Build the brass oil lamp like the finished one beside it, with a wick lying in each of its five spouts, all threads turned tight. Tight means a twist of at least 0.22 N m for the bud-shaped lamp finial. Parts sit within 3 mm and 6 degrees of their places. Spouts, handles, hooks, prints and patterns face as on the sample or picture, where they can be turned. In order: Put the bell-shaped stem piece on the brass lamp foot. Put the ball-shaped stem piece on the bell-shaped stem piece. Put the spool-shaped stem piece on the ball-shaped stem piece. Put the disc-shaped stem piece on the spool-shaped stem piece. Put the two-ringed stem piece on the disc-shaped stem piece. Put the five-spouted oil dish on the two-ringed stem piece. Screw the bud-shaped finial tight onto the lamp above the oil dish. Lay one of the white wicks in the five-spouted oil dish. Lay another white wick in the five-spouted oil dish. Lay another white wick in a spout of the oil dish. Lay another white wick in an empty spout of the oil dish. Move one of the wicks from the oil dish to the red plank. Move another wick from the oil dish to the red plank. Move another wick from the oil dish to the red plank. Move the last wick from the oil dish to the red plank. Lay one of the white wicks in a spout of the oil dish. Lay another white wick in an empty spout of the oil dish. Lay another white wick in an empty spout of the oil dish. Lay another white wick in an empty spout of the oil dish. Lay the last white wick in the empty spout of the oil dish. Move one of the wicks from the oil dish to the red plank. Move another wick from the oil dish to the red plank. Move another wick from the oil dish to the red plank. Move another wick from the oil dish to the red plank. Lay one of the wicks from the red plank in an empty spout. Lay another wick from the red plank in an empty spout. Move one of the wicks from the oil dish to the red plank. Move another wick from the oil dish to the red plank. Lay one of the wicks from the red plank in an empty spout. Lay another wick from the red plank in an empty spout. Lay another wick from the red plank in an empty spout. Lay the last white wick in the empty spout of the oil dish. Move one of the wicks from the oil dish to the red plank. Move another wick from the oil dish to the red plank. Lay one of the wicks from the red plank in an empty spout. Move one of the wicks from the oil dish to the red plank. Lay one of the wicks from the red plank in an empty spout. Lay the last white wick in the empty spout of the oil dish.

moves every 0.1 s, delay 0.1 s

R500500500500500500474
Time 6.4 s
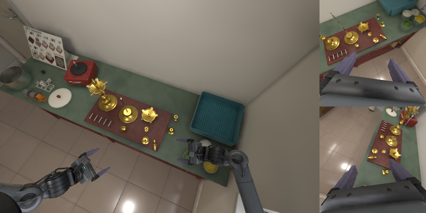C564 R523707286431568525496462592094e578645197 L430693272541578548557519420094e349585247

R500500503503498499500
R500501506507494497500
R500502513514488493500
R499504520522482490500
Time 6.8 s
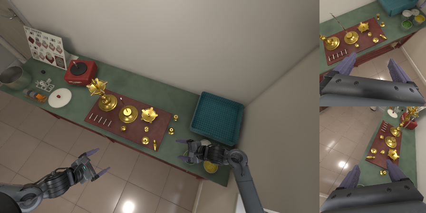C564 R523708289432569526485452586068e578644200 L430693272541578548557519420094e349585247

R499504526528476486500
R499505530532471483500
R499505533534468481500
R499506533534468480500
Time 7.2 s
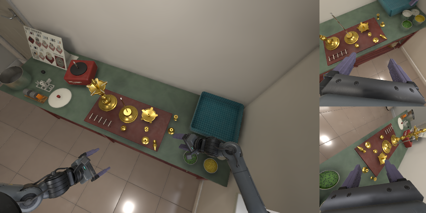C564 R523710301437571531442430542068e580640210 L430693272541578548557520420094e349585247

R500506533534467479500
R500505533533467479500
R500505534532467478500
R499505533531467477500
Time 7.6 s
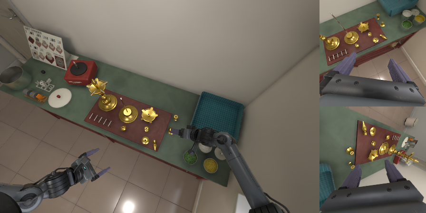C564 R522713316443573538418450473068e579634223 L430693272541578548557520420094e349585247

R499505530529469478500
R500504527526473480500
R500503520519479484500
R500502514513486489500
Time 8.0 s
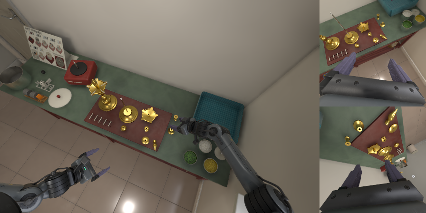C564 R522715327447573543428488432068e577629232 L430693272541578548557520420094e349585247

R500501508507492494500
R500501502
hold
hold
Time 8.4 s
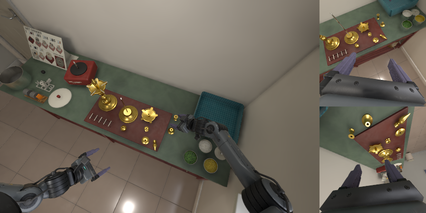C564 R522715330449574544435500424068e575627236 L430693272541578548557520420094e349585247

hold
R500503500e502501501 L500503500e500503500
R500509500e502507501 L500509500e500509500
R500514500e501514500 L500515500e500515500
R500519500e500519500 L500519500e500519500
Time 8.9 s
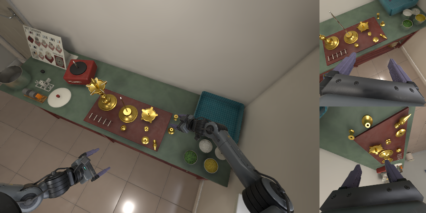C564 R522717330449574544435500424068e575628236 L430695272541578548557520420094e349587247

R500524500e498521501 L500523500e500523498
R500526500e496522501 L500526500e500525496
R500523500e498521500 L500523500e500523498
R500522500e499521500 L500522500e500522499
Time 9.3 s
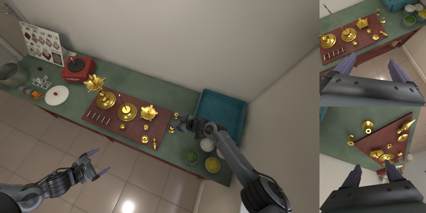C564 R523720330448574543436500423068e575629237 L431698271540578549558520421094e351588244

R500521500e500521500 L500521500e500521500
R500520500e501520500 L500519500e500520501
R500520500e501520500 L500519500e500520501
R500520501e500521500 L500521500e500521500
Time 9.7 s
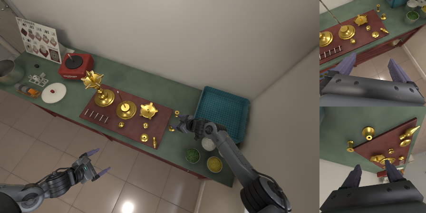C564 R526718332449574544435500424068e577627239 L433696275541578548557520420094e352587249

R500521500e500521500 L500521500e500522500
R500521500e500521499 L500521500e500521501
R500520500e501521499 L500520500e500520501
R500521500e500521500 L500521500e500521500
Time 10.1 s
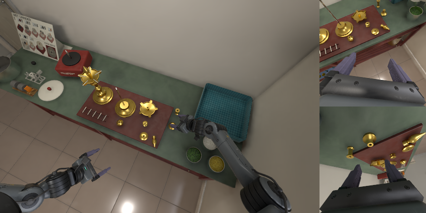C564 R523717330449574544435500424068e574626237 L430695273541578548557520420094e350586247

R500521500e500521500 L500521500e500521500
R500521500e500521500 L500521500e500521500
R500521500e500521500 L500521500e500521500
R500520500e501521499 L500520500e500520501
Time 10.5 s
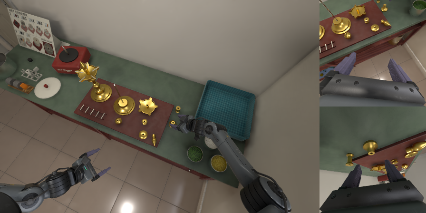C563 R521717334449574544435500424068e572627241 L428695276541578548557520420094e348587250

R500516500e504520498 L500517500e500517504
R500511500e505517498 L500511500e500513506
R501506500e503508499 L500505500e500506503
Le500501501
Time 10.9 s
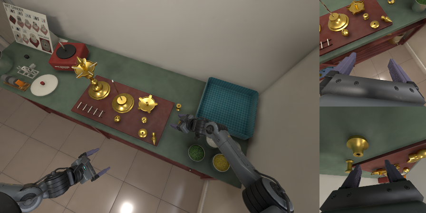C564 R524716332448574543435500424068e578628239 L432694274540578548558520421094e352586249

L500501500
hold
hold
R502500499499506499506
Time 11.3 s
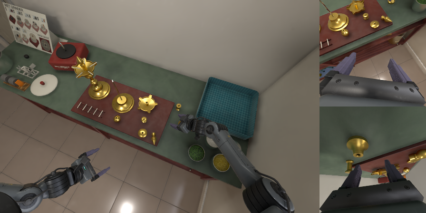C564 R524716332448574543435500424068e578627239 L432694274540578548558519421094e352586249

R505500498498512498500
R509501496496519497500
R512501496496525497500
R513501496498528498500
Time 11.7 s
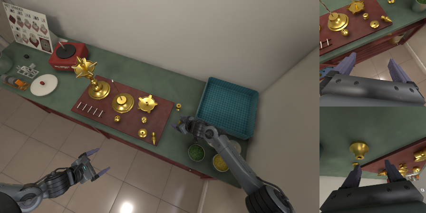C564 R527716331461577550420499440069e580630234 L432694274540578548558519421094e352586249

R513501495500528499500
R513500495502528499500
R512501496504528500500
R511506500505525501500e489510490
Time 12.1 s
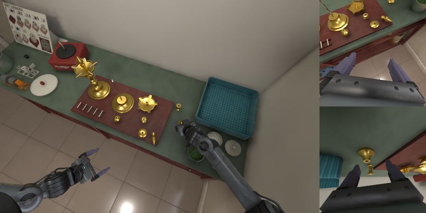C564 R533716330487577562402501478074e580637224 L432694274540578548558519421094e352586249

R509513503505519501500
R506517507503511500500
R501519508
R500515508
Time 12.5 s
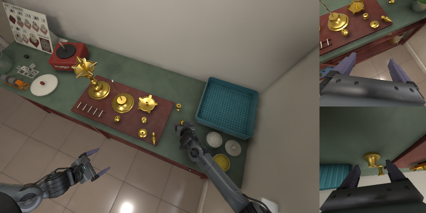C564 R536722331502574567400500502074e574641222 L432694274540578548558520421094e352586249

R500511506501500500460
R500506503501500500460
R500502500500500500460
R500500500500500500460
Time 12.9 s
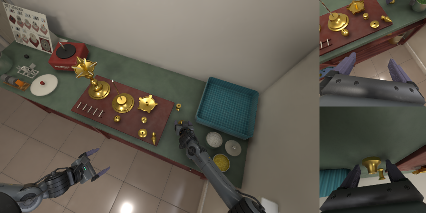C564 R536726333501573568400500502058e569641225 L432694274540578548558520421094e352586249

R501500500500500500460
R500500500500500500490
R500500500500500500490
R500500500500500500490
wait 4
R500494500
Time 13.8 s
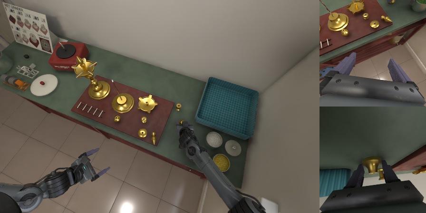C564 R536726333502573568400500502052e569641225 L432694274540578548558520421094e352586249

R500487500
R501476499
R503467496
R506460491e528495487
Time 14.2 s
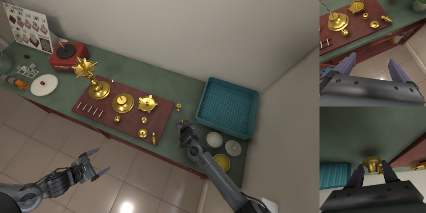C564 R537716332502574568400500502052e575640221 L432694274540578548558519421094e352586249

R509455488
R511454486
R511454485
R510454484
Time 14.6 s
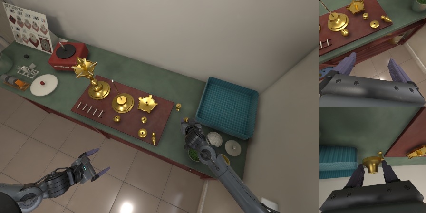C564 R541696326502573568400500502052e587638214 L432694274541578548558519421094e352586249

R511454485e518495484
R511454485e514496486
R511454485e508499486
R510454485e500504487
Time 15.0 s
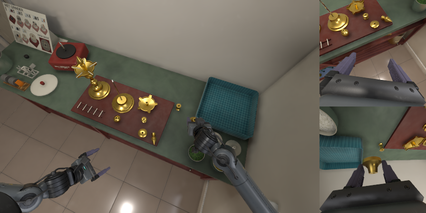C564 R545678320502573568400500502052e593637208 L432694274541578548558519421094e352586249

R509455485e490509490
R508459486e480513495
R508465489499500500500e472516501
R506476492e472514505
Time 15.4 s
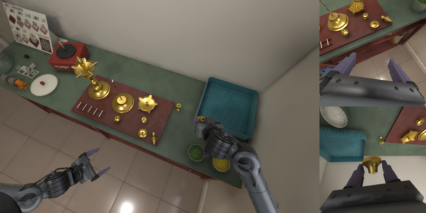C564 R550658313501573568400500502052e587642204 L432694274540578548558519421094e352586249

R504485495e477510505
R502494498e487506503
R500498500e495503503
R500500500500500500500e499501500
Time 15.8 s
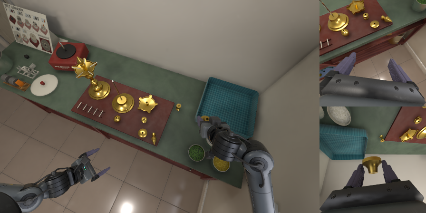C564 R551654312502574568400500502052e581644205 L432694274540578548558520421094e352586248

Re500501499
hold
hold
B500504500
B501512500
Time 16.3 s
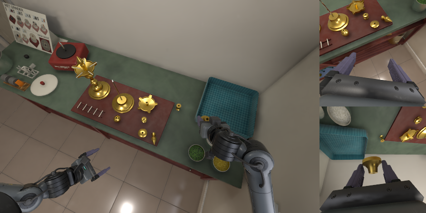C564 R551654312502574568400500502052e580644205 L432694274540578548558519421094e351586249

B502521500
B503529500
B503536500
B504543500
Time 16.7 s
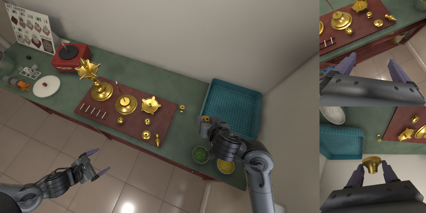C565 R547655306502574568400500503052e574645200 L428694270541578548557519420094e345586246

B505549500
B505555500
B505560500
B506564500
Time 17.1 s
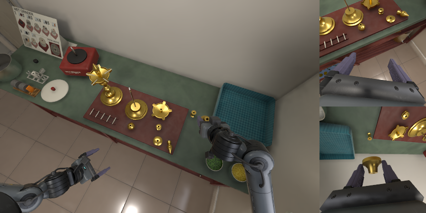C564 R546653313503574568400500504052e571644208 L427693278541578548556520420094e343585255

B506567500
B506568500
B506569500
B507569500
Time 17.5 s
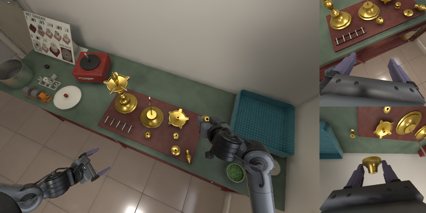C564 R544654311503574568400500504052e568644206 L425694276541578548556520420094e340586254

B506568500
B506566500
B506563500
B506559500
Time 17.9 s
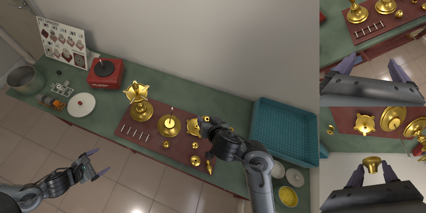C565 R549653308502574568400500503052e577643202 L430693272541578548557520420094e349585248

B505554500
B504549500
B503542500
B503535500
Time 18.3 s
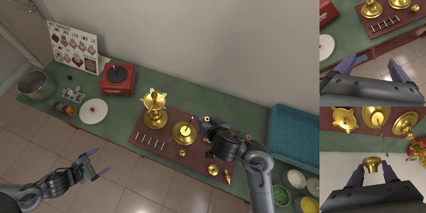C563 R549652313502574568400500503052e577642206 L429692276541578548557520420094e349584252

B503527500
B502519500
B501510500
hold
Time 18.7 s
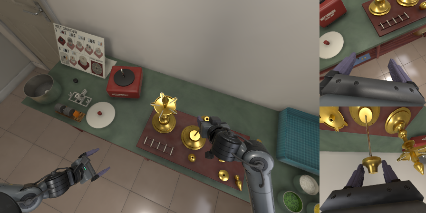C564 R548651308502574568400500503052e577641201 L429691272541578548556520420094e349583247

hold
hold
hold
hold
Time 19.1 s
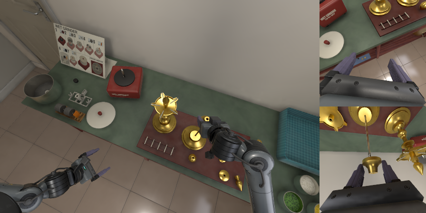C564 R549651307502574568400500503052e577641200 L430691271541578548557519420094e349583247

hold
R502503499
R504507499
R504510499501500501500
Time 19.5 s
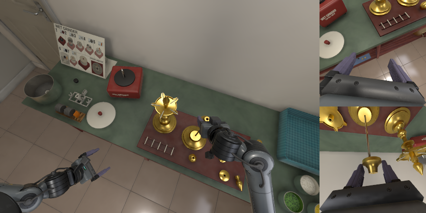C564 R549651307502574568400500503052e578641200 L430691271541578548557520420094e349583247

R502511499
R500514499500500500500
R499519500
R499528501
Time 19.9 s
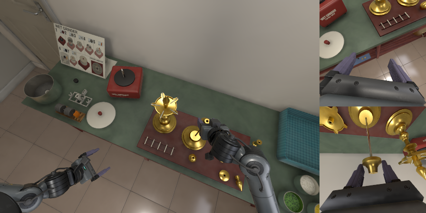C564 R550658307502574568400500504052e587637195 L430691271541578548557519420094e349583247

R500537500
R500543499
R501546499
R501547500e504497499
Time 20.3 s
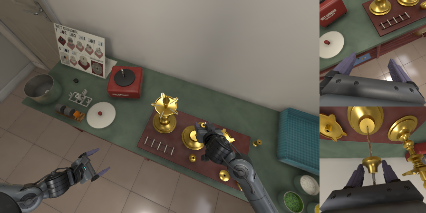C564 R550675307502574568400500504052e593634191 L430691271541578548557519420094e349583247

R500546500e499500502
R500545500e494504502
R500543500e491506503
R500535500e491506503
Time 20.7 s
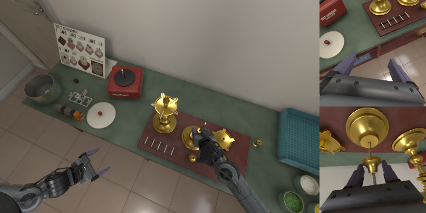C564 R551693307502573568400500504052e592635192 L430691271541578548557520420094e349583247

R500526500e492505503
R500518500e494503502
R500512500500500500516e496502502
hold
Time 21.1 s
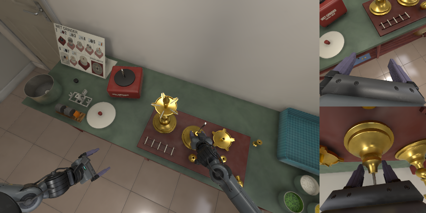C564 R551705307502573568400500503052e589636193 L430691271541578548557520420094e349583247

R500501500
hold
hold
hold
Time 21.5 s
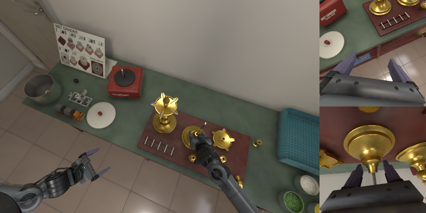C564 R551707307502573568400500504067e588637194 L430691271541578548557520420094e349583247

hold
hold
R499498494
R499496486
R499495474
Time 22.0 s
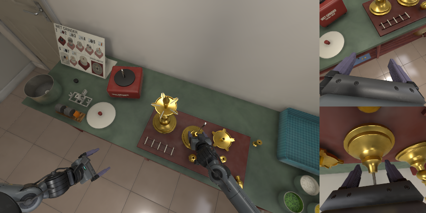C564 R550706306502573568400500503068e589637193 L430691271541578548557520420094e349583247

R498495464
R495498456499500500500
R491502452498499500500e512491472
R490505455498498500500e510492476
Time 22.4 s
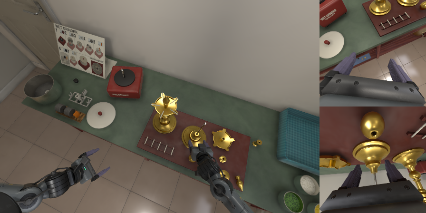C564 R549705291502574567400500503068e593635182 L430691271541578548557519420094e349583247

R491507462498498500500e506494480
R493506473498499500500
R495503485
R498502493
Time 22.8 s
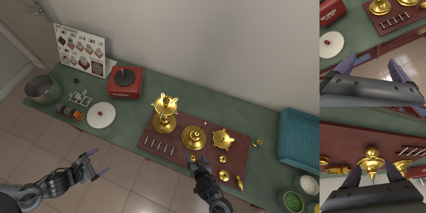C564 R545707274500576565400500501068e596632173 L430691271541578548557519420094e349583247

R499501496
hold
hold
hold
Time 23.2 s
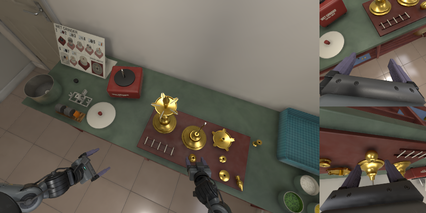C564 R545708272501576565400500501068e596632172 L430691271541578548557519420094e349583247

hold
hold
R500506503
R500512506499499500500
R500516509
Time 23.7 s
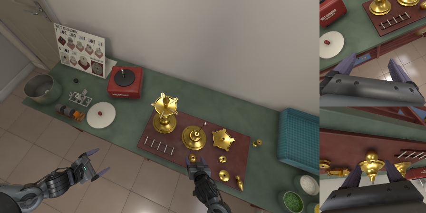C564 R545709273501576565400500501068e596632172 L430691271541578548557519420094e349583247

R500518510500500500500
R500516507
R500511505
R501506503
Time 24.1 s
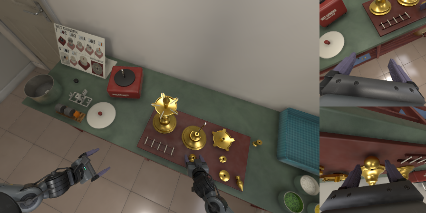C564 R545717277500577564400500501068e592635176 L430691271541578548557520420094e349583247

hold
hold
R500500500500500500460
R500500500500500500460
R500500500500500500460
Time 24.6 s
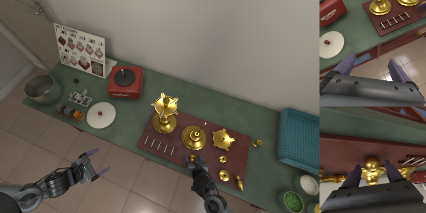C564 R545717277500577564400500501068e592636176 L430691271541578548557519420094e349583247

hold
R500500500500500500460
R500500500500500500460
R500500500500500500490
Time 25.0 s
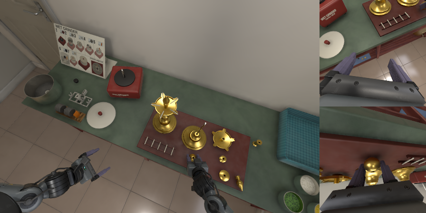C564 R545717277500577564400500500044e592636176 L430691271541578548557520420094e349583247

R500500500500500500490
R500500500500500500490
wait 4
R500494500
R500487500
R501476503
R502466505e513491500
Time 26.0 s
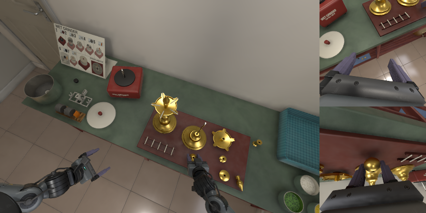C564 R545712278500577564400500501044e593634175 L430691271541578548557519420094e349583247

R504458511e515489503
R505454516e513490505
R505452518e510492507
R505453518e508494508
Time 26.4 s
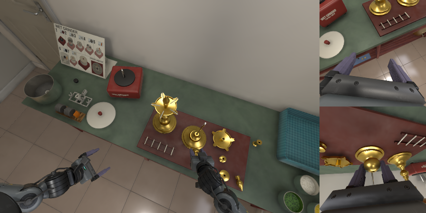C564 R546695283500577564400500500044e598631177 L430691271541578548557519420094e349583247

R506453518
R505453519
R505454519
R505454519
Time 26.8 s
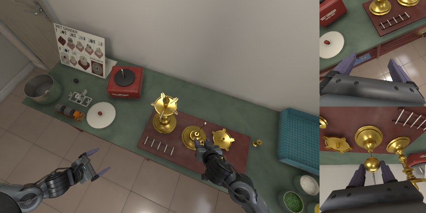C564 R549674290500576564400500500044e600630180 L430691271541578548557519420094e349583247

R505454519e480514533
R505457519e487503547
R503464522e493495553
R500474526e500486550
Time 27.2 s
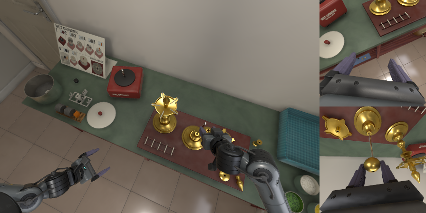C564 R551653300500576565400500501044e593633200 L430691271541578548557520420094e349583247

R497485522e505484536
R498493514e505488520
R499498507e506492510
R499499504e506494505
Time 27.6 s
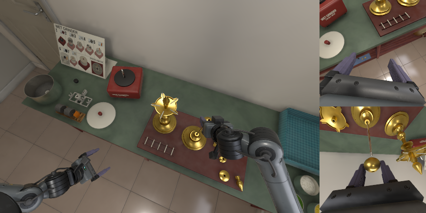C564 R550649307500577564400500501044e595627211 L430691271541578548557520420094e349583247

Re504496502
hold
hold
hold
hold
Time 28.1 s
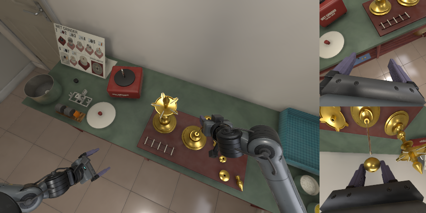C564 R550649307500577564400500500044e595626211 L430691271541578548557519420094e349583247

R499504500
R499509500
R500511500
R500511500
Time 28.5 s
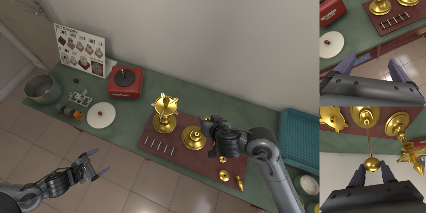C564 R550652307500577564400500501044e596627209 L430691271541578548557519420094e349583247

R500514500
R500520500
R500531500
R500540500
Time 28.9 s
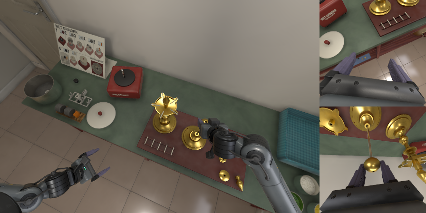C564 R550660308501577564400500501044e597628205 L430691271541578548557519420094e349583247

R500545499
R500546499
R500547500501500500500e502500495
R500545500e499501499
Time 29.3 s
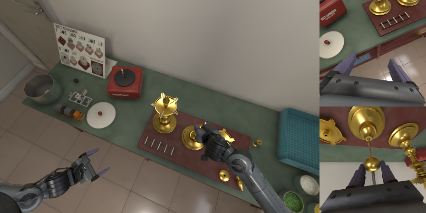C564 R550682308501577564400500501044e599628198 L430691271541578548557520420094e349583247

R501536500e497503500
R500527499e496504500
R500518499e496503501
R500512500500500500517
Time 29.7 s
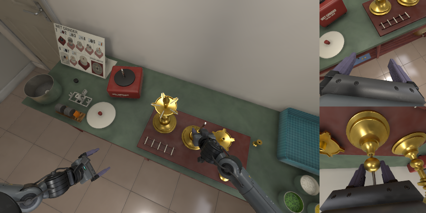C564 R550695307500576565400500501044e597629199 L430691271541578548557520420094e349583247

R500506500
hold
R500500500
hold
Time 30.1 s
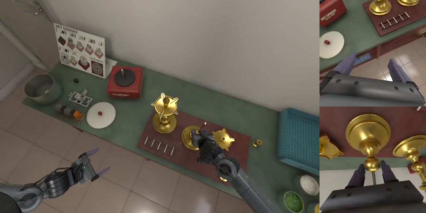C564 R550697307500576565400500501061e597630199 L430691271541578548557519420094e349583247

hold
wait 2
R500498494
R500496487
R500494478
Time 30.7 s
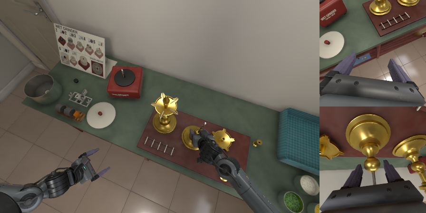C564 R550696306500576565400500501061e598629197 L430691271541578548557520420094e349583247

R501493471
R506494472500501500500
R512496478500503500491
R523500488499505500500
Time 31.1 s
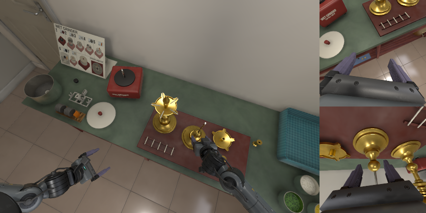C564 R551694296501576565400500501061e602627189 L430691271541578548557519420094e349583247

R534505496499507500500e511490492
R544508500499508500500
R550509501499509500500
R551509501500510500500
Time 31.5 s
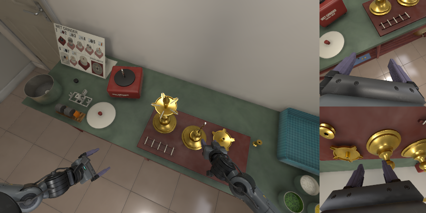C564 R568696293508577563401500513052e607622184 L430691271541578548557519420094e349583247

R551509501500510500500
R552509501500510500500
R552509502500510499500e506493499
R551509501500510499500
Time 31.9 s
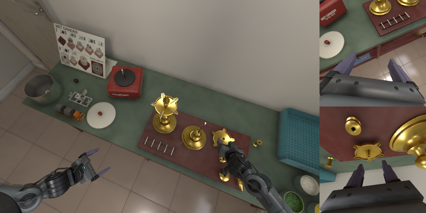C564 R588699293516577561403500526052e609621182 L430691271541578548557519420094e349583247

R551508502501510499500
R551509501501510499500
R551510501501510500500
R551509501502509500500
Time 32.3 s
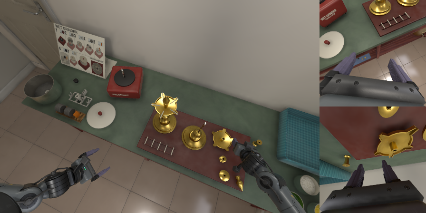C564 R611703293526576559408501540052e610619182 L430691271541578548557519420094e349583247

R550508501502509499500e500499507
R545507500502509499500e500499509
R538506501502507499500
R525505501501505499500
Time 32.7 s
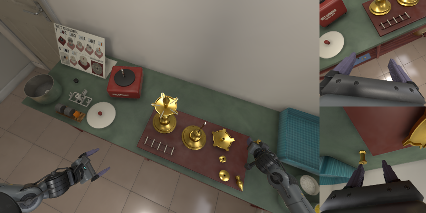C564 R634707294536574557416500553052e610619186 L430691271541578548557520420094e349583247

R515503500
R508501500500502500500
R504500500
hold
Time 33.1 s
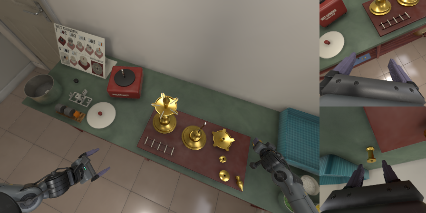C564 R640709294538574555418500557052e609620188 L430691271541578548557519420094e349583247

hold
R500500500
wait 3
R501504502
R503509504
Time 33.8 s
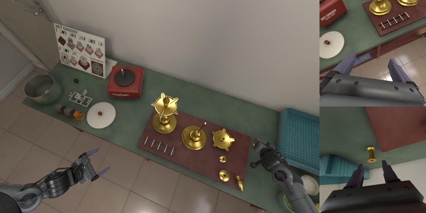C564 R641709294538574555418500557052e609620188 L430691271541578548557519420094e349583247

R504512507
R505513507
R505511506
R504508505
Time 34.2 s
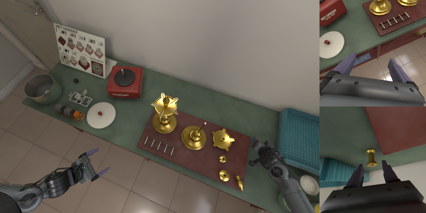C564 R643715297538574555418500557052e606623194 L430691271541578548557520420094e349583247

hold
hold
hold
R501501500500500500460
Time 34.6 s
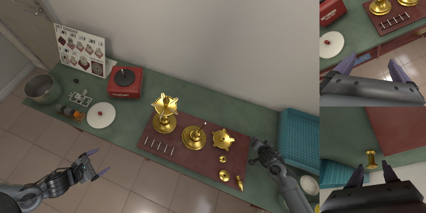C564 R643715298538574555418500557052e605623195 L430691271541578548557520420094e349583247

R500501500500500500460
R500500500500500500460
hold
R500500500500500500460
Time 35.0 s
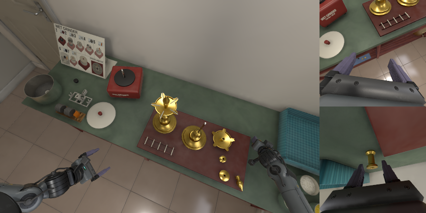C564 R643716298538574555418500557044e605623195 L430691271541578548557520420094e349583247

R500500500500500500463
hold
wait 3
R500493500
R499485500
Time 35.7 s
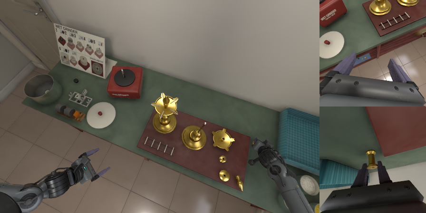C564 R643716298538574555418500557029e605623195 L430691271541578548557520420094e349583247

R493474501500499500500
R484466502500498500500
R472464503500497500500e513487485
R463466504500496500500e511488488
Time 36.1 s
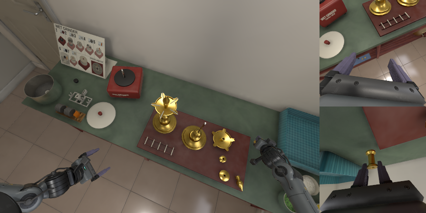C564 R638703298537574556417500555029e610618188 L430691271541578548557519420094e349583247

R458467505500495500500
R457467505500495500500
R457467505500495500500
R457467506500495501500
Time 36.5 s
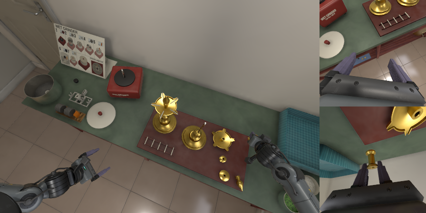C564 R622690300534574558414500550029e613616185 L430691271541578548557519420094e349583247

R457467505500495501500
R457467505500495500500e501499506
R457467505500495500500
R458467506500495500500
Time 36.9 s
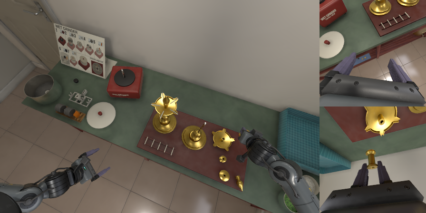C564 R603676302529574560410500544029e613615186 L430691271541578548557519420094e349583247

R457466506500495500500
R456466505500495500500
R456468505500495501500e482516526
R457470505500495501500e475518532
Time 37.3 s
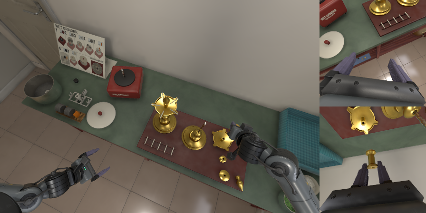C564 R585661304525574562407500537029e609619192 L430691271541578548557520420094e349583247

R462475505500496500500e472519532
R466482505500496500500e470517531
R468485505500496500500e487496538
R470486505500497500500e515462545
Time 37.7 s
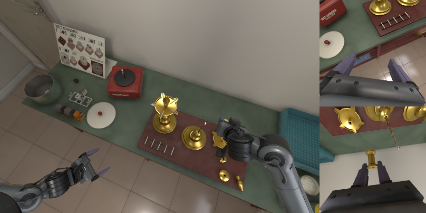C564 R566649305519574565404500529029e598625209 L430691271541578548557520420094e349583247

R477489504500498500500e527442544
R482494501e521444538
R481496500499498500500e511454532
R484495501e503466525
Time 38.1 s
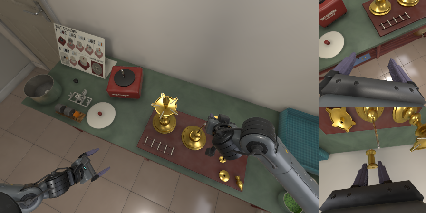C564 R556645307518573566404500527029e606603226 L430691271541578548557519420094e349583247

R488496501e500476519
R492498500e501485512
R496499500500499500500e500491505
Re501496501
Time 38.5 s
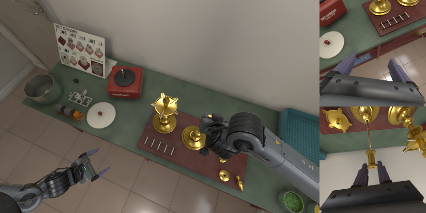C564 R551644307517573566403500525029e606595231 L430691271541578548557520420094e349583247

hold
hold
hold
hold
R500504501e501499499
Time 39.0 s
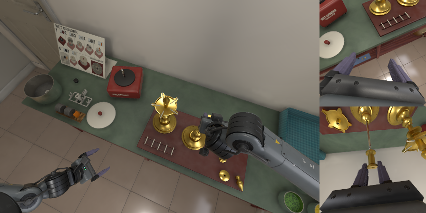C564 R551644307517573566403500525029e606595231 L430691271541578548557519420094e349583247

R500509501500501501500e502498498
R500510501
R500511500
R500516500
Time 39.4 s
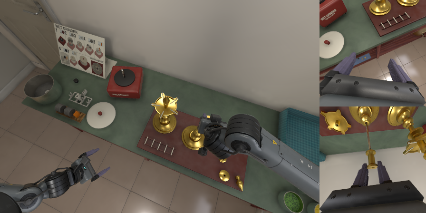C564 R551647307517574566403499525029e607595231 L430691271541578548557519420094e349583247

R500523500
R500532500
R500540500e505505489
R500545500500499500500e504500494
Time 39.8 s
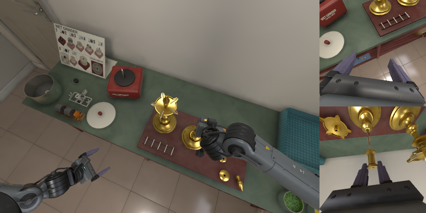C564 R551660307517574565403500526029e608599227 L430691271541578548557519420094e349583247

R500544500e501499499
R500536500e498500502
R500527500e497501503
R500519500e497501503
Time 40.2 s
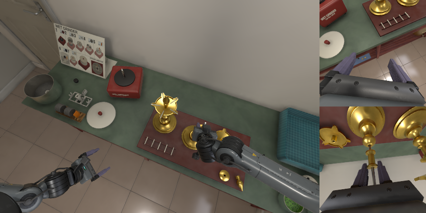C564 R551677307517574565403500525029e608599226 L430691271541578548557520420094e349583247

R500513500500500500517e497501503
R500506500
hold
hold
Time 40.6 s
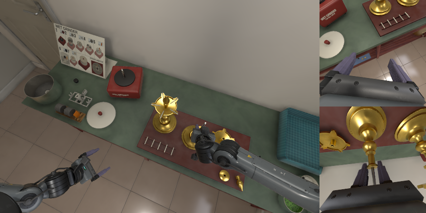C564 R551682307517574565403500525029e607600227 L430691271541578548557520420094e349583247

hold
R500500500
hold
hold
R498498494
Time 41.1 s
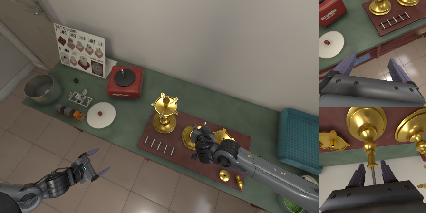C564 R551682308517574565403500525046e607600227 L430691271541578548557520420094e349583247

R496496487
R495494478
R495493472500501500530
R502498470499505501500e507503486
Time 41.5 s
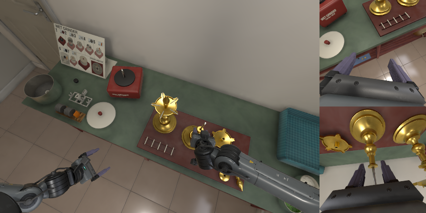C564 R549680300517574565403500525046e609600224 L430691271541578548557519420094e349583247

R510507470498509501500
R519518469497513502500
R526526466496516502500
R529529464497517501500
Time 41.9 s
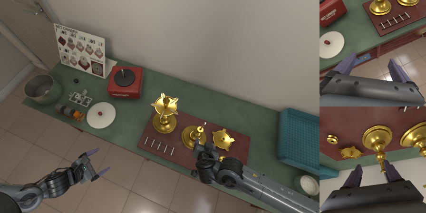C564 R556686285526577558410499543076e612605213 L430691271541578548557519420094e349583247

R530530464498518501500e504506482
R530529465498519501500e503506484
R530529464499519500500e502507484
R529529464500518499500e501507485
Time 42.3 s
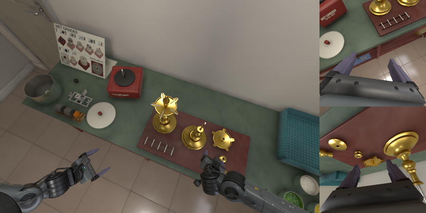C564 R568697271538579548423499564076e613607208 L430691271541578548557519420094e349583247

R529529464500518499500e500507487
R526525468500516499500
R522521474501513498500
R515515481501509498500
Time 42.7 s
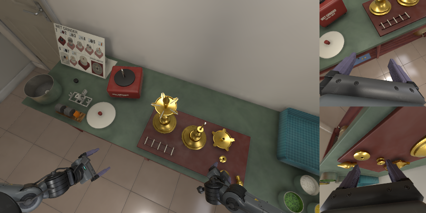C564 R580709256551578537441500581076e614610202 L430691271541578548557519420094e349583247

R508508489500505499500
R504504495500503500500
R502502498
hold
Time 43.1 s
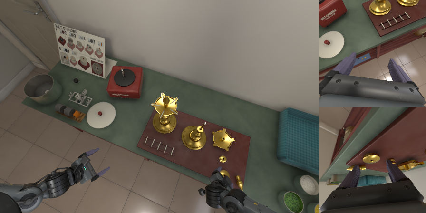C564 R583713252554577533448500585076e613611200 L430691271541578548557519420094e349583247

R500500500
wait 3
R502504502
R505508503
R507511504
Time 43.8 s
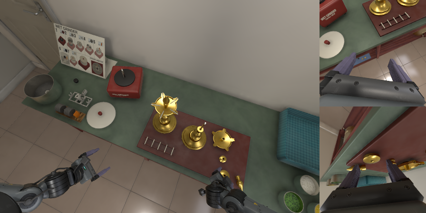C564 R584714252554577533448500585076e613611201 L430691271541578548557519420094e349583247

R508512504
R507510503
R505508503
R503504502
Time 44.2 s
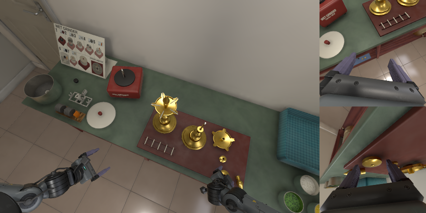C564 R587718253554577533448500585076e612612202 L430691271541578548557520420094e349583247

R501501500
hold
R500500500500500500460
R500500500500500500460
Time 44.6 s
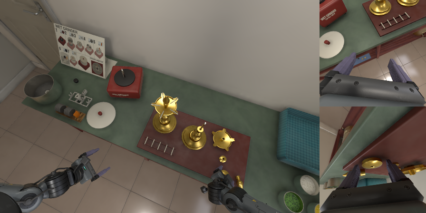C564 R588719254554577533448500585076e612612202 L430691271541578548557519420094e349583247

R500500500500500500460
R500500500500500500460
R500500500500500500460
R500500500500500500490
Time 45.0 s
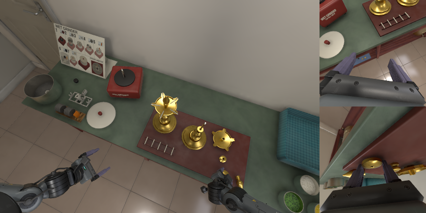C564 R588719254554577533448500585054e612612202 L430691271541578548557519420094e349583247

R500500500500500500490
R500500500500500500490
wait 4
R500493500
R499485501
R497474506500498500500
R493465510499496500500
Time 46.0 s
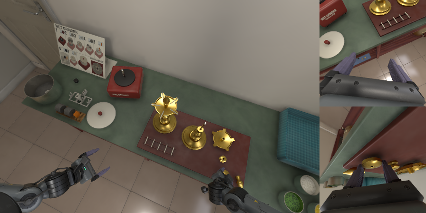C564 R587716254554577533448500585054e613611201 L430691271541578548557519420094e349583247

R487460520499492501500
R482459526498488502500
R480459531498487502500e499508487
R480459531499487501500e492515488
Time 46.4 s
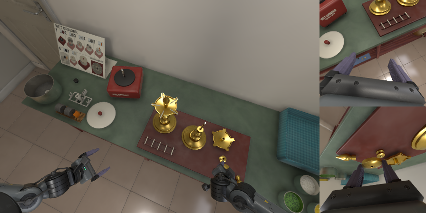C564 R582700262548579538438500578054e616610194 L430691271541578548557519420094e349583247

R480458532500487501500e486523488
R480460529500487501500e477532489
R480459531501487500500e467539494
R481459531501487500500e451548497
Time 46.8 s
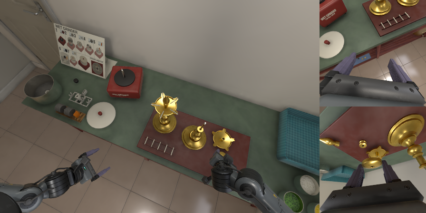C564 R573682275538580546423500564054e609620188 L430691271541578548557519420094e349583247

R481458531501487500500e433553501
R482457531501488499500e420550505
R481460532502488498500e424536512
R478463534502487498500e437520525
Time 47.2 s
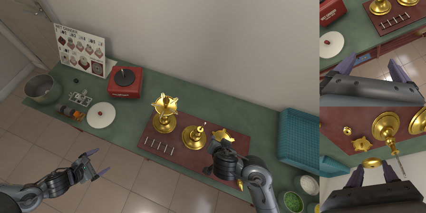C564 R563663290527580554411499545054e573645190 L430691271541578548557520420094e349583247

R478469536503487498500e463506533
R477479534503489499500e489496533
R482489525502492499500
R489494515501495500500
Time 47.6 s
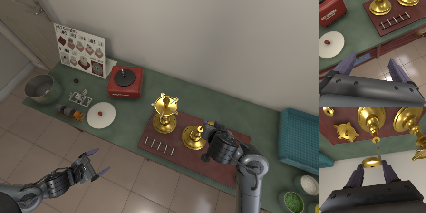C564 R554652304518578560404500529054e563645203 L430691271541578548557520420094e349583247

R494498507501497500500
R496499504
hold
hold
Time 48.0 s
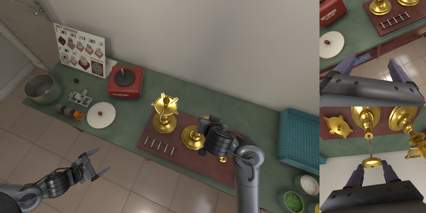C564 R551651307516577562403500525054e565644205 L430691271541578548557519420094e349583247

hold
hold
hold
R499503502501499500500
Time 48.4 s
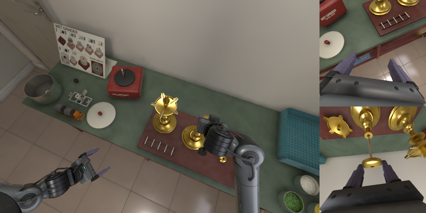C564 R551651307516577562403500525054e565644205 L430691271541578548557519420094e349583247

R500508502501499499500
R502511501
R501512500
R499515500
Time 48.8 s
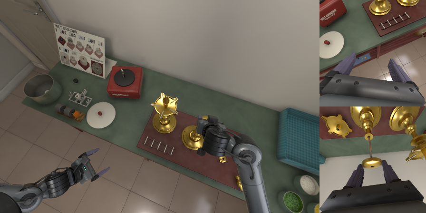C564 R551654308517576563403501524054e577640205 L430691271541578548557519420094e349583247

R499521500
R500529500
R500537500
R501535500
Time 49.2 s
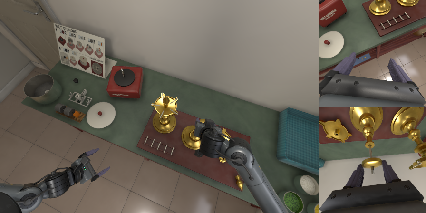C564 R551668308517576562403501525054e596628206 L430691271541578548557519420094e349583247

R501526500
R500518499
R500512500500500500516
R500506500
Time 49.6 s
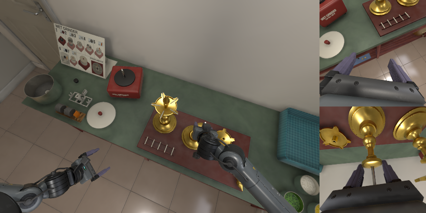C564 R551676308516576563403500524054e600624206 L430691271541578548557520420094e349583247

hold
hold
hold
hold
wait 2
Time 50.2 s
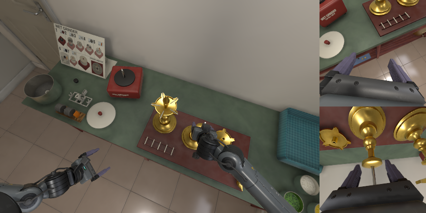C564 R551677308516576562403501524070e600624207 L430691271541578548557520420094e349583247

R499499495e504497499
R497497488
R495494479
R493493472
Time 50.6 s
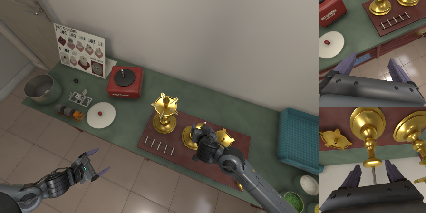C564 R550676303516576562403501524070e602623204 L430691271541578548557519420094e349583247

R494494473
R497496478500500500486
R503502485
R510510489499500500500
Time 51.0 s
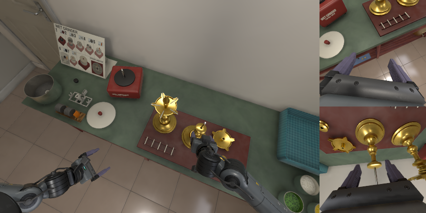C564 R548675293516576562403500524070e606621199 L430691271541578548557519420094e349583247

R520518489499501500500
R526525486498502501500e516483490
R531530483498502501500
R533531482499502501500
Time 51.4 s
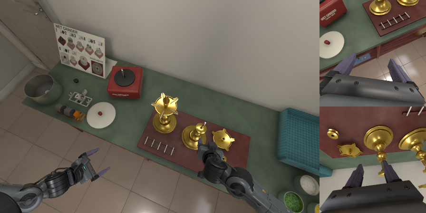C564 R559685287517578560404500527056e612615194 L430691271541578548557519420094e349583247

R534532481498502501500
R533532481498502501500
R533532481498503500500
R533532481498503500500e504495488
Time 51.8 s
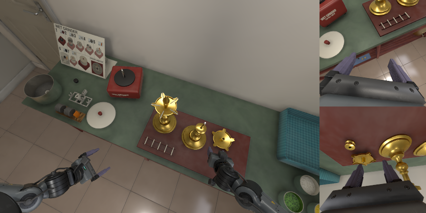C564 R572697280518580558404500529056e615612188 L430691271541578548557519420094e349583247

R530528483e504495491
R526523487499501501500
R517516491499501501500
R509510494
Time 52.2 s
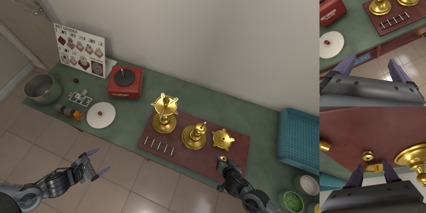C564 R585709273519581556405500532056e616610183 L430691271541578548557519420094e349583247

R504505497
R503503498
R501501500500501500500
R500500500
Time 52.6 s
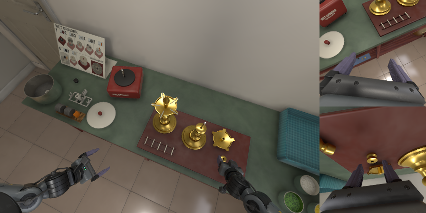C564 R586711272519581555405500532056e616610183 L430691271541578548557519420094e349583247

hold
hold
hold
R501505503
R502510505
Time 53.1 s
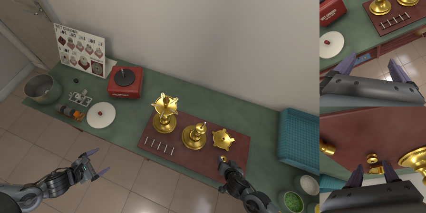C564 R586711272519581555406500533056e616610183 L430691271541578548557519420094e349583247

R502514507
R502516508
R502514508
R502510506
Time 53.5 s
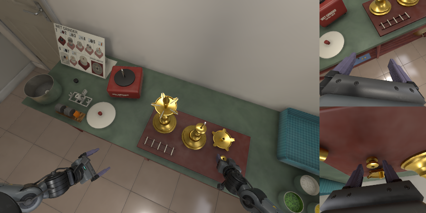C564 R587717275519581555406500533056e614614185 L430691271541578548557520420094e349583247

R501505503
hold
R500500500
R500500500500500500460
R500500500500500500460
R500500500500500500460
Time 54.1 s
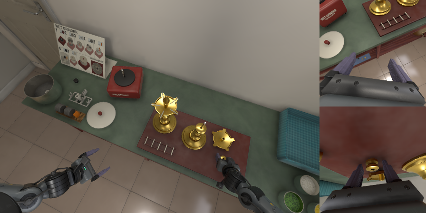C564 R588719276519581555406500533056e613615187 L430691271541578548557519420094e349583247

hold
R500500500500500500460
R500500500500500500467
hold
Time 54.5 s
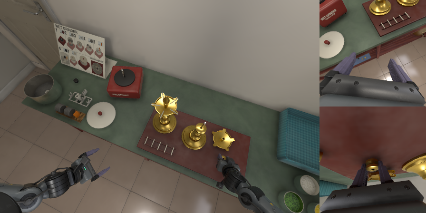C564 R588719276519581555406500533033e613615187 L430691271541578548557520420094e349583247

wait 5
R500494500
R500487500
R498477503e508488499
R494468505500499500500
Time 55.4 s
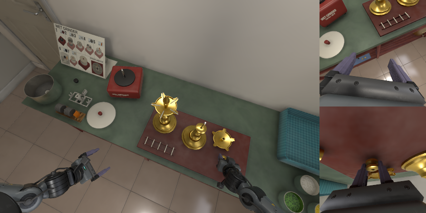C564 R588716276519581555406500533033e615613186 L430691271541578548557519420094e349583247

R489461510
R483458514500499500500
R480458517
R480458518500498500500e502494513
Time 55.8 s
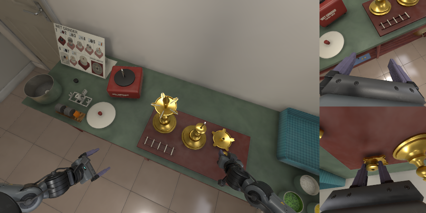C564 R582699281518581555405500532033e617609187 L430691271541578548557519420094e349583247

R479458518
R480458518499498500500
R479458518
R479458518500499500500
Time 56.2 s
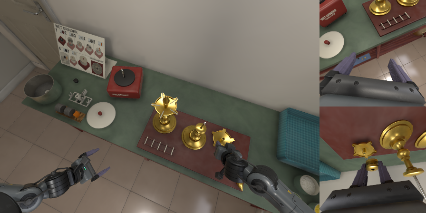C564 R573680289517581556404500529033e616609195 L430691271541578548557520420094e349583247

R478459518500499500500e488505535
R479459518500499500500e485503542
R477460520500498500500e484495549
R475465522e486481555
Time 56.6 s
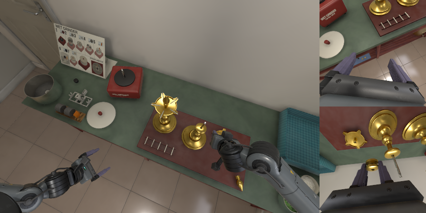C564 R564662296516581557404500527033e611609212 L430691271541578548557520420094e349583247

R474474523499499500500e486472554
R476483521499499500500e487473544
R482492515e490481529
R489497509e494488516
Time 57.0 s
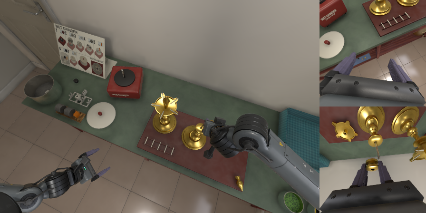C564 R554652305515581556403500525033e606600228 L430691271541578548557520420094e349583247

R494499505e497492508
R497499503e500493505
Re501495502
hold
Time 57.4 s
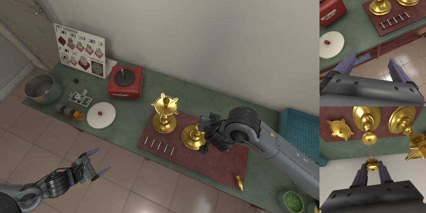C564 R551651308515581556403500525033e605596233 L430691271541578548557520420094e349583247

hold
hold
hold
R500504501
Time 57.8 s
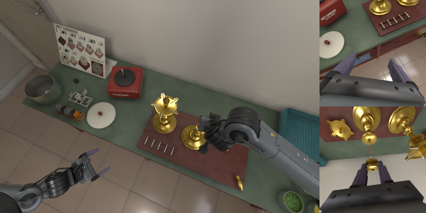C564 R551651308515581556403500525033e605596233 L430691271541578548557520420094e349583247

R500508501e502499499
R500510500e502499499
R500510500501500500500
R500512500
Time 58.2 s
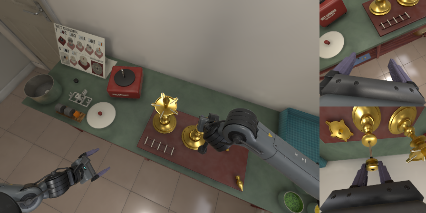C564 R551655308515581556403500525033e605596232 L430691271541578548557520420094e349583247

R500516500
R500523500
R500529500
R500528500
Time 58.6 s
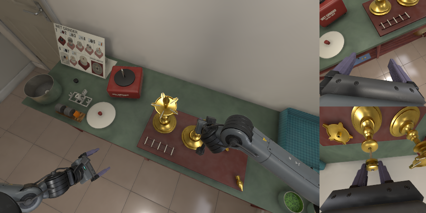C564 R551665308515581557403500525033e605601229 L430691271541578548557520420094e349583247

R500522500e501504495
R501515500
R500510500500500500517
R500505500
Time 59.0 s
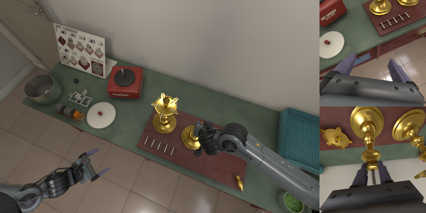C564 R551672308515581557403500525033e606602227 L430691271541578548557519420094e349583247

hold
R500500500
hold
hold
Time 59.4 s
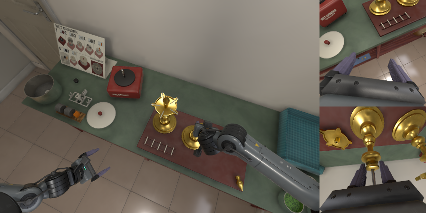C564 R551673308515581557403500525050e605602227 L430691271541578548557519420094e349583247

hold
hold
R499498494
R497496486
R497495475
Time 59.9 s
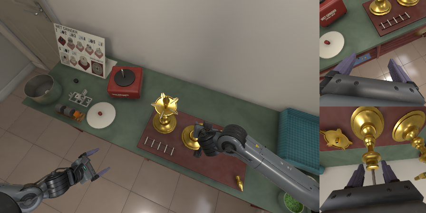C564 R550672305515581557403500525050e606603226 L430691271541578548557520420094e349583247

R500496468500500500493e510500485
R511505467501500500500e518495475
R524516471e524490466
R532526482501500500500e523487467
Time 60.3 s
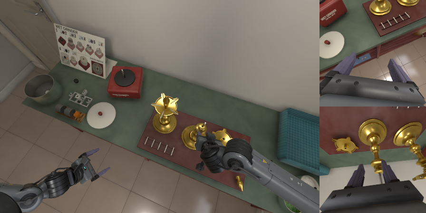C564 R555675292515581557403500526050e613601215 L430691271541578548557519420094e349583247

R536532497502500500500e517486477
R539535507503500499500
R539535511
R538536512502500500500
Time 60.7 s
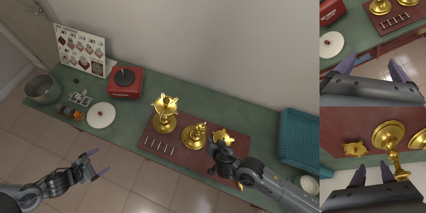C564 R571689292516579559403500526043e618598208 L430691271541578548557519420094e349583247

R537536513502501500500
R534533511502501499500e495507504
R530529510e495506506
R521520507501500500500
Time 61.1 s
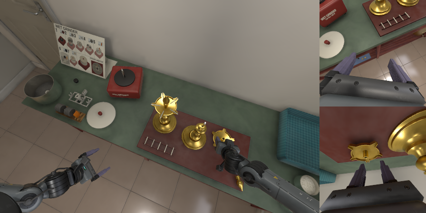C564 R586704297517577561404500527043e616601209 L430691271541578548557520420094e349583247

R512512504
R506506502
R503503501
hold
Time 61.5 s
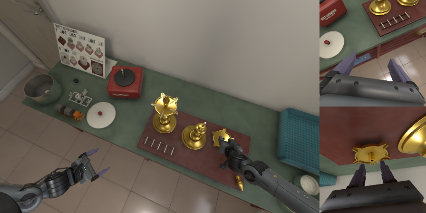C564 R590707298517577561404500527043e615602209 L430691271541578548557520420094e349583247

hold
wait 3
R500504503
R501509506
R502512508
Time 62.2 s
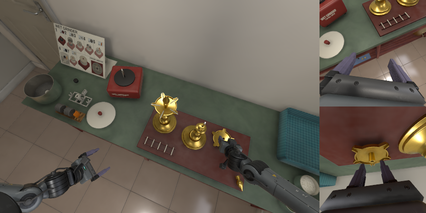C564 R590709300517577561404500527043e614604211 L430691271541578548557520420094e349583247

R503513509
R502512508
R502509506
R501505503
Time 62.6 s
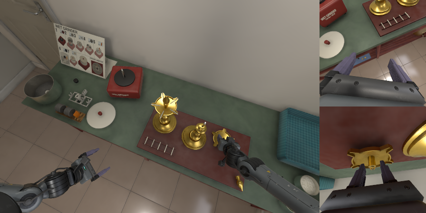C564 R591714303517577561404500527043e612606213 L430691271541578548557520420094e349583247

hold
hold
R500499500501500500460
R500499500501500500460
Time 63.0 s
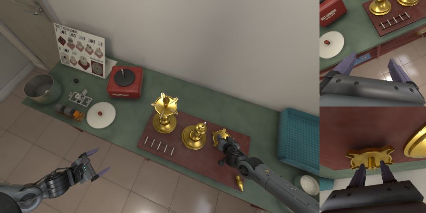C564 R591715303517577562404500527043e611607213 L430691271541578548557520420094e349583247

R500500499500500500460
hold
R500500500500500500466
hold
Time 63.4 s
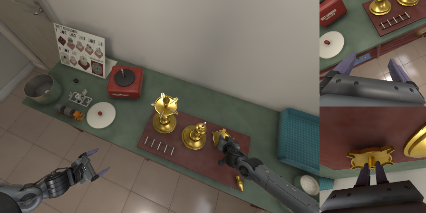C564 R591715303517577562404500527020e611607213 L430691271541578548557519420094e349583247

hold
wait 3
R500494500
R500486500e506490500
R499473502500499500500
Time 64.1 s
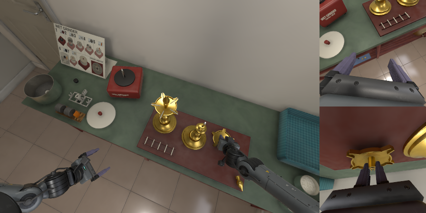C564 R591714303517577562404500527020e611607213 L430691271541578548557520420094e349583247

R497462502499496500500
R494454500499493500500
R491449499499491500500e517471489
R488448499499489500500e516469490
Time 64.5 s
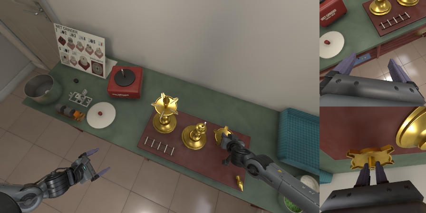C564 R589697303513578561402500520020e619595209 L430691271541578548557519420094e349583247

R487447499499488500500e514470489
R488448499499488500500e512473488
R488447499500488500500e510474488
R487448499500488501500e508476489
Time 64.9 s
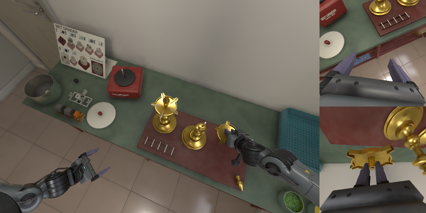C564 R584675302502579561400501502020e624583204 L430691271541578548557519420094e349583247

R485448500500488501500e506477492
R477453502501488500500e503480500
R468458505501488500500
R458470508501488501500
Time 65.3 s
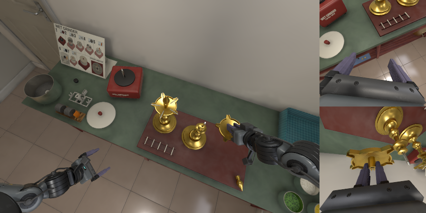C564 R577656301492579561401500487020e626576202 L430691271541578548557519420094e349583247

R453481511502488501500
R454490511502489500500
R461493510502491500500e490500525
R473496507502494500500e492498518
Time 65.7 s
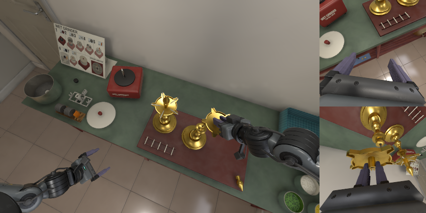C564 R556647306480578560405500468020e622574215 L430690271541578548557520420094e349582247

R485497504501496500500
R492498501
R497498501
hold
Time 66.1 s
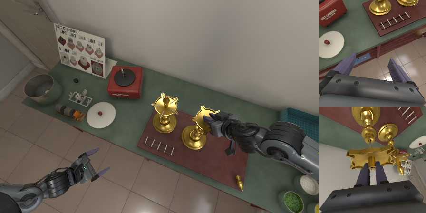C564 R550647308477577559407500463020e621574218 L430691271541578548557520420094e349583247

hold
R500499500
hold
hold
R500498500
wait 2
R500503500501499501500
R500507500
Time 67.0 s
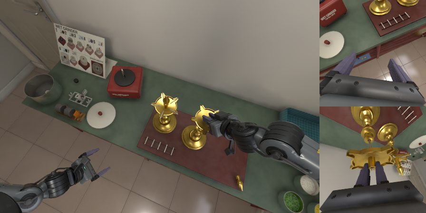C564 R549647308477577559407500463020e620574218 L430691271541578548557519420094e349583247

R500510500
R500509501
R501512500
R500516500
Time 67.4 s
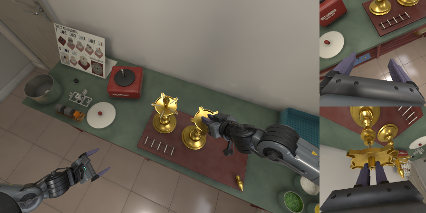C564 R549651308476576560407500463020e620577218 L430691271541578548557520420094e349583247

R500519499
R500519500
R500515500
R500511500500500500517e499503501
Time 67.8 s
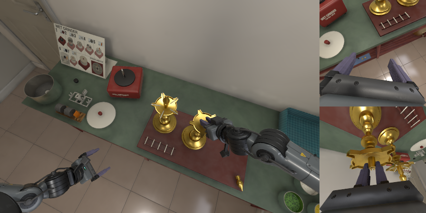C564 R549659308476576560407500462020e619582218 L430691271541578548557520420094e349583247

hold
hold
R500500500
hold
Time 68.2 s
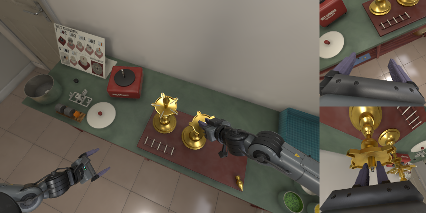C564 R549662308476576560407500462037e619583218 L430691271541578548557520420094e349583247

hold
hold
hold
R502495496
R504489491
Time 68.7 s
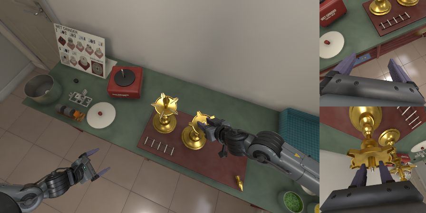C564 R549662308476576560407500462037e619583218 L430691271541578548557520420094e349583247

R508483482
R511480473
R516484463500502501500
R520493457498505504513
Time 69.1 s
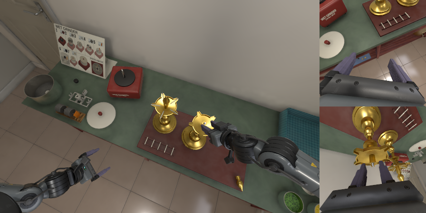C564 R553654298476576560407500463037e625578205 L430691271541578548557519420094e349583247

R523507458494516511500e511496454
R524519464489528519500
R524526471487536524500
R523529476487540526500
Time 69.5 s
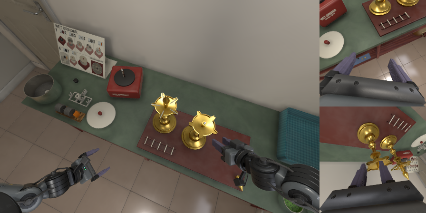C564 R563658281478578558403477494037e628578187 L430691271541578548557519420094e349583247

R523530478487541526500
R523529478487541525500
R523529478488542524500e499502485
R521527479489540523500
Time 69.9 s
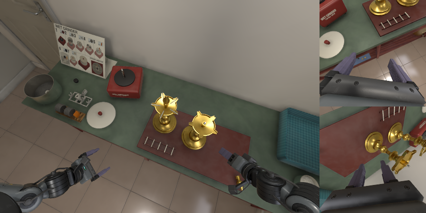C564 R573671271483582555434449555050e628580178 L430691271541578548557519420094e349583247

R514518487493527515500
R507508494497512507500
R503503498498506503500
R502503498499505502500
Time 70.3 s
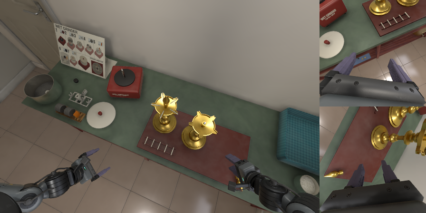C564 R578678266485583553467445577050e628581176 L430691271541578548557520420094e349583247

R502503498499505502500
R503504497499505503500
R503503497499504503500
R502503497499504503500
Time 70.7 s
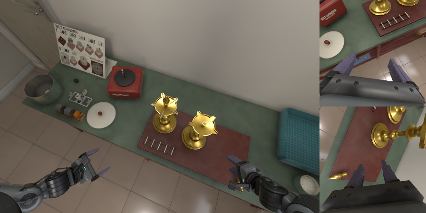C564 R580680265486584553476445580050e627581175 L430691271541578548557520420094e349583247

R502503497499505502500
R503504497498505502500
R503504498498505503500
R502503498499505503500
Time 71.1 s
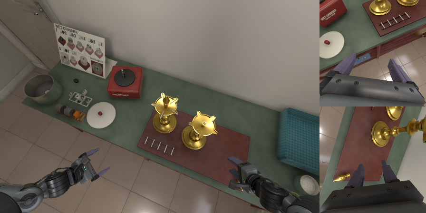C564 R581681264486584552484446583050e627582174 L430691271541578548557519420094e349583247

R502503498499505503500e499505493
R503503497499505502500e497509491
R502504497499505502500e496512489
R500503499499504503500e494516487
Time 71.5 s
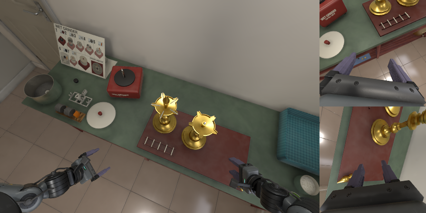C564 R582682263487585552493447585050e626585171 L430691271541578548557520420094e349583247

R502504498499505503500e493518484
R503503498499505503500e491520483
R503503497499506503500e489522481
R504504497499507503500e487523480
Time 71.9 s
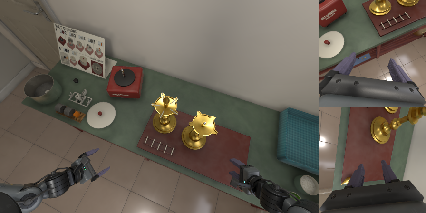C564 R582684262487585551500448586050e624591166 L430691271541578548557519420094e349583247

R504504497499506503500e485524482
R505504497499506503500e484523483
R504504497499507503500e484522485
R504504497499507503500e484521486
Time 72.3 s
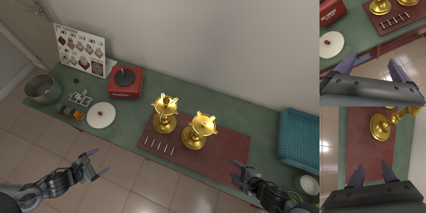C564 R584686260487585551511450586050e618601157 L430691271541578548557519420094e349583247

R504504497499507503500e483520488
R504504497498506503500e482521489
R503504497498506503500e481521490
R503504497499507503500e481520491
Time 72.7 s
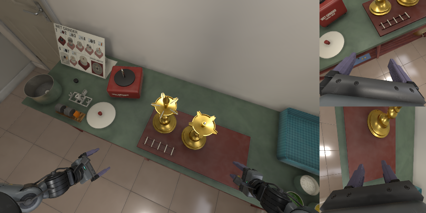C564 R586688259488586550522453586050e610610152 L430691271541578548557519420094e349583247

R503504497499507503500e480519492
R503504497499506503500e480519494
R503505497499506503500e479519495
R506508495498512505500e461532494
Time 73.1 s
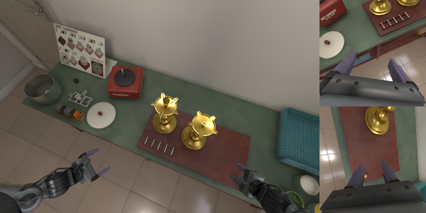C564 R587690257489586550534456583050e599621147 L430691271541578548557520420094e349583247

R511512492496519509500e436547498
R511516488496523511500e422551509
R512517488496525511500e419546522
R514517487495527512500e420538537
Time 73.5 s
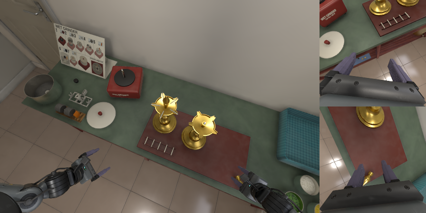C564 R592695253491587548562467571050e568641151 L430691271541578548557520420094e349583247

R515518487495528513500e426529550
R514519487495529513500e437519557
R514520486495531513500e450511558
R515519486496531513500e463504552
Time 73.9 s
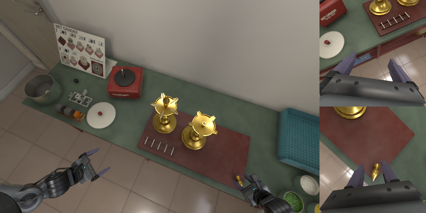C564 R597702247494589546588483544050e546649168 L430691271541578548557520420094e349583247

R511515490497523510500e478500535
R507509494497515505500e489499519
R506504497498508502500e493499511
R504501499499504501500e496499509
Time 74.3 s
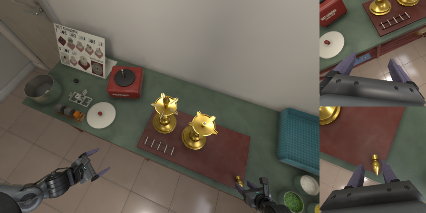C564 R602709242496590543599499510050e535650185 L430691271541578548557520420094e349583247

R502500501500502500500
R501500500
hold
hold
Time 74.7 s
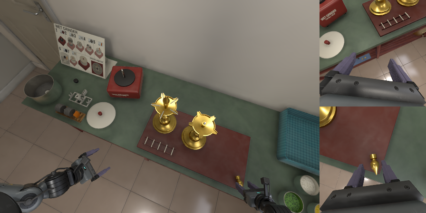C564 R602709242497590543600500508050e534649185 L430691271541578548557520420094e349583247

hold
hold
R501506501
R502512502500499500500
R501517504
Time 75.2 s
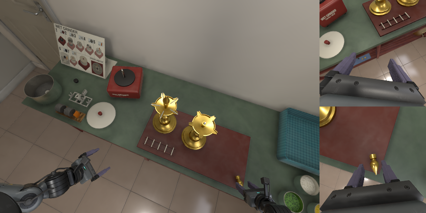C564 R603711243497590543600500508050e534650184 L430691271541578548557520420094e349583247

R502519505500499500500
R501517504500499500500
R500512502
R500507501
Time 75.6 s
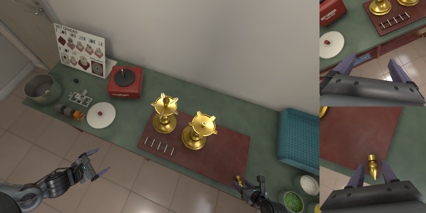C564 R603719244496590543600500510050e536650182 L430691271541578548557520420094e349583247

hold
hold
R500499500500500500460
R499500500500500500460
R499500500500500500460
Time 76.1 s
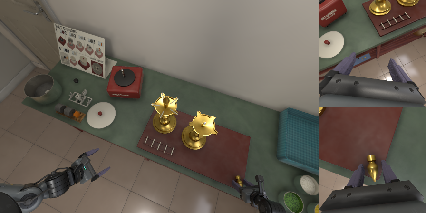C564 R603720244496590543600500510050e536650181 L430691271541578548557520420094e349583247

R500500500
R500500500500500500460
hold
R500500500
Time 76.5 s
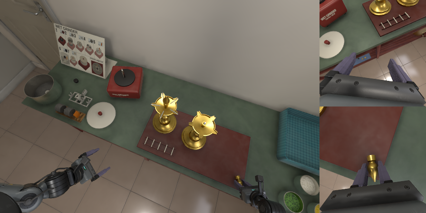C564 R603720244496590543600500510031e536650181 L430691271541578548557519420094e349583247

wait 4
R500498500 L500499500
R500494500e501495500 L500495500e500495501
R500489501e501488500 L500489500e500489500
R501483500e501482500 L500483500e500483499
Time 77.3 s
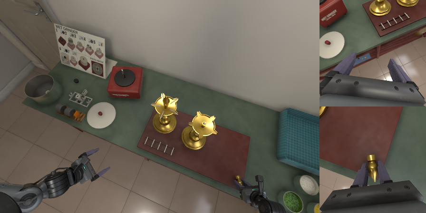C564 R604722247496590543600500510031e537653184 L431693273541578548557520420094e350585249

R500478500e500480501 L500479500e500479500
R500474500e499479503 L500474500e500475504
R500475500e500479502 L500475500e500476504
R501476500e501479501 L500477501e500478502
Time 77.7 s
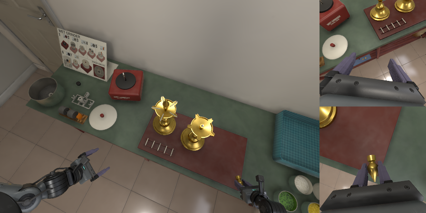C565 R601722244496590543600500509031e532655181 L427693271541578548556519420094e347586248

R501478499e501479501 L500479500e500479501
R500479500e500479501 L500479500e500479500
R499481500e500479499 L500481501e500481498
R500480500e500479499 L500481500e500481498
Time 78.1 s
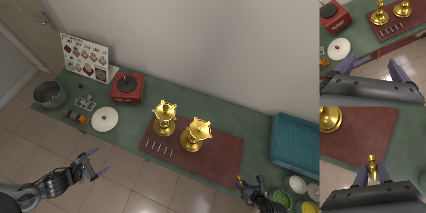C564 R609717251495590543599500511031e542649188 L435688276540578548557520421094e355580252

R501479500e501479500 L501480499e500480500
R500478500e500479500 L500479500e500479500
R500479500e500480500 L500480500e500479499
R500480500e500480500 L500480499e500480499
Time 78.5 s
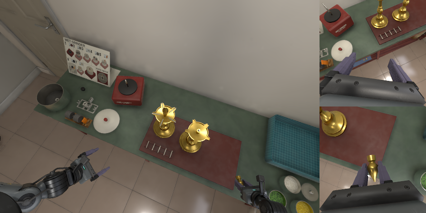C564 R604719246496590543599500510031e537652183 L430690271541578548557520420094e350583248

R500480500e500480501 L500480500e500480500
R500480500e500480500 L500480501e500480500
R500480500e500480500 L500480500e500480500
R500480500e501480500 L500480500e500480500
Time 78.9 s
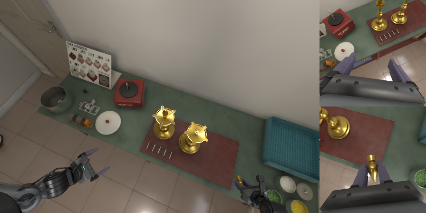C564 R610718244496590543599500510031e542650181 L436689269541578548557520420094e356582246

R500482500e501480499 L500482500e500482498
R500486500e501480497 L500487500e500486494
R500492500e501487498 L500493500e500492495
hold
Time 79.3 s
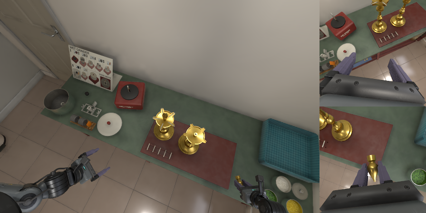C565 R605722241495590543599500511031e538652177 L431693266541578548557519420094e351585241

hold
R500499500
hold
hold
R497497503501495498500
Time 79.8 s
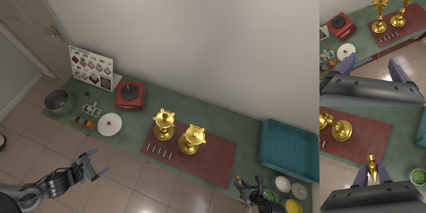C564 R602725249496590543600500509031e534655186 L428696276541578548556520420094e348588253

R494495507503489496500
R489493513505482492500
R484490519506475488500
R480487523508468485500
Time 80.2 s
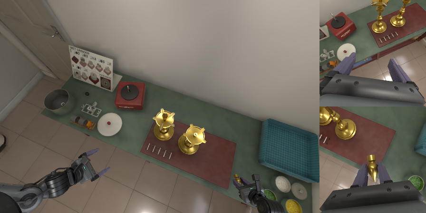C564 R599723252495589546597492525031e534655184 L428696276541578548556519420094e348588253

R478486526510464483500
R477485527511464481500
R475485528511464479500
R476485528511464478500
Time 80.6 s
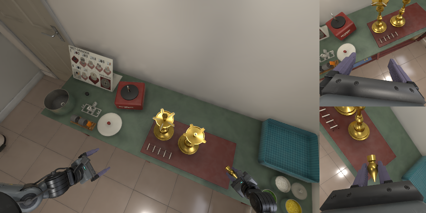C564 R590717263492584554567464565031e535654178 L428696276541578548556519420094e348588253

R476485528512465478500
R476485527512466477500
R476485527513466476500
R477484527513467475500
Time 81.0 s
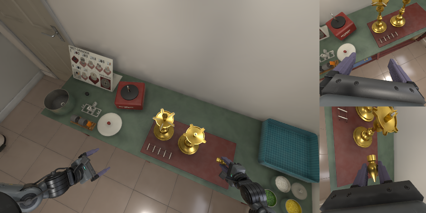C564 R579711276488577562509438578031e539654173 L428696276541578548556519420094e348588253

R477485527513468474500
R476487528514469473500
R476487528514470472500
R476488528514471471500
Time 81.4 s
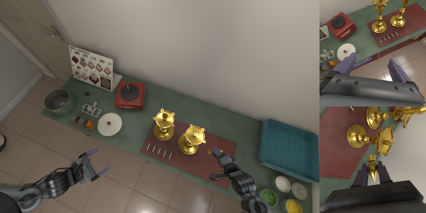C564 R568705288485569570449434555031e545654171 L428696276541578548556519420094e348588253

R476489528515471471500
R476490528515472470500
R476491528515474470500
R478493525514477473500
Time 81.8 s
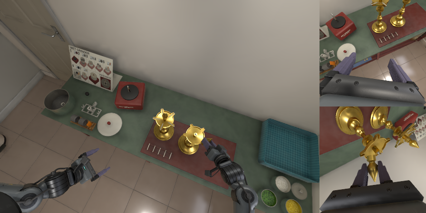C564 R558700301482561577409459511031e553653173 L428696276541578548556519420094e348588253

R482495521512481476500
R488497515509488483500
R492497509505493490500
R496499504502496495500
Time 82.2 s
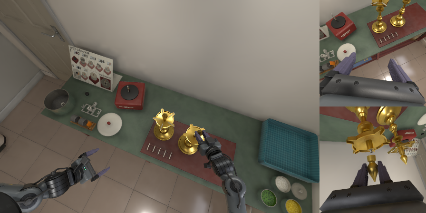C564 R550698310480554582402494480031e558653177 L428696276541578548556520420094e348588253

R499499502501498498500
R499499501501499499500
hold
hold
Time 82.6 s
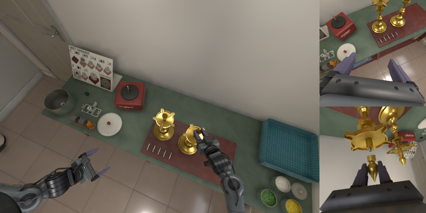C564 R549698311479553582403500475031e558653178 L428696276541578548556520420094e348588253

hold
hold
R500504500
R500508500501500499500
R500510500
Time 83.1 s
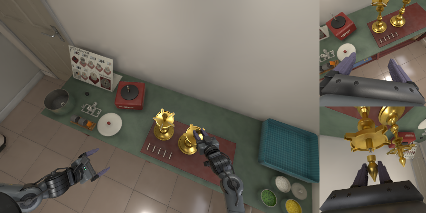C564 R549699311479553582403500475031e558653178 L428696276541578548556520420094e348588253

R500510500
R501507500500505500500
R501503500500511500500
R500501501500517500500
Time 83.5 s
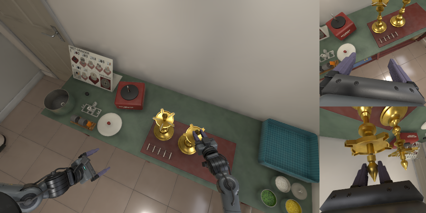C564 R549703311484553583402501480031e557654178 L428696276541578548556520420094e348588253

R501500501500521500500
R501500500500523500500
R501500500500523501500
R500500500500519501500
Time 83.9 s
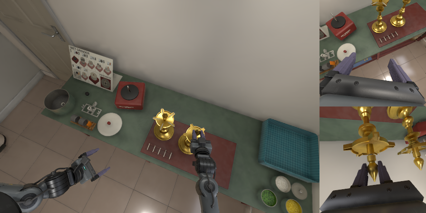C564 R549703311511553584401501512031e541655176 L428696276541578548556520420094e348588253

R500500499500514500500
R500500499500507500500 L501500500
hold
hold
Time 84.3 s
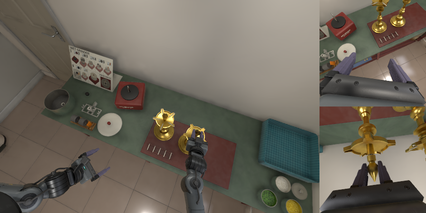C564 R549703311525553581404501529031e530654179 L428696276541578548556520420094e348588253

hold
R499500500500500500517
hold
hold
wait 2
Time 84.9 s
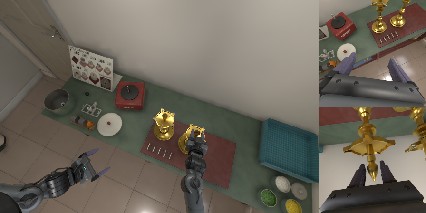C564 R549703311525553581404501529048e530654179 L428696276541578548556520420094e348588253

hold
R501500500499500501500
R501501501494500502500
R501502502488499502500
R500502502483497501500
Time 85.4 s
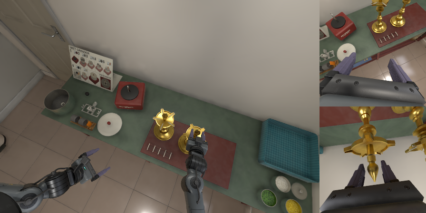C564 R549703311524558578404501529048e530654182 L428696276541578548556519420094e348588253

R501502501480495499500
R501503501480492498500
R500503501480489497500
R500504500478483495500
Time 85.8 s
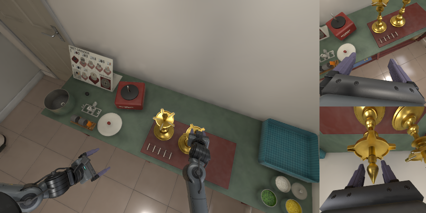C564 R549704312519576563402508520048e532655189 L428696276541578548556520420094e348588253

R500505500475477493500
R500505500474469491500
R500505499475461491500
R500504497478454492500
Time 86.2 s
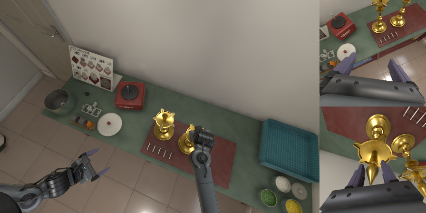C564 R549706312511592537404520481048e543654202 L428696276541578548556520420094e348588253

R499503497481451493500
R499503498485449494500
R499502499488447496500
R499502498491446497500
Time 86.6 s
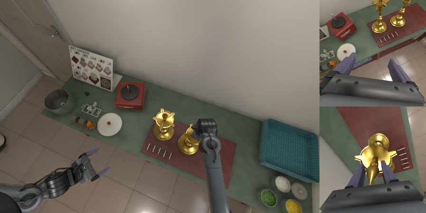C564 R549708311504599514446514417048e547651213 L428696276541578548556520420094e348588253

R499501499493446498500
R499501499495446498500
R499500500496446499500
R500500499497446499500
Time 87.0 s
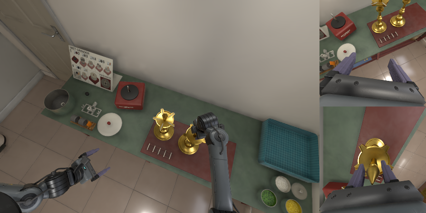C564 R549708311501600504535503406048e548647221 L428696276541578548556520420094e348588253

R500500499497446500500e504494511
R500501499498446500500
R499501500499446500500
R501500500499446500500
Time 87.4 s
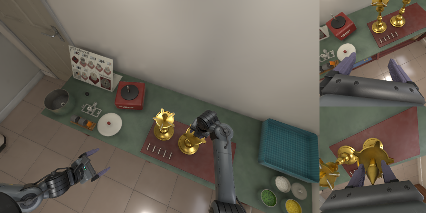C564 R549709310500600501588500452048e550645225 L428696276541578548556520420094e348588252

R500499500499447500500
R500500500500448501500e513490514
R500500500500451501500
R500500500499463500500
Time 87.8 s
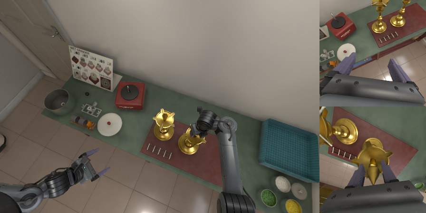C564 R549709310500600500592500540048e557640232 L428696276541578548556520420094e348588253

R500500500499477500460
R500500500500488500460
R500500500500497500460
hold
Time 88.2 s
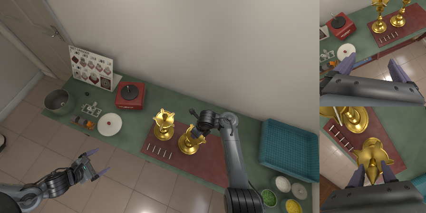C564 R549708310500600500575500566048e560638234 L428696276541578548556519420094e348588253

R500500500500500500462
R500500500
hold
hold
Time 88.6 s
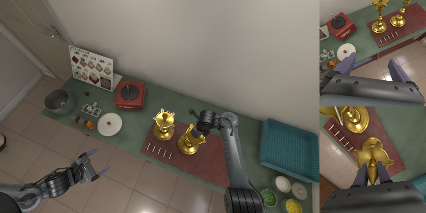C564 R549708310500600500574500567031e560638235 L428696276541578548556520420094e348588253

R500500500500523500500e491507493
R500500500500546500500
R500500500500555500500
R500500500500555500500
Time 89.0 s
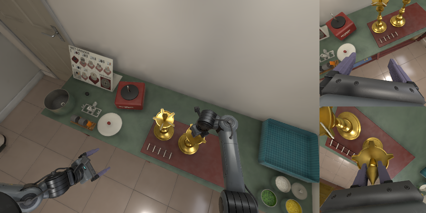C564 R549708310500600500596500529031e556640232 L428696276541578548556520420094e348588253

R500500500500555500500
R500500500500555500500
R499500500500554500500
R499500500500554500500
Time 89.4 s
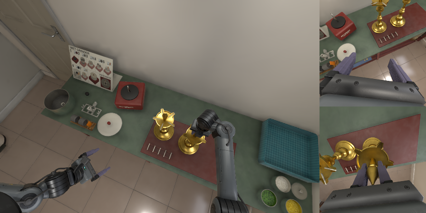C564 R549708310500600500586500448031e550644227 L428696276541578548556519420094e348588253

R499500500500554500500
R499500500500554500500
R499500500500554500500
R499500500500555500500
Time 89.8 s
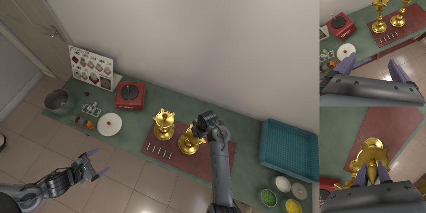C564 R549708310500600500510500400031e546647222 L428696276541578548556520420094e348588253

R499500500500555500500
R499500500500554500500
R499500500500554500500
R499500500499554500500
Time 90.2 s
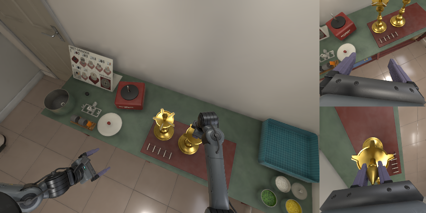C564 R549709310500600500441500419031e545648220 L428696276541578548556520420094e348588253

R499500500499554500500
R499499500500554500500
R500499500500554500500
R500499501499554500500e494496510
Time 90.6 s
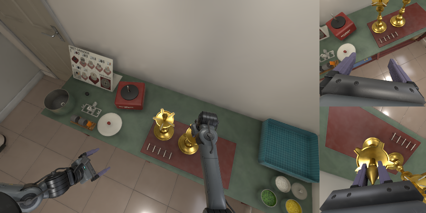C564 R549709310500600500401500488031e543648220 L428696276541578548556520420094e348588253

R500499501500555500500
R500499501500554500500
R500499501500554500500
R500499500500554500500
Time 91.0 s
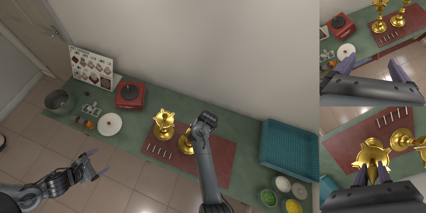C564 R549708310500600500431500573031e540646225 L428696276541578548556520420094e348588253

R500499500500554500500e495495508
R500499500500554500500e498498503
R500499500500554500500e500499501
R500499500500554500500e500500500
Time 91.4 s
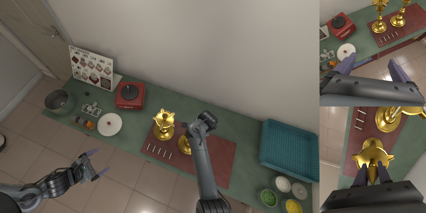C564 R549709310500600500507500600031e539645227 L428696276541578548556520420094e348588253

R500499500500554500500e501500500
R500499500500554500500e501500499
R500499500500554500500e501500499
R500499500500555500500e500500501
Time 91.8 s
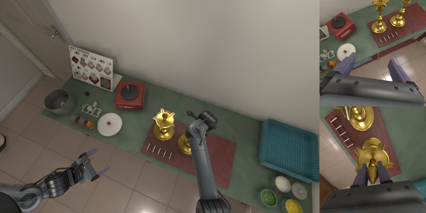C564 R549709310500600500571500571031e539645227 L428696276541578548556519420094e348588253

R500499500500555500500e501500500
R500499500500555500500e502501499
R500499500500555500500e501500499
R500499500500551500500e500500501
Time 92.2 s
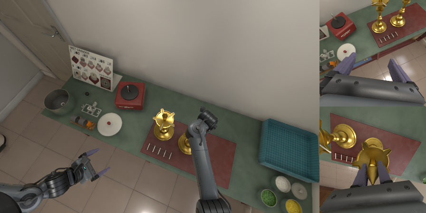C564 R549709310500600500599500485031e539645227 L428696276541578548556519420094e348588253

R500499500500532500500
hold
hold
R500499500500500500512
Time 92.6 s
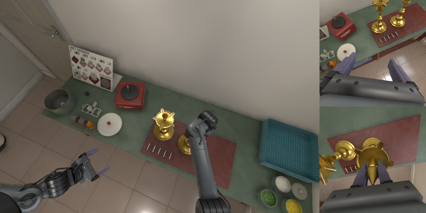C564 R549709310500600500591500458031e538644227 L428696276541578548556520420094e348588253

hold
hold
hold
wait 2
R500500500500496500500
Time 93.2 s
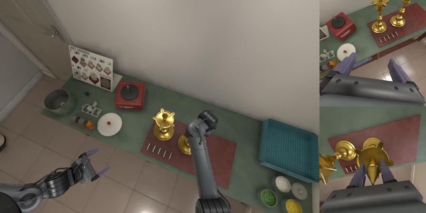C564 R549708310500600500591500458043e538644227 L428696276541578548556519420094e348588253

R500500500500477500500
R500500499500457500500
R500500499500448500500
R500500500500446500500
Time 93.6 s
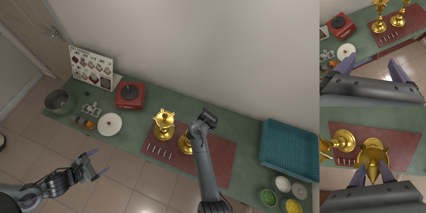C564 R549708310500600500599500511043e541646224 L428696276541578548556519420094e348588253

R500500500500445500500
R500500500500446500500
R500501500500446501500
R500500500500446501500
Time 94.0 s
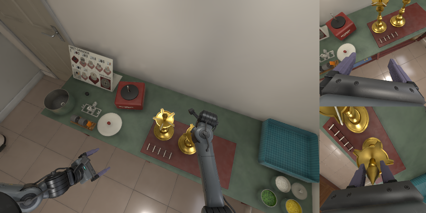C564 R549708310500600500559500581043e543648221 L428696276541578548556519420094e348588253

R500500500500446500500
R500500500500446500500
R500500500500446501500
R500500500500446501500
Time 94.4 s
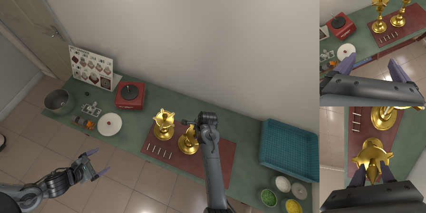C564 R549708310500600500490500600043e544648220 L428696276541578548556519420094e348588253

R500500500500446500500
R500500500500446500500e507497506
R500500500500446500500
R500499500500446500500
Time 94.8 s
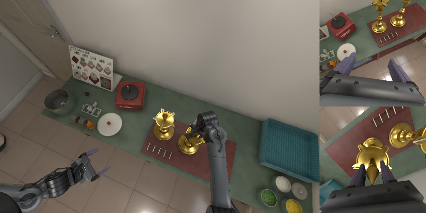C564 R549708310500600500420500560043e546648221 L428696276541578548556519420094e348588253

R499500500500446501500
R500500501500446501500
R500500500500446500500
R500500500500446500500
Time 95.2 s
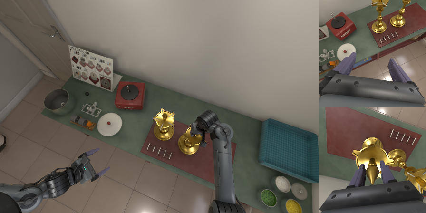C564 R549708310500600501404500472043e550645226 L428696276541578548556520420094e348588253

R500500500499446500500
R500500500499446500500
R500500500500447500500
R501500500500447500500e509494507
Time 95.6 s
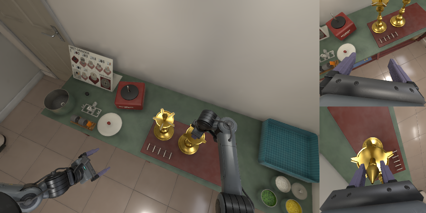C564 R549708310500600500456500410043e556641232 L428696276541578548556520420094e348588253

R501500500500446500500e503497503
R499500499500445501500e500499501
R500500500500446500500e499500500
R500500500500446500500e498500499
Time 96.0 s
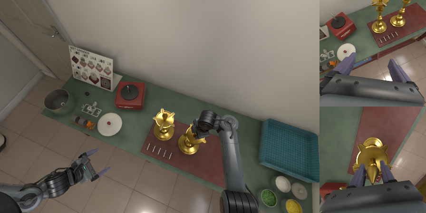C564 R549708310500600500526500403043e557640232 L428696276541578548556519420094e348588253

R499500500500446500500e500499501
R500500500500445500500e501499501
R501500500500445500500e499501499
R500500500500446500500e499501499
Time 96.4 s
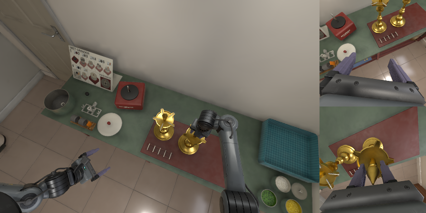C564 R549708310500600500589500453043e557640232 L428696276541578548556520420094e348588253

R500500500500446500500e501500501
R500500500500445500500e501500500
R500500500500445500500e505496503
R499500500500449500500
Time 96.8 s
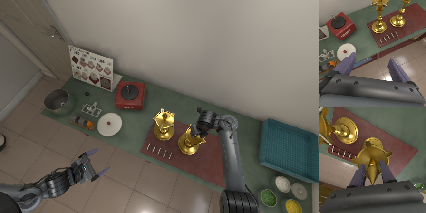C564 R549709310500600500590500543043e558639233 L428696276541578548556519420094e348588253

R501499501500468500500
hold
hold
R500500500500500501460
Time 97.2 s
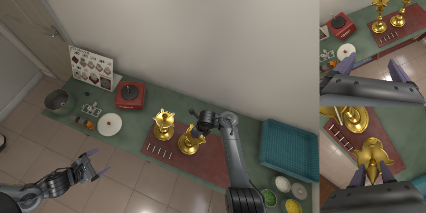C564 R549709310500600500575500566043e560637235 L428696276541578548556520420094e348588252

R500500500500500500460
R500500500500500500460
hold
R501500500500500500460
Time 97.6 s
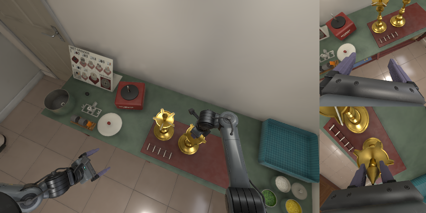C564 R549709310500600500574500567031e561637235 L428696276541578548556520420094e348588253

hold
hold
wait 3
R500500500500523500500e490507493
R500500500500546500500
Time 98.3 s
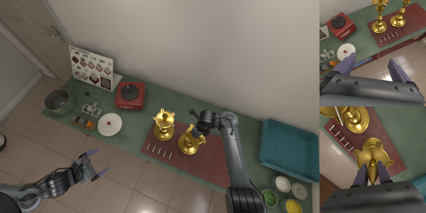C564 R549709310500600500583500556031e559639234 L428696276541578548556520420094e348588252

R500500500500555500500
R500500500500555500500
R500500500500555500500
R500500500500555500500
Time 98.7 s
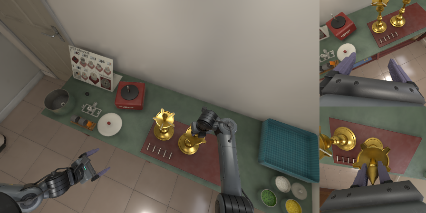C564 R549709310500600500599500488031e554642230 L428696276541578548556520420094e348588252

R499500499500555500500
R499500500500554500500
R499500500499554500500
R499500500499555500500
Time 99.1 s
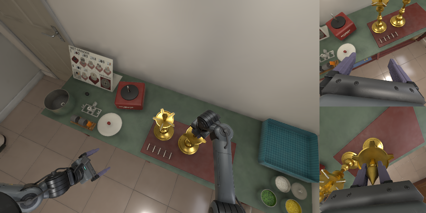C564 R549709310500600500558500419031e549646224 L428696276541578548556519420094e348588252

R499500500499555500500
R499500500499554500500
R499500500499554500500
R499500500499554500500
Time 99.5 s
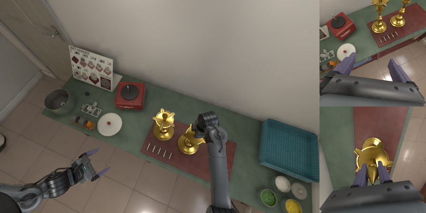C564 R549709310500600500479500402031e546648221 L428696276541578548556519420094e348588252

R499500500499554500500
R499500501500554500500
R499500501500554500500
R499500501500554500500
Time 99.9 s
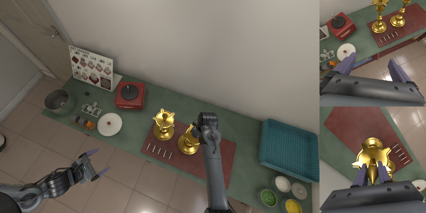C564 R549709310500600500414500449031e544648220 L428696276541578548556519420094e348588252

R499499501500554500500
R499499501500554500500
R500499501500554500500
R500499501500554500500e492495512
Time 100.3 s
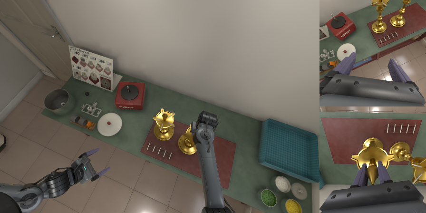C564 R549709310500600500404500529031e543648221 L428696276541578548556520420094e348588252

R500499501500554500500
R500499501500554500500
R500499501500554500500e494495509
R500499501500554500500e498498503
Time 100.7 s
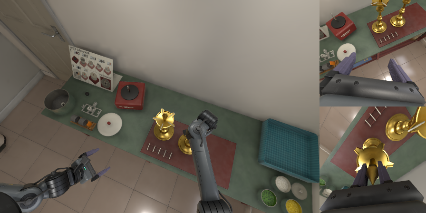C564 R549709310500600500466500594031e539645227 L428696276541578548556520420094e348588253

R500499501500554500500e500500500
R500499500500554500500e500500501
R501499500500555500500e500500500
R500499500500555500500e501500499
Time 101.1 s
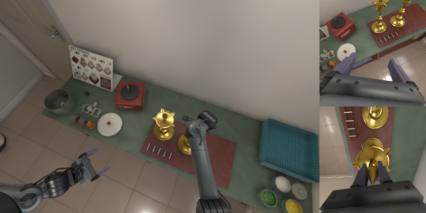C564 R549709310500600500537500593031e539645227 L428696276541578548556520420094e348588253

R500499500500554500500e501501499
R500499500500554500500e500500501
R500499500500555500500e500500500
R500499500500555500500e501500499
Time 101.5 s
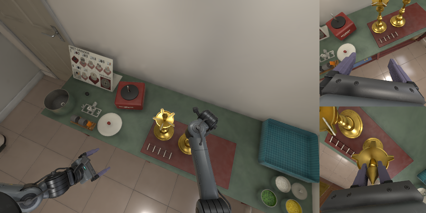C564 R549709310500600500593500536031e539645227 L428696276541578548556520420094e348588253

R500499499500555500500e502501499
R500499499500551500500e501500500
R500499499500531500500
R499499499500511500500
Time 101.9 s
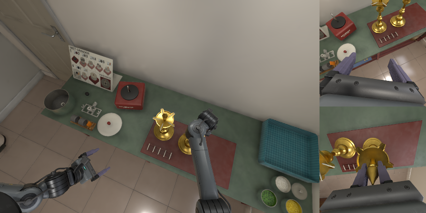C564 R549709310500600500592500460031e538645227 L428696276541578548556520420094e348588253

hold
hold
R499499500500499500512
hold
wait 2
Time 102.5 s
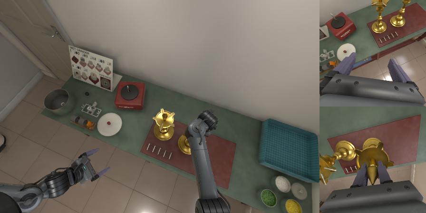C564 R549709310500600500591500458031e538645227 L428696276541578548556519420094e348588253

hold
R501500499
R501500499500488500500
R500500500500466500500
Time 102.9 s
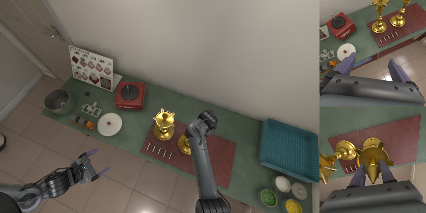C564 R549708310500600500591500458043e538645227 L428696276541578548556520420094e348588253

R500500500500450500500
R500500500500446500500
R500500500500446500500
R500500500500446500500
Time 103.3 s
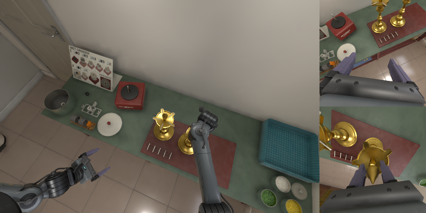C564 R549708310500600500598500522043e541646224 L428696276541578548556519420094e348588253

R500500500500446500500
R500500500500446500500
R500500500500446501500
R500500500500446501500
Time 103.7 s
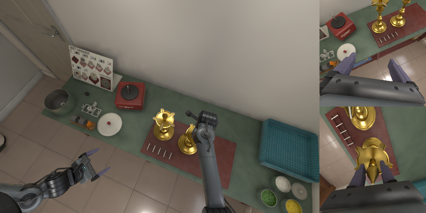C564 R549708310501600500550500587043e543648221 L428696276541578548556519420094e348588253

R500500500500446500500
R500500500500446500500
R500500500500446501500
R500500500500446501500
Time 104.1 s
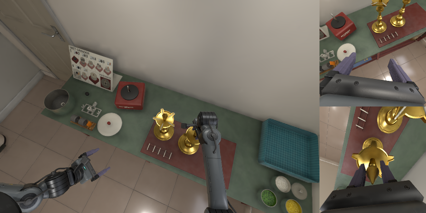C564 R549708310500600500470500595043e545648220 L428696276541578548556519420094e348588253

R500500500500446500500e506497507
R500500500500446500500
R501500500500446500500
R499500500500446500500
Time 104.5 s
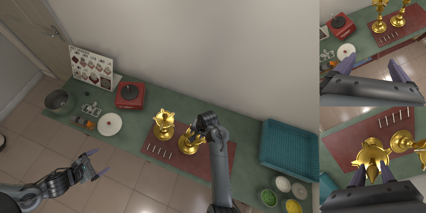C564 R549708310500600500406500533043e548647223 L429696276541578548556519420094e348588253

R500500500500446500500
R500500500499446501500
R500500500499446500500
R500499501500446500500
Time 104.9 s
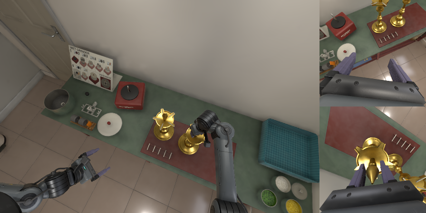C564 R549708310500600500412500453043e552644228 L428696276541578548556519420094e348588253

R500500500500446500500
R500500500500446501500e512490511
R500500500499446500500e506495506
R500500500500446500500e502498503
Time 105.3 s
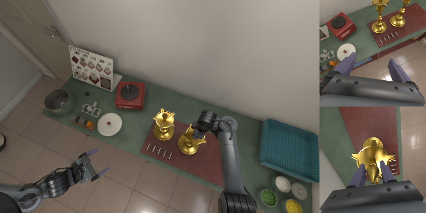C564 R549708310500600500475500403043e557640232 L428696276541578548556519420094e348588253

R499500500500446500500e500500500
R501500500500446500500e499500499
R500500500500446500500e500500500
R500500499500446500500e501500501
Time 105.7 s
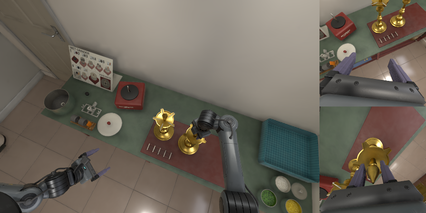C564 R549708310500600500545500411043e557640232 L428696276541578548556519420094e348588253

R500500500500445500500e500500500
R500500500500445500500e498500499
R500500500500446500500e500499500
R500500500500445500500e501500501
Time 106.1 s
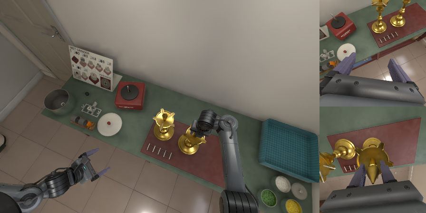C564 R549708310500600500596500472043e557640232 L428696276541578548556519420094e348588253

R500500500500445500500e502499502
R500500500500446500500
R500500500500458500500e511492507
R502500501500480500500
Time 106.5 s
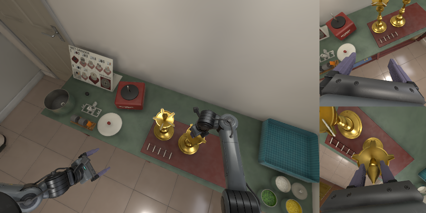C564 R549708310500600500581499559043e560638234 L428696276541578548556520420094e348587253

hold
R500500500
R500499500500500500460
R500500500500500500460
R500500500500500500460
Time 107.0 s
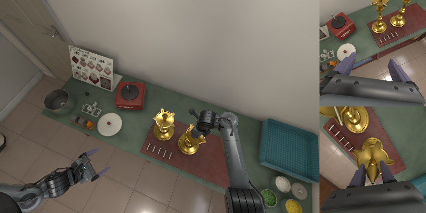C564 R549708310500600500575500567043e560638234 L428696276541578548556519420094e348588253

hold
R500500500500500500468
hold
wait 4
R500500500500523500500
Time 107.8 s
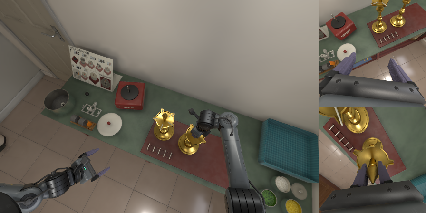C564 R549708310500600500575500567031e560638234 L428696276541578548556520420094e348588253

R500500500500546500500
R500500500500554500500e480513486
R500500500500555500500
R499500500500555500500
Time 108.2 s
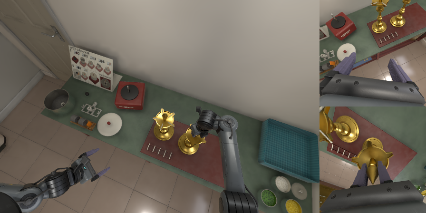C564 R549708310500600500598500518031e555641231 L428696276541578548556519420094e348588253

R499500500500554500500
R499500500500554500500
R499500500500554500500
R499500500500554500500
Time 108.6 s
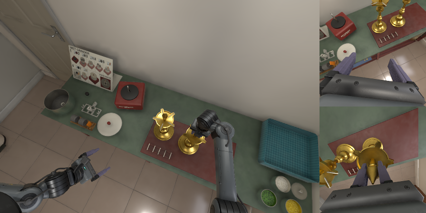C564 R549709310500600500573500432031e548646224 L428696276541578548556520420094e348588253

R499500500500555500500
R499500500500555500500
R499500500500554500500
R499500501500554500500
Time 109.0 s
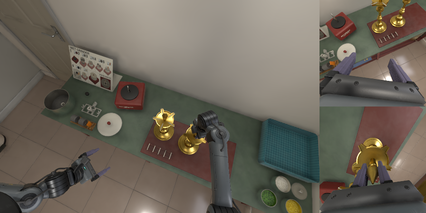C564 R549709310500600500509500400031e546647222 L428696276541578548556520420094e348588253

R499499501500554500500
R499499501500554500500
R499499501500554500500
R499499501500554500500
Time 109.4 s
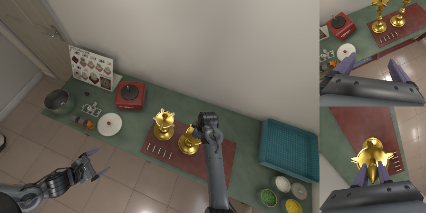C564 R549709310500600500433500426031e544648220 L428696276541578548556519420094e348588253

R499499501500554500500
R499499501500554500500
R500499501500554500500
R500499501500554500500
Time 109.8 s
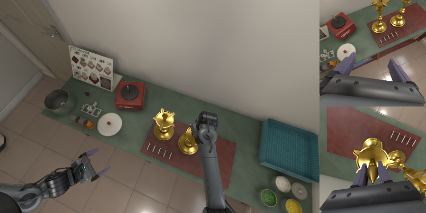C564 R549709310500600500400500499031e543648221 L428696276541578548556519420094e348588253

R500499501500554500500e493495511
R500499501500554500500
R500499501500554500500
R500499501500554499500e495495509
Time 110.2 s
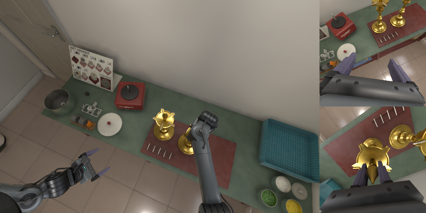C564 R549709310500600500439500579031e539645226 L428696276541578548556520420094e348588253

R500499501500554500500e498498504
R500499500500554500500e500499502
R500499500500555500500e500499501
R500499500500554500500e501499500
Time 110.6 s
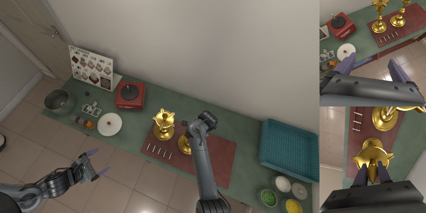C564 R549709310500600500507500600031e539645227 L428696276541578548556520420094e348588253

R500499500500554500500e502500500
R500499500500554500500e502501499
R500499500500555500500e501500501
R500499500500555500500e501499501
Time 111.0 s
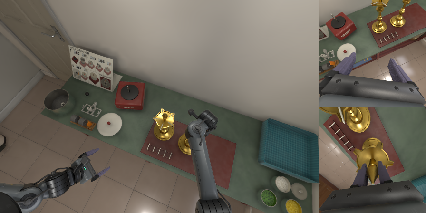C564 R549709310500600500578500563031e539645227 L428696276541578548556520420094e348588253

R500499500500555500500e502500500
R500499500500555500500e502500499
R500499500500551500500e502500499
R499499500500531500500
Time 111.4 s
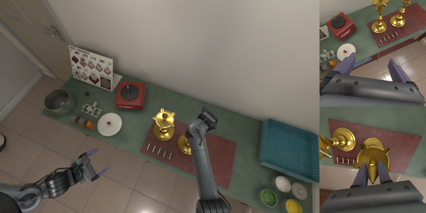C564 R549709310500600500597500476031e539645227 L428696276541578548556519420094e348587253

R499498500500511500500
hold
hold
R499498500500500500512
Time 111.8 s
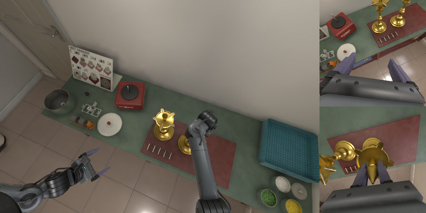C564 R549709310500600500591500458031e539645227 L428696276541578548556520420094e348588253

hold
hold
hold
hold
hold
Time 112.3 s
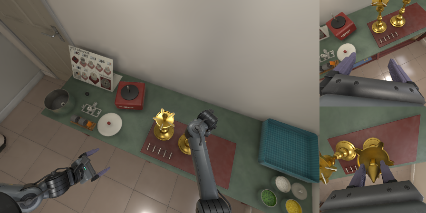C564 R549708310500600500591500458043e539645227 L428696276541578548556520420094e348588253

R501501500500496500500
R501501500500477500500
R500500500500456500500
R500500499500447500500
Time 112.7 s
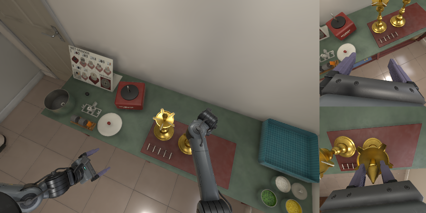C564 R549708310500600500600500491043e540646225 L428696276541578548556519420094e348588253

R500500499500446500500
R500500500500446501500
R500500500500446501500
R500500500500446500500
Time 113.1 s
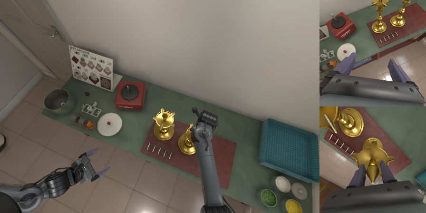C564 R549708310500600500581500559043e542647222 L428696276541578548556519420094e348588253

R500500500500446500500
R500500500500446500500
R500500500500446500500
R500500500500446501500
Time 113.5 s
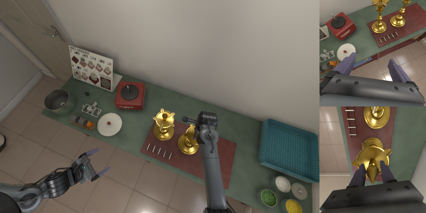C564 R549708310500600500511500599043e544648220 L428696276541578548556519420094e348588253

R500500501500446501500
R500500500500446500500
R500500500500446500500e507497506
R500500500500446500500
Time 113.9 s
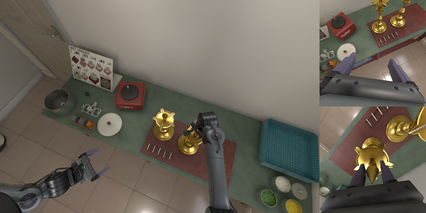C564 R549709310500600500435500576043e545648220 L428696276541578548556520420094e348588253

R500499500500446500500
R499500500499446501500
R500500501499446501500
R500500501500446500500
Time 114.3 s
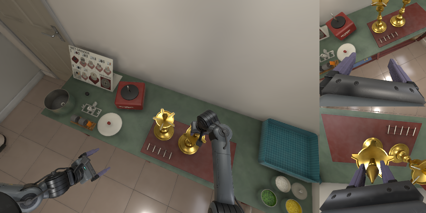C564 R549708310500600500400500493043e549645225 L428696276541578548556520420094e348588253

R500500499500446500500
R500500499500446500500e515490515
R500500501500446500500
R501500500499446500500e512491511
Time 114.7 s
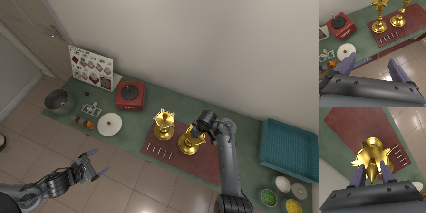C564 R549708310500600501430501428043e553643229 L428696276541578548556520420094e348588253

R500500499499446501500e503496504
R499500500500446501500e501498502
R500500500500446500500e501500501
R501500500500446500500e499501500
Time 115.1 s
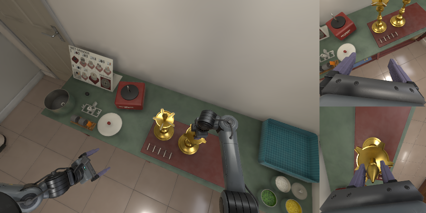C564 R549709310500600500516500401043e557640232 L428696276541578548556520420094e348588253

R500500500500446500500e499500500
R499500500500445500500e501499500
R500500500500445500500e500500500
R500500500500446500500e499501499
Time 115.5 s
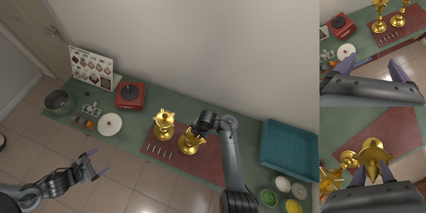C564 R549708310500600500583500445043e557640232 L428696276541578548556520420094e348588253

R500500500500446500500e501500500
R500500500500445500500e501499501
R501500500500445500500e501499501
R500500500500445501500
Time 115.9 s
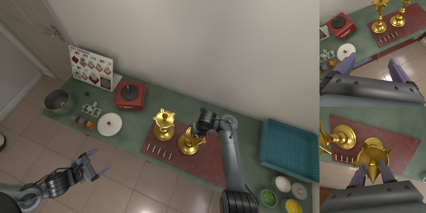C564 R549708310500600500597500524043e557640233 L428696276541578548556520420094e348588253

R500500501500450500500e513491509
R502499501500469500500
R499500499
hold
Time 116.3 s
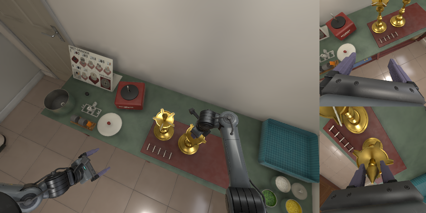C564 R549708310500600500575500566043e561637235 L428696276541578548556520420094e348588253

R500500500500500500460
R500500500500500500460
R500500500500500500460
hold
R500500500500500500468
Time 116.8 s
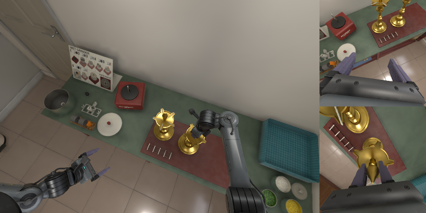C564 R549708310500600500575500567031e561637235 L428696276541578548556519420094e348588253

hold
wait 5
R500500500500522500500
R500500500500544500500
R500500501500552500500e482512486
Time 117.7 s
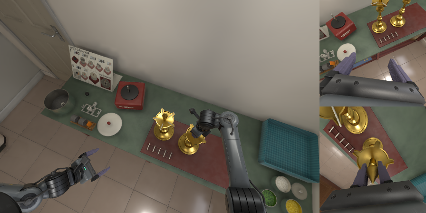C564 R549708310500600500588500548031e558639233 L428696276541578548556520420094e348588253

R500500500500552500500
R500500500500552500500
R500500500500552500500
R499500500500552500500
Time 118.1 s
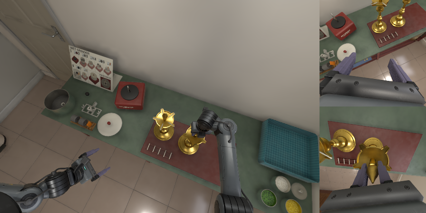C564 R549709310500600500598500481031e553643229 L428696276541578548556520420094e348588252

R499500500500552500500
R499500500500553500500
R500500500500553500500
R500500501500554500500
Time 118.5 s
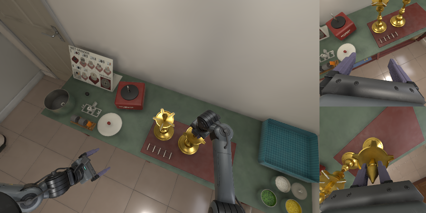C564 R549709310500600500548500412031e547647223 L428696276541578548556520420094e348588252

R499500501500553500500
R499500501500553499500
R499500501500553499500
R500499501500552500500
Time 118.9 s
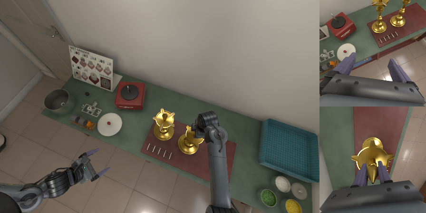C564 R549709310500600500470500405031e545648221 L428696276541578548556519420094e348588252

R500499500500552500500
R500499501500552500500
R500499501500553500500
R500499502500553499500
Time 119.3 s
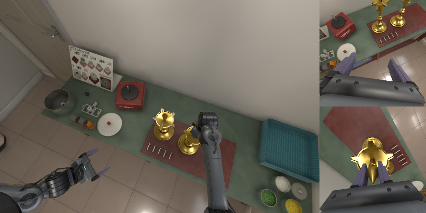C564 R549709310499600500416499445031e544648220 L428696276541578548556519420094e348588252

R500499501500552499500
R500499501500552500500
R500499501500552500500
R500499501500553500500
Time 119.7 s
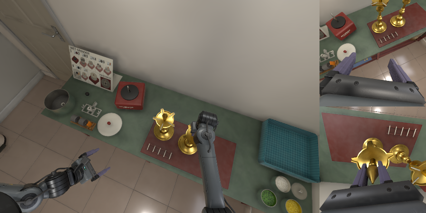C564 R549709310500600500402500521031e543648221 L428696276541578548556520420094e348588252

R500499501500553500500
R500498501500552500500e492494513
R500498501500552500500
R500498502501552499500e496497507
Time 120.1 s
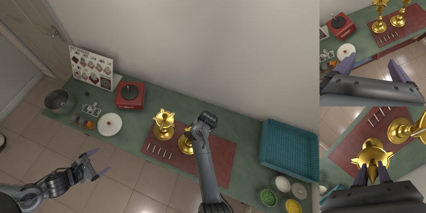C564 R549709310500600499446500584031e540646225 L428696276541578548556520420094e348588252

R501498501500553499500e500499502
R500498500500552500500e502500499
R500498501500552500500e501500499
R500499501499552500500e502499502
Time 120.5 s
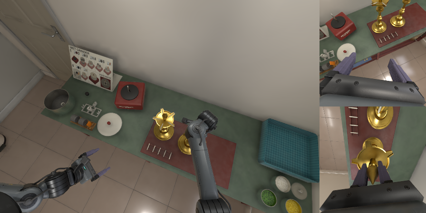C564 R549709310500600499532501595031e539645227 L428696276541578548556520420094e348588253

R500499502500551500500e501500501
R500499501500548500500e501501499
R500498500500545500500e501499501
R501498501500540499500e500499501
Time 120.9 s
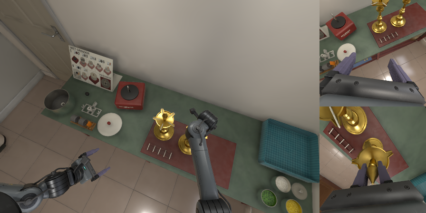C564 R549709310500600500584501554031e539645227 L428696276541578548556520420094e348588253

R500498502500536500500e501500500
R501498502500530500500
R501498501500525500500e501500501
R500498501500520500500
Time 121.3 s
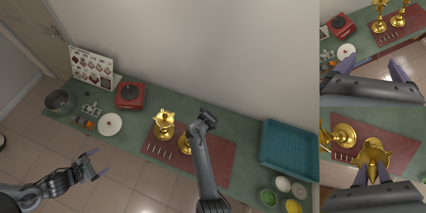C564 R549709310500600500600500497031e539645227 L428696276541578548556519420094e348588253

R500498500500514500500e502501498
R500498501500510500500
R500498501500507500500
R500498501
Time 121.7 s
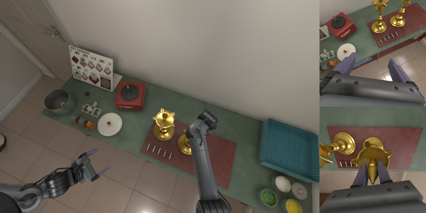C564 R549709310500600500597500478031e539645227 L428696276541578548556519420094e348588253

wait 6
R501496501
hold
hold
R501494501
R501493501
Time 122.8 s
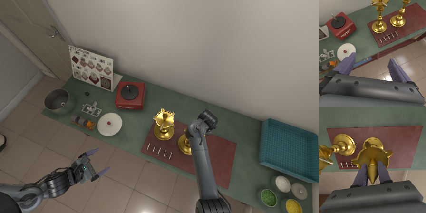C564 R549709310500600500597500476031e539645227 L428696276541578548556519420094e348588253

R501492502500497500500
R500492502500492500500
R500492503501490500500
R501492503501490500500
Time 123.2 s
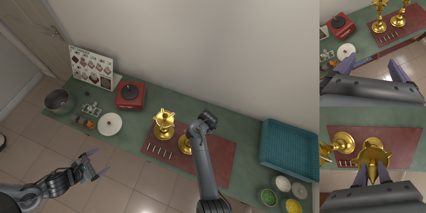C564 R549709310500600500599500483031e539645227 L428696276541578548556519420094e348588253

R501492503500491499500
R501492503500491500500
R501492503500490500500
R502492502500490500500
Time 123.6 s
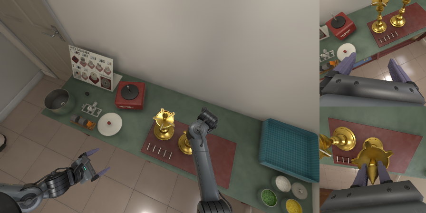C564 R549709310499600499600501500031e540645226 L428696276541578548556519420094e348588253

R502492502501491499500
R501492502501491500500
R501492503500491500500
R501493503500491500500
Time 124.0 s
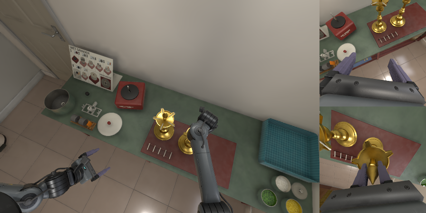C564 R549709310500600500599501514031e540646225 L428696276541578548556519420094e348588253

R502495503
R501498502
R500500501500499500500
R500502500
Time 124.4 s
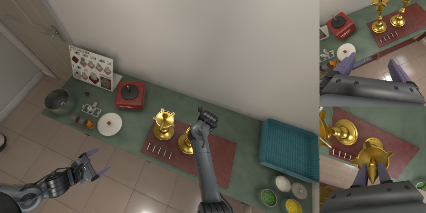C564 R549709311500600500598500519031e540646225 L428696276541578548556519420094e348588253

R500503499
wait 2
R500503499499508500500
R500503499499516500500
R500503498499517500500
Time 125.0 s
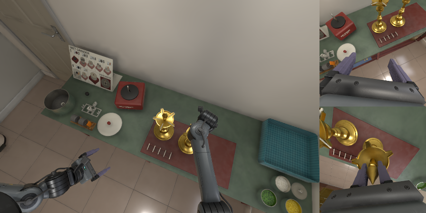C564 R549709311500600500599500512031e539645226 L428696276541578548556520420094e348588252

R500503496499514500500
R500503497499511500500
R500503497499508500500
hold
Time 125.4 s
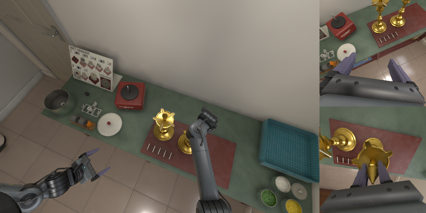C564 R549709311500600500600500494031e539645227 L428696276541578548556520420094e348588252

hold
R500503498500502500500
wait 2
R500498498
R500493498
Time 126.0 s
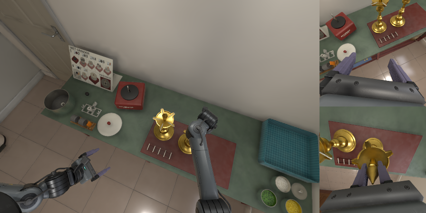C564 R549709311500600500600500492031e539645227 L428696276541578548556520420094e348588252

R500492499499497500500
R500492501500493500500
R501492503500491500500
R501492503500491500500
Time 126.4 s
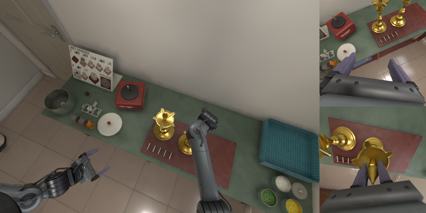C564 R549709310499600500600501498031e539645226 L428696276541578548556519420094e348588253

R501492503501492500500
R500492503500492500500
R501492503501491500500
R502493503501492500500
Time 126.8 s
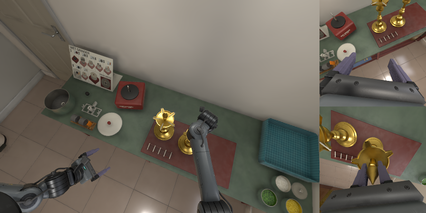C564 R549709310500600499599500511031e540645226 L428696276541578548556519420094e348588253

R501495502500496500500
R501497502
R500498501
hold
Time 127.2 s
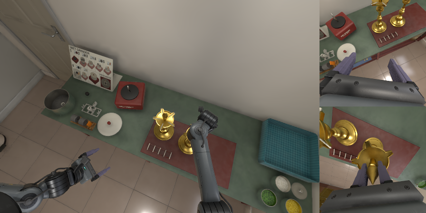C564 R549709310500600500599500516031e540646225 L428696276541578548556519420094e348588253

hold
hold
hold
R500498501500500500518
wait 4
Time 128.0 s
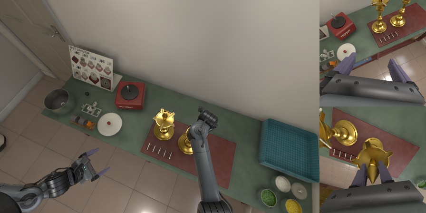C564 R549708311500600500599500517042e540646225 L428696276541578548556519420094e348588253

hold
hold
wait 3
R500501499
R500502499
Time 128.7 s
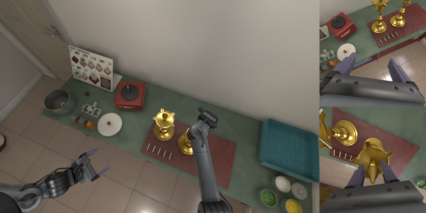C564 R549709310500600500599500516049e540646225 L428696276541578548556520420094e348588252

hold
hold
R500493500
R500485500
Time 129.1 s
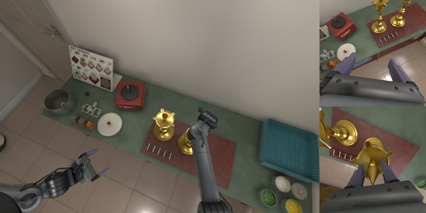C564 R549709310500600500599500516049e540646225 L428696276541578548556520420094e348588253

R501473500
R500465500500499500500
R500462497501497500500
R498465492501493499468e522503490
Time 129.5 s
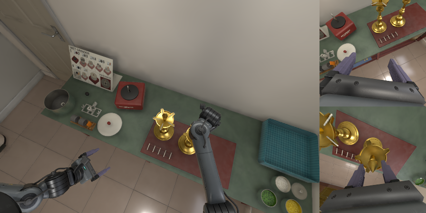C564 R549696310500600501598500518049e549646224 L428696276541578548556519420094e348588253

R495478480502483498500e518509476
R491493469504472497500e512514462
R489511462506463496500e505516450
R487524462506458494500e498515444
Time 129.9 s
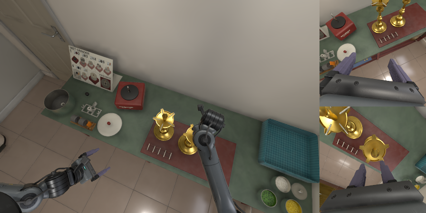C564 R546689300503600506588494547028e554651209 L428696276541578548556519420094e348588253

R487531463506456492500
R487534465506456491500
R487536466505457489500
R487537467504458488500
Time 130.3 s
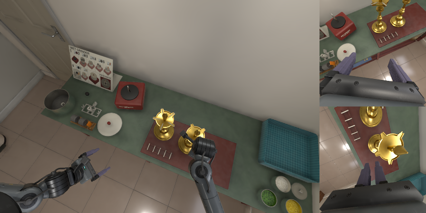C564 R540703284508598519538480590017e553654184 L428696276541578548556519420094e348588253

R487537468504458487500
R486538470504458486500
R486539472503459484500
R485540473503459483500e546487514
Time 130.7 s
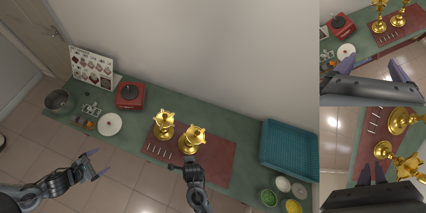C564 R534719270512594531472474592017e568650175 L428696276541578548556519420094e348588253

R486540474502460482500
R487540475501462482500
R487535479501468483500
R489528484501474485500
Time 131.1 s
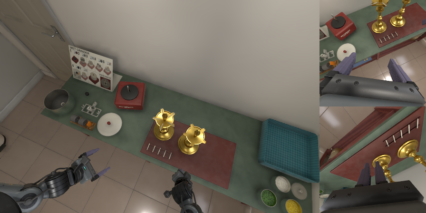C564 R528737259517589542420487559017e577648185 L428696276541578548556520420094e348588253

R492520489500482489500
R495512493499489494500
R498506497500495497500
Re501499504
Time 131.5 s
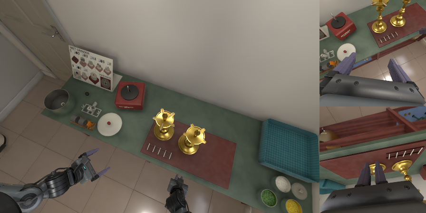C564 R525744255518587546408499538017e575648189 L428696276541578548556520420094e348588253

hold
hold
hold
B503505500
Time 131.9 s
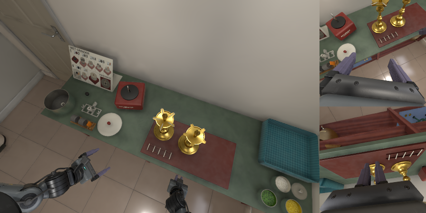C564 R525745255519586547407500537017e575648190 L428696276541578548556520420094e348588253

B508515500
B513527500
B517538500
R498500501 B522546500
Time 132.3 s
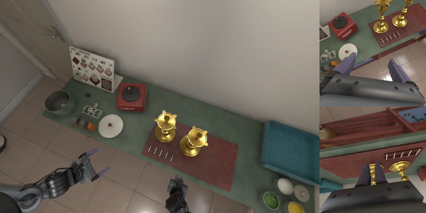C564 R525742253518586547407500537017e576646189 L429694274541578548557519420094e348586250

B525552500
B527555501
B527557501
B527556500
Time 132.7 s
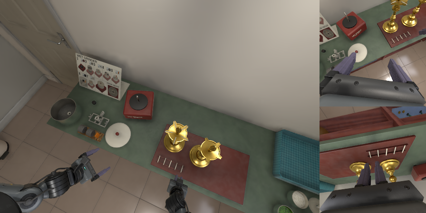C564 R531742256518586547407500536017e582646191 L434693276541578548557520420094e354585251

B526554500
B523549500
B520541500
B516532500
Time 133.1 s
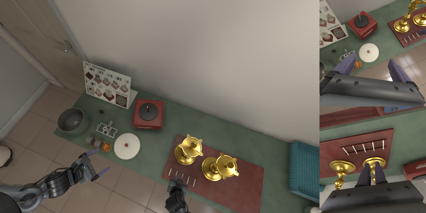C564 R524742255518586547407500536017e574646192 L428693275541578548557520420094e346585252

B511522500
B505511500
hold
hold
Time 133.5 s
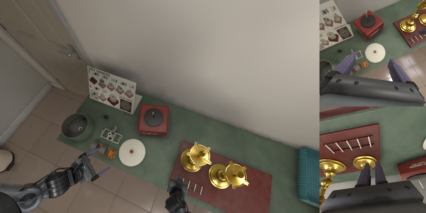C564 R524744253518586547407500536017e576648189 L428695274541578548557520420094e348587249

hold
hold
hold
hold
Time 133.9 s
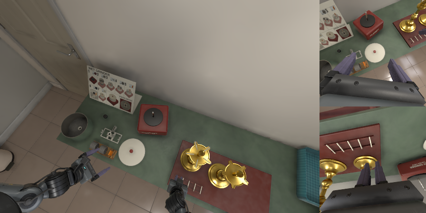C564 R525744253518586547407500536017e576648189 L428695273541578548557519420094e348587249

R500501500 L500501500
R500506500e500506500 L500506500e500506500
R500513500e500514500 L500513500e500513501
R500520500e500520500 L500520500e500520499
R500525500e498522500 L500525500e500524496
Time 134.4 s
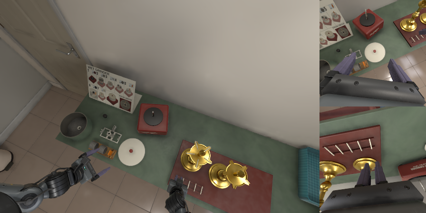C564 R530742253518586547407500535017e581644189 L433693273540578548558520421094e353583247

R500526500e497522500 L500526500e500525496
R500522500e499521500 L500522500e500522499
R500519500e501520500 L500519500e500519502
R501514500e504519500 L500514500e500515506
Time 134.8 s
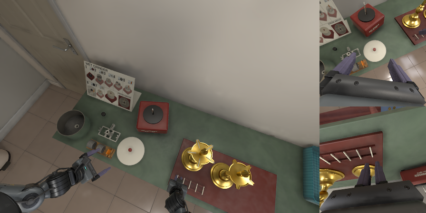C564 R527746253518586547407500537017e577648188 L430697273541578548557520420094e350588247

Re504511500 Le500508506
L500501500
R499500500
hold
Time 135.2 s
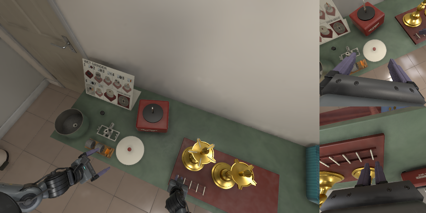C564 R528740250518586547407500536017e579644185 L431691270541578548557520420094e351583246

hold
R500505502
R500509503
R500511504
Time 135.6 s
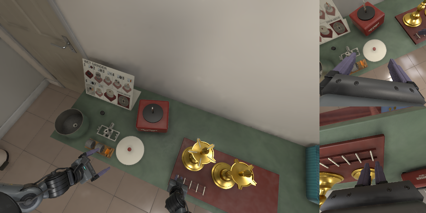C564 R527742251518586547407500536017e578644186 L431691270541578548557519420094e350583246

R500512505
R501512505
R501509504
R501505501
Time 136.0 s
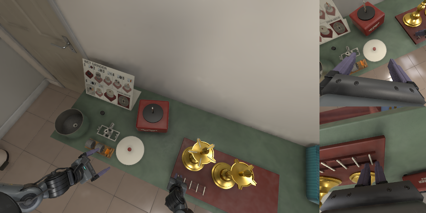C564 R528747253518586547407500536017e574646186 L431691270541578548557520420094e350583246

hold
hold
R500500500500500500497
hold
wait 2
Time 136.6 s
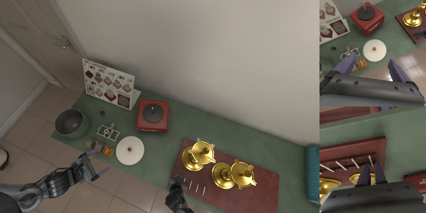C564 R528747253518586547407500536016e574646186 L431691270541578548557520420094e350583246

R500500500500500500497
hold
R500500500500500500497
hold
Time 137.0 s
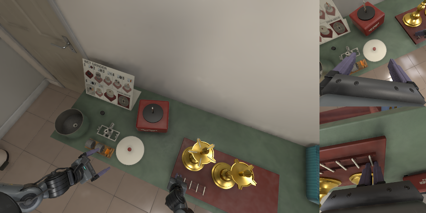C564 R528747253518586547407500536006e574646186 L431691270541578548557520420094e350583246

R500500500500500500497
hold
hold
hold
R500494500
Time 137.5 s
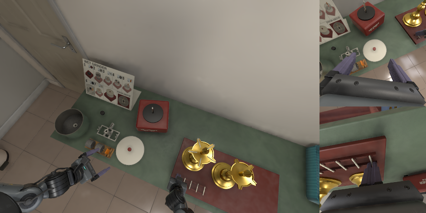C564 R528747253518586547407500536003e574646186 L431691270541578548557520420094e350583246

R502487500500501501507
R508478500499505502500
R515471499498510503500e521492492
R521464498497515505500e524490487
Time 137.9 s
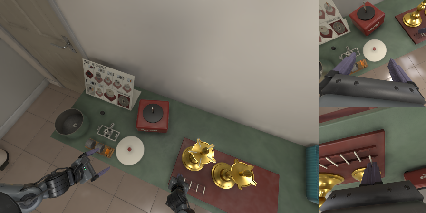C564 R531738252519588544410498543003e580643184 L431691270541578548557519420094e351583246

R527460497496519506500e523489480
R529459496496521506507e518489477
R530459497496522505500e513491476
R531460498496523505500e507494475
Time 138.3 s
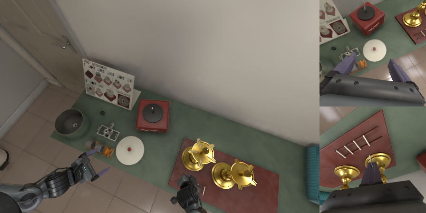C564 R541722251522591534425494565004e587640177 L431691270541578548557519420094e350583246

R532461499496523504500e500497475
R534462500497522503500
R535463502497522502500
R537465503497523501500
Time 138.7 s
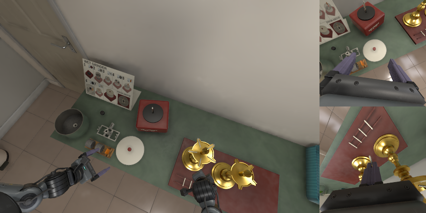C564 R558703251526595519455494589004e587638164 L431691270541578548557519420094e350583246

R538467505497523501500
R540469505497523500500
R540472505497522499500
R539482505498520498500
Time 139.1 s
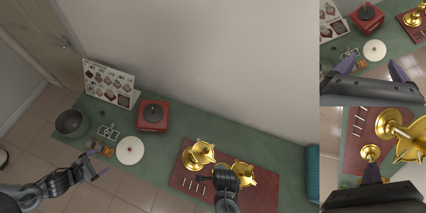C564 R573690253529595507484497599004e585639165 L431691270541578548557519420094e351583246

R535492503499517498500
R525499501499512499500
R515501501499507499500
R507501501500503499500
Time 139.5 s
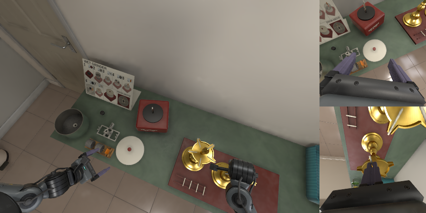C564 R586687254532595498507500600004e587639169 L431691270541578548557520420094e350583246

R504500500500502499500
hold
R500501500500500500500
hold
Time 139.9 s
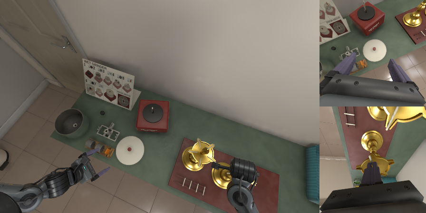C564 R587687254532595498509500600004e587639169 L431691270541578548557520420094e350583246

R500500500
hold
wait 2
R502504501500500500509
R504509501
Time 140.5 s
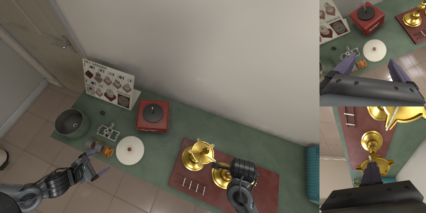C564 R587687254532595498508500600004e587639169 L431691270541578548557519420094e351583246

R504511501
R504510501
R503508501
R502506501500500500509
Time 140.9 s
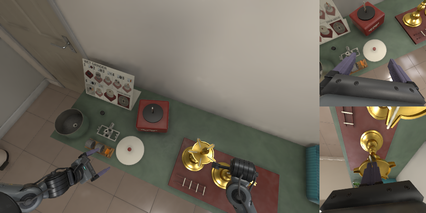C564 R589692254532595498509500600004e584641169 L431691270541578548557520420094e351583246

hold
hold
R500500500
hold
R500500500500500500510
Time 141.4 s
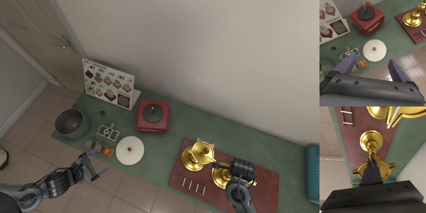C564 R590693255532595497509500600004e584641169 L431691270541578548557519420094e350583246

hold
hold
hold
hold
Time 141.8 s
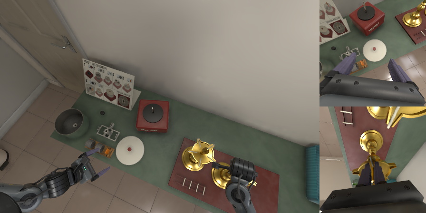C564 R590693255532595497509500600014e584641169 L431691270541578548557520420094e350583246

hold
hold
hold
hold
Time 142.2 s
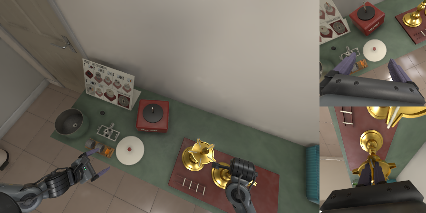C564 R590693255532595497509500600014e584641169 L431691270541578548557520420094e351583246

hold
hold
hold
R501496501500500497500
R502493501499500493500
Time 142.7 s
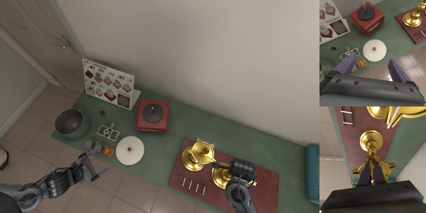C564 R590693255534594497509500600014e585640170 L431691270541578548557520420094e351583246

R505494500499500488500
R506497499499500485500
R505499498499500490500
hold
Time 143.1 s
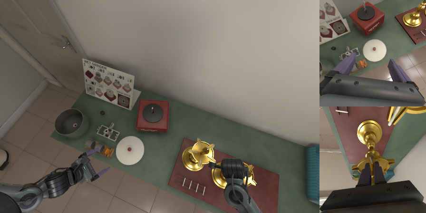C564 R592691254549587496508500600014e597633175 L431691270541578548557519420094e350583246

R499501499500500500500
R500500500500500500486
hold
hold
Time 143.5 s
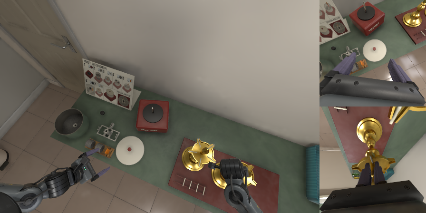C564 R592691254550586496508500600014e599632176 L431691270541578548557520420094e351583246

hold
hold
hold
R502500500
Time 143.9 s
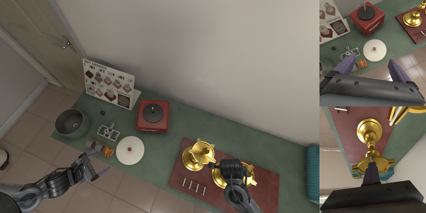C564 R591691254550587496508500600000e599632176 L431691270541578548557520420094e351583246

R502501500
R502503500
R501504500
R500505500
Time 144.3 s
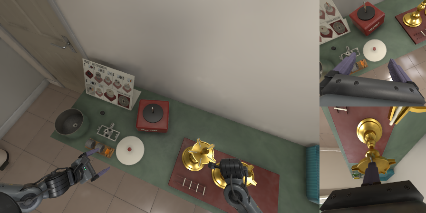C564 R592692254550587496509500600000e598632176 L431691270541578548557520420094e351583246

R497503500
R495501500
R492501501
R491500501
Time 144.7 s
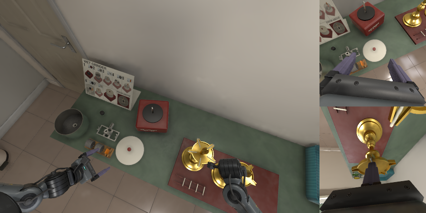C564 R591692254550586496509500600000e598632176 L431691270541578548557519420094e350583246

R493499500
R497498499
R503498499
R508499499
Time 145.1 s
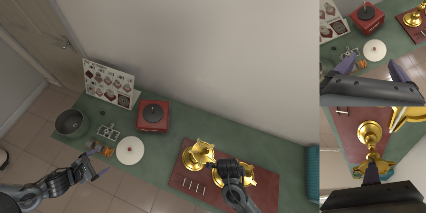C564 R590691255550586496508500600000e599632177 L431691270541578548557520420094e350583246

R506500499
R502500500
hold
hold
hold
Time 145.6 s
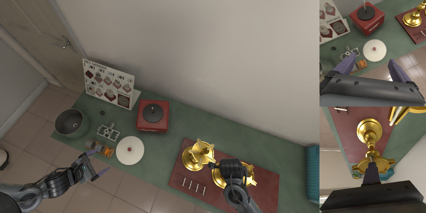C564 R591691254550587496509500600000e599632176 L431691270541578548557520420094e351583246

R500500500500500500514
hold
hold
hold
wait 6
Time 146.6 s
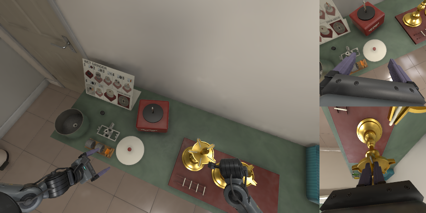C564 R591691254550587496509500600014e599632176 L431691270541578548557520420094e350583246

hold
R500503500
R500506500500500500497
R499505499
hold
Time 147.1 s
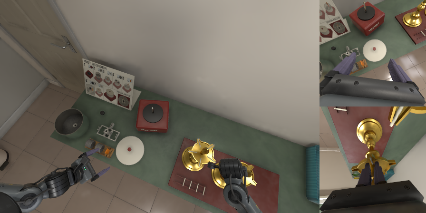C564 R591692254550587496509500600014e598632176 L431691270541578548557520420094e350583246

hold
R501500500500500500497
hold
R500500500500500500497
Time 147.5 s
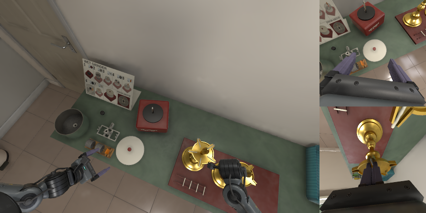C564 R591693254550587496508500600006e598632176 L431691270541578548557520420094e350583246

hold
hold
hold
R498499501
R497499501500500500509
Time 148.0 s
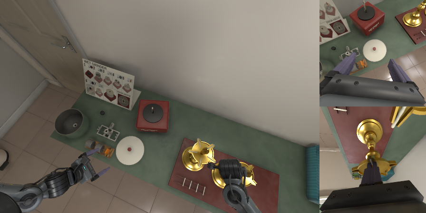C564 R591693254550587496508500600003e598632176 L431691270541578548557519420094e351583246

R496499501
R496499500
hold
R499500500500500500509
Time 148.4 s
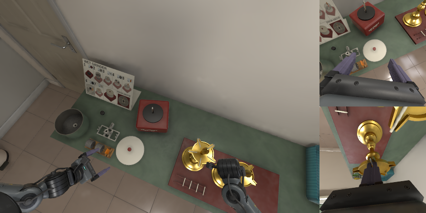C564 R590692255550587496508500600004e598632177 L431691270541578548557519420094e351583246

R500500500
R500500500500500500509
hold
hold
R500500500500500500510
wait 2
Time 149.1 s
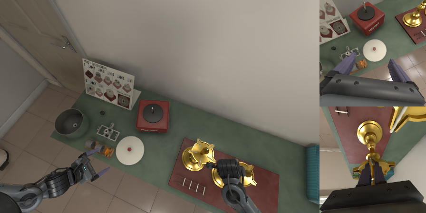C564 R590692255550587496508500600014e598632177 L431691270541578548557520420094e351583246

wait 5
R504501499
R507503499500500500497
R505502499
hold
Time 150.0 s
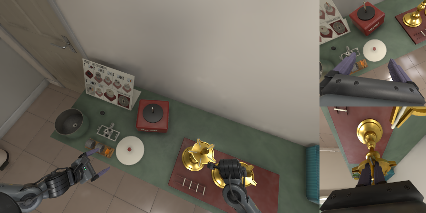C564 R591693254550587496509500600011e598633176 L431691270541578548557519420094e351583246

R500500500500500500497
hold
R500500500500500500497
hold
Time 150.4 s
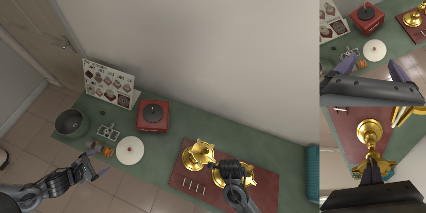C564 R591693254550587496509500600004e598633176 L431691270541578548557520420094e351583246

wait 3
R499499500500500500509
R497498501
R496498501
R496499501
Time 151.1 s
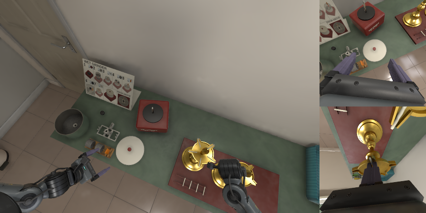C564 R591693254550587496508500600003e598632176 L431691270541578548557520420094e350583246

R497500500500500500509
R499500500500500500509
R500500500
hold
hold
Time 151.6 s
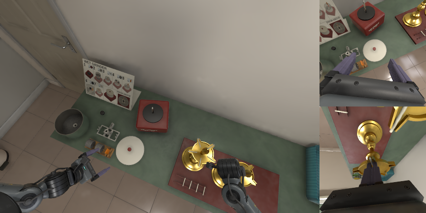C564 R590692255550587496508500600004e598632177 L431691270541578548557520420094e351583246

hold
R500500500500500500510
hold
hold
hold
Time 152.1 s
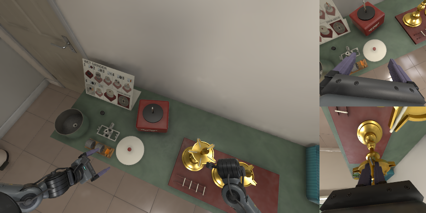C564 R590692255550587496508500600014e598632177 L431691270541578548557520420094e350583246

hold
hold
hold
hold
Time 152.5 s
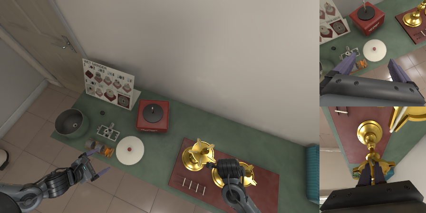C564 R590692255550587496508500600014e598632177 L431691270541578548557520420094e350583246

hold
hold
R503502499
R506503499500500500497
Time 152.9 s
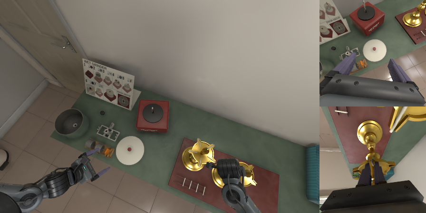C564 R590693255550587496508500600014e598632177 L431691270541578548557520420094e350583246

R505502499
hold
hold
R501500500500500500497
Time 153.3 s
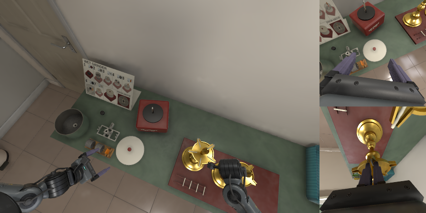C564 R591693254550587496509500600011e598633176 L431691270541578548557520420094e351583246

hold
R500500500500500500497
hold
hold
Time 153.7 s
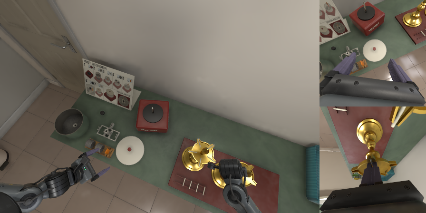C564 R592693254550587496509500600003e598633176 L431691270541578548557519420094e350583246

hold
R498499500
R496498500500500500509
R496498501
R496499501
hold
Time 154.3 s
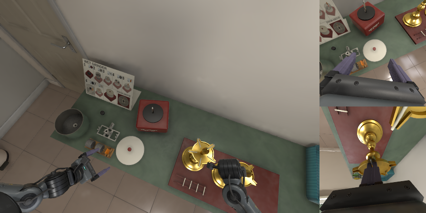C564 R590692254550587496508500600003e598632177 L431691270541578548557520420094e351583246

R499500500500500500509
hold
R500500500500500500509
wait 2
R500500500500500500510
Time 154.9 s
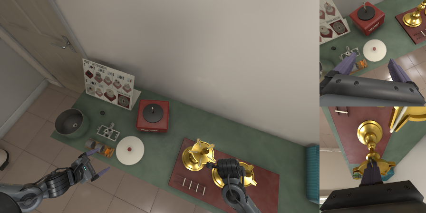C564 R590692254550587496509500600004e598632177 L431691270541578548557520420094e351583246

hold
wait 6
R503501499
R506502499500500500497
R505502499
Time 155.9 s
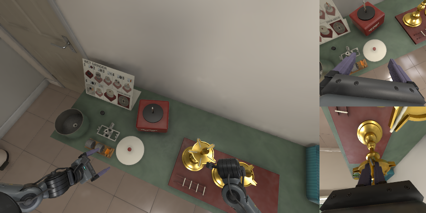C564 R590693254550587496508500600014e598632177 L431691270541578548557520420094e351583246

R502501500
hold
hold
R500500500500500500497
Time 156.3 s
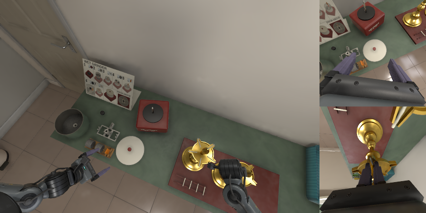C564 R591693254550587496509500600011e598633176 L431691270541578548557520420094e351583246

hold
R500500500500500500497
hold
hold
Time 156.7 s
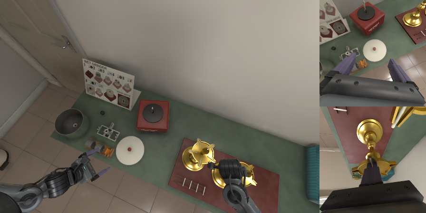C564 R591693254550587496509500600003e598633176 L431691270541578548557520420094e351583246

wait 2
R498499500500500500509
R497498501
R496498501
R496499501
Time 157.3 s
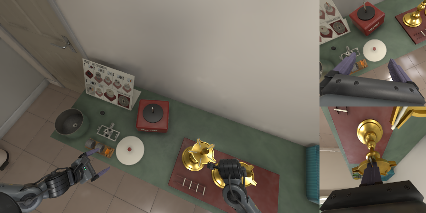C564 R591693254550587496508500600003e598632177 L431691270541578548557520420094e350583246

R497500500500500500509
R499500500
R500500500500500500509
hold
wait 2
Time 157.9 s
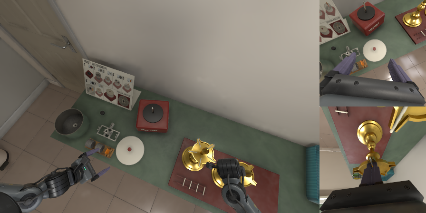C564 R590692255550587496509500600004e598632177 L431691270541578548557520420094e350583246

R500500500500500500510
hold
hold
hold
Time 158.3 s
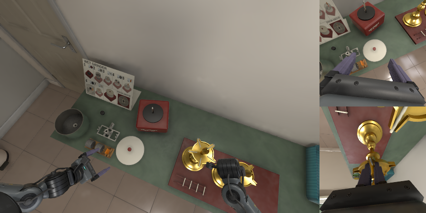C564 R590692255550587496509500600014e598632177 L431691270541578548557520420094e350583246

hold
hold
hold
hold
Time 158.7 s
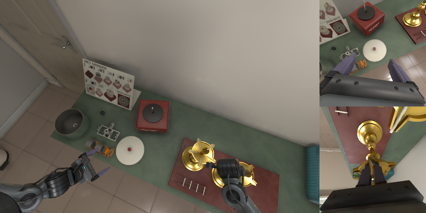C564 R590692255550587496509500600014e598632177 L431691270541578548557520420094e350583246

hold
hold
R504501499
R507502498500500500497
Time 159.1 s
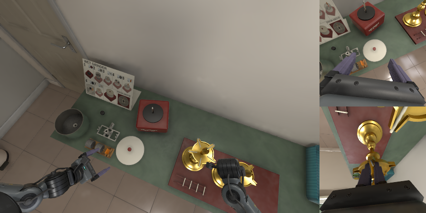C564 R590692255550587496508500600014e598632177 L431691270541578548557520420094e350583246

R505502498
hold
hold
R500500501500499500497
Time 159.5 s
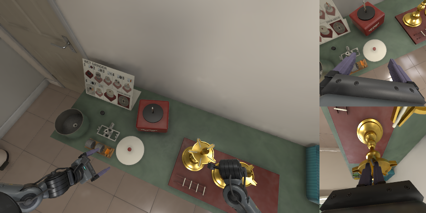C564 R591693254550587496509500600011e598632176 L431691270541578548557520420094e351583246

hold
R500500500500500500497
hold
hold
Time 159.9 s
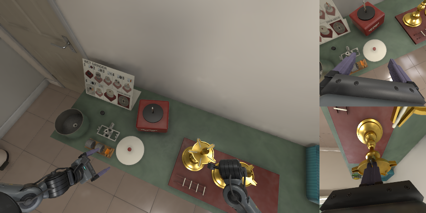C564 R591693254550586496508500600003e598632176 L431691270541578548557520420094e351583246

hold
R499499500
R497498501500500500509
R496498501
R496499501
hold
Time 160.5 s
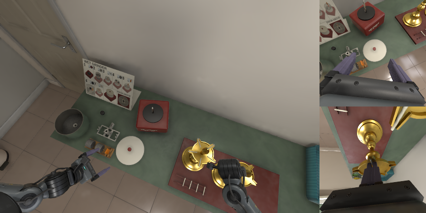C564 R590692254550586496508500600003e598632177 L431691270541578548557520420094e351583246

R499500500
R499500500500500500509
hold
hold
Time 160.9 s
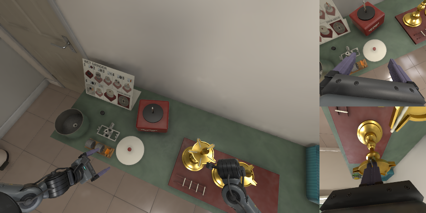C564 R590692254550586496508500600004e598632177 L431691270541578548557519420094e350583246

R500500500500500500509
hold
hold
R500500500500500500510
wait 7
R504501499
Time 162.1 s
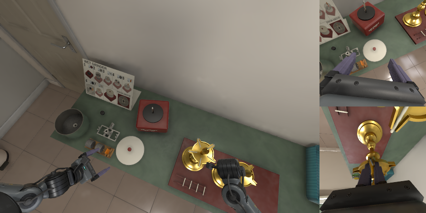C564 R590692254550586496508500600014e598632177 L431691270541578548557520420094e350583246

R507502499500500500497
R505502499
hold
hold
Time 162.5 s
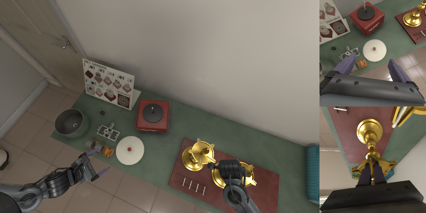C564 R592693254550586496508500600011e598632176 L431691270541578548557519420094e350583246

R501500500500500500497
hold
R500500500500500500497
hold
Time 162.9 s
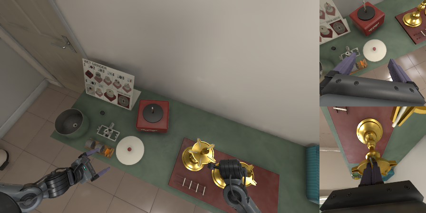C564 R592693254550586496508500600006e598632176 L431691270541578548557519420094e351583246

hold
hold
R498499500
R496498501500500500509
R496498501
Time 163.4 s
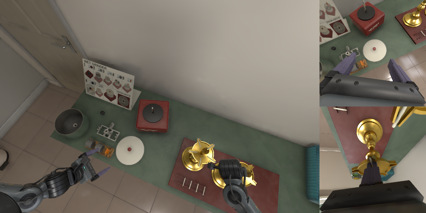C564 R591693254550586496508500600003e598632176 L431691270541578548557519420094e350583246

R496499501
hold
R499500500500500500509
hold
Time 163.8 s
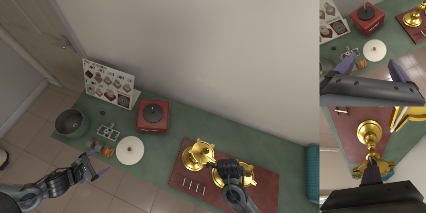C564 R590692255550586496508500600004e598632177 L431691270541578548557520420094e350583246

R500500500500500500509
hold
hold
R500500500500500500510
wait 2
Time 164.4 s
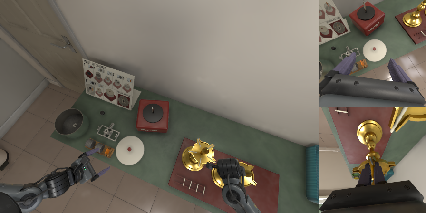C564 R590692255550586496508500600014e598632177 L431691270541578548557520420094e350583246

hold
hold
hold
hold
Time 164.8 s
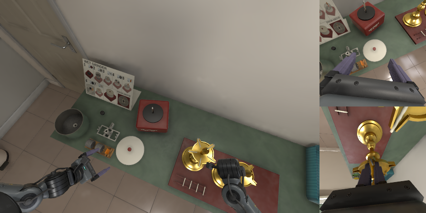C564 R590692255550586496508500600014e598632177 L431691270541578548557520420094e350583246

hold
hold
hold
R503502500
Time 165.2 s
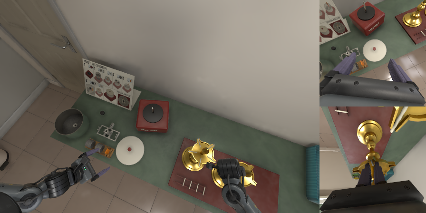C564 R590692255550586496508500600014e598632177 L431691270541578548557520420094e350583246

R506503499500500500497
R505502499
hold
R501500500500500500497
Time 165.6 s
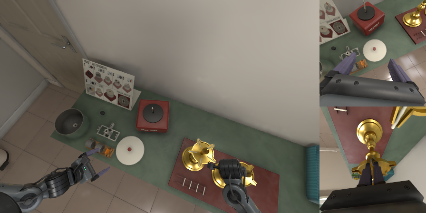C564 R591693254550587496508500600011e598633176 L431691270541578548557519420094e350583246

hold
R500500500500500500497
hold
hold
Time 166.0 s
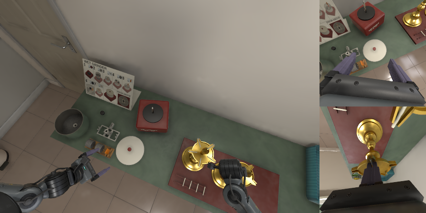C564 R592693254550587496508500600003e598633176 L431691270541578548557519420094e350583246

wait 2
R498499500500500500509
R497498501
R496498501
R496499501
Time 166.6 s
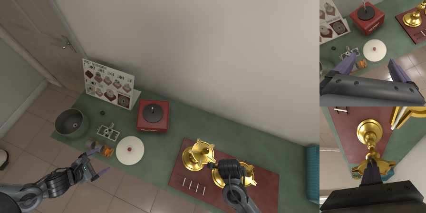C564 R590692255550586496508500600004e598632176 L431691270541578548557520420094e351583246

R497500500500500500509
hold
hold
R500500500500500500509
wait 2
R500500500500500500510
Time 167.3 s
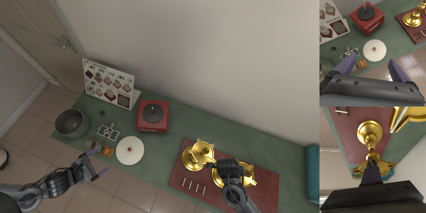C564 R590692255550586496508500600004e598632177 L431691270541578548557520420094e350583246

hold
hold
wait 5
R504501499
R507502499500500500497
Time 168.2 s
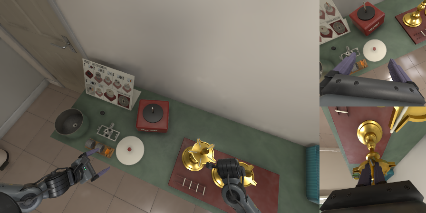C564 R590693255550586496508500600014e598632177 L431691270541578548557520420094e350583246

hold
R502500500
hold
hold
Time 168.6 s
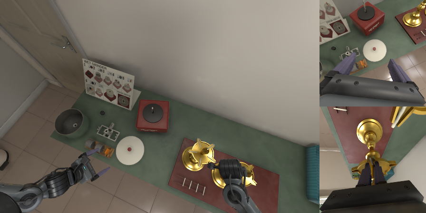C564 R592693254550586496508500600012e598633176 L431691270541578548557520420094e351583246

R500500500500500500497
hold
R500500500500500500497
hold
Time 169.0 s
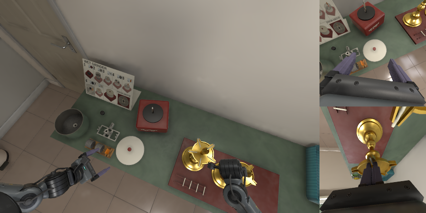C564 R592693254550586496508500600004e598632176 L431691270541578548557520420094e351583246

hold
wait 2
R498499500500500500509
R496499500
R496499501
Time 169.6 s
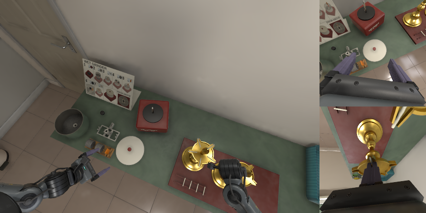C564 R591693254550586496508500600003e598632176 L431691270541578548557520420094e350583246

R496499501
hold
R499500500500500500509
hold
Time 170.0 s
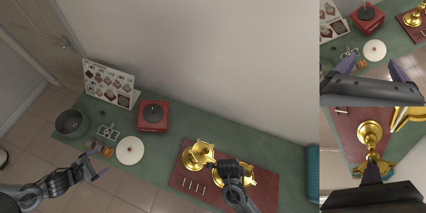C564 R590692254550586496508500600004e598632177 L431691270541578548557520420094e351583246

R500500500500500500509
hold
hold
R500500500500500500510
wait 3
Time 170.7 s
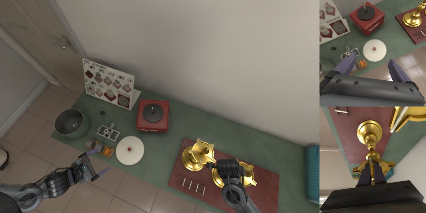C564 R590692255550586496508500600014e598632177 L431691270541578548557520420094e350583246

hold
hold
hold
hold
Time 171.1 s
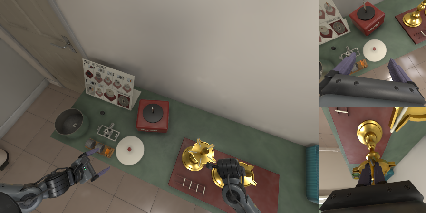C564 R590692255550586496508500600014e598632177 L431691270541578548557520420094e350583246

hold
hold
hold
R500494500
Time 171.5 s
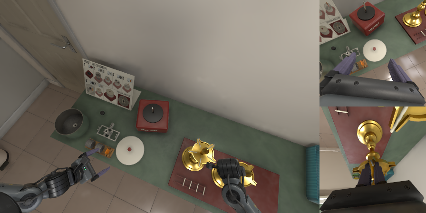C564 R590692255550586496508500600014e598632177 L431691270541578548557520420094e350583246

R498488500
R493484500500497501500
R486486499499494502503
R476496497499489503500
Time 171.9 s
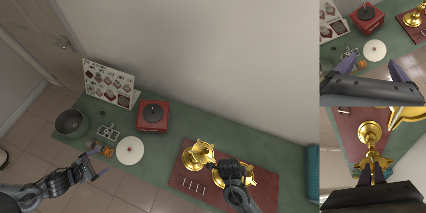C564 R587687254549587498504500600014e600631177 L431691270541578548557519420094e350583246

R467508495499484504500
R462521494498480505500
R462531494499477504500
R465537495500476504500
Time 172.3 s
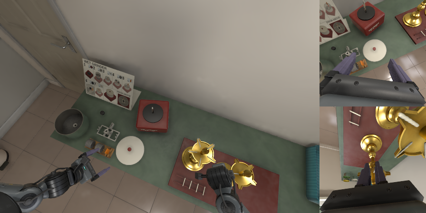C564 R573693252543590508479502598017e598632175 L431691270541578548557520420094e350583246

R469540495500476503500
R469541495501476502500
R470541495502476501500
R470541495502476501500
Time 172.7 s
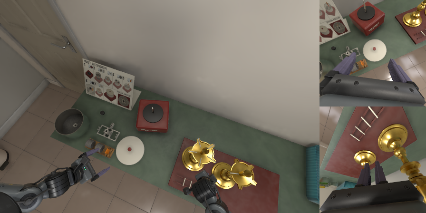C564 R558713250534591525442500581017e598632176 L431691270541578548557520420094e351583246

R469541495502476500500
R469540495503477499500
R471539495503478498500
R474534495503480497500
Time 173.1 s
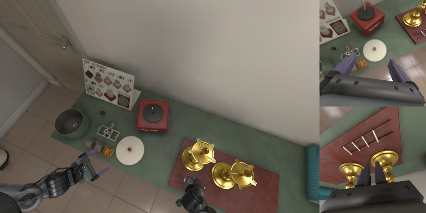C564 R544731248525589538417499556017e595634188 L431691270541578548557520420094e350583246

R478528496503483497500
R486519498502488498500
R492511498501493499500
R496505499501497500500
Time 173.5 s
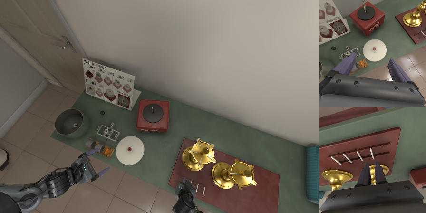C564 R538739247520587545408500540017e590637192 L431691270541578548557520420094e351583246

R497503499
hold
hold
hold
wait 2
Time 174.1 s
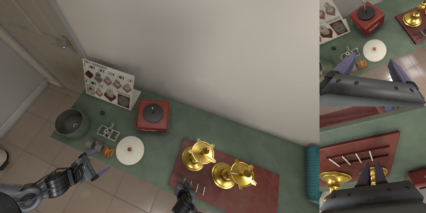C564 R537740246519587546408500539017e589638193 L431691270541578548557520420094e350583246

R501504502
R502508504
R502511505
R502512504
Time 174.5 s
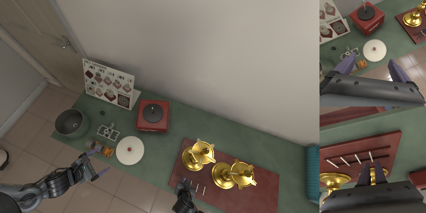C564 R537743248519587546408500539017e588639193 L431691270541578548557520420094e350583246

R502511504500499500500
R502508504
hold
hold
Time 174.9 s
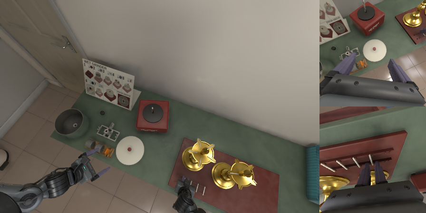C564 R538747249519587547407500538017e586640193 L431691270541578548557520420094e351583246

R500500500
R500500500500500500497
R500500500
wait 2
R500500500500500500497
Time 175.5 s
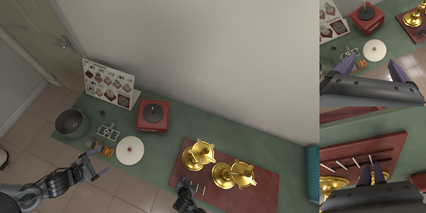C564 R538747249519587546407500538014e586640193 L431691270541578548557519420094e351583246

hold
R500500500500500500497
hold
R500500500500500500497
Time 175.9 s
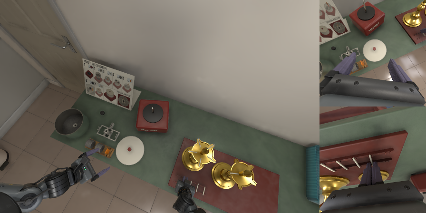C564 R538747249519587546407500538006e586640193 L431691270541578548557520420094e351583246

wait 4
R500500500500500500507
hold
hold
hold
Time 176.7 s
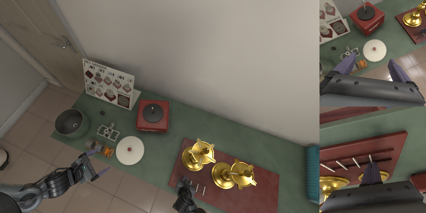C564 R538747249519587546407500538003e586640193 L431691270541578548557520420094e350583246

hold
hold
R500500500500500500507
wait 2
R501494500
R502487500
R508478499499500500500
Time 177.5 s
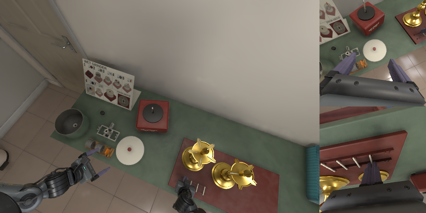C564 R538746249519587546407500538003e587639193 L431691270541578548557520420094e351583246

R514470498498500500500
R523465496498500501500e533478490
R528462495497501501500e536473486
R530460494497500501500e535471481
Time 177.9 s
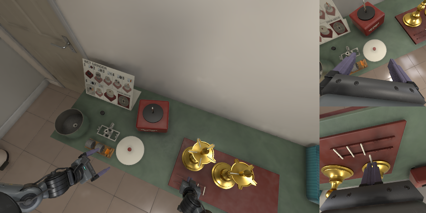C564 R546732248518588544407500538003e601630188 L431691270541578548557519420094e351583246

R529460494497500501500e532469478
R529460494497500501500e529468476
R530460495497500502500e526467475
R529461495497500502500
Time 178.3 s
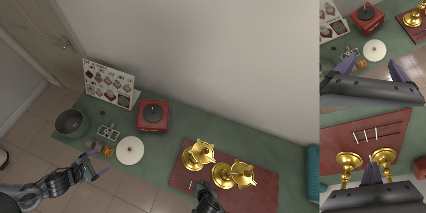C564 R557716245517590540408500538003e612620180 L431691270541578548557519420094e350583246

R529460495497500501500
R529460494497500501500 L500500500
R531462494496500502500
R535467497496501501500
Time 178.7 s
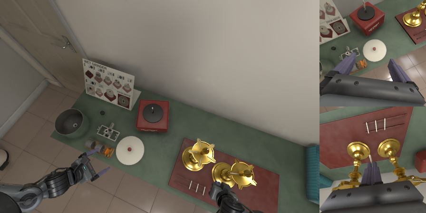C564 R571696243514592536407499538003e622601169 L431691270541578548557519420094e350583246

R539474500496501501500
R539487504496500501500
R536497507497500501500
R524502507498500501500
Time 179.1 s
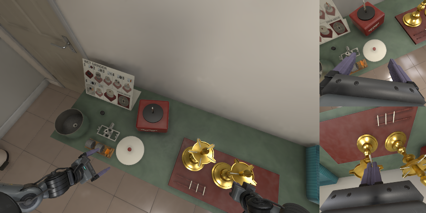C564 R586687243513594531408500538003e625592167 L431691270541578548557519420094e351583246

R514502504
R507502502
R504501501
hold
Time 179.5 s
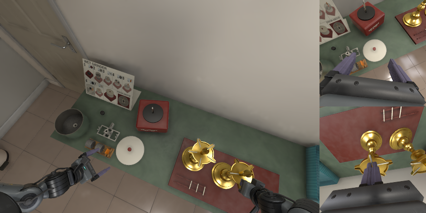C564 R594687245512595530408500538003e626590167 L431691270541578548557519420094e350583246

hold
hold
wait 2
R500505501499500500509
R500509502
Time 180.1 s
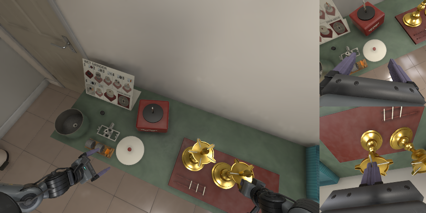C564 R594687245512595530408500538003e626590167 L431691270541578548557519420094e350583246

R500510503
R501510503500499500500
R501508502
R501506501500500500509
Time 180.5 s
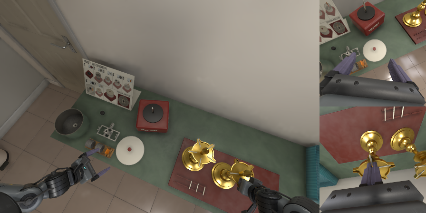C564 R594692246512595529407500538004e625593168 L431691270541578548557520420094e351583246

R500503501
hold
hold
R500500500500500500510
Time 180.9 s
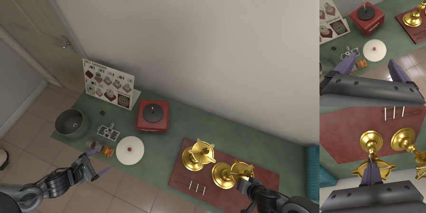C564 R594693247512595529407500538004e625594168 L431691270541578548557519420094e351583246

R500500500500500500509
hold
hold
hold
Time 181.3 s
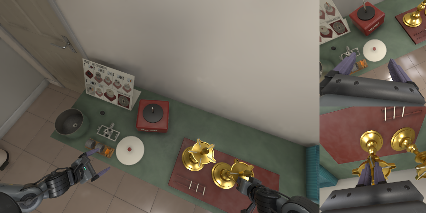C564 R594693247512595529407500538013e625594168 L431691270541578548557520420094e350583246

hold
hold
hold
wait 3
R501498502505500499500
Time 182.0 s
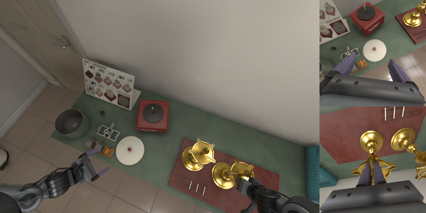C564 R594693247512595529407500538013e625594168 L431691270541578548557520420094e350583246

R501496504509500497500
R502496503512500495500
R502497504513501495500
R502498501508501496500
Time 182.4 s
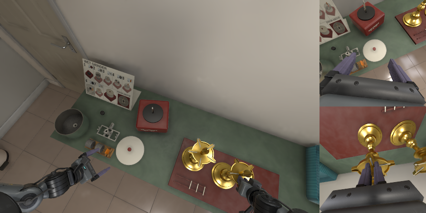C564 R595692248518588544408499538013e625591163 L431691270541578548557519420094e350583246

R501499500503500498500
hold
R500500500500500500487
hold
hold
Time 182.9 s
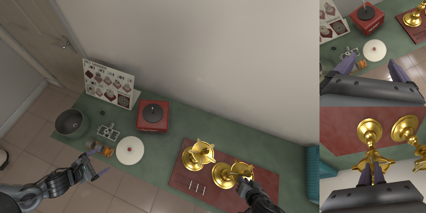C564 R595691248519587546408500539013e625591162 L431691270541578548557520420094e350583246

hold
hold
hold
R500501500
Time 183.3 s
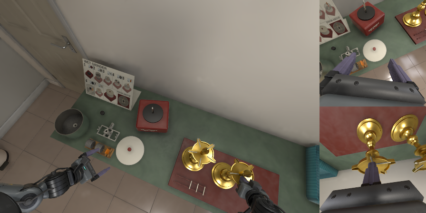C564 R595691248519587546408500539000e625591162 L431691270541578548557520420094e350583246

hold
R500502501
R500503500
R500504499
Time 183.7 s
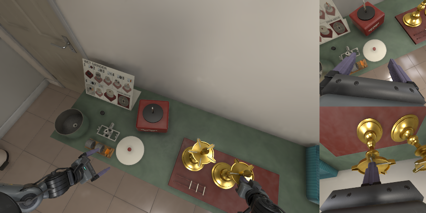C564 R595692249519587546408500539000e625591162 L431691270541578548557519420094e350583246

R499502497
R498501495
R497501493
R497501493
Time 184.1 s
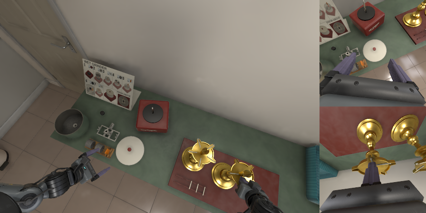C564 R595692248519586546408500539000e625591162 L431691270541578548557520420094e350583246

hold
hold
R499502497
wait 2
R499500498
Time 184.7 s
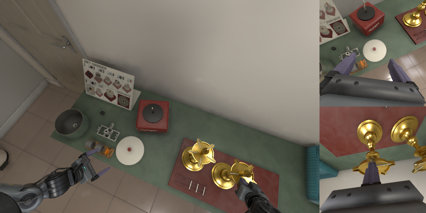C564 R594692247519586546408500539000e625590161 L431691270541578548557520420094e350583246

R499498498
R501498502
R503499507
R502500506
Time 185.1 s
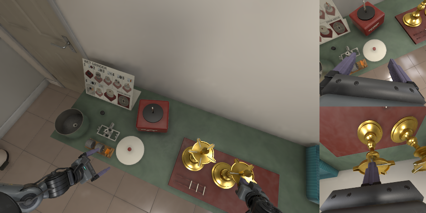C564 R595691248519587546408500539000e625590162 L431691270541578548557520420094e351583246

hold
hold
hold
R501500500500500500513
hold
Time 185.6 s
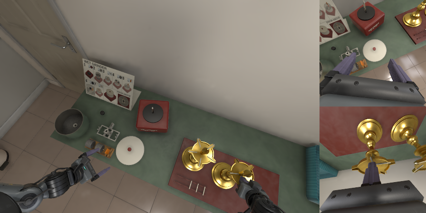C564 R595691248519587546408500539000e625591162 L431691270541578548557520420094e350583246

hold
hold
hold
hold
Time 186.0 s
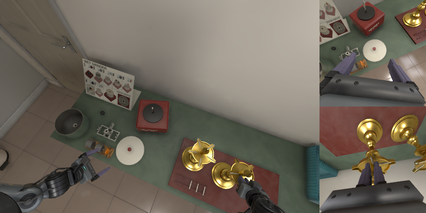C564 R595691248519587546408500539013e625591162 L431691270541578548557520420094e350583246

hold
R500503500e501500503
R500506501500500500497
R500505502
hold
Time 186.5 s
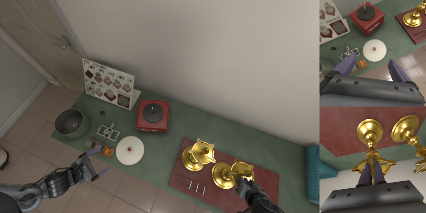C564 R595693249519587546408500539013e625591163 L431691270541578548557520420094e350583246

hold
R500500500500500500497
hold
R500500500500500500497
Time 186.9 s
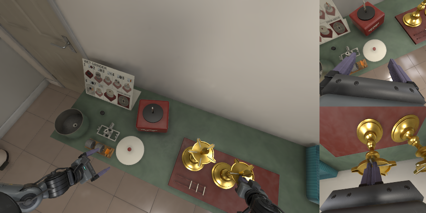C564 R595693249519587546408500539004e625591163 L431691270541578548557520420094e350583246

hold
hold
R499499498
R499499497
R499499496500500500508
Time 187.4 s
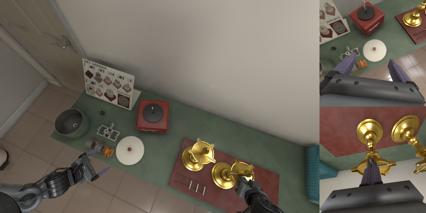C564 R595693248519587546408500539003e625591163 L431691270541578548557520420094e350583246

R498499497
hold
R500500499500500500510
R501500499500500500509
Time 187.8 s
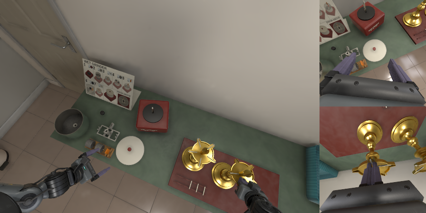C564 R594692247519587546408500539004e625591162 L431691270541578548557519420094e350583246

hold
R500500500
hold
hold
hold
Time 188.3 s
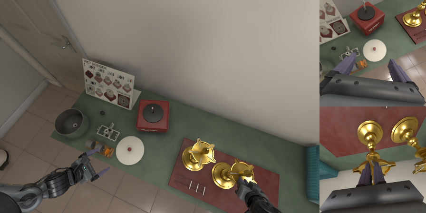C564 R595692247519587546408500539013e625590162 L431691270541578548557520420094e350583246

hold
R501501503
R502502506500500500497
R501501505
R500500502500500500497
hold
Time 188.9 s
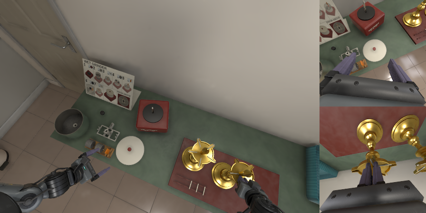C564 R595693248519587546408500539009e625591163 L431691270541578548557520420094e350583246

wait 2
R499499499
R499498498500500500496
R499498497
R498498497
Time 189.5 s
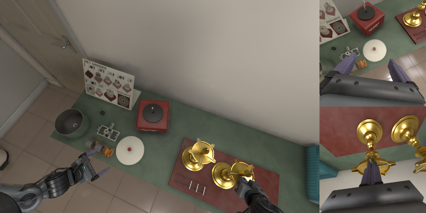C564 R595692248519587546408500539003e625591163 L431691270541578548557519420094e350583246

R499499497500500500509
R500500499
hold
hold
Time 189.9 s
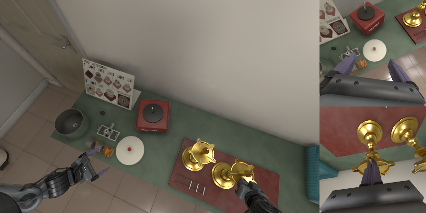C564 R594692247519587546408500539003e625590162 L431691270541578548557519420094e351583246

hold
R500500500500500500509
hold
R500500500500500500509
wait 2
R500500500500500500510
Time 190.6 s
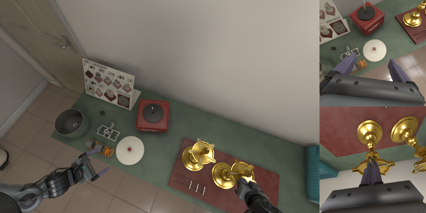C564 R594692247519587546408500539004e625590162 L431691270541578548557520420094e350583246

R500500500500500500509
hold
hold
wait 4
R499494498
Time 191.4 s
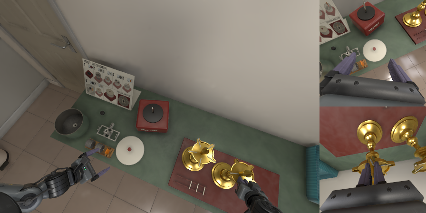C564 R594692247519587546408500539013e625590162 L431691270541578548557520420094e350583246

R498488495
R494485490
R488486485500500500504
R479496479
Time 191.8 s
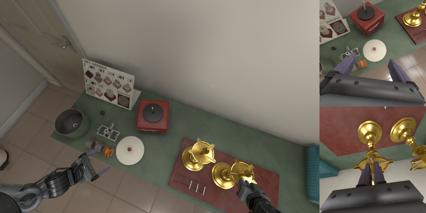C564 R592687244519587546408500539013e625586159 L431691270541578548557519420094e350583246

R473509476
R472524479
R476535487
R480543494
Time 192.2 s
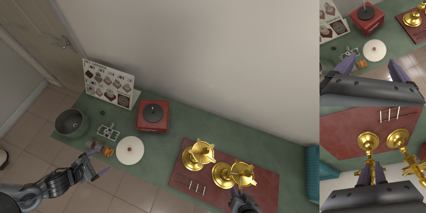C564 R581693235519587546408500539017e622595158 L431691270541578548557519420094e350583246

R482548499e483542511
R483549501e482540513
R483548502e480538512
R483548500e478536511
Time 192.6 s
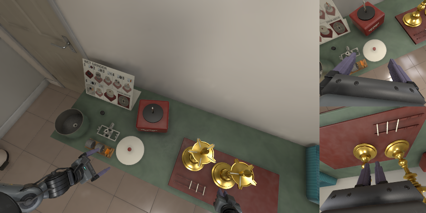C564 R574714235519587546408500539017e614613163 L431691270541578548557520420094e350583246

R484547501e476533511
R486543501500499500500e477529510
R487537500e479523509
R491526500
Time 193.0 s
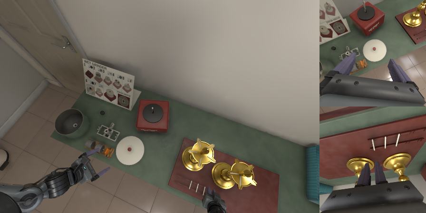C564 R567734235519587546407500538017e604626168 L431691270541578548557520420094e350583246

R495514501
R499507500
R499504500
hold
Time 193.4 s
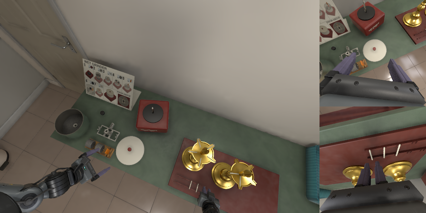C564 R565740235519587546407500538017e601629169 L431691270541578548557520420094e351583246

hold
hold
hold
hold
R501504501
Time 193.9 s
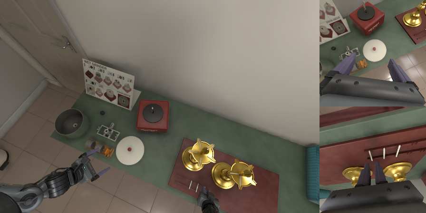C564 R565741235519587546407500538017e601629169 L431691270541578548557520420094e350583246

R503508503
R503510504
R502511504
R501510504
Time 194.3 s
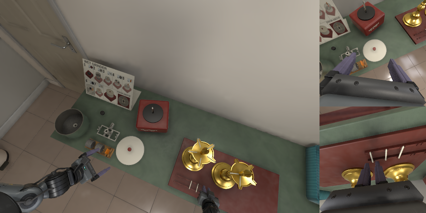C564 R566744236519587546407500538017e600631170 L431691270541578548557520420094e350583246

R501508503
R502504502
hold
R500500500
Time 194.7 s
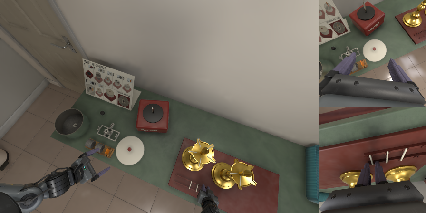C564 R566747237519587546407500538017e598632171 L431691270541578548557519420094e350583246

R500500500500500500497
hold
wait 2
R500500500500500500497
hold
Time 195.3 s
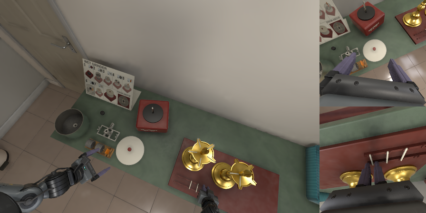C564 R566747237519587546407500538011e598632171 L431691270541578548557519420094e350583246

R500500500500500500497
hold
R500500500500500500497
hold
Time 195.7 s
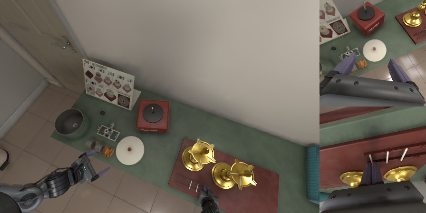C564 R566747237519587546407500538006e598632171 L431691270541578548557520420094e350583246

hold
hold
R500494500
R501486500500499500507
R504476498498495500500
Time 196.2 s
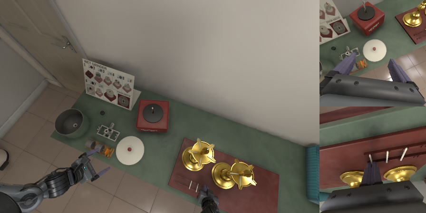C564 R566746237519587546407500538003e598632171 L431691270541578548557520420094e350583246

R508467497496490499500e528474496
R512459496494485498500e534464495
R514454494493482498500e535457492
R515452492493480499500e533452491
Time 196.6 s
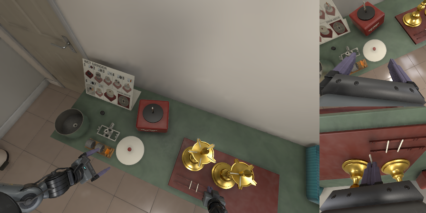C564 R569732236514589544403503524003e609621169 L431691270541578548557519420094e350583246

R515452493494479499507
R515452494494478500500
R514452494494478500500
R517452496495478500500
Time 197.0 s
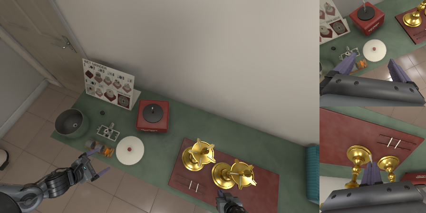C564 R576711233503593538400506493003e622600164 L431691270541578548557519420094e350583246

R518454499496478501500
R523459506496478501500
R528466513497478501500
R533480520498478502500
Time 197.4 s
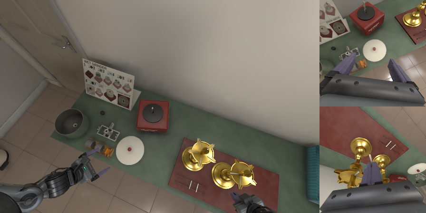C564 R586689234490595530410504456003e627579160 L431691270541578548557519420094e350583246

R535494525498478502500
R533502526499481502500
R528504522500484502500
R520504515500489501500
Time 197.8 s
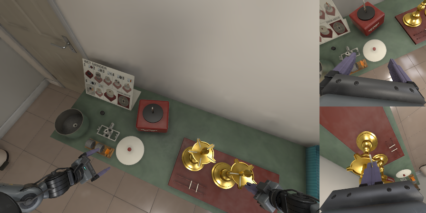C564 R600686244478595523428500431003e628582166 L431691270541578548557520420094e350583246

R512503509500494501500
R506502505500497500500
R503501502
hold
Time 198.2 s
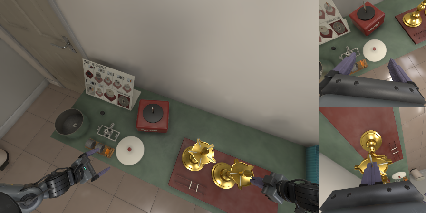C564 R605687247475595521435500424003e628584169 L431691270541578548557519420094e350583246

R501501500500500500500
hold
R500500500
hold
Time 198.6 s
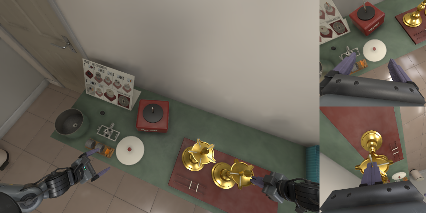C564 R605687247475595521435500424003e628585169 L431691270541578548557520420094e350583246

hold
R499504501500499500509
R497509502
R496511502500499500500
R497509502500499499500
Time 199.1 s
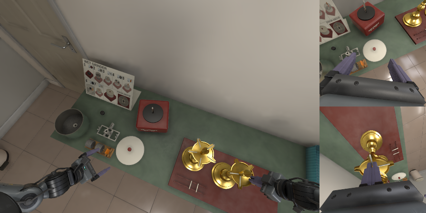C564 R604690248475595521435500424003e628586170 L431691270541578548557520420094e350583246

R498507502500499499500
R499506501500499500509
hold
R499501500
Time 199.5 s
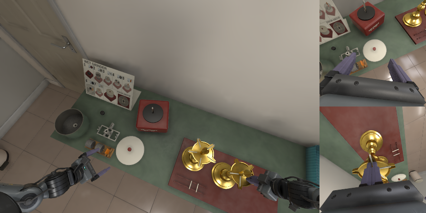C564 R604693248475595520437500423004e627588171 L431691270541578548557520420094e350583246

hold
hold
R500500500500500500510
R500500500500500500509
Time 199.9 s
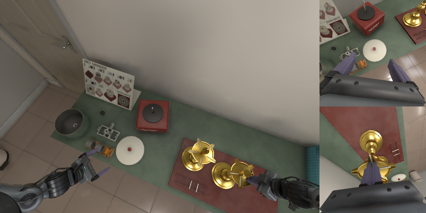C564 R603693249475595520437500423014e627588171 L431691270541578548557520420094e350583246

R500499500
R499497501500502500500
R499495501
R499497501500501500500
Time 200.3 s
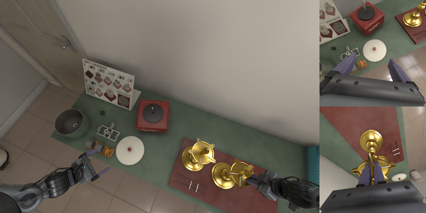C564 R603692249476595521435500424013e627588171 L431691270541578548557519420094e350583246

R500499501500501500500
hold
R500500500500500500487
hold
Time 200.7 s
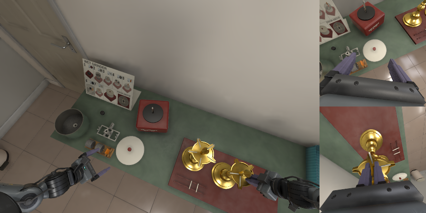C564 R603692249476595521435500424013e627588171 L431691270541578548557520420094e350583246

hold
hold
hold
R501502500
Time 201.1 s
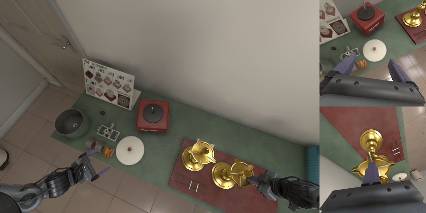C564 R603692249476595521435500424000e627588171 L431691270541578548557520420094e350583246

R501504499
R500503499
hold
hold
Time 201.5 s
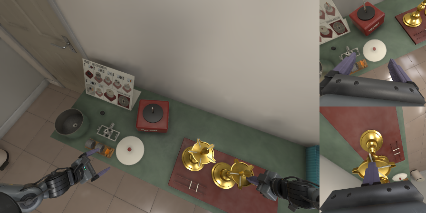C564 R603693249476595521435500424000e627588171 L431691270541578548557520420094e350583246

hold
R500500500
R499499500
R500498500
R500498500
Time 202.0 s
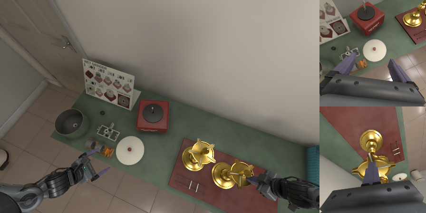C564 R603692249476595521435500424000e627588171 L431691270541578548557520420094e350583246

R500497500
hold
hold
hold
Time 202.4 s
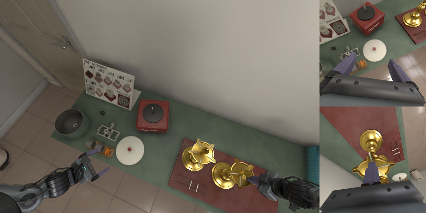C564 R603691249476595521435500424000e627588171 L431691270541578548557519420094e350583246

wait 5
R502495499
R503490496500501500500
R501486490500503499500
R495487483500506499517
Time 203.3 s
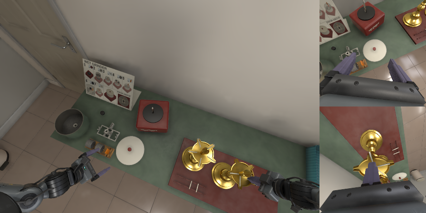C564 R604689248476595521434500425000e628586170 L431691270541578548557520420094e351583246

R485492476500511499500
R477499471500515499500
R470506470501519499500
R467512472501522498500
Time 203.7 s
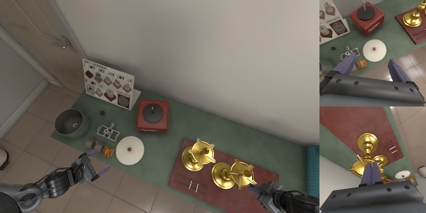C564 R598686238481595524423501436012e627579161 L431691270541578548557519420094e350583246

R467522480502523498500
R468531491503522499500
R470537500503521500500e495537513
R474540506504520500500
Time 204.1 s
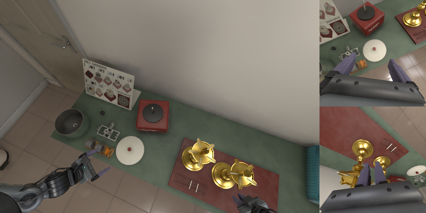C564 R582697230494595532405505469017e625587160 L431691270541578548557520420094e350583246

R476540509504519500500
R474541508504519500500
R474541509505519500500
R475541508506518501500
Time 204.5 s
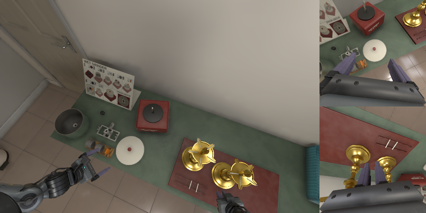C564 R571715233505592538400506498017e618608166 L431691270541578548557520420094e350583246

R475540508507518501500e469547511
R476539508507518501500e466544512
R478534508506516501500e466538510
R482528506505513501500e469530508
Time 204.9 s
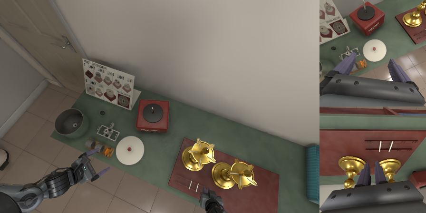C564 R560732237514589544403503526017e603627171 L431691270541578548557520420094e350583246

R488519504504509501500
R493511503503505500500
R498506502
R499503501500501500500
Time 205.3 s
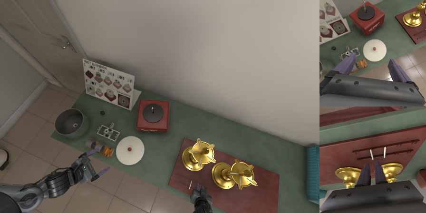C564 R556740238519587546407500537017e597633172 L431691270541578548557520420094e351583246

hold
R499500500
hold
hold
hold
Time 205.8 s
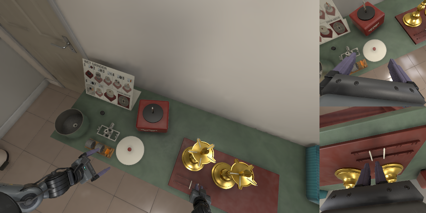C564 R555740239519587546408500538017e596634172 L431691270541578548557520420094e350583246

R501504502
R502508503
R502511504
R502512504
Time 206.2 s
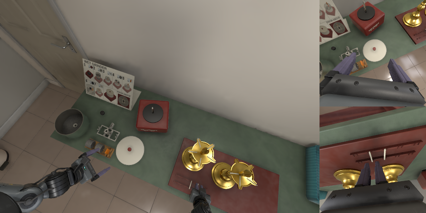C564 R556743239519587546408500538017e595634173 L431691270541578548557520420094e350583246

R502511505
R502509504
hold
hold
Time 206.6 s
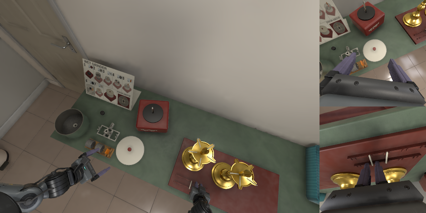C564 R557747241519587546408500538017e592636174 L431691270541578548557520420094e351583246

R500500500
R500500500500500500497
hold
hold
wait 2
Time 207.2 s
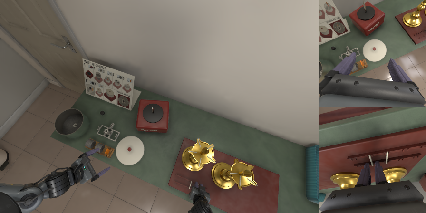C564 R557747241519587546408500538014e593636174 L431691270541578548557519420094e350583246

R500500500500500500497
hold
R500500500500500500497
hold
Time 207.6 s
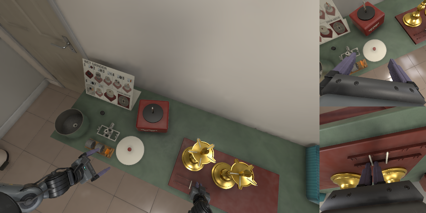C564 R557747241519587546408500538006e592636174 L431691270541578548557520420094e350583246

R500500500500500500497
hold
hold
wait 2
R500494500500500500507
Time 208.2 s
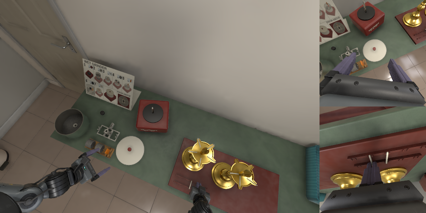C564 R557747241519587546408500538003e592636174 L431691270541578548557520420094e350583246

R502486499499498500500
R509478496497492498500
R516473492494486496500e531475497
R523468488490479494500
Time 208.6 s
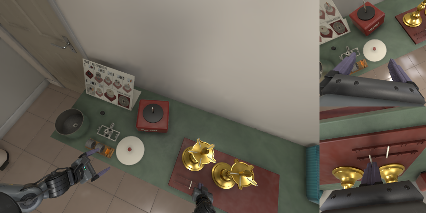C564 R559740240517588545405503530003e597633173 L431691270541578548557519420094e351583246

R529464486488473493500
R531463483487469494507
R531462482487468495500
R531462483488468496500
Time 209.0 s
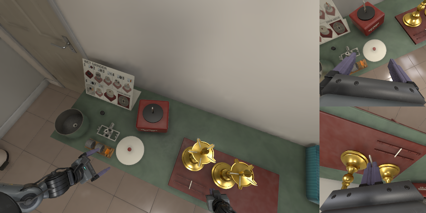C564 R571724233510593534402514488004e614615170 L431691270541578548557519420094e350583246

R531462484489468497500
R531463485490468498500
R532462487490466499500
R534463494491465500500
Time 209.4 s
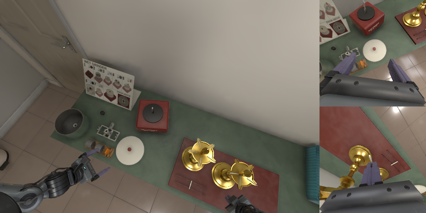C564 R586705226499598520424512436004e625590164 L431691270541578548557519420094e350583246

R535463502492465501500
R535466510493465502500
R534468517493464503500
R531473527494463505500
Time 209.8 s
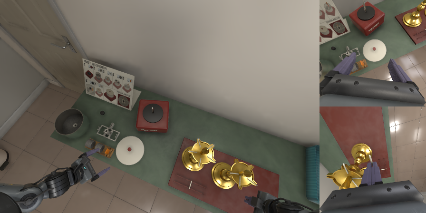C564 R599692228490599508462504408004e627582164 L431691270541578548557519420094e350583246

R525479536495461507500e503512540
R513490543496461508500e500519555
R503499547498463509500e496518564
R496505543499469509500e493510562
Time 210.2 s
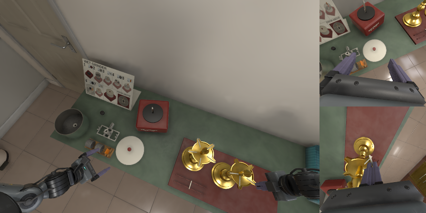C564 R608685247477597491525497403004e628588187 L431691270541578548557520420094e350583246

R495506535500476507500e492502554
R496506523500484504500e493499538
R497504513500491502500e495499522
R498502507500495501500e497498512
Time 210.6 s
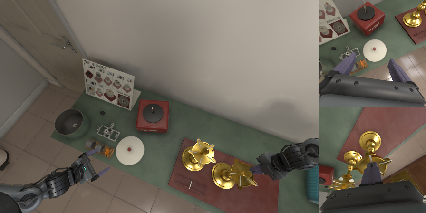C564 R606687257473595484549499413004e625588202 L431691270541578548557520420094e350583246

R499501504500498501500e498498507
Re500497503
R500501500500500500500
hold
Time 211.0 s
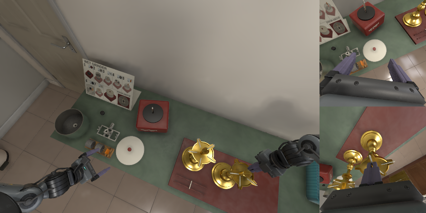C564 R606688259473595483552500414004e624587206 L431691270541578548557520420094e350583246

hold
R500500499
hold
hold
hold
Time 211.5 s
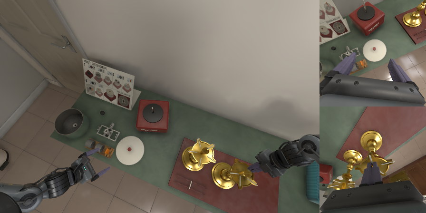C564 R606687259473595484552500414004e624587206 L431691270541578548557519420094e350583246

R499504500500500500509
R499509499
R498511498e499499503
R498510499
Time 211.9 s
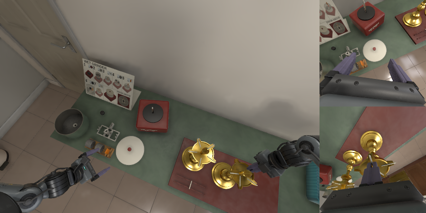C564 R605690258473595483552500414004e624588207 L431691270541578548557520420094e350583246

R498507500
R498506499500500500509
R499503499
hold
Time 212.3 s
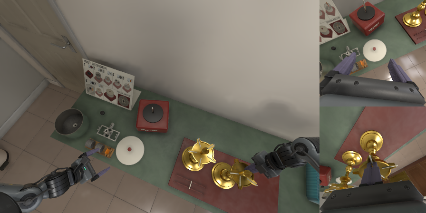C564 R604693258473595484552500414004e624588207 L431691270541578548557519420094e350583246

hold
R500500500500499500510
R500500500500499500509
R501500500500500500500
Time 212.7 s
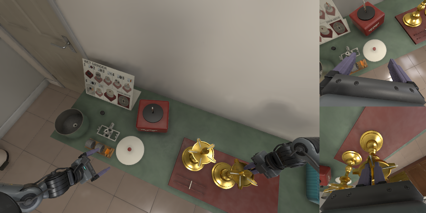C564 R604693258473595483552500415014e623588207 L431691270541578548557520420094e350583246

hold
R500498500
R499495499
R498495499
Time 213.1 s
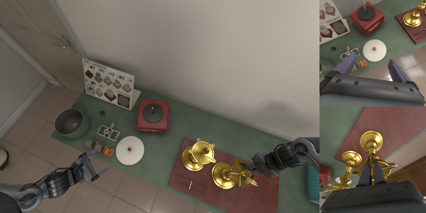C564 R604692258473595483552500415013e624588207 L431691270541578548557520420094e351583246

hold
hold
R500500500500500500487
hold
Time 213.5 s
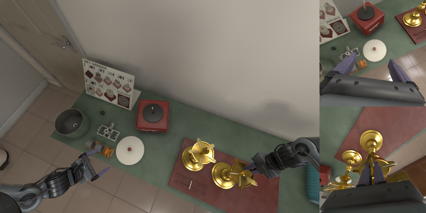C564 R604691258473595484552500415000e624588207 L431691270541578548557520420094e350583246

hold
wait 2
R500502500
R500504500
R500503500
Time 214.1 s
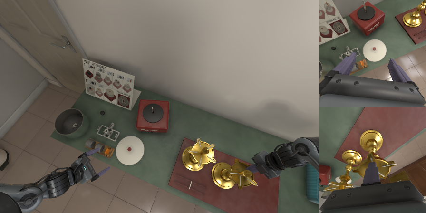C564 R604692258473595484552500415000e624588207 L431691270541578548557520420094e350583246

hold
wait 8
R500499500
R500497500500500500513
hold
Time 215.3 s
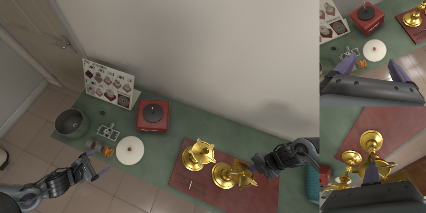C564 R604692258473595483552500415000e624588207 L431691270541578548557520420094e350583246

hold
R500499500
hold
hold
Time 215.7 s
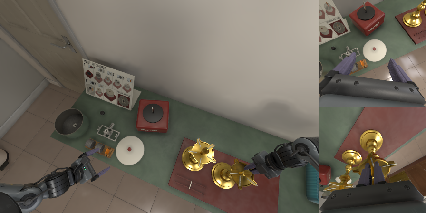C564 R604691258473595483552500415013e624588207 L431691270541578548557520420094e350583246

R500501500
R499502499
R498504498
R498505498
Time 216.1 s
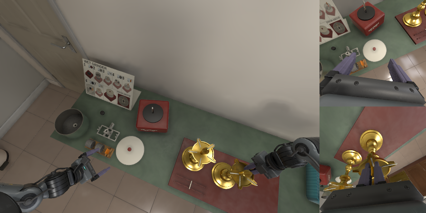C564 R604692258473595483552500415013e624588207 L431691270541578548557520420094e350583246

R498504499
R499502499
hold
R500500500
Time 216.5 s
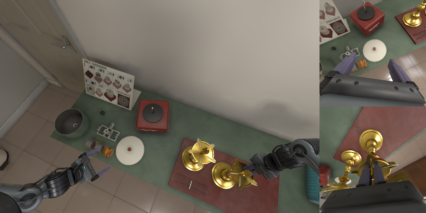C564 R603693257473595483552500415013e624589206 L431691270541578548557520420094e350583246

R500500500500500500497
hold
R500500500
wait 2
R500500500500500500497
hold
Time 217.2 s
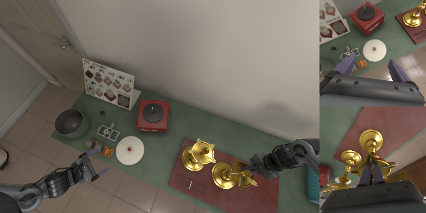C564 R603693257473595483552500415004e624589206 L431691270541578548557520420094e350583246

R500500500500500500497
hold
hold
hold
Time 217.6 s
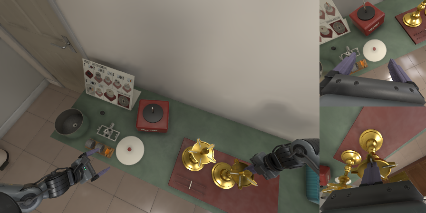C564 R603693257473595483552500415003e624589206 L431691270541578548557520420094e350583246

hold
R501494501500500500507
R504487501500501500500
R509481499500504499500
R514480493501508499500
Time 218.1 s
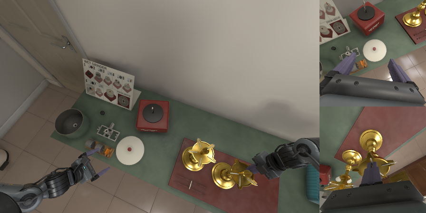C564 R604690257473595484551500414003e624587206 L431691270541578548557520420094e351583246

R519485481502515498507
R523493469502522497500
R523501463503528496500
R520508463503531497500
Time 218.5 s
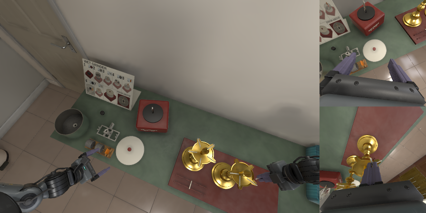C564 R613684248474596494527501404004e629583191 L431691270541578548557519420094e350583246

R509521469504532499500
R498534476505533500500
R489542482505531501500
R485546486504530502500
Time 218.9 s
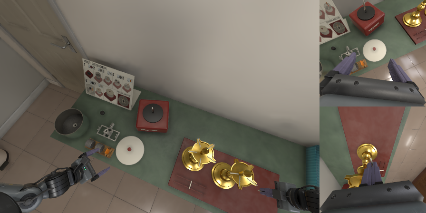C564 R615698234477596513473507404004e628581169 L431691270541578548557519420094e350583246

R482547488505529503500e496515496
R482547488505529504500e496517500
R482548487505529506500
R482548488506528507500
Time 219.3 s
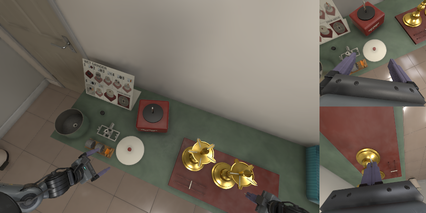C564 R608716229480594527438509422004e627586168 L431691270541578548557519420094e350583246

R482547488506527508500
R482546488506527508500
R484542489505524508500
R486536491504519508500
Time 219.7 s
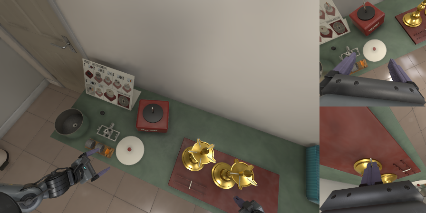C564 R600738223483588544409504458004e620605168 L431691270541578548557520420094e350583246

R491528495503512505500
R496522498502506502500
R498516499
R500510500
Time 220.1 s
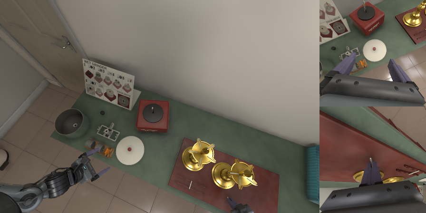C564 R598747222484586549405500470004e615613169 L431691270541578548557520420094e350583246

R500504500
R500501500500500500514
hold
hold
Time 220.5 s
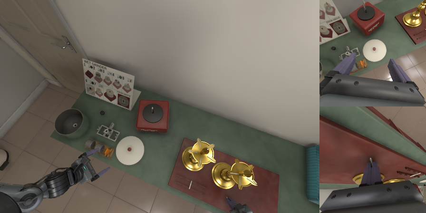C564 R598749222485586549405500470004e614616169 L431691270541578548557519420094e350583246

hold
hold
hold
R500500501
R499499505
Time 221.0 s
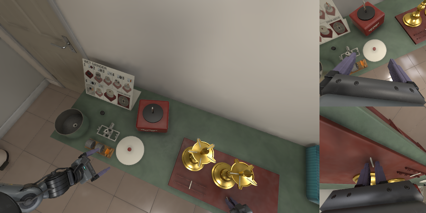C564 R598749222484586549405500469018e614616169 L431691270541578548557520420094e350583246

R497499508499500500500
R497499510
R497499510
hold
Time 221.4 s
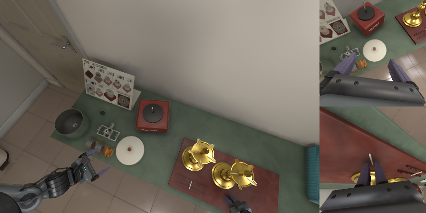C564 R597749225484586548405500469018e614616171 L431691270541578548557520420094e350583246

R499500502
hold
hold
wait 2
R501501499
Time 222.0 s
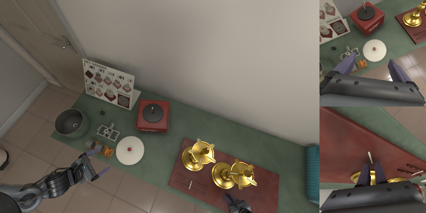C564 R596749226484586548405500469018e614616171 L431691270541578548557519420094e350583246

R501502499500501500497
hold
hold
hold
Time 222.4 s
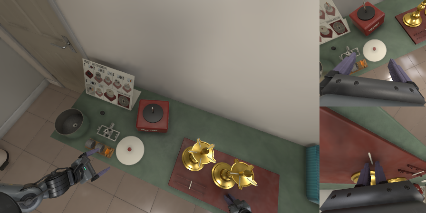C564 R597749226485586548405500470018e613616171 L431691270541578548557520420094e350583246

hold
R500500500500500500497
hold
R500500500500500500497
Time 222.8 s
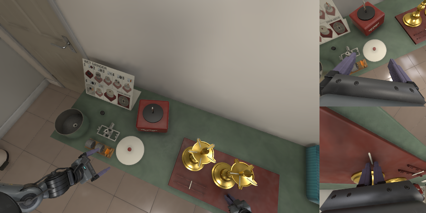C564 R597749226485586548405500470012e613616171 L431691270541578548557520420094e350583246

hold
R500500500500500500497
hold
hold
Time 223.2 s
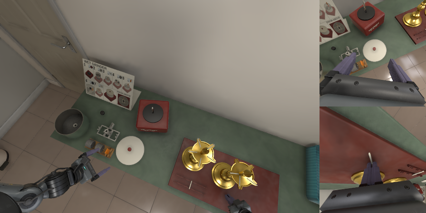C564 R597749226485586548405500470003e613616171 L431691270541578548557520420094e350583246

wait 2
R500500500500500500507
hold
R500497500
R500490500499499499500
R503481501499495498500
R508471502498489496500e518472500
R512462503496482493500
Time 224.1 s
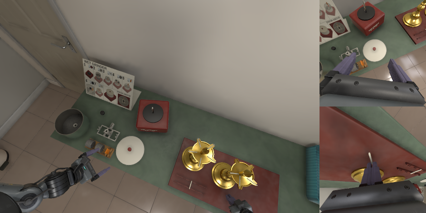C564 R597743226484587546406502465003e618609170 L431691270541578548557519420094e351583246

R516455505494475491500
R517453505494471491500
R519451506494469492500
R519451506494468493500
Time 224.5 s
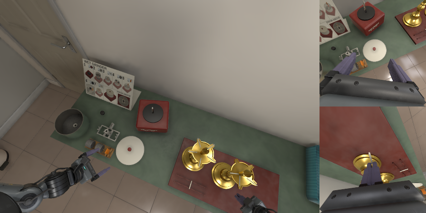C564 R604724228482593533427509433003e626591169 L431691270541578548557519420094e350583246

R519451506494468494500
R518451507495468495500
R516451509495468497500
R512454515495468499500
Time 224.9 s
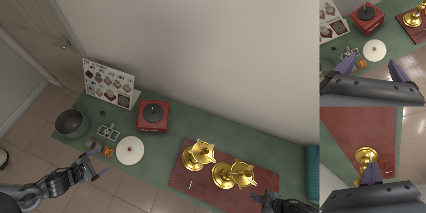C564 R611705231479596518462509408003e628582167 L431691270541578548557519420094e350583246

R505459525495468500500
R496471533495468501500e503503544
R487487540496468502500e500508559
R482498541497471503500
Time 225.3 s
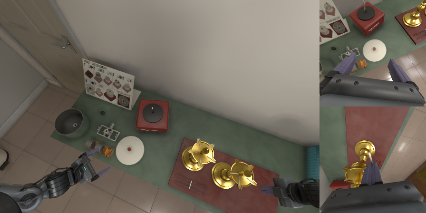C564 R613687242475597498515502401003e629581185 L431691270541578548557520420094e350583246

R481503537497475504500
R485503528498480503500
R491502518499487502500
R496501509499494501500
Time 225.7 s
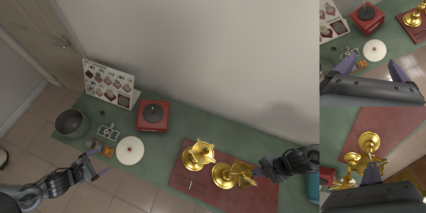C564 R606687256473595485548500412003e625585204 L431691270541578548557520420094e351583246

R498501505499497501500
R498501503
hold
hold
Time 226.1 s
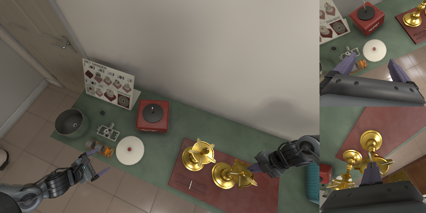C564 R605688259473595483552500415003e624585207 L431691270541578548557520420094e350583246

hold
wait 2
R499504499500499500509
R498509498
R497510498501499500500
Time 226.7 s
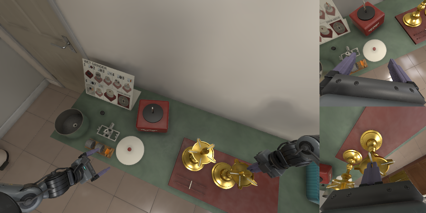C564 R605688258473595483552500415003e624586207 L431691270541578548557519420094e350583246

R498508499
R499506499
R499505499500500500509
R499504499
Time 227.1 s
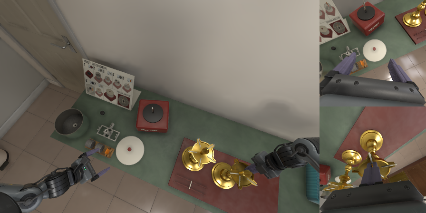C564 R604692258473595484553500415004e624587207 L431691270541578548557520420094e350583246

hold
hold
hold
R500500500500500500510
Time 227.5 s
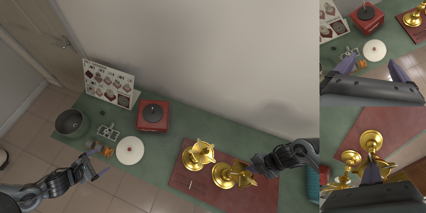C564 R604693257473595483553500415004e624588207 L431691270541578548557519420094e350583246

R500500500500500500509
hold
hold
hold
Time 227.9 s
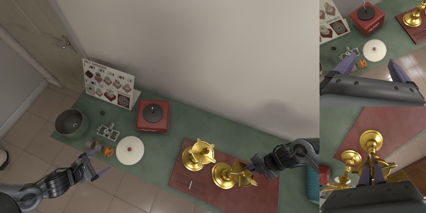C564 R604693257473595483553500415013e624588207 L431691270541578548557520420094e350583246

hold
hold
hold
hold
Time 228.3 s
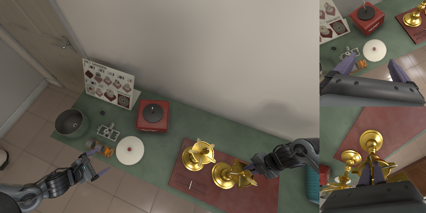C564 R604693257473595483553500415013e624588207 L431691270541578548557520420094e350583246

hold
hold
hold
hold
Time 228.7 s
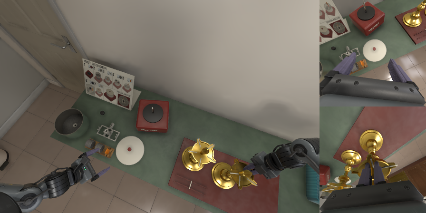C564 R604693257473595483553500415013e624588207 L431691270541578548557520420094e350583246

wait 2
R498498499500501500500
R496496499500501500493
R497496499500501500500
hold
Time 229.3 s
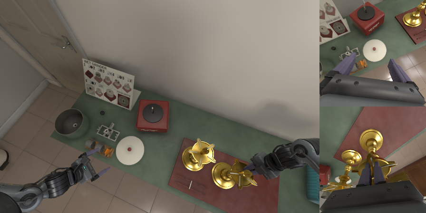C564 R603692257473595484552500415013e624587206 L431691270541578548557519420094e350583246

hold
hold
hold
R500501500
R500503500
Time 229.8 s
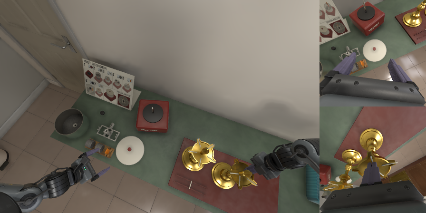C564 R603692257473595484552500414002e624587206 L431691270541578548557520420094e350583246

R500504500
R501502501
R503501501
R504500502
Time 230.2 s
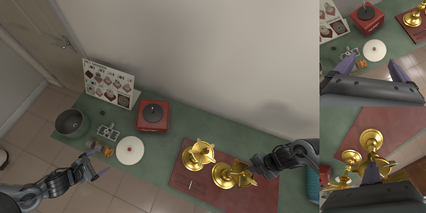C564 R603693257472595484552500415002e624588206 L431691270541578548557519420094e350583246

R504500503
R504500503
R504500502
hold
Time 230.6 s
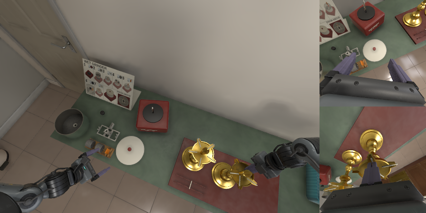C564 R604692258472595484552500414002e624588207 L431691270541578548557520420094e351583246

hold
hold
hold
hold
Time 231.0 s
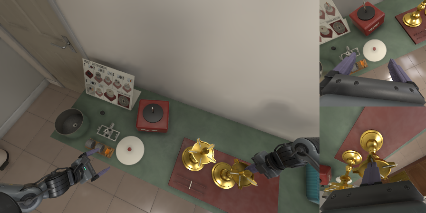C564 R604692258472595484552500414002e624588207 L431691270541578548557520420094e350583246

R500499499
R499497498500500499511
R496498498
R495500498
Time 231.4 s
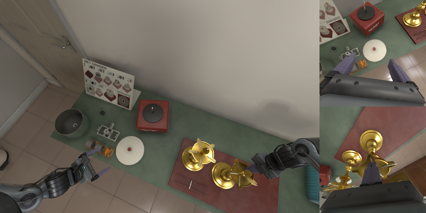C564 R604692257473595484552500414002e624587207 L431691270541578548557519420094e350583246

R497501498
hold
hold
R500500500500500501494
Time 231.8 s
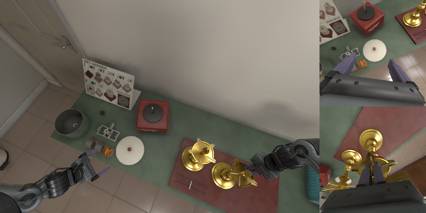C564 R603692257473595484552500414013e624587206 L431691270541578548557519420094e350583246

hold
R500500500500500500500
hold
hold
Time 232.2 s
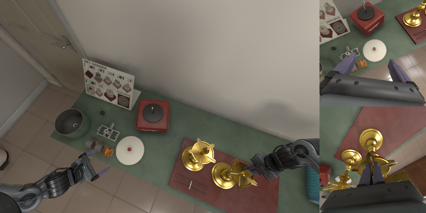C564 R603692257473595484552500414003e624587206 L431691270541578548557520420094e350583246

hold
hold
R500502500
R500504500
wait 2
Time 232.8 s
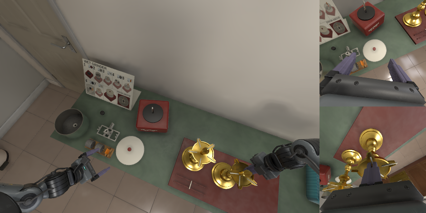C564 R603693257473595484552500414003e624588206 L431691270541578548557520420094e350583246

hold
hold
hold
R502500501
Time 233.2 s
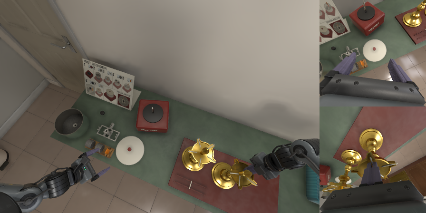C564 R603693257473595484552500414003e624588206 L431691270541578548557520420094e350583246

hold
R502500501
R502500501
R503500502
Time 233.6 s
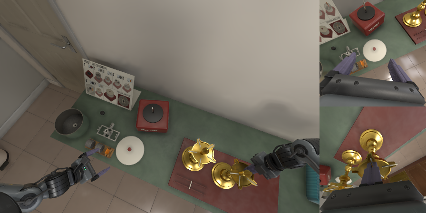C564 R604693257473595484552500414003e624588207 L431691270541578548557520420094e350583246

hold
R501500501
hold
hold
hold
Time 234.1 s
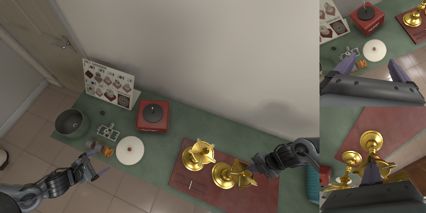C564 R604692258473595484552500414003e624588207 L431691270541578548557519420094e350583246

hold
R498500499
R497500498
R496501498
R497501498
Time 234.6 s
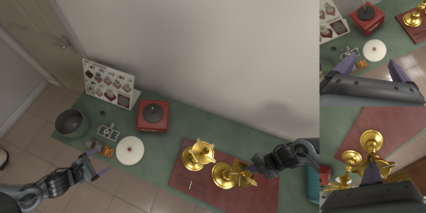C564 R603693257473595484552500414003e624588207 L431691270541578548557519420094e350583246

R499502499
R500502500
hold
hold
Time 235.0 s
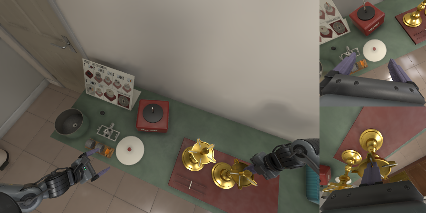C564 R603693257473595484552500414004e624588206 L431691270541578548557519420094e350583246

R501501500
R502501501
R503501502
R503501502
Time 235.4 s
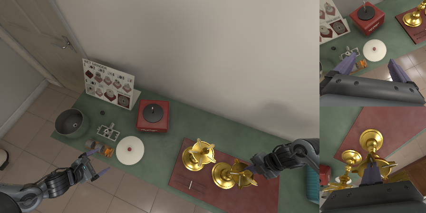C564 R603693257472595484552500414004e624588207 L431691270541578548557520420094e350583246

R503501502
R503501502
R503501501
hold
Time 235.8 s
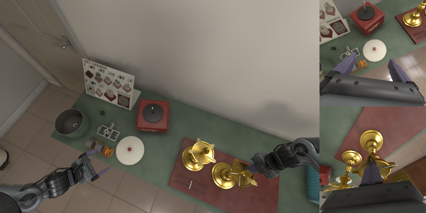C564 R604693258472595484552500414004e624588207 L431691270541578548557520420094e350583246

hold
hold
hold
hold
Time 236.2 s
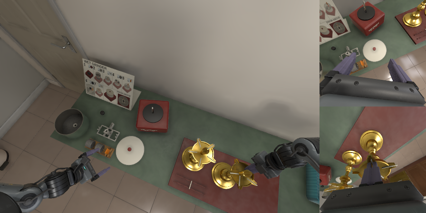C564 R604693258472595484552500414004e624588207 L431691270541578548557519420094e350583246

hold
R500501500500500500509
hold
hold
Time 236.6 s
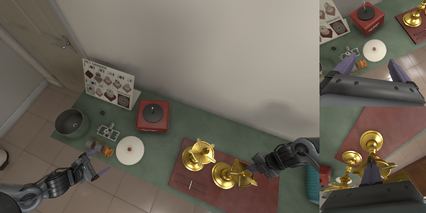C564 R604693258472595484552500414004e624588207 L431691270541578548557519420094e350583246

hold
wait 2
R499500500
R496501498
R495502497
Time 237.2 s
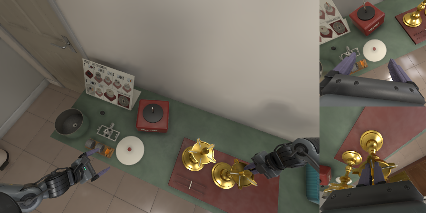C564 R604693258472595484552500414013e624588207 L431691270541578548557520420094e350583246

R497501498
hold
hold
R500500500500500500497
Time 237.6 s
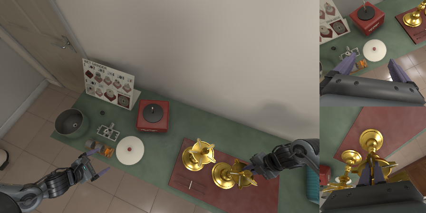C564 R603693257472595484552500414013e624588207 L431691270541578548557520420094e350583246

hold
hold
hold
R500500500500500500497
hold
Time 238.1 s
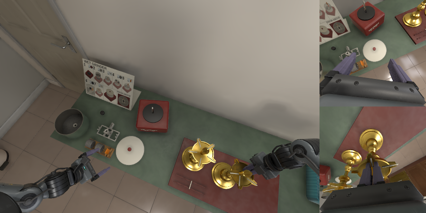C564 R603693257473595484552500414004e624588207 L431691270541578548557520420094e350583246

R500501500500500500497
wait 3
R500500500
R501499500500500500509
R503498502
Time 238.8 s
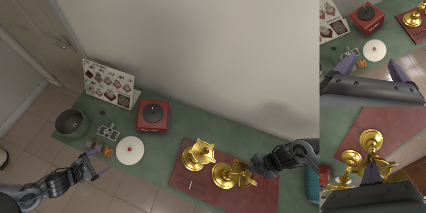C564 R603693257473595484552500415003e624588207 L431691270541578548557520420094e350583246

R504498503
R502500502500500500509
R501502501500500500509
R500502500500500500509
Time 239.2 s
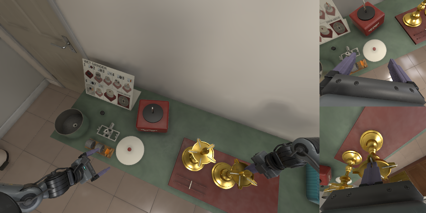C564 R604693258473595484552500414004e624588207 L431691270541578548557520420094e350583246

R500501500500500500509
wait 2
R500501500500500500510
R500501500500500500509
hold
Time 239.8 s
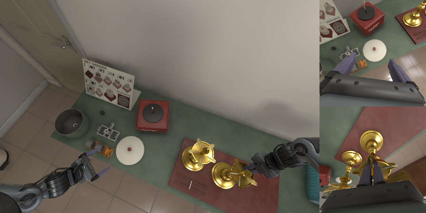C564 R604693258472595483552500414014e624588207 L431691270541578548557520420094e350583246

hold
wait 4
R497500499
R495501497500500500497
hold
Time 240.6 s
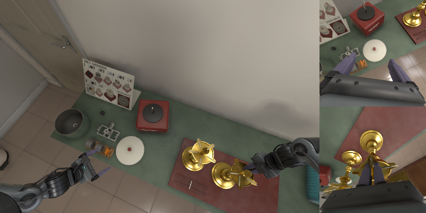C564 R603693258472595483552500414013e624588207 L431691270541578548557520420094e350583246

R499500499
hold
R500500500500500500497
hold
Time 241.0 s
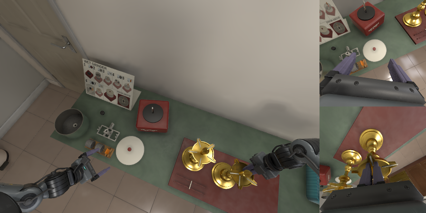C564 R603693257472595483552500414004e624588207 L431691270541578548557520420094e350583246

R500500500500500500497
hold
hold
R501499501
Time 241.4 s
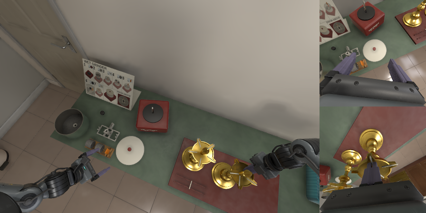C564 R603693257472595484552500414003e624588207 L431691270541578548557520420094e350583246

hold
R503498502500500500509
R504498502
R503500502
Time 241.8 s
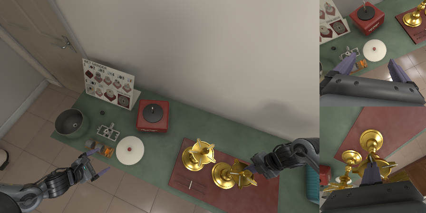C564 R604693258472595484552500414003e624588207 L431691270541578548557520420094e350583246

R501502501500500500509
R500501500500500500509
R500500499500500500509
R500500500500500500509
hold
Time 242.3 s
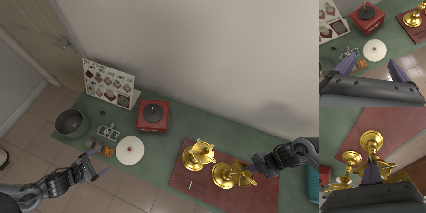C564 R604693258472595484552500414004e624588207 L431691270541578548557519420094e350583246

R500500500500500500509
hold
R500500500500500500510
R499500500500500500509
hold
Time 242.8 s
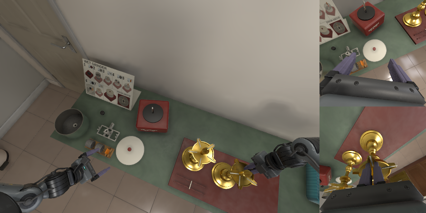C564 R604693258472595484552500414014e624588207 L431691270541578548557519420094e350583246

hold
hold
hold
hold
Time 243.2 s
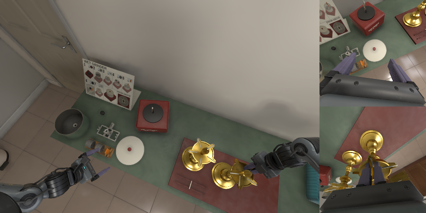C564 R604693258472595484552500414013e624588207 L431691270541578548557520420094e350583246

hold
hold
hold
R498501498
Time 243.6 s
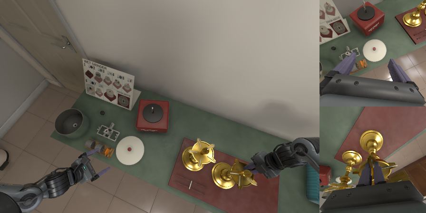C564 R604693258472595484552500414013e624588207 L431691270541578548557520420094e350583246

R495501497500500500497
R496501498
hold
hold
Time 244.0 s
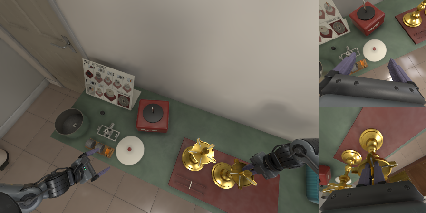C564 R603693257472595484552500414013e624589207 L431691270541578548557520420094e351583246

hold
R500500500500500500497
hold
R500500500500500500497
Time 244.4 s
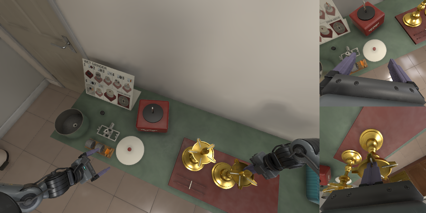C564 R603693257472595484552500414004e624589207 L431691270541578548557520420094e350583246

hold
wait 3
R501499500500500500509
R501498501
R503498502
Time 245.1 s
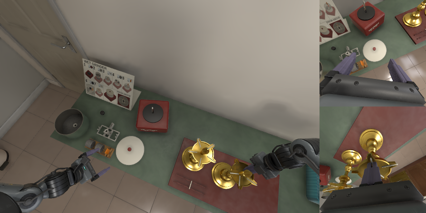C564 R603693257472595484552500414003e624588207 L431691270541578548557520420094e350583246

R504499502
R503500501500500500509
R501501501500500500509
R500501500500500500509
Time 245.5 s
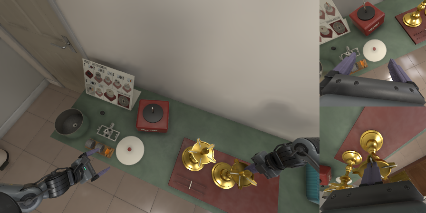C564 R604693258472595484552500414004e624588207 L431691270541578548557519420094e350583246

R500501500500500500509
hold
R500500500500500499509
hold
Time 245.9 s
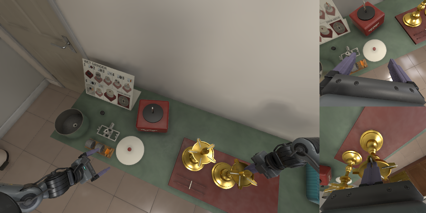C564 R604693258473595484552500414004e624588207 L431691270541578548557520420094e350583246

hold
R500500500500500500510
R500500500500500500509
hold
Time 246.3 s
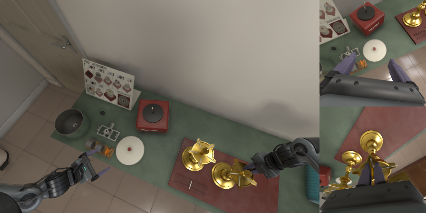C564 R604693258473595484552500414014e624588207 L431691270541578548557520420094e350583246

hold
hold
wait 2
R497501499
R495501497500500500497
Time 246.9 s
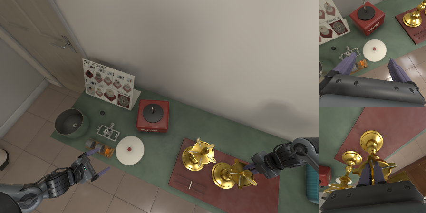C564 R604693258473595484552500414013e624588207 L431691270541578548557520420094e350583246

R496501497
R499500499500500501497
hold
R500500500500500500497
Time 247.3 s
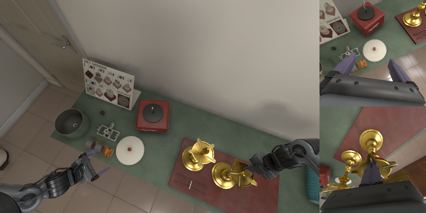C564 R603693257473595484552500414004e624589207 L431691270541578548557520420094e350583246

hold
R500500500
R501499501
R502498501
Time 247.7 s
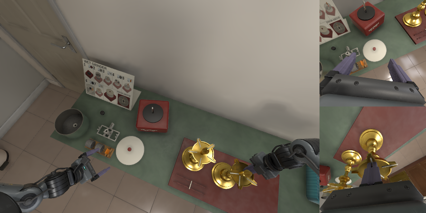C564 R603693257473595484552500414003e624589207 L431691270541578548557520420094e350583246

R503497502500500500508
R504498502
R503499502
hold
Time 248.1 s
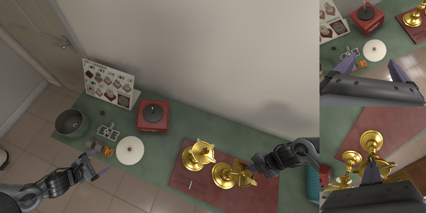C564 R604692258473595484552500414003e624588207 L431691270541578548557520420094e350583246

hold
R500500500500500500508
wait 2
R500500500500500500510
R500500500500500500505
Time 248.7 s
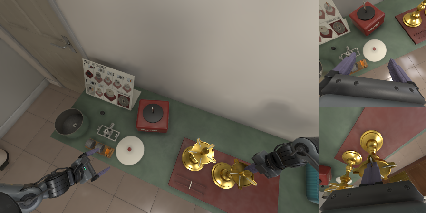C564 R604692258473595484552500414014e624588207 L431691270541578548557520420094e350583246

R500500500500500500497
hold
hold
R500501500500500500497
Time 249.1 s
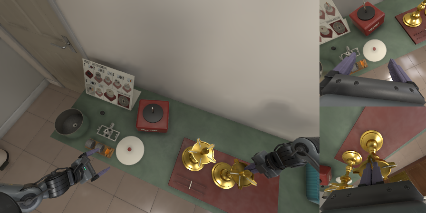C564 R604692258473595484552500414011e624588207 L431691270541578548557520420094e350583246

R500501500500500500497
hold
hold
R500499500500500500497
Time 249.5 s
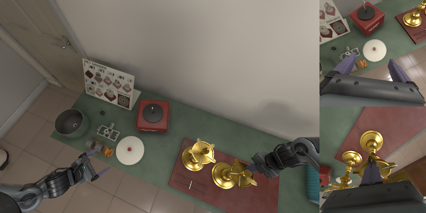C564 R604692258473595484552500414003e624588207 L431691270541578548557520420094e350583246

hold
R499501500500500500497
hold
hold
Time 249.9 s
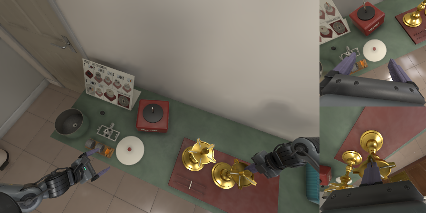C564 R604692258473595484552500414000e624588207 L431691270541578548557519420094e350583246

hold
hold
hold
hold
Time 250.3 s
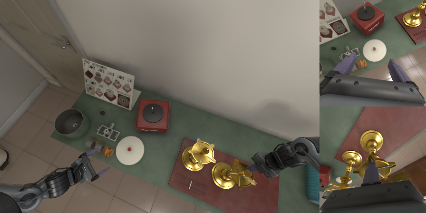C564 R604692258473595484552500414000e624588207 L431691270541578548557519420094e350583246

hold
hold
hold
R498500498
R497498497500500500513
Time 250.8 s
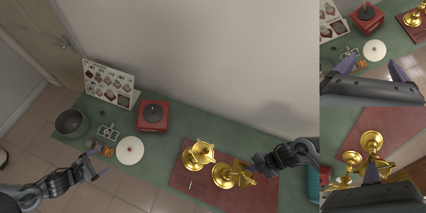C564 R604692258473595484552500414000e624588207 L431691270541578548557520420094e350583246

R497498498
hold
hold
hold
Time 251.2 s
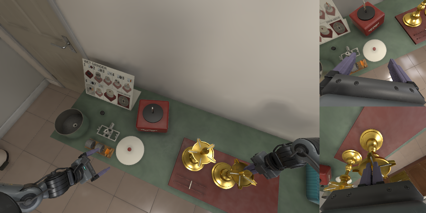C564 R603692258473595484552500414013e624588206 L431691270541578548557520420094e350583246

hold
hold
R500503500
R500506500500500500497
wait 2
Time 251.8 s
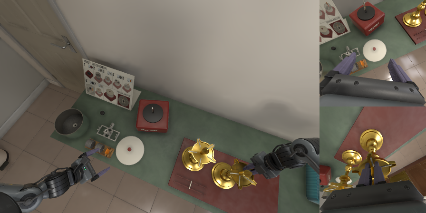C564 R603693257473595484552500414013e624589207 L431691270541578548557520420094e350583246

R500500500
R500500500500500500497
hold
R500500500500500500497
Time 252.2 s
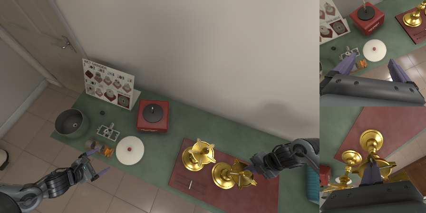C564 R603693257473595484552500414004e624589207 L431691270541578548557520420094e350583246

hold
hold
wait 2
R502494501500500500508
R504487501
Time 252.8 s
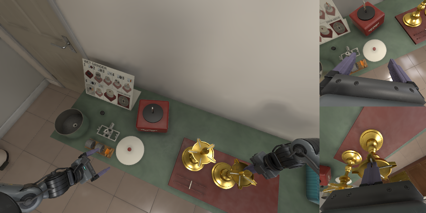C564 R603693257473595484552500414003e624589207 L431691270541578548557520420094e350583246

R507481497500503499500
R510480489500508497500
R512485475500515495500
R513491462500521494508
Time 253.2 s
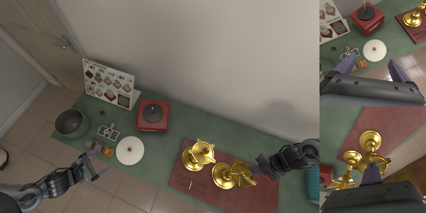C564 R607685254475596486544499410003e627584197 L431691270541578548557519420094e351583246

R512496453501526493500
R509499452502530492500
R498506459502533493500
R486515469503534494500
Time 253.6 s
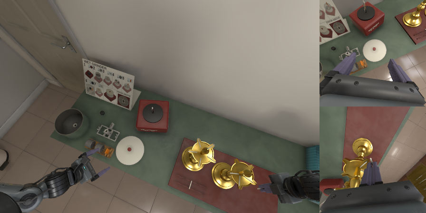C564 R611684237481598495510497401004e630579177 L431691270541578548557519420094e350583246

R472524482504534495500
R463529492505533495500e498507497
R459532499505530497500
R458532502506529498500
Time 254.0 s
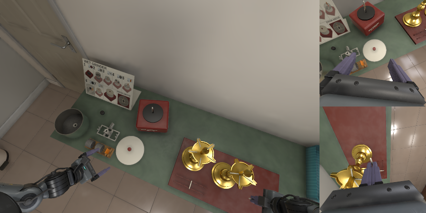C564 R598695228492599510455505411004e628581168 L431691270541578548557519420094e350583246

R457533501506529499500
R457532502507528500500
R458532505508528500500
R459532507508528501500
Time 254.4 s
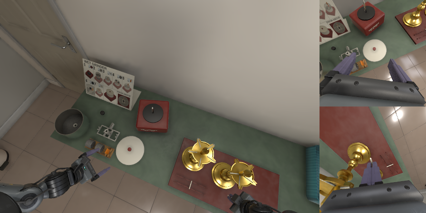C564 R580709229500598521422513439004e625595175 L431691270541578548557520420094e350583246

R458532510509528502500e482543519
R458532512509528503500
R459531515510527503500
R460530517511526504500
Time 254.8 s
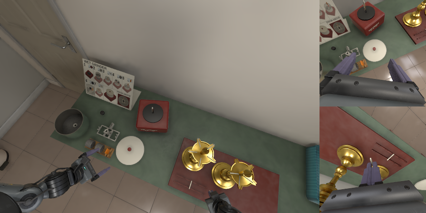C564 R561723233508595532403515479004e615615182 L431691270541578548557520420094e350583246

R461530519511526505500e460545516
R462529521511526505500e456542517
R466526520511522505500e456536514
R471522517510518505500e460529509
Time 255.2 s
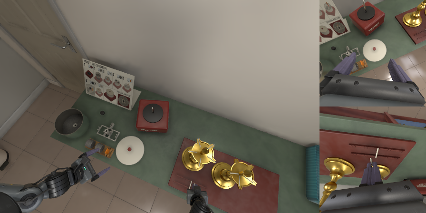C564 R546735240515590541402509516004e601630188 L431691270541578548557520420094e350583246

R481514512507513504500e471519505
R489508507504507502500
R495504504502503501500
R497502502501502501500
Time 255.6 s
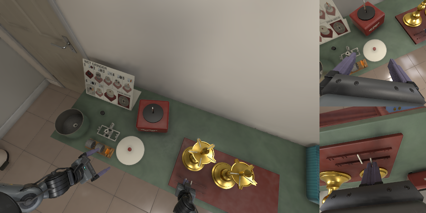C564 R537742246519586547407501537004e587639190 L431691270541578548557520420094e351583246

R499501501
hold
hold
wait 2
R501505500500500500509
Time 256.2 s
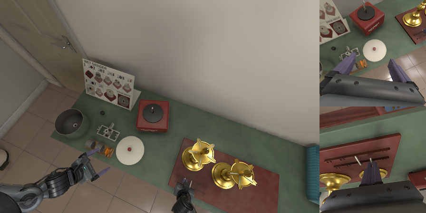C564 R536743246519586547407500538004e587640190 L431691270541578548557520420094e350583246

R501509500
R500509500501500500500
R499507501501500500510
R500504500
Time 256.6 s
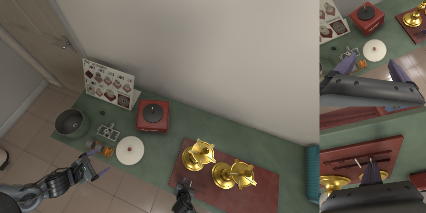C564 R536746246519586548407500538011e584641190 L431691270541578548557520420094e350583246

hold
R500495500499498500500
R499491500498494500540
R500493500495483500540
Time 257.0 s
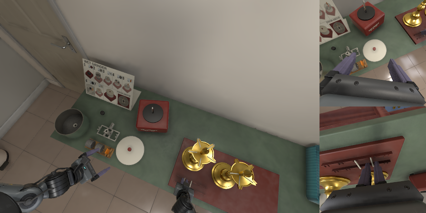C564 R536746246519586548407500537014e585641190 L431691270541578548557520420094e350583246

R499498500492472500532e526483508
R498500501492465501500
R497500501493462502500
R497500498495460503500
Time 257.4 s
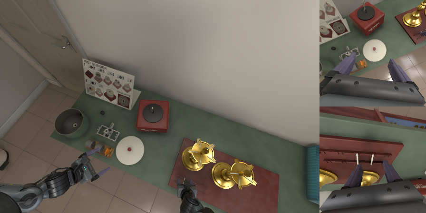C564 R536744247502590543400502501060e594634193 L431691270541578548557519420094e350583246

R497500498498460504500e518481520
R497500499501460505500
R498500500504461506500
R498499499507462507500
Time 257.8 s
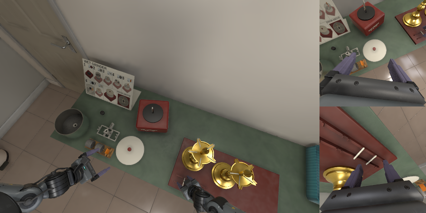C564 R534744246474591533417497444060e602627200 L431691270541578548557520420094e350583246

R498499499508465507500e503489518
R498499500507475506500
R499499501505485504500
R499499499503491503500
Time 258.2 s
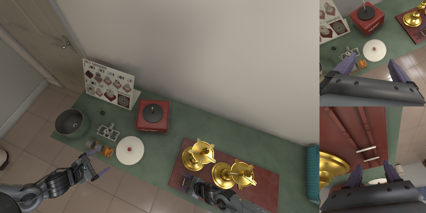C564 R533744246450583523456499410060e604622207 L431691270541578548557520420094e350583246

hold
R500500501500499500500
hold
R500500500500500500500
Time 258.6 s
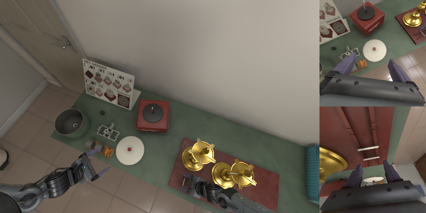C564 R533743246447582522462500407060e604622208 L431691270541578548557519420094e350583246

hold
hold
R500504500500500500497
R500508500500499500500
R500509500
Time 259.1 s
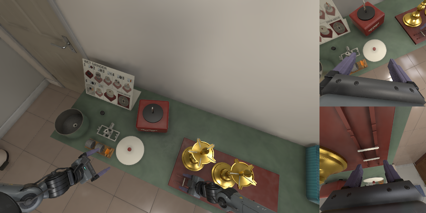C564 R533745246447582521462500407060e603622208 L431691270541578548557519420094e350583246

R500508500
R500504500500500500497
hold
hold
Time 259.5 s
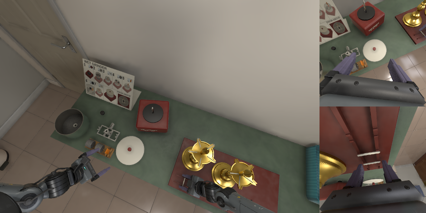C564 R533747246447582521463500407054e601624208 L431691270541578548557520420094e351583246

R500500500500500500497
hold
R500500500500500500497
R500500500
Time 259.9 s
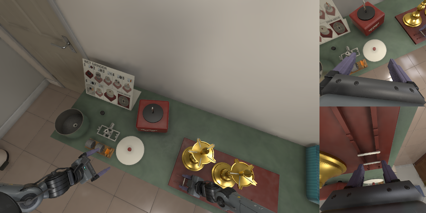C564 R533747246447582521463500407048e601624208 L431691270541578548557520420094e350583246

R500500500500500500497
hold
hold
R500500500500500500496
R500500500500500500509
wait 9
R500496500
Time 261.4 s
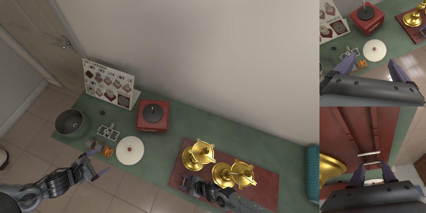C564 R533747246447582521463500407047e601624208 L431691270541578548557520420094e350583246

R500491500
R501490500
R500491500
R499494500
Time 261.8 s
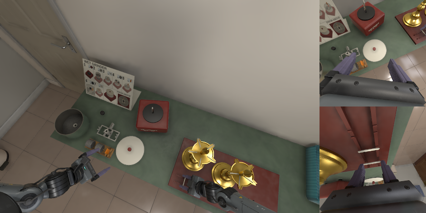C564 R533744246447582521463500407047e604622208 L431691270541578548557519420094e350583246

hold
hold
R500500500
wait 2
R502494499
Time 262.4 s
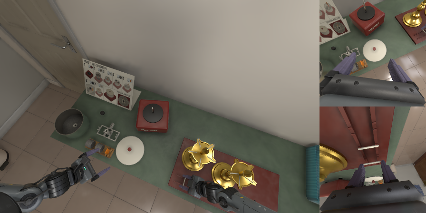C564 R533743246447582521463500407047e604622208 L431691270541578548557520420094e350583246

R505487498500501500500e510489499
R515480494500503500500
R525475489501505500500
R533470485501506501500
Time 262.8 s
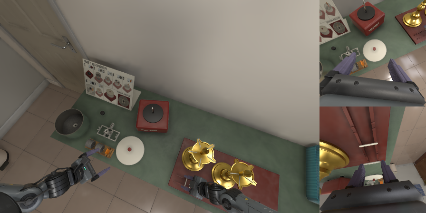C564 R536738245447582522461500408047e609617206 L431691270541578548557520420094e351583246

R535466485501507501500
R536464486501508501500
R536465485501508501500e523465465
R537465484501507502500e519464464
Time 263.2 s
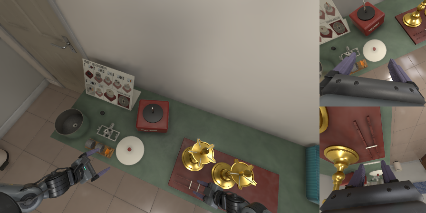C564 R553721237450581530450501413047e623600188 L431691270541578548557519420094e350583246

R537465484501507502500e514464460
R537465484501508502500
R537465485501508502500
R538465485501507502500
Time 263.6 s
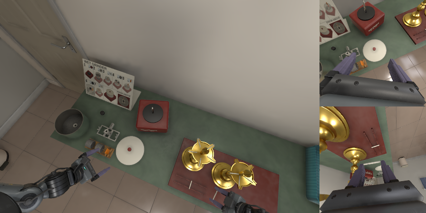C564 R569706231452579537440501420047e628584169 L431691270541578548557519420094e350583246

R539466487501508502500
R542469494501508502500
R544473502501508502500
R547479511501508502500
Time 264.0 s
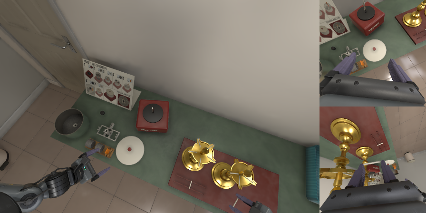C564 R585693226454578543432501426047e626574156 L431691270541578548557519420094e350583246

R547484519502508503500
R542490529502508503500
R535495539502508503500
R522500547502508502500
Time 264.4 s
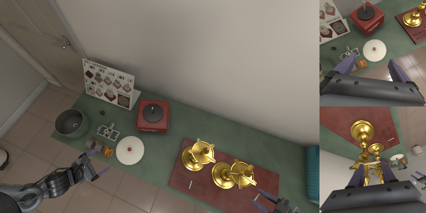C564 R606685236457575551423499436047e627573156 L431691270541578548557519420094e350583246

R511504551502508502500
R503507548501507502500
R499507541501506502500e504512531
R498505529501504502500
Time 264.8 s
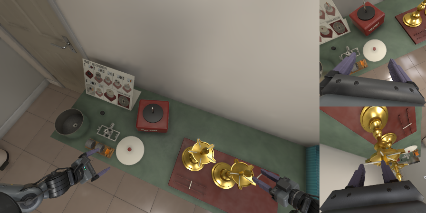C564 R611686255460572556417497444047e629578166 L431691270541578548557520420094e350583245

R499503517501502501500
R499502507
R500501504500501500500
hold
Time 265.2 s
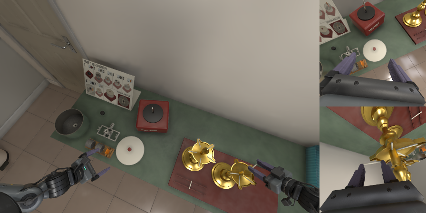C564 R610688264461571559415496448047e629581173 L431691270541578548557520420094e350583245

hold
hold
hold
hold
R498504499501500499500
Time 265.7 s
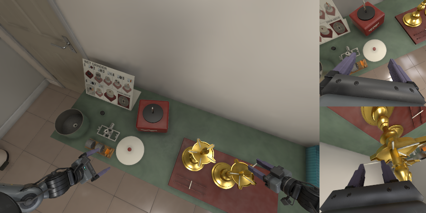C564 R610688265461571559415496448047e629581173 L431691270541578548557520420094e350583245

R496508498501500498500
R495510497
R495509497499500502500
R496507497497500505500
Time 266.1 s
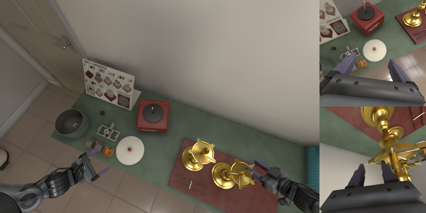C564 R609691264462571560415498448047e629582174 L431691270541578548557520420094e350583245

R495507496496500507509
R495507496496500505500
hold
R500500500
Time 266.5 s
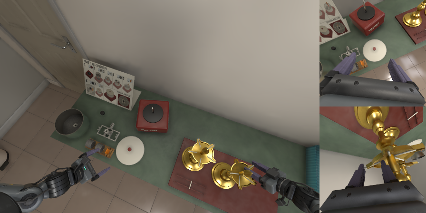C564 R607694263457570557415490448047e629584176 L431692270541578548557520420094e350583245

R500499500500500500497
R500500500500500500509
hold
hold
hold
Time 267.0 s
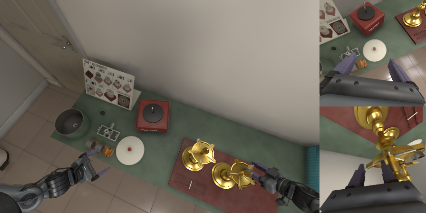C564 R607694263457570556415490448046e629584176 L431691270541578548557520420094e350583245

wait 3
R500500500500500500510
R500499500500500500504
hold
R500500500
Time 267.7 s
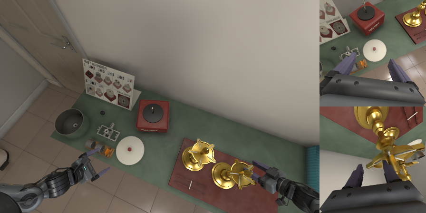C564 R607693263457570556415490448056e629584176 L431691270541578548557520420094e350583245

hold
hold
hold
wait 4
R499500499
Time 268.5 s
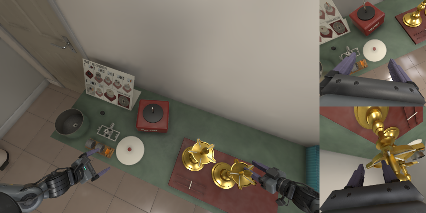C564 R607693263457570556415490448050e629584176 L431691270541578548557520420094e350583245

hold
hold
hold
hold
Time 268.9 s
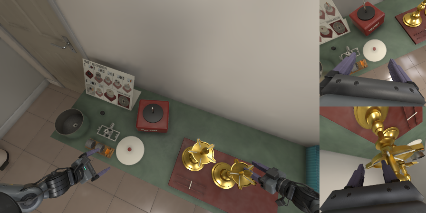C564 R607693263457570556415490448050e629583176 L431691270541578548557520420094e350583245

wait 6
R501497499
R503493497
R508488496
R510486494499498498463
R506487488495494491500
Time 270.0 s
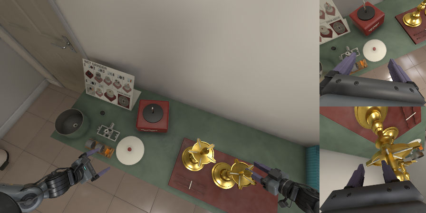C564 R609691262457570556415490448050e629582173 L431691270541578548557519420094e350583245

R498491481490489484500
R488498478485484480500
R482503479483481480500
R484503485487485485500
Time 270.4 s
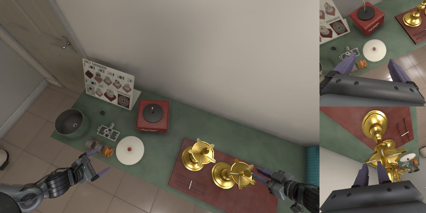C564 R607687253468588536425499434014e630576172 L431692270541578548557519420094e350583245

R490502490491490490500
R495502494495494495500
R497501498497497498500
R498501498
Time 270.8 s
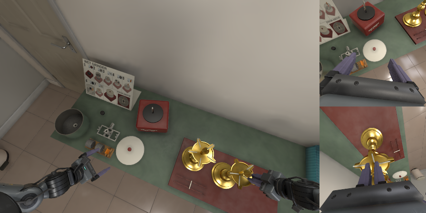C564 R603688250475594522434501424013e630576176 L431691270541578548557520420094e350583245

R499500500
hold
hold
hold
R500504500
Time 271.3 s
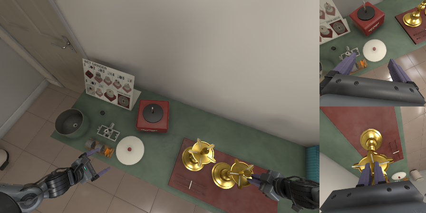C564 R603688249476595521435500424013e630576176 L431691270541578548557520420094e350583245

R499507500e500501506
R498510500e500502507
R499510501e500503507
R499510501
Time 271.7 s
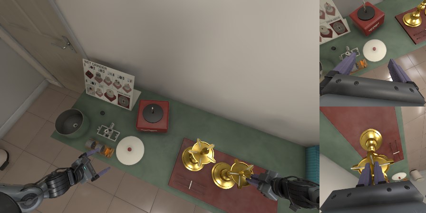C564 R603691249476595521435500424013e630577178 L431692270541578548557520420094e350584245

R499506501
R499503500
hold
hold
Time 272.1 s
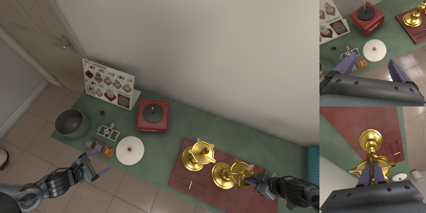C564 R602693249476595521435500424013e630578180 L431691270541578548557520420094e350583246

R500500500500500500497
R500500500500500500496
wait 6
R500500500500500500497
hold
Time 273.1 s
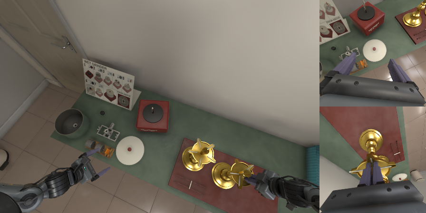C564 R602693249476595521435500424004e630578180 L431691270541578548557520420094e350583246

hold
hold
hold
R500500500500500500496
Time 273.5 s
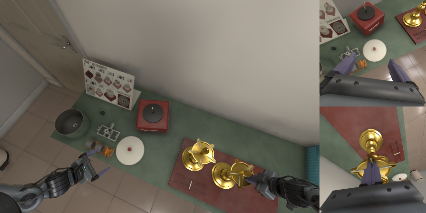C564 R602693249476595521435500424004e630578180 L431691270541578548557520420094e350583246

hold
hold
R500500500500500500509
hold
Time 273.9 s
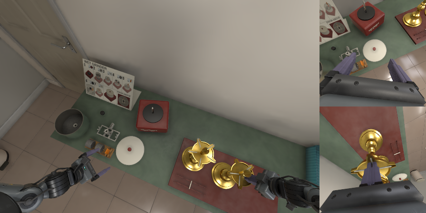C564 R602693249476595521435500424003e630578180 L431691270541578548557520420094e350583246

hold
hold
hold
hold
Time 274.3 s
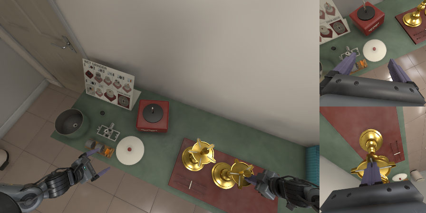C564 R602693249476595521435500424004e630578180 L431691270541578548557520420094e350583246

hold
R501495499
R502488497
R501482493500502500500
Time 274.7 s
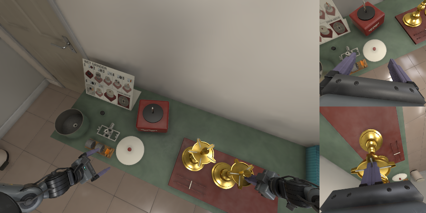C564 R602693249476595521435500424004e630577179 L431691270541578548557520420094e350583246

R496479489500505499500
R483483484500509499500
R471490480500513499500
R462498479501517498500
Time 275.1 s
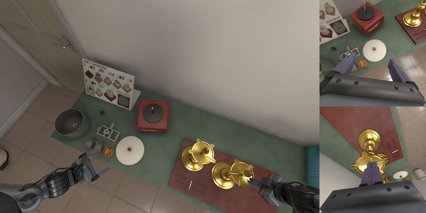C564 R598684243479595523428501431004e629574168 L431691270541578548557519420094e350583246

R459505481501519498500
R459517489501519499500
R462528497502519499500e501521528
R465535503503519499500e499528537
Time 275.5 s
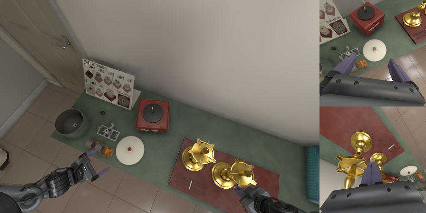C564 R583687237488595528413504451004e629577169 L431691270541578548557519420094e350583246

R468538506503518499500e494536539
R469539507503518500500e489541536
R469539507504518500500e484543534
R469538507505517500500e479544530
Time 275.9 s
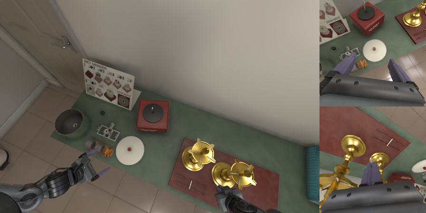C564 R568703239498594534403506478004e627592185 L431691270541578548557520420094e350583246

R469538507505517501500e474545526
R469538507505517501500e470546523
R469538507506517501500e465545520
R469538507506517501500e461544517
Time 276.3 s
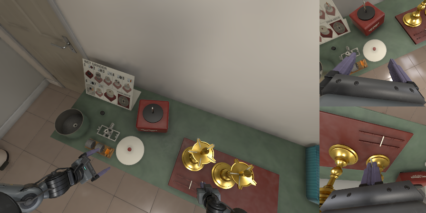C564 R554721242507591540400506505004e615612197 L431691270541578548557520420094e350583245

R469537507506516501500e458541513
R473532507506514501500e459535509
R477527505505512501500e464527505
R485519503504508501500
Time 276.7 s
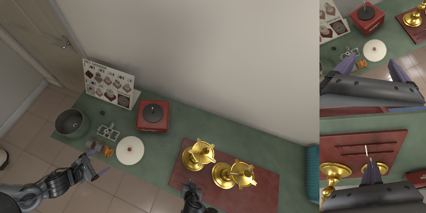C564 R541736245516588545404503529004e598630203 L431691270541578548557520420094e351583246

R491511502502505501500
R497505501
R498502501501501500500
R499501500
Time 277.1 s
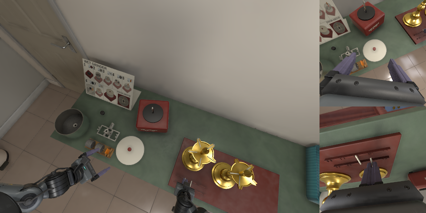C564 R536742246519586547407500538004e590635203 L431691270541578548557520420094e350583246

hold
hold
hold
hold
R500505500500499500509
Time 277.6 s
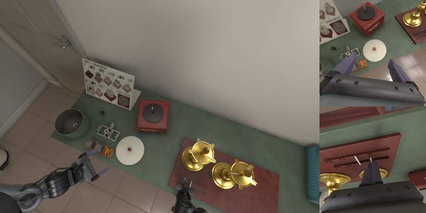C564 R536743246519586547407500538004e589636204 L431691270541578548557520420094e350583246

R501510500499498500500
R501510500
R500507500500499500510
R500504500
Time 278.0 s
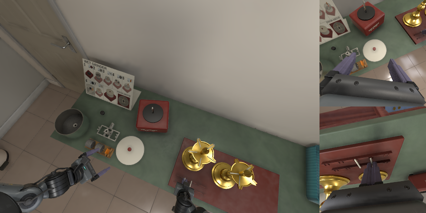C564 R536746246519586547407500536008e588636203 L431691270541578548557520420094e350583246

hold
hold
R500499500
R500495500499499500500
R500491500498495500540
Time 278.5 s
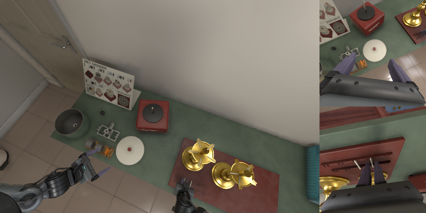C564 R536747246518586547407500536014e587637203 L431691270541578548557520420094e350583246

R499493500495483501540e517487507
R498497500493472501540e521481511
R499500501493465501540
R497501500493462502540
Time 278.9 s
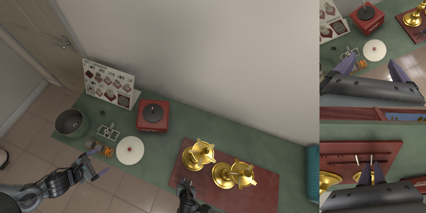C564 R536744246507589545401501513014e594632206 L431691270541578548557519420094e350583246

R497501499496461503539e517483508
R497500499499461504500e515487500
R498500498501461505500e512489499
R497499500504462506500e508491502
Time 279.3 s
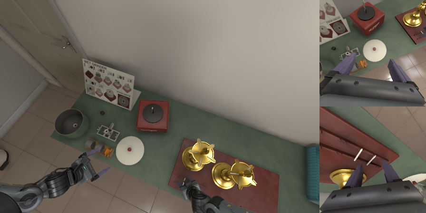C564 R534744246476591534414497449060e602623209 L431691270541578548557519420094e350583246

R498499501507463507500e506494500
R497498499509466507500
R498498499507475506500
R499499500505485504500e500500501
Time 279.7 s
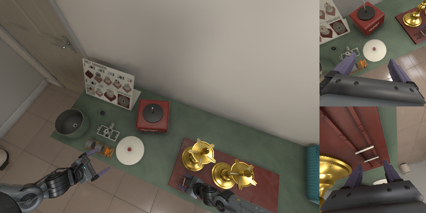C564 R533744246452584524452498412060e603621210 L431691270541578548557519420094e350583246

R499500500503492502500
R499500498501496501500e500503494
hold
hold
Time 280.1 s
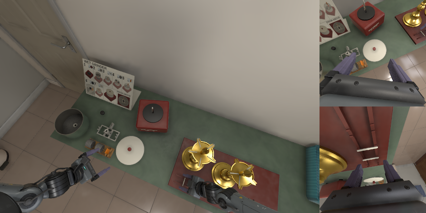C564 R533743246447582522462500407060e604622209 L431691270541578548557520420094e350583246

R500501500500500500500
hold
R500500500
hold
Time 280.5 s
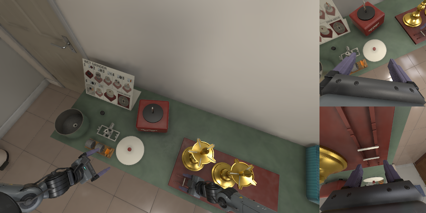C564 R533744246447582521462500407060e603622209 L431691270541578548557519420094e350583246

hold
R501504500500500500497
R501508500501500500496
R500508500
R500507500
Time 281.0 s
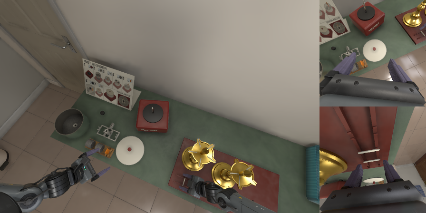C564 R533746246447582522462501407060e602623208 L431691270541578548557520420094e350583246

hold
R500501500499500500497
hold
R500500501500500500497
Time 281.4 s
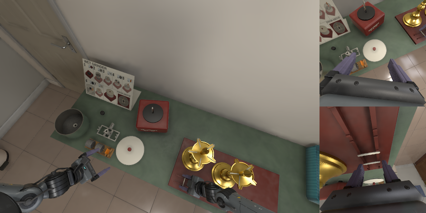C564 R533747246447582522462500407053e601624209 L431691270541578548557519420094e350583246

hold
R500500499500500500497
hold
hold
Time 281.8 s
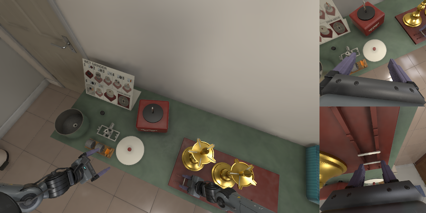C564 R533747246447582522462500407047e601624209 L431691270541578548557520420094e350583246

hold
hold
hold
R500500500500500500508
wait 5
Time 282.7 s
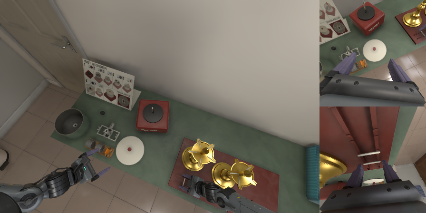C564 R533747246447582522462500407055e601624209 L431691270541578548557520420094e350583246

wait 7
R500494500
R501486500500501500460
R507476500498506498460
R512467499495511497460
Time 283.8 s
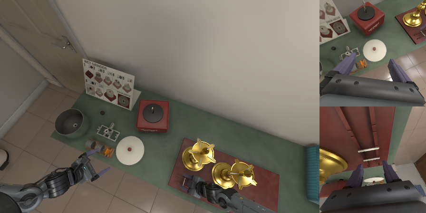C564 R534743246448582522461500408055e603622208 L431691270541578548557519420094e350583246

R519460498492517496500e528472486
R524456498490523496460e528469483
R526455497491526495500e526469478
R527455497492526495500
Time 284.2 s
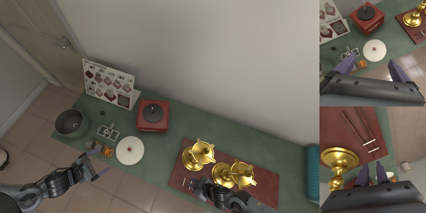C564 R544723245462589526432492427015e618607199 L431691270541578548557519420094e350583246

R527454497493527496500
R527454498494527496500
R529455498495528496500
R532457499496528496500
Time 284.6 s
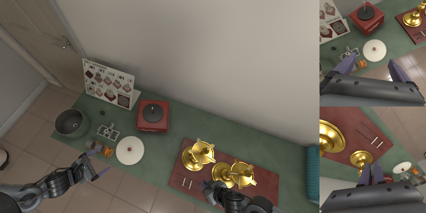C564 R555705243478593529410492456013e624598190 L431691270541578548557519420094e350583246

R537462501497528496500e510474481
R542468502499529496500e508475482
R548479505501529496500
R551490506502528497500
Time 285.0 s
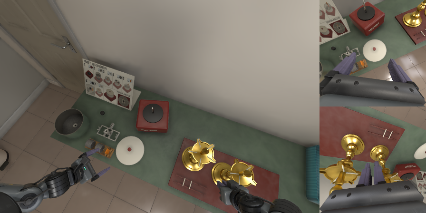C564 R572689244497594533400497499013e628587181 L431691270541578548557519420094e350583246

R548497506502525498500
R541500505502521498500
R528501503502514498500
R516501502502508499500
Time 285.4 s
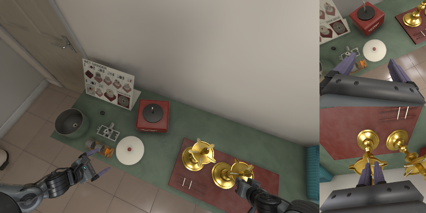C564 R592687247512593534406500535013e629582174 L431691270541578548557519420094e350583246

R508501501501504499500
R504500501
hold
hold
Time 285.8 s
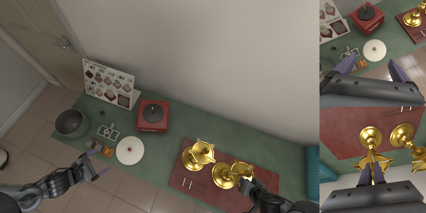C564 R595688247514593534408500538013e629582173 L431691270541578548557519420094e350583246

hold
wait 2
R499504501500501500500
R498507502
R498510502
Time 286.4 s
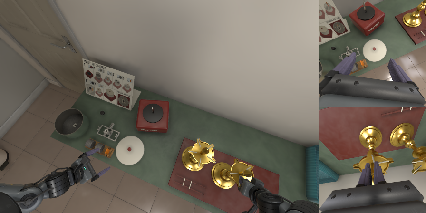C564 R594689247515593534408500539013e629583174 L431691270541578548557520420094e350583246

R499511502
R499510502
R499507502
hold
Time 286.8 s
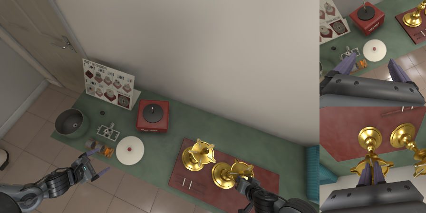C564 R594693248515593534408500539013e628585176 L431691270541578548557520420094e350583246

hold
R500500500500499500497
hold
hold
hold
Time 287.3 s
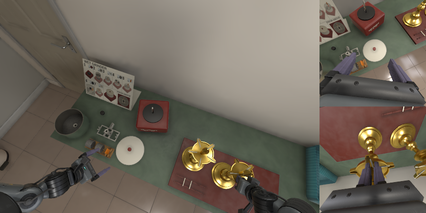C564 R594693248514593534407500538010e628585176 L431691270541578548557519420094e350583246

R500500500500501500497
hold
hold
hold
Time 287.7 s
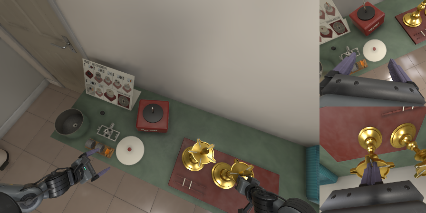C564 R594693248515593534408500539004e628585176 L431691270541578548557520420094e350583246

R499494498
R497487496
R492482494501500500500
R485480493
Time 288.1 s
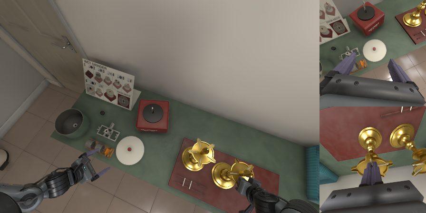C564 R593690247515593535408500539004e629584175 L431691270541578548557519420094e350583246

R472487493502500499500e501500505
R462498495503500499500
R459514498503500499500
R461527501503499499500
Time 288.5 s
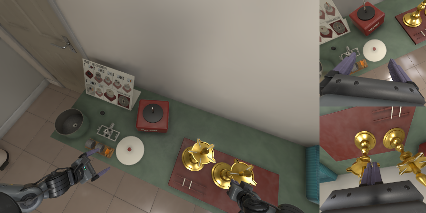C564 R577688245516591538408500539004e628588179 L431691270541578548557520420094e350583245

R463534503503499499500
R465537503503500499500e485535534
R466538504503500498500e481535540
R467537505503500498500e475534541
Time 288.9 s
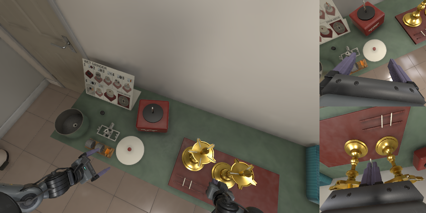C564 R564701246517589542408500538004e623600189 L431691270541578548557520420094e350583246

R465538504503500499500e470534540
R465538504504500499500
R466537504504500499500
R466537504503500499500
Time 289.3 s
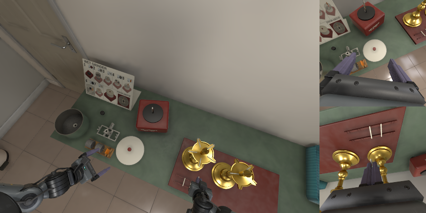C564 R548718247519587546408500538004e610615206 L431691270541578548557520420094e350583245

R465537503503500499500
R466536503503500499500e457529513
R469533503503499499500e460525509
R474528503e465521503
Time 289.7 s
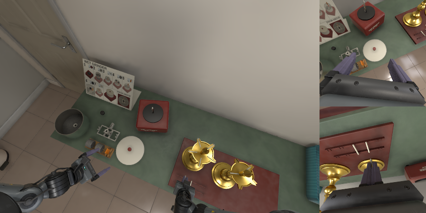C564 R532736249521584551407500538004e588632215 L431691270541578548557520420094e350583246

R482520501501500500500
R490511501
R495506501
R498503500500500500500
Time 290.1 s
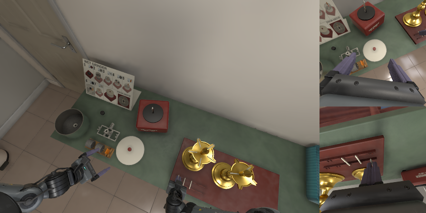C564 R526742250521583552407500538004e580636214 L431691270541578548557520420094e351583246

R499501500
hold
hold
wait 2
R501505499500501500496
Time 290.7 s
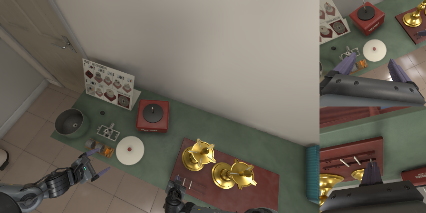C564 R526743250521583552407500538004e580636214 L431691270541578548557520420094e350583246

R502510499499502500500
R501510499
R501508500500501500510
R500504500500500500506
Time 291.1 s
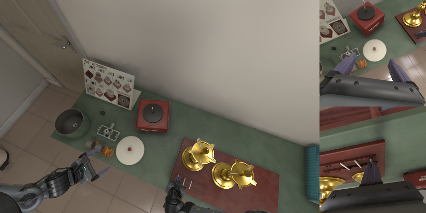C564 R527747250522583551408500540003e578638212 L431691270541578548557520420094e350583246

R499501499
hold
R500500500
hold
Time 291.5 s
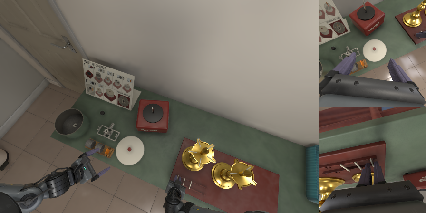C564 R527747249522583550408500540008e577638212 L431691270541578548557520420094e350583246

hold
hold
R500494500
R501486500500501501505
R508477501499505502500
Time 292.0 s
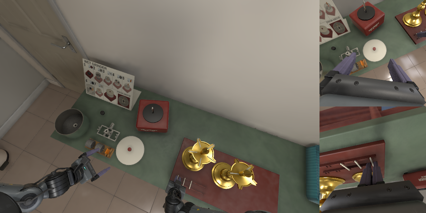C564 R527745249522584550408500540008e578638212 L431691270541578548557520420094e350583246

R516470501498509503500
R524465501497514506500e537485484
R529462501496518507500
R533460502496520507500
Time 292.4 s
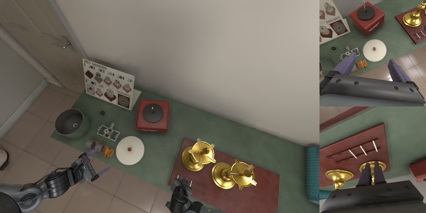C564 R534731250524587543416496555013e590633209 L431691270541578548557519420094e351583246

R532461501496520506500
R530465501497519505500
R526469501497517504500
R525470501497516503500
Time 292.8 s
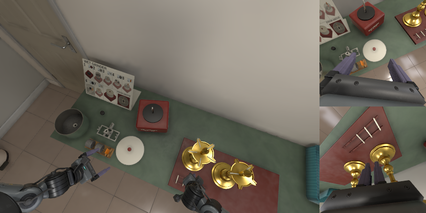C564 R549713251527592530438493578013e600631181 L431691270541578548557519420094e350583246

R527470501497517502500
R529469502498517502500
R533469503498519502500
R539469504497522501500
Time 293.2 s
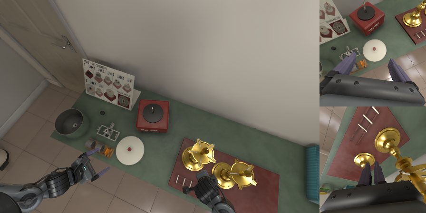C564 R561700251529594518461494592013e588637162 L431691270541578548557519420094e350583246

R544472505497524500500
R547477506497523500500
R545483506498521499500
R538489506498518498500
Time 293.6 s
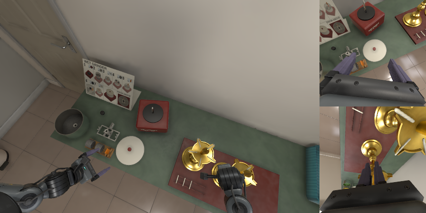C564 R579690252532595505490498599013e578641160 L431691270541578548557520420094e350583246

R528493506499513498500
R517496504500508499500
R509499501500504499500
R505500501
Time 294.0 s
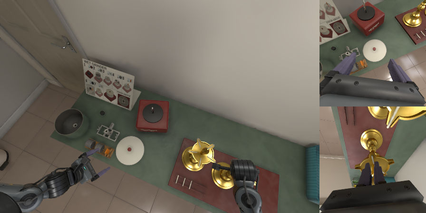C564 R589688254534594498507500600013e577643165 L431691270541578548557520420094e350583246

hold
hold
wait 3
R501503501
R501506501
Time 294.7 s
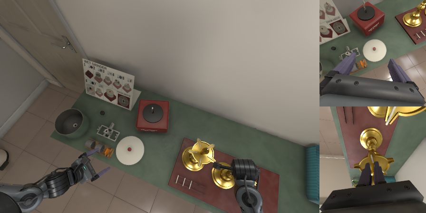C564 R590688254534594498507500600013e577643165 L431691270541578548557520420094e350583246

R501509501
R501510500
R501509500
R501507500
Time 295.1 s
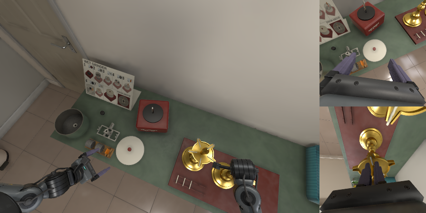C564 R591691255534594498507500600013e577643165 L431691270541578548557520420094e350583246

hold
R501501500
R500500500500500500497
R500500500
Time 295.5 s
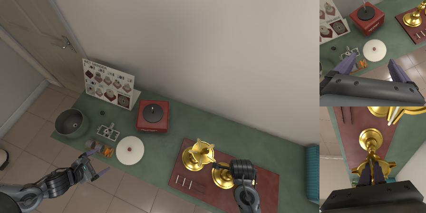C564 R591693255534594498507500600013e577643165 L431691270541578548557520420094e350583246

hold
hold
R500500500500500500497
hold
R500500500500500500497
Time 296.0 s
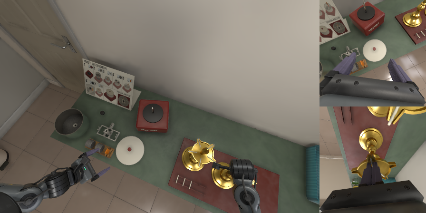C564 R591693255534594498507500600005e577643165 L431691270541578548557520420094e350583246

hold
hold
hold
R498494500
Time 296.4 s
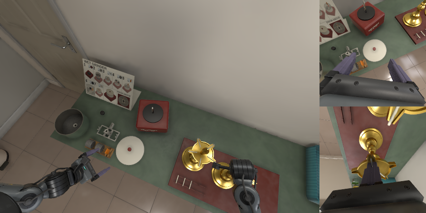C564 R591693255534594498507500600003e577643165 L431691270541578548557520420094e350583246

R495487500500500500509
R487482500500497501500
R478482500500493501500
R466492499501487501500
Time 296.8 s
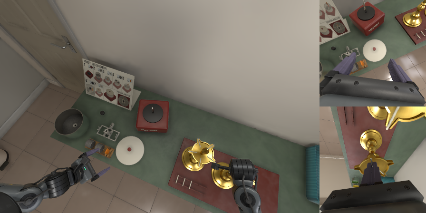C564 R585686255534594500502499600003e577643165 L431691270541578548557519420094e350583246

R459505497502482501500
R459522496502478501500
R463534496502477501500
R466541497503477500500
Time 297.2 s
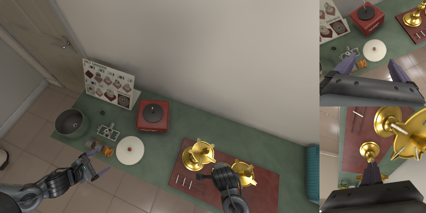C564 R570692253532594511476497597004e580641162 L431691270541578548557519420094e351583246

R467542497503477499500
R470540497503478499500
R471538497503479499500
R472538496503480498500e516493536
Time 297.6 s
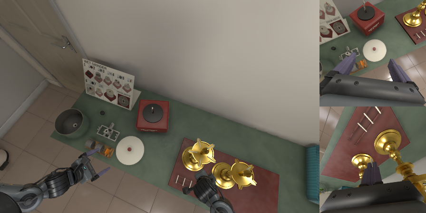C564 R556710252528593525445494583004e594635168 L431691270541578548557520420094e350583246

R472539496503480497500e503500536
R468541495504479495500e493505539
R470541496505478494500e485508540
R471539496504479494500e478511533
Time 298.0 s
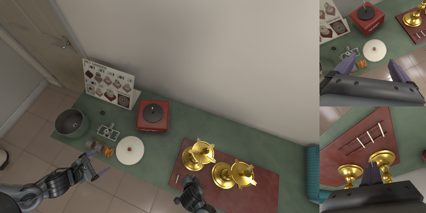C564 R543727250524589538422495562004e596634185 L431691270541578548557520420094e350583246

R474535496503482494500e475512525
R479526497503486495500
R487516497502491497500
R494509498501496498500
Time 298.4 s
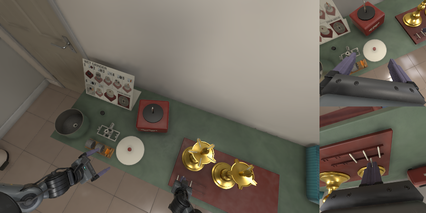C564 R532741248520585548408499540004e585639198 L431691270541578548557520420094e351583246

R497505499500498499500
hold
hold
R500500500500500500500
hold
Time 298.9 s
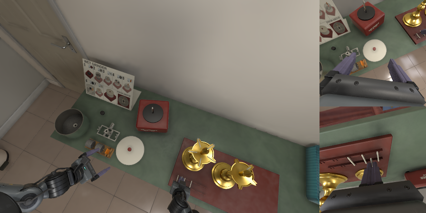C564 R531743248520585549407500538004e584640198 L431691270541578548557519420094e350583246

R500500500
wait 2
R500505500500499500509
R500509499500498500500
R499509499500498500500
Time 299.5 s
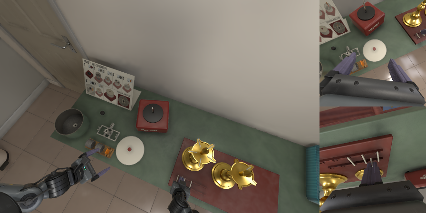C564 R532744248520585549407500537004e583640198 L431691270541578548557520420094e350583246

R500507499500499500510
R500504500500500500506
hold
hold
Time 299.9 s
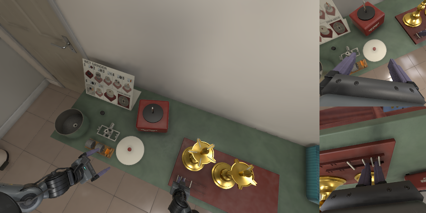C564 R532747248519585549407500536014e582641197 L431691270541578548557520420094e350583246

hold
hold
hold
hold
R500494500
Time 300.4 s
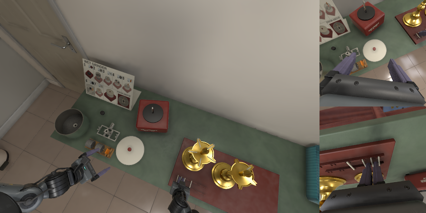C564 R531747248519585549407500536009e582641198 L431691270541578548557520420094e350583246

R501487499500499500504
R507479497498495498500
R513472495495490496500e531481505
R521466492492484495500e542472502
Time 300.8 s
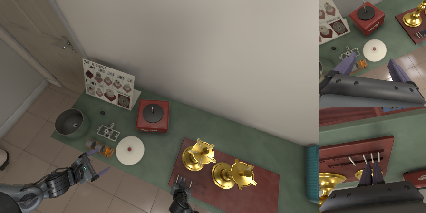C564 R533740247518586549405503531013e590636199 L431691270541578548557519420094e351583246

R527464489490479494500e547466493
R530463487489476493500e546462486
R530463487489475494500e542461481
R529462488489474495500e538460478
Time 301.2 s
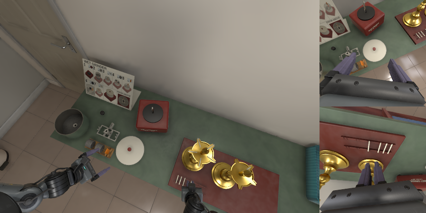C564 R545723242512591540401514498013e610620194 L431691270541578548557519420094e350583246

R530462487490474496500e532460478
R530463487490474496500e527459481
R530463487490473497500e523459484
R532464490491472498500
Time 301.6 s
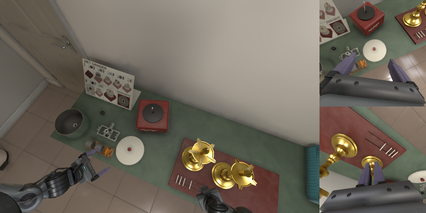C564 R557706237504595530411517457013e623602185 L431691270541578548557519420094e350583246

R536467492491472498500
R539470495491471499500
R541473499492470500500
R544478504493470501500
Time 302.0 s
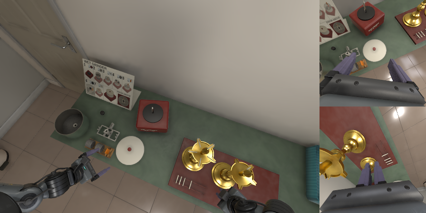C564 R571694234497598519434512426013e627589179 L431691270541578548557519420094e350583246

R545483508494470502500
R545487512494471503500
R545490514495472504500
R544492517496472505500
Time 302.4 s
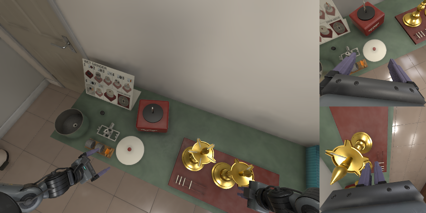C564 R593685237487599504479502402013e629580177 L431691270541578548557519420094e350583246

R541495519497471505500e501497526
R528500525497469506500
R514504529498469507500
R499509529499473508500
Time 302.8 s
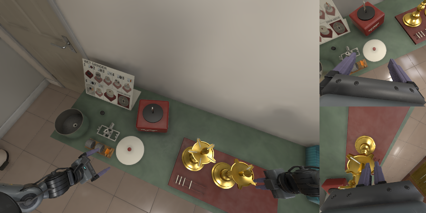C564 R607683245480598494518497402013e629580186 L431691270541578548557519420094e350583246

R491511526499478507500
R490508519500486504500
R493505511500492502500
R496503504500496501500
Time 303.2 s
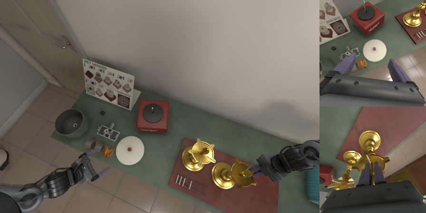C564 R605687257473595484550500413013e625584205 L431691270541578548557520420094e350583246

R498502503
R499501501
hold
hold
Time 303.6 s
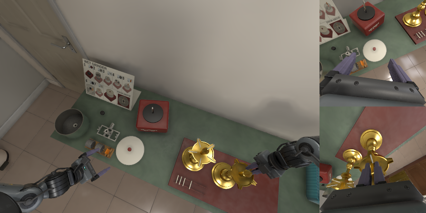C564 R604688258473595484552500415013e625584206 L431691270541578548557520420094e350583246

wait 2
R500503500
R499507500
R498510500
R498511500
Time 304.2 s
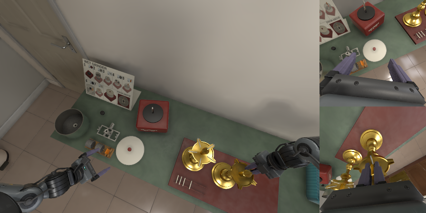C564 R603690258473595484552500414013e624586207 L431691270541578548557520420094e350583246

R498509499
R499507499
hold
hold
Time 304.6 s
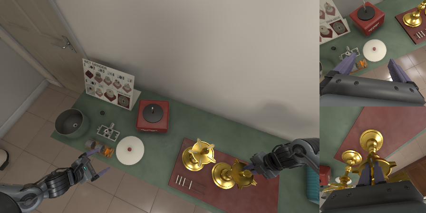C564 R603693258473595484552500414013e624587207 L431691270541578548557520420094e350583246

R500500500500500500497
R500500500500500500496
hold
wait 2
R500500500500500500497
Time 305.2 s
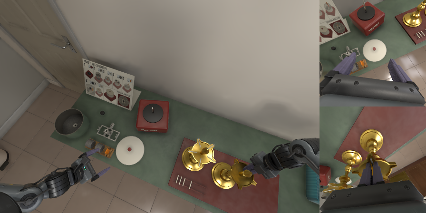C564 R603693258473595484552500414009e624587207 L431691270541578548557520420094e350583246

hold
hold
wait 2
R501494501500500500496
R503487501
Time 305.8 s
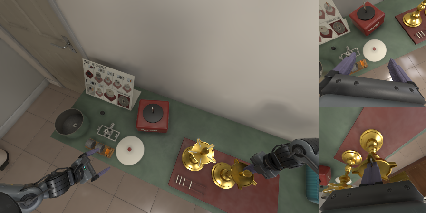C564 R603693258473595484552500414003e624587207 L431691270541578548557520420094e350583246

R507482498500503499500
R510481491500507498509
R512486478500513496500
R513493466500520493500
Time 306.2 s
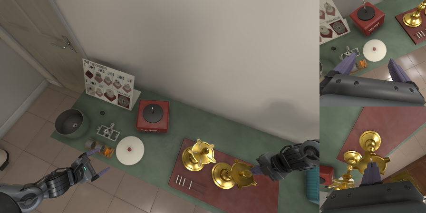C564 R606686255474596486545499411003e626584203 L431691270541578548557519420094e350583246

R512497456500526492500
R509501453501530492500
R500508459503533493500
R487515467504534494500
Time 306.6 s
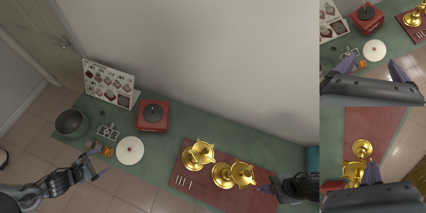C564 R610686235483599498499498400004e630578174 L431691270541578548557519420094e350583246

R474522478504534495500
R465528488505532495500
R460530495505530496500
R458531496505529498500e499517510
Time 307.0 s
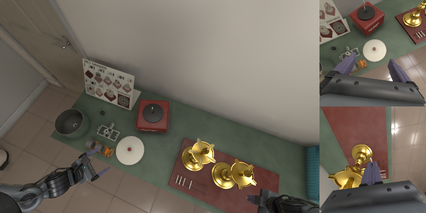C564 R599696228492599509457505410004e629579168 L431691270541578548557519420094e350583246

R459531497506529499500
R459530499507529500500
R459531500508529501500
R460531503508528501500
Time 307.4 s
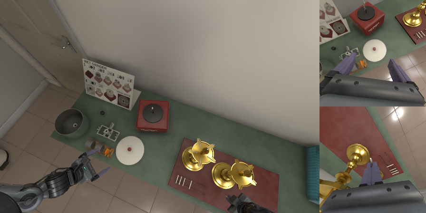C564 R580709227499598520423512438004e627589173 L431691270541578548557520420094e350583246

R460531507509528501500
R461531511510529502500
R462532514510528504500e473547518
R463532518511527505500e467547519
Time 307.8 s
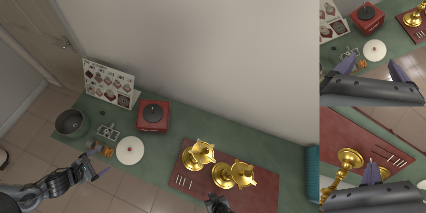C564 R561725231509594533402515484004e616613181 L431691270541578548557520420094e350583246

R464531522512527505500e462546516
R465530522511526505500e457544514
R470526521511522505500e459536511
R476521519510519505500e463528508
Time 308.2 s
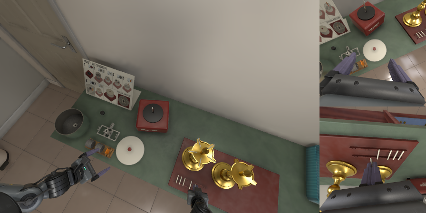C564 R548737239516589542402508520004e603628186 L431691270541578548557520420094e350583246

R484515512506513504500e474518505
R491509507503507502500
R497504505502503501500
R498502502
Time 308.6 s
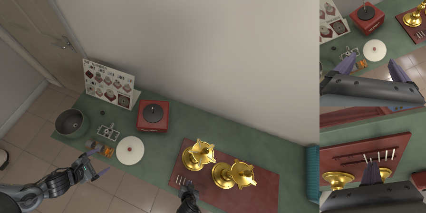C564 R541743244519587546407501537004e591637189 L431691270541578548557520420094e350583245

R498501500501501500500
R499500500
R500500500500500500500
hold
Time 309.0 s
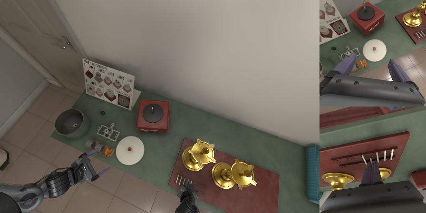C564 R541743244520586547408500538004e590638189 L431691270541578548557520420094e350583245

hold
hold
R501504500500500500509
R501509500
R500510500
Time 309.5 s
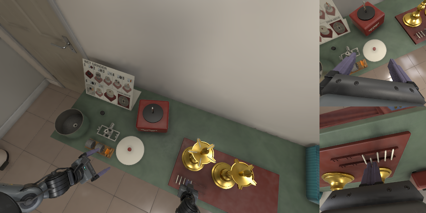C564 R541744244519586547407500538004e590638189 L431691270541578548557519420094e350583245

R500507500500499500510
R500504500500499500505
R500500500500500500497
R500495500
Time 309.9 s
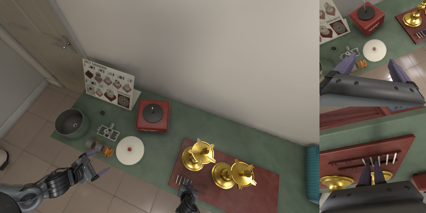C564 R541747244519586547407500537014e588639189 L431691270541578548557520420094e350583245

R500490500499499500500
R500491500497491500497
R499495500495482500540
R499499501493471501540e524483508
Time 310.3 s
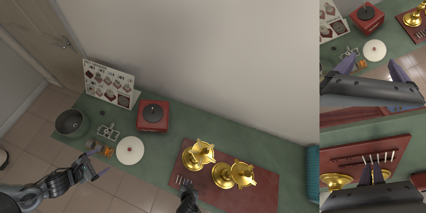C564 R541744244517587546405501532011e591637189 L431691270541578548557519420094e350583245

R498501500492462502540
R498500500493458503540
R496500499496457504540e520479520
R496500499500457505540e515481523
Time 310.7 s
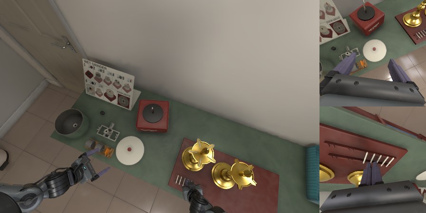C564 R540743244492591540402500481013e601629193 L431691270541578548557519420094e350583246

R498500499503457506531e511483521
R498500498506458507500
R497499499509461508500
R497499500508471506500
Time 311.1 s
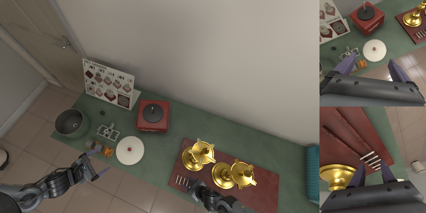C564 R539743244462588528434496425051e606622202 L431691270541578548557519420094e350583246

R499499500506482504500
R499499499503490503500
R500500500502495502500
hold
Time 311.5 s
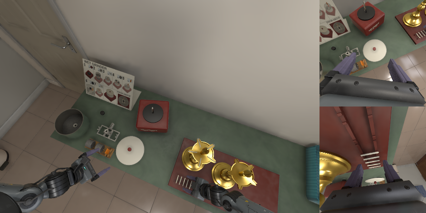C564 R538743244447582522462500408058e606620206 L431691270541578548557519420094e350583246

hold
hold
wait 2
R499505500500500500497
R499509500500500500496
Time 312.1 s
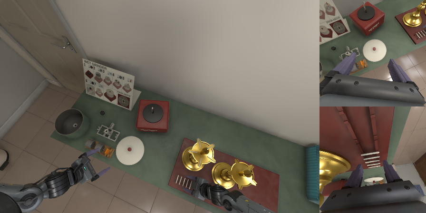C564 R538743244447582522462500407058e606621206 L431691270541578548557519420094e350583246

R499510500e493505505
R500508500
R500504500
hold
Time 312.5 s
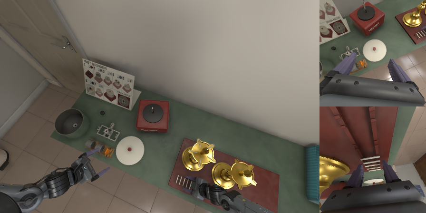C564 R538747244447582522462500407054e603623207 L431691270541578548557520420094e350583246

hold
R501500500500500500497
R500500500500500500496
hold
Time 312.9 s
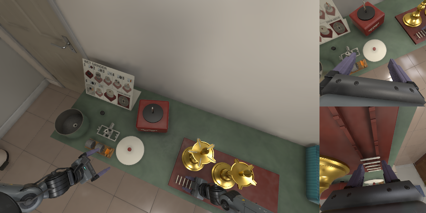C564 R538747244447582522462500407050e603623207 L431691270541578548557520420094e350583246

R500500500500500500497
hold
R500500500500500500497
hold
hold
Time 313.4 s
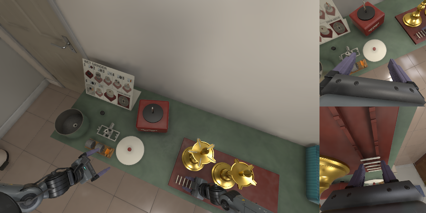C564 R538747244447582522462500407047e603623207 L431691270541578548557520420094e350583246

R500500500500500500496
R500500500500500500509
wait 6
R500494500500500500509
R500486500
R500474501499498500500
R498463501499496500500
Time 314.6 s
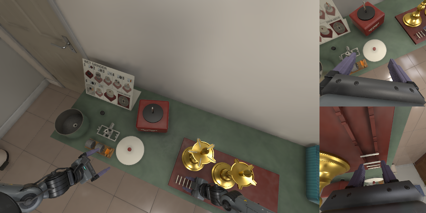C564 R538741244447582521463500407047e607619207 L431691270541578548557519420094e350583246

R496455500499495501500
R495450499499493501500e521468502
R494448500499492501500e520467503
R494448500499492502500e518468501
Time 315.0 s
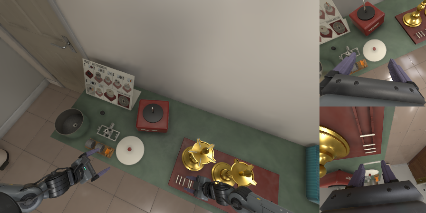C564 R536722244445582516471499404047e614609206 L431691270541578548557519420094e350583246

R494448499499492502500e515469500
R496447501499492502500e513470499
R501449506499492502500e512469500
R508451510499492502500
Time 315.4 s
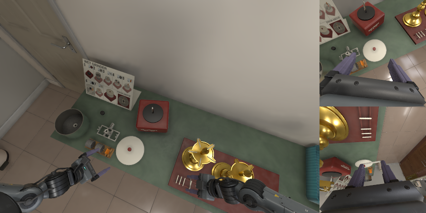C564 R534699244441581508482497402047e622595206 L431691270541578548557519420094e350583246

R516456517499492502500
R524462522499491503500
R531469526499491503500
R536477528499492503500
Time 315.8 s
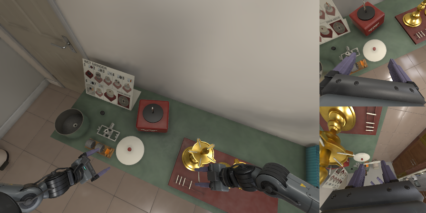C564 R543681252438579500495496400047e626582206 L431691270541578548557519420094e350583246

R540486527499492503500e498483512
R544493524500492503500e497486515
R546503519500492503500
R547511515500493503500
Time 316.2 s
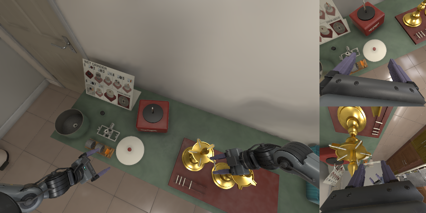C564 R561676263435576492507496400047e625575210 L431692270541578548557520420094e350583245

R547517512500493503500
R546521509500493502500
R541521507500494502500
R535519506500495502500
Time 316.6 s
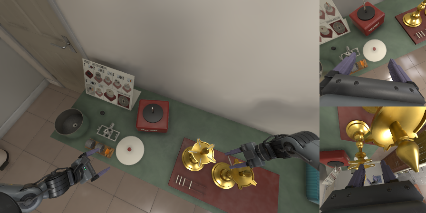C564 R583684268432572484519496402047e619578223 L431691270541578548557520420094e350583246

R524513504500496502500e485515518
R514507502e491512510
R507504501e496507505
R504502501e498504504
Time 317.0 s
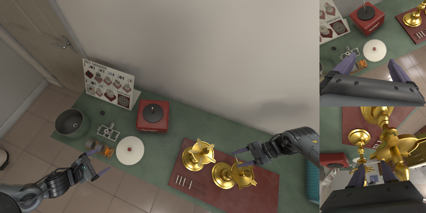C564 R591688269432571481523496403047e615583228 L431691270541578548557520420094e350583246

Re499502501
hold
hold
R500500500500499500500
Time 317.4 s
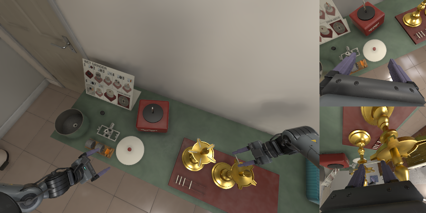C564 R591688269432571481523496403047e614583229 L431691270541578548557520420094e350583246

hold
R500500500500500500500
hold
hold
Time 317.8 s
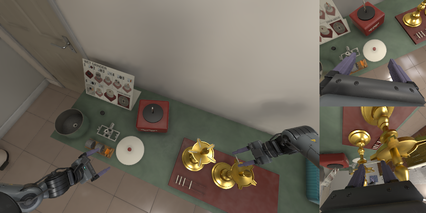C564 R591688269432571481523496403047e614583229 L431691270541578548557519420094e350583246

R500504498501500500500
R501508496502500500500
R501509494
R501509495499500500500
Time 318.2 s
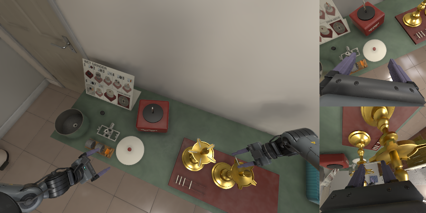C564 R591691268432571482523498403047e615585227 L431691270541578548557519420094e350583246

R501507496496500499500
R501507495494500498509
R501506495495500499500
hold
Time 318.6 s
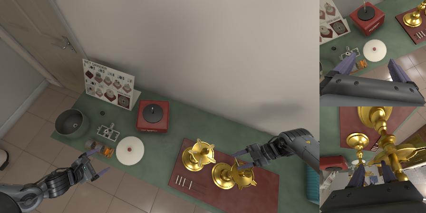C564 R592693267432570479523493403047e612587230 L431691270541578548557520420094e350583245

R500502496498500499500
hold
hold
hold
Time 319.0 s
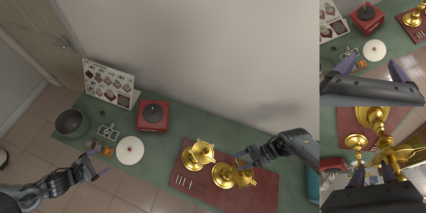C564 R592693266433570478523491403047e612587231 L431691270541578548557519420094e350583246

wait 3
R500500501500500500510
R500500501500500500503
hold
hold
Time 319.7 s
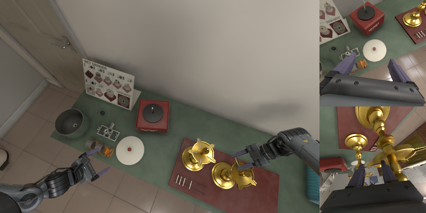C564 R592693267433570478523491403053e612587231 L431691270541578548557520420094e350583246

hold
hold
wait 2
R500500499
hold
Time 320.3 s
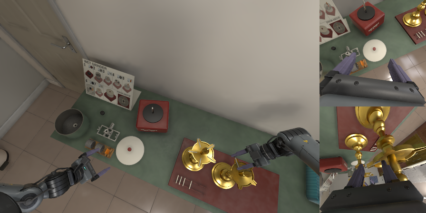C564 R592693267433570478523491403050e612587231 L431691270541578548557520420094e350583246

R500500499
hold
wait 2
R500501499
hold
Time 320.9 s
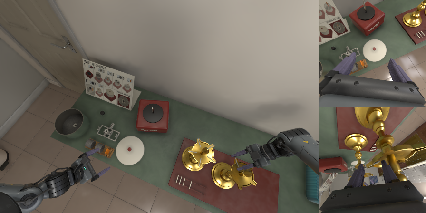C564 R592693266433570478523491403050e612587231 L431691270541578548557520420094e350583246

R501500498
R501500499
hold
hold
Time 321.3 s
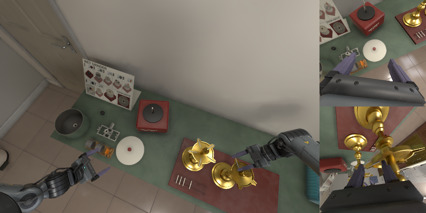C564 R592693266433570478523491403050e612587230 L431691270541578548557519420094e350583246

R500500499
hold
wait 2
R500500501
R499500502
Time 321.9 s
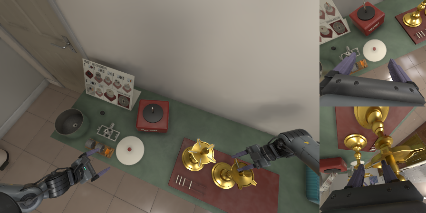C564 R592693265433570478523491403050e612587230 L431691270541578548557520420094e350583246

R499500502
R499499502
hold
R500500500
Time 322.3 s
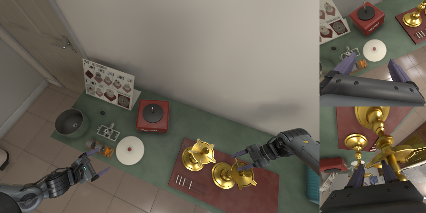C564 R592693266433570478523491403050e612587231 L431691270541578548557520420094e350583246

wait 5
R500500499
hold
R501500499
hold
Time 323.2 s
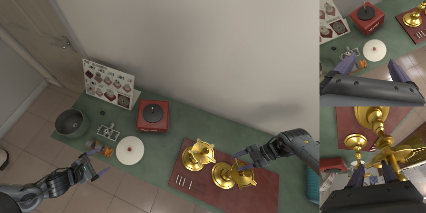C564 R592693266433570478523491403050e612587230 L431691270541578548557519420094e350583246

R500500500
hold
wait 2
R502497501
R504493502
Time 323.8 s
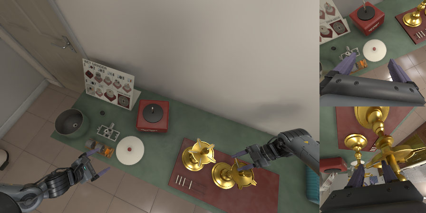C564 R592693266433570478523491403050e612587230 L431691270541578548557520420094e350583246

R506488506
R505485508500500500508
R496483508500501499500
R484482505500502498500
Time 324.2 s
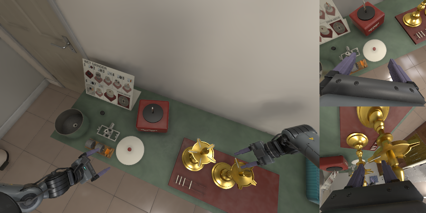C564 R594688269433571478523491403050e612584231 L431691270541578548557520420094e350583246

R473479503500503498500
R464475502500505497500
R458472502501506497500
R457471501500506497500
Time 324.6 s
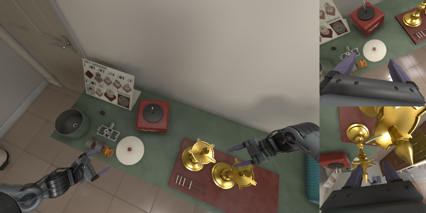C564 R581678270435574482516491402058e619578223 L431691270541578548557519420094e350583246

R456471501500505497500
R455473501501506497500e507491487
R453481496501507496500
R452490490500507496500
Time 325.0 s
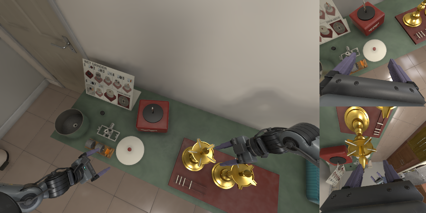C564 R559665270438578490505491401058e624574214 L431691270541578548557519420094e350583245

R454504484500508497500
R459516479501508497500
R466528475501507497500
R473536475501507497500
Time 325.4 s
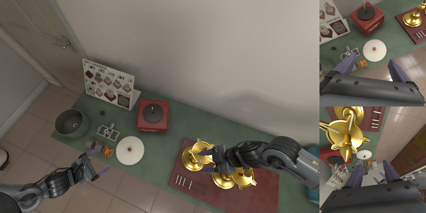C564 R542669262442581496495492400058e624578212 L431691270541578548557519420094e350583245

R479541475501507497500e496524496
R484543476501506498500e495524496
R490546479501506498500e494526494
R495549482501507497500e493528493
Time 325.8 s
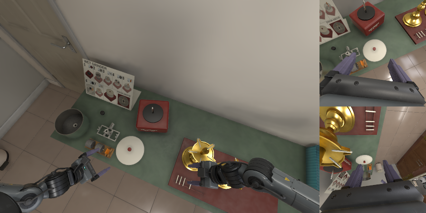C564 R533688252445583503485493401058e622589210 L431691270541578548557520420094e350583246

R500550485501507497500e492527492
R505551488501507498500e491526492
R510551491502507498500e491524492
R513551492502506498500
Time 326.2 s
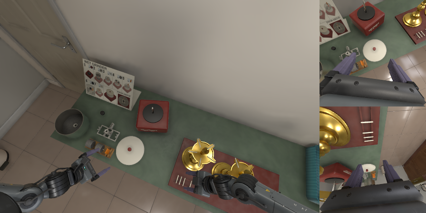C564 R535713245449585511473496404058e618604207 L431692270541578548557520420094e350583245

R513550494502506498500
R513550495501506498500
R512546494501506498500
R511538495502505498500
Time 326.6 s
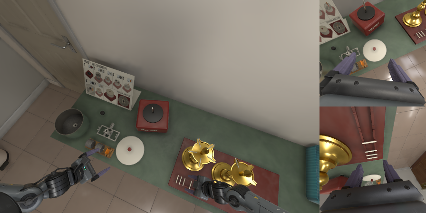C564 R540732243452586516466498406058e613612205 L431691270541578548557520420094e350583246

R508526497501504499500e490513499
R505515499e494507502
R502508500
R501504499500501500500
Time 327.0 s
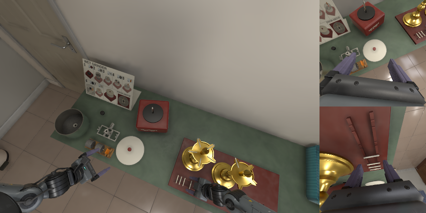C564 R542743242454587519461499408058e608619204 L431691270541578548557520420094e350583246

hold
hold
R500500500
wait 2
R500505500500500500497
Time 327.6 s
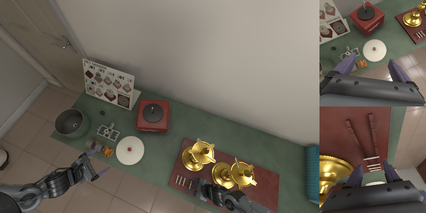C564 R543743242454587519460500408058e608619203 L431691270541578548557519420094e350583246

R500510500
R499510500
R499508499
R501505500501500499497
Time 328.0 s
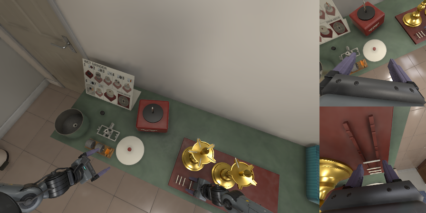C564 R542747242454587519460499408055e606621204 L431691270541578548557520420094e350583246

hold
R500500500500500500500
R499499500500500500497
R500500500500500500500
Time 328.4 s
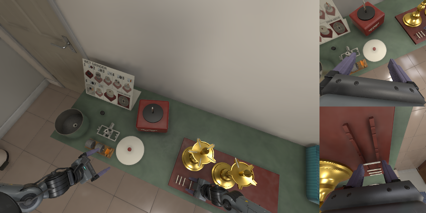C564 R543747242454587520460500408049e605622204 L431691270541578548557519420094e350583246

R500500500500500500497
hold
hold
hold
R500494500
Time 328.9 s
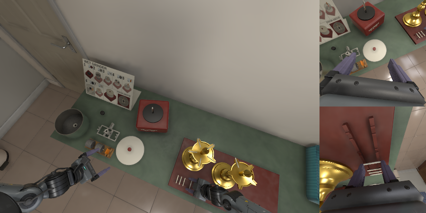C564 R543747242454587520460500408047e605622204 L431691270541578548557520420094e350583246

R501487501500501500500
R505477503500505499500
R509469504500510499500
R514462506500517498500e522477482
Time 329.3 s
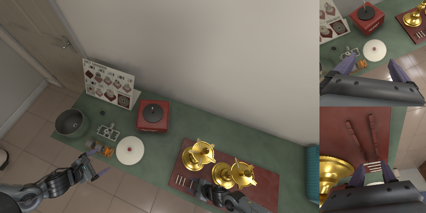C564 R543742242456587522458501409047e609619202 L431691270541578548557520420094e350583246

R517457508501523498500e522475477
R519454510502526498500e521475472
R520454509503527499500e517478470
R520453510504527501500e514479469
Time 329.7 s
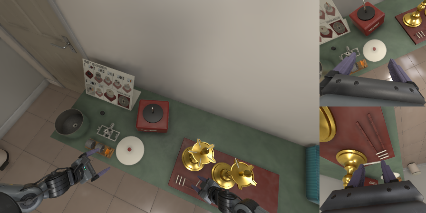C564 R550724245467588535431503427047e619608192 L431691270541578548557519420094e350583245

R520453510506526502500e512479471
R521454510507526503500e509480473
R523455511508526504500e507481475
R528460513509525505500
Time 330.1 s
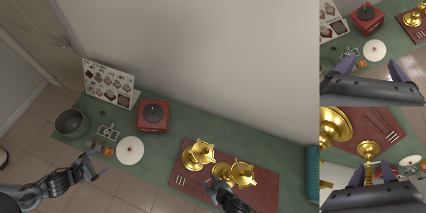C564 R561700250485583554407505465047e625596176 L431691270541578548557519420094e350583246

R533466516510524505500
R535479514509521505500
R533491510508517505500
R524498506506512504500
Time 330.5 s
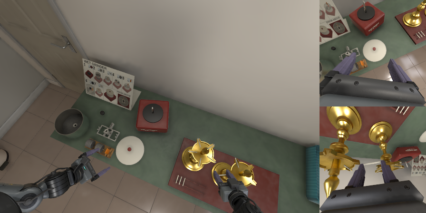C564 R575688256499574567400500498047e626592170 L431691270541578548557519420094e350583246

R514499504504507503500
R507500502502503501500
R504500501501501500500
R502500501501501500500
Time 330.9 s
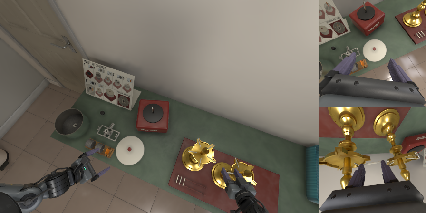C564 R580687258503571570400497507047e626591169 L431691270541578548557519420094e350583246

hold
hold
hold
hold
R500503500500500502500
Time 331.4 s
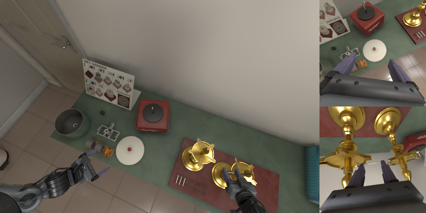C564 R581687258503571571400497508047e626592169 L431691270541578548557520420094e350583246

R502506499500500505500
R503506499500500506500
R503506500500500505500
R502506500501499504500
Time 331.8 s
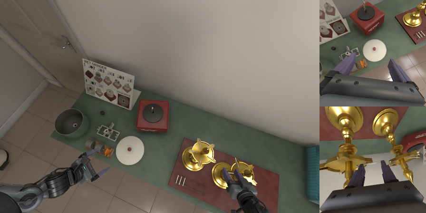C564 R582690257499571571401490508047e626591168 L431691270541578548557519420094e350583246

R501504500501499503500
R501502500500500502500
hold
hold
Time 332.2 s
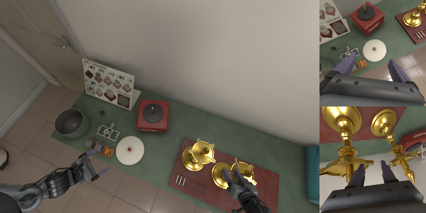C564 R582691258496570571401486508047e626591168 L431691270541578548557519420094e350583246

hold
R500500500500500500503
hold
hold
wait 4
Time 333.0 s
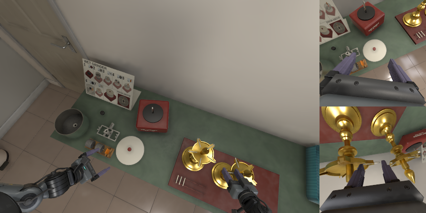C564 R582691258496570571401486508050e626591168 L431691270541578548557520420094e350583246

R501501499500500496500
R502502499499500492500
R502503500499500491500
R503503500499500491500
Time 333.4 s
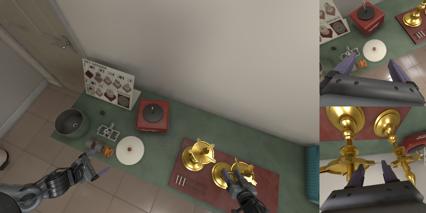C564 R583692258502571571400495508050e625593169 L431691270541578548557520420094e350583246

R503503500499500491500
R502502500500500491500
R502502500500500493500
R502502499499500495500
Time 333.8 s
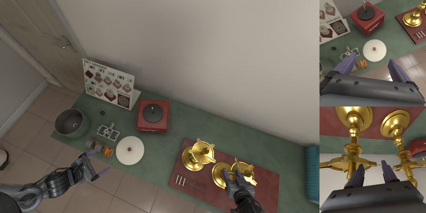C564 R584693257510570570400507508050e625596171 L431691270541578548557520420094e350583246

hold
R500500500
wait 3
R501500500
R502500501500500500497
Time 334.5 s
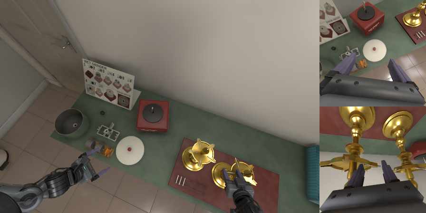C564 R584693257512571570401510508050e624597171 L431691270541578548557519420094e350583246

hold
hold
hold
hold
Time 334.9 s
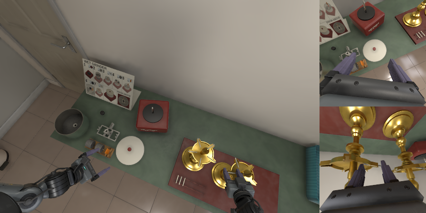C564 R585693258512571570401510508047e624596171 L431691270541578548557520420094e350583246

hold
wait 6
R501500500
hold
R501500500
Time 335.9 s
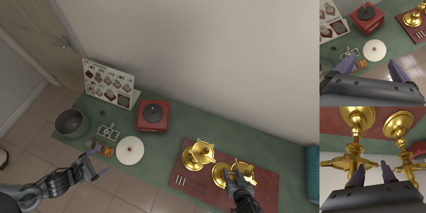C564 R585693258512571570401510508047e624596171 L431691270541578548557520420094e350583246

hold
hold
R500500500500500500504
hold
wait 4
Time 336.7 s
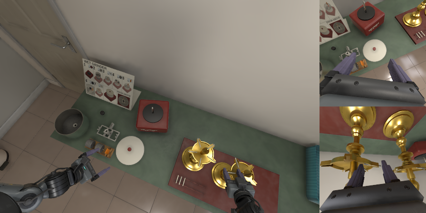C564 R585693258512571570401510508051e624596171 L431691270541578548557520420094e350583246

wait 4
R499497497
R498494495
R495490492
R491486491500500500507
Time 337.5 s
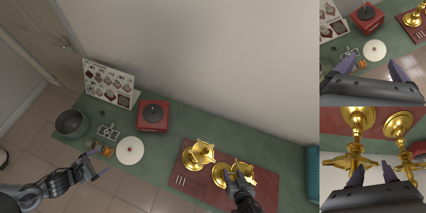C564 R584692257512571570401510508051e625595170 L431691270541578548557519420094e350583246

R483488490498496499500
R474493489495491498500e501497502
R464505490492485498500
R458517491489480497500
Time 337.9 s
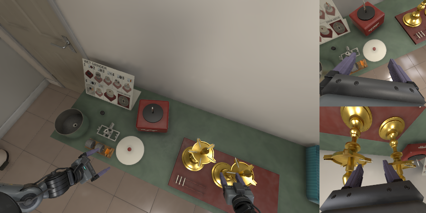C564 R577687252509573568401511501058e625593168 L431691270541578548557519420094e350583246

R460532493489477497500
R465542495490475499500
R469547496491474500500e493519530
R471548497492474500500e491520534
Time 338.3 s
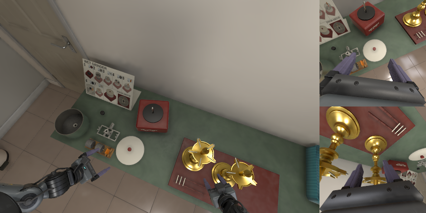C564 R560700249491583556407513466058e624600177 L431691270541578548557520420094e350583246

R471548497493474501500e487522534
R470547496494474503500e484523533
R470546496496474504500e480524533
R471545497498474504500e476525533
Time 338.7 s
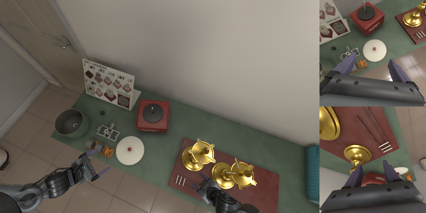C564 R547721247470587539427506432058e618610191 L431691270541578548557520420094e350583246

R474540497499477504500e475523529
R479534497500481505500e477520523
R486523498500487504500
R492513498500493502500
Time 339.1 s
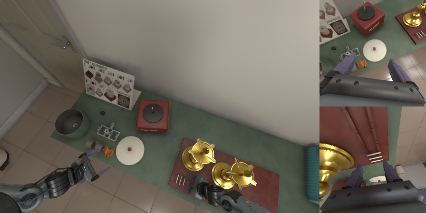C564 R536739246453585525455501411058e607620204 L431691270541578548557520420094e350583245

R496506499500496501500
R498504499
hold
hold
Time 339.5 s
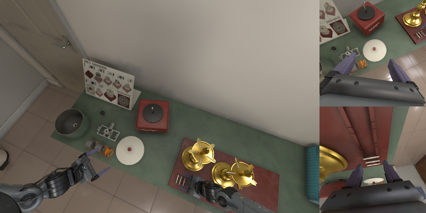C564 R533743246449584521462500407058e604622206 L431691270541578548557520420094e350583246

hold
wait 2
R500504501500500500497
R500509501500500500496
R499509500
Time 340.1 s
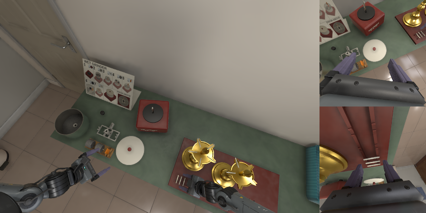C564 R533744246449584521462500407058e603624207 L431691270541578548557519420094e350583246

R500507500
R501505500500500500497
hold
hold
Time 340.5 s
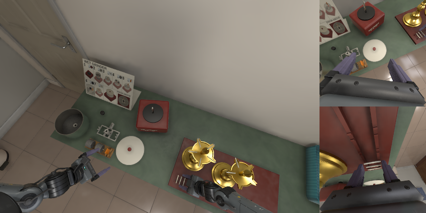C564 R533747246449584521462500408051e601625207 L431691270541578548557520420094e350583246

R500500500500500500497
hold
R500500500500500500497
hold
hold
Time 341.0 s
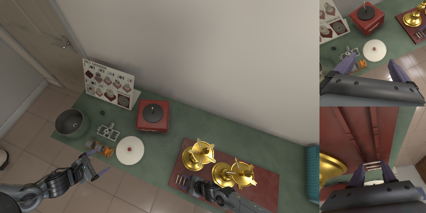C564 R533747246449584521462500407047e601625207 L431691270541578548557520420094e350583246

hold
R500494500
R502486499500500500496
R508477496500502499509
R515471492501503500500
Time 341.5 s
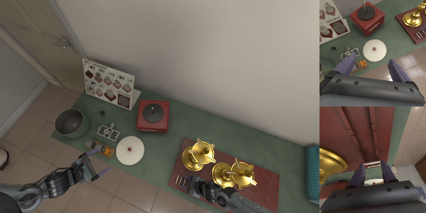C564 R534743245450584521462500408047e603623206 L431691270541578548557520420094e350583246

R523467488501505500500e529473479
R529465484501506500500e530469474
R531464483502507501500
R531464483502507501500
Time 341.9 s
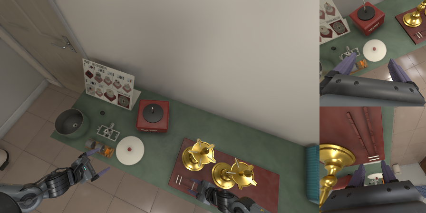C564 R546726239452583527453502412047e618609193 L431691270541578548557519420094e350583246

R531464483501507501500
R532464483501507501500
R532465483502506501500
R532465483502506501500
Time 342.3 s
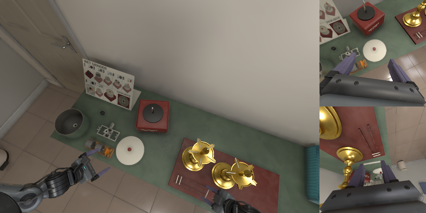C564 R558712232454583533445503417047e625597180 L431691270541578548557519420094e350583246

R534465486502507502500
R536466489502507502500
R539469493502507502500
R542472498502508501500
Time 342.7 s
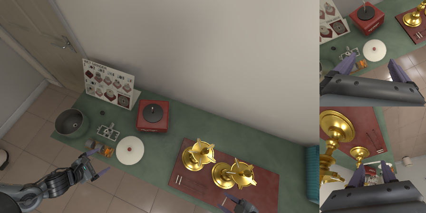C564 R573697227456581540437504423047e627581163 L431691270541578548557519420094e350583246

R544476504502507501500
R546480510502507502500
R546484516503507502500
R545487522503507502500
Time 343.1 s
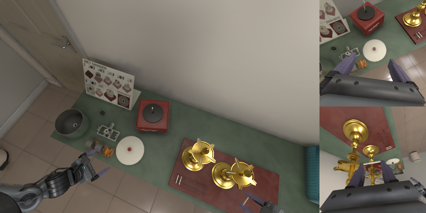C564 R593687230460578548428505431047e625571152 L431691270541578548557519420094e350583246

R540491530502508503500
R533496538502508503500
R522501545503508502500
R512505548503507502500
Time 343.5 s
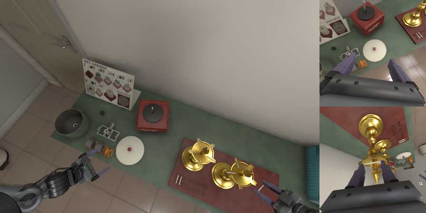C564 R609684244462575555421504439047e626572155 L431691270541578548557520420094e350583246

R504507545503506502500e506515532
R500507538502505502500e504513529
R499505526501504501500
R498505513
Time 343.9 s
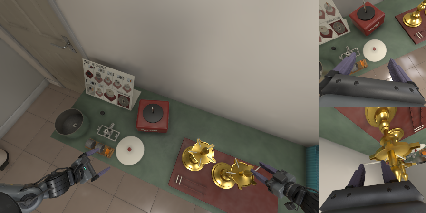C564 R611686262464571560416503446047e629579168 L431691270541578548557520420094e350583246

R499502507501501500500
R500501504
hold
hold
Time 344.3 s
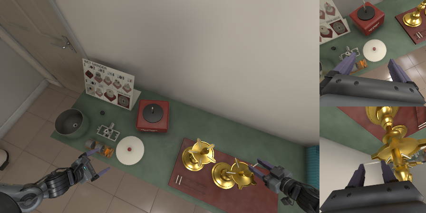C564 R611687265465571562415504448047e629581171 L431691270541578548557520420094e350583246

hold
hold
R500500500
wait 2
R499502500501500498509
R498505499502500497500
R497507498503501496500
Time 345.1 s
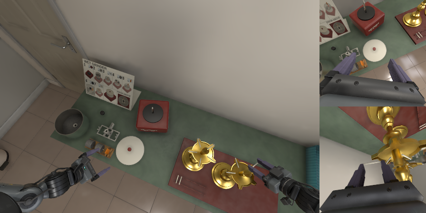C564 R610688265467571562415506448047e629581171 L431691270541578548557520420094e350583246

R497507499503501495500
R498505499503500495500
R498503499502500497500
R499502499501500498500
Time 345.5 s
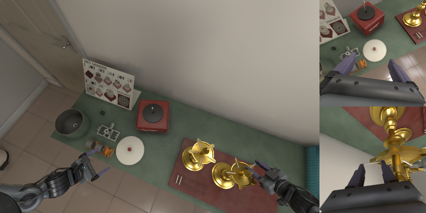C564 R609691264471570565415514448047e628582171 L431691270541578548557520420094e350583246

hold
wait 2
R501500500500500500510
R501500500500500500503
R500500500499500502500
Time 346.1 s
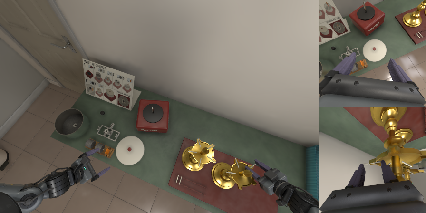C564 R609691264472570566416515449047e628583170 L431691270541578548557520420094e350583246

R498502499497500505500
R498503499496500507500
R497503498495500508500
R497502498495500508500
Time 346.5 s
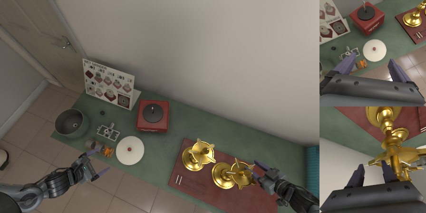C564 R609692264467571563415506448050e628583171 L431691270541578548557520420094e350583246

R497502499495500508500
R497503499496500507500
R498502499497500506500
R499502498497500504500
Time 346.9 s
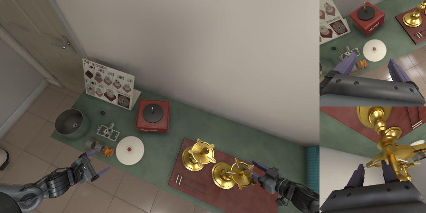C564 R607693263458570557415491448050e628584174 L431691270541578548557520420094e350583246

R499501499498500503500
hold
hold
hold
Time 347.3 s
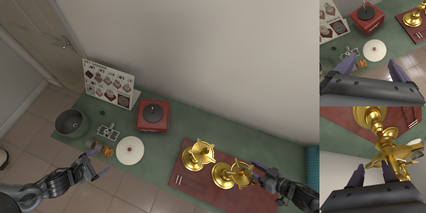C564 R607693263456570556415488449050e628585175 L431691270541578548557520420094e350583246

R500500500500500500497
hold
hold
R500500500500500500496
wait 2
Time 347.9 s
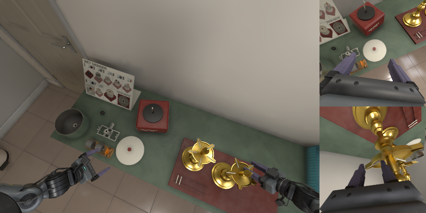C564 R607693263456570556415488449046e628585175 L431691270541578548557520420094e350583246

hold
hold
R501500500500500500504
hold
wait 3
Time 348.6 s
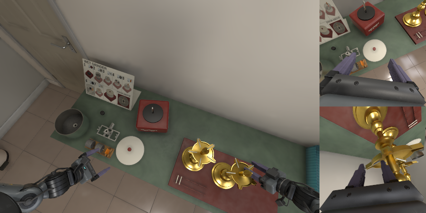C564 R607693263456570556415488449046e628585175 L431691270541578548557519420094e350583246

hold
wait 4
R501497499
R503494497
R507490496
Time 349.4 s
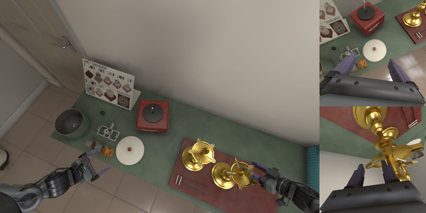C564 R607693262456570556415488449050e628584174 L431691270541578548557520420094e350583246

R509487494500499500508
R509484488
R506482481499498499500
R499483470499496498500
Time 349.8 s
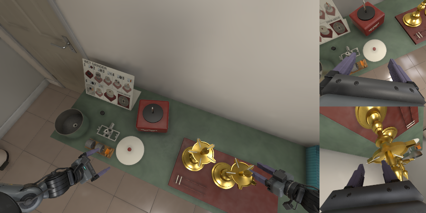C564 R611687259456570556415488448053e629581170 L431691270541578548557520420094e350583246

R490486462499494497500
R476490462499493496500
R464493469499493496500
R456496475499493497500
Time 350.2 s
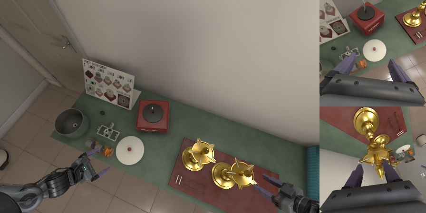C564 R604681243455574551420492441058e626572155 L431691270541578548557519420094e350583246

R452499478499493497500
R452506484499492497500
R453514489499492497500
R456523496500492497500
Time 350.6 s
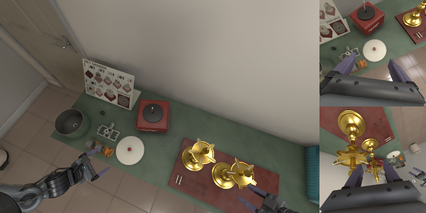C564 R586681235454576545426495433058e626571153 L431691270541578548557519420094e350583246

R459531502500492497500
R464536507499492497500e505529541
R467538509499493497500
R469539511499493497500
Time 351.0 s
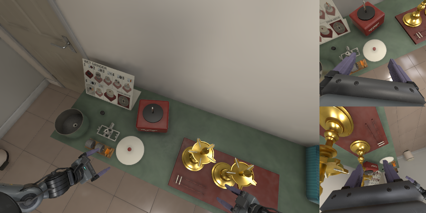C564 R568694235452579539434497425058e628582166 L431691270541578548557520420094e350583246

R468540509499493498500
R468539510500493498500
R469539510499493497500
R469539510499493497500e481534538
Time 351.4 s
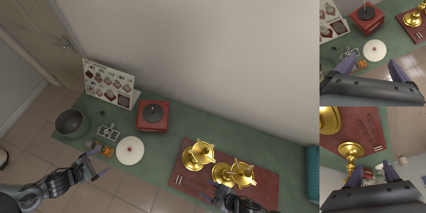C564 R552714240451581532444499417058e623601188 L431691270541578548557520420094e350583245

R468538510499492498500
R469538510500492498500
R469538509500493498500
R471535508499494498500
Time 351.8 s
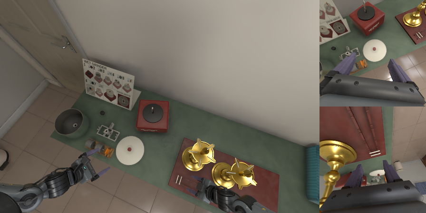C564 R540728244450583526453500412058e615612199 L431691270541578548557520420094e350583246

R476529508499495499500
R484520506500496499500
R491511503
R496506501500499499500
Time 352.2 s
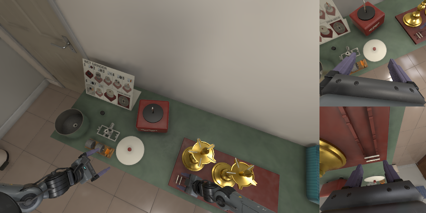C564 R529741247450584522460500408058e603623207 L431691270541578548557520420094e350583246

R499503501
hold
R500500500
hold
hold
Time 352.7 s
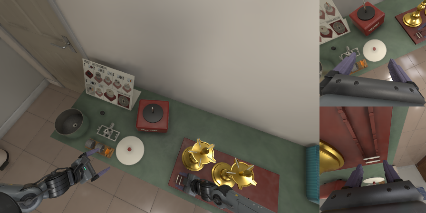C564 R528743248450584521461500408058e602624208 L431691270541578548557520420094e350583246

hold
R500505500500500500497
R500509500500500500496e494503504
R500510500
R501508500
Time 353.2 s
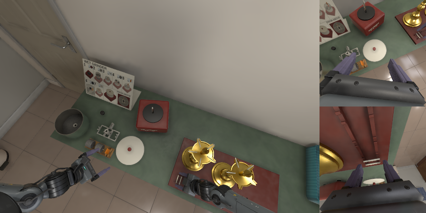C564 R528746248450584521461500408058e599625209 L431691270541578548557520420094e350583246

hold
R499501499
hold
hold
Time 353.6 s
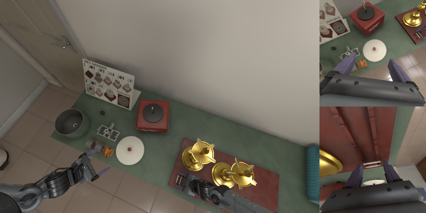C564 R528747248450584521461500408058e599626209 L431691270541578548557520420094e350583246

R501500500500499500497
hold
R500500500500500500497
hold
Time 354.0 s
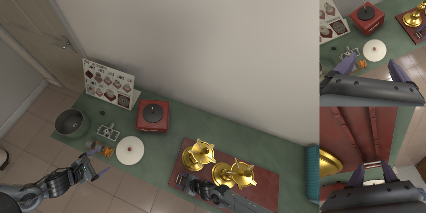C564 R528747248450584521462500408048e599626209 L431691270541578548557520420094e350583246

R500500500500500500497
hold
hold
hold
R500494500
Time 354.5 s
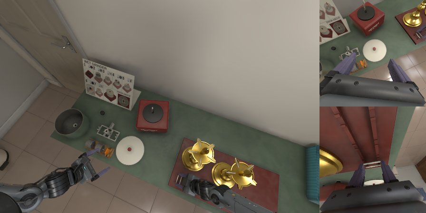C564 R528747248450584521462500408047e599626209 L431691270541578548557520420094e350583246

R501487499499501500496
R506478497498505499509
R512470494497510497500
R520464489496517494500
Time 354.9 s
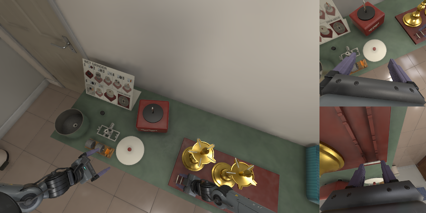C564 R530740247452585522457499410047e606621206 L431691270541578548557520420094e350583246

R526461486495522493500e529475474
R529460485495525493500e527474472
R529460487496526494500e523475469
R530460487498526494500e519476467
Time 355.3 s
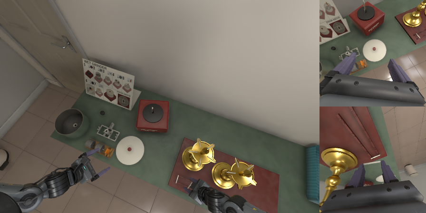C564 R540725242468590528433499426047e615612197 L431691270541578548557519420094e350583246

R532460487500527494500e517475467
R534461490501527494500
R536462493502527495500
R539464495504527496500
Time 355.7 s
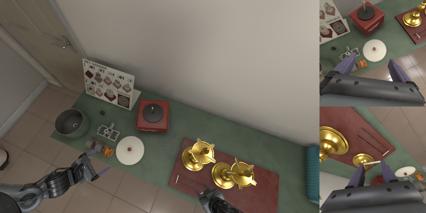C564 R554707236489593536409505458047e623601182 L431691270541578548557519420094e350583246

R542465496505527496500
R544468500507527496500
R547472504508528496500
R550479507510528497500
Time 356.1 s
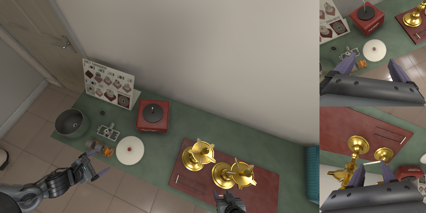C564 R571692235510590543401512498047e626590169 L431691270541578548557519420094e350583246

R552486510512527497500
R552495513514526497500
R551501515514524498500
R545504514513520498500e500507508
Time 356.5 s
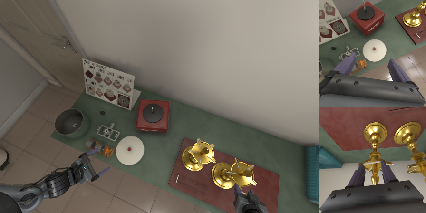C564 R594685239533581548409512541047e626586163 L431691270541578548557519420094e350583246

R537505511511516499500
R524504509508510499500
R514503505505505499500
R507502502503503500500
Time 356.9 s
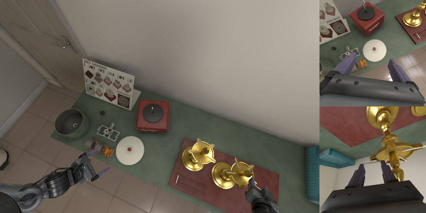C564 R610687244546572551422505563047e626588166 L431691270541578548557520420094e350583246

R503501501
hold
hold
hold
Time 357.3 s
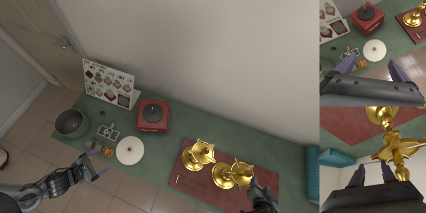C564 R612688245547571552424503565047e626589166 L431691270541578548557519420094e350583246

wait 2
R499503501499500498509
R499506502497500496500
R498507502496500496500
R498506502496500496500
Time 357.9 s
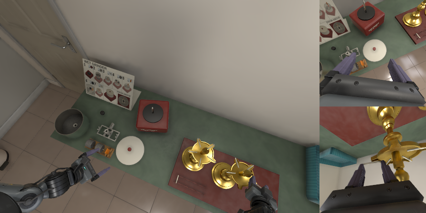C564 R611689245550571550424508565047e626591168 L431691270541578548557520420094e350583246

R499505502497501496500
R498504502498500497500
R499502501499500498500
hold
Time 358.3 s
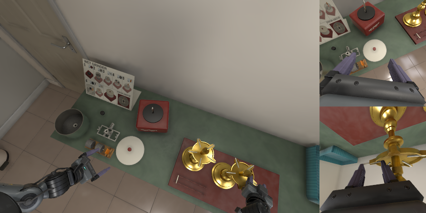C564 R611691246554570547425514564047e625596172 L431691270541578548557520420094e350583246

hold
R500500500500500500510
R500500500500500500503
hold
R500501501502500503500
R499502501505500506497
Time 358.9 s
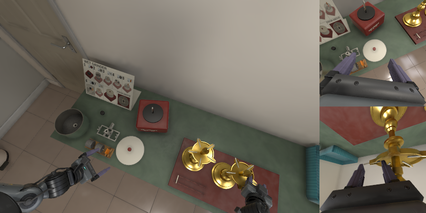C564 R611691246554570547425514565056e625596171 L431691270541578548557520420094e350583246

R498503501506500507500
R497503501506500507500
R497503502506500507500
R498503502506500507500
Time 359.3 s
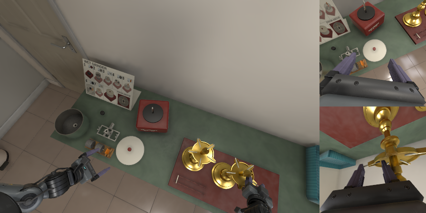C564 R610693247546571553424500565054e625594169 L431691270541578548557520420094e350583246

R498502502505500506497
R498501501504500504500
R499501501503499503500
R499501501502500502496
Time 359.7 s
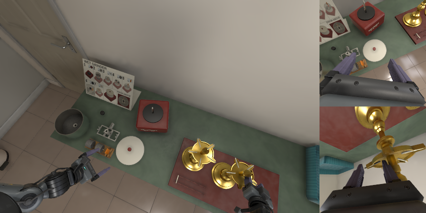C564 R609693247541570558425490565051e625593167 L431691270541578548557520420094e350583246

R500500500501500501500
hold
hold
R500500500500500500497
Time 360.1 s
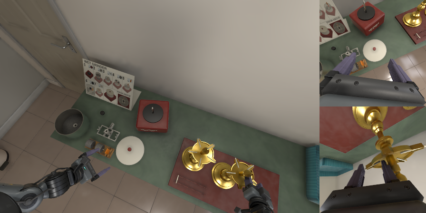C564 R609694247540570559425488565050e625593167 L431691270541578548557519420094e350583246

R500500501500500500496
hold
hold
hold
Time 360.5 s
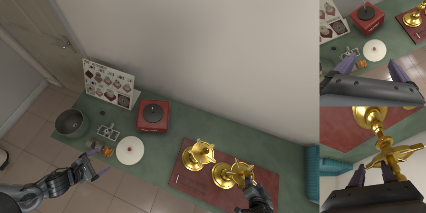C564 R609694248540570559425488565046e625593167 L431691270541578548557520420094e350583246

R499500500
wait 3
R500500501
hold
R500500500
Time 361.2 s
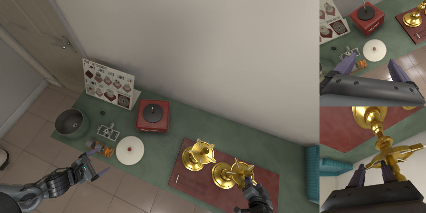C564 R608694248540570560425488564046e625593167 L431691270541578548557519420094e350583246

hold
R500500500500500500504
R500500500
hold
hold
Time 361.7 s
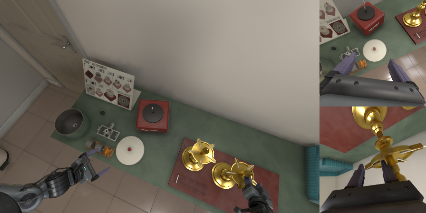C564 R609694248540570560425488565050e625593167 L431691270541578548557520420094e350583246

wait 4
R501501501501500501500
R502501502501500502500
R502500500501500502500
hold
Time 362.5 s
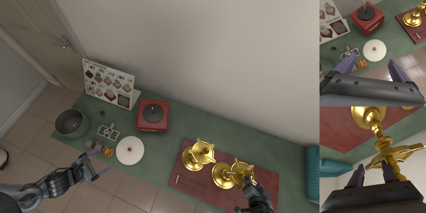C564 R609694248539570560425486564050e625593167 L431691270541578548557520420094e350583246

R500500497
R500500497
hold
hold
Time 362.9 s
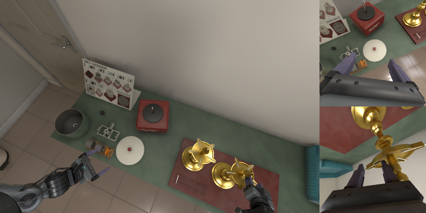C564 R609694247538570561425485564050e625592166 L431691270541578548557519420094e350583246

hold
R499500501
R499500502500500500497
R499500502500500500496
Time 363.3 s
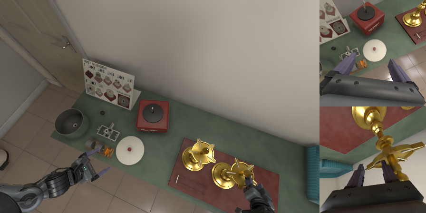C564 R609694247538570561425485564050e625592166 L431691270541578548557519420094e350583246

R499500501
hold
hold
hold
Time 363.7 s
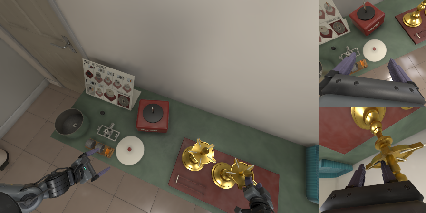C564 R609694248538570561425485564046e625592167 L431691270541578548557520420094e350583246

hold
hold
R500500500500500500505
hold
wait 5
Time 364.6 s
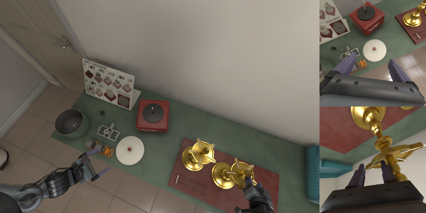C564 R609694248538570561425485564046e625592167 L431691270541578548557520420094e350583246

hold
hold
hold
hold
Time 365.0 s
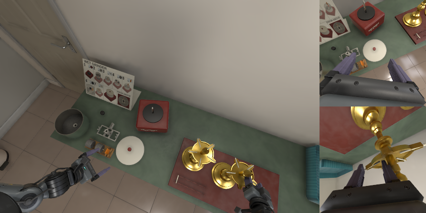C564 R609694248538570561425485564051e625592167 L431691270541578548557520420094e350583246

hold
R499497498
R498494495
R498491492
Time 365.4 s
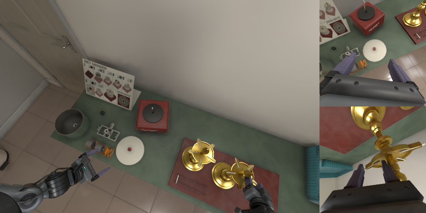C564 R608693247538570560425485564051e625591166 L431691270541578548557520420094e350583246

R498487489500500500507
R494487485498497499500
R486490480494492499500
R474496476490486498500
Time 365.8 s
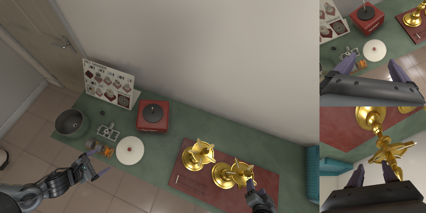C564 R606688241536571560423487562051e626588162 L431691270541578548557519420094e350583246

R464503474488481497500
R457512480487476497500
R454520488486472498500
R454527498487472498500e501515519
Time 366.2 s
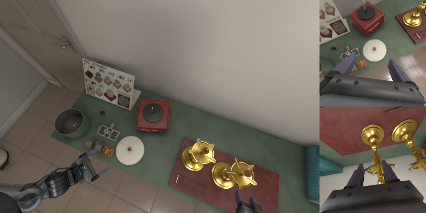C564 R587692232518582554405501531054e625586160 L431691270541578548557519420094e350583246

R457532507489473499500
R459534513491473500500
R460534513492473500500
R460533512494472501500
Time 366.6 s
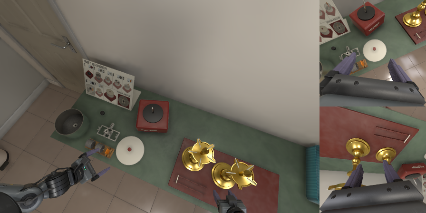C564 R571705235501589546400505494058e625594169 L431691270541578548557520420094e350583245

R459533512495472502500e491525537
R460533512496472502500e488525539
R460532513498472503500e485525538
R460532512500472504500e482524537
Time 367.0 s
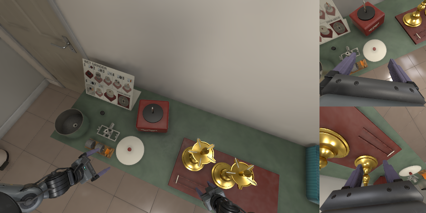C564 R553720240481591537412501453058e621606185 L431691270541578548557520420094e350583245

R460532512501472504500
R460532513502473504500
R461531512504474505500
R465527510504477505500
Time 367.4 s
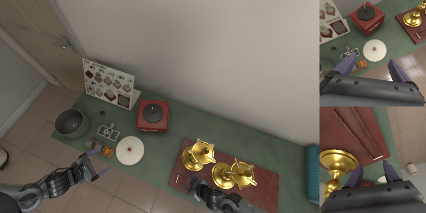C564 R535734246462588527439498421058e611616201 L431691270541578548557520420094e350583245

R472522508504481505500
R481514507503487504500e482509518
R490508503502493502500
R496504502501497501500
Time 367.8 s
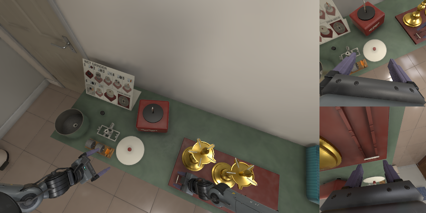C564 R525742249450584521461499408058e601624211 L431691270541578548557520420094e350583245

R498503500500498500500
hold
hold
hold
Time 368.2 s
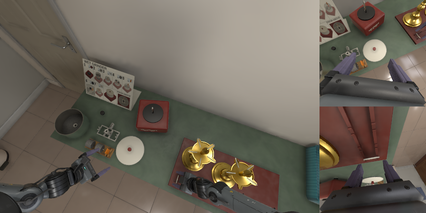C564 R524743249449584520463500407058e599624212 L431691270541578548557520420094e350583245

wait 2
R499504501501500500497
R499509501501500500496
R499510500
R500508499
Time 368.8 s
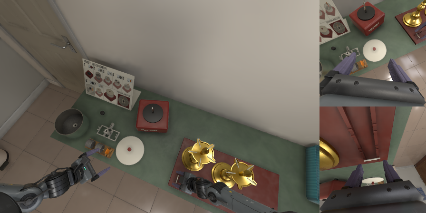C564 R523745250449584520463500407058e597626212 L431691270541578548557520420094e350583246

R501504500500500500497
R500501500
hold
R500500500500500500497
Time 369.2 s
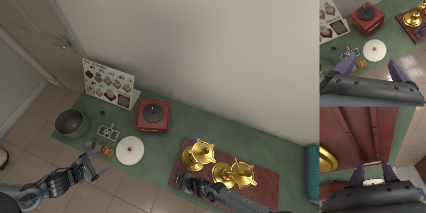C564 R524747250449584520463500407051e596627212 L431691270541578548557520420094e350583246

hold
R500500500500500500497
hold
hold
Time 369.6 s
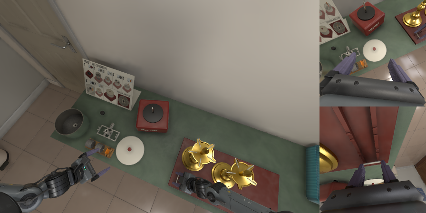C564 R523747249449584520463500407047e596627212 L431691270541578548557520420094e350583246

hold
R500494500
R502486500500500500496
R510476498500500501509
R518468495500500502500e528476492
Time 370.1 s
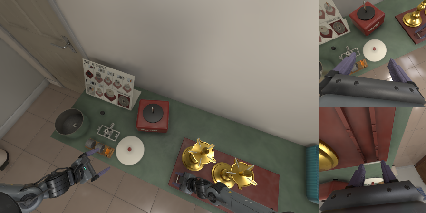C564 R524744249449584520463500407047e598625212 L431691270541578548557520420094e350583246

R526463492500500503500e533470487
R531461491500500503500e535467481
R534461489501500504500e533466476
R535461490501500504500e530465473
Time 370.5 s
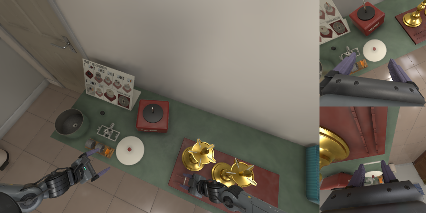C564 R536727246446582521463500407047e615609203 L431691270541578548557519420094e350583246

R535460490501501504500e526464471
R534460490501500504500
R534461490500500504500
R534461490500500504500
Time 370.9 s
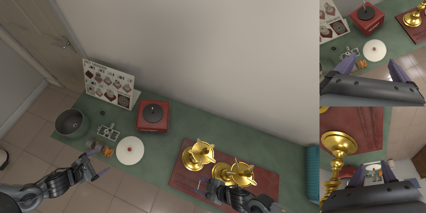C564 R551709242442578523462499407047e626594190 L431691270541578548557519420094e350583245

R535461490501500504500
R537463490501500504500
R541468493500500504500
R545475498500500504500
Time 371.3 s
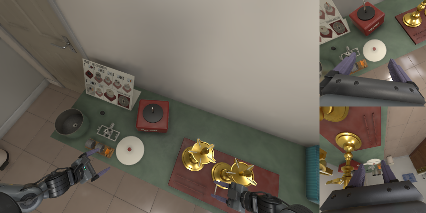C564 R567693237438575524462498408047e629581174 L431691270541578548557519420094e350583245

R545486502501500504500
R540495504501501503500
R528500504500501502500
R517502503500500501500
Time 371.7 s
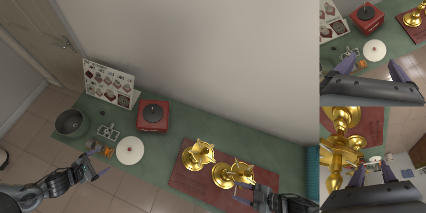C564 R585687238435571525461497408047e629578171 L431691270541578548557519420094e350583245

R508502502
R504501501
hold
hold
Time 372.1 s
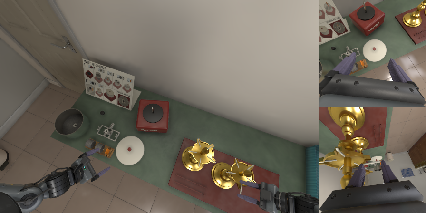C564 R589688239434571525462497408047e629578171 L431691270541578548557519420094e350583245

hold
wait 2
R501503502498500501509
R501505503496500502500
R501506504495500502500
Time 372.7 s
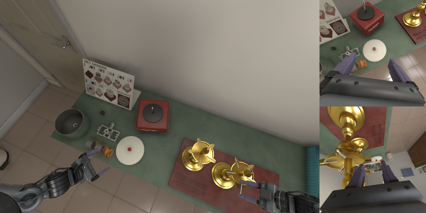C564 R589689240433571524462494408047e629579173 L431691270541578548557519420094e350583245

R501506503494500502500
R501505502495500502500e501501516
R501504502497500502500e500500511
R501502501498500501500
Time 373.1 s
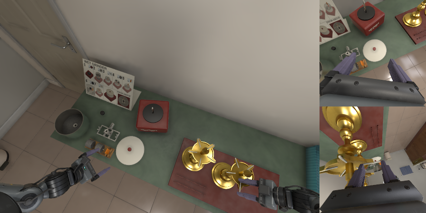C564 R589691241431570518462486409047e630580179 L431691270541578548557520420094e350583245

hold
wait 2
R500500500500500500510
R500500500500500500503
R500501500502500499500
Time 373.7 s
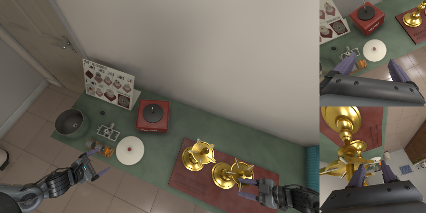C564 R589691241431570517462485409050e629581180 L431691270541578548557520420094e350583245

R500502501505500498500
R501503502508500497500
R502502503509500496500
R502502503509500496500
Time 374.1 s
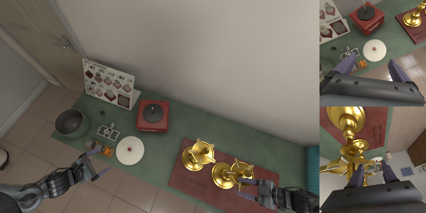C564 R590692242434571525462496408050e629581177 L431691270541578548557520420094e350583245

R501503502508500497500
R501503502507500497500
R501502503506500497500
R501501502505500498500
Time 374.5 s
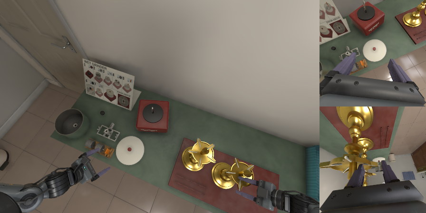C564 R590693243437571532462507408050e629581175 L431691270541578548557520420094e350583245

R500501501504500499500
R500501500502501499500
hold
R500500500500500500500
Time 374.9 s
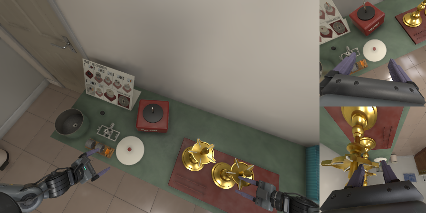C564 R590694243438570535461512409050e629581173 L431691270541578548557520420094e350583245

hold
R500500500500500500497
R500500500500500500496
hold
hold
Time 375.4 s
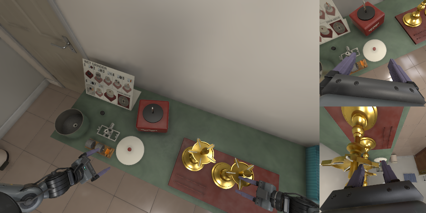C564 R590694243438570535462512408046e629581173 L431691270541578548557519420094e350583245

hold
hold
R500500500500500500505
hold
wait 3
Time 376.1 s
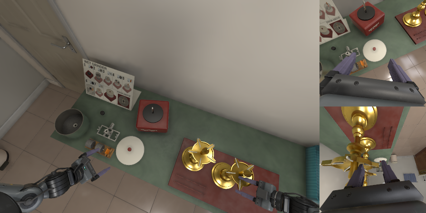C564 R590694243438570535462512408051e629581173 L431691270541578548557520420094e350583245

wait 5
R499500499
hold
R500500499
R500500499
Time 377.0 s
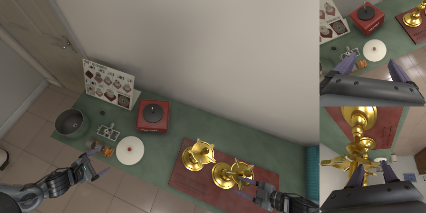C564 R590694243438570535462512408051e629581173 L431691270541578548557520420094e350583245

hold
R500500499
R500500499
hold
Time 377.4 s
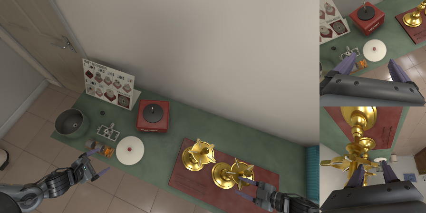C564 R590694243438570535462512408051e629581173 L431691270541578548557520420094e350583245

R500500501
R501500502
R501500502
R500500501
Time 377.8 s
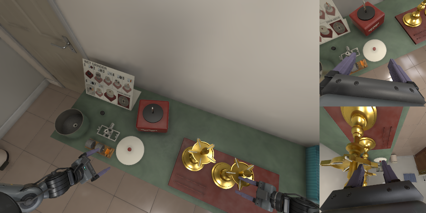C564 R590694243438570535462512408051e629581173 L431691270541578548557520420094e350583245

hold
hold
R499500499501500500500
R498500498502500499500
R499500497502500499500
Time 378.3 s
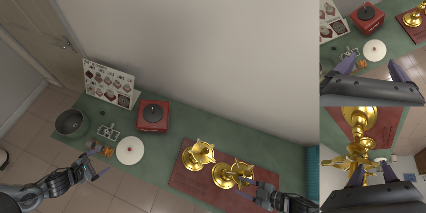C564 R590694243438570536462513409051e629581173 L431691270541578548557520420094e350583245

R499500497502500499500
hold
hold
R500500499
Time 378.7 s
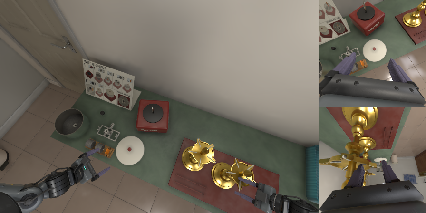C564 R589694242439570537462516409051e629581171 L431691270541578548557519420094e350583245

hold
R500500500
hold
R501500502
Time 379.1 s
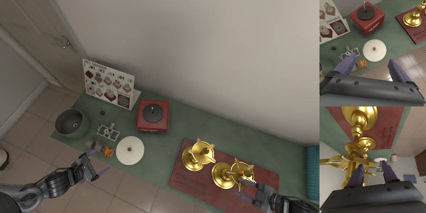C564 R589694242439570537462516409051e629581171 L431691270541578548557519420094e350583245

R501501503
hold
hold
hold
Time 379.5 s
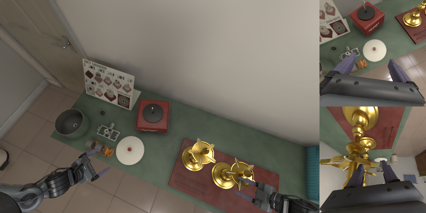C564 R590694243439570537462516409051e629581172 L431691270541578548557520420094e350583245

hold
hold
hold
R501499501498500501500
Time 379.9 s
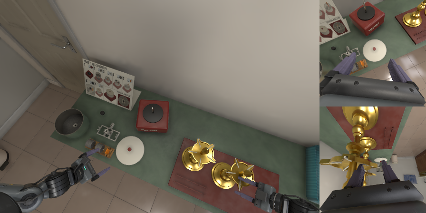C564 R590694243439570537462516409051e629581172 L431691270541578548557520420094e350583245

R501499503497500502497
R501499503498500501496
hold
hold
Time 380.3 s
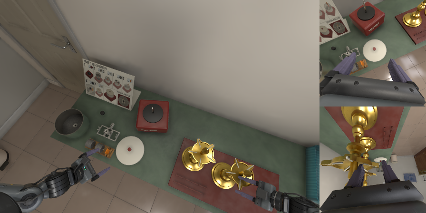C564 R590694243438570535462512408048e629581173 L431691270541578548557520420094e350583245

R500500500500500500504
hold
hold
hold
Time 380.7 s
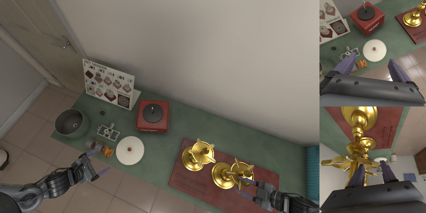C564 R590694243438570535462512408050e629581173 L431691270541578548557520420094e350583245

hold
hold
R500500500500500500497
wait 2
R500500500500500500496
hold
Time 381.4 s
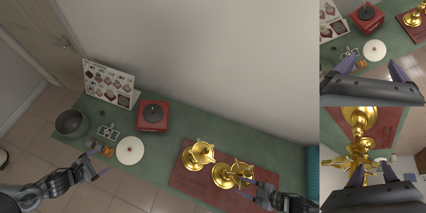C564 R590694243438570535462512408047e629581173 L431691270541578548557520420094e350583245

hold
hold
R500501500502500499500
R500501500504500498500
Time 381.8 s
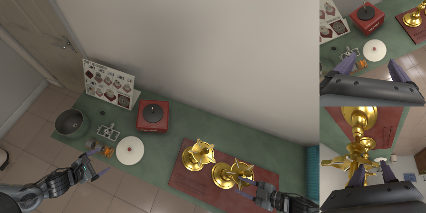C564 R590694243439570536462513409047e629581173 L431691270541578548557520420094e350583245

R500501499504500498500
R500501500504500498500
R500501500505500498500
R500501500504500499504
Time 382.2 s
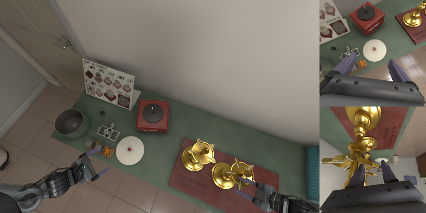C564 R590694243440570540462520410047e629581171 L431691270541578548557520420094e350583245

hold
hold
R500500500
hold
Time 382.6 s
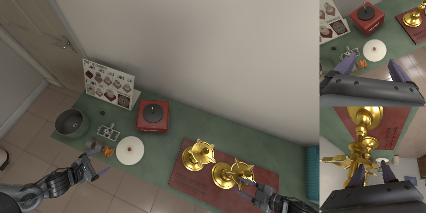C564 R590694243441569542462522410051e629581171 L431691270541578548557520420094e350583245

hold
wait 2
R500499500497500501500
R500498499494500502500
R500497500493500503500
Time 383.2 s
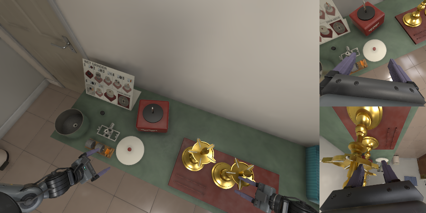C564 R590694243440569540462519409051e629581171 L431691270541578548557519420094e350583245

R500498500493500503500
R500499500495500502500
hold
hold
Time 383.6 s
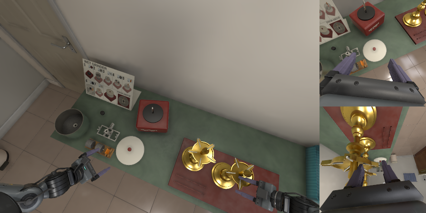C564 R590693243438570534461511408051e629581173 L431691270541578548557520420094e350583245

R500500499500500500497
R500500500500500500496
hold
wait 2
R500500499500500500497
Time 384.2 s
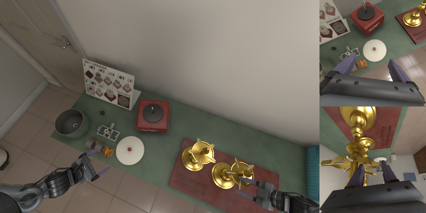C564 R590693243438570534461510408047e629581173 L431691270541578548557520420094e350583245

hold
hold
hold
hold
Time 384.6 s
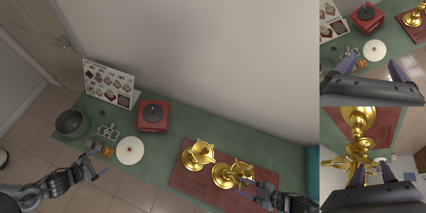C564 R590693243438570534461510408046e629581173 L431691270541578548557520420094e350583245

R500500500500500500496
R500500500500500500509
hold
hold
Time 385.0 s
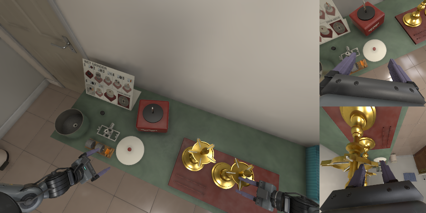C564 R590693243438570534461510408045e629581173 L431691270541578548557520420094e350583245

hold
R500500500500500500510
R500500500500500500505
hold
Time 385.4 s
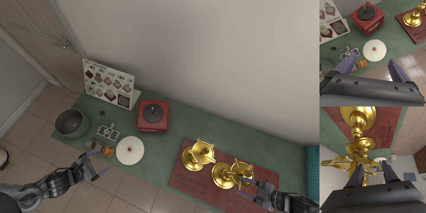C564 R590693243438570534461510408056e629581173 L431691270541578548557520420094e350583245

hold
hold
hold
hold
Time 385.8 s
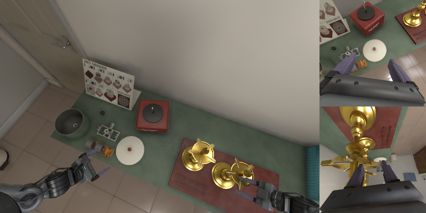C564 R590693243438570534461510408051e629581173 L431691270541578548557520420094e350583245

hold
R499500499498500501500
R498499497495500502500
R498498497493500503500
R499498496492500504500
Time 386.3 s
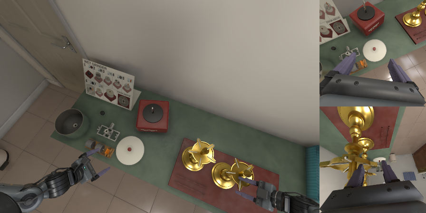C564 R590693242437571532461506408051e629581174 L431691270541578548557520420094e350583245

R499498496491500504500
R499497497491499503500
R498497498492499503500
R499498498494500503500
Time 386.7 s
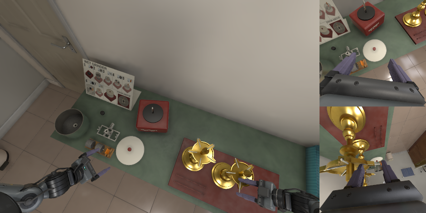C564 R589692241432570521462491408051e629581178 L431691270541578548557520420094e350583245

R500499498496500502500
R500499499
R499499500499500500500
hold
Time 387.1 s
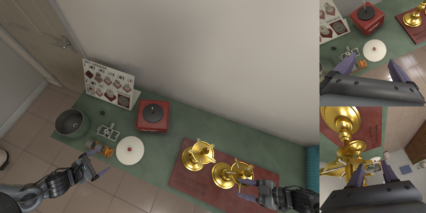C564 R589691240431570518462485409051e629581179 L431691270541578548557520420094e350583245

R500500500
hold
R501501501
R501501502
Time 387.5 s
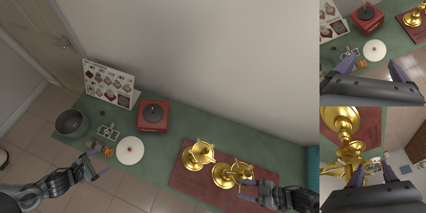C564 R589691240431570517462485409051e629581179 L431691270541578548557519420094e350583245

R500500502
R500500501
hold
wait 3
R500499500499500501500
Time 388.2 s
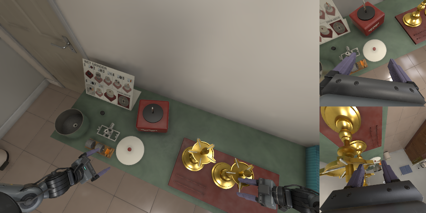C564 R589692241431570517462485409051e629582179 L431691270541578548557520420094e350583245

R500498500497500501497
hold
R500499500499500500496
R500500500
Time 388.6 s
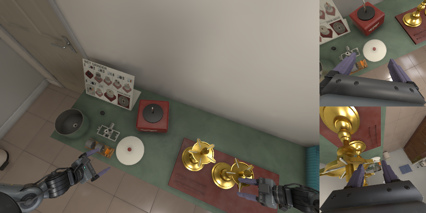C564 R589691241430570515462482409047e629581180 L431691270541578548557520420094e350583245

hold
hold
hold
hold
R500500500500500500504
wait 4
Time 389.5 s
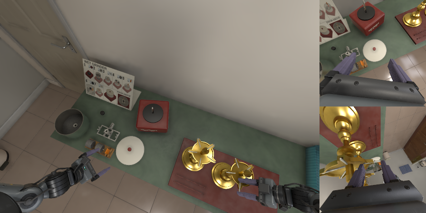C564 R589691241430570515462482409049e629582180 L431691270541578548557520420094e350583245

hold
hold
hold
R500501500501500500500
R500501500502500500500
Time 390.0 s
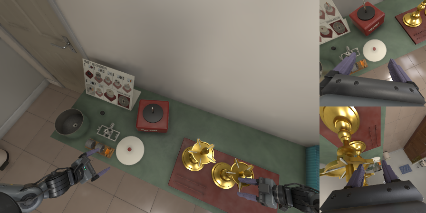C564 R589691241430570515462482409051e629582180 L431691270541578548557520420094e350583245

R500501500502500499500
R500501500502500499500e501496501
R500501501502500499500e501498501
R500501501503500499500
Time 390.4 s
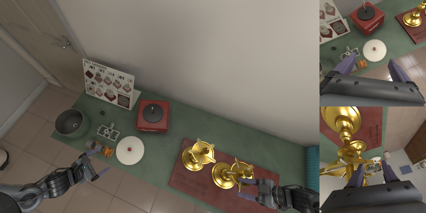C564 R589691241431570518462485409051e629581180 L431691270541578548557520420094e350583245

R500501500503500499500
R501501500502500499500
R501500501502500499500
R500500501502500499500
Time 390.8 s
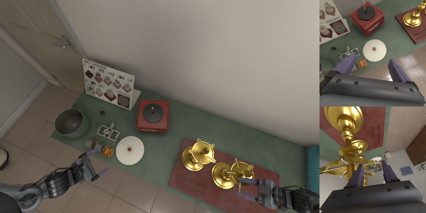C564 R589692241432570520462489408051e629581179 L431691270541578548557520420094e350583246

hold
hold
hold
hold
R500502500504500499500
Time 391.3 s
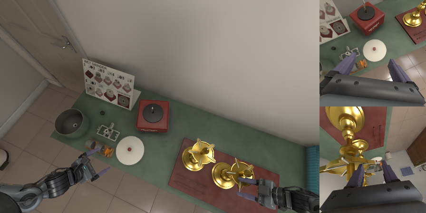C564 R589692241432570521462491408051e629580178 L431691270541578548557520420094e350583246

R500503500508500497500
R500502499508500496500
R500502500508500496500
R501502501508500497500
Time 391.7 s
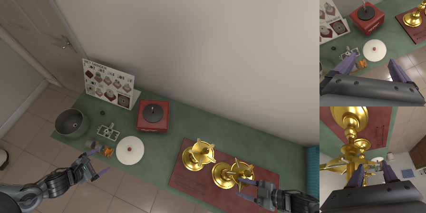C564 R589692241435571528462502408051e629580174 L431691270541578548557519420094e350583246

R501501500506500498500
R501501501504500498500
hold
hold
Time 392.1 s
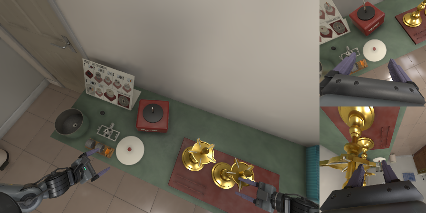C564 R590693242438570534462511408051e629580172 L431691270541578548557519420094e350583246

R500500501
hold
hold
hold
R501501501
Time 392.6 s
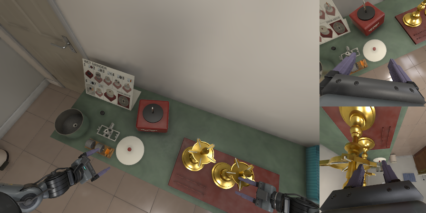C564 R590693242438570534462511408051e629580173 L431691270541578548557520420094e350583246

hold
R500500501
R500500501
hold
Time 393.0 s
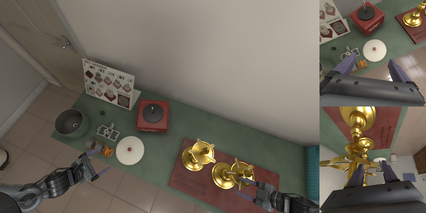C564 R590693242438570534462511408051e629581173 L431691270541578548557520420094e350583246

hold
R500500501
hold
hold
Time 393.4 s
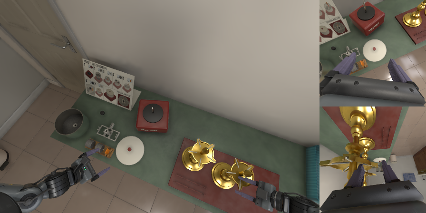C564 R590693243438570534462511408051e629581173 L431691270541578548557519420094e350583246

hold
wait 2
R500499499496500502500
R499498498492500503500
R499496498491500504500
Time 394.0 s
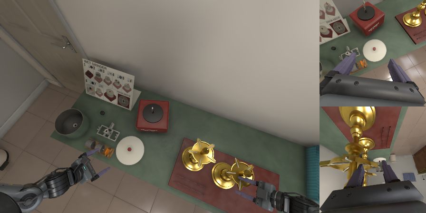C564 R590693242436571531462506408051e629581175 L431691270541578548557519420094e350583246

R499496497491500504500
R499497497491500504500
R499497498491500504500
R499497498491500504500
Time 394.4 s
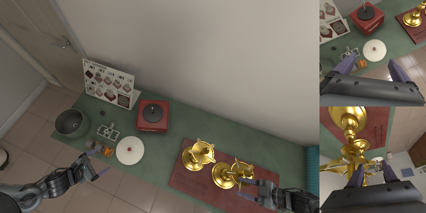C564 R589692241433570523462493408051e629581177 L431691270541578548557519420094e350583246

R499498498492500503500
R499499499
R500499500
hold
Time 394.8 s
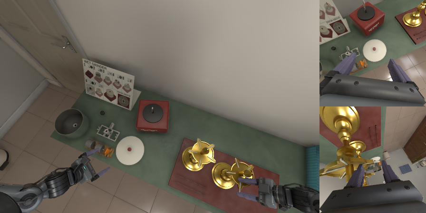C564 R589691241430570516462482409051e629581181 L431691270541578548557520420094e350583246

hold
R500500500500500500497
hold
hold
hold
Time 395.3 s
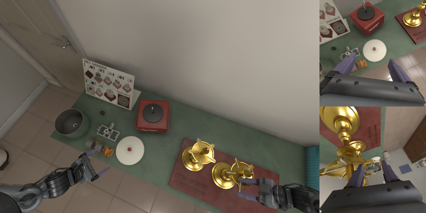C564 R589691241430570516462482409051e629581181 L431691270541578548557519420094e350583246

R500500500500500500497
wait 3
R499500500
R499500500500500500496
R499500500500500500509
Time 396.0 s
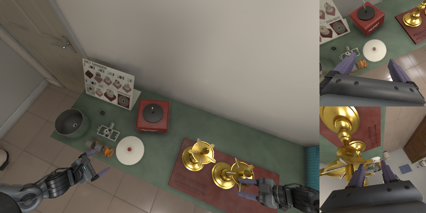C564 R589691241430570516462482409047e629581181 L431691270541578548557520420094e350583246

hold
hold
hold
hold
R500501500500500500509
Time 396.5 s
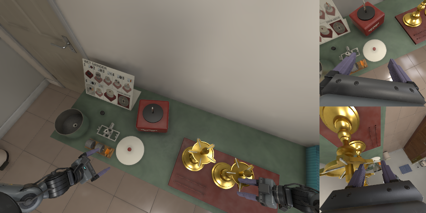C564 R589691241430570516462482409047e629581181 L431691270541578548557519420094e350583246

R500501500500500500509
R500501500500500500509
R500501500500500500509
R500501500500500500509
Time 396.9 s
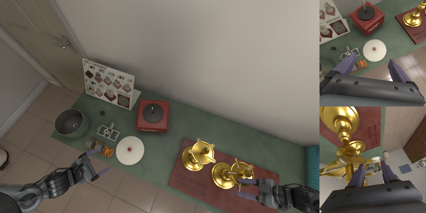C564 R589691241430569516462482409047e629581181 L431691270541578548557519420094e350583246

R500501500500500500509
R500501500500500500509
R500501500500500500509
R500501500500500500509
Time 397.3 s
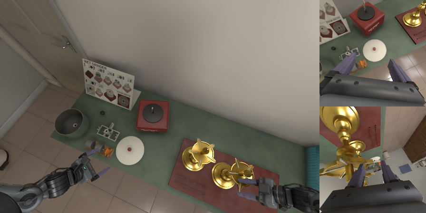C564 R589691241430569516462482409047e629581181 L431691270541578548557519420094e350583246

R500501500500500500509
R500501500499500500509
R500501500499500500509
R500500500500500499509
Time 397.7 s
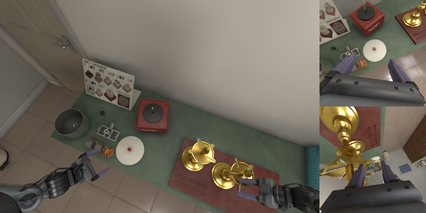C564 R589691241429569515462481409047e629581181 L431691270541578548557519420094e350583246

R500500500500500499509
R501500500500500500509
R501500500500500500509
R500500500500500500509
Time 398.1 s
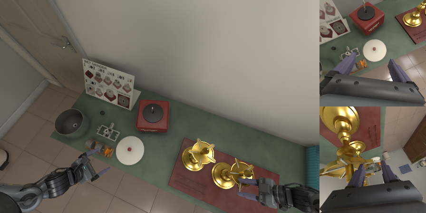C564 R589691241430570515462482409047e629581181 L431691270541578548557520420094e350583246

R500500500500500500509
R500500500500500500509
R500500500500500500509
R500500500500500500509
R500500500500500500509
R500500500500500500509
R500500500500500500509
R500500500500500500509
R500500500500500500509
R500500500500500500509
R500500500500500500509
R500500500500500500509
R500500500500500500509
R500500500500500500510
R500500500500500500504
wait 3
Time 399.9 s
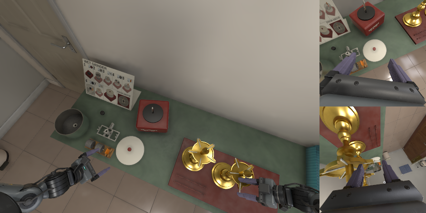C564 R589691241430570515462482409051e629581181 L431691270541578548557519420094e350583246

hold
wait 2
R501502501504500499500
R501503502508500497500
R501504501510500496500
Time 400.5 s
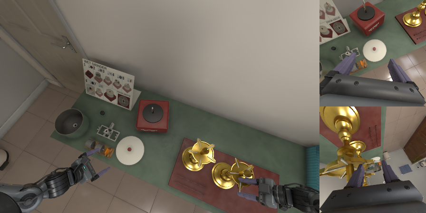C564 R589691241431570518462486409051e629581179 L431691270541578548557520420094e350583246

R501504502511500495500
R502503503511501495500
R502503503510500496500
R502503503510500496500
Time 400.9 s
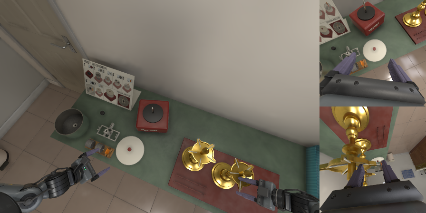C564 R590693242436571529461503408051e629581174 L431691270541578548557519420094e350583246

R501503503509500497500
R499502501505500498500
R498500500
R498499499
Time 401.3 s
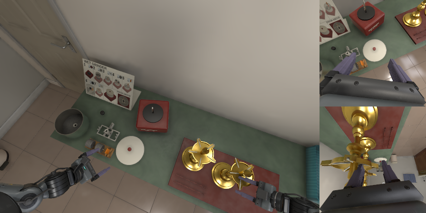C564 R590694243438570536462514409051e629581172 L431691270541578548557520420094e350583246

R498500498
hold
R499500499
R500499499
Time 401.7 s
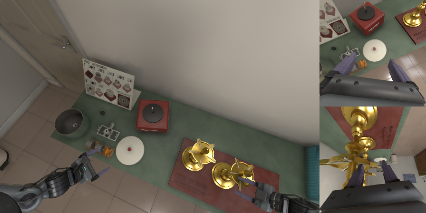C564 R589694242438570536462514409051e629581172 L431691270541578548557520420094e350583246

hold
hold
R500500501
R501501501
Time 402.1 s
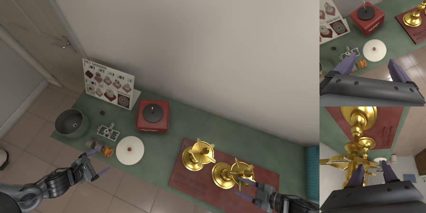C564 R589693242438570536462514409051e629581171 L431691270541578548557519420094e350583246

R501501501
R500500501
R500500502
hold
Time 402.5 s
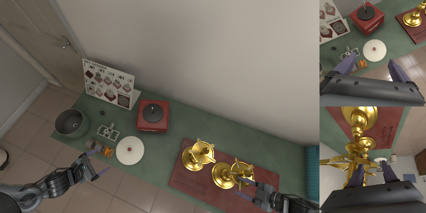C564 R589694243438570536462514409051e629581172 L431691270541578548557520420094e350583246

R501500501e501498505
Re501498504
hold
hold
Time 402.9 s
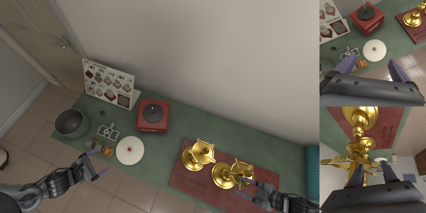C564 R590694243438570536462514409051e629581173 L431691270541578548557520420094e350583246

hold
hold
R500499499495500502500
R500497497491500504500
R500496497490500504500
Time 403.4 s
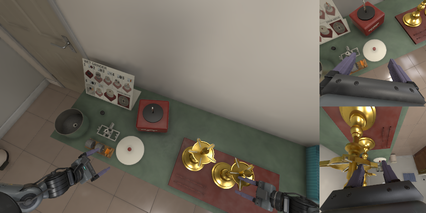C564 R590693243437570533462509408051e629580174 L431691270541578548557519420094e350583246

R499497496489500504500
R498497497490500504500
R499497498490500504500
R499497497491500504500
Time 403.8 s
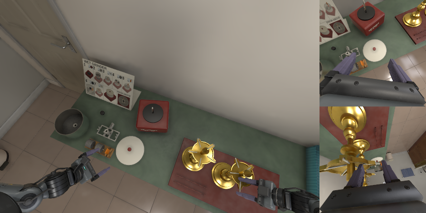C564 R589692241433571522462492408051e629580177 L431691270541578548557520420094e350583246

R499497499493500503500
R499499499496500502500
hold
R500500499
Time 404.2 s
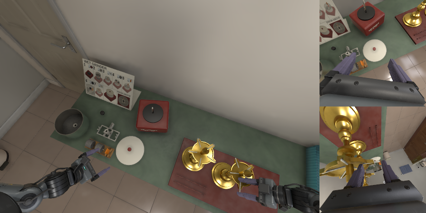C564 R589691241430570516462483409051e629581181 L431691270541578548557520420094e350583246

R500500500500500500497
R500500500500500500496
hold
hold
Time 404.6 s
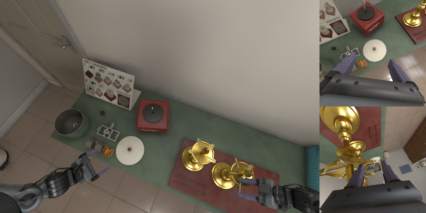C564 R589691241430570516462483409047e629581181 L431691270541578548557520420094e350583246

R500500500500500500497
hold
hold
R500500500500500500496
R500500500500500500509
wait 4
R500500500500500500509
hold
hold
R500497499503500498500
R499494498507500497500
R495492496509500496500
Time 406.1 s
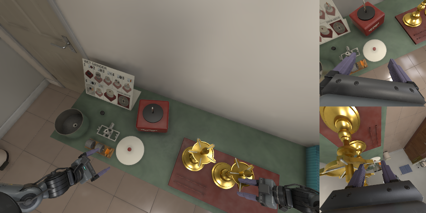C564 R589690240431570518462486409047e630580177 L431691270541578548557520420094e350583246

R489492495508500496500
R477495494504500497500
R466499494501500498500
R458506496500500497500
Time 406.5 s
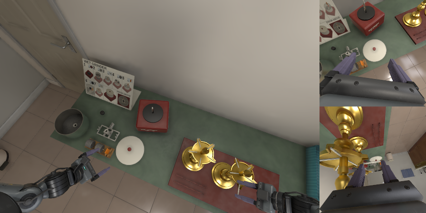C564 R581687238435572524461496408047e629578171 L431691270541578548557519420094e350583246

R455514499500500496500
R457525503499500497500e499517528
R462534507499500497500e496524536
R466538509499500496500
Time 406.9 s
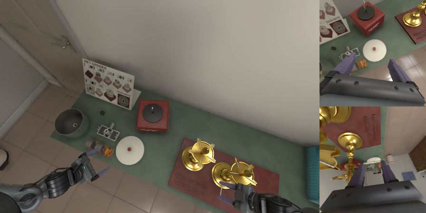C564 R563696238438575524461497408047e628586181 L431691270541578548557520420094e350583245

R467539509499500496500
R468539510499500496500
R468539510500500496500
R468539510500500497500
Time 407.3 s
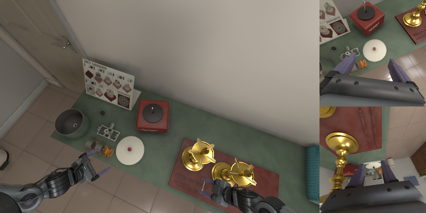C564 R548713243443579522462498408047e622601196 L431691270541578548557520420094e350583245

R467539509499500497500e475534530
R468539510499500496500e471533530
R469538510500500496500
R471535509500500497500
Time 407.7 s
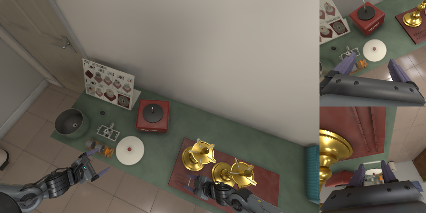C564 R534730247446582521462499408047e609616208 L431691270541578548557520420094e350583246

R475530507499500497500
R483520505
R491511503
R496506501500500499500
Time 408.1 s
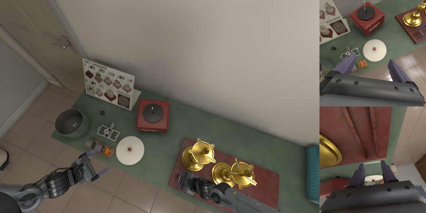C564 R524742250449583521462500408047e600624212 L431691270541578548557520420094e350583246

R498503501
hold
hold
R500500500
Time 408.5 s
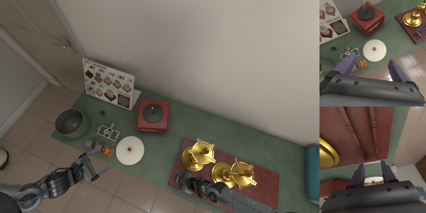C564 R523743250450584521462500408047e599625212 L431691270541578548557520420094e350583246

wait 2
R500505499
R500509499
R499509499
R500507500500500500510
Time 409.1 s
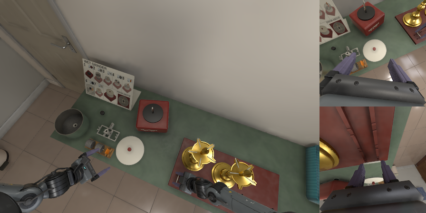C564 R523745250449584521462500407047e597626212 L431691270541578548557520420094e350583246

R501504500500500500508
hold
hold
hold
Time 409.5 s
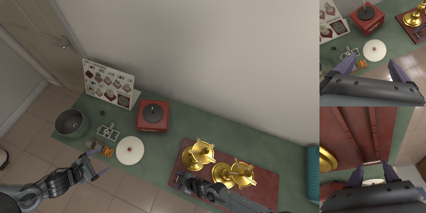C564 R523747250449584521462500408057e596627212 L431691270541578548557520420094e350583246

hold
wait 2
R500494500
R502486499500499500460
R510477497500498499460e519482501
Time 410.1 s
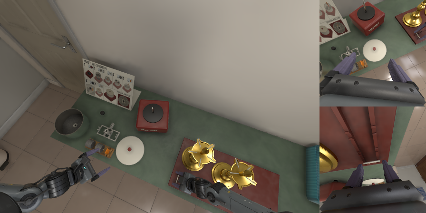C564 R523745249449584521462500407055e598625212 L431691270541578548557520420094e350583246

R519471493501496497460
R529468488501493496463
R535468484500491496500
R538468484500491496500
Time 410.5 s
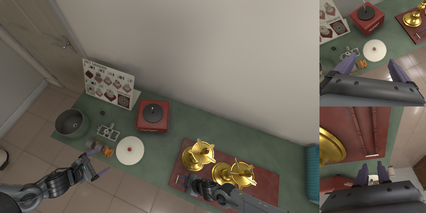C564 R531734246451586518468502405021e608617210 L431691270541578548557519420094e350583246

R538468484501490496500
R538468484501490496500
R538468484500490497500e522468474
R538468484500490497500
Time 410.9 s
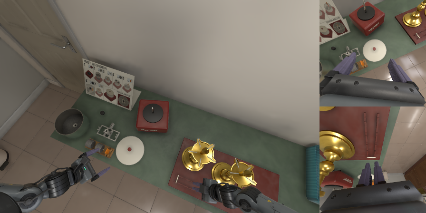C564 R548720239455588513482505402013e620601202 L431691270541578548557519420094e350583246

R538468483500490496500
R538468483500491496500
R538468484499491497500
R538468484499490497500
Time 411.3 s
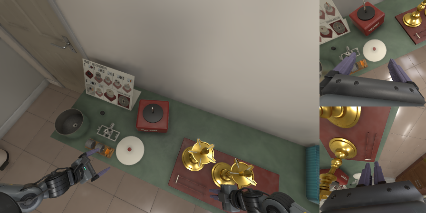C564 R565705232459591507497506400013e628587189 L431691270541578548557519420094e350583245

R539468486500489497500
R541470491500489497500
R543473498499489497500
R545479510499489497500
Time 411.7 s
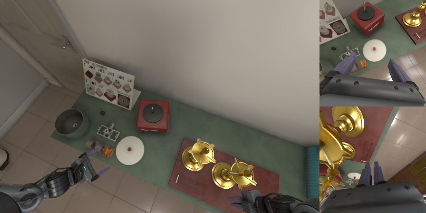C564 R582691226462593501513506401013e630576175 L431691270541578548557519420094e350583245

R545485519499488497500
R543491528499488498500
R538495534499489498500
R527500540499489498500
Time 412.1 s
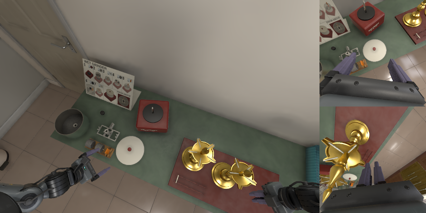C564 R601684233466594493530504405013e630573180 L431691270541578548557519420094e350583245

R514504542498488497500
R499508539498489498500
R488509533499491498500
R487508522500494499500
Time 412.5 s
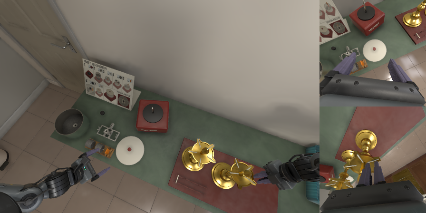C564 R608685251471594486546501411013e628575201 L431691270541578548557520420094e350583245

R491505513500497499500
R496502506
R498501503500499500500
hold
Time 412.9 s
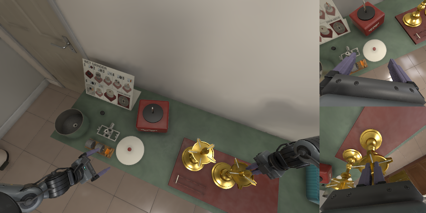C564 R604688258473595483552500414013e625577210 L431691270541578548557520420094e350583245

hold
hold
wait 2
R500503500
R499507500
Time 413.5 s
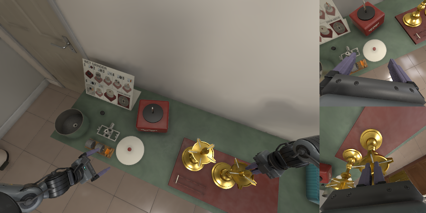C564 R604688258473595483552500415013e625577210 L431691270541578548557520420094e350583245

R499510499
R499510499
R499509499
R499507499
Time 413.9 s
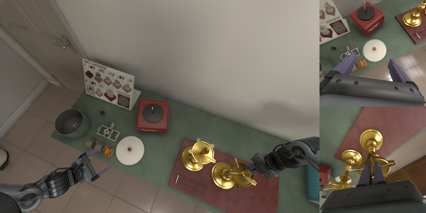C564 R603692258473595483552500415013e624579211 L431691270541578548557520420094e350583245

hold
hold
R500500500500500500497
hold
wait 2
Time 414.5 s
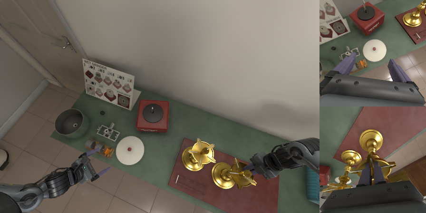C564 R603694257473595483552500415013e624580211 L431691270541578548557520420094e350583245

hold
R500500500500500500497
hold
hold
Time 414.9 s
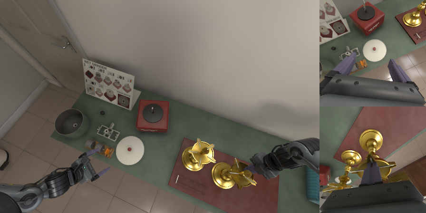C564 R603694257473595483552500415004e624580211 L431691270541578548557520420094e350583245

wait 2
R501494501
R504487502
R507480498500504498500
R509477489500508497500
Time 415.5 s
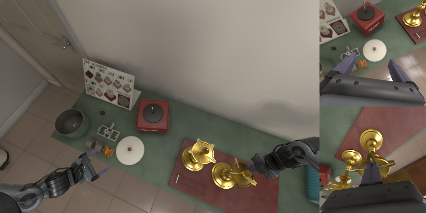C564 R604690258473595484552500414004e625578209 L431691270541578548557520420094e350583245

R511481475500515495500
R511488463500521493500
R507493455501527493500
R502498454502531492500
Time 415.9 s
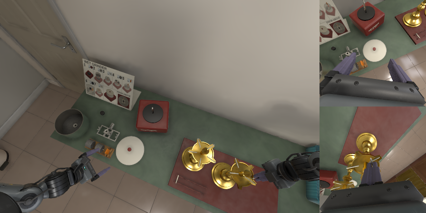C564 R609682245478597491528497404004e630574187 L431691270541578548557519420094e350583245

R490508461502533493500
R477518472503533494500
R468527481504531495500e498505485
R463531487505530496500
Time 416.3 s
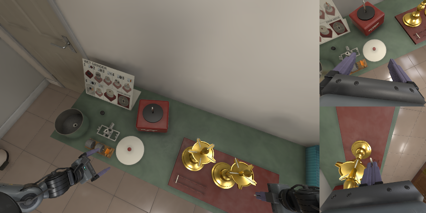C564 R604686231486599502484499401004e630574172 L431691270541578548557519420094e350583245

R460532491505529497500
R460533491505529498500
R460533494506529499500
R460533496507529500500
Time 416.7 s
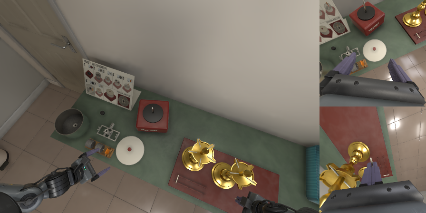C564 R585702226495599515438509422004e629584176 L431691270541578548557520420094e350583245

R460533501508529500500
R460533505508529501500e485543527
R460533511509529502500e480546528
R461532515510528503500e474549524
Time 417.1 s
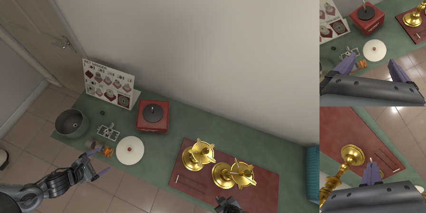C564 R568716227504596526411515457004e622602188 L431691270541578548557520420094e350583245

R462532519510528504500e469549520
R463531523511527504500e464548518
R464529526511526505500e460546516
R465529525511526506500e457542513
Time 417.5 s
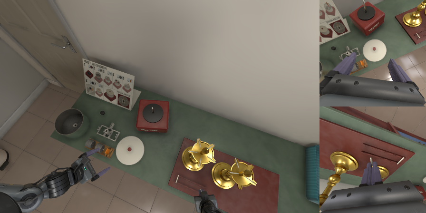C564 R551730235512592537401513500004e607623195 L431691270541578548557520420094e350583245

R469526524511523505500e458536510
R474521519509518505500e462528507
R483514513507512504500
R491508508504507502500
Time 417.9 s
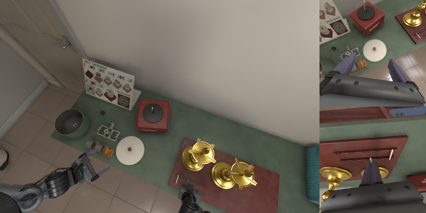C564 R538741245518587545406502533004e591635198 L431691270541578548557520420094e350583245

R496504504502504501500
R497502502
hold
hold
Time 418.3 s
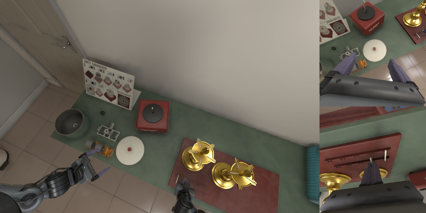C564 R536743246519586547407500538004e589637198 L431691270541578548557520420094e350583245

hold
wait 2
R501505500501500500496
R501510501
R500510500
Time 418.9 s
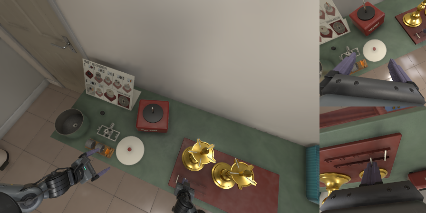C564 R537744246519586547407500538004e588637198 L431691270541578548557520420094e350583245

R500507500500499500510
R500504500500499500506
hold
hold
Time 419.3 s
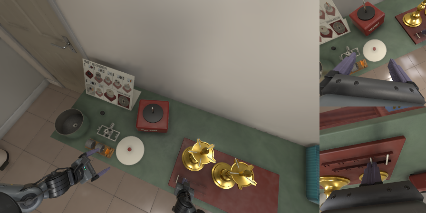C564 R537747246519586548407500537003e586638198 L431691270541578548557520420094e350583245

hold
hold
hold
hold
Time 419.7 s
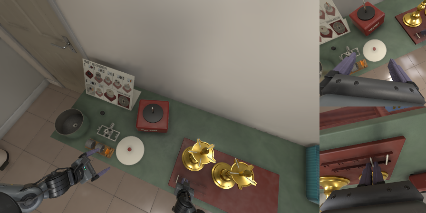C564 R537747246519586548407500537009e586638198 L431691270541578548557520420094e350583245

R500494500
R501487500500501500500
R506479501499504501500
R511472502498508503504e522488495
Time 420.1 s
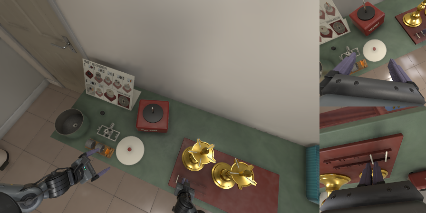C564 R537742246519586547408499539009e590637197 L431691270541578548557519420094e350583245

R519466504497514505500e527485486
R524463505496518506500e526485474
R527462504496521507500e521488464
R527462505496521506500e514491461
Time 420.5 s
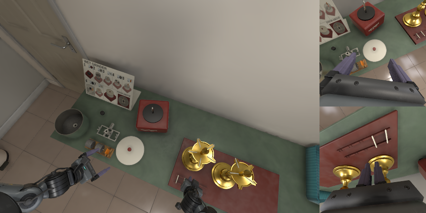C564 R547725248522590537421494562013e601630187 L431691270541578548557519420094e350583246

R524465505497519505500e504497463
R521470506498517504500
R519473505498515503500
R520472506497515502500
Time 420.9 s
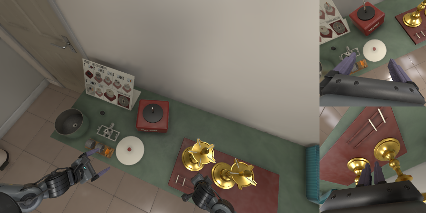C564 R555713250524593528438493578013e601630174 L431691270541578548557519420094e350583246

R522470507498517502500
R525469505498519501500
R530465506497521501500
R535466507497523501500
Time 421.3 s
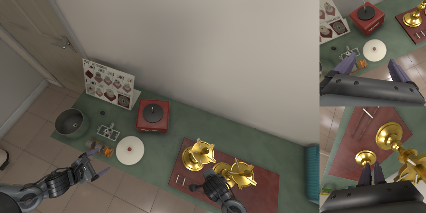C564 R565700252527595517461495592013e583639159 L431691270541578548557519420094e350583246

R539472506497525500500
R541480505497523498500
R538487506498520498500
R530493505499515498500
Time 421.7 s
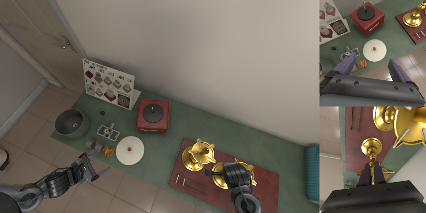C564 R582689253530595502495499600013e567646161 L431691270541578548557520420094e350583245

R519496503500509499500
R511498502500505499500
R506500501
R503500501500501499500
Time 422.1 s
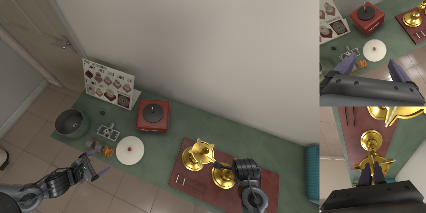C564 R590688254531595498507500600013e567646166 L431691270541578548557519420094e350583246

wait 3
R500500500
hold
hold
R500503500
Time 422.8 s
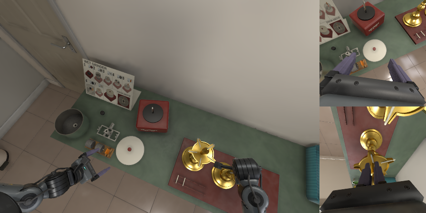C564 R590688254532595498508500600013e568646166 L431691270541578548557520420094e350583246

R501507500
R502510501
R502511501
R501509501
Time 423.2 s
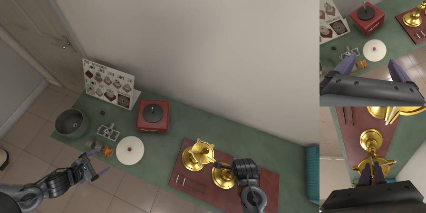C564 R591691255532595498508500600013e569646166 L431691270541578548557520420094e350583246

R501507500
hold
hold
R500500500500500500497
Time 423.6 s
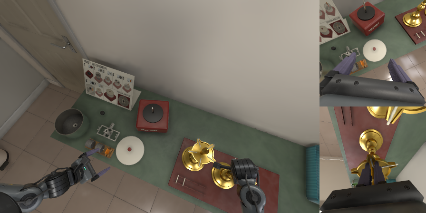C564 R591693255532595498508500600013e569646166 L431691270541578548557520420094e350583246

hold
hold
R500500500500500500496
hold
R500500500500500500497
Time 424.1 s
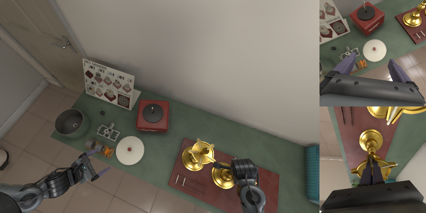C564 R591694255532595498508500600009e569646166 L431691270541578548557520420094e350583246

hold
hold
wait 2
R498494500500500500496
R495488500
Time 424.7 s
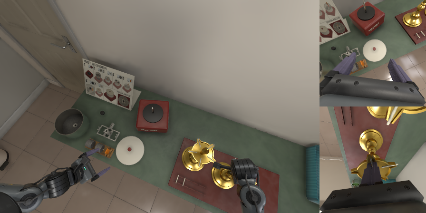C564 R591693255532595498508500600003e569646166 L431691270541578548557519420094e350583246

R488482500500497501500
R480481500500494501509
R470489498501488501500
R464501496502482501500
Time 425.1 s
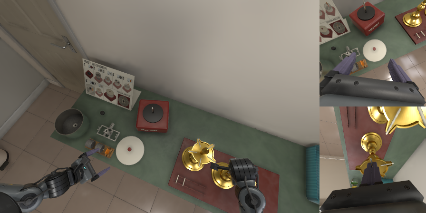C564 R584686255531595500501499600003e567646165 L431691270541578548557520420094e350583246

R465517494502478501500
R471531494503477500500
R475540493503477500500
R477542492503477500500
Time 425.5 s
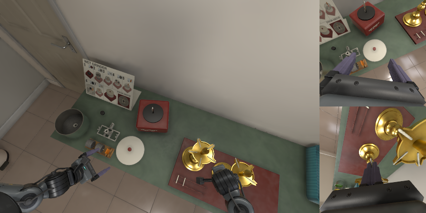C564 R570695252529595514469496595004e573643158 L431691270541578548557520420094e351583246

R479540493503478499500
R482537493503480498500e550475526
R483537492503482498500e532483526
R481539491503481497500e515493524
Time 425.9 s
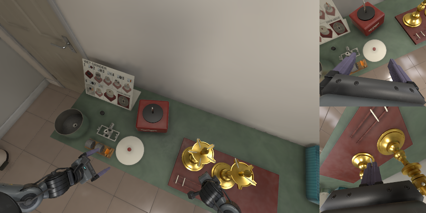C564 R561712249525593526440494580004e596632164 L431691270541578548557519420094e350583245

R482539491503480496500e505500524
R481540492504479495500e497506524
R480541492504479494500e489511523
R481537492504481493500e485513519
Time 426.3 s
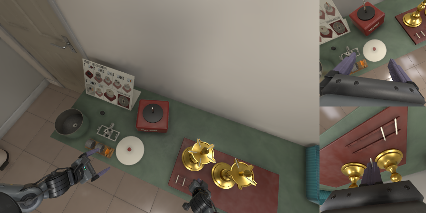C564 R551732245521589539416496555004e597633177 L431691270541578548557520420094e350583245

R484530493504484494500e484512514
R489520496503489496500
R494512497501494498500
R497506498
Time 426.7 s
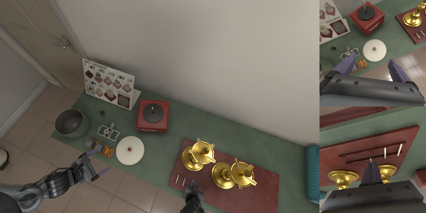C564 R546741243520586547408499540004e592637181 L431691270541578548557520420094e350583245

R498503498500499500500
hold
hold
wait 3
R500506501500499500509
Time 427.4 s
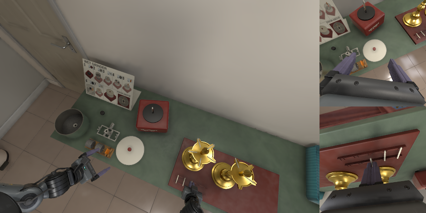C564 R546743242519586547408500538004e591638181 L431691270541578548557520420094e350583245

R500510501
R500510500
R500507500500500500510
R500504500500500500505
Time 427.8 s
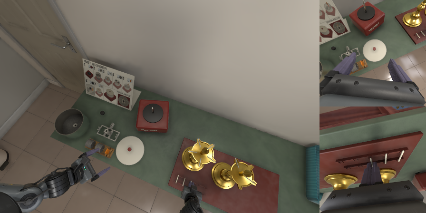C564 R546746242519586547407500537004e590639182 L431691270541578548557520420094e350583245

R500502500500500500497
R500500500
hold
hold
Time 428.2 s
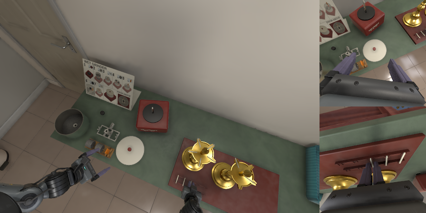C564 R546747242519586547407500537008e589639182 L431691270541578548557520420094e350583245

hold
R500500500500500500497
hold
hold
R501494500
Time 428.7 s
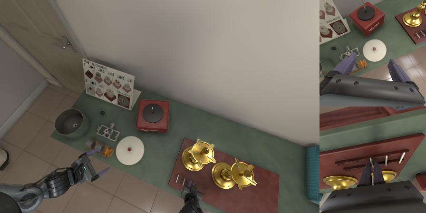C564 R546747242519586547407500537005e589639182 L431691270541578548557520420094e350583245

R502487500500499499508
R506477498499496499500
R511469496497492499500e530479497
R520464492495488498500e540469494
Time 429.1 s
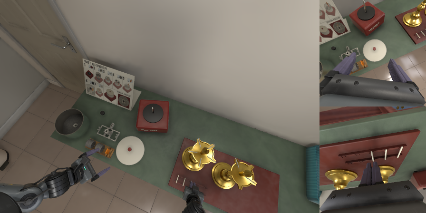C564 R547739242517586547406501533011e593636181 L431691270541578548557520420094e351583245

R526461491493484498500e543462489
R527460490493482499500e541456485
R528460491494482499500e537453484
R528460490494482499500e533451484
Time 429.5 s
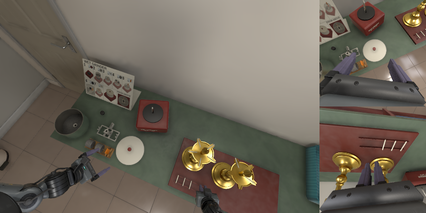C564 R558722238509590542401506509013e611620176 L431691270541578548557519420094e350583246

R527460490494481499500
R527460490495481500500
R528461490496481500500
R532463492496481500500
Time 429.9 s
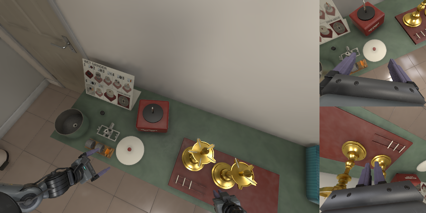C564 R570704233499593536402506480013e623599169 L431691270541578548557519420094e350583246

R535466495496481501500
R538470501496481501500
R540476507497480501500
R538486520498480502500
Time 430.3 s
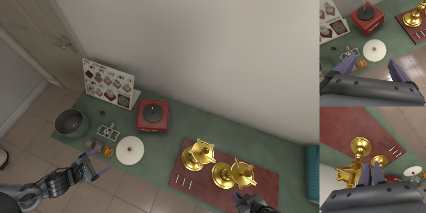C564 R588689233487595528414504449013e627578160 L431691270541578548557519420094e350583246

R534494530498480502500
R527499534499482502500
R521501529500486502500
R514502520500491501500
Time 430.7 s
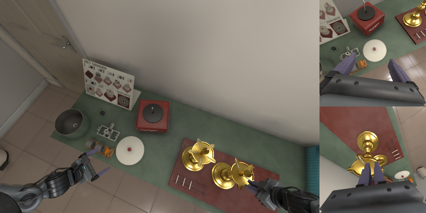C564 R601687245477595522431500428013e628582168 L431691270541578548557520420094e350583246

R508501512500494500500
R504501506
R503501504500499500500
hold
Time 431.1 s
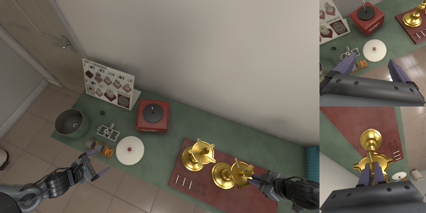C564 R603688249476595521435500424013e628583171 L431691270541578548557520420094e350583246

hold
hold
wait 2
R500506500
R499512500
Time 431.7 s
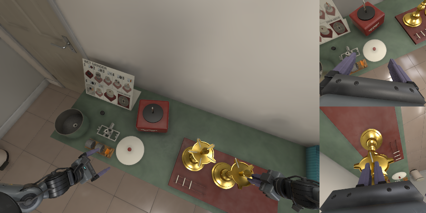C564 R603688249476595521435500424013e628584172 L431691270541578548557520420094e350583246

R498513500
R499510500
R500506500
hold
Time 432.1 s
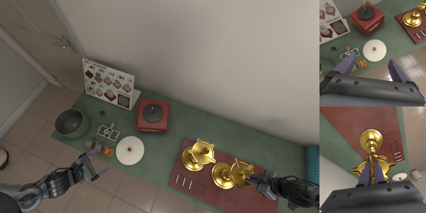C564 R603693249476595521435500424013e628586173 L431691270541578548557520420094e350583246

hold
R500500500500500500497
R500500500500500500496
hold
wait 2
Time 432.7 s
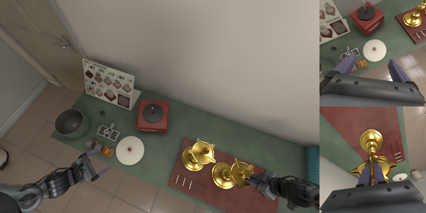C564 R603693249476595521435500424009e628586173 L431691270541578548557520420094e350583246

R500500500500500500497
hold
hold
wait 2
R501494499
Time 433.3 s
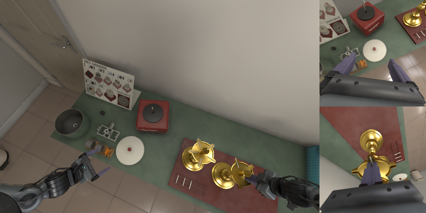C564 R603693249476595521435500424004e628586173 L431691270541578548557520420094e350583246

R502487497
R501481492500502499500
R496480486500505499500
R485485479500511499500
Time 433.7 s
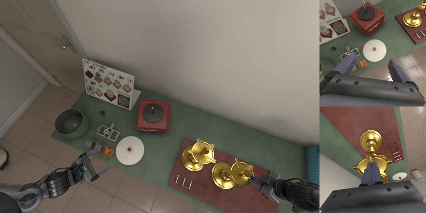C564 R603686246478595522432501427004e628581168 L431691270541578548557519420094e350583246

R474492474500516499500
R468499472501518498500
R467506475501519498500
R468520483502520499500
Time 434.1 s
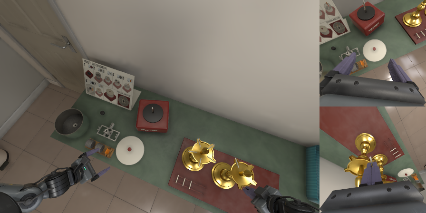C564 R590685235487595527415503447004e627577160 L431691270541578548557519420094e350583246

R469533493503520499500
R471540500503520499500e497534518
R474543504503520500500e494539522
R476544506504520500500e490543520
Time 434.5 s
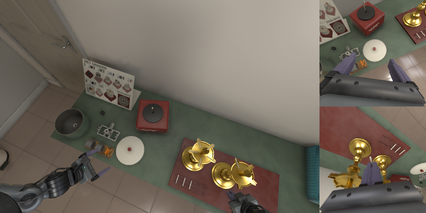C564 R577702234497594534403506475004e626590166 L431691270541578548557520420094e350583245

R476545506505520500500
R476545506506520500500
R476545506506520501500
R476545507507520501500
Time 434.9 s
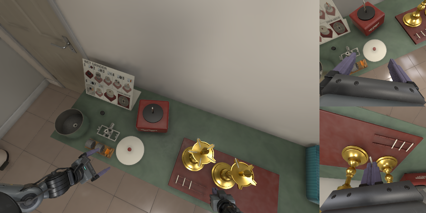C564 R567722236508591540400506507004e617612173 L431691270541578548557520420094e350583245

R477543508507519501500e465547514
R479539506507517501500e466540513
R483532506506514501500
R488522503504509501500
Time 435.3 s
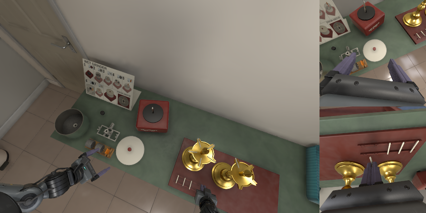C564 R558739239517587546405502532004e602630178 L431691270541578548557520420094e350583246

R493513502503505501500
R497506501502503500500
R499503501
R499502501500501500500
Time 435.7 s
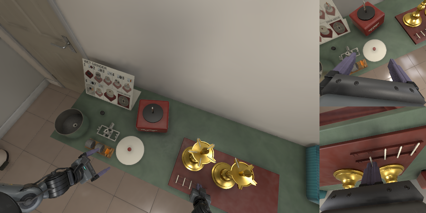C564 R555742240519586547407500538004e597633178 L431691270541578548557520420094e350583246

hold
R500500500
hold
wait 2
R500504500500499500496
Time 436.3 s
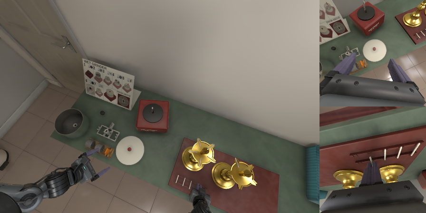C564 R556743240520586547408500538004e597634178 L431691270541578548557520420094e350583246

R501509500
R500509500501499500500
R500507500501499500510
R500504500500500500506
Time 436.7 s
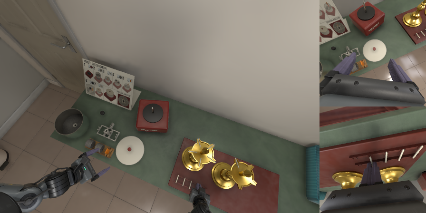C564 R556745240519586548407500537003e595635179 L431691270541578548557520420094e350583246

hold
hold
hold
hold
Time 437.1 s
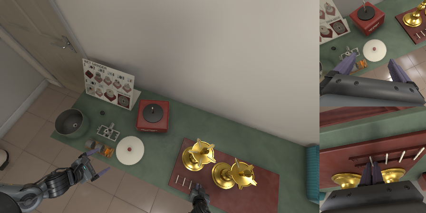C564 R556747240519586548407500537008e595635179 L431691270541578548557520420094e350583246

hold
R500495500
R500491500499498500500
R500491500497492499500
R499494500494484498540e515488507
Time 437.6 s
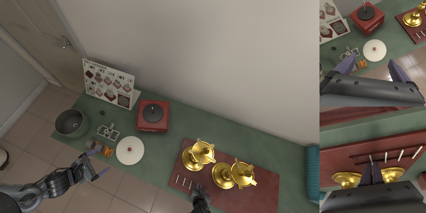C564 R556745240519586547407500536008e596634179 L431691270541578548557519420094e350583246

R498498499490473497540e519484512
R497501499488464497540
R497502499488459498540
R496501498490457499533
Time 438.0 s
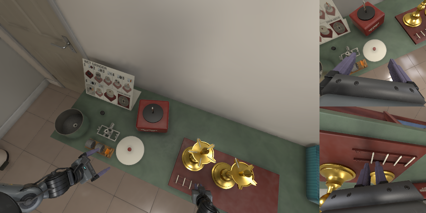C564 R555744239503592539401507490033e605626184 L431691270541578548557519420094e350583245

R496500498492457501500e513484523
R496501498494457502500e510485526
R497500499497458503500e507487524
R497500498499460505500
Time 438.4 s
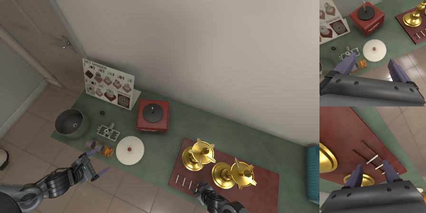C564 R553744239481595524427503432058e610620194 L431691270541578548557520420094e350583245

R497500498500470505500
R498500499501481503500
R499500499501490502500
R500500500500495501500
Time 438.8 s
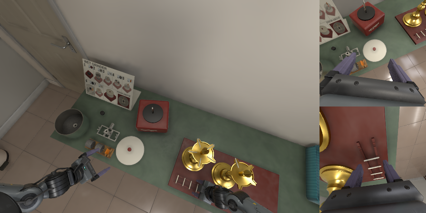C564 R552744238469594515458500409058e610618199 L431691270541578548557520420094e350583245

R500500500500498501500
hold
R500500500
hold
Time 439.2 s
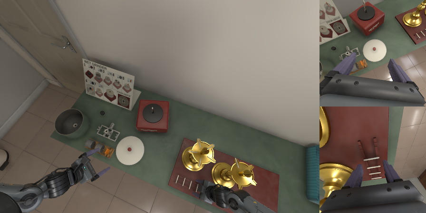C564 R552744238467593514462500407058e610618199 L431691270541578548557520420094e350583245

hold
hold
R500505500500500500497
R500510501500500500496
R499510501
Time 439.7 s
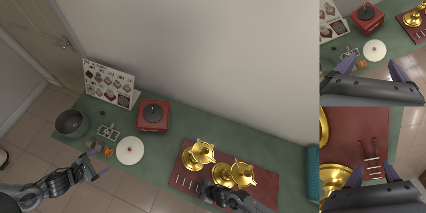C564 R552745238467593514462500407058e610619200 L431691270541578548557519420094e350583245

R500508500
hold
R500501500500500500497
R500500501
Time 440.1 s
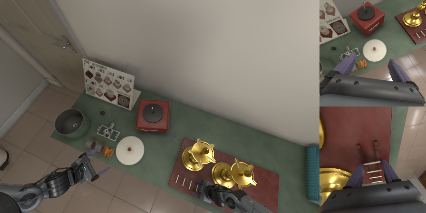C564 R552748238467593513462500407051e608621200 L431691270541578548557520420094e350583245

R500500501500500500497
hold
R500500500500500500497
hold
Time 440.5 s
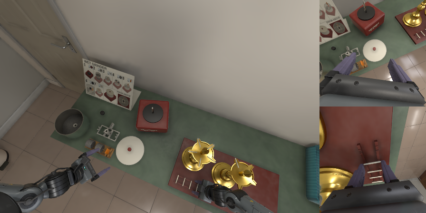C564 R552748238466593513462500407047e608621200 L431691270541578548557520420094e350583245

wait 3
R500500500500500499496
R500500500500500499509
hold
hold
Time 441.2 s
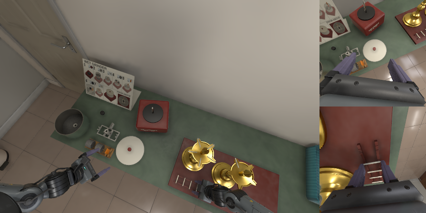C564 R552748238467594513462500407047e608621200 L431691270541578548557520420094e350583245

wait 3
R500494500
R500486499500500501500e509490499
R504475497501500502500e516482494
R507466494501500504500
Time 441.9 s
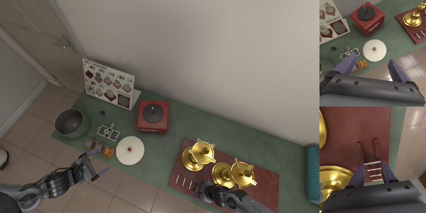C564 R552744238466593514462500407047e612616199 L431691270541578548557520420094e350583245

R511458491502500506500
R513453489502500507500
R515451487502500508500
R515451488503500509500
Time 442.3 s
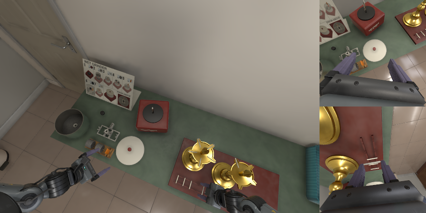C564 R556728235460590516462500408047e620606191 L431691270541578548557519420094e350583245

R515451488503500509500
R517452489502500508500
R522454494502500508500
R528458500503500509500
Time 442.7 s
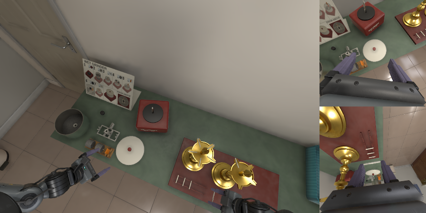C564 R564704229449583520462499408047e628587172 L431691270541578548557519420094e350583245

R535464506503500509500
R539470512502500509500
R537481518502501508500
R532491520502501507500
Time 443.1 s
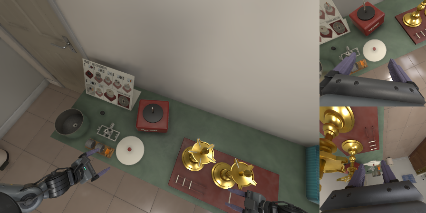C564 R580689233438575523462497408047e628579166 L431691270541578548557519420094e350583245

R521497516
R512500510501500502500
R506502505
R503501503500500501500
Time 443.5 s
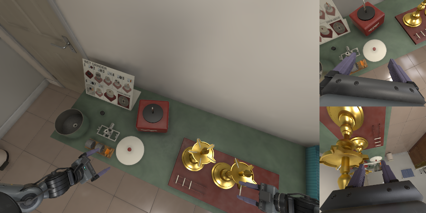C564 R588688239434571525461497408047e629581169 L431691270541578548557520420094e350583245

hold
hold
hold
hold
hold
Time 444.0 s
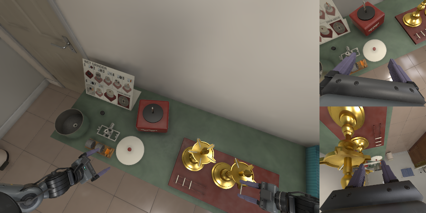C564 R588688239434571525461496408047e629581169 L431691270541578548557520420094e350583245

R501503501498500501509
R502506502496500502500e501502512
R501506503495500502500
R502506503495500502500
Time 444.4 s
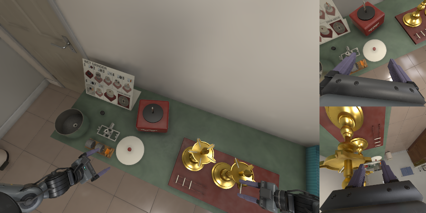C564 R589689240432570522461492408047e629582172 L431691270541578548557520420094e350583245

R501506502495500502500
R501504501496500501500
hold
hold
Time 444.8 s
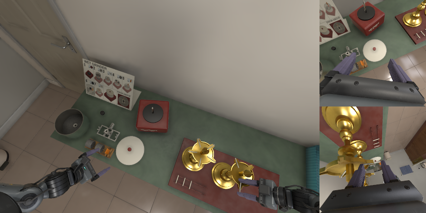C564 R589691240431570518462485409047e629583177 L431691270541578548557520420094e350583245

R500500500
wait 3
R500500500500500500510
R500500500500500500503
R500501501502500500500
R500502502505500498500
R501503502507500497500
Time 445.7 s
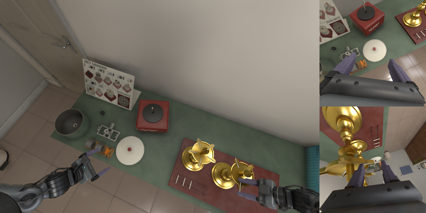C564 R589691241431570519462488408050e629584177 L431691270541578548557520420094e350583245

R501503502508500496500
R501503502509500496500
R501502503509500496500
R501502502508500497500
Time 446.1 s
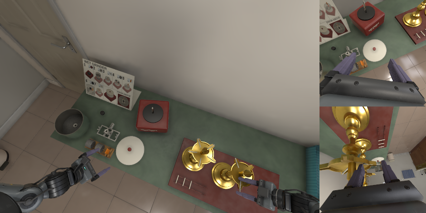C564 R590693242435571528462501408050e629583173 L431691270541578548557520420094e350583245

R501502502506500498500
R501502502505500498500
hold
R500500500502500499500
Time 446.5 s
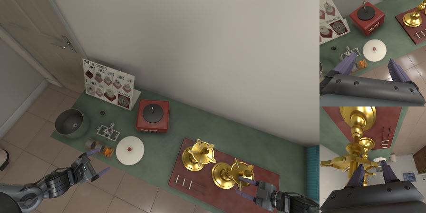C564 R590693243438570534462511408050e628583171 L431691270541578548557520420094e350583245

hold
R500500500500500500497
hold
R500500501500500500496
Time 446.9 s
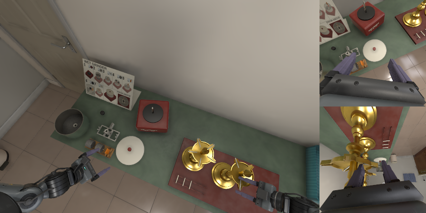C564 R590693243438570535462512408050e628583170 L431691270541578548557520420094e350583245

R500500500
hold
hold
hold
hold
R500500500500500500504
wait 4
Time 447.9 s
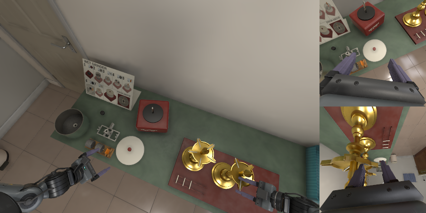C564 R590693243438570535462512408050e628583170 L431691270541578548557520420094e350583245

hold
hold
hold
hold
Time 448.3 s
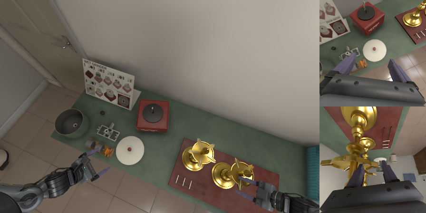C564 R590693243438570535462512408050e628583170 L431691270541578548557520420094e350583245

hold
R501501500501500500500
R501501500502500499500
R500501500502500499500
R500501501
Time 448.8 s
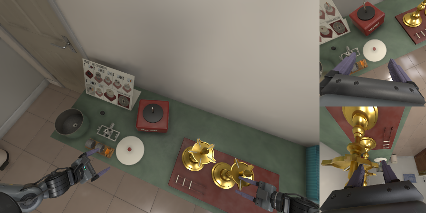C564 R590694243439570537462514409050e628583170 L431691270541578548557519420094e350583245

R501501501501500500500
hold
R500500499
hold
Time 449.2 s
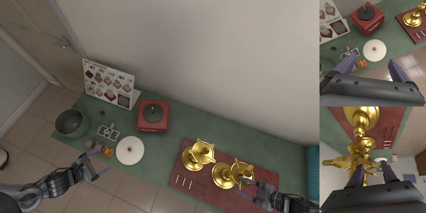C564 R591694243439570537462515409050e628583170 L431691270541578548557519420094e350583245

hold
hold
R502497499
R504493496
R505489493
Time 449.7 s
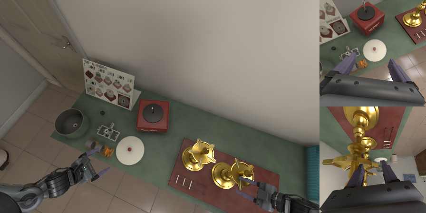C564 R591693242439570537462515409050e628582169 L431691270541578548557520420094e350583245

R504486491500500500508
R498485489
R488487487499500499500
R473493486497500498500
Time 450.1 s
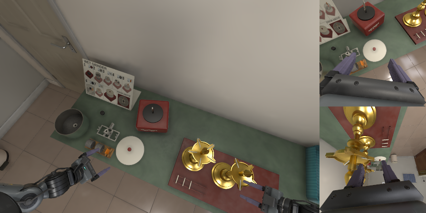C564 R590687237439570537462515409050e628577162 L431691270541578548557519420094e350583245

R461499488497500498500
R456510493497500499500
R456522499496501499500
R459531507496501498500
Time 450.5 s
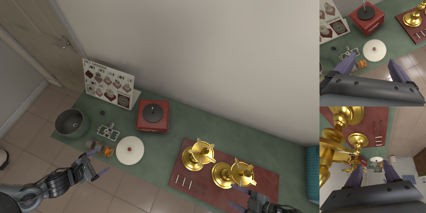C564 R572691234441574533462511408058e628581164 L431691270541578548557520420094e350583245

R463537510497500498500e498532536
R465539511497500498500e495533538
R466538512497500497500
R465538511496500497500
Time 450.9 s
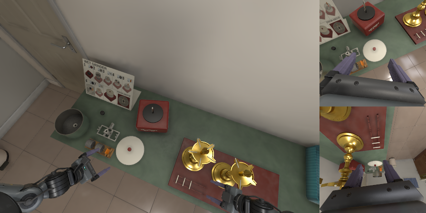C564 R558705238443577530462508408058e627591176 L431691270541578548557520420094e350583245

R465538511496501498500
R465538512497501498500
R466538511497500497500
R466538511497500497500e473533530
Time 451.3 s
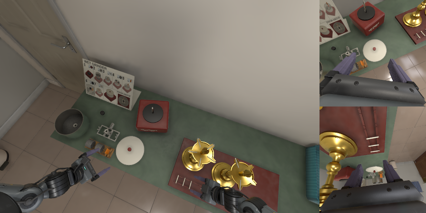C564 R543722243446580526462504408058e619608190 L431691270541578548557520420094e350583245

R466537511497501498500e470532529
R469534510497501498500
R473529508497500498500
R481520506498500498500
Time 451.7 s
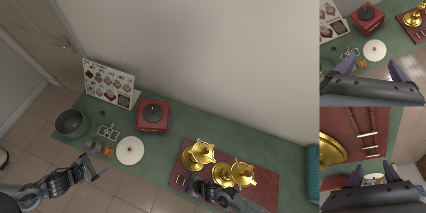C564 R527739248449583522461501408058e603624204 L431691270541578548557520420094e350583245

R489512504
R496506501
R499503501499500500500
R500501501
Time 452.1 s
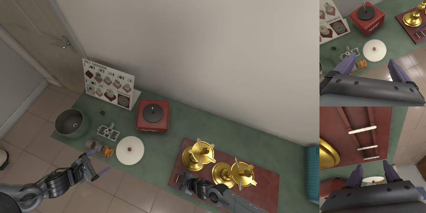C564 R524743249450584521461500408058e599627206 L431691270541578548557520420094e350583246

hold
hold
R500500500
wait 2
R500505500500500500497
R500509500500500500496
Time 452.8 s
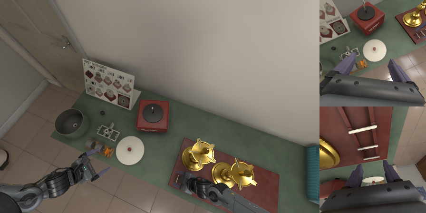C564 R524743250450584521461500408058e598627206 L431691270541578548557519420094e350583246

R499510499
R499508500
R500505500
R500501500500500500497
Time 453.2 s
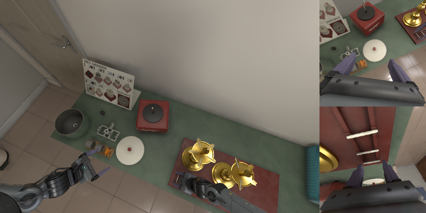C564 R523747250450584521461500408054e596629207 L431691270541578548557520420094e350583246

R500500500
R500500500500500500497
hold
R500500500500500500497
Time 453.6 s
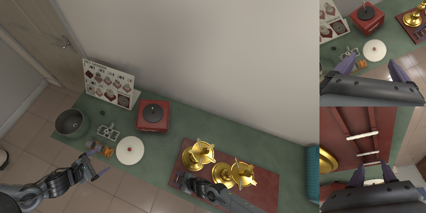C564 R524747250450584521461500408048e596629207 L431691270541578548557520420094e350583246

hold
hold
hold
R500494500
R502486499500501500496
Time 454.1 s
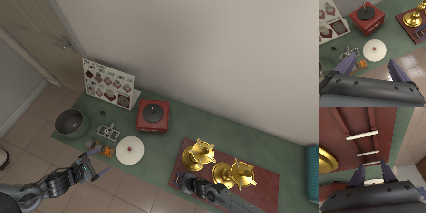C564 R524747249450584521461500408047e596629207 L431691270541578548557520420094e350583246

R510477497501502500509
R518470492501503500500
R527466488501505500500e532474480
R533465486501506500500
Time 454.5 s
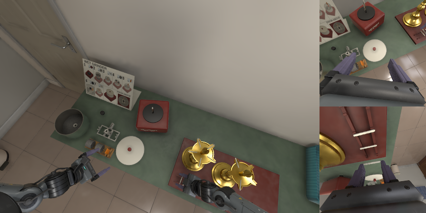C564 R529736247451584524458501409047e604624202 L431691270541578548557519420094e350583246

R536465485502507501500
R537466485502507501500
R537465485502507501500
R537465485502506501500
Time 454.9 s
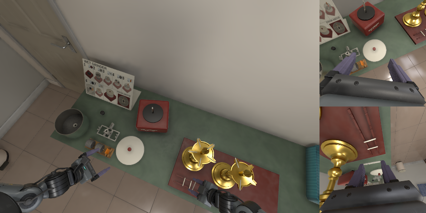C564 R545721241453583531449503414047e618610189 L431691270541578548557519420094e350583246

R537465484501506501500
R536465484501507501500
R536465485502507502500
R537465485502507502500
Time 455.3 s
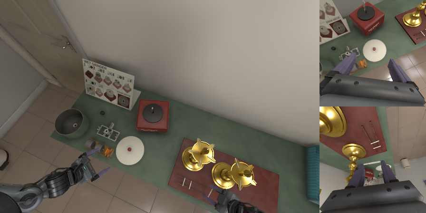C564 R563703233456581538439504421047e626590169 L431691270541578548557519420094e350583246

R539466487502507501500
R541469490502507501500
R544473497503507502500
R547478503503507503500
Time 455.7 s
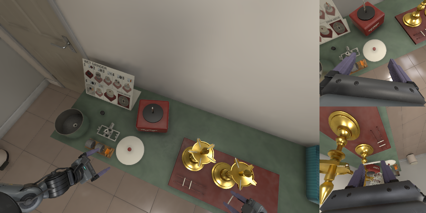C564 R578690229459579544432505427047e626577157 L431691270541578548557519420094e350583246

R549485510502507502500
R549491517502507502500
R546495526502507502500
R541499533503507502500
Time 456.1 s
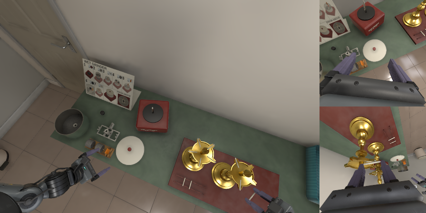C564 R600684235461576551424505435047e625570152 L431691270541578548557519420094e350583246

R529502542503507503500
R518505547503507503500
R508506547502507502500e505518528
R502506540502506501500
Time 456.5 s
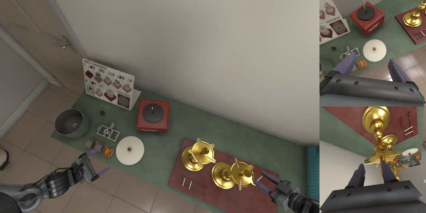C564 R611686255464572559417503444047e628579163 L431691270541578548557520420094e350583246

R500504529502504501500
R498503516
R499501508
R500500504500501500500
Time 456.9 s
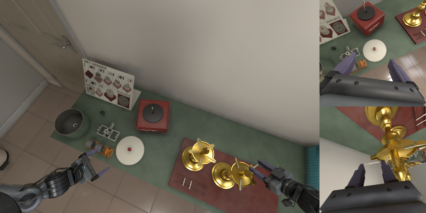C564 R611687264465571561415504447047e628582169 L431691270541578548557520420094e350583246

R500500502
hold
hold
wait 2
R499503499501500498509
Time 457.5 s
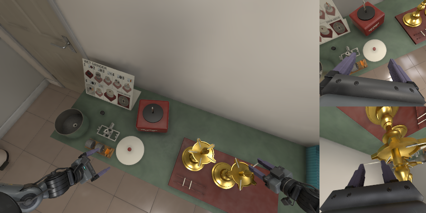C564 R611687265465571562415503448047e628582169 L431691270541578548557520420094e350583246

R498506499502500496500
R497507498503500495500
R497507498503500495500
R498506499503500496500
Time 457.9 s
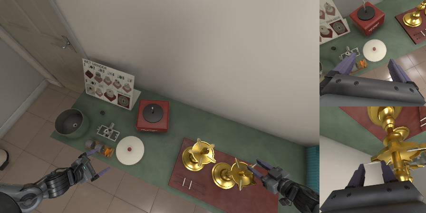C564 R610689265469571564415509448047e628583169 L431691270541578548557520420094e350583246

R499504500502500497500
R499502499501500498500
hold
hold
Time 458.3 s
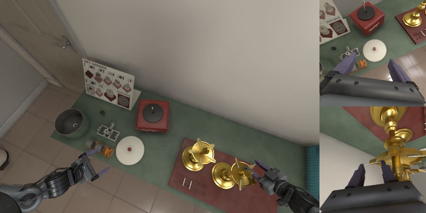C564 R609691264472570566416515449047e628584169 L431691270541578548557520420094e350583246

hold
R501500500500500500510
R501500500500500500504
R500500500499500502500
R498501499497500505500
R497502499496500507500
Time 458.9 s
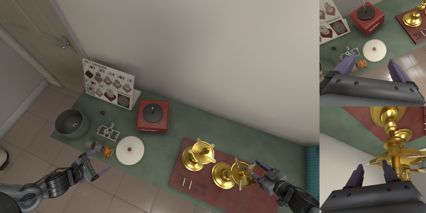C564 R609691264471570565415514449057e628584169 L431691270541578548557520420094e350583246

R497503499495500508500
R497503499495500508500
R497503499495500508500
R497503498496500507500
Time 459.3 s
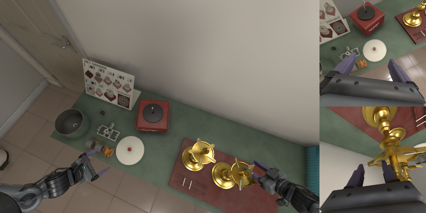C564 R608692263464571561414500448051e628585171 L431691270541578548557520420094e350583246

R498502498497500506500
R499502498497500504500
R499501499498500503500
R499500500499499502500
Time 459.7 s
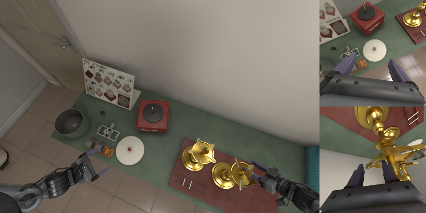C564 R607693263457570557415490449051e628586173 L431691270541578548557519420094e350583246

hold
hold
R500501500
R500501500500500500497
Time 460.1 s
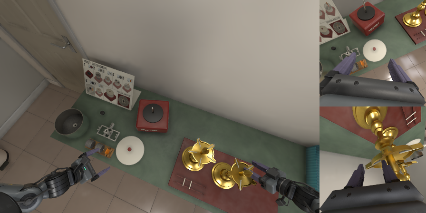C564 R607693263456570556415488448051e628586173 L431691270541578548557519420094e350583246

hold
hold
R500500500500500500496
hold
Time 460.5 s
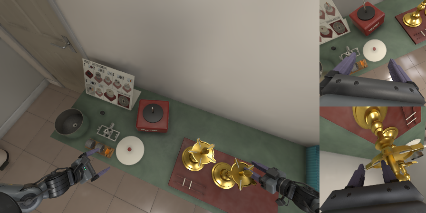C564 R607693263456570556415488448047e628586173 L431691270541578548557520420094e350583246

hold
hold
hold
R500500500500500500504
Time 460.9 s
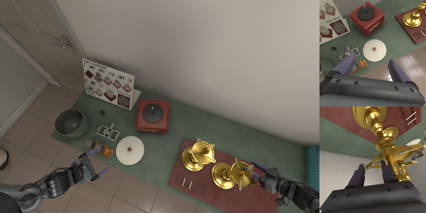C564 R607693263455570556415488448047e628586173 L431691270541578548557520420094e350583246

hold
hold
hold
hold
hold
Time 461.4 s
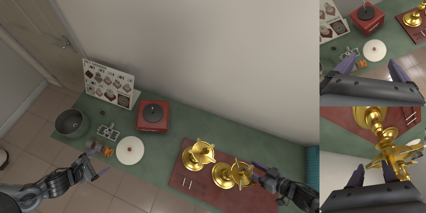C564 R607693263455570556415488448051e628586173 L431691270541578548557520420094e350583246

hold
R501499501500500499500
R502499502501500498500
R502499502501500498500
R501499501501500498500
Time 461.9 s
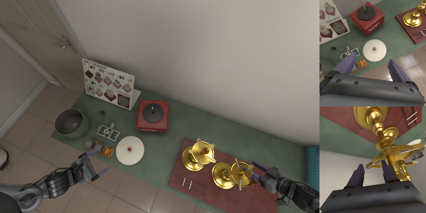C564 R608693263457570556415490448051e628586173 L431691270541578548557520420094e350583246

R501499501
hold
hold
hold
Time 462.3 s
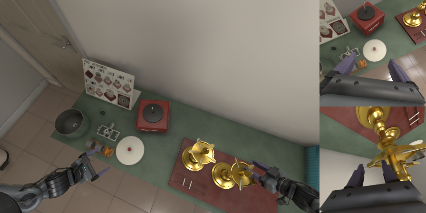C564 R608693263458571557415491448051e628586173 L431691270541578548557520420094e350583246

hold
hold
hold
hold
R499500499500500501500
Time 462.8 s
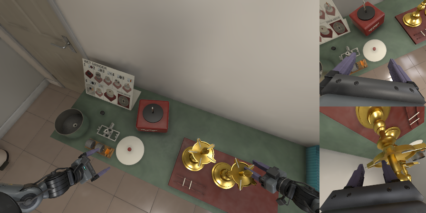C564 R608693263458571557415491448051e628586173 L431691270541578548557520420094e350583246

hold
R499501499499501501500
hold
R499501500499500501500
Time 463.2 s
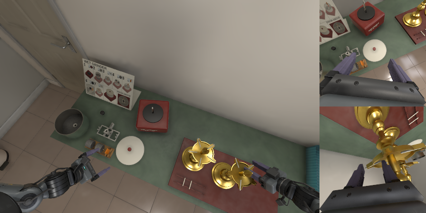C564 R607693263457570557415490449051e628586173 L431691270541578548557520420094e350583246

R499500500
hold
R500500499
hold
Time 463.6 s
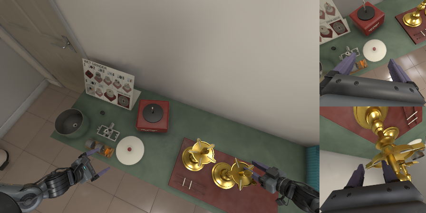C564 R607693263457570556415489448051e628586173 L431691270541578548557520420094e350583246

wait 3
R501500501
R502500502
R503499502
R503499502
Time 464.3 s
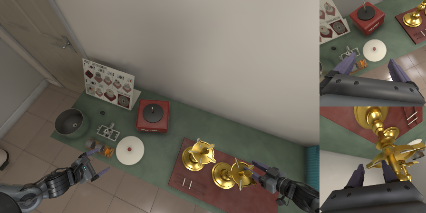C564 R608693263457570556415489448051e628586173 L431691270541578548557520420094e350583246

R503499502
R502499502
hold
hold
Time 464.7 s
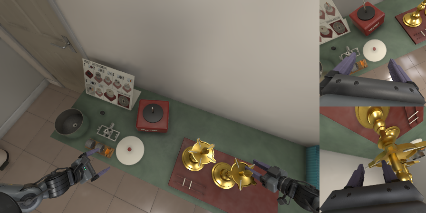C564 R609693264457570556415489448051e628586174 L431691270541578548557520420094e350583246

hold
hold
R498501499
R497501498
R497501498
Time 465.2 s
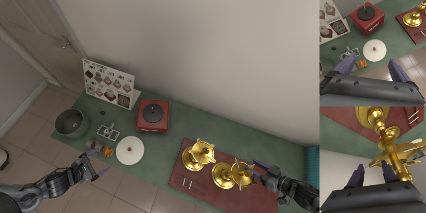C564 R609693264457570556415489448051e628586174 L431691270541578548557520420094e350583246

R499500499
hold
hold
hold
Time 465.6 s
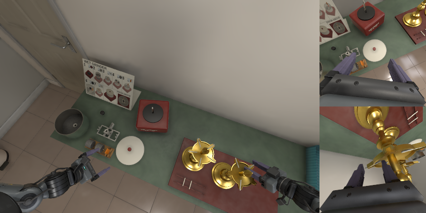C564 R608693263457570556415489448051e628586173 L431691270541578548557520420094e350583246

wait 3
R502499501502500498500
R503498501503500496500
R503498501503500495500
R504498502503500494500
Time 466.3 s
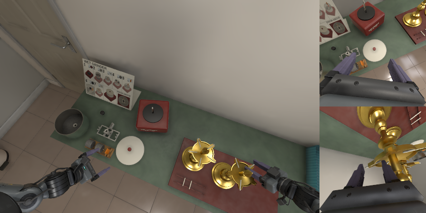C564 R609692264459570558415494448051e628586173 L431691270541578548557519420094e350583246

R503498502504500494500
R503498502503500495513
R502499501502500497500
hold
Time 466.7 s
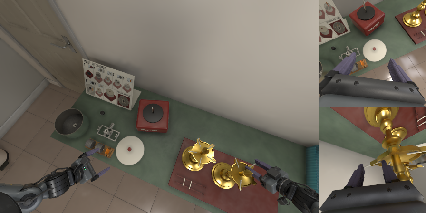C564 R610692265465571561415503448051e628585171 L431691270541578548557519420094e350583246

hold
hold
hold
hold
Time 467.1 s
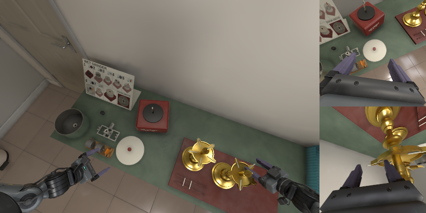C564 R610692265465570562415504448064e628585171 L431691270541578548557520420094e350583246

R501501501498500503500
R503502502496500506500
R504502503496500507500
R504501502496500506500
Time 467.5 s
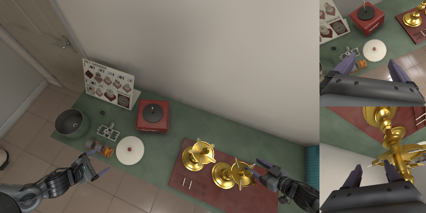C564 R611692265461571559415497448064e628586172 L431691270541578548557520420094e350583246

hold
R501500500499500501500
hold
R499500500
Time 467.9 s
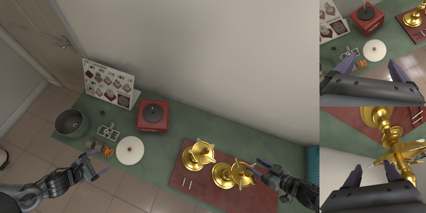C564 R612692266458571557415491448064e628586174 L431691270541578548557520420094e350583246

R494502497
R490503494
R493502494
R497501498
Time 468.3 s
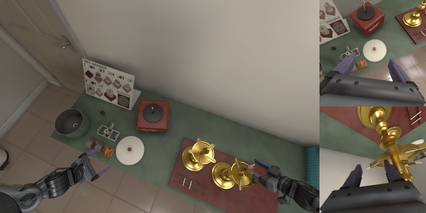C564 R609693264458571557415491448064e628586173 L431691270541578548557519420094e350583246

hold
hold
hold
hold
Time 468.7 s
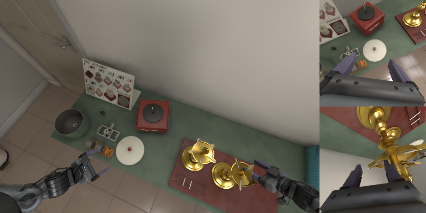C564 R609693264458571557415491448064e628586173 L431691270541578548557520420094e350583246

hold
R500499501
hold
R501500502
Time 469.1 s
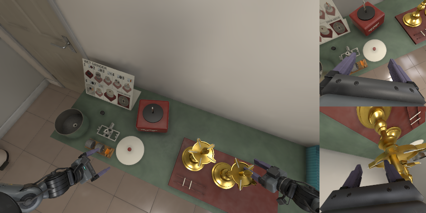C564 R609693264458571557415491448064e628586173 L431691270541578548557520420094e350583246

hold
R500500501
R499500500500500501500
hold
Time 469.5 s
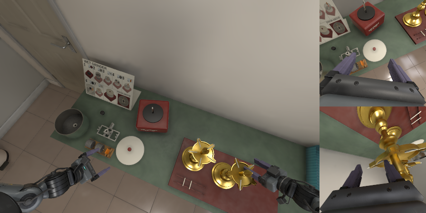C564 R609693265458570557415491448064e628587174 L431691270541578548557520420094e350583246

R499501499499500501500
hold
hold
hold
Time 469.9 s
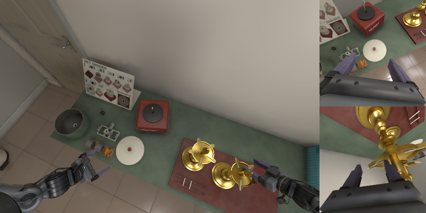C564 R609693264457570557415490448064e628587174 L431691270541578548557520420094e350583246

hold
hold
hold
hold
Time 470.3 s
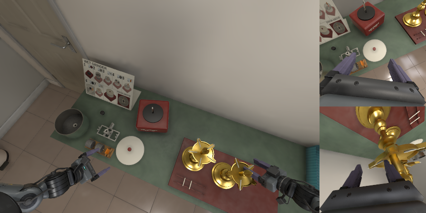C564 R609693264457570557415490448064e628587174 L431691270541578548557520420094e350583246

hold
hold
hold
hold
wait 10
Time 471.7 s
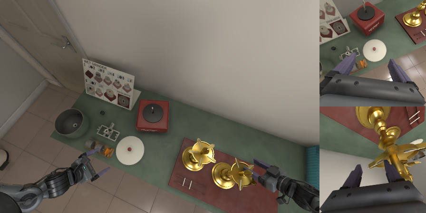C564 R609693264457570557415490448064e628587174 L431691270541578548557520420094e350583246

R499500500500500501500
hold
R499500499499500501500
R500501499499500501500
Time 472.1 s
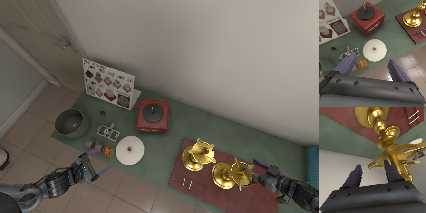C564 R608693264456570556415488448064e628587174 L431691270541578548557520420094e350583246

R500501500
R499500500500500501500
hold
hold
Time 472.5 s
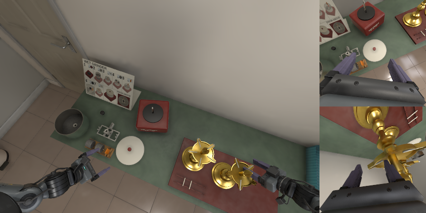C564 R608694264455570556415487448064e628587174 L431691270541578548557520420094e350583246

R502499500501500497500
R504497501503500495500
R505496501504500494500
R503497501504500493500
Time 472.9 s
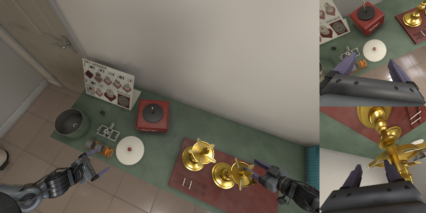C564 R609693264459570558415493448064e628587173 L431691270541578548557519420094e350583246

R502497501504500493500
R502497501503500495500
R502498500502500497500
hold
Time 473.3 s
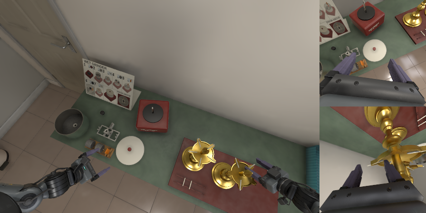C564 R610691265465571561415503448064e628585171 L431691270541578548557519420094e350583246

hold
R500501500500500500497
hold
hold
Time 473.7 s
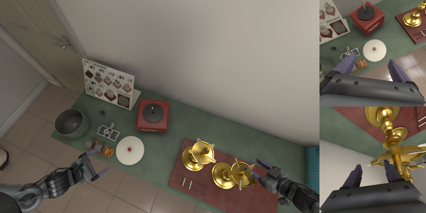C564 R610692265465571562415504448064e628585171 L431691270541578548557520420094e350583246

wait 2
R499500501500500500496
hold
R500499500
R501499500500500500497
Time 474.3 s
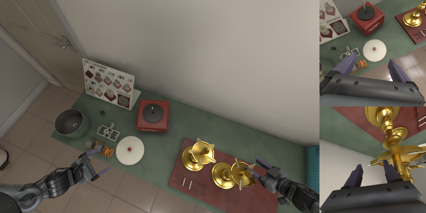C564 R610692265465571562415503448060e628585171 L431691270541578548557520420094e350583246

R501500500
R500500500500500500497
hold
R500500500500500499497
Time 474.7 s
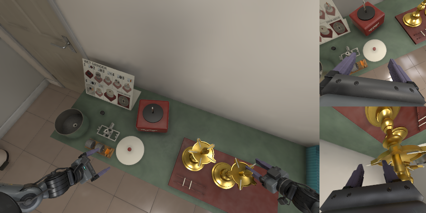C564 R610691265465571562415504448054e628585171 L431691270541578548557520420094e350583246

R499500499502500496500
R498499499504500493500
R498498498505500493500e500497496
R500498499505500493500
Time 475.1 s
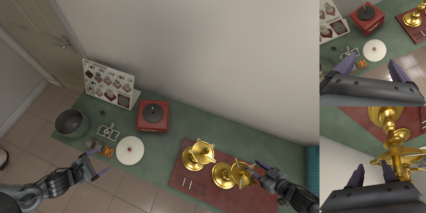C564 R609691264470570564415511448051e628585169 L431691270541578548557519420094e350583246

hold
R500500500
hold
R500500500500500500497
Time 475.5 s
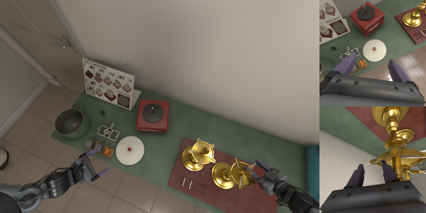C564 R610691264474570567416517449051e628584168 L431691270541578548557520420094e350583246

R500500500
R500500500500500500496
hold
R500500500500500500497
hold
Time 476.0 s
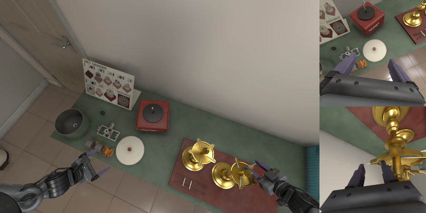C564 R610691264474570567416517449047e628584168 L431691270541578548557520420094e350583246

hold
R500500500500500500496
R500500500500500500509
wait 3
R500500500500500500509
R500500500500500500509
hold
R500500500500500500509
hold
R500498500499500501500
R500495501498500504500
R502492500495503506500
R505491498492507508500
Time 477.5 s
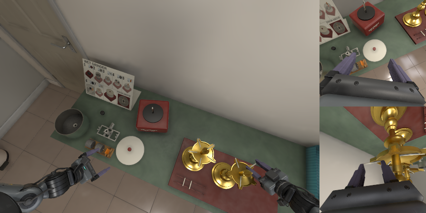C564 R610690264471570565415513449047e628584168 L431691270541578548557519420094e350583246

R506493493490515507500
R507496486490525503500
R506499481491532499500
R505500479493536497500
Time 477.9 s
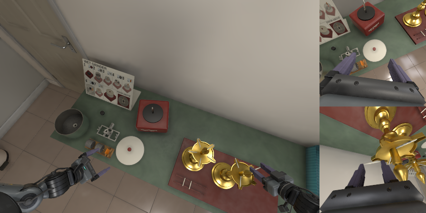C564 R613687259489578561402501481047e628579163 L431691270541578548557519420094e350583246

R502500480497538497500
R499501480501538497500
R497502480505536496500
R497501482507534495500e499518510
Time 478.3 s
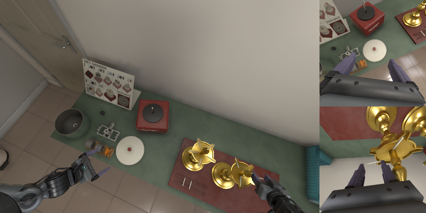C564 R613687250526578557407505536047e627581161 L431691270541578548557520420094e350583246

R498501484507528496500
R499500490506518497500
R499501493504510498500
R500500497503506498500
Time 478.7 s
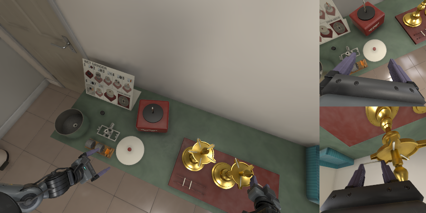C564 R612687245546572553422503563047e626588165 L431691270541578548557520420094e350583245

R501500499
hold
R500500500500500500500
hold
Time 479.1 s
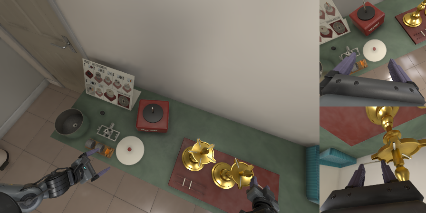C564 R612688245548570552424504565047e626590166 L431691270541578548557519420094e350583246

hold
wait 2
R500502501498500498500
R499504502496500495500
R498505503495500494500
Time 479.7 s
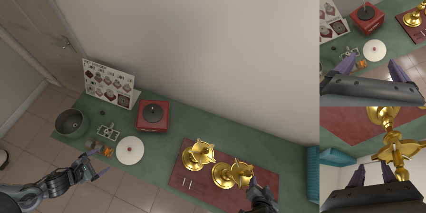C564 R612688245550570550424508565047e625592168 L431691270541578548557520420094e350583246

R498506502495500494500
R499505501496500495500
R498504501497500497500
R499503501498500498509
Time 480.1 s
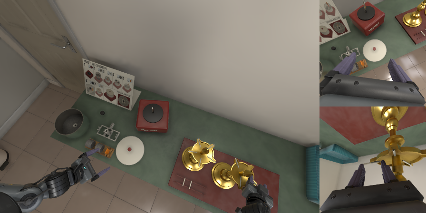C564 R611690246555570546425517564047e625596171 L431691270541578548557520420094e350583246

R500501500
hold
hold
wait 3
R500500500500500500510
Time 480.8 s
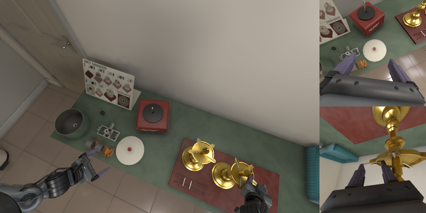C564 R611691246556569545425518564047e624598173 L431691270541578548557520420094e350583246

R500500500500500500504
R500501500501500502500
R499502501504500505500
R499502501506500507500
R499503502507500507500
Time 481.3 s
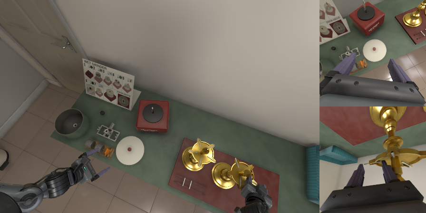C564 R610691246553570548425512564051e624596171 L431691270541578548557519420094e350583246

R499503502506500508500
R498503501506500508500
R498502501506500507500
R498502502505500505500
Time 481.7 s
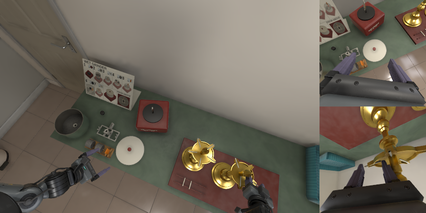C564 R610693247544571556424496565051e625593167 L431691270541578548557519420094e350583246

R499501502504500504500
R500501501502500503500
R500501500501500502500
hold
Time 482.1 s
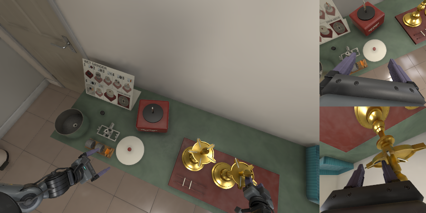C564 R609693247540570558425490565051e625593167 L431691270541578548557519420094e350583246

hold
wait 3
R500500500501500500500
R499500500501500501500
R499501500
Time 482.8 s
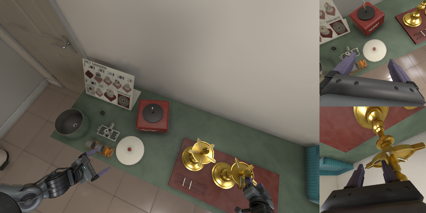C564 R609693247540570559425489565051e625593166 L431691270541578548557520420094e350583246

R499500501501500501500
R499500501
hold
hold
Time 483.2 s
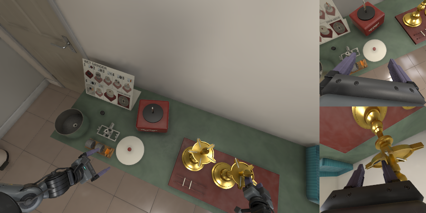C564 R609693248539570560425487565051e625593166 L431691270541578548557520420094e350583246

hold
R500501500501500501500
R500501501501500502500
R500501501501500502500
R500501501502500501500
hold
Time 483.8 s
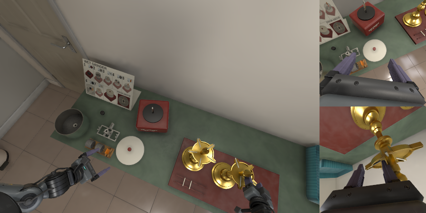C564 R609694248538570561425484564051e625593166 L431691270541578548557519420094e350583246

hold
hold
R501499499498500499500
R502498498497500497500
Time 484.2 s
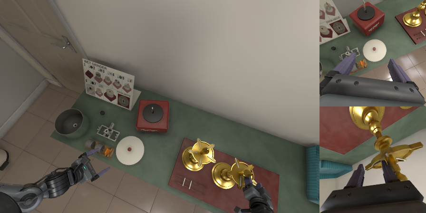C564 R609694248538569561425484564051e625593166 L431691270541578548557520420094e350583246

R503498497496500496500
R503498497496500496500
R502498499498500497500
hold
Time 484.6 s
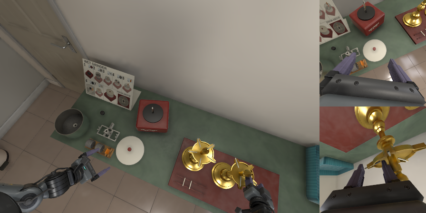C564 R610693247542570558424492565051e625592166 L431691270541578548557520420094e350583246

hold
hold
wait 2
R499501500
hold
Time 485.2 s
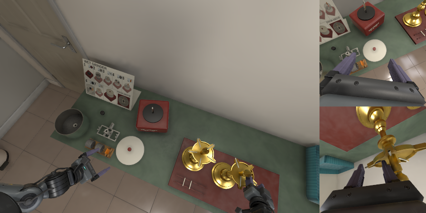C564 R610693247542570557424492565051e625593166 L431691270541578548557519420094e350583246

R499500501
hold
hold
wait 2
R501499499497500497500
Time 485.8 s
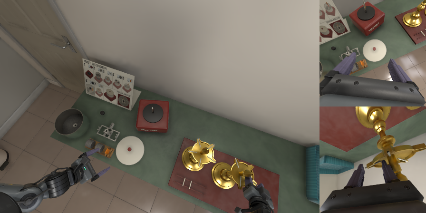C564 R609693247542570557424492565051e625593167 L431691270541578548557520420094e350583246

R502497498494500493500
R502497498493500492500
R503497498493500492500
R502497498492500491500e499507512
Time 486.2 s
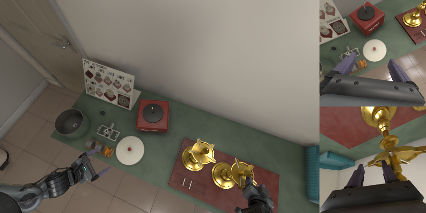C564 R610692246548571552424505565051e625595169 L431691270541578548557520420094e350583246

R501497498493500492500
R501498500496500495500
hold
hold
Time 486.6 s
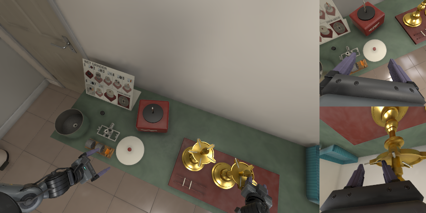C564 R611691246555570546425517564051e624597172 L431691270541578548557520420094e350583245

R500500500500500500497
R500500500500500500496
hold
hold
hold
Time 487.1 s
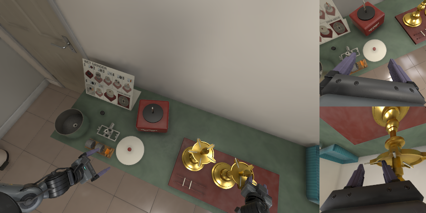C564 R611691246555570546425517564049e624597172 L431691270541578548557520420094e350583245

hold
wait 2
R500496499501500501500
R501493499503500503500
R501491497505500506500
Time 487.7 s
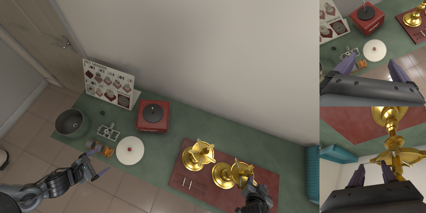C564 R611690245554570547425514564047e625595170 L431691270541578548557520420094e350583245

R498491496505498508500
R489492493499495505500
R477494491493491500500
R464494489488487497500
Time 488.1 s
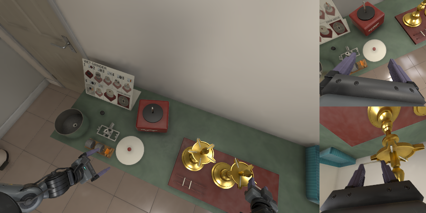C564 R608686243546573550421509560047e626590165 L431691270541578548557519420094e350583246

R456494486484483496500
R451499487481480495500
R451506490480478495500
R456514495483479497500
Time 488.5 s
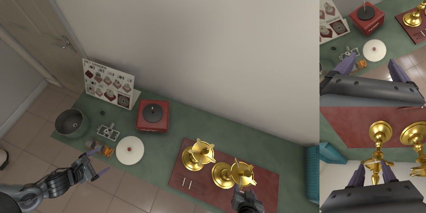C564 R588685238539582542409526532047e625593167 L431691270541578548557519420094e350583245

R464520499486481498500
R468525502486482499500
R468531504486481499500
R467539504485478499500
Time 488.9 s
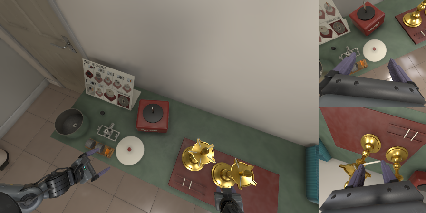C564 R573694238531589534406533499047e621603170 L431691270541578548557520420094e350583245

R466540507485477500500e467548507
R466539507486477501500
R465540507487476502500
R465540507487476502500
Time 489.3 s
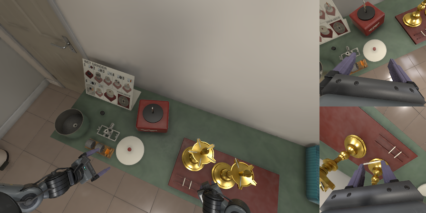C564 R556714241519596521415527455047e605627174 L431691270541578548557520420094e350583245

R465539509488476503500
R465539509489475504500
R466539508490475504500
R466537507490476504500
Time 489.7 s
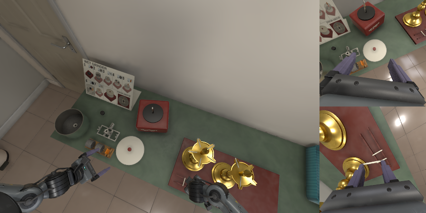C564 R541732245508599510437513423047e592636188 L431691270541578548557520420094e350583245

R470532506492479505500
R476526506494483505500
R485518504496488503500
R491510502498493502500
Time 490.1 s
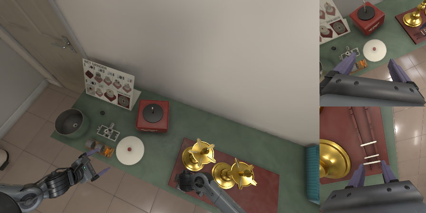C564 R530743247501600501459501409047e582640199 L431691270541578548557520420094e350583245

R496505501499497501500
R498502500
R499501500500499500500
hold
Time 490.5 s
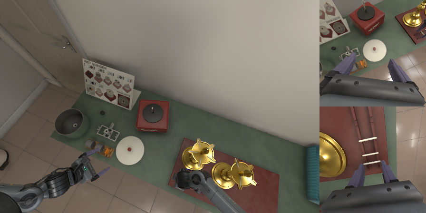C564 R528745248500600500462500407047e581641201 L431691270541578548557520420094e350583245

hold
hold
hold
R500504500
R501508500
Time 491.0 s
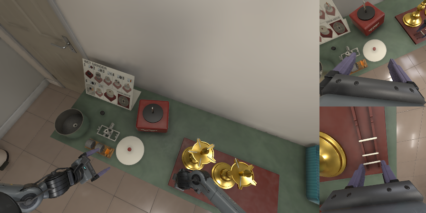C564 R529745248500600500463500407047e581641201 L431691270541578548557519420094e350583245

R500509500
R500507501500500500506
hold
R500501500
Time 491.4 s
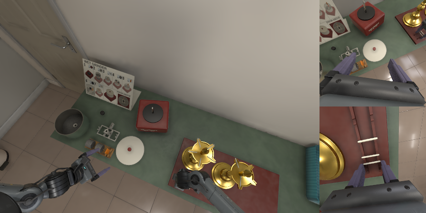C564 R529748248500600500463500407047e580641202 L431691270541578548557520420094e350583245

hold
hold
hold
R500499500
R501496500
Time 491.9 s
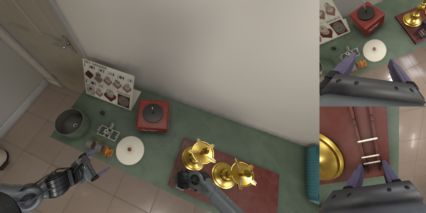C564 R529749248500600500463500407053e580641201 L431691270541578548557520420094e350583245

R502494499
R506496497
R508499496
R506500497
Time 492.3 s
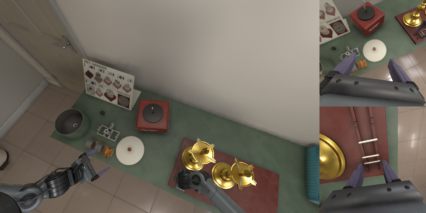C564 R530747247500600500463500407053e582640200 L431691270541578548557520420094e350583245

hold
hold
R500500500500500500497
hold
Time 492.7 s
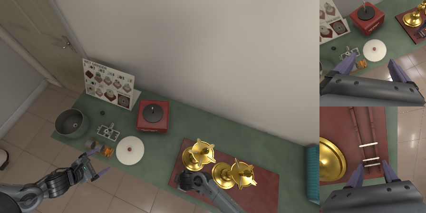C564 R531747246500600500463500407053e583640200 L431691270541578548557520420094e350583245

R501500500500500500496
hold
R500500501500500500497
hold
R500500500500500500497
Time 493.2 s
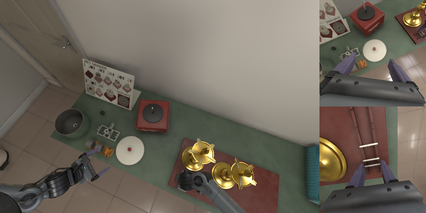C564 R531747246500600500463500407046e583640200 L431691270541578548557520420094e350583245

hold
R500500500500500500497
hold
R500500500500500500497
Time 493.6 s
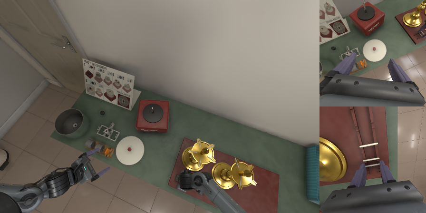C564 R532747246500600500463500407040e583640200 L431691270541578548557519420094e350583245

hold
R500500500500500500497
hold
R500500500500500500497
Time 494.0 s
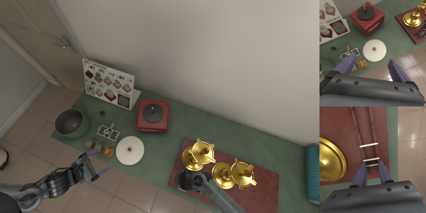C564 R532747246500600500463500407034e583640200 L431691270541578548557520420094e350583245

hold
R500500500500500500497
hold
R500500500500500500497
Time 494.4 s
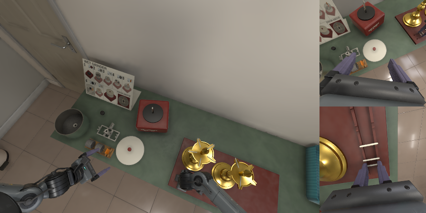C564 R532747246500600500463500407028e583640200 L431691270541578548557520420094e350583245

hold
R500500500500500500497
hold
R500500500500500500497
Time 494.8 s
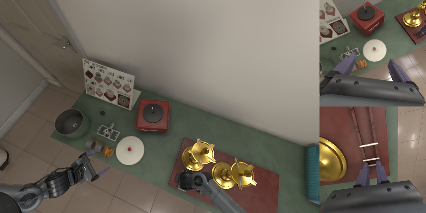C564 R532747246500600500463500407022e583640200 L431691270541578548557520420094e350583245

hold
R500500500500500500497
hold
R500500500500500500497
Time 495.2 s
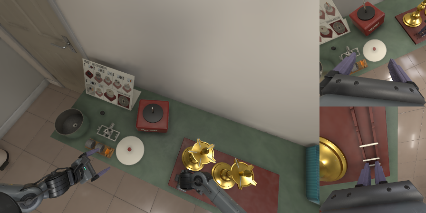C564 R532747246500600500463500407016e583640200 L431691270541578548557520420094e350583245

hold
R500500500500500500497
hold
R500500500500500500497
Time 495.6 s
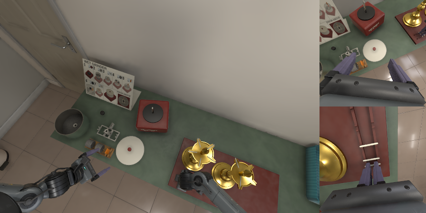C564 R532747246500600500463500407010e583640200 L431691270541578548557520420094e350583245

hold
hold
hold
R500502500
R499504500
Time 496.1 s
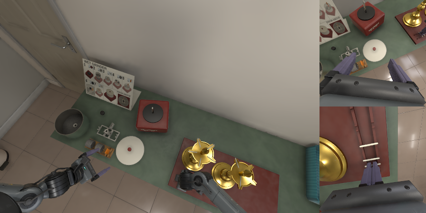C564 R532747246500600500463500407005e582640200 L431691270541578548557520420094e350583245

R498503501
R497501502
R496500502
R496500502
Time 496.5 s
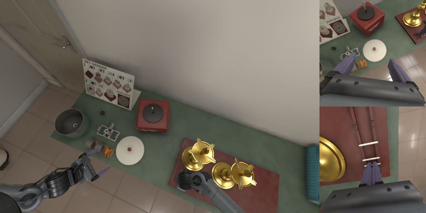C564 R531748247500600500463500407005e581640200 L431691270541578548557520420094e350583245

R496500501
R496499501
R498496501
R499494501
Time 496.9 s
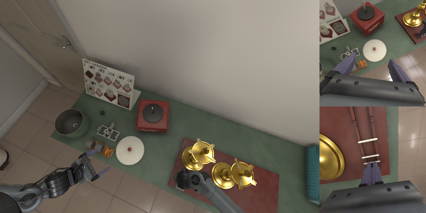C564 R529748247500600500463500407005e580641201 L431691270541578548557520420094e350583245

R500496500
hold
hold
R501500500
hold
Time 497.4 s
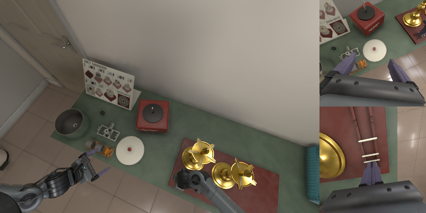C564 R529746248500600500462500407005e581641201 L431691270541578548557519420094e350583245

hold
R504501499
R507503497e506497501
R507504497
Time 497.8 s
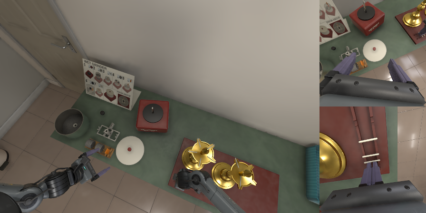C564 R530747247500600500463500407005e582640201 L431691270541578548557520420094e350583245

R503505499
R499504500
R497502501
R495501502
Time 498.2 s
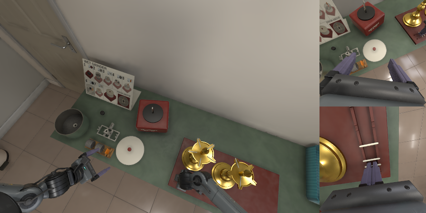C564 R531748247500600500462500407005e582640201 L431691270541578548557519420094e350583245

R494501502
R495501501
R496500501
R496497501
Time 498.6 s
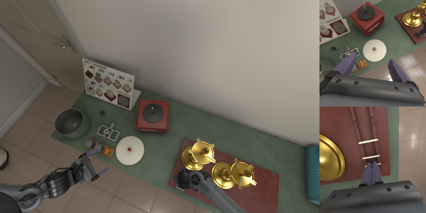C564 R529748248500600500462500407005e580641202 L431691270541578548557520420094e350583245

R496494501
R498495501
hold
hold
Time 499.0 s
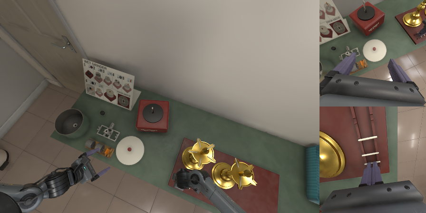C564 R528746248500600500463500407005e580641202 L431691270541578548557520420094e350583245

R501494500500501500500
R504486499500502500508
R512478498502508500500
R520471497503514499500
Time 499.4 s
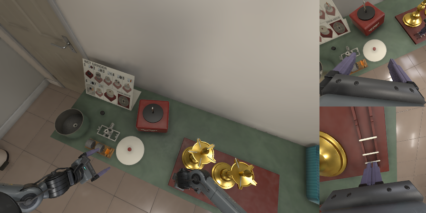C564 R529743248500600500461500408005e582640201 L431691270541578548557520420094e350583246

R527465495504520499500
R531461496505524499500
R534459495505526499500
R534459495505527500500
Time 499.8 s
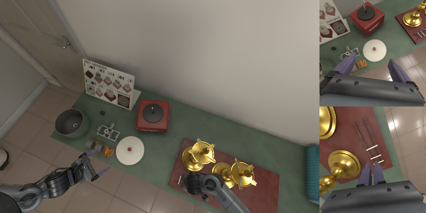C564 R541726246503600507433507426013e594636185 L431691270541578548557519420094e350583246

R534459495506527501500e519486473
R534459495506526501500
R534459496506526501500
R534460496506527502500
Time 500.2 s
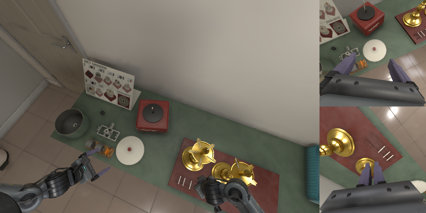C564 R556708244506599514410511458013e602629174 L431691270541578548557519420094e350583246

R537462497507527503500
R542466499507528503500e526469482
R545473502507528503500e527465482
R547480507508528504500
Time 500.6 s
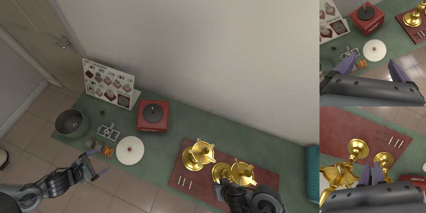C564 R573692243509597522400509500013e612617166 L431691270541578548557519420094e350583245

R544488508508524504500
R539495508506519504500
R527499506504513503500
R516500504503508501500
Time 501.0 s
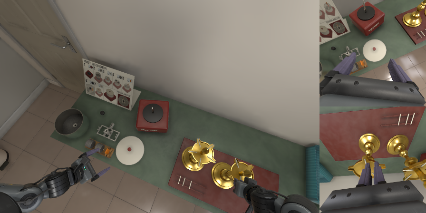C564 R591688246512595528406502533013e617607160 L431691270541578548557519420094e350583245

R507500502502504501500
R503500501
R502500501500501500500
hold
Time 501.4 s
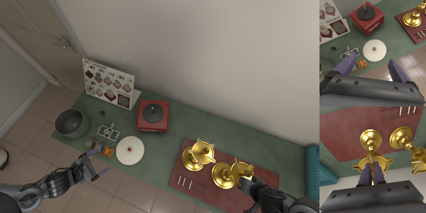C564 R594688247512595529408500538013e617606159 L431691270541578548557519420094e350583245

hold
hold
hold
R500504500
R501507500
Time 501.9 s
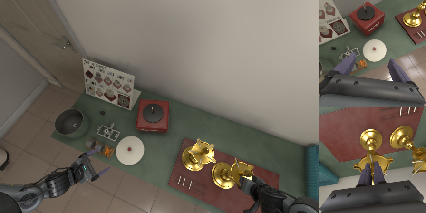C564 R595688247512595529408500539013e617606159 L431691270541578548557520420094e350583245

R501510500
R501511500
R500510501
R500507501
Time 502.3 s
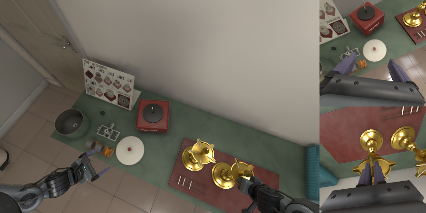C564 R595692247512595529408500539013e616608158 L431691270541578548557520420094e350583245

R500503501
hold
hold
R500500500500500500497
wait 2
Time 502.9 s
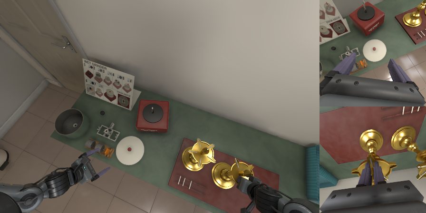C564 R595694248512595529408500539013e615609158 L431691270541578548557520420094e350583245

hold
R500500500500500500497
hold
hold
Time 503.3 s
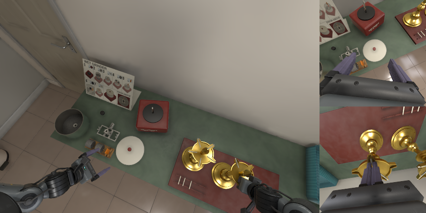C564 R595694248512595529408500539004e615609158 L431691270541578548557520420094e350583245

hold
R500494499
R498488496
R493483492
R486481489501500499500
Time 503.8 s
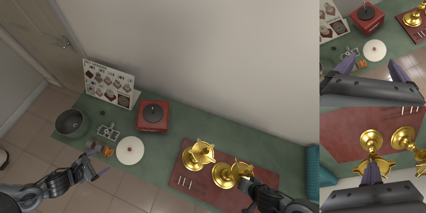C564 R594690246512595529408500539004e617606158 L431691270541578548557519420094e350583245

R475487486502500499500
R466498484503499499500
R464512487503499499500
R468524491503500499500
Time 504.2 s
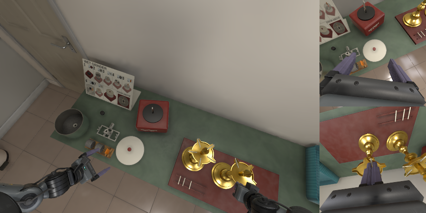C564 R583687240513594533407500538004e615606153 L431691270541578548557519420094e350583245

R474534495504500499500
R480539497504500499500
R484543499504500498500e483523500
R483545501504500498500e480528505
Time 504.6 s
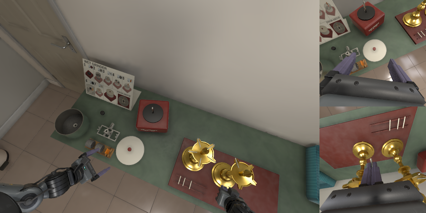C564 R573699238515592536408499538004e609612149 L431691270541578548557519420094e350583245

R482546501504500498500e476531507
R481547500504499498500
R481547500504499498500
R481545501504500498500
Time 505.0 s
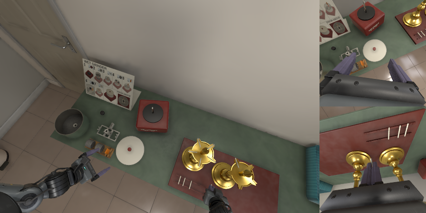C564 R565720238517590541408500538004e599625152 L431691270541578548557520420094e350583245

R482541500504500499500
R484536500503500499500
R490526500502500499500
R494515501
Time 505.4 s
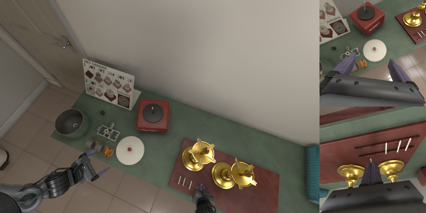C564 R556739238519587546408500538004e585637156 L431691270541578548557520420094e350583245

R497508500
R499504500
R499502500500500500500
hold
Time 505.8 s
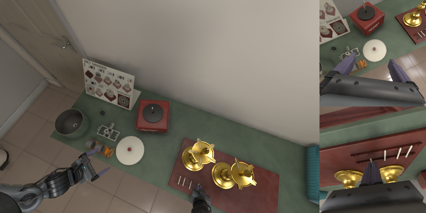C564 R555743238519586547407500538004e583638157 L431691270541578548557520420094e350583245

hold
hold
hold
R500505499e500501504
R500510499501499500500
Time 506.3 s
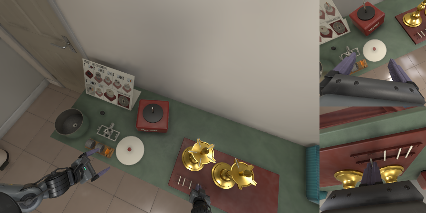C564 R555743238519586547408500538004e583638157 L431691270541578548557520420094e350583246

R500510499
R500507499500500500505
R500504500
hold
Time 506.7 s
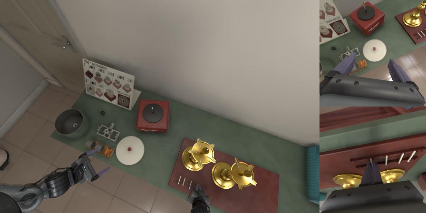C564 R555747238519586547407500537004e582639159 L431691270541578548557520420094e350583245

hold
hold
hold
R500494500
R500488500
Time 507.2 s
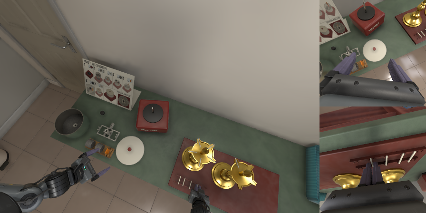C564 R555747238519586547407500537008e582639159 L431691270541578548557520420094e350583245

R499485500499497500500
R497486500497493500540
R490492504495483500540
R483499507492472500540
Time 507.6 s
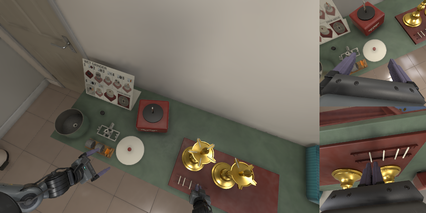C564 R554741238515587546405501530008e585637157 L431691270541578548557519420094e350583245

R478502509492465500540
R476503509493461501540e518496525
R474504509495460503530e516497529
R476503510498459504500e511498531
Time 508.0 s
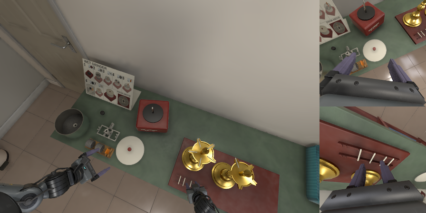C564 R543742243488592537405500469057e594634168 L431691270541578548557520420094e350583246

R475503509501459505500e507498531
R475503508503459506500
R476502508505462507500
R478501508507466507500
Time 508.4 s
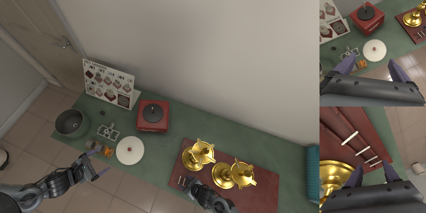C564 R532743246462589526439497420058e596634181 L431691270541578548557520420094e350583245

R484501506506476506500
R490500504504486504500
R496500501502492502500
R498500500501496501500
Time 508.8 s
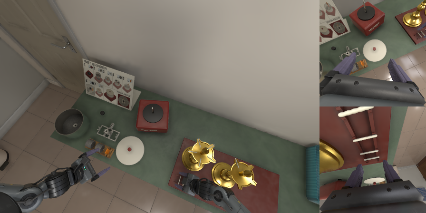C564 R527743248450584520462500407058e595635188 L431691270541578548557520420094e350583245

R499500501
hold
R500500500500500500500
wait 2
R500505501500500500497
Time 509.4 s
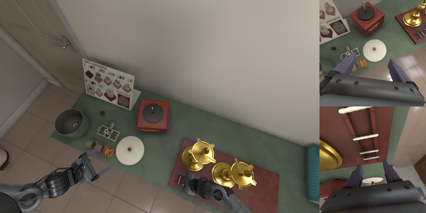C564 R527743248449584520464500407058e595635188 L431691270541578548557520420094e350583245

R500509501
R500509501
R500508500
R500505500500500500497
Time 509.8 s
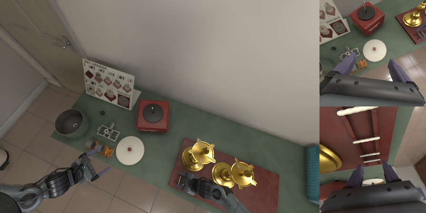C564 R527746248449584520464500407055e593636190 L431691270541578548557520420094e350583245

hold
hold
R501500500500500500497
hold
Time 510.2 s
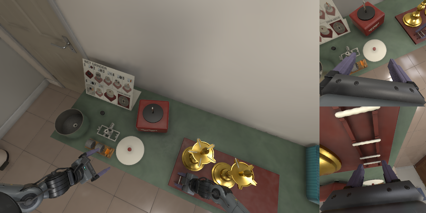C564 R527747248449584520464500407052e592636190 L431691270541578548557520420094e350583245

R500500500500500500497
hold
hold
hold
R500493499
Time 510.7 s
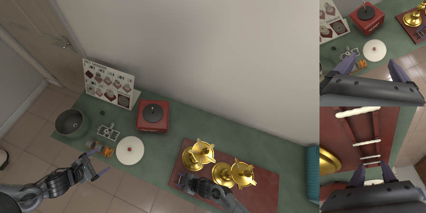C564 R527747248449584520464500407047e592636190 L431691270541578548557520420094e350583245

R501485499500502500500
R507476500500506499500
R513467501499512498500
R521459501499518497500
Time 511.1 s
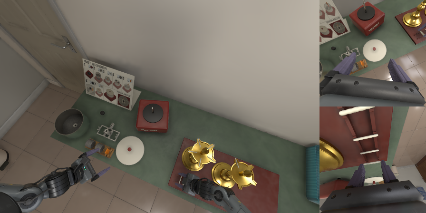C564 R528741248451584522460500408047e596634186 L431691270541578548557519420094e350583245

R526455501500523497500e526476470
R528454501501526497500
R529454502502527498500
R530454503503527500500
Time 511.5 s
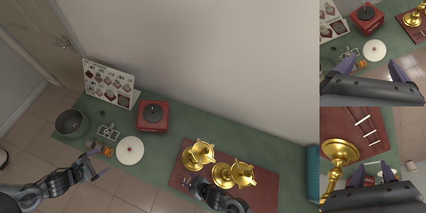C564 R539722249464586536433503426047e607624174 L431691270541578548557519420094e350583245

R533455505504527501500
R537457508506526502500
R539460511507526503500
R542464512508526504500
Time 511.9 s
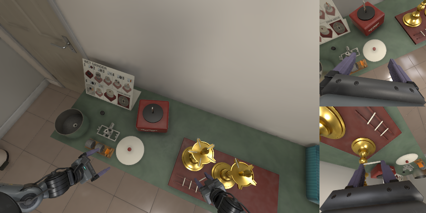C564 R553702251481584552409505458047e614612162 L431691270541578548557519420094e350583245

R544468513509525505500
R543478511509522505500
R538488509509518505500
R528495505507512503500
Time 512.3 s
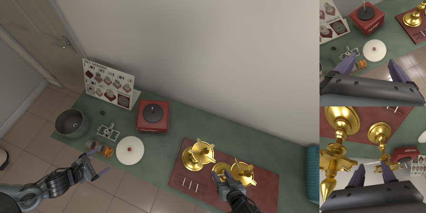C564 R574688256498574567400500498047e619600156 L431691270541578548557519420094e350583245

R516499502504507502500
R509500502
R504501501501502500500
hold
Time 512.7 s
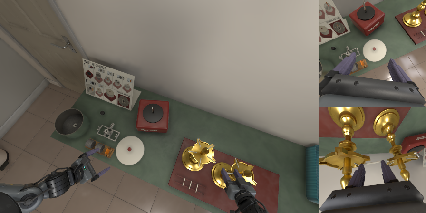C564 R580687258503571571400497508047e619600155 L431691270541578548557519420094e350583245

hold
R500500500
hold
hold
R502503500500500503496
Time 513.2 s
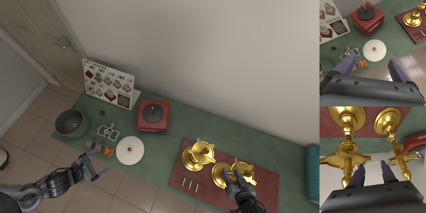C564 R580688258504570571400497508047e619600155 L431691270541578548557520420094e350583245

R503505500500500505509
R504506501500500505500
R503506500500500506500
R502505500501499505500
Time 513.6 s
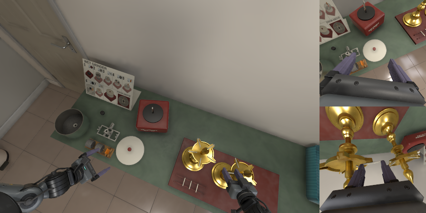C564 R582690258499571571401490508047e619599155 L431691270541578548557520420094e350583245

R502504500501499504500
hold
hold
R500500500
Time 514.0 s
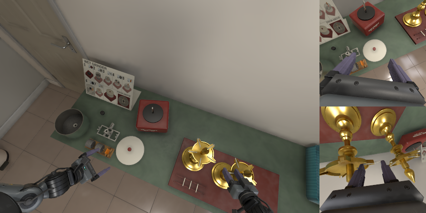C564 R582691258495570571401485508047e620598155 L431691270541578548557520420094e350583245

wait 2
R500500500500500500510
R500500500500500500504
R500501500500500498500
R501502500499500495500
R501503500499500493500
R502502500499500491497
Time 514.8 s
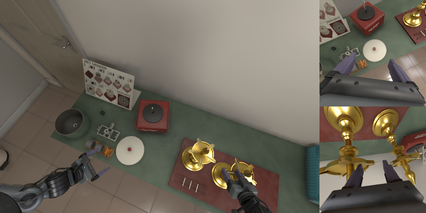C564 R583692258499570571401492508051e619600155 L431691270541578548557520420094e350583245

R502503499499500491500
R502503500500501491500e497509504
R502502500500501492497
R502501500499500494500
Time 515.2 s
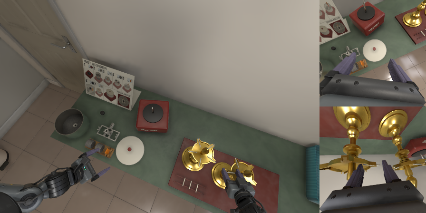C564 R583693258508571570400504508054e618603156 L431691270541578548557520420094e350583245

R502502499499500495500
R501501500500500496500
R500501500
hold
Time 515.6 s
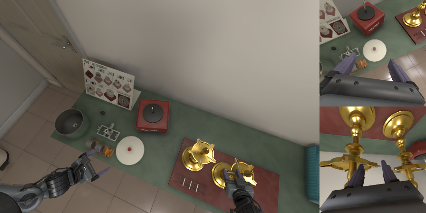C564 R584693258513570570401510508049e617605156 L431691270541578548557520420094e350583245

hold
hold
hold
hold
R501500500500500499500
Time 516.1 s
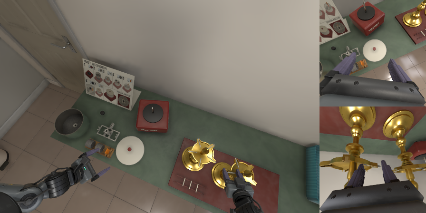C564 R584693258513570570401510508049e617605156 L431691270541578548557520420094e350583245

R501500500500500498500
R501501500
R501501500500500499500
R501500500500500499500
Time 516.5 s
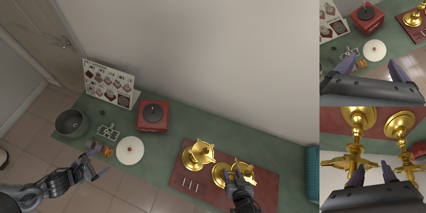C564 R585694258514570570401512508049e617606156 L431691270541578548557520420094e350583245

hold
hold
hold
R500501500500500499500
hold
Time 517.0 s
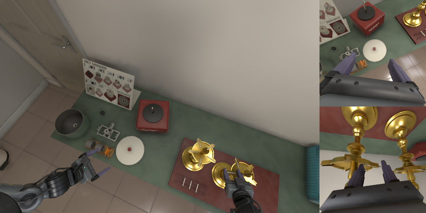C564 R585694258515570570401513508049e616606156 L431691270541578548557520420094e350583245

R501501500500500498500
hold
hold
hold
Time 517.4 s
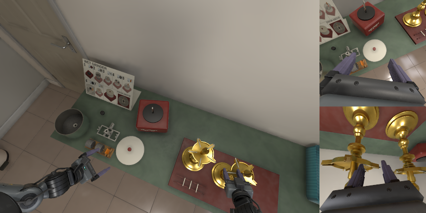C564 R585694258516570570401515508049e616607156 L431691270541578548557520420094e350583245

hold
R500499500500500501500
R500498500500500503500
R500499500500500503500
hold
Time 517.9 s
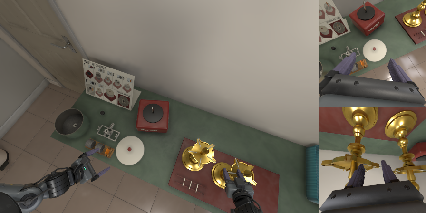C564 R585694258514570570401512508049e617605156 L431691270541578548557519420094e350583245

R499500500
R499500500500500500497
R500500500500500500496
hold
R500500500
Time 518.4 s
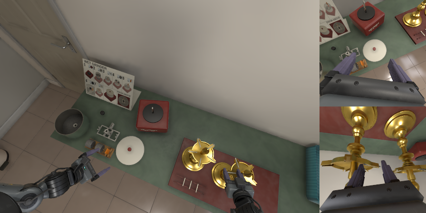C564 R585694258514570570401512508049e617605156 L431691270541578548557520420094e350583245

hold
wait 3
R499500500
hold
hold
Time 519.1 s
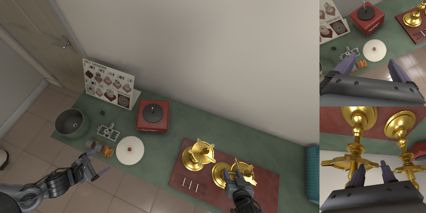C564 R585694258514570570401512508046e617605156 L431691270541578548557520420094e350583245

R499500500500500500505
hold
hold
hold
hold
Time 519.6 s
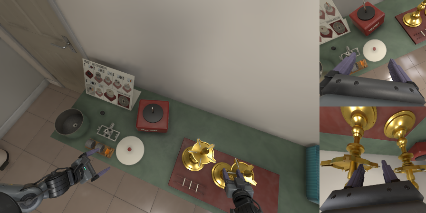C564 R585694258514570570401512508051e617606156 L431691270541578548557520420094e350583245

hold
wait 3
R501500501500500499500
R501500501500500498500
R501501500500500498500
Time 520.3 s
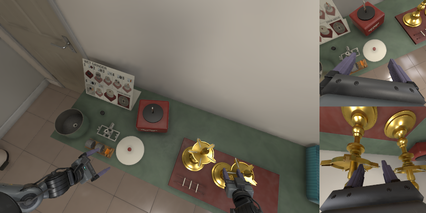C564 R585694258515570570401513508051e616606156 L431691270541578548557519420094e350583245

R501501499500500498500
hold
hold
hold
R499497498
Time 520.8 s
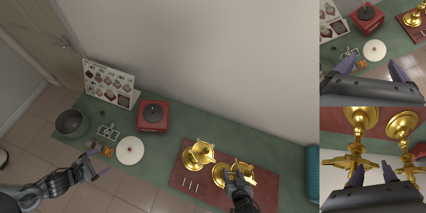C564 R585694258516570570401515508051e616607156 L431691270541578548557520420094e350583245

R498493495
R496489492
R491486491499499500507
R480488489496495499500
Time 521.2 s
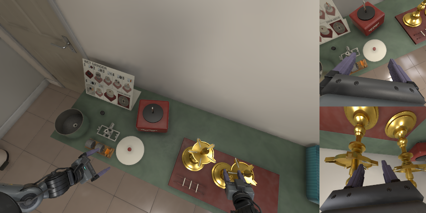C564 R584690255516570570401515508051e617603155 L431691270541578548557519420094e350583245

R471493488493490499500
R464505489491485499500
R461518492489480498500
R463533494489477499500
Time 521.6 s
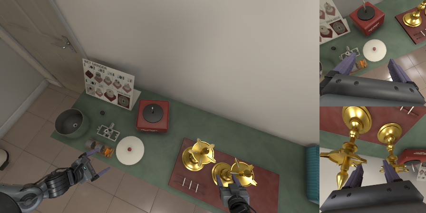C564 R570690250506577563402517488058e617605156 L431691270541578548557519420094e350583245

R468543496489476500500
R470548496490475501500
R470548497492474501500
R469547497493474502500
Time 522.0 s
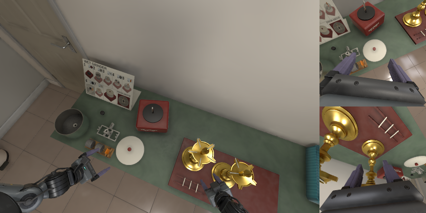C564 R558706249488585551411514456058e614612161 L431691270541578548557520420094e350583245

R469546497494474504500
R471546497496474505500
R472545496497475506500
R474540497498478506500
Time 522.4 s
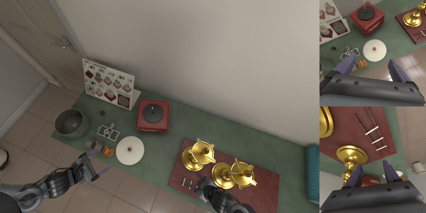C564 R543729247464587533439505421058e604627175 L431691270541578548557520420094e350583245

R478532498500481505500e483516530
R485522498500487504500
R493513499500493502500
R496507498500496501500
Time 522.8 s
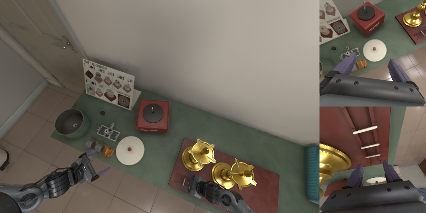C564 R534742246451584522460500408058e599632185 L431691270541578548557520420094e350583245

R498503500
hold
R500500500500500500500
hold
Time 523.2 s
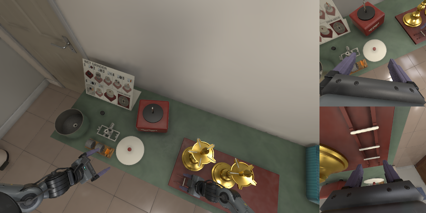C564 R534743246450584521462500407058e598633186 L431691270541578548557520420094e350583245

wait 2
R500505500500500500497
R500509499
R499510499
R499508500
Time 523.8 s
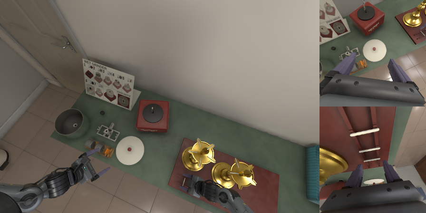C564 R534745246449584521462500407056e597634186 L431691270541578548557520420094e350583245

R500505500500500500497
R500501500
hold
R500500500500500500497
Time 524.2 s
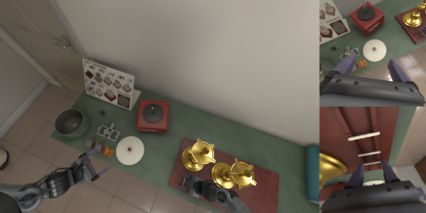C564 R533748246449584521462500407052e595635187 L431691270541578548557520420094e350583245

hold
R500500500500500500497
hold
hold
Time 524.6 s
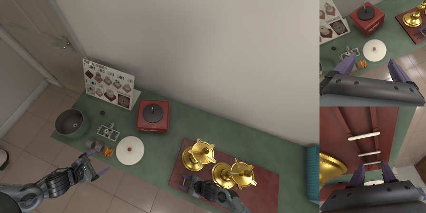C564 R533748246449584521462500407047e595635187 L431691270541578548557520420094e350583245

hold
R500494500
R502486499
R509478494500502500500
R517473488500503500500
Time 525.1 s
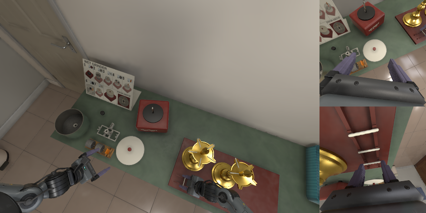C564 R534743245450584521462500407047e599632184 L431691270541578548557520420094e350583245

R526472480501505500500
R532472476502506500500
R535472474502507501500
R537471476501507501500
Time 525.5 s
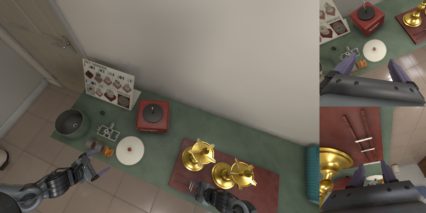C564 R544732238451584525456502410047e608623174 L431691270541578548557519420094e350583245

R538470479501507501500
R539470482502507501500
R540470485502507501500
R541470488502507501500
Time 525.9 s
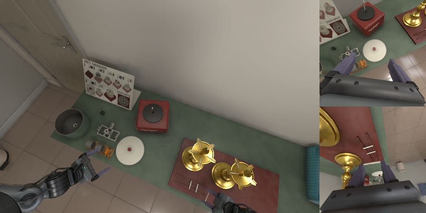C564 R561719229454583532446503416047e618606161 L431691270541578548557519420094e350583245

R542470493502507501500
R542470496502506501500
R543469498502506502500
R543469499502507502500
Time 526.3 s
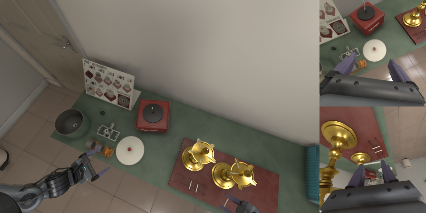C564 R581704225457581540437505422047e624583155 L431691270541578548557519420094e350583245

R543470500502507502500
R543470503502507502500
R542472512503508502500
R538476522503508502500
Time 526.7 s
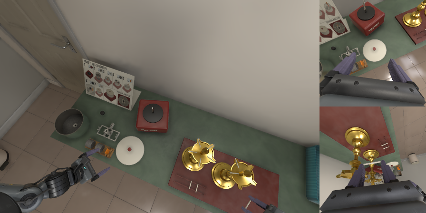C564 R598692225459579546430505429047e626572153 L431691270541578548557519420094e350583245

R529484535503509503500
R520491546503509503500
R508499551503508503500
R502504552503507502500
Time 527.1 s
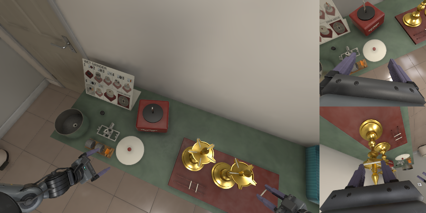C564 R612684242462574555420505440047e626576155 L431691270541578548557520420094e350583245

R498506547502506502500
R497506541502505502500
R498505528e499518514
R499503516501502500500
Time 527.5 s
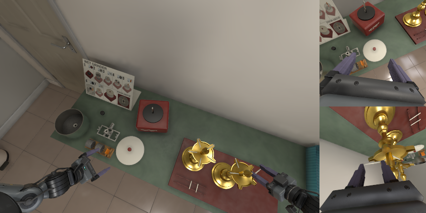C564 R611687262465571561415503447047e625589162 L431691270541578548557520420094e350583245

R501501508
R500501503
hold
hold
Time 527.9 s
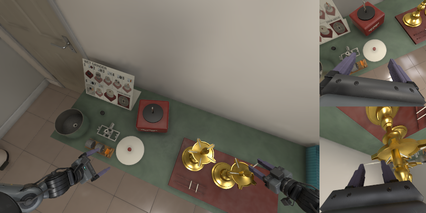C564 R611688265466571562415504448047e625590163 L431691270541578548557520420094e350583245

R500500500
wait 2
R498503500501500499496
R497505499502500497509
R497507498503500495500
R498506498503500495500
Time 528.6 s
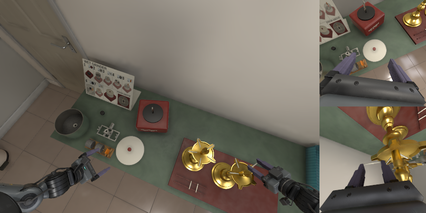C564 R610689265467571563415506448047e625591163 L431691270541578548557520420094e350583245

R498506499502500496500
R498504499502500496500
hold
hold
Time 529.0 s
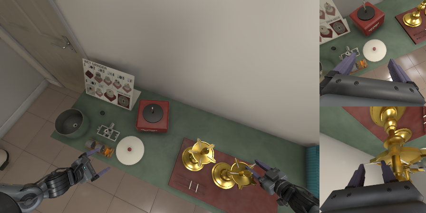C564 R609691264472570565416514448047e625591162 L431691270541578548557520420094e350583245

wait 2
R500500500500500500510
R500500500500500500504
R500501500499500502500
R499502500497500505500
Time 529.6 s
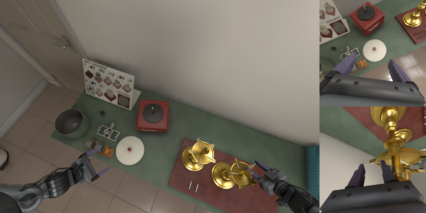C564 R609691264472570566416515448047e625591162 L431691270541578548557520420094e350583245

R499502500496500507500
R499503500496500507500
R499503499496500507500
R498502499495500507500
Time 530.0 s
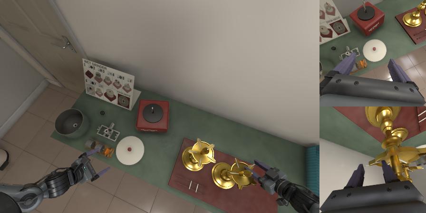C564 R609692264465571562415503448051e624593164 L431691270541578548557520420094e350583245

R498502499496500507500
R499502500497500506500
R499502499497500504500
R499500500498500502500
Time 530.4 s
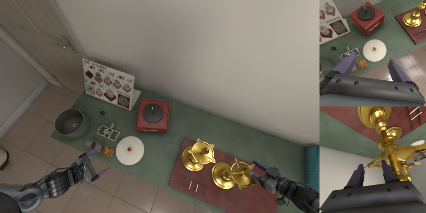C564 R608693264458570558415492448051e624595166 L431691270541578548557520420094e350583245

R499500500499500502500
hold
hold
hold
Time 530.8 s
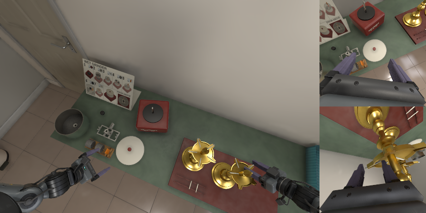C564 R608693264457570557415489448051e624595167 L431691270541578548557520420094e350583245

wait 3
R499501499499500501500
hold
R499501499499500501500
hold
R499500500
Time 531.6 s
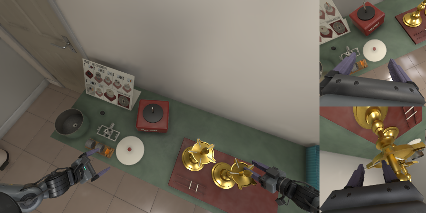C564 R607694263456570556415487448051e624596167 L431691270541578548557520420094e350583245

hold
R500500500
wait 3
R500500500500500500497
hold
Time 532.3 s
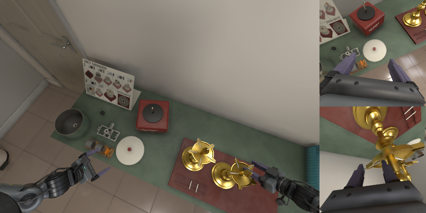C564 R607694263456570556415487448051e624596167 L431691270541578548557520420094e350583245

hold
hold
R499500500
R499500499
hold
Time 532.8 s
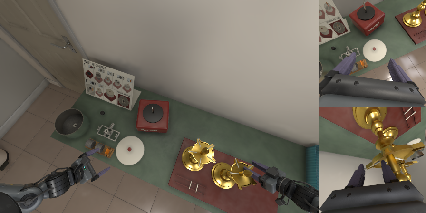C564 R607694263456570556415487448048e624596167 L431691270541578548557519420094e350583245

hold
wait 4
R500500500500500500503
hold
hold
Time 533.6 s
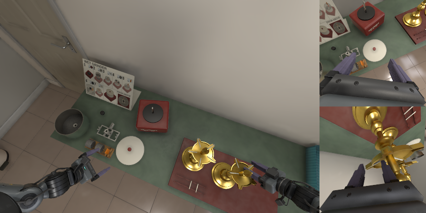C564 R607694263456570556415487448048e624595167 L431691270541578548557520420094e350583245

hold
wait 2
R502497499
R504494497
R507489496
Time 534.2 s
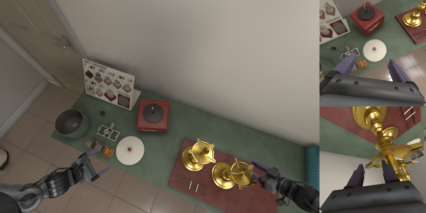C564 R608692262456570556415487448051e624594166 L431691270541578548557520420094e350583245

R508486494500500500507
R509483488500499500500
R506482479500497499500
R499484468499495497500
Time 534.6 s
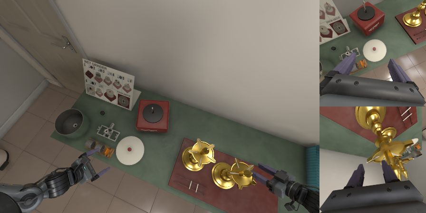C564 R611686258455570555416488447055e625589163 L431691270541578548557519420094e350583245

R490488459499494496500
R478494458499493496500
R467500461499492495500
R461506466499492496500
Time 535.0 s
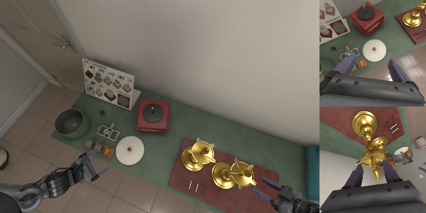C564 R602682239455575549421493439058e626572155 L431691270541578548557519420094e350583245

R458510469499492496500
R457515474499491496500
R457520480498491496500
R459528489498491496500
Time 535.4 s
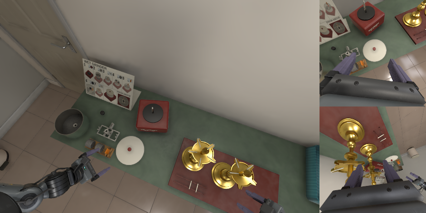C564 R584689228454579541430496429058e626573154 L431691270541578548557519420094e350583245

R462534497499491496500
R465538505499491496500
R469541511499492496500
R471541514499492497500
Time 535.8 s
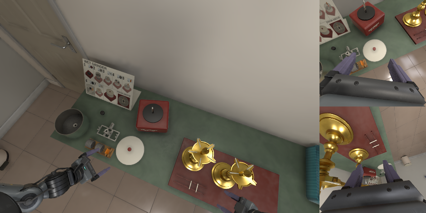C564 R570703228454582535438499421058e624588156 L431691270541578548557520420094e350583245

R472541514498492497500e486546523
R473541514498492497500
R473541515499492497500
R472541513499492497500
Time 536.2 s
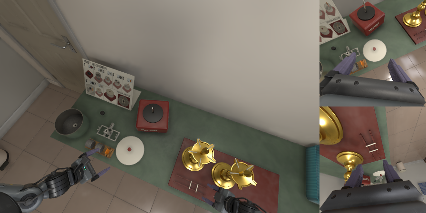C564 R556723235453584527450500414058e615613168 L431691270541578548557520420094e350583245

R472540513499492497500
R475536513499493498500
R478531510499494498500
R486521507499496498500
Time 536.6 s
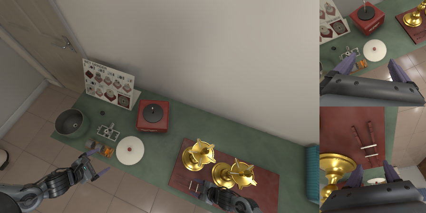C564 R545739241453586520460500408058e604627179 L431691270541578548557520420094e350583245

R492512504500497499500
R497506502
R498503501
hold
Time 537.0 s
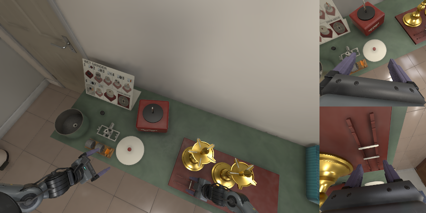C564 R542743242453586519462500407058e601630182 L431691270541578548557520420094e350583245

hold
hold
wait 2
R500505499500500500497
R501510499500500500496
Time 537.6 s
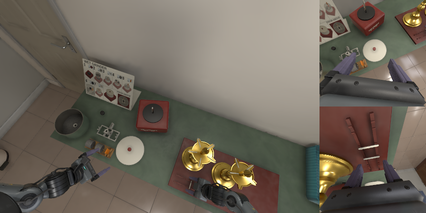C564 R542743242454586519462500407058e601630182 L431691270541578548557519420094e350583245

R500511499
R500508500
R500505500
hold
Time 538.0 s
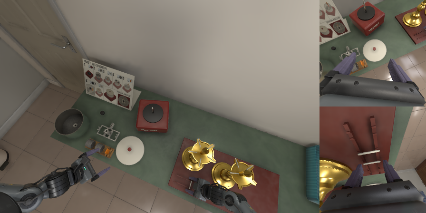C564 R543748242453586519462500407058e599632183 L431691270541578548557520420094e350583245

hold
hold
R500500500499500500497
hold
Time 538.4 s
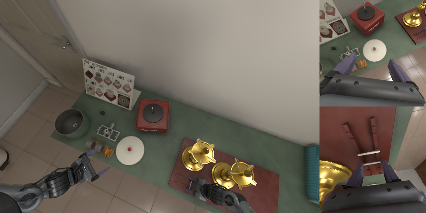C564 R543748242453586519462500407051e599632183 L431691270541578548557520420094e350583245

R500500500500500500497
hold
R500500500500500500497
hold
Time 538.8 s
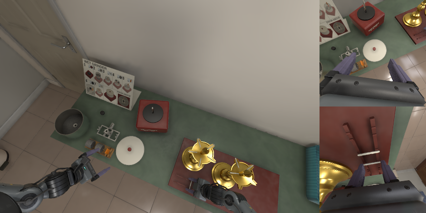C564 R543748242453587519462500407047e599632183 L431691270541578548557519420094e350583245

hold
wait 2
R500494500500500500496
R501486499500501499509
R506477496499505498500
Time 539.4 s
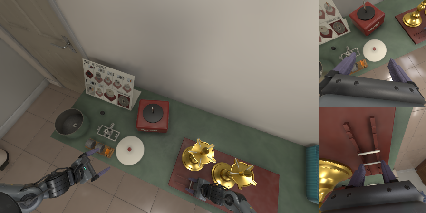C564 R543746242454587519462500408047e601631182 L431691270541578548557520420094e350583245

R511470493497511497500
R519464489496519494500
R525461486496525492500e523471469
R528460484497528493500
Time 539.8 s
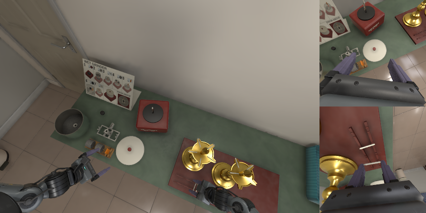C564 R549732238465591523443499418047e610621171 L431691270541578548557519420094e350583246

R530460485498529493500
R532460487500529493500
R533460490502530494500
R535460493503530495500
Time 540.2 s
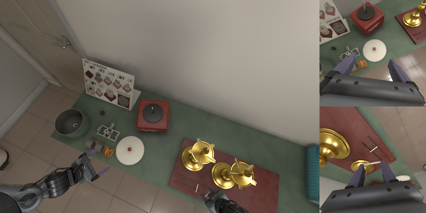C564 R562714232487594533414506450047e617606159 L431691270541578548557519420094e350583245

R537461496505530495500
R539462499507530496500
R541463501508529496500
R544466506511530496500
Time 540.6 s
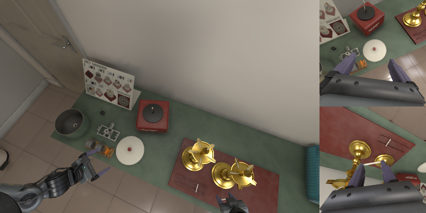C564 R578697230510591541401513493047e622591153 L431691270541578548557519420094e350583245

R546472511513531497500
R548481517515531498500
R548489522517529498500
R540498523516524498500
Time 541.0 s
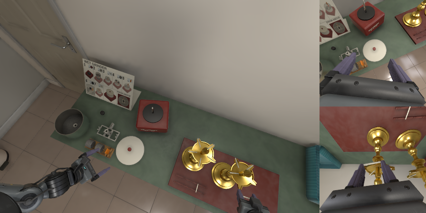C564 R599686236533581548410513541047e623588152 L431691270541578548557519420094e350583245

R532504520513519499500
R521505515509512499500
R512503510506506499500
R506502505503503500500
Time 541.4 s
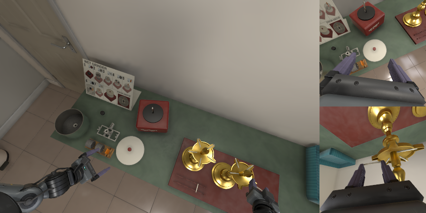C564 R611687244547572551423505563047e620596153 L431691270541578548557520420094e350583245

R503502502
R501501501501501500500
Re501501503
hold
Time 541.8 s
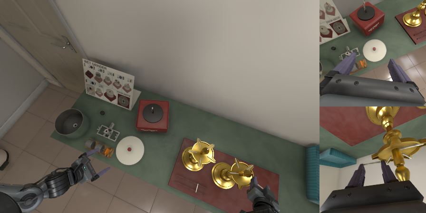C564 R612687245548571552424503565047e620597153 L431691270541578548557519420094e350583245

hold
hold
hold
R500503501498500498509
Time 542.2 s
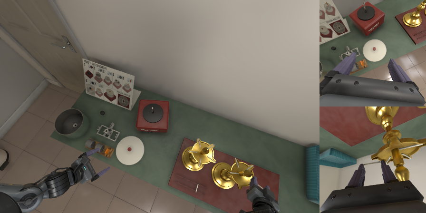C564 R612687245548571552424503565047e620597154 L431691270541578548557520420094e350583246

R499505501497500497500
R497506502496499496500
R498507502496500495500
R499506502497500496500
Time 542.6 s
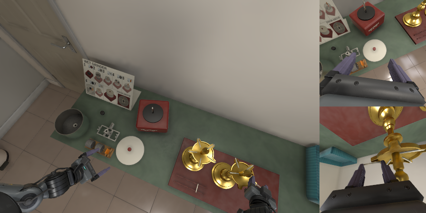C564 R611690245552570549424511565047e618603155 L431691270541578548557520420094e350583246

R498504501497500497500
hold
hold
hold
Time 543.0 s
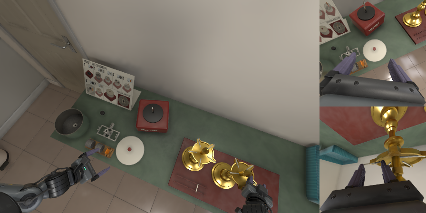C564 R611691246554570547425515564047e616606156 L431691270541578548557520420094e350583246

R500500500500500500510
R500500500500500500504
hold
R500502501503500502500
R499503502505500505500
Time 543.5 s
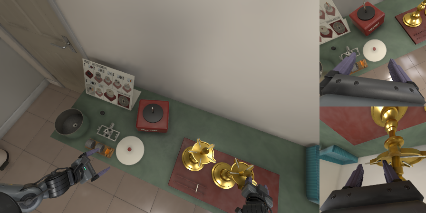C564 R611691246554570547425514564051e616606156 L431691270541578548557520420094e350583246

R499503502506500507500
R499502502506500507500
R498503501505500507500
R497502502505500506500
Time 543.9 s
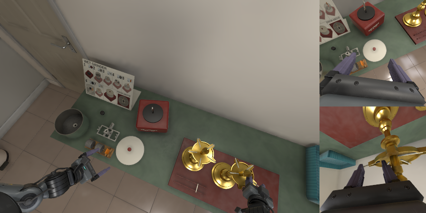C564 R610692247547571553424501565051e618603155 L431691270541578548557519420094e350583246

R498502502505500505500
R498502501504500505500
hold
R500501500501499502500
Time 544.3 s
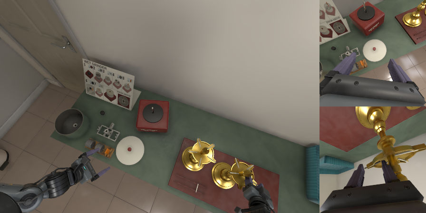C564 R610693247542570558425491565051e619600154 L431691270541578548557519420094e350583246

R499501500
R500500500
hold
hold
R500500500501500500500
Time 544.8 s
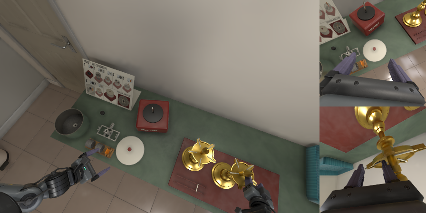C564 R609693247540571558424490564051e619599154 L431691270541578548557520420094e350583246

hold
R499501500501500501500
hold
R500500501501500501500
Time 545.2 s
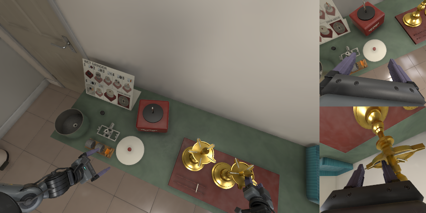C564 R609694247540570559424488564051e619600153 L431691270541578548557520420094e350583246

hold
hold
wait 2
R499501501
R499501501500500501500
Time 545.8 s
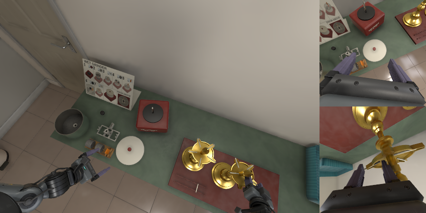C564 R609694248539570560424487564051e619600153 L431691270541578548557519420094e350583246

hold
hold
R499500500
hold
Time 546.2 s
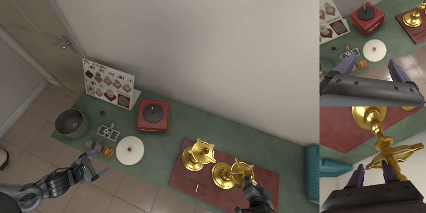C564 R609694248539570560424487564051e619599154 L431691270541578548557519420094e350583246

hold
hold
R500500501
hold
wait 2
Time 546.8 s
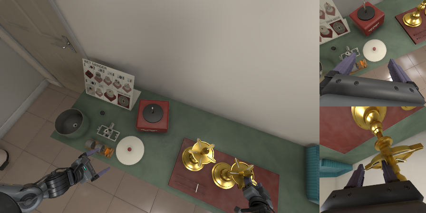C564 R609694248538570560424487564051e619600154 L431691270541578548557520420094e350583246

hold
hold
R501500499
hold
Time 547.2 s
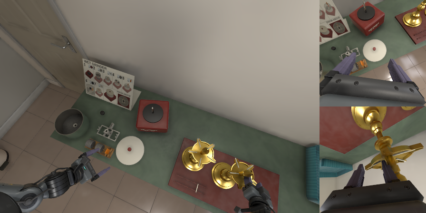C564 R609694248538570560424487564051e619600154 L431691270541578548557520420094e350583246

R501499498500500499500
R501499499499500499500
R501500499
hold
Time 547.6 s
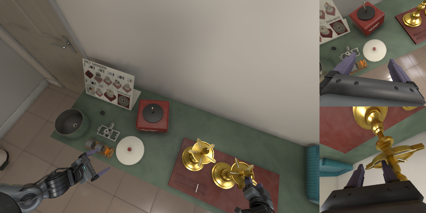C564 R609694247539570559424488564051e619599153 L431691270541578548557520420094e350583246

hold
hold
hold
hold
hold
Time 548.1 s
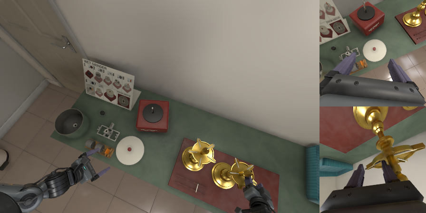C564 R609694247539570559424488564051e619599153 L431691270541578548557520420094e350583246

hold
R499500501
hold
R499500501501500500500
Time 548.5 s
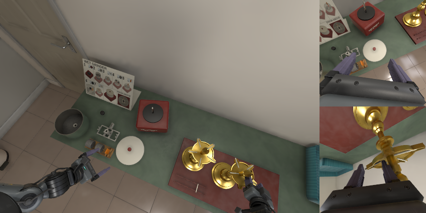C564 R609694247539570559424488564051e619599153 L431691270541578548557519420094e350583246

hold
hold
hold
hold
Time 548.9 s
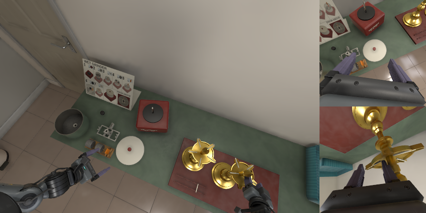C564 R609694248539570560424487564051e619600153 L431691270541578548557520420094e350583246

R501500500
R501500499
R502499499
R501499499499500500500
hold
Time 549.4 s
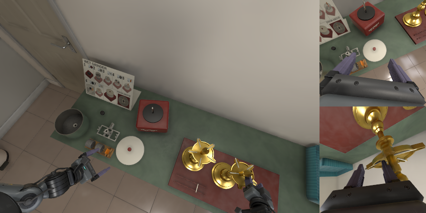C564 R609693247539570559424488564051e619599153 L431691270541578548557519420094e350583246

R500500500
hold
hold
hold
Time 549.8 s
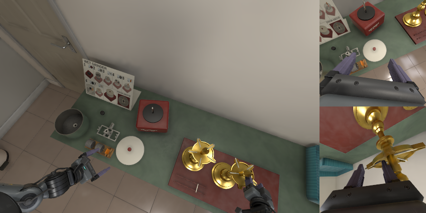C564 R609693247539570559424488564051e619599153 L431691270541578548557520420094e350583246

hold
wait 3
R499500501
hold
hold
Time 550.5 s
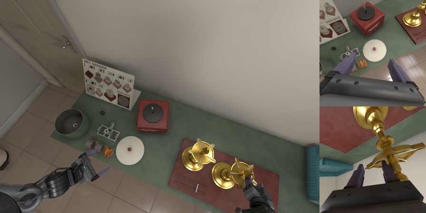C564 R609694247539570559424488564051e619599153 L431691270541578548557520420094e350583246

hold
R500500500
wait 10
R499497498
R497493495
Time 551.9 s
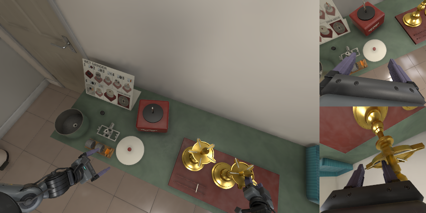C564 R609693247539570559424488564051e619599153 L431691270541578548557520420094e350583246

R497488491
R497486488499500499507
R492487483496495498500
R482492479492489498500
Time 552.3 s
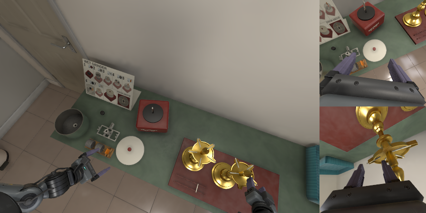C564 R607688243539571559424489564051e620595152 L431691270541578548557519420094e350583246

R471498475487482496500
R461505472482475495500
R457517477481470495500
R458528486481466496500
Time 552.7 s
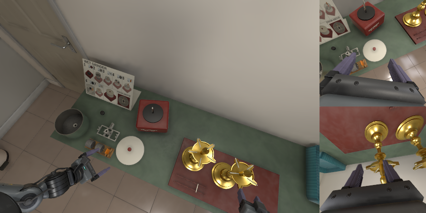C564 R594689232527581552407506537058e622587151 L431691270541578548557519420094e350583246

R462537497483465498500
R467543504486466498500
R469546508488467499500
R469546509489467501500
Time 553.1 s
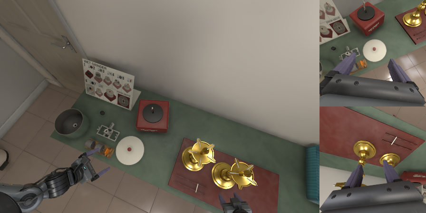C564 R578706231506591540402514484058e620596153 L431691270541578548557520420094e350583246

R470545509491466502500e488536526
R470545508493465503500
R470544508495465504500
R470543508497467505500
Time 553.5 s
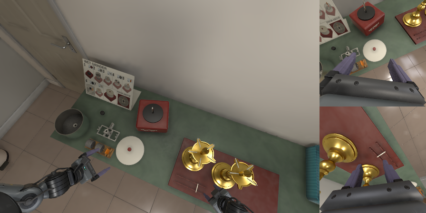C564 R564726235486595527424507436058e614613164 L431691270541578548557520420094e350583245

R474538507498471506500
R479530506499476505500
R487520504500484503500
R492512502500491502500
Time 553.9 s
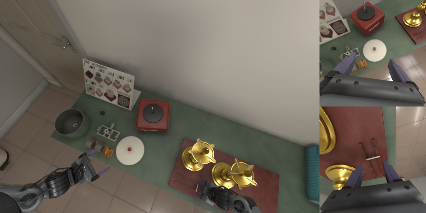C564 R554741238470594515456500410058e606626177 L431691270541578548557520420094e350583245

R496506501500495501500
R498503500500497501500
hold
hold
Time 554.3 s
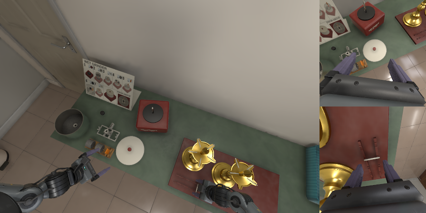C564 R552744238467593513462500407058e604628181 L431691270541578548557520420094e350583245

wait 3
R500505500500500500497
R500510500500500500496
R499510500
R499508500
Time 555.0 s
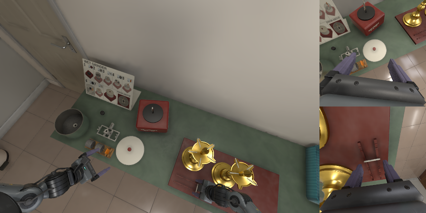C564 R552746238467593513462500407058e603629181 L431691270541578548557520420094e350583245

R500505500500500500497
hold
hold
R500499500501500500497
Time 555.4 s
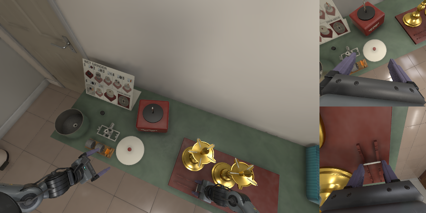C564 R552748238467593513462499407051e601630182 L431691270541578548557520420094e350583245

hold
R500500500500500500497
hold
hold
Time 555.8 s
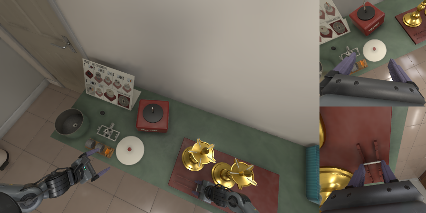C564 R552748238467593514462500407047e602630182 L431691270541578548557519420094e350583245

hold
hold
R500500500500500500496
R500500501500500500509
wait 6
R500494499
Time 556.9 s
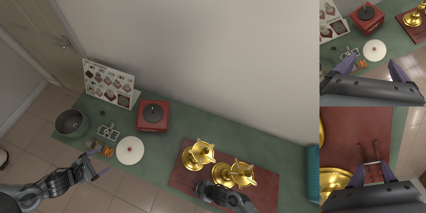C564 R552748238467593514462500407047e601630182 L431691270541578548557519420094e350583245

R500487499
R502476496500500501500
R504466493501500503500
R508458489502500506500
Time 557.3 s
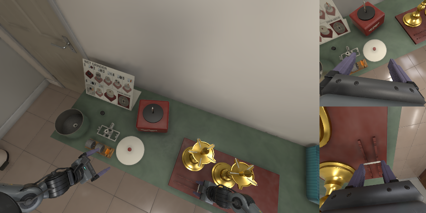C564 R553738237465593514462500407047e607624177 L431691270541578548557519420094e350583245

R510453488502500508500
R513451490502500508500
R516452493503500508500
R519453496503500509500
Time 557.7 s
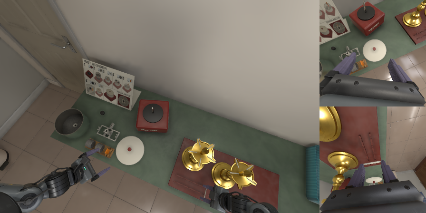C564 R558717232455588518462499408047e618609168 L431691270541578548557519420094e350583246

R522453499502500509500
R525454503502500508500
R527456504503500508500
R531460507503500509500
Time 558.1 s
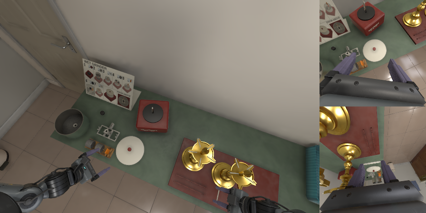C564 R569697233445581521462498408047e624593162 L431691270541578548557519420094e350583245

R535467510503500510500
R537479513503501509500
R534491512502501507500
R524498510501500504500
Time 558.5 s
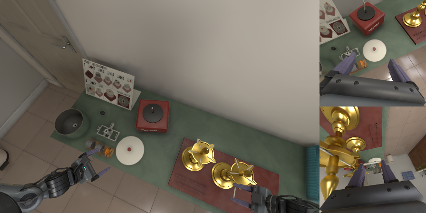C564 R584687237436573524461497408047e626587162 L431691270541578548557519420094e350583245

R514501506501500502500
R507502503
R504501501500500501500
R502500501
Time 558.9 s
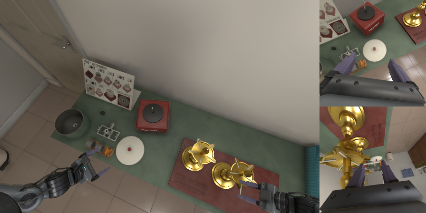C564 R588688239434571525462497408047e626589163 L431691270541578548557519420094e350583245

hold
hold
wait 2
R501503501498500501509
R501506502496500502500
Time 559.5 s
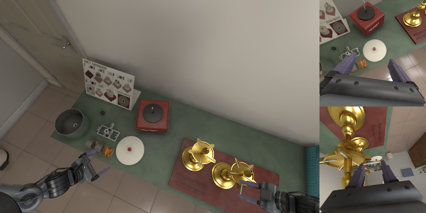C564 R589688239434571524462496408047e625590164 L431691270541578548557519420094e350583245

R501507503495500502500
R501506503495500502500
R501505503495500502500e500506512
R501503502496500501500
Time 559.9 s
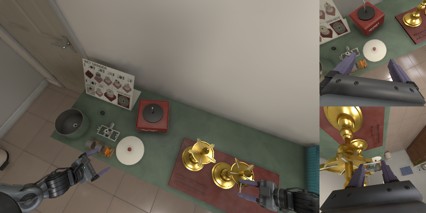C564 R589690240431570520462488408047e625594169 L431691270541578548557520420094e350583245

R501502501
R500501500
hold
hold
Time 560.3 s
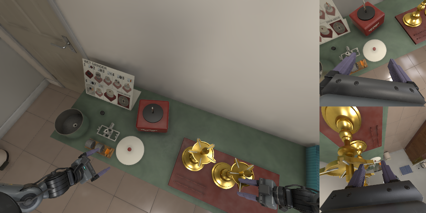C564 R589691241431570518462485409047e625594170 L431691270541578548557520420094e350583246

hold
hold
hold
R501500499
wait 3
R500500500500500500510
R500500500500500500504
R500501501502500500500
R500502501505500498500
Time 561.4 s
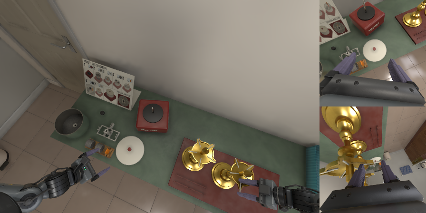C564 R589691240431570518462485409047e625594170 L431691270541578548557520420094e350583246

R500502501507500497500
R501502502508500497500
R501503502508500497500
R501502502508500496500
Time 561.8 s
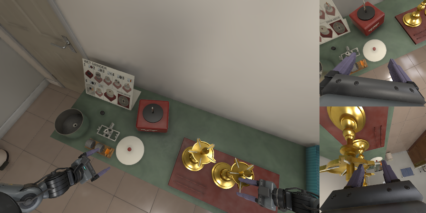C564 R590692241434571525462497408051e625592166 L431691270541578548557519420094e350583246

R501502502507500497500
R501502502506500498500
R501501502505500498500
R501501501503500498500
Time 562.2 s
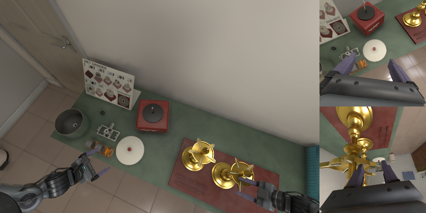C564 R590693242437570532462508408051e625591164 L431691270541578548557520420094e350583246

hold
R500500500501501500500
hold
R500500500500500500500
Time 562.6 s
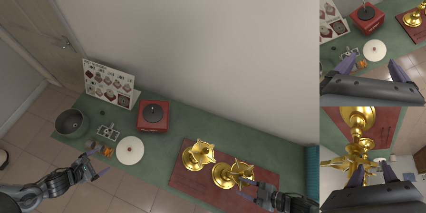C564 R590693242438570534462511408051e625591163 L431691270541578548557520420094e350583246

hold
hold
R500500500501500500500
hold
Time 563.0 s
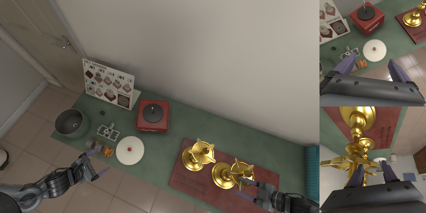C564 R590693242438570534462511408051e625591163 L431691270541578548557519420094e350583246

R500501500501500499500
R500501501501500499500
R500501501501500500500
R500500500
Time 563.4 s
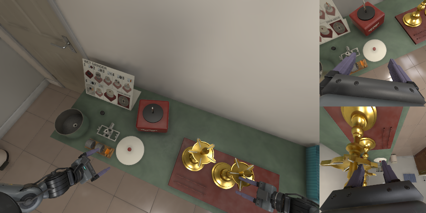C564 R590693242438570535462512408051e625591163 L431691270541578548557520420094e350583246

hold
hold
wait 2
R500500501
hold
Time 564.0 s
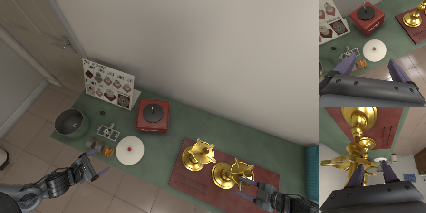C564 R590693243438570536462513408051e625591163 L431691270541578548557519420094e350583246

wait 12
R500501501
hold
R501500501
hold
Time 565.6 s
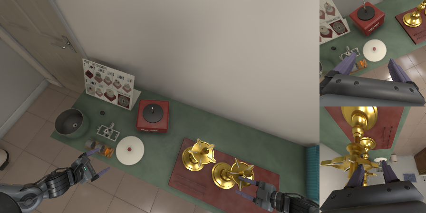C564 R590694243438570536462513408051e625591163 L431691270541578548557520420094e350583246

hold
R500500501
hold
R500500500
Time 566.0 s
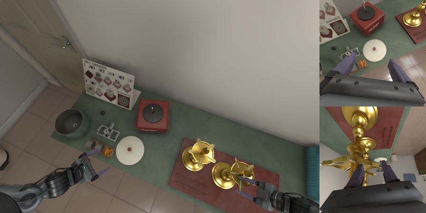C564 R590694243438570536462513408051e625591164 L431691270541578548557520420094e350583246

R499500499
R499500498
hold
hold
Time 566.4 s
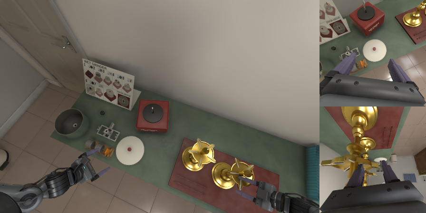C564 R590694243438570536462513408051e625591163 L431691270541578548557520420094e350583246

hold
hold
R500499499
R499499499
R499500499
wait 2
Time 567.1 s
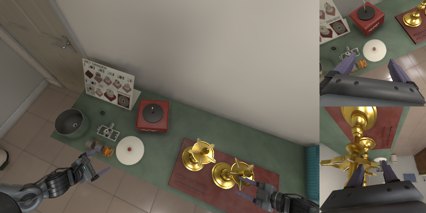C564 R590693242438570536462513408051e625591163 L431691270541578548557520420094e350583246

hold
hold
hold
hold
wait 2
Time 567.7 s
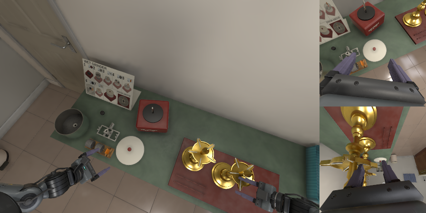C564 R590693242438570536462513408051e625591163 L431691270541578548557520420094e350583246

hold
R501500501
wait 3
R500500501
hold
hold
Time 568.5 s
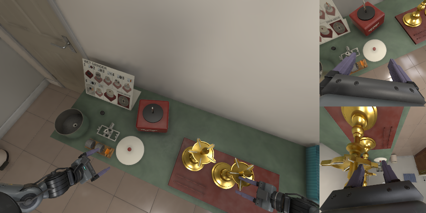C564 R590693243438570536462513408051e625591163 L431691270541578548557519420094e350583246

hold
R502498498
R504495497
R505491495
R505488493
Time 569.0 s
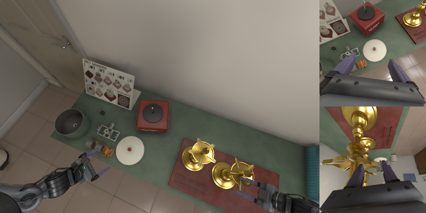C564 R591692242438570536462513409051e625589162 L431691270541578548557519420094e350583246

R507486492498501498500
R510486494495503496462
R514491503489509491500
R517498513484514486500
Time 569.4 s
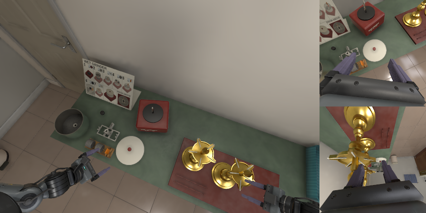C564 R594687239441573534460511409051e626583160 L431691270541578548557519420094e350583246

R517502519482516484500
R514504520484516484500
R510504515488512488500
R506503509493508492500
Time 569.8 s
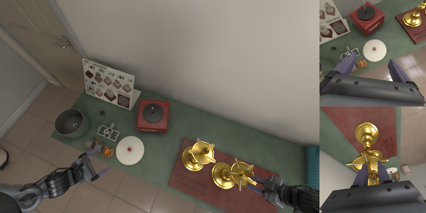C564 R601687246466591525441501419023e627586164 L431691270541578548557520420094e350583246

R504501504497504495500
R501500502498502498500
R500500501
hold
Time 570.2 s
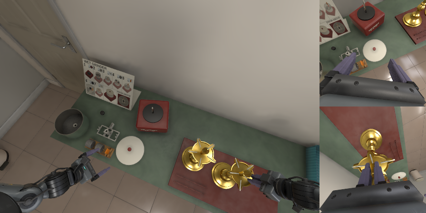C564 R603687249476595521435500424013e626589168 L431691270541578548557519420094e350583246

hold
hold
hold
R500504500
R499507501
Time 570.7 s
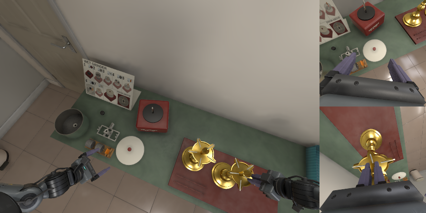C564 R603688249476595520435500424013e626590169 L431691270541578548557519420094e350583246

R498510501
R499511501
R499510501
R499507501
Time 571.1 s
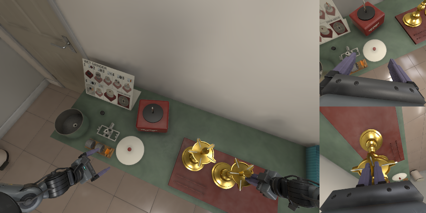C564 R603692250476595520435500424013e626592170 L431691270541578548557520420094e350583246

hold
R500501500
R500500500500500500497
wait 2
R500500500500500500496
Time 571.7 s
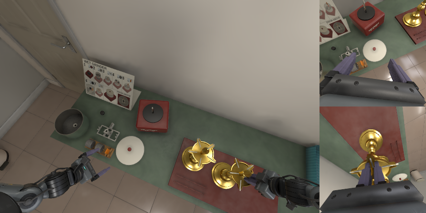C564 R602693250476595520435500424013e625593170 L431691270541578548557520420094e350583246

hold
R500500500500500500497
hold
hold
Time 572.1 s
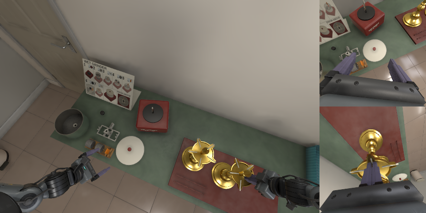C564 R602693250476595520435500424004e625593170 L431691270541578548557520420094e350583246

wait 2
R502493499500500500496
R503486497
R500481492500502499500
R493480486500506499509
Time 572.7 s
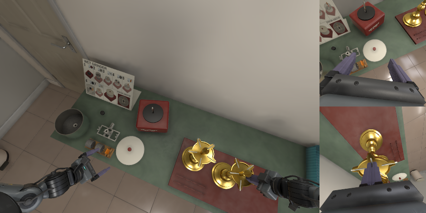C564 R603690249476595520435500424003e626591169 L431691270541578548557519420094e350583246

R481484480500511499500
R470490475501515498500
R462500475501519498500
R459510479502522499500
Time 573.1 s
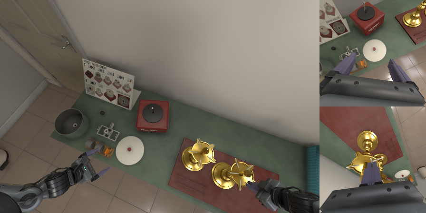C564 R593684239483595525422502438003e627581160 L431691270541578548557519420094e350583246

R461523488503522499500
R465535497503521499500
R468541504503521499500
R471543506504520500500e483547507
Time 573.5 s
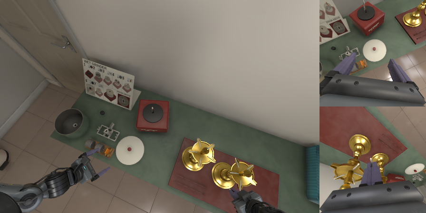C564 R579693235493595531407505463004e624589160 L431691270541578548557519420094e350583246

R471544506504519500500
R472544506505519500500
R471544506505519500500
R471544506506518500500
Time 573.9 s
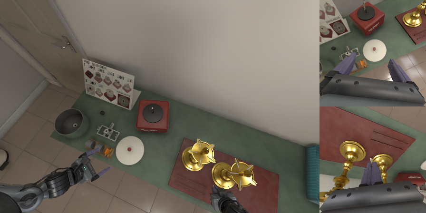C564 R564715238504592538400506497004e611616162 L431691270541578548557520420094e350583245

R471543507507518501500
R472543507507518501500e457542511
R475538507507516501500e459536513
R478532507506513501500
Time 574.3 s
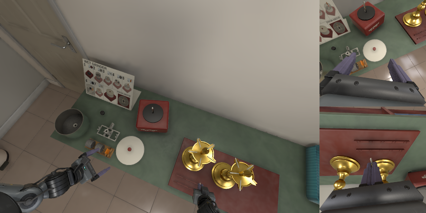C564 R553731240513589543402504522004e598631165 L431691270541578548557520420094e350583245

R486522503504509501500
R492513502503506500500
R497507501
R498504501501501500500
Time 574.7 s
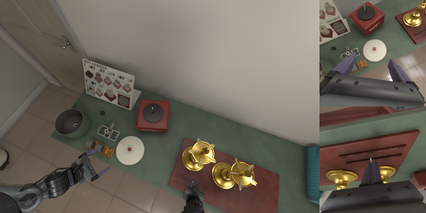C564 R546742242519586547407500537004e585640168 L431691270541578548557520420094e351583246

hold
R500500500
R500500500
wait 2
R500505500499499500509
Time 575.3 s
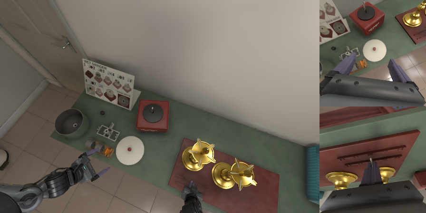C564 R546743242519586547407500538004e583641168 L431691270541578548557520420094e350583246

R500509500499498500500
R500509501
R500507501500499501510
R500504500500500501505
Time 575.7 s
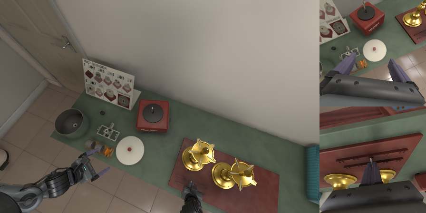C564 R546746242518586547407500536008e582641169 L431691270541578548557520420094e350583246

R500501500500500500497
hold
hold
R500500500500500500496
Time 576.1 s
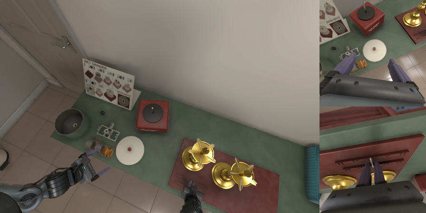C564 R546747242518586547407500536014e582641169 L431691270541578548557520420094e350583246

hold
hold
hold
R500500500500500500497
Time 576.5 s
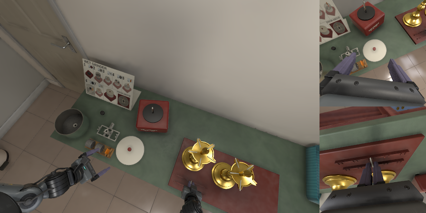C564 R546747242518586547407500536010e582641169 L431691270541578548557520420094e350583246

hold
R500500500500500500505
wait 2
R501494500
R501486500500501500509
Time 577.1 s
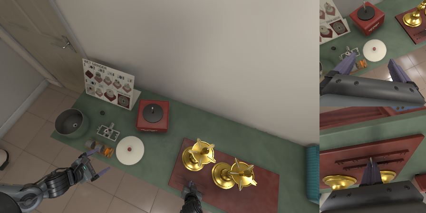C564 R546747242518586547407500536004e582641169 L431691270541578548557520420094e350583246

R505475501499506502500
R510466502498511504500e518488492
R517459503496517506500
R522456505495522507500
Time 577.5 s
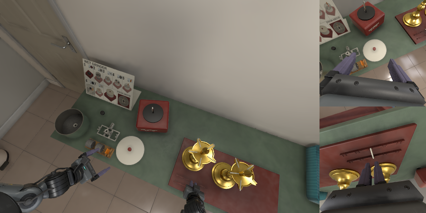C564 R548736243519588544410498544013e587638166 L431691270541578548557519420094e350583246

R523454504495524507500
R522454504496525506500
R523453505496526505500
R523454505496526504500
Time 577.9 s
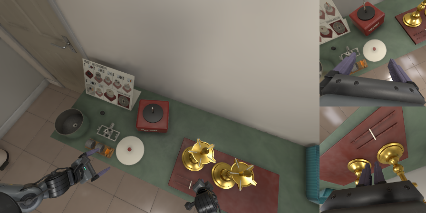C564 R558716244523592530431494572013e591634158 L431691270541578548557519420094e350583245

R527456506496526503500
R531459509496526502500
R536465512497527500500
R539471515497526499500
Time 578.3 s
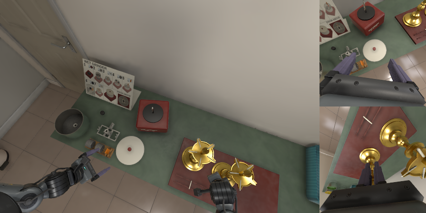C564 R569697247527595515465496593013e581638154 L431691270541578548557519420094e350583245

R539481515497523499500
R534490513498520499500
R524496509499514498500
R515499506500508498500
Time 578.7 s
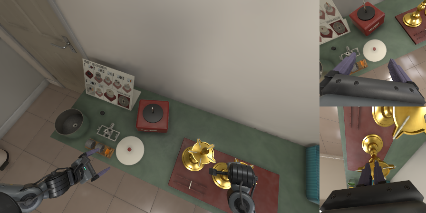C564 R585688253530595501500500600013e581641164 L431691270541578548557520420094e350583245

R508501502500504499500
R504501501
hold
R500500500500500500500
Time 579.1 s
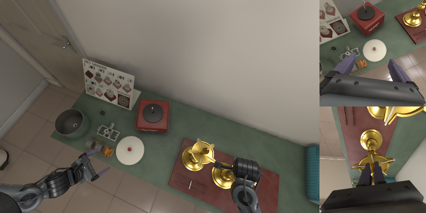C564 R590688254532595498508500600013e582641167 L431691270541578548557520420094e350583245

hold
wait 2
R500504500
R501508501
R501510500
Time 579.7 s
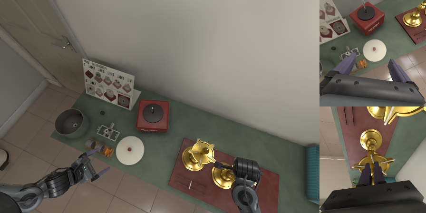C564 R590689255532595498508500600013e581642167 L431691270541578548557520420094e350583245

R501511500
R501510500
R501507500
hold
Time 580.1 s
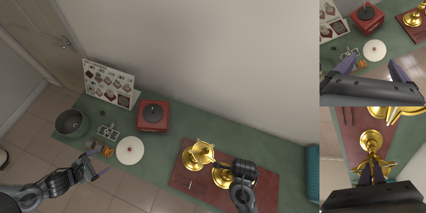C564 R591693255532595498508500600013e579642167 L431691270541578548557520420094e350583245

R501501500
R501500500500500500497
R500500500
hold
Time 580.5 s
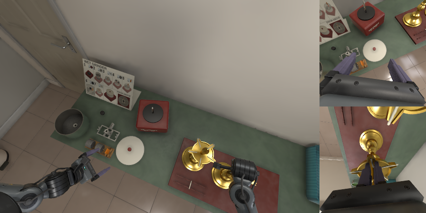C564 R591694255532595498508500600010e579642167 L431691270541578548557520420094e350583245

R500500500500500500497
hold
R500500500500500500497
hold
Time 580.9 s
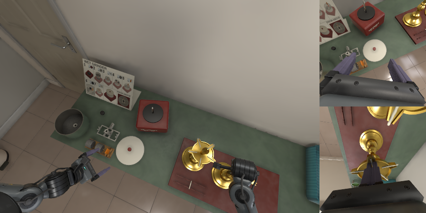C564 R591694255532595498508500600003e579642167 L431691270541578548557520420094e350583245

hold
R500500500500500500509
hold
hold
hold
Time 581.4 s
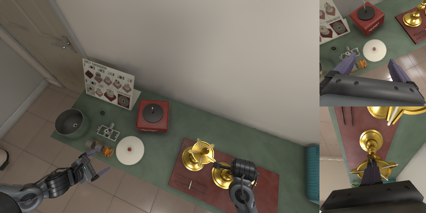C564 R591694255532595498508500600004e579642167 L431691270541578548557520420094e350583245

hold
R498494501
R495487501
R488482500500497500500
R479481498500493501500
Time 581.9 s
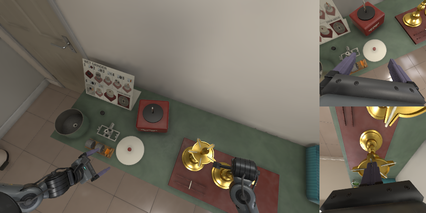C564 R588689255532595498506500600004e582642167 L431691270541578548557519420094e350583245

R468490496501487501500
R460503494502482501500
R461520493502478501500
R466533495502477501500
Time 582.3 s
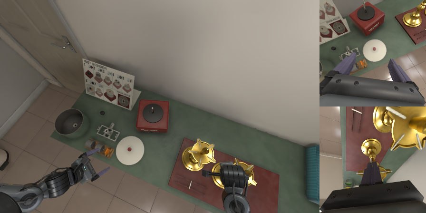C564 R575688253530595507485498599004e583640164 L431691270541578548557519420094e350583245

R469541495503477500500
R470543495504477499500
R471543495504477498500
R470543496503477497500
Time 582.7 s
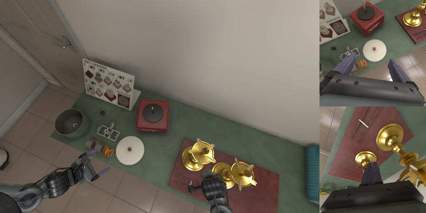C564 R561706250527594521452495587004e586638160 L431691270541578548557519420094e350583245

R471543496503477497500
R471543495504477496500
R471543493504477495500
R473542494504478494500
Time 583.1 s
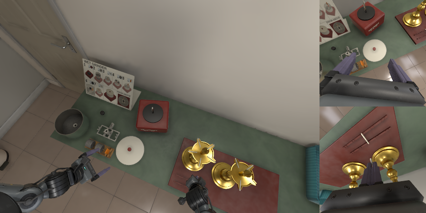C564 R547727248523590536421495562004e591637174 L431691270541578548557520420094e350583245

R475537496504481494500
R478531497503484495500
R485521497502489496500e488507512
R492512498502494498500
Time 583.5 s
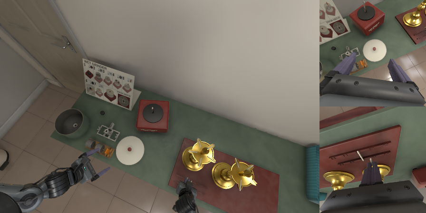C564 R537741246520587546409499541004e584641181 L431691270541578548557520420094e350583245

R497506500501497499500
R498503499500498499500
R499501499
hold
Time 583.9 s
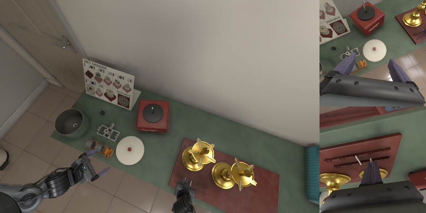C564 R536743246519586547407500538004e583642182 L431691270541578548557519420094e350583246

R500500500
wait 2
R500505499500500500509
R500510499
R499510499
R499508500500500500510
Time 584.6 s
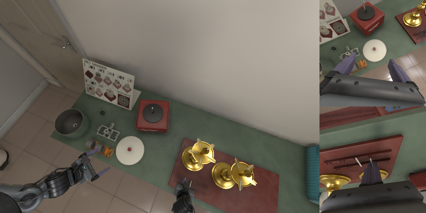C564 R536746246520586547407500538004e581643182 L431691270541578548557520420094e350583246

R501505500500500500505
R501500501500500500497
R501494501
R500490500499499500500
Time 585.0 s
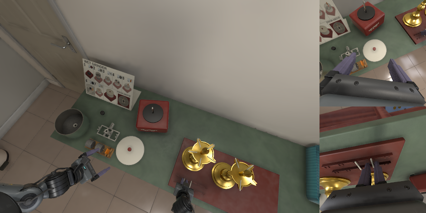C564 R536747246519586547407500538014e581643182 L431691270541578548557519420094e350583246

R499492500497492500496
R499495500494482500540
R499498501492471501540e528484506
R498500500491462501540
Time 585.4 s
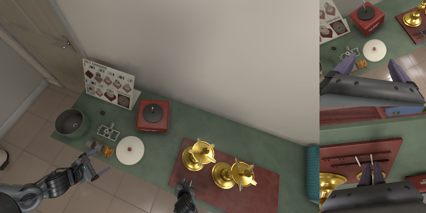C564 R536744246511589544402502519011e589639182 L431691270541578548557519420094e350583246

R497501500493458502540
R496501499496457504540e524482519
R497500499499456505534e521482522
R498500499502457505500
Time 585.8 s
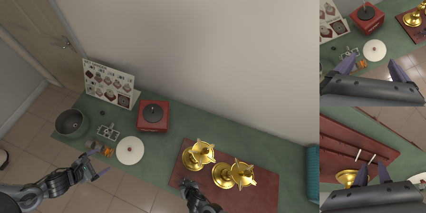C564 R534744246486592537406499466038e598633188 L431691270541578548557519420094e350583245

R497499498505458506500
R497499498507461507500
R498499500506470507500
R498499500504481505500e502495514
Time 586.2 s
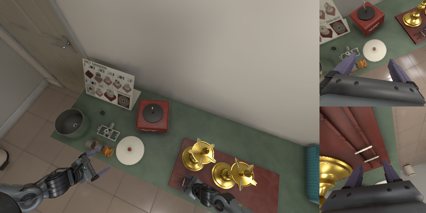C564 R534744246456587524449498414058e603626197 L431691270541578548557519420094e350583245

R499499500503490503500
R500500500502495501500
hold
hold
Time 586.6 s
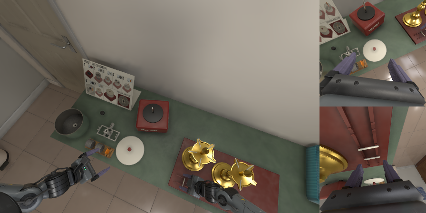C564 R533743246450584521462500408058e603625200 L431691270541578548557519420094e350583246

hold
hold
hold
R499505499500500500497
R499509499500500500496
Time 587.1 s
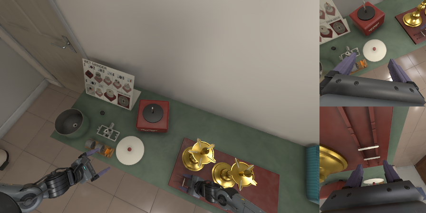C564 R533743246450584521462500407058e603625200 L431691270541578548557519420094e350583246

R499509499
R500508500
hold
hold
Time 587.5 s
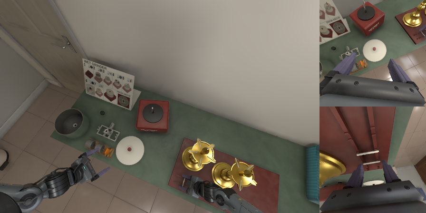C564 R533747245450584520462500407054e601628200 L431691270541578548557520420094e350583246

hold
R500500500500500500497
R500500500500500500496
hold
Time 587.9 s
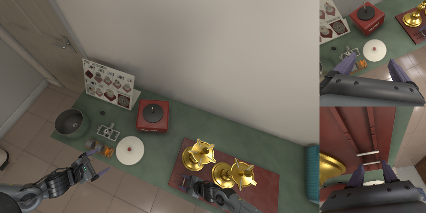C564 R533747245450584520462500407050e601628200 L431691270541578548557520420094e350583246

R500500500500500500497
hold
hold
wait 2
R500494500
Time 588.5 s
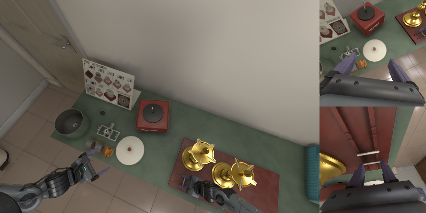C564 R533747245450584521462500407047e601628200 L431691270541578548557520420094e350583246

R501486500500501500500
R506476501500505499500
R512468502499511498500
R519460504499518497500e525477479
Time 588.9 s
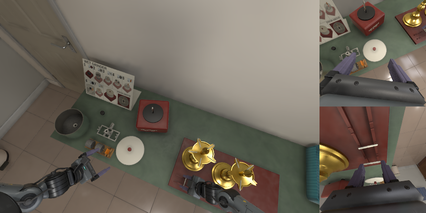C564 R535737246453585524454500411047e607623196 L431691270541578548557519420094e350583246

R523456506500523497500e525474475
R526454507501526498500e522475471
R526454506502527499500e519476470
R526453506503526500500
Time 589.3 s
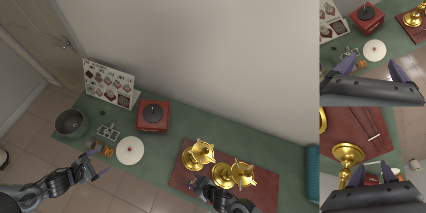C564 R545720248466586538429503430047e615614187 L431691270541578548557519420094e350583245

R527453507504526501500
R529454508506527502500
R532457508507527503500
R537462510508526504500
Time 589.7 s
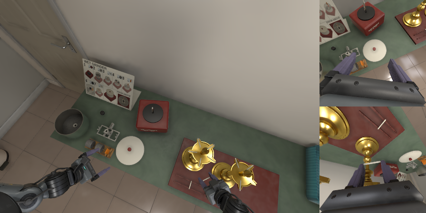C564 R559697251485582556405504468047e623601172 L431691270541578548557519420094e350583246

R542469512509525505500
R541480512509522505500
R537490511508518504500
R526496508506512503500
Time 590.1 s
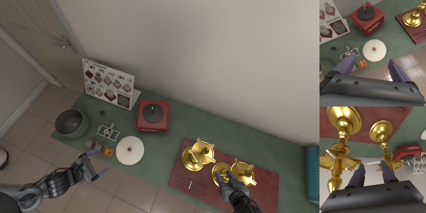C564 R576688256500574568400499501047e624594165 L431691270541578548557519420094e350583246

R516499504504507502500
R508501502503503501500
R504501501
R501500501500501500500
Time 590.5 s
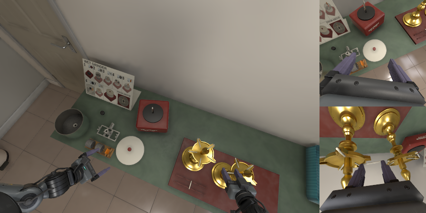C564 R580688257503571571400497507047e624594164 L431691270541578548557520420094e350583246

hold
R500500500
hold
hold
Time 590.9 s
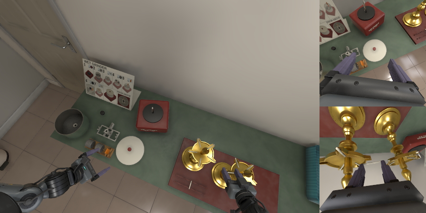C564 R581688258504571570400497508047e624594164 L431691270541578548557519420094e350583246

hold
R501503500500500502500
R502505500500500505500
R503506500501499506500
R503507500501500506500
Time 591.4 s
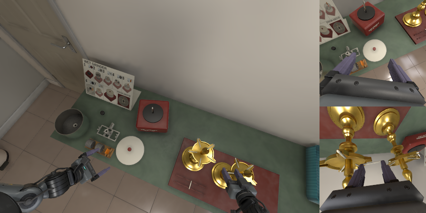C564 R581689258501571570401493508047e624593164 L431691270541578548557520420094e350583246

R502506500500500505500
R502504501500500504500
hold
hold
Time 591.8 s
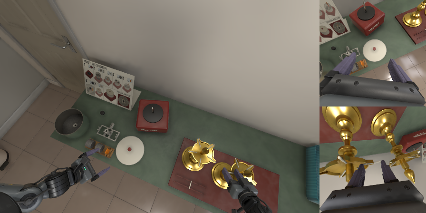C564 R582691258495570571401485508047e624593164 L431691270541578548557520420094e350583246

hold
R500500500500500500503
hold
R500501500500500498500
R501502499500500495500
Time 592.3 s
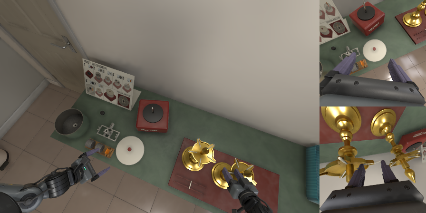C564 R583691258496570571401486508050e624593164 L431691270541578548557519420094e350583246

R501503499499500492500
R503503500499500491500e499505506
R503503500500500491500
R504503500500500491500
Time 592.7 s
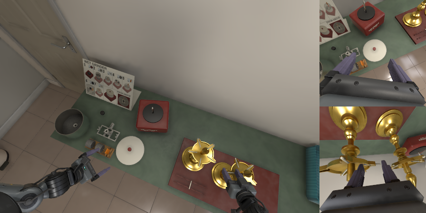C564 R583692258504571571400497508050e624595165 L431691270541578548557520420094e350583245

R503503499499500491500
R503502499499500492500
R502502500499500494500
R502502500499500496500
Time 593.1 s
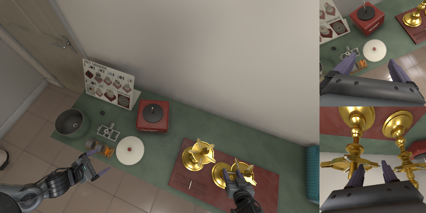C564 R585694257513571570401511508050e623599167 L431692270541578548557520420094e350583245

R502501500500500497500
hold
hold
hold
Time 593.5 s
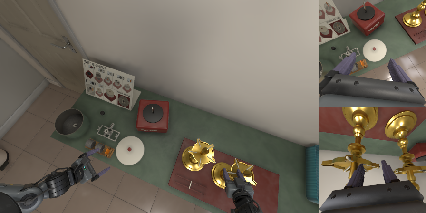C564 R585694257515570570401513508050e622600167 L431691270541578548557520420094e350583245

R500500501
R500500502500500499500
hold
hold
hold
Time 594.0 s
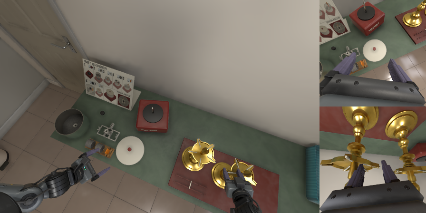C564 R585694258516570570401514508050e622600168 L431691270541578548557520420094e350583245

R499500499
hold
R498500498
hold
R499500499
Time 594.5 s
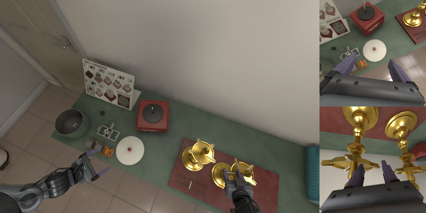C564 R585694257515570570401514508050e622600167 L431692270541578548557520420094e350583245

hold
R499500500
hold
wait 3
R500500499
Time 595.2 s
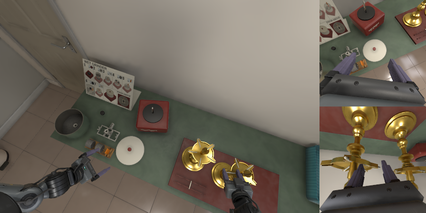C564 R584694257515570570401514508050e622601167 L431691270541578548557520420094e350583245

hold
R500500499
hold
hold
hold
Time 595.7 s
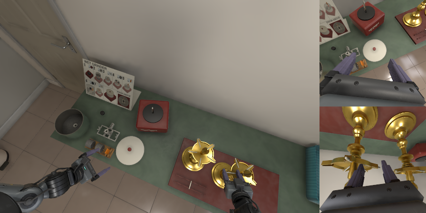C564 R584694257515570570401514508050e622601167 L431691270541578548557520420094e350583245

hold
R500499501500500502500
R500499501500500503500
R501499502500500503500
R500499501500500503500
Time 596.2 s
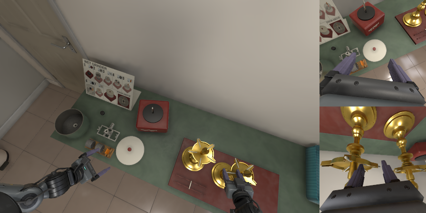C564 R584694257513570570401511508050e622600167 L431692270541578548557519420094e350583245

R501499501
R500500500500500501500
hold
R500500500500500500497
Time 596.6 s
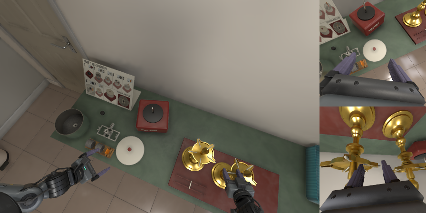C564 R584694258512571570401509508050e623599167 L431691270541578548557520420094e350583245

hold
hold
hold
R500500500500500500497
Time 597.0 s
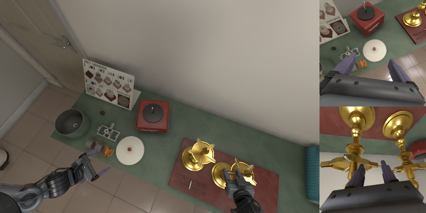C564 R585694258512571570401509508047e623599167 L431691270541578548557520420094e350583245

hold
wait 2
R500500500500503500500
R500500500499506500496
R500500499499506500509
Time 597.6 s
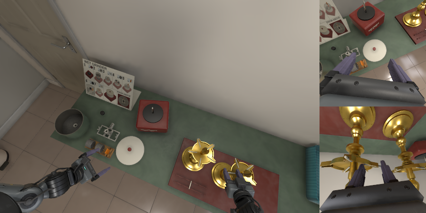C564 R585694258513571570401509510046e623599167 L431692270541578548557519420094e350583245

R500500499499505500500
R500500500499503500500
hold
hold
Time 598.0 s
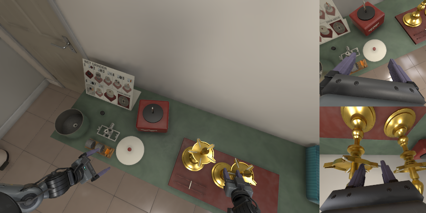C564 R585694257518572567402509517046e622601168 L431691270541578548557520420094e350583245

hold
R500500500500501500509
hold
hold
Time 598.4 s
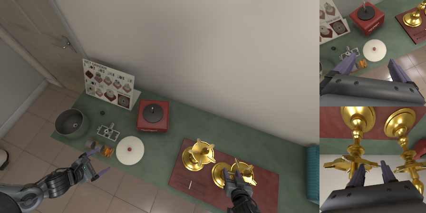C564 R585694257519572567402509517046e622601168 L431691270541578548557519420094e350583245

hold
R501500500500500500510
R501500500500500500505
hold
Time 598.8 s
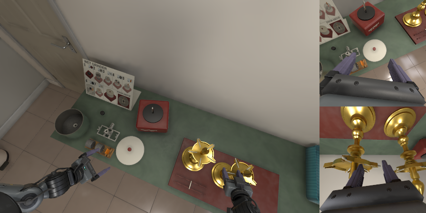C564 R585694257519572567402509518056e622601168 L431691270541578548557520420094e350583245

hold
hold
hold
hold
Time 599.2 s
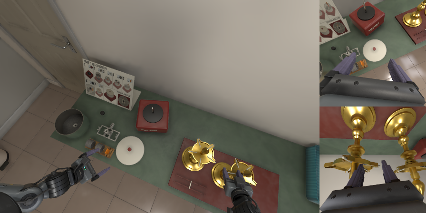C564 R585694257519572567402509518051e622601168 L431691270541578548557520420094e350583245

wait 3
R499500500
hold
hold
R499500500
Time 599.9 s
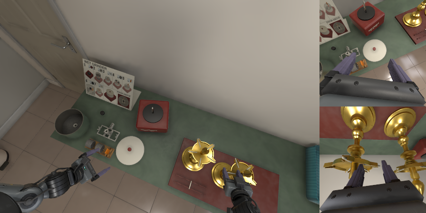C564 R585694257519572567402509518051e622601168 L431691270541578548557520420094e350583245

hold
hold
hold
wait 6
R501500500
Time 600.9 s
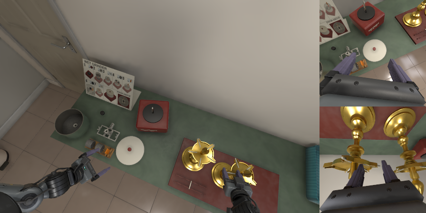C564 R584694257519572567402509518051e622601168 L431691270541578548557520420094e350583245

hold
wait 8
R501500500
hold
hold
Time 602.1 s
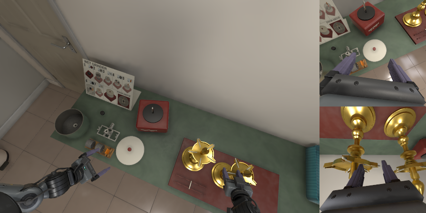C564 R585694257519572567402509518051e622601168 L431691270541578548557520420094e350583245

hold
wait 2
R500501500
hold
R500500500
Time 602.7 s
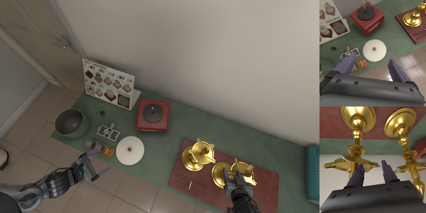C564 R585694257519572567402509518051e622601168 L431691270541578548557520420094e350583245

hold
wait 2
R499500501501497500500
R498499501501495500500
R498499500501494500500
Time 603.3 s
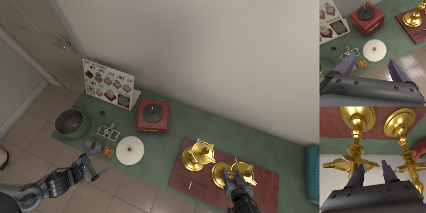C564 R585694257517571568402509515051e622601167 L431691270541578548557520420094e350583245

R497499501501494500500
R498500501501495500500
R499500500501497500500
R501500499500499499500
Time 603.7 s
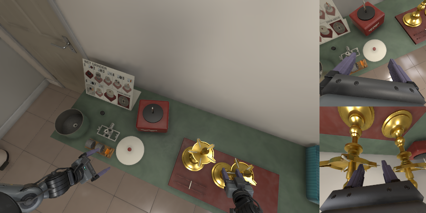C564 R584693258511570570401509507051e623599167 L431691270541578548557520420094e350583245

R502501500500500498500
R503501501500501498500
R503502500499501497500
R503501500
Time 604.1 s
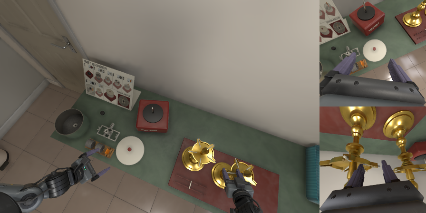C564 R585694258513570570401512507051e622600167 L431691270541578548557520420094e350583245

R502501500500500498500
hold
hold
hold
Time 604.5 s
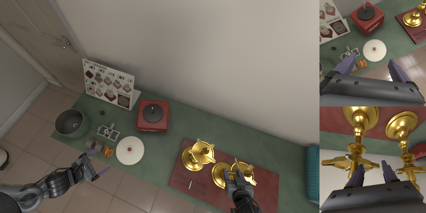C564 R585694258515570570401514507051e622600167 L431691270541578548557520420094e350583245

R499497498
R498494495
R497490493
R495487491
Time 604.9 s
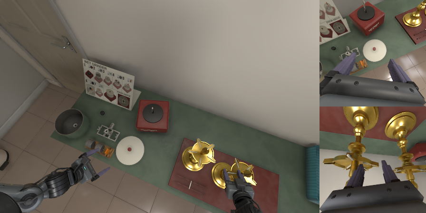C564 R585692256515570570401514507051e622600166 L431691270541578548557519420094e350583245

R496486486496495497500
R499486479492490494462
R506488473487481490500
R512493468483473487500
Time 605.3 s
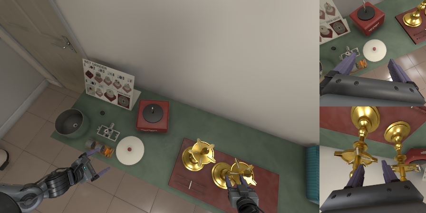C564 R584686249513575565402521495051e624593162 L431691270541578548557519420094e350583245

R517495470481468486500
R519498475480466487500
R523501485481465490500
R528504495482463492500
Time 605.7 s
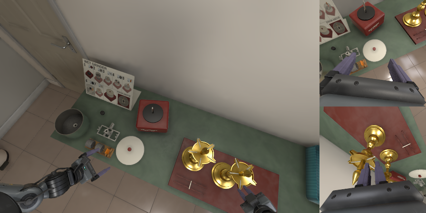C564 R591685237502589546423531444013e626576156 L431691270541578548557519420094e350583245

R531506506483462494500
R530508514484462497500
R525507520486461499500e505522541
R518506523487460501500
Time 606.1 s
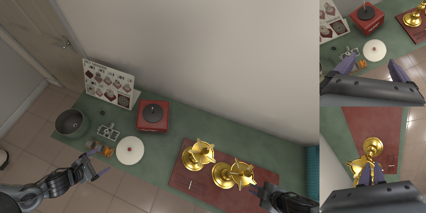C564 R605688241488598518476515404013e628581167 L431692270541578548557520420094e350583245

R510503526489460504500
R501501528490461507500
R495500527492465508500
R491499524494471507500e492503556
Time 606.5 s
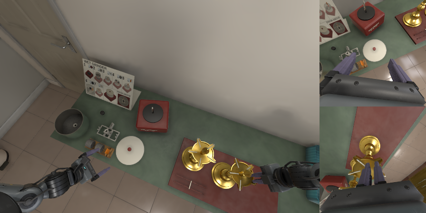C564 R606688253476597493532502405013e627589192 L431691270541578548557520420094e350583245

R493499516496481505500e494494542
R496498511498489503500
R498500504498494502500
R498500502499497501500e498498508
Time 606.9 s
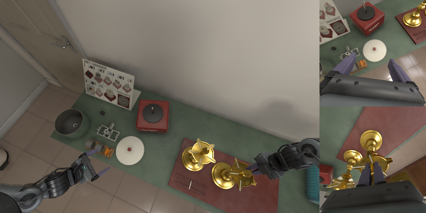C564 R604688258473595484551500414013e625588203 L431691270541578548557520420094e350583245

Re500496503
hold
hold
hold
hold
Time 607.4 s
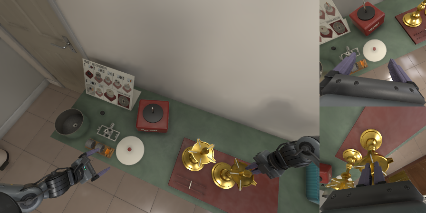C564 R604688258473595483552500415013e624587205 L431691270541578548557520420094e350583245

R500504500
R499507500
R498510500
R498511500
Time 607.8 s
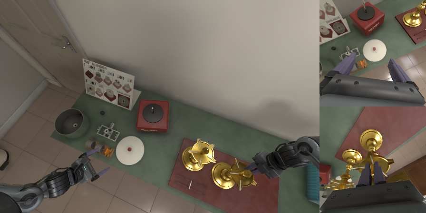C564 R603691258473595483552500415013e624589206 L431691270541578548557520420094e350583245

R498509499
R499507499
hold
R500501500
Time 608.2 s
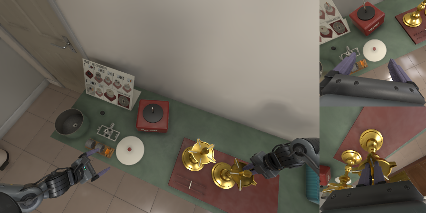C564 R603694258473595483552500415013e623590207 L431691270541578548557520420094e350583245

R500500500500500500497
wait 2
R500500500500500500496
hold
R500500500500500500497
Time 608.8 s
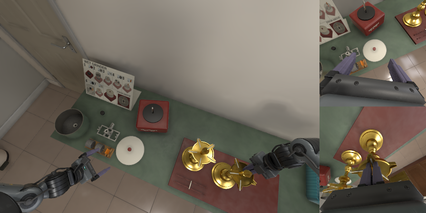C564 R603694257473595483552500415008e623590207 L431691270541578548557520420094e350583245

hold
hold
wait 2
R502493501
R504486502
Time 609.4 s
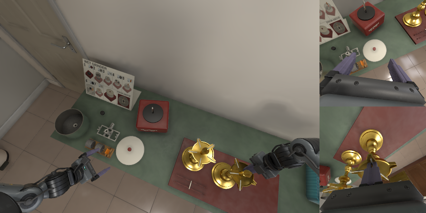C564 R603693257473595483552500415003e623590206 L431691270541578548557520420094e350583245

R507481497500503499500e507485491
R510480489500508497500e510482482
R512485475500515495500e512484465
R513492462500521494500
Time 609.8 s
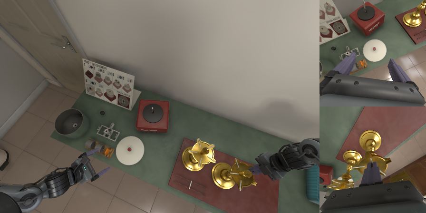C564 R607685255475596486545499410003e627583198 L431691270541578548557519420094e350583245

R512497453501526493500
R509498452502530492500
R498506459502533493500
R486515468503535494500
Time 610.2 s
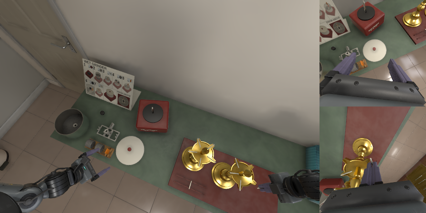C564 R611684237481598495511497401003e630579178 L431691270541578548557519420094e350583246

R473524481504534495500
R464529492505532495500
R458532500505530496500
R457532501506529498500
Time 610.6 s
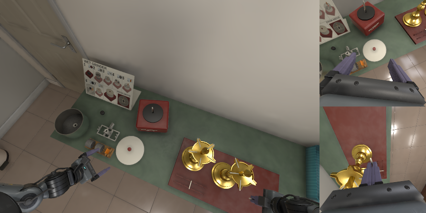C564 R601693228491599508461504408003e629579167 L431691270541578548557519420094e350583246

R458532502506529499500
R458533502507529500500
R458532506508528501500
R458532506508528501500
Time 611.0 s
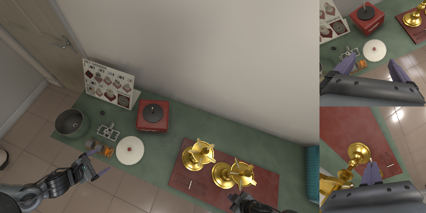C564 R582707229499598520425512435003e626591173 L431691270541578548557520420094e350583245

R459532509508528502500e481543518
R458532512509527503500e476545518
R459531515510527503500e471547517
R460531516511527504500e465547516
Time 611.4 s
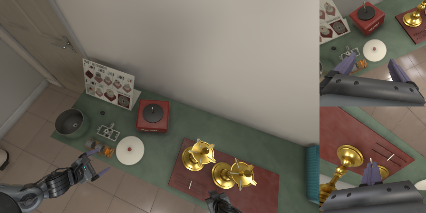C564 R564722233507595530405515473003e618610180 L431691270541578548557520420094e350583245

R461530519511526505500e460546515
R462529521511525505500e456543515
R466526520511523505500e456537513
R470521517510519505500e459529509
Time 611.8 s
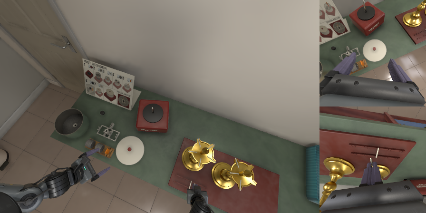C564 R544737242516590542402508520003e596634188 L431691270541578548557520420094e350583245

R480515511507513504500e471518505
R489508507504507502500
R496504504502503501500
R497502502501501501500
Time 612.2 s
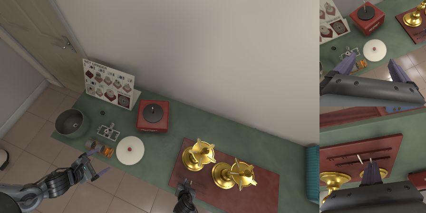C564 R537742246519587546407501537003e587640190 L431691270541578548557520420094e351583245

R500501501501501500500
hold
R500500500
hold
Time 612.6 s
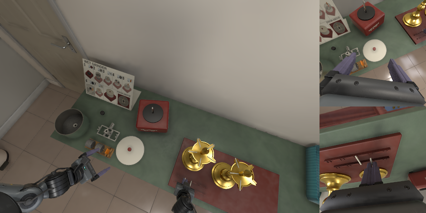C564 R536743246519586547408500538003e586640190 L431691270541578548557520420094e350583245

hold
R500505500
R500510500500499500500
R499510500
R500507500500500500506
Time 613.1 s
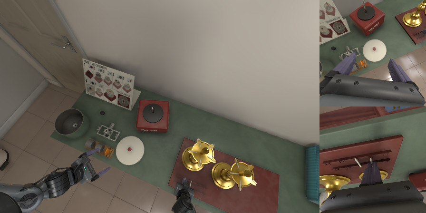C564 R536746246519586547407500537003e585641190 L431691270541578548557520420094e350583245

R500504499500500500500
hold
R500500500
R500499501
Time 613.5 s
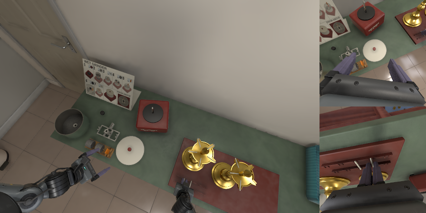C564 R536747246519586547407500537009e584641190 L431691270541578548557519420094e350583245

R500495501
R500490500500499500500
R500491499497491500500
R499495500494482500540
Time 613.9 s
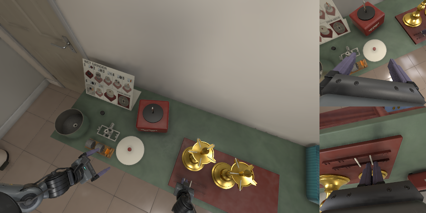C564 R536744246518586547406500535009e585640189 L431691270541578548557520420094e350583245

R499498501492471500540e525484508
R497500501491463501540
R498501500493459502540
R497501499496457503540e520479520
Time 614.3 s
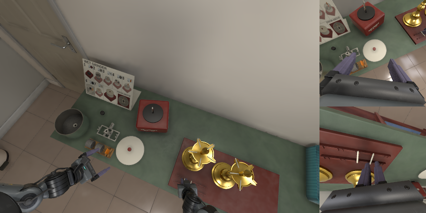C564 R535743247493592539402501481029e598632194 L431691270541578548557519420094e350583246

R497501498499456504529
R497500499502457505500
R497500498504458507500
R497499499506461507500e506487522
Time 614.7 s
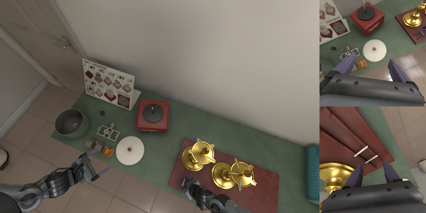C564 R534744246468590529428497431058e602626200 L431692270541578548557520420094e350583245

R498498500507471506500
R499499500505482505500
R499500499503490503500
R499500500502495501500
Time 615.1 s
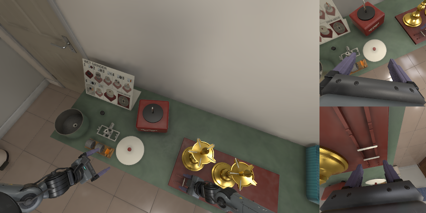C564 R533743245451585521459499409058e604622207 L431691270541578548557519420094e350583246

hold
hold
R500500500500500500500
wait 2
R500505500500500500497
R500509500500499500500
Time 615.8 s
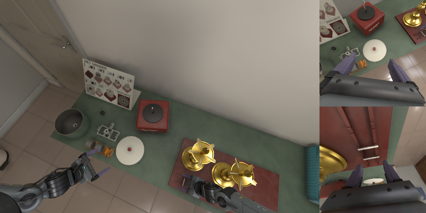C564 R533743246450584521462500407058e603622208 L431691270541578548557519420094e350583246

R499510500
R500508500
R500504500500500500497
hold
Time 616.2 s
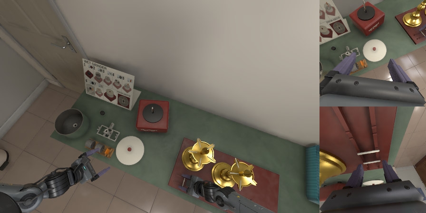C564 R533747245450584520463500407055e601624208 L431691270541578548557520420094e350583245

hold
R500500500500500500497
hold
R501500500500500500497
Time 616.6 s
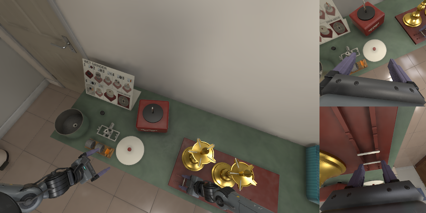C564 R533747245449584520463500407049e601624208 L431691270541578548557520420094e350583246

hold
hold
hold
R500494500
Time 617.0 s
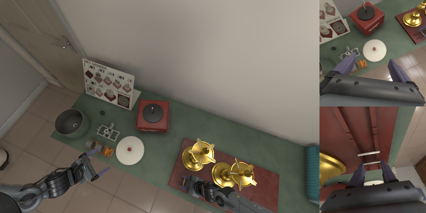C564 R533747245449584520463500407047e601624208 L431691270541578548557520420094e350583246

R501485500499502500500
R508475498498507498500
R515468495496512496500e525478487
R524463493495520493500e528473481
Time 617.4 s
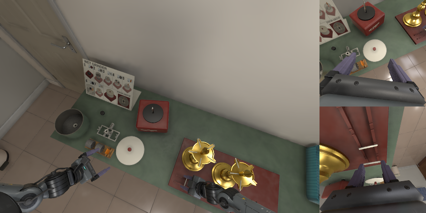C564 R535739245453585522456499410047e606621206 L431691270541578548557520420094e350583245

R530459492494526492500
R533457490495528492500
R534457491497529493500
R533457491499530493500
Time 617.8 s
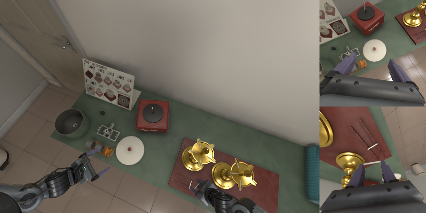C564 R548721241473592530426500433047e618609195 L431691270541578548557519420094e350583245

R533457490500530494500
R534457491502530495500e513472469
R537458492504530495500
R540461494506530495500
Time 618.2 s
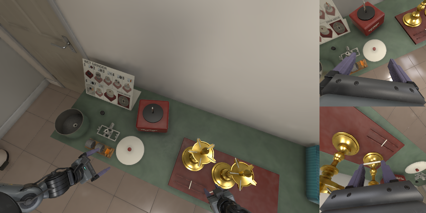C564 R565699237500592539403509478047e626594176 L431691270541578548557519420094e350583245

R544465495508530495500
R549471500510530496500
R554478505512529497500
R556488511514529497500
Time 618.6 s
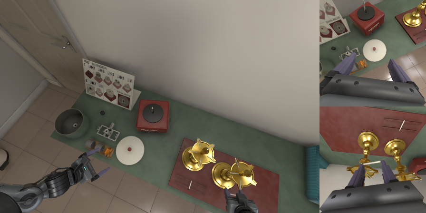C564 R583687236521587545403514519047e627586166 L431691270541578548557519420094e350583246

R554498514515527498500
R547504516515523498500
R540506515513519498500
R527506511510513499500
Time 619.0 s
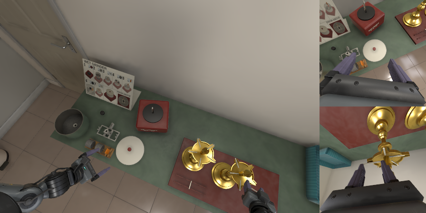C564 R605686242542575551418508556047e626586164 L431691270541578548557519420094e350583245

R515504506506507499500
R508502503503503499500
R504501502502501500500
R502501501501501500500
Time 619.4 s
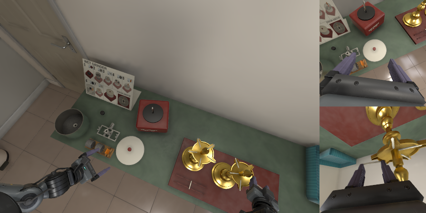C564 R612688245548571552424504565047e626590166 L431691270541578548557520420094e350583245

hold
R499500501
hold
hold
hold
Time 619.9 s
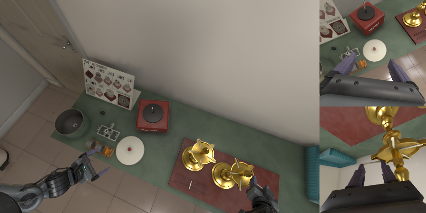C564 R612688245548571552424504565047e626590166 L431691270541578548557520420094e350583245

R499502500498500499496e501501506
R499505501497500497509
R499506503496500496500
R497506502496500496500
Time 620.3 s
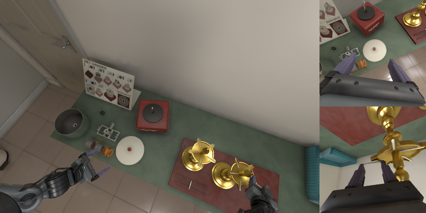C564 R611689245551571549424509565047e626592170 L431691270541578548557520420094e350583246

R498505501497500496500
R499504501498500497500
R500502500498500498500
hold
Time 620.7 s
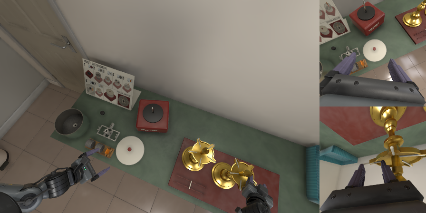C564 R611691246554570547425515564047e625595173 L431691270541578548557520420094e350583246

R500500500
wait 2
R500500500500500500510
R500500500500500500504
R500501500502500501500
R499502501504500504500
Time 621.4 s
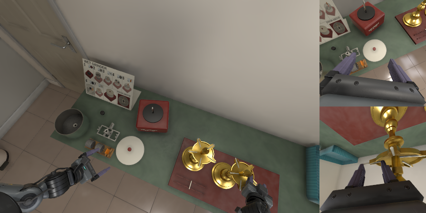C564 R611691246553570547425514564057e625595173 L431691270541578548557520420094e350583246

R499503501505500506500
R498503502506500507497
R497503502506500507500
R497503502506500507500
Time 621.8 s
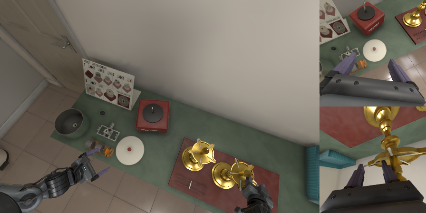C564 R610692247547571553424501565051e625593170 L431691270541578548557520420094e350583246

R497503502506500507500
R497502502506500507497
R498502501504500505500
hold
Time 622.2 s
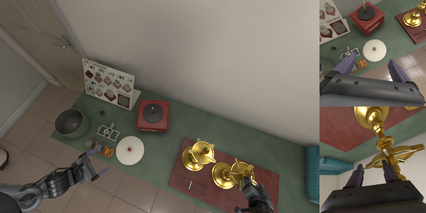C564 R609693247540570558425489565054e625592168 L431691270541578548557519420094e350583246

R500500500501499501496
R501499500
R501500499500500500500
R500500500
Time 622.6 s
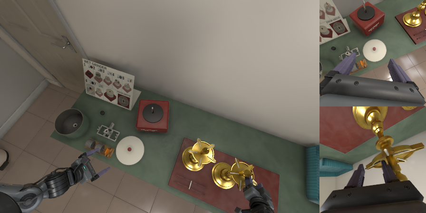C564 R609693247539570560425487564050e626592167 L431691270541578548557519420094e350583246

R500500500
hold
hold
hold
hold
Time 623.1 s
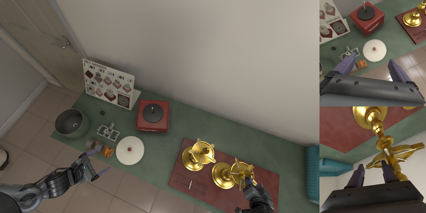C564 R609693247539570559425487564050e626592167 L431691270541578548557520420094e350583246

hold
hold
hold
R499500501
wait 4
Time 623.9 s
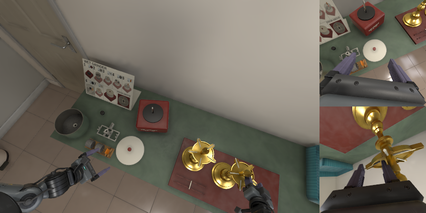C564 R609693248539570559425487564050e626592168 L431691270541578548557520420094e350583246

hold
hold
R498498498
R497494495
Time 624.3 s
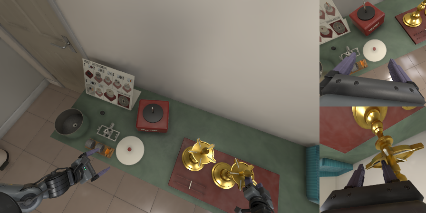C564 R609693248539570559425487564050e626592168 L431691270541578548557520420094e350583246

R498490492
R498487489499500500508
R493487484497496499500
R486490480494492498500
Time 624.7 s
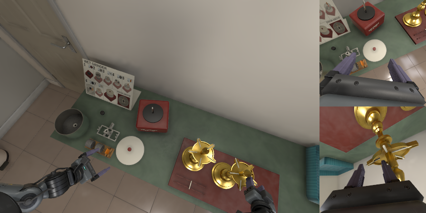C564 R608689244539571559425488564050e626589165 L431691270541578548557519420094e350583246

R476497476490485498500
R466503474486479498500
R460512476484473497500
R457521482484469497500
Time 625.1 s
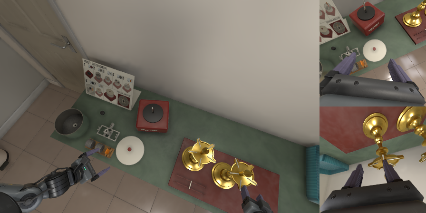C564 R598687234529578555412499548058e626583159 L431691270541578548557519420094e350583246

R459530493486468499500e501511516
R463537503488469500500
R465539510491470500500
R465539511492470501500
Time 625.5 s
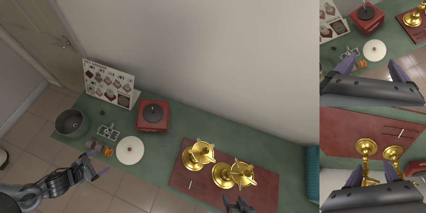C564 R578702231505589545400507496058e626591168 L431691270541578548557520420094e350583245

R466539511494469502500
R467539511496469503500e492526538
R466539510497469503500e489526540
R467538511499469504500e485526540
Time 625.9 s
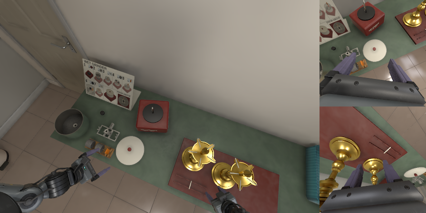C564 R563720235483592535413503450058e622603185 L431691270541578548557520420094e350583245

R467538510500470505500
R468536510502471505500
R471531508503474505500
R477525506503479505500
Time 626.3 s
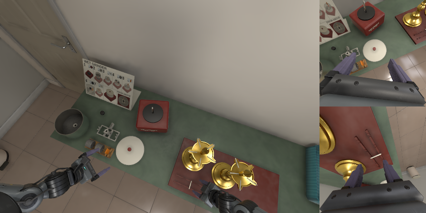C564 R549736240463590524444499417058e613615200 L431691270541578548557520420094e350583245

R486517505503487504500
R492510503502493502500
R496505500501496501500
R497502500500498500500
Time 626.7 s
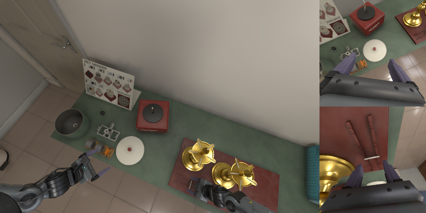C564 R543743242455587520459500409058e609618204 L431691270541578548557520420094e350583245

R499501500
R500500501500500500500
hold
hold
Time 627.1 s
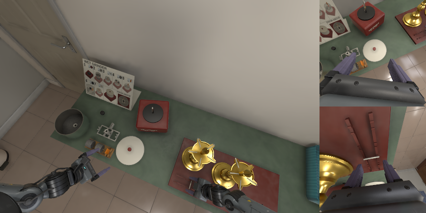C564 R542743242454587519461500408058e608619205 L431691270541578548557520420094e350583245

R500500500
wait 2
R500505500500500500497
R500510500500500500496
R499510500
R500508500500500500497
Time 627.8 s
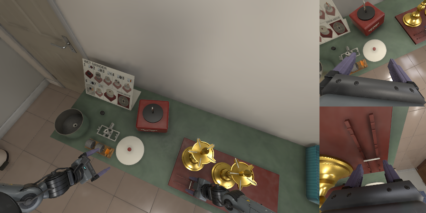C564 R542745242454587519461500408054e607620205 L431691270541578548557520420094e350583245

R501505500
hold
hold
R500500499500500500497
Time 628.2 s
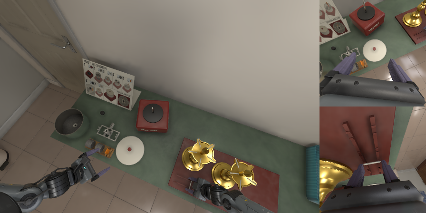C564 R542748242454587519461500408051e605622205 L431691270541578548557520420094e350583245

R500500499500500500496
hold
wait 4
R500499500
R500494500
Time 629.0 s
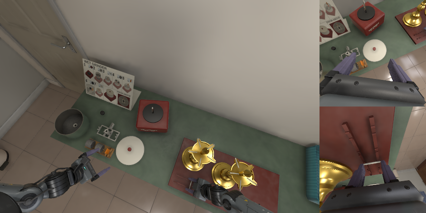C564 R542748242454587519461500408047e605622205 L431691270541578548557520420094e350583245

R502486500e509490501
R507476498501501500500e517482496
R513467495501503500500
R519461490501505500500
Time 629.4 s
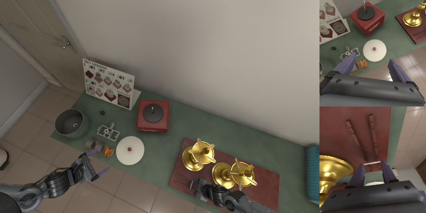C564 R544739241454586521460501408047e612614202 L431691270541578548557520420094e350583246

R524459488502507501500
R527458487502508501500
R527456487502508501500
R527456488503507502500e518462462
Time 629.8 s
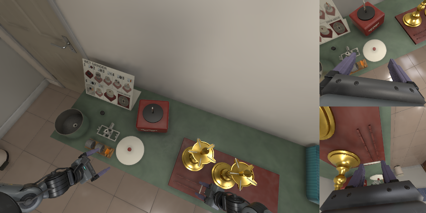C564 R553724236456586526452502412047e621604191 L431691270541578548557519420094e350583246

R527457488503507502500
R527458488502507502500
R529458488502507502500
R534461492503508502500
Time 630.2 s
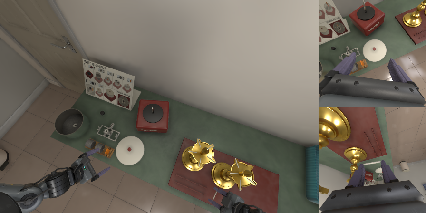C564 R567703230458584535441504419047e628583168 L431691270541578548557519420094e350583245

R538465496503508502500
R543471501503508503500
R547477507503508503500
R549484512503508503500
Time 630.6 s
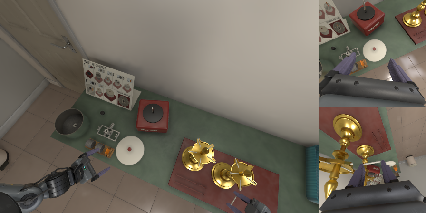C564 R582689229460581543433506426047e626573155 L431691270541578548557519420094e350583245

R548489518503507503500
R545494525503508503500
R540498534503508503500
R529502543503508503500
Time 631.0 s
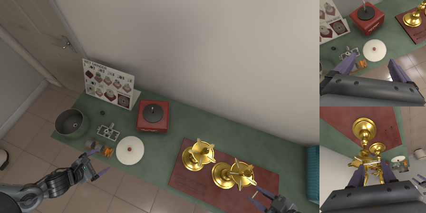C564 R605684239462576552423505436047e626572155 L431691270541578548557519420094e350583245

R518505548504508503500
R507508546503507503500
R500508540502506502500e504513529
R498506528502504501500e503507523
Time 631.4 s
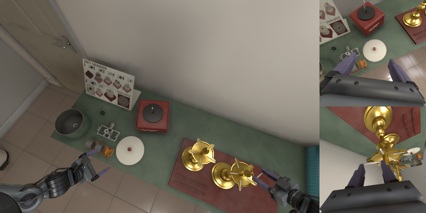C564 R611686256464572559417504444047e628578165 L431691270541578548557520420094e350583245

R500503516501502501500e501505512
R500502507e500504505
R499501503500501500500e500502503
hold
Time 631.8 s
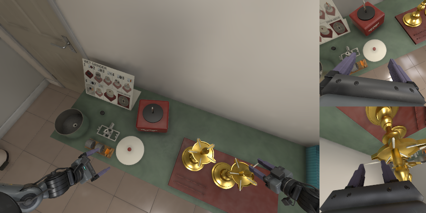C564 R611687265465571561415503447047e629580172 L431691270541578548557520420094e350583246

hold
hold
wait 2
R499503499502500498500
R498505499503500496500
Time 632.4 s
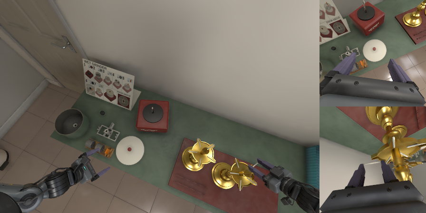C564 R611687265465571561415503448047e629580172 L431691270541578548557520420094e350583245

R497507498502500496500
R498506499503500496500
R498505498503500496500
R498504498502500496500
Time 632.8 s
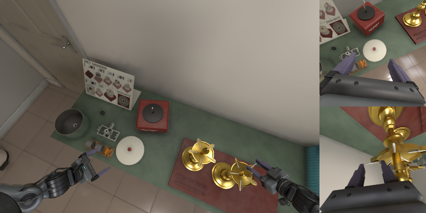C564 R610690264470570565415512448047e629582171 L431691270541578548557520420094e350583245

R499502500
hold
hold
hold
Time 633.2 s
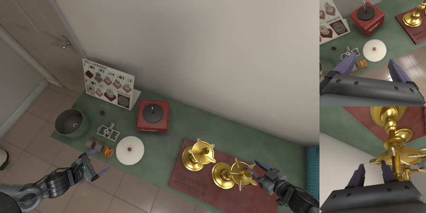C564 R609691264472570566416515448047e629582171 L431691270541578548557520420094e350583245

R500500500500500500503
hold
R500501499499500502500
R499502499497500504500
R498502499496500506500
R497503499496500508500
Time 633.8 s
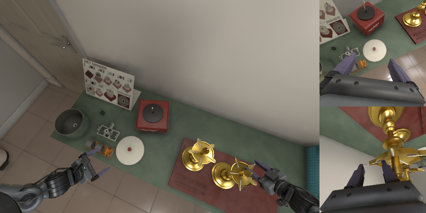C564 R609692264469571564415510448050e629582172 L431691270541578548557519420094e350583246

R497503499495500508500
R497503499495500508500
R498502499495500508500
R498503498495500508500
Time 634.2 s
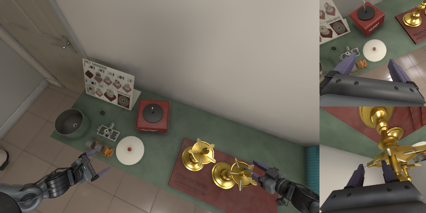C564 R608693263459571558415494448050e629583175 L431691270541578548557520420094e350583245

R498502499497500506500
hold
hold
R501500500
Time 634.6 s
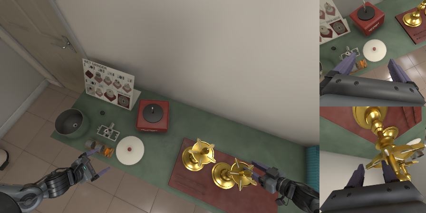C564 R607694263456570556415488448050e629584176 L431691270541578548557519420094e350583245

hold
R501500501
hold
hold
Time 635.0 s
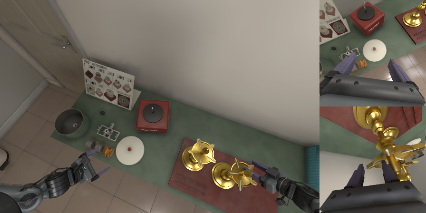C564 R608694263456570556415488448050e629584176 L431691270541578548557520420094e350583245

hold
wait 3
R500500499
hold
R499500499
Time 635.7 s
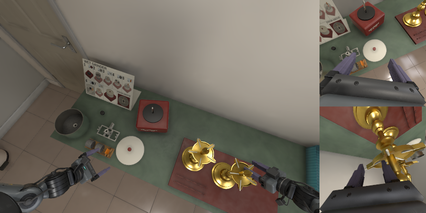C564 R608694263456570556415488448050e629584176 L431691270541578548557519420094e350583245

hold
hold
R500500500
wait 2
R499501500499500500500
R499501499499500501500
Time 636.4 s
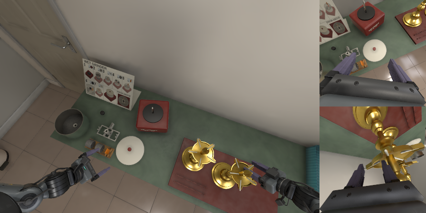C564 R607694263456570556415487449050e629584176 L431691270541578548557519420094e350583245

hold
R499500499499500501500
R499500500
R500500501
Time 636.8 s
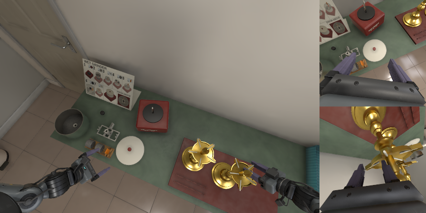C564 R607694262455570555415486449050e629584176 L431691270541578548557519420094e350583245

R502499501501500499500
R502499501
R501499501501500499500
hold
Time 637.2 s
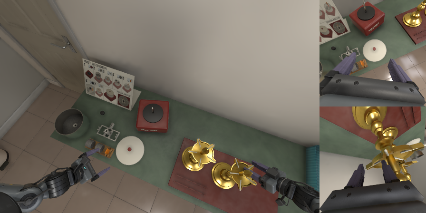C564 R607694263456570556415487448050e629584176 L431691270541578548557520420094e350583245

hold
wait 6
R500501499
R499501499
hold
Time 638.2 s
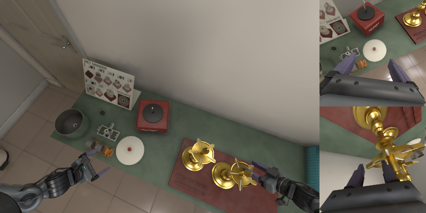C564 R607694263456570556415488448050e629584176 L431691270541578548557520420094e350583245

hold
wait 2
R502497498
R504494496
R506490496
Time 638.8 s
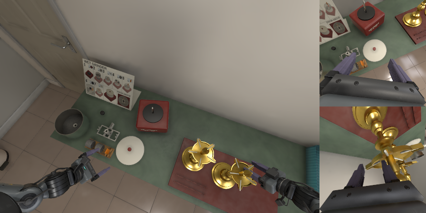C564 R607693262456570556415488448050e629584176 L431691270541578548557520420094e350583245

R508487496499501501500
R511486491496508500500
R512487486494517499500
R509491483492525498500
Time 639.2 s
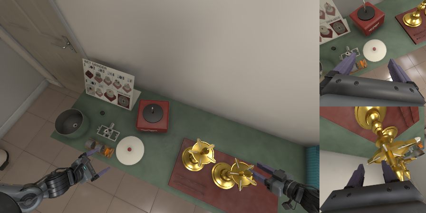C564 R612687259461572557411486457050e629578167 L431691270541578548557519420094e350583246

R505496481492531498500
R500499481495535498500
R496501482498536498500
R493503484501535499500
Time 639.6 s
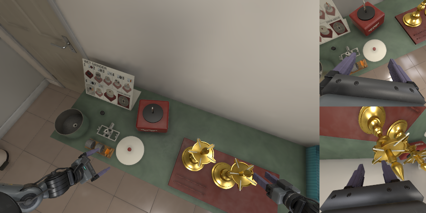C564 R613686251492579561401486504050e627574158 L431691270541578548557519420094e350583245

R492503485504535499500
R492503486507533499500
R492503487509530498500e501523518
R494507494508522499500e501525524
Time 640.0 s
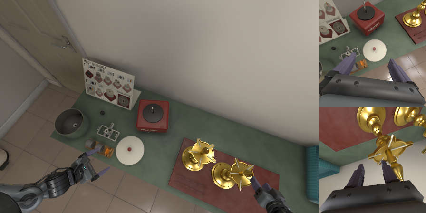C564 R610687245524574563415485551050e627581161 L431691270541578548557520420094e350583245

R496510503505513499500e500523522
R498511507503506499500
R498509507
R500505505
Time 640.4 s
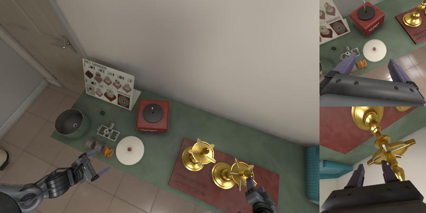C564 R608691245536570562425482564050e627588167 L431691270541578548557520420094e350583245

R501502503
R500501502
hold
hold
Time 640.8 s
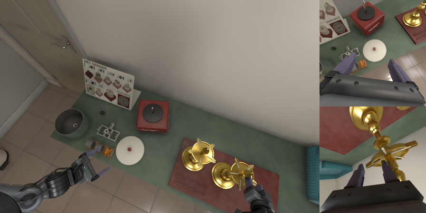C564 R608692246536569562425482564050e627589169 L431691270541578548557520420094e350583245

R500500500
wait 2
R501502502
R501504503
R501504504
R502504503
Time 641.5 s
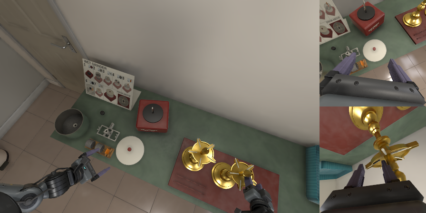C564 R608693247536569562425482564050e626590170 L431691270541578548557520420094e350583245

hold
R501501501
R501500500499500499500
R501499499498500498500
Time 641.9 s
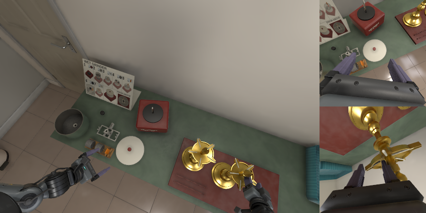C564 R608694248536569562425482564050e626590171 L431691270541578548557520420094e350583245

R501499498498500498500
R502499498498500498500
R502499499498500498500
R501499499498500498500
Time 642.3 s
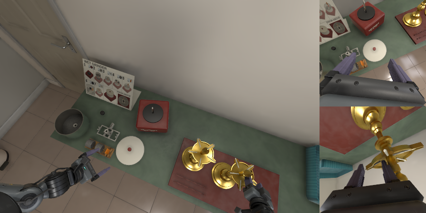C564 R609694247538570560425486564050e626590171 L431691270541578548557520420094e350583245

hold
hold
R501500500
hold
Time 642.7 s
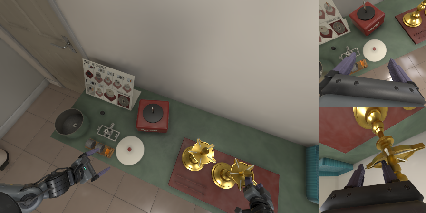C564 R609694247539570559425488565050e627590171 L431691270541578548557520420094e350583245

hold
hold
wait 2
R499500500
R499501501
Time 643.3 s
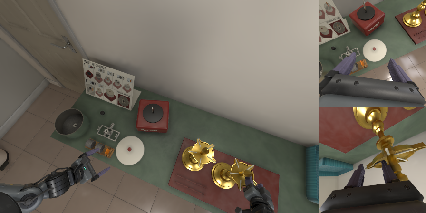C564 R609694247539570559425488565050e627590171 L431691270541578548557520420094e350583245

R499501501
hold
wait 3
R498497498
R497493495
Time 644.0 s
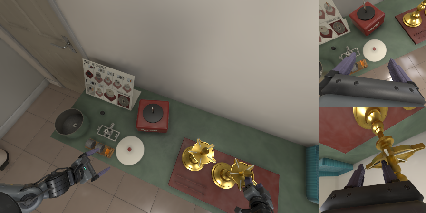C564 R609694247539570559425488565050e626590171 L431691270541578548557520420094e350583245

R498489491
R498485488
R491483482497499501500
R482485476493498501500
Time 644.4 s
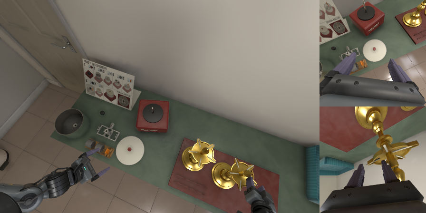C564 R608689244539570559425488565050e627588167 L431691270541578548557519420094e350583245

R472496473490496502500
R464506472488495503500
R463511473488496503500
R466511476489496503540
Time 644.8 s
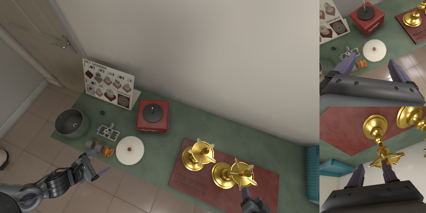C564 R597687232534579550422495562050e626584162 L431691270541578548557519420094e350583245

R475508482491497502540
R484505489495498501540
R492503495498499501540
R498501498499500501537
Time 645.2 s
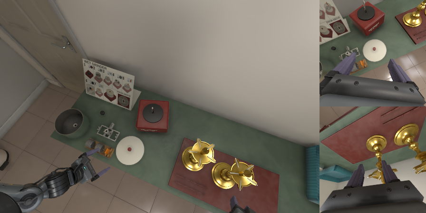C564 R585690224530586541419500558057e626588164 L431691270541578548557520420094e350583245

hold
R501500501500500500500
R500500500
hold
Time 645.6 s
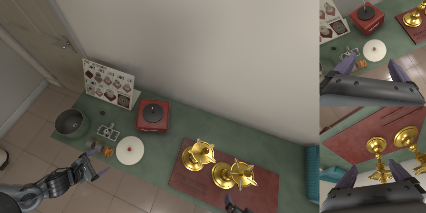C564 R585691224529587541419500558094e626588164 L431691270541578548557519420094e350583245

hold
hold
hold
hold
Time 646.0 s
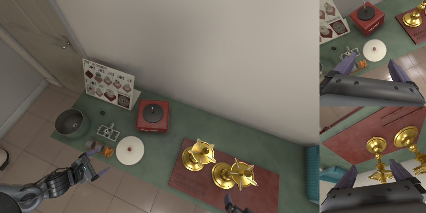C564 R585691224529587541419500558094e626588164 L431691270541578548557520420094e350583245

hold
hold
hold
hold
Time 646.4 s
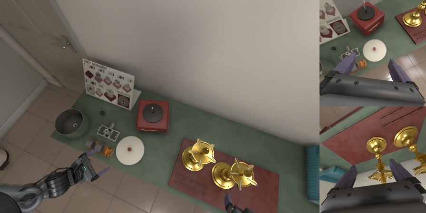C564 R585691224529587541419500558094e626588164 L431691270541578548557520420094e350583245

done
